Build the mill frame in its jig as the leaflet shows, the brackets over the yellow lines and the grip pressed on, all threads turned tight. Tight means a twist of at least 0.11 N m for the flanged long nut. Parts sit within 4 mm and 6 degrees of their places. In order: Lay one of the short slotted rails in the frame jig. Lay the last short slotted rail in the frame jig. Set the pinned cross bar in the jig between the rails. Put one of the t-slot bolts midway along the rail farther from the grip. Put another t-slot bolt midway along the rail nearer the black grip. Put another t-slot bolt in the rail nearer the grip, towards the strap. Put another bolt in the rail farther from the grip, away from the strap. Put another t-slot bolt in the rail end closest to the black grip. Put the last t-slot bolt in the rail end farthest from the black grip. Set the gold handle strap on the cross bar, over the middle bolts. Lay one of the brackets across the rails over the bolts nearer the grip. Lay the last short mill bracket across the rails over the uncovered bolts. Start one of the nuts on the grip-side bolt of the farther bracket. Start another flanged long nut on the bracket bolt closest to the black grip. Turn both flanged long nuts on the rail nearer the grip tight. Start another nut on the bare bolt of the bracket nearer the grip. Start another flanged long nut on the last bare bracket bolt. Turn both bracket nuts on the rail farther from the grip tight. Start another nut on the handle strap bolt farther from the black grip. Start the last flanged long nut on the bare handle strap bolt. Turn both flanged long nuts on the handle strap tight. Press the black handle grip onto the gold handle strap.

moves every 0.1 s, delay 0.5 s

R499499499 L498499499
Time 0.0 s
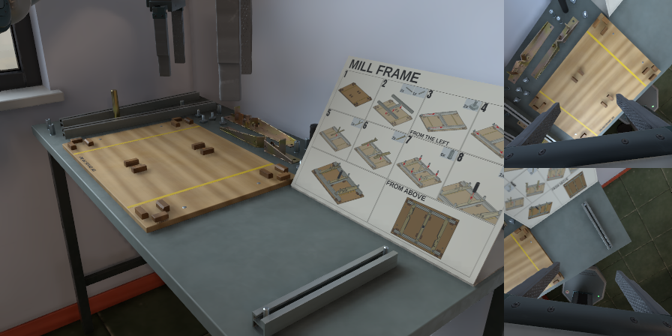C524 R495540405500600500491500400128e464485326 L455559521500600500491500400128e389502573

hold
L499499500
L499500500
L499500501499499500500
L499501501
L500502501499499500500
L500503501499498500500
L501503502498498499500e499508501
L501504502498498499500e498511502
L501505502498498500500e501513502
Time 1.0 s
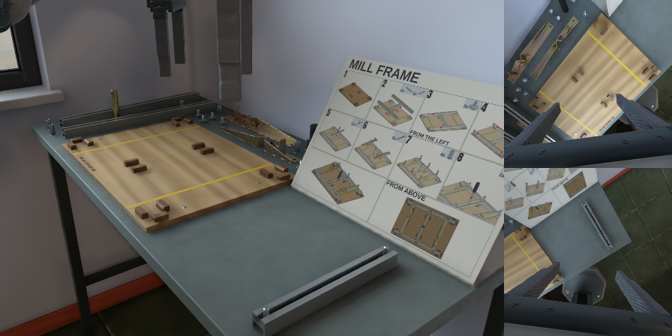C524 R495540405500600500491500400128e464485326 L455560521500600499491499400128e389502573

L502506502498498500500e502514502
L503506502497498500500e501514502
L504506501497498500500e502515502
L504507501497498500500e504515501
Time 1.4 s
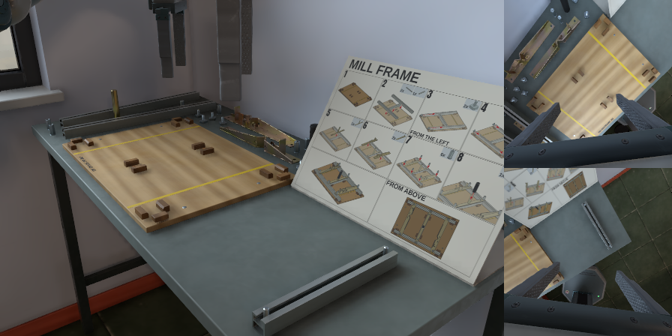C524 R495540405500600500491500400128e464485326 L456561522500600497494497400128e387504573

L505508500497498500500e506517501
L506509500497498500500e506517501
L507509499497498500500e507517501
L507509498497498500500e508516501
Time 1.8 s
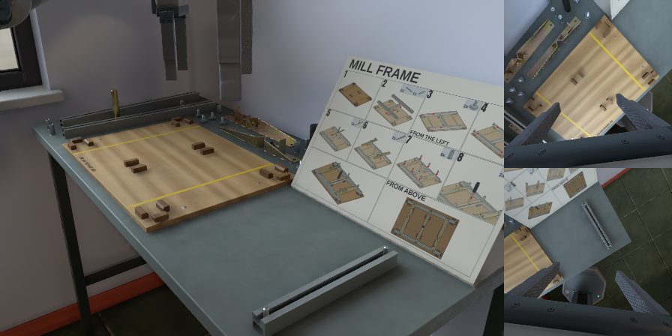C524 R495540405500600500491500400128e464485326 L457563523500600494496494400128e387507574

L508509497e509516501
L509508496498499500500e511514499
L510509496498499500500e514513499
L511508496498499500500
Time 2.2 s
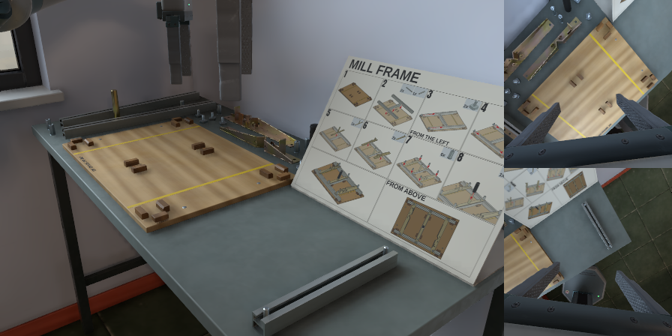C524 R495540405500600500491500400128e464485326 L460567523500599490498490401128e388513574

L512508495498500500500
L512507495498500500500e515512498
Re500500502 L513507494e516509497
L513506494e517507497
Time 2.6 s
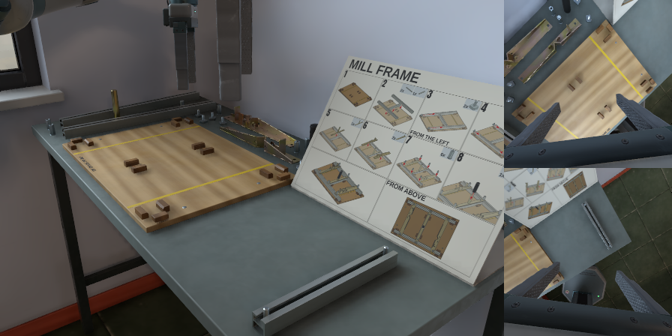C524 R495540405500600500491500400128e464485326 L463570523500599487500487401128e390516574

Re500501502 L515505495500501500500e519504496
L516504494e520503497
L515503495501501500500e520501497
Re501500503 L515501496502501500500e519498495
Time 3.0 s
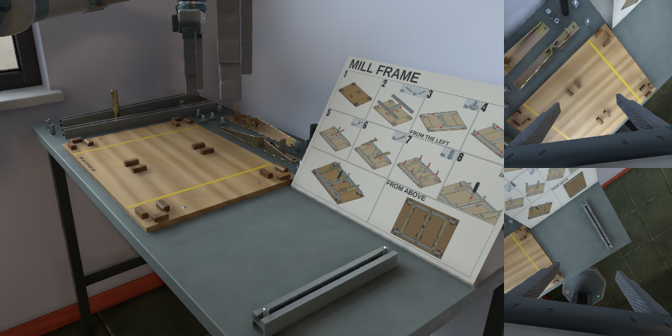C524 R495540405500600500491500400128e464485326 L467573521499599484500484401128e395520574

L513501497502501500500e518497496
Re500500502 L513499499503501500500e517495495
R498499499 L513499499503501500500e515494494
L512498500503501499500e515493494
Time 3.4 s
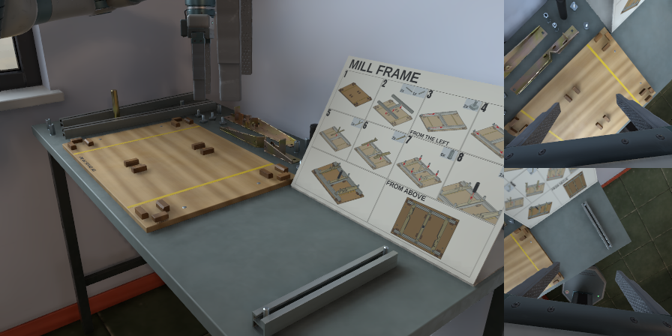C524 R495540405500600500491500400128e464485326 L472575520499599484500484401128e400522573

L512497501503500499500e513492495
Re502505502 L511496502504500499500e513491496
L510495502e512489495
L509495503504500500500e511490496
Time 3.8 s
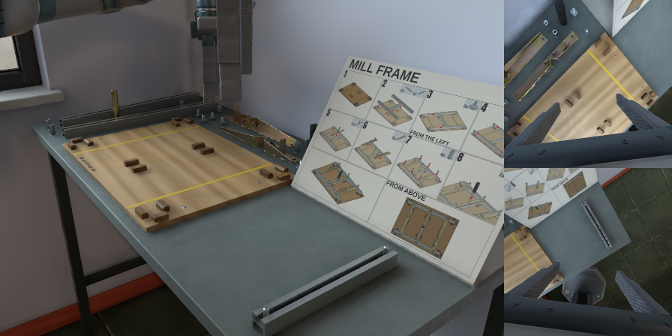C524 R495540405500600500491500400128e464484326 L477576519498599487499486401128e405521571

L508495504504500500500e512490495
L507495504504500499500e509490496
L507494504503500499500e507492497
L506494504503500499500e506490497
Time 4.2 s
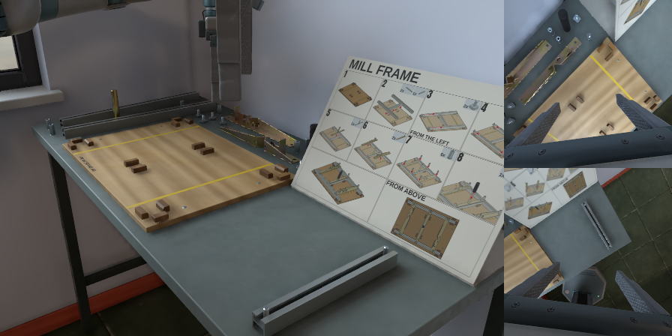C524 R495540405500600500491500400128e464484326 L482576520499600490498490400128e410518570

L505495505503500500500e506490497
L504495504503500499500
L503495504503499499500
L502495503
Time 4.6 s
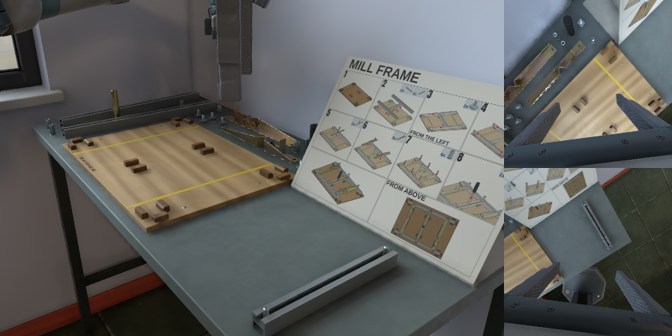C524 R495540405500600500491500400128e464485326 L485574521499600495498495400128e413514569

L502496502
L501497501501500500500e504495498
hold
L500498500
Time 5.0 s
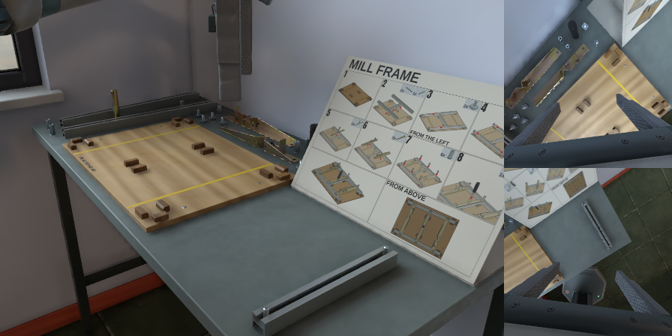C524 R495540405500600500491500400128e464485326 L487573523500600498498498400128e414512568

hold
hold
hold
hold
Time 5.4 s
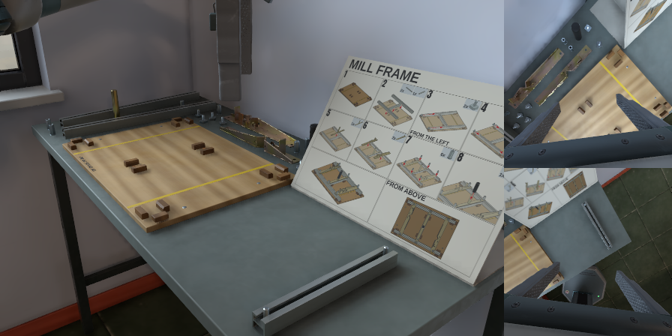C524 R495540405500600500491500400128e464485326 L488572524500600499499499400128e415511568

hold
L498498498
L497498498
hold
L498498498
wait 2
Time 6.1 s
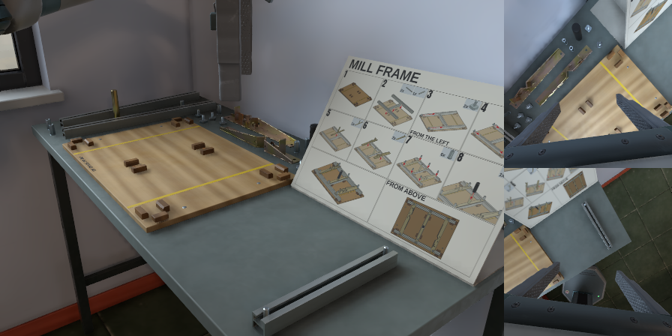C524 R495540405500600500491500400128e464485326 L488572524500600500499500400128e415510568

hold
hold
Re502500501 Le502496499
hold
R499500499e502497500 Le502492499
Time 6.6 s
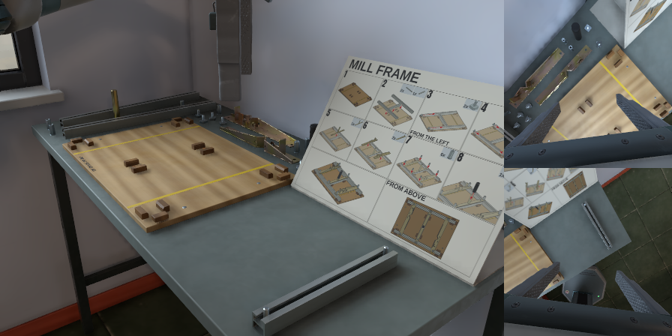C524 R495540405500600500491500400128e464485326 L488572524500600500499500400128e415510568

Re503496500 L499500500e502491499
Re503495500 Le502488500
Re503495500 Le502487500
Re504494500 Le502486500
Re504493499 Le502485500
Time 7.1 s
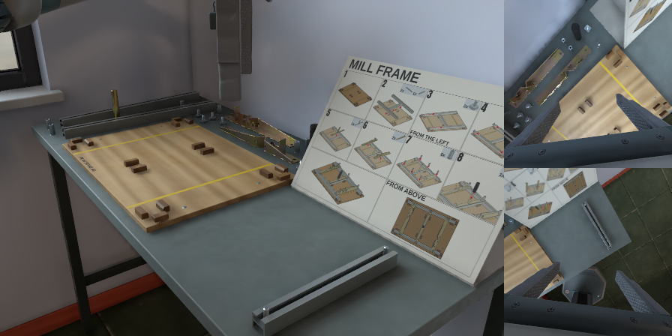C524 R495540405500600500491500400128e464485326 L488572524500600500499500400128e415509568

Re504491499 Le503483499
Re504491499 L498500499e503482499
Re504491500 Le503481499
Re504491500 Le504481499
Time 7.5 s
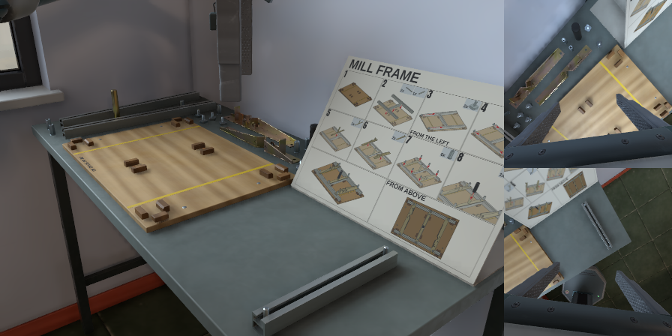C524 R495541405500600500491500400128e465483325 L488572524500600500499500400128e415506568

Re504491500 Le504480499
Re504490500 Le505479498
Re504490500 Le505479498
Re504490500 Le506479498
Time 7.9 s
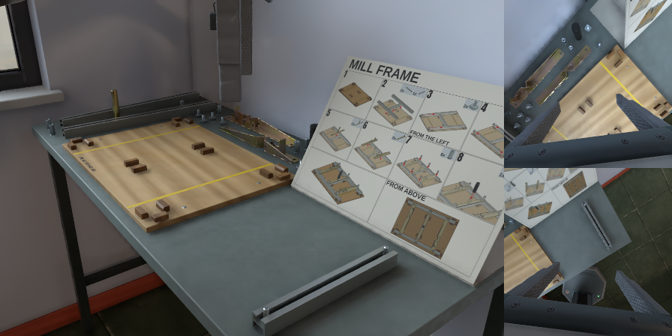C524 R495541405500600500491500400128e466478324 L488572524500600500499500400128e415498568

Re504490500 Le506478498
Re503489501 Le507477497
Re503491501 Le507480497
Re503491501 Le507481497
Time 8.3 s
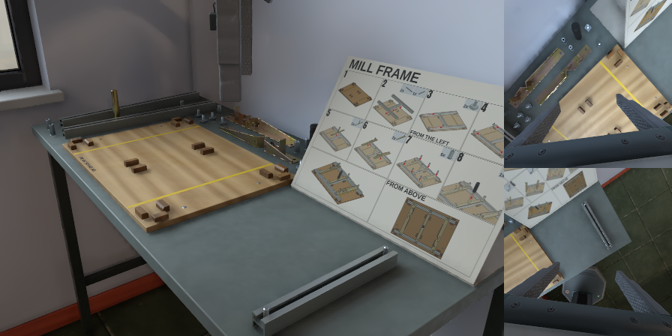C524 R495541405500600500491500400128e467474324 L488572524500600500499500400128e416491568

Re503490501 Le508480497
Re503490501 Le509478497
Re503489502 Le509478496
Re502489502 Le510478496
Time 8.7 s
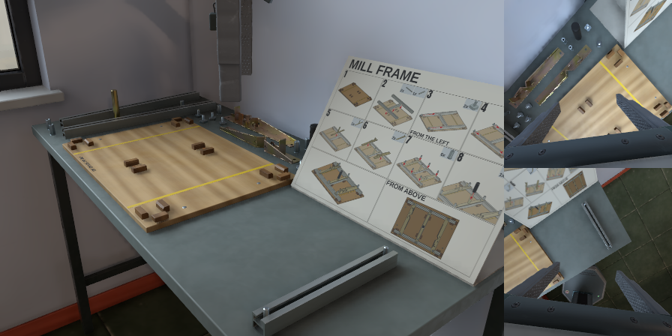C524 R495541405500600500491500400128e468471324 L488572524500600500499500400128e417484567

Re502491502 Le509481496
Re502493502 L498498499e508484496
Le507487498
Re501494502 Le507488497
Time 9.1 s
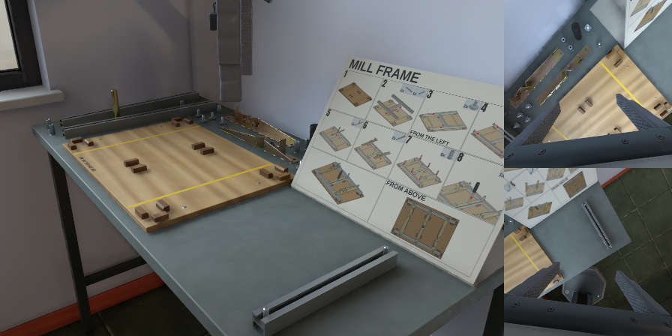C524 R495541405500600500491500400128e469468323 L488572524500600500499500400128e419478567

R498498499e501495502 L499498499e507490497
Re501495502 Le507492498
hold
hold
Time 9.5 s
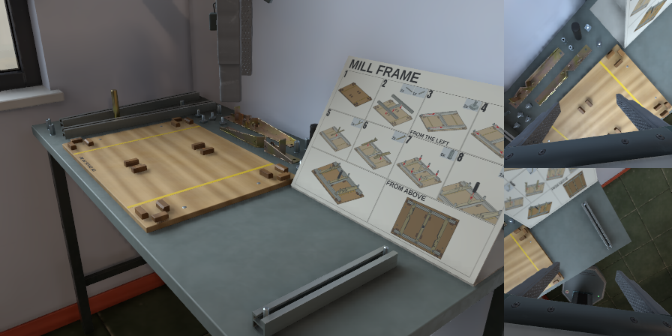C524 R495541405500600500491500400128e469464324 L488572524500600500499500400128e421472566

Re501499502 Le504498499
hold
hold
hold
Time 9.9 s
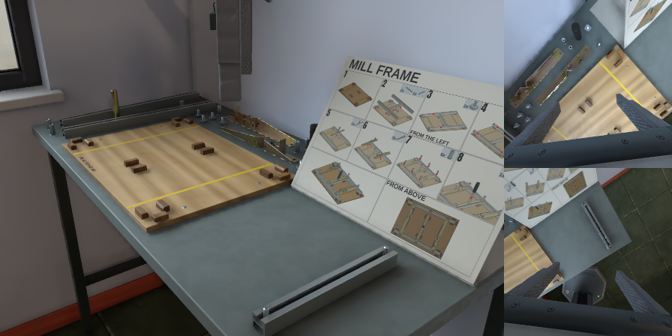C524 R495540405500600500491500400128e470462324 L488572524500600500499500400128e423468565

hold
B500500501
B502500507
B505499518
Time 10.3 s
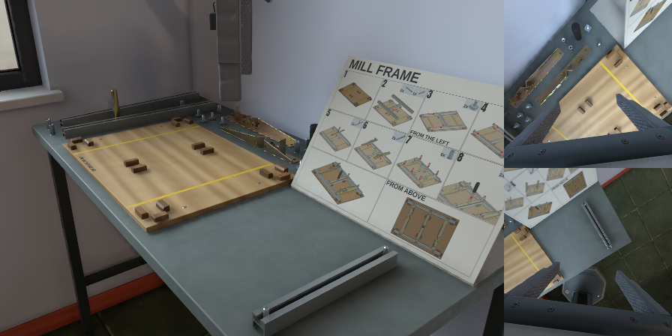C524 R495540405500600500491500400128e470461324 L488572524500600500499500400128e423467565

B508498531
B511498542
B513498552
B515498561
B517498568
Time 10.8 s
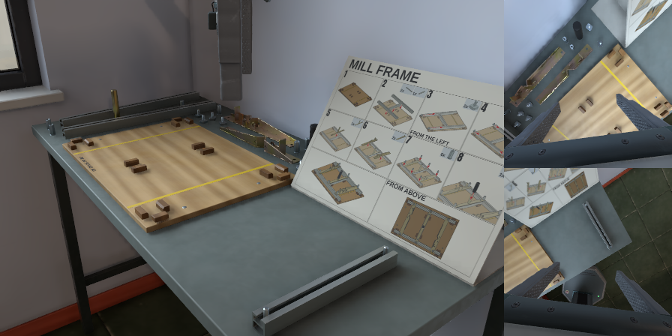C524 R495540406500600500492500400128e471461325 L487572525500600500500500400128e422467565

B519497573
B520497576
B520497578
B519498577
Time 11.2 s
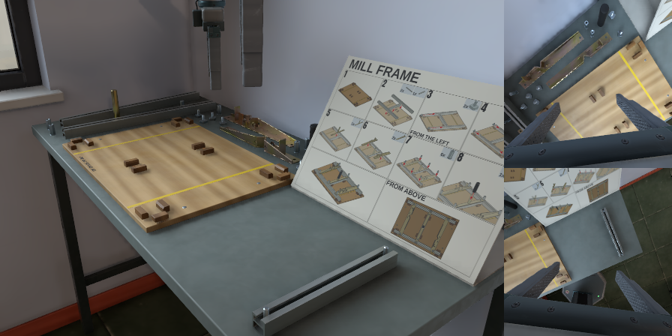C524 R499540425500600500506500400128e484461338 L475572541500600500514500401128e407467571

B518498573
B517498568
B516497561
B513498553
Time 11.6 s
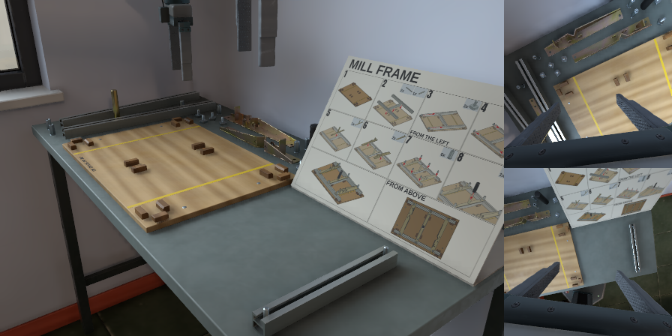C524 R500540455500600500528500404128e505461367 L451572564500600500536500407128e379467578

B510498542
B508499531
B505499519
hold
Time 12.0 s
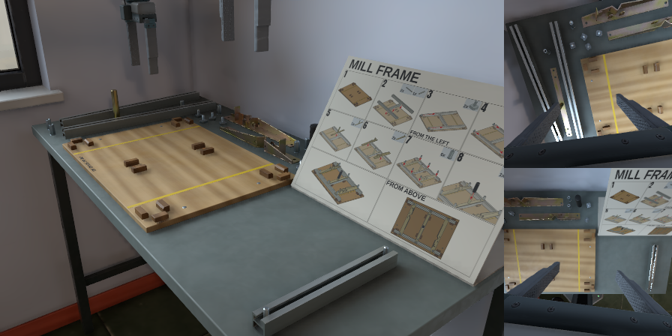C524 R495540485500600500548500412128e518461400 L423572580500600500555499416128e349467578

hold
hold
hold
hold
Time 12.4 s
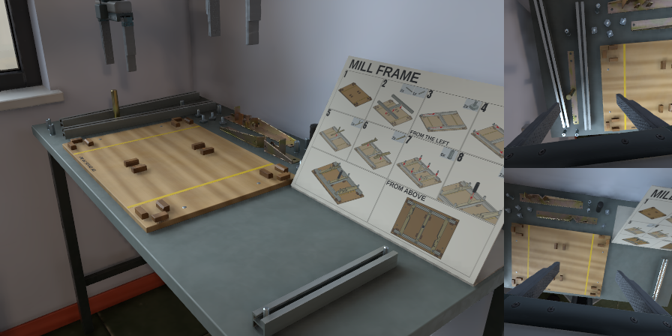C524 R489540500500600500558500419128e523461422 L406572586500600500565499424128e330467574

L500501501500500500487
L500509510
L500519521500500500480
L499531533
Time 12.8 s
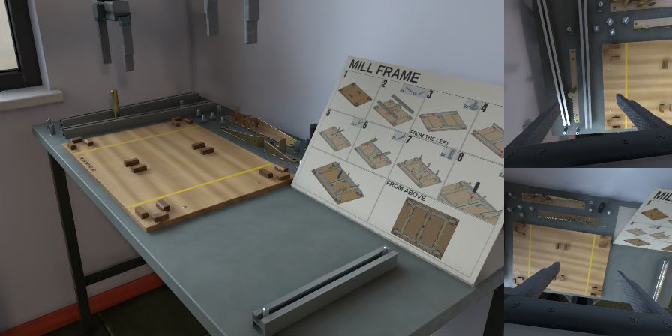C524 R489540500500600500558500419128e523461422 L406571585500600500565500424128e330467574

L500538542501500500481
L500543547
L500544549501500500481
L499544549e540525503
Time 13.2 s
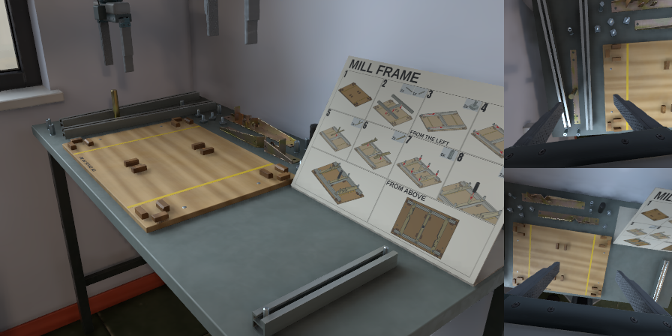C524 R489540500500600500558500419128e523461423 L406575589500600499565500424095e332468574

L499543547501500499489
L499537541
L500529532
L500517519
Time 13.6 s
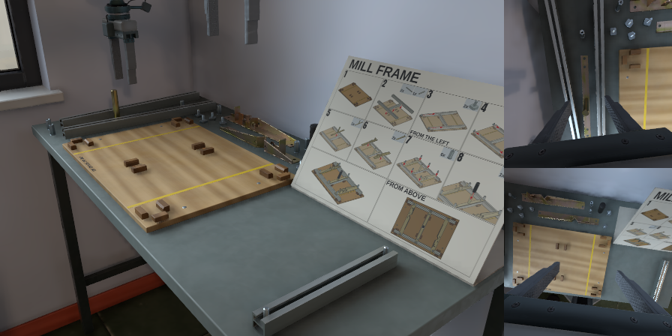C524 R489540500500600500558500419128e523461422 L407587602500600499565499424062e339472576

hold
L499500502
hold
L500498499
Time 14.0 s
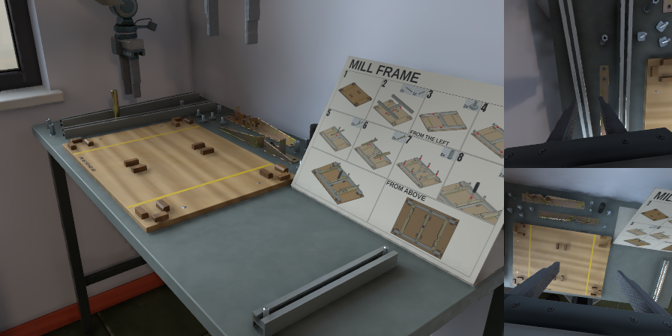C524 R489540500500600500558500419128e523461422 L406602618500600499565499424046e351481576

hold
L500504499
L499512499501500501500
L499519498
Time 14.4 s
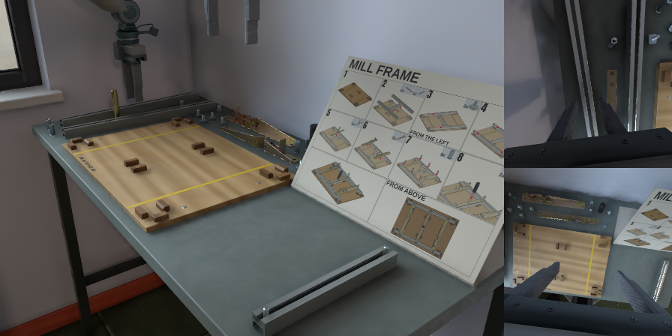C524 R489540500500600500558500419128e523461422 L406605622501600499565499424046e356486576

L500522498
R500499498 L499518498
L500510498
hold
hold
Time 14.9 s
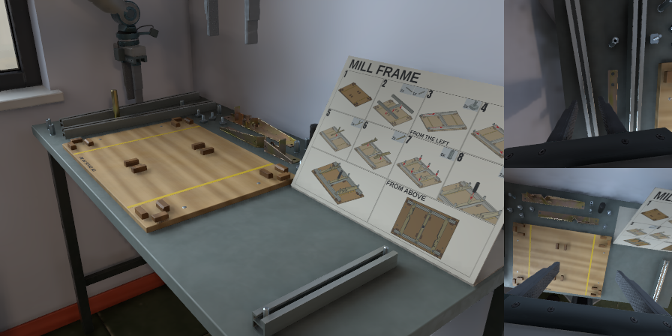C524 R489540500500600500558500419128e523461422 L406607622500600500565500424046e357487575

hold
L499499499500500500460
L499499499500500500460
L500498499500500500460
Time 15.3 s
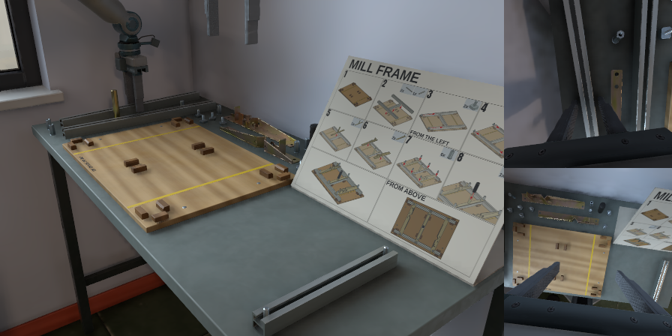C524 R489540500500600500558500419128e523461422 L406614622500600500565500424046e360492574

L500498498500500500490
L500490498500500500490
L500477498500500500490e497485504
L500463499
L500453498
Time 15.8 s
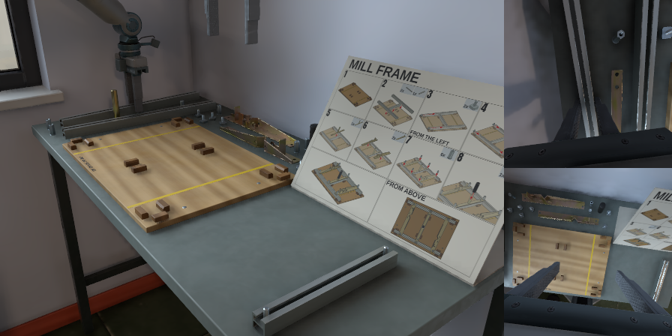C524 R489540500500600500558500419128e523461422 L406614622500600500565500424028e360493574

L499448498
L499448498
L499448499
L500450499e488476502
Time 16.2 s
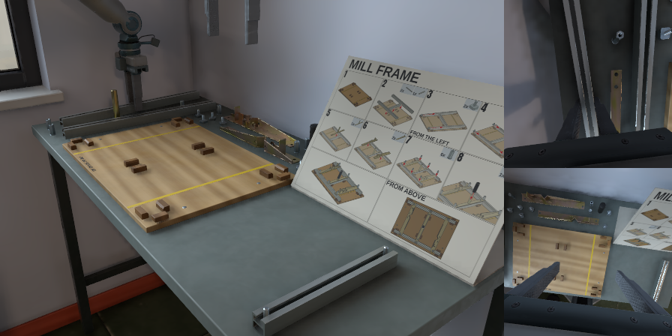C524 R489540500500600500558500419128e524461422 L406611622500600500565500424028e358488575

L502450497500498500500e489475501
L506451492500497500500
L514460482500492500500
L525475469500486500500
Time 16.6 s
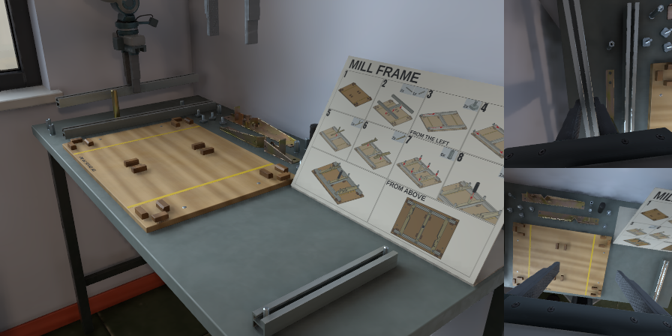C524 R489540500500600500558500419128e524461422 L406594622500600500565500424028e350478577

L535489458500480500500
Re499501501 L540496453500478500500e523496502
Re499501503 L542497452500477500500e527496503
L542497451500477499500e531497503
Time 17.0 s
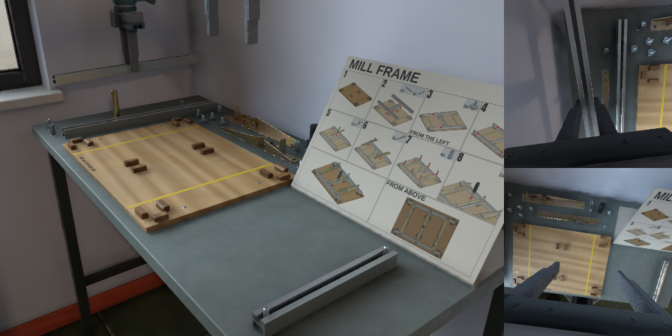C524 R489540500500600500558500419128e524461422 L407580622500600500566500425028e346471577

L541497451499477499500e533498502
L540497451499477499500
L540496452499477500500
L541497451500477500500
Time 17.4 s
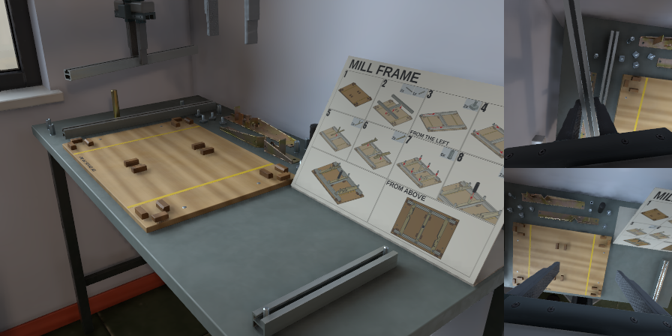C524 R489540500500600500558500419128e524461422 L417574610499600501580501440028e348468577

L541498451500477500500
L541499451500477499500e543502496
L541503452499477499500e547504494
L541508452499477499500e548507492
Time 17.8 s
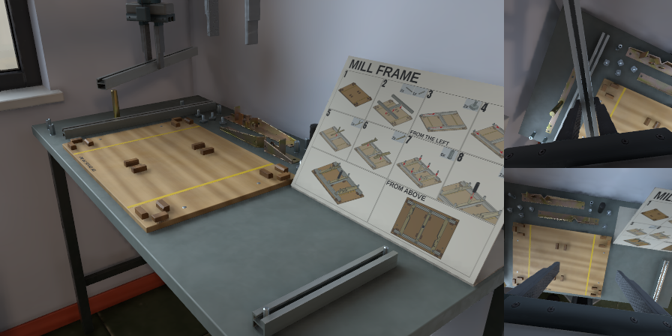C524 R489540500500600500558500419128e523461422 L432574594500600500594500466028e358466578

L540517452499478500500e551514489
L540525453500478500500e552520486
L538532455500479499500e553526483
L536538456500480499500e551531480
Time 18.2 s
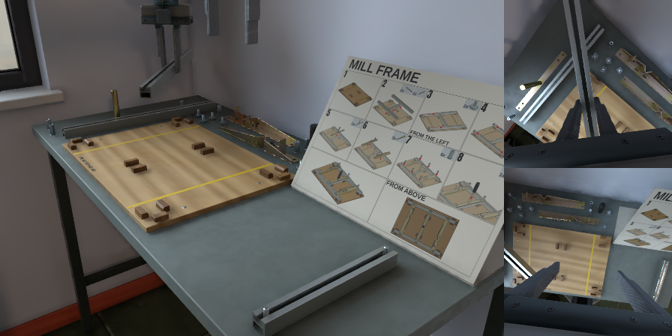C524 R489540500500600500558500419128e523461422 L448574575500600501600500497028e374467577

L535540458500480499500e547533478
L534540459500481499500e546534475
L531537462500482499500e543533474
L526530468500486499500e533528477
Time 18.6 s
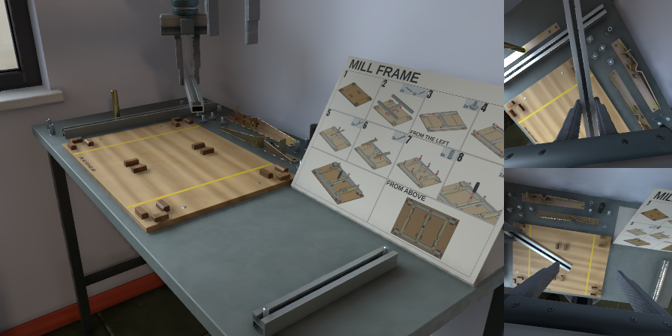C524 R489540500500600500558500419128e523461423 L462581559499600500597501525028e392472572

L518520477500490499500e525521482
L510509487
L503502495
hold
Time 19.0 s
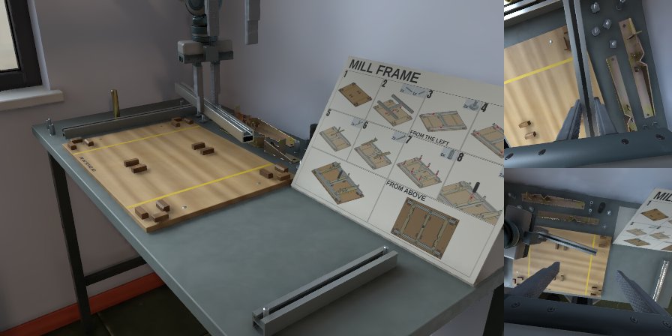C524 R489540500500600500558500419128e523461423 L473594547500600500589501546028e404481566

hold
hold
hold
hold
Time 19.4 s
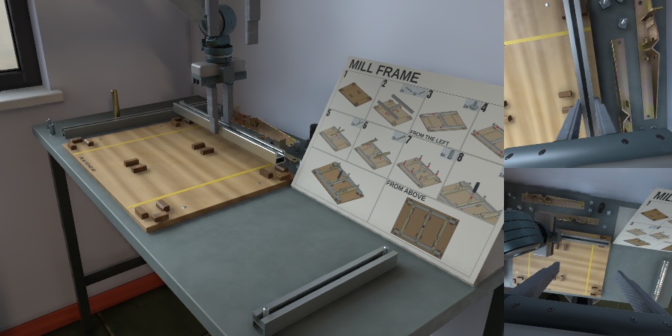C524 R489540500500600500558500419128e523461423 L480603538500600500582500558028e413488560

L500501498
L500505498499499499500
L500509498
L499509499
L499507499
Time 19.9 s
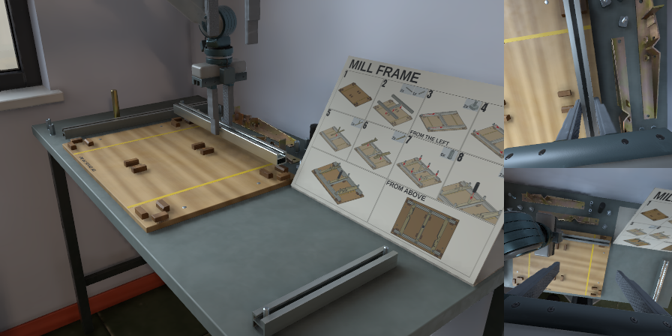C524 R489540500500600500558500419128e523461423 L481604538500600500582500558028e413488560

L498504500
L498502501
L497500501
L498501501
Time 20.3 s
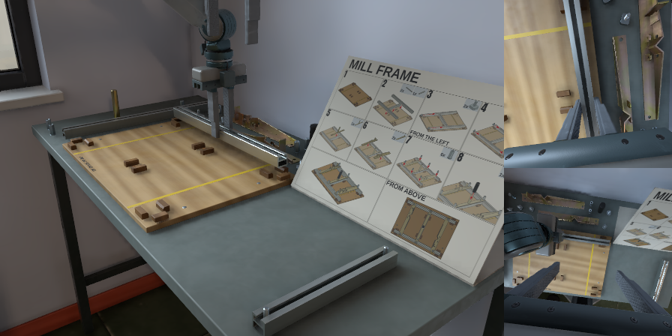C524 R489540500500600500558500419128e523461423 L481607538501600499581500559028e413491559

L499502500501500501500
L500504499
L500505498502500501500
L499503498
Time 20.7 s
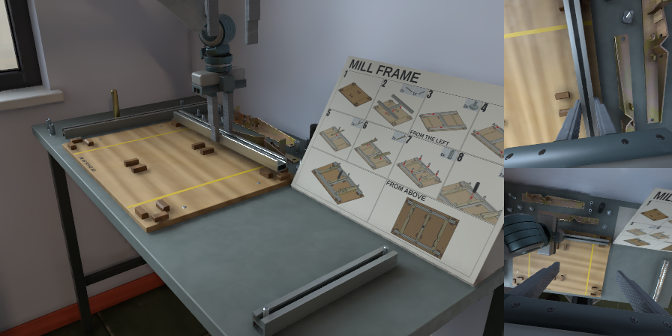C524 R489540500500600500558500419128e523461423 L480608538501600499581500559028e413492559

hold
hold
hold
L500499498500500500516
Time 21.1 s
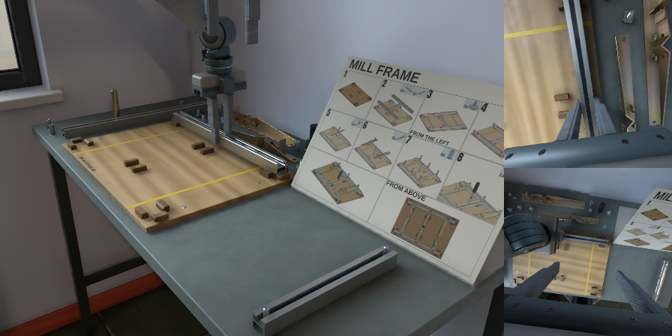C524 R489540500500600500558500419128e523461423 L480610539500600499581500558028e413493558

hold
L499499499
hold
L498491500500501500500
L496478501500502500500e498485506
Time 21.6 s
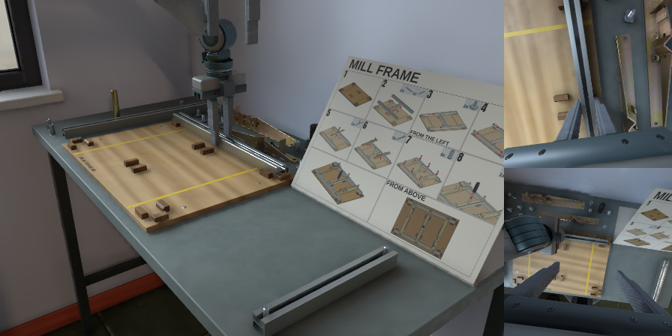C524 R489540500500600500558500419128e523461423 L480611538500600500581500559040e414493558

L490469508500507500500
L480470517500514500500
L472477524500520500500
L468484528500523500500
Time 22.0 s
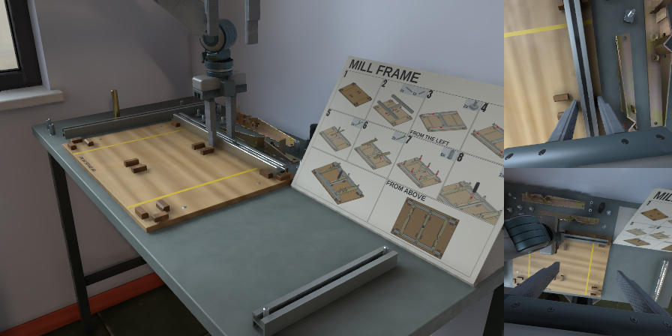C524 R489540500500600500558500419128e523461423 L480611538500600500581500559044e414494558

L467489529500524501497e470487516
L467493529500524501500e471489514
L468496529500524501500e472492512
L468498529500524500500e472496511
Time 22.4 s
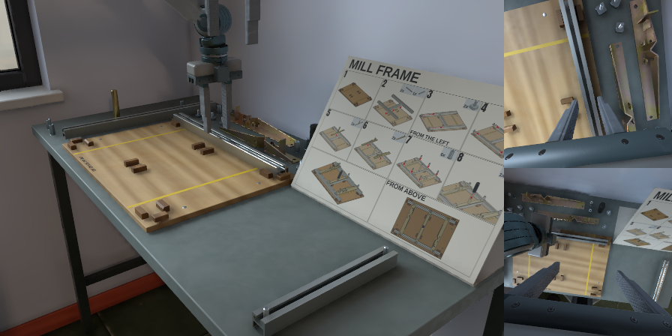C524 R489540500500600500558500419128e523461423 L476602542500600501587500550044e410487562

L467498529500524500500e472497510
L467499529500524500500e472497509
L467499528500524500500e473497508
L467499529500524500500
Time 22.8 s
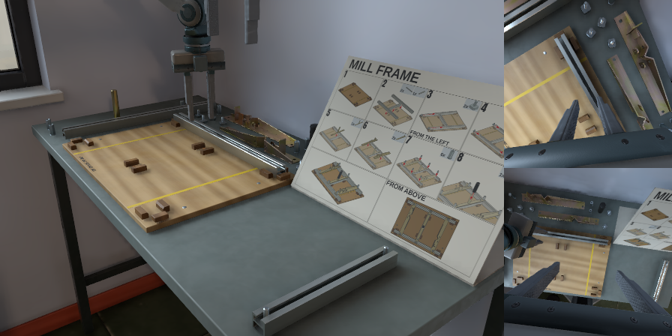C524 R489540500500600500558500419128e523461423 L464599554500600500598500519041e396481570

L467499529500524501500
L467499529500524501500
L468499528500524500500
L467499528501524500500e475497504
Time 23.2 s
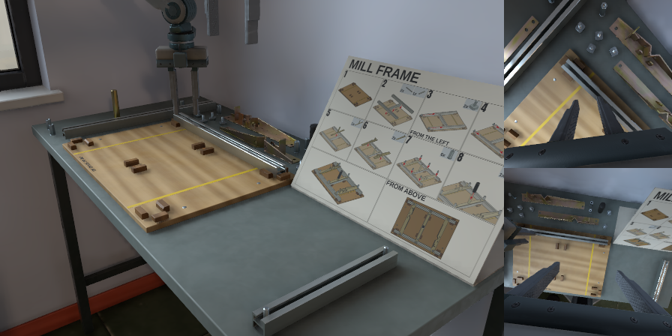C524 R489540500500600500558500419128e523461423 L454599563500600500600500494041e387480573

L467501529501524500497e477498503
L467503529501525500497e479500502
L468506529500525500500e480503501
L468510529500524500500
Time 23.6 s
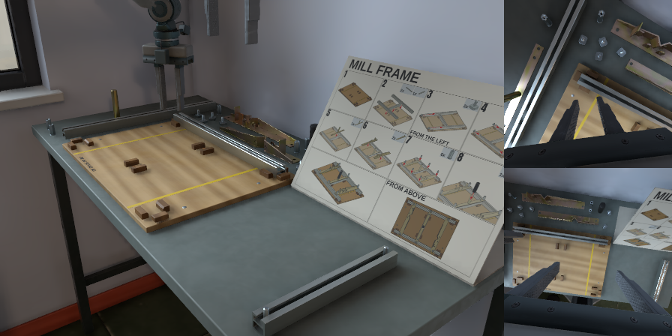C524 R489540500500600500558500419128e523461422 L441599575500600499593500462041e374478576

L469512527500523500500
L471512525500521500500
L479509518501516500500
L487505510501509500500
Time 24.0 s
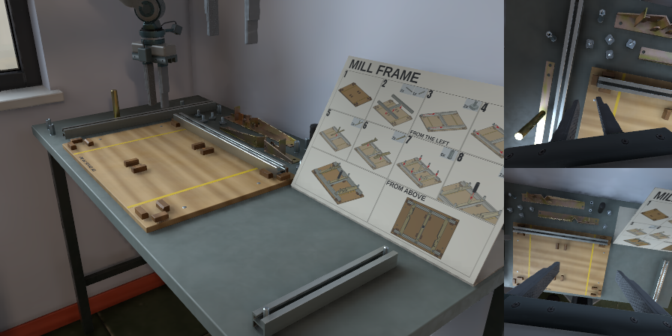C524 R489540500500600500558500419128e523461422 L432600584500600500580500440038e367477577

hold
hold
hold
hold
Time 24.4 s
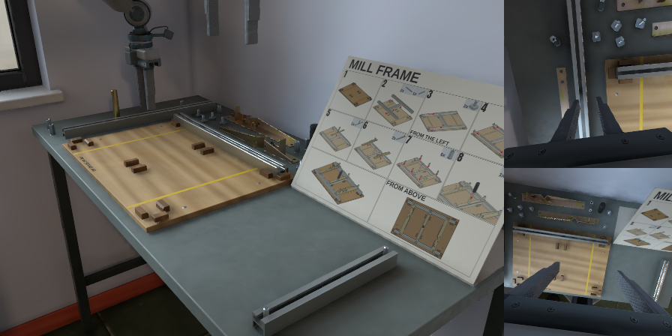C524 R489540500500600500558500419128e523461422 L421604594500600499561499421038e360480577

L500508498
L500517498
L500523497
L500522498e515515497
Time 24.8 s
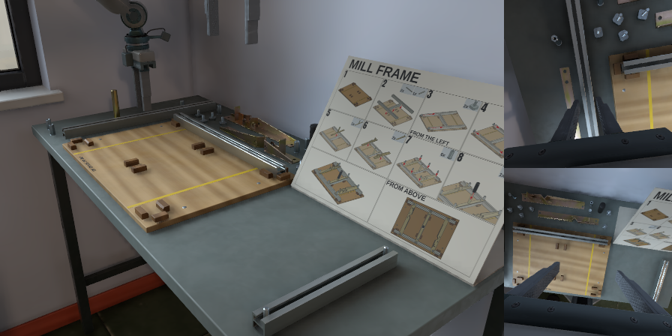C524 R489540500500600500558500419128e523461422 L419605596500600500557500418038e358481577

L500515498
hold
hold
hold
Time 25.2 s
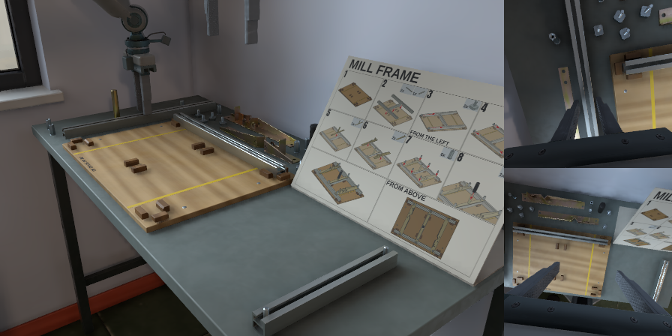C524 R489540500500600500558500419128e523461422 L419609596500600500557500418038e359482576

L499498498500500501462
hold
hold
L500499499
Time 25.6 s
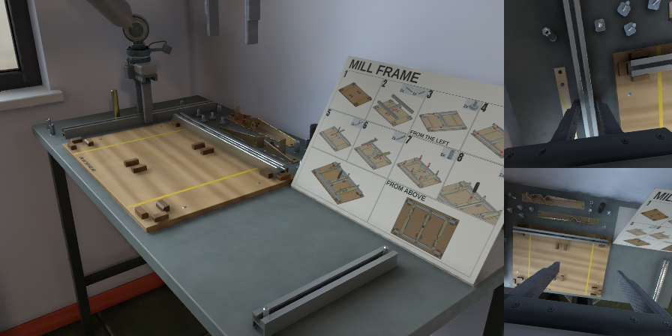C524 R489540500500600500558500419128e523461422 L419614596500600500557500418038e362486576

L500497499
L500486499
L500472499
L500459499
L499454497
L500456489500504499500
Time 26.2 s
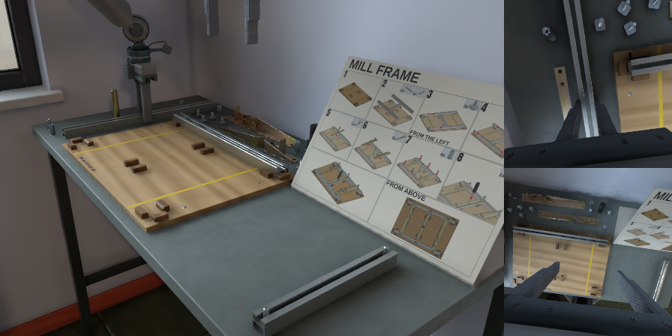C524 R489540500500600500558500419128e523461422 L419614596500600500557500418028e363486576

L500462480500508499500e481487501
L500477467500514500500
L500490457500518500500
L501500450500521500500
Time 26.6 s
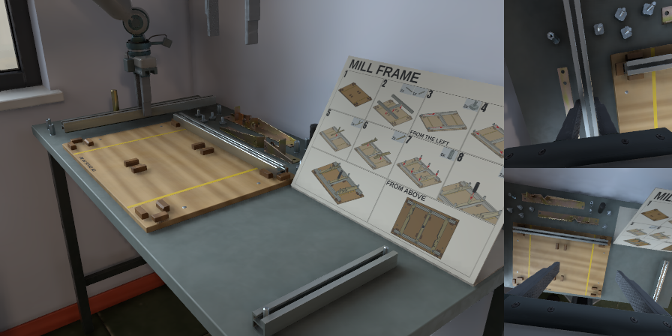C524 R489540500500600500558500419128e523461422 L419605596499600500557500418028e358480577

L501503447500522500500
L501503446500522500500
L500503447500522500500e512504500
L501502447499522500500e515504500
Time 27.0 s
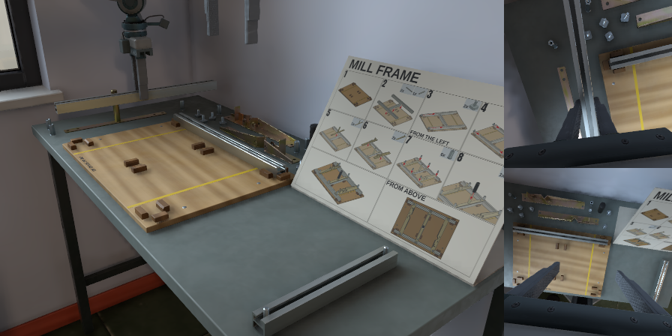C524 R489540500500600500558500419128e524461422 L419595590500600500550500413028e352476577

L501502447499523500500
L500503447499523500500e513512499
L500503447500522500500e513517498
L500503447500522500500
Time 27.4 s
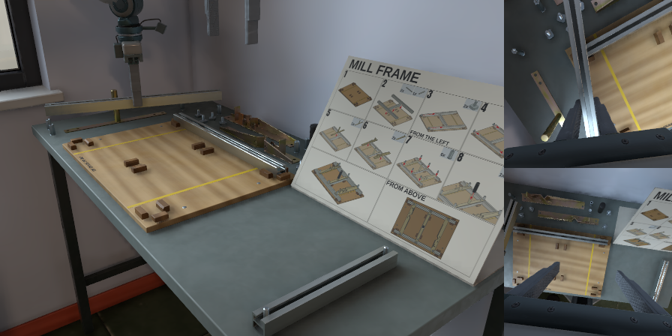C524 R489540500500600500558500419128e523461422 L420596573500600501525501403028e352477577

L501502447499522500500
L501503447499522500500
L501503447499522500500
L500503446500522500500
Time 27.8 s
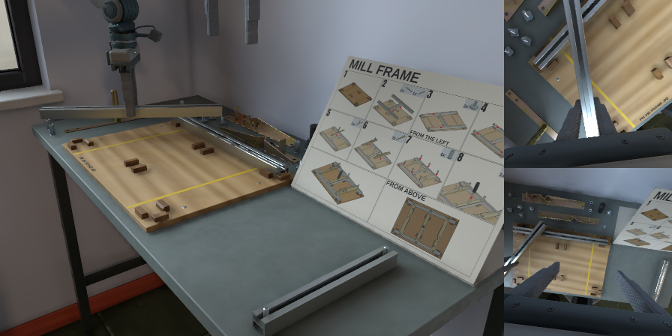C524 R489540500500600500558500419128e523461422 L420598555500600500497500400028e356478577

L500503447500522500500e537513494
L500503447500522500500
L501503447499523500500
L500503447499523500500
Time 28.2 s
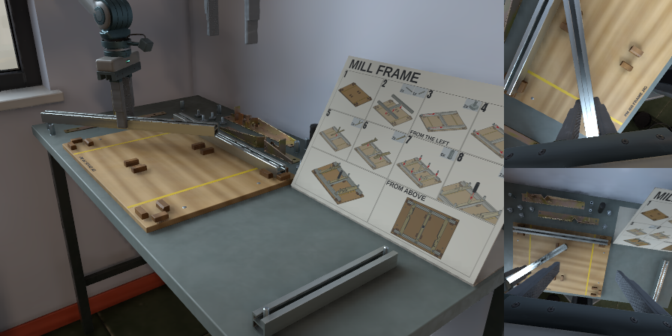C524 R489540500500600500558500419128e523461422 L420600535500600500468500405028e364485576

L501503448500522500500
L500503451500520500500
L500502457500518500500
L499501470499512500500
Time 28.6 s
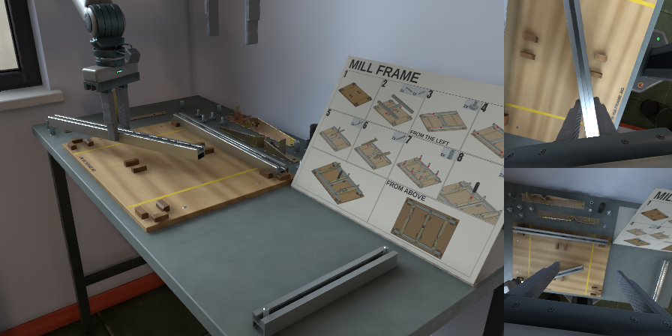C524 R489540500500600500558500419128e523461423 L420601517500600500443500418028e377491573

hold
hold
hold
hold
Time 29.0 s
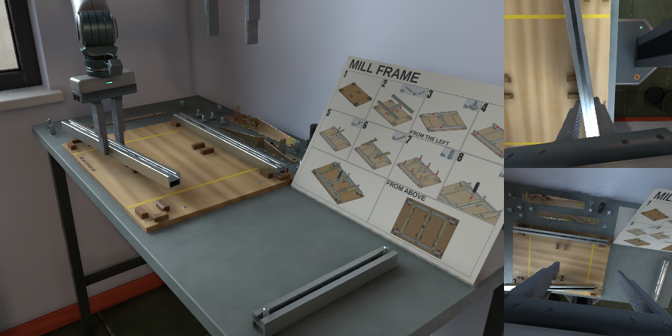C524 R489540500500600500558500419128e523461423 L421603502500600500426500433028e388496569

L500498499501500500500
hold
hold
hold
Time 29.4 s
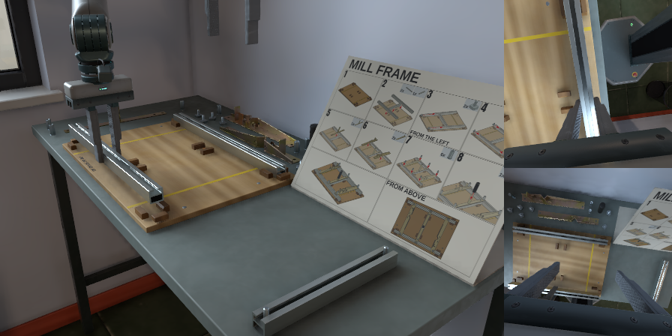C524 R489540500500600500558500419128e523461423 L420604495500600499419499441028e393499566

L500502498499501499500
L501506498e494506500
L501509498e491511499
L501508498500500499500e490513498
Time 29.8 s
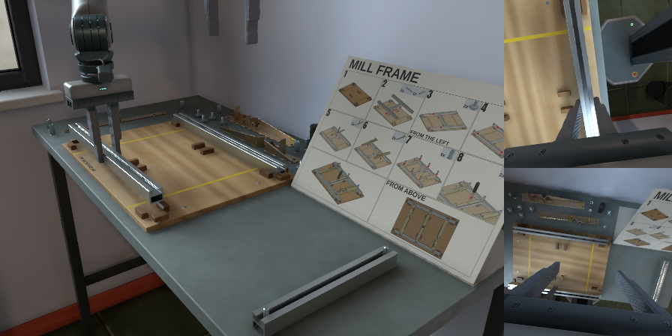C524 R489540500500600500558500419128e523461423 L420604495500600500419500441028e393500566

L501506499
L500505500
L499503501
L498501501
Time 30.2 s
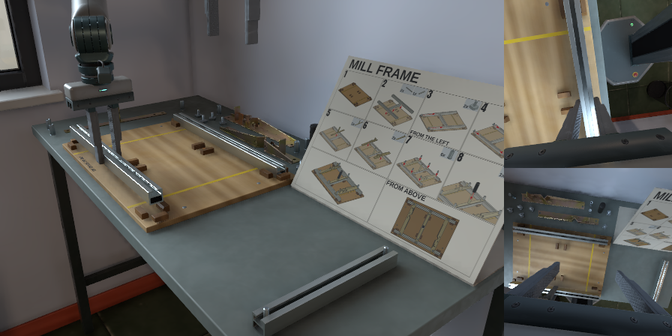C524 R489540500500600500558500419128e523461423 L421605495501600499418500442028e392502566

L498501500
L498503500501501500500
L499505499501501501500
L500505498
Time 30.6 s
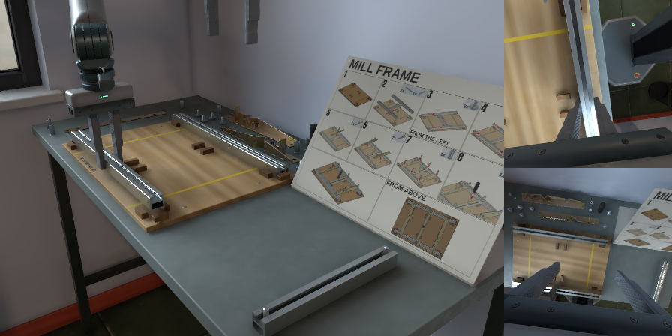C524 R489540500500600500558500419128e523461423 L421608495501600499419500442028e390505565

L501503498501501501500
hold
hold
hold
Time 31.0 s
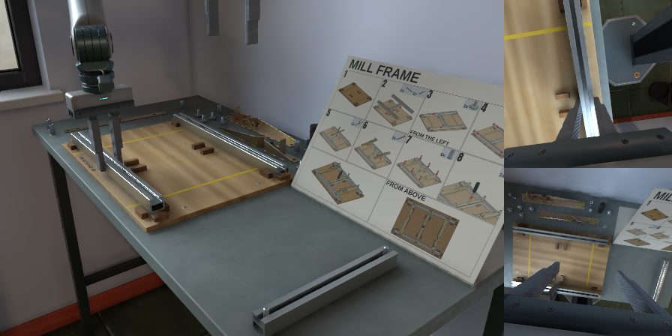C524 R489540500500600500558500419128e523461423 L420609495501600499419500442028e389505565

R504507485500500500495 L500499499500500499516
R510516471500500500488 L500497499
R515525457 L500486500
R518528450500500500492 L502474505
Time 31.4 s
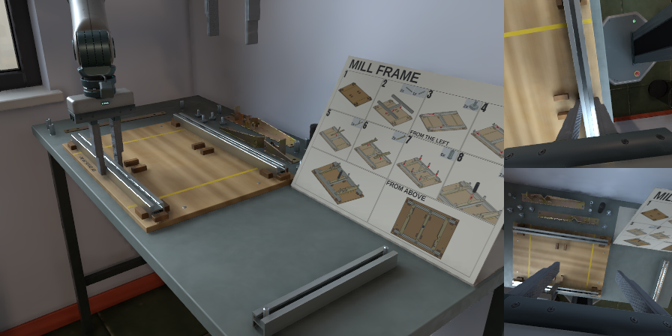C524 R489540500500600500558500419128e523461423 L421611495500600500419500442028e391506564

R519531446500500500500 L507468521
R519531445500500500493 L512469538
R518532445 L516472552
R519532445500500500493 L518475557e479453518
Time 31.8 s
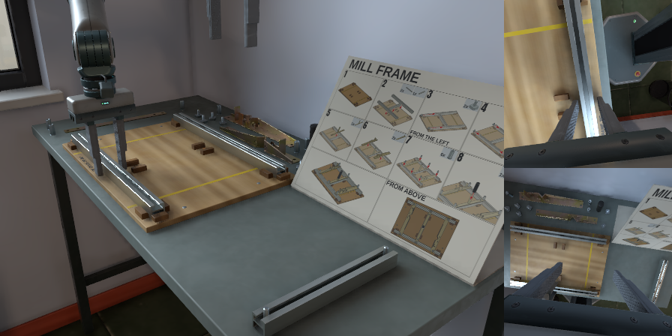C524 R491544494500600500558500419116e527463416 L421611495500600500419500442044e390506565

R519532446 L519479560
R519532445500500500493e506514448 L519483561
R519532445 L519487561
R519531445499500500492 L519489562
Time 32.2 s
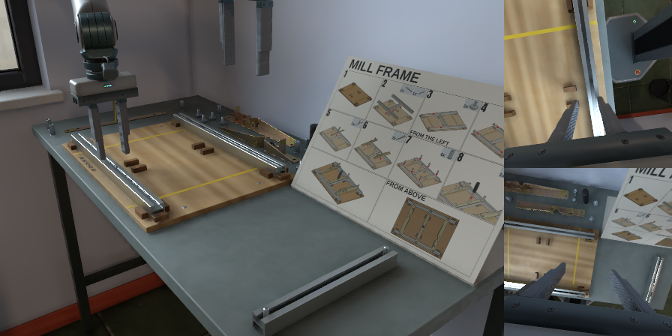C524 R498555476500600500558500419101e533470398 L424601504501600500418501442044e385494570

R518531446 L520491562
R518532446500500500493 L520492563
R519532446 L520492563
R519532445500500500493e493508451 L519492563
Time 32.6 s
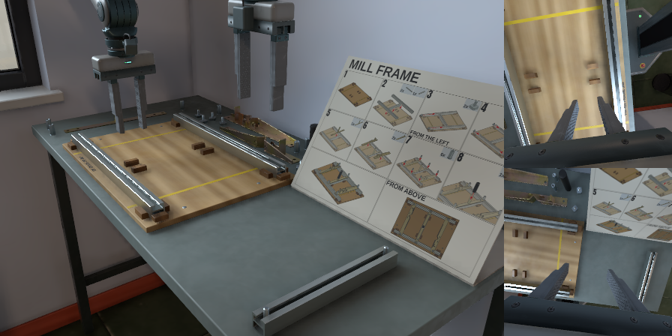C524 R504565460500600500558500419087e535474384 L430594522500600500419500442044e379483574

R519531445 L520491563e505491500
R519531445500500499493 L520492563
R519531446 L520492562
R519532446500501500493 L519492560
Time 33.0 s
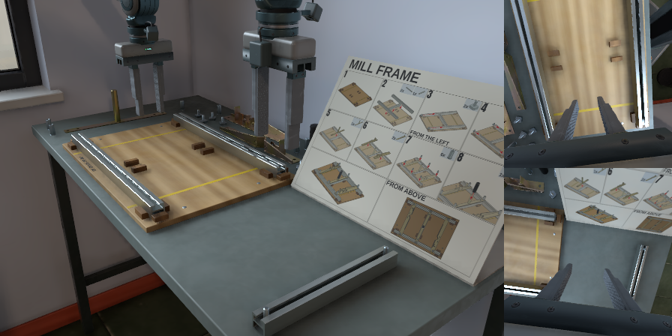C524 R511577439500600500558500419072e534480360 L438591547500600500419500442044e374475576

R519532446 L516493552
R519531447499500500495 L513494542
R516528452 L507497526
R513523460500500499500
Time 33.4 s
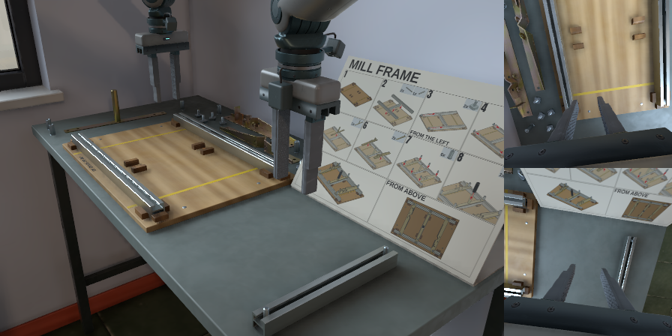C524 R518589420500600500559500419058e530482344 L445589569500600499419500442044e375473576

R508514474
hold
hold
L499499500
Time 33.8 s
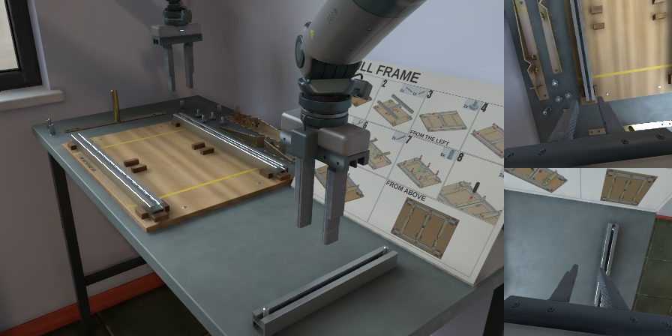C524 R524599404499600500558500419046e526484333 L450587585500600499419500442044e378474576

hold
hold
hold
hold
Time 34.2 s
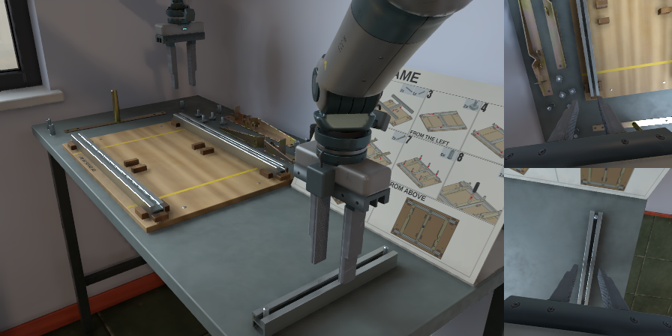C524 R527605393500600500558500419046e523485326 L451586588500600500419500442044e379475575

R498498500 L498499500
hold
hold
R499499499 L499499500
L499499500
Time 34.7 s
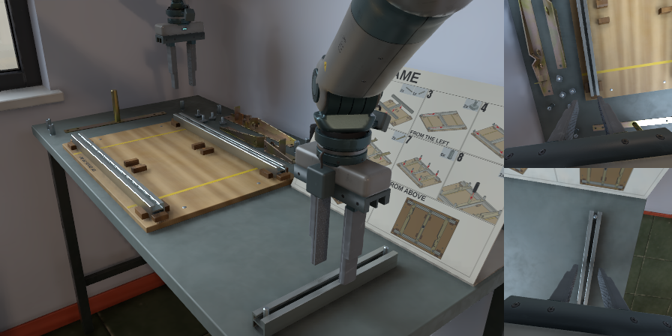C524 R527605393500600500558500419046e523485326 L451586588500600500419500442044e379474575

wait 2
R500509501
R500519501
R500525501
R500524501
R499516500e504506512
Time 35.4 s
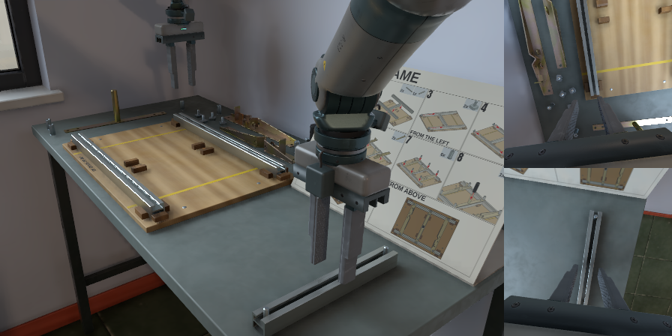C524 R527605393500600500558500419046e523485326 L451586588500600500419500442044e379475575

Re503503508
R499501500
hold
R499499500500500500460
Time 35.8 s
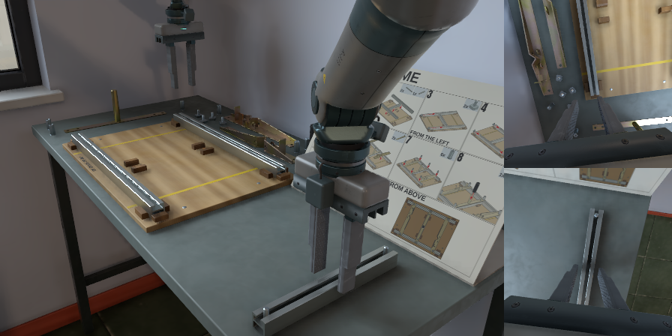C524 R528610394500600500558500419046e523488329 L451587588500600500419500442044e378475575

R499499499500500500460
R499499499500500500469
hold
R498498501
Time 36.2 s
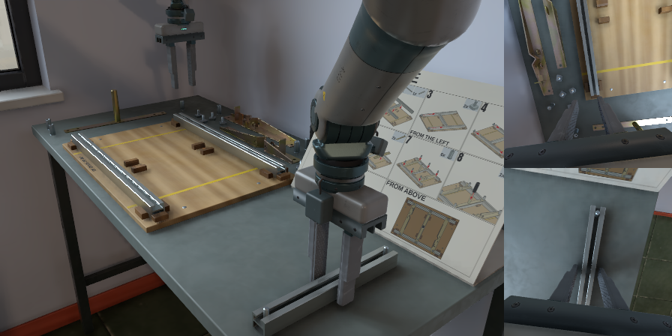C524 R528614394500600500558500419046e524489331 L451587588500600500419500442044e378475576

R495490507
R489481516
R481474529
R473473541
R468473549
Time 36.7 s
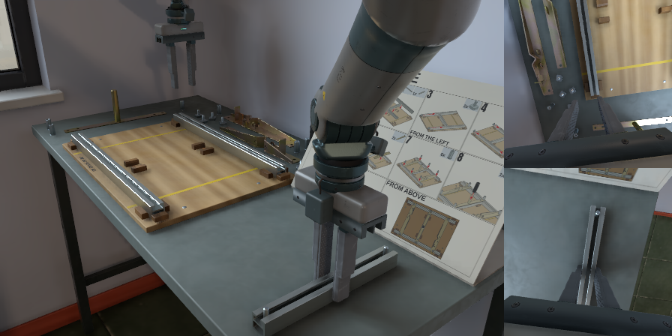C524 R528614394500600500558500419028e524489331 L451587588500600500419500442044e378475576

R466475552
R466478553e513503548
R465482553
R464486554
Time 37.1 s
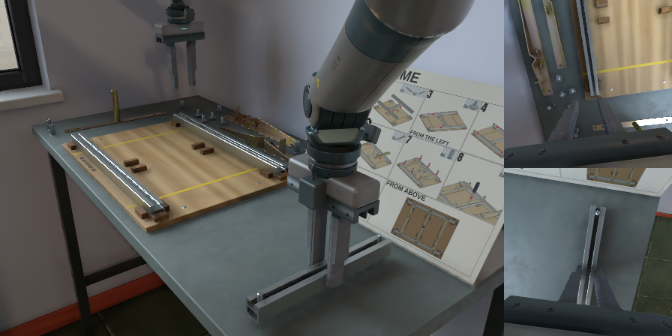C524 R523608400500600500558500419028e526488334 L451586588500600500419500442044e378475575

R464490554
R463494555
R463497555
R463498555
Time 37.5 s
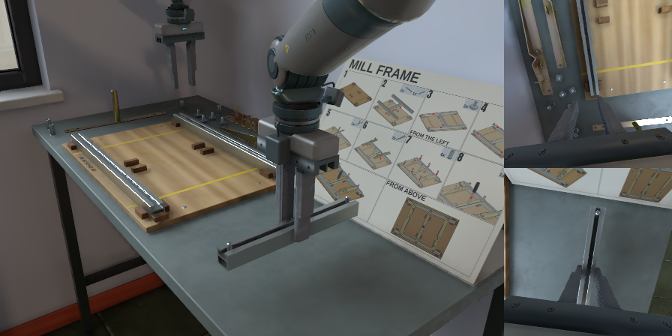C524 R512601418500600500558500419028e530490350 L451587588500600500419500442044e378475575

R463498554e492513565
R464498555e489511565
R464498555
R464498555
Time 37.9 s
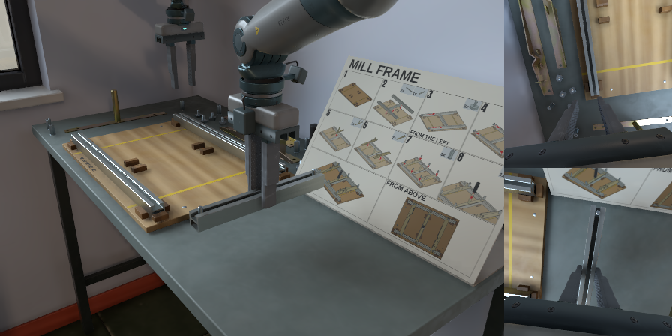C524 R500598438500600500558500419028e531495370 L451587588500600500419500442044e378475575

R464498555
R464498555
R464499554
R464499554
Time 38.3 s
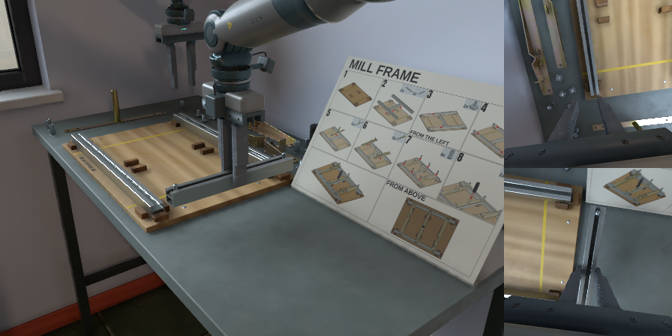C524 R488598457500600499558500419028e528499393 L451587588500600500419500442044e378474575

R463498554
R464498555
R464498554
R465500553
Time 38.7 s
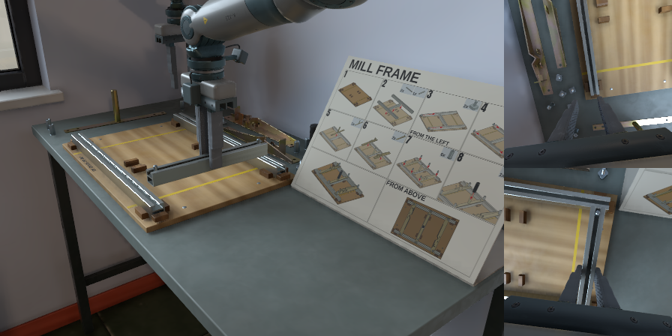C524 R477598474500600499558499419028e523502408 L451587589501600500419500442044e378474575

R466502551
R472505542
R478507531
R488505517
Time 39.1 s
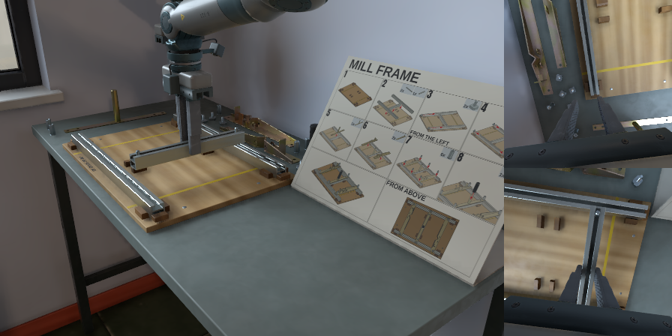C524 R463598496500600499558499419028e508506432 L451587589501600500419500442044e378474575

R495502507
hold
hold
hold
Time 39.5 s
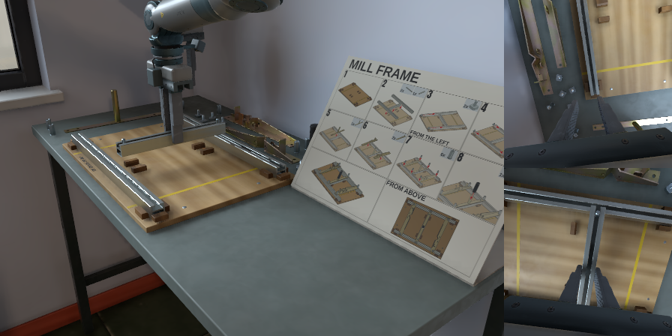C524 R453599512500600499558499419028e497507444 L451587589501600500419500442044e378474575

hold
hold
hold
R500498497
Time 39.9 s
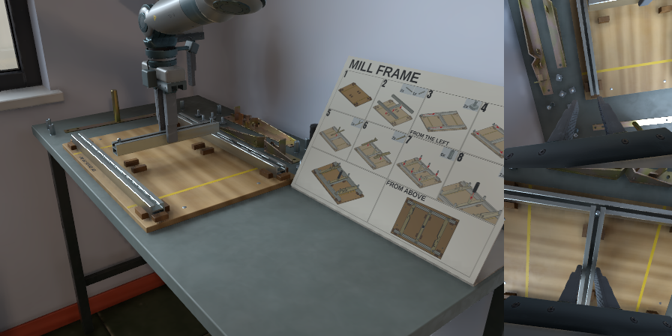C524 R450601517500600500558500419028e493508447 L451587588501600500419500442044e378474575

hold
hold
hold
hold
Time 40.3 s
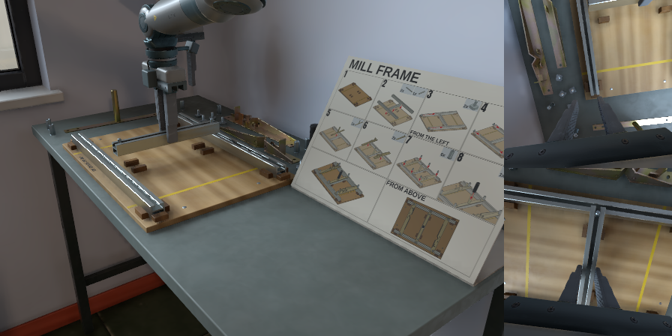C524 R450601517500600500558500419028e493508447 L451587589501600500419500442044e378474575

R501503499501500499500
R502507500502500498500
R501509499502500498500
R500507499
R498504498
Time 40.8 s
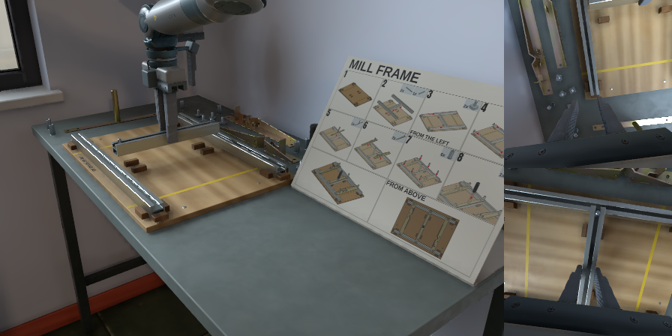C524 R450601517500600500558500419028e493508447 L451587588501600500419500442044e378474575

R497502497
R497502497
R498504497499500501500
R500505498498500502500
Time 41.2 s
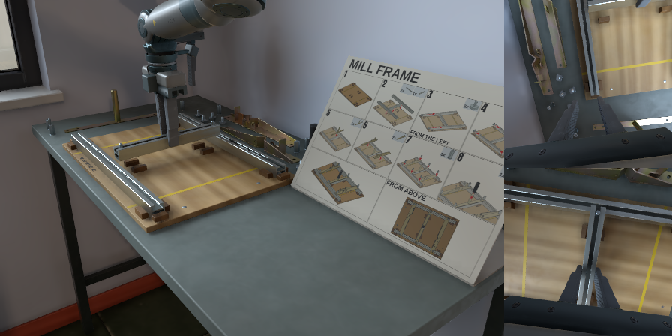C524 R451604517502600502558500419028e492510447 L451587588501600500419500442044e378474575

R500505499
R500503499
R500501499
hold
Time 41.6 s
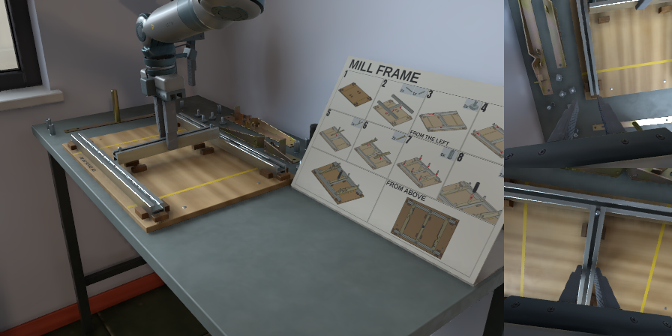C524 R450605516502600502558500419028e492510447 L451587588501600500419500442044e378474575

hold
R500502499
R500506499
R500509499
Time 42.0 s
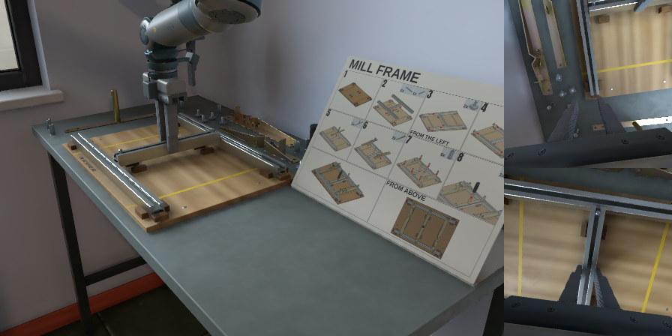C524 R450607516500600500558500419028e491512447 L451587589501600500419500442044e378474575

R500509499
R500506499
hold
hold
hold
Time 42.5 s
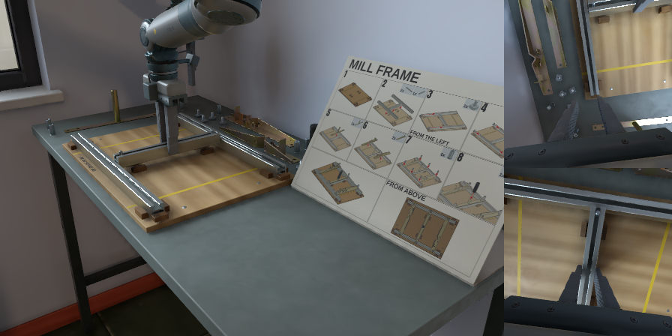C524 R450609516500600500558500419028e490513447 L451587588501600500419500442044e378474575

R500499498500500500516 L507510502500495500495
R500497498 L515521506500489500487e527517492
R500486498 L524534509500483501500
R500474498 L528538512500480500495
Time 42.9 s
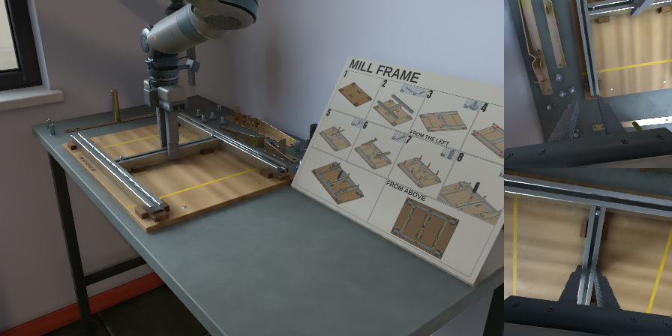C524 R450611517500600500558500419028e489514447 L451587588501600500419500442044e378474575

R501469496 L526537510501481500500
R503472493 L521530509501484500500
R505478487 L513518504501490500500
R508481481
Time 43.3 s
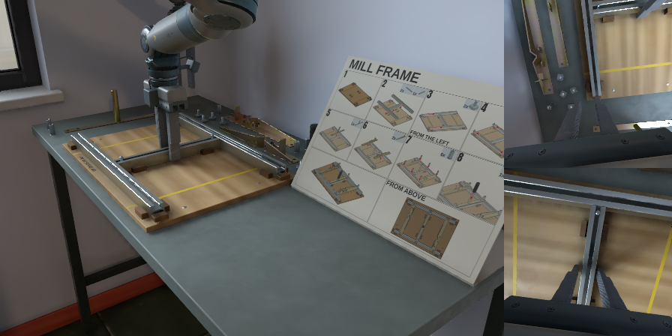C524 R450611516500600500558500419044e489514447 L453590589501600500422500438031e382477575

R514482468
R521482455 L499499499
R526481445
R529480440
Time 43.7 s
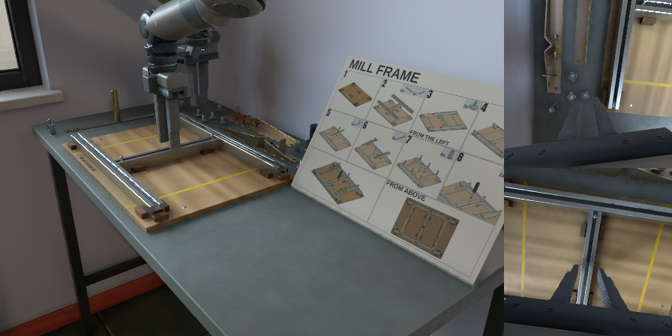C524 R451602515500600500558500419044e495507446 L463604594499600499438499421026e397490568

R529479439
R529479439
R529479439
R529480439
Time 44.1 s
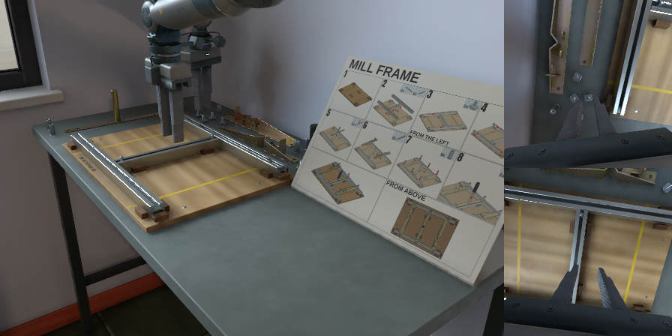C524 R455596507500600500558500419044e502505440 L463605594500600500441500420026e397490567

R529480439
R529480439
R529480438
R529479439
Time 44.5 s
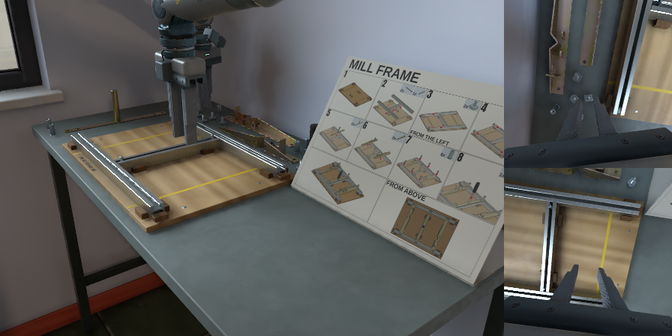C524 R465589486500600501558500419044e517499422 L464605594500600500440500420026e397490567

R529479439
R528480441
R525482447
R520485456
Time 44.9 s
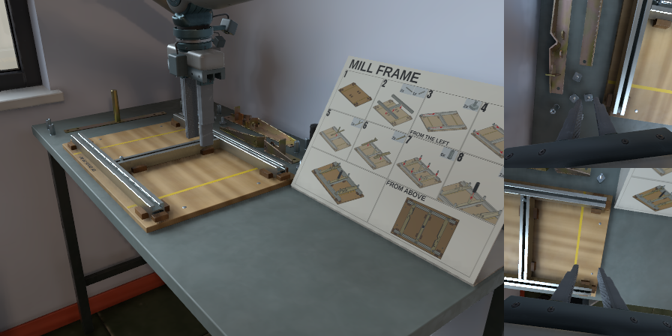C524 R477582463500600501558500419044e530491396 L463605594500600500440500420026e397490567

R512490472
hold
hold
hold
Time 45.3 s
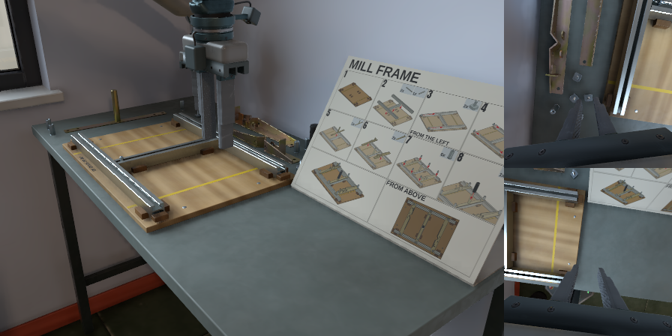C524 R487575442500600501558500419044e534484372 L463605594500600500440500420026e397490567

hold
hold
L499506498
L499513498500500499500
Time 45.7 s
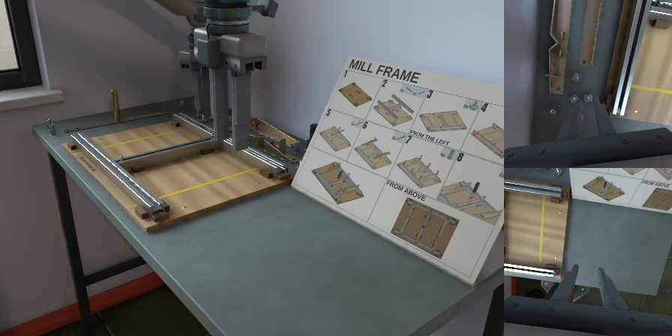C524 R491572433500600500558500419044e534482363 L464605594500600500440500420026e397490567

L499519498
L499518500
L499512499
L500505499
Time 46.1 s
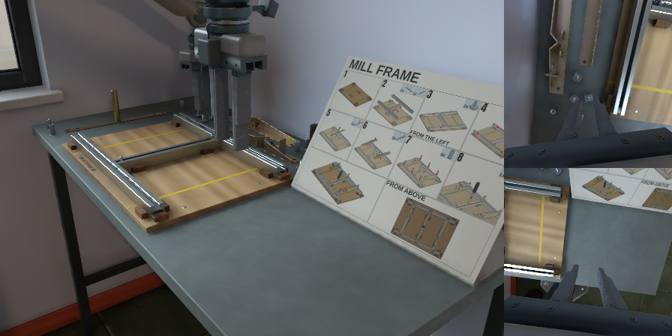C524 R491572433500600500558500419044e534482364 L464605594500600500440500420026e397490567

hold
hold
hold
L499499499501500500474
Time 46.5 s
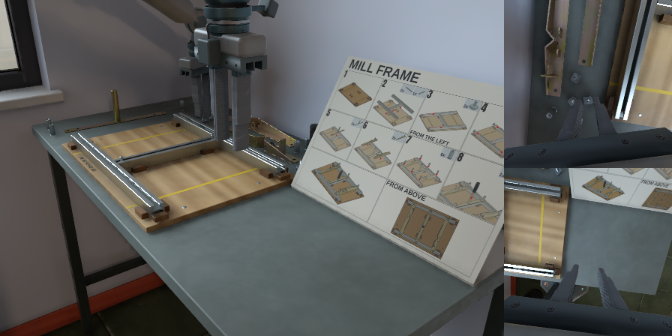C524 R491572433500600500558500419044e534482364 L463611594500600500440500420026e398495565

hold
L499498499
hold
L499491499e503495502
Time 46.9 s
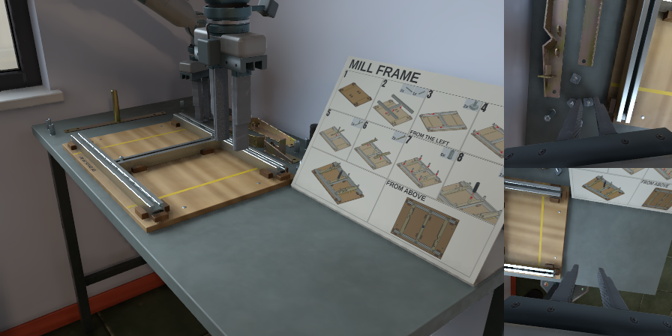C524 R491572433500600500558500419044e534482364 L464612594501600500440500420026e399496565

L499479499e499485506
L491466498500497500500e487473513
L476459495499492500500e471465519
L459463491499486500500
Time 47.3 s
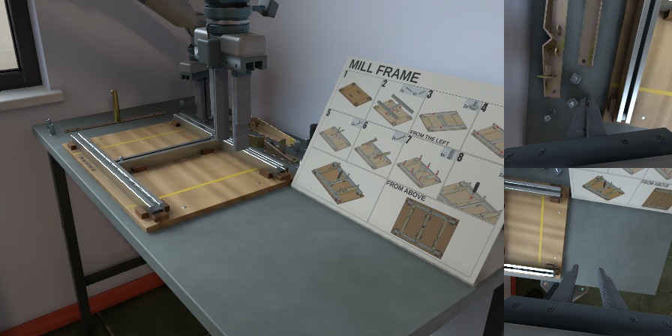C524 R491572433500600500558500419044e534482364 L464612594500600501440501420006e399496565

L447473488499481500500
L441484484499478500500
L439493481499477501500e448483511
L441497478499476501500e446492507
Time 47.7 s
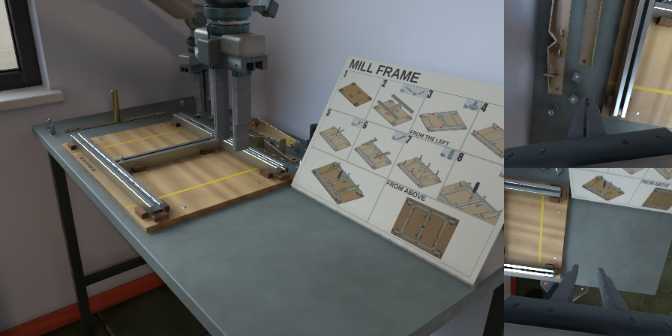C524 R491572433500600500558500419044e534482364 L462605594501600501442501419006e397491567

L443499476499476501500e445500504
L444499474499476500500e446501502
L445499472499477500500e450498500
L447498469499477500500
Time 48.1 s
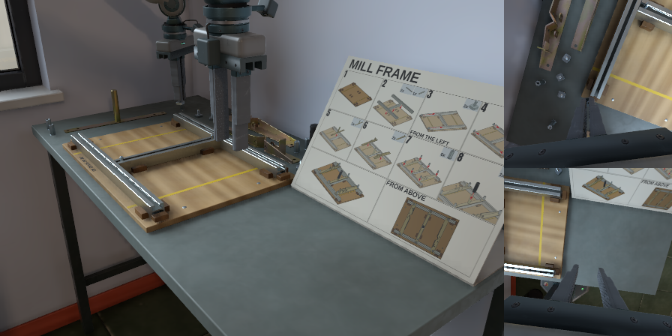C524 R491572433500600500558500419044e534482364 L445597590501600501461501408006e379479575

L449499466499477500500
L450500464500476500500
L451499463500477500500
L457498466500479500500
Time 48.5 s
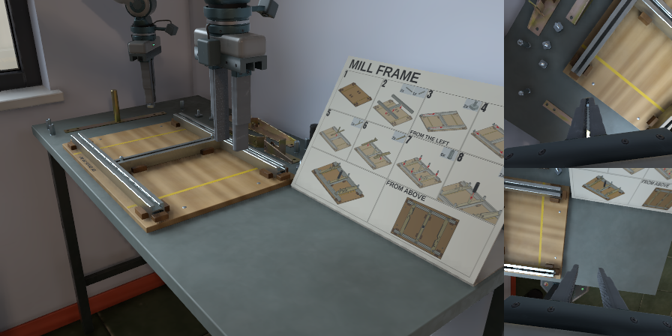C524 R491572433500600500558500419044e534482364 L425597582500600500489501401006e359477577

L465499470499483501500
L474499475499486501500
L479501478499488501500e488499497
L478505476500488500500
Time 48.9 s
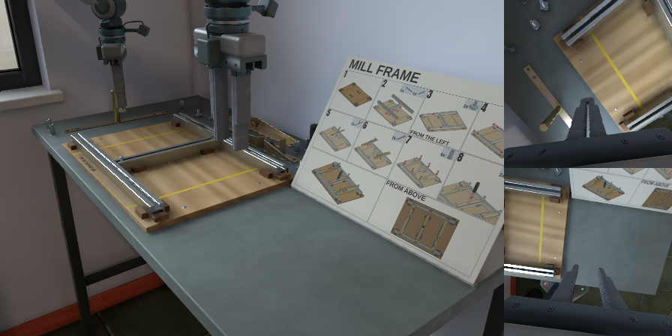C524 R491572433500600500558500419044e534482364 L407597571501600501517500401006e342476576

L473513469500485500500
L472518466500484500500
L474519468499486500500e489515494
L481515477499490500500
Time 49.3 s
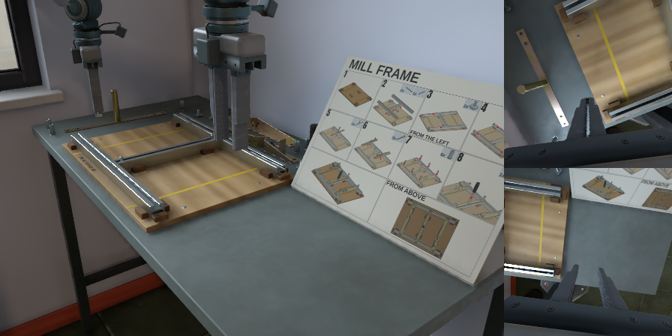C524 R491572433500600500558500419044e534482364 L395597562500600500537500407006e330477573

L490508487
hold
hold
L500499498
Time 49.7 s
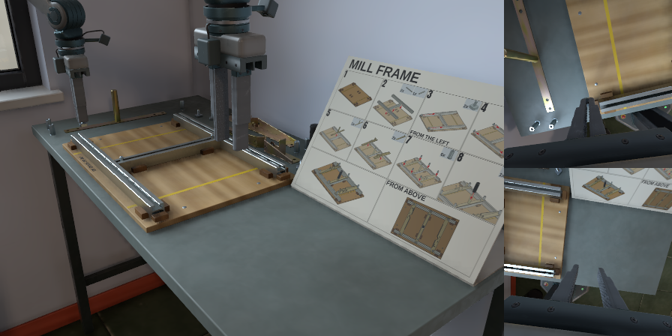C524 R491572433500600500558500419044e534482364 L386601552500600500553500415006e325478572

hold
hold
hold
hold
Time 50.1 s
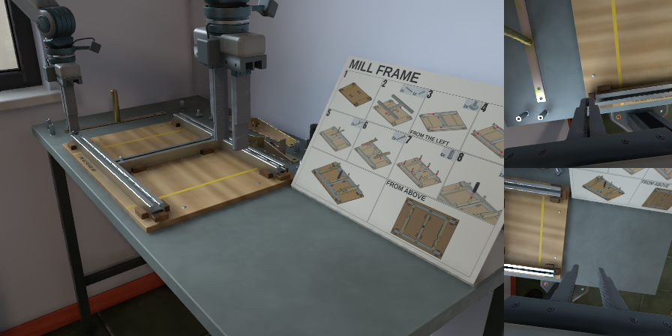C524 R491572433500600500558500419044e534482364 L383604548500600499558500419006e323481570

hold
L500499498
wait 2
L500499499
hold
L500499499501500500500
L501500498
L503500496
L503500495501499500500
L503500495
hold
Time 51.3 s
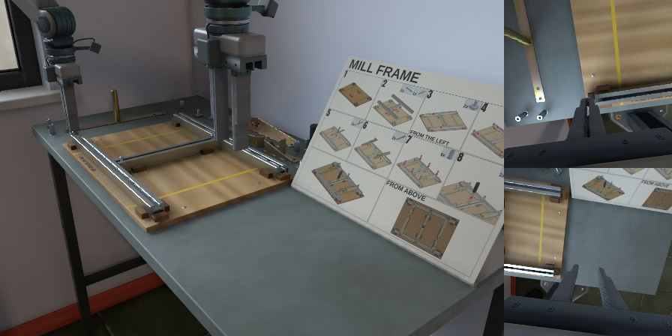C524 R491572433500600500558500419044e534482364 L383605547500600499558500419006e323481570

hold
L500500498
hold
L500500498
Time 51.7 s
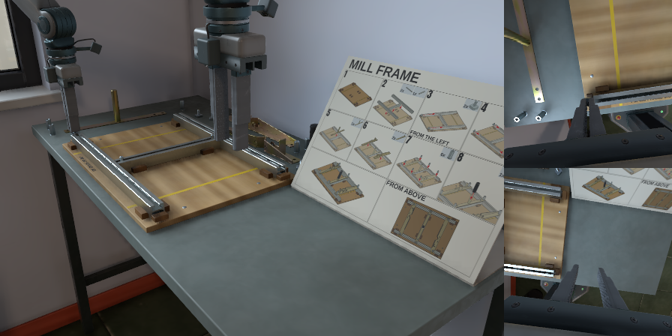C524 R491572433500600500558500419044e534482364 L384605547500600500558500419006e324482571

L500500498
L500501498
hold
L501500497
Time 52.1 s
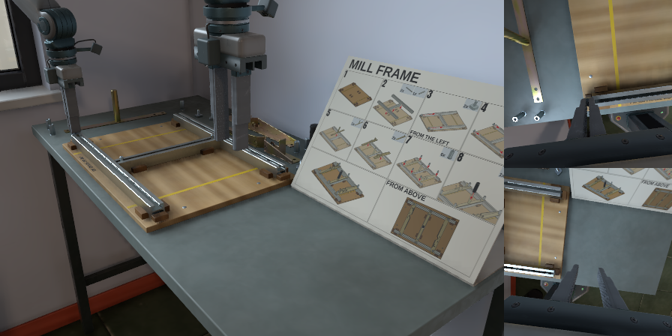C524 R491572433500600500558500419044e534482364 L384605546500600501559501419006e325483571

L502499496
hold
hold
hold
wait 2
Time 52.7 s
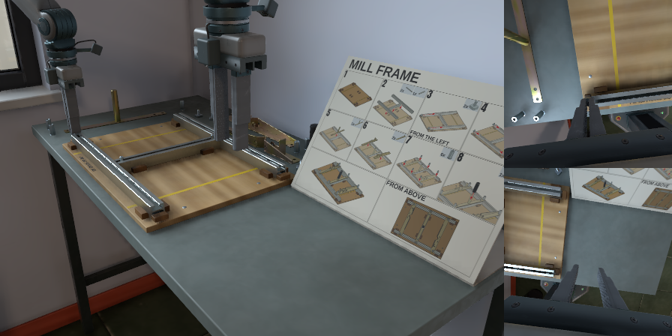C524 R491572433500600500558500419044e534482364 L384605546500600501559501419006e325483571

L508499487
L517499475
L526499463
L530499458e543521506
L531499455e547522505
L531499455e549523503
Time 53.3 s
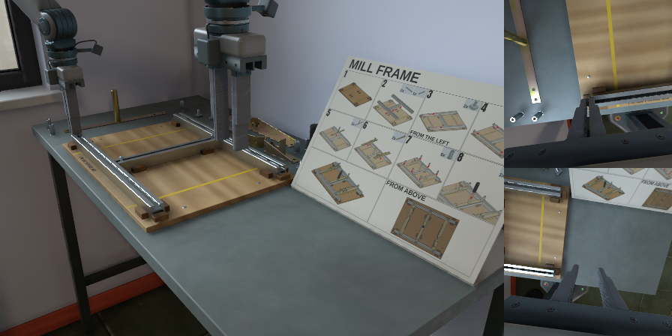C524 R491572433500600500558500419044e534482364 L385605545500600501559501419006e326484571

L531499455e550525500
L531499455e551526497
L531499455e552527494
L531499455500501499500e553527490
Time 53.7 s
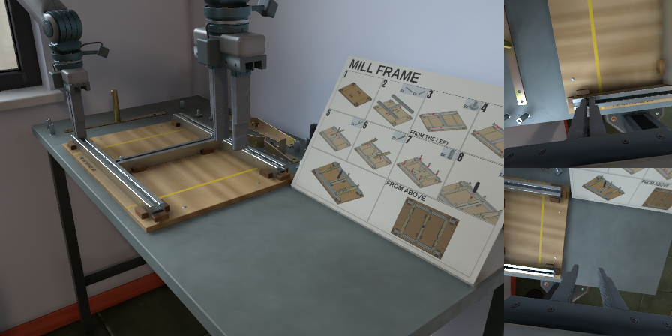C524 R491572433500600500558500419044e534482364 L392605535500600501559501419006e335489573

L532499455e554526488
L531499455e553525485
L528499459e549522484
L523499466
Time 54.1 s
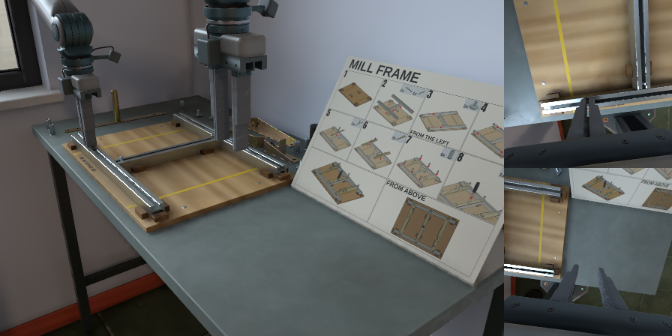C524 R491572433500600500558500419044e534482364 L404605518500600501559501419006e357500572

L515499478
L507499489
L501499496
hold
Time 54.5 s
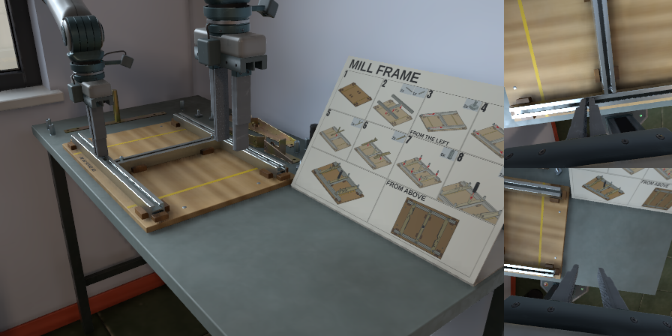C524 R491572433500600500558500419044e534482364 L414605504500600501558501419006e371506569

hold
hold
hold
hold
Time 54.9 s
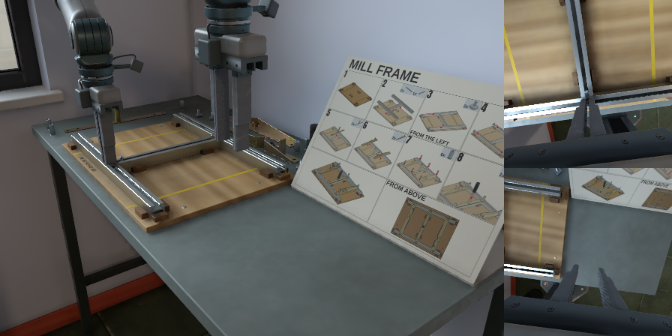C524 R491572433500600500558500419044e534482364 L421605495500600501558501419006e381512565

L499499501
hold
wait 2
L499499499500500500514
hold
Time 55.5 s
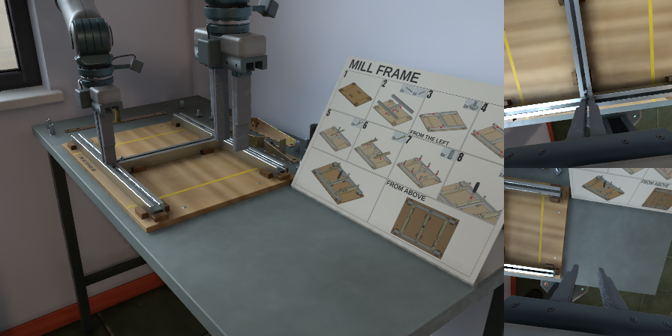C524 R491572433500600500558500419044e534482364 L421605495501600501558500419006e381512565

hold
hold
L500498500
L499490500
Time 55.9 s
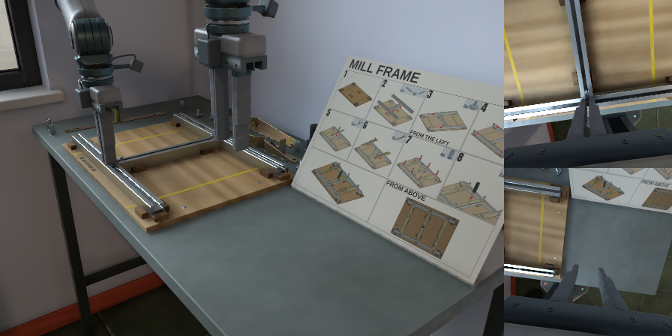C524 R491572433500600500558500419044e534482364 L421605495501600501558500419015e381511565

L499482500500500500509
L499477499
L499478499499499500500
L500485499
hold
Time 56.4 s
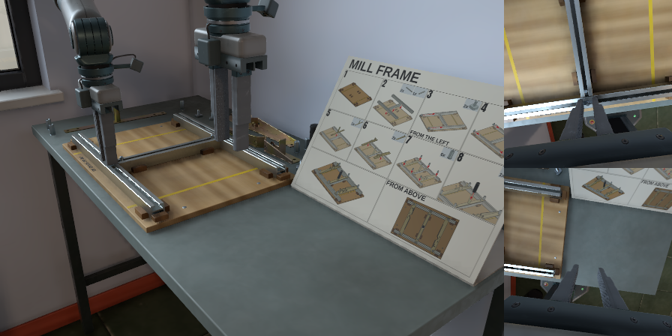C524 R491572433500600500558500419044e534482364 L421605495500600501558500419020e381511565

hold
hold
L499499500
hold
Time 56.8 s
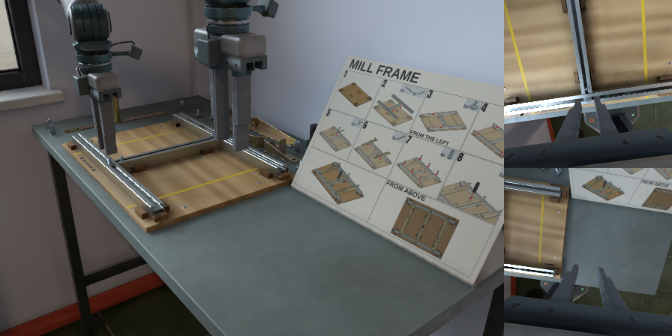C524 R491572433500600500558500419044e534482364 L421598495501600500558500419029e381508566

hold
B503497500
B512488500
B523477500
B531469501
B532468500
B526474500
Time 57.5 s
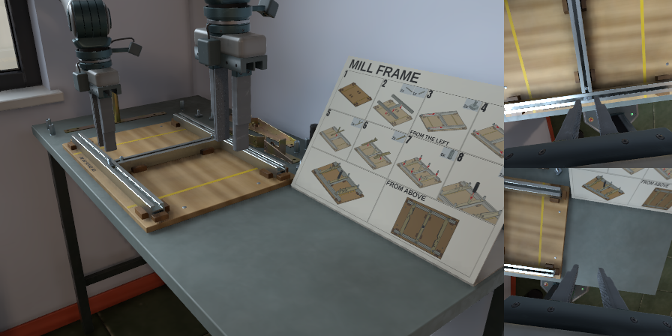C524 R491572433500600500558500419044e534482364 L421597495500600500559500419029e381508567

B514485500
hold
hold
hold
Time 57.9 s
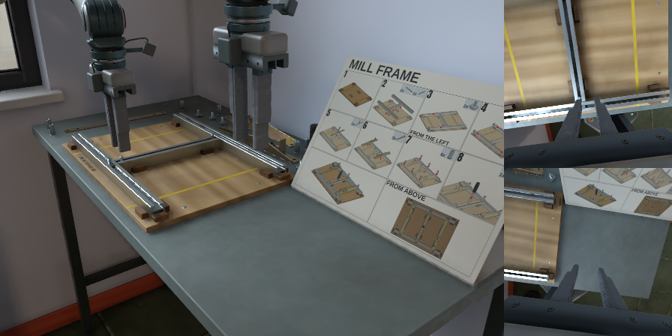C524 R502571432501600500558499419044e546482362 L431597494501600500559499419029e392507565

hold
hold
hold
hold
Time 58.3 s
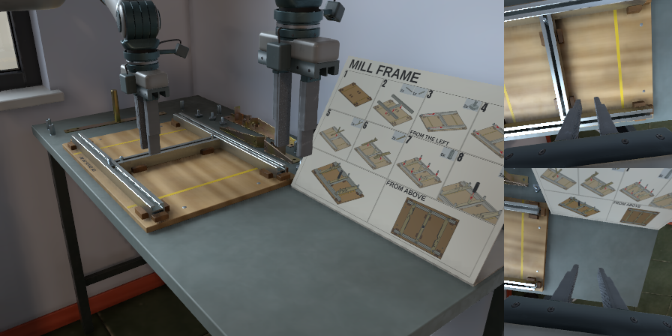C524 R513572429500600500558500419044e556482361 L443597491500600500559500419029e402507563

hold
hold
hold
hold
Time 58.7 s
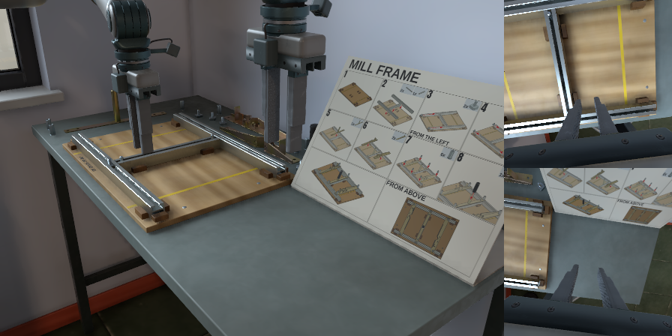C524 R513572430500600500558500419044e555482360 L442597492500600500559500419029e402507563

hold
L502500515
L503501532
L505501550
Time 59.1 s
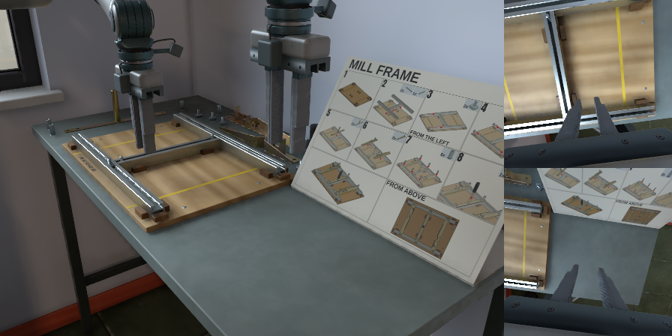C524 R512572429500600500558500419044e556482360 L442597492500600500559500419029e402508563

L506502560
L508502565500499500500e470470514
L509502566e474472511
L509502566e478477508
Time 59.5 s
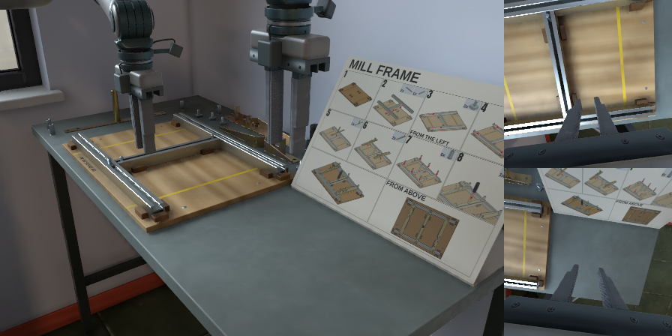C524 R513572429500600500558500419044e556482360 L443597494500600500559500419029e399505564

L509502566e481481506
L508502566e484483505
L509501566501499499497e488485504
L508502566
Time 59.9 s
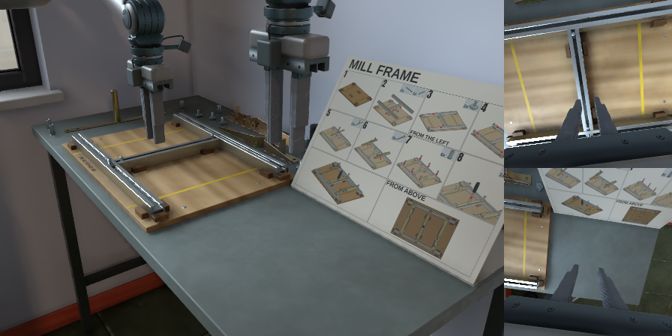C524 R512572430500600500558500419044e556482360 L445598515500600500559500419029e388495569

L508502566
L509502566
L509502566501499500500
L508502565
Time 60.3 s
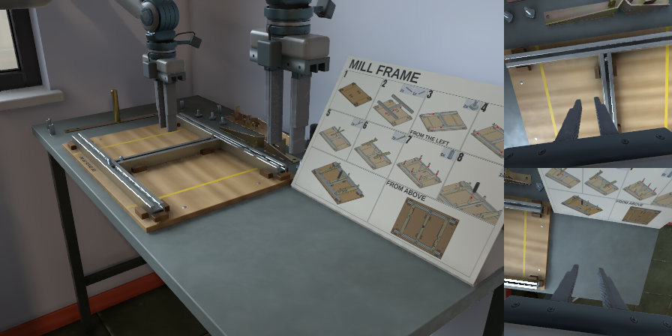C524 R512572430500600500558500419044e556482360 L449599538500600499559499420029e382489571

L508502565
L509501565e518502499
L509502565e523505498
L509503565501499500500e527509496
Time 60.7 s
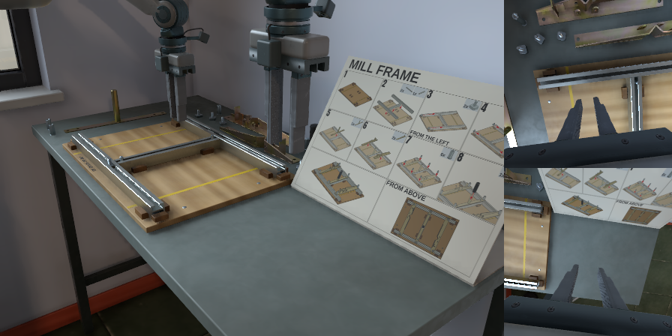C524 R512572430500600500558500419044e556482360 L451600558500600499560499420026e380487572

L508505561e530514494
L506507551e530516493
L504508538
L503506521
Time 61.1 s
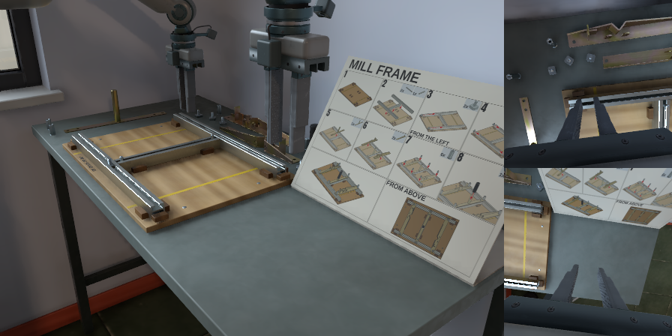C524 R512572430500600500558500419044e556482360 L455601584500600499561499421026e385488572

hold
L499500501
hold
hold
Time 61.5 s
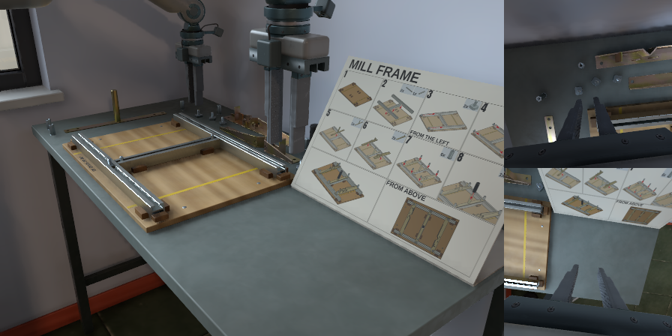C524 R512572430500600500558500419044e556482360 L458603603500600499561499421026e392491570

hold
L500507499
L499514498
L499519498
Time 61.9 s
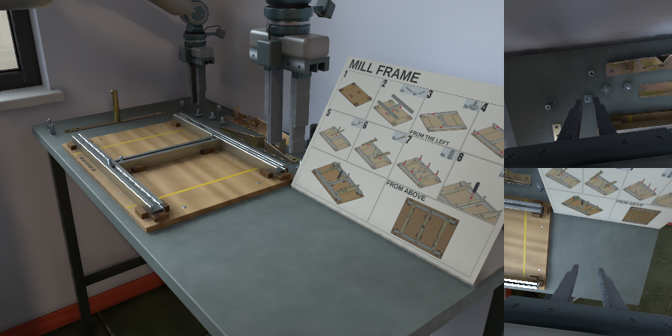C524 R512572430500600500558500419044e556482360 L459605608500600500561499421026e396494569

L500517498
L500512498
hold
hold
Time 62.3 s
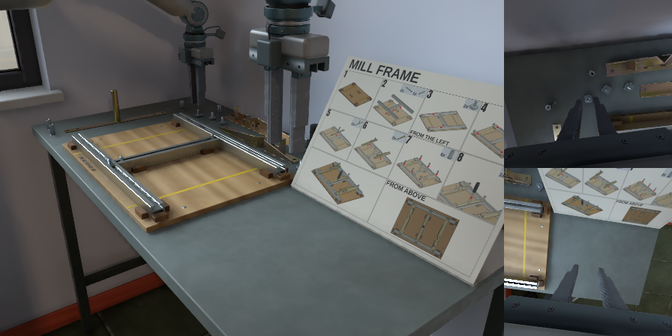C524 R512572430500600500558500419044e556482360 L458606609500600500561500421026e397494569

hold
L499498499500501500474
hold
hold
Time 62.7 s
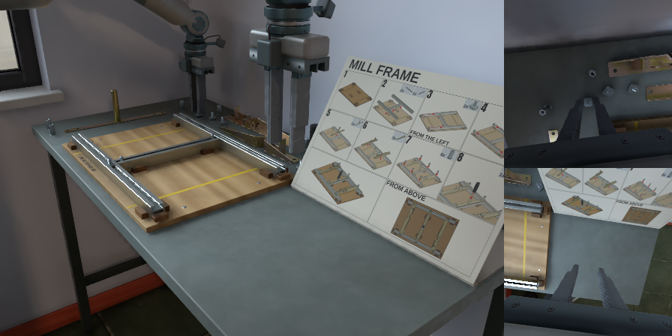C524 R512572430500600500558500419044e556482360 L458612608500600500561500421026e399498567

hold
L499494497500497500500
L497486495500492500500
L494480493501486500500
L492480492500482500500
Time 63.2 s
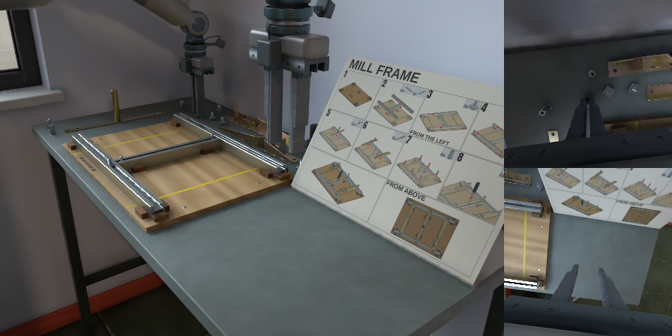C524 R512572430500600500558500419044e556482360 L458612608500600500561500421006e399499567

L492483490500479499500e488486506
L491486490500478500500
L492486490500478500500
L491487490499478500500
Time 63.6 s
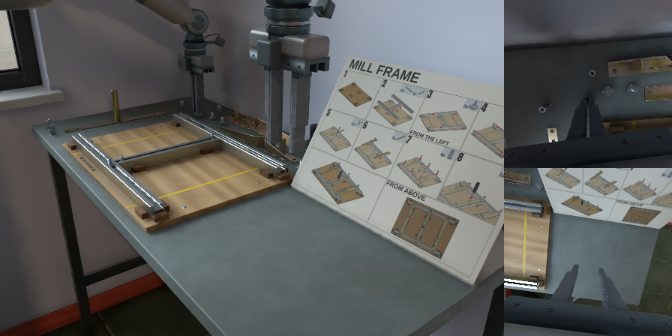C524 R513572430500600500558500419044e556482360 L458609607500600500567500426006e396496568

L492487489499478500500
L492487490500477500500
L492489490500478500500
L492492490500478500500
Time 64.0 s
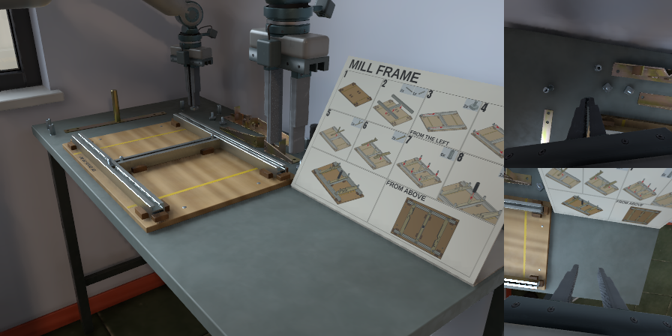C524 R512571430500600500558500419044e556482360 L455605605500600501582500442006e392492570

L492495490500480500500
L493498491500481500500e496496501
L493500491499481500500
L493501491499480500500
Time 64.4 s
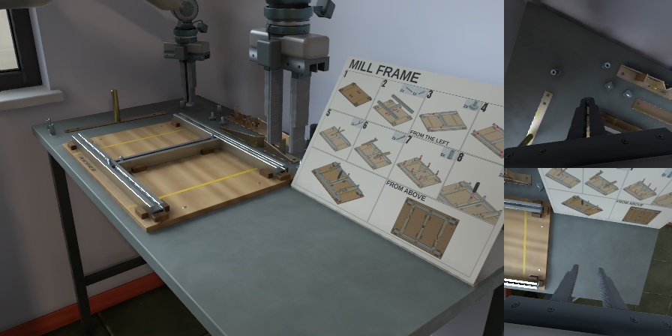C524 R512572430500600500558500419044e556482360 L453601602500600500594500466006e387489571

L492502490500479500500
L491504489500478500500
L491505489500478500500
L491505490500478499500
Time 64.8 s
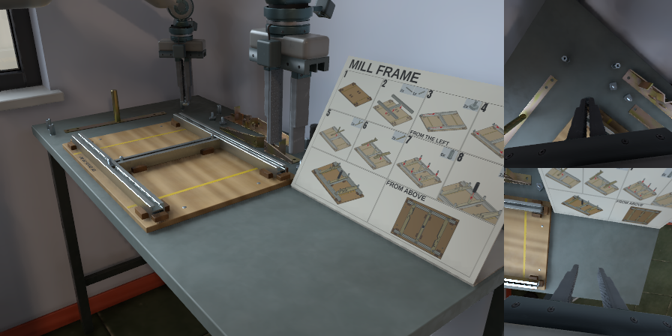C524 R512572430500600500558500419044e556482360 L450600599500600500600500490006e383487572

L492505490500478499500
L492505490500478500500
L492505489500478500500e499500500
L492505490500478500500e499499500
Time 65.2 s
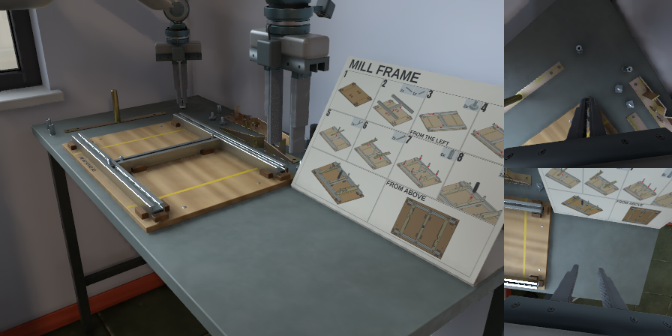C524 R512572430500600500558500419044e556482360 L447601596500600500599500516006e380486572

L493503492500482500500e499500500
Le498503499
L498500497
L500499498500499500500
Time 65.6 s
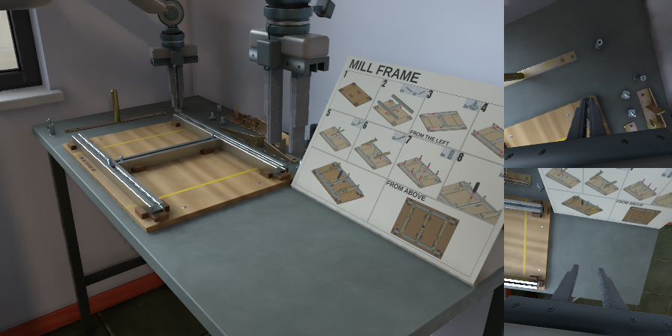C524 R512572430500600500558500419044e556482360 L444604592500600500590500544006e377487572

hold
L500498499
hold
hold
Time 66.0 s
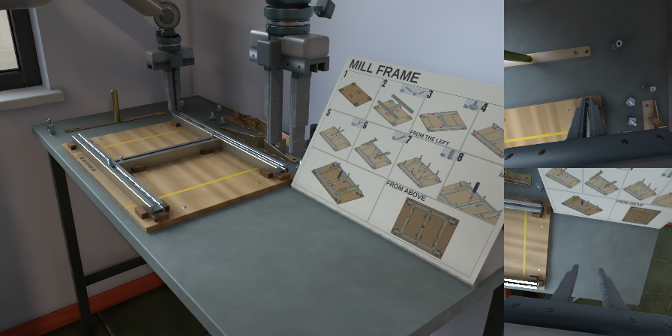C524 R512572430500600500558500419044e556482360 L443605591500600500582500558006e376487572

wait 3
L501498496
L502498495501500500500
L502498494
L502499495
L501499496
L501499497
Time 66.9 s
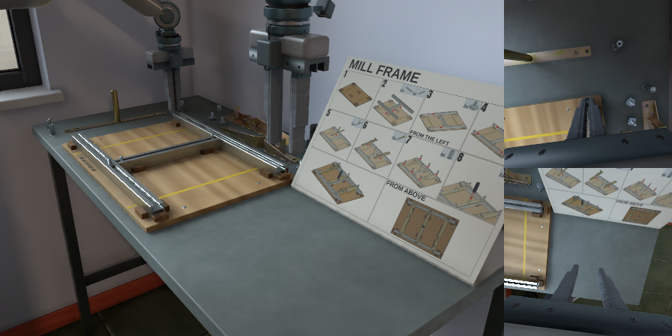C524 R512572430500600500558500419044e556482360 L443605591500600500581500558006e376487572

hold
L501500498
L500500498
L500500498
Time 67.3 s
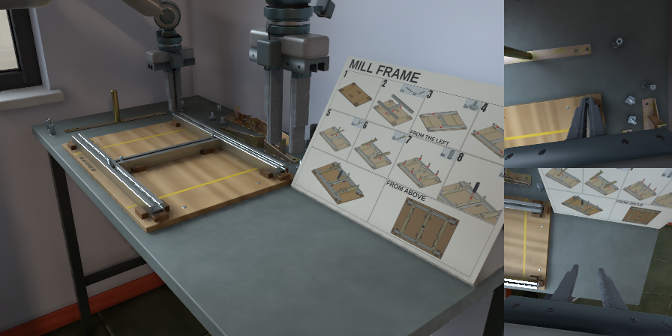C524 R512572430500600500558500419044e556482360 L443605589500600501581499558006e376487572

L500500498
L500500497
L501499497
L501498496
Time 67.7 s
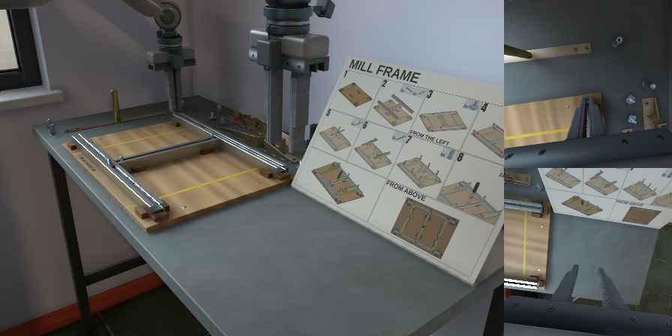C524 R512572430500600500558500419044e556482360 L444605589500600501581499558006e376488572

L501497497
hold
hold
L509498487
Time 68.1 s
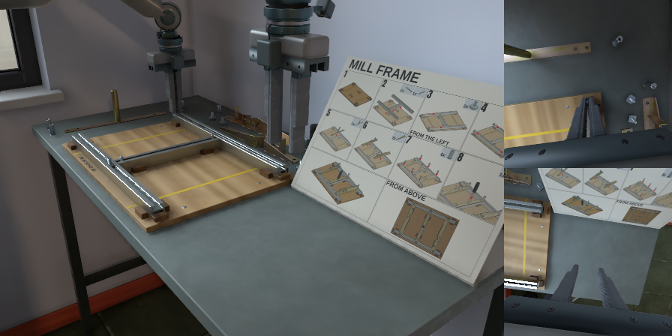C524 R512572430500600500558500419044e556482360 L444605589500600501581499558006e376488572

L518498474
L526498462e523502500
L530497457
L531497455
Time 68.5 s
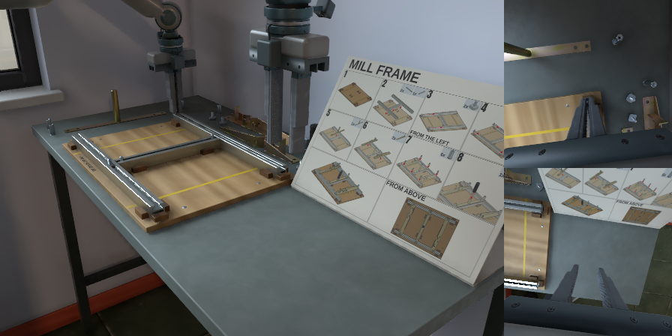C524 R512572430500600500558500419044e556482360 L444605588500600501581500558006e376488572

L532497454
L532498455e532507496
L532498455e534507495
L532497455e536507494
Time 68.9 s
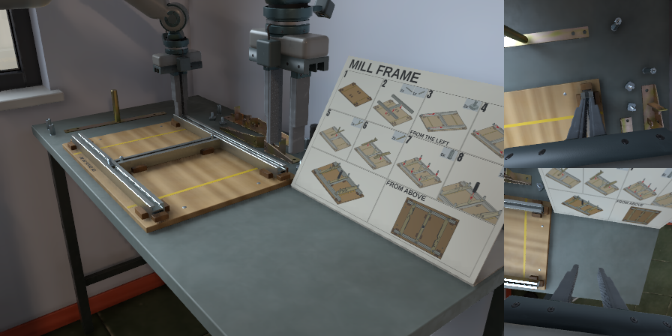C524 R512572430500600500558500419044e556482360 L450605580500600501581499558006e380489571

L532498454e537509492
L531498454e537509491
L531498455e538510489
L528497460e535509489
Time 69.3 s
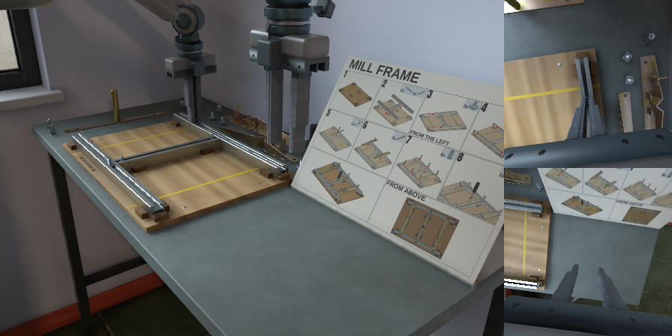C524 R512572430500600500558500419044e556482360 L463605563500600501581499558006e392491570

L524497466e530507490
L515497477e520504493
L507497488
hold
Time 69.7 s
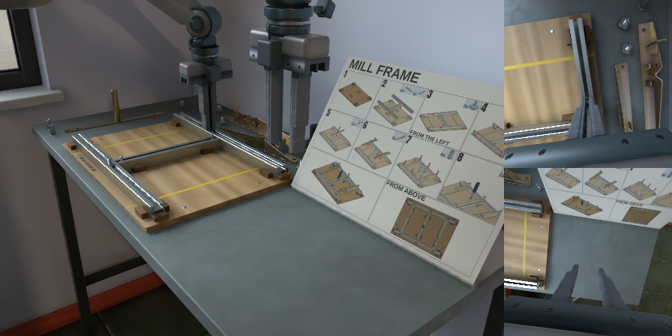C524 R513572430500600500558500419044e556482360 L473605549500600501581500558006e401493568

hold
hold
hold
L499499499500500500514
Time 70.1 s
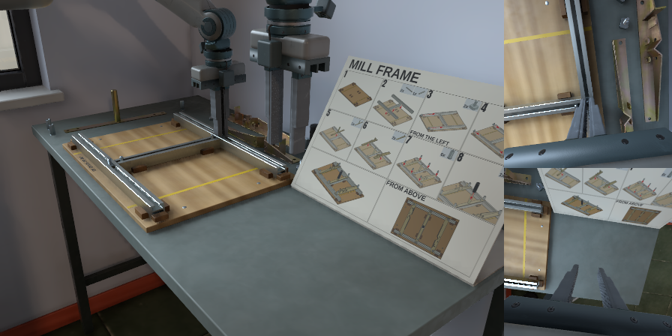C524 R513572430500600500558500419044e556482360 L480605538500600501581500558006e411495565

hold
hold
L499499500
L499494501
L499485502
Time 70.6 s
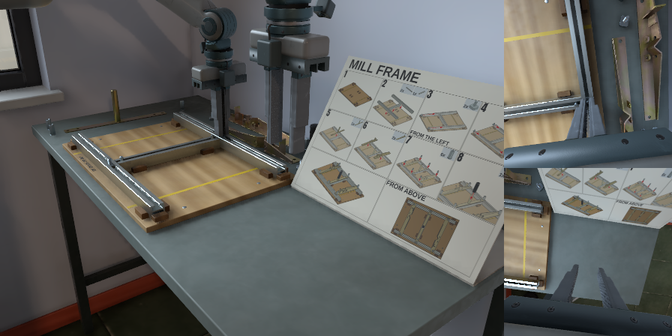C524 R512572430500600500558500419044e556482360 L480605538500600501581499558006e412495565

L498480505500501500500
L497482508500503500500
L495488518500507500500
L493494533500511500500
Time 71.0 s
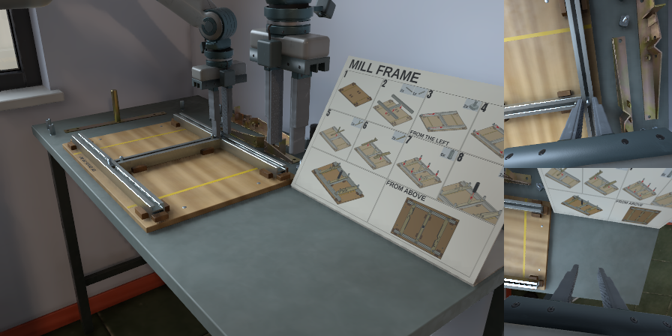C524 R512572430500600500558500419044e556482360 L480605538500600501581499558020e412495565

L491498549500515500503e486491506
L489499559500519500500e485491506
L488499565500521500500e486492505
L487498567500522500500e488494504
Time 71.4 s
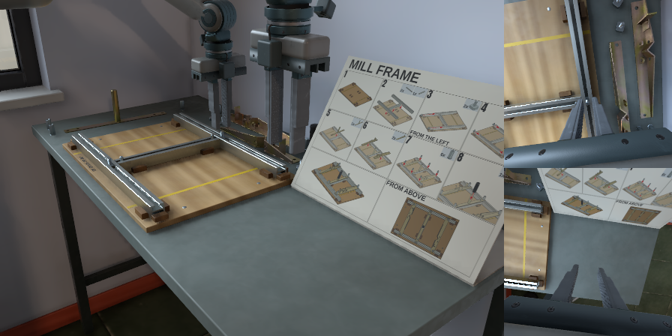C524 R513572430500600500558500419044e556482360 L480599540500600501583499556020e409491567

L487498568500522500500
L487499568500522500500
L488501567501522500503
L488505565501522500500
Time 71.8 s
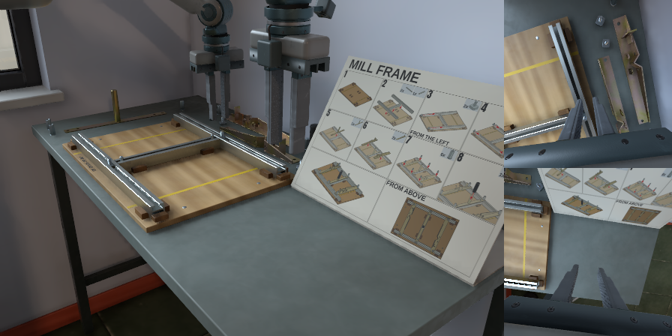C524 R513572430500600500558500419044e556482360 L477599557500600500592500540023e403488569

L489511555501519500500
L491517541501514500500
L494517525501509500500
hold
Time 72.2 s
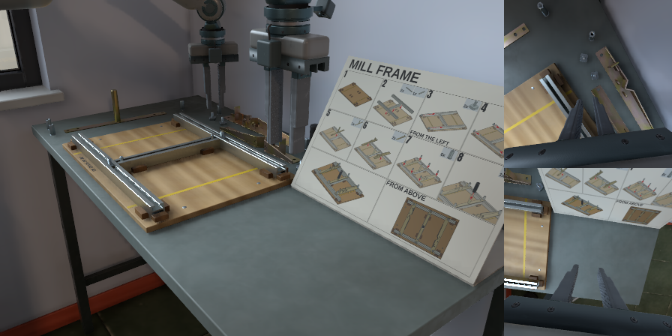C524 R512572430500600500558500419044e556482360 L474598578500600499598500518023e400488570

L499503504
hold
hold
hold
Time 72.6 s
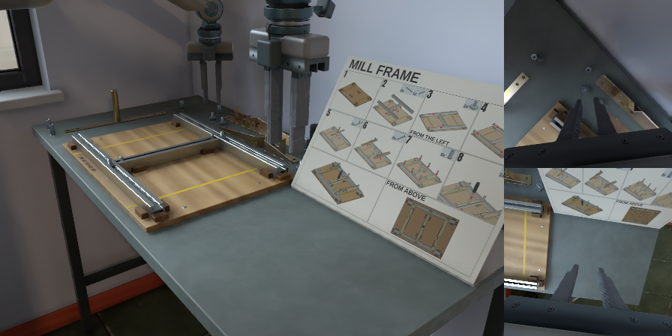C524 R512572430500600500558500419044e556482360 L470602598500600499600500496026e402492568

hold
hold
L500499498
hold
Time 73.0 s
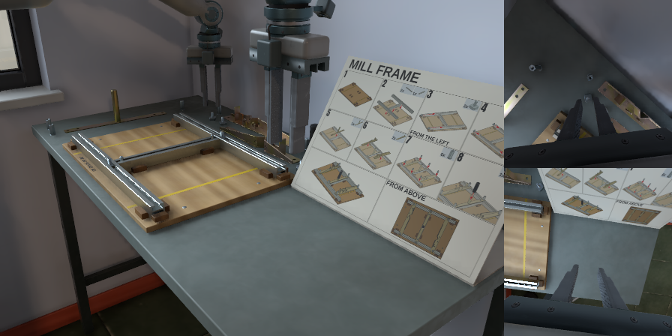C524 R512572430500600500558500419044e556482360 L470605601500600500600500492026e403494567

L500499498
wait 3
L499507499
L499514498500499500500e511510494
L499519498e512513492
L500518499e513513492
L499512500
hold
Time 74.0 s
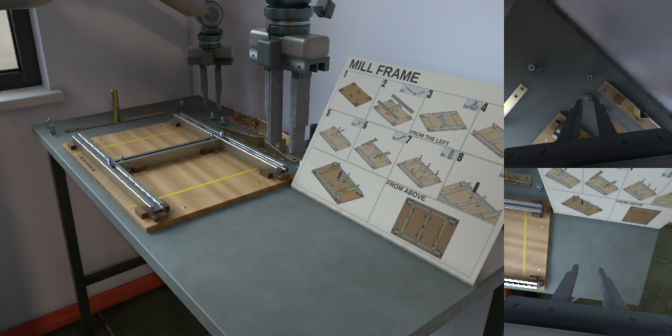C524 R512572430500600500558500419044e556482360 L470605601500600500600500492026e404495567

hold
hold
L499499499500500499474
hold
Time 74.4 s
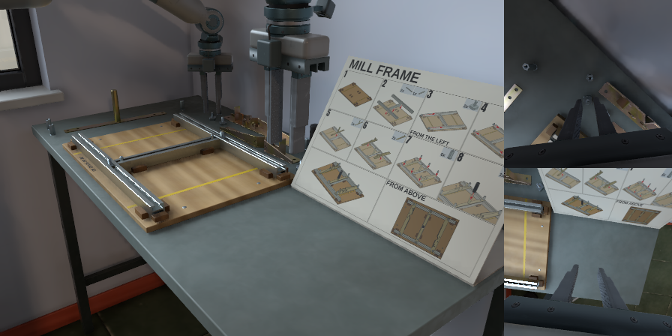C524 R512572430500600500558500419044e556482360 L470611601500600500600500493026e406498566

hold
hold
L496493500500498500500
L490485503500495500500
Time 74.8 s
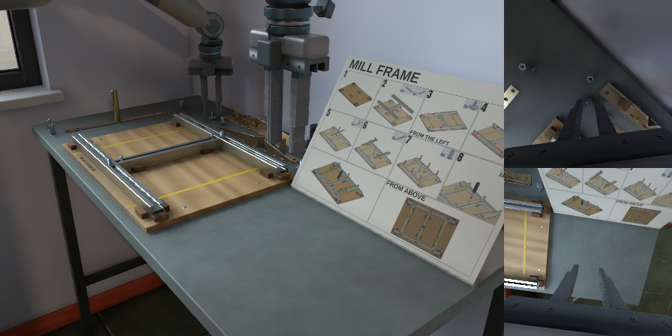C524 R512572430500600500558500419044e556482360 L470613601500600500600500493026e407499565

L480478507500490500500
L470476510500485500500
L465477510500481500500
L466480506500481500500
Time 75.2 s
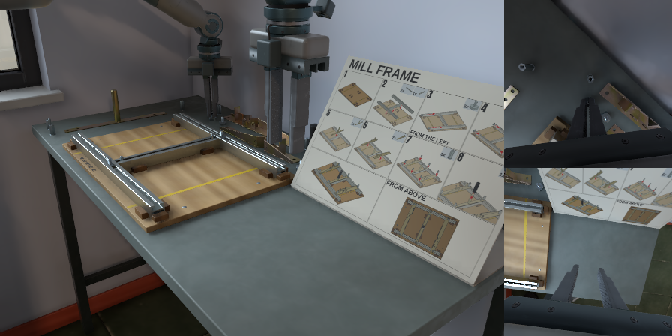C524 R512572430500600500558500419044e556482360 L470613601501600500600499493006e406499565

L471485501500483500500
L479491497500486500500
L482495493500487500500e487493503
L481498487499485500500
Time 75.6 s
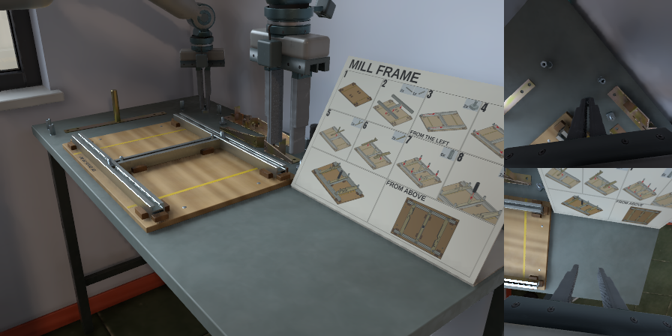C524 R512572430500600500558500419044e556482360 L461605605501600500600499509006e396493569

L479500479499482500500
L478504471499480500500
L481507466500480500500
L484508467500482500500
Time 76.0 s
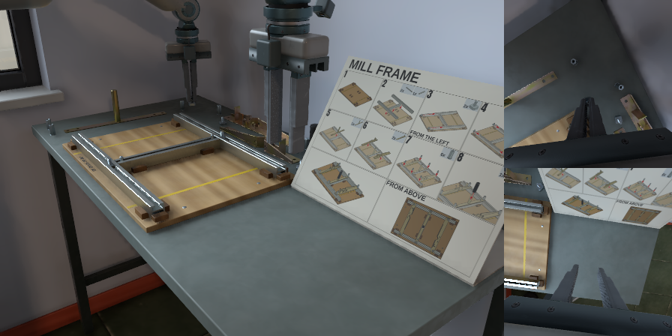C524 R512572430500600500558500419044e556482360 L453602605501600500597499525006e388490571

L489506475499487500500
L494503485499492500500
hold
hold
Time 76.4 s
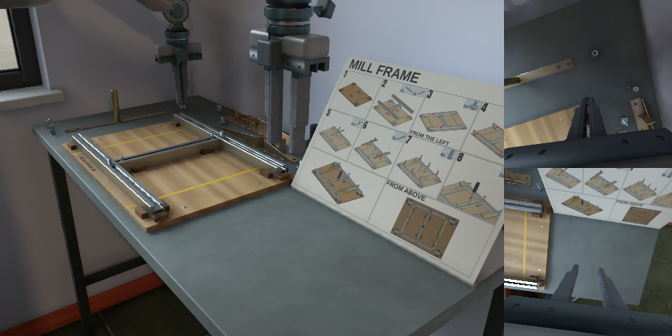C524 R512572430500600500558500419044e556482360 L446603597501600500588499548006e379487572

hold
hold
L501498497501501501500
L502497495
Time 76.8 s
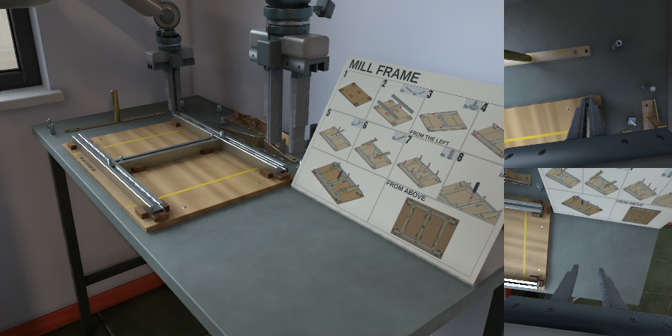C524 R512572430500600500558500419044e556482360 L443605590501600500581500559006e375488571

L503497494
L502498495
hold
L501500498
hold
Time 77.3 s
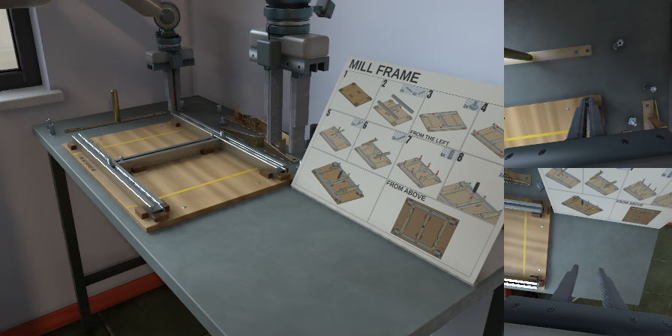C524 R512572430500600500558500419044e556482360 L443605590500600500581500558006e376488572

L501500498
L500500497
L500500497
L500500497
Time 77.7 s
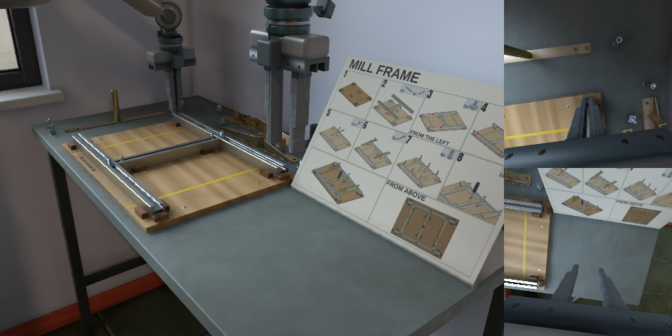C524 R512572430500600500558500419044e556482360 L444605589500600500581500558006e376488572

hold
L501498498
L502498497e507497501
Le507498501
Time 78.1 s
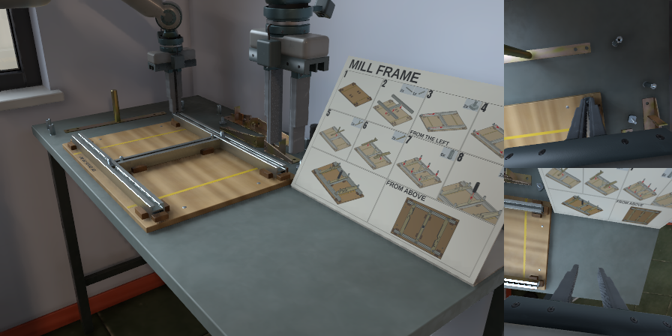C524 R512572430500600500558500419044e556482360 L444605589500600500581500558006e377488571

L501498497
L500498498
hold
hold
L506498490
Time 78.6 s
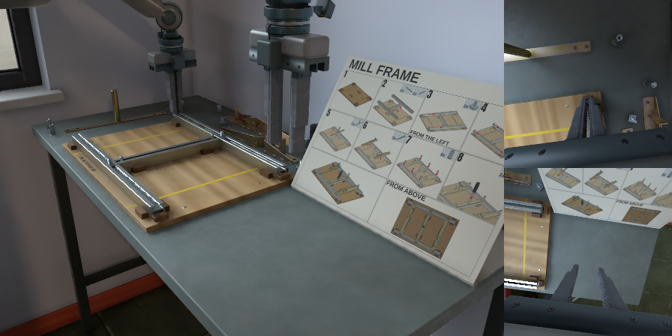C524 R512572430500600500558500419044e556482360 L444605588500600500581500558006e377488572

L513498480
L521498469
L525498465
L523498467
L519498472
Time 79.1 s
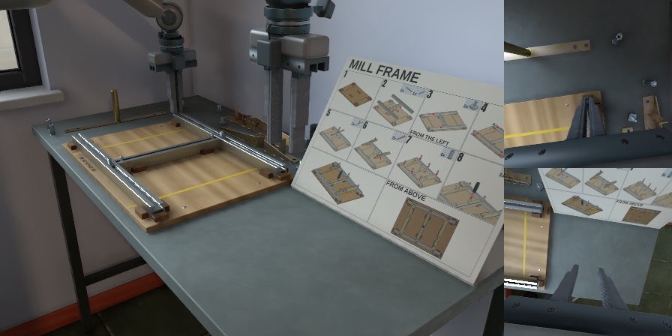C524 R512572430500600500558500419044e556482360 L445605588500600500581500558006e378487572

L511498482
L505497491
hold
hold
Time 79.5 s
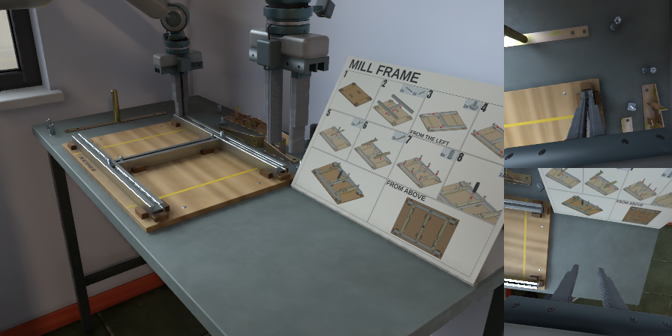C524 R512572430500600500558500419044e556482360 L452605578500600501581500558006e383489571

hold
L500498499501500500514
hold
hold
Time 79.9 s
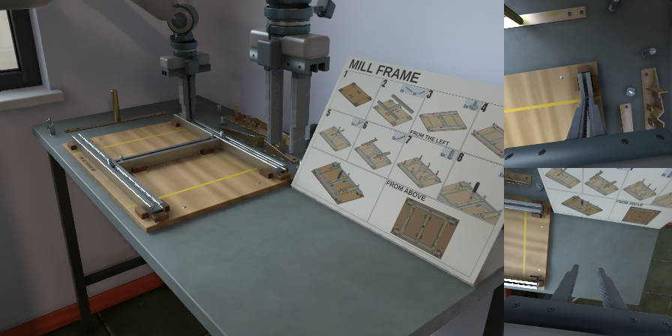C524 R512572430500600500558500419044e556482360 L455605573500600501581500558006e385489571

hold
L499498499e505498500
L500490499e501494501
L501482500e500490502
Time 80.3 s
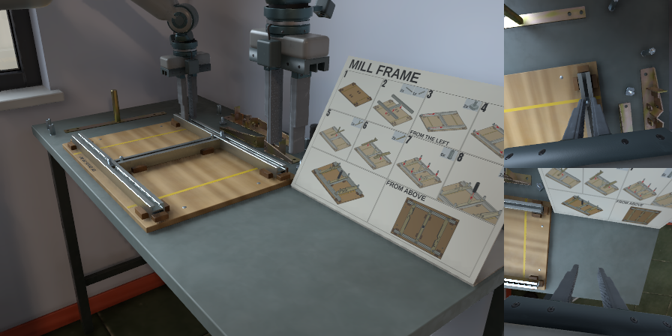C524 R512572430500600500558500419044e556482360 L456605573500600501581500558020e385489571

L502481501500501500500
L505484503500502500503
L511490507500505500500
L519493513500508500500
L529496521500512500500
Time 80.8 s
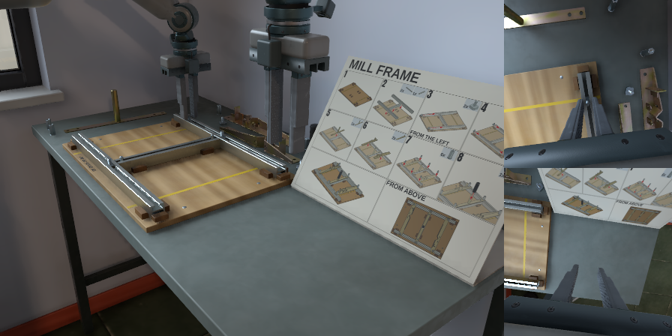C524 R512572430500600500558500419044e556482360 L456604573500600501581499558020e385488571

L537498527499515500503
L541504529500516500500e545512491
L539510528500515500500e547514488
L531515522500512499500e543517488
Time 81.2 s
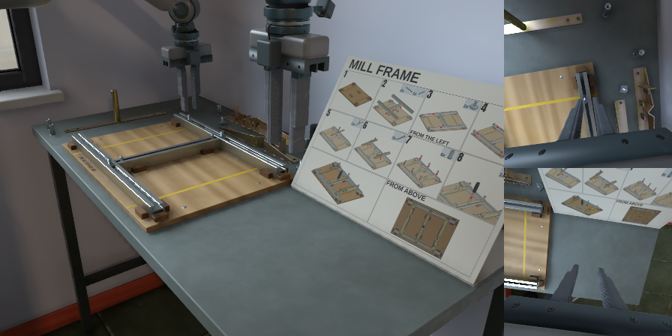C524 R512572430500600500558500419044e556482360 L457599574500600501583499556023e385486572

L522516515500509499500
L511512508
hold
hold
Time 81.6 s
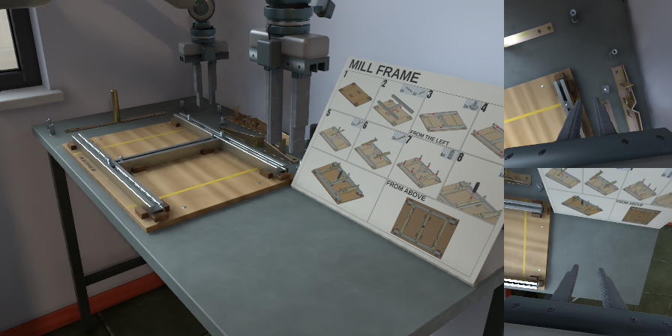C524 R512572430500600500558500419044e556482360 L469599583500600500591500542026e396488570

hold
L499499499501500500500
hold
hold
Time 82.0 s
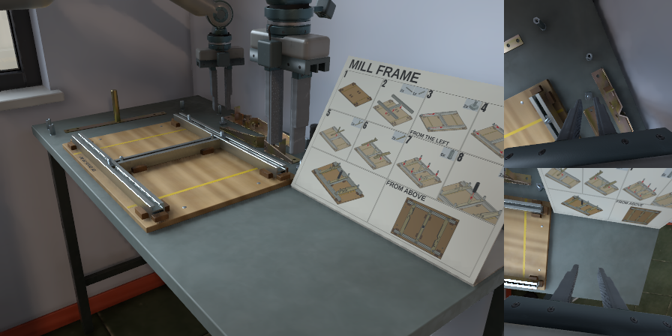C524 R513572430500600500558500419044e556482360 L478604589500600499595500531026e408493567

hold
L499506499
L499514499
L499520499500501500500
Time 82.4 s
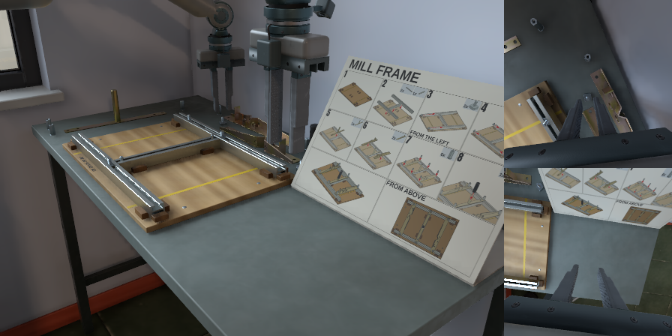C524 R512572430500600500558500419044e556482360 L478605589500600500595500530026e408493566

L499519499
L500513499
L499506499
hold
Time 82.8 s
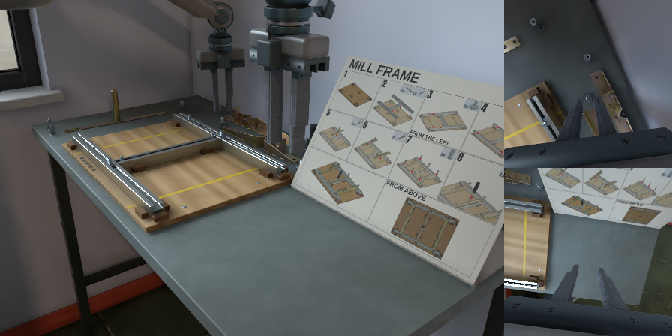C524 R512572430500600500558500419044e556482360 L478606589500600500595500530026e408493566

hold
L499498499500500500474
hold
hold
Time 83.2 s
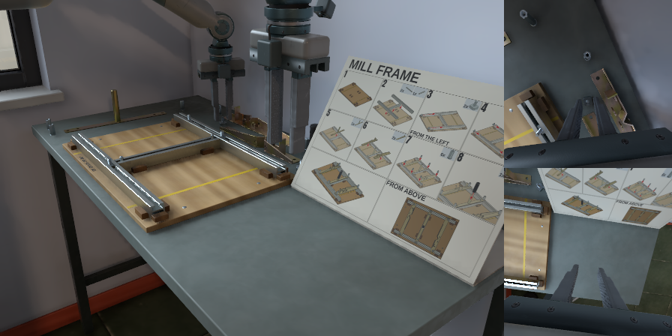C524 R513572430500600500558500419044e556482360 L478612589500600500596500530026e411498564

hold
L499492499
L499479499
L498467493500503500500
L497461481500510500500e487474511
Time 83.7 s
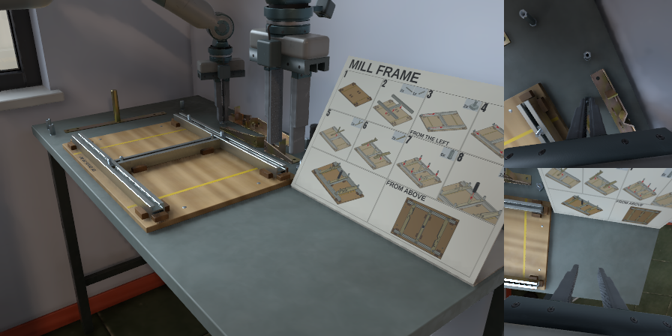C524 R512572430500600500558500419044e556482360 L478612589500600500596500530006e411498564

L495464469500516500500e485475510
L494471461500520500500e487479508
L494479457500522501500e491485505
L494487457499523501500e495491503
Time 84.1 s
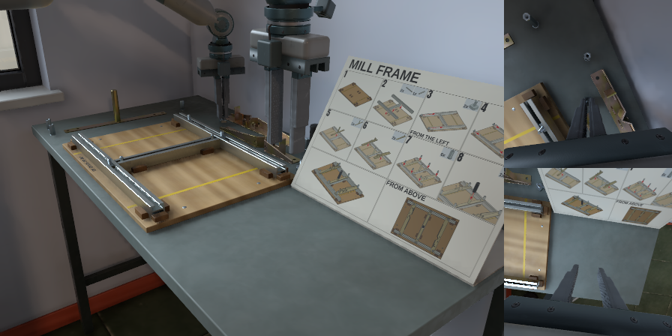C524 R513572430500600500558500419044e556482360 L478609589500600500596500529006e410497565

L494493456499524501500e498496501
L494497457499524500500e499496501
L494499456500524500500
L493499456500523500500
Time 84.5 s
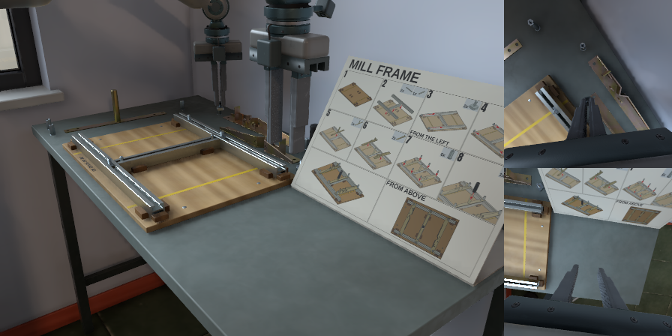C524 R512572430500600500558500419044e556482360 L477596577501600501600499508006e402487569

L494498456500523500500
L493499457499523500500
L494499457499523500500
L494499456499523501500
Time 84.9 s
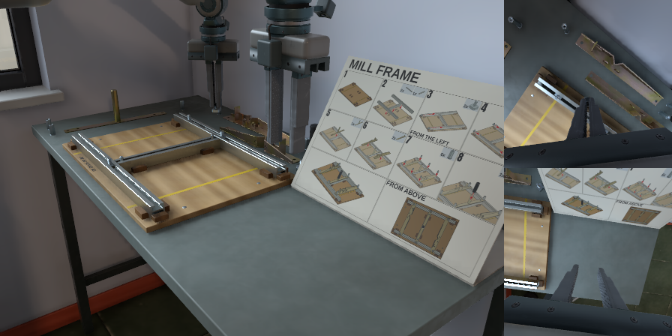C524 R512572430500600500558500419044e556482360 L475595563500600501598500479006e401485570

L494499456500523500500
L494499456500524500500e516501496
L493500457500523500500e517499496
L494499457500523500500e519500495
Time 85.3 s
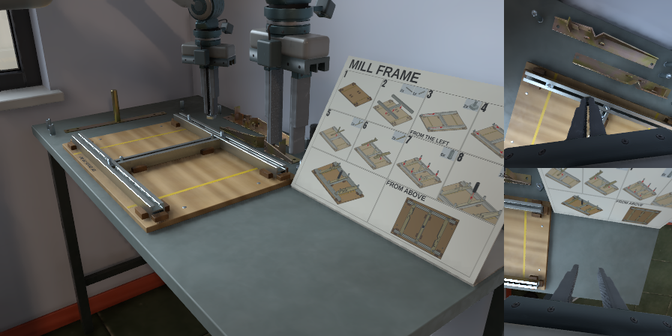C524 R512572430500600500558500419044e556482360 L473595548501600500588500453006e402485570

L494499457500523500500
L494499457500523500500
L493499457499524501500
L493499457500523501500
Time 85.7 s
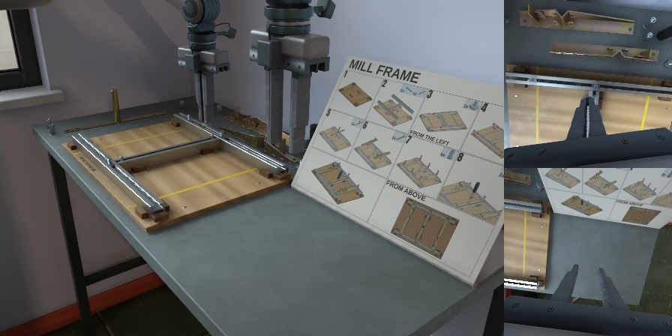C524 R513572430500600500558500419044e556482360 L471595535500600500574500432006e405485569

L494499456500523500500
L494499457500523500500
L493499457499524500500e529503487
L493499457499524500500
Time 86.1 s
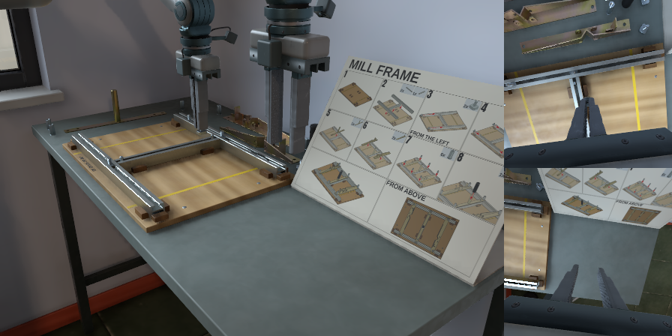C524 R513572430500600500558500419044e556482360 L469595520501600500552500415006e411486567

L493499457500523500500
L494499457500523500500
L493500457500523500500
L493500457500523500500
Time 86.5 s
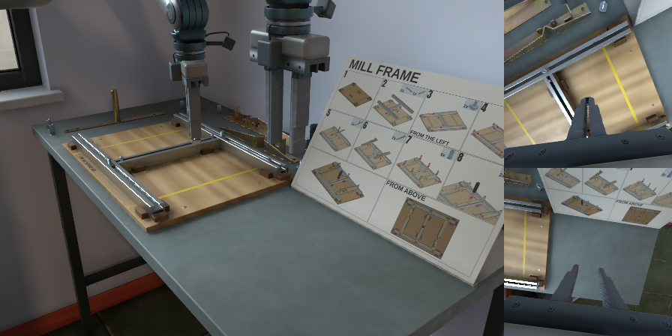C524 R513572430500600500558500419044e556482360 L467595503500600500523500403006e421488563

L493500457500523500500
L494499457500523500500
L494499457500524500500e537503472
L494499457500524500500
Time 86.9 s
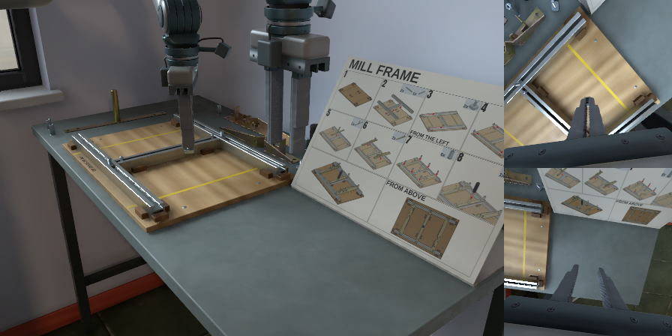C524 R513572430500600500558500419044e556482360 L465595491500600500498500400006e429490559

L493499458500524500500
L493499458500523500500
L493499458499523500500
L493499457499523500500
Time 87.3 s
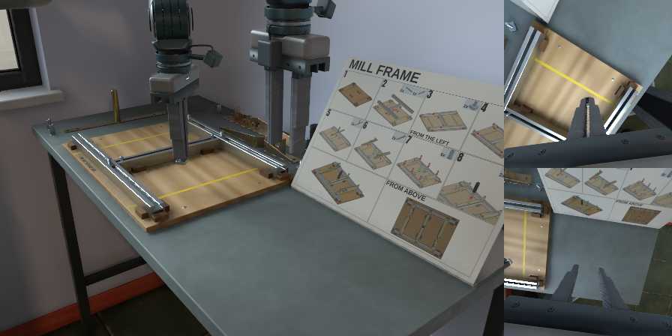C524 R513572429500600500558500419044e556482360 L463595474500600500467500406006e444493548

L493500459500522500500
L494503463500520500500
L495506470500516500500e521504469
L496510478500512500500
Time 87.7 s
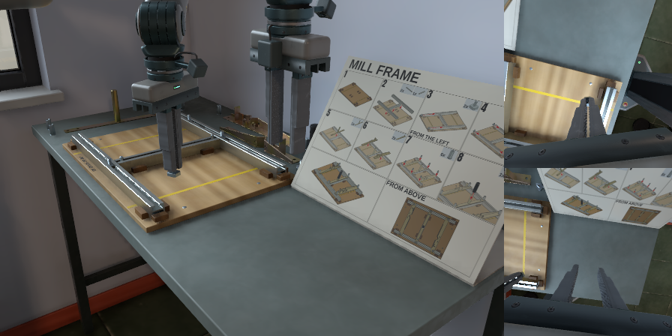C524 R513572429500600500558500419044e556482360 L461595461500600500444500417006e453494540

L497515487500508500500
L498521493
L498521497
L498514499
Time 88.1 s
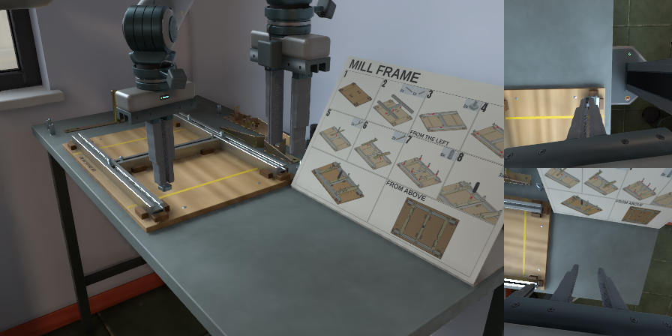C524 R513572429500600500558500419044e556482360 L459596447500600500425500434006e463497526

hold
hold
hold
hold
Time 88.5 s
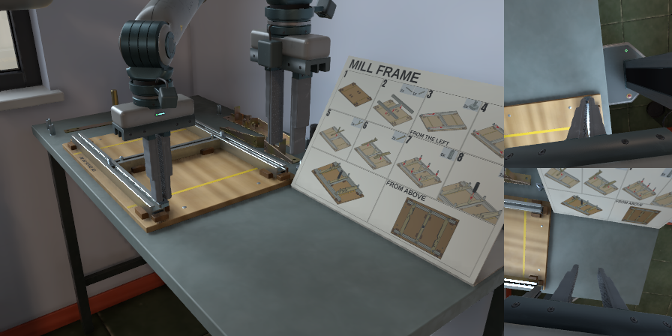C524 R513572429500600500558500419044e556482360 L459603442500600500419500441006e467502519

hold
L498499501
hold
L498500501
L498500501
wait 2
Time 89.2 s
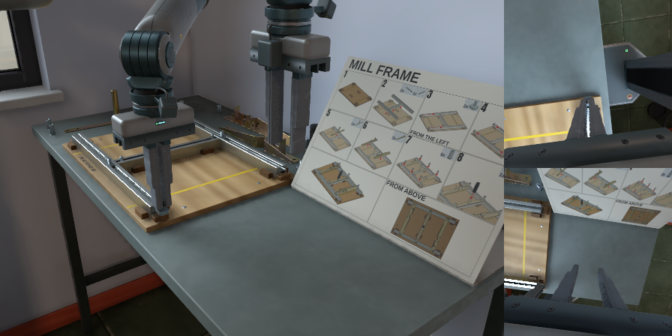C524 R513572429500600500558500419044e556482360 L459604442500600500419500441006e466503519

hold
L497500502500501500500
L495500505499502500500
L495501505
L496500505
L497500503
L497500502
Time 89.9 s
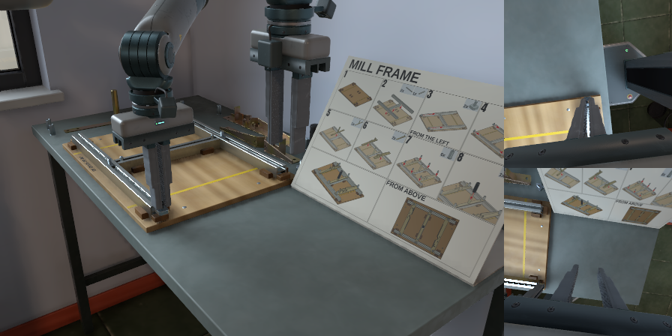C524 R513572429500600500558500419044e556482360 L458604443500600500419500441006e466503519

L498501501
L498501501
L498501501
hold
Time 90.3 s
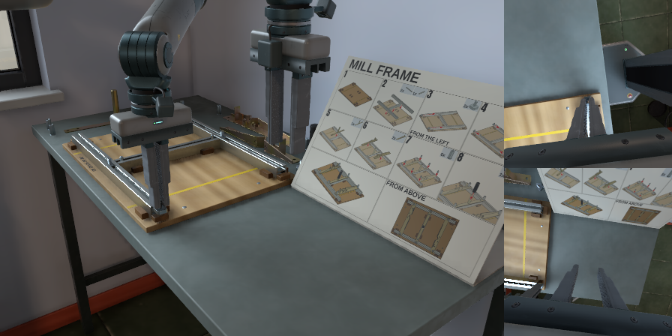C524 R513572429500600500558500419044e556482360 L457605444500600499418499443006e465503521

hold
L498501501
L497500502
L497499503
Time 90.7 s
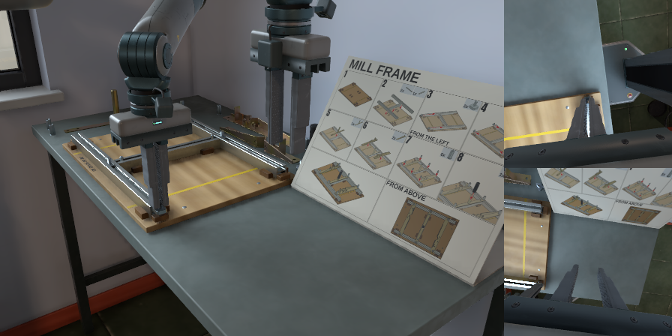C524 R513572429500600500558500419044e556482360 L457605444500600499418499443006e465503521

hold
hold
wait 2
L492499509e489504512
L484499519e475511526
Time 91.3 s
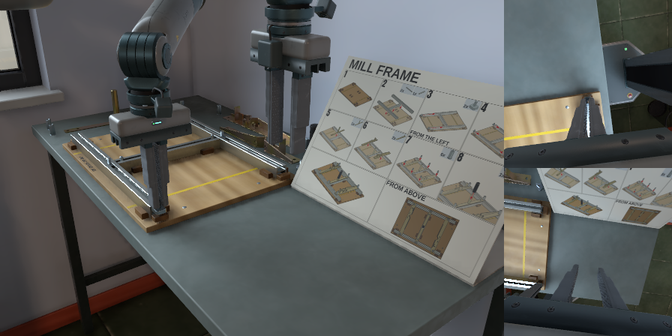C524 R513572429500600500558500419044e556482360 L457605445500600499418499443006e464503522

L476500530e459519539
L473500535500500499500e454517542
L475500533e455514538
L480500527e461511530
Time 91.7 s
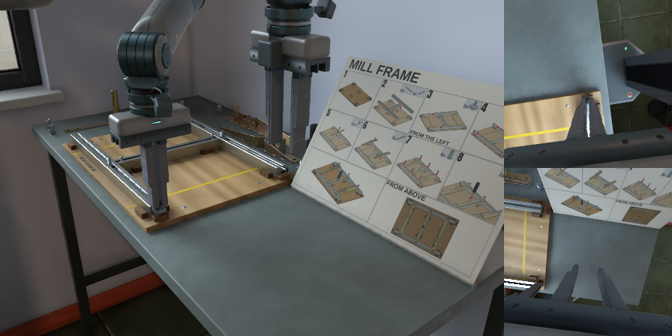C524 R513572429500600500558500419044e556482360 L456605446500600500418499443006e463503523

L487500516e473508519
Le486504509
hold
hold
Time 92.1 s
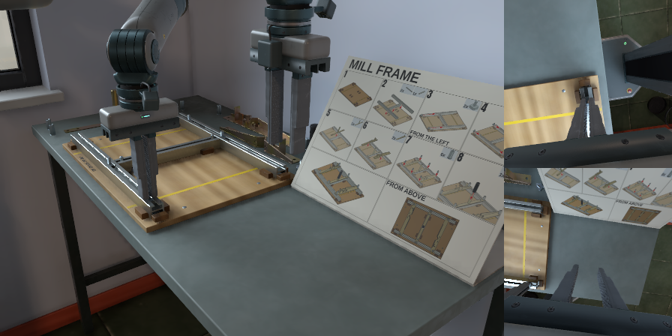C524 R513572430500600500558500419044e556482360 L449605455500600499418500442006e453508533

hold
hold
L499500500500500500514
hold
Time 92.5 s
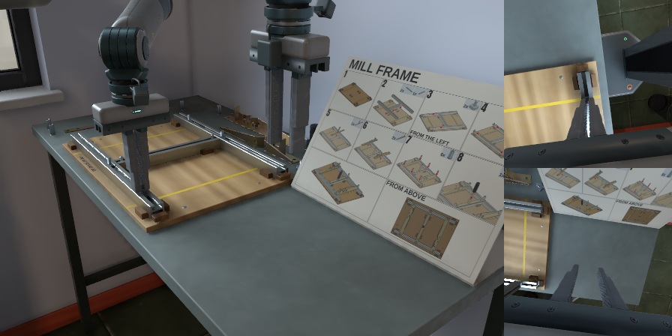C524 R513572429500600500558500419044e556482360 L445605461500600500418500443006e442511541

hold
hold
L499494500
L500484501
L503479502
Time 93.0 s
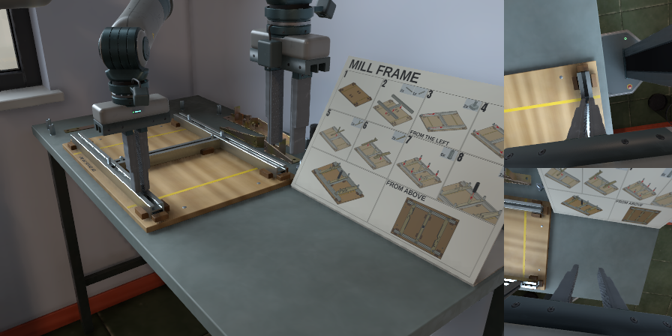C524 R513572429500600500558500419044e556482360 L445605461500600500418500443018e442511541

L505481503500499500500
L513488508500498500500
L524493514500497500500
L537497521500495500500
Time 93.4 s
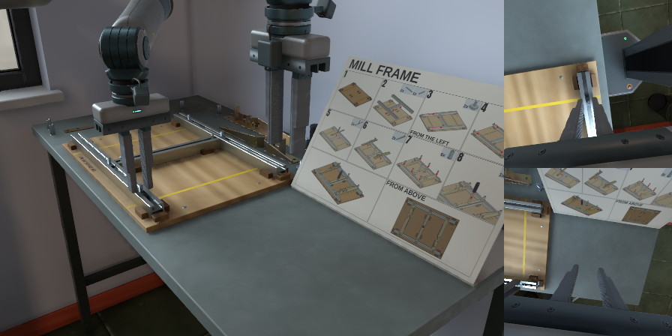C524 R513572429500600500558500419044e556482360 L445604461500600500418500443020e442511541

L548498527500494500500
L554499531500493500503e503472510
L558498532500493499500
L558498532500493499500
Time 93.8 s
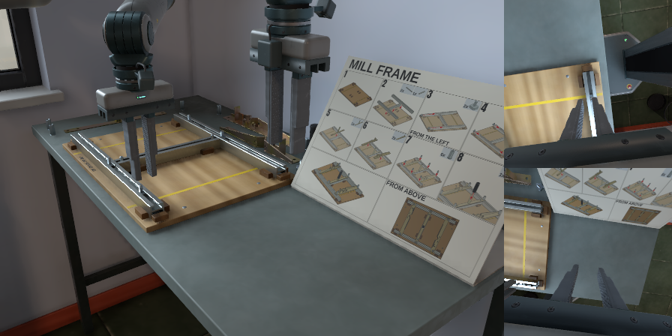C524 R513572429500600500558500419044e556482360 L448599463500600500419500442020e444507543

L557498532500493499500
L557499532500492499500
L557499532500492499500
L558499532501493499500e512491493
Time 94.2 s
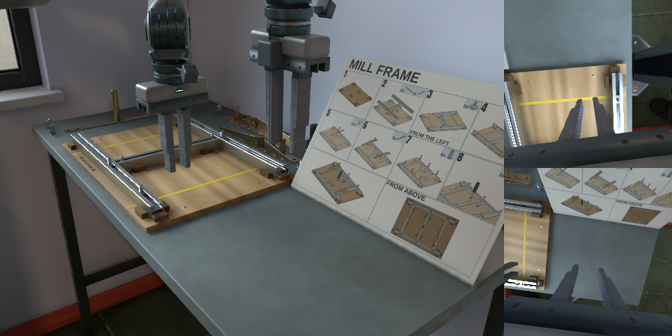C524 R513572429500600500558500419044e556482360 L468598473500600500424500435023e444496547

L558498532501493499500e515492490
L558499532501493500503
L557499532500492499500
L556501531500493499500
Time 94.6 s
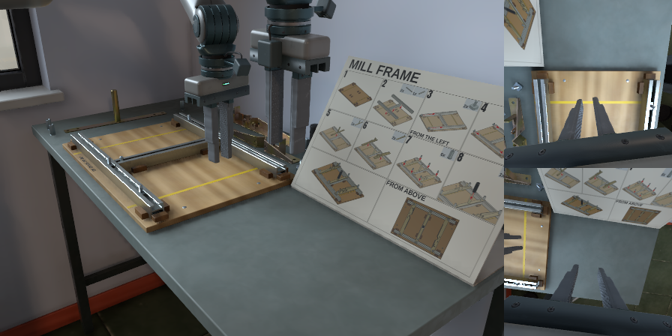C524 R513572429500600500558500419044e556482360 L485598483500600500429500429023e445492547

L553505531500493499500
L546511526500494499500e519514476
L534517520501495499500
L521516512
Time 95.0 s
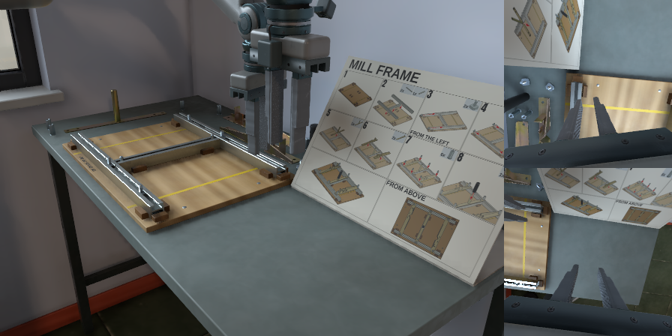C524 R513572429500600500558500419044e556482360 L509598495499600500437500423026e451490543

L509511505
L502504502
hold
hold
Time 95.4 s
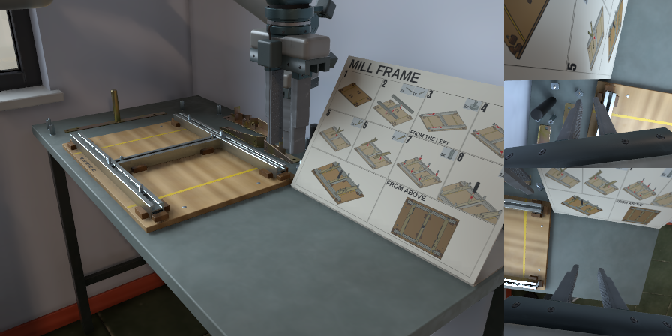C524 R513572429500600500558500419044e556482360 L524601504499600499442499418026e456493538

hold
L499508501
L498516502499499500500
L498521501
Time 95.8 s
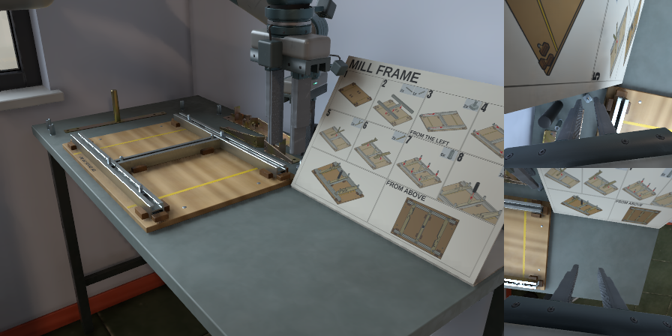C524 R513572429500600500558500419044e556482360 L528604506500600500443500417026e458496533

L498520501
L499513500
hold
hold
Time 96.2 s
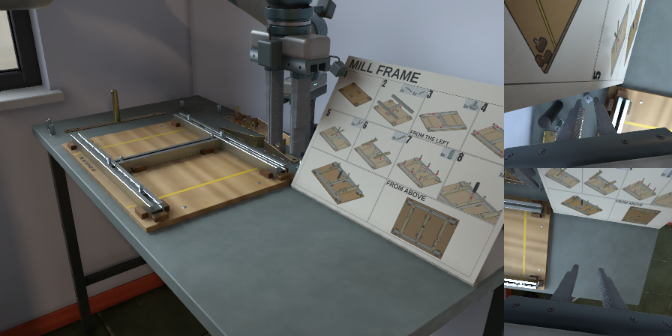C524 R513572429500600500558500419044e556482360 L528607506500600500444500417026e458498533

hold
L498499500501500500474
hold
hold
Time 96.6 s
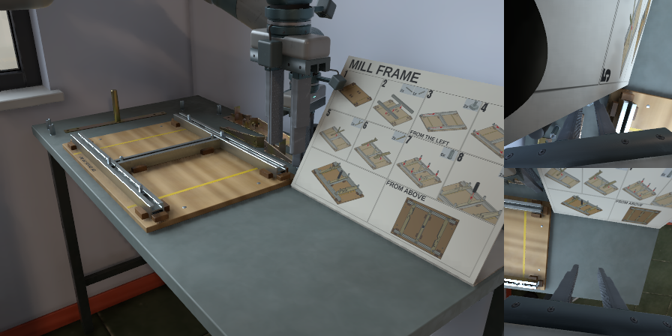C524 R513572429500600500558500419044e556482360 L528612506500600499444499417026e458502531

hold
L499492500
L499480500
L497470497500504500500e499479510
L494468492499510500500e501476510
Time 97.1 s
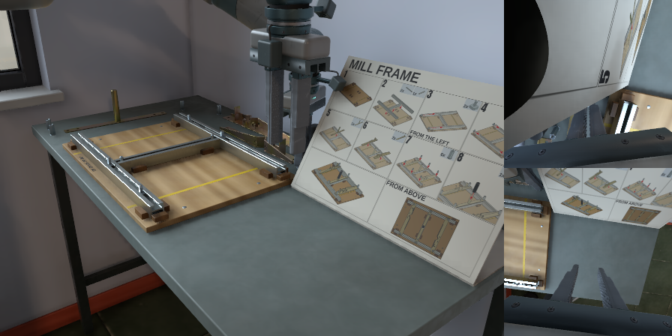C524 R513572429500600500558500419044e556482360 L528613506500600500444500417006e458502530

L492472487499516500500e501480508
L490478483499520500500
L490483482500522500500
L490486482500522500500
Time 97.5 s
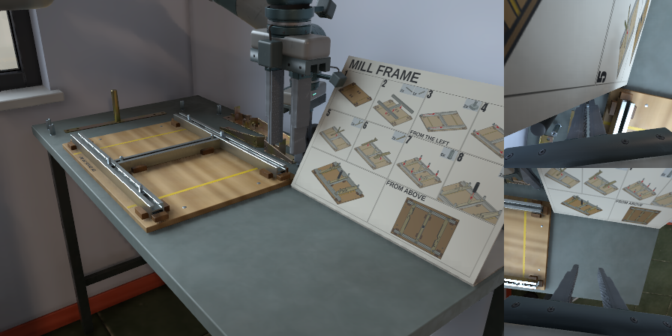C524 R513572429500600500558500419044e556482360 L528609506500600501444500417006e458501531

L490490483500521500500
L491494485500519500500
L491500485500518500500
L491505484500519500500
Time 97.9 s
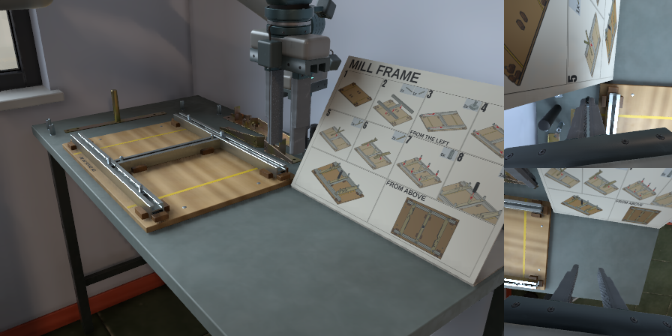C524 R513572429500600500558500419044e556482360 L526599501500600500427500432006e458492536

L490510482500521500500
L490513482500522500500e507506490
L490515482500522500500
L490515482500521500500
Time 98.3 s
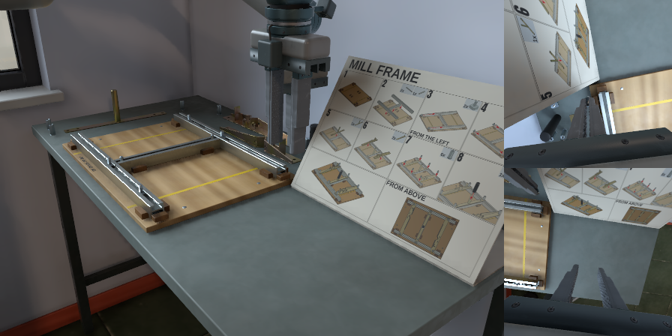C524 R513572429500600500558500419044e556482360 L523597496500600500414500449006e458490536

L492512486500517500500
L495506491
hold
hold
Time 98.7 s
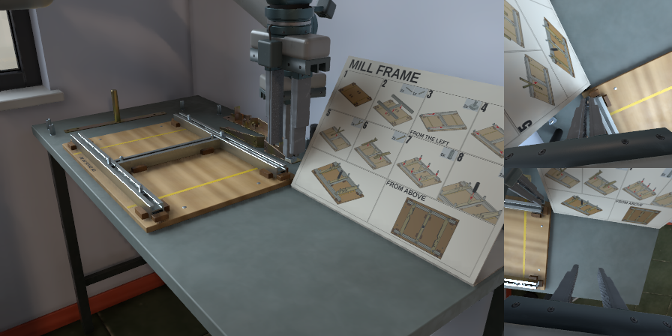C524 R513572429500600500558500419044e556482360 L520601489500600500403500475006e460492533

hold
L497499503
L495499505
L495499506
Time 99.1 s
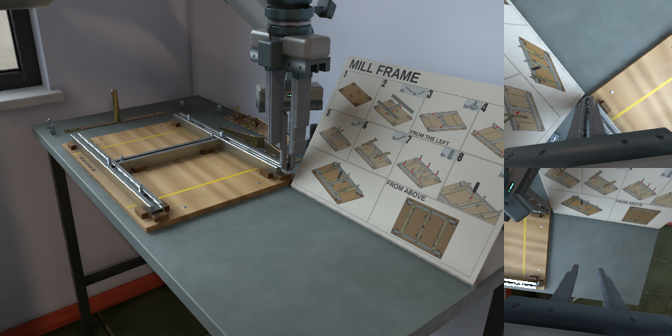C524 R513572429500600500558500419044e556482360 L518605486500600500401500490006e461494531

L496499504
L497500503
hold
hold
L498500501
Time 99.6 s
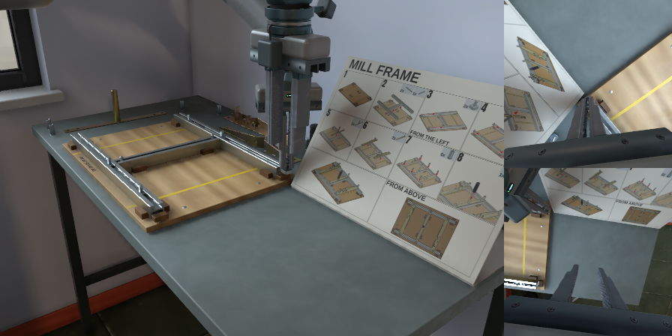C524 R513572429500600500558500419044e556482360 L518605487500600500401500490006e460494532

L497501501
hold
L498501501
hold
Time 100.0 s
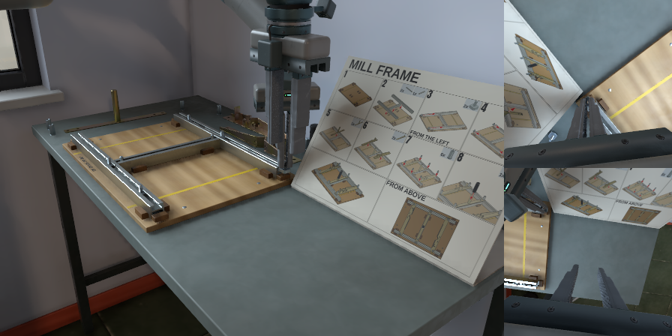C524 R513572429500600500558500419044e556482360 L517605487500600500401500490006e460494533

L498500502
L497499503
hold
hold
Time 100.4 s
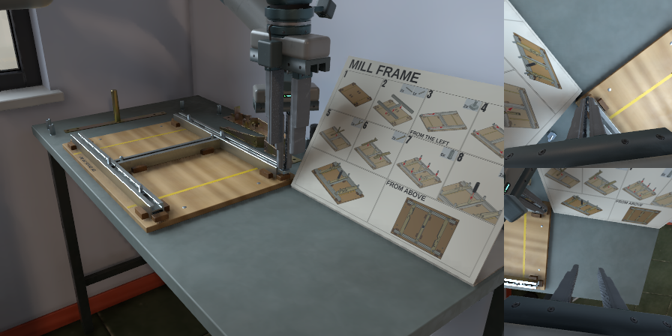C524 R513572429500600500558500419044e556482360 L517605488500600500401500490006e459494533

hold
hold
L491499509
L484499519
L477499530
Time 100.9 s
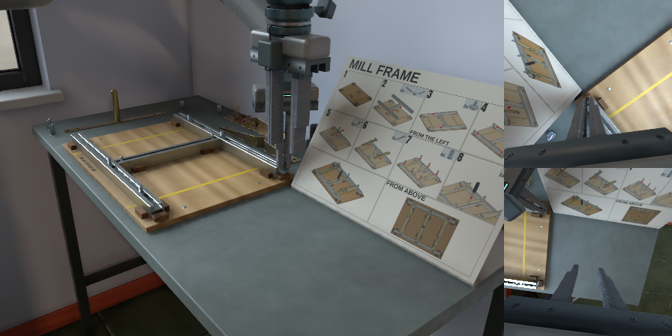C524 R513572429500600500558500419044e556482360 L516605488500600500401500490006e459494534

L474499534e476494526
L475499532e478493523
L479499526
L487499516
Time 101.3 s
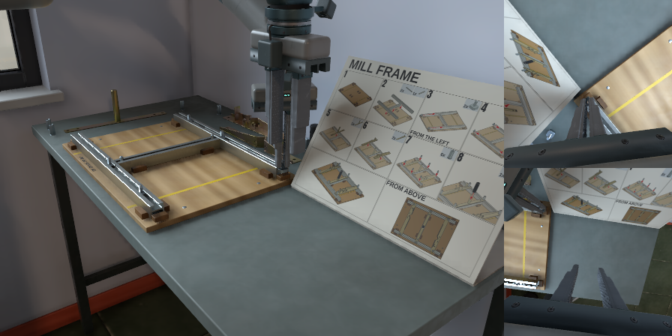C524 R513572429500600500558500419044e556482360 L514605491500600500401500490006e457494536

hold
hold
hold
hold
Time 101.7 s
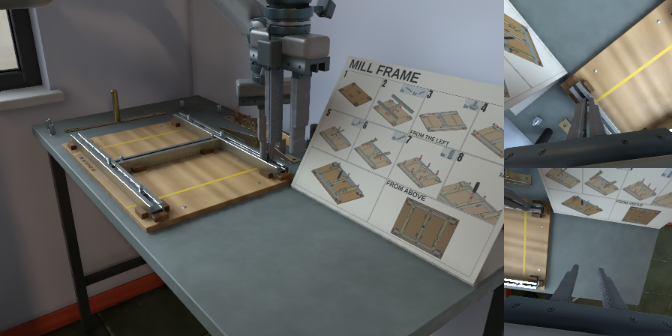C524 R513572430500600500558500419044e556482360 L507605501500600500401500489006e451492543

hold
L498499500500500500514
hold
L499499500
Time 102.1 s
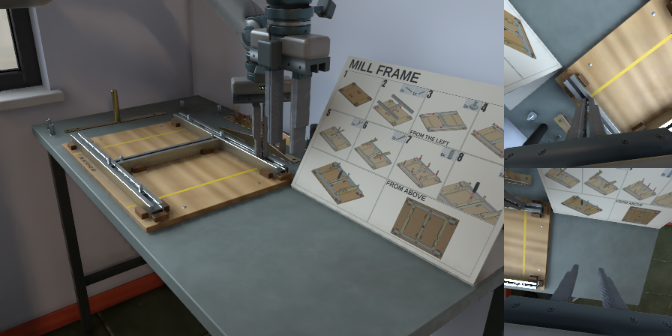C524 R513572429500600500558500419044e556482360 L505605504500600500401500490006e448491546

hold
L500494501
L502484501499499499500
L505478502499497499500
L508480503499495499500
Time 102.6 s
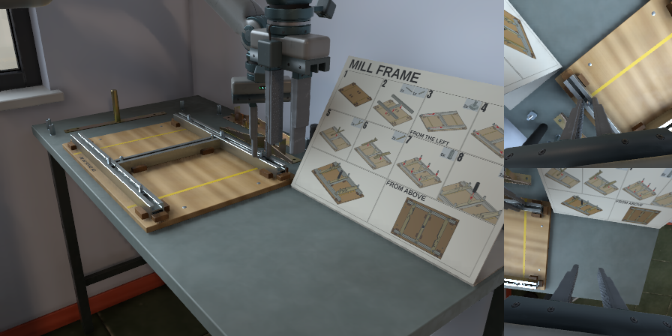C524 R513572429500600500558500419044e556482360 L505605504500600500401500490020e448491546

L514484504499492499500
L523487507499488499500
L532487509498483499503
L538486512498480498500e515499488
L541485513497478498504
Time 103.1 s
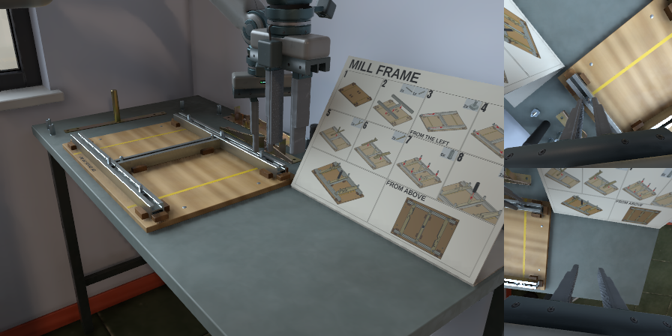C524 R513572429500600500558500419044e556482360 L506601504501600499401501488020e447488547

L543484513497478498500
L543485513497478498500
L542485514497477498500
L540490513497478498500
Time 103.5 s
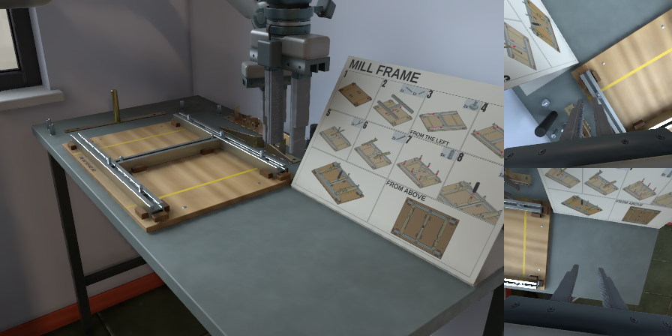C524 R513572429500600500558500419044e556482360 L515596507502600498404501472023e450487545

L537498512497480498500
L528512509498485499503e518516473
L516527505
L505535502
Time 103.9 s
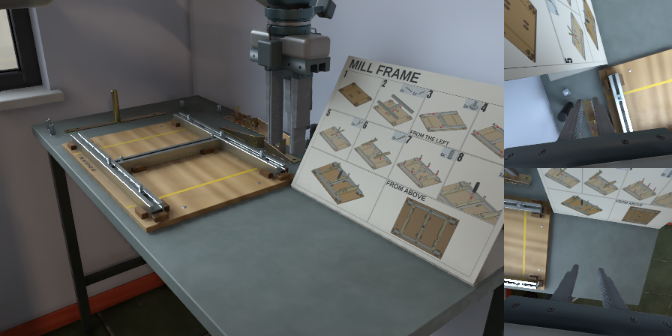C524 R513572429500600500558500419044e556482360 L528592511504600495413501451024e454487542

L500536501
L498528501
L498516500
hold
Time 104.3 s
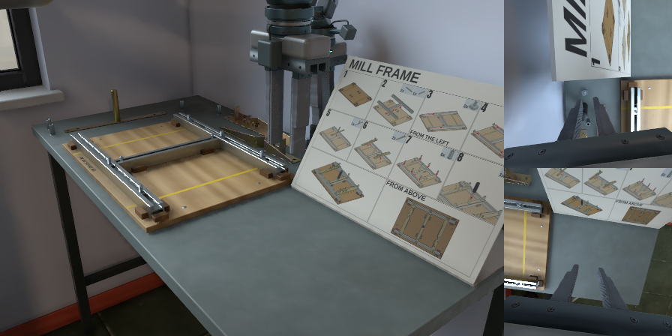C524 R513572429500600500558500419044e556482360 L542591515507599492427500431027e459491534

hold
hold
L499506499
L499514498500499499500
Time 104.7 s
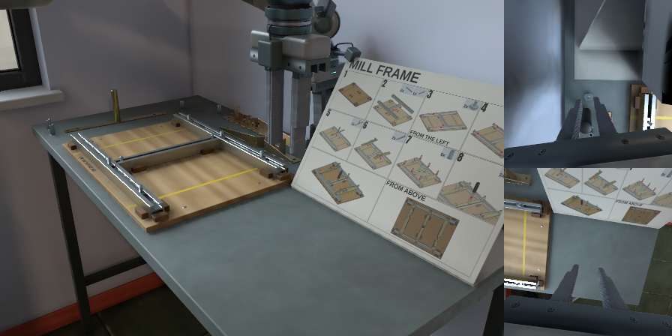C524 R513572429500600500558500419044e556482360 L543604516507599492429499429027e462500527

L499519497
L500518498
L499512499
hold
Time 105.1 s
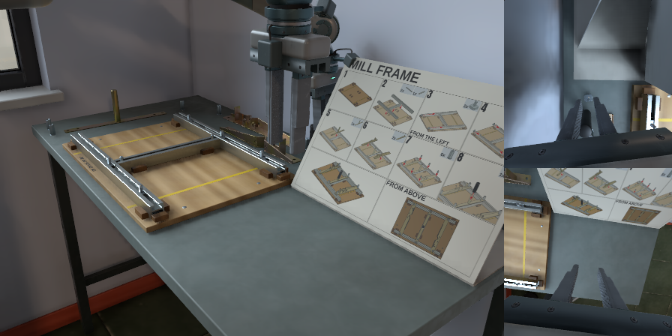C524 R513572429500600500558500419044e556482360 L544605516507599493429500429027e462500527

hold
L498499500
L498499500500500500473
hold
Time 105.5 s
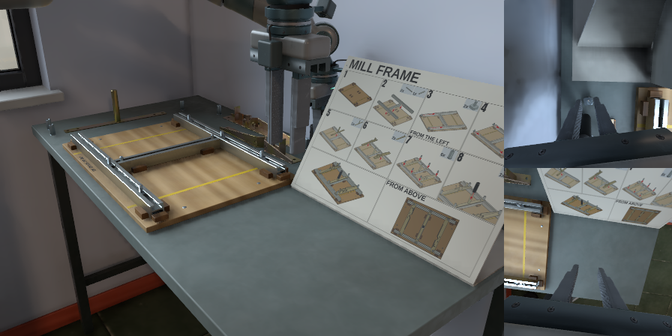C524 R513572429500600500558500419044e556482360 L544612515508599492430500429027e462505522

hold
hold
L498491500
L498478500e500485510
L494463500500499500500e496472522
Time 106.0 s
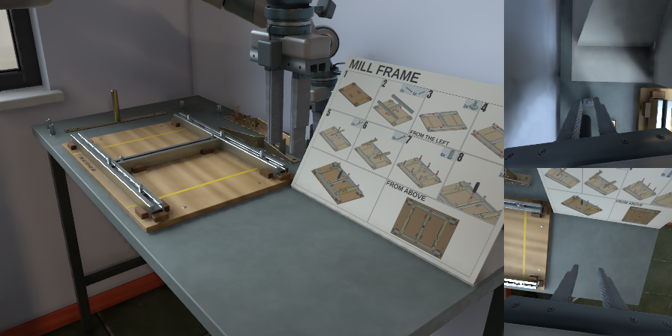C524 R513572429500600500558500419044e556482360 L544612515508599493430500429006e462506522

L486450500500497500500
L472449499500494500500
L457455500499491501500
L443469500499487501500e465469546
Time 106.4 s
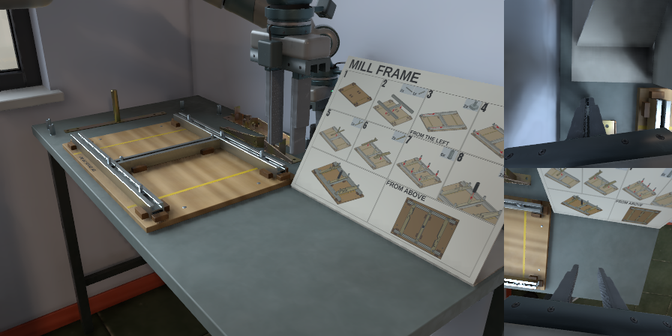C524 R513572429500600500558500419044e556482360 L544610515508599493430500429006e462504524

L435483501499485502500
L430493501499484502500
L429498502499484502500
L428500503500483502500
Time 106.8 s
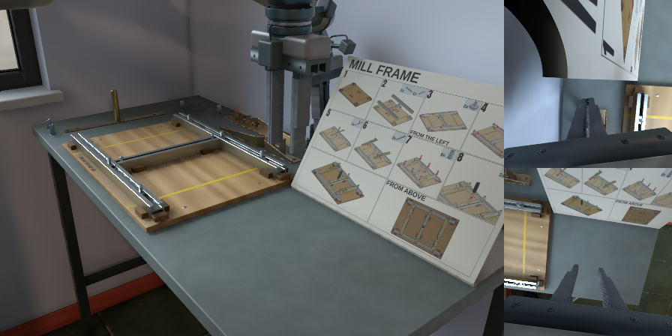C524 R513572429500600500558500419044e556482360 L537594515509599494434502425006e456490539

L428500504500483502500e455496528
L429500505500483501500e453496526
L430499506499483501500
L430500507499483501500
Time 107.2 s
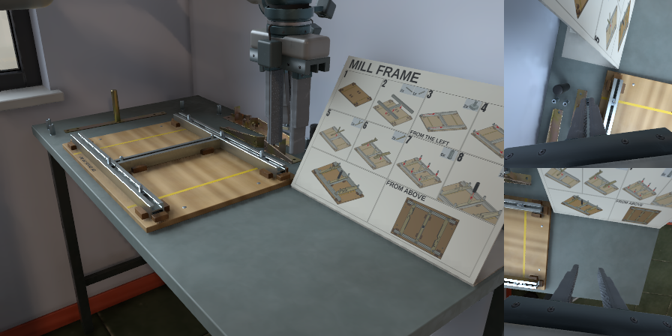C524 R513572429500600500558500419044e556482360 L517590515509599495447501415006e445484550

L430500508500483501500
L430500509500483501500
L431500510500483501500
L431499512500483501500e438501512
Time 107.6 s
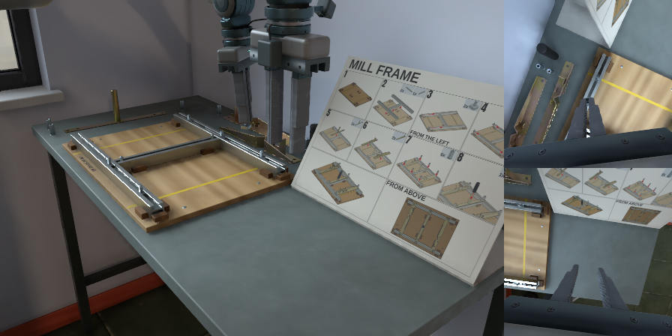C524 R513572430500600500558500419044e556482360 L490590517509600497468500405006e424482563

L431499513500483500500e436498509
L432499514500483500500
L432500515500483500500
L433499517500483500500
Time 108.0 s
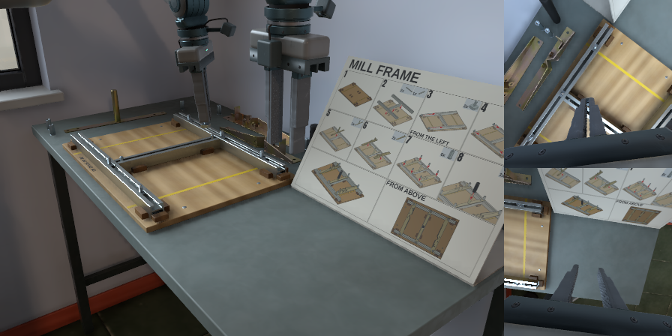C524 R512572430500600500558500419044e556482360 L466590521509600499488500401006e403483570

L433499518500483500500
L433499518500484500500
L434500519501484500500
L434500521501483500500
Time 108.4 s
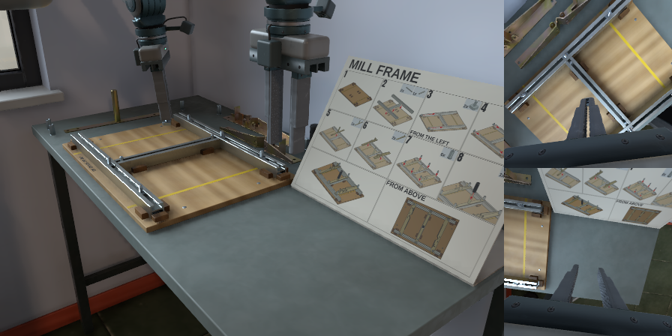C524 R512572430500600500558500419044e556482360 L446590525509600501506500400006e385482572

L435499522501483500500
L435499523500483500500
L436499523500484500500
L440508522500485500500
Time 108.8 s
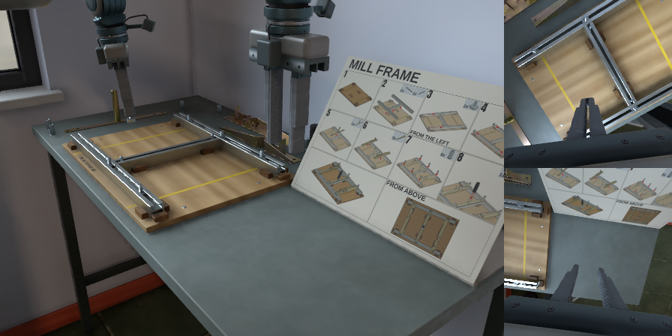C524 R512572430500600500558500419044e556482360 L420590533509600503528500404006e351480569

L449523519501487500500
L464534514501490500500
L480536508
L492528502
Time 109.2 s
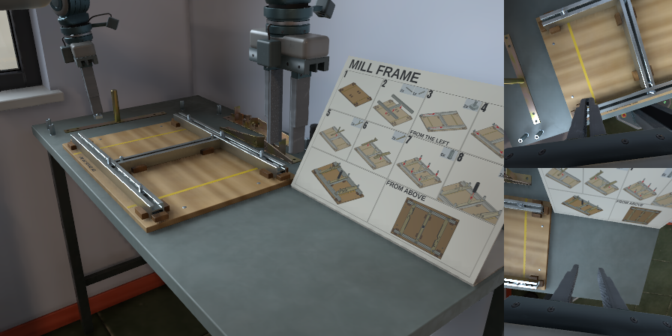C524 R512572430500600500558500419044e556482360 L400590540509600504545500411006e332475562

L497516499
hold
hold
hold
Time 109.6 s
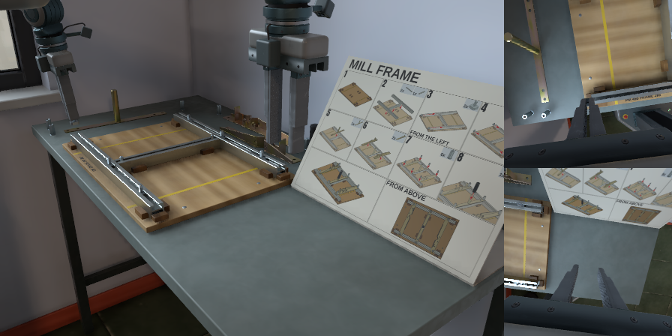C524 R512571430500600500558500419044e556482360 L384598547508599506558500418006e319471555

L500499499500500499500
hold
hold
hold
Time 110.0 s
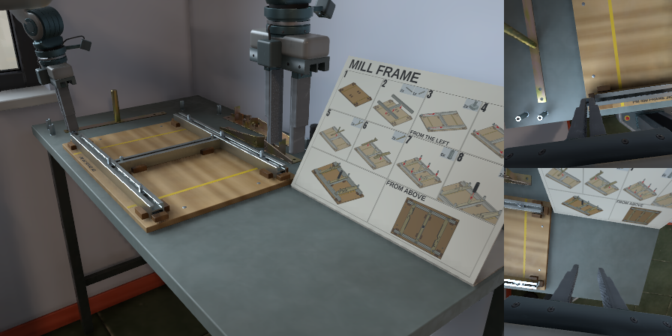C524 R512572430500600500558500419044e556482360 L382604547508599506558500419006e322473557

hold
hold
L501498498
hold
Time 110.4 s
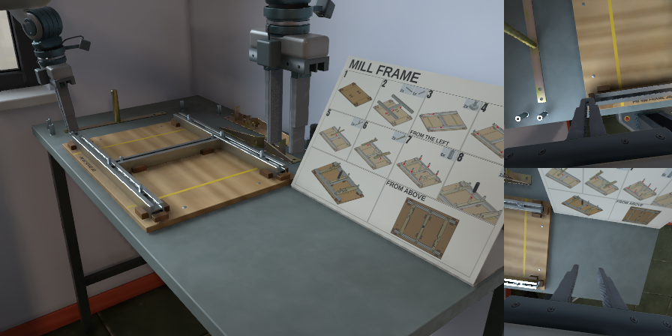C524 R512572430500600500558500419044e556482360 L382604547509599506558500419006e322473557

L501498498
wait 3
L501500498
L503501497500500501500
L503501496
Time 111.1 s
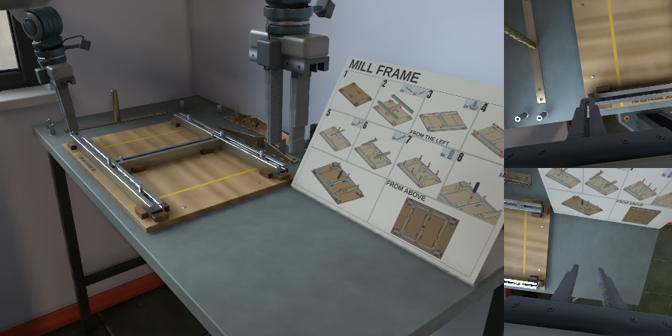C524 R512572430500600500558500419044e556482360 L383604547509599506558500419006e322473557

L503500496
hold
L501500497
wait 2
L501500498
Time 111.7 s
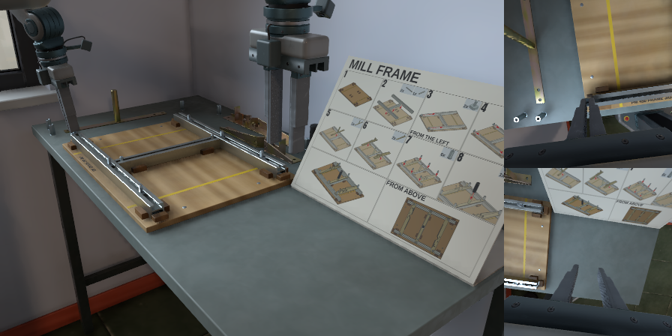C524 R512572430500600500558500419044e556482360 L384605547508599506558500419006e323474557

hold
L500500499
L500500499
L501500498
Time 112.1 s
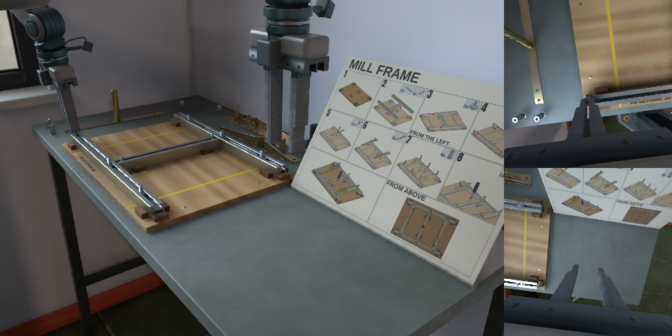C524 R512572430500600500558500419044e556482360 L384605546508599506558500419006e324474558

L501499497
L501499496
L501499497
hold
hold
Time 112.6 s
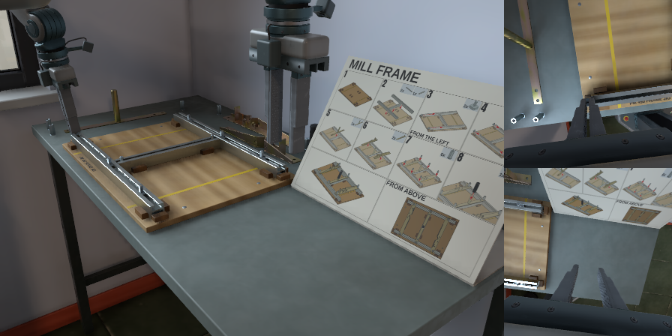C524 R512572430500600500558500419044e556482360 L384605546508599506558500419006e325475558

hold
L506499489
L514499479
L521499469
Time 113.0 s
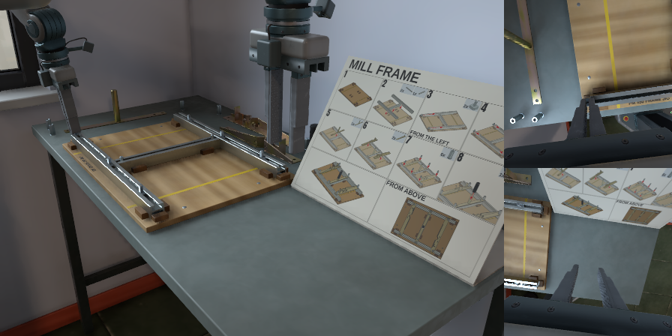C524 R512572430500600500558500419044e556482360 L385605545508599506558500419006e325475558

L525499465
L523499467
L519499472
L512499482
hold
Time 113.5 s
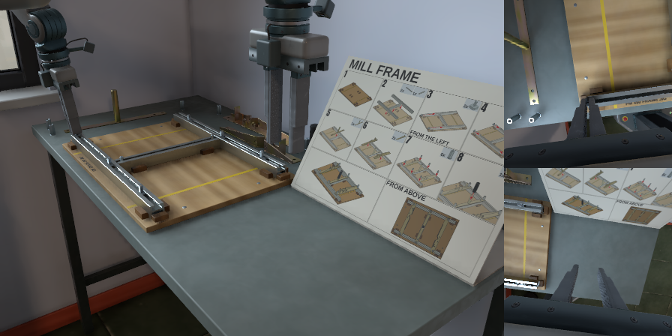C524 R512572430500600500558500419044e556482360 L388605541508599506558500419006e329477560

hold
hold
L499499499500500500514
hold
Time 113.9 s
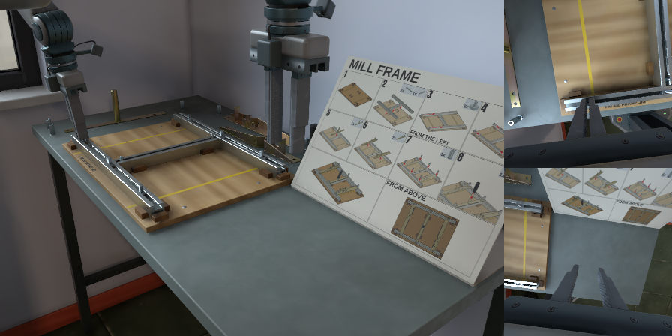C524 R513572430500600500558500419044e556482360 L394605532508599506558500419006e336482563

hold
L500499499
L500497500
L500487503501503500500
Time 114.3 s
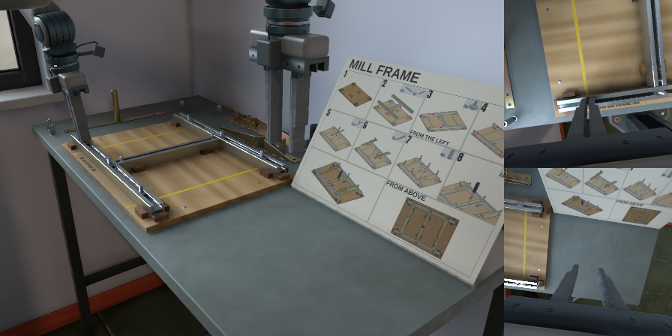C524 R512572430500600500558500419044e556482360 L396605530508599506558500419007e338484564

L500476508501507501500
L500470516501513501500
L500469525501518502506
L500471530500521502500
L501471532500522502503
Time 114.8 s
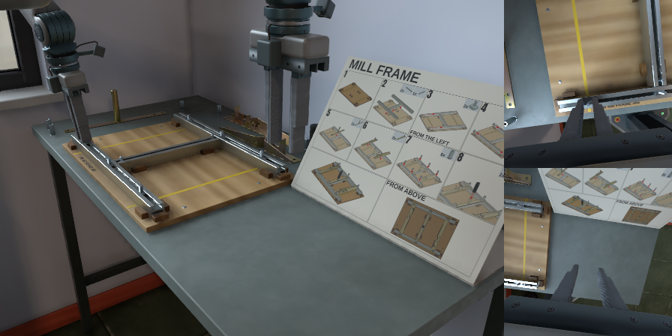C524 R512572430500600500558500419044e556482360 L396605530508600506558500419020e337484564

L501471532501522502500
L501471532501522502500
L501471531501523502500
L501472531501523502505
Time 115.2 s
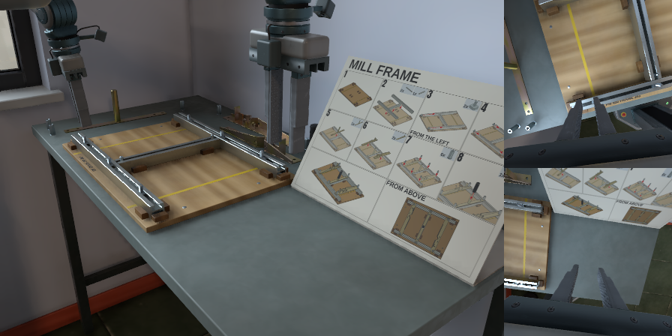C524 R512572430500600500558500419044e556482360 L396595536507600506544502410026e331477561

L501476531501523502500
L500481531501522502500
L501488528501520502500
L500494524501517502503
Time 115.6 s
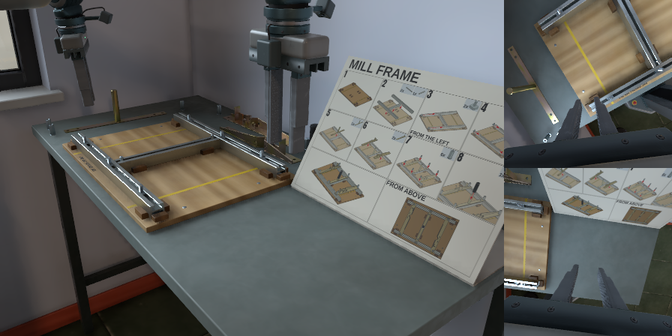C524 R512572430500600500558500419044e556482360 L396584549506600504516503401029e322471557

L500498523500517502500
L500501525500518501500
L501504528500520501500
L501508530501522501500
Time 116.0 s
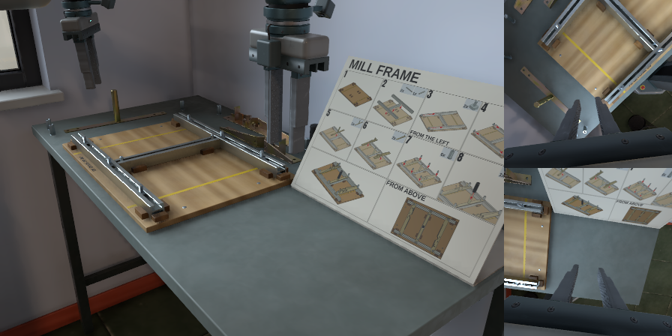C524 R512572430500600500558500419044e556482360 L397578559505600503492504400034e319469555

L501510531501522502500
L500511532501522502503
L501512532500523501500
L500512532500523501500
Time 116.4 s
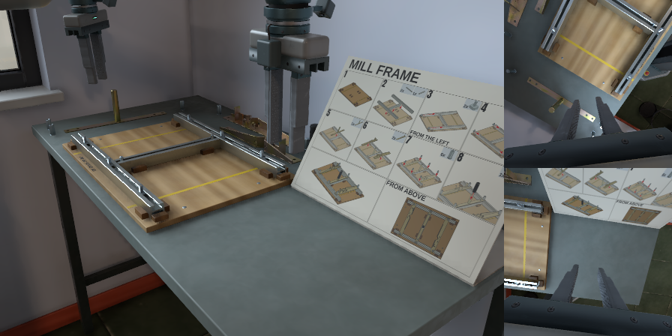C524 R512572430500600500558500419044e556482360 L397577568504600502471503404037e320469556

L501512531500523501500
L500512531500522501500
L501511530500521501500e521504511
L500510527500519501500
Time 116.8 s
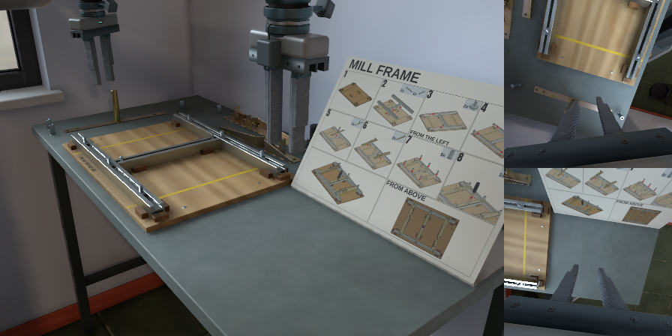C524 R512572430500600500558500419044e556482360 L397582581502600501444502417040e326471559

L501506518501513501500
hold
hold
hold
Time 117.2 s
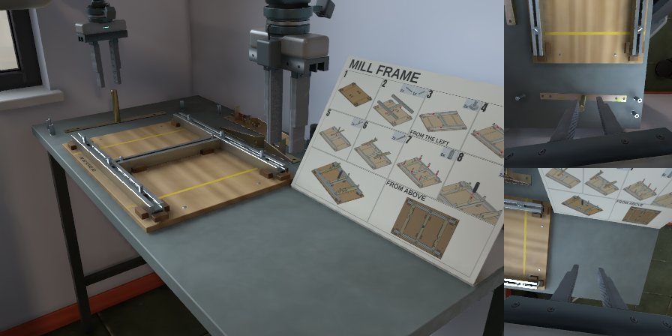C524 R512572430500600500558500419044e556482360 L398586590501600500426501433040e330472562

hold
hold
L500509499
L499520499
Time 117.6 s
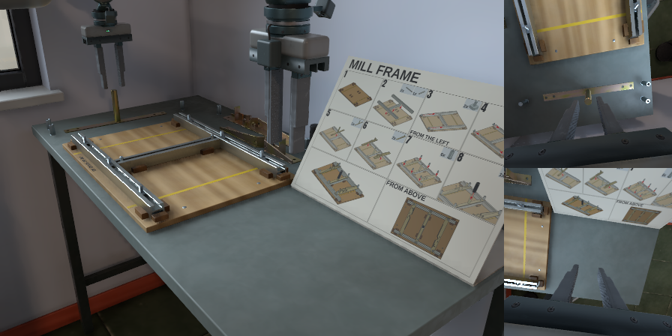C524 R512572430500600500558500419044e556482360 L398589597500600500417500444040e335473564

L499528498
L499531498
L500530498
L499526499
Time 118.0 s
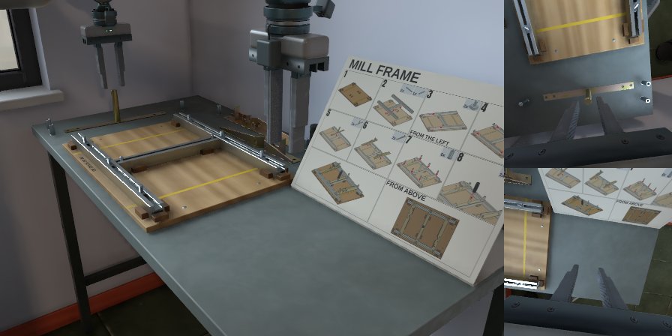C524 R512572430500600500558500419044e556482360 L398589597500600500417500444040e335473564

L500517499
hold
hold
hold
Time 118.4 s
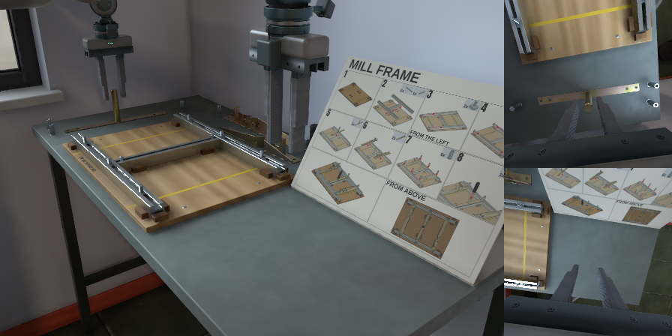C524 R512572430500600500558500419044e556482360 L398600597500600500417500444040e340477566

L500498499500501500460
hold
hold
hold
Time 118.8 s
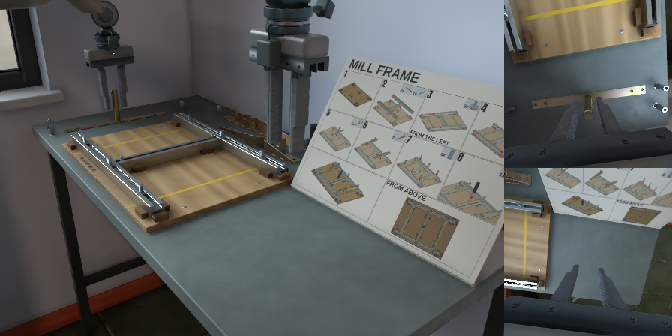C524 R512572430500600500558500419044e556482360 L398604597500600500417500444040e343479566

L501497497
L506489493
L514480487
L526474477
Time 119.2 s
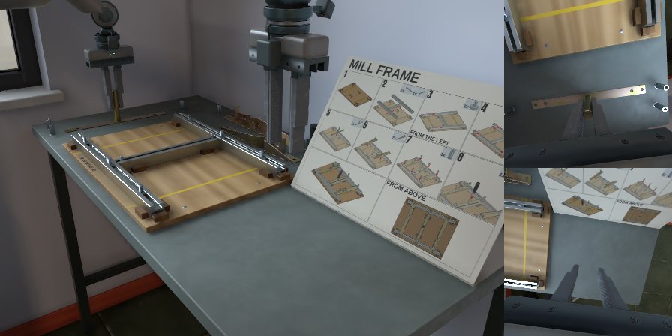C524 R512572430500600500558500419044e556482360 L398604597500600500417500445017e343479566

L537472467500499500500e511493505
L543472461
L546472459
L544473457
L542474456
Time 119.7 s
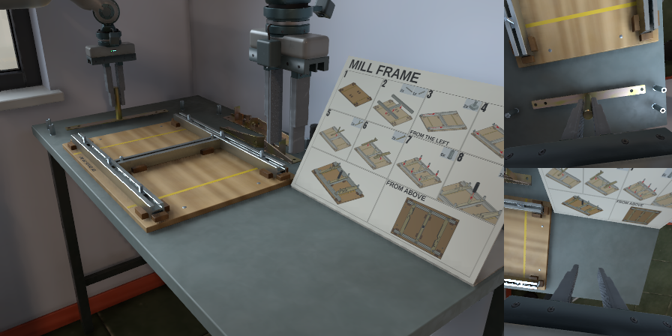C524 R512572430500600500558500419044e556482360 L402600593500600500417500445017e342478566

L539476457500499499500
L534479460
L527485467
L519492474e521500505
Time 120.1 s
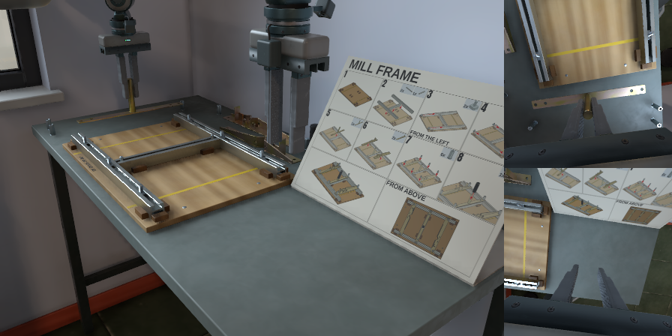C524 R512572430500600500558500419044e556482360 L415592581500600500417500444017e346476568

L516496476
L516498473
L521498462
L525498452
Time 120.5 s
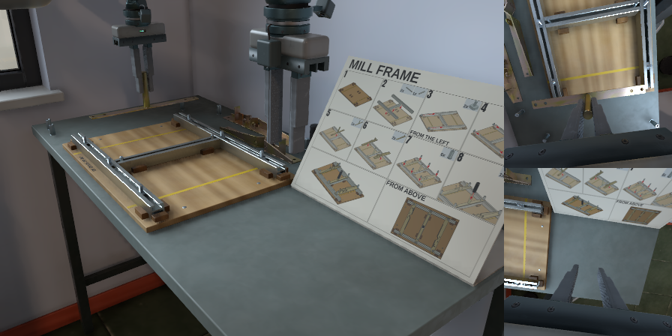C524 R512572430500600500558500419044e556482360 L430584566500600501418501443017e354476570

L529498444500499500500
L529498441e549512503
L528499439499499500500e552513501
L525499438e553515498
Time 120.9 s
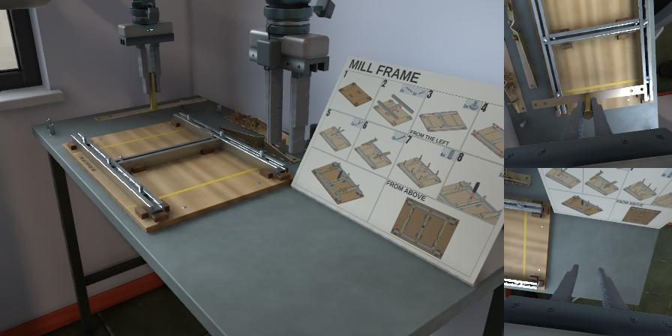C524 R512572430500600500558500419044e556482360 L435583559500600500418500443017e359477571

L521503438e552519495
L518507441e551522492
L514510450e544521491
L510510461
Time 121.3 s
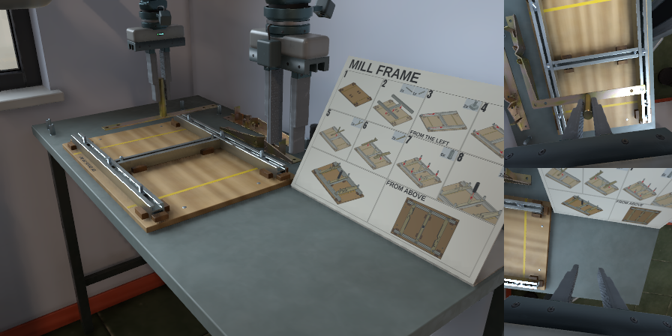C524 R512572430500600500558500419044e556482360 L444583540500600501418501442017e372481573

L505506476
hold
hold
hold
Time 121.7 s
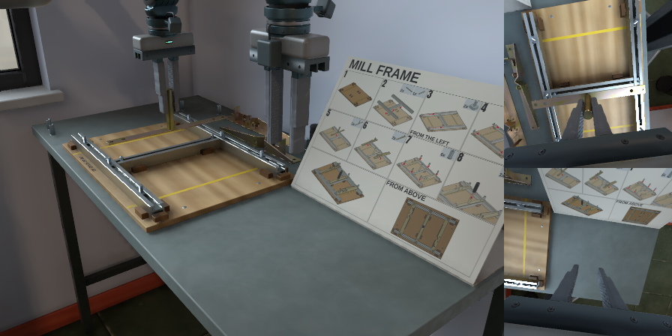C524 R512572430500600500558500419044e556482360 L453586518500600500419500442017e394488571

hold
L499499499
hold
hold
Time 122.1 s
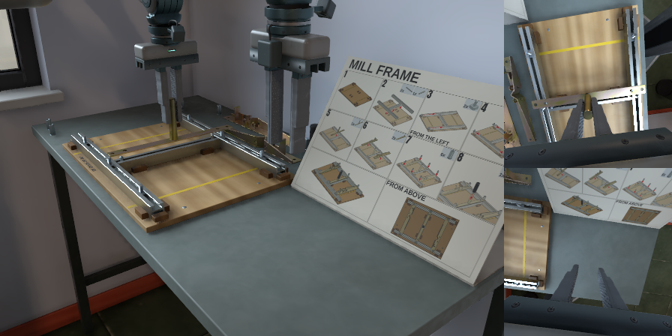C524 R513572430500600500558500419044e556482360 L454588512500600500418500442017e398491569

L499499500
L498500500
hold
L499499499
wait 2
L496501504
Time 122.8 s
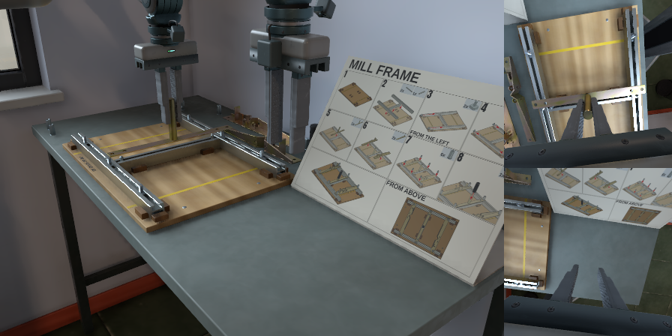C524 R513572430500600500558500419044e556482360 L454588512500600500418500442017e398492569

L492504510
L489506513
L490505512
L493505509501500500500
L497504505
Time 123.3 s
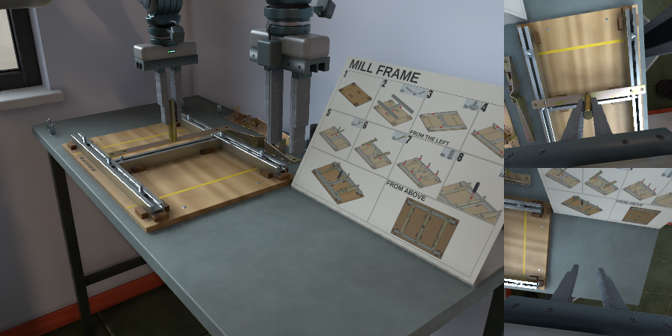C524 R513572430500600500558500419044e556482360 L454588512500600500418500442017e398492569

L498503501
hold
L499499498
L500499497
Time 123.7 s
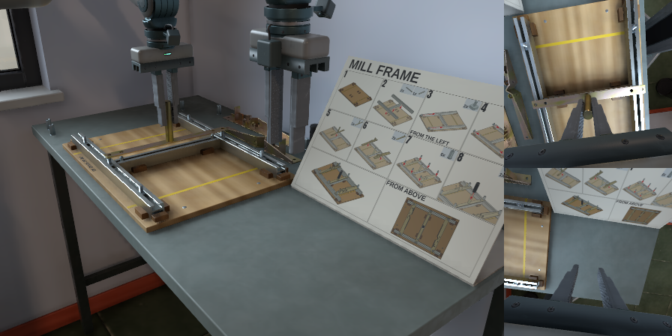C524 R512572430500600500558500419044e556482360 L451590516500600500418500442017e394492570

hold
L501499499
L500500500
L499502500
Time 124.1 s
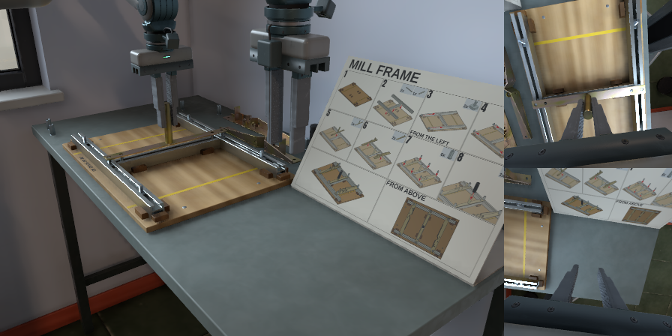C524 R513572430500600500558500419044e556482360 L450592517500600501418500442017e393492570

hold
hold
hold
hold
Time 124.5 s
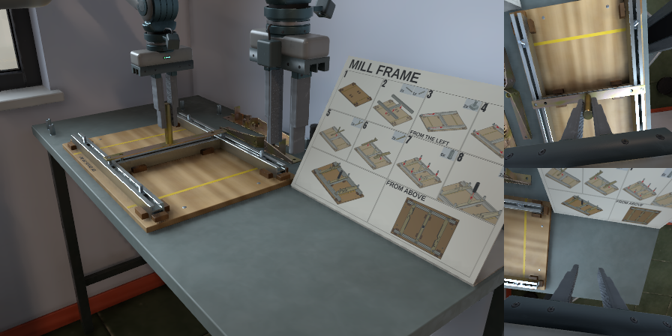C524 R512572430500600500558500419044e556482360 L451592516500600501418500442017e393492570

L500501499
L500503499
L500504499
L499504499
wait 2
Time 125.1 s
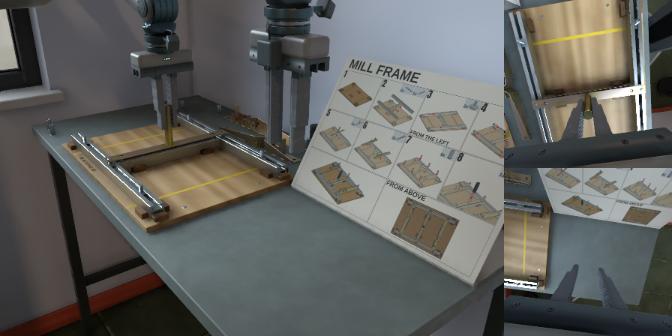C524 R512572430500600500558500419044e556482360 L450593517500600501418500442017e393493570

L500499499
hold
hold
L500500499500500500517
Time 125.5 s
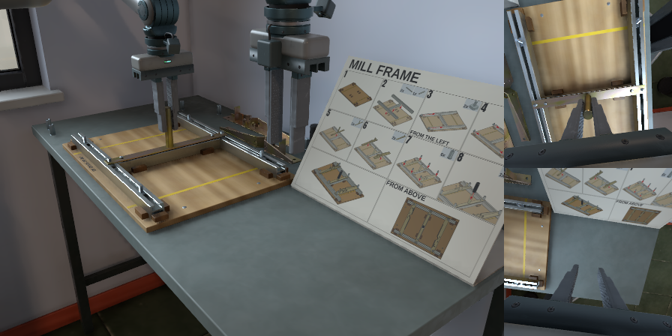C524 R513572430500600500558500419044e556482360 L450595517500600500418500442017e393494569

hold
hold
hold
L499493500
L499481500
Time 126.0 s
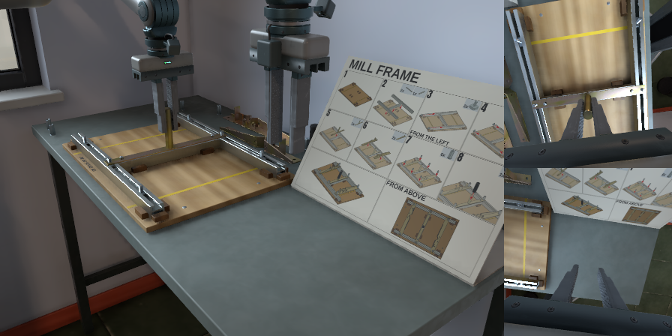C524 R512572430500600500558500419044e556482360 L451595517500600500418500442034e394494569

L499468500
L499460499
L501462500e501477505
L504471502
L509481505
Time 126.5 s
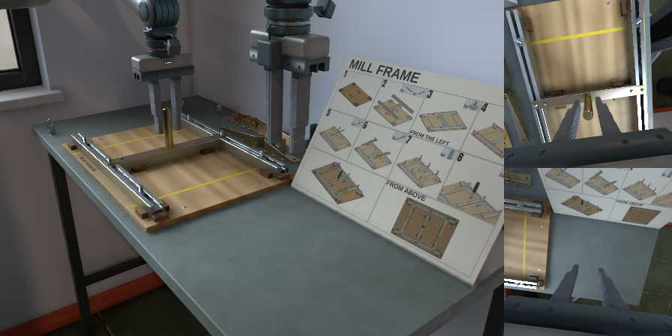C524 R513572430500600500558500419044e556482360 L451595516500600500418500442034e394494569

L515489508
L524494514500499500492
L535497520
L545499526500499500493
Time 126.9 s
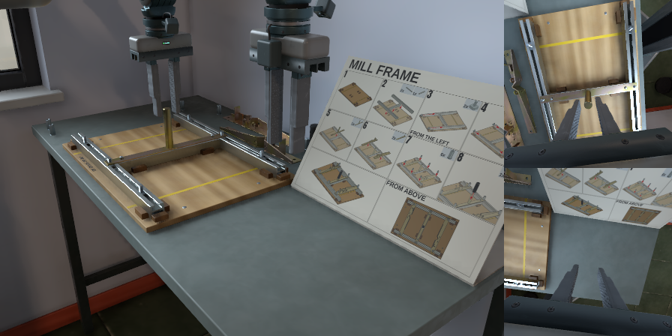C524 R512572430500600500558500419044e556482360 L451583517500600500418500442034e392488571

L551502529
L553507530500500499497e533500493
L552514530e535504491
L550522529
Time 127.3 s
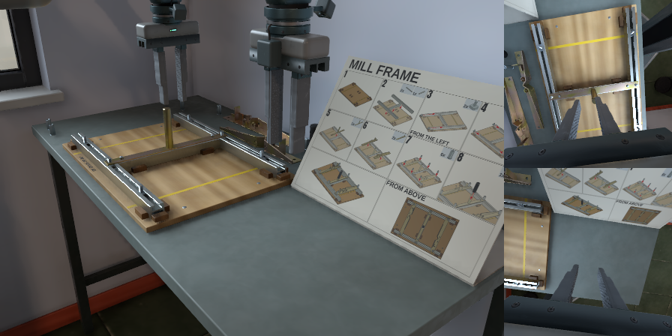C524 R512572430500600500558500419044e556482360 L456578519500600500419500442029e395484571

L546531527
L542537525
L539541523
L534539520501499499497
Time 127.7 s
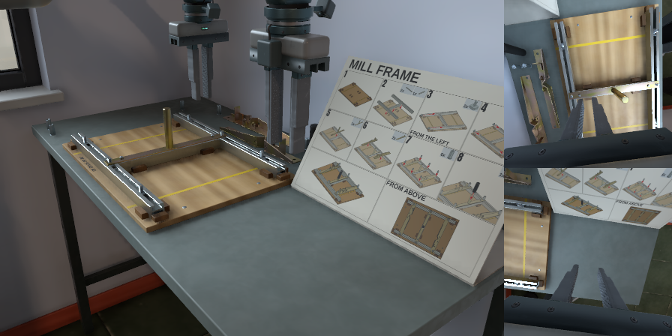C524 R513572430500600500558500419044e556482360 L475579530499600500419499441019e407483569

L527533516501499499497
L518522511
L509512506
hold
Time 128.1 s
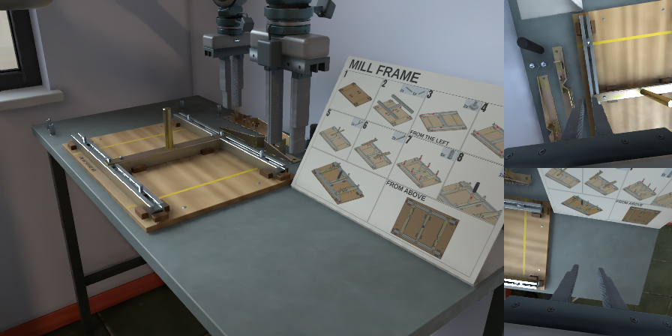C524 R513572430500600500558500419044e556482360 L489588539499600499419499441019e416488565

hold
hold
hold
hold
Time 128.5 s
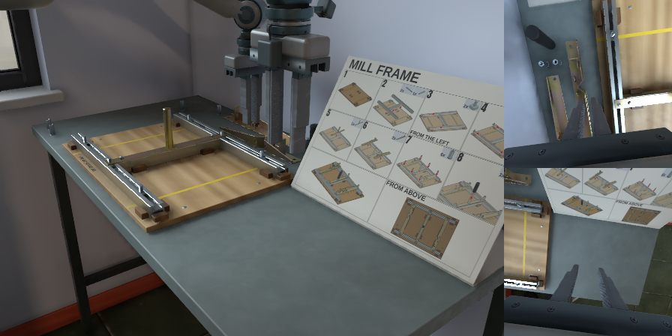C524 R513572430500600500558500419044e556482360 L500600545500600499420499441016e424496560

hold
L498507499
L498515499
L498522499e510513491
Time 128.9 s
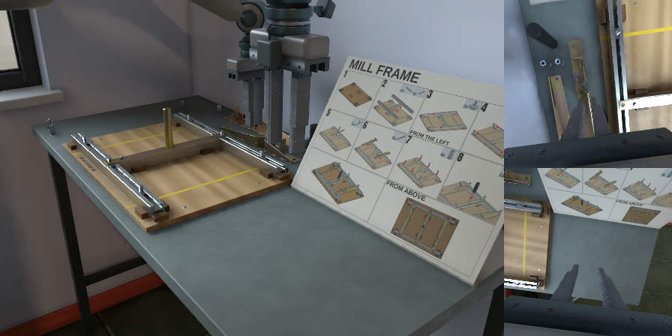C524 R513572430500600500558500419044e556482360 L501602546500600500420500441016e425496559

L499524500
L499524500500501500500
L498521500
L499513500
hold
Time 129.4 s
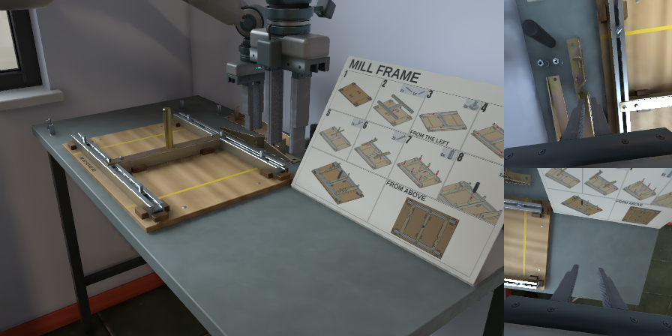C524 R513572430500600500558500419044e556482360 L501606545500600500420500441016e426499558

hold
hold
L499499499500500500484
hold
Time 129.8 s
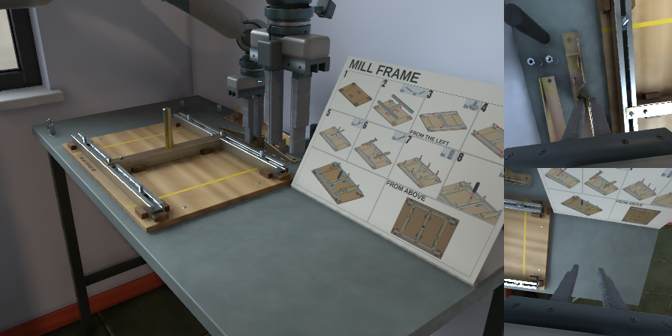C524 R513572430500600500558500419044e556482360 L501613546500600500419500441016e427502556

hold
hold
L498492496
L495480491
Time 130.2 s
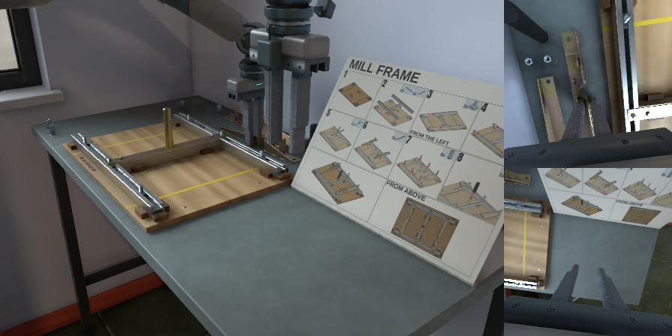C524 R513572430500600500558500419044e556482360 L501614546500600500419500441015e427503555

L491466482
L486455470
L481451462e490473514
L479450457e493473512
L480454460
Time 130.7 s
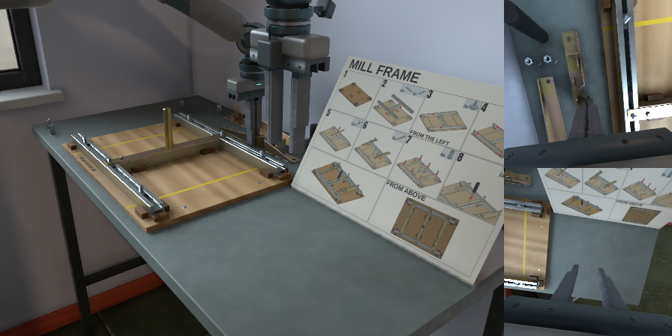C524 R513572430500600500558500419044e556482360 L500614545500600500419500441003e427503555

L483461466
L488472477
L493484487
hold
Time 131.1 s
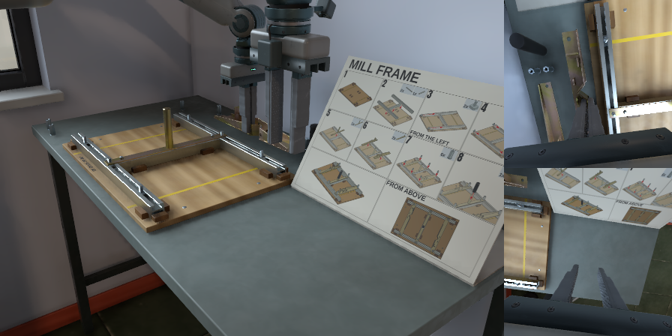C524 R513572430500600500558500419044e556482360 L497601537500600500419500441003e423496560

hold
hold
hold
hold
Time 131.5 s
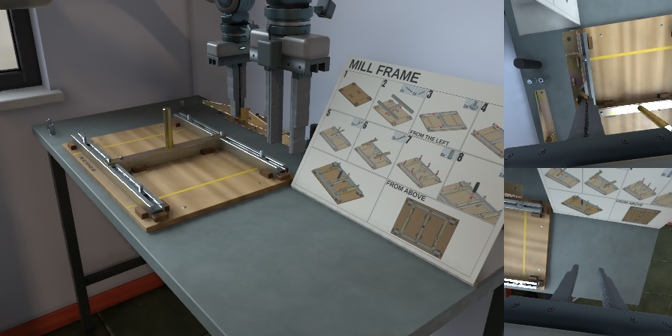C524 R513572429500600500558500419044e556482360 L491588525500600500419500441003e421489563

B503500500
B513501500
B525501500
B533502500
B533502500
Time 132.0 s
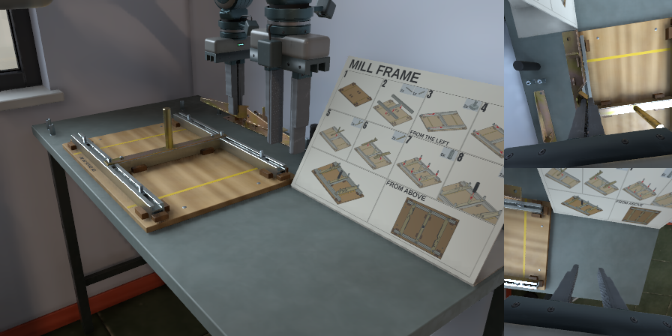C524 R513572430500600500558500419044e556482360 L490587524500600500419500441003e421488563

B525501500
B512500500
hold
hold
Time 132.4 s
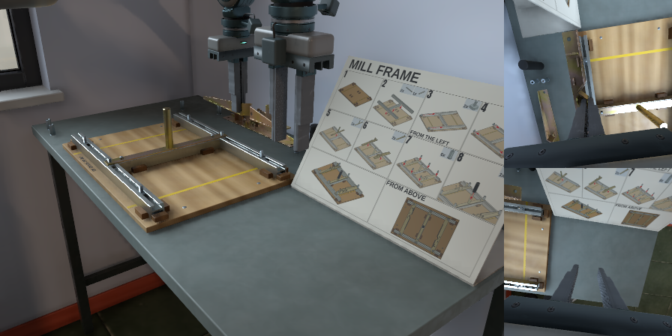C524 R516571432501600500558500419044e560482363 L493586526500600500419500441003e425488566

hold
hold
hold
hold
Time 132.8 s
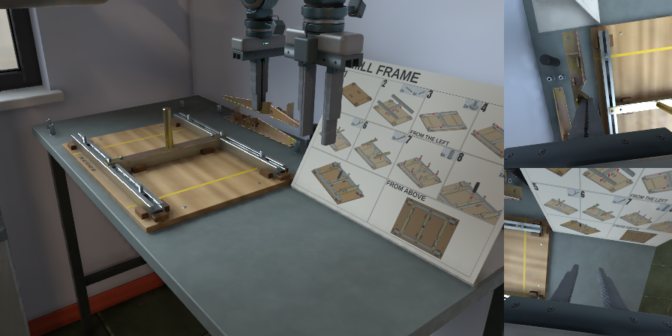C524 R527572441499600499558500419044e568482370 L504588535499600499419499441003e434488573

hold
hold
hold
hold
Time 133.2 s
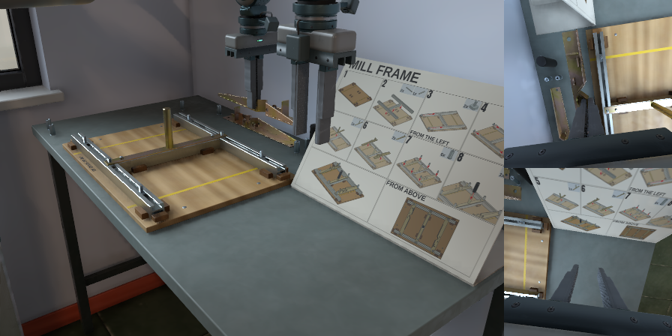C524 R524571439500600500558500419044e568482370 L501586533500600500419500441003e433488573

hold
hold
L494500491500508500500
L488501482500516500500
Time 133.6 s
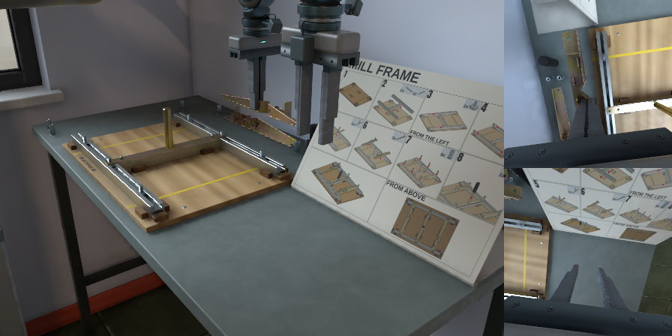C524 R525572439500600500558500419044e568482370 L502587534500600500419500441003e433488573

L483502475500522499500
L482503474500523499500
L482503474500523500500
L483504474500524500500
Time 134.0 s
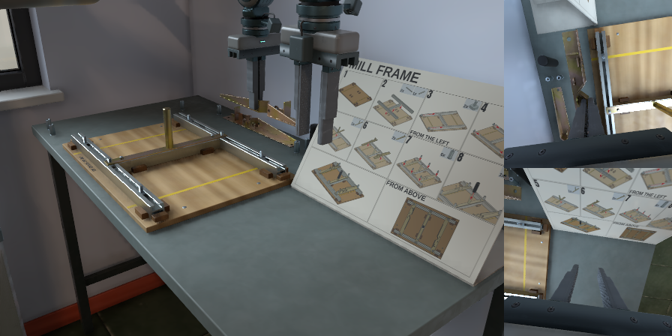C524 R525572439500600500558500419044e568482370 L502587534500600500419500442003e433488573

L483503474500524500500
L483504474499524500500
L483503474499523500500e508501496
L482503474499523500500e510500495
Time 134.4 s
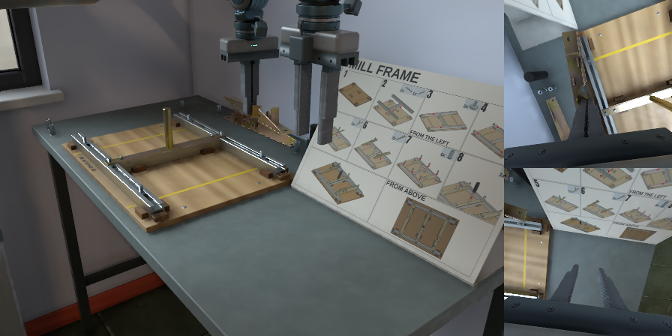C524 R525572439500600500558500419044e568482370 L497588526500600500407500464003e433489573

L482503474500523500500
L483503474500524500500
L483503474500524500500
L483503474500523500500
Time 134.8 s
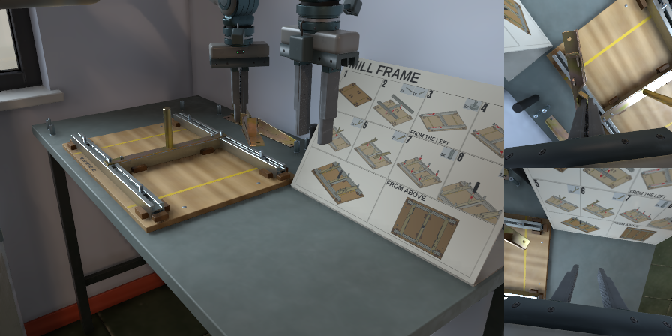C524 R525572439500600500558500419044e568482370 L492590518500600500401500489003e435490572

L483503474500523500500
L483504474499523500500
L482504475499524500500
L482504474499524500500
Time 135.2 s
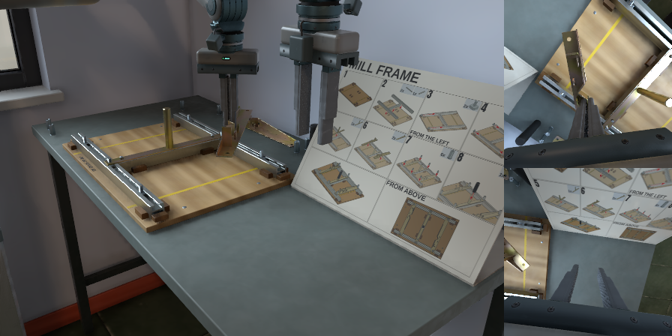C524 R525572439500600500558500419044e568482370 L486592508500600500402500521003e439491570

L482503474500524500500
L483503474500523500500
L483503475500523500500
L484503476499521500500
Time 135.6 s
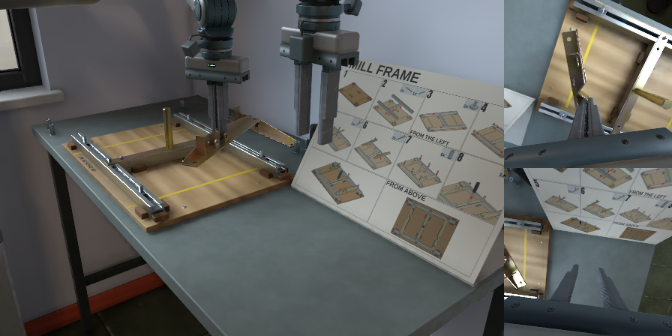C524 R525572439500600500558500419044e568482370 L480594499500600500412500547003e443493567

L489501484499515500500
L494499491
hold
hold
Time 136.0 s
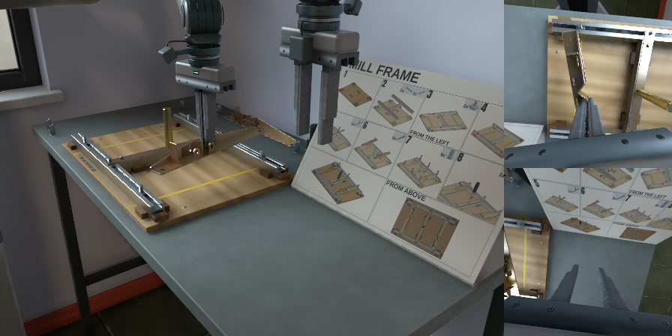C524 R525572439500600500558500419044e568482370 L474596491500600500429500571003e449495563

hold
hold
L499506500501500500500
L499512500
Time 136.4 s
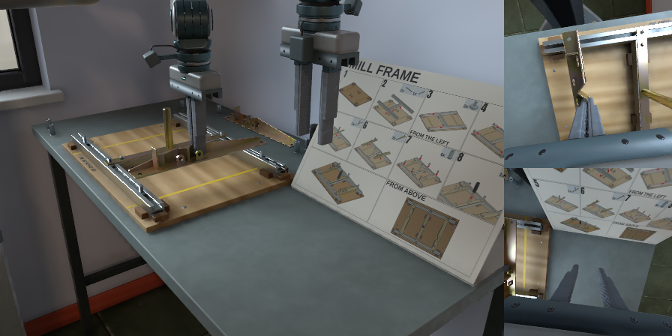C524 R525572439500600500558500419044e568482370 L471597485500600499442500581003e451496561

L499513499501500500500
L499509498
L499504498
L500501500
L499499501
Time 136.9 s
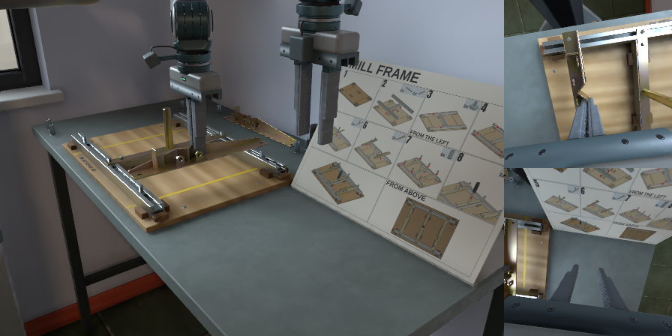C524 R525572439500600500558500419044e568482370 L471599485500600500442500581003e451497560

L498499502
hold
L497499500
L498500499
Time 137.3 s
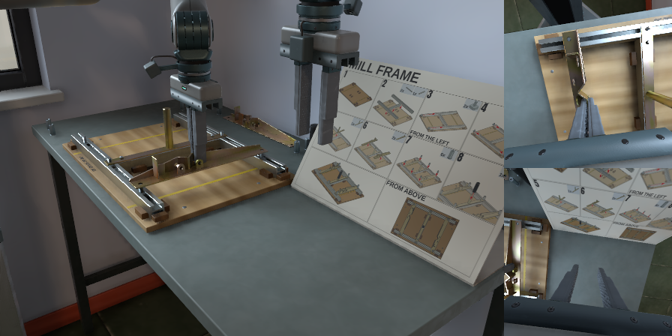C524 R525572439500600500558500419044e568482370 L471601485500600501442499581003e452499559

L499501499
L500501499
hold
hold
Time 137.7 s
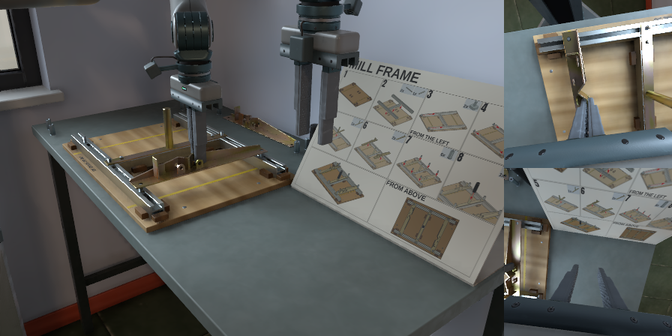C524 R525572439500600500558500419044e568482370 L471602486500600500442499581003e451499559

hold
hold
hold
hold
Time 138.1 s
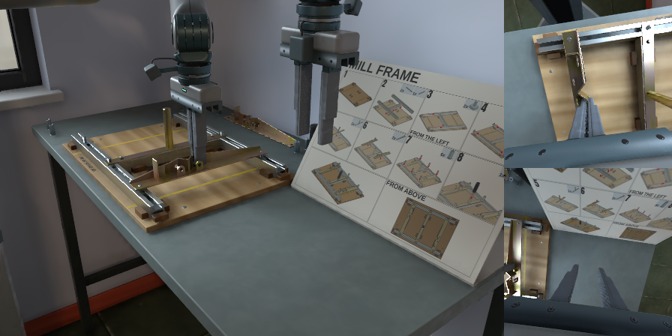C524 R525572439500600500558500419044e568482370 L471602485500600501442499581003e451500559

L498498500
hold
hold
L499502500
L499505500
L499505500
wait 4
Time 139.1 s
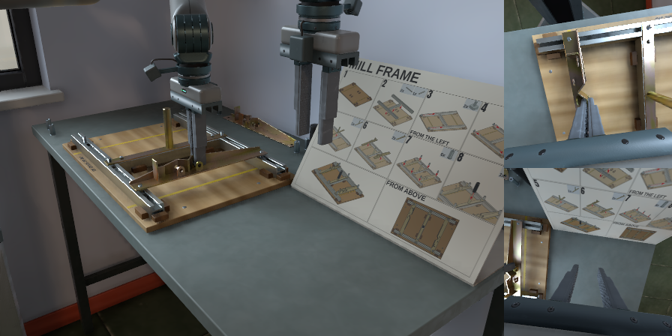C524 R525572439500600500558500419044e568482370 L471603485500600501442499581003e451500559

L499500500501500500512
hold
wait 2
L499492500
L499480501
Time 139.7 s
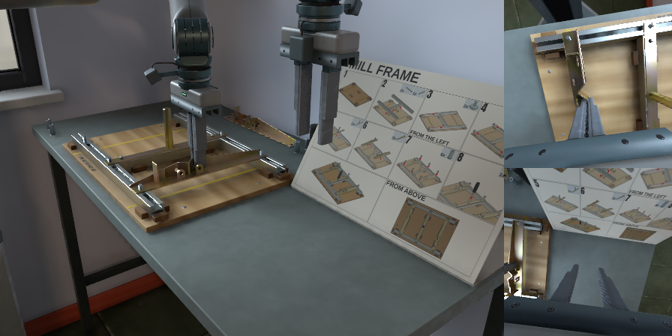C524 R525572439500600500558500419044e568482370 L471604485500600500442499581003e451501559

L502471509500496499500
L506469522499489499500
L511474534499482500500
L513482542500479500500e474474524
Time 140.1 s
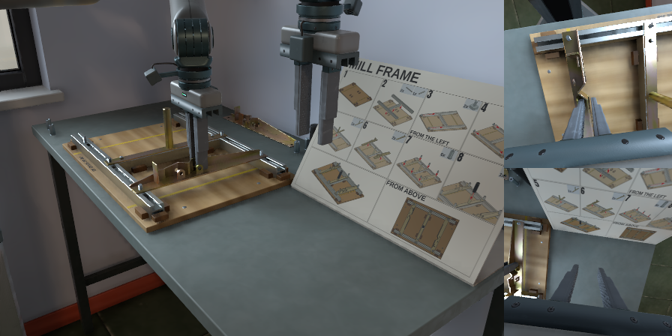C524 R525572439500600500558500419044e568482370 L471605485499600501442499581015e451501558

L515489544500478500503
L515494545500477500500
L515497544500477500500
L515498544500477500500
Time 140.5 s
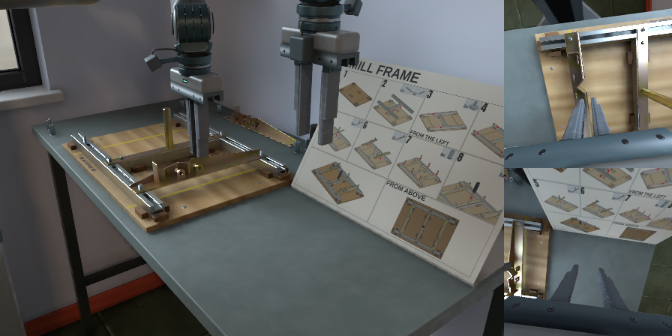C524 R525572439500600500558500419044e568482370 L473595490500600501436499577015e447493564

L515499544500478499500
L514499544500478499500
L514499544501478499500
L514499545501477500500
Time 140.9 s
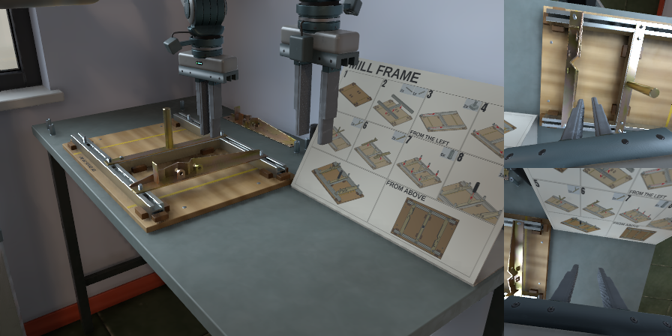C524 R525572439500600500558500419044e568482370 L478592505499600500418499557018e438487571

L515499544500477500500
L515499544500477500500
L515500543500478500500e493497503
L515501544501478499500e495498502
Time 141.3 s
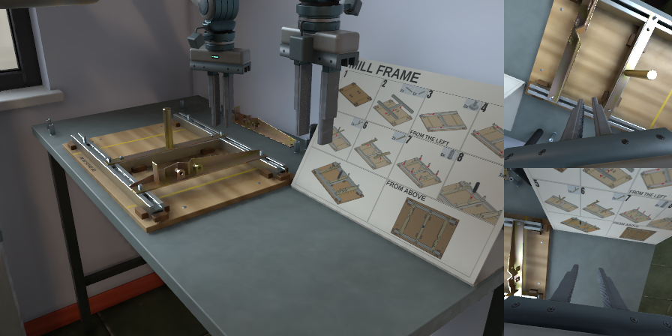C524 R525572439500600500558500419044e568482370 L484592520500600500406500533018e430485575

L515503544501478499500e497500501
L515505544501478499500e498503500
L515508544500477500500e502506498
L515510544500477500500
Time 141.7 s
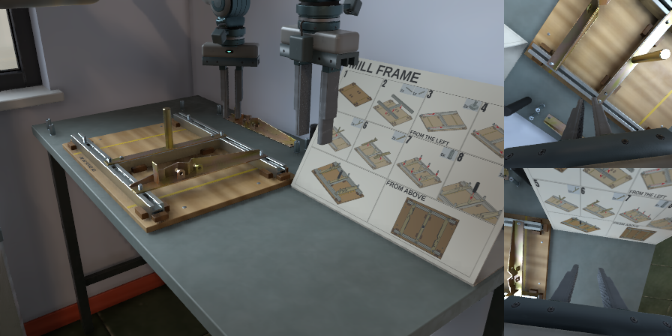C524 R525572439500600500558500419044e568482370 L489592536499600500400499506018e426485577

L515513544500477500500
L515516544501478500500
L513516541501479499500
L512514535501482499500
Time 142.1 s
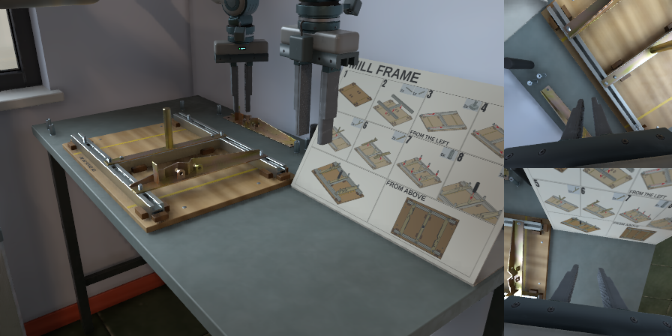C524 R525572439500600500558500419044e568482370 L495593551500600500402500479018e424485577

L508510525501487499500
L505505514
L501501506501497500500
hold
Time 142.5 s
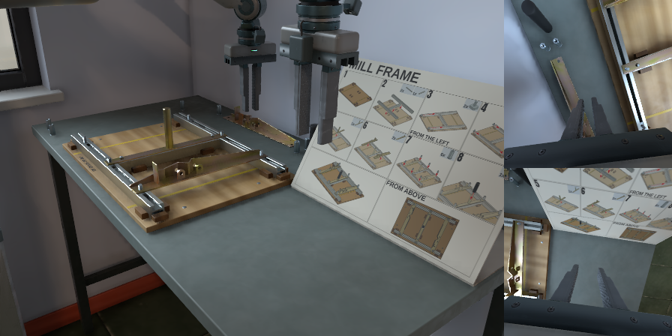C524 R525572439500600500558500419044e568482370 L500598565499600499410499456018e426488576

hold
hold
hold
hold
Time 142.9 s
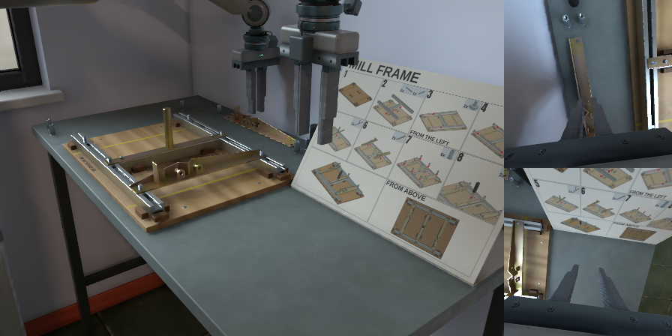C524 R525572439500600500558500419044e568482370 L503602575500600499419500441018e429492574

L500498498
hold
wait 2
L503505503504500494500
L506511506507500490500e491503502
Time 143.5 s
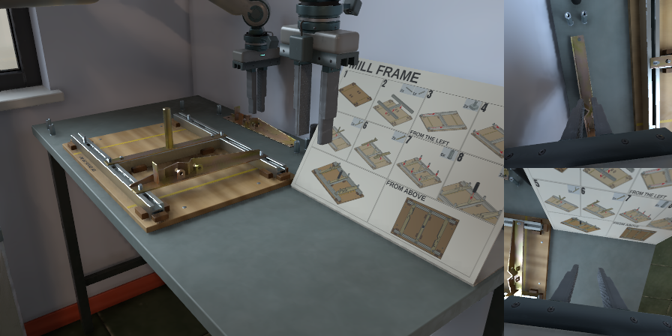C524 R525572439500600500558500419044e568482370 L503602575500600500420500441018e429492574

L506519507508500489500e494509500
L506522506506500492500e500513496
L505525504503500495500e505517493
L504523502
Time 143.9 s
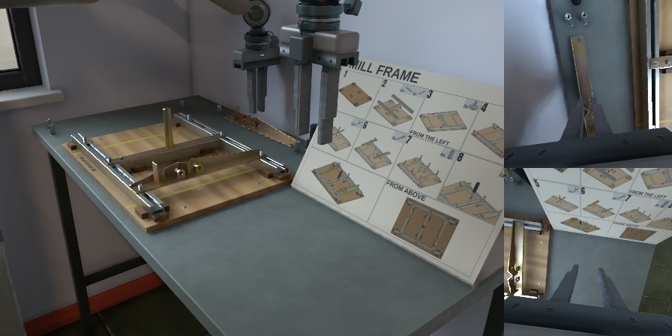C524 R525572439500600500558500419044e568482370 L504602575500600500420500441018e429492574

L502516501
L501514501500500499482
hold
hold
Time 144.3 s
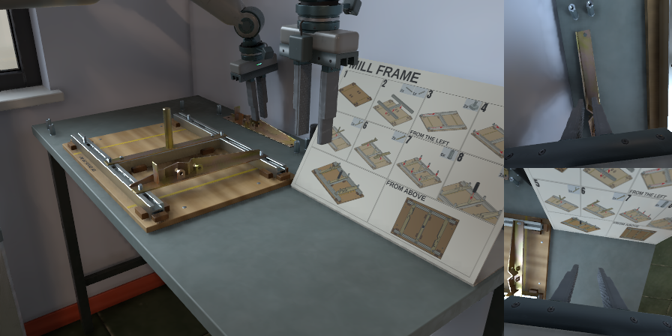C524 R525571439500600500558500419044e568482370 L506610578512599508420514441018e427495573

hold
L500510500
L500499500
L498486500500501499500
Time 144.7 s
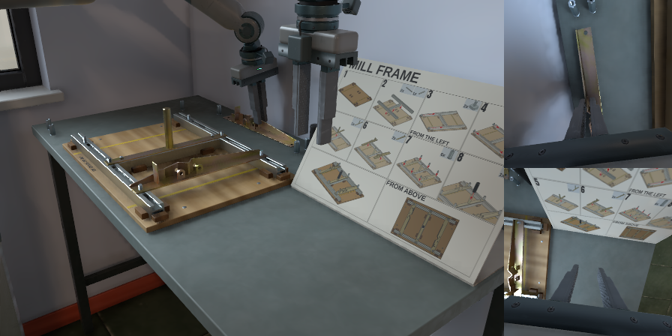C524 R524572439500600500558500419044e568482370 L507611578512599509421514441004e428497572

L488473500501506500500
L475463500501512501500
L462462498501518503500
L457464497501521503500e465472515
L455470496501522504500
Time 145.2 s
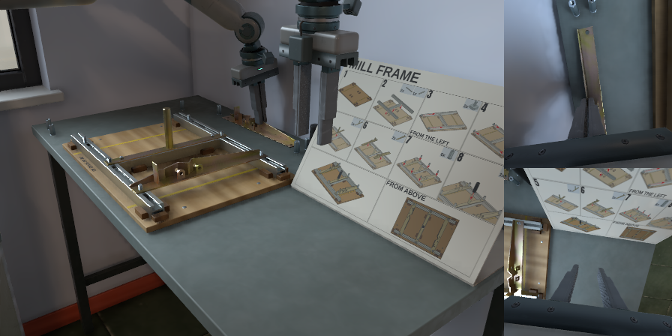C524 R525572439500600500558500419044e568482370 L507611578512599509421515441004e428497573

L456476496501523504500
L457483494501523504500
L458488493501523504500
L457492490500522504500
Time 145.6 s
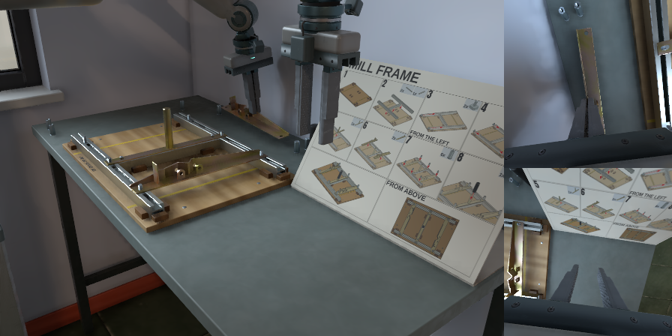C524 R525572440500600500558500419044e568482370 L500602578512599508414514451003e420490578

L458495489500522503500
L459496487500523503500e474492502
L460498486500523503500e476493501
L461498484500523503500e477494500
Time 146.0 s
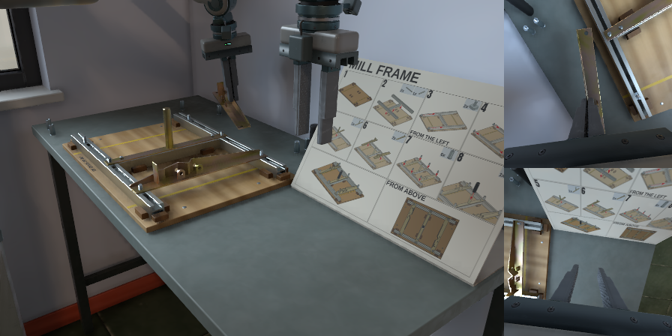C524 R525572439500600500558500419044e568482370 L483593577509599507403511480003e403481582

L461498483500522503500e475494500
L462498481500522503500
L462498479500522503500
L462498478500523503500
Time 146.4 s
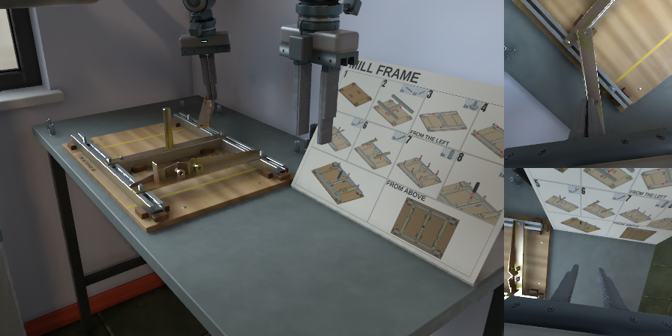C524 R525572439500600500558500419044e568482370 L469592574507600505401507508003e392478583

L463498477499523503500
L464498475499522503500e476502496
L465498473499522502500e476506494
L465501471499522502500e480504495
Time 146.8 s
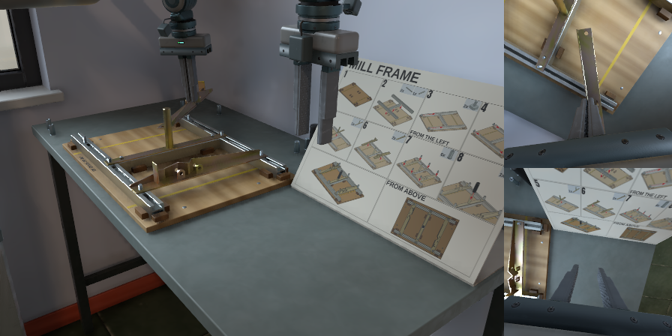C524 R525572439500600500558500419044e568482370 L456592568505600503406504534003e383476583

L467505471499522502500e484504496
L471510473499520502500
L477511477499516502500
L485509484499510501500
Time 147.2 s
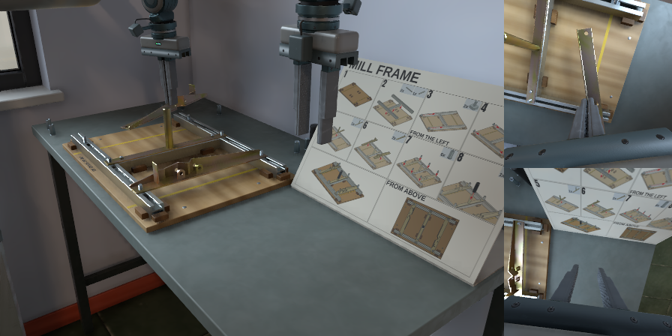C524 R525571439500600500558500419044e568482370 L444592562503600502417501556003e376476582

Le497505499
hold
hold
hold
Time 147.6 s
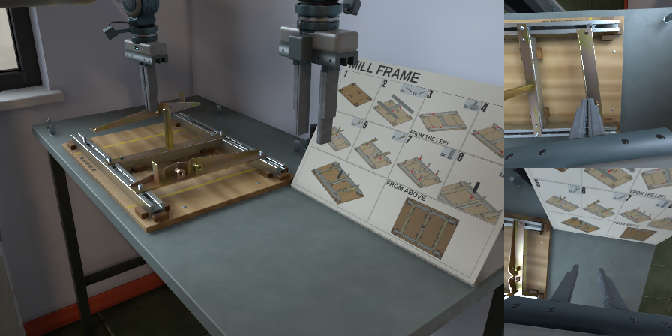C524 R525571439500600500558500419044e568482370 L433594552501600500435500576003e369478580

L500498498501500500500
hold
hold
L500498498500500499500
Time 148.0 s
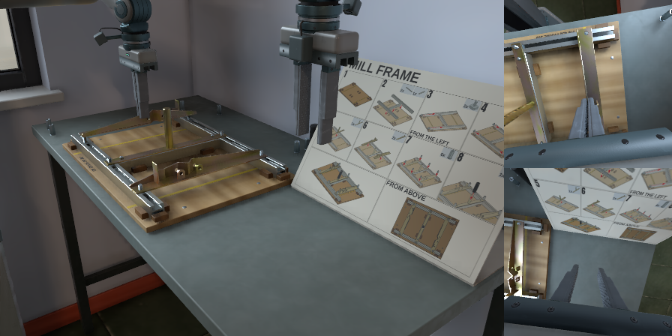C524 R525572440500600500558500419044e568482370 L429597549500600499442501581003e367480580

L500499498
L500501499
L500502500
L499501499
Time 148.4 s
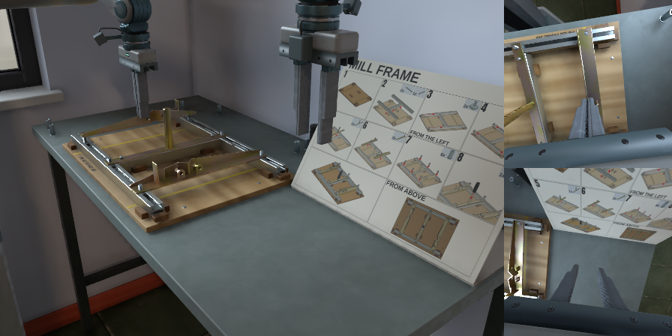C524 R525572440500600500558500419044e568482370 L429597548500600500442500581003e368480580

L499500498
L500499497
L501499497
L502499498
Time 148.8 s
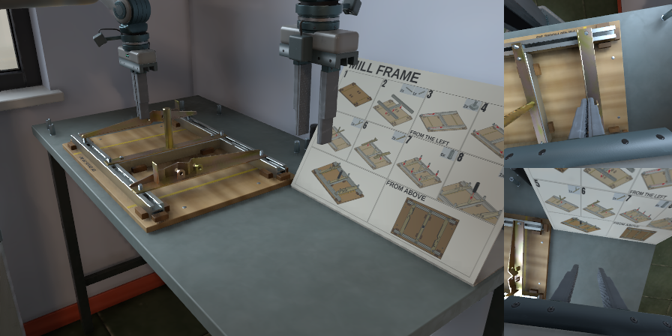C524 R525572439500600500558500419044e568482370 L429597548501600499442501581003e367480580

L501499499
L500500500
L499501500
hold
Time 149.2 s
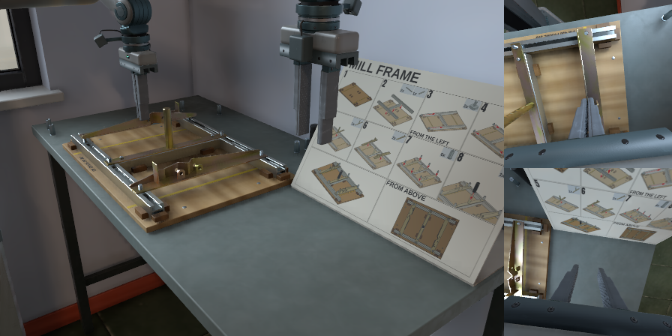C524 R525572439500600500558500419044e568482370 L429598548500600499442501581003e368480580

L499499499
hold
hold
L500502499
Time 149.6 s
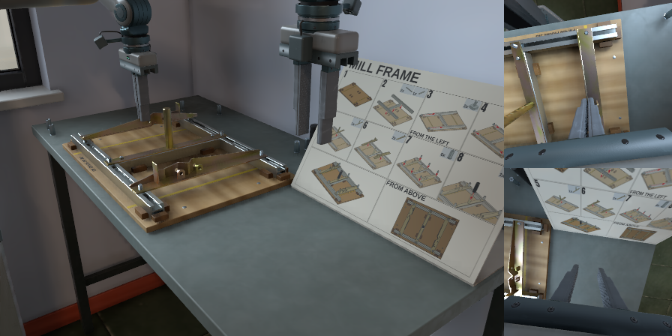C524 R525572439500600500558500419044e568482370 L430598548501600499442501581003e368481580

L500505499
hold
hold
L499499498
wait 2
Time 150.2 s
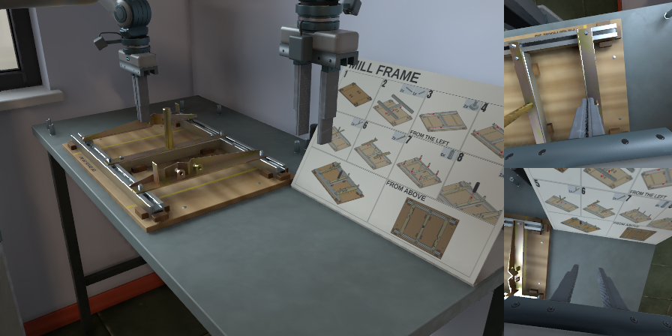C524 R525572439500600500558500419044e568482370 L430599548501600499442501581003e368481580

hold
L500499499500500499512
hold
hold
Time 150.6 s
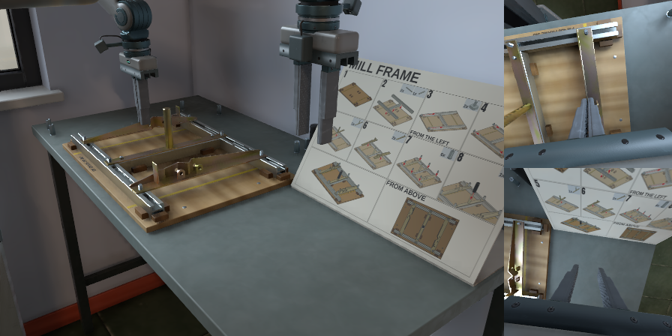C524 R525572440500600500558500419044e568482370 L429601548501600499442501581003e369482580

hold
L499492499
L500479499
L498472509500497500500
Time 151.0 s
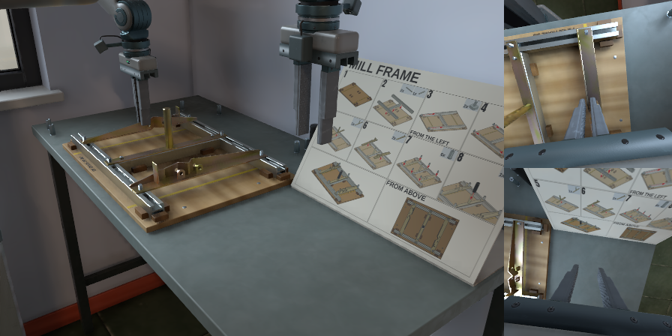C524 R525572439500600500558500419044e568482370 L430601548501600499442501581015e369482580

L495475525500491501500
L491486544500485501505
L490498557500480501500
L491505561500478500508
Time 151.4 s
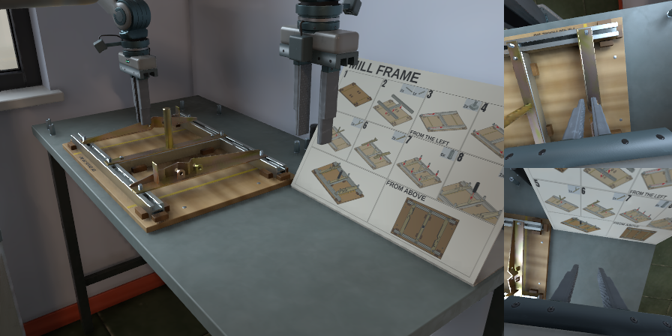C524 R525572440500600500558500419044e568482370 L429598548501600499442501581015e367481580

L494507558500479500500
L497507548501482500500
L499505537501486500500e508497503
L502504533501488500503e512499504
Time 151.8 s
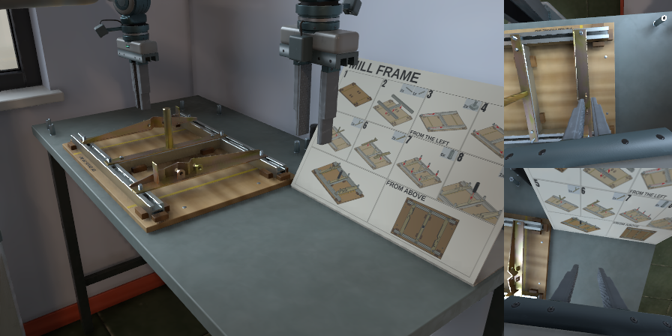C524 R525572439500600500558500419044e568482370 L427593561501600499430501572020e360476578

L504505539501486500500
L506506544501484500500
L508507546501483501500
L509506540501484501500
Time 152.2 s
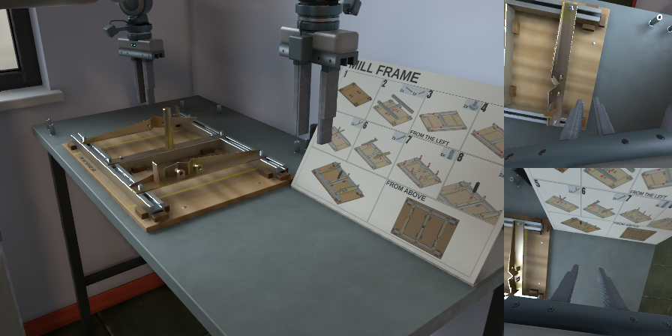C524 R525572440500600500558500419044e568482370 L426595577501600499417501556023e358476578

L508505533501487500500
L510504532501487500503
L514505539501485500500
L521507548501481500500
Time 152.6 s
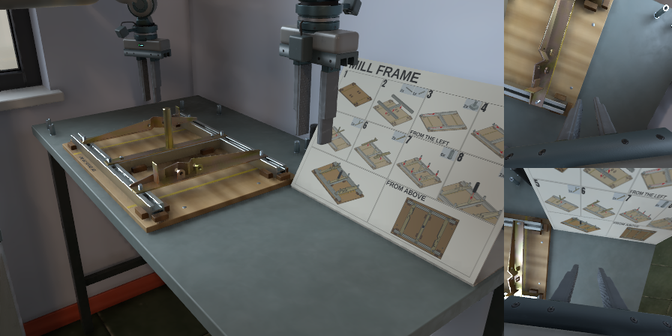C524 R525572439500600500558500419044e568482370 L427598591501600499409501541026e362476579

L527509554500479500500
L528508552501479500500e555519504
L525506543501483500500
L517503530501488500500
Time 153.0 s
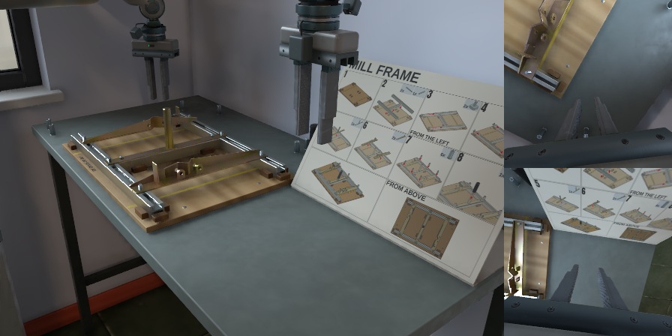C524 R525572440500600500558500419044e568482370 L431600604500600499403500524029e368478580

L508501515
L502499505501497500500
hold
hold
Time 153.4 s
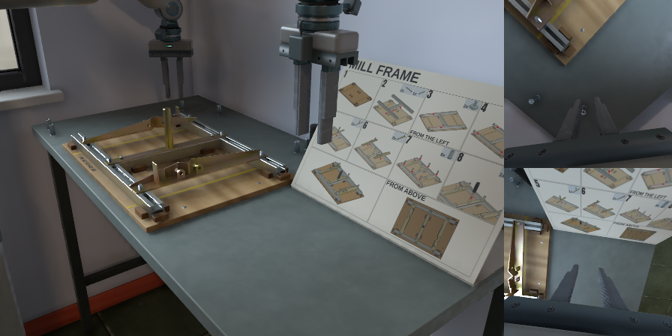C524 R525572440500600500558500419044e568482370 L440603622500600499400500500029e383484582

hold
hold
hold
L500498498
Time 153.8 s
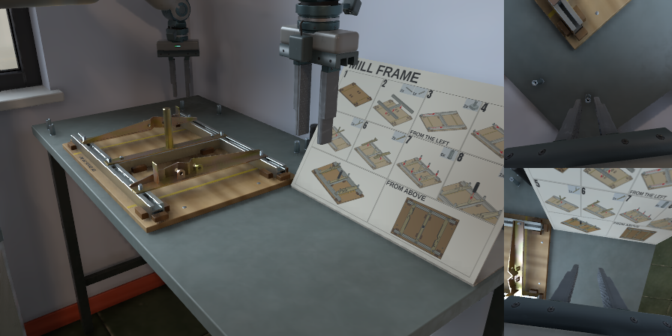C524 R525572439500600500558500419044e568482370 L443604628500600499400500492029e391487581

hold
hold
L500506498501503500500
L500514498501506500500
L500519497
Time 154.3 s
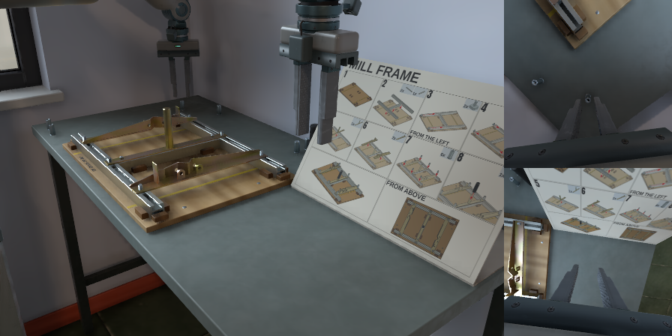C524 R525572439500600500558500419044e568482370 L443604628500600499400500492029e391487582

L499518498
L500511498
hold
L500500499
hold
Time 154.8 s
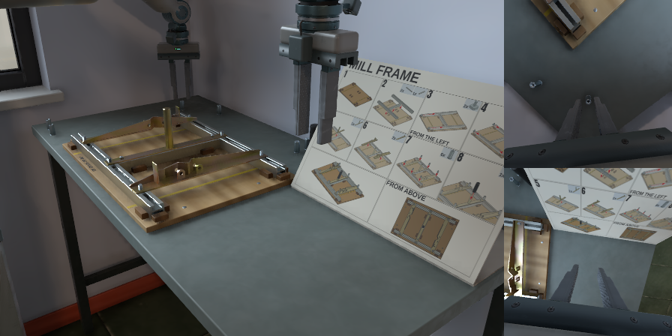C524 R525572439500600500558500419044e568482370 L443608628500600500400500497029e393489581

L500499499501500500471
hold
L500498498
hold
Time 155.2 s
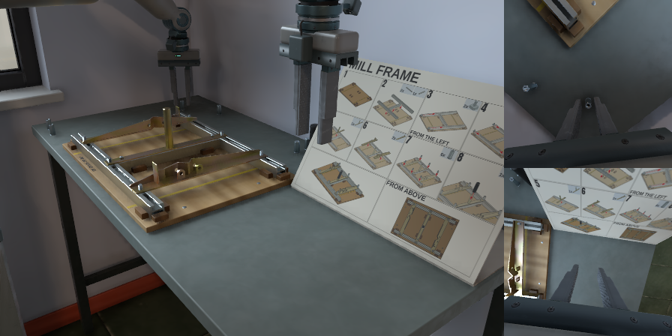C524 R525572440500600500558500419044e568482370 L443612628500600500400500497029e394492580

L500493495500498500500
L501483489500495500500
L503475479500490500500
L505472468499485500500e486473505
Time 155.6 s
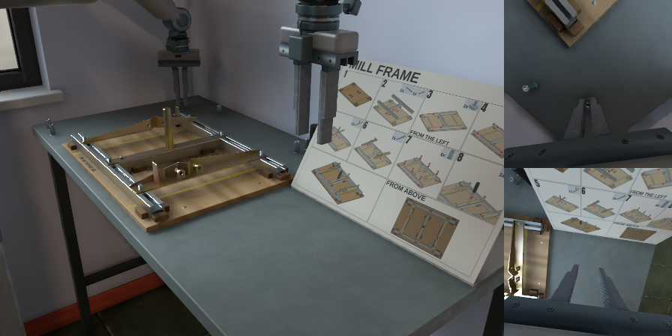C524 R525572439500600500558500419044e568482370 L443612628500600501400500497012e394492580

L507472460499481500500e485475504
L508474456499479500500e487478503
L508478455499478500500
L508482455499478500500
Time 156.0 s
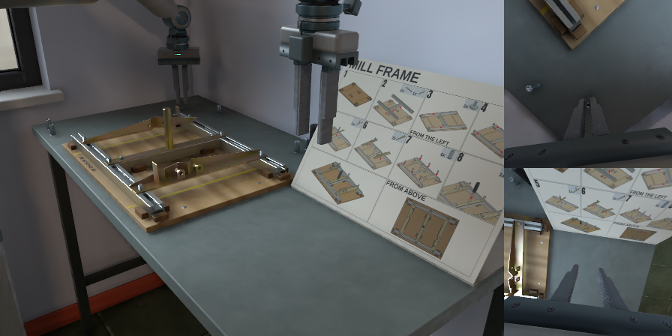C524 R525572440500600500558500419044e568482370 L444609626500600501400500494012e393490581

L508486455499478500500
L508489456499478500500
L508493456499478500500
L508496455500478500500e506497501
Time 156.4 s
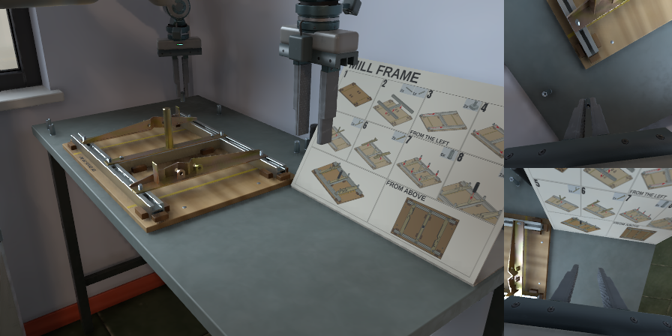C524 R525572439500600500558500419044e568482370 L446599611500600501405500469012e385479583

L508497455500478500500e508498501
L508498455500478500500
L507500458499479500500
L506503463499482500500
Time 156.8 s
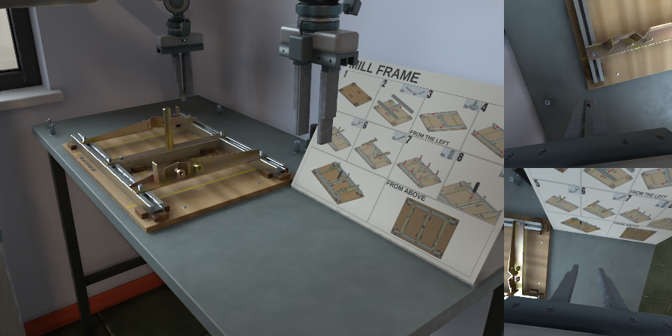C524 R525572439500600500558500419044e568482370 L449595598500600500415500448012e382477583

L504504473499475500500
L502502484500460500500
L501501493500446500500e500508499
L500499498500439500500e499506499
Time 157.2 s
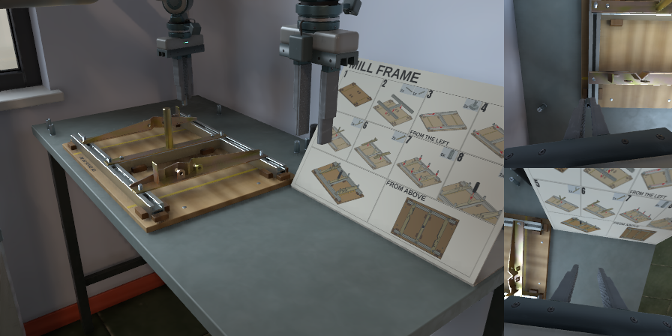C524 R525572439500600500558500419044e568482370 L452595583500600501431500427012e383476583

L500499499500436500500
L499499499500435500500
L500499499500435500500e498506499
L499499499500436500500
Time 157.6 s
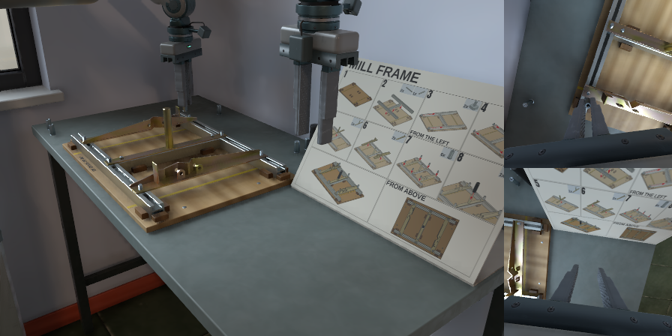C524 R525572439500600500558500419044e568482370 L453596574500600500462500408012e385479583

L500498499500436500500
L499499499500436500500e499506499
L499499499500435500500
L500499499500435500500
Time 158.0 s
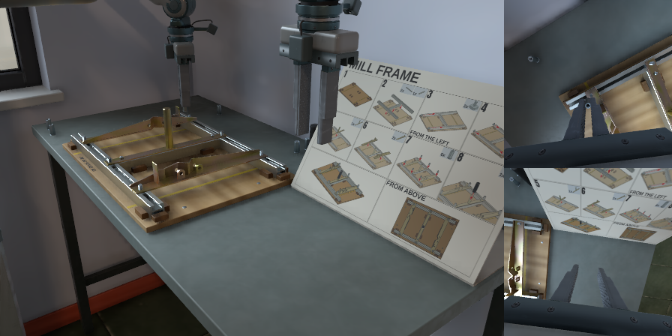C524 R525572439500600500558500419044e568482370 L453596574500600500545500411012e383482582

L500499498500435500500e500505499
L500498499501436500500
L499499499501436500500
L499499499500436500500e499505499
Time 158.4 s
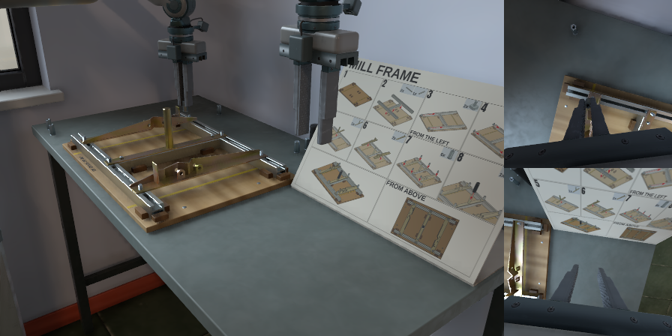C524 R525572439500600500558500419044e568482370 L453596574500600500595500467012e382483582

L500499499500447499500
L500499499500467499500
hold
hold
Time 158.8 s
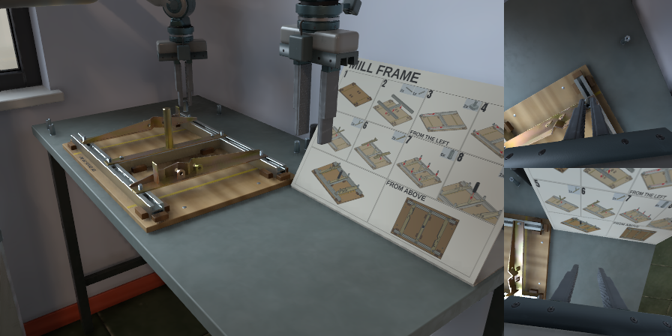C524 R525572439500600500558500419044e568482370 L453596574500600500590500543012e381485581

hold
hold
L504501495500493501500
L509503492500487501500
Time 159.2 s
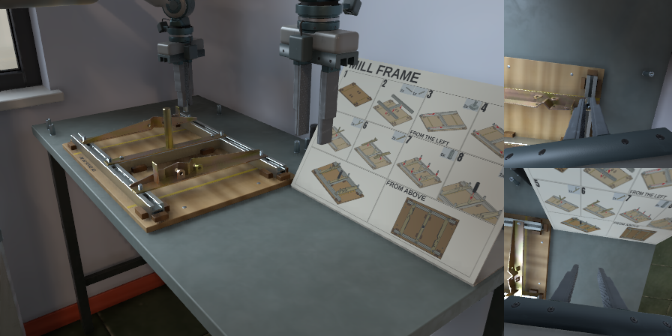C524 R525572439500600500558500419044e568482370 L453596574500600500561500580012e380486581

L509504492501488501500
L506504495
L501503498
L499501498
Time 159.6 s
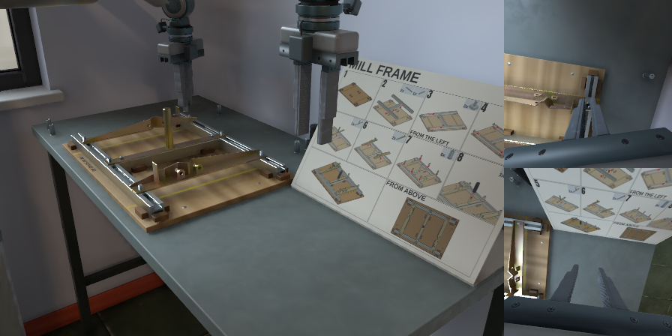C524 R525572439500600500558500419044e568482370 L453596574500600500560500580012e379486581

L498500499
L498500500
L500502500
L501503499
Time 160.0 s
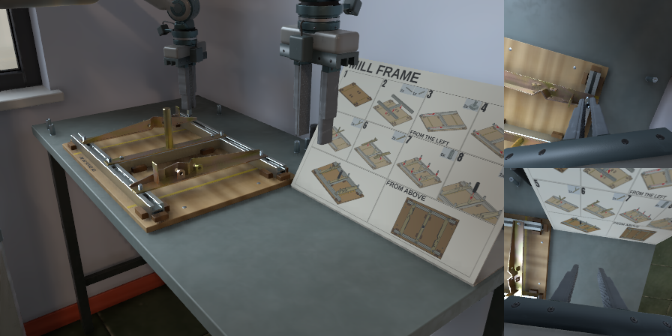C524 R525572439500600500558500419044e568482370 L456598572499600500550500587012e383488581

hold
hold
hold
hold
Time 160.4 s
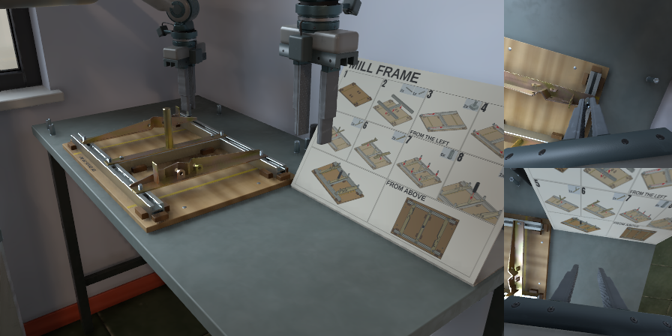C524 R525572439500600500558500419044e568482370 L455599572499600500550500587012e383488581

L500499499499523499500
L500499499499546500500e505494502
L499499499500562500500
L499499499500567500500
L499499499500568500500e507493502
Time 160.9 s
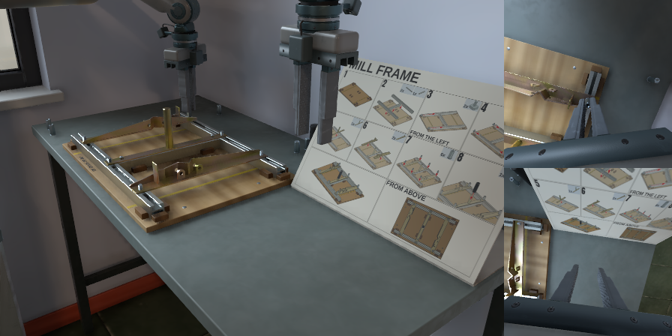C524 R525572439500600500558500419044e568482370 L456600572499600501550500587012e383489581

L499499499500569500500
L499499499500569501500
L499499499500569501500e510493502
L499499499500569501500
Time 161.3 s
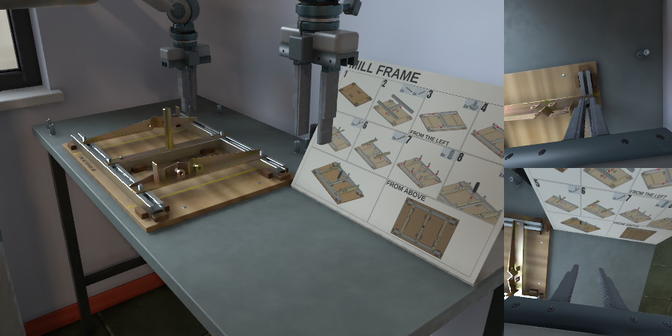C524 R525572439500600500558500419044e568482370 L456600572500600500586500550012e384488581

L499499499500569500500
L499499499500569500500e508495501
L499499499500569501500
L499499499500569501500e510491502
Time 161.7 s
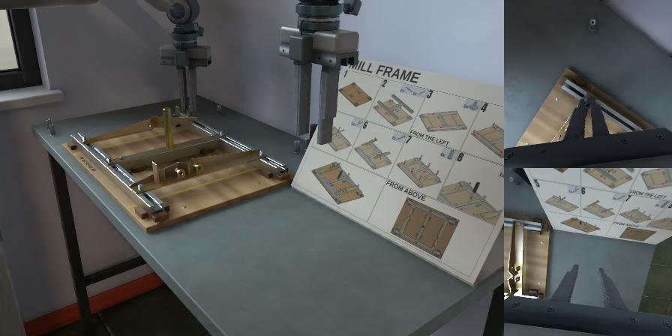C524 R525572439500600500558500419044e568482370 L456600572500600500592500461012e386485582

L499499499500569501500
L499499499500569500500
L499499499500569500500e509493501
L499499498500569500500
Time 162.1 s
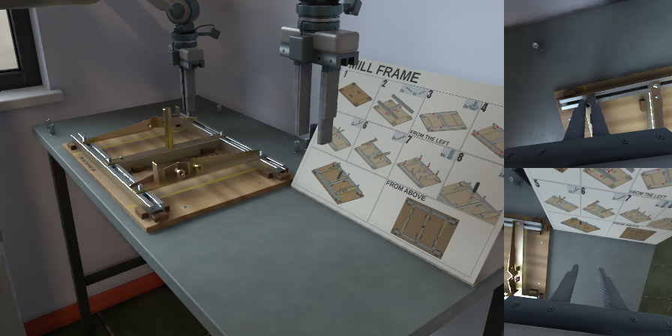C524 R525571439500600500558500419044e568482370 L456600572500600500534500406012e388482582

L499499499500569501500
L499499499500569501500e511493501
L499499499500569501500
L499499499500569500500
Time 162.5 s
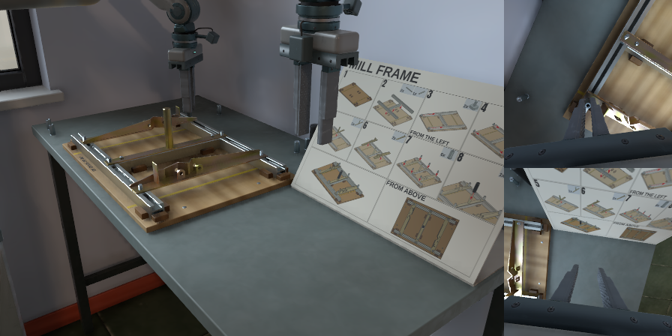C524 R525572439500600500558500419044e568482370 L456600572500600500463500407012e389480583

L499499499500569500500e510491501
L499499499499569500500
L499499499500569501500
L500499499500568501500e513493500
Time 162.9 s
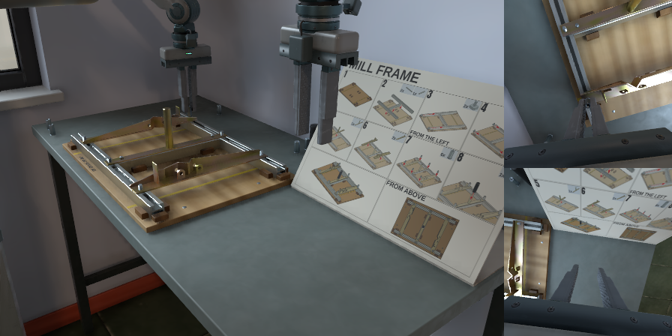C524 R525572439500600500558500419044e568482370 L456600572500600500403500474012e392477583

L500499499500569500500
L500499499500569500500e514491500
L500499499500565500500
L500499499500546500500
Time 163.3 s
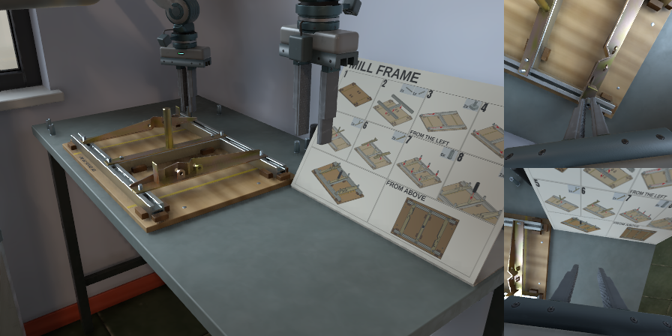C524 R525572439500600500558500419044e568482370 L456600572500600500411500545012e394475583

hold
L500499499500508500500
hold
hold
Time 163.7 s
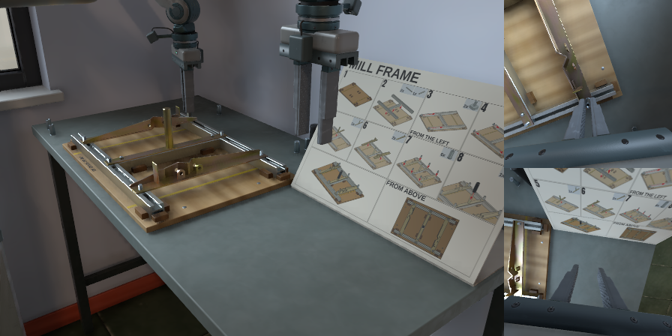C524 R525572439500600500558500419044e568482370 L456600572500600500481500598012e398471583

hold
hold
hold
L500500499
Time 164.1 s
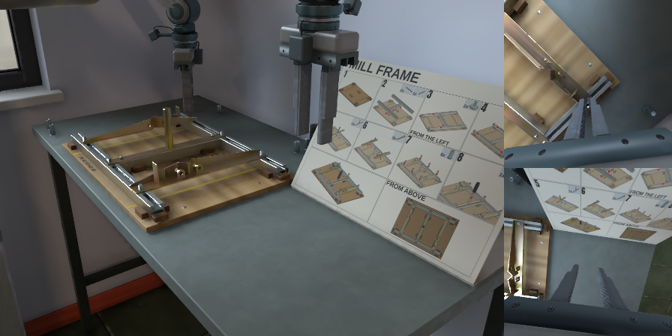C524 R525572439500600500558500419044e568482370 L456600572499600500502500600012e399470583

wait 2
L500500499500500499510
L500500499500500500509
hold
L499499499
L499499499500489500500e491508500
L499499498500467499500e476524499
L499499499500449499500e472533497
L498499500500442500500
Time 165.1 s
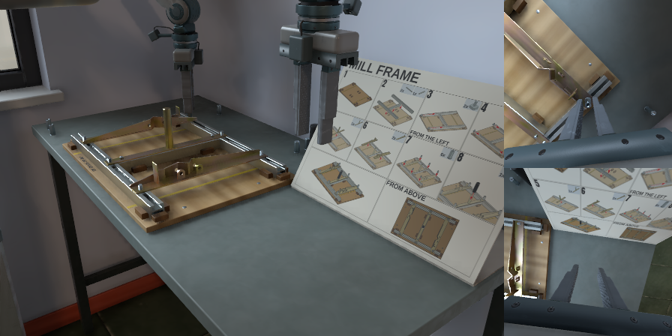C524 R525572439500600500558500419044e568482370 L456600572500600500502500600022e399471583

L499499501501442500500
L500499499501443500500
L500499499501443500500
L500499498500443499500e497507499
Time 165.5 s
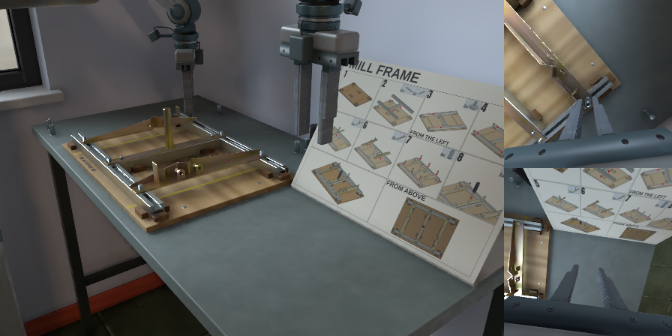C524 R525572439500600500558500419044e568482370 L456600572499600500489500599021e396473583

L499499499500443500500
L499499499500443500500
L499498499501443500500
L500499499501443500500e499506499
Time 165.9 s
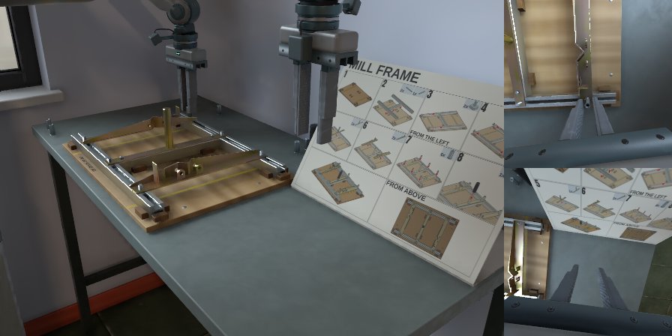C524 R525572440500600500558500419044e568482370 L456600573499600500428499569021e390481582

L500492498501453500500
L500481499500471500500
L501472503500486500500
L504470510500491500500
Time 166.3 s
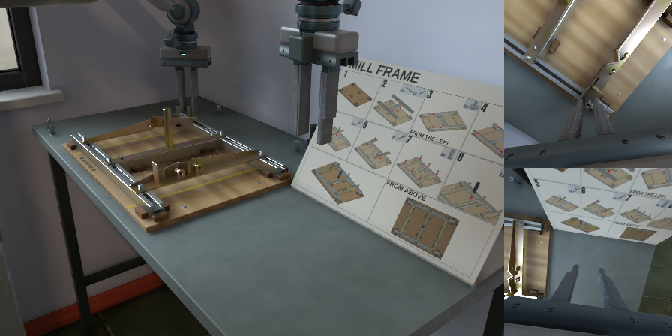C524 R525572439500600500558500419044e568482370 L456600573499600500400499499021e387484582

L508479518500489500503
L512494528500484500500
L515506534500481500500
L516512537500479500500e523507500
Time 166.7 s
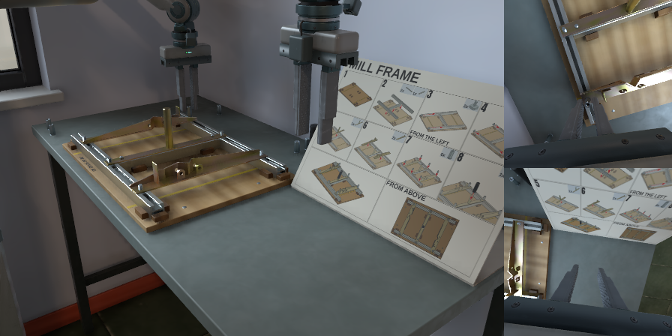C524 R525572439500600500558500419044e568482370 L456597572500600500413500451021e385482582

L516513538501479500500e526507500
L516513538501478500500
L516513538501478499503
L516513538501478499500
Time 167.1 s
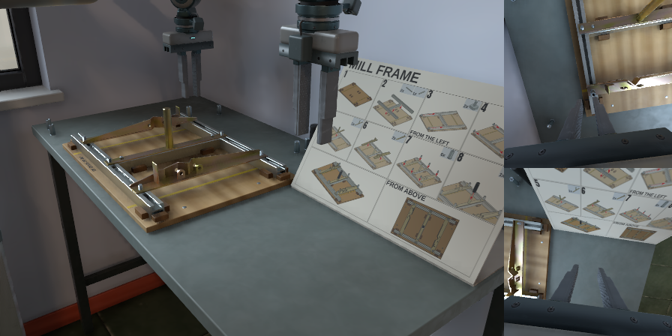C524 R525572439500600500558500419044e568482370 L459591580500600500421500439024e386481582

L516513538501479499500
L516513538501479500500
L515512536501480500500
L514511533501481500500
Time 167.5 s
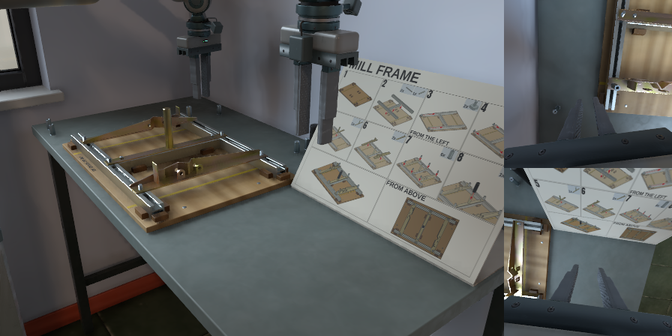C524 R525572439500600500558500419044e568482370 L465596593499600499439499420024e394484582

L510508524501485500503
L506504513
hold
hold
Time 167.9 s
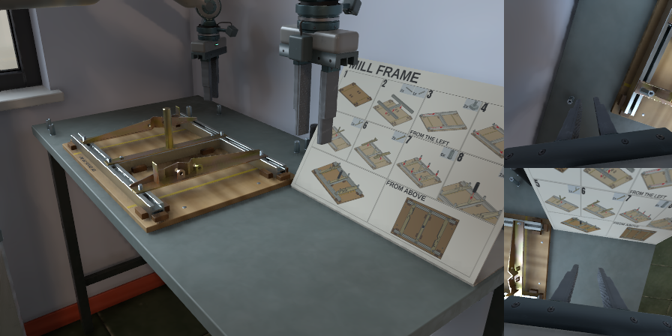C524 R525572439500600500558500419044e568482370 L471601607500600499462499408027e404490580

hold
hold
hold
hold
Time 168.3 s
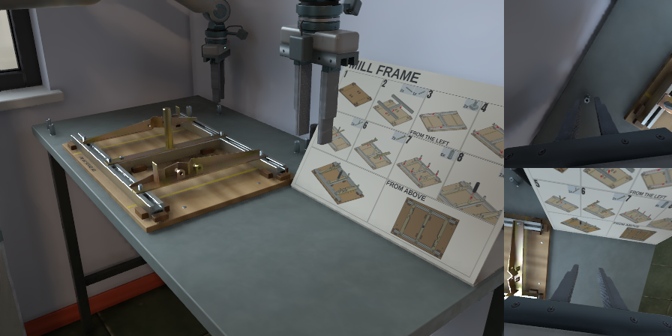C524 R525572440500600500558500419044e568482370 L474604614500600499477499403030e410493579

L499506499
L499514499
L499519498
L500518499500500499500
L500512499
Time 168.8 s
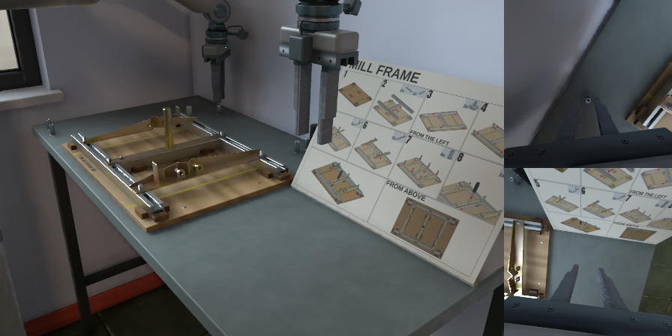C524 R525572439500600500558500419044e568482370 L474604615500600500477500403030e410493579

Le508504497
hold
hold
L499498499
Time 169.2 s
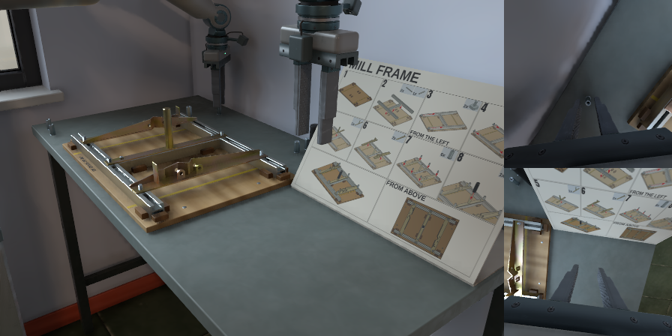C524 R525572439500600500558500419044e568482370 L474609615500600500477500403030e411496577

L499498499500500500470
hold
hold
hold
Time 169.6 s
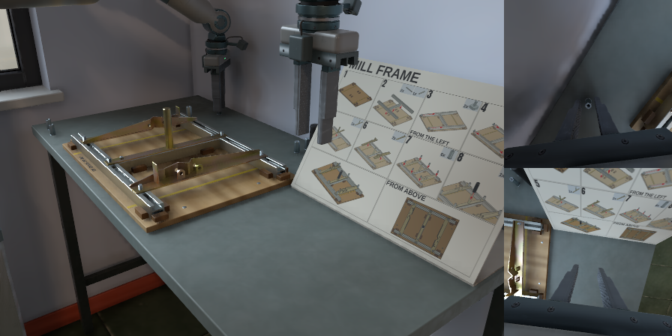C524 R525572439500600500558500419044e568482370 L474612615500600500477500403030e413498577

L500497497
L502489491501497500500
L504481482501493500500
L508476469500487500500
L511476457499482500500
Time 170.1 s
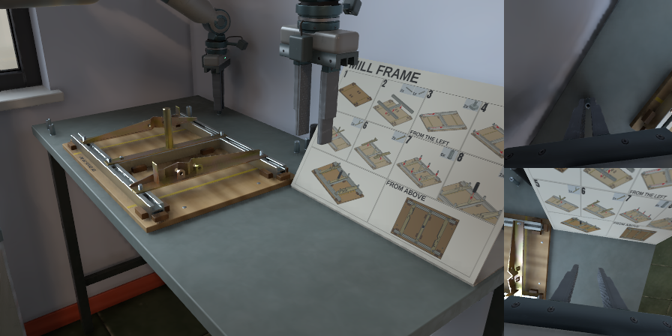C524 R525572439500600500558500419044e568482370 L474612615500600500477500403012e413498577

L513476450499479500500
L514477447499478500500e501484504
L514479447499477500500
L514482447499477500500
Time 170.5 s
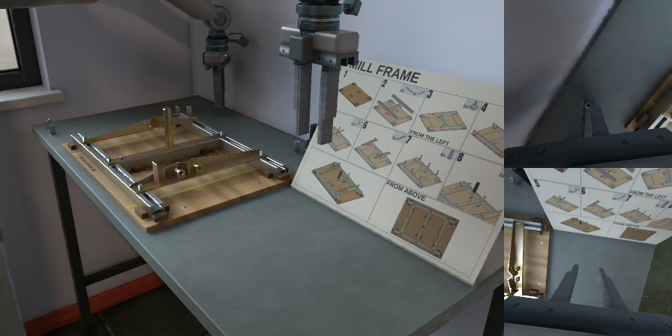C524 R525572440500600500558500419044e568482370 L475608611500600501482501402012e411495578

L514486446499477501500
L514489446499477500500
L515492447500477500500
L514495447500477500500e519502496
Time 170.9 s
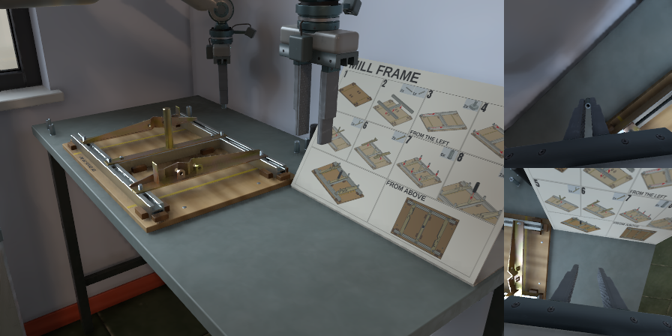C524 R525572439500600500558500419044e568482370 L480600595501600501507501400012e408489580

L514497447499478500500e522503495
L514498447499478500500
L514499448499478500500
L514499447500477500500
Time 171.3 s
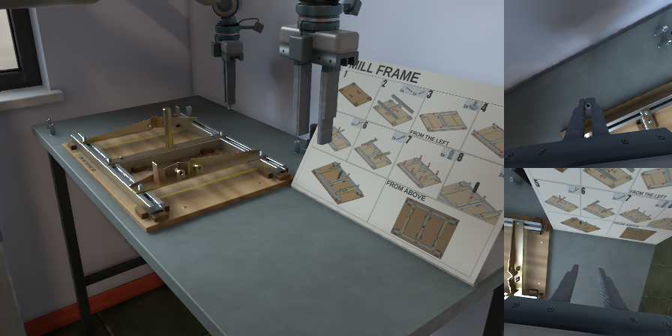C524 R525572439500600500558500419044e568482370 L485596574500600500537500407012e411487580

L514499447500477500500
L514499447500477500500e529512488
L514499448499478500500e529512487
L514499448499478500500e530513485
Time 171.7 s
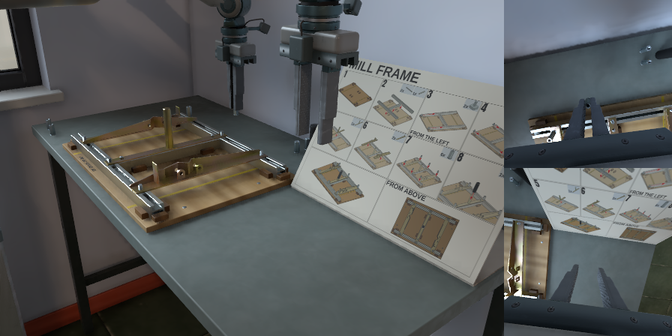C524 R525572439500600500558500419044e568482370 L491595556500600500560500420012e418488578

L514499448499478500500e529515484
L514499448500477500500e531516482
L514499447500477500500e532516480
L513499448500478500500
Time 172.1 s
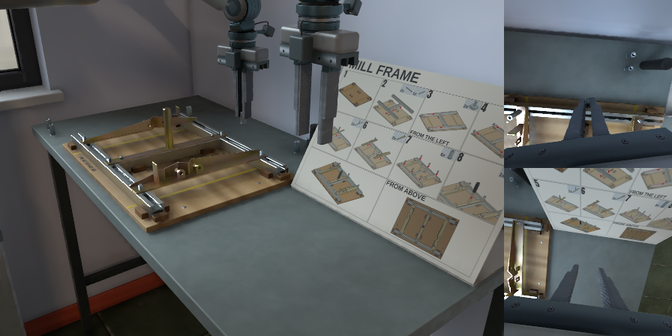C524 R525572439500600500558500419044e568482370 L495595541500600500577500437012e425491575

L511501456500481499500
L509503465500481499500
L505503478500471499500
L502501490500460500500e502515492
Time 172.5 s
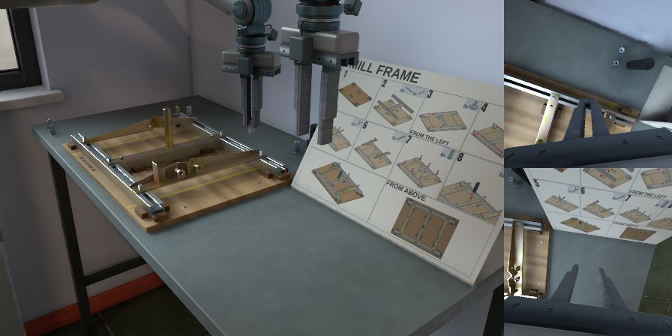C524 R525572439500600500558500419044e568482370 L501595520500600500593500463012e438498568

L499500497499466500500e498510496
hold
hold
L499499500500498500500
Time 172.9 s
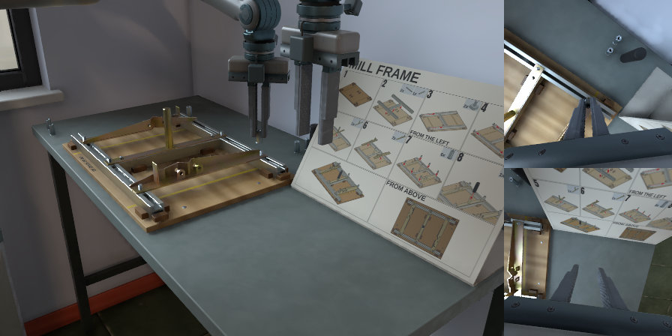C524 R525572439500600500558500419044e568482370 L504596508500600500599500483012e444502563

hold
hold
hold
hold
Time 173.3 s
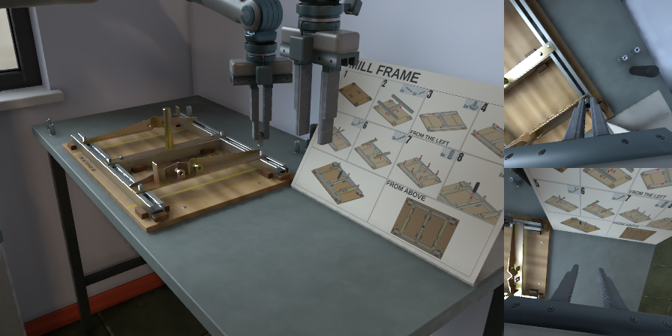C524 R525572439500600500558500419044e568482370 L505596506500600499598500518012e444506561

hold
L498499500
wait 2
L499501498501494500500
L499502495501487500500
L500503493501482500500
L500504493500482499500
L500504494500487499500
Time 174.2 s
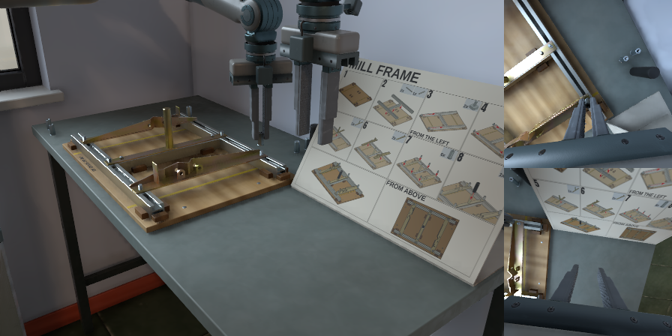C524 R525572439500600500558500419044e568482370 L504596507500600500598500519012e444506561

L499504497
L499502499
L498502501
L499501501
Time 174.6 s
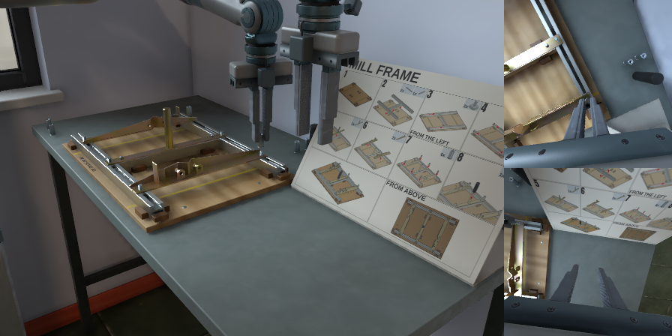C524 R525572439500600500558500419044e568482370 L505597505500600500593500536012e444509560

hold
L500502500
L499503499
hold
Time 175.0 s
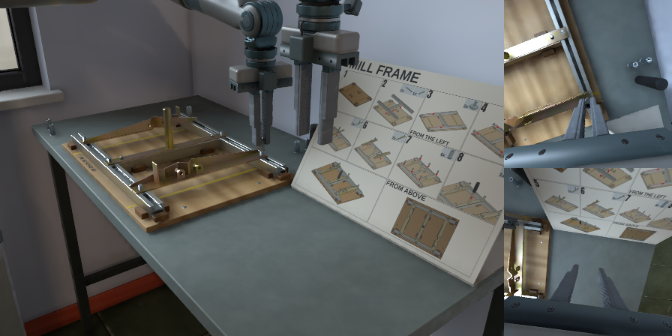C524 R525572439500600500558500419044e568482370 L505599504500600500591499541012e443510559

hold
hold
L499500500500523500500e507491501
L499500500500546501500
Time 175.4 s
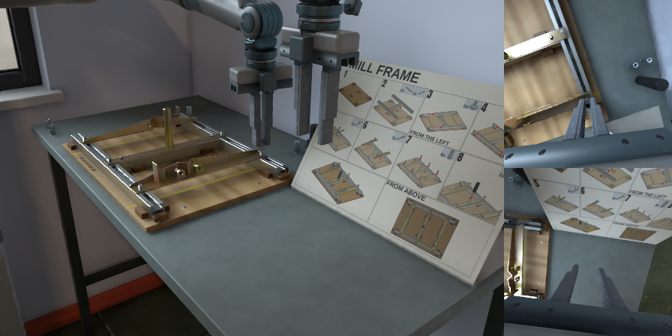C524 R525572439500600500558500419044e568482370 L505599504500600500591500541012e443511559

L499500500500563501500e515478502
L498500500500567501500
L498500500500568500500
L498500499500568500500e514479500
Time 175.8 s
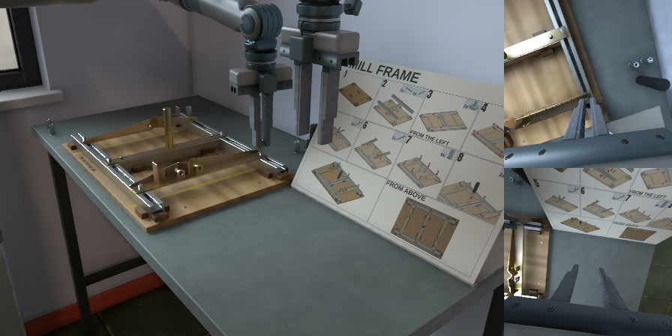C524 R525572439500600500558500419044e568482370 L505600504500600500592499540012e443511559

L498500499500569500500
L498500500501569501500
L498500500501569501500e515479497
L498500500500568501500
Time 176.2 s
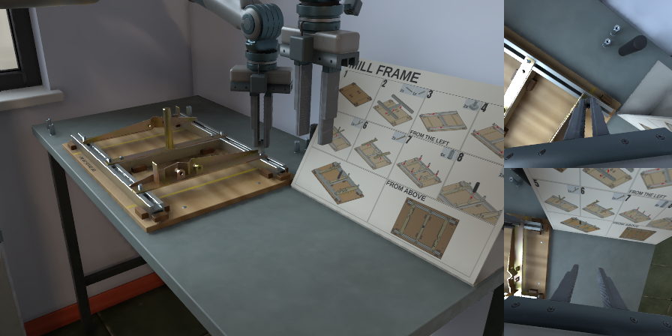C524 R525572439500600500558500419044e568482370 L505600504500600500595500470012e447505560

L498500500500568501500
L498500500500568501500e514480496
L498500500500569500500
L498500500501569500500
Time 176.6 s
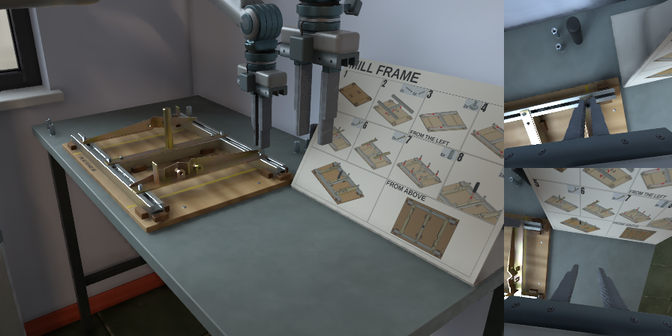C524 R525572439500600500558500419044e568482370 L505600504501600500543500410012e451498560

L498500500501569500500e515481493
L498500500501568501500
L498500500501568501500
L498500500500568501500
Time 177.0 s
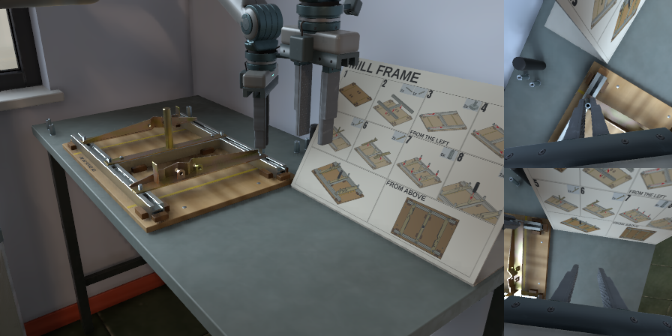C524 R525572439500600500558500419044e568482370 L505600504500600500463500407012e456491559

L498500501500569500500e513484491
L498500501500569500500
L498500500501569500500
L499500500501568500500
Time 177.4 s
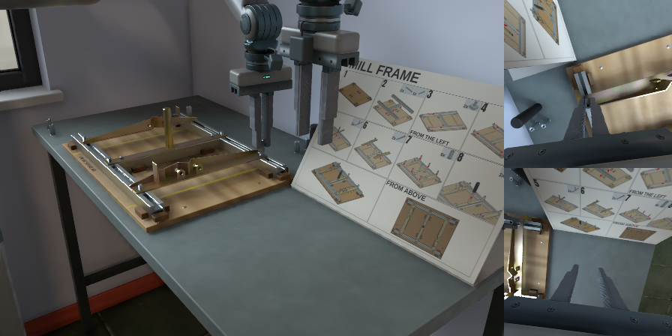C524 R525572439500600500558500419044e568482370 L505600504500600500404500474012e462482557

L499500500501569501500e515483488
L499500500500569501500
L499500500500569500500
L499500500500568500500e513486487
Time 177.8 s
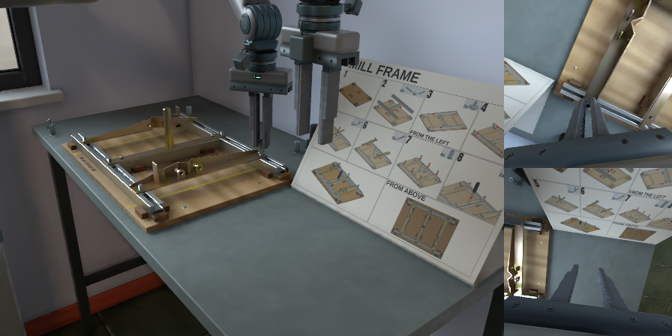C524 R525572439500600500558500419044e568482370 L505600504500600500410500544012e464478555

L499500500500568500500
L499500500500565500500
L499500500500546500500
L498499500500524500500
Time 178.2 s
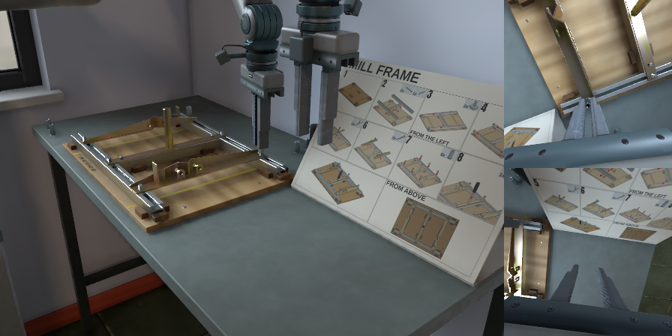C524 R525572439500600500558500419044e568482370 L505600504500600500481500598012e470471550

hold
hold
hold
L499500500500500500510
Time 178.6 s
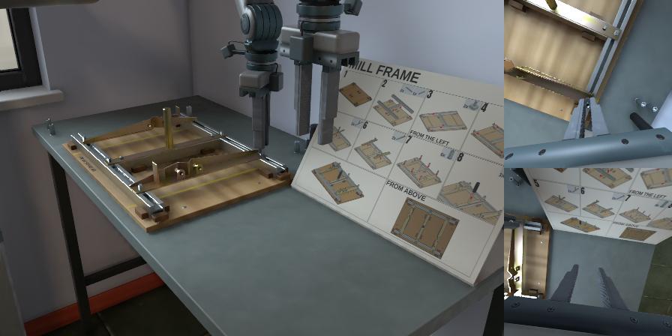C524 R525572439500600500558500419044e568482370 L505600504500600500548500588012e473467547

L499500500500500500509
hold
hold
L498499499500496500500
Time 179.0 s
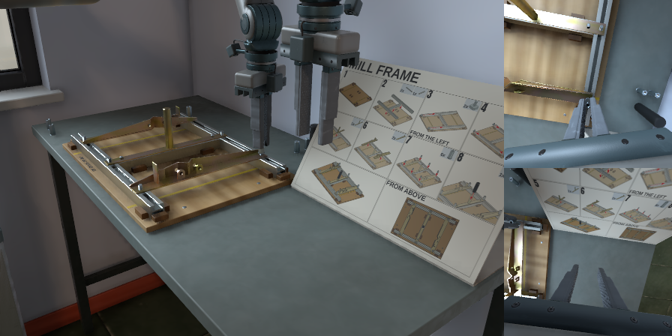C524 R525572439500600500558500419044e568482370 L505600504500600500559500581012e474466546

L498499499500477500500e484524516
L498499498500455500500e465547532
L498500501500439499500e455561536
L498499503500433499500
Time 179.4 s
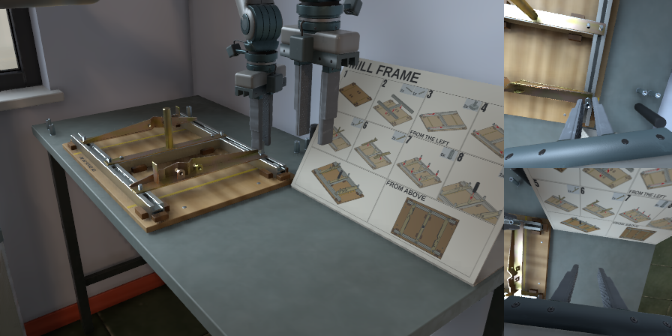C524 R525572439500600500558500419044e568482370 L505600504500600500559500581021e474466546

L499499503500431499500
L500499500500431499500
L500500499501431500500
L499500499501431500500
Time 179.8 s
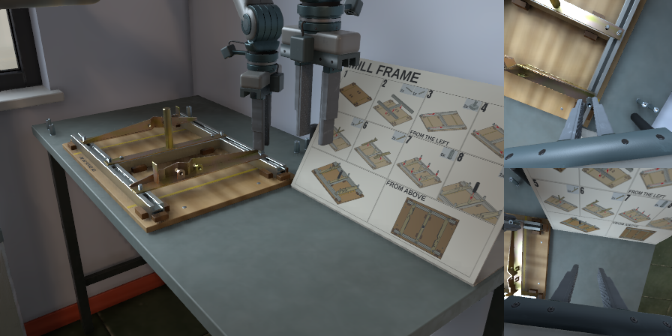C524 R525572439500600500558500419044e568482370 L505600503499600500521500598021e465478554

L499499500500431500500
L498499500500431499500
L498499500500431499500e488519502
L498500500500431499500
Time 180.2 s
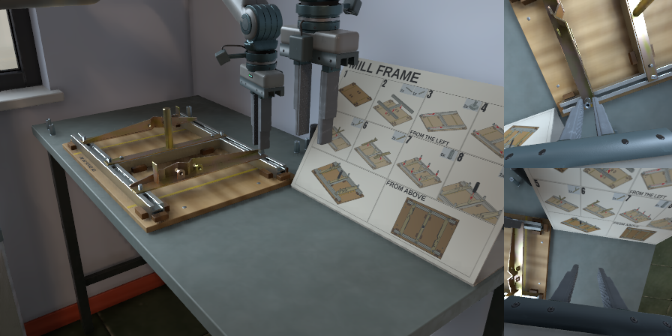C524 R525572439500600500558500419044e568482370 L505600504500600500442500581021e457488559

L500499500500432499500
L499500499500432500500
L499499500500431500500e490520498
L499500500500431500500
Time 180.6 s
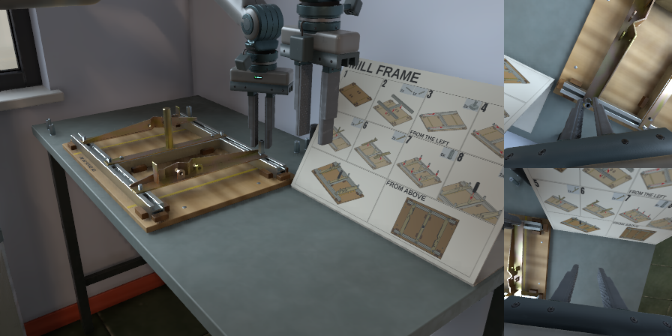C524 R525572439500600500558500419044e568482370 L505600504500600500401500512021e453496560

L499499500500431500500
L499500500500431500500
L499499500500431499500e489522495
L499499500501431499500
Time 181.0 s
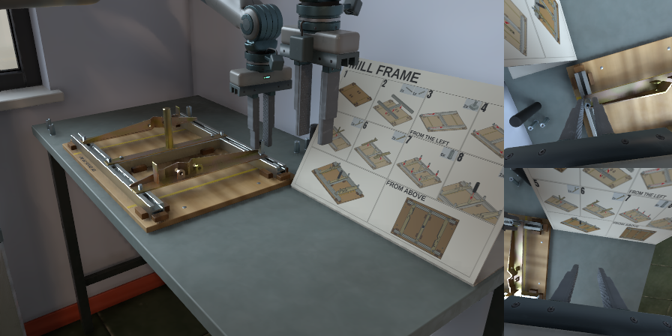C524 R525572439500600500558500419044e568482370 L505600504500600500424500436021e448503560

L499499500500431499500
L498497500500435500500
L497485501500453500500e493508500
R498500502500499500500 L495471505500474500500e496493507
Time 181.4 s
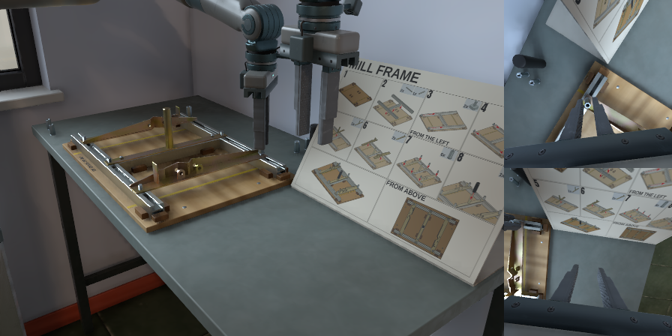C524 R525572439500600500558500419044e568482370 L505600504500600500496500400021e444511559

R495503513500495500500 L489462515500484499500e488482517
R491508527500490500496 L480462526500484500500
R485513543500484500500 L472471537500480500500
R482517553500481500496 L468481543500478500503
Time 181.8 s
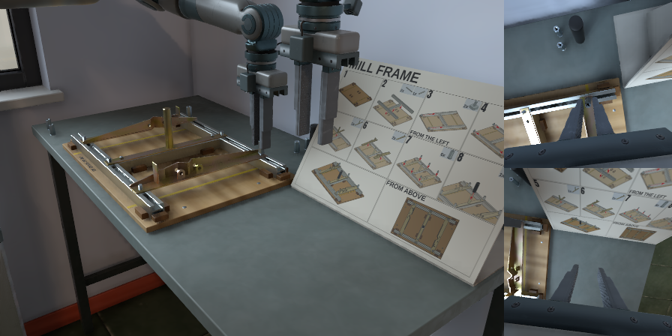C524 R525572439500600500558500419044e568482370 L505600504500600500561500421021e441517557

R480518559500479499500 L466489545500477500500
R480518560500478499500 L466491544500476500500
R480518559501477500500 L467492544500476500500e453488519
R481519558501478500495 L467491543500476500500e454486517
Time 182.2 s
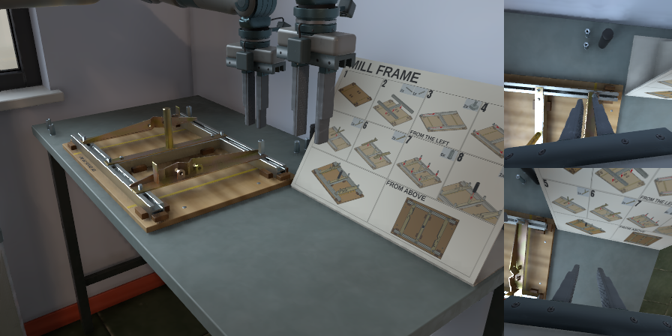C524 R523574445500600500564500423040e568483375 L501588510500600501578500438021e436513562

R481519558501478500500 L467492543500476500500e454485515
R482519558501478500497 L467491543500476501500
R481519558501478500500 L467492544500476500500
R482518556501479500500 L467491544500476500500
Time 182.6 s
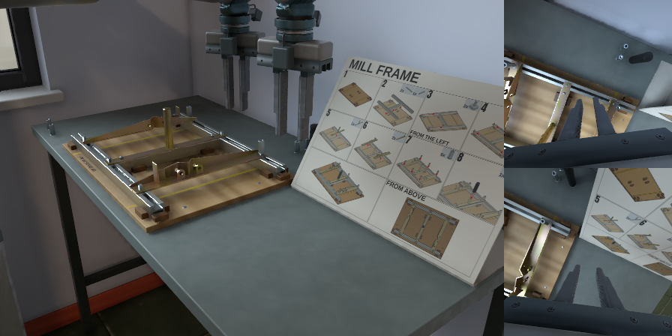C524 R517580465500600499581499442036e566488397 L489583526500600500592500462024e420509570

R484515550501481500500 L467491544500476500500
R487512540501485500500 L467491543500476500500
R492507524501490500500 L468491542500476500500
L468492542500476500503
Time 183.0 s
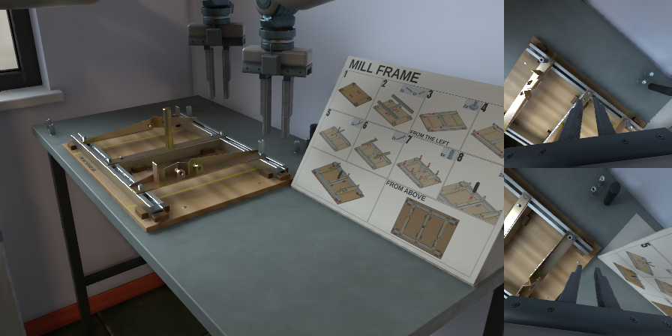C524 R510588488500600499595500469028e556493423 L477581543500600500600500494024e400503577

L469497541500477501500e468485500
L472505537500479501500e473488499
L481520525501486500500e486498498
L490533512501493500500
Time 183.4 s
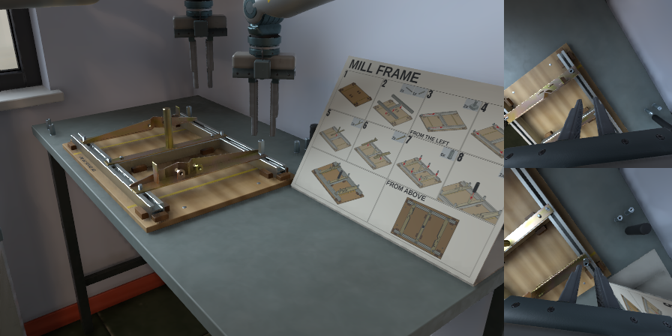C524 R505593504500600499599500488028e548495436 L466578559501600500597500523024e384498578

L497539502
L499536499
L499524498
hold
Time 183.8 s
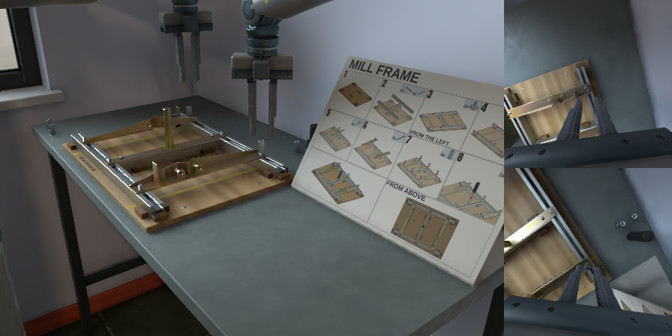C524 R505593504500600500599500489028e548495437 L456579572500600500589500546027e373493578

hold
hold
hold
hold
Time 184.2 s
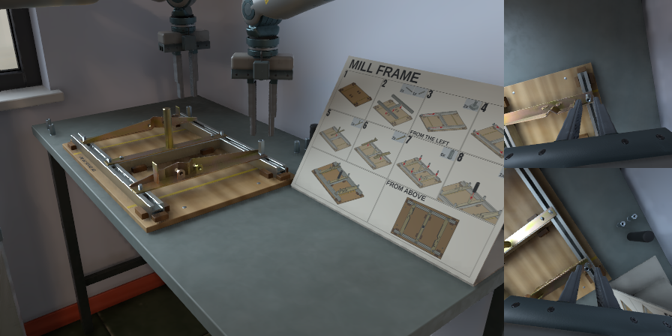C524 R505593504500600500599500489028e548495437 L455591573500600500588500548027e374498577

hold
hold
L502498498
hold
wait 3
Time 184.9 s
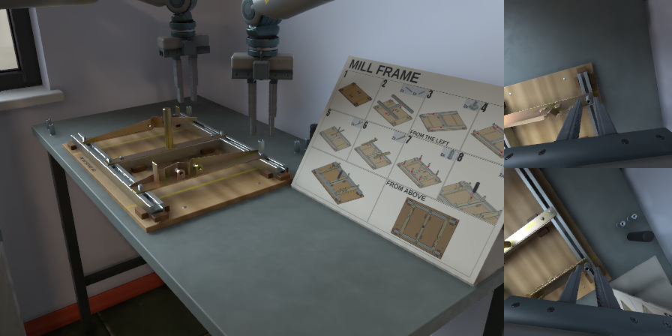C524 R505593504500600500599500489028e548495437 L455593573500600500588500548027e374499577

R499506498501499499500 L500506498
R498513498501498499500 L500513497500499500500
R498519498 L500518497
R499518498 L500517499
R500512498 L500512499
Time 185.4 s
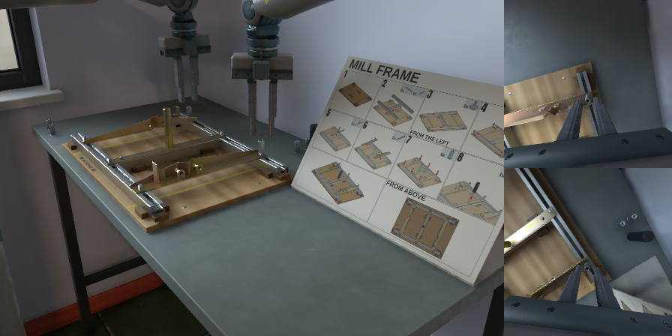C524 R505593504500600500599500489028e548495437 L456593573500600500588500548027e375499577

R500505498
hold
hold
R499499499500500500472 L499498499500500500473
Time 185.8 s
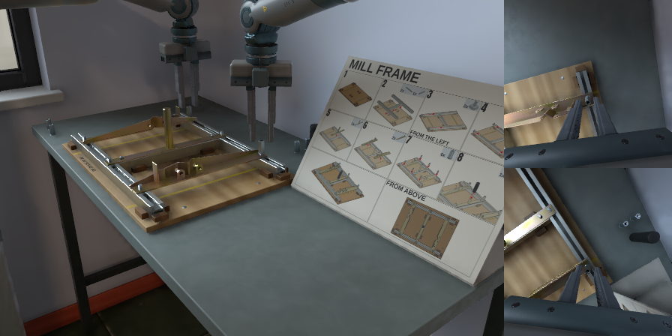C524 R505598504501600500600499491028e547498437 L456597572500600500587500548027e376501576

hold
hold
L500499499
R500499498500503500500 L500499499500504500500
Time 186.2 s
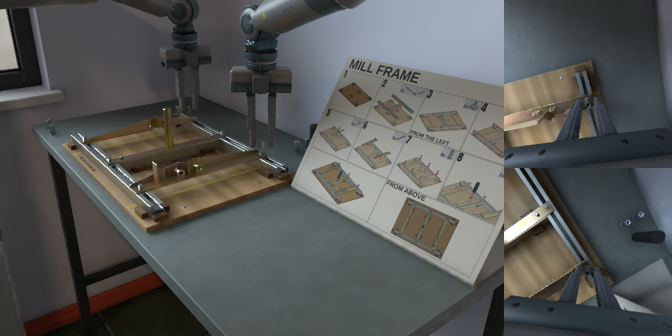C524 R505600504501600500600499491028e546500437 L456600572500600500587500549027e376503576

R500499498500522500500 L500499499500522500500
R500499499500544500500 L500499499500543500500
R500499499501559500500 L500499499500558499500e504493503
R500499499501565500500 L500499499501564499500
R500499499501567500500 L500499499501566499500
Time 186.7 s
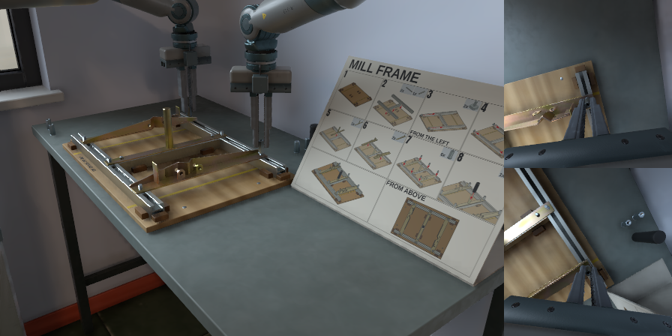C524 R505600504501600500600499491012e546500437 L456600572500600500587500548012e376502576

R500499499501567501500 L500499499501566500500
R500499499501567500500 L500499499500566500500e507492504
R500499498501567500500 L500499499500566500500
R500499498501567500500 L500499499500567500500
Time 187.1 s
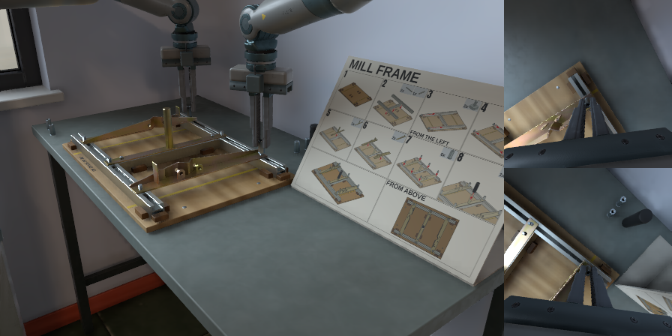C524 R505600504501600500583499444012e545504435 L456600572500600499600500500012e377500577

R500499499501567500500 L500499499500567500500
R500499499501567500500 L500499498500566500500
R500499499501567500500 L500499498500566499500e507492503
R500499499501567500500 L500499498500566499500
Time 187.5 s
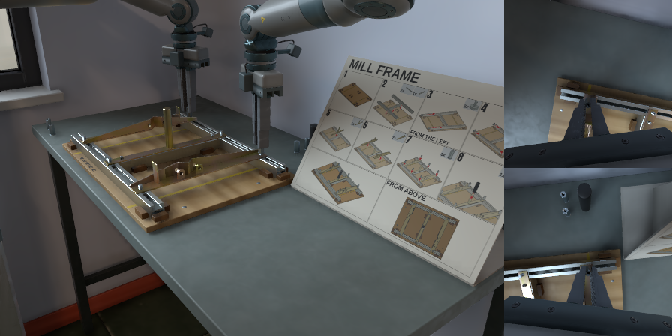C524 R505600504501600500527500404012e544509432 L456600572500600500577500436012e378499577

R500499499501567500500 L500499499500566499500
R500499499501567500500 L500499499500566500500
R500499499501567500500 L500499499501567500500
R500499499501567500500 L500499499501567500500
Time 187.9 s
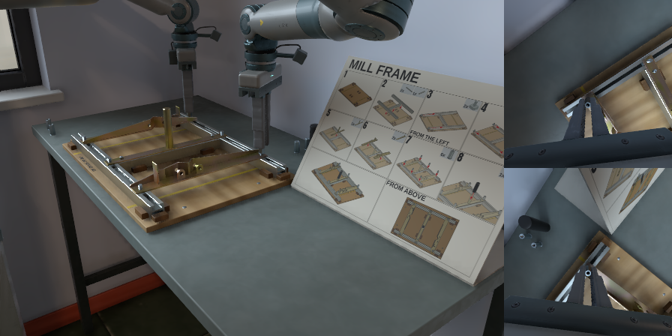C524 R505600504501600500441500420012e541518428 L456600573500600500499500400012e379496579

R500499499501567500500 L499499498500566500500
R500499499501567500500 L499499499500566500500e507492503
R500499499501567500500 L499499499500566500500
R500499499500567500500 L499499498500566500500
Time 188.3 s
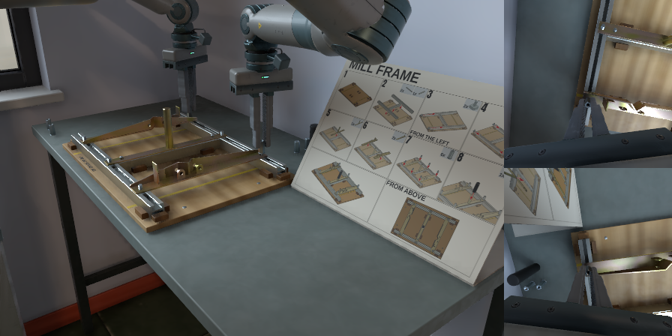C524 R505600504501600500403500477012e539524426 L456600573500600499435500424012e380494579

R500499499500567499500 L499499498500566500500
R499499499500567499500e471525497 L499499498500567500500
R500499498501567499500 L499499498500567500500
R500499498501567500500 L499499498500566500500
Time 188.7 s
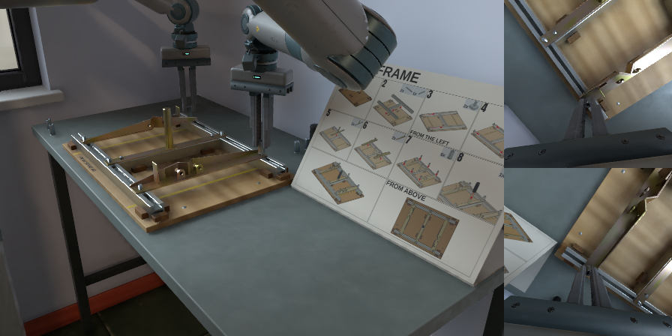C524 R505600504500600500416500554012e533533423 L456600573500600500400500493012e381492580

R500499498501564500500 L499499499501562500500
R500499499500545500500 L499499499500544501500
L499499499500524501500
R499499499500508500500
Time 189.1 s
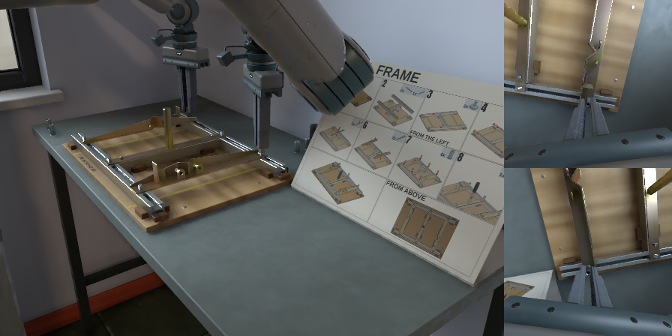C524 R505600504500600500491500600012e522544421 L456600573500600500433501574012e383489581

hold
hold
hold
R499499499500499500510 L499498499500499500510
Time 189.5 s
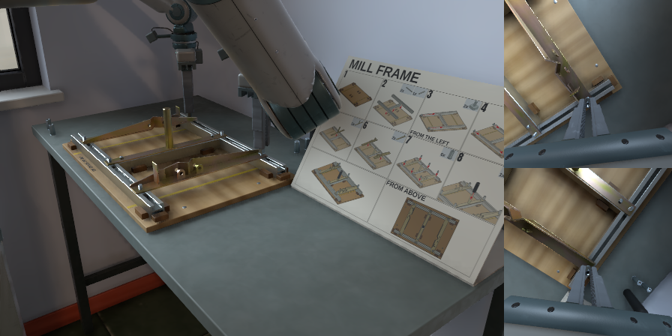C524 R505600504501600500555499584012e514549421 L456600572500600500492500600012e384488581

R499499499500499500509 L499498499500499500509
L500498498
hold
R500499499500488500500e516489502 L501499498501488500500e504499501
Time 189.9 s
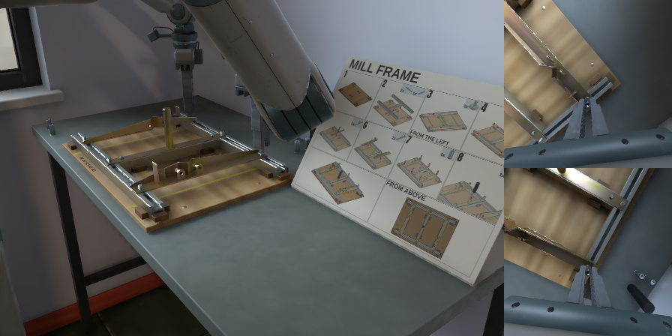C524 R505600504500600500558500581012e514549421 L456600572500600500496500600012e384488581

R500499499500467500500e542468505 L501499499501467500500
R501499499500448500500e555454508 L500499499500448500500
R502499497500437500500 L500499499500437500500
R501499497499434501500 L499499499500434500500
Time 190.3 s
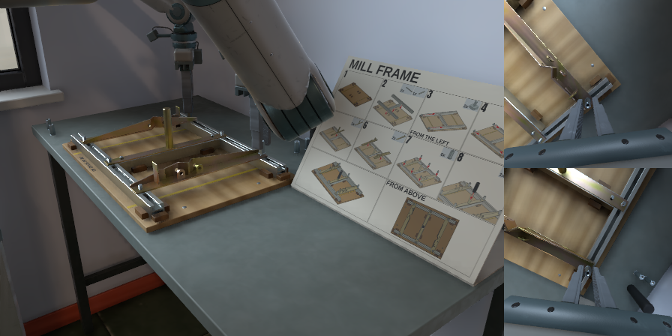C524 R505600504501600500557500582021e514549421 L455600573500600499495501600021e384488581

R499499497499433501500 L499498499500433500500
R500499498500433500500 L499498499500433500500
R500499499500433500500 L499499498500433500500e499507498
R500499499500433500500 L500499498500433500500
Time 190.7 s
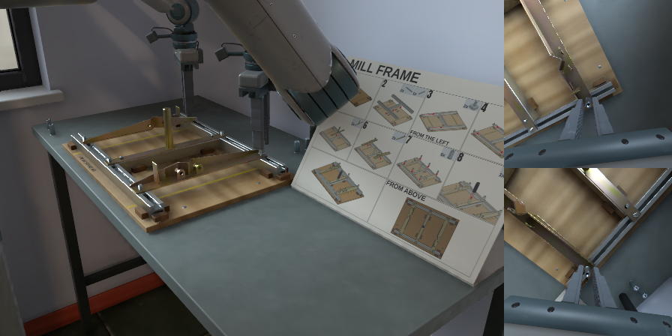C524 R505600504501600500529499596021e525541422 L456600572500600500464500593021e384488581

R500499499499433501500 L500499498500433500500
R500499498499433501500 L500499499500433500500
R500498499499433500500 L500499499500433501500e499507498
R500498499500434500500 L500498499500434501500
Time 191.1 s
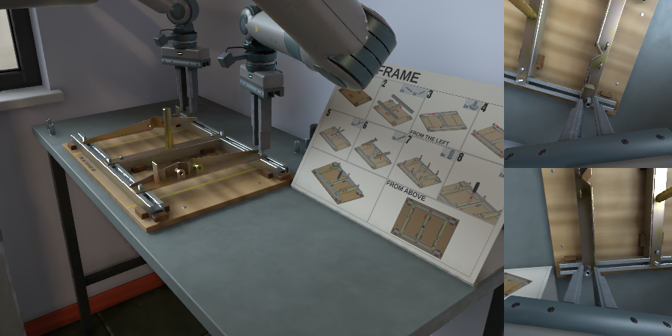C524 R505600504501600500443500582021e536528425 L456600573500600499405500530021e382491580

R500499499500436500500e506485507 L500499499500436500500
R500499498500437500500 L500499499501437500500
R499499498499436500500 L499499499500436500500e499506498
R500498499499435500500 L499498498500434500500
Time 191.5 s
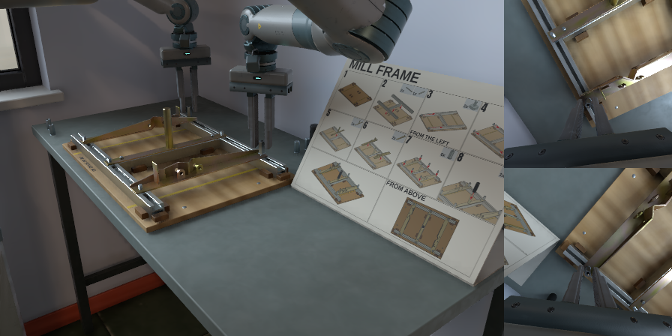C524 R505601504501600500403501526021e540522427 L456600572500600499408500462021e380493579

R499499499499434500500 L500499498500433500500
R500499499500433500500 L500499498500433500500
R500499498500433500500 L500499499500433500500e501507498
R500499498499433500500 L500499499500433500500
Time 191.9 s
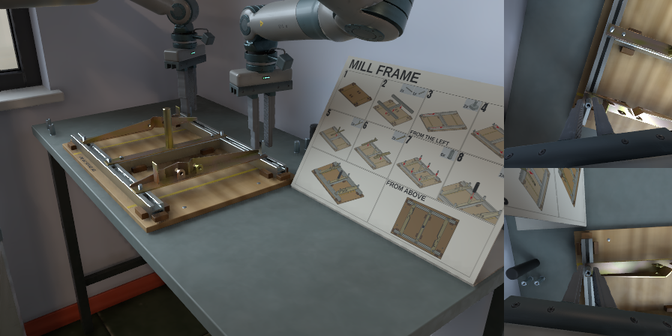C524 R505601504501600500413501451021e543515430 L456600573500600500461500408021e379495579

R500499498499433500500 L500499499500433500500
R500499499499433500500 L500499498500433500500
R499499499499433500500 L499498499500433500500e499508497
R499498499500433500500 L499499498500433500500
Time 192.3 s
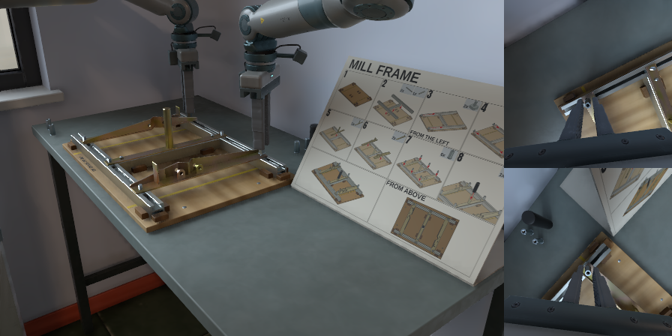C524 R505600504501600501484501401021e545506434 L456600572500600500548500412021e378498578

R499499499499433500500 L500498499500433500500
R501499498500441500500 L500499498500441500500e500506498
R500499499500462500500 L500499499500462500500
R500499498500482500500 L500499498500482500500
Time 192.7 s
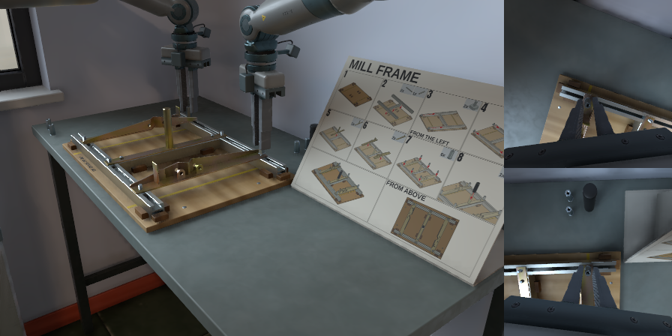C524 R505600504501600500560500420021e546500437 L456600572500600500596500473021e377501577

hold
R500499498500499500479 L500498498500499500479
R500499499
L499499499
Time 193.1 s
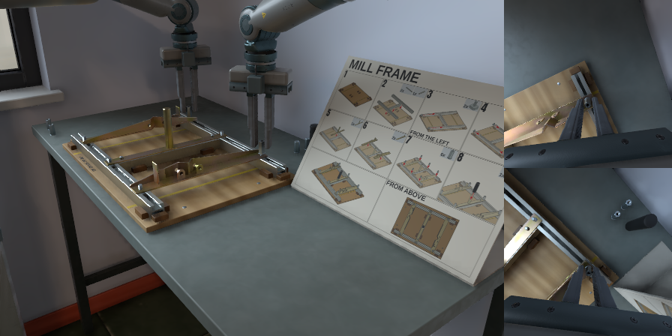C524 R505600504501600500598499483021e546495439 L456600573500600500589500547021e376502576

hold
R500499499500509500500 L500499499500509500500
R500499499500529500500 L500499499500529500500
R500499499500549500500 L500499499500549500500
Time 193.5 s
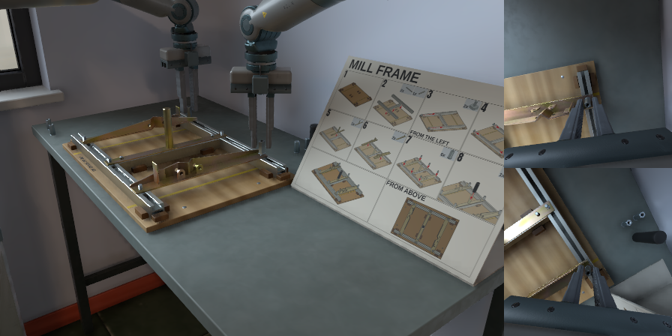C524 R505600504501600500600499492012e546495440 L456600572500600500584500554016e376502576

R500499499501562500500 L499499499501561500500
R500499499501566500500 L500499499501566500500e505493503
R500499499501567500500 L500499499500567500500
R500499499501567500500 L500499499500567500500
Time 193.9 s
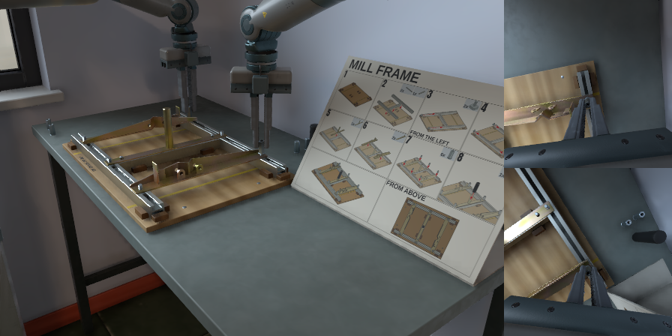C524 R505600504500600500599500489012e546495440 L456600572500600500585500552012e376502576

R500499499501567500500 L500499499500567500500
R500499499501567500500 L500499499501567499500e505493503
R500499499501567500500 L500499499500567499500
R500499498501567500500 L500499499500567500500
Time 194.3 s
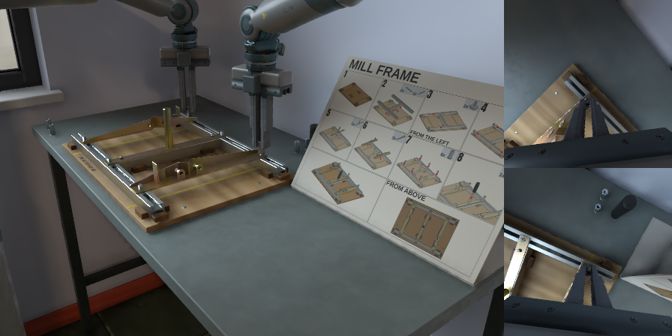C524 R505600504501600500565500424012e546501436 L456600572500600500598500480012e377500577

R500499498501567500500 L500499499500567500500
R500499498501567501500 L500499499501567500500e506493503
R500499499500567501500 L500499498501568499500
R499499499500567500500 L500499498500568499500
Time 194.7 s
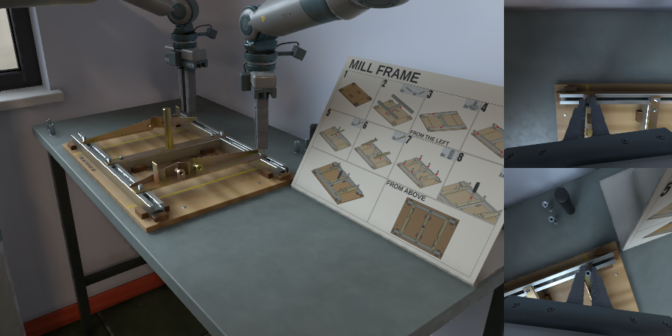C524 R505600504501600500491500400012e545507433 L456600572500600500554500416012e378497578

R499499499500567500500 L500499499500567500500
R499499499501567500500 L500499499500567500500
R499499499501567500500 L500499499500567500500e507493503
R500499498501567500500 L500499499500567500500
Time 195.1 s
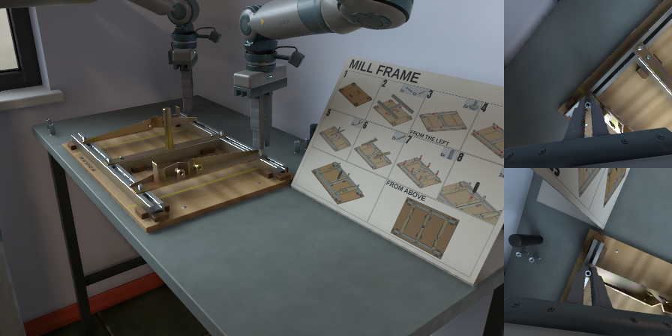C524 R505600504501600500428501430012e544513430 L456600573500600500487500401012e379496578

R500499498501567500500 L500499499500567500500
R500499498501567500500 L499499498500567500500
R499499499500567500500 L499499498500567499500e506493502
R499499499500567500500 L499499498500567500500
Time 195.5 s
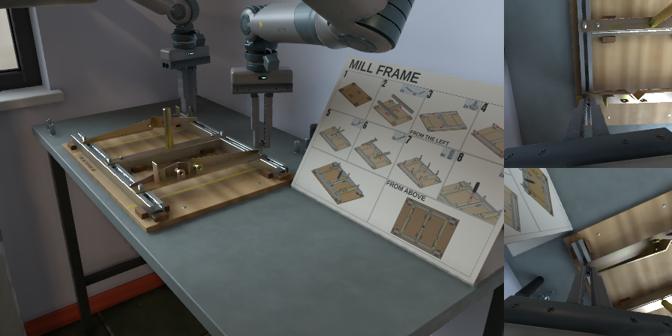C524 R505600504501600500400501503012e540520428 L456600572500600500419500441012e381494579

R499499499500567500500 L499499498500567500500
R499499499501567500500e475527494 L499499498500567500500
R500499499501567500500 L499499499500567500500
R500499498501559500500 L499499499500559500500
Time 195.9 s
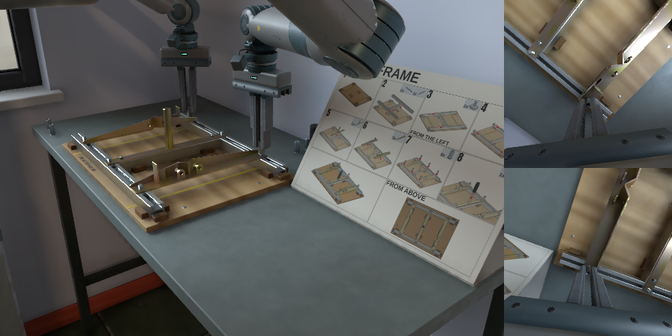C524 R505601504501600500441500581012e535531424 L456600573500600500404500527012e382491580

R500499498500539500500 L499499499500539500500
hold
hold
hold
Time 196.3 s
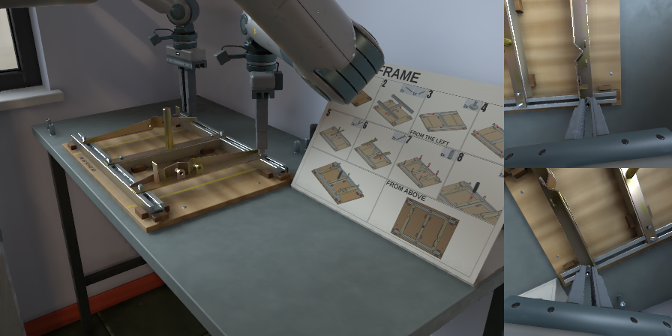C524 R505601504501600500517500599012e526540422 L456600572501600500453500588012e384488581

hold
R500499499500500500510 L499499499500500501510
R500499499500500500509 L499499498500500501509
hold
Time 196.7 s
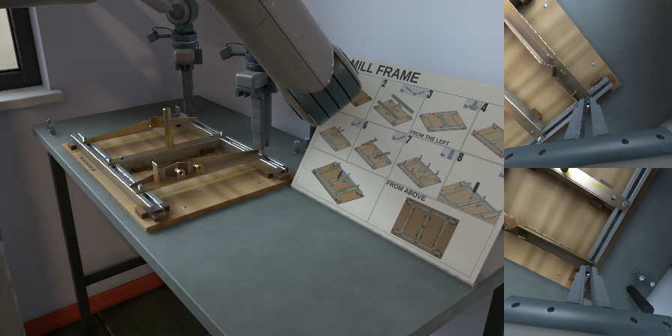C524 R505601504501600500557500582012e522544421 L456600573501600500494500600012e384488581

hold
R499499499501491500500e509492502 L500498499501491500500
R499499499500471500500e522479505 L500498499501471500500
R500499498500451500500 L500499499500451500500e499504499
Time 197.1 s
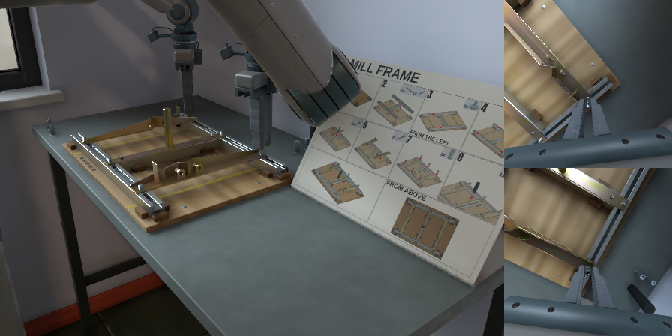C524 R505601504500600500558500582021e522544421 L456600573500600499495501600021e384488581

R501499498500438500500 L500499499500439500500
R500499498500434500500 L500499499500434500500
R500499498500433500500 L499499498500433500500
R499498499500433500500 L500498498501433500500e500505499
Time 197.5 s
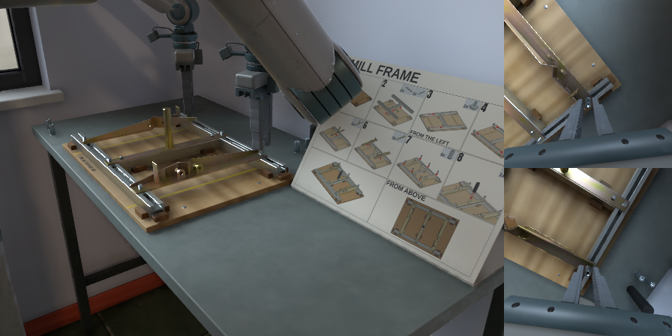C524 R505601504500600500553500585021e523543421 L456600572500600500489500599021e384488581

R499499499499433500500 L500499499500433500500
R500499499499433500500 L500499499500433500500
R500499498499433500500 L499499499500433500500
R500498499500434501500 L499499499500433500500
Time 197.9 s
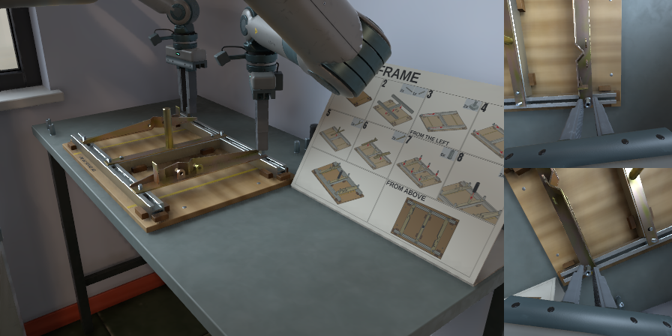C524 R505601504501600500484500599021e532534423 L456600573500600500427500568021e383489581

R500498499500436501500 L500498498500435500500
R500499499500438500500e506484507 L500499498500437500500e500506498
R500499498500437500500 L500499498500437501500
R499499498499435500500 L500499499500435500500
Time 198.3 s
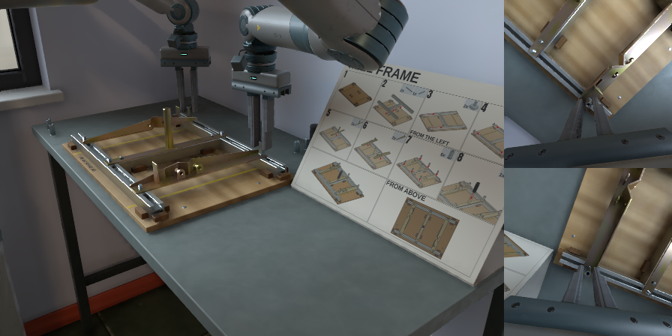C524 R505601504501600500418501557021e538525426 L456600573500600500400500495021e382491580

R500499499499433500500 L500499499500433500500
R500499499499433500500 L499499499500433500500
R500499499500433500500 L499498499500433500500e500506498
R499499499500433500500 L500499499500433500500
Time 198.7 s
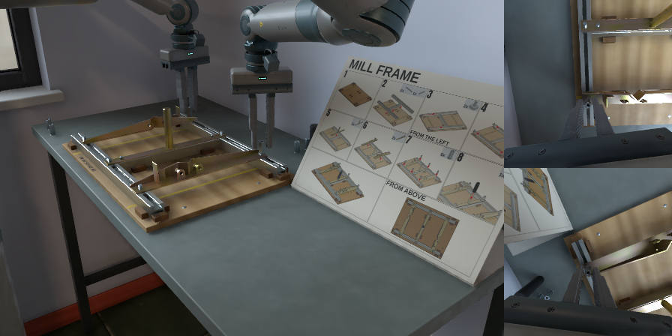C524 R505601504501600500403501474021e542516429 L456600572500600500440500420021e380494579

R499498499500433500500 L500499498500433500500
R500499498499433500500 L500499498500433500500
R500499498499433500500 L500498499500433500500
R500499499499433500500 L500499499500433500500e500507498
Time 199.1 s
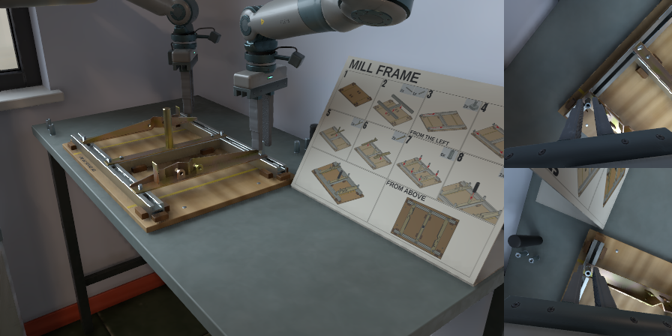C524 R505601504501600500443501418021e544511432 L456600572500600500505500400021e379496578

R499499499500433500500 L500499499500433500500
R500499499500433500500 L500499499500433500500
R500498498500433500500 L500498498500433500500
R500498498499438500500 L499499498500438500500e500507497
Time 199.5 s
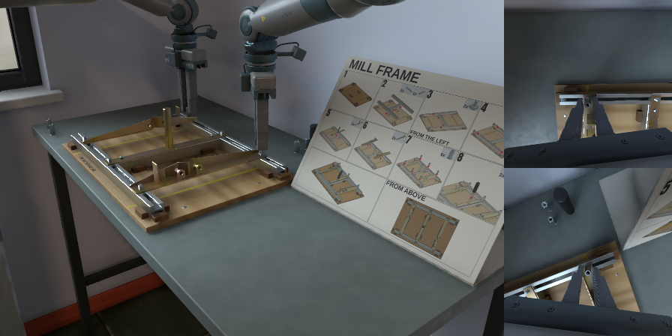C524 R505601504501600500530500404021e546502436 L456600572500600500582500443021e377499577

R500499498499457500500 L499499498500457500500
hold
L500499499500493500500
R500499499500499500479 L501498499500499500479
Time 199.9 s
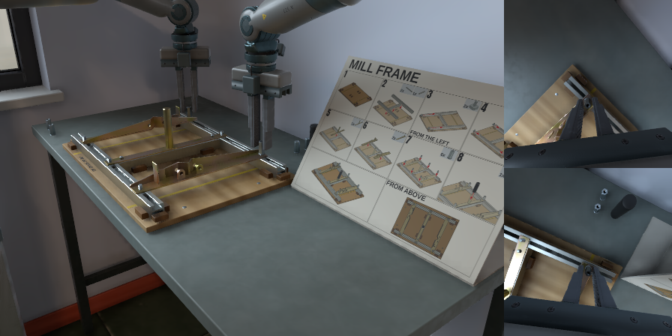C524 R505601504501600501584500446021e546498438 L456600573500600500600500509021e377501576

hold
hold
hold
R499499499501505500500 L499499499500505500500
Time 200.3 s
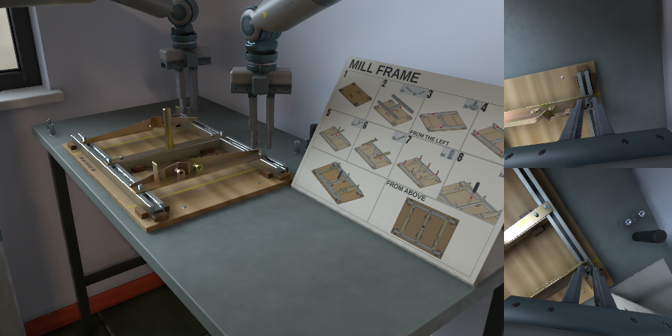C524 R505601504500600500600500491021e546494440 L456601572500600500584500554021e376503576

R499499499501524500500 L499499499500524500500
R500499498501545500500 L499499499500545500500
R500499498500560500500 L500498498500560500500
R500499498500566500500 L500498498500566500500e505492504
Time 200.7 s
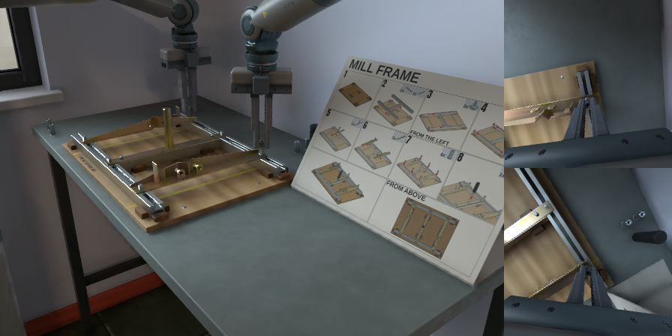C524 R505601504500600500600500491012e546494440 L456600572500600500584500554012e376503576

R500499498500567500500 L500498498500567500500
R500499498501567500500 L500499499500567500500
R500499499501567500500 L499499499501567500500
R500499499501567500500 L499499499501567499500
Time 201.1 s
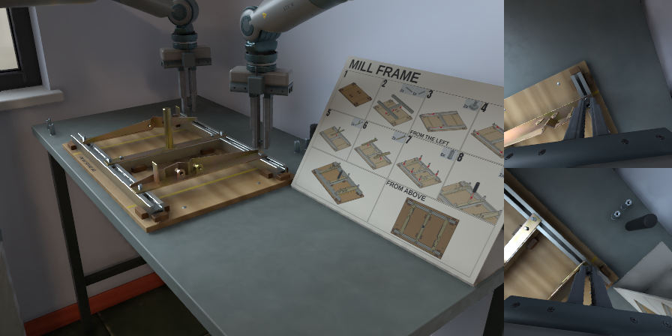C524 R505601504501600500591500459012e546495439 L456600573500600500597500524012e377502576

R500499499501567500500 L500498499500567499500e505493503
R500499499501567500500 L500498499500567500500
R500499499501567500500 L500498499500567500500
R500499498501567500500 L500499499501567500500e506493503
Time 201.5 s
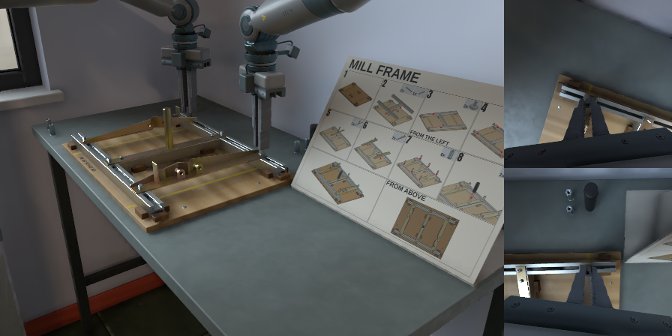C524 R505601504501600500534500406012e546501436 L456601572500600499585500447012e378500577

R500499498501567500500 L500499499501567500500
R500499498501567500500 L500499499501567500500
R500499499501568500500 L500498499500567500500
R500499499501568500500 L500498499500567500500e506492503
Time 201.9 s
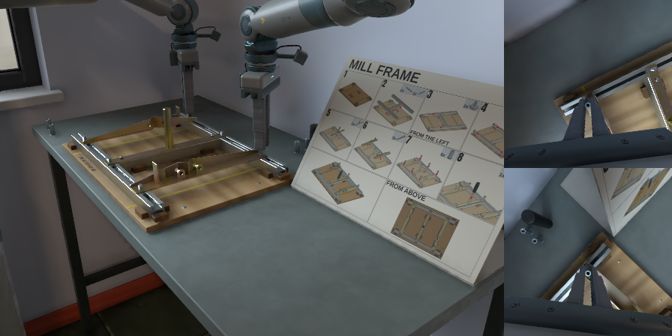C524 R505601504501600500456500410012e545508433 L456601572500600499520499402012e379497578

R500499499500567500500 L500498499500568499500
R500499499500567500500 L500498499500568499500
R500499498501567500500 L500499499500567499500
R500499498501567500500 L500499499501567500500
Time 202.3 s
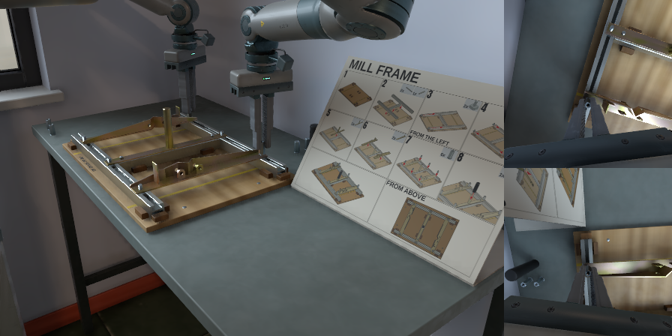C524 R505601504500600500405500469012e543515429 L456601573500600500444500417012e380495579

R500499498501567500500 L499499498501567500500e506494502
R500499498500567500500 L499498498501567500500
R500499499500567500500 L499498499500567500500
R500499499500567500500 L499498499500567500500e507491503
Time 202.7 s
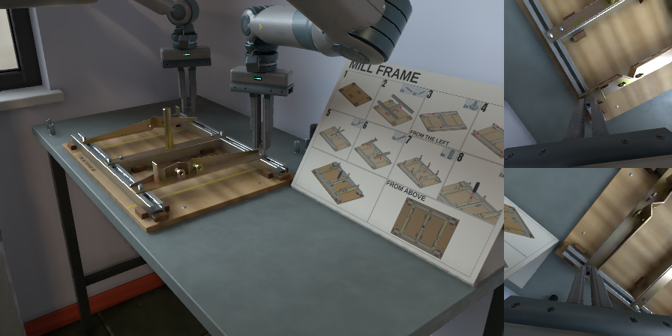C524 R505601504500600500417500556012e538525426 L456601573500600499400500494012e382492580

R499499499500567500500 L499499499500567500500
R500499498500562499500 L499499499500562500500
R500499498500543499500 L499498499500543500500
hold
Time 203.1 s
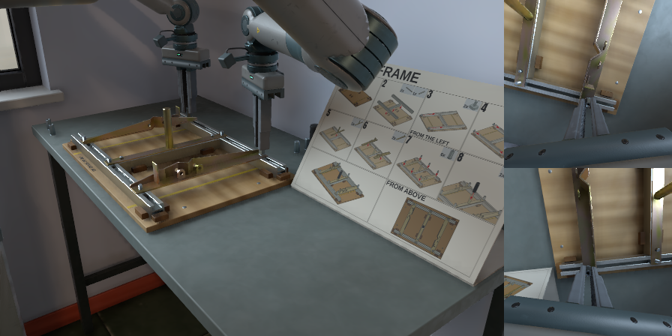C524 R505601504500600500483500599012e532534423 L456601573500600500426500567012e383490580

hold
hold
hold
R499499499501500500510 L499498499501500501510
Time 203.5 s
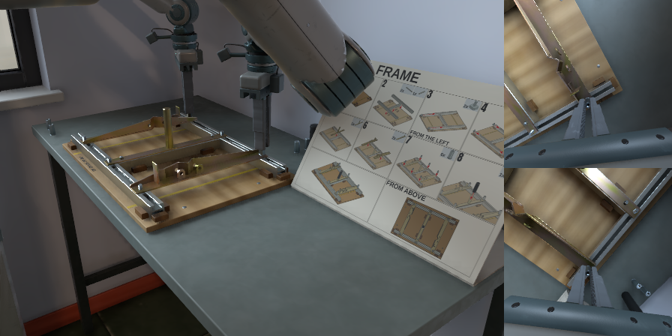C524 R505601504501600500548500588012e527540421 L456601573500600500484500599012e384488581

R499499499501500500509 L499498499501500501509
L500499498
L501499498500500500500
R500499499500495500500 L500499498500495500500
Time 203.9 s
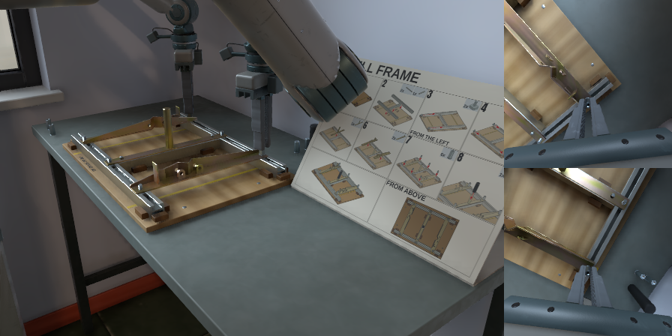C524 R505601504501600500558500582012e525542421 L456601573501600499495501600012e384487581

R500499499500475500500 L500499499500476500500
R500499499500454500500 L499499499500455500500
R500499498499440500500 L500499499500440500500
R501499498499435500500 L500498499500434500500e498506498
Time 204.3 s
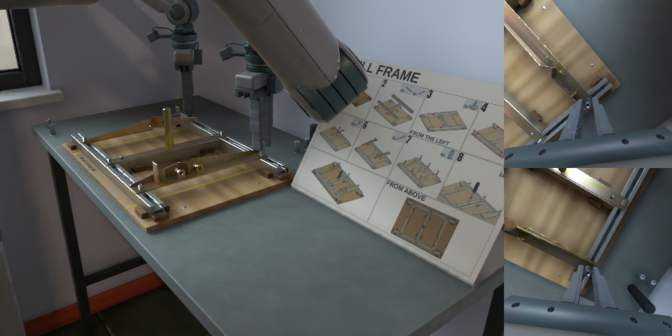C524 R505601504501600501558499582021e525542421 L456601573500600500495500600021e385487581

R500499498500434500500 L500499498500433500500
R500498499500433500500 L500498499500433500500
R499499499500433500500 L500499498500433500500
R500498499500433500500 L500498499501433500500
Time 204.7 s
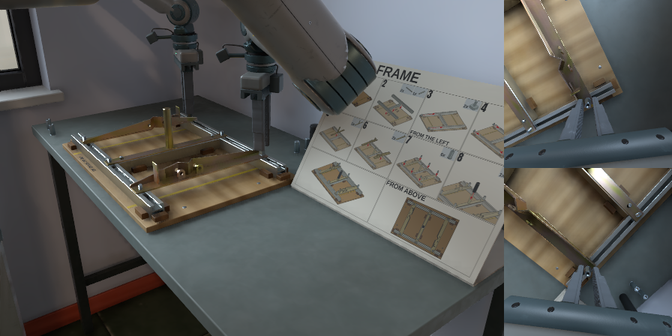C524 R505601504501600501527499596021e527540421 L456601573500600500463500593021e384488581

R500499498499433500500 L499499498501433500500e500505499
R500499498499433500500 L500499498500433500500
R500499498499433500500 L500499498500433500500
R500499499500433501500 L500499499500433500500
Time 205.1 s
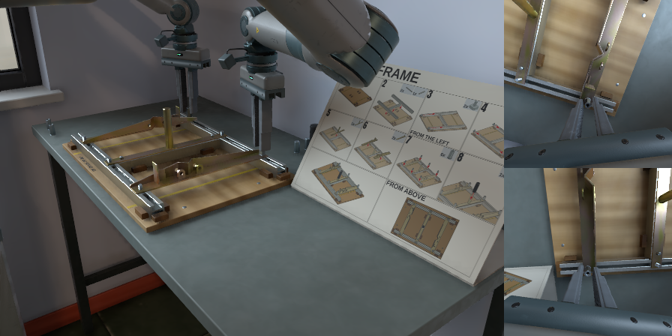C524 R505601504501600500442500581021e536528425 L456601573500600499404500528021e382491580

R500498499500433501500 L499499499500433500500
R500499499500433500500 L499499499500433500500
R499499498499433500500 L500498499500433500500e500506498
R499499499499433500500 L500498499500433500500
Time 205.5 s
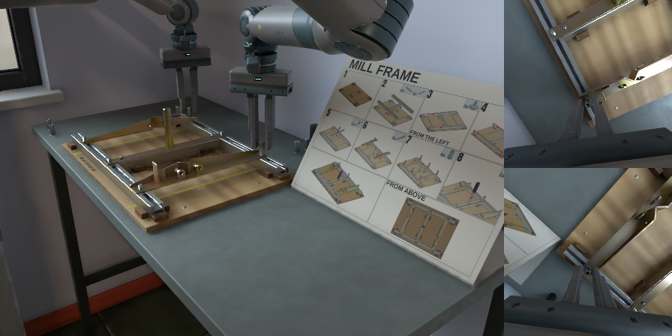C524 R505601504501600500401501514021e541520428 L456601572500600500413500451021e381493579

R500498499499433500500 L500498499500433500500
R500499499500433500500 L499499498500433500500
R500499498500433500500 L500499498500433500500
R499499498500433500500 L500499498500433500500e500507498
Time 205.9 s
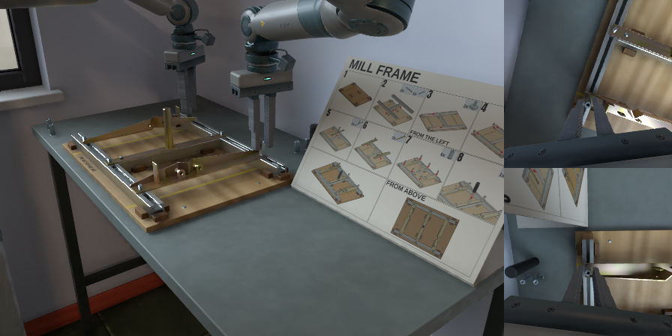C524 R505601504501600501421501438021e544512431 L456601573500600500475500403021e379496578

R500499498499433500500 L500499499500432500500
R500499499499433500500 L500499499500432500500
R500498499499433500500 L500499499500433500500
R499499499500433500500 L500499499500433500500e500508497
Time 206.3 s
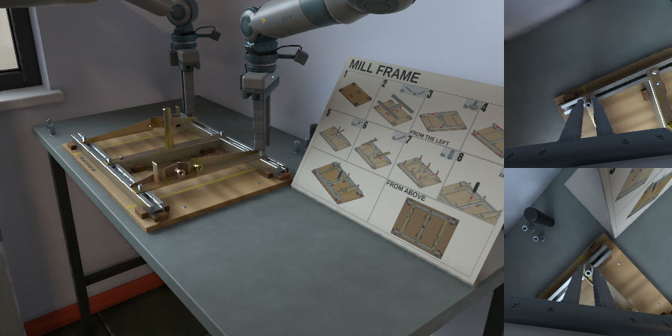C524 R505601504501600501490501401021e545505434 L456601573500600500553500415021e378498578

R500498499500433500500 L500499499500433500500
R500499498500438500500 L500499498500438500500
R500499499500457500500 L500499498500458500500
L499498498500479500500
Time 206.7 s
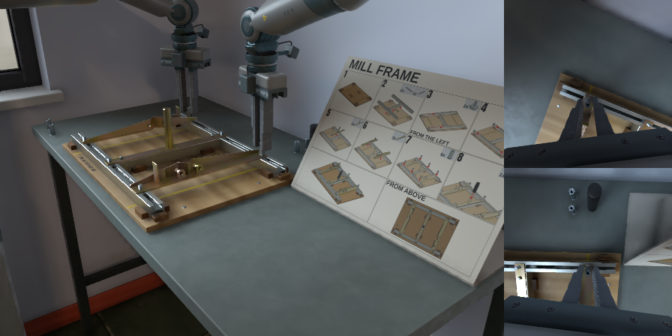C524 R505601504501600500557500418021e546500436 L456601573500600500595500470021e377500577

R499499499 L500498499
R500499499500499500479 L500498499500498500479
hold
hold
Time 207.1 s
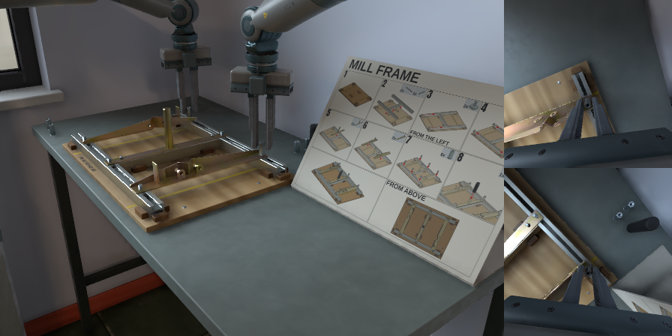C524 R505601504500600501599500485021e546494440 L456601573500600500587500549021e376503576

hold
R500499498500505499500 L500499499500506500500
R500499498500525499500 L500499499500525500500
R500499499500546500500 L500499498500546499500e504493503
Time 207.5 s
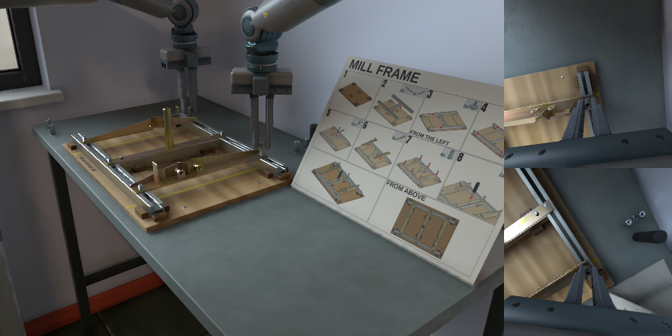C524 R505601504500600500600500491012e546494440 L456601573500600500584500554012e376503575

R500499499501560500500 L500499498500560499500
R500499499501565500500 L500499498500565500500
R499499498501566500500 L500499498501567500500
R500499498501567501500 L499499499500567500500
R499499498501567501500 L499499499500567500500e505492504
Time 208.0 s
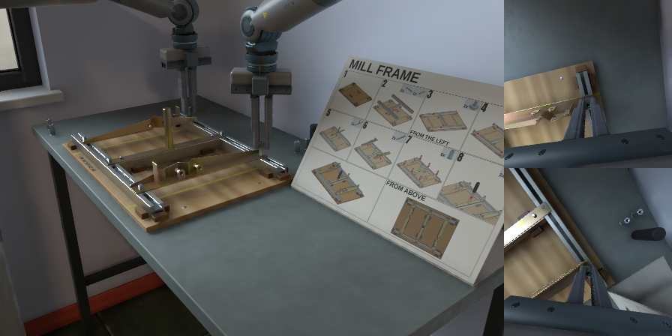C524 R505601504501600500598499483012e546494440 L456601573500600500588501547012e376503576

R499499499501567500500 L499499499500567500500
R499499499500567500500 L499499499501567500500
R499499499500567501500 L499499499501567500500
R500499498501568501500 L499499499500567500500
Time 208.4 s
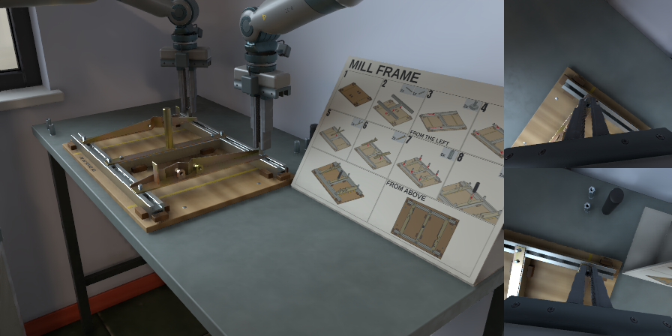C524 R505601504501600500561499421012e546499437 L456601573500600500597500475012e377500577

R500499498501567500500 L499499499500567500500e507493503
R500499498501567500500 L499499499500567500500
R499499499500567500500 L499499499501567500500
R499499499501567500500 L499499499501567500500
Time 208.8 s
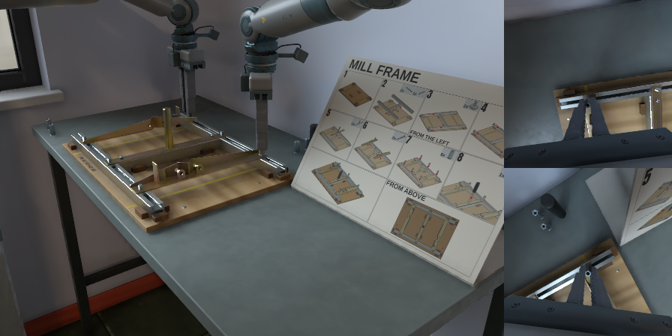C524 R505601504501600500475500403012e545508433 L456601572500600500540500408012e379497578

R499499499501567500500 L499499499501567500500
R500499499501567500500 L500499499500568500500e508493503
R500499499500567500500 L500499499500568500500
R500499499500567500500 L500499499500567500500
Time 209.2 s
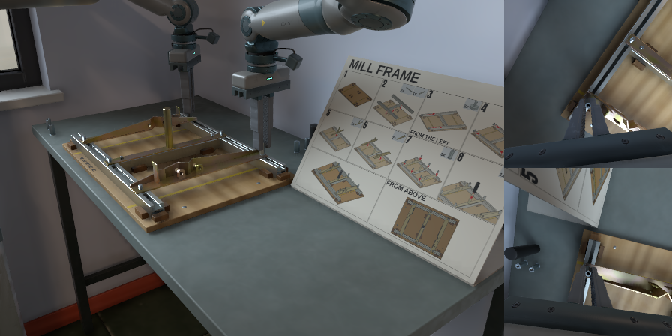C524 R505601504501600500418501442012e544513430 L456601573500600499471500404012e379495579

R500499499501567500500 L500499499501567500500
R500499499501567500500 L499499499501567500500e507493502
R500499499501567500500 L500499499501567500500
R500499499501567500500 L500499499500567500500
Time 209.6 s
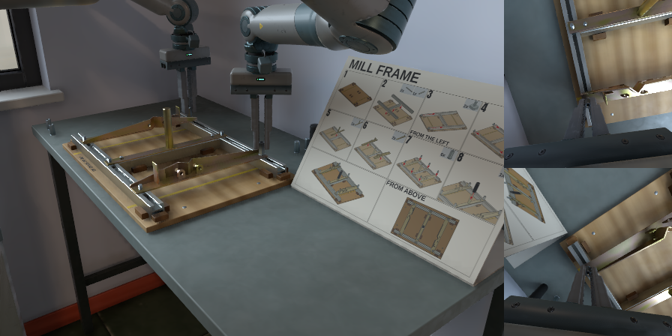C524 R505601504501600500402501519012e541521427 L456601573500600500411500455012e380493579

R500499499501567500500 L500499499500567500500
R500499499500567500500 L500499499500567500500
R500499499500562500500 L500499499500562500500e505494502
R500499498500543500500 L500499499500543500500
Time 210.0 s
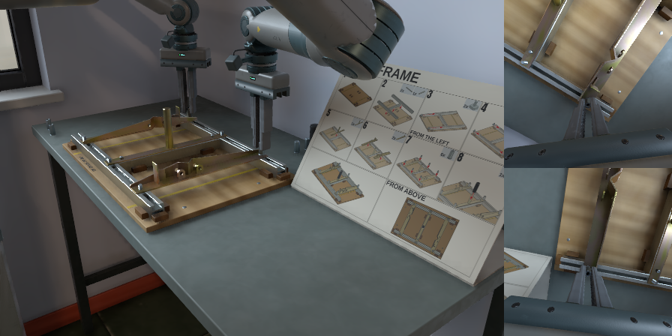C524 R505601504500600500446500584012e536529424 L456601573500600500406500533012e382491580

R500499498
R500499498500507499500
hold
hold
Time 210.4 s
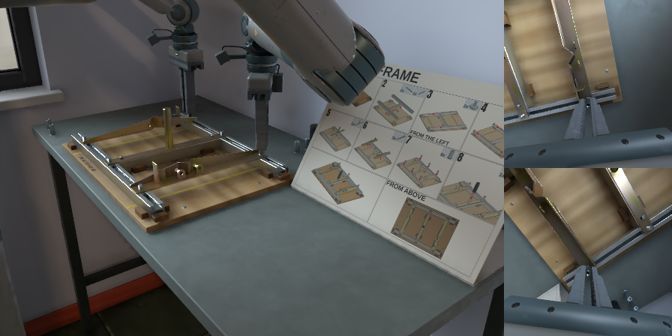C524 R505601504500600500532500595012e527540421 L456601573500600500467500595012e384488581

R500499499500500500510 L500499499501500499510
R500499499500500500509 L500499499501500499509
hold
L499499498500500500500
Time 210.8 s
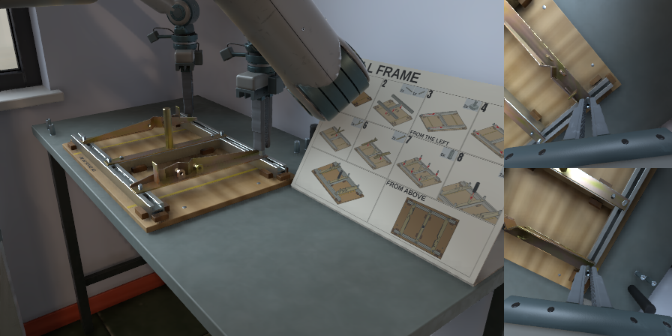C524 R505601504500600500558500582012e525542421 L456601573500600500495500600012e385488581

hold
R499499499500486500500 L499498498500486500500
R499499499500464500500 L500498499500465500500
R500499499500445500500 L500498499500446500500e500504499
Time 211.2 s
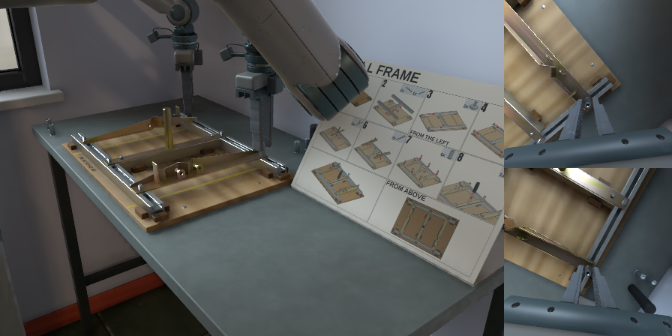C524 R505601504501600500558500582021e525542421 L456601573500600500495500600022e384488581

R500499498500436500500 L500499499500437500500
R500499498500434500500 L500499499500434500500
R500499498500433500500 L500499499500433500500
R500498499499433501500 L500499499500433500500
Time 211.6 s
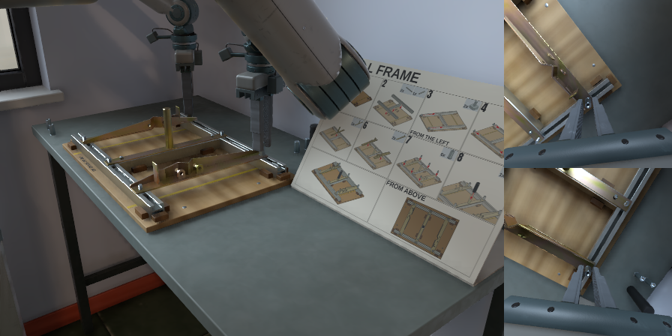C524 R505601504501600500544500590021e527540422 L456601573500600500479500598021e384488581

R500499499499433500500 L499499498500433500500e499505499
R500499499499434500500 L499499498500433500500
R499499498500433500500 L500499498500433500500
R500498498500433501500 L500499498500432500500
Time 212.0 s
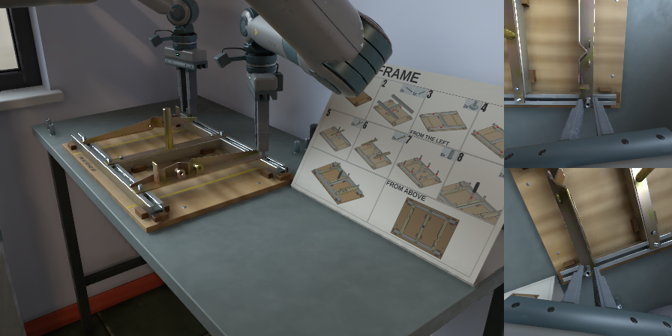C524 R505601504501600501468500595021e534531423 L456601573500600500417500556021e383490580

R500498498500433501500 L500499499500432500500
R500499498499433500500 L499499499500433500500
R500499499499433500500 L499498499500433501500e500506498
R500499499499433500500 L500498499500433500500
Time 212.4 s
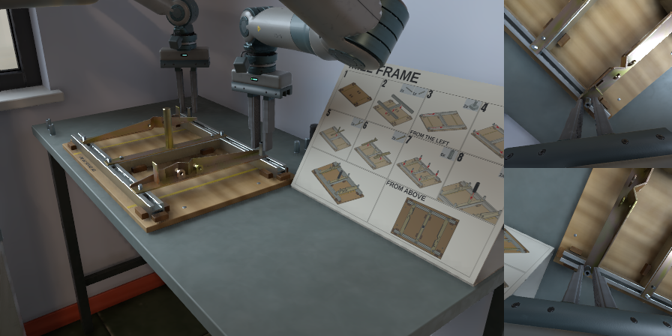C524 R505601504501600500415501552021e538525426 L456601573500600500401500489021e382491580

R500499499500433500500 L500499499500433500500
R499499498500433500500 L500499498500433500500
R499499499500433500500 L500499498500433500500e500507498
R500498499499433500500 L500498498500433500500
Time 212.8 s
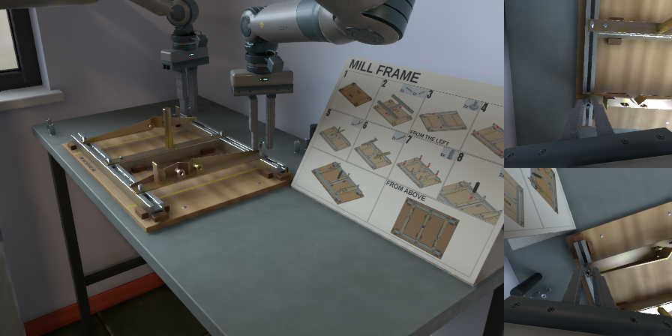C524 R505601504501600500403501474021e542517429 L456601573500600500439500420021e380494579

R500499499499433500500 L500499499500433500500
R500499498499433500500 L500499499500433500500
R500499499500433500500 L500499499500433500500
R500499499500433500500 L499499498500433500500e499508497
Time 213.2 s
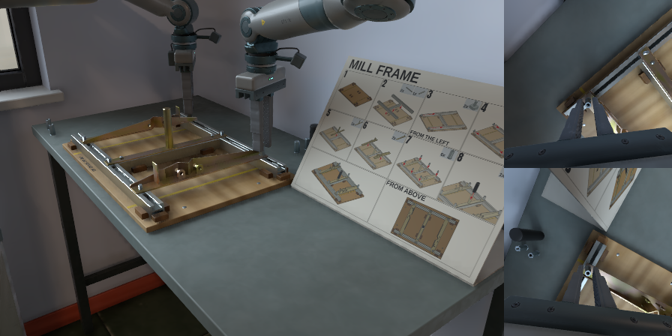C524 R505601504501600501452501412021e545509432 L456601573500600500515500401021e379497578

R500499499499433500500 L499499498500433500500
R499499498499433500500 L500499499500433500500
R499498499499433500500 L500499499500433500500e500508497
R500499498500447500500 L500499499500447500500
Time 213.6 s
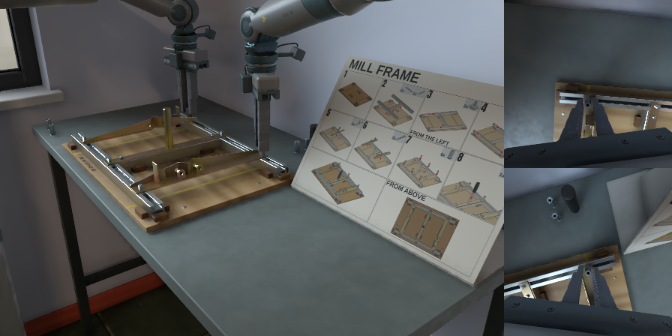C524 R505601504501600500539500408021e546501436 L456601573500600500587500451021e378500577

R500498499500469500500 L500498498500468500500
hold
R499499499500497500479 L500498498500497500479
R500499499
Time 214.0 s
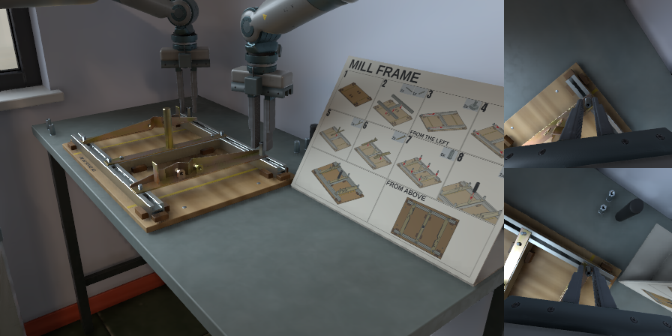C524 R505601504501600500589500455021e546497439 L456601573500600500598500519021e377502576

hold
hold
hold
R500499499501514500500 L500499499501514500500
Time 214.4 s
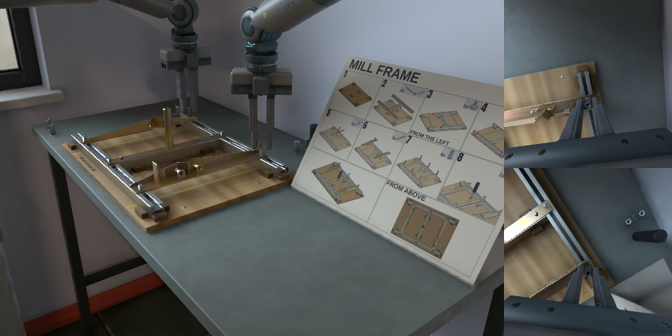C524 R505601504500600500600500491021e546493440 L456601573500600500584500554020e376503576

R500499499501536500500 L500499499501537500500
R500499498501556500500 L500499499500556500500
R500499498500565500500 L500499499500565500500e505491504
R500499498500568500500 L500499499500568500500
R500499499500568500500 L500499499500569499500
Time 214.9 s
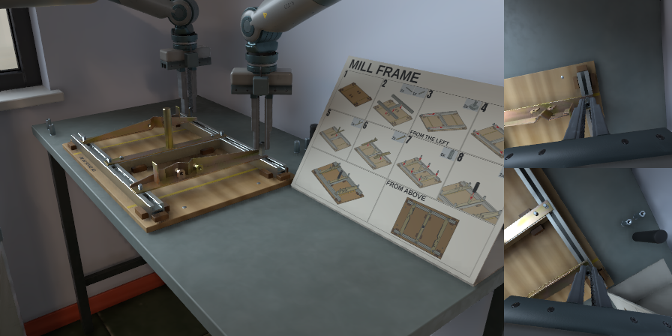C524 R505601504500600500599500488012e546494440 L456601572500600500586500551012e376503576

R499499499501569500500 L500499499500569499500
R499499499501569500500 L500499499500569499500
R499499499501569500500 L500499499501569500500e506492504
R499499499501568501500 L500499499501570500500
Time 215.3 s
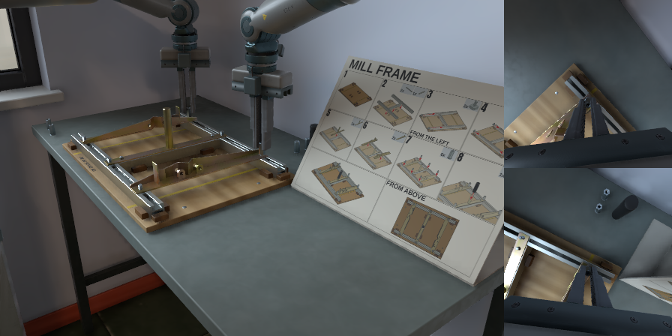C524 R505601504501600500574500433012e546497438 L456601572500600500600500493012e377502576

R499499499501568501500 L500499499501569500500
R500499498501569500500 L500499499500569500500
R500499498501569500500 L500499499500569500500
R500500498501569500500 L500499499500569500500e506492503
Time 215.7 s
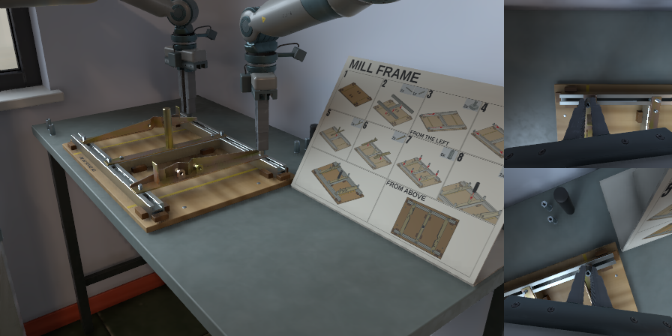C524 R505601504501600500501500400012e545503435 L456601573500600499562499422012e378499577

R500500498501569500500 L500499498500569499500
R500500499500569500500 L500499498500569500500
R500499499500569500500 L500499498500570500500
R500499499501568500500 L499499499500570500500
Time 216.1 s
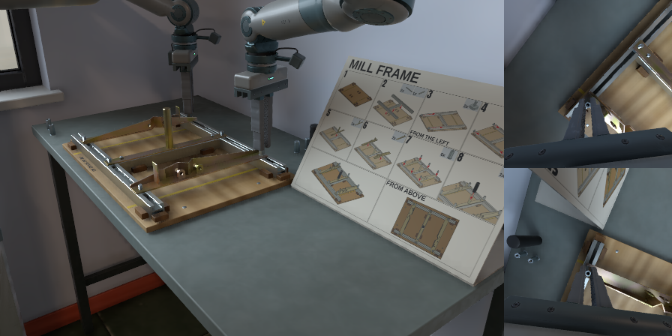C524 R505601504501600500421501439012e544512431 L456601573500600500474500404012e380496579

R500499499501568500500 L499499499500569500500e506491503
R500499499501568500500 L499499499500569500500
R500499499501569500500 L499499498500569500500
R500500499501569500500 L499499498500569500500
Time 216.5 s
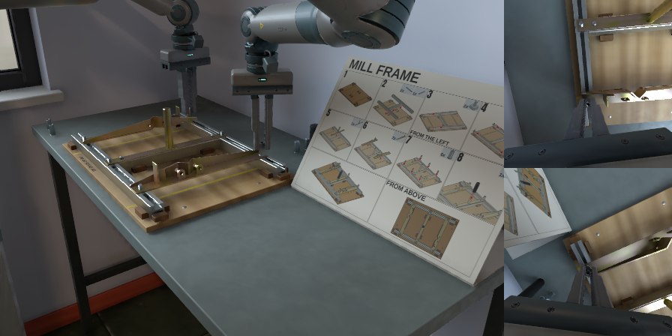C524 R505601504501600500401501517012e541520428 L456601573500600500411500454012e381493579

R500499499501569500500 L499499498500569500500
R500500499500569500500 L499499498500569500500
R500500499500569500500 L499499498500569500500e508493502
R500500499501568500500 L499499499500569500500
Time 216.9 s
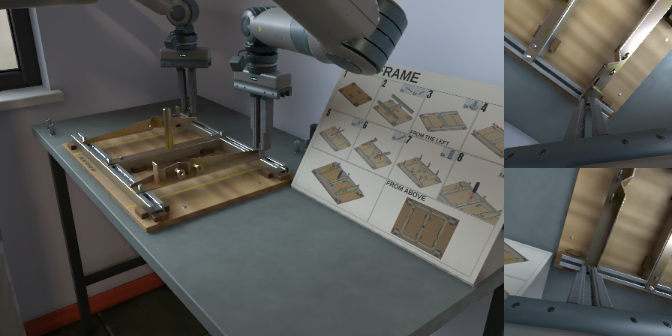C524 R505601504500600500445500584012e536529424 L456601573500600500406500535012e383490580

R500500498501554500500 L499499499500555500500
R500500498501533500500 L499499499500533500500
R500500498500514500500
hold
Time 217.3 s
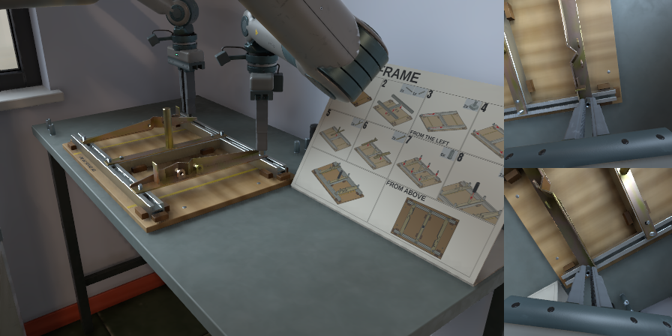C524 R505601504500600500524500597012e529537422 L456601573500600500462500593012e384489581

hold
R499500499500501500510 L500499499501502500510
R499500499500501500509 L500499499501502500509
L500499499500501500500
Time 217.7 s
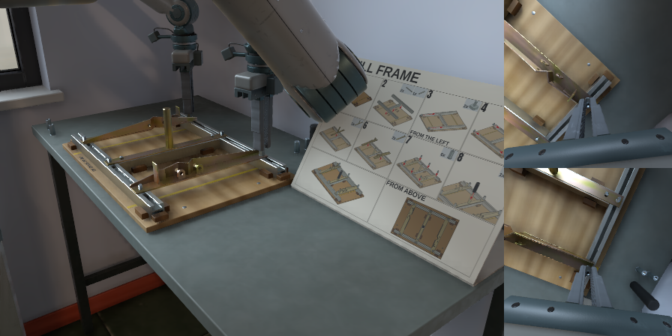C524 R505601504500600500566499575012e524542421 L456601573500600499509500600012e385487581

R500492499500498500500 L500499498500486500500e504498501
R501482499500495500500 L500498499500465500500
R503477499500493499500 L500492499500459500500
R505479500500492500500 L500481502500471500500
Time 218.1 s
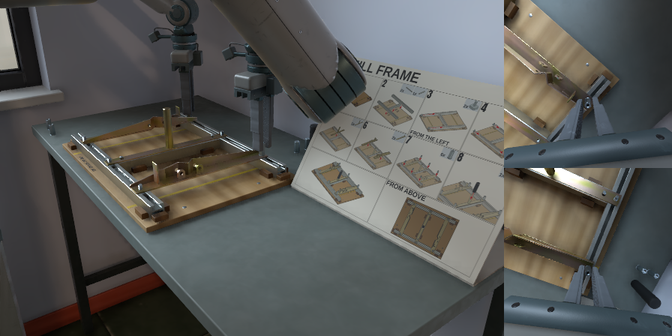C524 R505602504500600500567500575021e524543421 L456601573500600500511500599022e385487581

R511484500500494500500 L499477505500485500500
R520487502500497500504 L499480508500493500506
R533488504500502500500 L499483513500493500500
R545488506500508500505 L499482519500491500506
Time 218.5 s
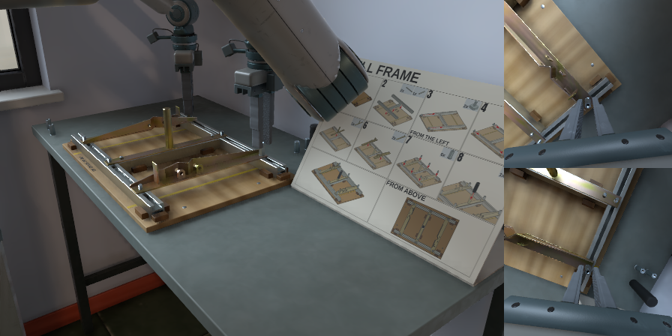C524 R506597504501600500563499577021e526541421 L456601573500600500481500598021e385487581

R554487508500509500500 L499479522500489500500
R556487508500507500500 L498478523500488501500
R551487507 L498482517500491501500
R542490505
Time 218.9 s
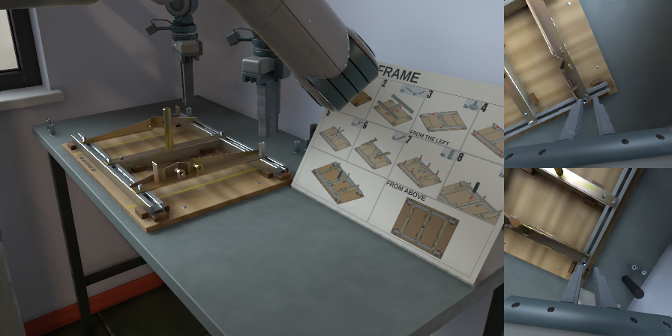C524 R510593504501600500559499580025e528538422 L455595575500600500467500595027e382485582

R529492503 L499495503501498500500
R515496501 L500498499
hold
hold
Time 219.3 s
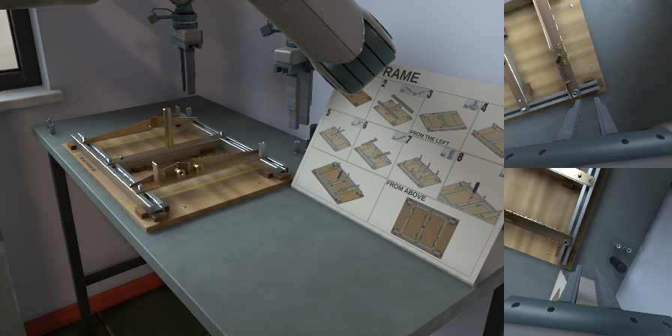C524 R528589507500600499566500575028e534532423 L455588583500600499455500590029e380482582

hold
B499500501
B496501509
B490502523
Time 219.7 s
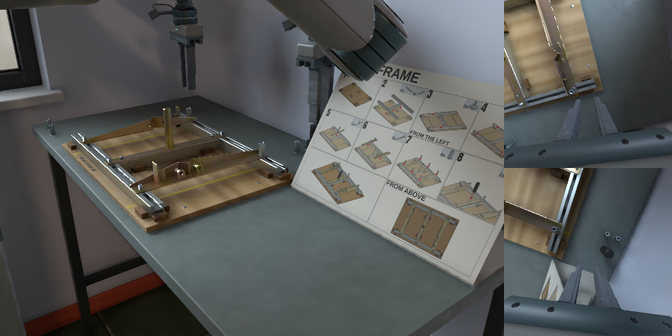C524 R538587509500600500567500575028e537528424 L455586584500600500453500588029e379481582

B483504538
B476505551
B471505561
B469505568
B468506572
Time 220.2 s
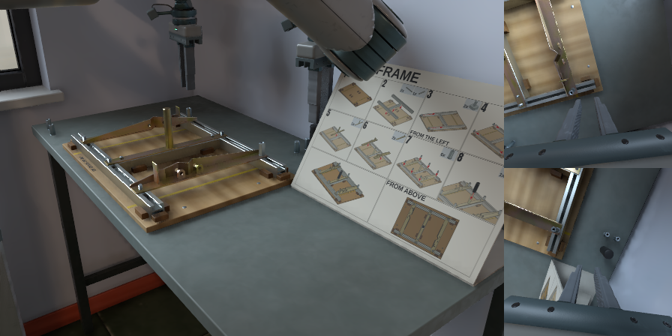C524 R536587511500600500565500576028e535528427 L452587585499600500451500587029e372481580

B468506571
B469505567
B473505560
B478504550
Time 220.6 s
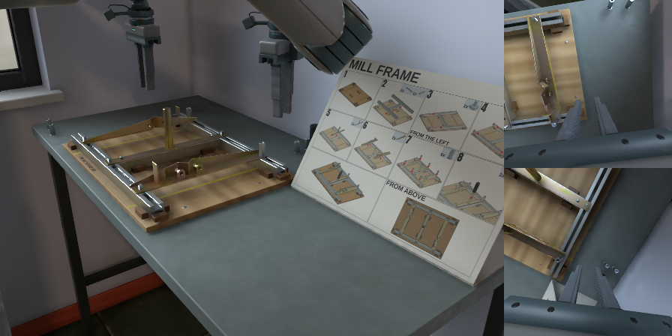C524 R513587523500600500554500584028e526528438 L419587584500600500440500580029e344480570

B484503536
B491502521
hold
hold
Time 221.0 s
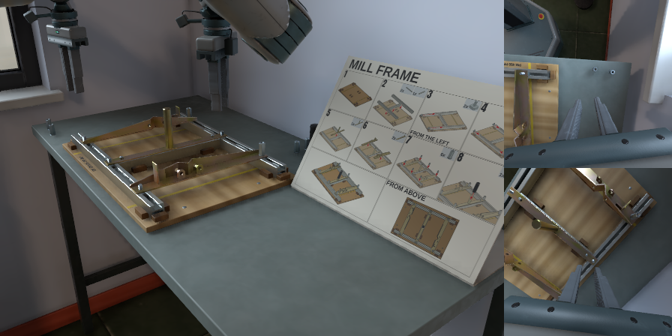C524 R472587535501600500533500594028e502528458 L367587574500600500423500564029e294481539

hold
hold
R498497497
hold
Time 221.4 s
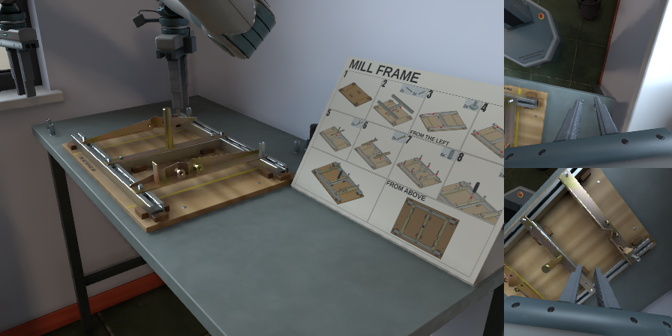C524 R455587538501600500524500597028e494528463 L347586566500600500417500556029e281481529

hold
hold
R517503498500505500500 L503505504500493500500
R533507497500510500500 L503510509500486500500
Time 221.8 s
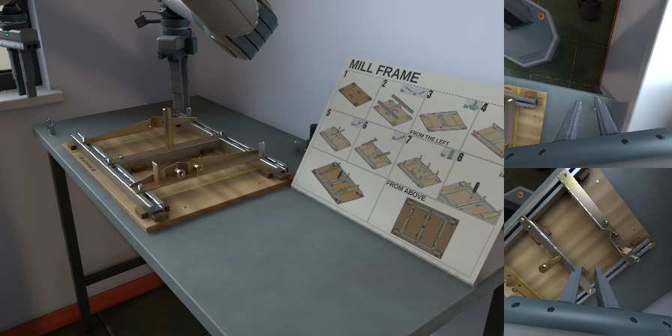C524 R456587538500600500524500597028e495528462 L348587567500600500417500556029e281481529

R551511496500516500500 L504514512500480500500
R559513496500519500500 L505515513500479500500
R565514495500521500500 L505515513501479500500
R567514495501521500497 L505515514501479500500
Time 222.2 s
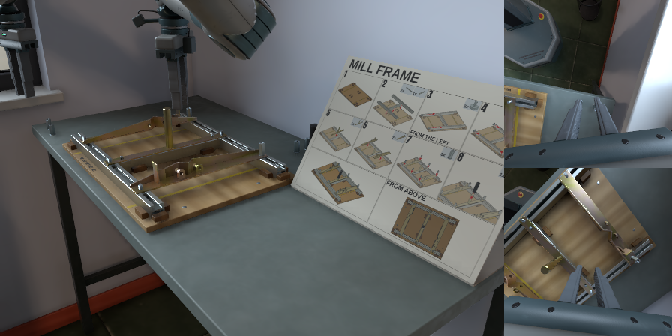C524 R456587538500600500524500597028e495528462 L347587566500600500417500556029e281481529

R567514495501521500500 L505515514501479500500
R567515496501521500500 L505516513500479500500
R567515495500522500500 L505516513500479500500
R567515496500522499500 L505516514501479500500
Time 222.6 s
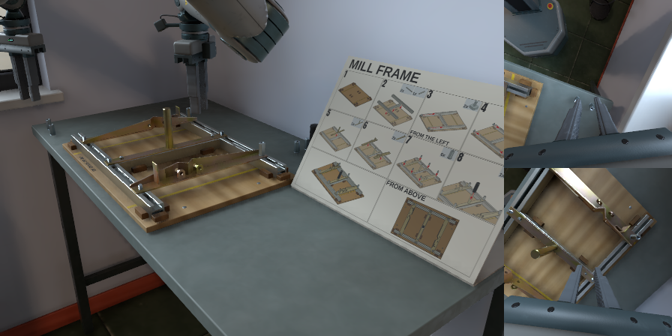C524 R472591537500600500542500591028e503528456 L349592571500600499407500536029e286484531

R567514495500522499500 L505515514501479500500
R565514496501520499500 L505513512501480500500e518509507
R558512496501518499500 L502509507500486500500
R547510496501515499500 L501504503
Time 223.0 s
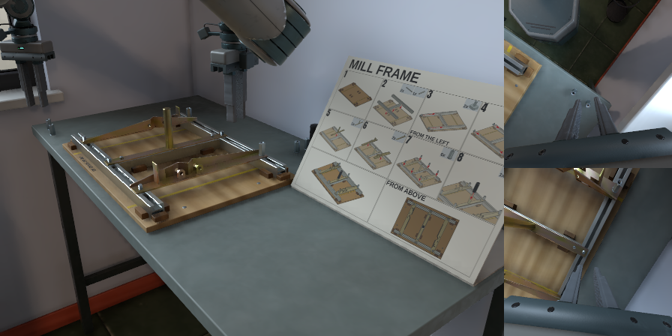C524 R496596536500600500564500577025e510528451 L350598576500600500401500511029e291489533

R529505497
L500499499
hold
R501499498500501500500
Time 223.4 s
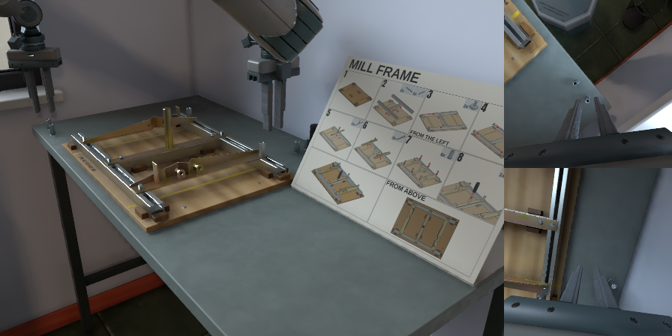C524 R516601535500600499580500560025e513526450 L352603581500600500401500489029e294491534

hold
hold
hold
R499507497501501500500
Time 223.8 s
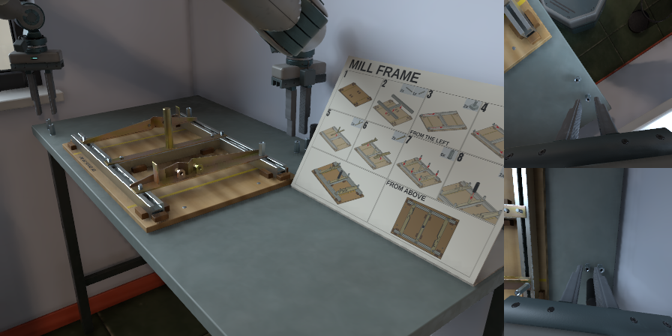C524 R528604534500600500587500549025e514524450 L352604582500600500401500483029e296492535

R498515496
R499520496
R500519497500501500500
R500512498
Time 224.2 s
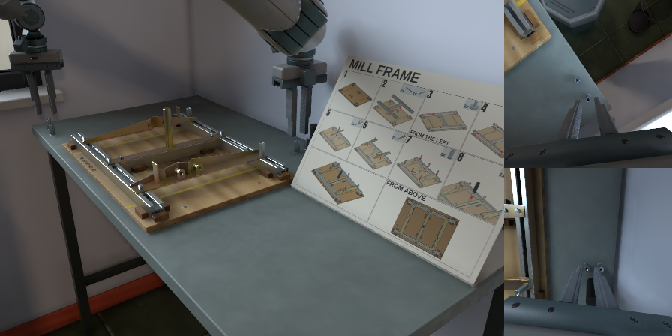C524 R529604534500600500587500549025e514523450 L352604582500600500401500483029e296492535

R500506498
hold
hold
hold
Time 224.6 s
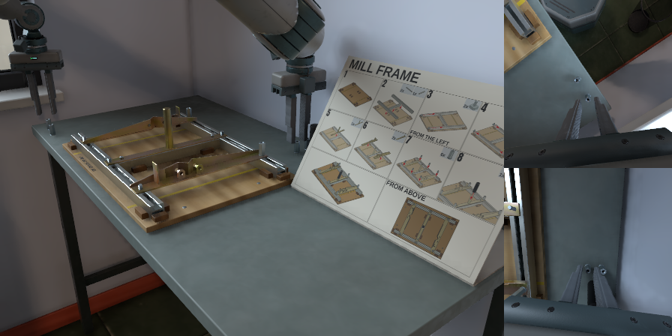C524 R528609533500600500588500548025e513525450 L352604582500600500401500483029e296492535

R500499498500500500475
hold
hold
hold
R497493496500499500500
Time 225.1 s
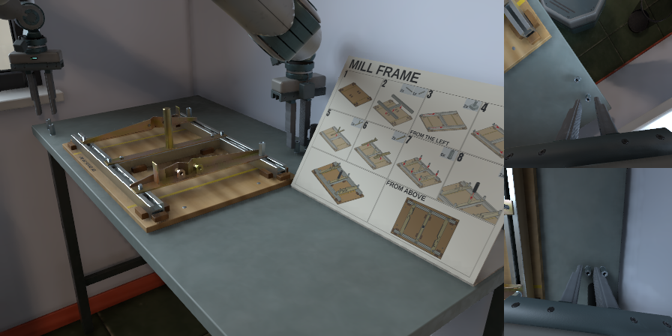C524 R528612533500600500588500547025e511526451 L352604582500600500401500483029e296492535

R492483492500498500500
R484473485501494500500
R473467475500488500500
R465466468500482501500
R461465465499479501500
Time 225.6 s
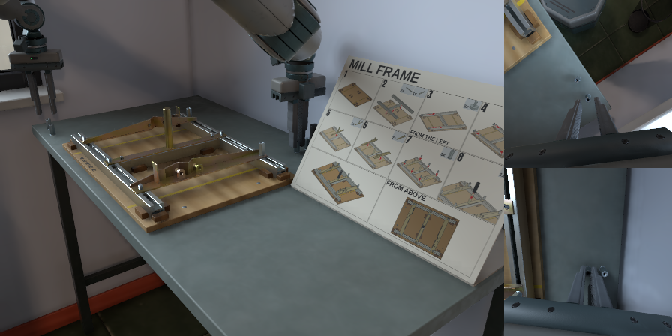C524 R528612533500600500588500547012e512526450 L352604582500600500401500483029e296492535

R460467464499477501500
R458468463499477501500
R456472461499476501500
R454476460499476501500
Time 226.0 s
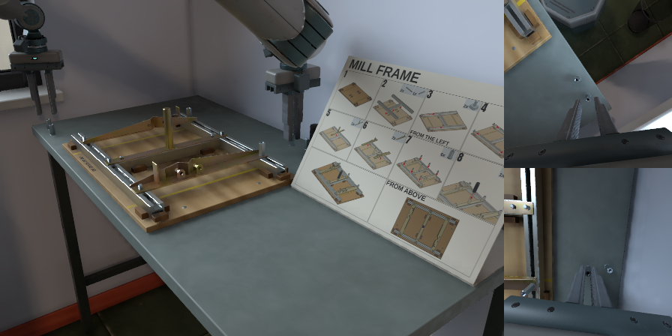C524 R523604529501600501585499553012e517528443 L352604582500600500401500483029e296492535

R453483458499476501500
R451490457498476501500
R451494457499476501500
R451497457499476500500
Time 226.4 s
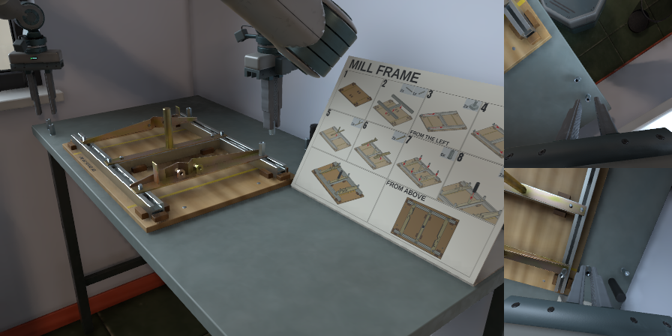C524 R508592516501600501566498575012e524529430 L352604582500600500401500483029e296492535

R451499457499476500500
R451500458499476500500e498504497
R451500459499476501500e500499501
R453500459499477501500e499500503
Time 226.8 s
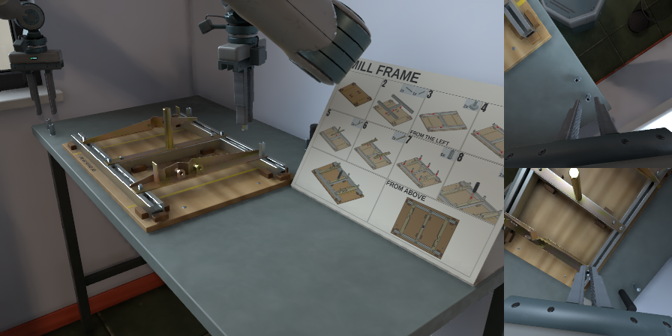C524 R493586504501600501545498589012e526530425 L352604582500600500401500483029e296492535

R454500460499477501500e498498508
R455500460499476501500e497497512
R458500463499479501500e494500513
R463500467499485501500e490506510
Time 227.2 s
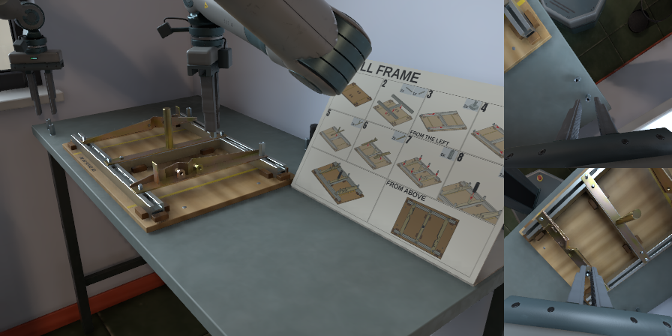C524 R474586488501600501515499599012e525533422 L352604582500600500401500483029e296492535

R471502475499496500500
R481503483500508500500
R489505488500517500500
R492505492500522500500
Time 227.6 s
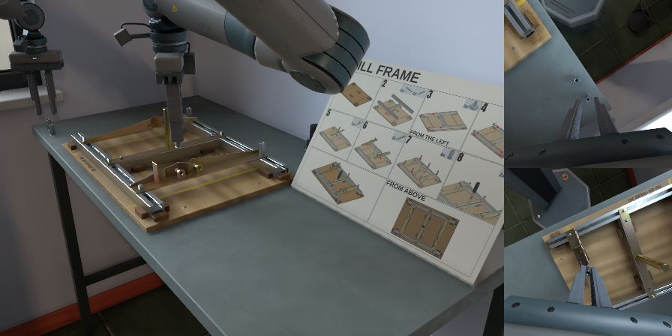C524 R460586476501600501490499600012e525532423 L352604582500600500401500483029e296492535

R493505492500523500500
R493504493500524500500
R493505492500524500500
R493505493500524500500
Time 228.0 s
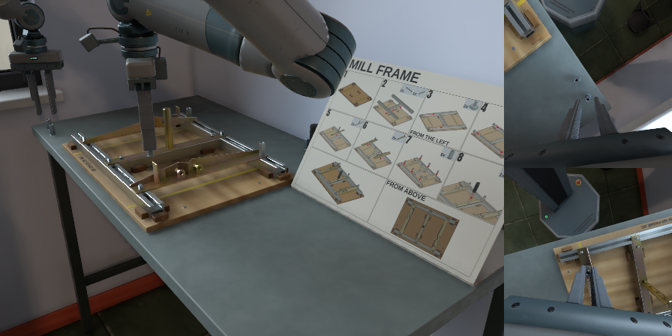C524 R449587467501600500481500598012e521536426 L352604582500600500401500483029e296492535

R493505493501523500500
R493505493501523500500e475526479
R494510493501518500500e472529473
R496518494500511500500e478523474
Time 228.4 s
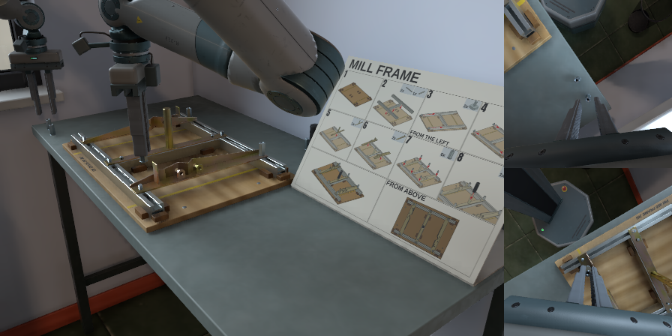C524 R446589464500600500512500599012e515543421 L352604582500600500401500483029e296492535

R498520496
hold
hold
hold
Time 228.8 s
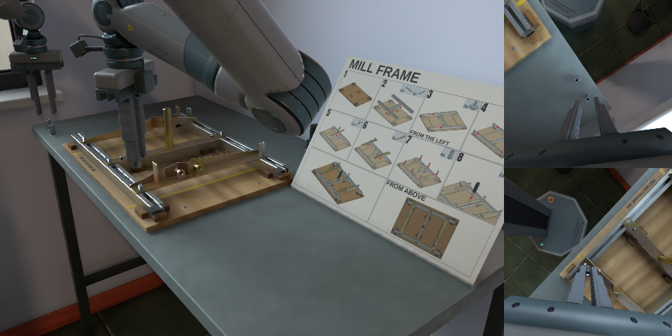C524 R443591463500600500539500592012e508551415 L352604582500600500401500483029e296492535

hold
R500500498
R501500498500499500500
R502500498500492500500
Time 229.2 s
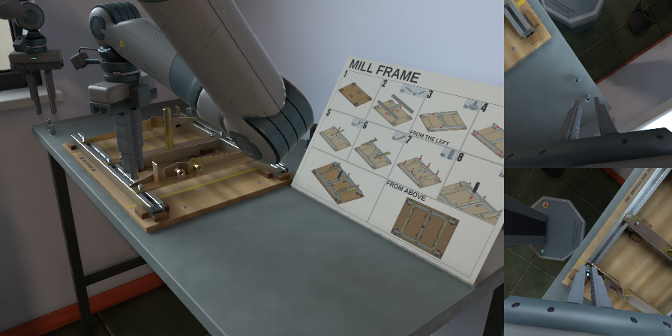C524 R442596462500600500545500589012e505554411 L352604582500600500401500483029e296492535

R503501498500485500500
R503501498500479500500
R504501498500477500500
R504501498500477500500
R504501497500477501500
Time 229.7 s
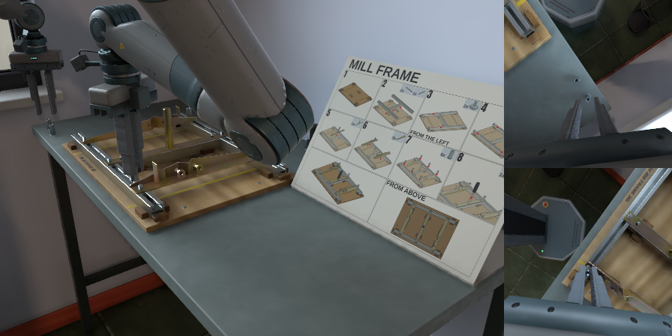C524 R442597461500600500544500590012e505554410 L352604582500600500401500483029e296492535

R504501497500477501500
R503502497500479501500
R502502498500485500500e509491507
R501503499
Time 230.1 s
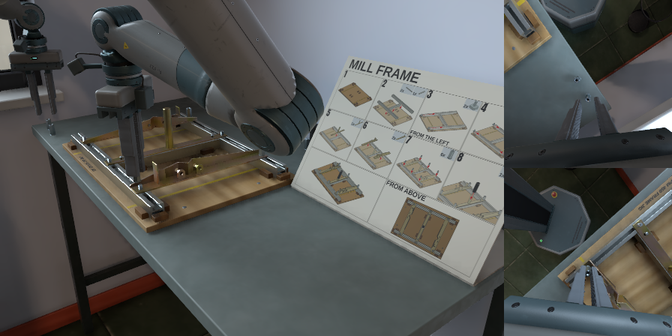C524 R443597461501600500521500598012e508551412 L352604582500600500401500483029e296492535

R501503499
R501502499
R501501498
hold
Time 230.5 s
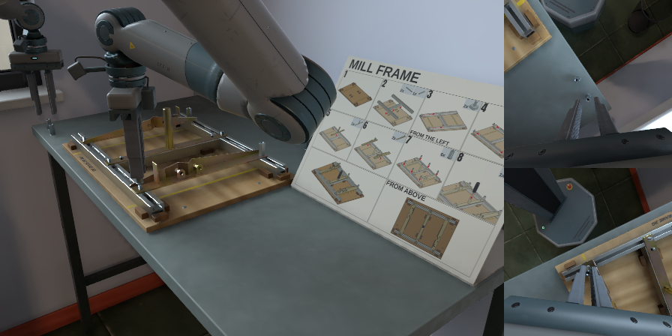C524 R445598461500600500495500600012e513548413 L352604582500600500401500483029e296492535

R500502498
R500503499
R501503499
R501501499
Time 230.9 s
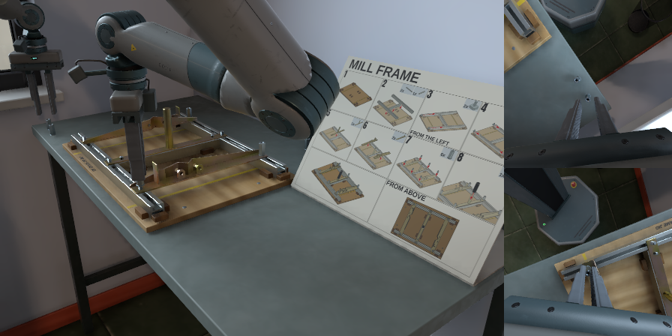C524 R445599461500600500491500600012e514547414 L352604582500600500401500483029e296492535

hold
hold
L501506498501501501500
L501514497
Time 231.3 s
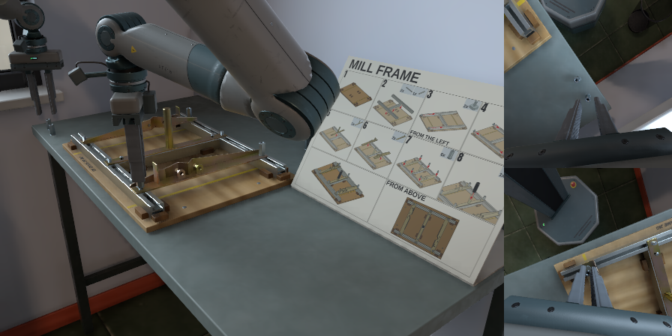C524 R445600461500600500491500600012e514547414 L352604582500600500401500483029e296492535

L501519497
L501518498500501500500
L501512499
hold
hold
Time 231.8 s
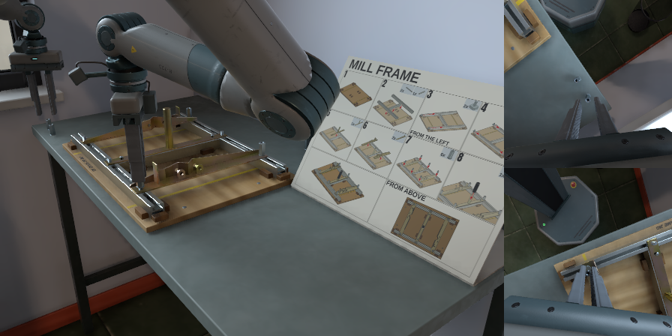C524 R445600461500600500491500600012e514547414 L352606581500600500401500484029e297493535

hold
L500499499501500500471
hold
hold
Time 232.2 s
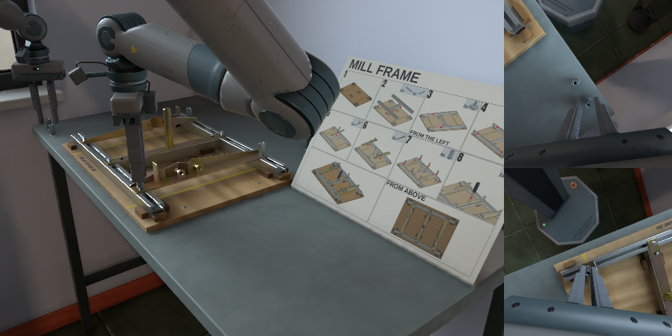C524 R445600461500600500491500600012e514547414 L352611581500600500401500484029e299496535

hold
L500496498
L500485498
L502472497500499500500
L510462489500493500500
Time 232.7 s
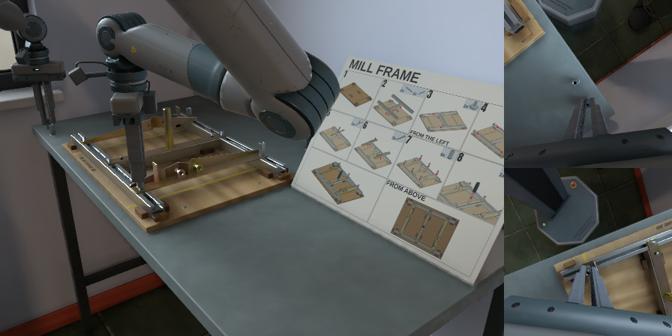C524 R445600461500600500491500600012e514547414 L352612581500600501401500485012e299496535

L519460478499487500500
L527466468499481500500e496484502
L530474463499478500500
L532485461500477500500
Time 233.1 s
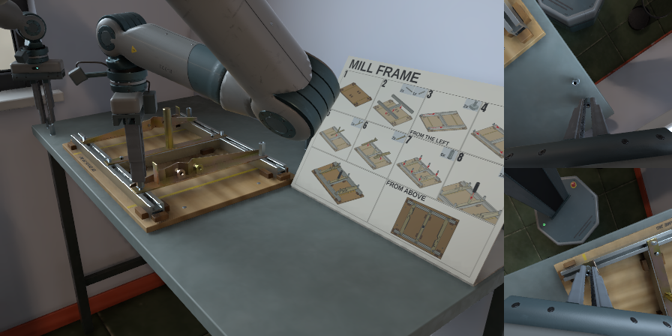C524 R445600461500600500491500600012e514547414 L352609581500600501401500484012e298496535

L533492461500477500500
L533497461500477500500
L534498461499476500500
L533499460499476500500
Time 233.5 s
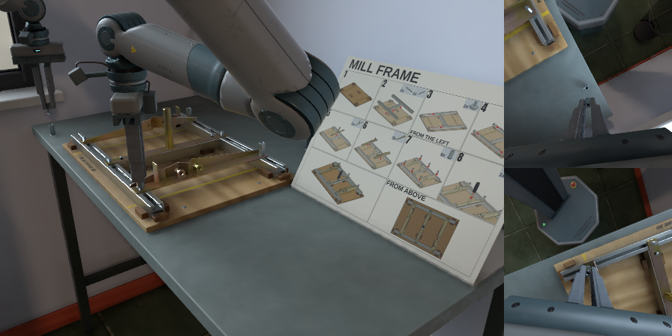C524 R445600461500600500491500600012e514547414 L360596572500600501406500465012e294489535

L534499460500476499500
L533499460500476500500
L533499460500476500500e523512506
L532499461500476500500
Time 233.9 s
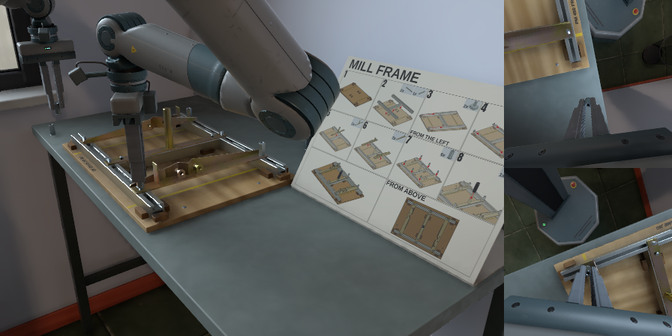C524 R445600461500600500491500600012e514547414 L371594559499600501419500441012e298491536

L532500462499477500500
L529503466499480500500
L523506472499480500500
L515505482500467499500
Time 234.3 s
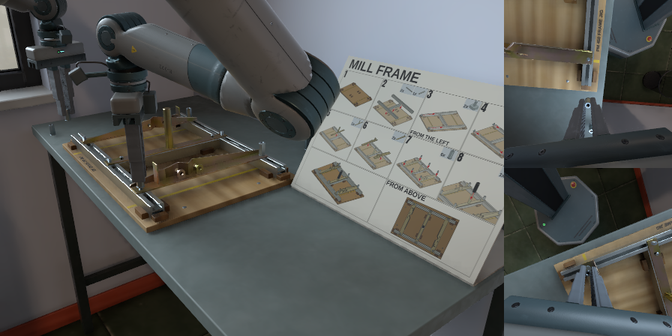C524 R445600461500600500491500600012e514547414 L381594547500600501437500423012e302494537

L507503490500452499500
L502501497500440500500e498515493
L500500499500436500500
L500499499500434500500
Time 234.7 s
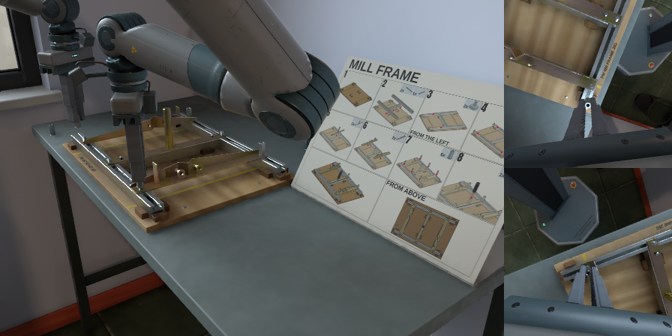C524 R445600461500600500491500600012e514547414 L391595535499600500459500409012e311499539

L500499499501434500500
L500499499501434500500
L500499499500434500500e498515492
L500499499500434500500
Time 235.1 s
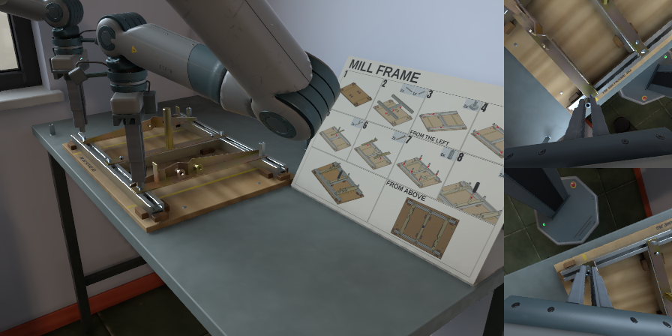C524 R445600461500600500491500600012e514547414 L394596532500600500515500401012e313506537

L500499500500434500500
L500499499500435500500
L500500499500435500500
L500500498500434500500e500517489
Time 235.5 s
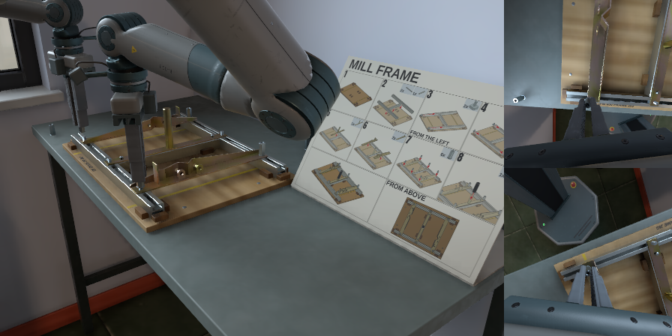C524 R445600461500600500491500600012e514547414 L394596532500600500586500449012e311513533

L500499499501437500500
L500499499501456500500
hold
L500499499500493500500
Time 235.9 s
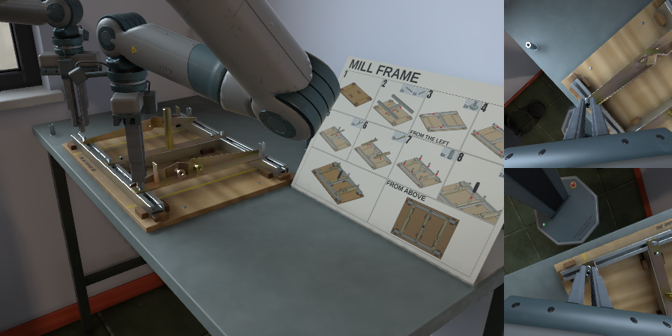C524 R445600461500600500491500600012e514547414 L394596532500600500599500516012e310517530

L500499500500498500500
hold
L500499499
hold
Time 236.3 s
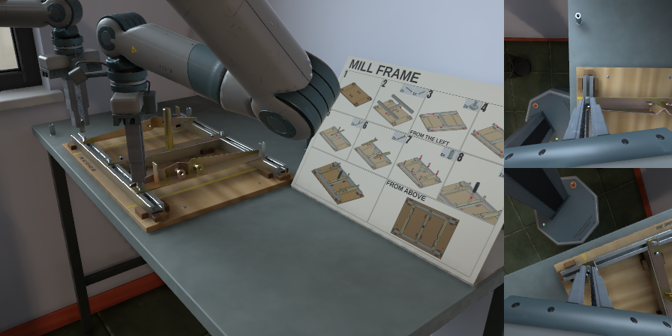C524 R445600461500600500491500600012e514547414 L394596532500600500569500573012e310523526

L501499498500496500500
L502500497500489500500
L503501495500483500500
L503501494500480500500
L504502494500479500500
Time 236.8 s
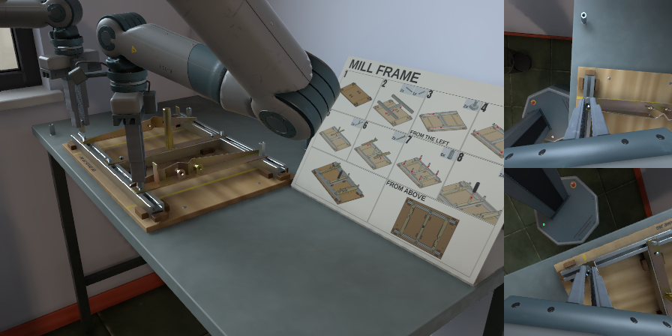C524 R445600461500600500491500600012e514547414 L394596532500600500566500575012e310523526

L504501494500479500500
L503502495500483500500e504507497
L502503497501489500500e503504499
L501503499
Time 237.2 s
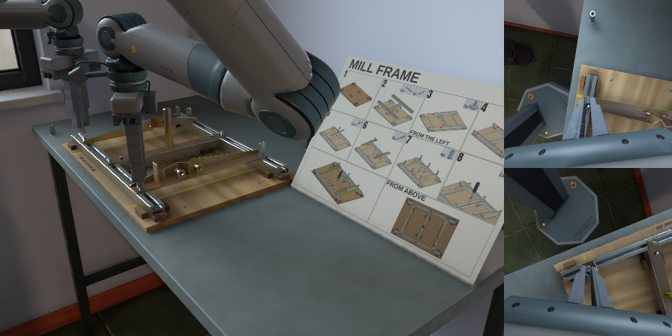C524 R445600461500600500491500600012e514547414 L395597531500600500555500583012e310525525

L500502499
L499501499500500500500
hold
L500501500
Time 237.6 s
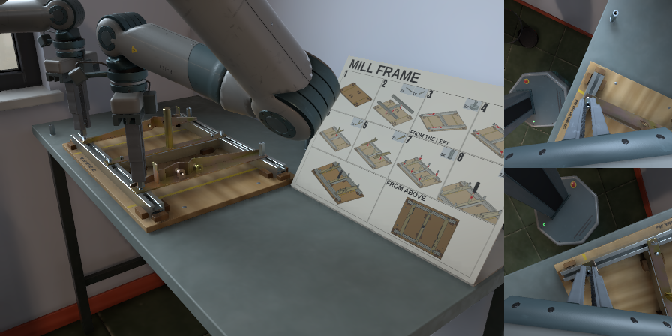C524 R445600461500600500491500600012e514547414 L396598529500600500535500594012e311528523

L500502499
L501503499
hold
hold
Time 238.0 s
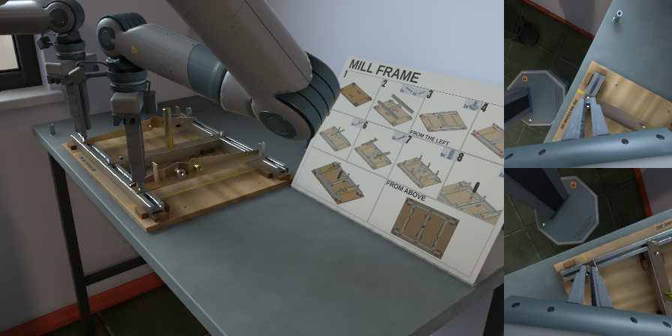C524 R445600461500600500491500600012e514547414 L396599529500600500533500595012e311529523

R500501499500500500510 L500500499500523500500
R500501499500496500509 L500500499500546500500
R500501499500478500500 L500500499500562500500e501480514
R501499499501456500500 L500500499500567500500
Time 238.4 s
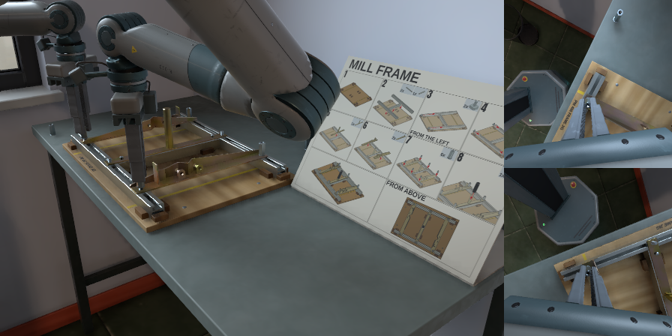C524 R445600461500600500491500600012e514547414 L396600530500600500533500595012e311529523

R500499499500441500500 L500500499500568500500
R500499499500435500500e518471529 L500500499500568500500
R500499499500434500500 L500500499500568500500
R500499499500433500500 L500500499500568500500e505480514
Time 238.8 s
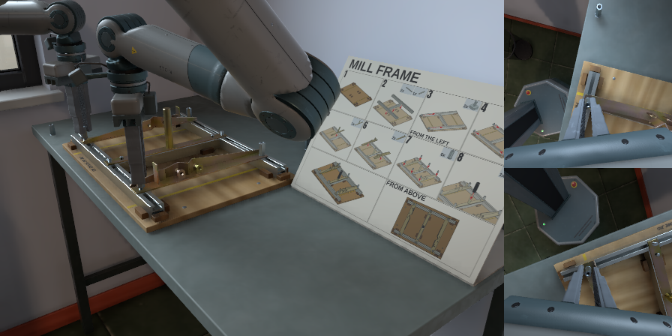C524 R445600461500600500488500599021e514547414 L396600530500600500561500579012e311527524

R500499499500433500500 L500500499500569500500
R500499499499433500500e511468530 L500500499500569500500
R500499499499433500500 L500500499500569500500
R500499499500433500500 L500500499500568500500
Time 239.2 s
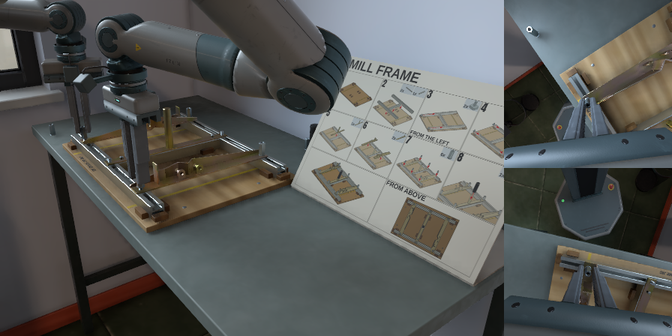C524 R445600461500600500428500569021e519539421 L396600530500600500599500510012e312520529

R500499499500433500500e505467529 L500500499500568500500e507482511
R500499499500433500500 L500500499500568500500
R500499499499433500500 L500500499500568500500
R500499499499433500500e499465531 L500500499500569500500
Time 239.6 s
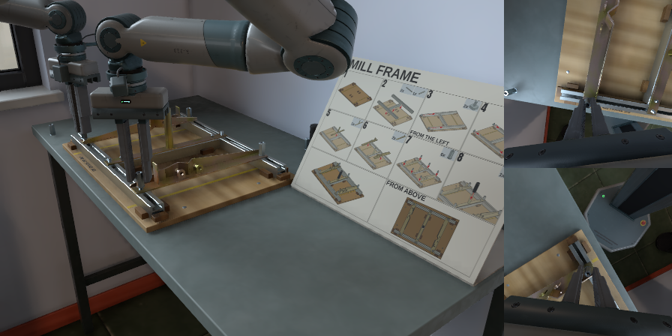C524 R445600461500600500400501496021e524529431 L396600530500600500575500434012e313513533

R500499499499433500500 L500500499500569500500
R500499499499433500500e494463533 L500500499500569500500e510481510
R500499499499434500500 L500500499500568500500
R500499499500434500500e488462533 L500500499500568500500
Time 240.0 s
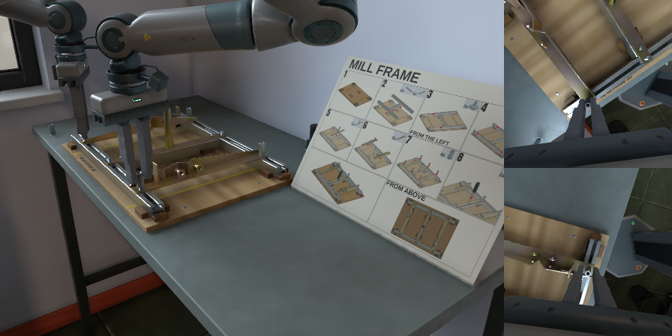C524 R445600461500600501442501419021e526516443 L396600530500600500493500400012e316506538

R500499499500433500500 L500500499500568500500
R500499499500433500500 L500500499500569500500
R500499499499433499500e477461534 L500500499500569500500e512481508
R500499499499433499500e473460535 L500500499500568500500
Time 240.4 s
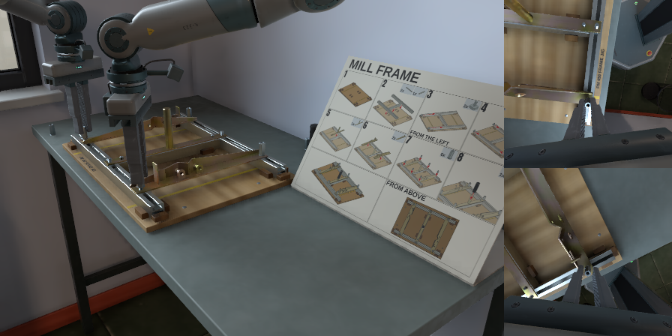C524 R445600461500600500508500400021e525507452 L396600530500600500429500430012e318501540

R500499499500433499500e467459536 L500500499500568500500
R501500499500433500500 L500500499500568500500
R500499498499433500500e466464529 L500500499500569500500
R501499499499437499500e475475520 L500500499500565500500
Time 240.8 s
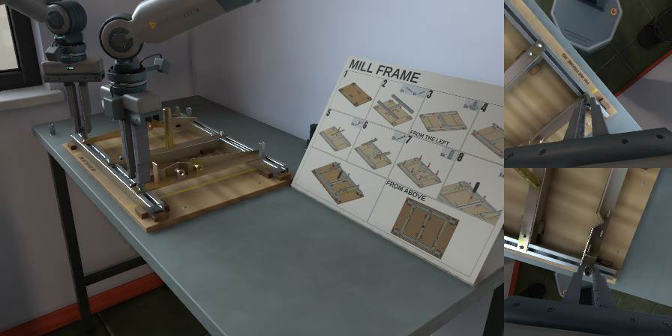C524 R445600461500600501578501437021e520494463 L396600530500600500400500504012e321495543

R500499499500456499500 L500500499500546500500
R500500499500477500500
hold
R500499499500499500479
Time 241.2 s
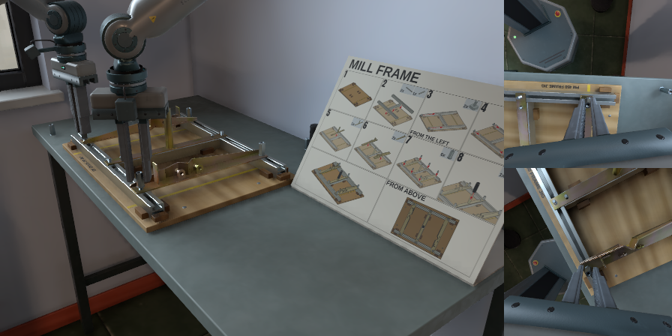C524 R445600461500600501599500512021e510481475 L396600530500600500435500576012e326488545

R500499499
hold
hold
R500499499500504500500
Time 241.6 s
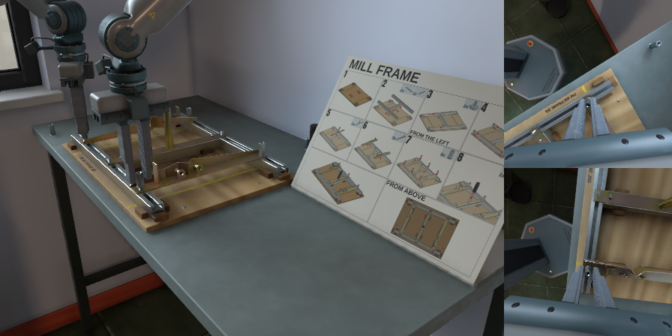C524 R445600461500600500581500558021e503475480 L396600530500600500480500598012e329483547

R500499499500521500500e522517484
R500499499500542500500
R501499498500557500500
R501499498501564501500e536538464
R501499498501566501500
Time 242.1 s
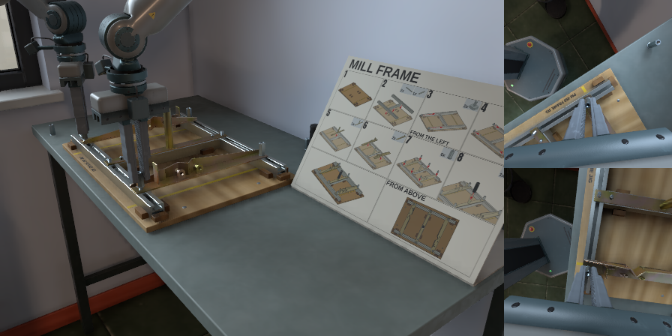C524 R445600461500600500582500558012e503475480 L396600530500600500480500598012e329483547

R500499498500567501500
R500499498500567501500e522536465
R500499498500567500500
R500499499500567500500
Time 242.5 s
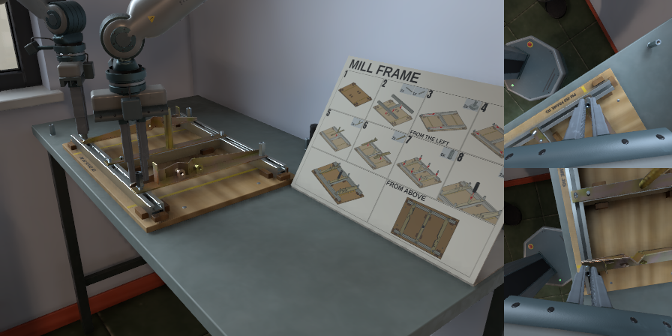C524 R445600461501600500598499522012e512483473 L396600530500600500480501598012e329483547

R500499499500567500500e511534468
R500499499500566501500
R500499499501566501500e506531469
R500499499501567500500
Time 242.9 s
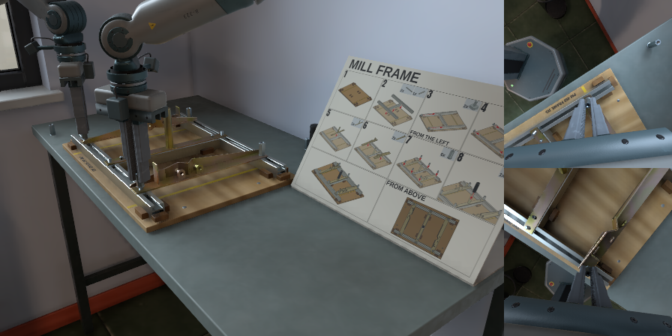C524 R445600461500600500578500437012e522500458 L396600530500600500480500598012e329483547

R499499499500567500500
R499499499500567500500e499530472
R499499499500567500500
R500499499501567500500
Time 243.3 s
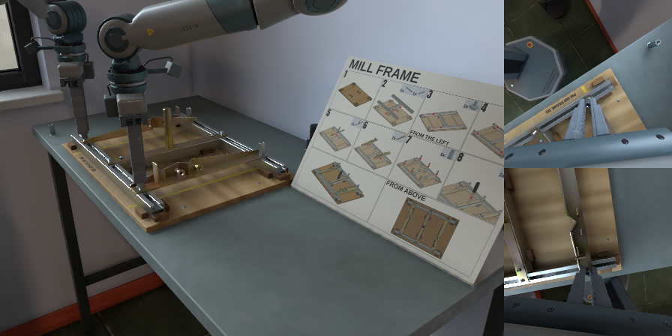C524 R445600461500600500509500400012e526512446 L396600530500600500480500598012e329483547

R500499499501567500500
R500499499501567500500e492528471
R499499499500567500500
R499499499500567500500
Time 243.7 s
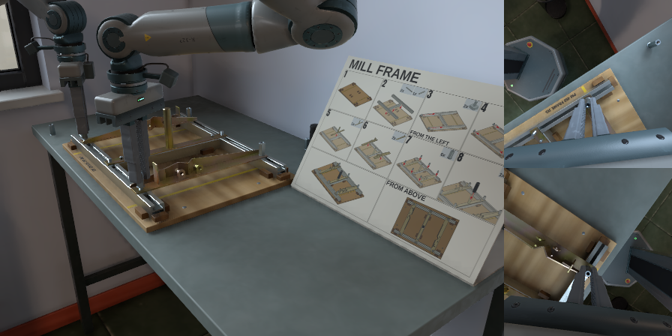C524 R445600461500600500442500418012e525521439 L396600530500600500480500598012e329483547

R499499499501567500500e486528473
R500499498501567500500
R500499498501567500500
R500499499500567501500
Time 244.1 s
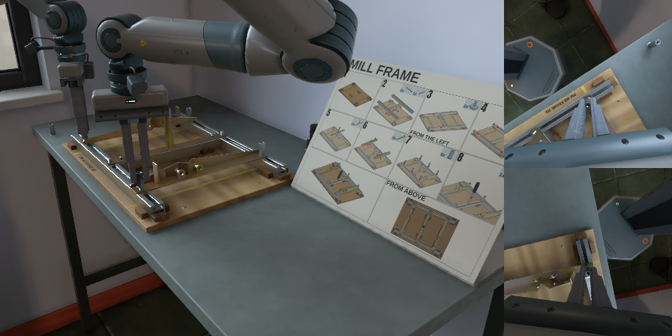C524 R445600461500600500401500485012e523531429 L396600530500600500480500598012e329483547

R499499499500564500500e478526476
R500499499500546500500
R500499498500525500500
hold
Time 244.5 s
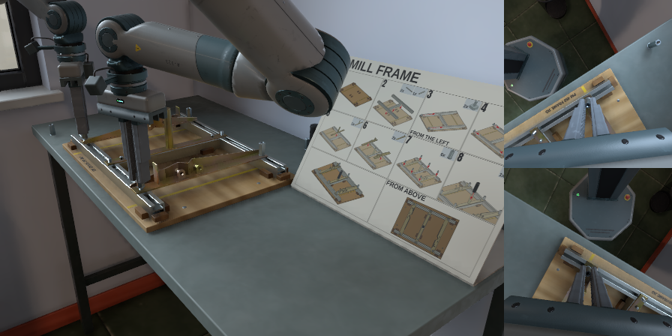C524 R445600461500600500421500561012e518541419 L396600530500600500480500598012e329483547

hold
hold
R500499499500500500510 L499500499501500500510
R500499499500500500509 L499500499501500500509
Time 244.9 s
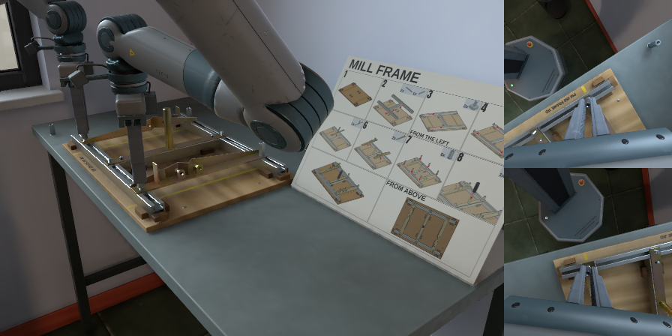C524 R445600461500600500483500599012e511550410 L396600530500600500480500598012e329483547

R499499499
hold
R499500499500497500500 L500499499500497500500
R500500499500479499500 L500499499500480500500
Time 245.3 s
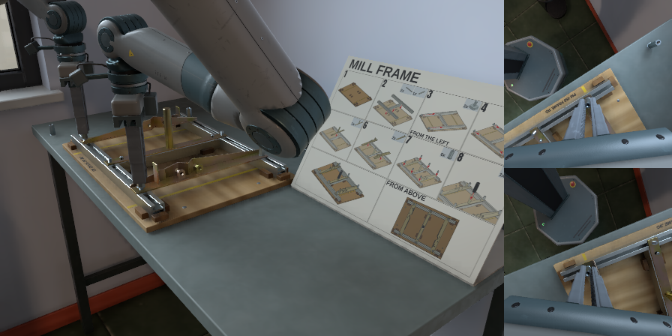C524 R445600461500600501491499600015e510551409 L396600530500600500480500598012e329483547

R500499499500458499500 L500499499500458500500
R500499499500442500500 L500499499500442500500e490514496
R500499499500435500500 L500499499500435500500
R500499499499434500500 L501499499500434500500
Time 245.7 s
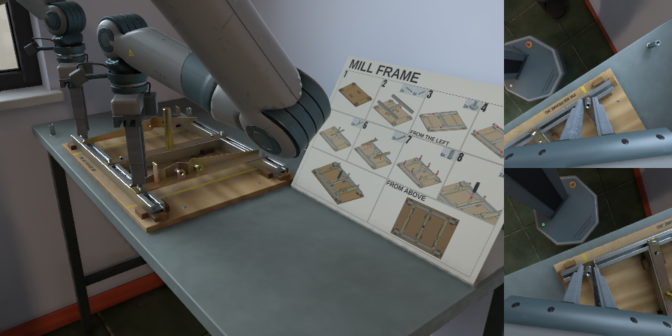C524 R445600461500600500491500600021e510551409 L396600530500600500480500598021e329483547

R500499499499433500500e519469531 L500499499500433500500
R500499499499433500500 L500499499500433500500
R500499499500433500500 L500499499500433500500
R500499499500433500500e513469528 L500499499501433500500
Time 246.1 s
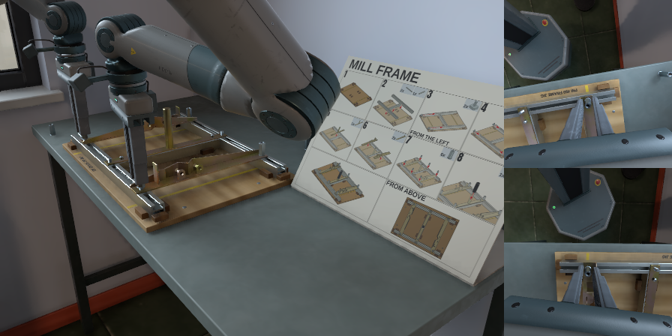C524 R445600461500600501437500577021e516544416 L396600529500600500429500570021e326488545

R500499499499433500500 L500499499501433500500
R500499499499433500500 L500499499501433500500e492517493
R500500499499433500500 L500500499500433500500
R500499499499433500500e506467529 L499500499500433500500
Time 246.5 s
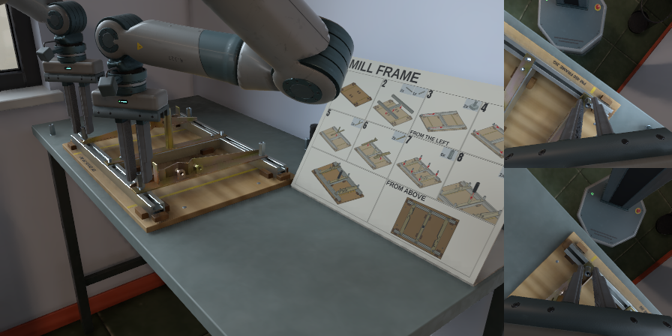C524 R445600461501600500400501508021e522534426 L396600529500600499400500498021e321494543

R500499499499433500500 L500499499500433500500
R500499499500434500500e501464531 L500499499500433500500
R500500498499434500500 L500499499500433500500
R500499499499433500500 L500499499500433500500e495516492
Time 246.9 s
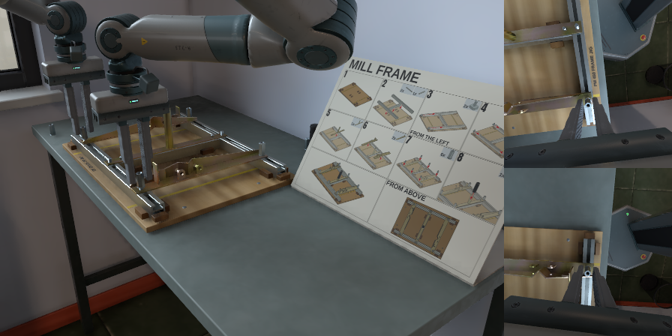C524 R445600461501600500425501433021e525524436 L396600530500600500432500426021e318501540

R500499499499433500500 L499499499500433500500
R500499499499433500500e492463532 L500499499501433500500
R500499499499433500500 L500499499501433500500
R500499499500433500500e485461533 L500499498500433500500
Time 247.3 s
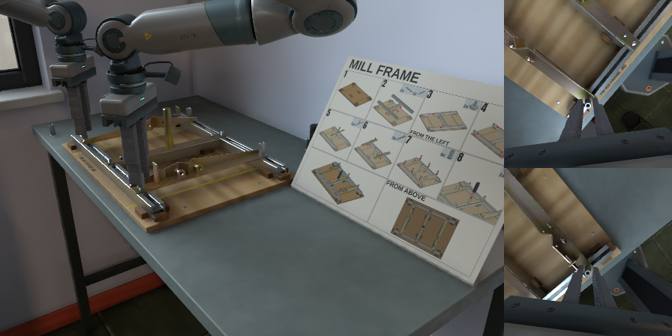C524 R445601461501600501486501401021e525515444 L396600529500600500496500400021e316505538

R500499499500433500500 L500500498500433500500
R500499499500433500500 L500500499500433500500e498518489
R500499499499433499500 L500500499500433500500
R501499498499434499500e467460535 L500499499500433500500
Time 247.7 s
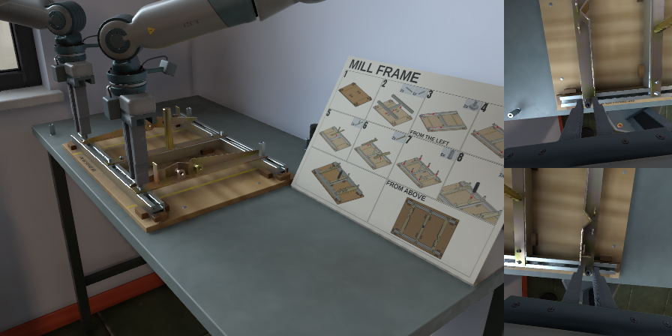C524 R445600461500600500569500428021e522500458 L396600530500600500576500435021e313513534

R500499498499436499500 L500499499500435500500
R501499499500454500500 L500499499501453500500
R500499499500475500500 L500499499501475500500
hold
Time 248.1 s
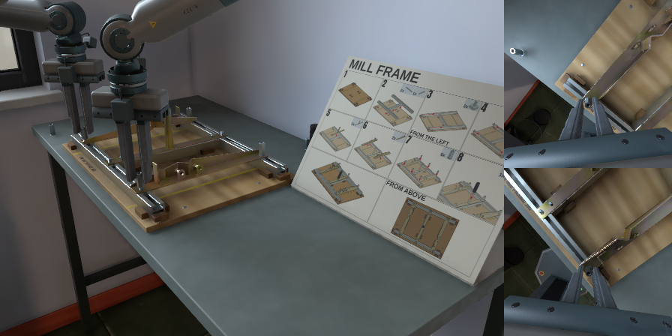C524 R445601461500600501600500500021e515488469 L396600530500600500599500510021e312519529

R501499498500498500479 L502498499500498500479
hold
hold
hold
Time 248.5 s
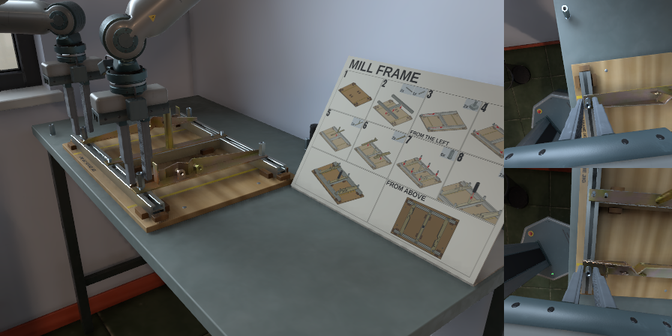C524 R445600461500600501584500555021e507479477 L395600530500600500577500563021e311524526

R500500499500503500500 L500499499500502500500
R500500499500519500500e515514488 L500499499500519500500e501492506
R500500499500540500500 L500499499500540500500
R500500498500556500500 L501499498501557500500
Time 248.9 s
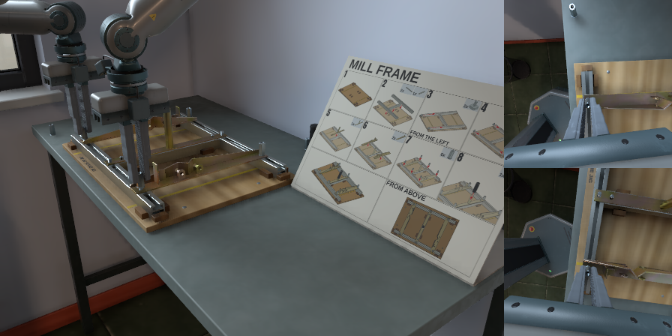C524 R445600461500600500581500558012e506477478 L396600530500600500575500566012e312525526

R500500498500564501500 L501499498501564500500e504481514
R500500498500566501500 L501499498500566500500
R500500498500567501500e525536465 L500499499499567500500
R500500498501567501500 L500499499500567500500
R500500498501567501500 L500499498500567500500
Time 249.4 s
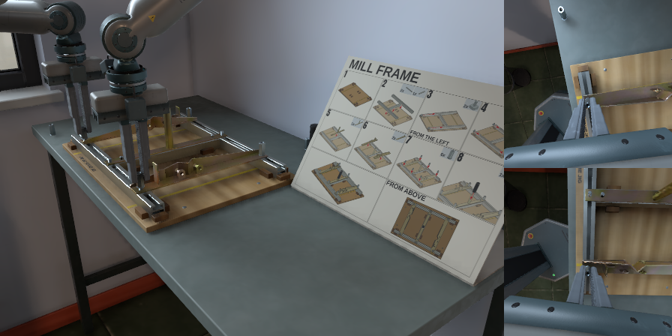C524 R445600461501600500591499541012e510481475 L396600530500600500586500551012e312523527

R500500498500567501500e514535466 L500499498500567500500
R500500498500567501500 L500499499500567500500e508480512
R500500498500567501500 L500499499500567500500
R499500498500567500500 L500499499500567500500
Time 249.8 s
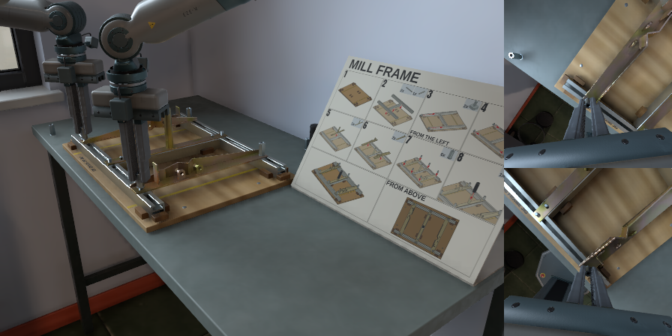C524 R445600461501600500594499465012e520495463 L396600530500600500597500475012e313516532

R499500498500567500500e502532470 L500499499500567500500
R499500499501567500500 L499499499500567500500
R500500499501567501500 L499499499500567500500
R500500499501567501500 L499499499501567500500e510482509
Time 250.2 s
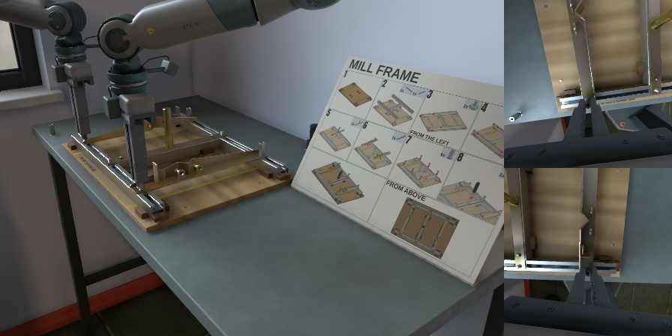C524 R445600461500600500540500408012e525507451 L396600530500600500549500413012e314510535

R500500499500567501500 L500499499501567500500
R500500499500567500500e492528474 L500499499500567500500
R500500499500567500500 L500499499500567501500
R500500499501567500500 L500499499500567500500
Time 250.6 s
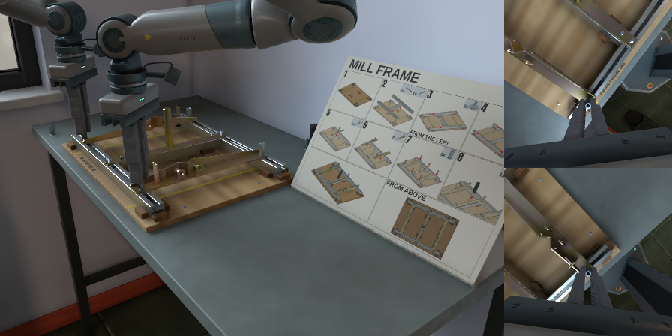C524 R445600461501600500452500412012e525522438 L396600529500600500462500407012e317503539

R500500499501567500500 L500499499500567500500
R500500499500567500500e484528474 L500499499500567500500e513480508
R500500499500567500500 L500499499501567500500
R500500499500567500500 L500499499501567500500
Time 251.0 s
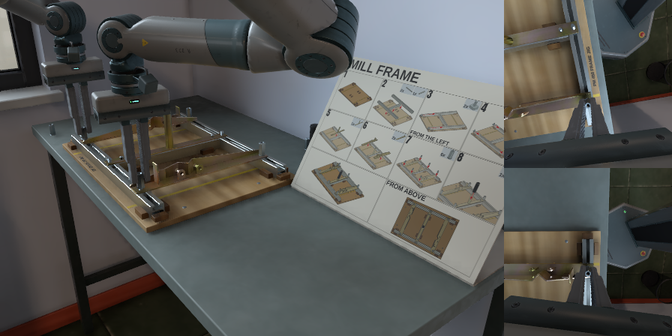C524 R445601461500600500407500464012e524530430 L396600529500600500411500454012e319498541

R500500499500567500500 L500499499500567500500
R500500499500565500500 L500499499500566500500
R500500499500549499500e481519482 L500499499500549500500
R500500499500527499500 L500499499500527500500
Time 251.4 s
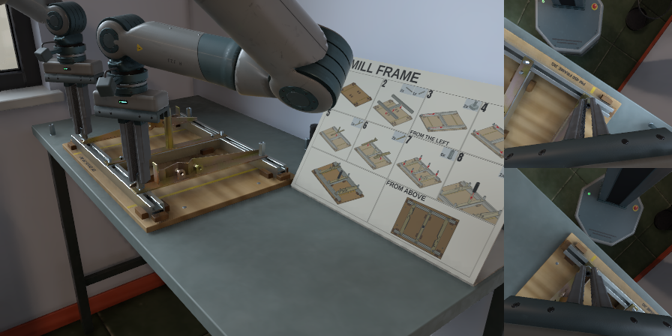C524 R445601461500600500414500551012e518542418 L396600529500600500409500541012e324490545

L500499499500510500500
R500500499500502500500
hold
hold
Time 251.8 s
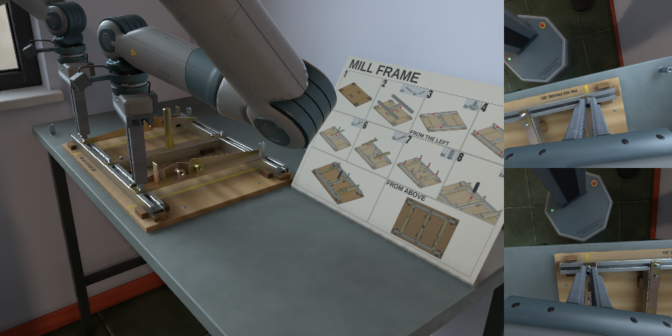C524 R445601461500600500467500595012e511550410 L396600529500600500457500590012e328485546

hold
hold
L499499499
hold
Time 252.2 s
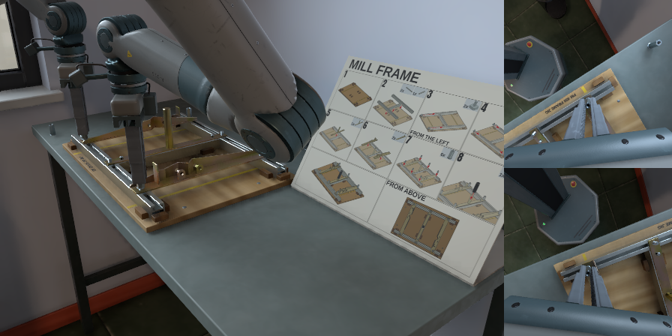C524 R445601461500600500491500600012e509552408 L396600529500600500480500598012e329483547

hold
R500500499500500500510 L499499499500500500510
R500500499500500500509 L499499499500500500509
hold
R500499499 L500499499
R500499499500492500500 L500499499500492500500
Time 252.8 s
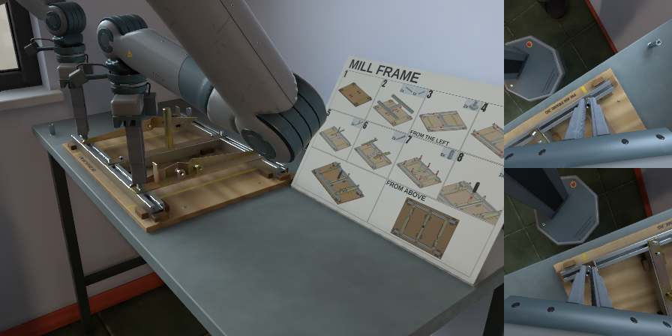C524 R445601461500600500491500600012e509552408 L396600529500600500480500598012e329483547

R500499499500471500500 L500499499500471500500
R500499499500451500500 L500500499500451500500e493514496
R500499500500438500500 L500500499500438500500
R500499499500434500500 L500499499500434500500
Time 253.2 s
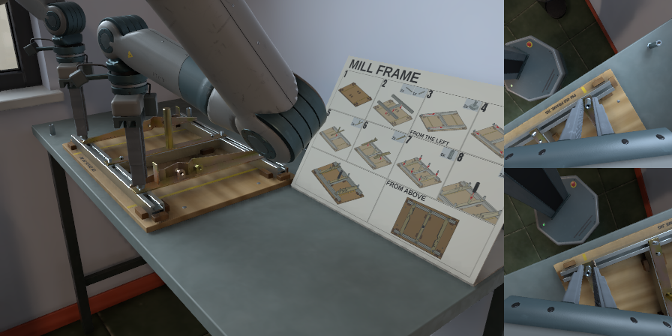C524 R445601461500600500491500600021e509552408 L395600529500600500480500598021e329483547

R500499499500433500500 L500499499500433500500
R500499499500433500500e520470530 L499499499500433500500
R500499499500433500500 L499499499500433500500e491516494
R500499499500434500500 L500499499500433500500
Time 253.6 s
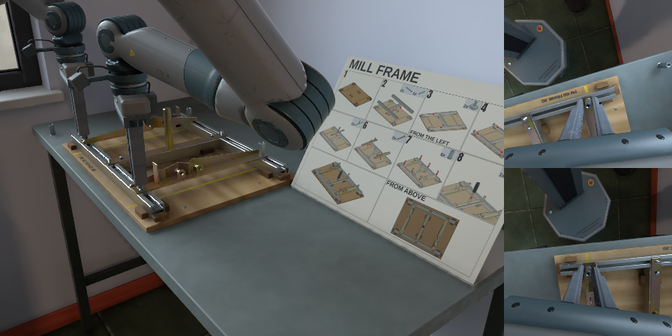C524 R445601461500600500446500584021e514547414 L396601529500600500438500578021e326487545

R500499499499434500500 L500499499500433501500
R500499499499433500500 L500500499500433501500
R499499498499433500500e509468530 L500499499501433500500
R499499499499433501500 L500499499501433500500
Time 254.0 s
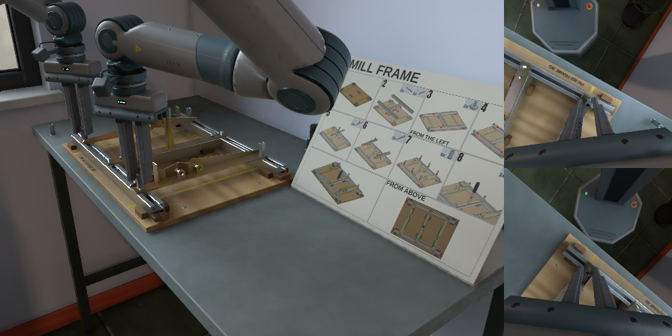C524 R445601461501600501404501529021e519540421 L396600529500600500402500519021e322492544

R500499499499433500500 L500499499500433500500
R500499499499433500500e504466530 L500500499500433500500e494517492
R500499499500433500500 L500500499500433500500
R500499499500433500500 L500499499500433500500
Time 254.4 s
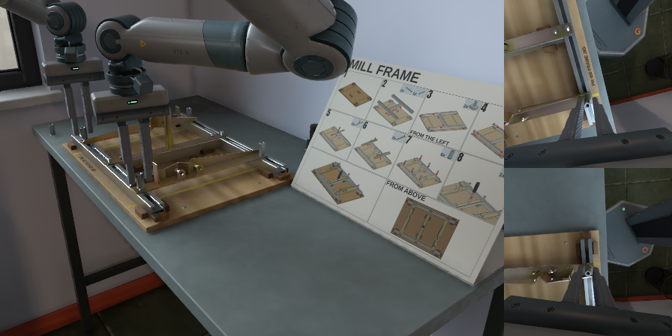C524 R445601461501600501412501452021e524529431 L396600529500600500418500443021e319498541

R500499498499433500500e497465531 L500499499500433500500
R500499499499433500500 L500499499500433500500
R500499499499434500500e491462534 L499499499500433500500e497517491
R500500499500434500500 L500499499500433500500
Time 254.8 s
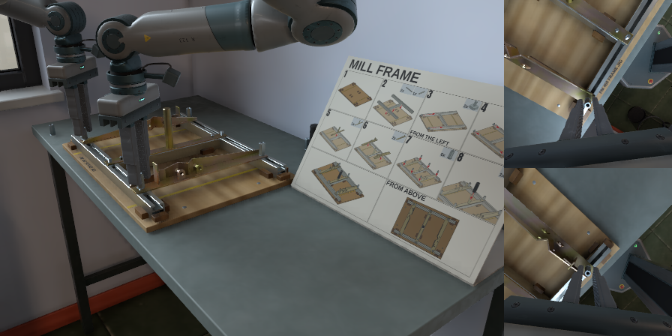C524 R445601461501600500474501403021e526519441 L396600529500600500484500401021e316505538

R500499499500433500500 L500499499500433500500
R500499499500433500500e480461534 L500499498500433500500
R500499499500433499500 L500499498500433500500
R501499499499433499500 L500499499501433500500e499517489
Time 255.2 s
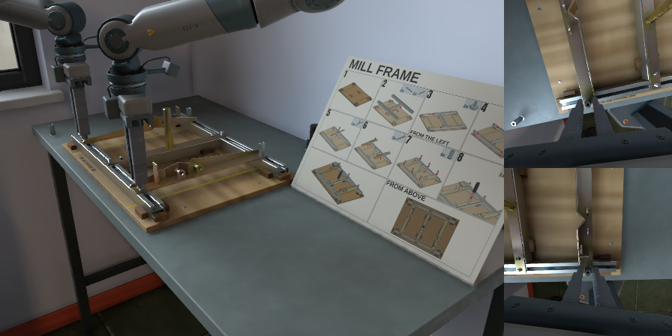C524 R445601461500600500560500420021e524504454 L396600530500600500568500427021e313512534

R501499498499433499500 L500500499500433500500
R501499499499442499500e469465530 L500500499500441500500
R501499499500462500500 L500499499500462500500
hold
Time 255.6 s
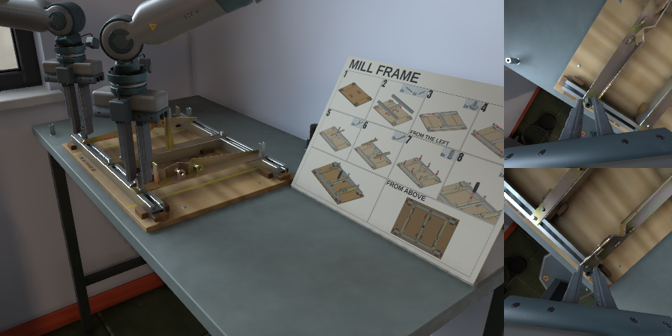C524 R445601461500600501598500478021e520495463 L395600529500600500599500488021e312517531

hold
R500500498500500500479 L501499498501499500479
hold
hold
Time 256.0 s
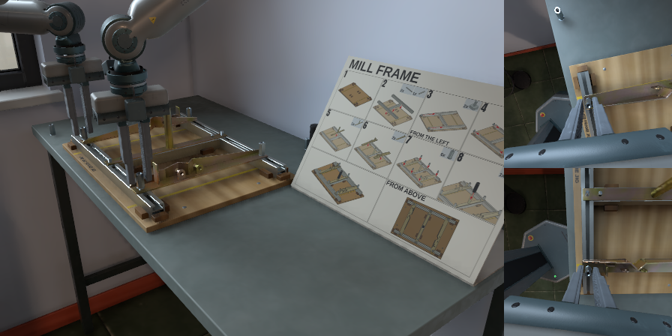C524 R445601461500600500586499551021e510482475 L395601530500600500580500559021e311523527

R500500499500500500500
R500500499500508500500 L500499499500508501500
R500500499500529500500e521520482 L500499499500529501500
R500500499500549500500 L500499499500549501500
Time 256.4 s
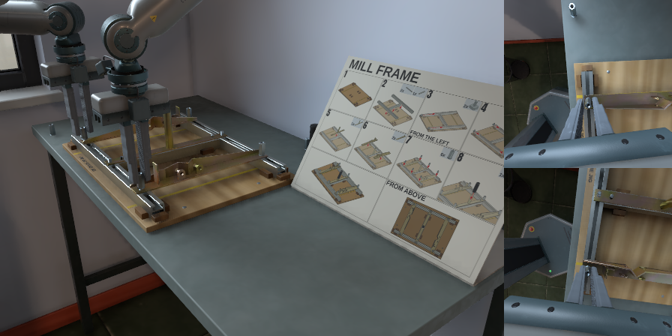C524 R445601461500600500582500558012e508479477 L396600529500600500575499566012e311525526

R500500498500562501500 L500499499500562500500
R500500498501566501500 L500499499500566500500e504479514
R500500498501567501500e525537464 L500499499500567500500
R500500498500567501500 L500499499500567500500
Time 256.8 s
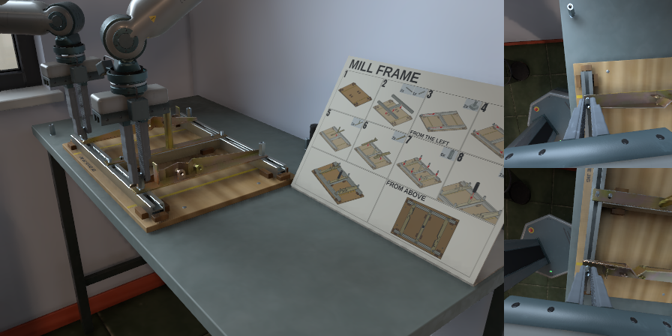C524 R445601461501600500587499548012e510481475 L396600529500600500582500558012e311524526

R500500498500567501500 L499499499500567500500
R500500498500567501500 L499499499500567501500
R500500498501567501500e511534467 L499499499500567501500
R500500498501567501500 L500500499500567501500e509481512
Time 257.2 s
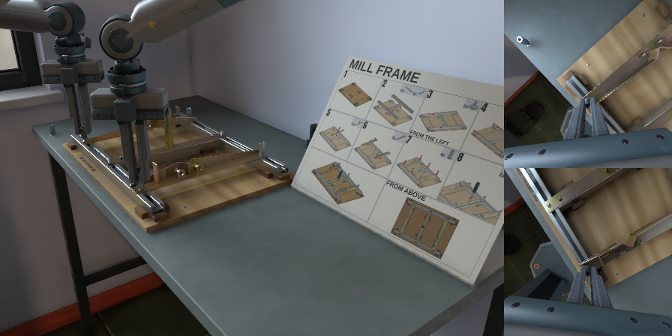C524 R445601461501600500597499475012e520495463 L396600530500600500599500485012e312517531

R500500499500567500500 L499500498500567500500
R499500499500567500500 L499499498500567500500
R499500499500567500500 L499499499500567500500
R500500499501567500500 L499499499500567501500e510482510
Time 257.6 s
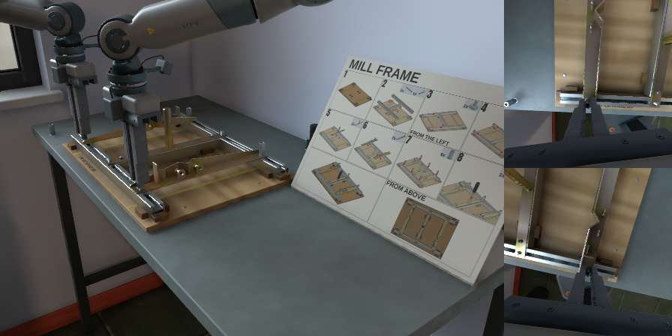C524 R445601461500600500557500418012e524505454 L396601530500600500566500425012e313513534

R500500499501567501500 L499499499500567501500
R500500499501567501500e496528471 L499499499500567500500
R500500499501567500500 L499499499500567500500
R500500499500567500500 L500499499500567500500e512481509
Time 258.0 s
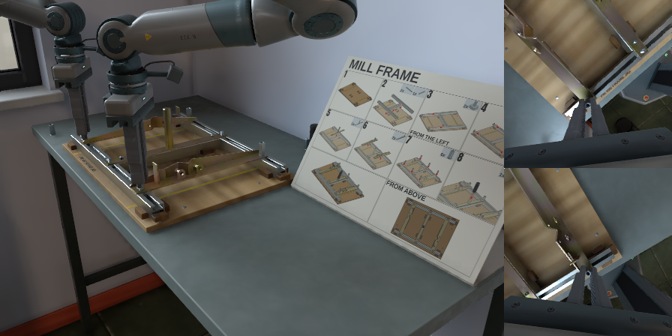C524 R445601461501600500481500402012e525516443 L396601530501600500491500400012e315506537

R500500499500567500500 L500499499500567500500
R500500499500567500500 L500499499500567500500
R500500499500567500500 L499499499501567500500
R500500499501567500500e482528474 L499499499501567500500
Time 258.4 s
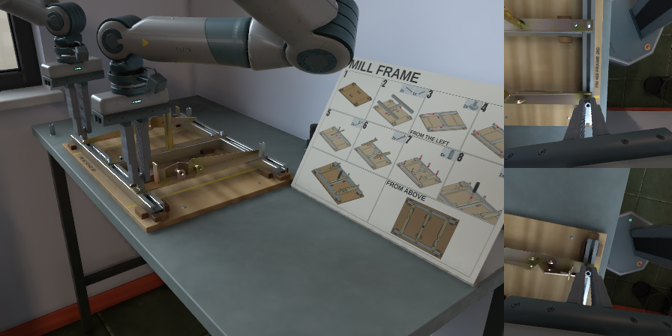C524 R445601461500600500416500446012e524527432 L396601530500600500422500437012e318500540

R500500499501567499500 L499499499501567501500e516480508
R500500499500567499500 L500499498500567501500
R500500499500567500500 L500499498500567501500
R500500499500558500500 L500499499500559500500
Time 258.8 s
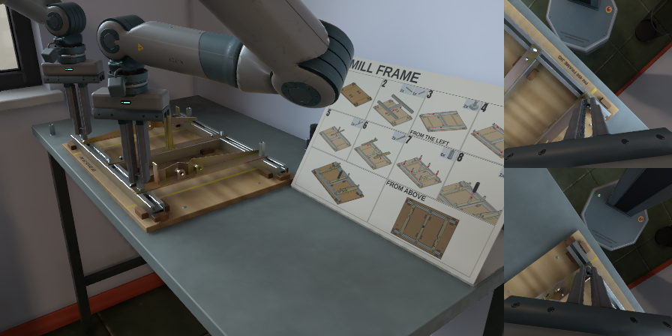C524 R445601461500600500403500523012e520537422 L396601530500600500401500512012e321494543

R500500499500538500500 L499499499500539500500
hold
hold
hold
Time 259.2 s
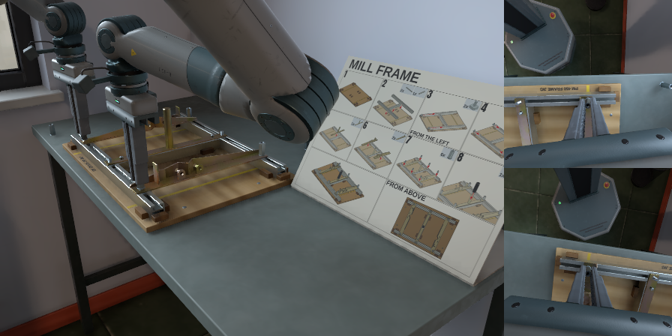C524 R445601461500600500450500586012e514547413 L396601530500600500440500580012e326488545

hold
R500500499501500500510 L500499499500500501510
R500500499501500500509 L500499498500500500509
L500499499500500500500
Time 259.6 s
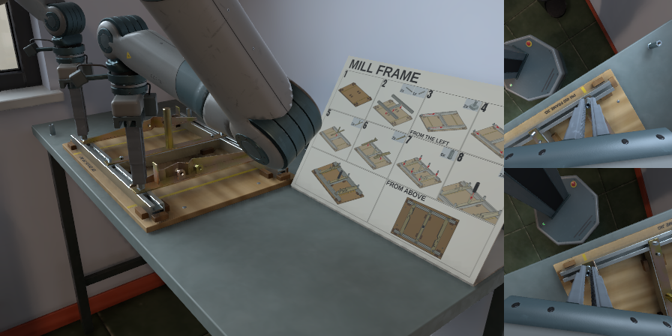C524 R445601461500600500491500600012e507554406 L395601530500600500480500598012e329483547

hold
R499499499500491500500 L500499499500492500500
R499499499500471499500 L500499499500471500500
R500499499500451499500 L500499499500451500500
R501499499500438499500e527471530 L500500499500438500500e490517495
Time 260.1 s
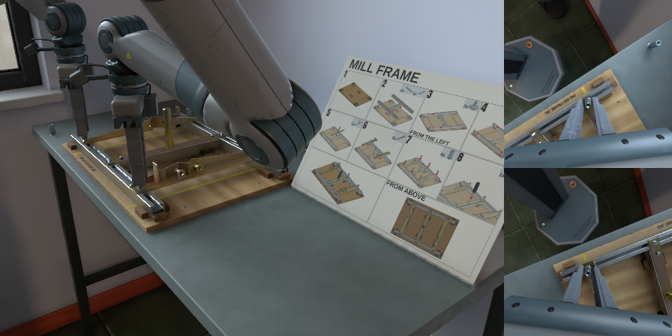C524 R445601461500600500491500600022e507554406 L395601530500600500480500598022e329483547

R500499499499434500500 L500500499500434500500
R500499499499433500500 L500499499500433500500
R500499499499433501500 L500499499500433500500
R500499499499433501500 L500499499501433500500
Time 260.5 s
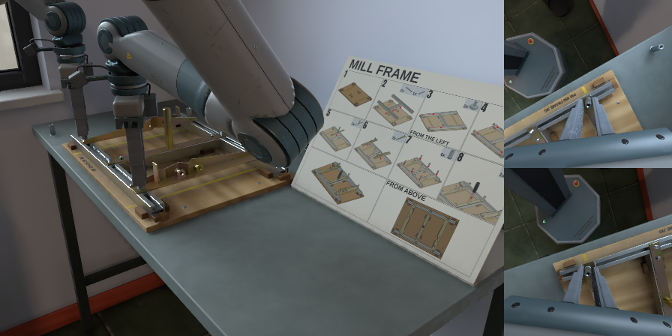C524 R445601461500600501479499598021e508553407 L396601529500600500469500595021e328484546

R500499499500434500500e517469529 L500499499501433500500e491518493
R500499499500434500500 L500499499500433500500
R500499499500433500500 L499499499500433500500
R500499499499433500500 L499500499500433500500
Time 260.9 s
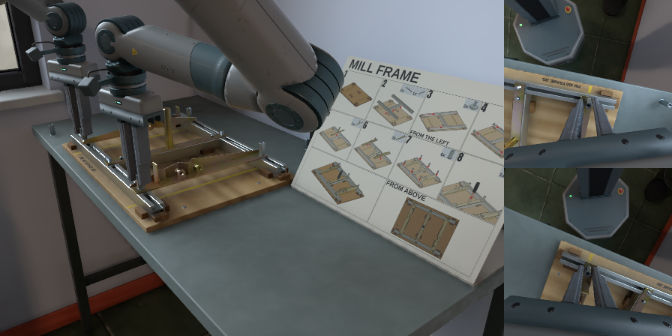C524 R445601461501600500412501548021e518541420 L396601529500600500408500539021e323492544

R500499498499433500500 L500499499500433500500e494517492
R500499499499433500500 L500499499500433500500
R500499499499433500500e504466531 L500499499500433500500
R500499499499433500500 L500500499500433500500
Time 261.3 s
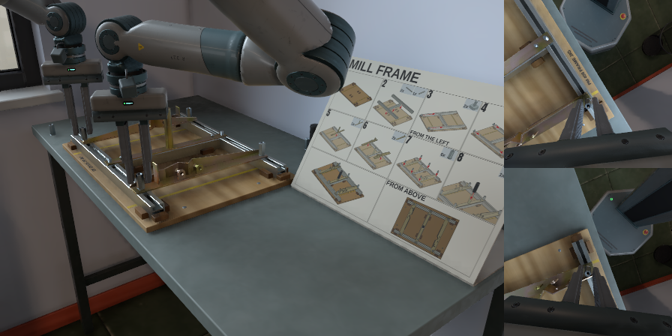C524 R445601461501600501404501470021e523530430 L396601529500600500408500460021e319498541

R500499499500433500500 L500499499501433500500
R499499499500433500500e498465531 L500499499500433500500e496517491
R500499499499434500500 L500499499500433500500
R500499499499434500500 L500499499500433500500
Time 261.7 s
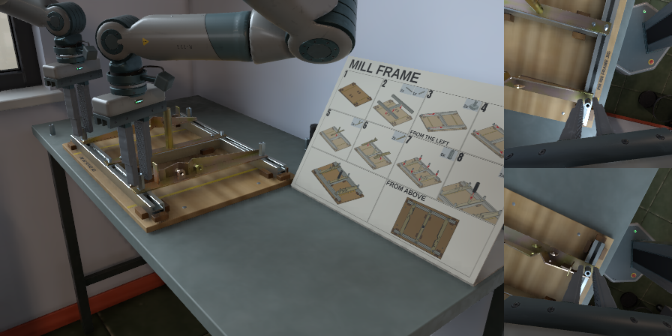C524 R445601461501600501447501415021e525523437 L396601529500600500456500410021e317503539

R500499499499433500500e490463533 L500500499500433500500
R500499499500433500500 L500499499500433500500e498517490
R500499499500433500500 L500499499500433500500
R500499498500433499500e478460536 L500499499500433500500
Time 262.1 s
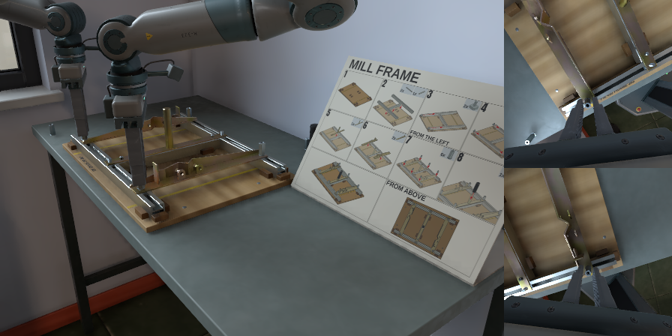C524 R445601461500600501534501406021e525509450 L396601529500600500543500410021e314511535

R501500499500433499500 L500500498500433500500
R500499499499433499500 L500499499500433500500e499519488
R501499499499442499500 L500499499501441500500
R501499499499462500500 L500499499501462500500
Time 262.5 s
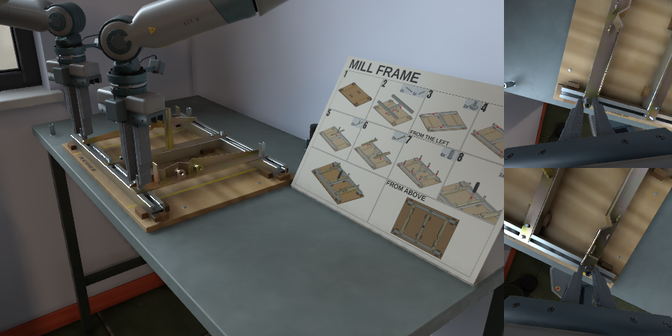C524 R445601461500600501587500450021e522499459 L395601529500600500591500459021e313516532

L500499498500482500500
R500499498500495500500
R501499498500499500479 L501499499500499500479
hold
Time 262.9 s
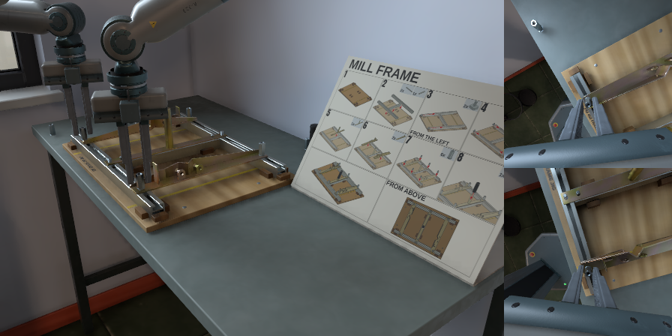C524 R445601461500600501593500537021e511483473 L395601530500600500589500546021e311523527

R500500499
hold
R500500499500509500500e507508493 L500499499500509500500
R500500499501530500500 L500499499501529500500
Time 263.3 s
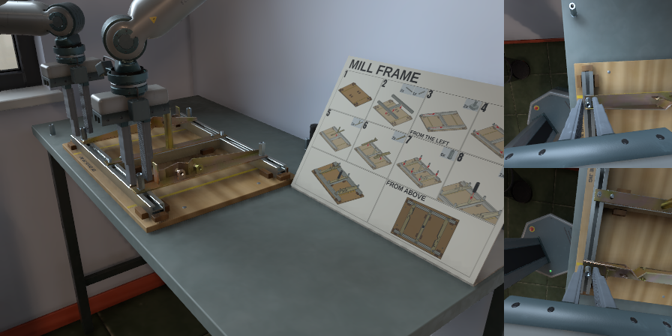C524 R445601461500600500581500558021e509481475 L395601529500600500575500566021e311525526

R500500499501550500500 L500499499501549500500
R500500498501562500500 L500499499501562501500e505481514
R501500498500566501500 L500499499500566501500
R500500498500567501500 L500499499500567501500
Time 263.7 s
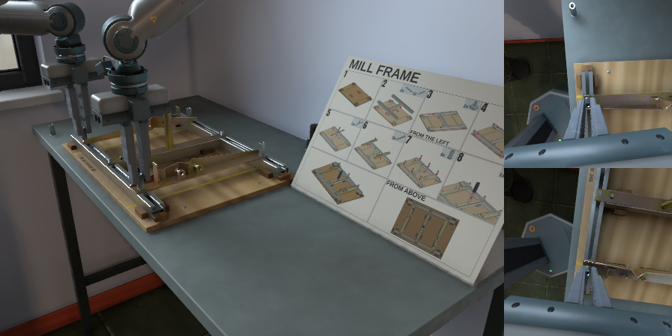C524 R445601461500600500581500558012e510481475 L395601530500600500575500566012e311525526

R500500498500567501500e520536465 L500499499500567500500
R500500498500567500500 L500499499500567500500e506480513
R500500498500567501500 L500499499500567500500
R500500498500567501500 L500499499500567500500
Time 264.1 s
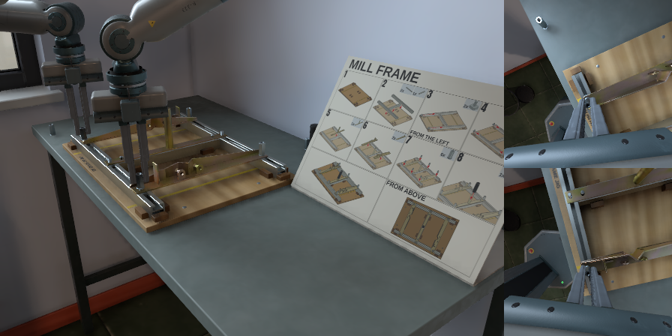C524 R445601461501600501599499514012e516490468 L395601530500600500597500525012e311521528

R500500498501567501500 L500499499500567500500
R500500498501566500500e504532469 L500499499500567500500e508482511
R500500499500566500500 L500499498500567500500
R500500499500567501500 L500499498500567500500
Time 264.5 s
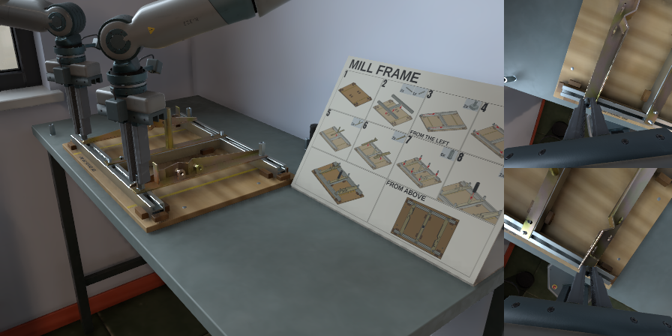C524 R445601461501600500579500439012e523503456 L395601530500600500585500448012e313514533

R500500499500567501500 L500499498500567500500
R500500498501567500500e495530471 L500499499500567500500e510481510
R499500498501567500500 L500499499500567500500
R499500499500567500500 L500499499500567500500
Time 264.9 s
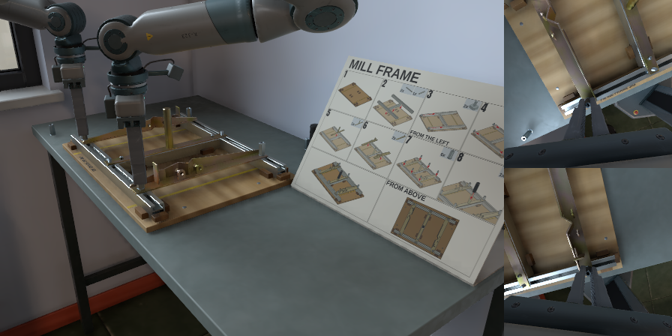C524 R445601461500600501511500401012e526515444 L395601530500600500521500402012e315508536

R500500499500567500500 L499499499500567500500
R500500499500567500500e488527473 L499499498500567500500
R500500499501567500500 L499499498500567500500
R500500499501567500500 L499499498500567501500e514481508
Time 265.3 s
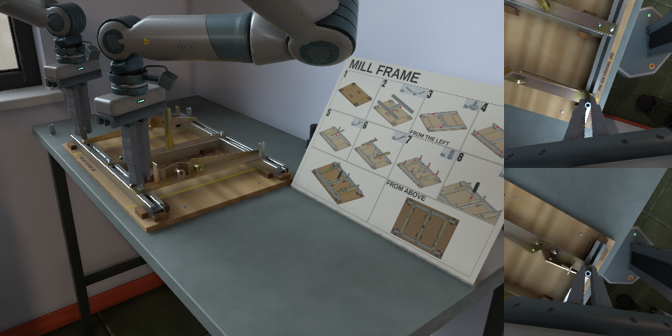C524 R445601461500600500436500423012e525526433 L396601530500600500444500417012e317502539

R500500499501567500500 L499499498500567501500
R500500499500567500500 L499499499500567501500
R500500499500567500500 L499499499500567500500e517480507
R500500499500567500500 L499499499500567500500
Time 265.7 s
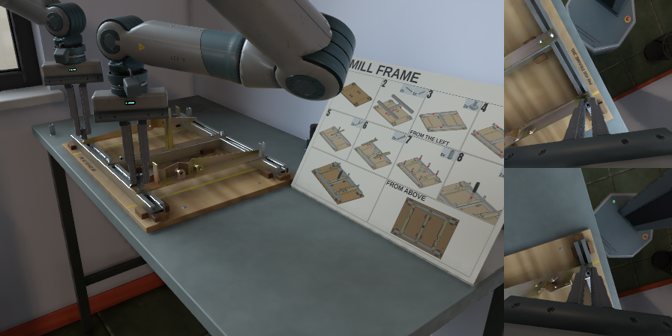C524 R445601461500600500400500503012e520539421 L396601530501600500400501492012e321494543

R500500498500559500500e476523478 L499499499500559501500
R500500498500538500500 L499499499500538501500
L499499499500518501500
hold
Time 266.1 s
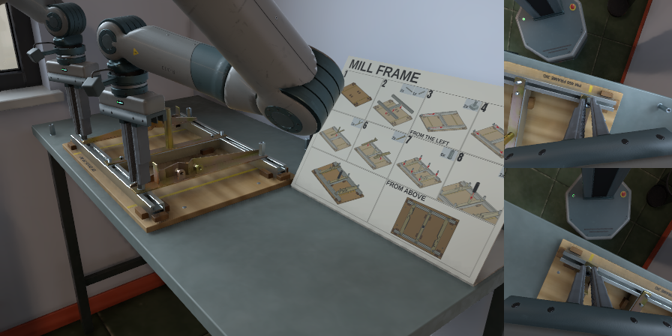C524 R445601461500600500433500574012e512549411 L396601529500600500425500567012e326488545

hold
hold
R500500498500500500510 L499499498500500500510
R500500498500500500509 L499499498500500500509
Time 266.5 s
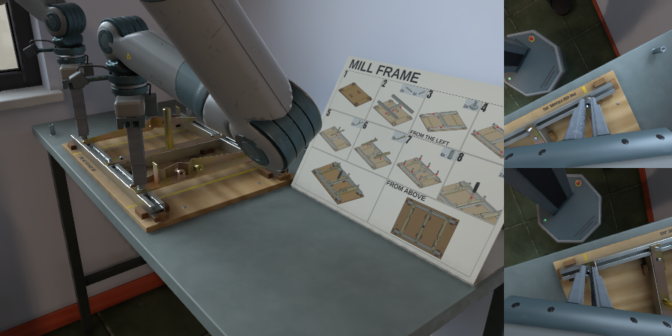C524 R445601461500600500489500599012e506555405 L396601530500600500478500597012e329483547

hold
hold
R500499500500498499500 L501499500500498500500
R500499500500481499500 L501499500500482500500
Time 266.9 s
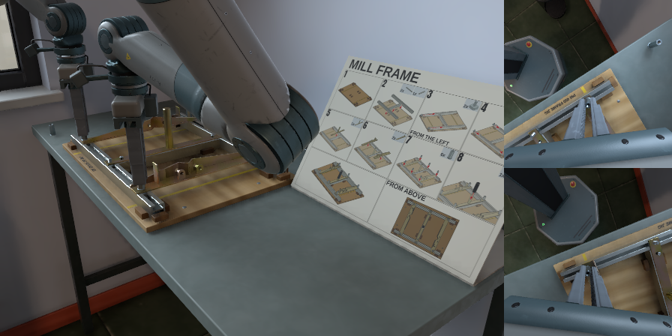C524 R445601461500600500491500600012e506555405 L396601530500600500480500598012e330483547

R499499500500460500500 L500499499500460500500
R500499499500443500500 L500499499500443500500
R500499499500436500500 L499499499500435500500
R500499499500433500500 L500500499500434500500e489518494
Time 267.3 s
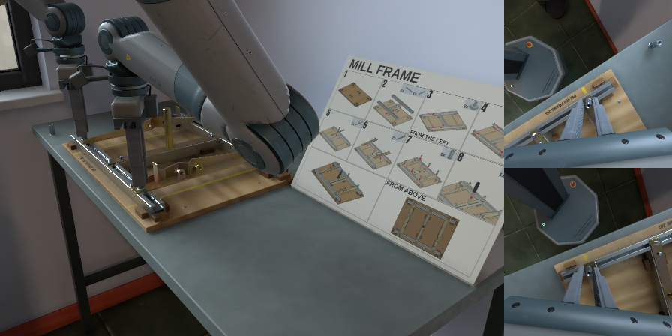C524 R445601460500600500491500600021e506555405 L395601529500600500480500598021e329483547

R500499499499433500500 L500500499500433500500
R499499499499433500500 L500499499501433500500
R500499499499433500500e519469530 L499499499500433500500
R500499499499433501500 L500499499500433500500
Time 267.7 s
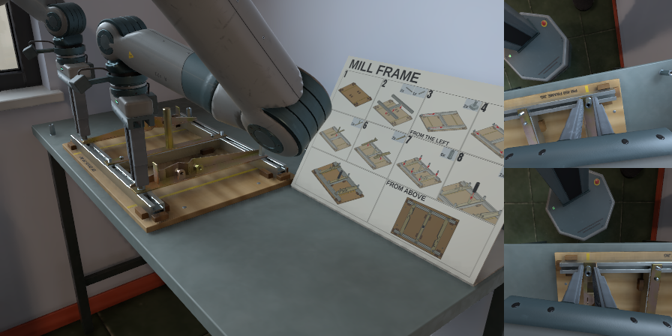C524 R445601460501600501438500579021e513548412 L396601529500600500430500572021e325488545

R500499499499433501500 L500499499500433500500
R500500499500434500500e513468529 L500499499500433500500e494517493
R500499499500434500500 L500499499500433500500
R500499499500433500500 L500499499500433500500
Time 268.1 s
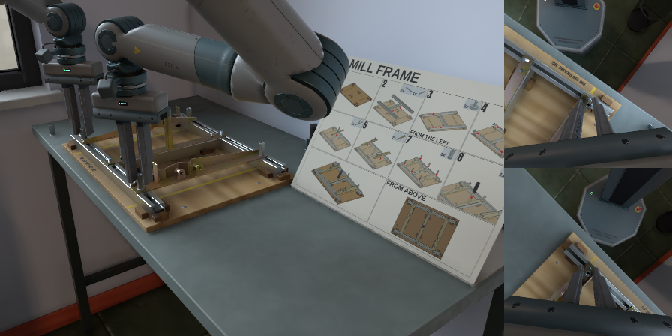C524 R445601461501600500402501520021e518541419 L396601529500600500400500509021e322493544

R500499499499433500500 L500499499500433500500
R499499498499433500500 L500499499500433500500
R500499499499433500500e502466531 L500500499500433500500e496517492
R500499499499433500500 L499500499500433501500
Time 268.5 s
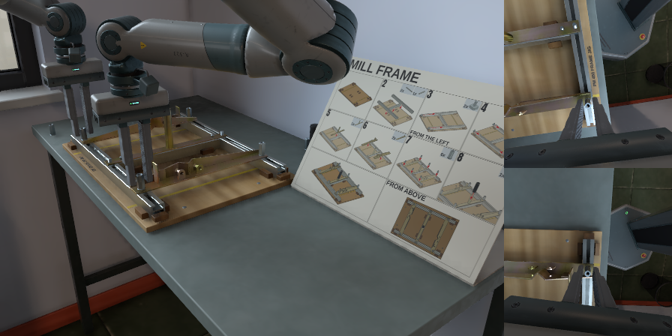C524 R445601461501600501424501435021e524528432 L396601529500600500431500428021e318501540

R500499499499433500500 L500499499500433501500
R500499499499433500500e495464532 L500499499500433500500
R500499499500433500500 L500499499501433500500
R500499499500433500500 L499499499501433500500
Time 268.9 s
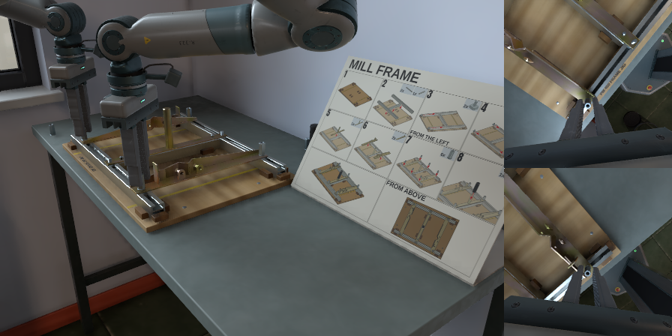C524 R445601460500600501494501400021e526517442 L396601529500600500504500400021e315507537

R500499498500433500500e486462534 L500499498500433500500e497517489
R500499499499434500500 L500499499500433500500
R500499499499434499500 L500500499500433500500
R500500499500434499500e474460536 L500500499500433500500
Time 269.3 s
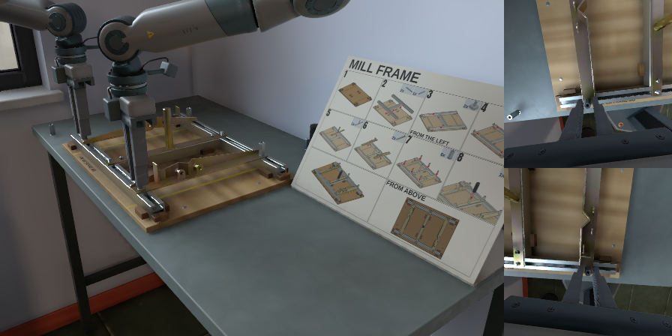C524 R445601461500600500560500420021e525509450 L396601530500600500568500427021e314512534

R500499499500434500500 L500499499500434500500
R501499499500451500500 L500499499501451500500e500513492
R501499499499473500500 L500499499501473500500
L501499499501490500500
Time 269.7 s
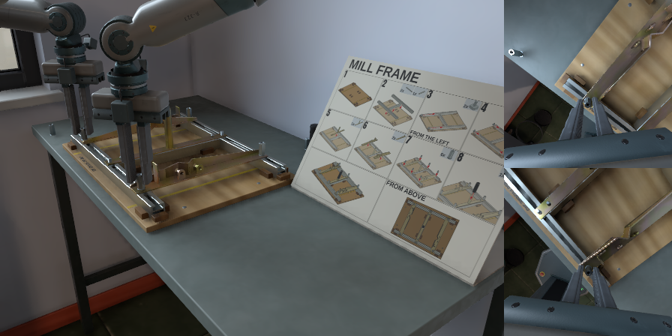C524 R445601461500600501599500488021e521496462 L396601530500600500600500498021e312518530

R501499499500498500479 L501498499500498500479
L501499499500500500500
hold
hold
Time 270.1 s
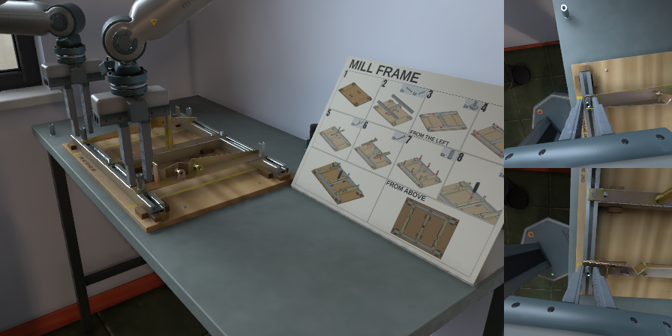C524 R445601461500600501584500554021e512483473 L395601530500600500578500563021e311524526

R500500498500502500500 L500499498500501500500
R500500498500518500500e513516486 L500499498500518500500
R500500498500540500500 L500499498500540500500
R500500498500557500500 L500499499500557500500
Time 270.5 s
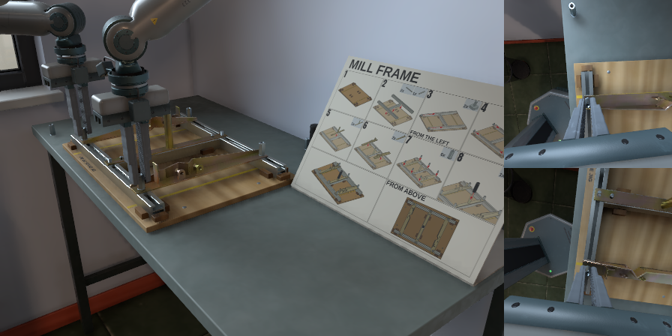C524 R445601461500600500581500558012e511482474 L395601530500600500575500566012e311525526

R500500498500565501500 L500499499500564500500
R500500498500567501500 L500499499500566500500e505480514
R500500498500567501500 L500499499500567500500
R500500498500567501500e515535466 L500499499500567500500
R500500498500567501500 L500499499501567500500
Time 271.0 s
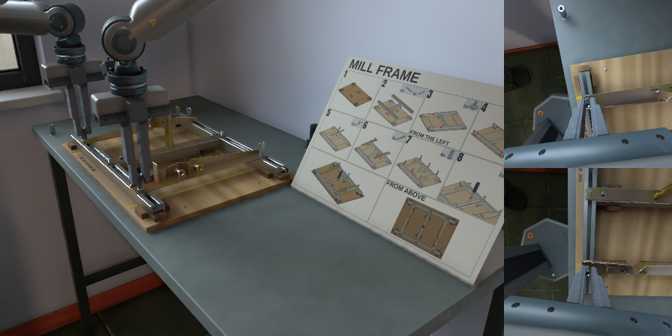C524 R445601461501600500594499533012e516490468 L396601530500600500590500543012e311522528

R500500498500568500500 L499499499501567500500
R499500498500568500500 L500499499501567500500e508482511
R499500498500568500500 L500499499500567500500
R499500499501567501500 L500499499500567501500
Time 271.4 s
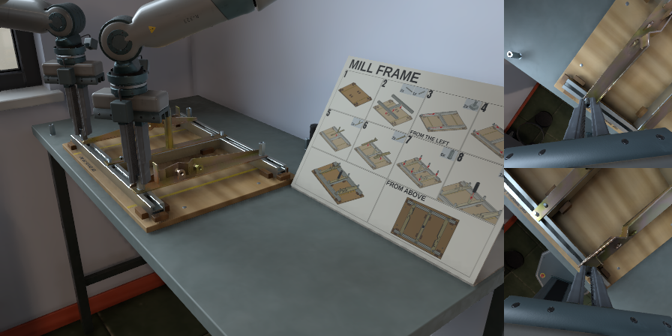C524 R445601461500600500594500465012e522500458 L396601529500600500597500476012e312517531

R500500499501567501500e500530469 L500499499500568500500
R500500498501567501500 L500499499500568500500
R500500499500567500500 L499499499500567500500e509480510
R500500499500567500500 L499499499501567500500
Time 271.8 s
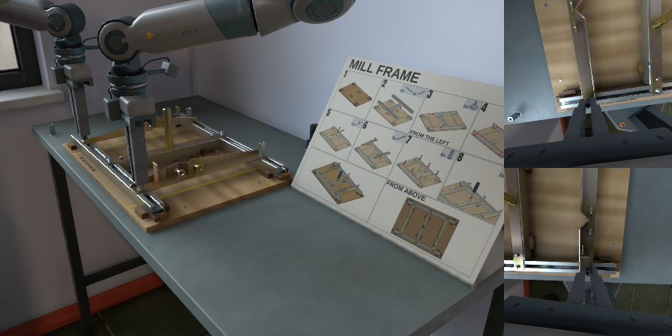C524 R445601461501600500531500405012e525515444 L396601529500600500541500409012e314509536

R500500499500567500500 L499499499501567500500
R500500499501567500500e490528472 L500499499500567500500
R500500499501567500500 L500499499500567501500
R500500499501567500500 L500499499500567501500
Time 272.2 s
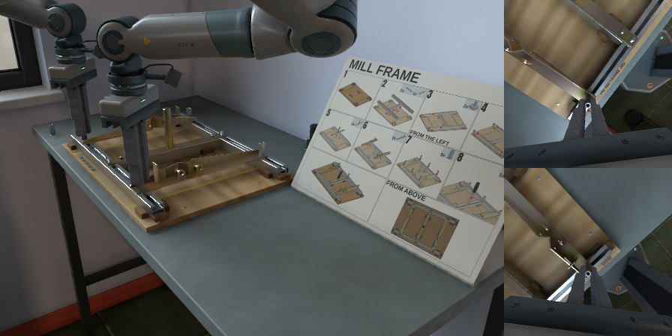C524 R445601461500600500453500412012e525526433 L396601529500600500462500408012e317503539

R500500499501567500500 L499499499500567500500e515479509
R500500499500567500500 L499499499500567500500
R500500499500567500500 L499499499500567500500
R500500499500567500500e477526474 L499499498500567500500
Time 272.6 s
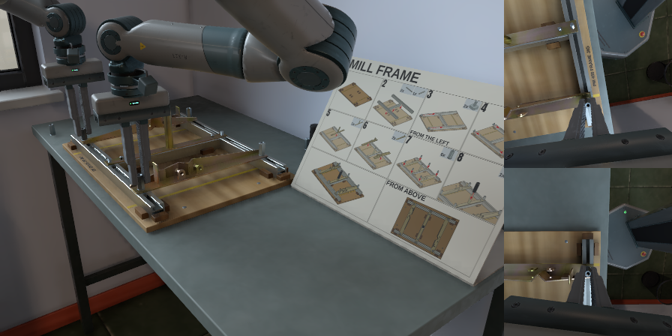C524 R445601460500600500404500473012e521536424 L396601530500600500407500463012e320497542

R500500499501567500500 L499499499500567501500
R500500499500566500500 L499499499500566501500
R500500499500549500500 L500499499500549501500
R500500499500527499500 L500499499500527500500
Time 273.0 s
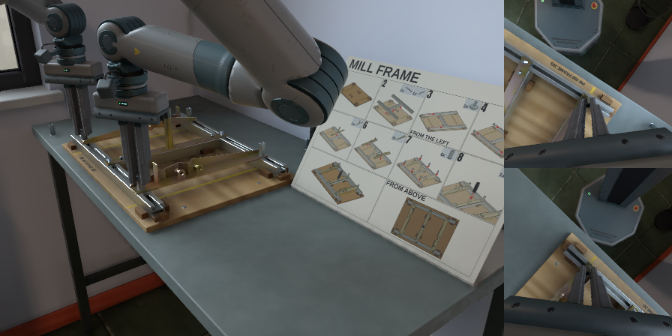C524 R445601460500600500414500551012e514547413 L396601530500600500409500542012e325490545

hold
hold
hold
R500500499500500500510 L499499498500500501510
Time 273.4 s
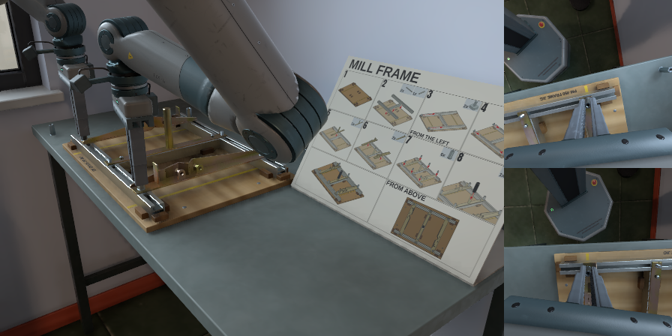C524 R445601461500600500476500597012e505555404 L396601530500600500466500594012e329484547

R500500499500500500509 L499499498500500501509
R500499499500499500500 L500499499500499500500
R500499499500482500500 L500499499500482500500
R500499499500460500500 L500499499500460500500
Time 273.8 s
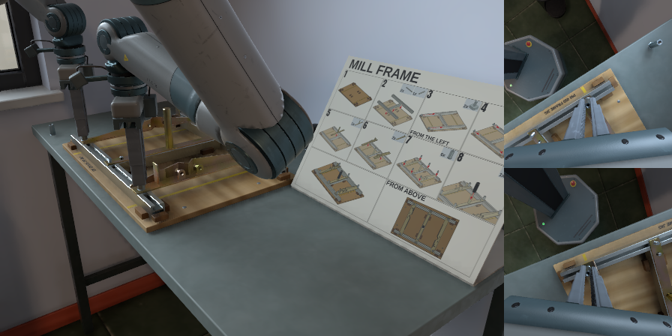C524 R445601461500600500491500600012e504556404 L396601530500600500480500598012e330483547

R500499499500443500500 L500499499500443500500
R500499499500435500500 L500499500500435500500
R500499499500434500500e528470530 L500499499500434500500
R500499499499433500500 L500499499501433500500e489518494
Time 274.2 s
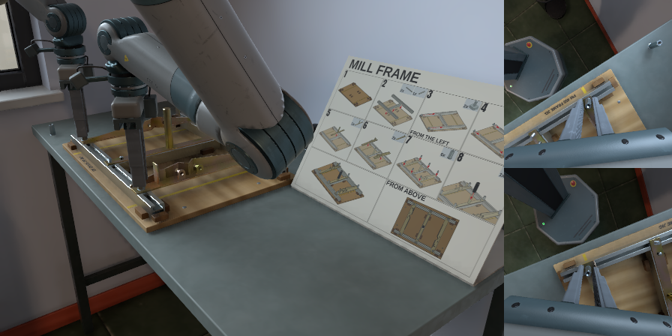C524 R445602460500600500491500600021e504556404 L395601529500600500480500598021e330483547

R500499499499433500500 L500499499501433500500
R500499499499433500500 L500499499501433500500
R500499498499433501500 L500500499500433500500
R500499498500433501500 L500499499500433500500e491516493
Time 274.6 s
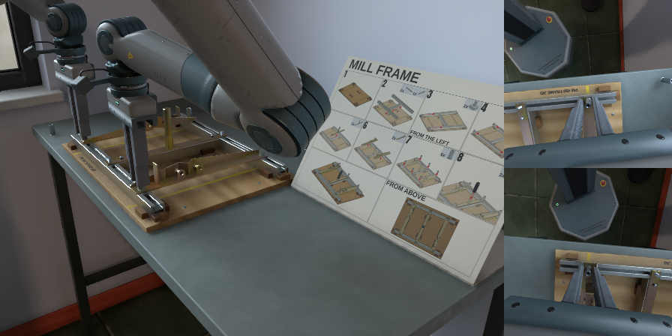C524 R445601461501600500431500572021e514547413 L396601529500600500423500564021e325490545

R500499499500433500500 L500499499500433500500
R500499499500434500500e511468530 L500499499501433500500
R500499499499434500500 L500500499501433500500
R500499499499433500500 L500500499500433500500
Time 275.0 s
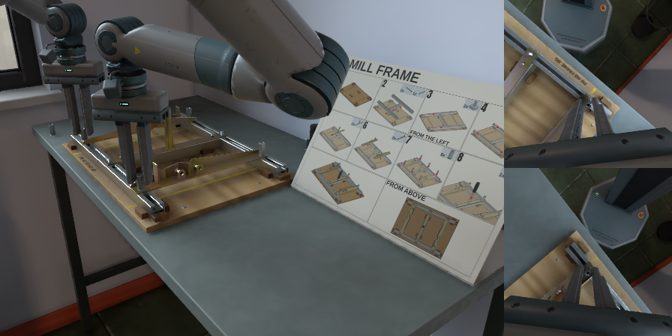C524 R445601461501600500400501510021e519540421 L396601529500600500400500500021e322495543

R500499499499433500500 L500499499500433500500e494517491
R500500499499433500500 L500499499500433500500
R500499499500433500500e501466531 L499499499500433500500
R500499499500433500500 L499500499500433500500
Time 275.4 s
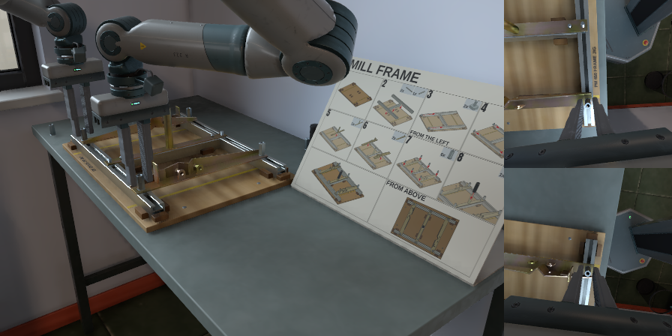C524 R445601460501600501424501435021e524530430 L396601529500600500431500428021e318501540

R500499499500433500500 L500499499500433500500e496517491
R500499499499433500500 L500499499501433500500
R500499499499433500500e490463533 L500499499501433500500
R500499498499433499500 L500499498500433500500
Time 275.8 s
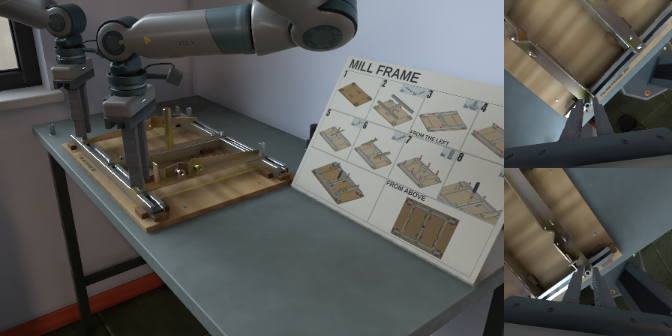C524 R445601461500600500504500400021e526516443 L396601529500600500514500401021e315509536

R500499499500434499500e483461536 L500499499500433500500
R500499499500434500500 L500499499500433500500
R500499499500433500500 L500500499500433500500e499518488
R500499499499434500500 L500499499500434500500
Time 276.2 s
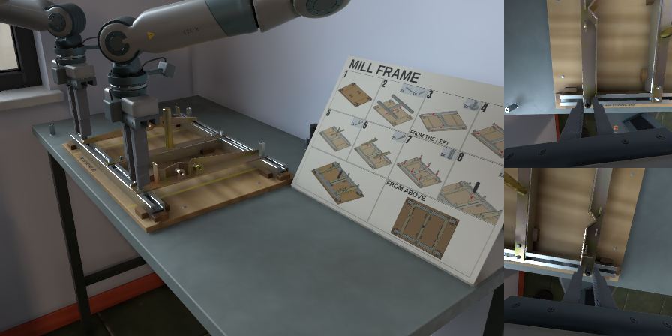C524 R445601461500600501575501434021e524504454 L395601530500600500581500442021e313515532

R501499498499451499500 L500499499501451500500
R501499499500473499500 L500499499501473500500
L500499499501490500500
R500500499500498500479 L501499499500498500479
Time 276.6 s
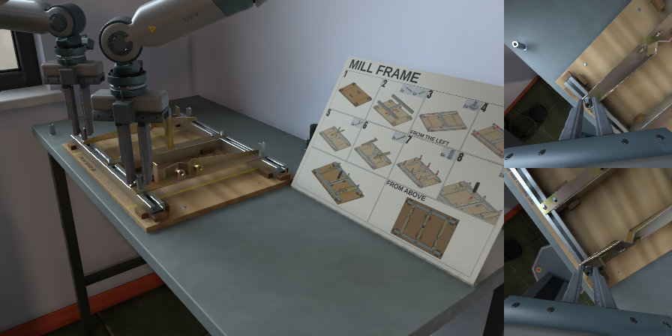C524 R445601461500600501600500508021e518491466 L395601529500600500598500518021e312522528

L501499498500500500500
R500500499
hold
R500500499500502500500 L500499499500501500500
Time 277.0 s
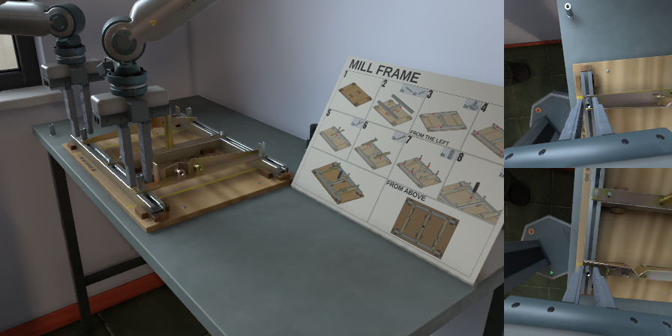C524 R445601461500600500583500557021e512484472 L395601529500600500576500565021e311525525

R500500499500518500500e513514487 L500499499500518500500
R500500499500540500500 L500499499500541500500
R500500498501557500500 L500499499500559500500e504481514
R501500498501565501500 L500499499500566500500
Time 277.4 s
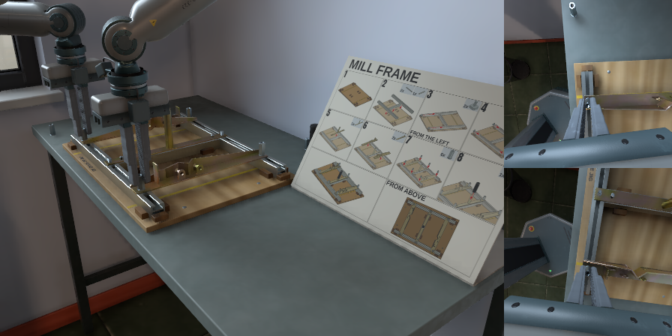C524 R445601461500600500581500558012e512484473 L395601529500600500575500566012e311525525

R500500498501567501500 L500499499500568500500
R500500498500567501500e518536464 L500499499500569500500
R500500498500567501500 L499499499500569500500
R500500498500567501500 L499499499500569500500e508480513
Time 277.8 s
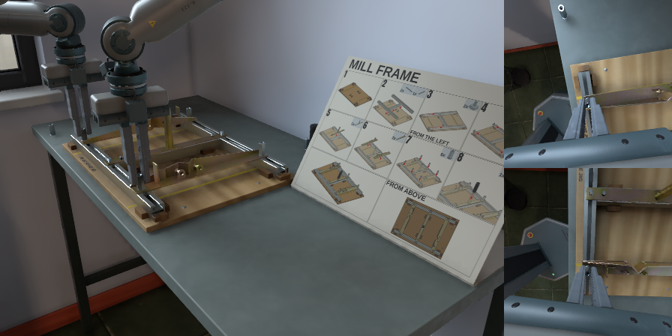C524 R445601461501600500591499542012e515488469 L395601529500600500586500551012e311524526

R500500498500567501500 L499499499501569501500
R500500498500567500500e505532469 L499499499501569501500
R500500499500567500500 L500499498500569501500
R500500499500567500500 L499499498500568500500
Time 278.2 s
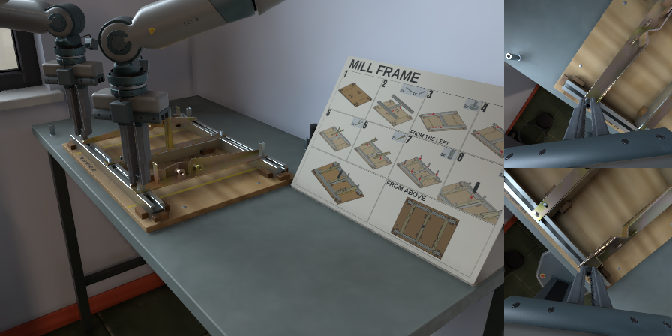C524 R445601461501600500590500456012e524505454 L396601530500600500593500463012e313515532

R500500499501567500500 L499499499500568500500e509481511
R500500499501567500500 L499499499500569500500
R500500499501567500500e495529471 L499499499500569501500
R500500499501567501500 L500499499500569501500
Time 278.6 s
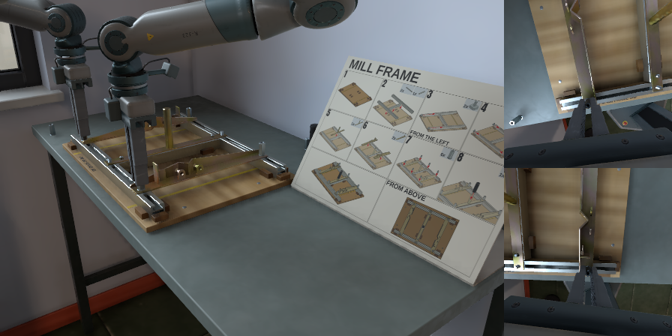C524 R445601461500600500531500405012e526517443 L396601530500600500536500407012e315509536

R500500499501567500500 L500499499500569501500
R500500499500567500500 L500499499500569500500e512481509
R500500499500567500500 L499499499500569500500
R499500499500567500500e485527473 L499499499500569500500
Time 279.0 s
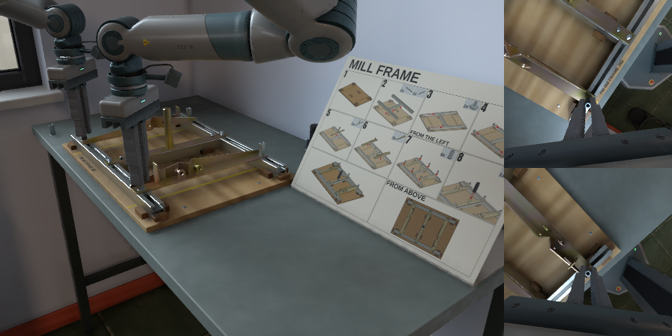C524 R445601461501600500462500408012e525525435 L396601530501600500465500406012e316504539

R500500499501567500500 L499499499500568500500
R500500499501567500500 L500499499500568500500
R500500499501567500500 L500499499500569500500e516479508
R500500499500567500500 L500499499501569500500
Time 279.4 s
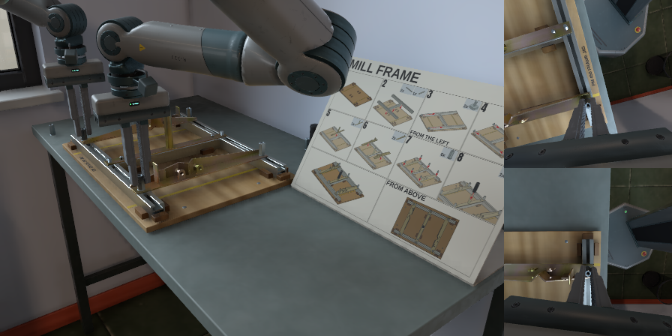C524 R445602461500600500407500464012e522535425 L396601529500600500408500462012e320498542

R500500499500567500500 L500499499501569500500
R500500499500565500500e470525475 L500499499501567500500
R500500499501549500500 L500499499500551500500
R500500499501527500500 L500499499500529500500
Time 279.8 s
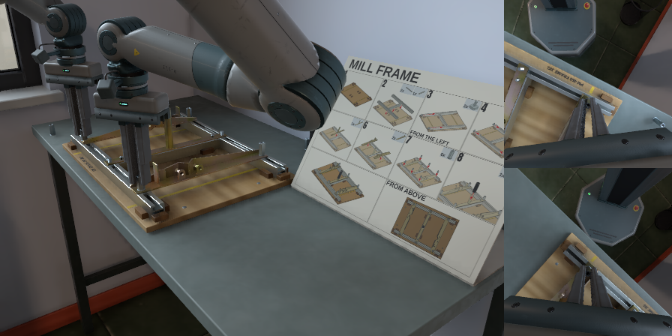C524 R445602461500600500414500551012e513548412 L396601529500600500414500551012e325489545

hold
hold
hold
R500500499500500500510
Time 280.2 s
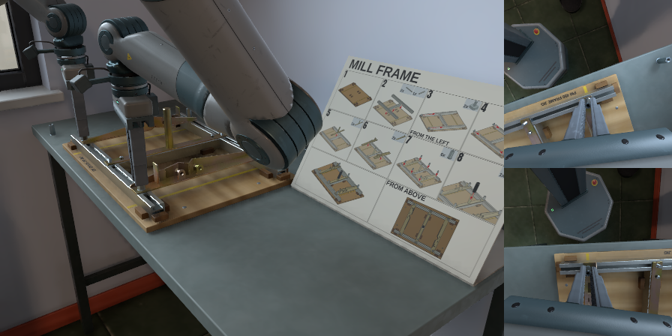C524 R445602461500600500467500595012e506555405 L396601530500600500468500595012e329484547

R500500499500500500509
R500500499500499500500
R499499499501484500500e520484518
R499499500501465500500e541464539
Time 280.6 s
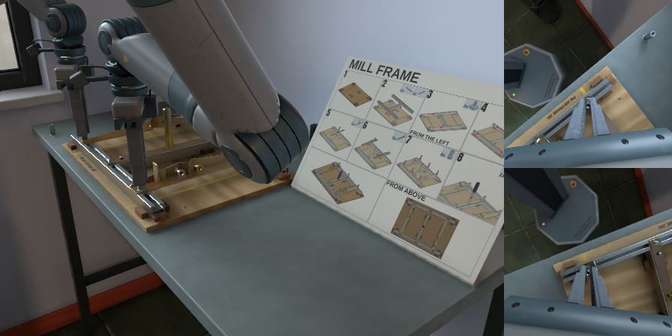C524 R445602461500600500491500600012e502557402 L396601530500600500492500600012e331482547

R500499500500450500500e549451550
R502499498499444500500
R501499497499443500500e528464534
R500499497499443500500
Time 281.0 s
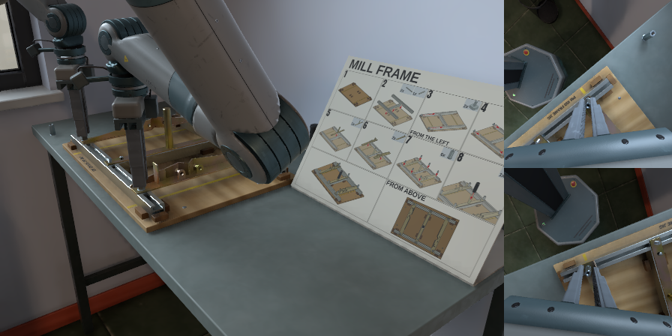C524 R445602460500600500490500600021e502557402 L396601530500600500492500600012e331482547

R500499498500458500500
R501499499500477500500
R500499499500492501500
R500499499500498501479
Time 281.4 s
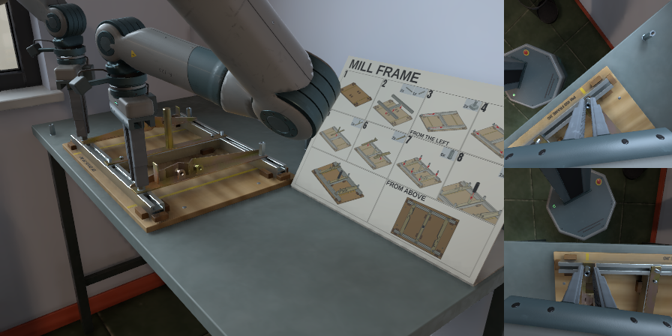C524 R445602461501600500437500578021e518542418 L396601530500600500492500600012e331482547

hold
R500500499500500500500
hold
R500500499500501500500
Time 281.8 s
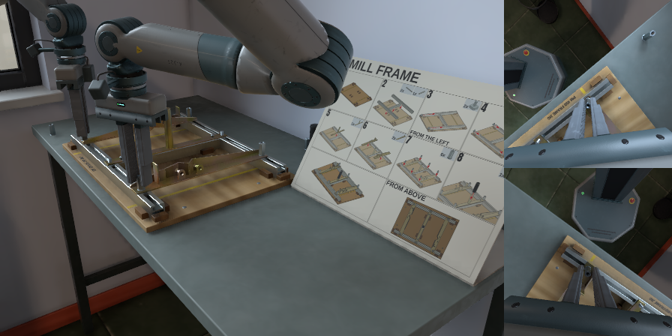C524 R445602460501600501409500542021e521537423 L396601530500600500493500600012e331482547

R500500499500515500500
R500500499500532500500
R500500499500546500500e489518482
R500500499500551500500e489516484
R500500499500540500500
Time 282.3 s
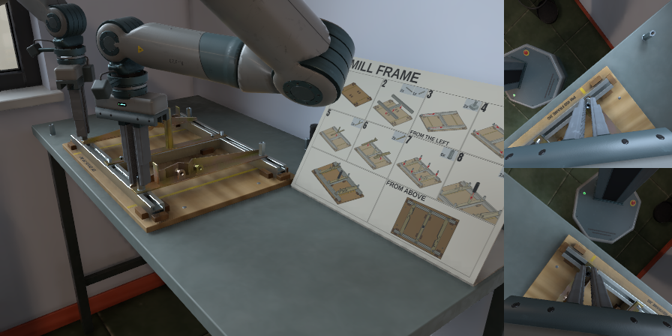C524 R445602460500600501409500542012e521537423 L396601530500600500493500600012e331482547

hold
R500500499500509500500
hold
hold
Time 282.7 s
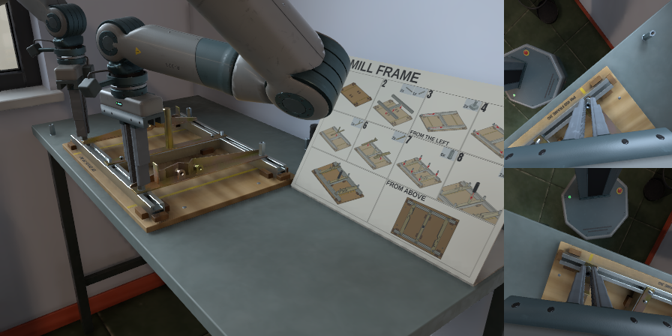C524 R445602460500600500436500577012e518542418 L396601530500600500493500600012e331482547

R500500499500502500510 L500499499500501500510
R500500499500501500509 L500499499500501500509
hold
hold
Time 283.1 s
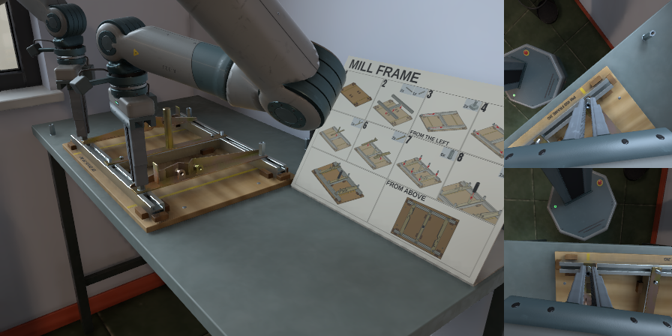C524 R445602460500600500451500587012e517544416 L396601530500600500493500600012e331482547

hold
R500499499500485500500e507491509 L499491499500498500500
R500499499500466500500 L499481499500495500500
R500499499500450500500 L498478501500493500500
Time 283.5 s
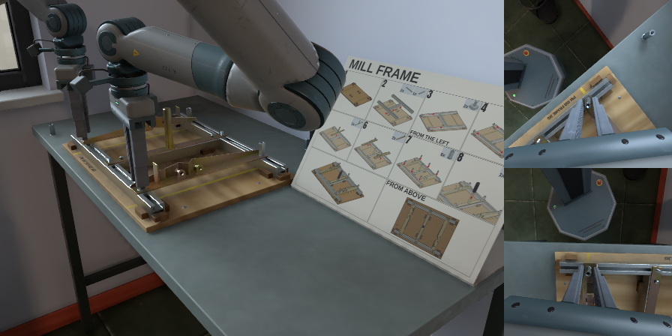C524 R445602460500600500452500588021e516544416 L396601530500600500493500600021e331482547

R500499499500444500500 L496482503500493500500
R500499499500443500500e514473526 L490488510500492500500
R500498499500444500500 L483493517500490500503
R500489499500459500500 L476497523500486500500
R500476499499480500500 L473499527500483500500
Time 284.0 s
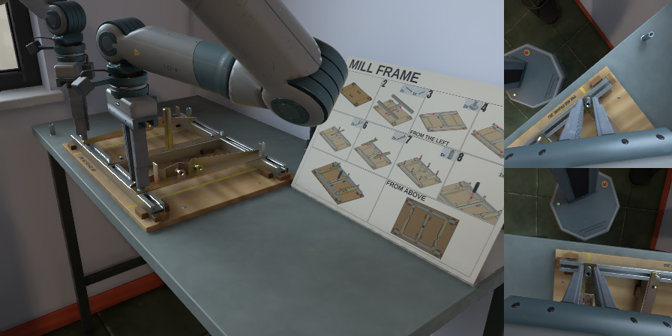C524 R445602460500600500439500579021e518542418 L395599530500600500491500600021e330480547

R501467501499498500500 L472499528500480500500
R503465505500506500500 L472499529501479500500
R505472508500502500500 L471499529501478500500
R507480510500493500500 L471499529501478500503
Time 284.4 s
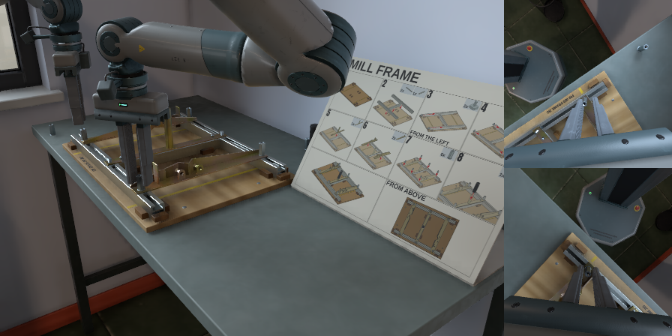C524 R445602460501600501403500524021e523533427 L393594533500600500481500598024e325477547

R511488515500485500500e510477512 L472499529500477500500e479497494
R515492521500481500500 L472499529500478500504
R522495529500480500500 L472500529500478500500
R527496536500479500500 L472502529501478500500
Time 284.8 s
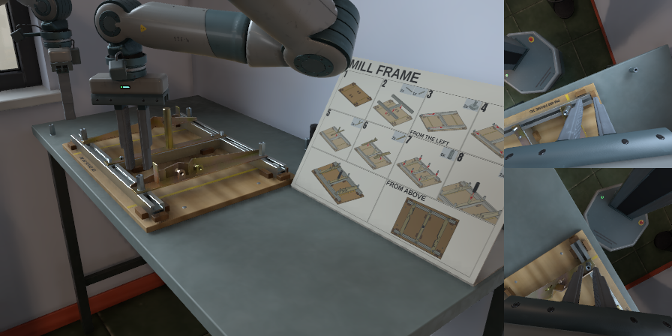C524 R446592461500600500400500509021e524528431 L383594543500600500460500592024e315476545

R531497541500478500500 L472509528501478501500
R533498543500478500500 L472518528501478501500
R535499543500478500500 L476523524500481500500
R536499542500478500500 L481524519500484500500
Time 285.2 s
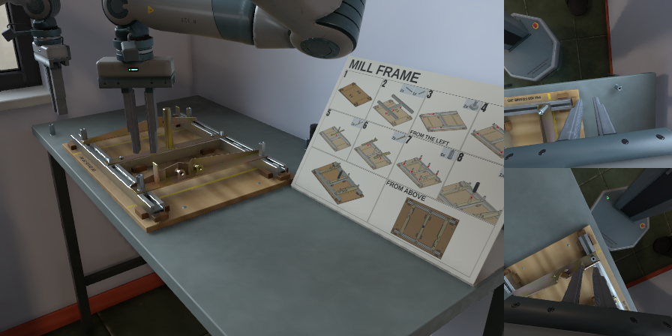C524 R449587466500600501400500496021e527521435 L373594553500600500437500578024e306475542

R537499541501477500500 L488516512501490500500
R538498539501477500500e507477506 L494508505
R539498538501477500500
R540498537500477500503
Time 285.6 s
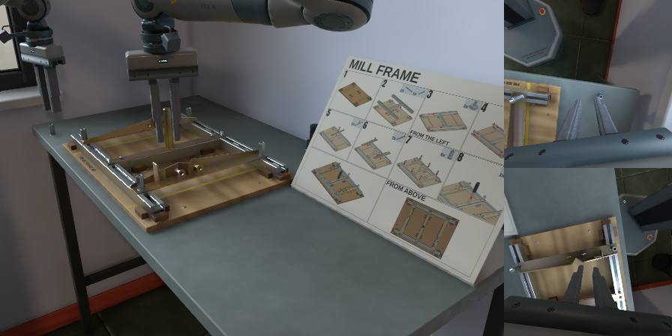C524 R459586480500600500405500470021e532512438 L364597564500600500419500558028e301477540

R541499536500477500500 L500499499500500500500
R542499535500477500500
R543499534501477500500
R544499533501477500500
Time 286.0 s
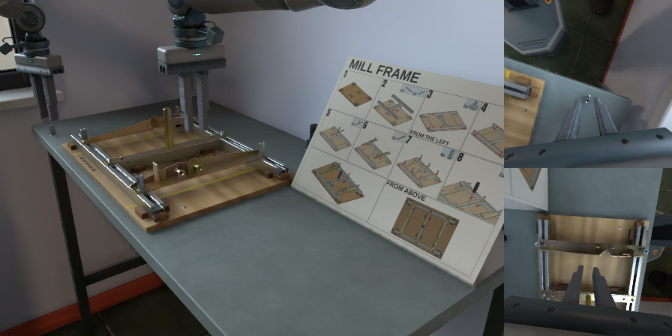C524 R472586495500600500416500446021e535504439 L358604569500600500411500546028e300481539

R545501532501477500500 L501498498
R545503531501477500500
R546506530501477499500
R547510529501477499500
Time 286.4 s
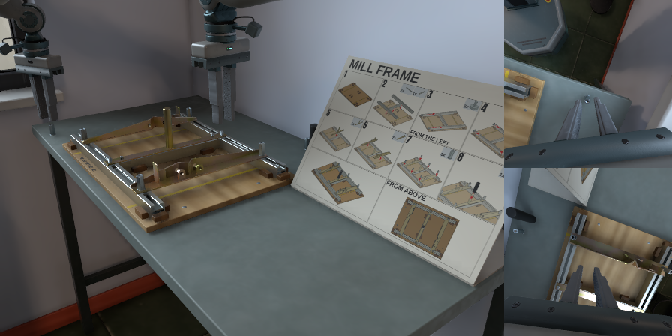C524 R488586509500600499436499423024e536497442 L358604569500600500411500545028e300481539

R548517527501477499500
R549523526501477500500
R548528524500478500500
R547529523501479499500
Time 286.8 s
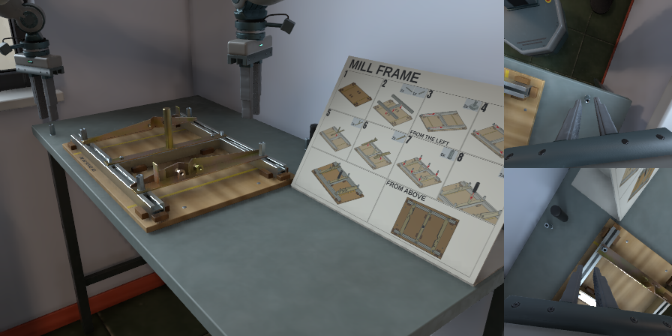C524 R501587519500600499457499410024e535496445 L358604569500600500411500545028e300481539

R541527520501482499500
R533523515501485499500
R521515509501490499500
R511508504
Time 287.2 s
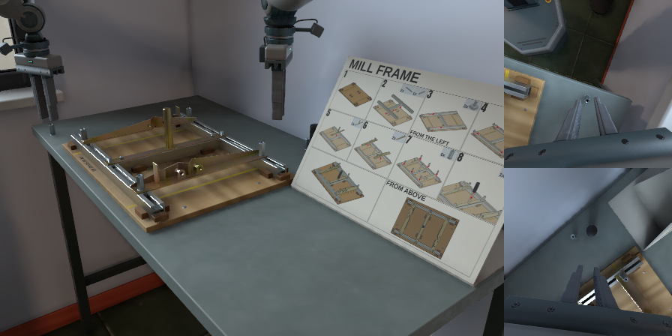C524 R518592530500600500483500401024e531497450 L358604569500600500411500545028e300481539

hold
hold
hold
hold
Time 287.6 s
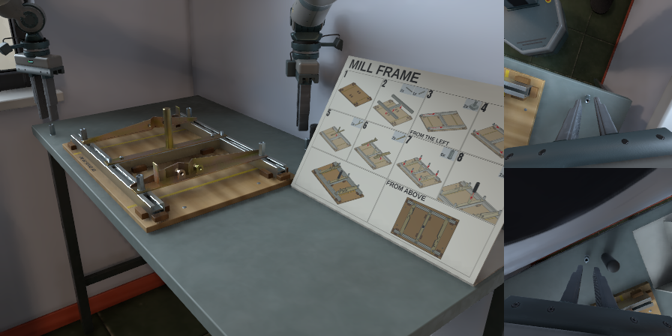C524 R533602537499600500505500400024e521502458 L359604569500600500411500545028e300481539

L500499499
hold
R499498497
R498498497
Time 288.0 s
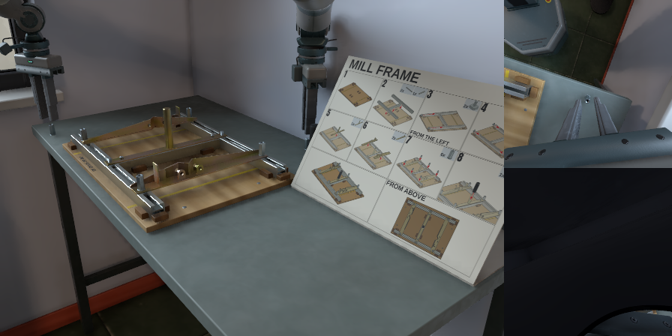C524 R536604539500600500510500400024e517504461 L358604569500600500411500545028e300481539

hold
hold
hold
L502507499500501500500
R500499498 L503514499e513508504
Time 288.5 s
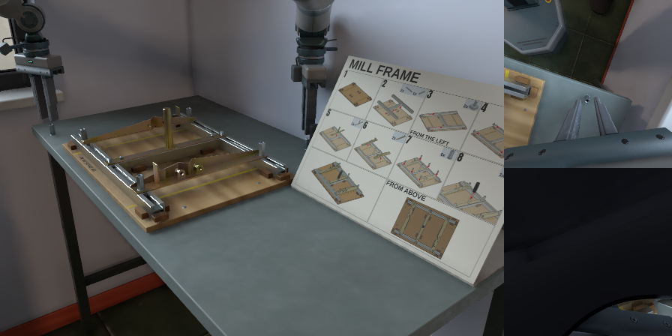C524 R535604539500600500510500400024e518504461 L358604569500600500411500545028e300481539

L502519499500502500500
L501518499
L500512499
hold
hold
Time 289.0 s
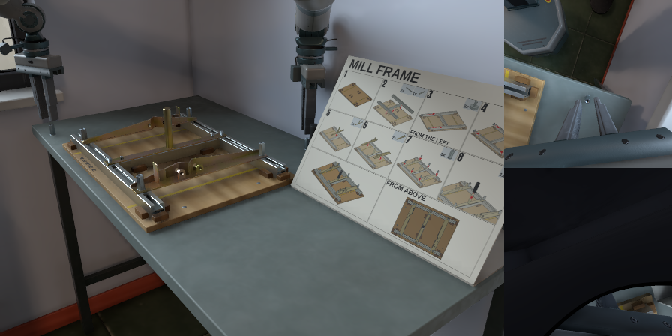C524 R535604539500600500510500400024e518504461 L358605569500600500411500546028e301482539

hold
L501499498500500500472
hold
hold
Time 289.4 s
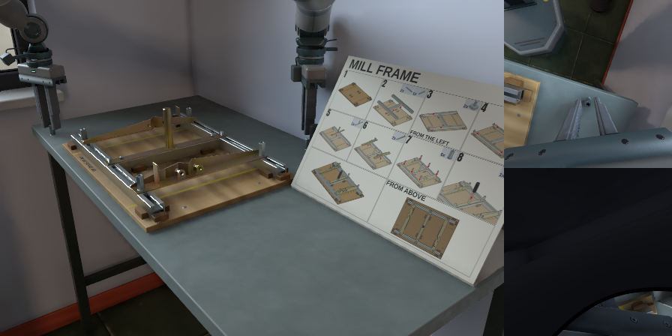C524 R535604539500600500510500400024e518504461 L359611569500600500412500547028e304485540

L500499499
L503493496501498500500
L508484490501494500500
L516475480500489500500
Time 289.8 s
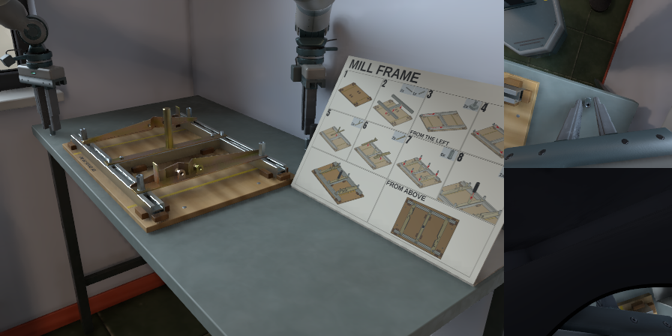C524 R535604539500600500510500400024e518504461 L359611569500600500412500547013e304485540

L525471470500484500500
L531470462500480500500
L534471459500477500500e512490506
L535471458499477500500
L535473458499477500500
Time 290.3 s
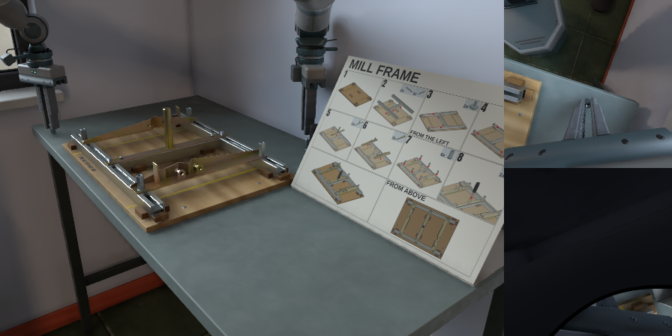C524 R535604539500600500510500400024e518504461 L360610568500600500411500545012e304484540

L535475458499477500500
L535478458500476500500
L535483458500476500500
L535487458500476500500
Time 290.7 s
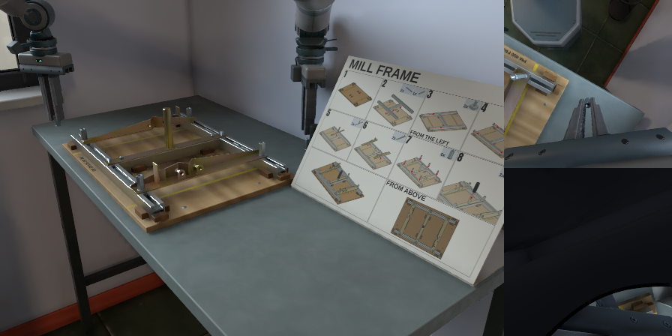C524 R535604538500600500510500400024e518504461 L371599555500600501402500521012e305479541

L535492458499477500500e534512507
L535495458499477500500e537512507
L535498458500477500500
L535500458500477500500
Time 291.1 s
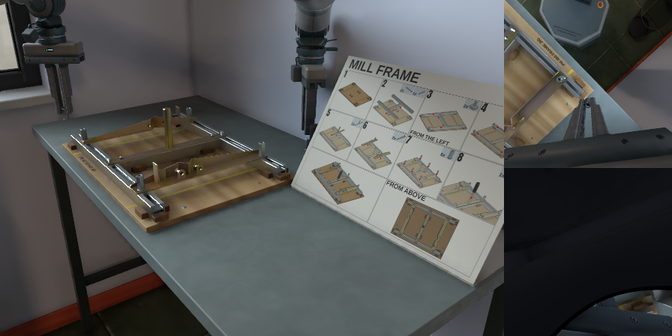C524 R535604539500600500510500400024e518504461 L383591541500600501400500493012e311480544

L535503458500477500500
L534507458500477499500
L534511459500476499500
L535515459500476499500
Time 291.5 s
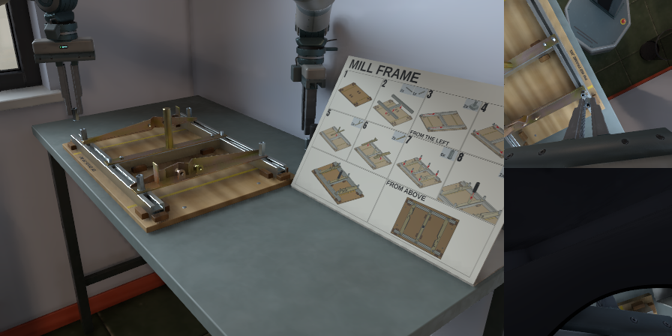C524 R535604539500600500510500400024e518504461 L395588527500600500406500466012e323484546

L532516461500478500500
L527515467500482500500
L519511476500476500500e523523490
L510506487500463499500e507521491
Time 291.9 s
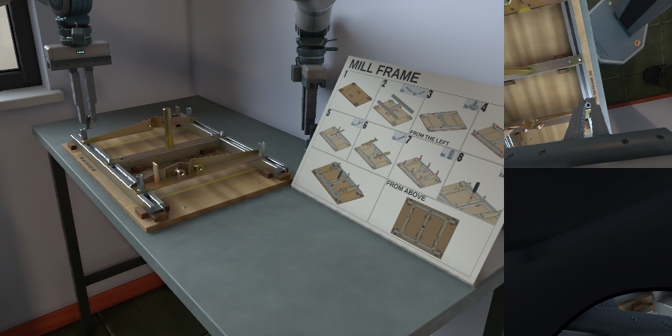C524 R535604538500600500510500400024e518504461 L407590513500600500419500441012e338493545

L503501495500449499500
L499500498500442499500
L499499499500440500500
L499499499500439500500
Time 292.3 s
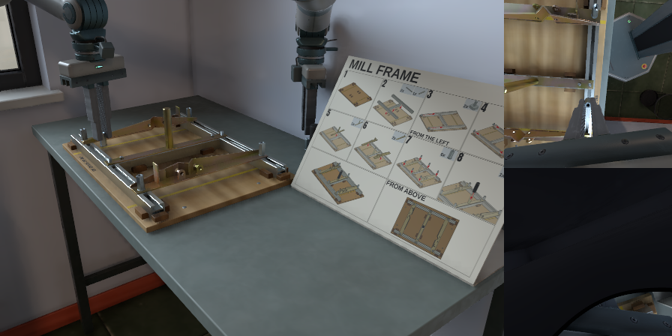C524 R535604538500600500510500400024e518504461 L417595501499600500435500424012e348502542

L500499500500439500500e490523488
L499500500500439500500
L499499499500439500500
L499500499500439500500
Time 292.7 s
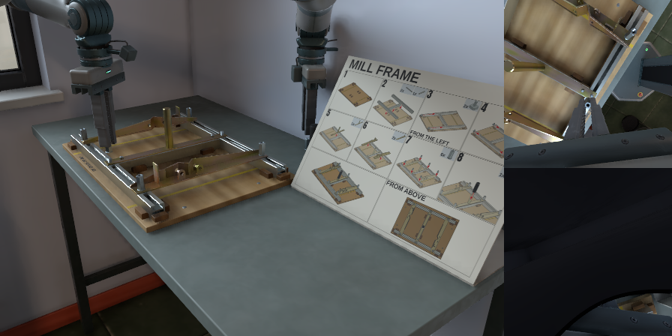C524 R535604538500600500510500400024e518504461 L420596498500600500490500400012e347512538

L499499499501439500500e493524484
L499499500501439500500
L500499500501439500500
L500500499500439500500
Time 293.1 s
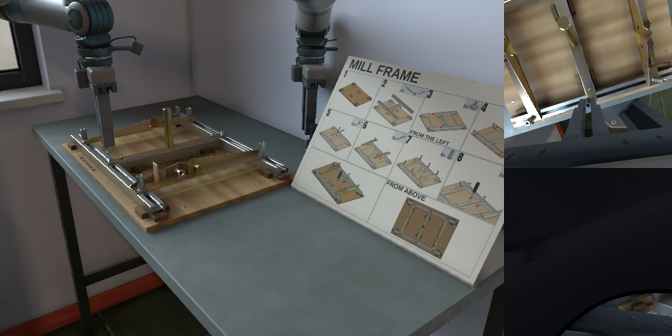C524 R535604538500600500510500400024e518504461 L420596498500600500552500414012e344518535

L500500499500450500500e496520484
L499499499500470500500
hold
hold
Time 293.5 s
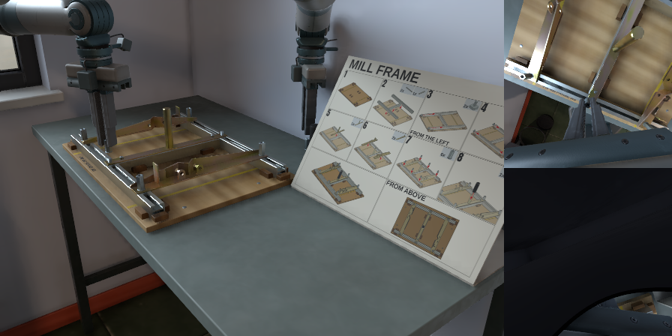C524 R535604538500600500510500400024e518504461 L420596498500600500596500471012e341527529

L499499499500499500500
hold
hold
L500500498501493500500
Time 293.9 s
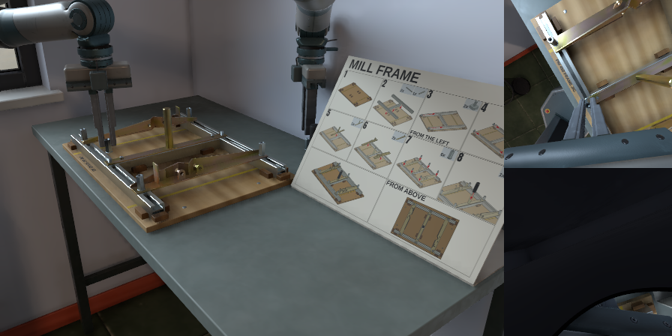C524 R535604538500600500510500400024e518504461 L420596498500600500595500531012e339535523

L500501496501485500500
L501502495500480500500
L501502494500479499500
L501501495500478499500
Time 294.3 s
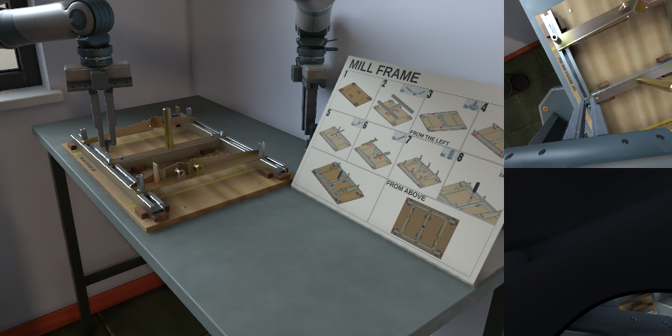C524 R535604538500600500510500400024e518504461 L420596498500600500594500534012e339535523

L500501495501478500500
L500501495501478500500e501510491
L500502495501480500500
L500503496500486500500
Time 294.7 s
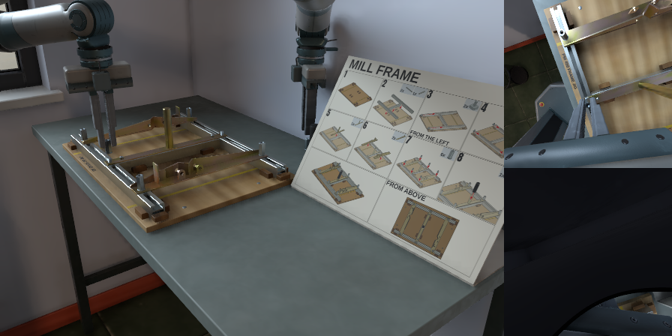C524 R535604538500600500510500400024e518504461 L420597497500600500589500546012e339537521

L501503498
L500502499
L499501499
L498501499
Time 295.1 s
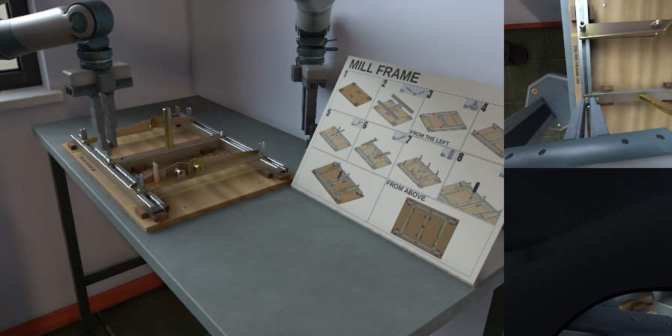C524 R535604538500600500510500400024e518504461 L420597496500600501571500570012e339542516

L498501500
L499502499
L500503499
hold
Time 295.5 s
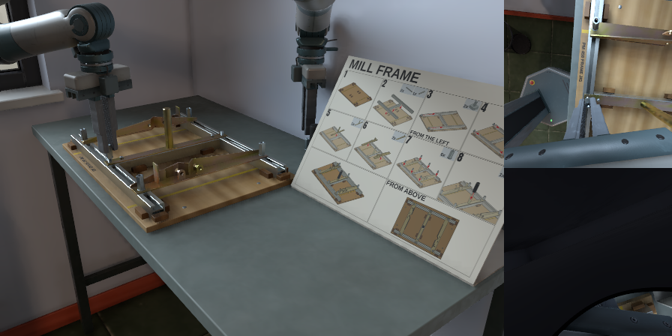C524 R535604538500600500510500400024e518504461 L421599495500600500564500577012e340544515

hold
R499506498500497500500
R500514498499495500500
R500520498499495500500
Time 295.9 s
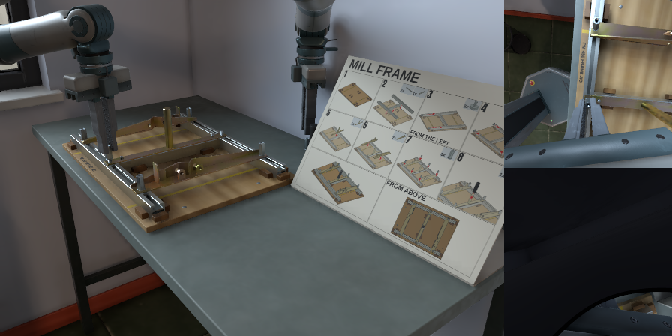C524 R535604538500600500510500400024e518504461 L420599495500600500564500577012e339544515

R499518499
R498512498
hold
hold
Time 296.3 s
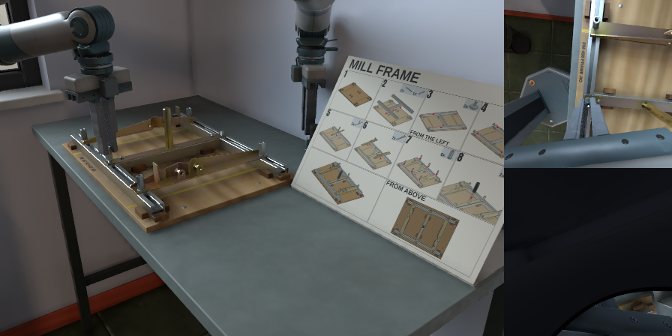C524 R535605538500600500512500401024e516505462 L420600495500600501564500576012e339544515

hold
R500498498500500500476
hold
hold
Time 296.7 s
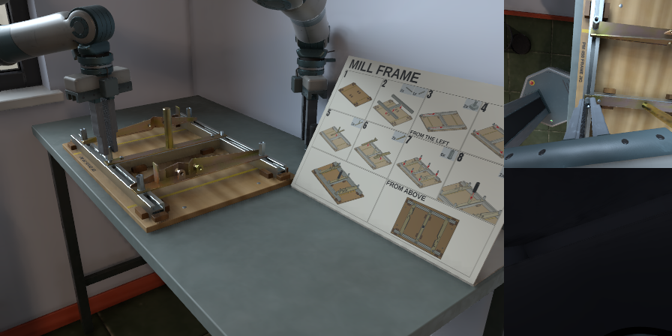C524 R535611538500600499515499401024e510508465 L420600495500600500564500576012e339544515

R498498498
R494493498501498500500
R487485499501495500500
R478478499501489500500
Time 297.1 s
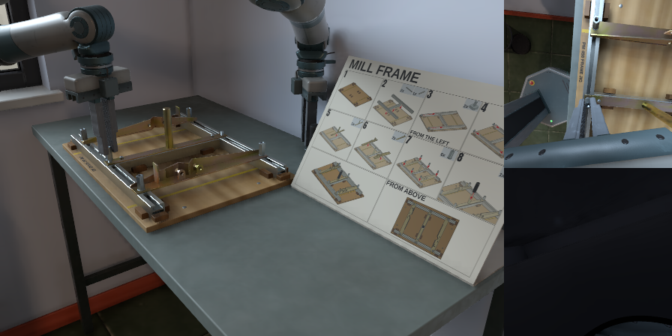C524 R536612538500600499515499401012e510509465 L420600495500600500564500576012e339544515

R467476499500484500500
R459478499499480500500
R455480500500479500500
R455483500500478501500
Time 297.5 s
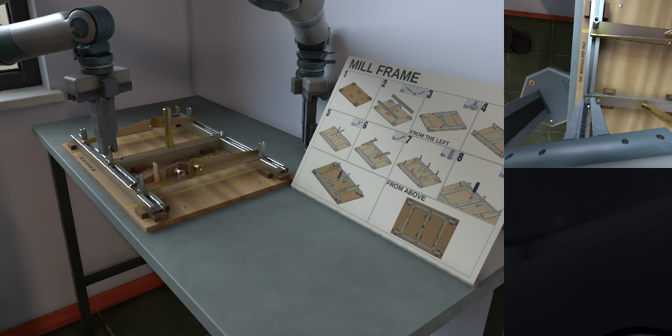C524 R535612538500600499515499401012e510508465 L420600495500600500564500576012e339544515

R455486500500478501500
R455487501499478501500
R455490501499478500500
R455493500500478500500
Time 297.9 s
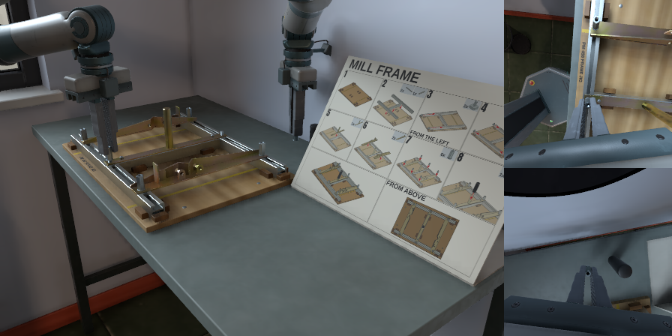C524 R524604539501600500535500406012e519503460 L421600495499600501564500576012e339544515

R455495500500478500500
R455495501500479500500
R455495501500479500500
R458496501500479500500
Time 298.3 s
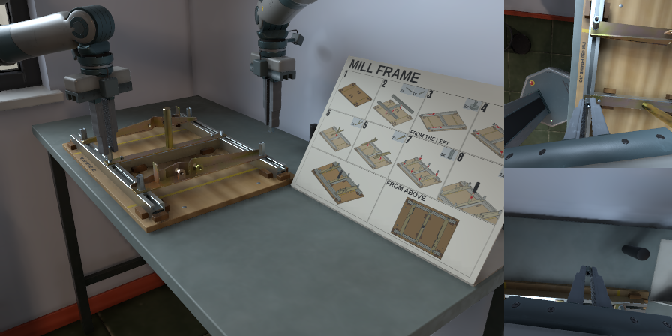C524 R510599539500600500555500417012e520501460 L421600495500600500564500576012e339544515

R462497500500481501500
R471497500500478501500
R484498500500471501500
R493498499500463500500
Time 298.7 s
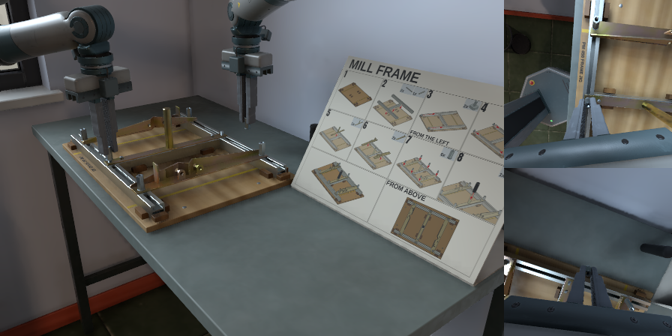C524 R493597540501600500577500436012e516500464 L421600495500600500564500576012e339544515

R498499499500459500500
R500499499500465500500
R500499499500479500500
hold
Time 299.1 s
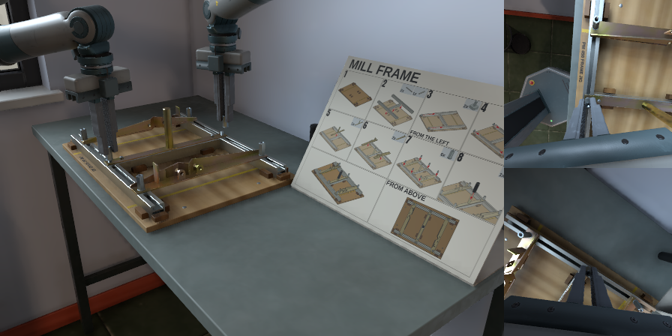C524 R481597541500600500591500458012e513499467 L421600495500600500564500576012e339544515

hold
hold
R501500496500495500500
R501502493500490499500
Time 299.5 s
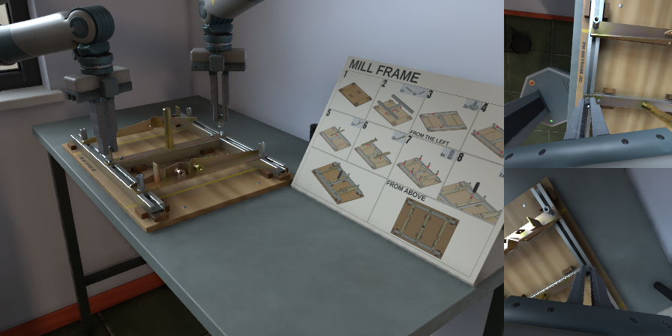C524 R480597541500600500600500501012e513498468 L421600495500600500564500576012e339544515

R502503491500487499500
R501503491500487500500
R500503494500491500500
R499503496
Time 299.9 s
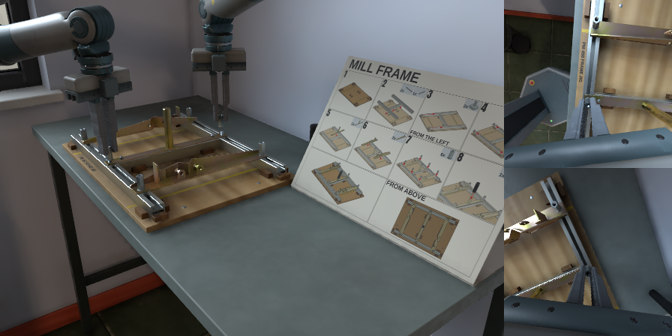C524 R480597541500600500600500505012e513498468 L421600495500600500564500576012e339544515

R500502499
hold
R501500499
R500501498
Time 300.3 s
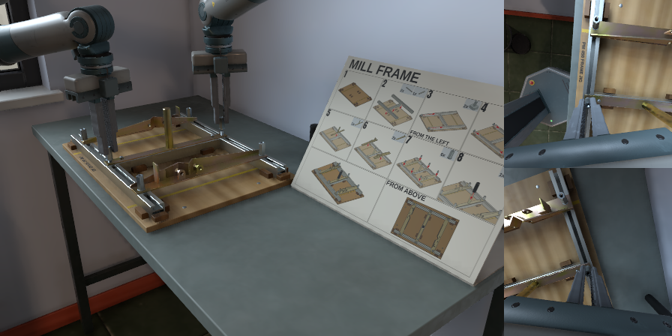C524 R481598538501600500598499518012e514498467 L421600495500600500564500576012e339544515

R500502498
R499503499
R500502499
hold
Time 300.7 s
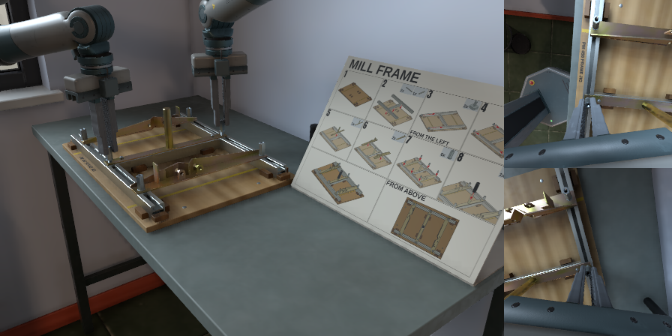C524 R481599538501600500598499522012e514499466 L421600495500600500564500576012e339544515

hold
hold
hold
R500500499500523500500 L500501499500523500500
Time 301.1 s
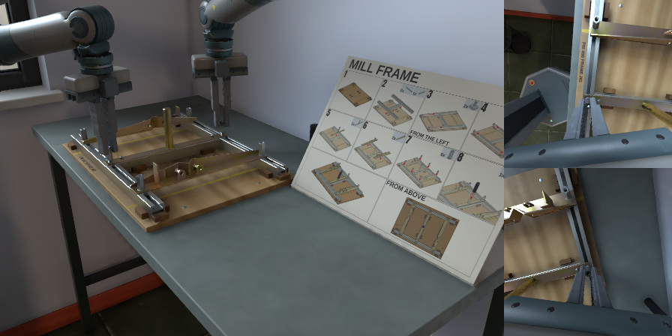C524 R481600538501600500598499522012e514499466 L421600495500600500564500576012e339544515

R500500499500545500500 L500501499500545500500e503479521
R500500499500562500500 L499501499500562500500
R500500499500567500500 L499501499500567500500
R500500499501568500500 L499501499500568500500e508470526
R500500499501568500500 L499501499500568500500
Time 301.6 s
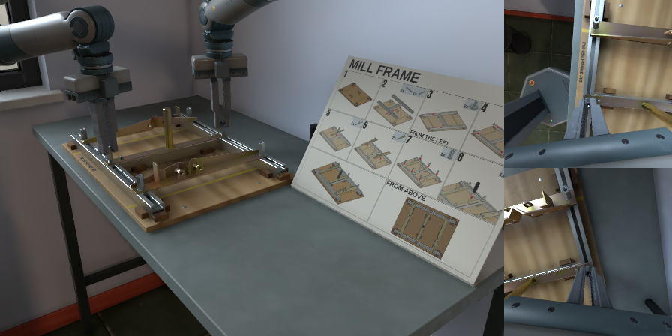C524 R481600538500600500598500521012e514499466 L421600495500600500565500576012e339544515

R500500499501568500500 L499501499500568500500
R500500499500568500500 L499501499500568500500e512469522
R500500499500569500500 L499501499501568501500
R500500499501569500500 L499501499501568501500
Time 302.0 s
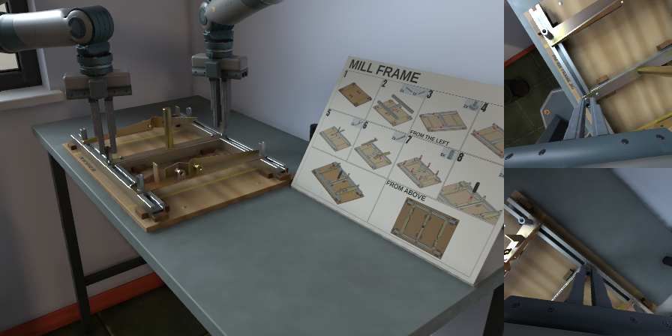C524 R481600538501600500588499452012e514501466 L421600495500600500599500515012e341536522

R500500499501569500500 L499501500501569501500
R500500499501568500500 L499501500500569500500e515469515
R500500499501568500500 L499501500500568500500
R500500499501568500500 L499501500500568500500
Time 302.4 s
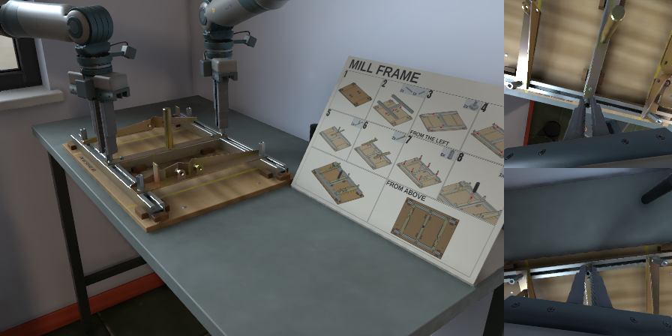C524 R481600538501600499515499401012e513505464 L421600495501600500573500431012e345523532

R500500499501568500500 L499501500501568501500e520469512
R500500499500568500500 L499501499501568501500
R500500499500569500500 L499501499501568500500
R500500499500569499500 L499501500501568500500
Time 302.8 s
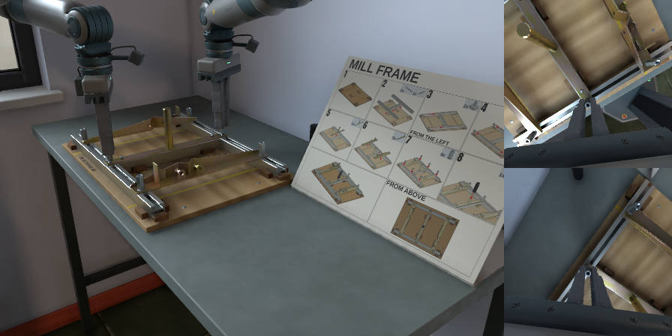C524 R481600538500600500438500422012e513508463 L421600495501600500500500400012e350513537

R500500499501569499500 L499501500501568500500e523468507
R500500499501568499500 L499501500501568500500
R500500499501568500500 L499501500501568501500
R500500499500568500500 L499501500501568501500
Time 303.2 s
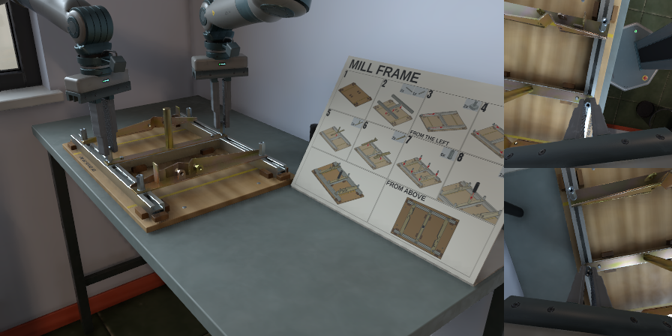C524 R481600538500600500402500482012e513511461 L421600495500600500435500424012e355505540

R500500499500568500500 L499501500501568501500
R500500499500568500500 L499501500500568500500
R500500499500568500500 L499501500500568500500
R500500499500569500500 L499501500501569500500
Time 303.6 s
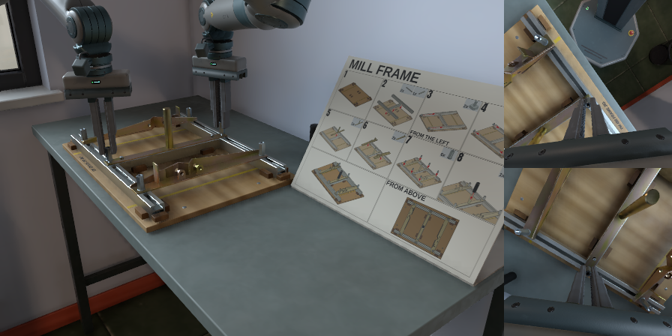C524 R481600538501600500420500560012e511515460 L421600495501600500400501495012e362495543

R500500499500569499500 L499501500501569500500e536467491
R500500499500565499500 L499501500501565500500
R500500499500545499500 L499501500501545501500
R500500499500524500500 L499501500501524500500
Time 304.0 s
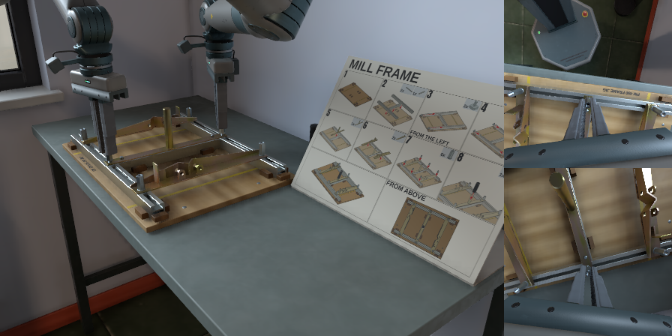C524 R481600538500600500489500599012e509520458 L421600495500600500428500569012e371484543

hold
L499501500500502500500
hold
hold
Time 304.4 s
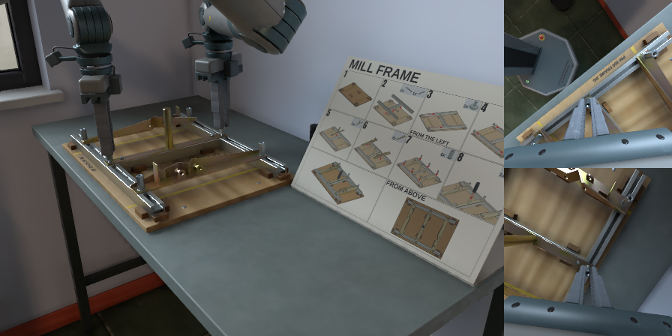C524 R481600538501600500563500578012e506524457 L421600495501600500499500600012e382473541

hold
R500500499500499500510 L499501500501500500510
R500500499500499499509 L499501500501500500509
hold
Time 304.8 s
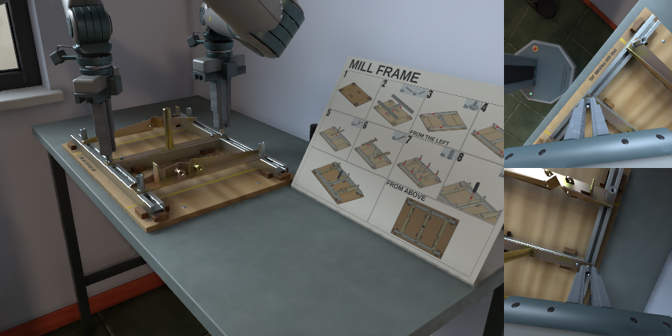C524 R481600538500600500573500569012e505526456 L421600495501600500511500599012e385470540

hold
R499498499500488500500 L500499498500487500500e483516506
R499498499500466500500 L500499498500466500500e464534511
R499498499500447500500 L499500499500447500500
R499498500500437500500 L498500500500437499500
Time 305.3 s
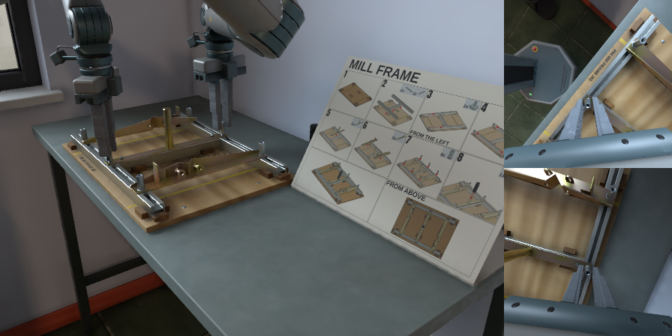C524 R481601538500600500573500569021e505526456 L420600495500600500512500599021e386470539

R499499499499434500500 L498500500500434499500
R500499499500433500500 L499499499500433499500
R500499498500433500500 L500499499500433500500
R500499499500433500500 L500499499500433500500
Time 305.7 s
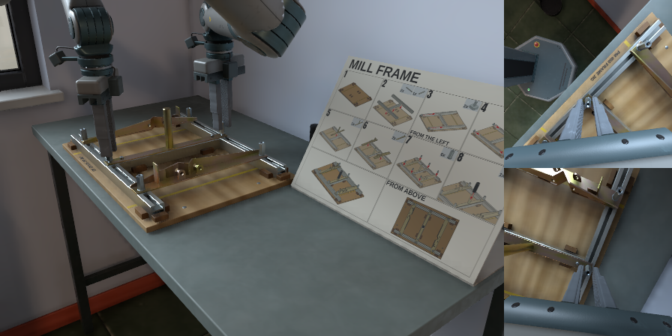C524 R481600537501600500562500579021e506525457 L421600495500600500497500600021e381475541

R499499499499433500500 L500500499500433500500
R500499499499433500500 L499500499500433500500
R499499499499433500500 L499500499500433500500
R500499499500433500500 L499500499501433500500
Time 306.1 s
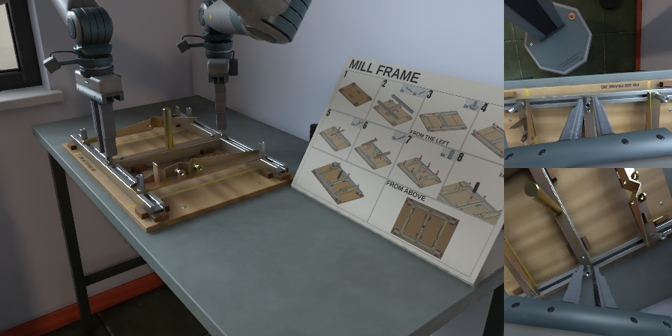C524 R481600538501600500479500598021e510519458 L420600495500600500421500562021e366490543

R500499499500433500500 L500500499501433500500e482528492
R500499499499433501500 L500499499501433500500
R500499499499433500500 L500499499500433499500
R499499499499433500500 L499499499500433499500
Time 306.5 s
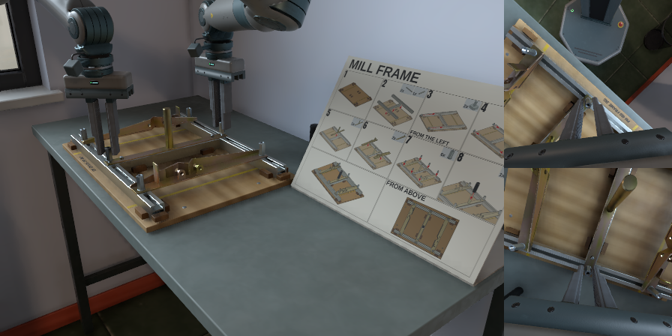C524 R481600538501600500415501553021e511514460 L420600495500600500401500486021e357501542

R499498499500433500500 L499500499500433500500
R499498499500433500500 L500500499500433500500e487528485
R500498499500433500500 L500500499500433500500
R500499499499433500500 L500499499500433500500
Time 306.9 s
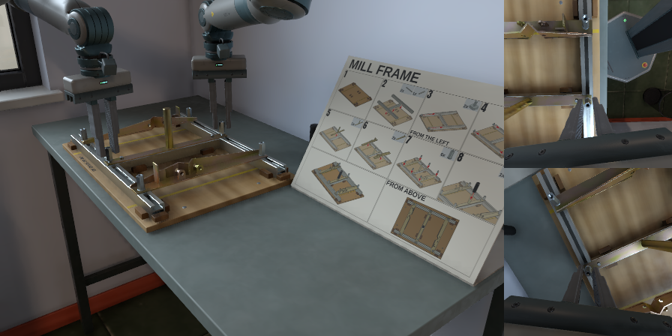C524 R481600538501600500401501486021e512511461 L421600495500600500434500425021e353509539

R500500499499433500500 L499500499500433500500
R500499499499433500500 L499500499500433500500e490527481
R500499499499433500500 L499500500501433500500
R499499498499433500500 L500499499501433500500
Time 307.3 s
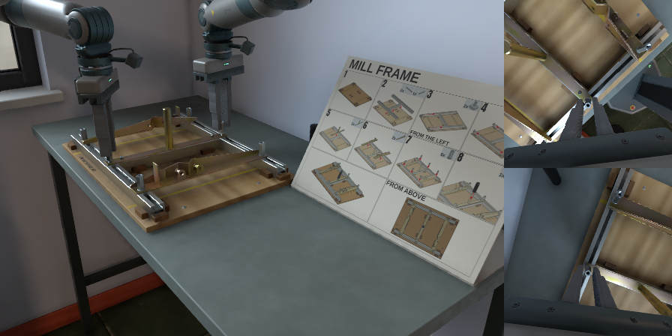C524 R481600538501600500442501419021e513507463 L421600495500600500508500400021e347519534

R500498499500433500500 L500499499501433500500
R500498499500433500500 L500499499500433500500e494528474
R500499499500445500500 L499500499500445500500
R499500498499466500500 L499500499501467500500
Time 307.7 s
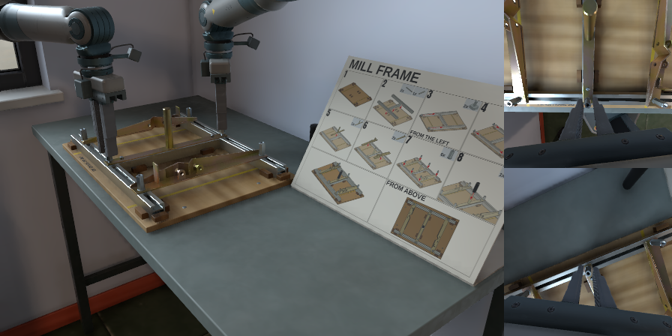C524 R481600538501600500528500404021e514503465 L420600495500600500583500445021e342532526

R499499499 L499500499501486500500
R499499499500496500500
R500499499500499500479 L500499500500500499479
R500499499 L500499499
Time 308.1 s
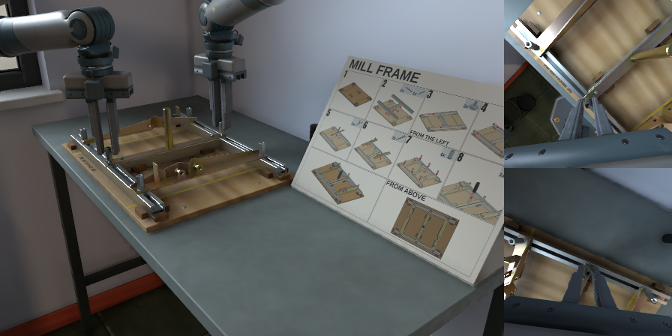C524 R481600538501600500584500445021e514501465 L421600495500600500599500512021e340540519

L500499499
hold
R500499499500512500500 L500499499500512500500
R500499499501534500500 L500499499500533500500
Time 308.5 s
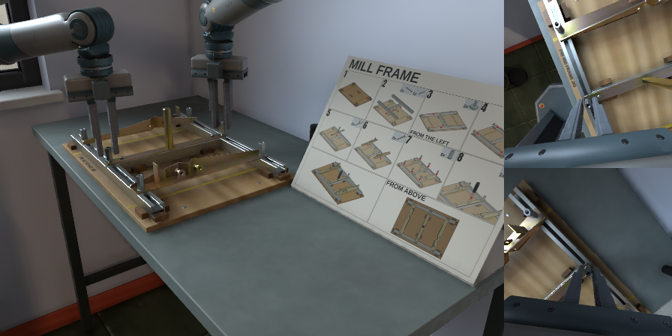C524 R481600538501600500596499472021e514501466 L420600495500600500591500541020e339543516

R500499499501553500500 L500499499501553500500e507475524
R500499499501563500500 L500499499501563500500
R500499499500566500500 L500499499500566501500
R500499499500567500500 L499499500500566501500
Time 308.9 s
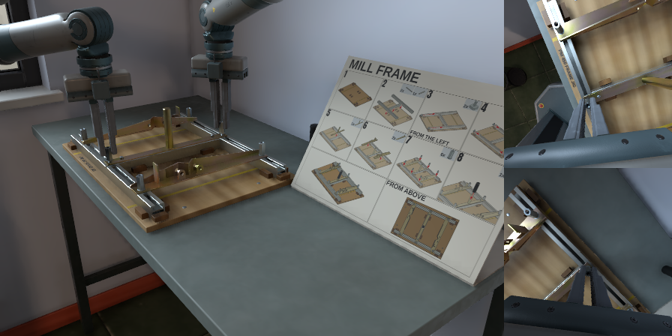C524 R481600538500600500596500472012e514501466 L420600495500600500592500540012e339543516

R500499499501567500500 L499499500500567501500e511469524
R500499499501567500500 L499499499500567500500
R500499499501567500500 L499499499500567500500
R500499499500567500500 L499499499500567500500e513469519
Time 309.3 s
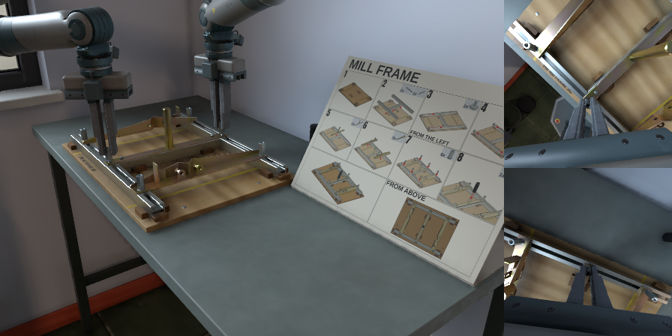C524 R481600538500600500563500422012e514503465 L421600495501600501598500480012e341534524

R500499499500567500500 L499499499500567500500
R500499499500568499500 L499499499501567500500
R500499499501568499500 L499499499501567501500
R500499499501567499500 L499499499501567501500e519469513
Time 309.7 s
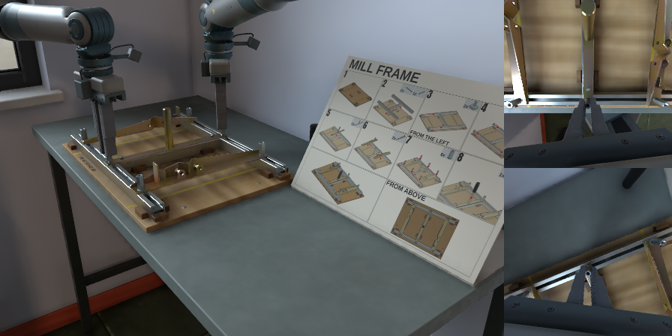C524 R481600538500600500498500400012e514505464 L421600495500600500562500422012e344526530

R500499499501567500500 L500499499500567501500
R500499499501567500500 L500499499500567501500
R500499499501567500500 L500499499500567500500
R500499499501567500500 L499499499500567500500
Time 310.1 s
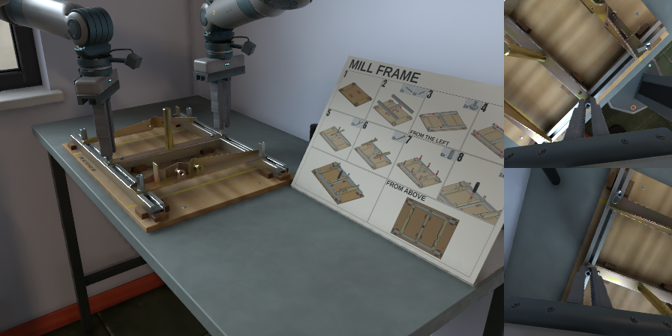C524 R481600538500600500426500432012e513508463 L421600495501600500486500401012e348516536

R500499499500567500500 L499499499500567500500e522468507
R500499499500567500500 L499499500500567500500
R500499499500567499500 L500499500500567500500
R500499499500567499500 L500499500501567500500
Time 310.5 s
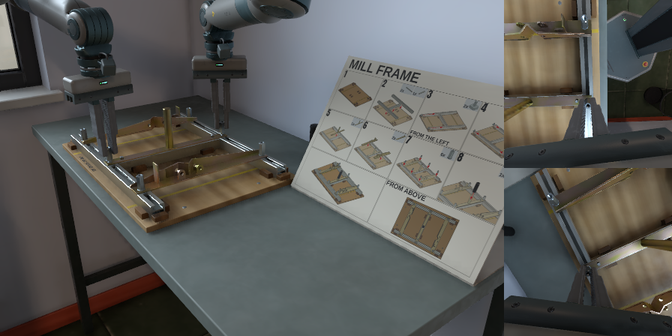C524 R481601538500600500401500517012e512513461 L421601495500600500414500450012e356504541

R500499499500567499500 L500499499501567500500
R500499499501567500500 L500499499501567500500
R500499499501567500500 L500499499500567500500
R500499499501567500500 L500499499500567500500
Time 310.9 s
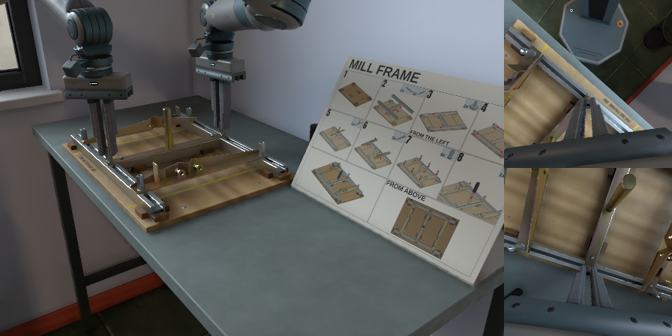C524 R481601538500600500435500576012e511516460 L420601495500600500402500518012e362495543

R500499499500556499500 L500499500500555500500
R500499499500534499500 L499499500501534500500
hold
R500499499500504500500
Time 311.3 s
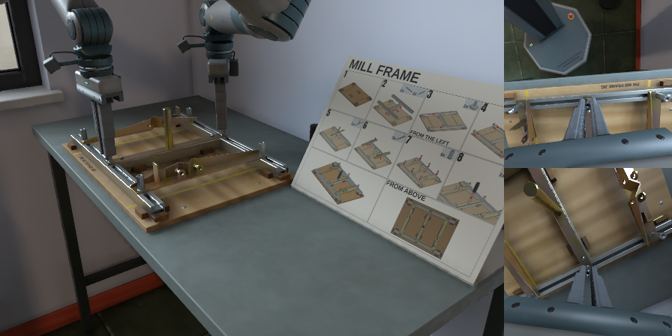C524 R481601538500600500520500598012e508522457 L420601495500600500453500588012e373482543

hold
L500499499
R500499499500500499510 L500499499500500500510
R500499499500500499509 L500499499500500500509
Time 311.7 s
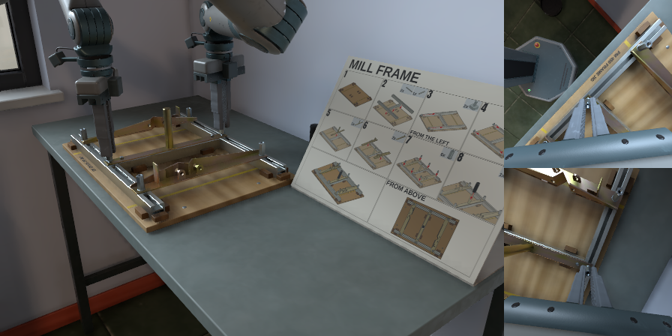C524 R481601538500600500570500572012e506524457 L421601495500600500508500600012e379476542

hold
hold
R499499499500496500500 L499499499500496500500
R499499499500477500500 L499499499500477500500e484515504
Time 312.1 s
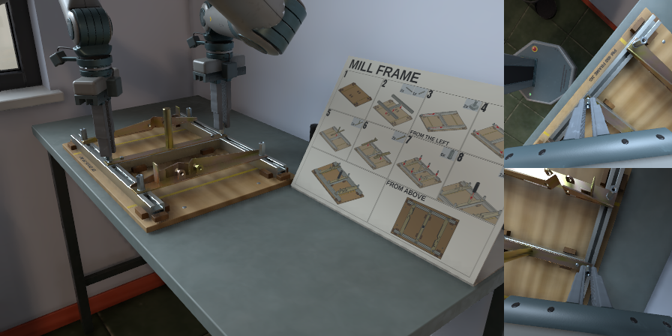C524 R481601538500600500572500569012e506525457 L420601495500600501511499599012e380476541

R499499499500456500500 L499499499500456500500
R499498499500441500500 L499500499500441500500
R499498500500435500500 L499500500500435500500
R499498499500433500500 L499500499500433499500
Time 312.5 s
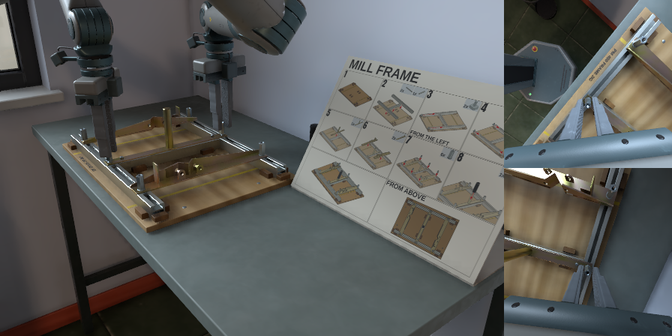C524 R481601538501600500572500569021e506525457 L421601495500600500511500599021e380476541

R499499499500433500500 L499500499500433499500
R500499499499433500500 L499499499501433500500
R499499499499433500500 L500499499500433500500
R500499499499433500500 L500499499500433500500
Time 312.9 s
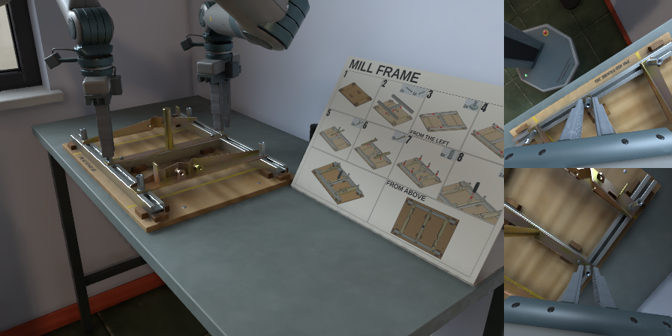C524 R481601538501600500538500592021e508522458 L421600495500600500470500595021e373482543

R500499499500433501500 L500500499500433500500
R500498499500433501500 L499500499501433500500
R500498499500433500500 L499500499501433500500e482528491
R500498499500433500500 L499499499500433500500
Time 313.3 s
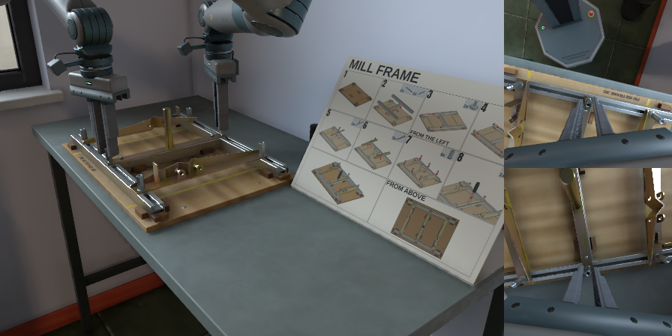C524 R481601538501600500460500592021e510517459 L420601495500600500411500545021e363494543

R499499498499433500500 L500499499500433499500
R500499499499433500500 L500500499500433500500
R499499499499433500500 L500500499500433500500
R499499499500433500500 L500500500501433500500e487527486
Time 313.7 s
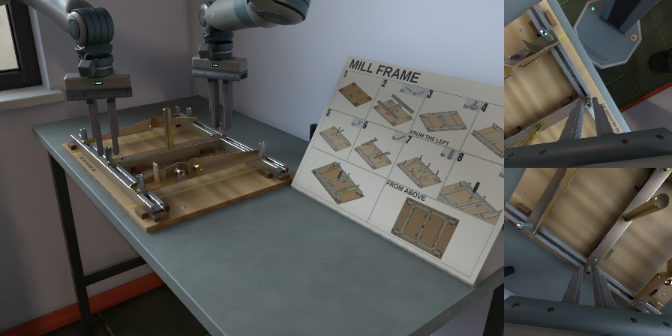C524 R481601538500600500406500535021e512513461 L421600495500600500406500467021e356505541

R500499499500433500500 L499499500501433500500
R500499499500433500500 L499499499501433500500
R500499499499433500500 L500499499500433500500
R499498499499433500500 L500500499500433499500e489528480
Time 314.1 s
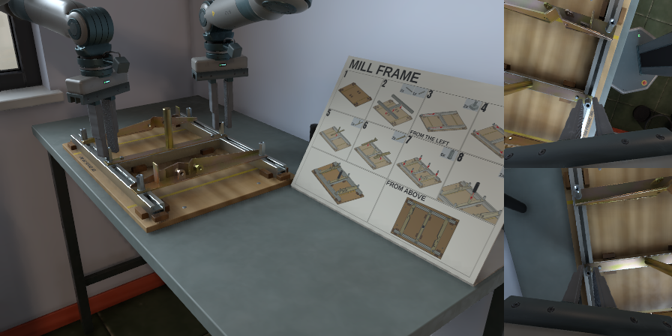C524 R481601538501600500410501457021e513509462 L420600495500600500459500409021e349515537

R499498499500433500500 L500500499500433499500
R499499498500433500500 L499500499500433500500
R500499499500433500500 L499499499500433500500
R501499499499433500500 L500499499500433500500e494528474
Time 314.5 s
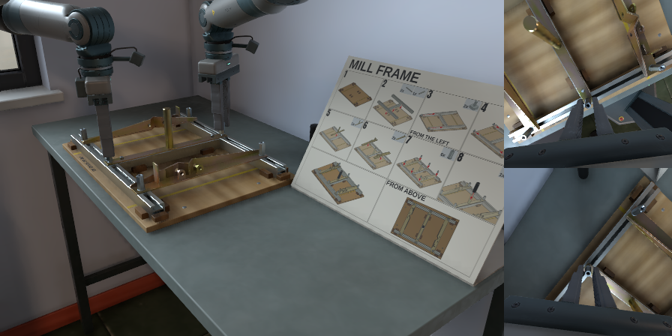C524 R481601538501600500478500402021e513505464 L420600495500600500546500411021e344527529

R500499499499436500500 L500499499501437500500
R500499499499455500500 L500500499501456500500
R499499499500477500500 L499500499501477500500
hold
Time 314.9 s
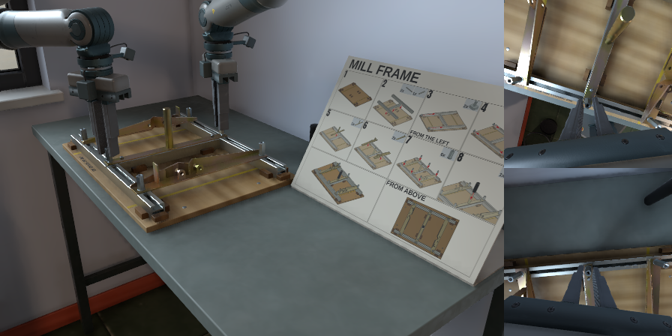C524 R481601538501600500547500412021e514503465 L421601495500600500593500463021e341535524

R499499499500498500479 L500499499500499500479
hold
hold
hold
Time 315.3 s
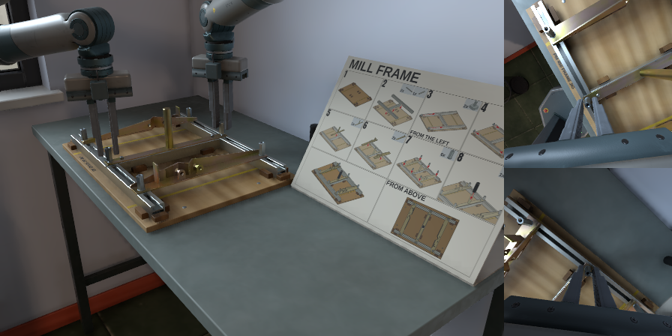C524 R481601538500600500594500466021e514500466 L421601495500600500594500534021e339544515

R500499499501504500500 L500499499500504500500
R500499499501523500500 L500499499500522499500
R500499499500544500500 L500499499500543499500e503479522
R500499499500559500500 L500499500500559500500
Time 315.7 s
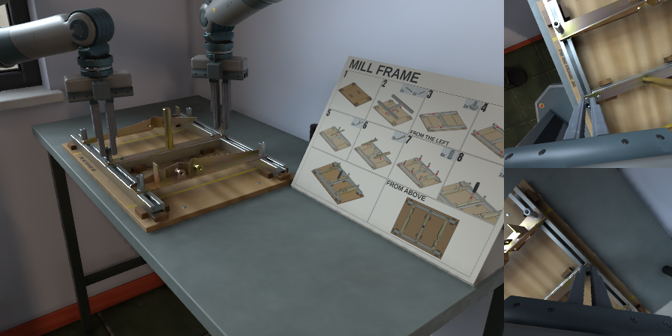C524 R481601538500600500596500472012e514500466 L420601495500600500592500540012e339545514

R500499499500565500500 L500499500501565500500
R500499499501567500500 L500499500501567500500
R500499499501567500500 L500499500501567500500e509468525
R500499499501567500500 L500499500500567500500
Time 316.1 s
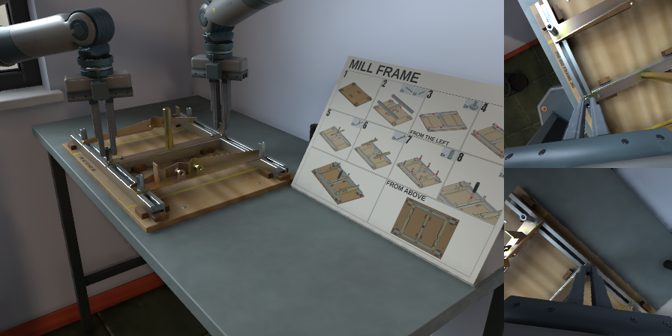C524 R481601538500600500587500451012e514501466 L420601495500600500598500519012e339542517

R500499499500567500500 L500499500500567500500
R500499499500567500500 L500499500500567500500
R500499499501567500500 L500499500501567500500e513469520
R500499499501567499500 L500499500501567500500
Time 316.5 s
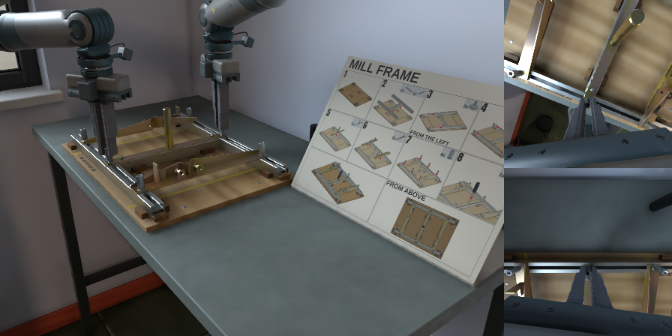C524 R481601538500600500537500407012e513503465 L420601495500600500588500452012e341535524

R500499499501567500500 L500499499501567500500
R500499499501567500500 L500499499500567500500
R500499499501567500500 L500499499500567500500
R500499499500567500500 L500499499500567500500e518469513
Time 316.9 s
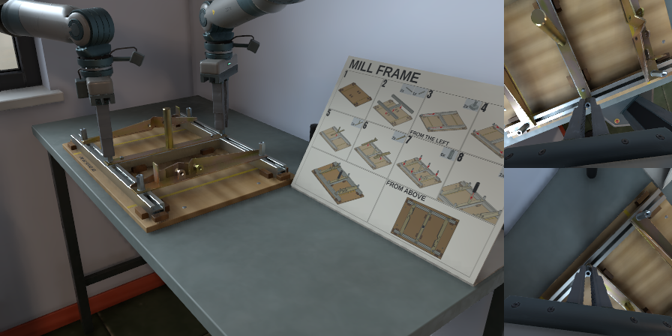C524 R481601538500600500459500409012e513506464 L420601495500600500526500404012e345524531

R500499499500568500500 L500499499500567500500
R500499499500568500500 L499499499500567500500
R500499499501567499500 L499499499500567500500
R500499498501567499500 L499499499501567500500
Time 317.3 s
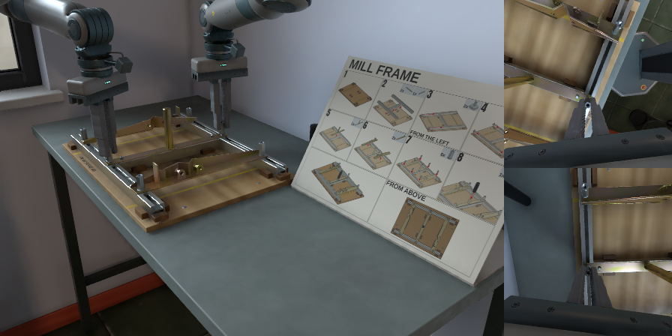C524 R481601538500600500406500467012e513509462 L420601495500600500449500414012e350514537

R500499499501567499500 L499499499501567500500e525468505
R500499499500567500500 L499499499500567500500
R500499499500567500500 L499499499500567501500
R500499499500567500500 L499499499500567501500
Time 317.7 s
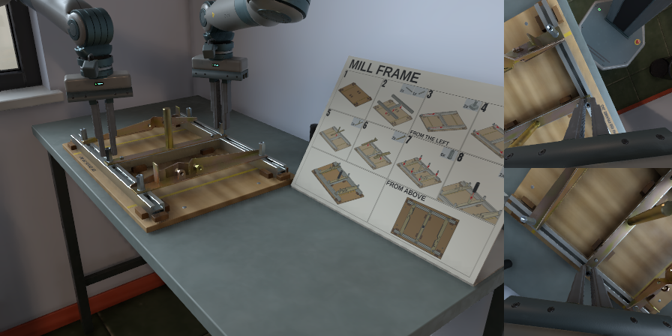C524 R481601538500600500416500554012e511514461 L421601495500600500401500487012e358501542

R500499499501567499500 L499499499501567501500
R500499499501567499500 L499499499500567500500
R500499499501564499500 L499499499500563500500
R500499499500545500500 L499499500500545501500
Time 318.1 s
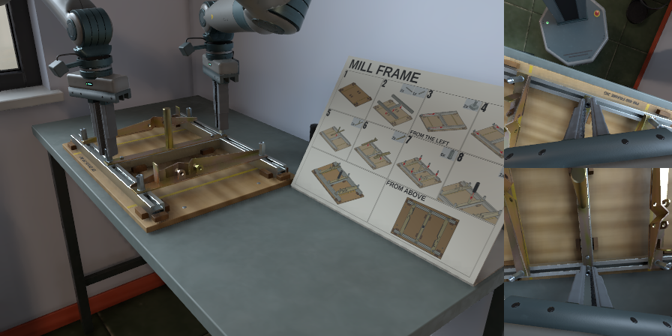C524 R481601538500600500471500596012e510517459 L421601495501600500416500555012e364493543

R500499499500524500500
hold
L499499499
hold
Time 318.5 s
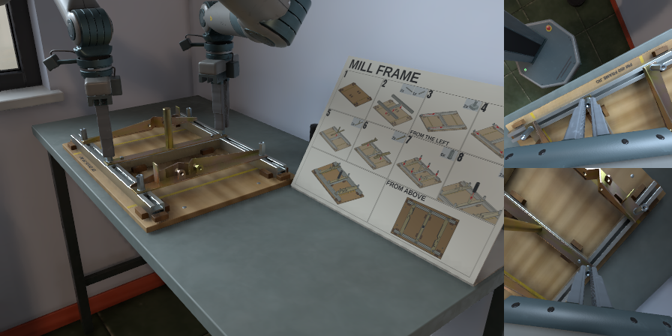C524 R481601538501600500556500583012e507523457 L421601495501600500491500600012e375480543

hold
L499499499500500500500
R500499499500500500510 L499499499500500500510
R500499499500500500509 L499499499500500500509
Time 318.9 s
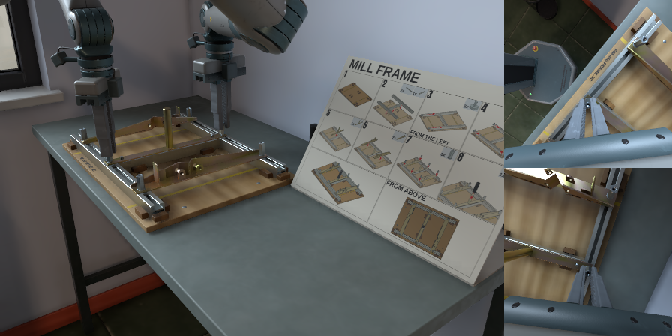C524 R481601538500600500572500569012e506524457 L421601495500600500511500599012e379477542

hold
hold
R499499499500496499500 L500499499500497500500
R499499499500477499500 L500499499500478500500e484516503
R499498499500456500500 L499500499500456500500
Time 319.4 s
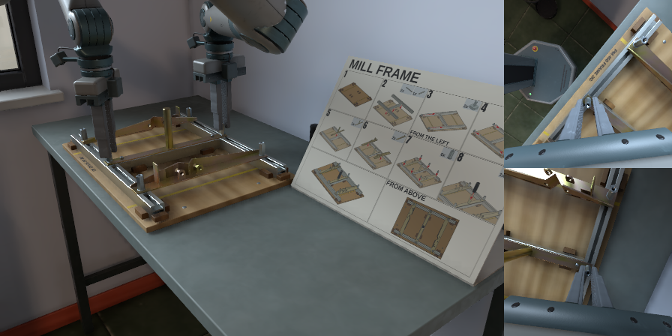C524 R481601538500600500573500569021e507524457 L420601495500600500511500599022e378477542

R499498499500441500500 L499500499500440499500
R499498499500435500500 L499500500500435499500
R499499499500433500500 L499499499500434500500
R499499499500433500500 L499499499500433500500
R499499499499433500500 L500500499500433500500
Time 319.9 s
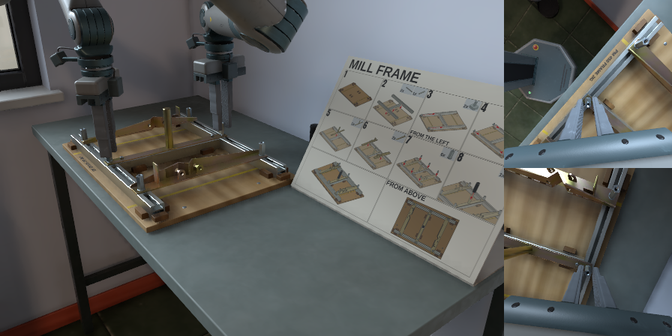C524 R481601538501600500567500574021e507524457 L421601495500600500504500600021e377478542

R500499499499433500500 L499500499501433500500
R500498499499433500500 L500500499501433500500
R500498499500433501500 L499499499501433500500
R500499499500433501500 L500499499500433499500
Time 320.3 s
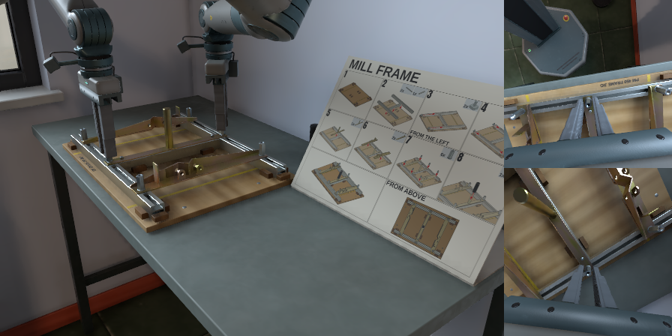C524 R481601538501600500489500599021e510518459 L420601495500600500428500570021e364492543

R500499499500433500500 L499499499500433499500e482527491
R500499499500433500500 L500500499500433500500
R499499499499433500500 L500500499500433500500
R500498499499433500500 L500500499500433500500
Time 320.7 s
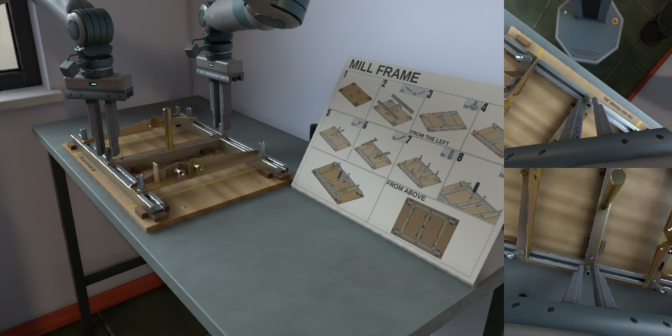C524 R481601538501600500428501569021e511514460 L420601495500600500400500506021e358501542

R499499499499433500500 L500499499500433500500
R499499499500433500500 L499499499500433500500
R499499499500433500500 L499499499500433500500e487527483
R500499499500433500500 L499500499501433500500
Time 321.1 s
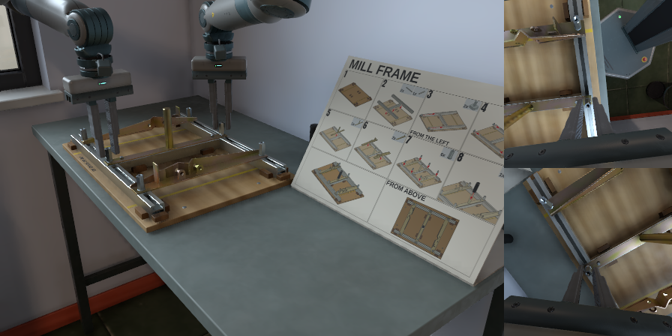C524 R481601538501600500401501486021e513510462 L421601495500600500433500425021e350513537

R500498499499433500500 L500500499501433500500
R500498499499433500500 L500500499501433500500
R500499499499433500500 L500499499500433499500e491527479
R499499499499433500500 L500499499500433499500
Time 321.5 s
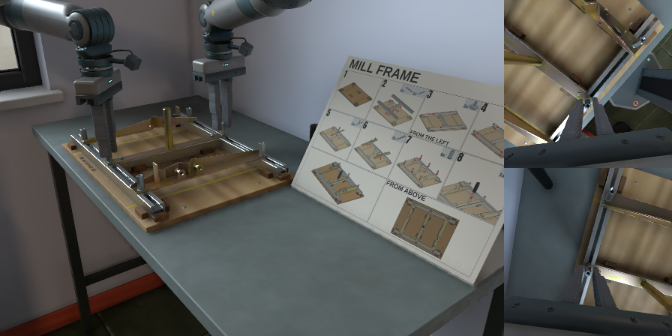C524 R481601538501600500434500425021e513507463 L421601495500600500498500400021e346522533

R500499499500433500500 L500499499500433500500
R499498499500433500500 L500500499500433500500
R500499498499436500500 L499500499500437500500e496526473
R500499499500455500500 L499500499501456500500
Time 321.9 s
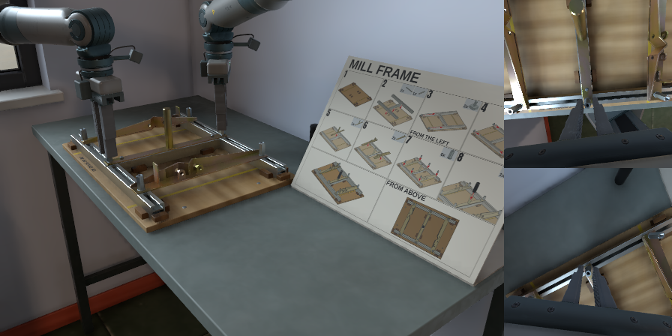C524 R481601538501600500508500400021e513504465 L421601495500600500571500429021e342532526

R500499499500476500500 L500499500501477500500
L500499500
R499499499500498500479 L500499499500498500479
hold
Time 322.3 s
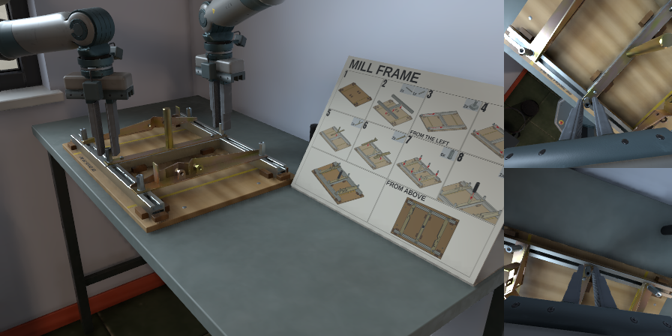C524 R481601538501600500578500437021e514501466 L421601495500600500600500502021e339542517

hold
hold
R500499499500504500500 L500499499500504500500
R500499499500523500500 L500499499500523500500
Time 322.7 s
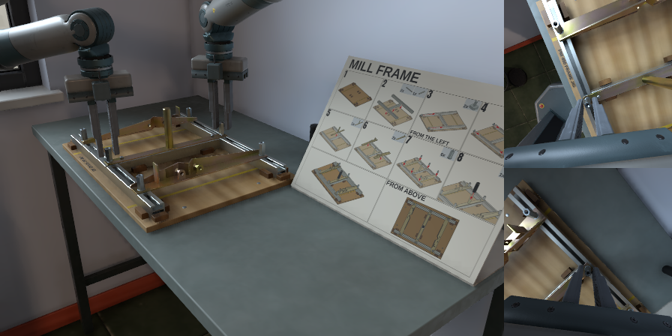C524 R481601538501600500596500472021e514500466 L421601495500600500592500540021e339546512

R500499499500544500500 L499499500500544500500
R500499499500559500500 L499499500500559500500
R499499499501565500500 L499499500501565500500e506469529
R499499499501567500500 L500499499500567500500
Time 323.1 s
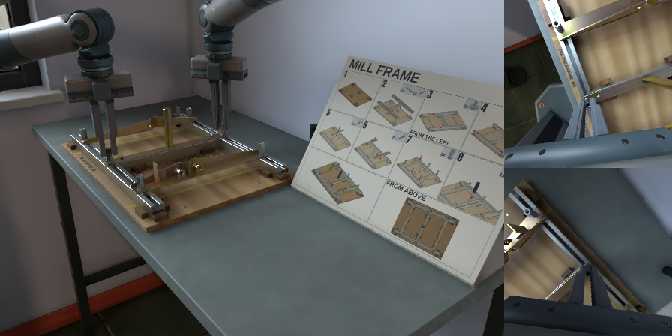C524 R481601538501600500596499472012e514500466 L421601495500600500591500540012e339546512

R500499499501567500500 L500499499500567500500
R500499499501567500500 L500499500500567500500
R500499499501567500500 L500499500500567500500e511470523
R500499499501567500500 L500499500501567500500
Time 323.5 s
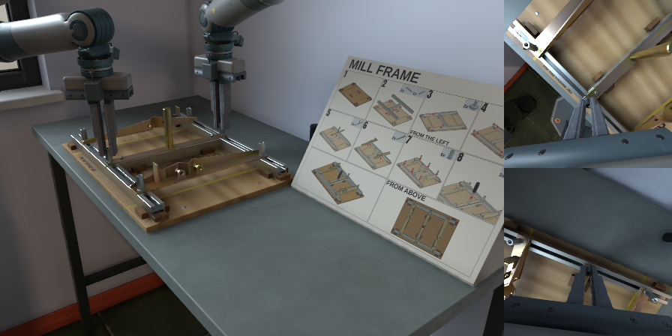C524 R481601538501600500563499422012e513502466 L420601495500600500598500480012e340539520

R500499499501567500500 L500499500501567500500
R500499499501567500500 L500499499501567500500e514469519
R500499499501568500500 L500499499500567500500
R500499499501568500500 L500499499500567500500
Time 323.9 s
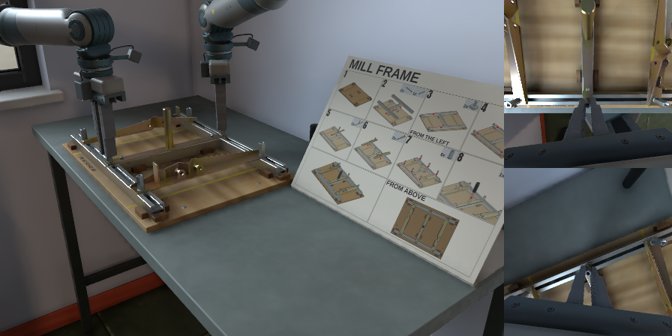C524 R481601538501600500488500401012e513505464 L420601495500600500554500416012e343529528

R500499499501567500500 L500499499500567500500
R500499499501567500500 L500499499501567500500
R500499499501567500500 L500499499501567500500e519469512
R500499500500567500500 L500499499501567500500
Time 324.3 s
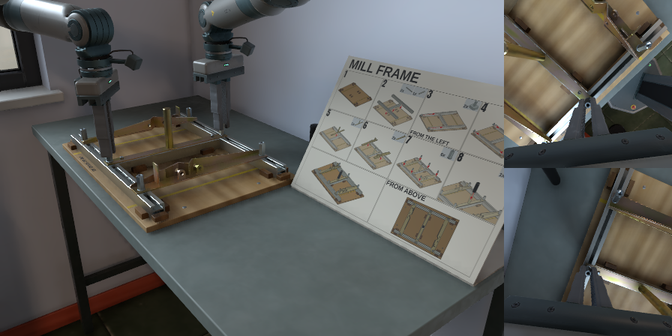C524 R481601538501600500426501432012e513507463 L420601495500600500486500401012e346521533

R500499500500567500500 L500499499500567500500
R500499500501567500500 L500500499500567500500
R500499499501567499500 L499500500500567500500
R500499499501567499500 L499500500500567500500
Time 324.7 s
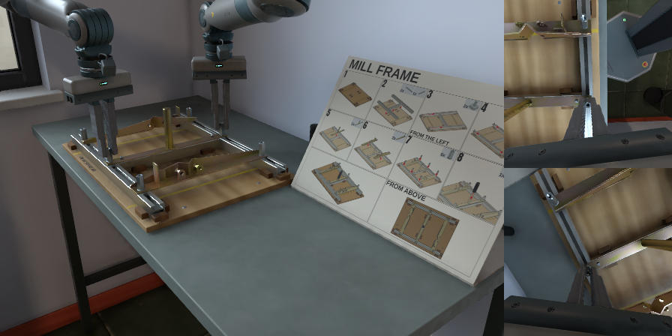C524 R481601538501600500400501507012e512511462 L420601495500600500419500441012e352511538

R500499499500567500500 L499500500501567500500
R499499499500567500500 L499500500501567500500e528467502
R499499499500567500500 L499500499501567500500
R499499500501567499500 L499500499500567501500
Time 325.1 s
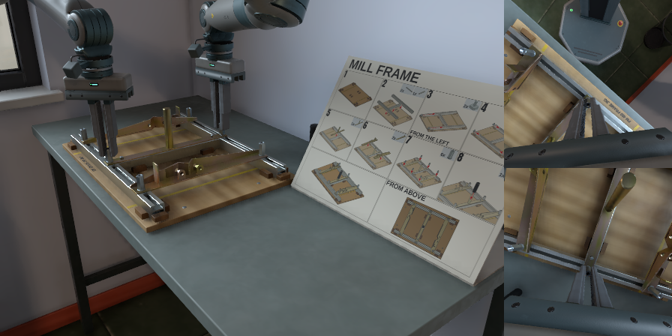C524 R481601538500600500436500576012e511514460 L421601495500600500402500518012e359500542

R499499500501564499500 L499499499500563501500
R499499500501545500500 L499499500500544501500
R500499499500524500500 L499499500500523500500
hold
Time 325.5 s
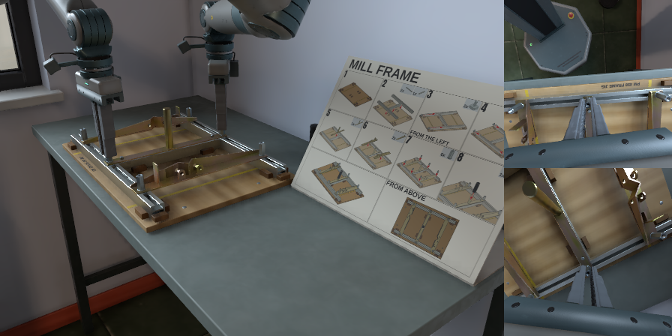C524 R481601538500600500520500598012e508520458 L421601495501600500453500588012e369487543

hold
L499499499
hold
hold
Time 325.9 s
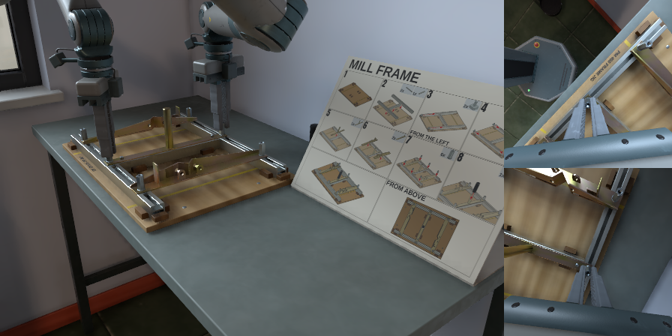C524 R481601538500600500571500570012e506524457 L421601495500600500509500600012e377479542

hold
hold
R500499500
hold
hold
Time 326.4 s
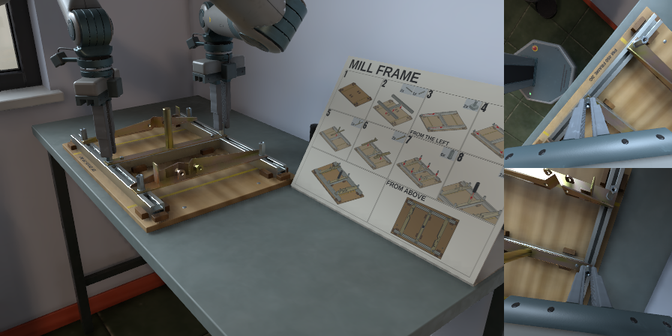C524 R481601538500600500572500569012e506524457 L421601495500600500511500599012e377478542

R500499500501500500510 L499499499500500500510
R500499500501500500509 L499499499500500500509
R499499499500496500500 L499499499500497500500e495505501
R499499498500477500500 L500500499500478500500e482519503
R499499499500456500500 L499500499500456500500
R500498499500441500500 L499500499500441500500
R499499499500435500500 L499499500500435500500
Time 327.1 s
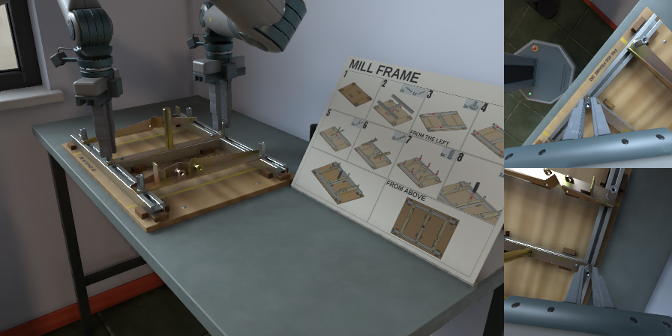C524 R481601538500600500572500569022e506524457 L421601495500600500511500599022e377478542

R499499499500434500500 L499499500500434500500
R499499499500433500500 L500499499501433500500
R499499499500433500500 L500500499501433500500
R500498499500433500500 L500500499501433500500
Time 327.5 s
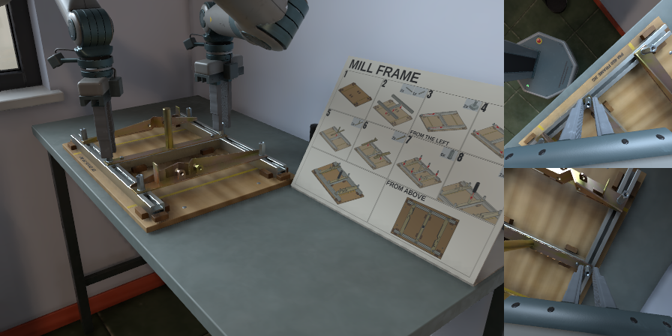C524 R481601538500600500547500588021e508521458 L421601495500600500479500598021e370486543

R500499499500433500500 L499500500500433499500
R500498499500433500500 L499499499500433499500
R500499499500433500500 L499499499500433499500e481527491
R499499499499433500500 L500499499500433500500
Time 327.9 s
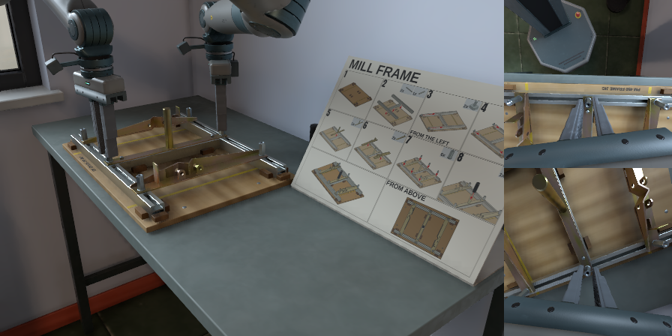C524 R480601538500600500480500598021e510518459 L421601495500600500422500562021e363494543

R500499499499433500500 L500499499500433500500
R500499499499433500500 L500500499500433500500
R500498499500433500500 L500500499500433500500
R499499499500433500500 L500500499501433500500
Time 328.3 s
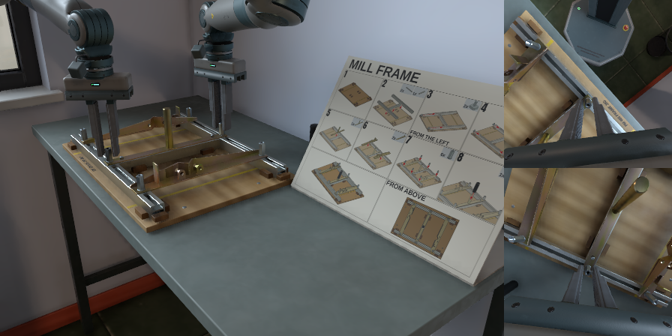C524 R481601538500600500415500553021e511514461 L420601495500600500401500486021e355505540

R499499498500433500500 L499499499500433500500e488528483
R500498499500433500500 L499499499500433500500
R500499499499433500500 L499499499500433500500
R500499499499433500500 L500500499500433500500
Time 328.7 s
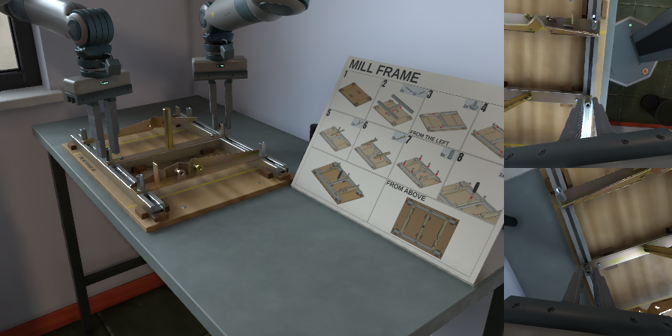C524 R481601538501600500406500466021e512509463 L421601495500600500450500414021e348518535

R499499499499433500500 L500500499500433500500e492527479
R499499498500433500500 L500500499501433500500
R499499499500433500500 L500499499501433500500
R500499499500433500500 L500499499501433500500
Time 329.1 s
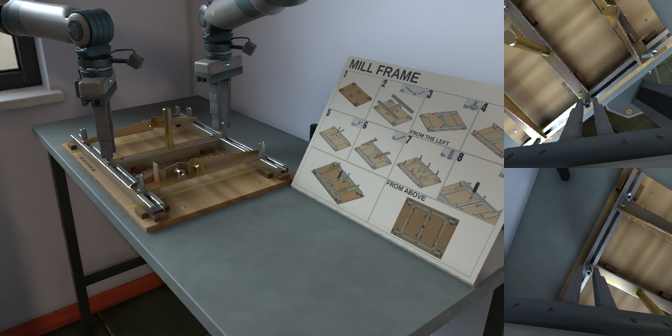C524 R481601538501600500459501409021e513505464 L420601495500600500527500404021e343528529

R500498499499433500500 L500499499500433499500e494528472
R500499498499436500500 L499500499500437499500
R500499499500455500500 L499500500500455500500
R500499499500476500500
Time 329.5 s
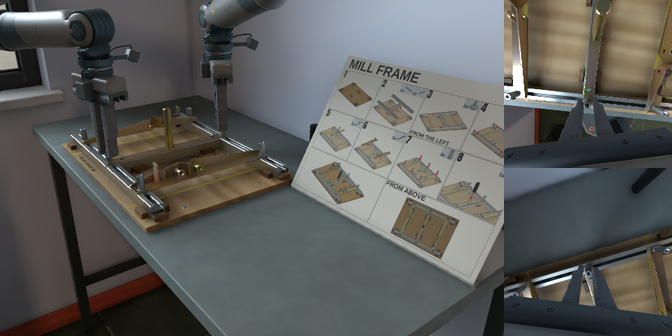C524 R480601538501600500528500404021e513503465 L420601495500600500583500445021e341535523

L500499500
R499499499500498500479 L500499499501499500479
R499499499
hold
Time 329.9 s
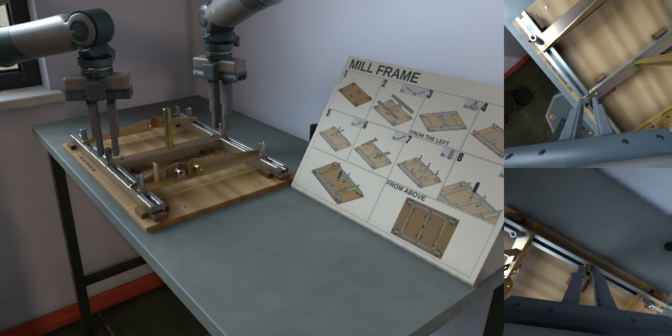C524 R481601538501600500592500460021e513501466 L420601495500600500596500529021e338547511

hold
hold
hold
hold
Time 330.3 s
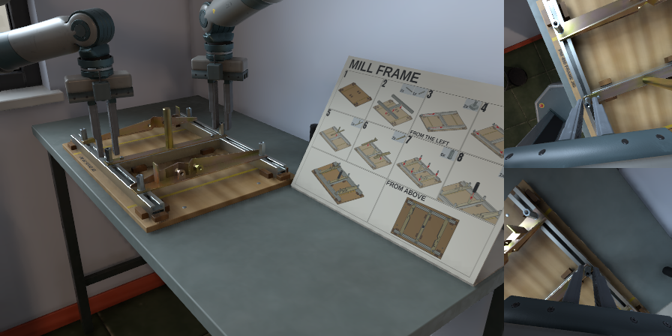C524 R481601538500600500596500473012e513500466 L420601495500600500592500540021e339548510

hold
R500498499500504500500 L500500499500503500500
R500499499500523500500 L500500499500522500500
R499499499500544500500 L500500499500544500500
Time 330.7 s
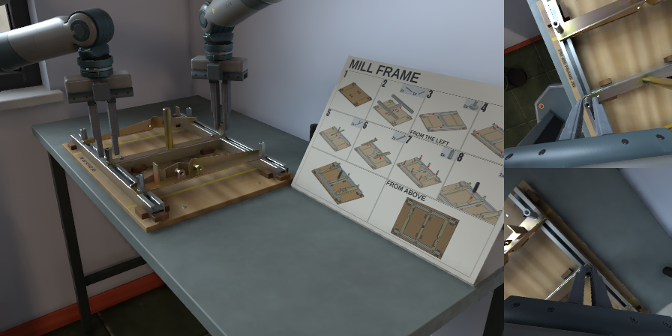C524 R481601538501600500596500472012e513500466 L420601495500600501592500540012e339548510

R499499499500559500500 L500500499500559500500e503472530
R499499499501565500500 L500500499500565500500
R499499499501567500500 L500500500500566500500
R499499499501567500500 L499500500500567500500
R499499499501567501500 L499500500501567500500e509469526
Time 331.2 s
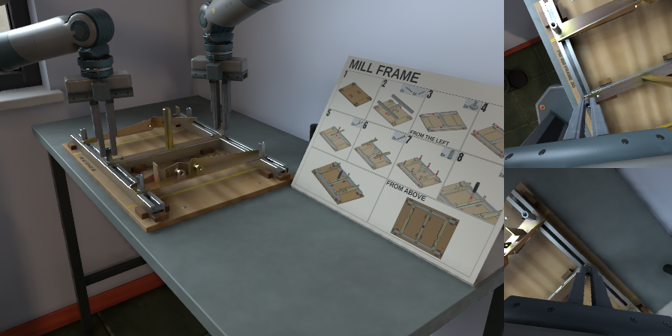C524 R481601538501600500594500465012e513501466 L420601495500600501594500533012e339547511

R499499499501567501500 L499500500501567500500
R500499499501567501500 L500500500501567500500
R500499499501567500500 L500500500501567500500
R500499500501567500500 L500500499501567500500
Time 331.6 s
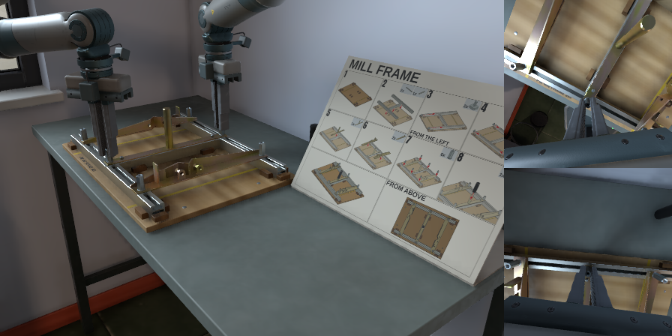C524 R481601538501600500537500407012e513503465 L421601495500600500588500452012e341535523

R500499500500567500500 L500500499501567500500
R500499500501567500500 L500500499501567500500e517468517
R500499500501567500500 L500500499501567500500
R500499499501567499500 L500500500500567501500
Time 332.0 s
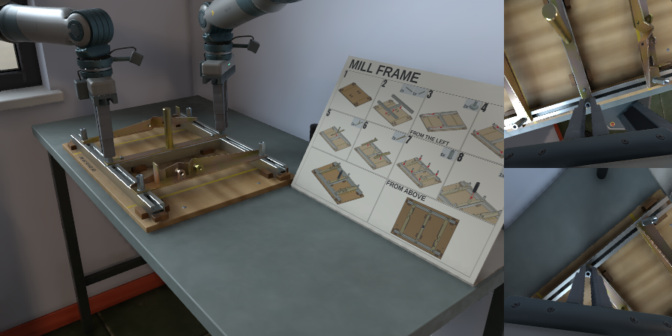C524 R480601538501600500468500405012e513506464 L420601495500600500536500407012e343528529

R501499500501568500500 L500500499501567501500
R501499500501568499500 L500500499501567500500
R501499500501567499500 L499500499501567500500
R500499500501567499500 L499500499500567500500
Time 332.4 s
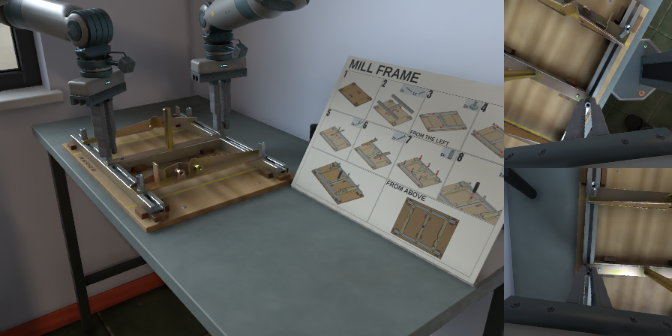C524 R480601538500600499410500457012e512509463 L420601495500600500458500409012e348518535

R501499500501567499500 L499500499500567500500
R501499499501567500500 L499500499500567501500
R501499499501567499500 L499500499501567501500e526467505
R501499499501567499500 L499500499501567501500
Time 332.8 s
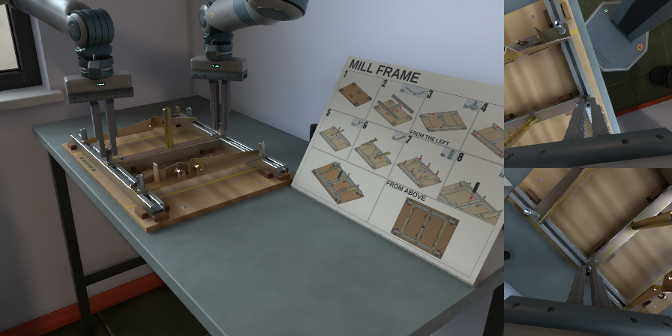C524 R480601538500600499411500545012e511513461 L421601495500600500403500477012e356505541

R501499499500567499500 L499500499500567500500
R500499499500567499500 L499500500500567501500
R500499499500564500500 L499500500500563501500
R500499499501545500500 L499500500500545501500
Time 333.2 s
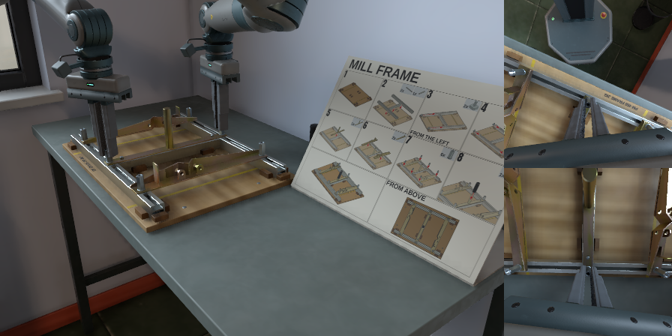C524 R480601538500600500461500592012e510517460 L421601495501600500411500546012e361497542

R500499499501524500500
R500499499500508499500 L499500499500508500500
hold
hold
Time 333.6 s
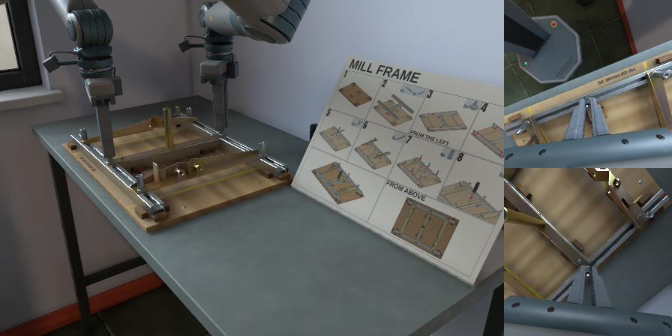C524 R480601538500600500539500592012e507521458 L421601495501600500472500596012e370486543

hold
R500499500500500500510 L499500499500500500510
R500499500500500500509 L499500499500500500509
hold
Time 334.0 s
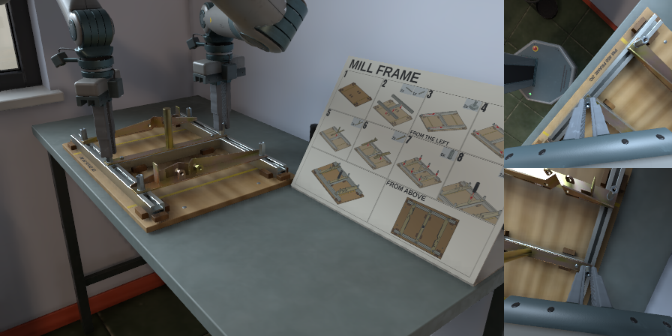C524 R481601538500600500572500569012e506524457 L421601495500600500511500599012e375480542

R498498499
R499498499501487500500 L500499499500488500500e485516502
R499499499500466500500 L500499499500466500500
R500499499500447500500 L499499499500447500500e467536502
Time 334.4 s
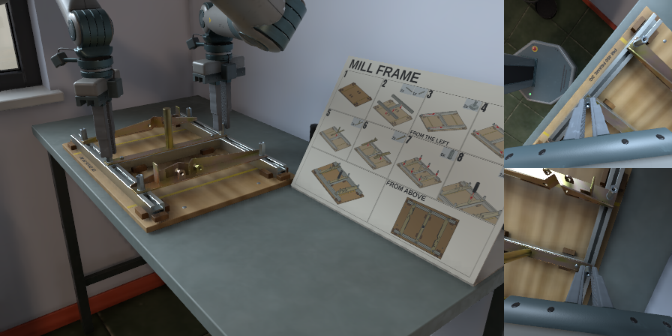C524 R481601538501600500572500569022e506524458 L420601495500600500511500599022e375481542

R499499499500437500500 L499499500500437500500
R500499498500434500500 L499499499500434500500
R500499498500433500500 L499500499501433500500
R499499499499433500500 L500500499501433500500
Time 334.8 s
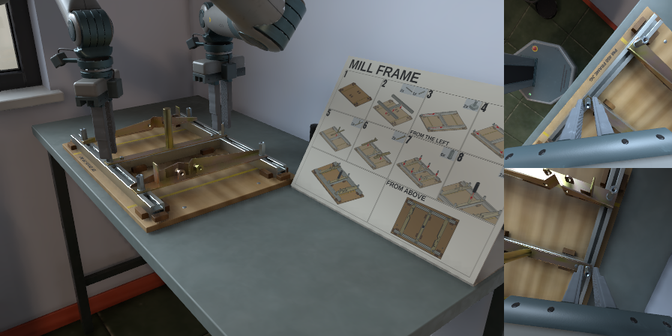C524 R480601538500600500570500571021e506523458 L421601495500600500509500600021e374482543

R499498499499433500500 L500500499501433499500
R499498499500433500500 L500499500501433499500
R500499499500433500500 L499499499500433499500
R500499499500433500500 L499499499500433500500
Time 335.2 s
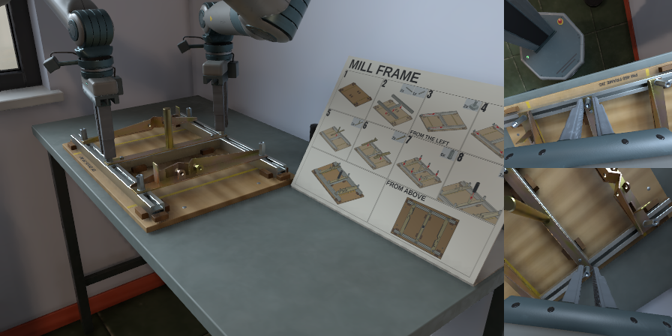C524 R481601538501600500509500600021e509519459 L421601495500600500444500583021e364494543

R500499499499433500500 L499500499500433500500
R500499499499433500500 L500500499500433500500e485527487
R499499499499433500500 L500500499500433500500
R499498499500433500500 L500499499500433500500
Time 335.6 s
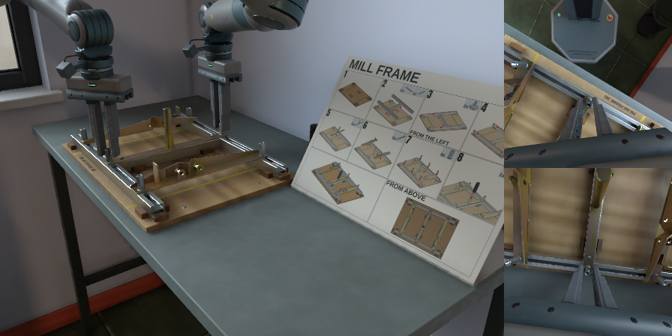C524 R480601538501600500435501576021e510515461 L421601495500600500401500517021e356505541

R499499499500433501500 L499500499500433500500
R500499499500434500500 L499499500501434500500
R500499499499436500500 L499499499501436500500e492521486
R500499499499437500500 L500499499500437500500
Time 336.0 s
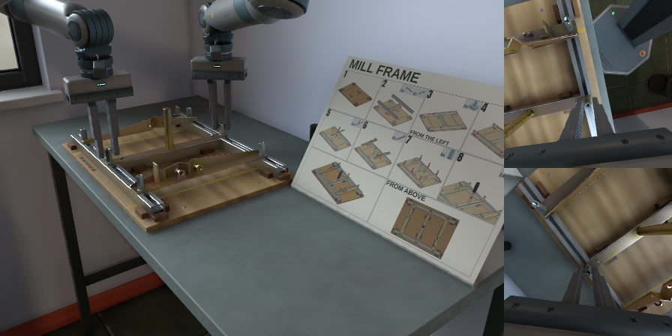C524 R481602538501600500400501495021e512510463 L420601495500600500426500433021e348517535

R500499499499436500500 L500500499500436500500e493520485
R500499499500435500500 L500500499500435500500
R499498499500433500500 L500499499501434500500
R499499498499433500500 L500499499500433500500
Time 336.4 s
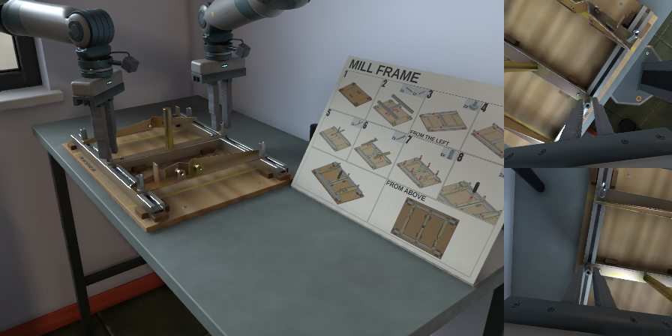C524 R480601538501600500427501432021e512507464 L420601495500600500487500401021e344525531

R500499499499433500500 L500499499500433499500e493528474
R500499499499433500500 L499500500500433499500
R500499499499433500500 L499500499501433500500
R499499499500441500500 L500500499501441500500
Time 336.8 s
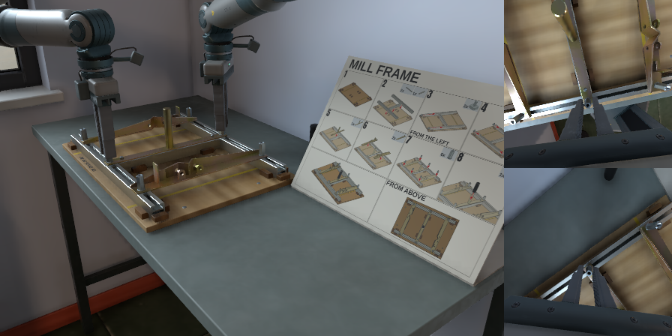C524 R481601538501600500504500400021e513504465 L420601495500600500567500426021e341535523

R499498499500462500500 L500499499501462500500
R500498499500482500500
L500499499500495500500
R500499499500499500479 L500500499500499500479
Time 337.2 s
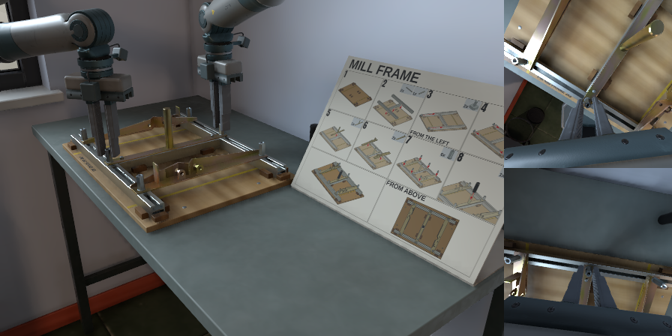C524 R481601538501600500575499434021e513501466 L420601495500600500600500498021e338545513

hold
hold
hold
R499499499500509500500 L499499499500509500500e501493509
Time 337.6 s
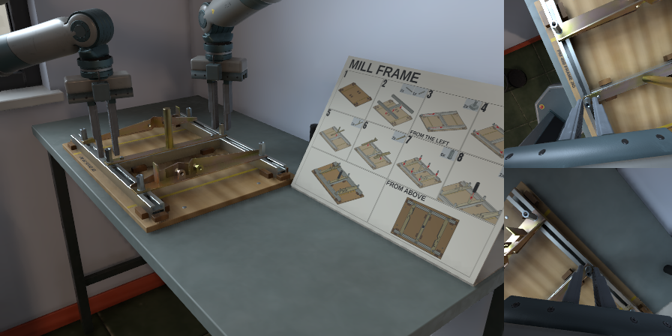C524 R480601538501600500596499471021e513500467 L420601495500600500592500540021e338550508

R499499499500530500500 L499499499500529500500
R499499499500551500500 L499499499500550500500
R499499499501563500500 L500499499500562500500
R499499499501567500500 L500499500500566500500e506469532
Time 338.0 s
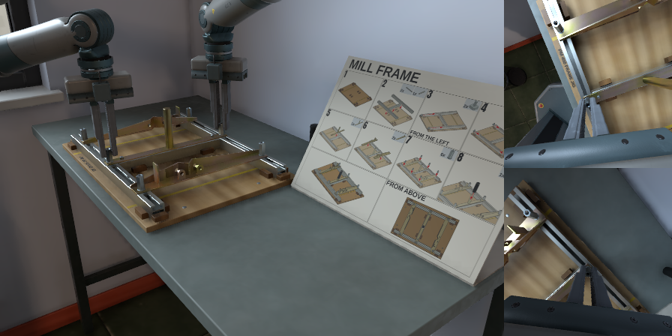C524 R480601538501600500596499472012e513500467 L421601495500600500591500541012e338550508

R499499499501569500500 L500499500500566500500
R499499499501569501500 L500499500501567500500
R499499499501569501500 L500499500501567500500
R499499499501569501500 L500499500501567500500e511469525
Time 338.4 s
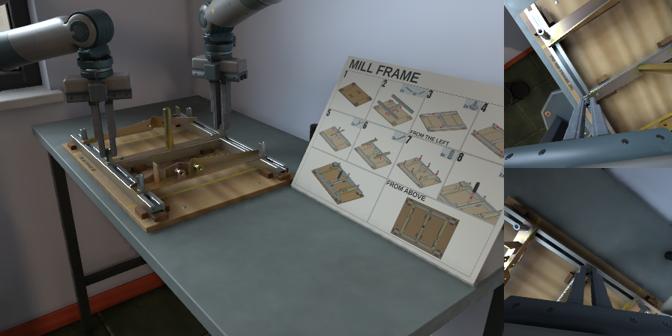C524 R481601538501600500579499438012e513502466 L420601495500600500600500504012e339544515

R499499499501569500500 L500499500500567500500
R499500499501569500500 L500500500500567500500
R499499499501569500500 L500500500500567500500
R500499499501569500500 L500500500501567500500
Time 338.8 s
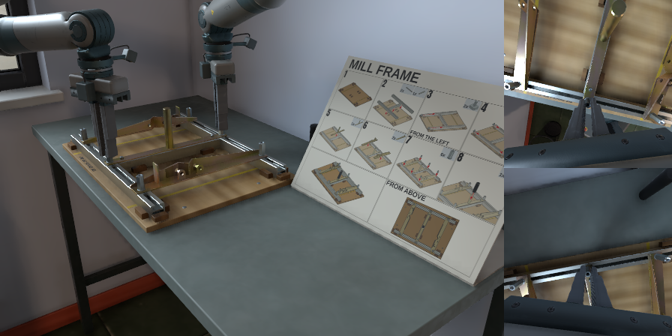C524 R481601538501600500519500402012e513504465 L420601495500600500579500439012e340536522

R500499500501569500500 L500500499501567500500e516469517
R500499500501569500500 L500500499501567500500
R501499500501569500500 L500500499500567500500
R501500500501569500500 L500500499500567500500
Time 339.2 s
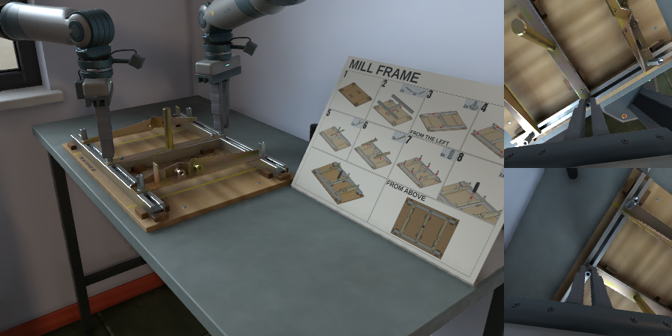C524 R480601538501600500440501420012e512507464 L420601495500600500510500401012e344526530

R501499500501569500500 L500500499500567500500
R501499500501569499500 L499500500501567500500
R501499500501569499500 L499500500500567500500
R501499500501569499500 L499500500500567500500e522468508
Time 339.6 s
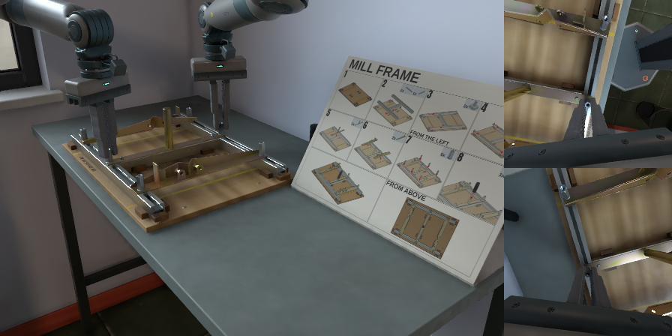C524 R480601538501600499400501500012e511511462 L420601495500600500428500431012e351513537

R501500500501569499500 L499500500500567500500
R502499499500569499500 L499500500501567500500
R502500499500569499500 L498500500501567500500
R501500499500569499500 L498500500501567500500
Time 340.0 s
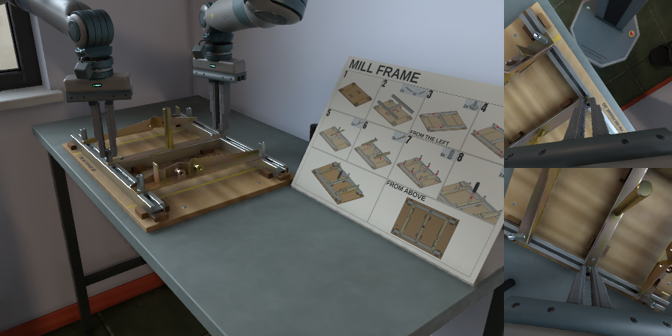C524 R480601538500600500425500566012e510514461 L421601495500600500400500494012e355506540

R501500499500569499500 L498500500501567500500
R501500499500561499500 L498500500501559500500
R501500499500540500500 L498500500501538500500
hold
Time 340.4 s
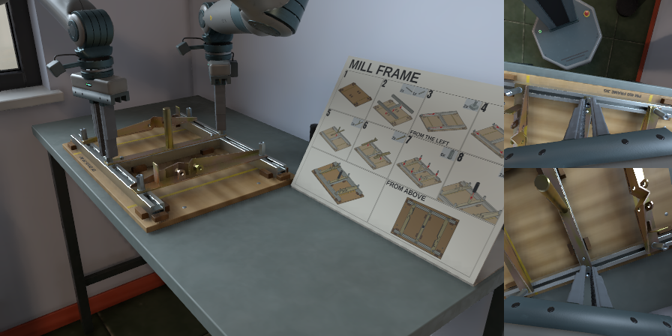C524 R480601538500600500498500600012e509519459 L421601495500600500426500568012e363495543

hold
hold
hold
L498500500500501501510
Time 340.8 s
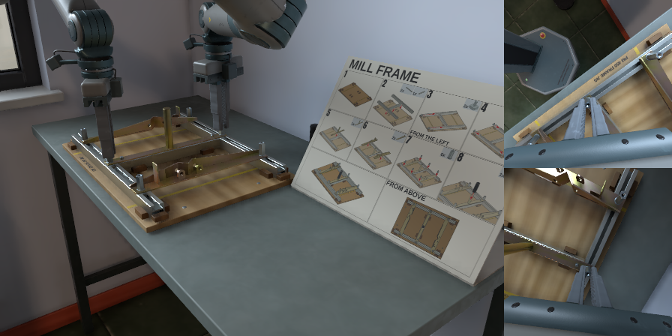C524 R480601539500600500575500566012e506524458 L421601495500600500502500600012e373483543

R500500499500501499500 L498500500500501501509
hold
hold
L501499499501493500500e491508502
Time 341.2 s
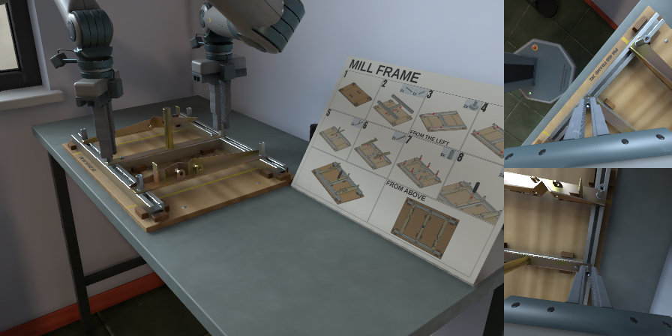C524 R480601539500600500581500559013e505524458 L421601495501600500510500599012e374482543

L501499499501475499500e477525502
L500499499500457499500
L499499499500446500500
L499499499500443500500
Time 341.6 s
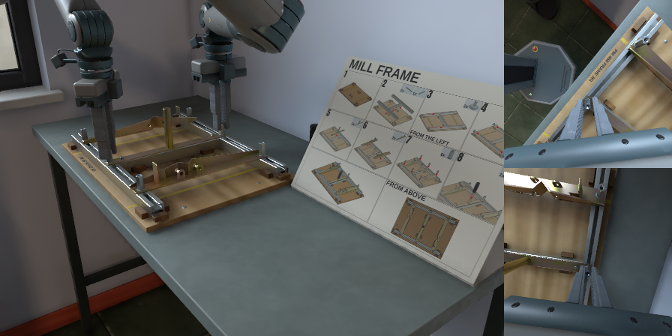C524 R480601539500600500581500559013e505524458 L420602495500600500511500599021e374482543

L499500499500442500500
L499500499500449500500
L500500499500467500500
hold
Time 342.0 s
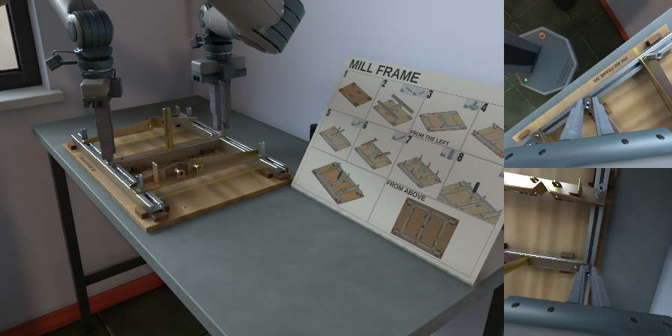C524 R480601538500600500581500559013e505524458 L421602495500600500479500598021e368488543

hold
L500499500501499500479
hold
hold
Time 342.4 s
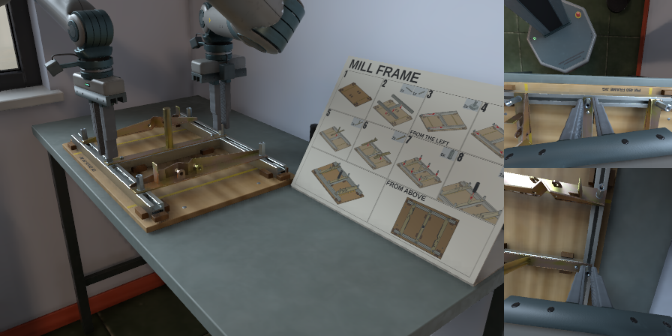C524 R480601538500600500581500559013e505524458 L420601495500600500424500565021e361498542

hold
L499499499500504500500
L499499499500514500500
L499499499500520500500
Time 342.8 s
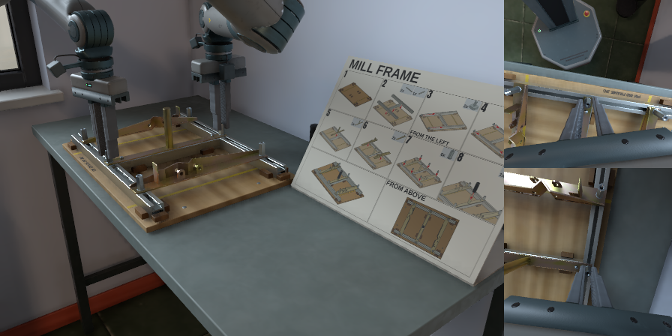C524 R480601539500600500581500559013e505524458 L421602495500600500419500559012e359500542

L499499499500517500500
hold
hold
hold
R500500499500500500510 L499499500500502500510
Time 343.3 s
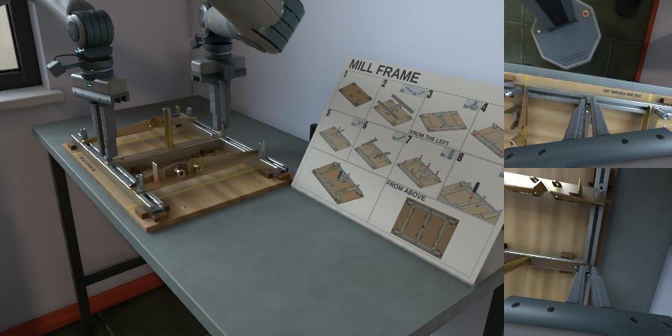C524 R480601539500600500581500559013e505524458 L421602495500600500424500565012e360498542

R500500499500501500508 L499499500500502500509
hold
hold
R499498499501498500500
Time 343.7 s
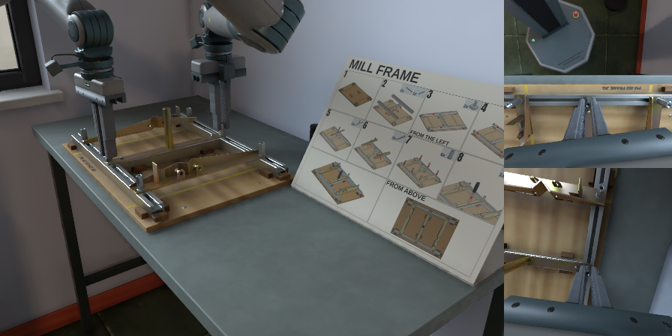C524 R480601539500600500581500559013e505524458 L421602495500600500431500572012e361497542

R499498499500482500500 L499490499
R500498499500462500500 L498480499
R500488499500461500500 L496476500
R500476499500475500500 L493480500
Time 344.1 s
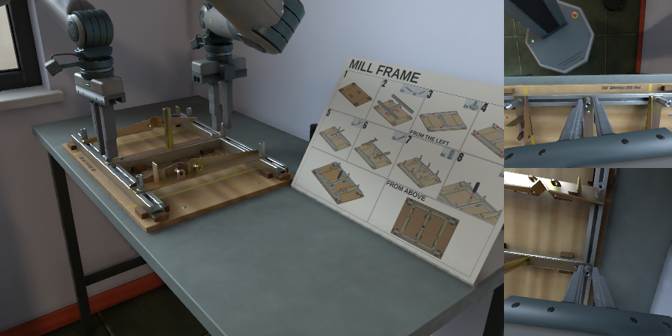C524 R481602539500600500581500558021e505524458 L421602495500600500432500573021e361497542

R500468498 L484485502
R501466498 L474487504500500500504
R504474498 L460488508
R508483498500501500505 L449488510
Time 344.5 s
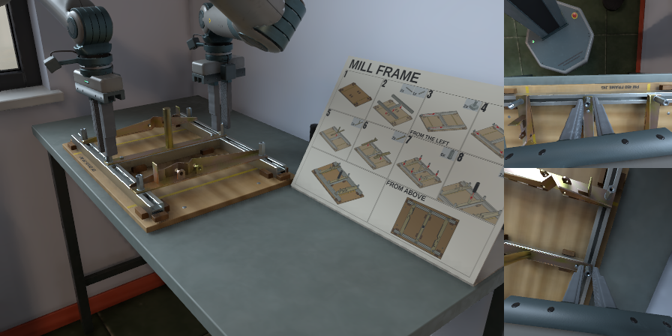C524 R480602539500600500564500577021e507522458 L420598495500600500432500573021e360494544

R519492495 L441488512
R532496492500501500506 L439488512500500501504
R546498488500502500500 L446489510
R556499486500502500506 L457491508
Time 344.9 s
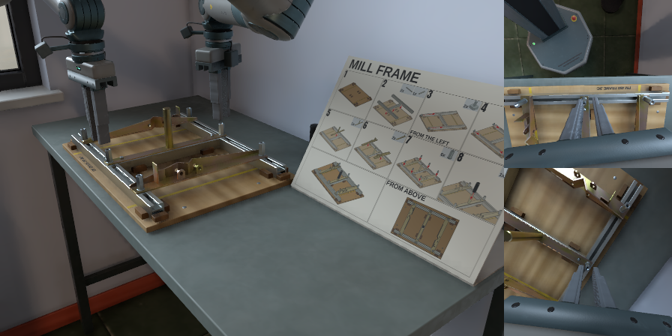C524 R481593538501600500552500586021e510519458 L416593496500600500432500573025e356491545

R561499485500502500500 L473493504
R563499485500502500505 L486497501
R563499485500502500500
R564499484500502500504
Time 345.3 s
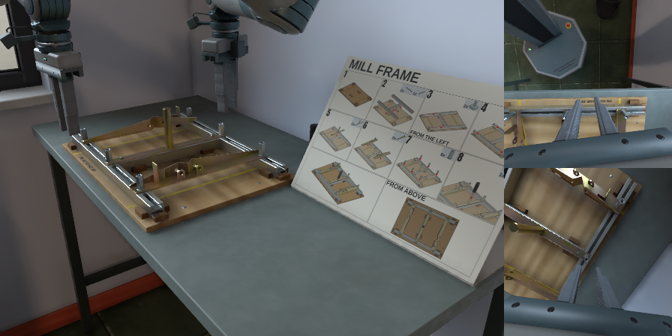C524 R486589537501600500552500585031e514517456 L397589501501600500432500573029e336486547

R562500484500502500500
R560500485501502500500
R550504488
R539508490
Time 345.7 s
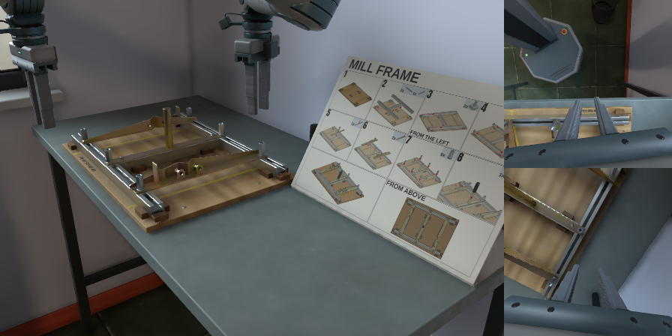C524 R506588533500600500554500584042e523514449 L385587503500600500432500573029e323482546

R522508494500501499500
hold
hold
R500499499
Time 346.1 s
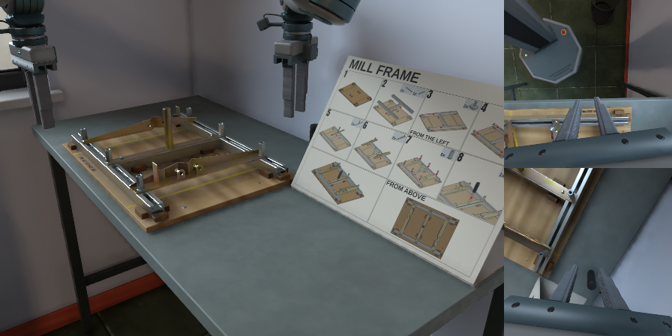C524 R530589527500600500557500582046e530511441 L385587503500600500432500573029e323482546

hold
hold
hold
hold
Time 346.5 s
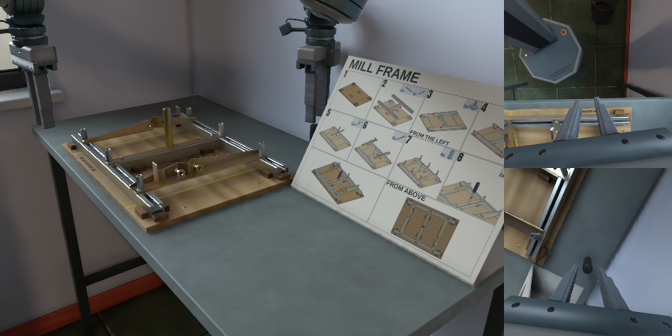C524 R538591525500600500557500582046e531511441 L385587503499600500432500573029e323482546

R499499499 L499499500
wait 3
R499510498500500501500
R499520497
R499529497
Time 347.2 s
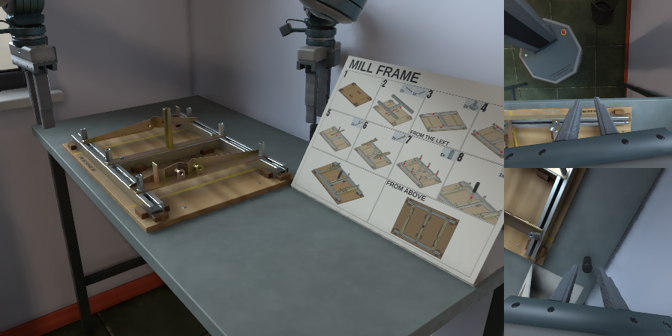C524 R538592525501600500558500582046e531511441 L385587503500600500432500573029e323482546

R499531498
R499530499
R499527499 L499500499
R499518499
hold
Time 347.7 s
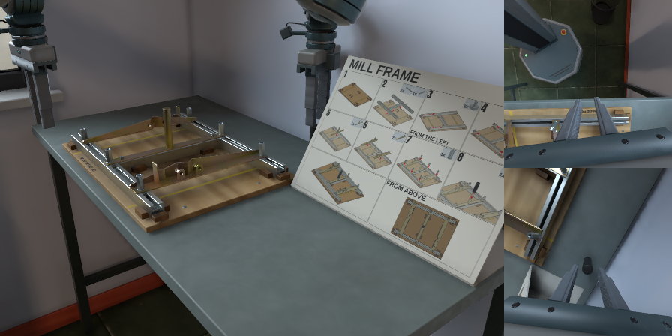C524 R538596525500600500558500582046e529513441 L385587503500600500432500573029e323482546

hold
hold
R500498499501500500460
R500499499500500500460
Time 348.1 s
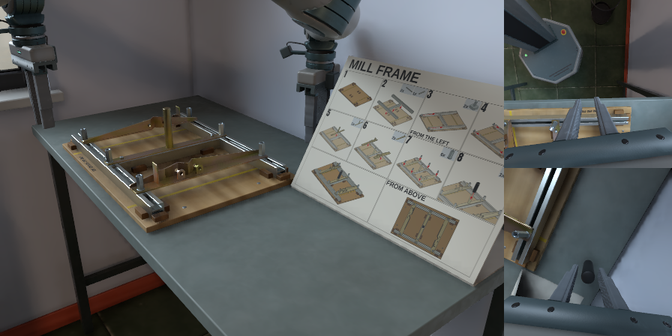C524 R538606525499600500558501582046e525517443 L385587503500600500432500573029e323482546

R500499499500500500472
hold
R498497499
R492488501500499500500
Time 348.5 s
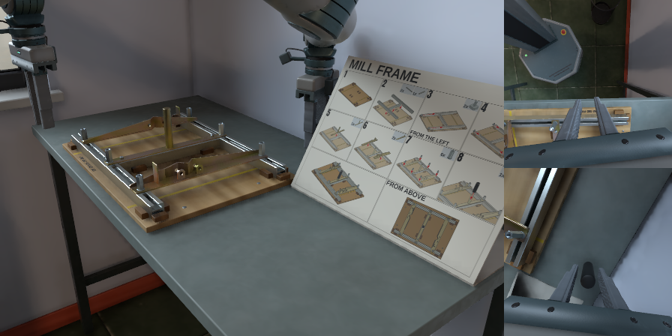C524 R538608525500600500557500582043e525517443 L385587503500600500432500573029e323482546

R483478503500496500500
R469470506500493500500
R458468508500490500500
R457473508500490500500
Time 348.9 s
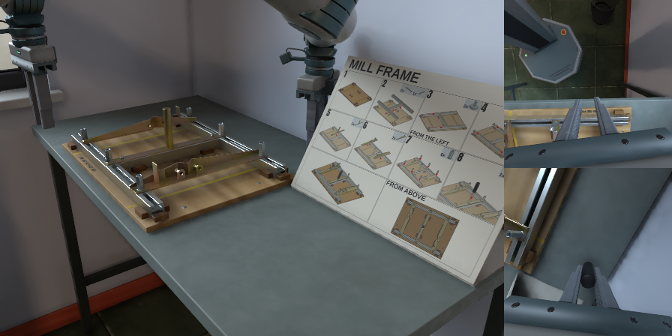C524 R538608525500600500557500582026e525517443 L385587503500600500432500573029e323482546

R463480507500492500500
R470486504500493501500
R472488503500494501500
R466485502500492500500
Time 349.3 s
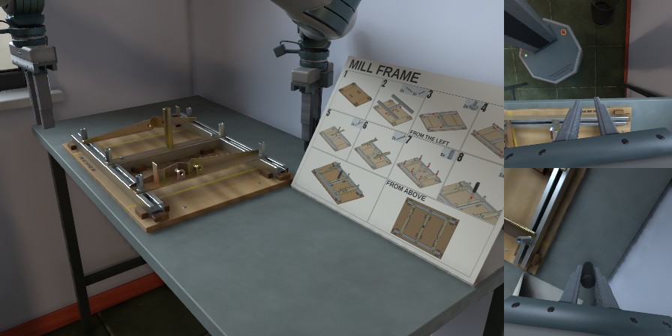C524 R532601526500600500553500585026e527515443 L385587503499600500432500573029e323482546

R455481501500490500500 L500499499
R446477500500487500500
R441475499500486500500
R439474497500485500500
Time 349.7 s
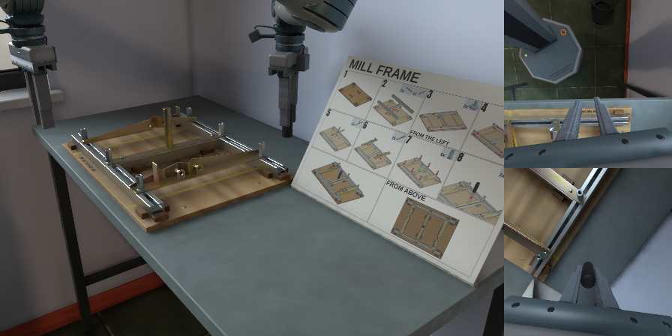C524 R519594529500600500544500590026e526514444 L385587503500600500432500573029e323482546

R440475494499486500500
R448478492499487501500
R457481492499489501500
R467485493500492501500
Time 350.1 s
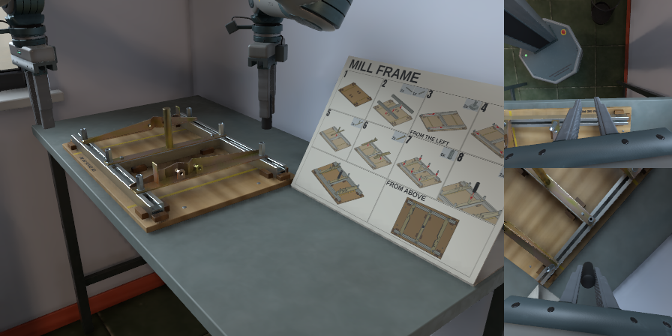C524 R506589530500600501535499594026e525514446 L385587503499600500432500573029e323482546

R470487492500493500500
R464485489500491500500
R455481485500489500500
R447477481500487500500
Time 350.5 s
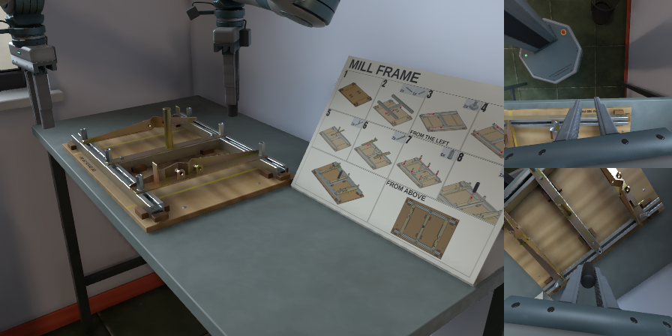C524 R486581529501600500518500598026e521513451 L385587503500600500432500573029e323482546

R443476478499486500500
R443476476499486500500e484489521
R447480477499487500500e486484522
R463495482500490500500e489490515
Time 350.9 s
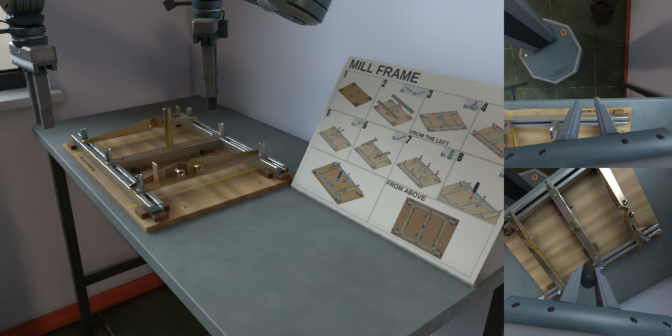C524 R472575526500600500506499600026e518513455 L385587503500600500432500573029e323482546

R479511488e492502505
R492515494499498501500e497506499
hold
hold
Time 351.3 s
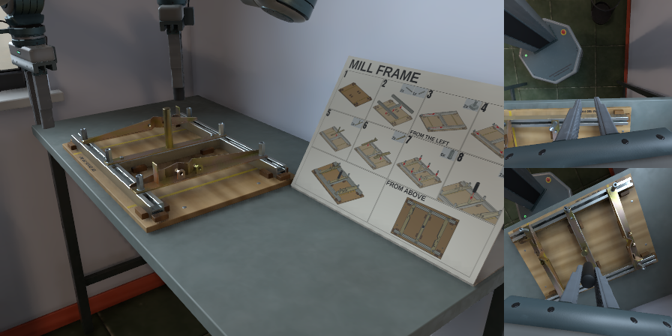C524 R455568520501600500492500600026e514512460 L385587503500600500432500573029e323482546

hold
hold
R506501500
R511504502501500500500
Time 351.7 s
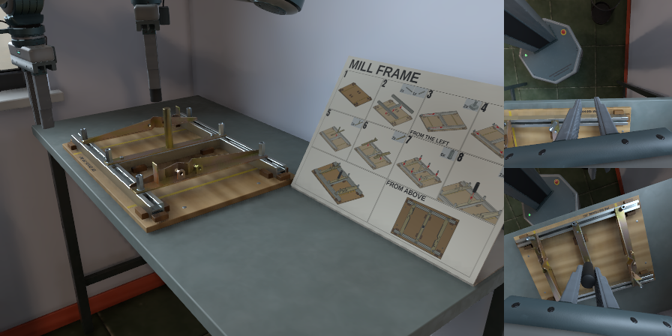C524 R445569515501600500483500599026e511510463 L385587503500600500432500573029e323482546

R515506502
R515506502
R511505501
R505504500
R502503499
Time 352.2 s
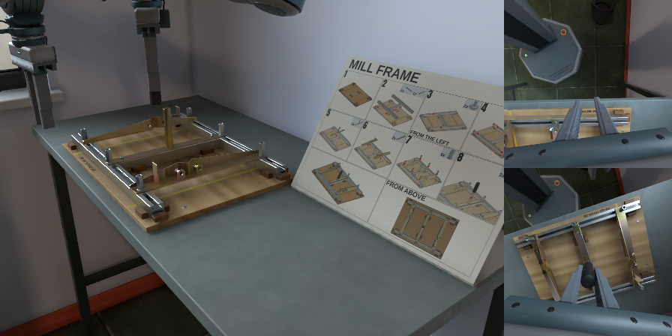C524 R445570516500600500483500599026e511510463 L385587503500600500432500573029e323482546

hold
hold
R500501498
R500503498
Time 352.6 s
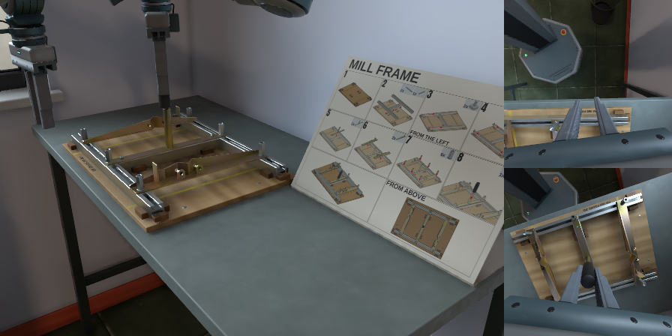C524 R450572517500600500483500599026e514511460 L385587503500600500432500573029e323482546

R500505499
hold
hold
hold
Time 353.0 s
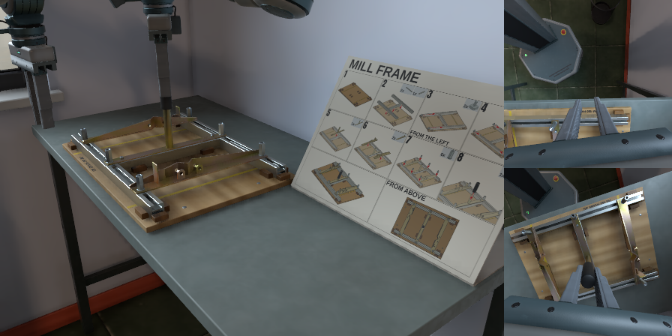C524 R451573517500600500483500599026e514511460 L385587503500600500432500573029e323482546

hold
R500512499
R500525499
R500537499
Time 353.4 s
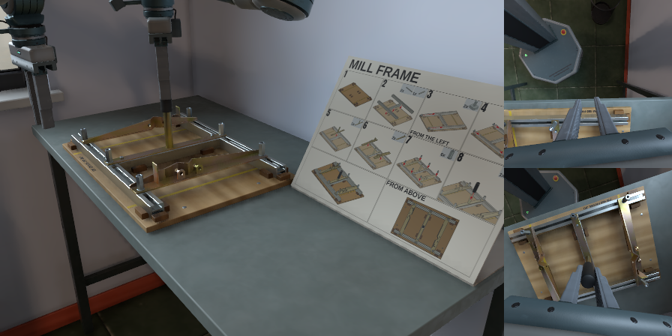C524 R450575517500600500483500599026e514512460 L385587503500600500432500573029e323482546

R500540499
R500535499
R500527499
R501520499
R501517499
R501516499
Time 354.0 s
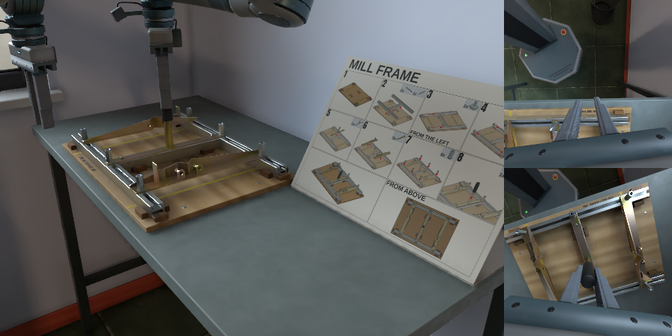C524 R450584517500600500483500599026e512517458 L385587503500600500432500573029e323482546

R500519499
R501520499
hold
hold
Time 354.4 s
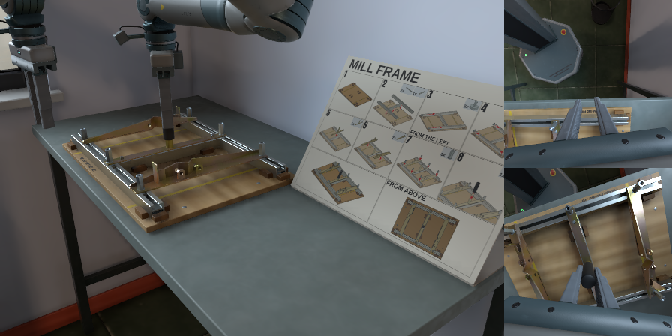C524 R450593517500600500483500599026e510520457 L385587503500600500432500573029e323482546

hold
hold
R501510499
R501506499
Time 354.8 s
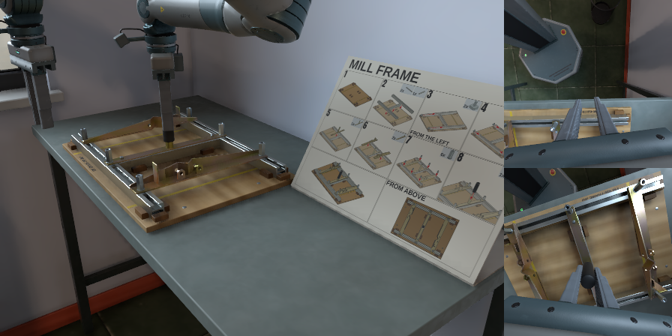C524 R450594517500600500482500598026e510521457 L385586503500600500432499573029e323482546

R501502499
R500498499
R500497499
hold
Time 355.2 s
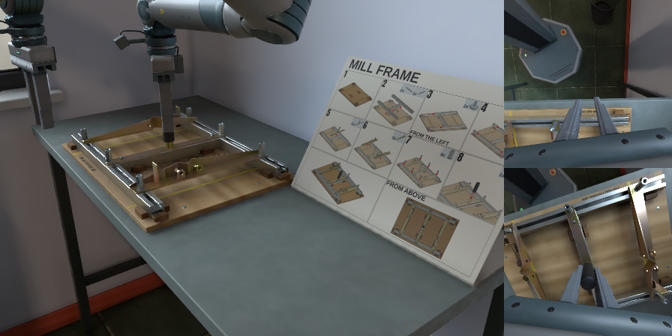C524 R450594517500600500483500598026e510521457 L385587503500600500432500573029e323482546

hold
hold
hold
R500497499500500500516
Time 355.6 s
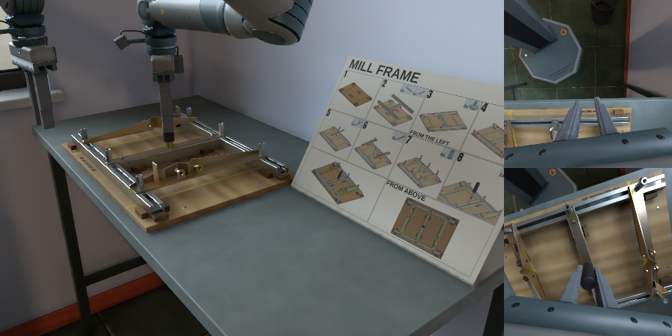C524 R450594517500600500483500599026e510521456 L385587503500600500432500573029e323482546

hold
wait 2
R501493498
R501481498
R501467499
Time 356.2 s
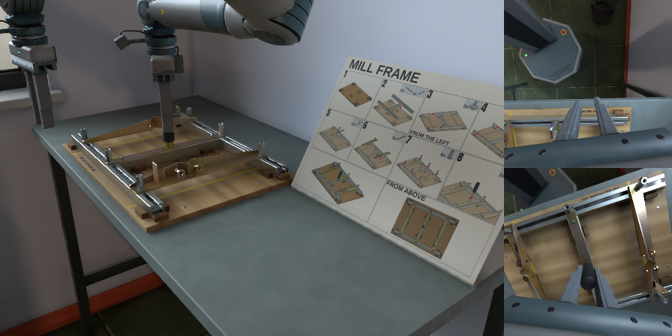C524 R450594517500600500483500599039e510521456 L385587503500600500432500573029e323482546

R500459499
R500452499
R500447498
R500447499500500500518e506473512
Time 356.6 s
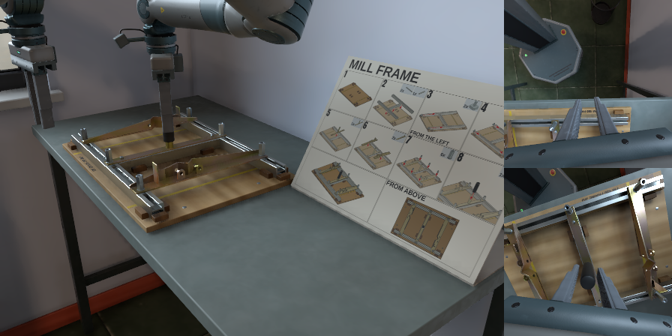C524 R450593517500600500483500599042e510521456 L385587503500600500432500573029e323482546

R500454498e505475511
R500467498
R500482498
hold
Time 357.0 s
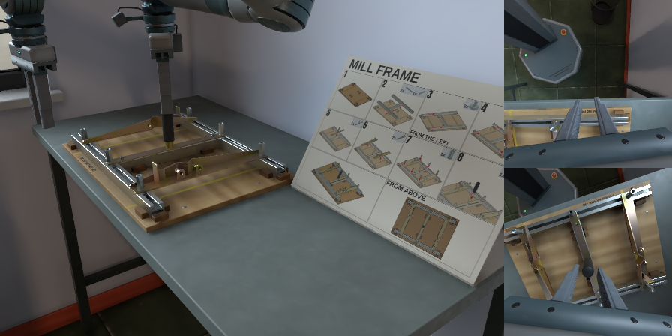C524 R451578517500600500483500599042e513513459 L385587503500600500432500573029e323482546

hold
hold
hold
hold
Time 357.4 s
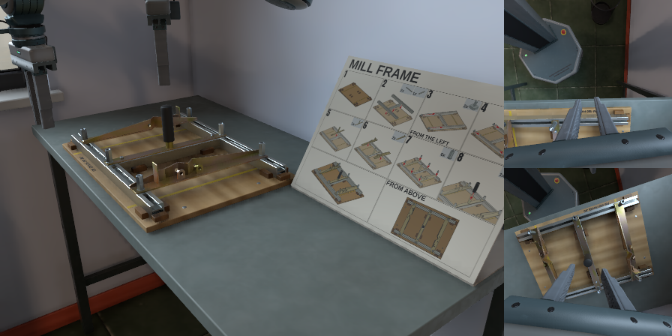C524 R451564517500600501483499599060e515507462 L385587503500600500432500573029e323482546

hold
hold
hold
hold
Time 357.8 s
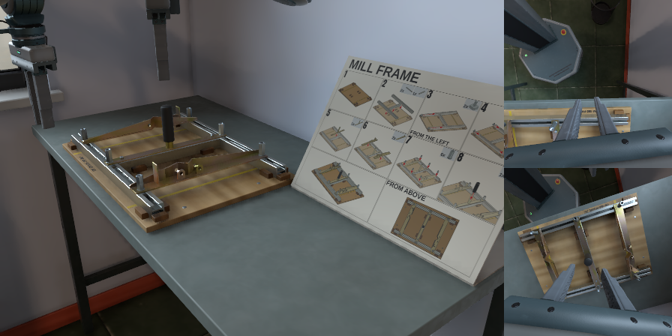C524 R451563517500600500483500599060e515506462 L385587503500600500432500573029e323482546

hold
R500499499
hold
hold
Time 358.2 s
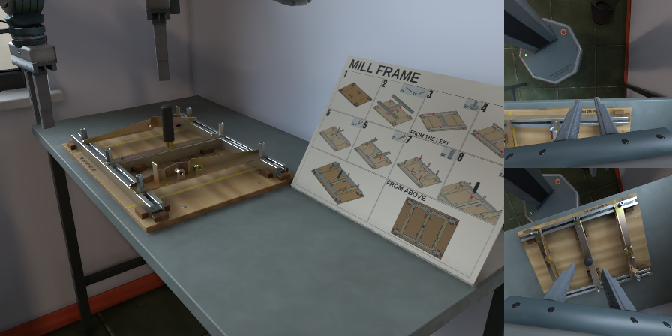C524 R450563517500600500483500599060e515506462 L385587503500600500432500573029e323482546

hold
hold
hold
hold
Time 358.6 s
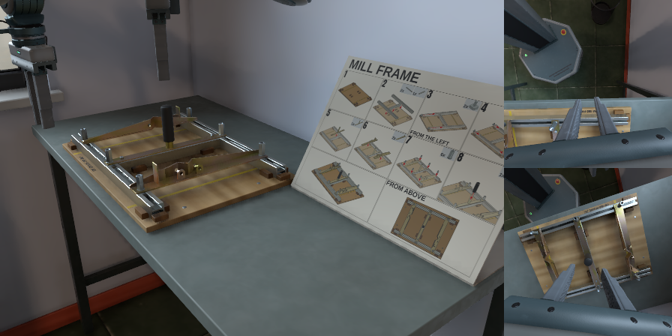C524 R450563517500600500483500599060e515506462 L385587503500600500432500573029e323482546

done
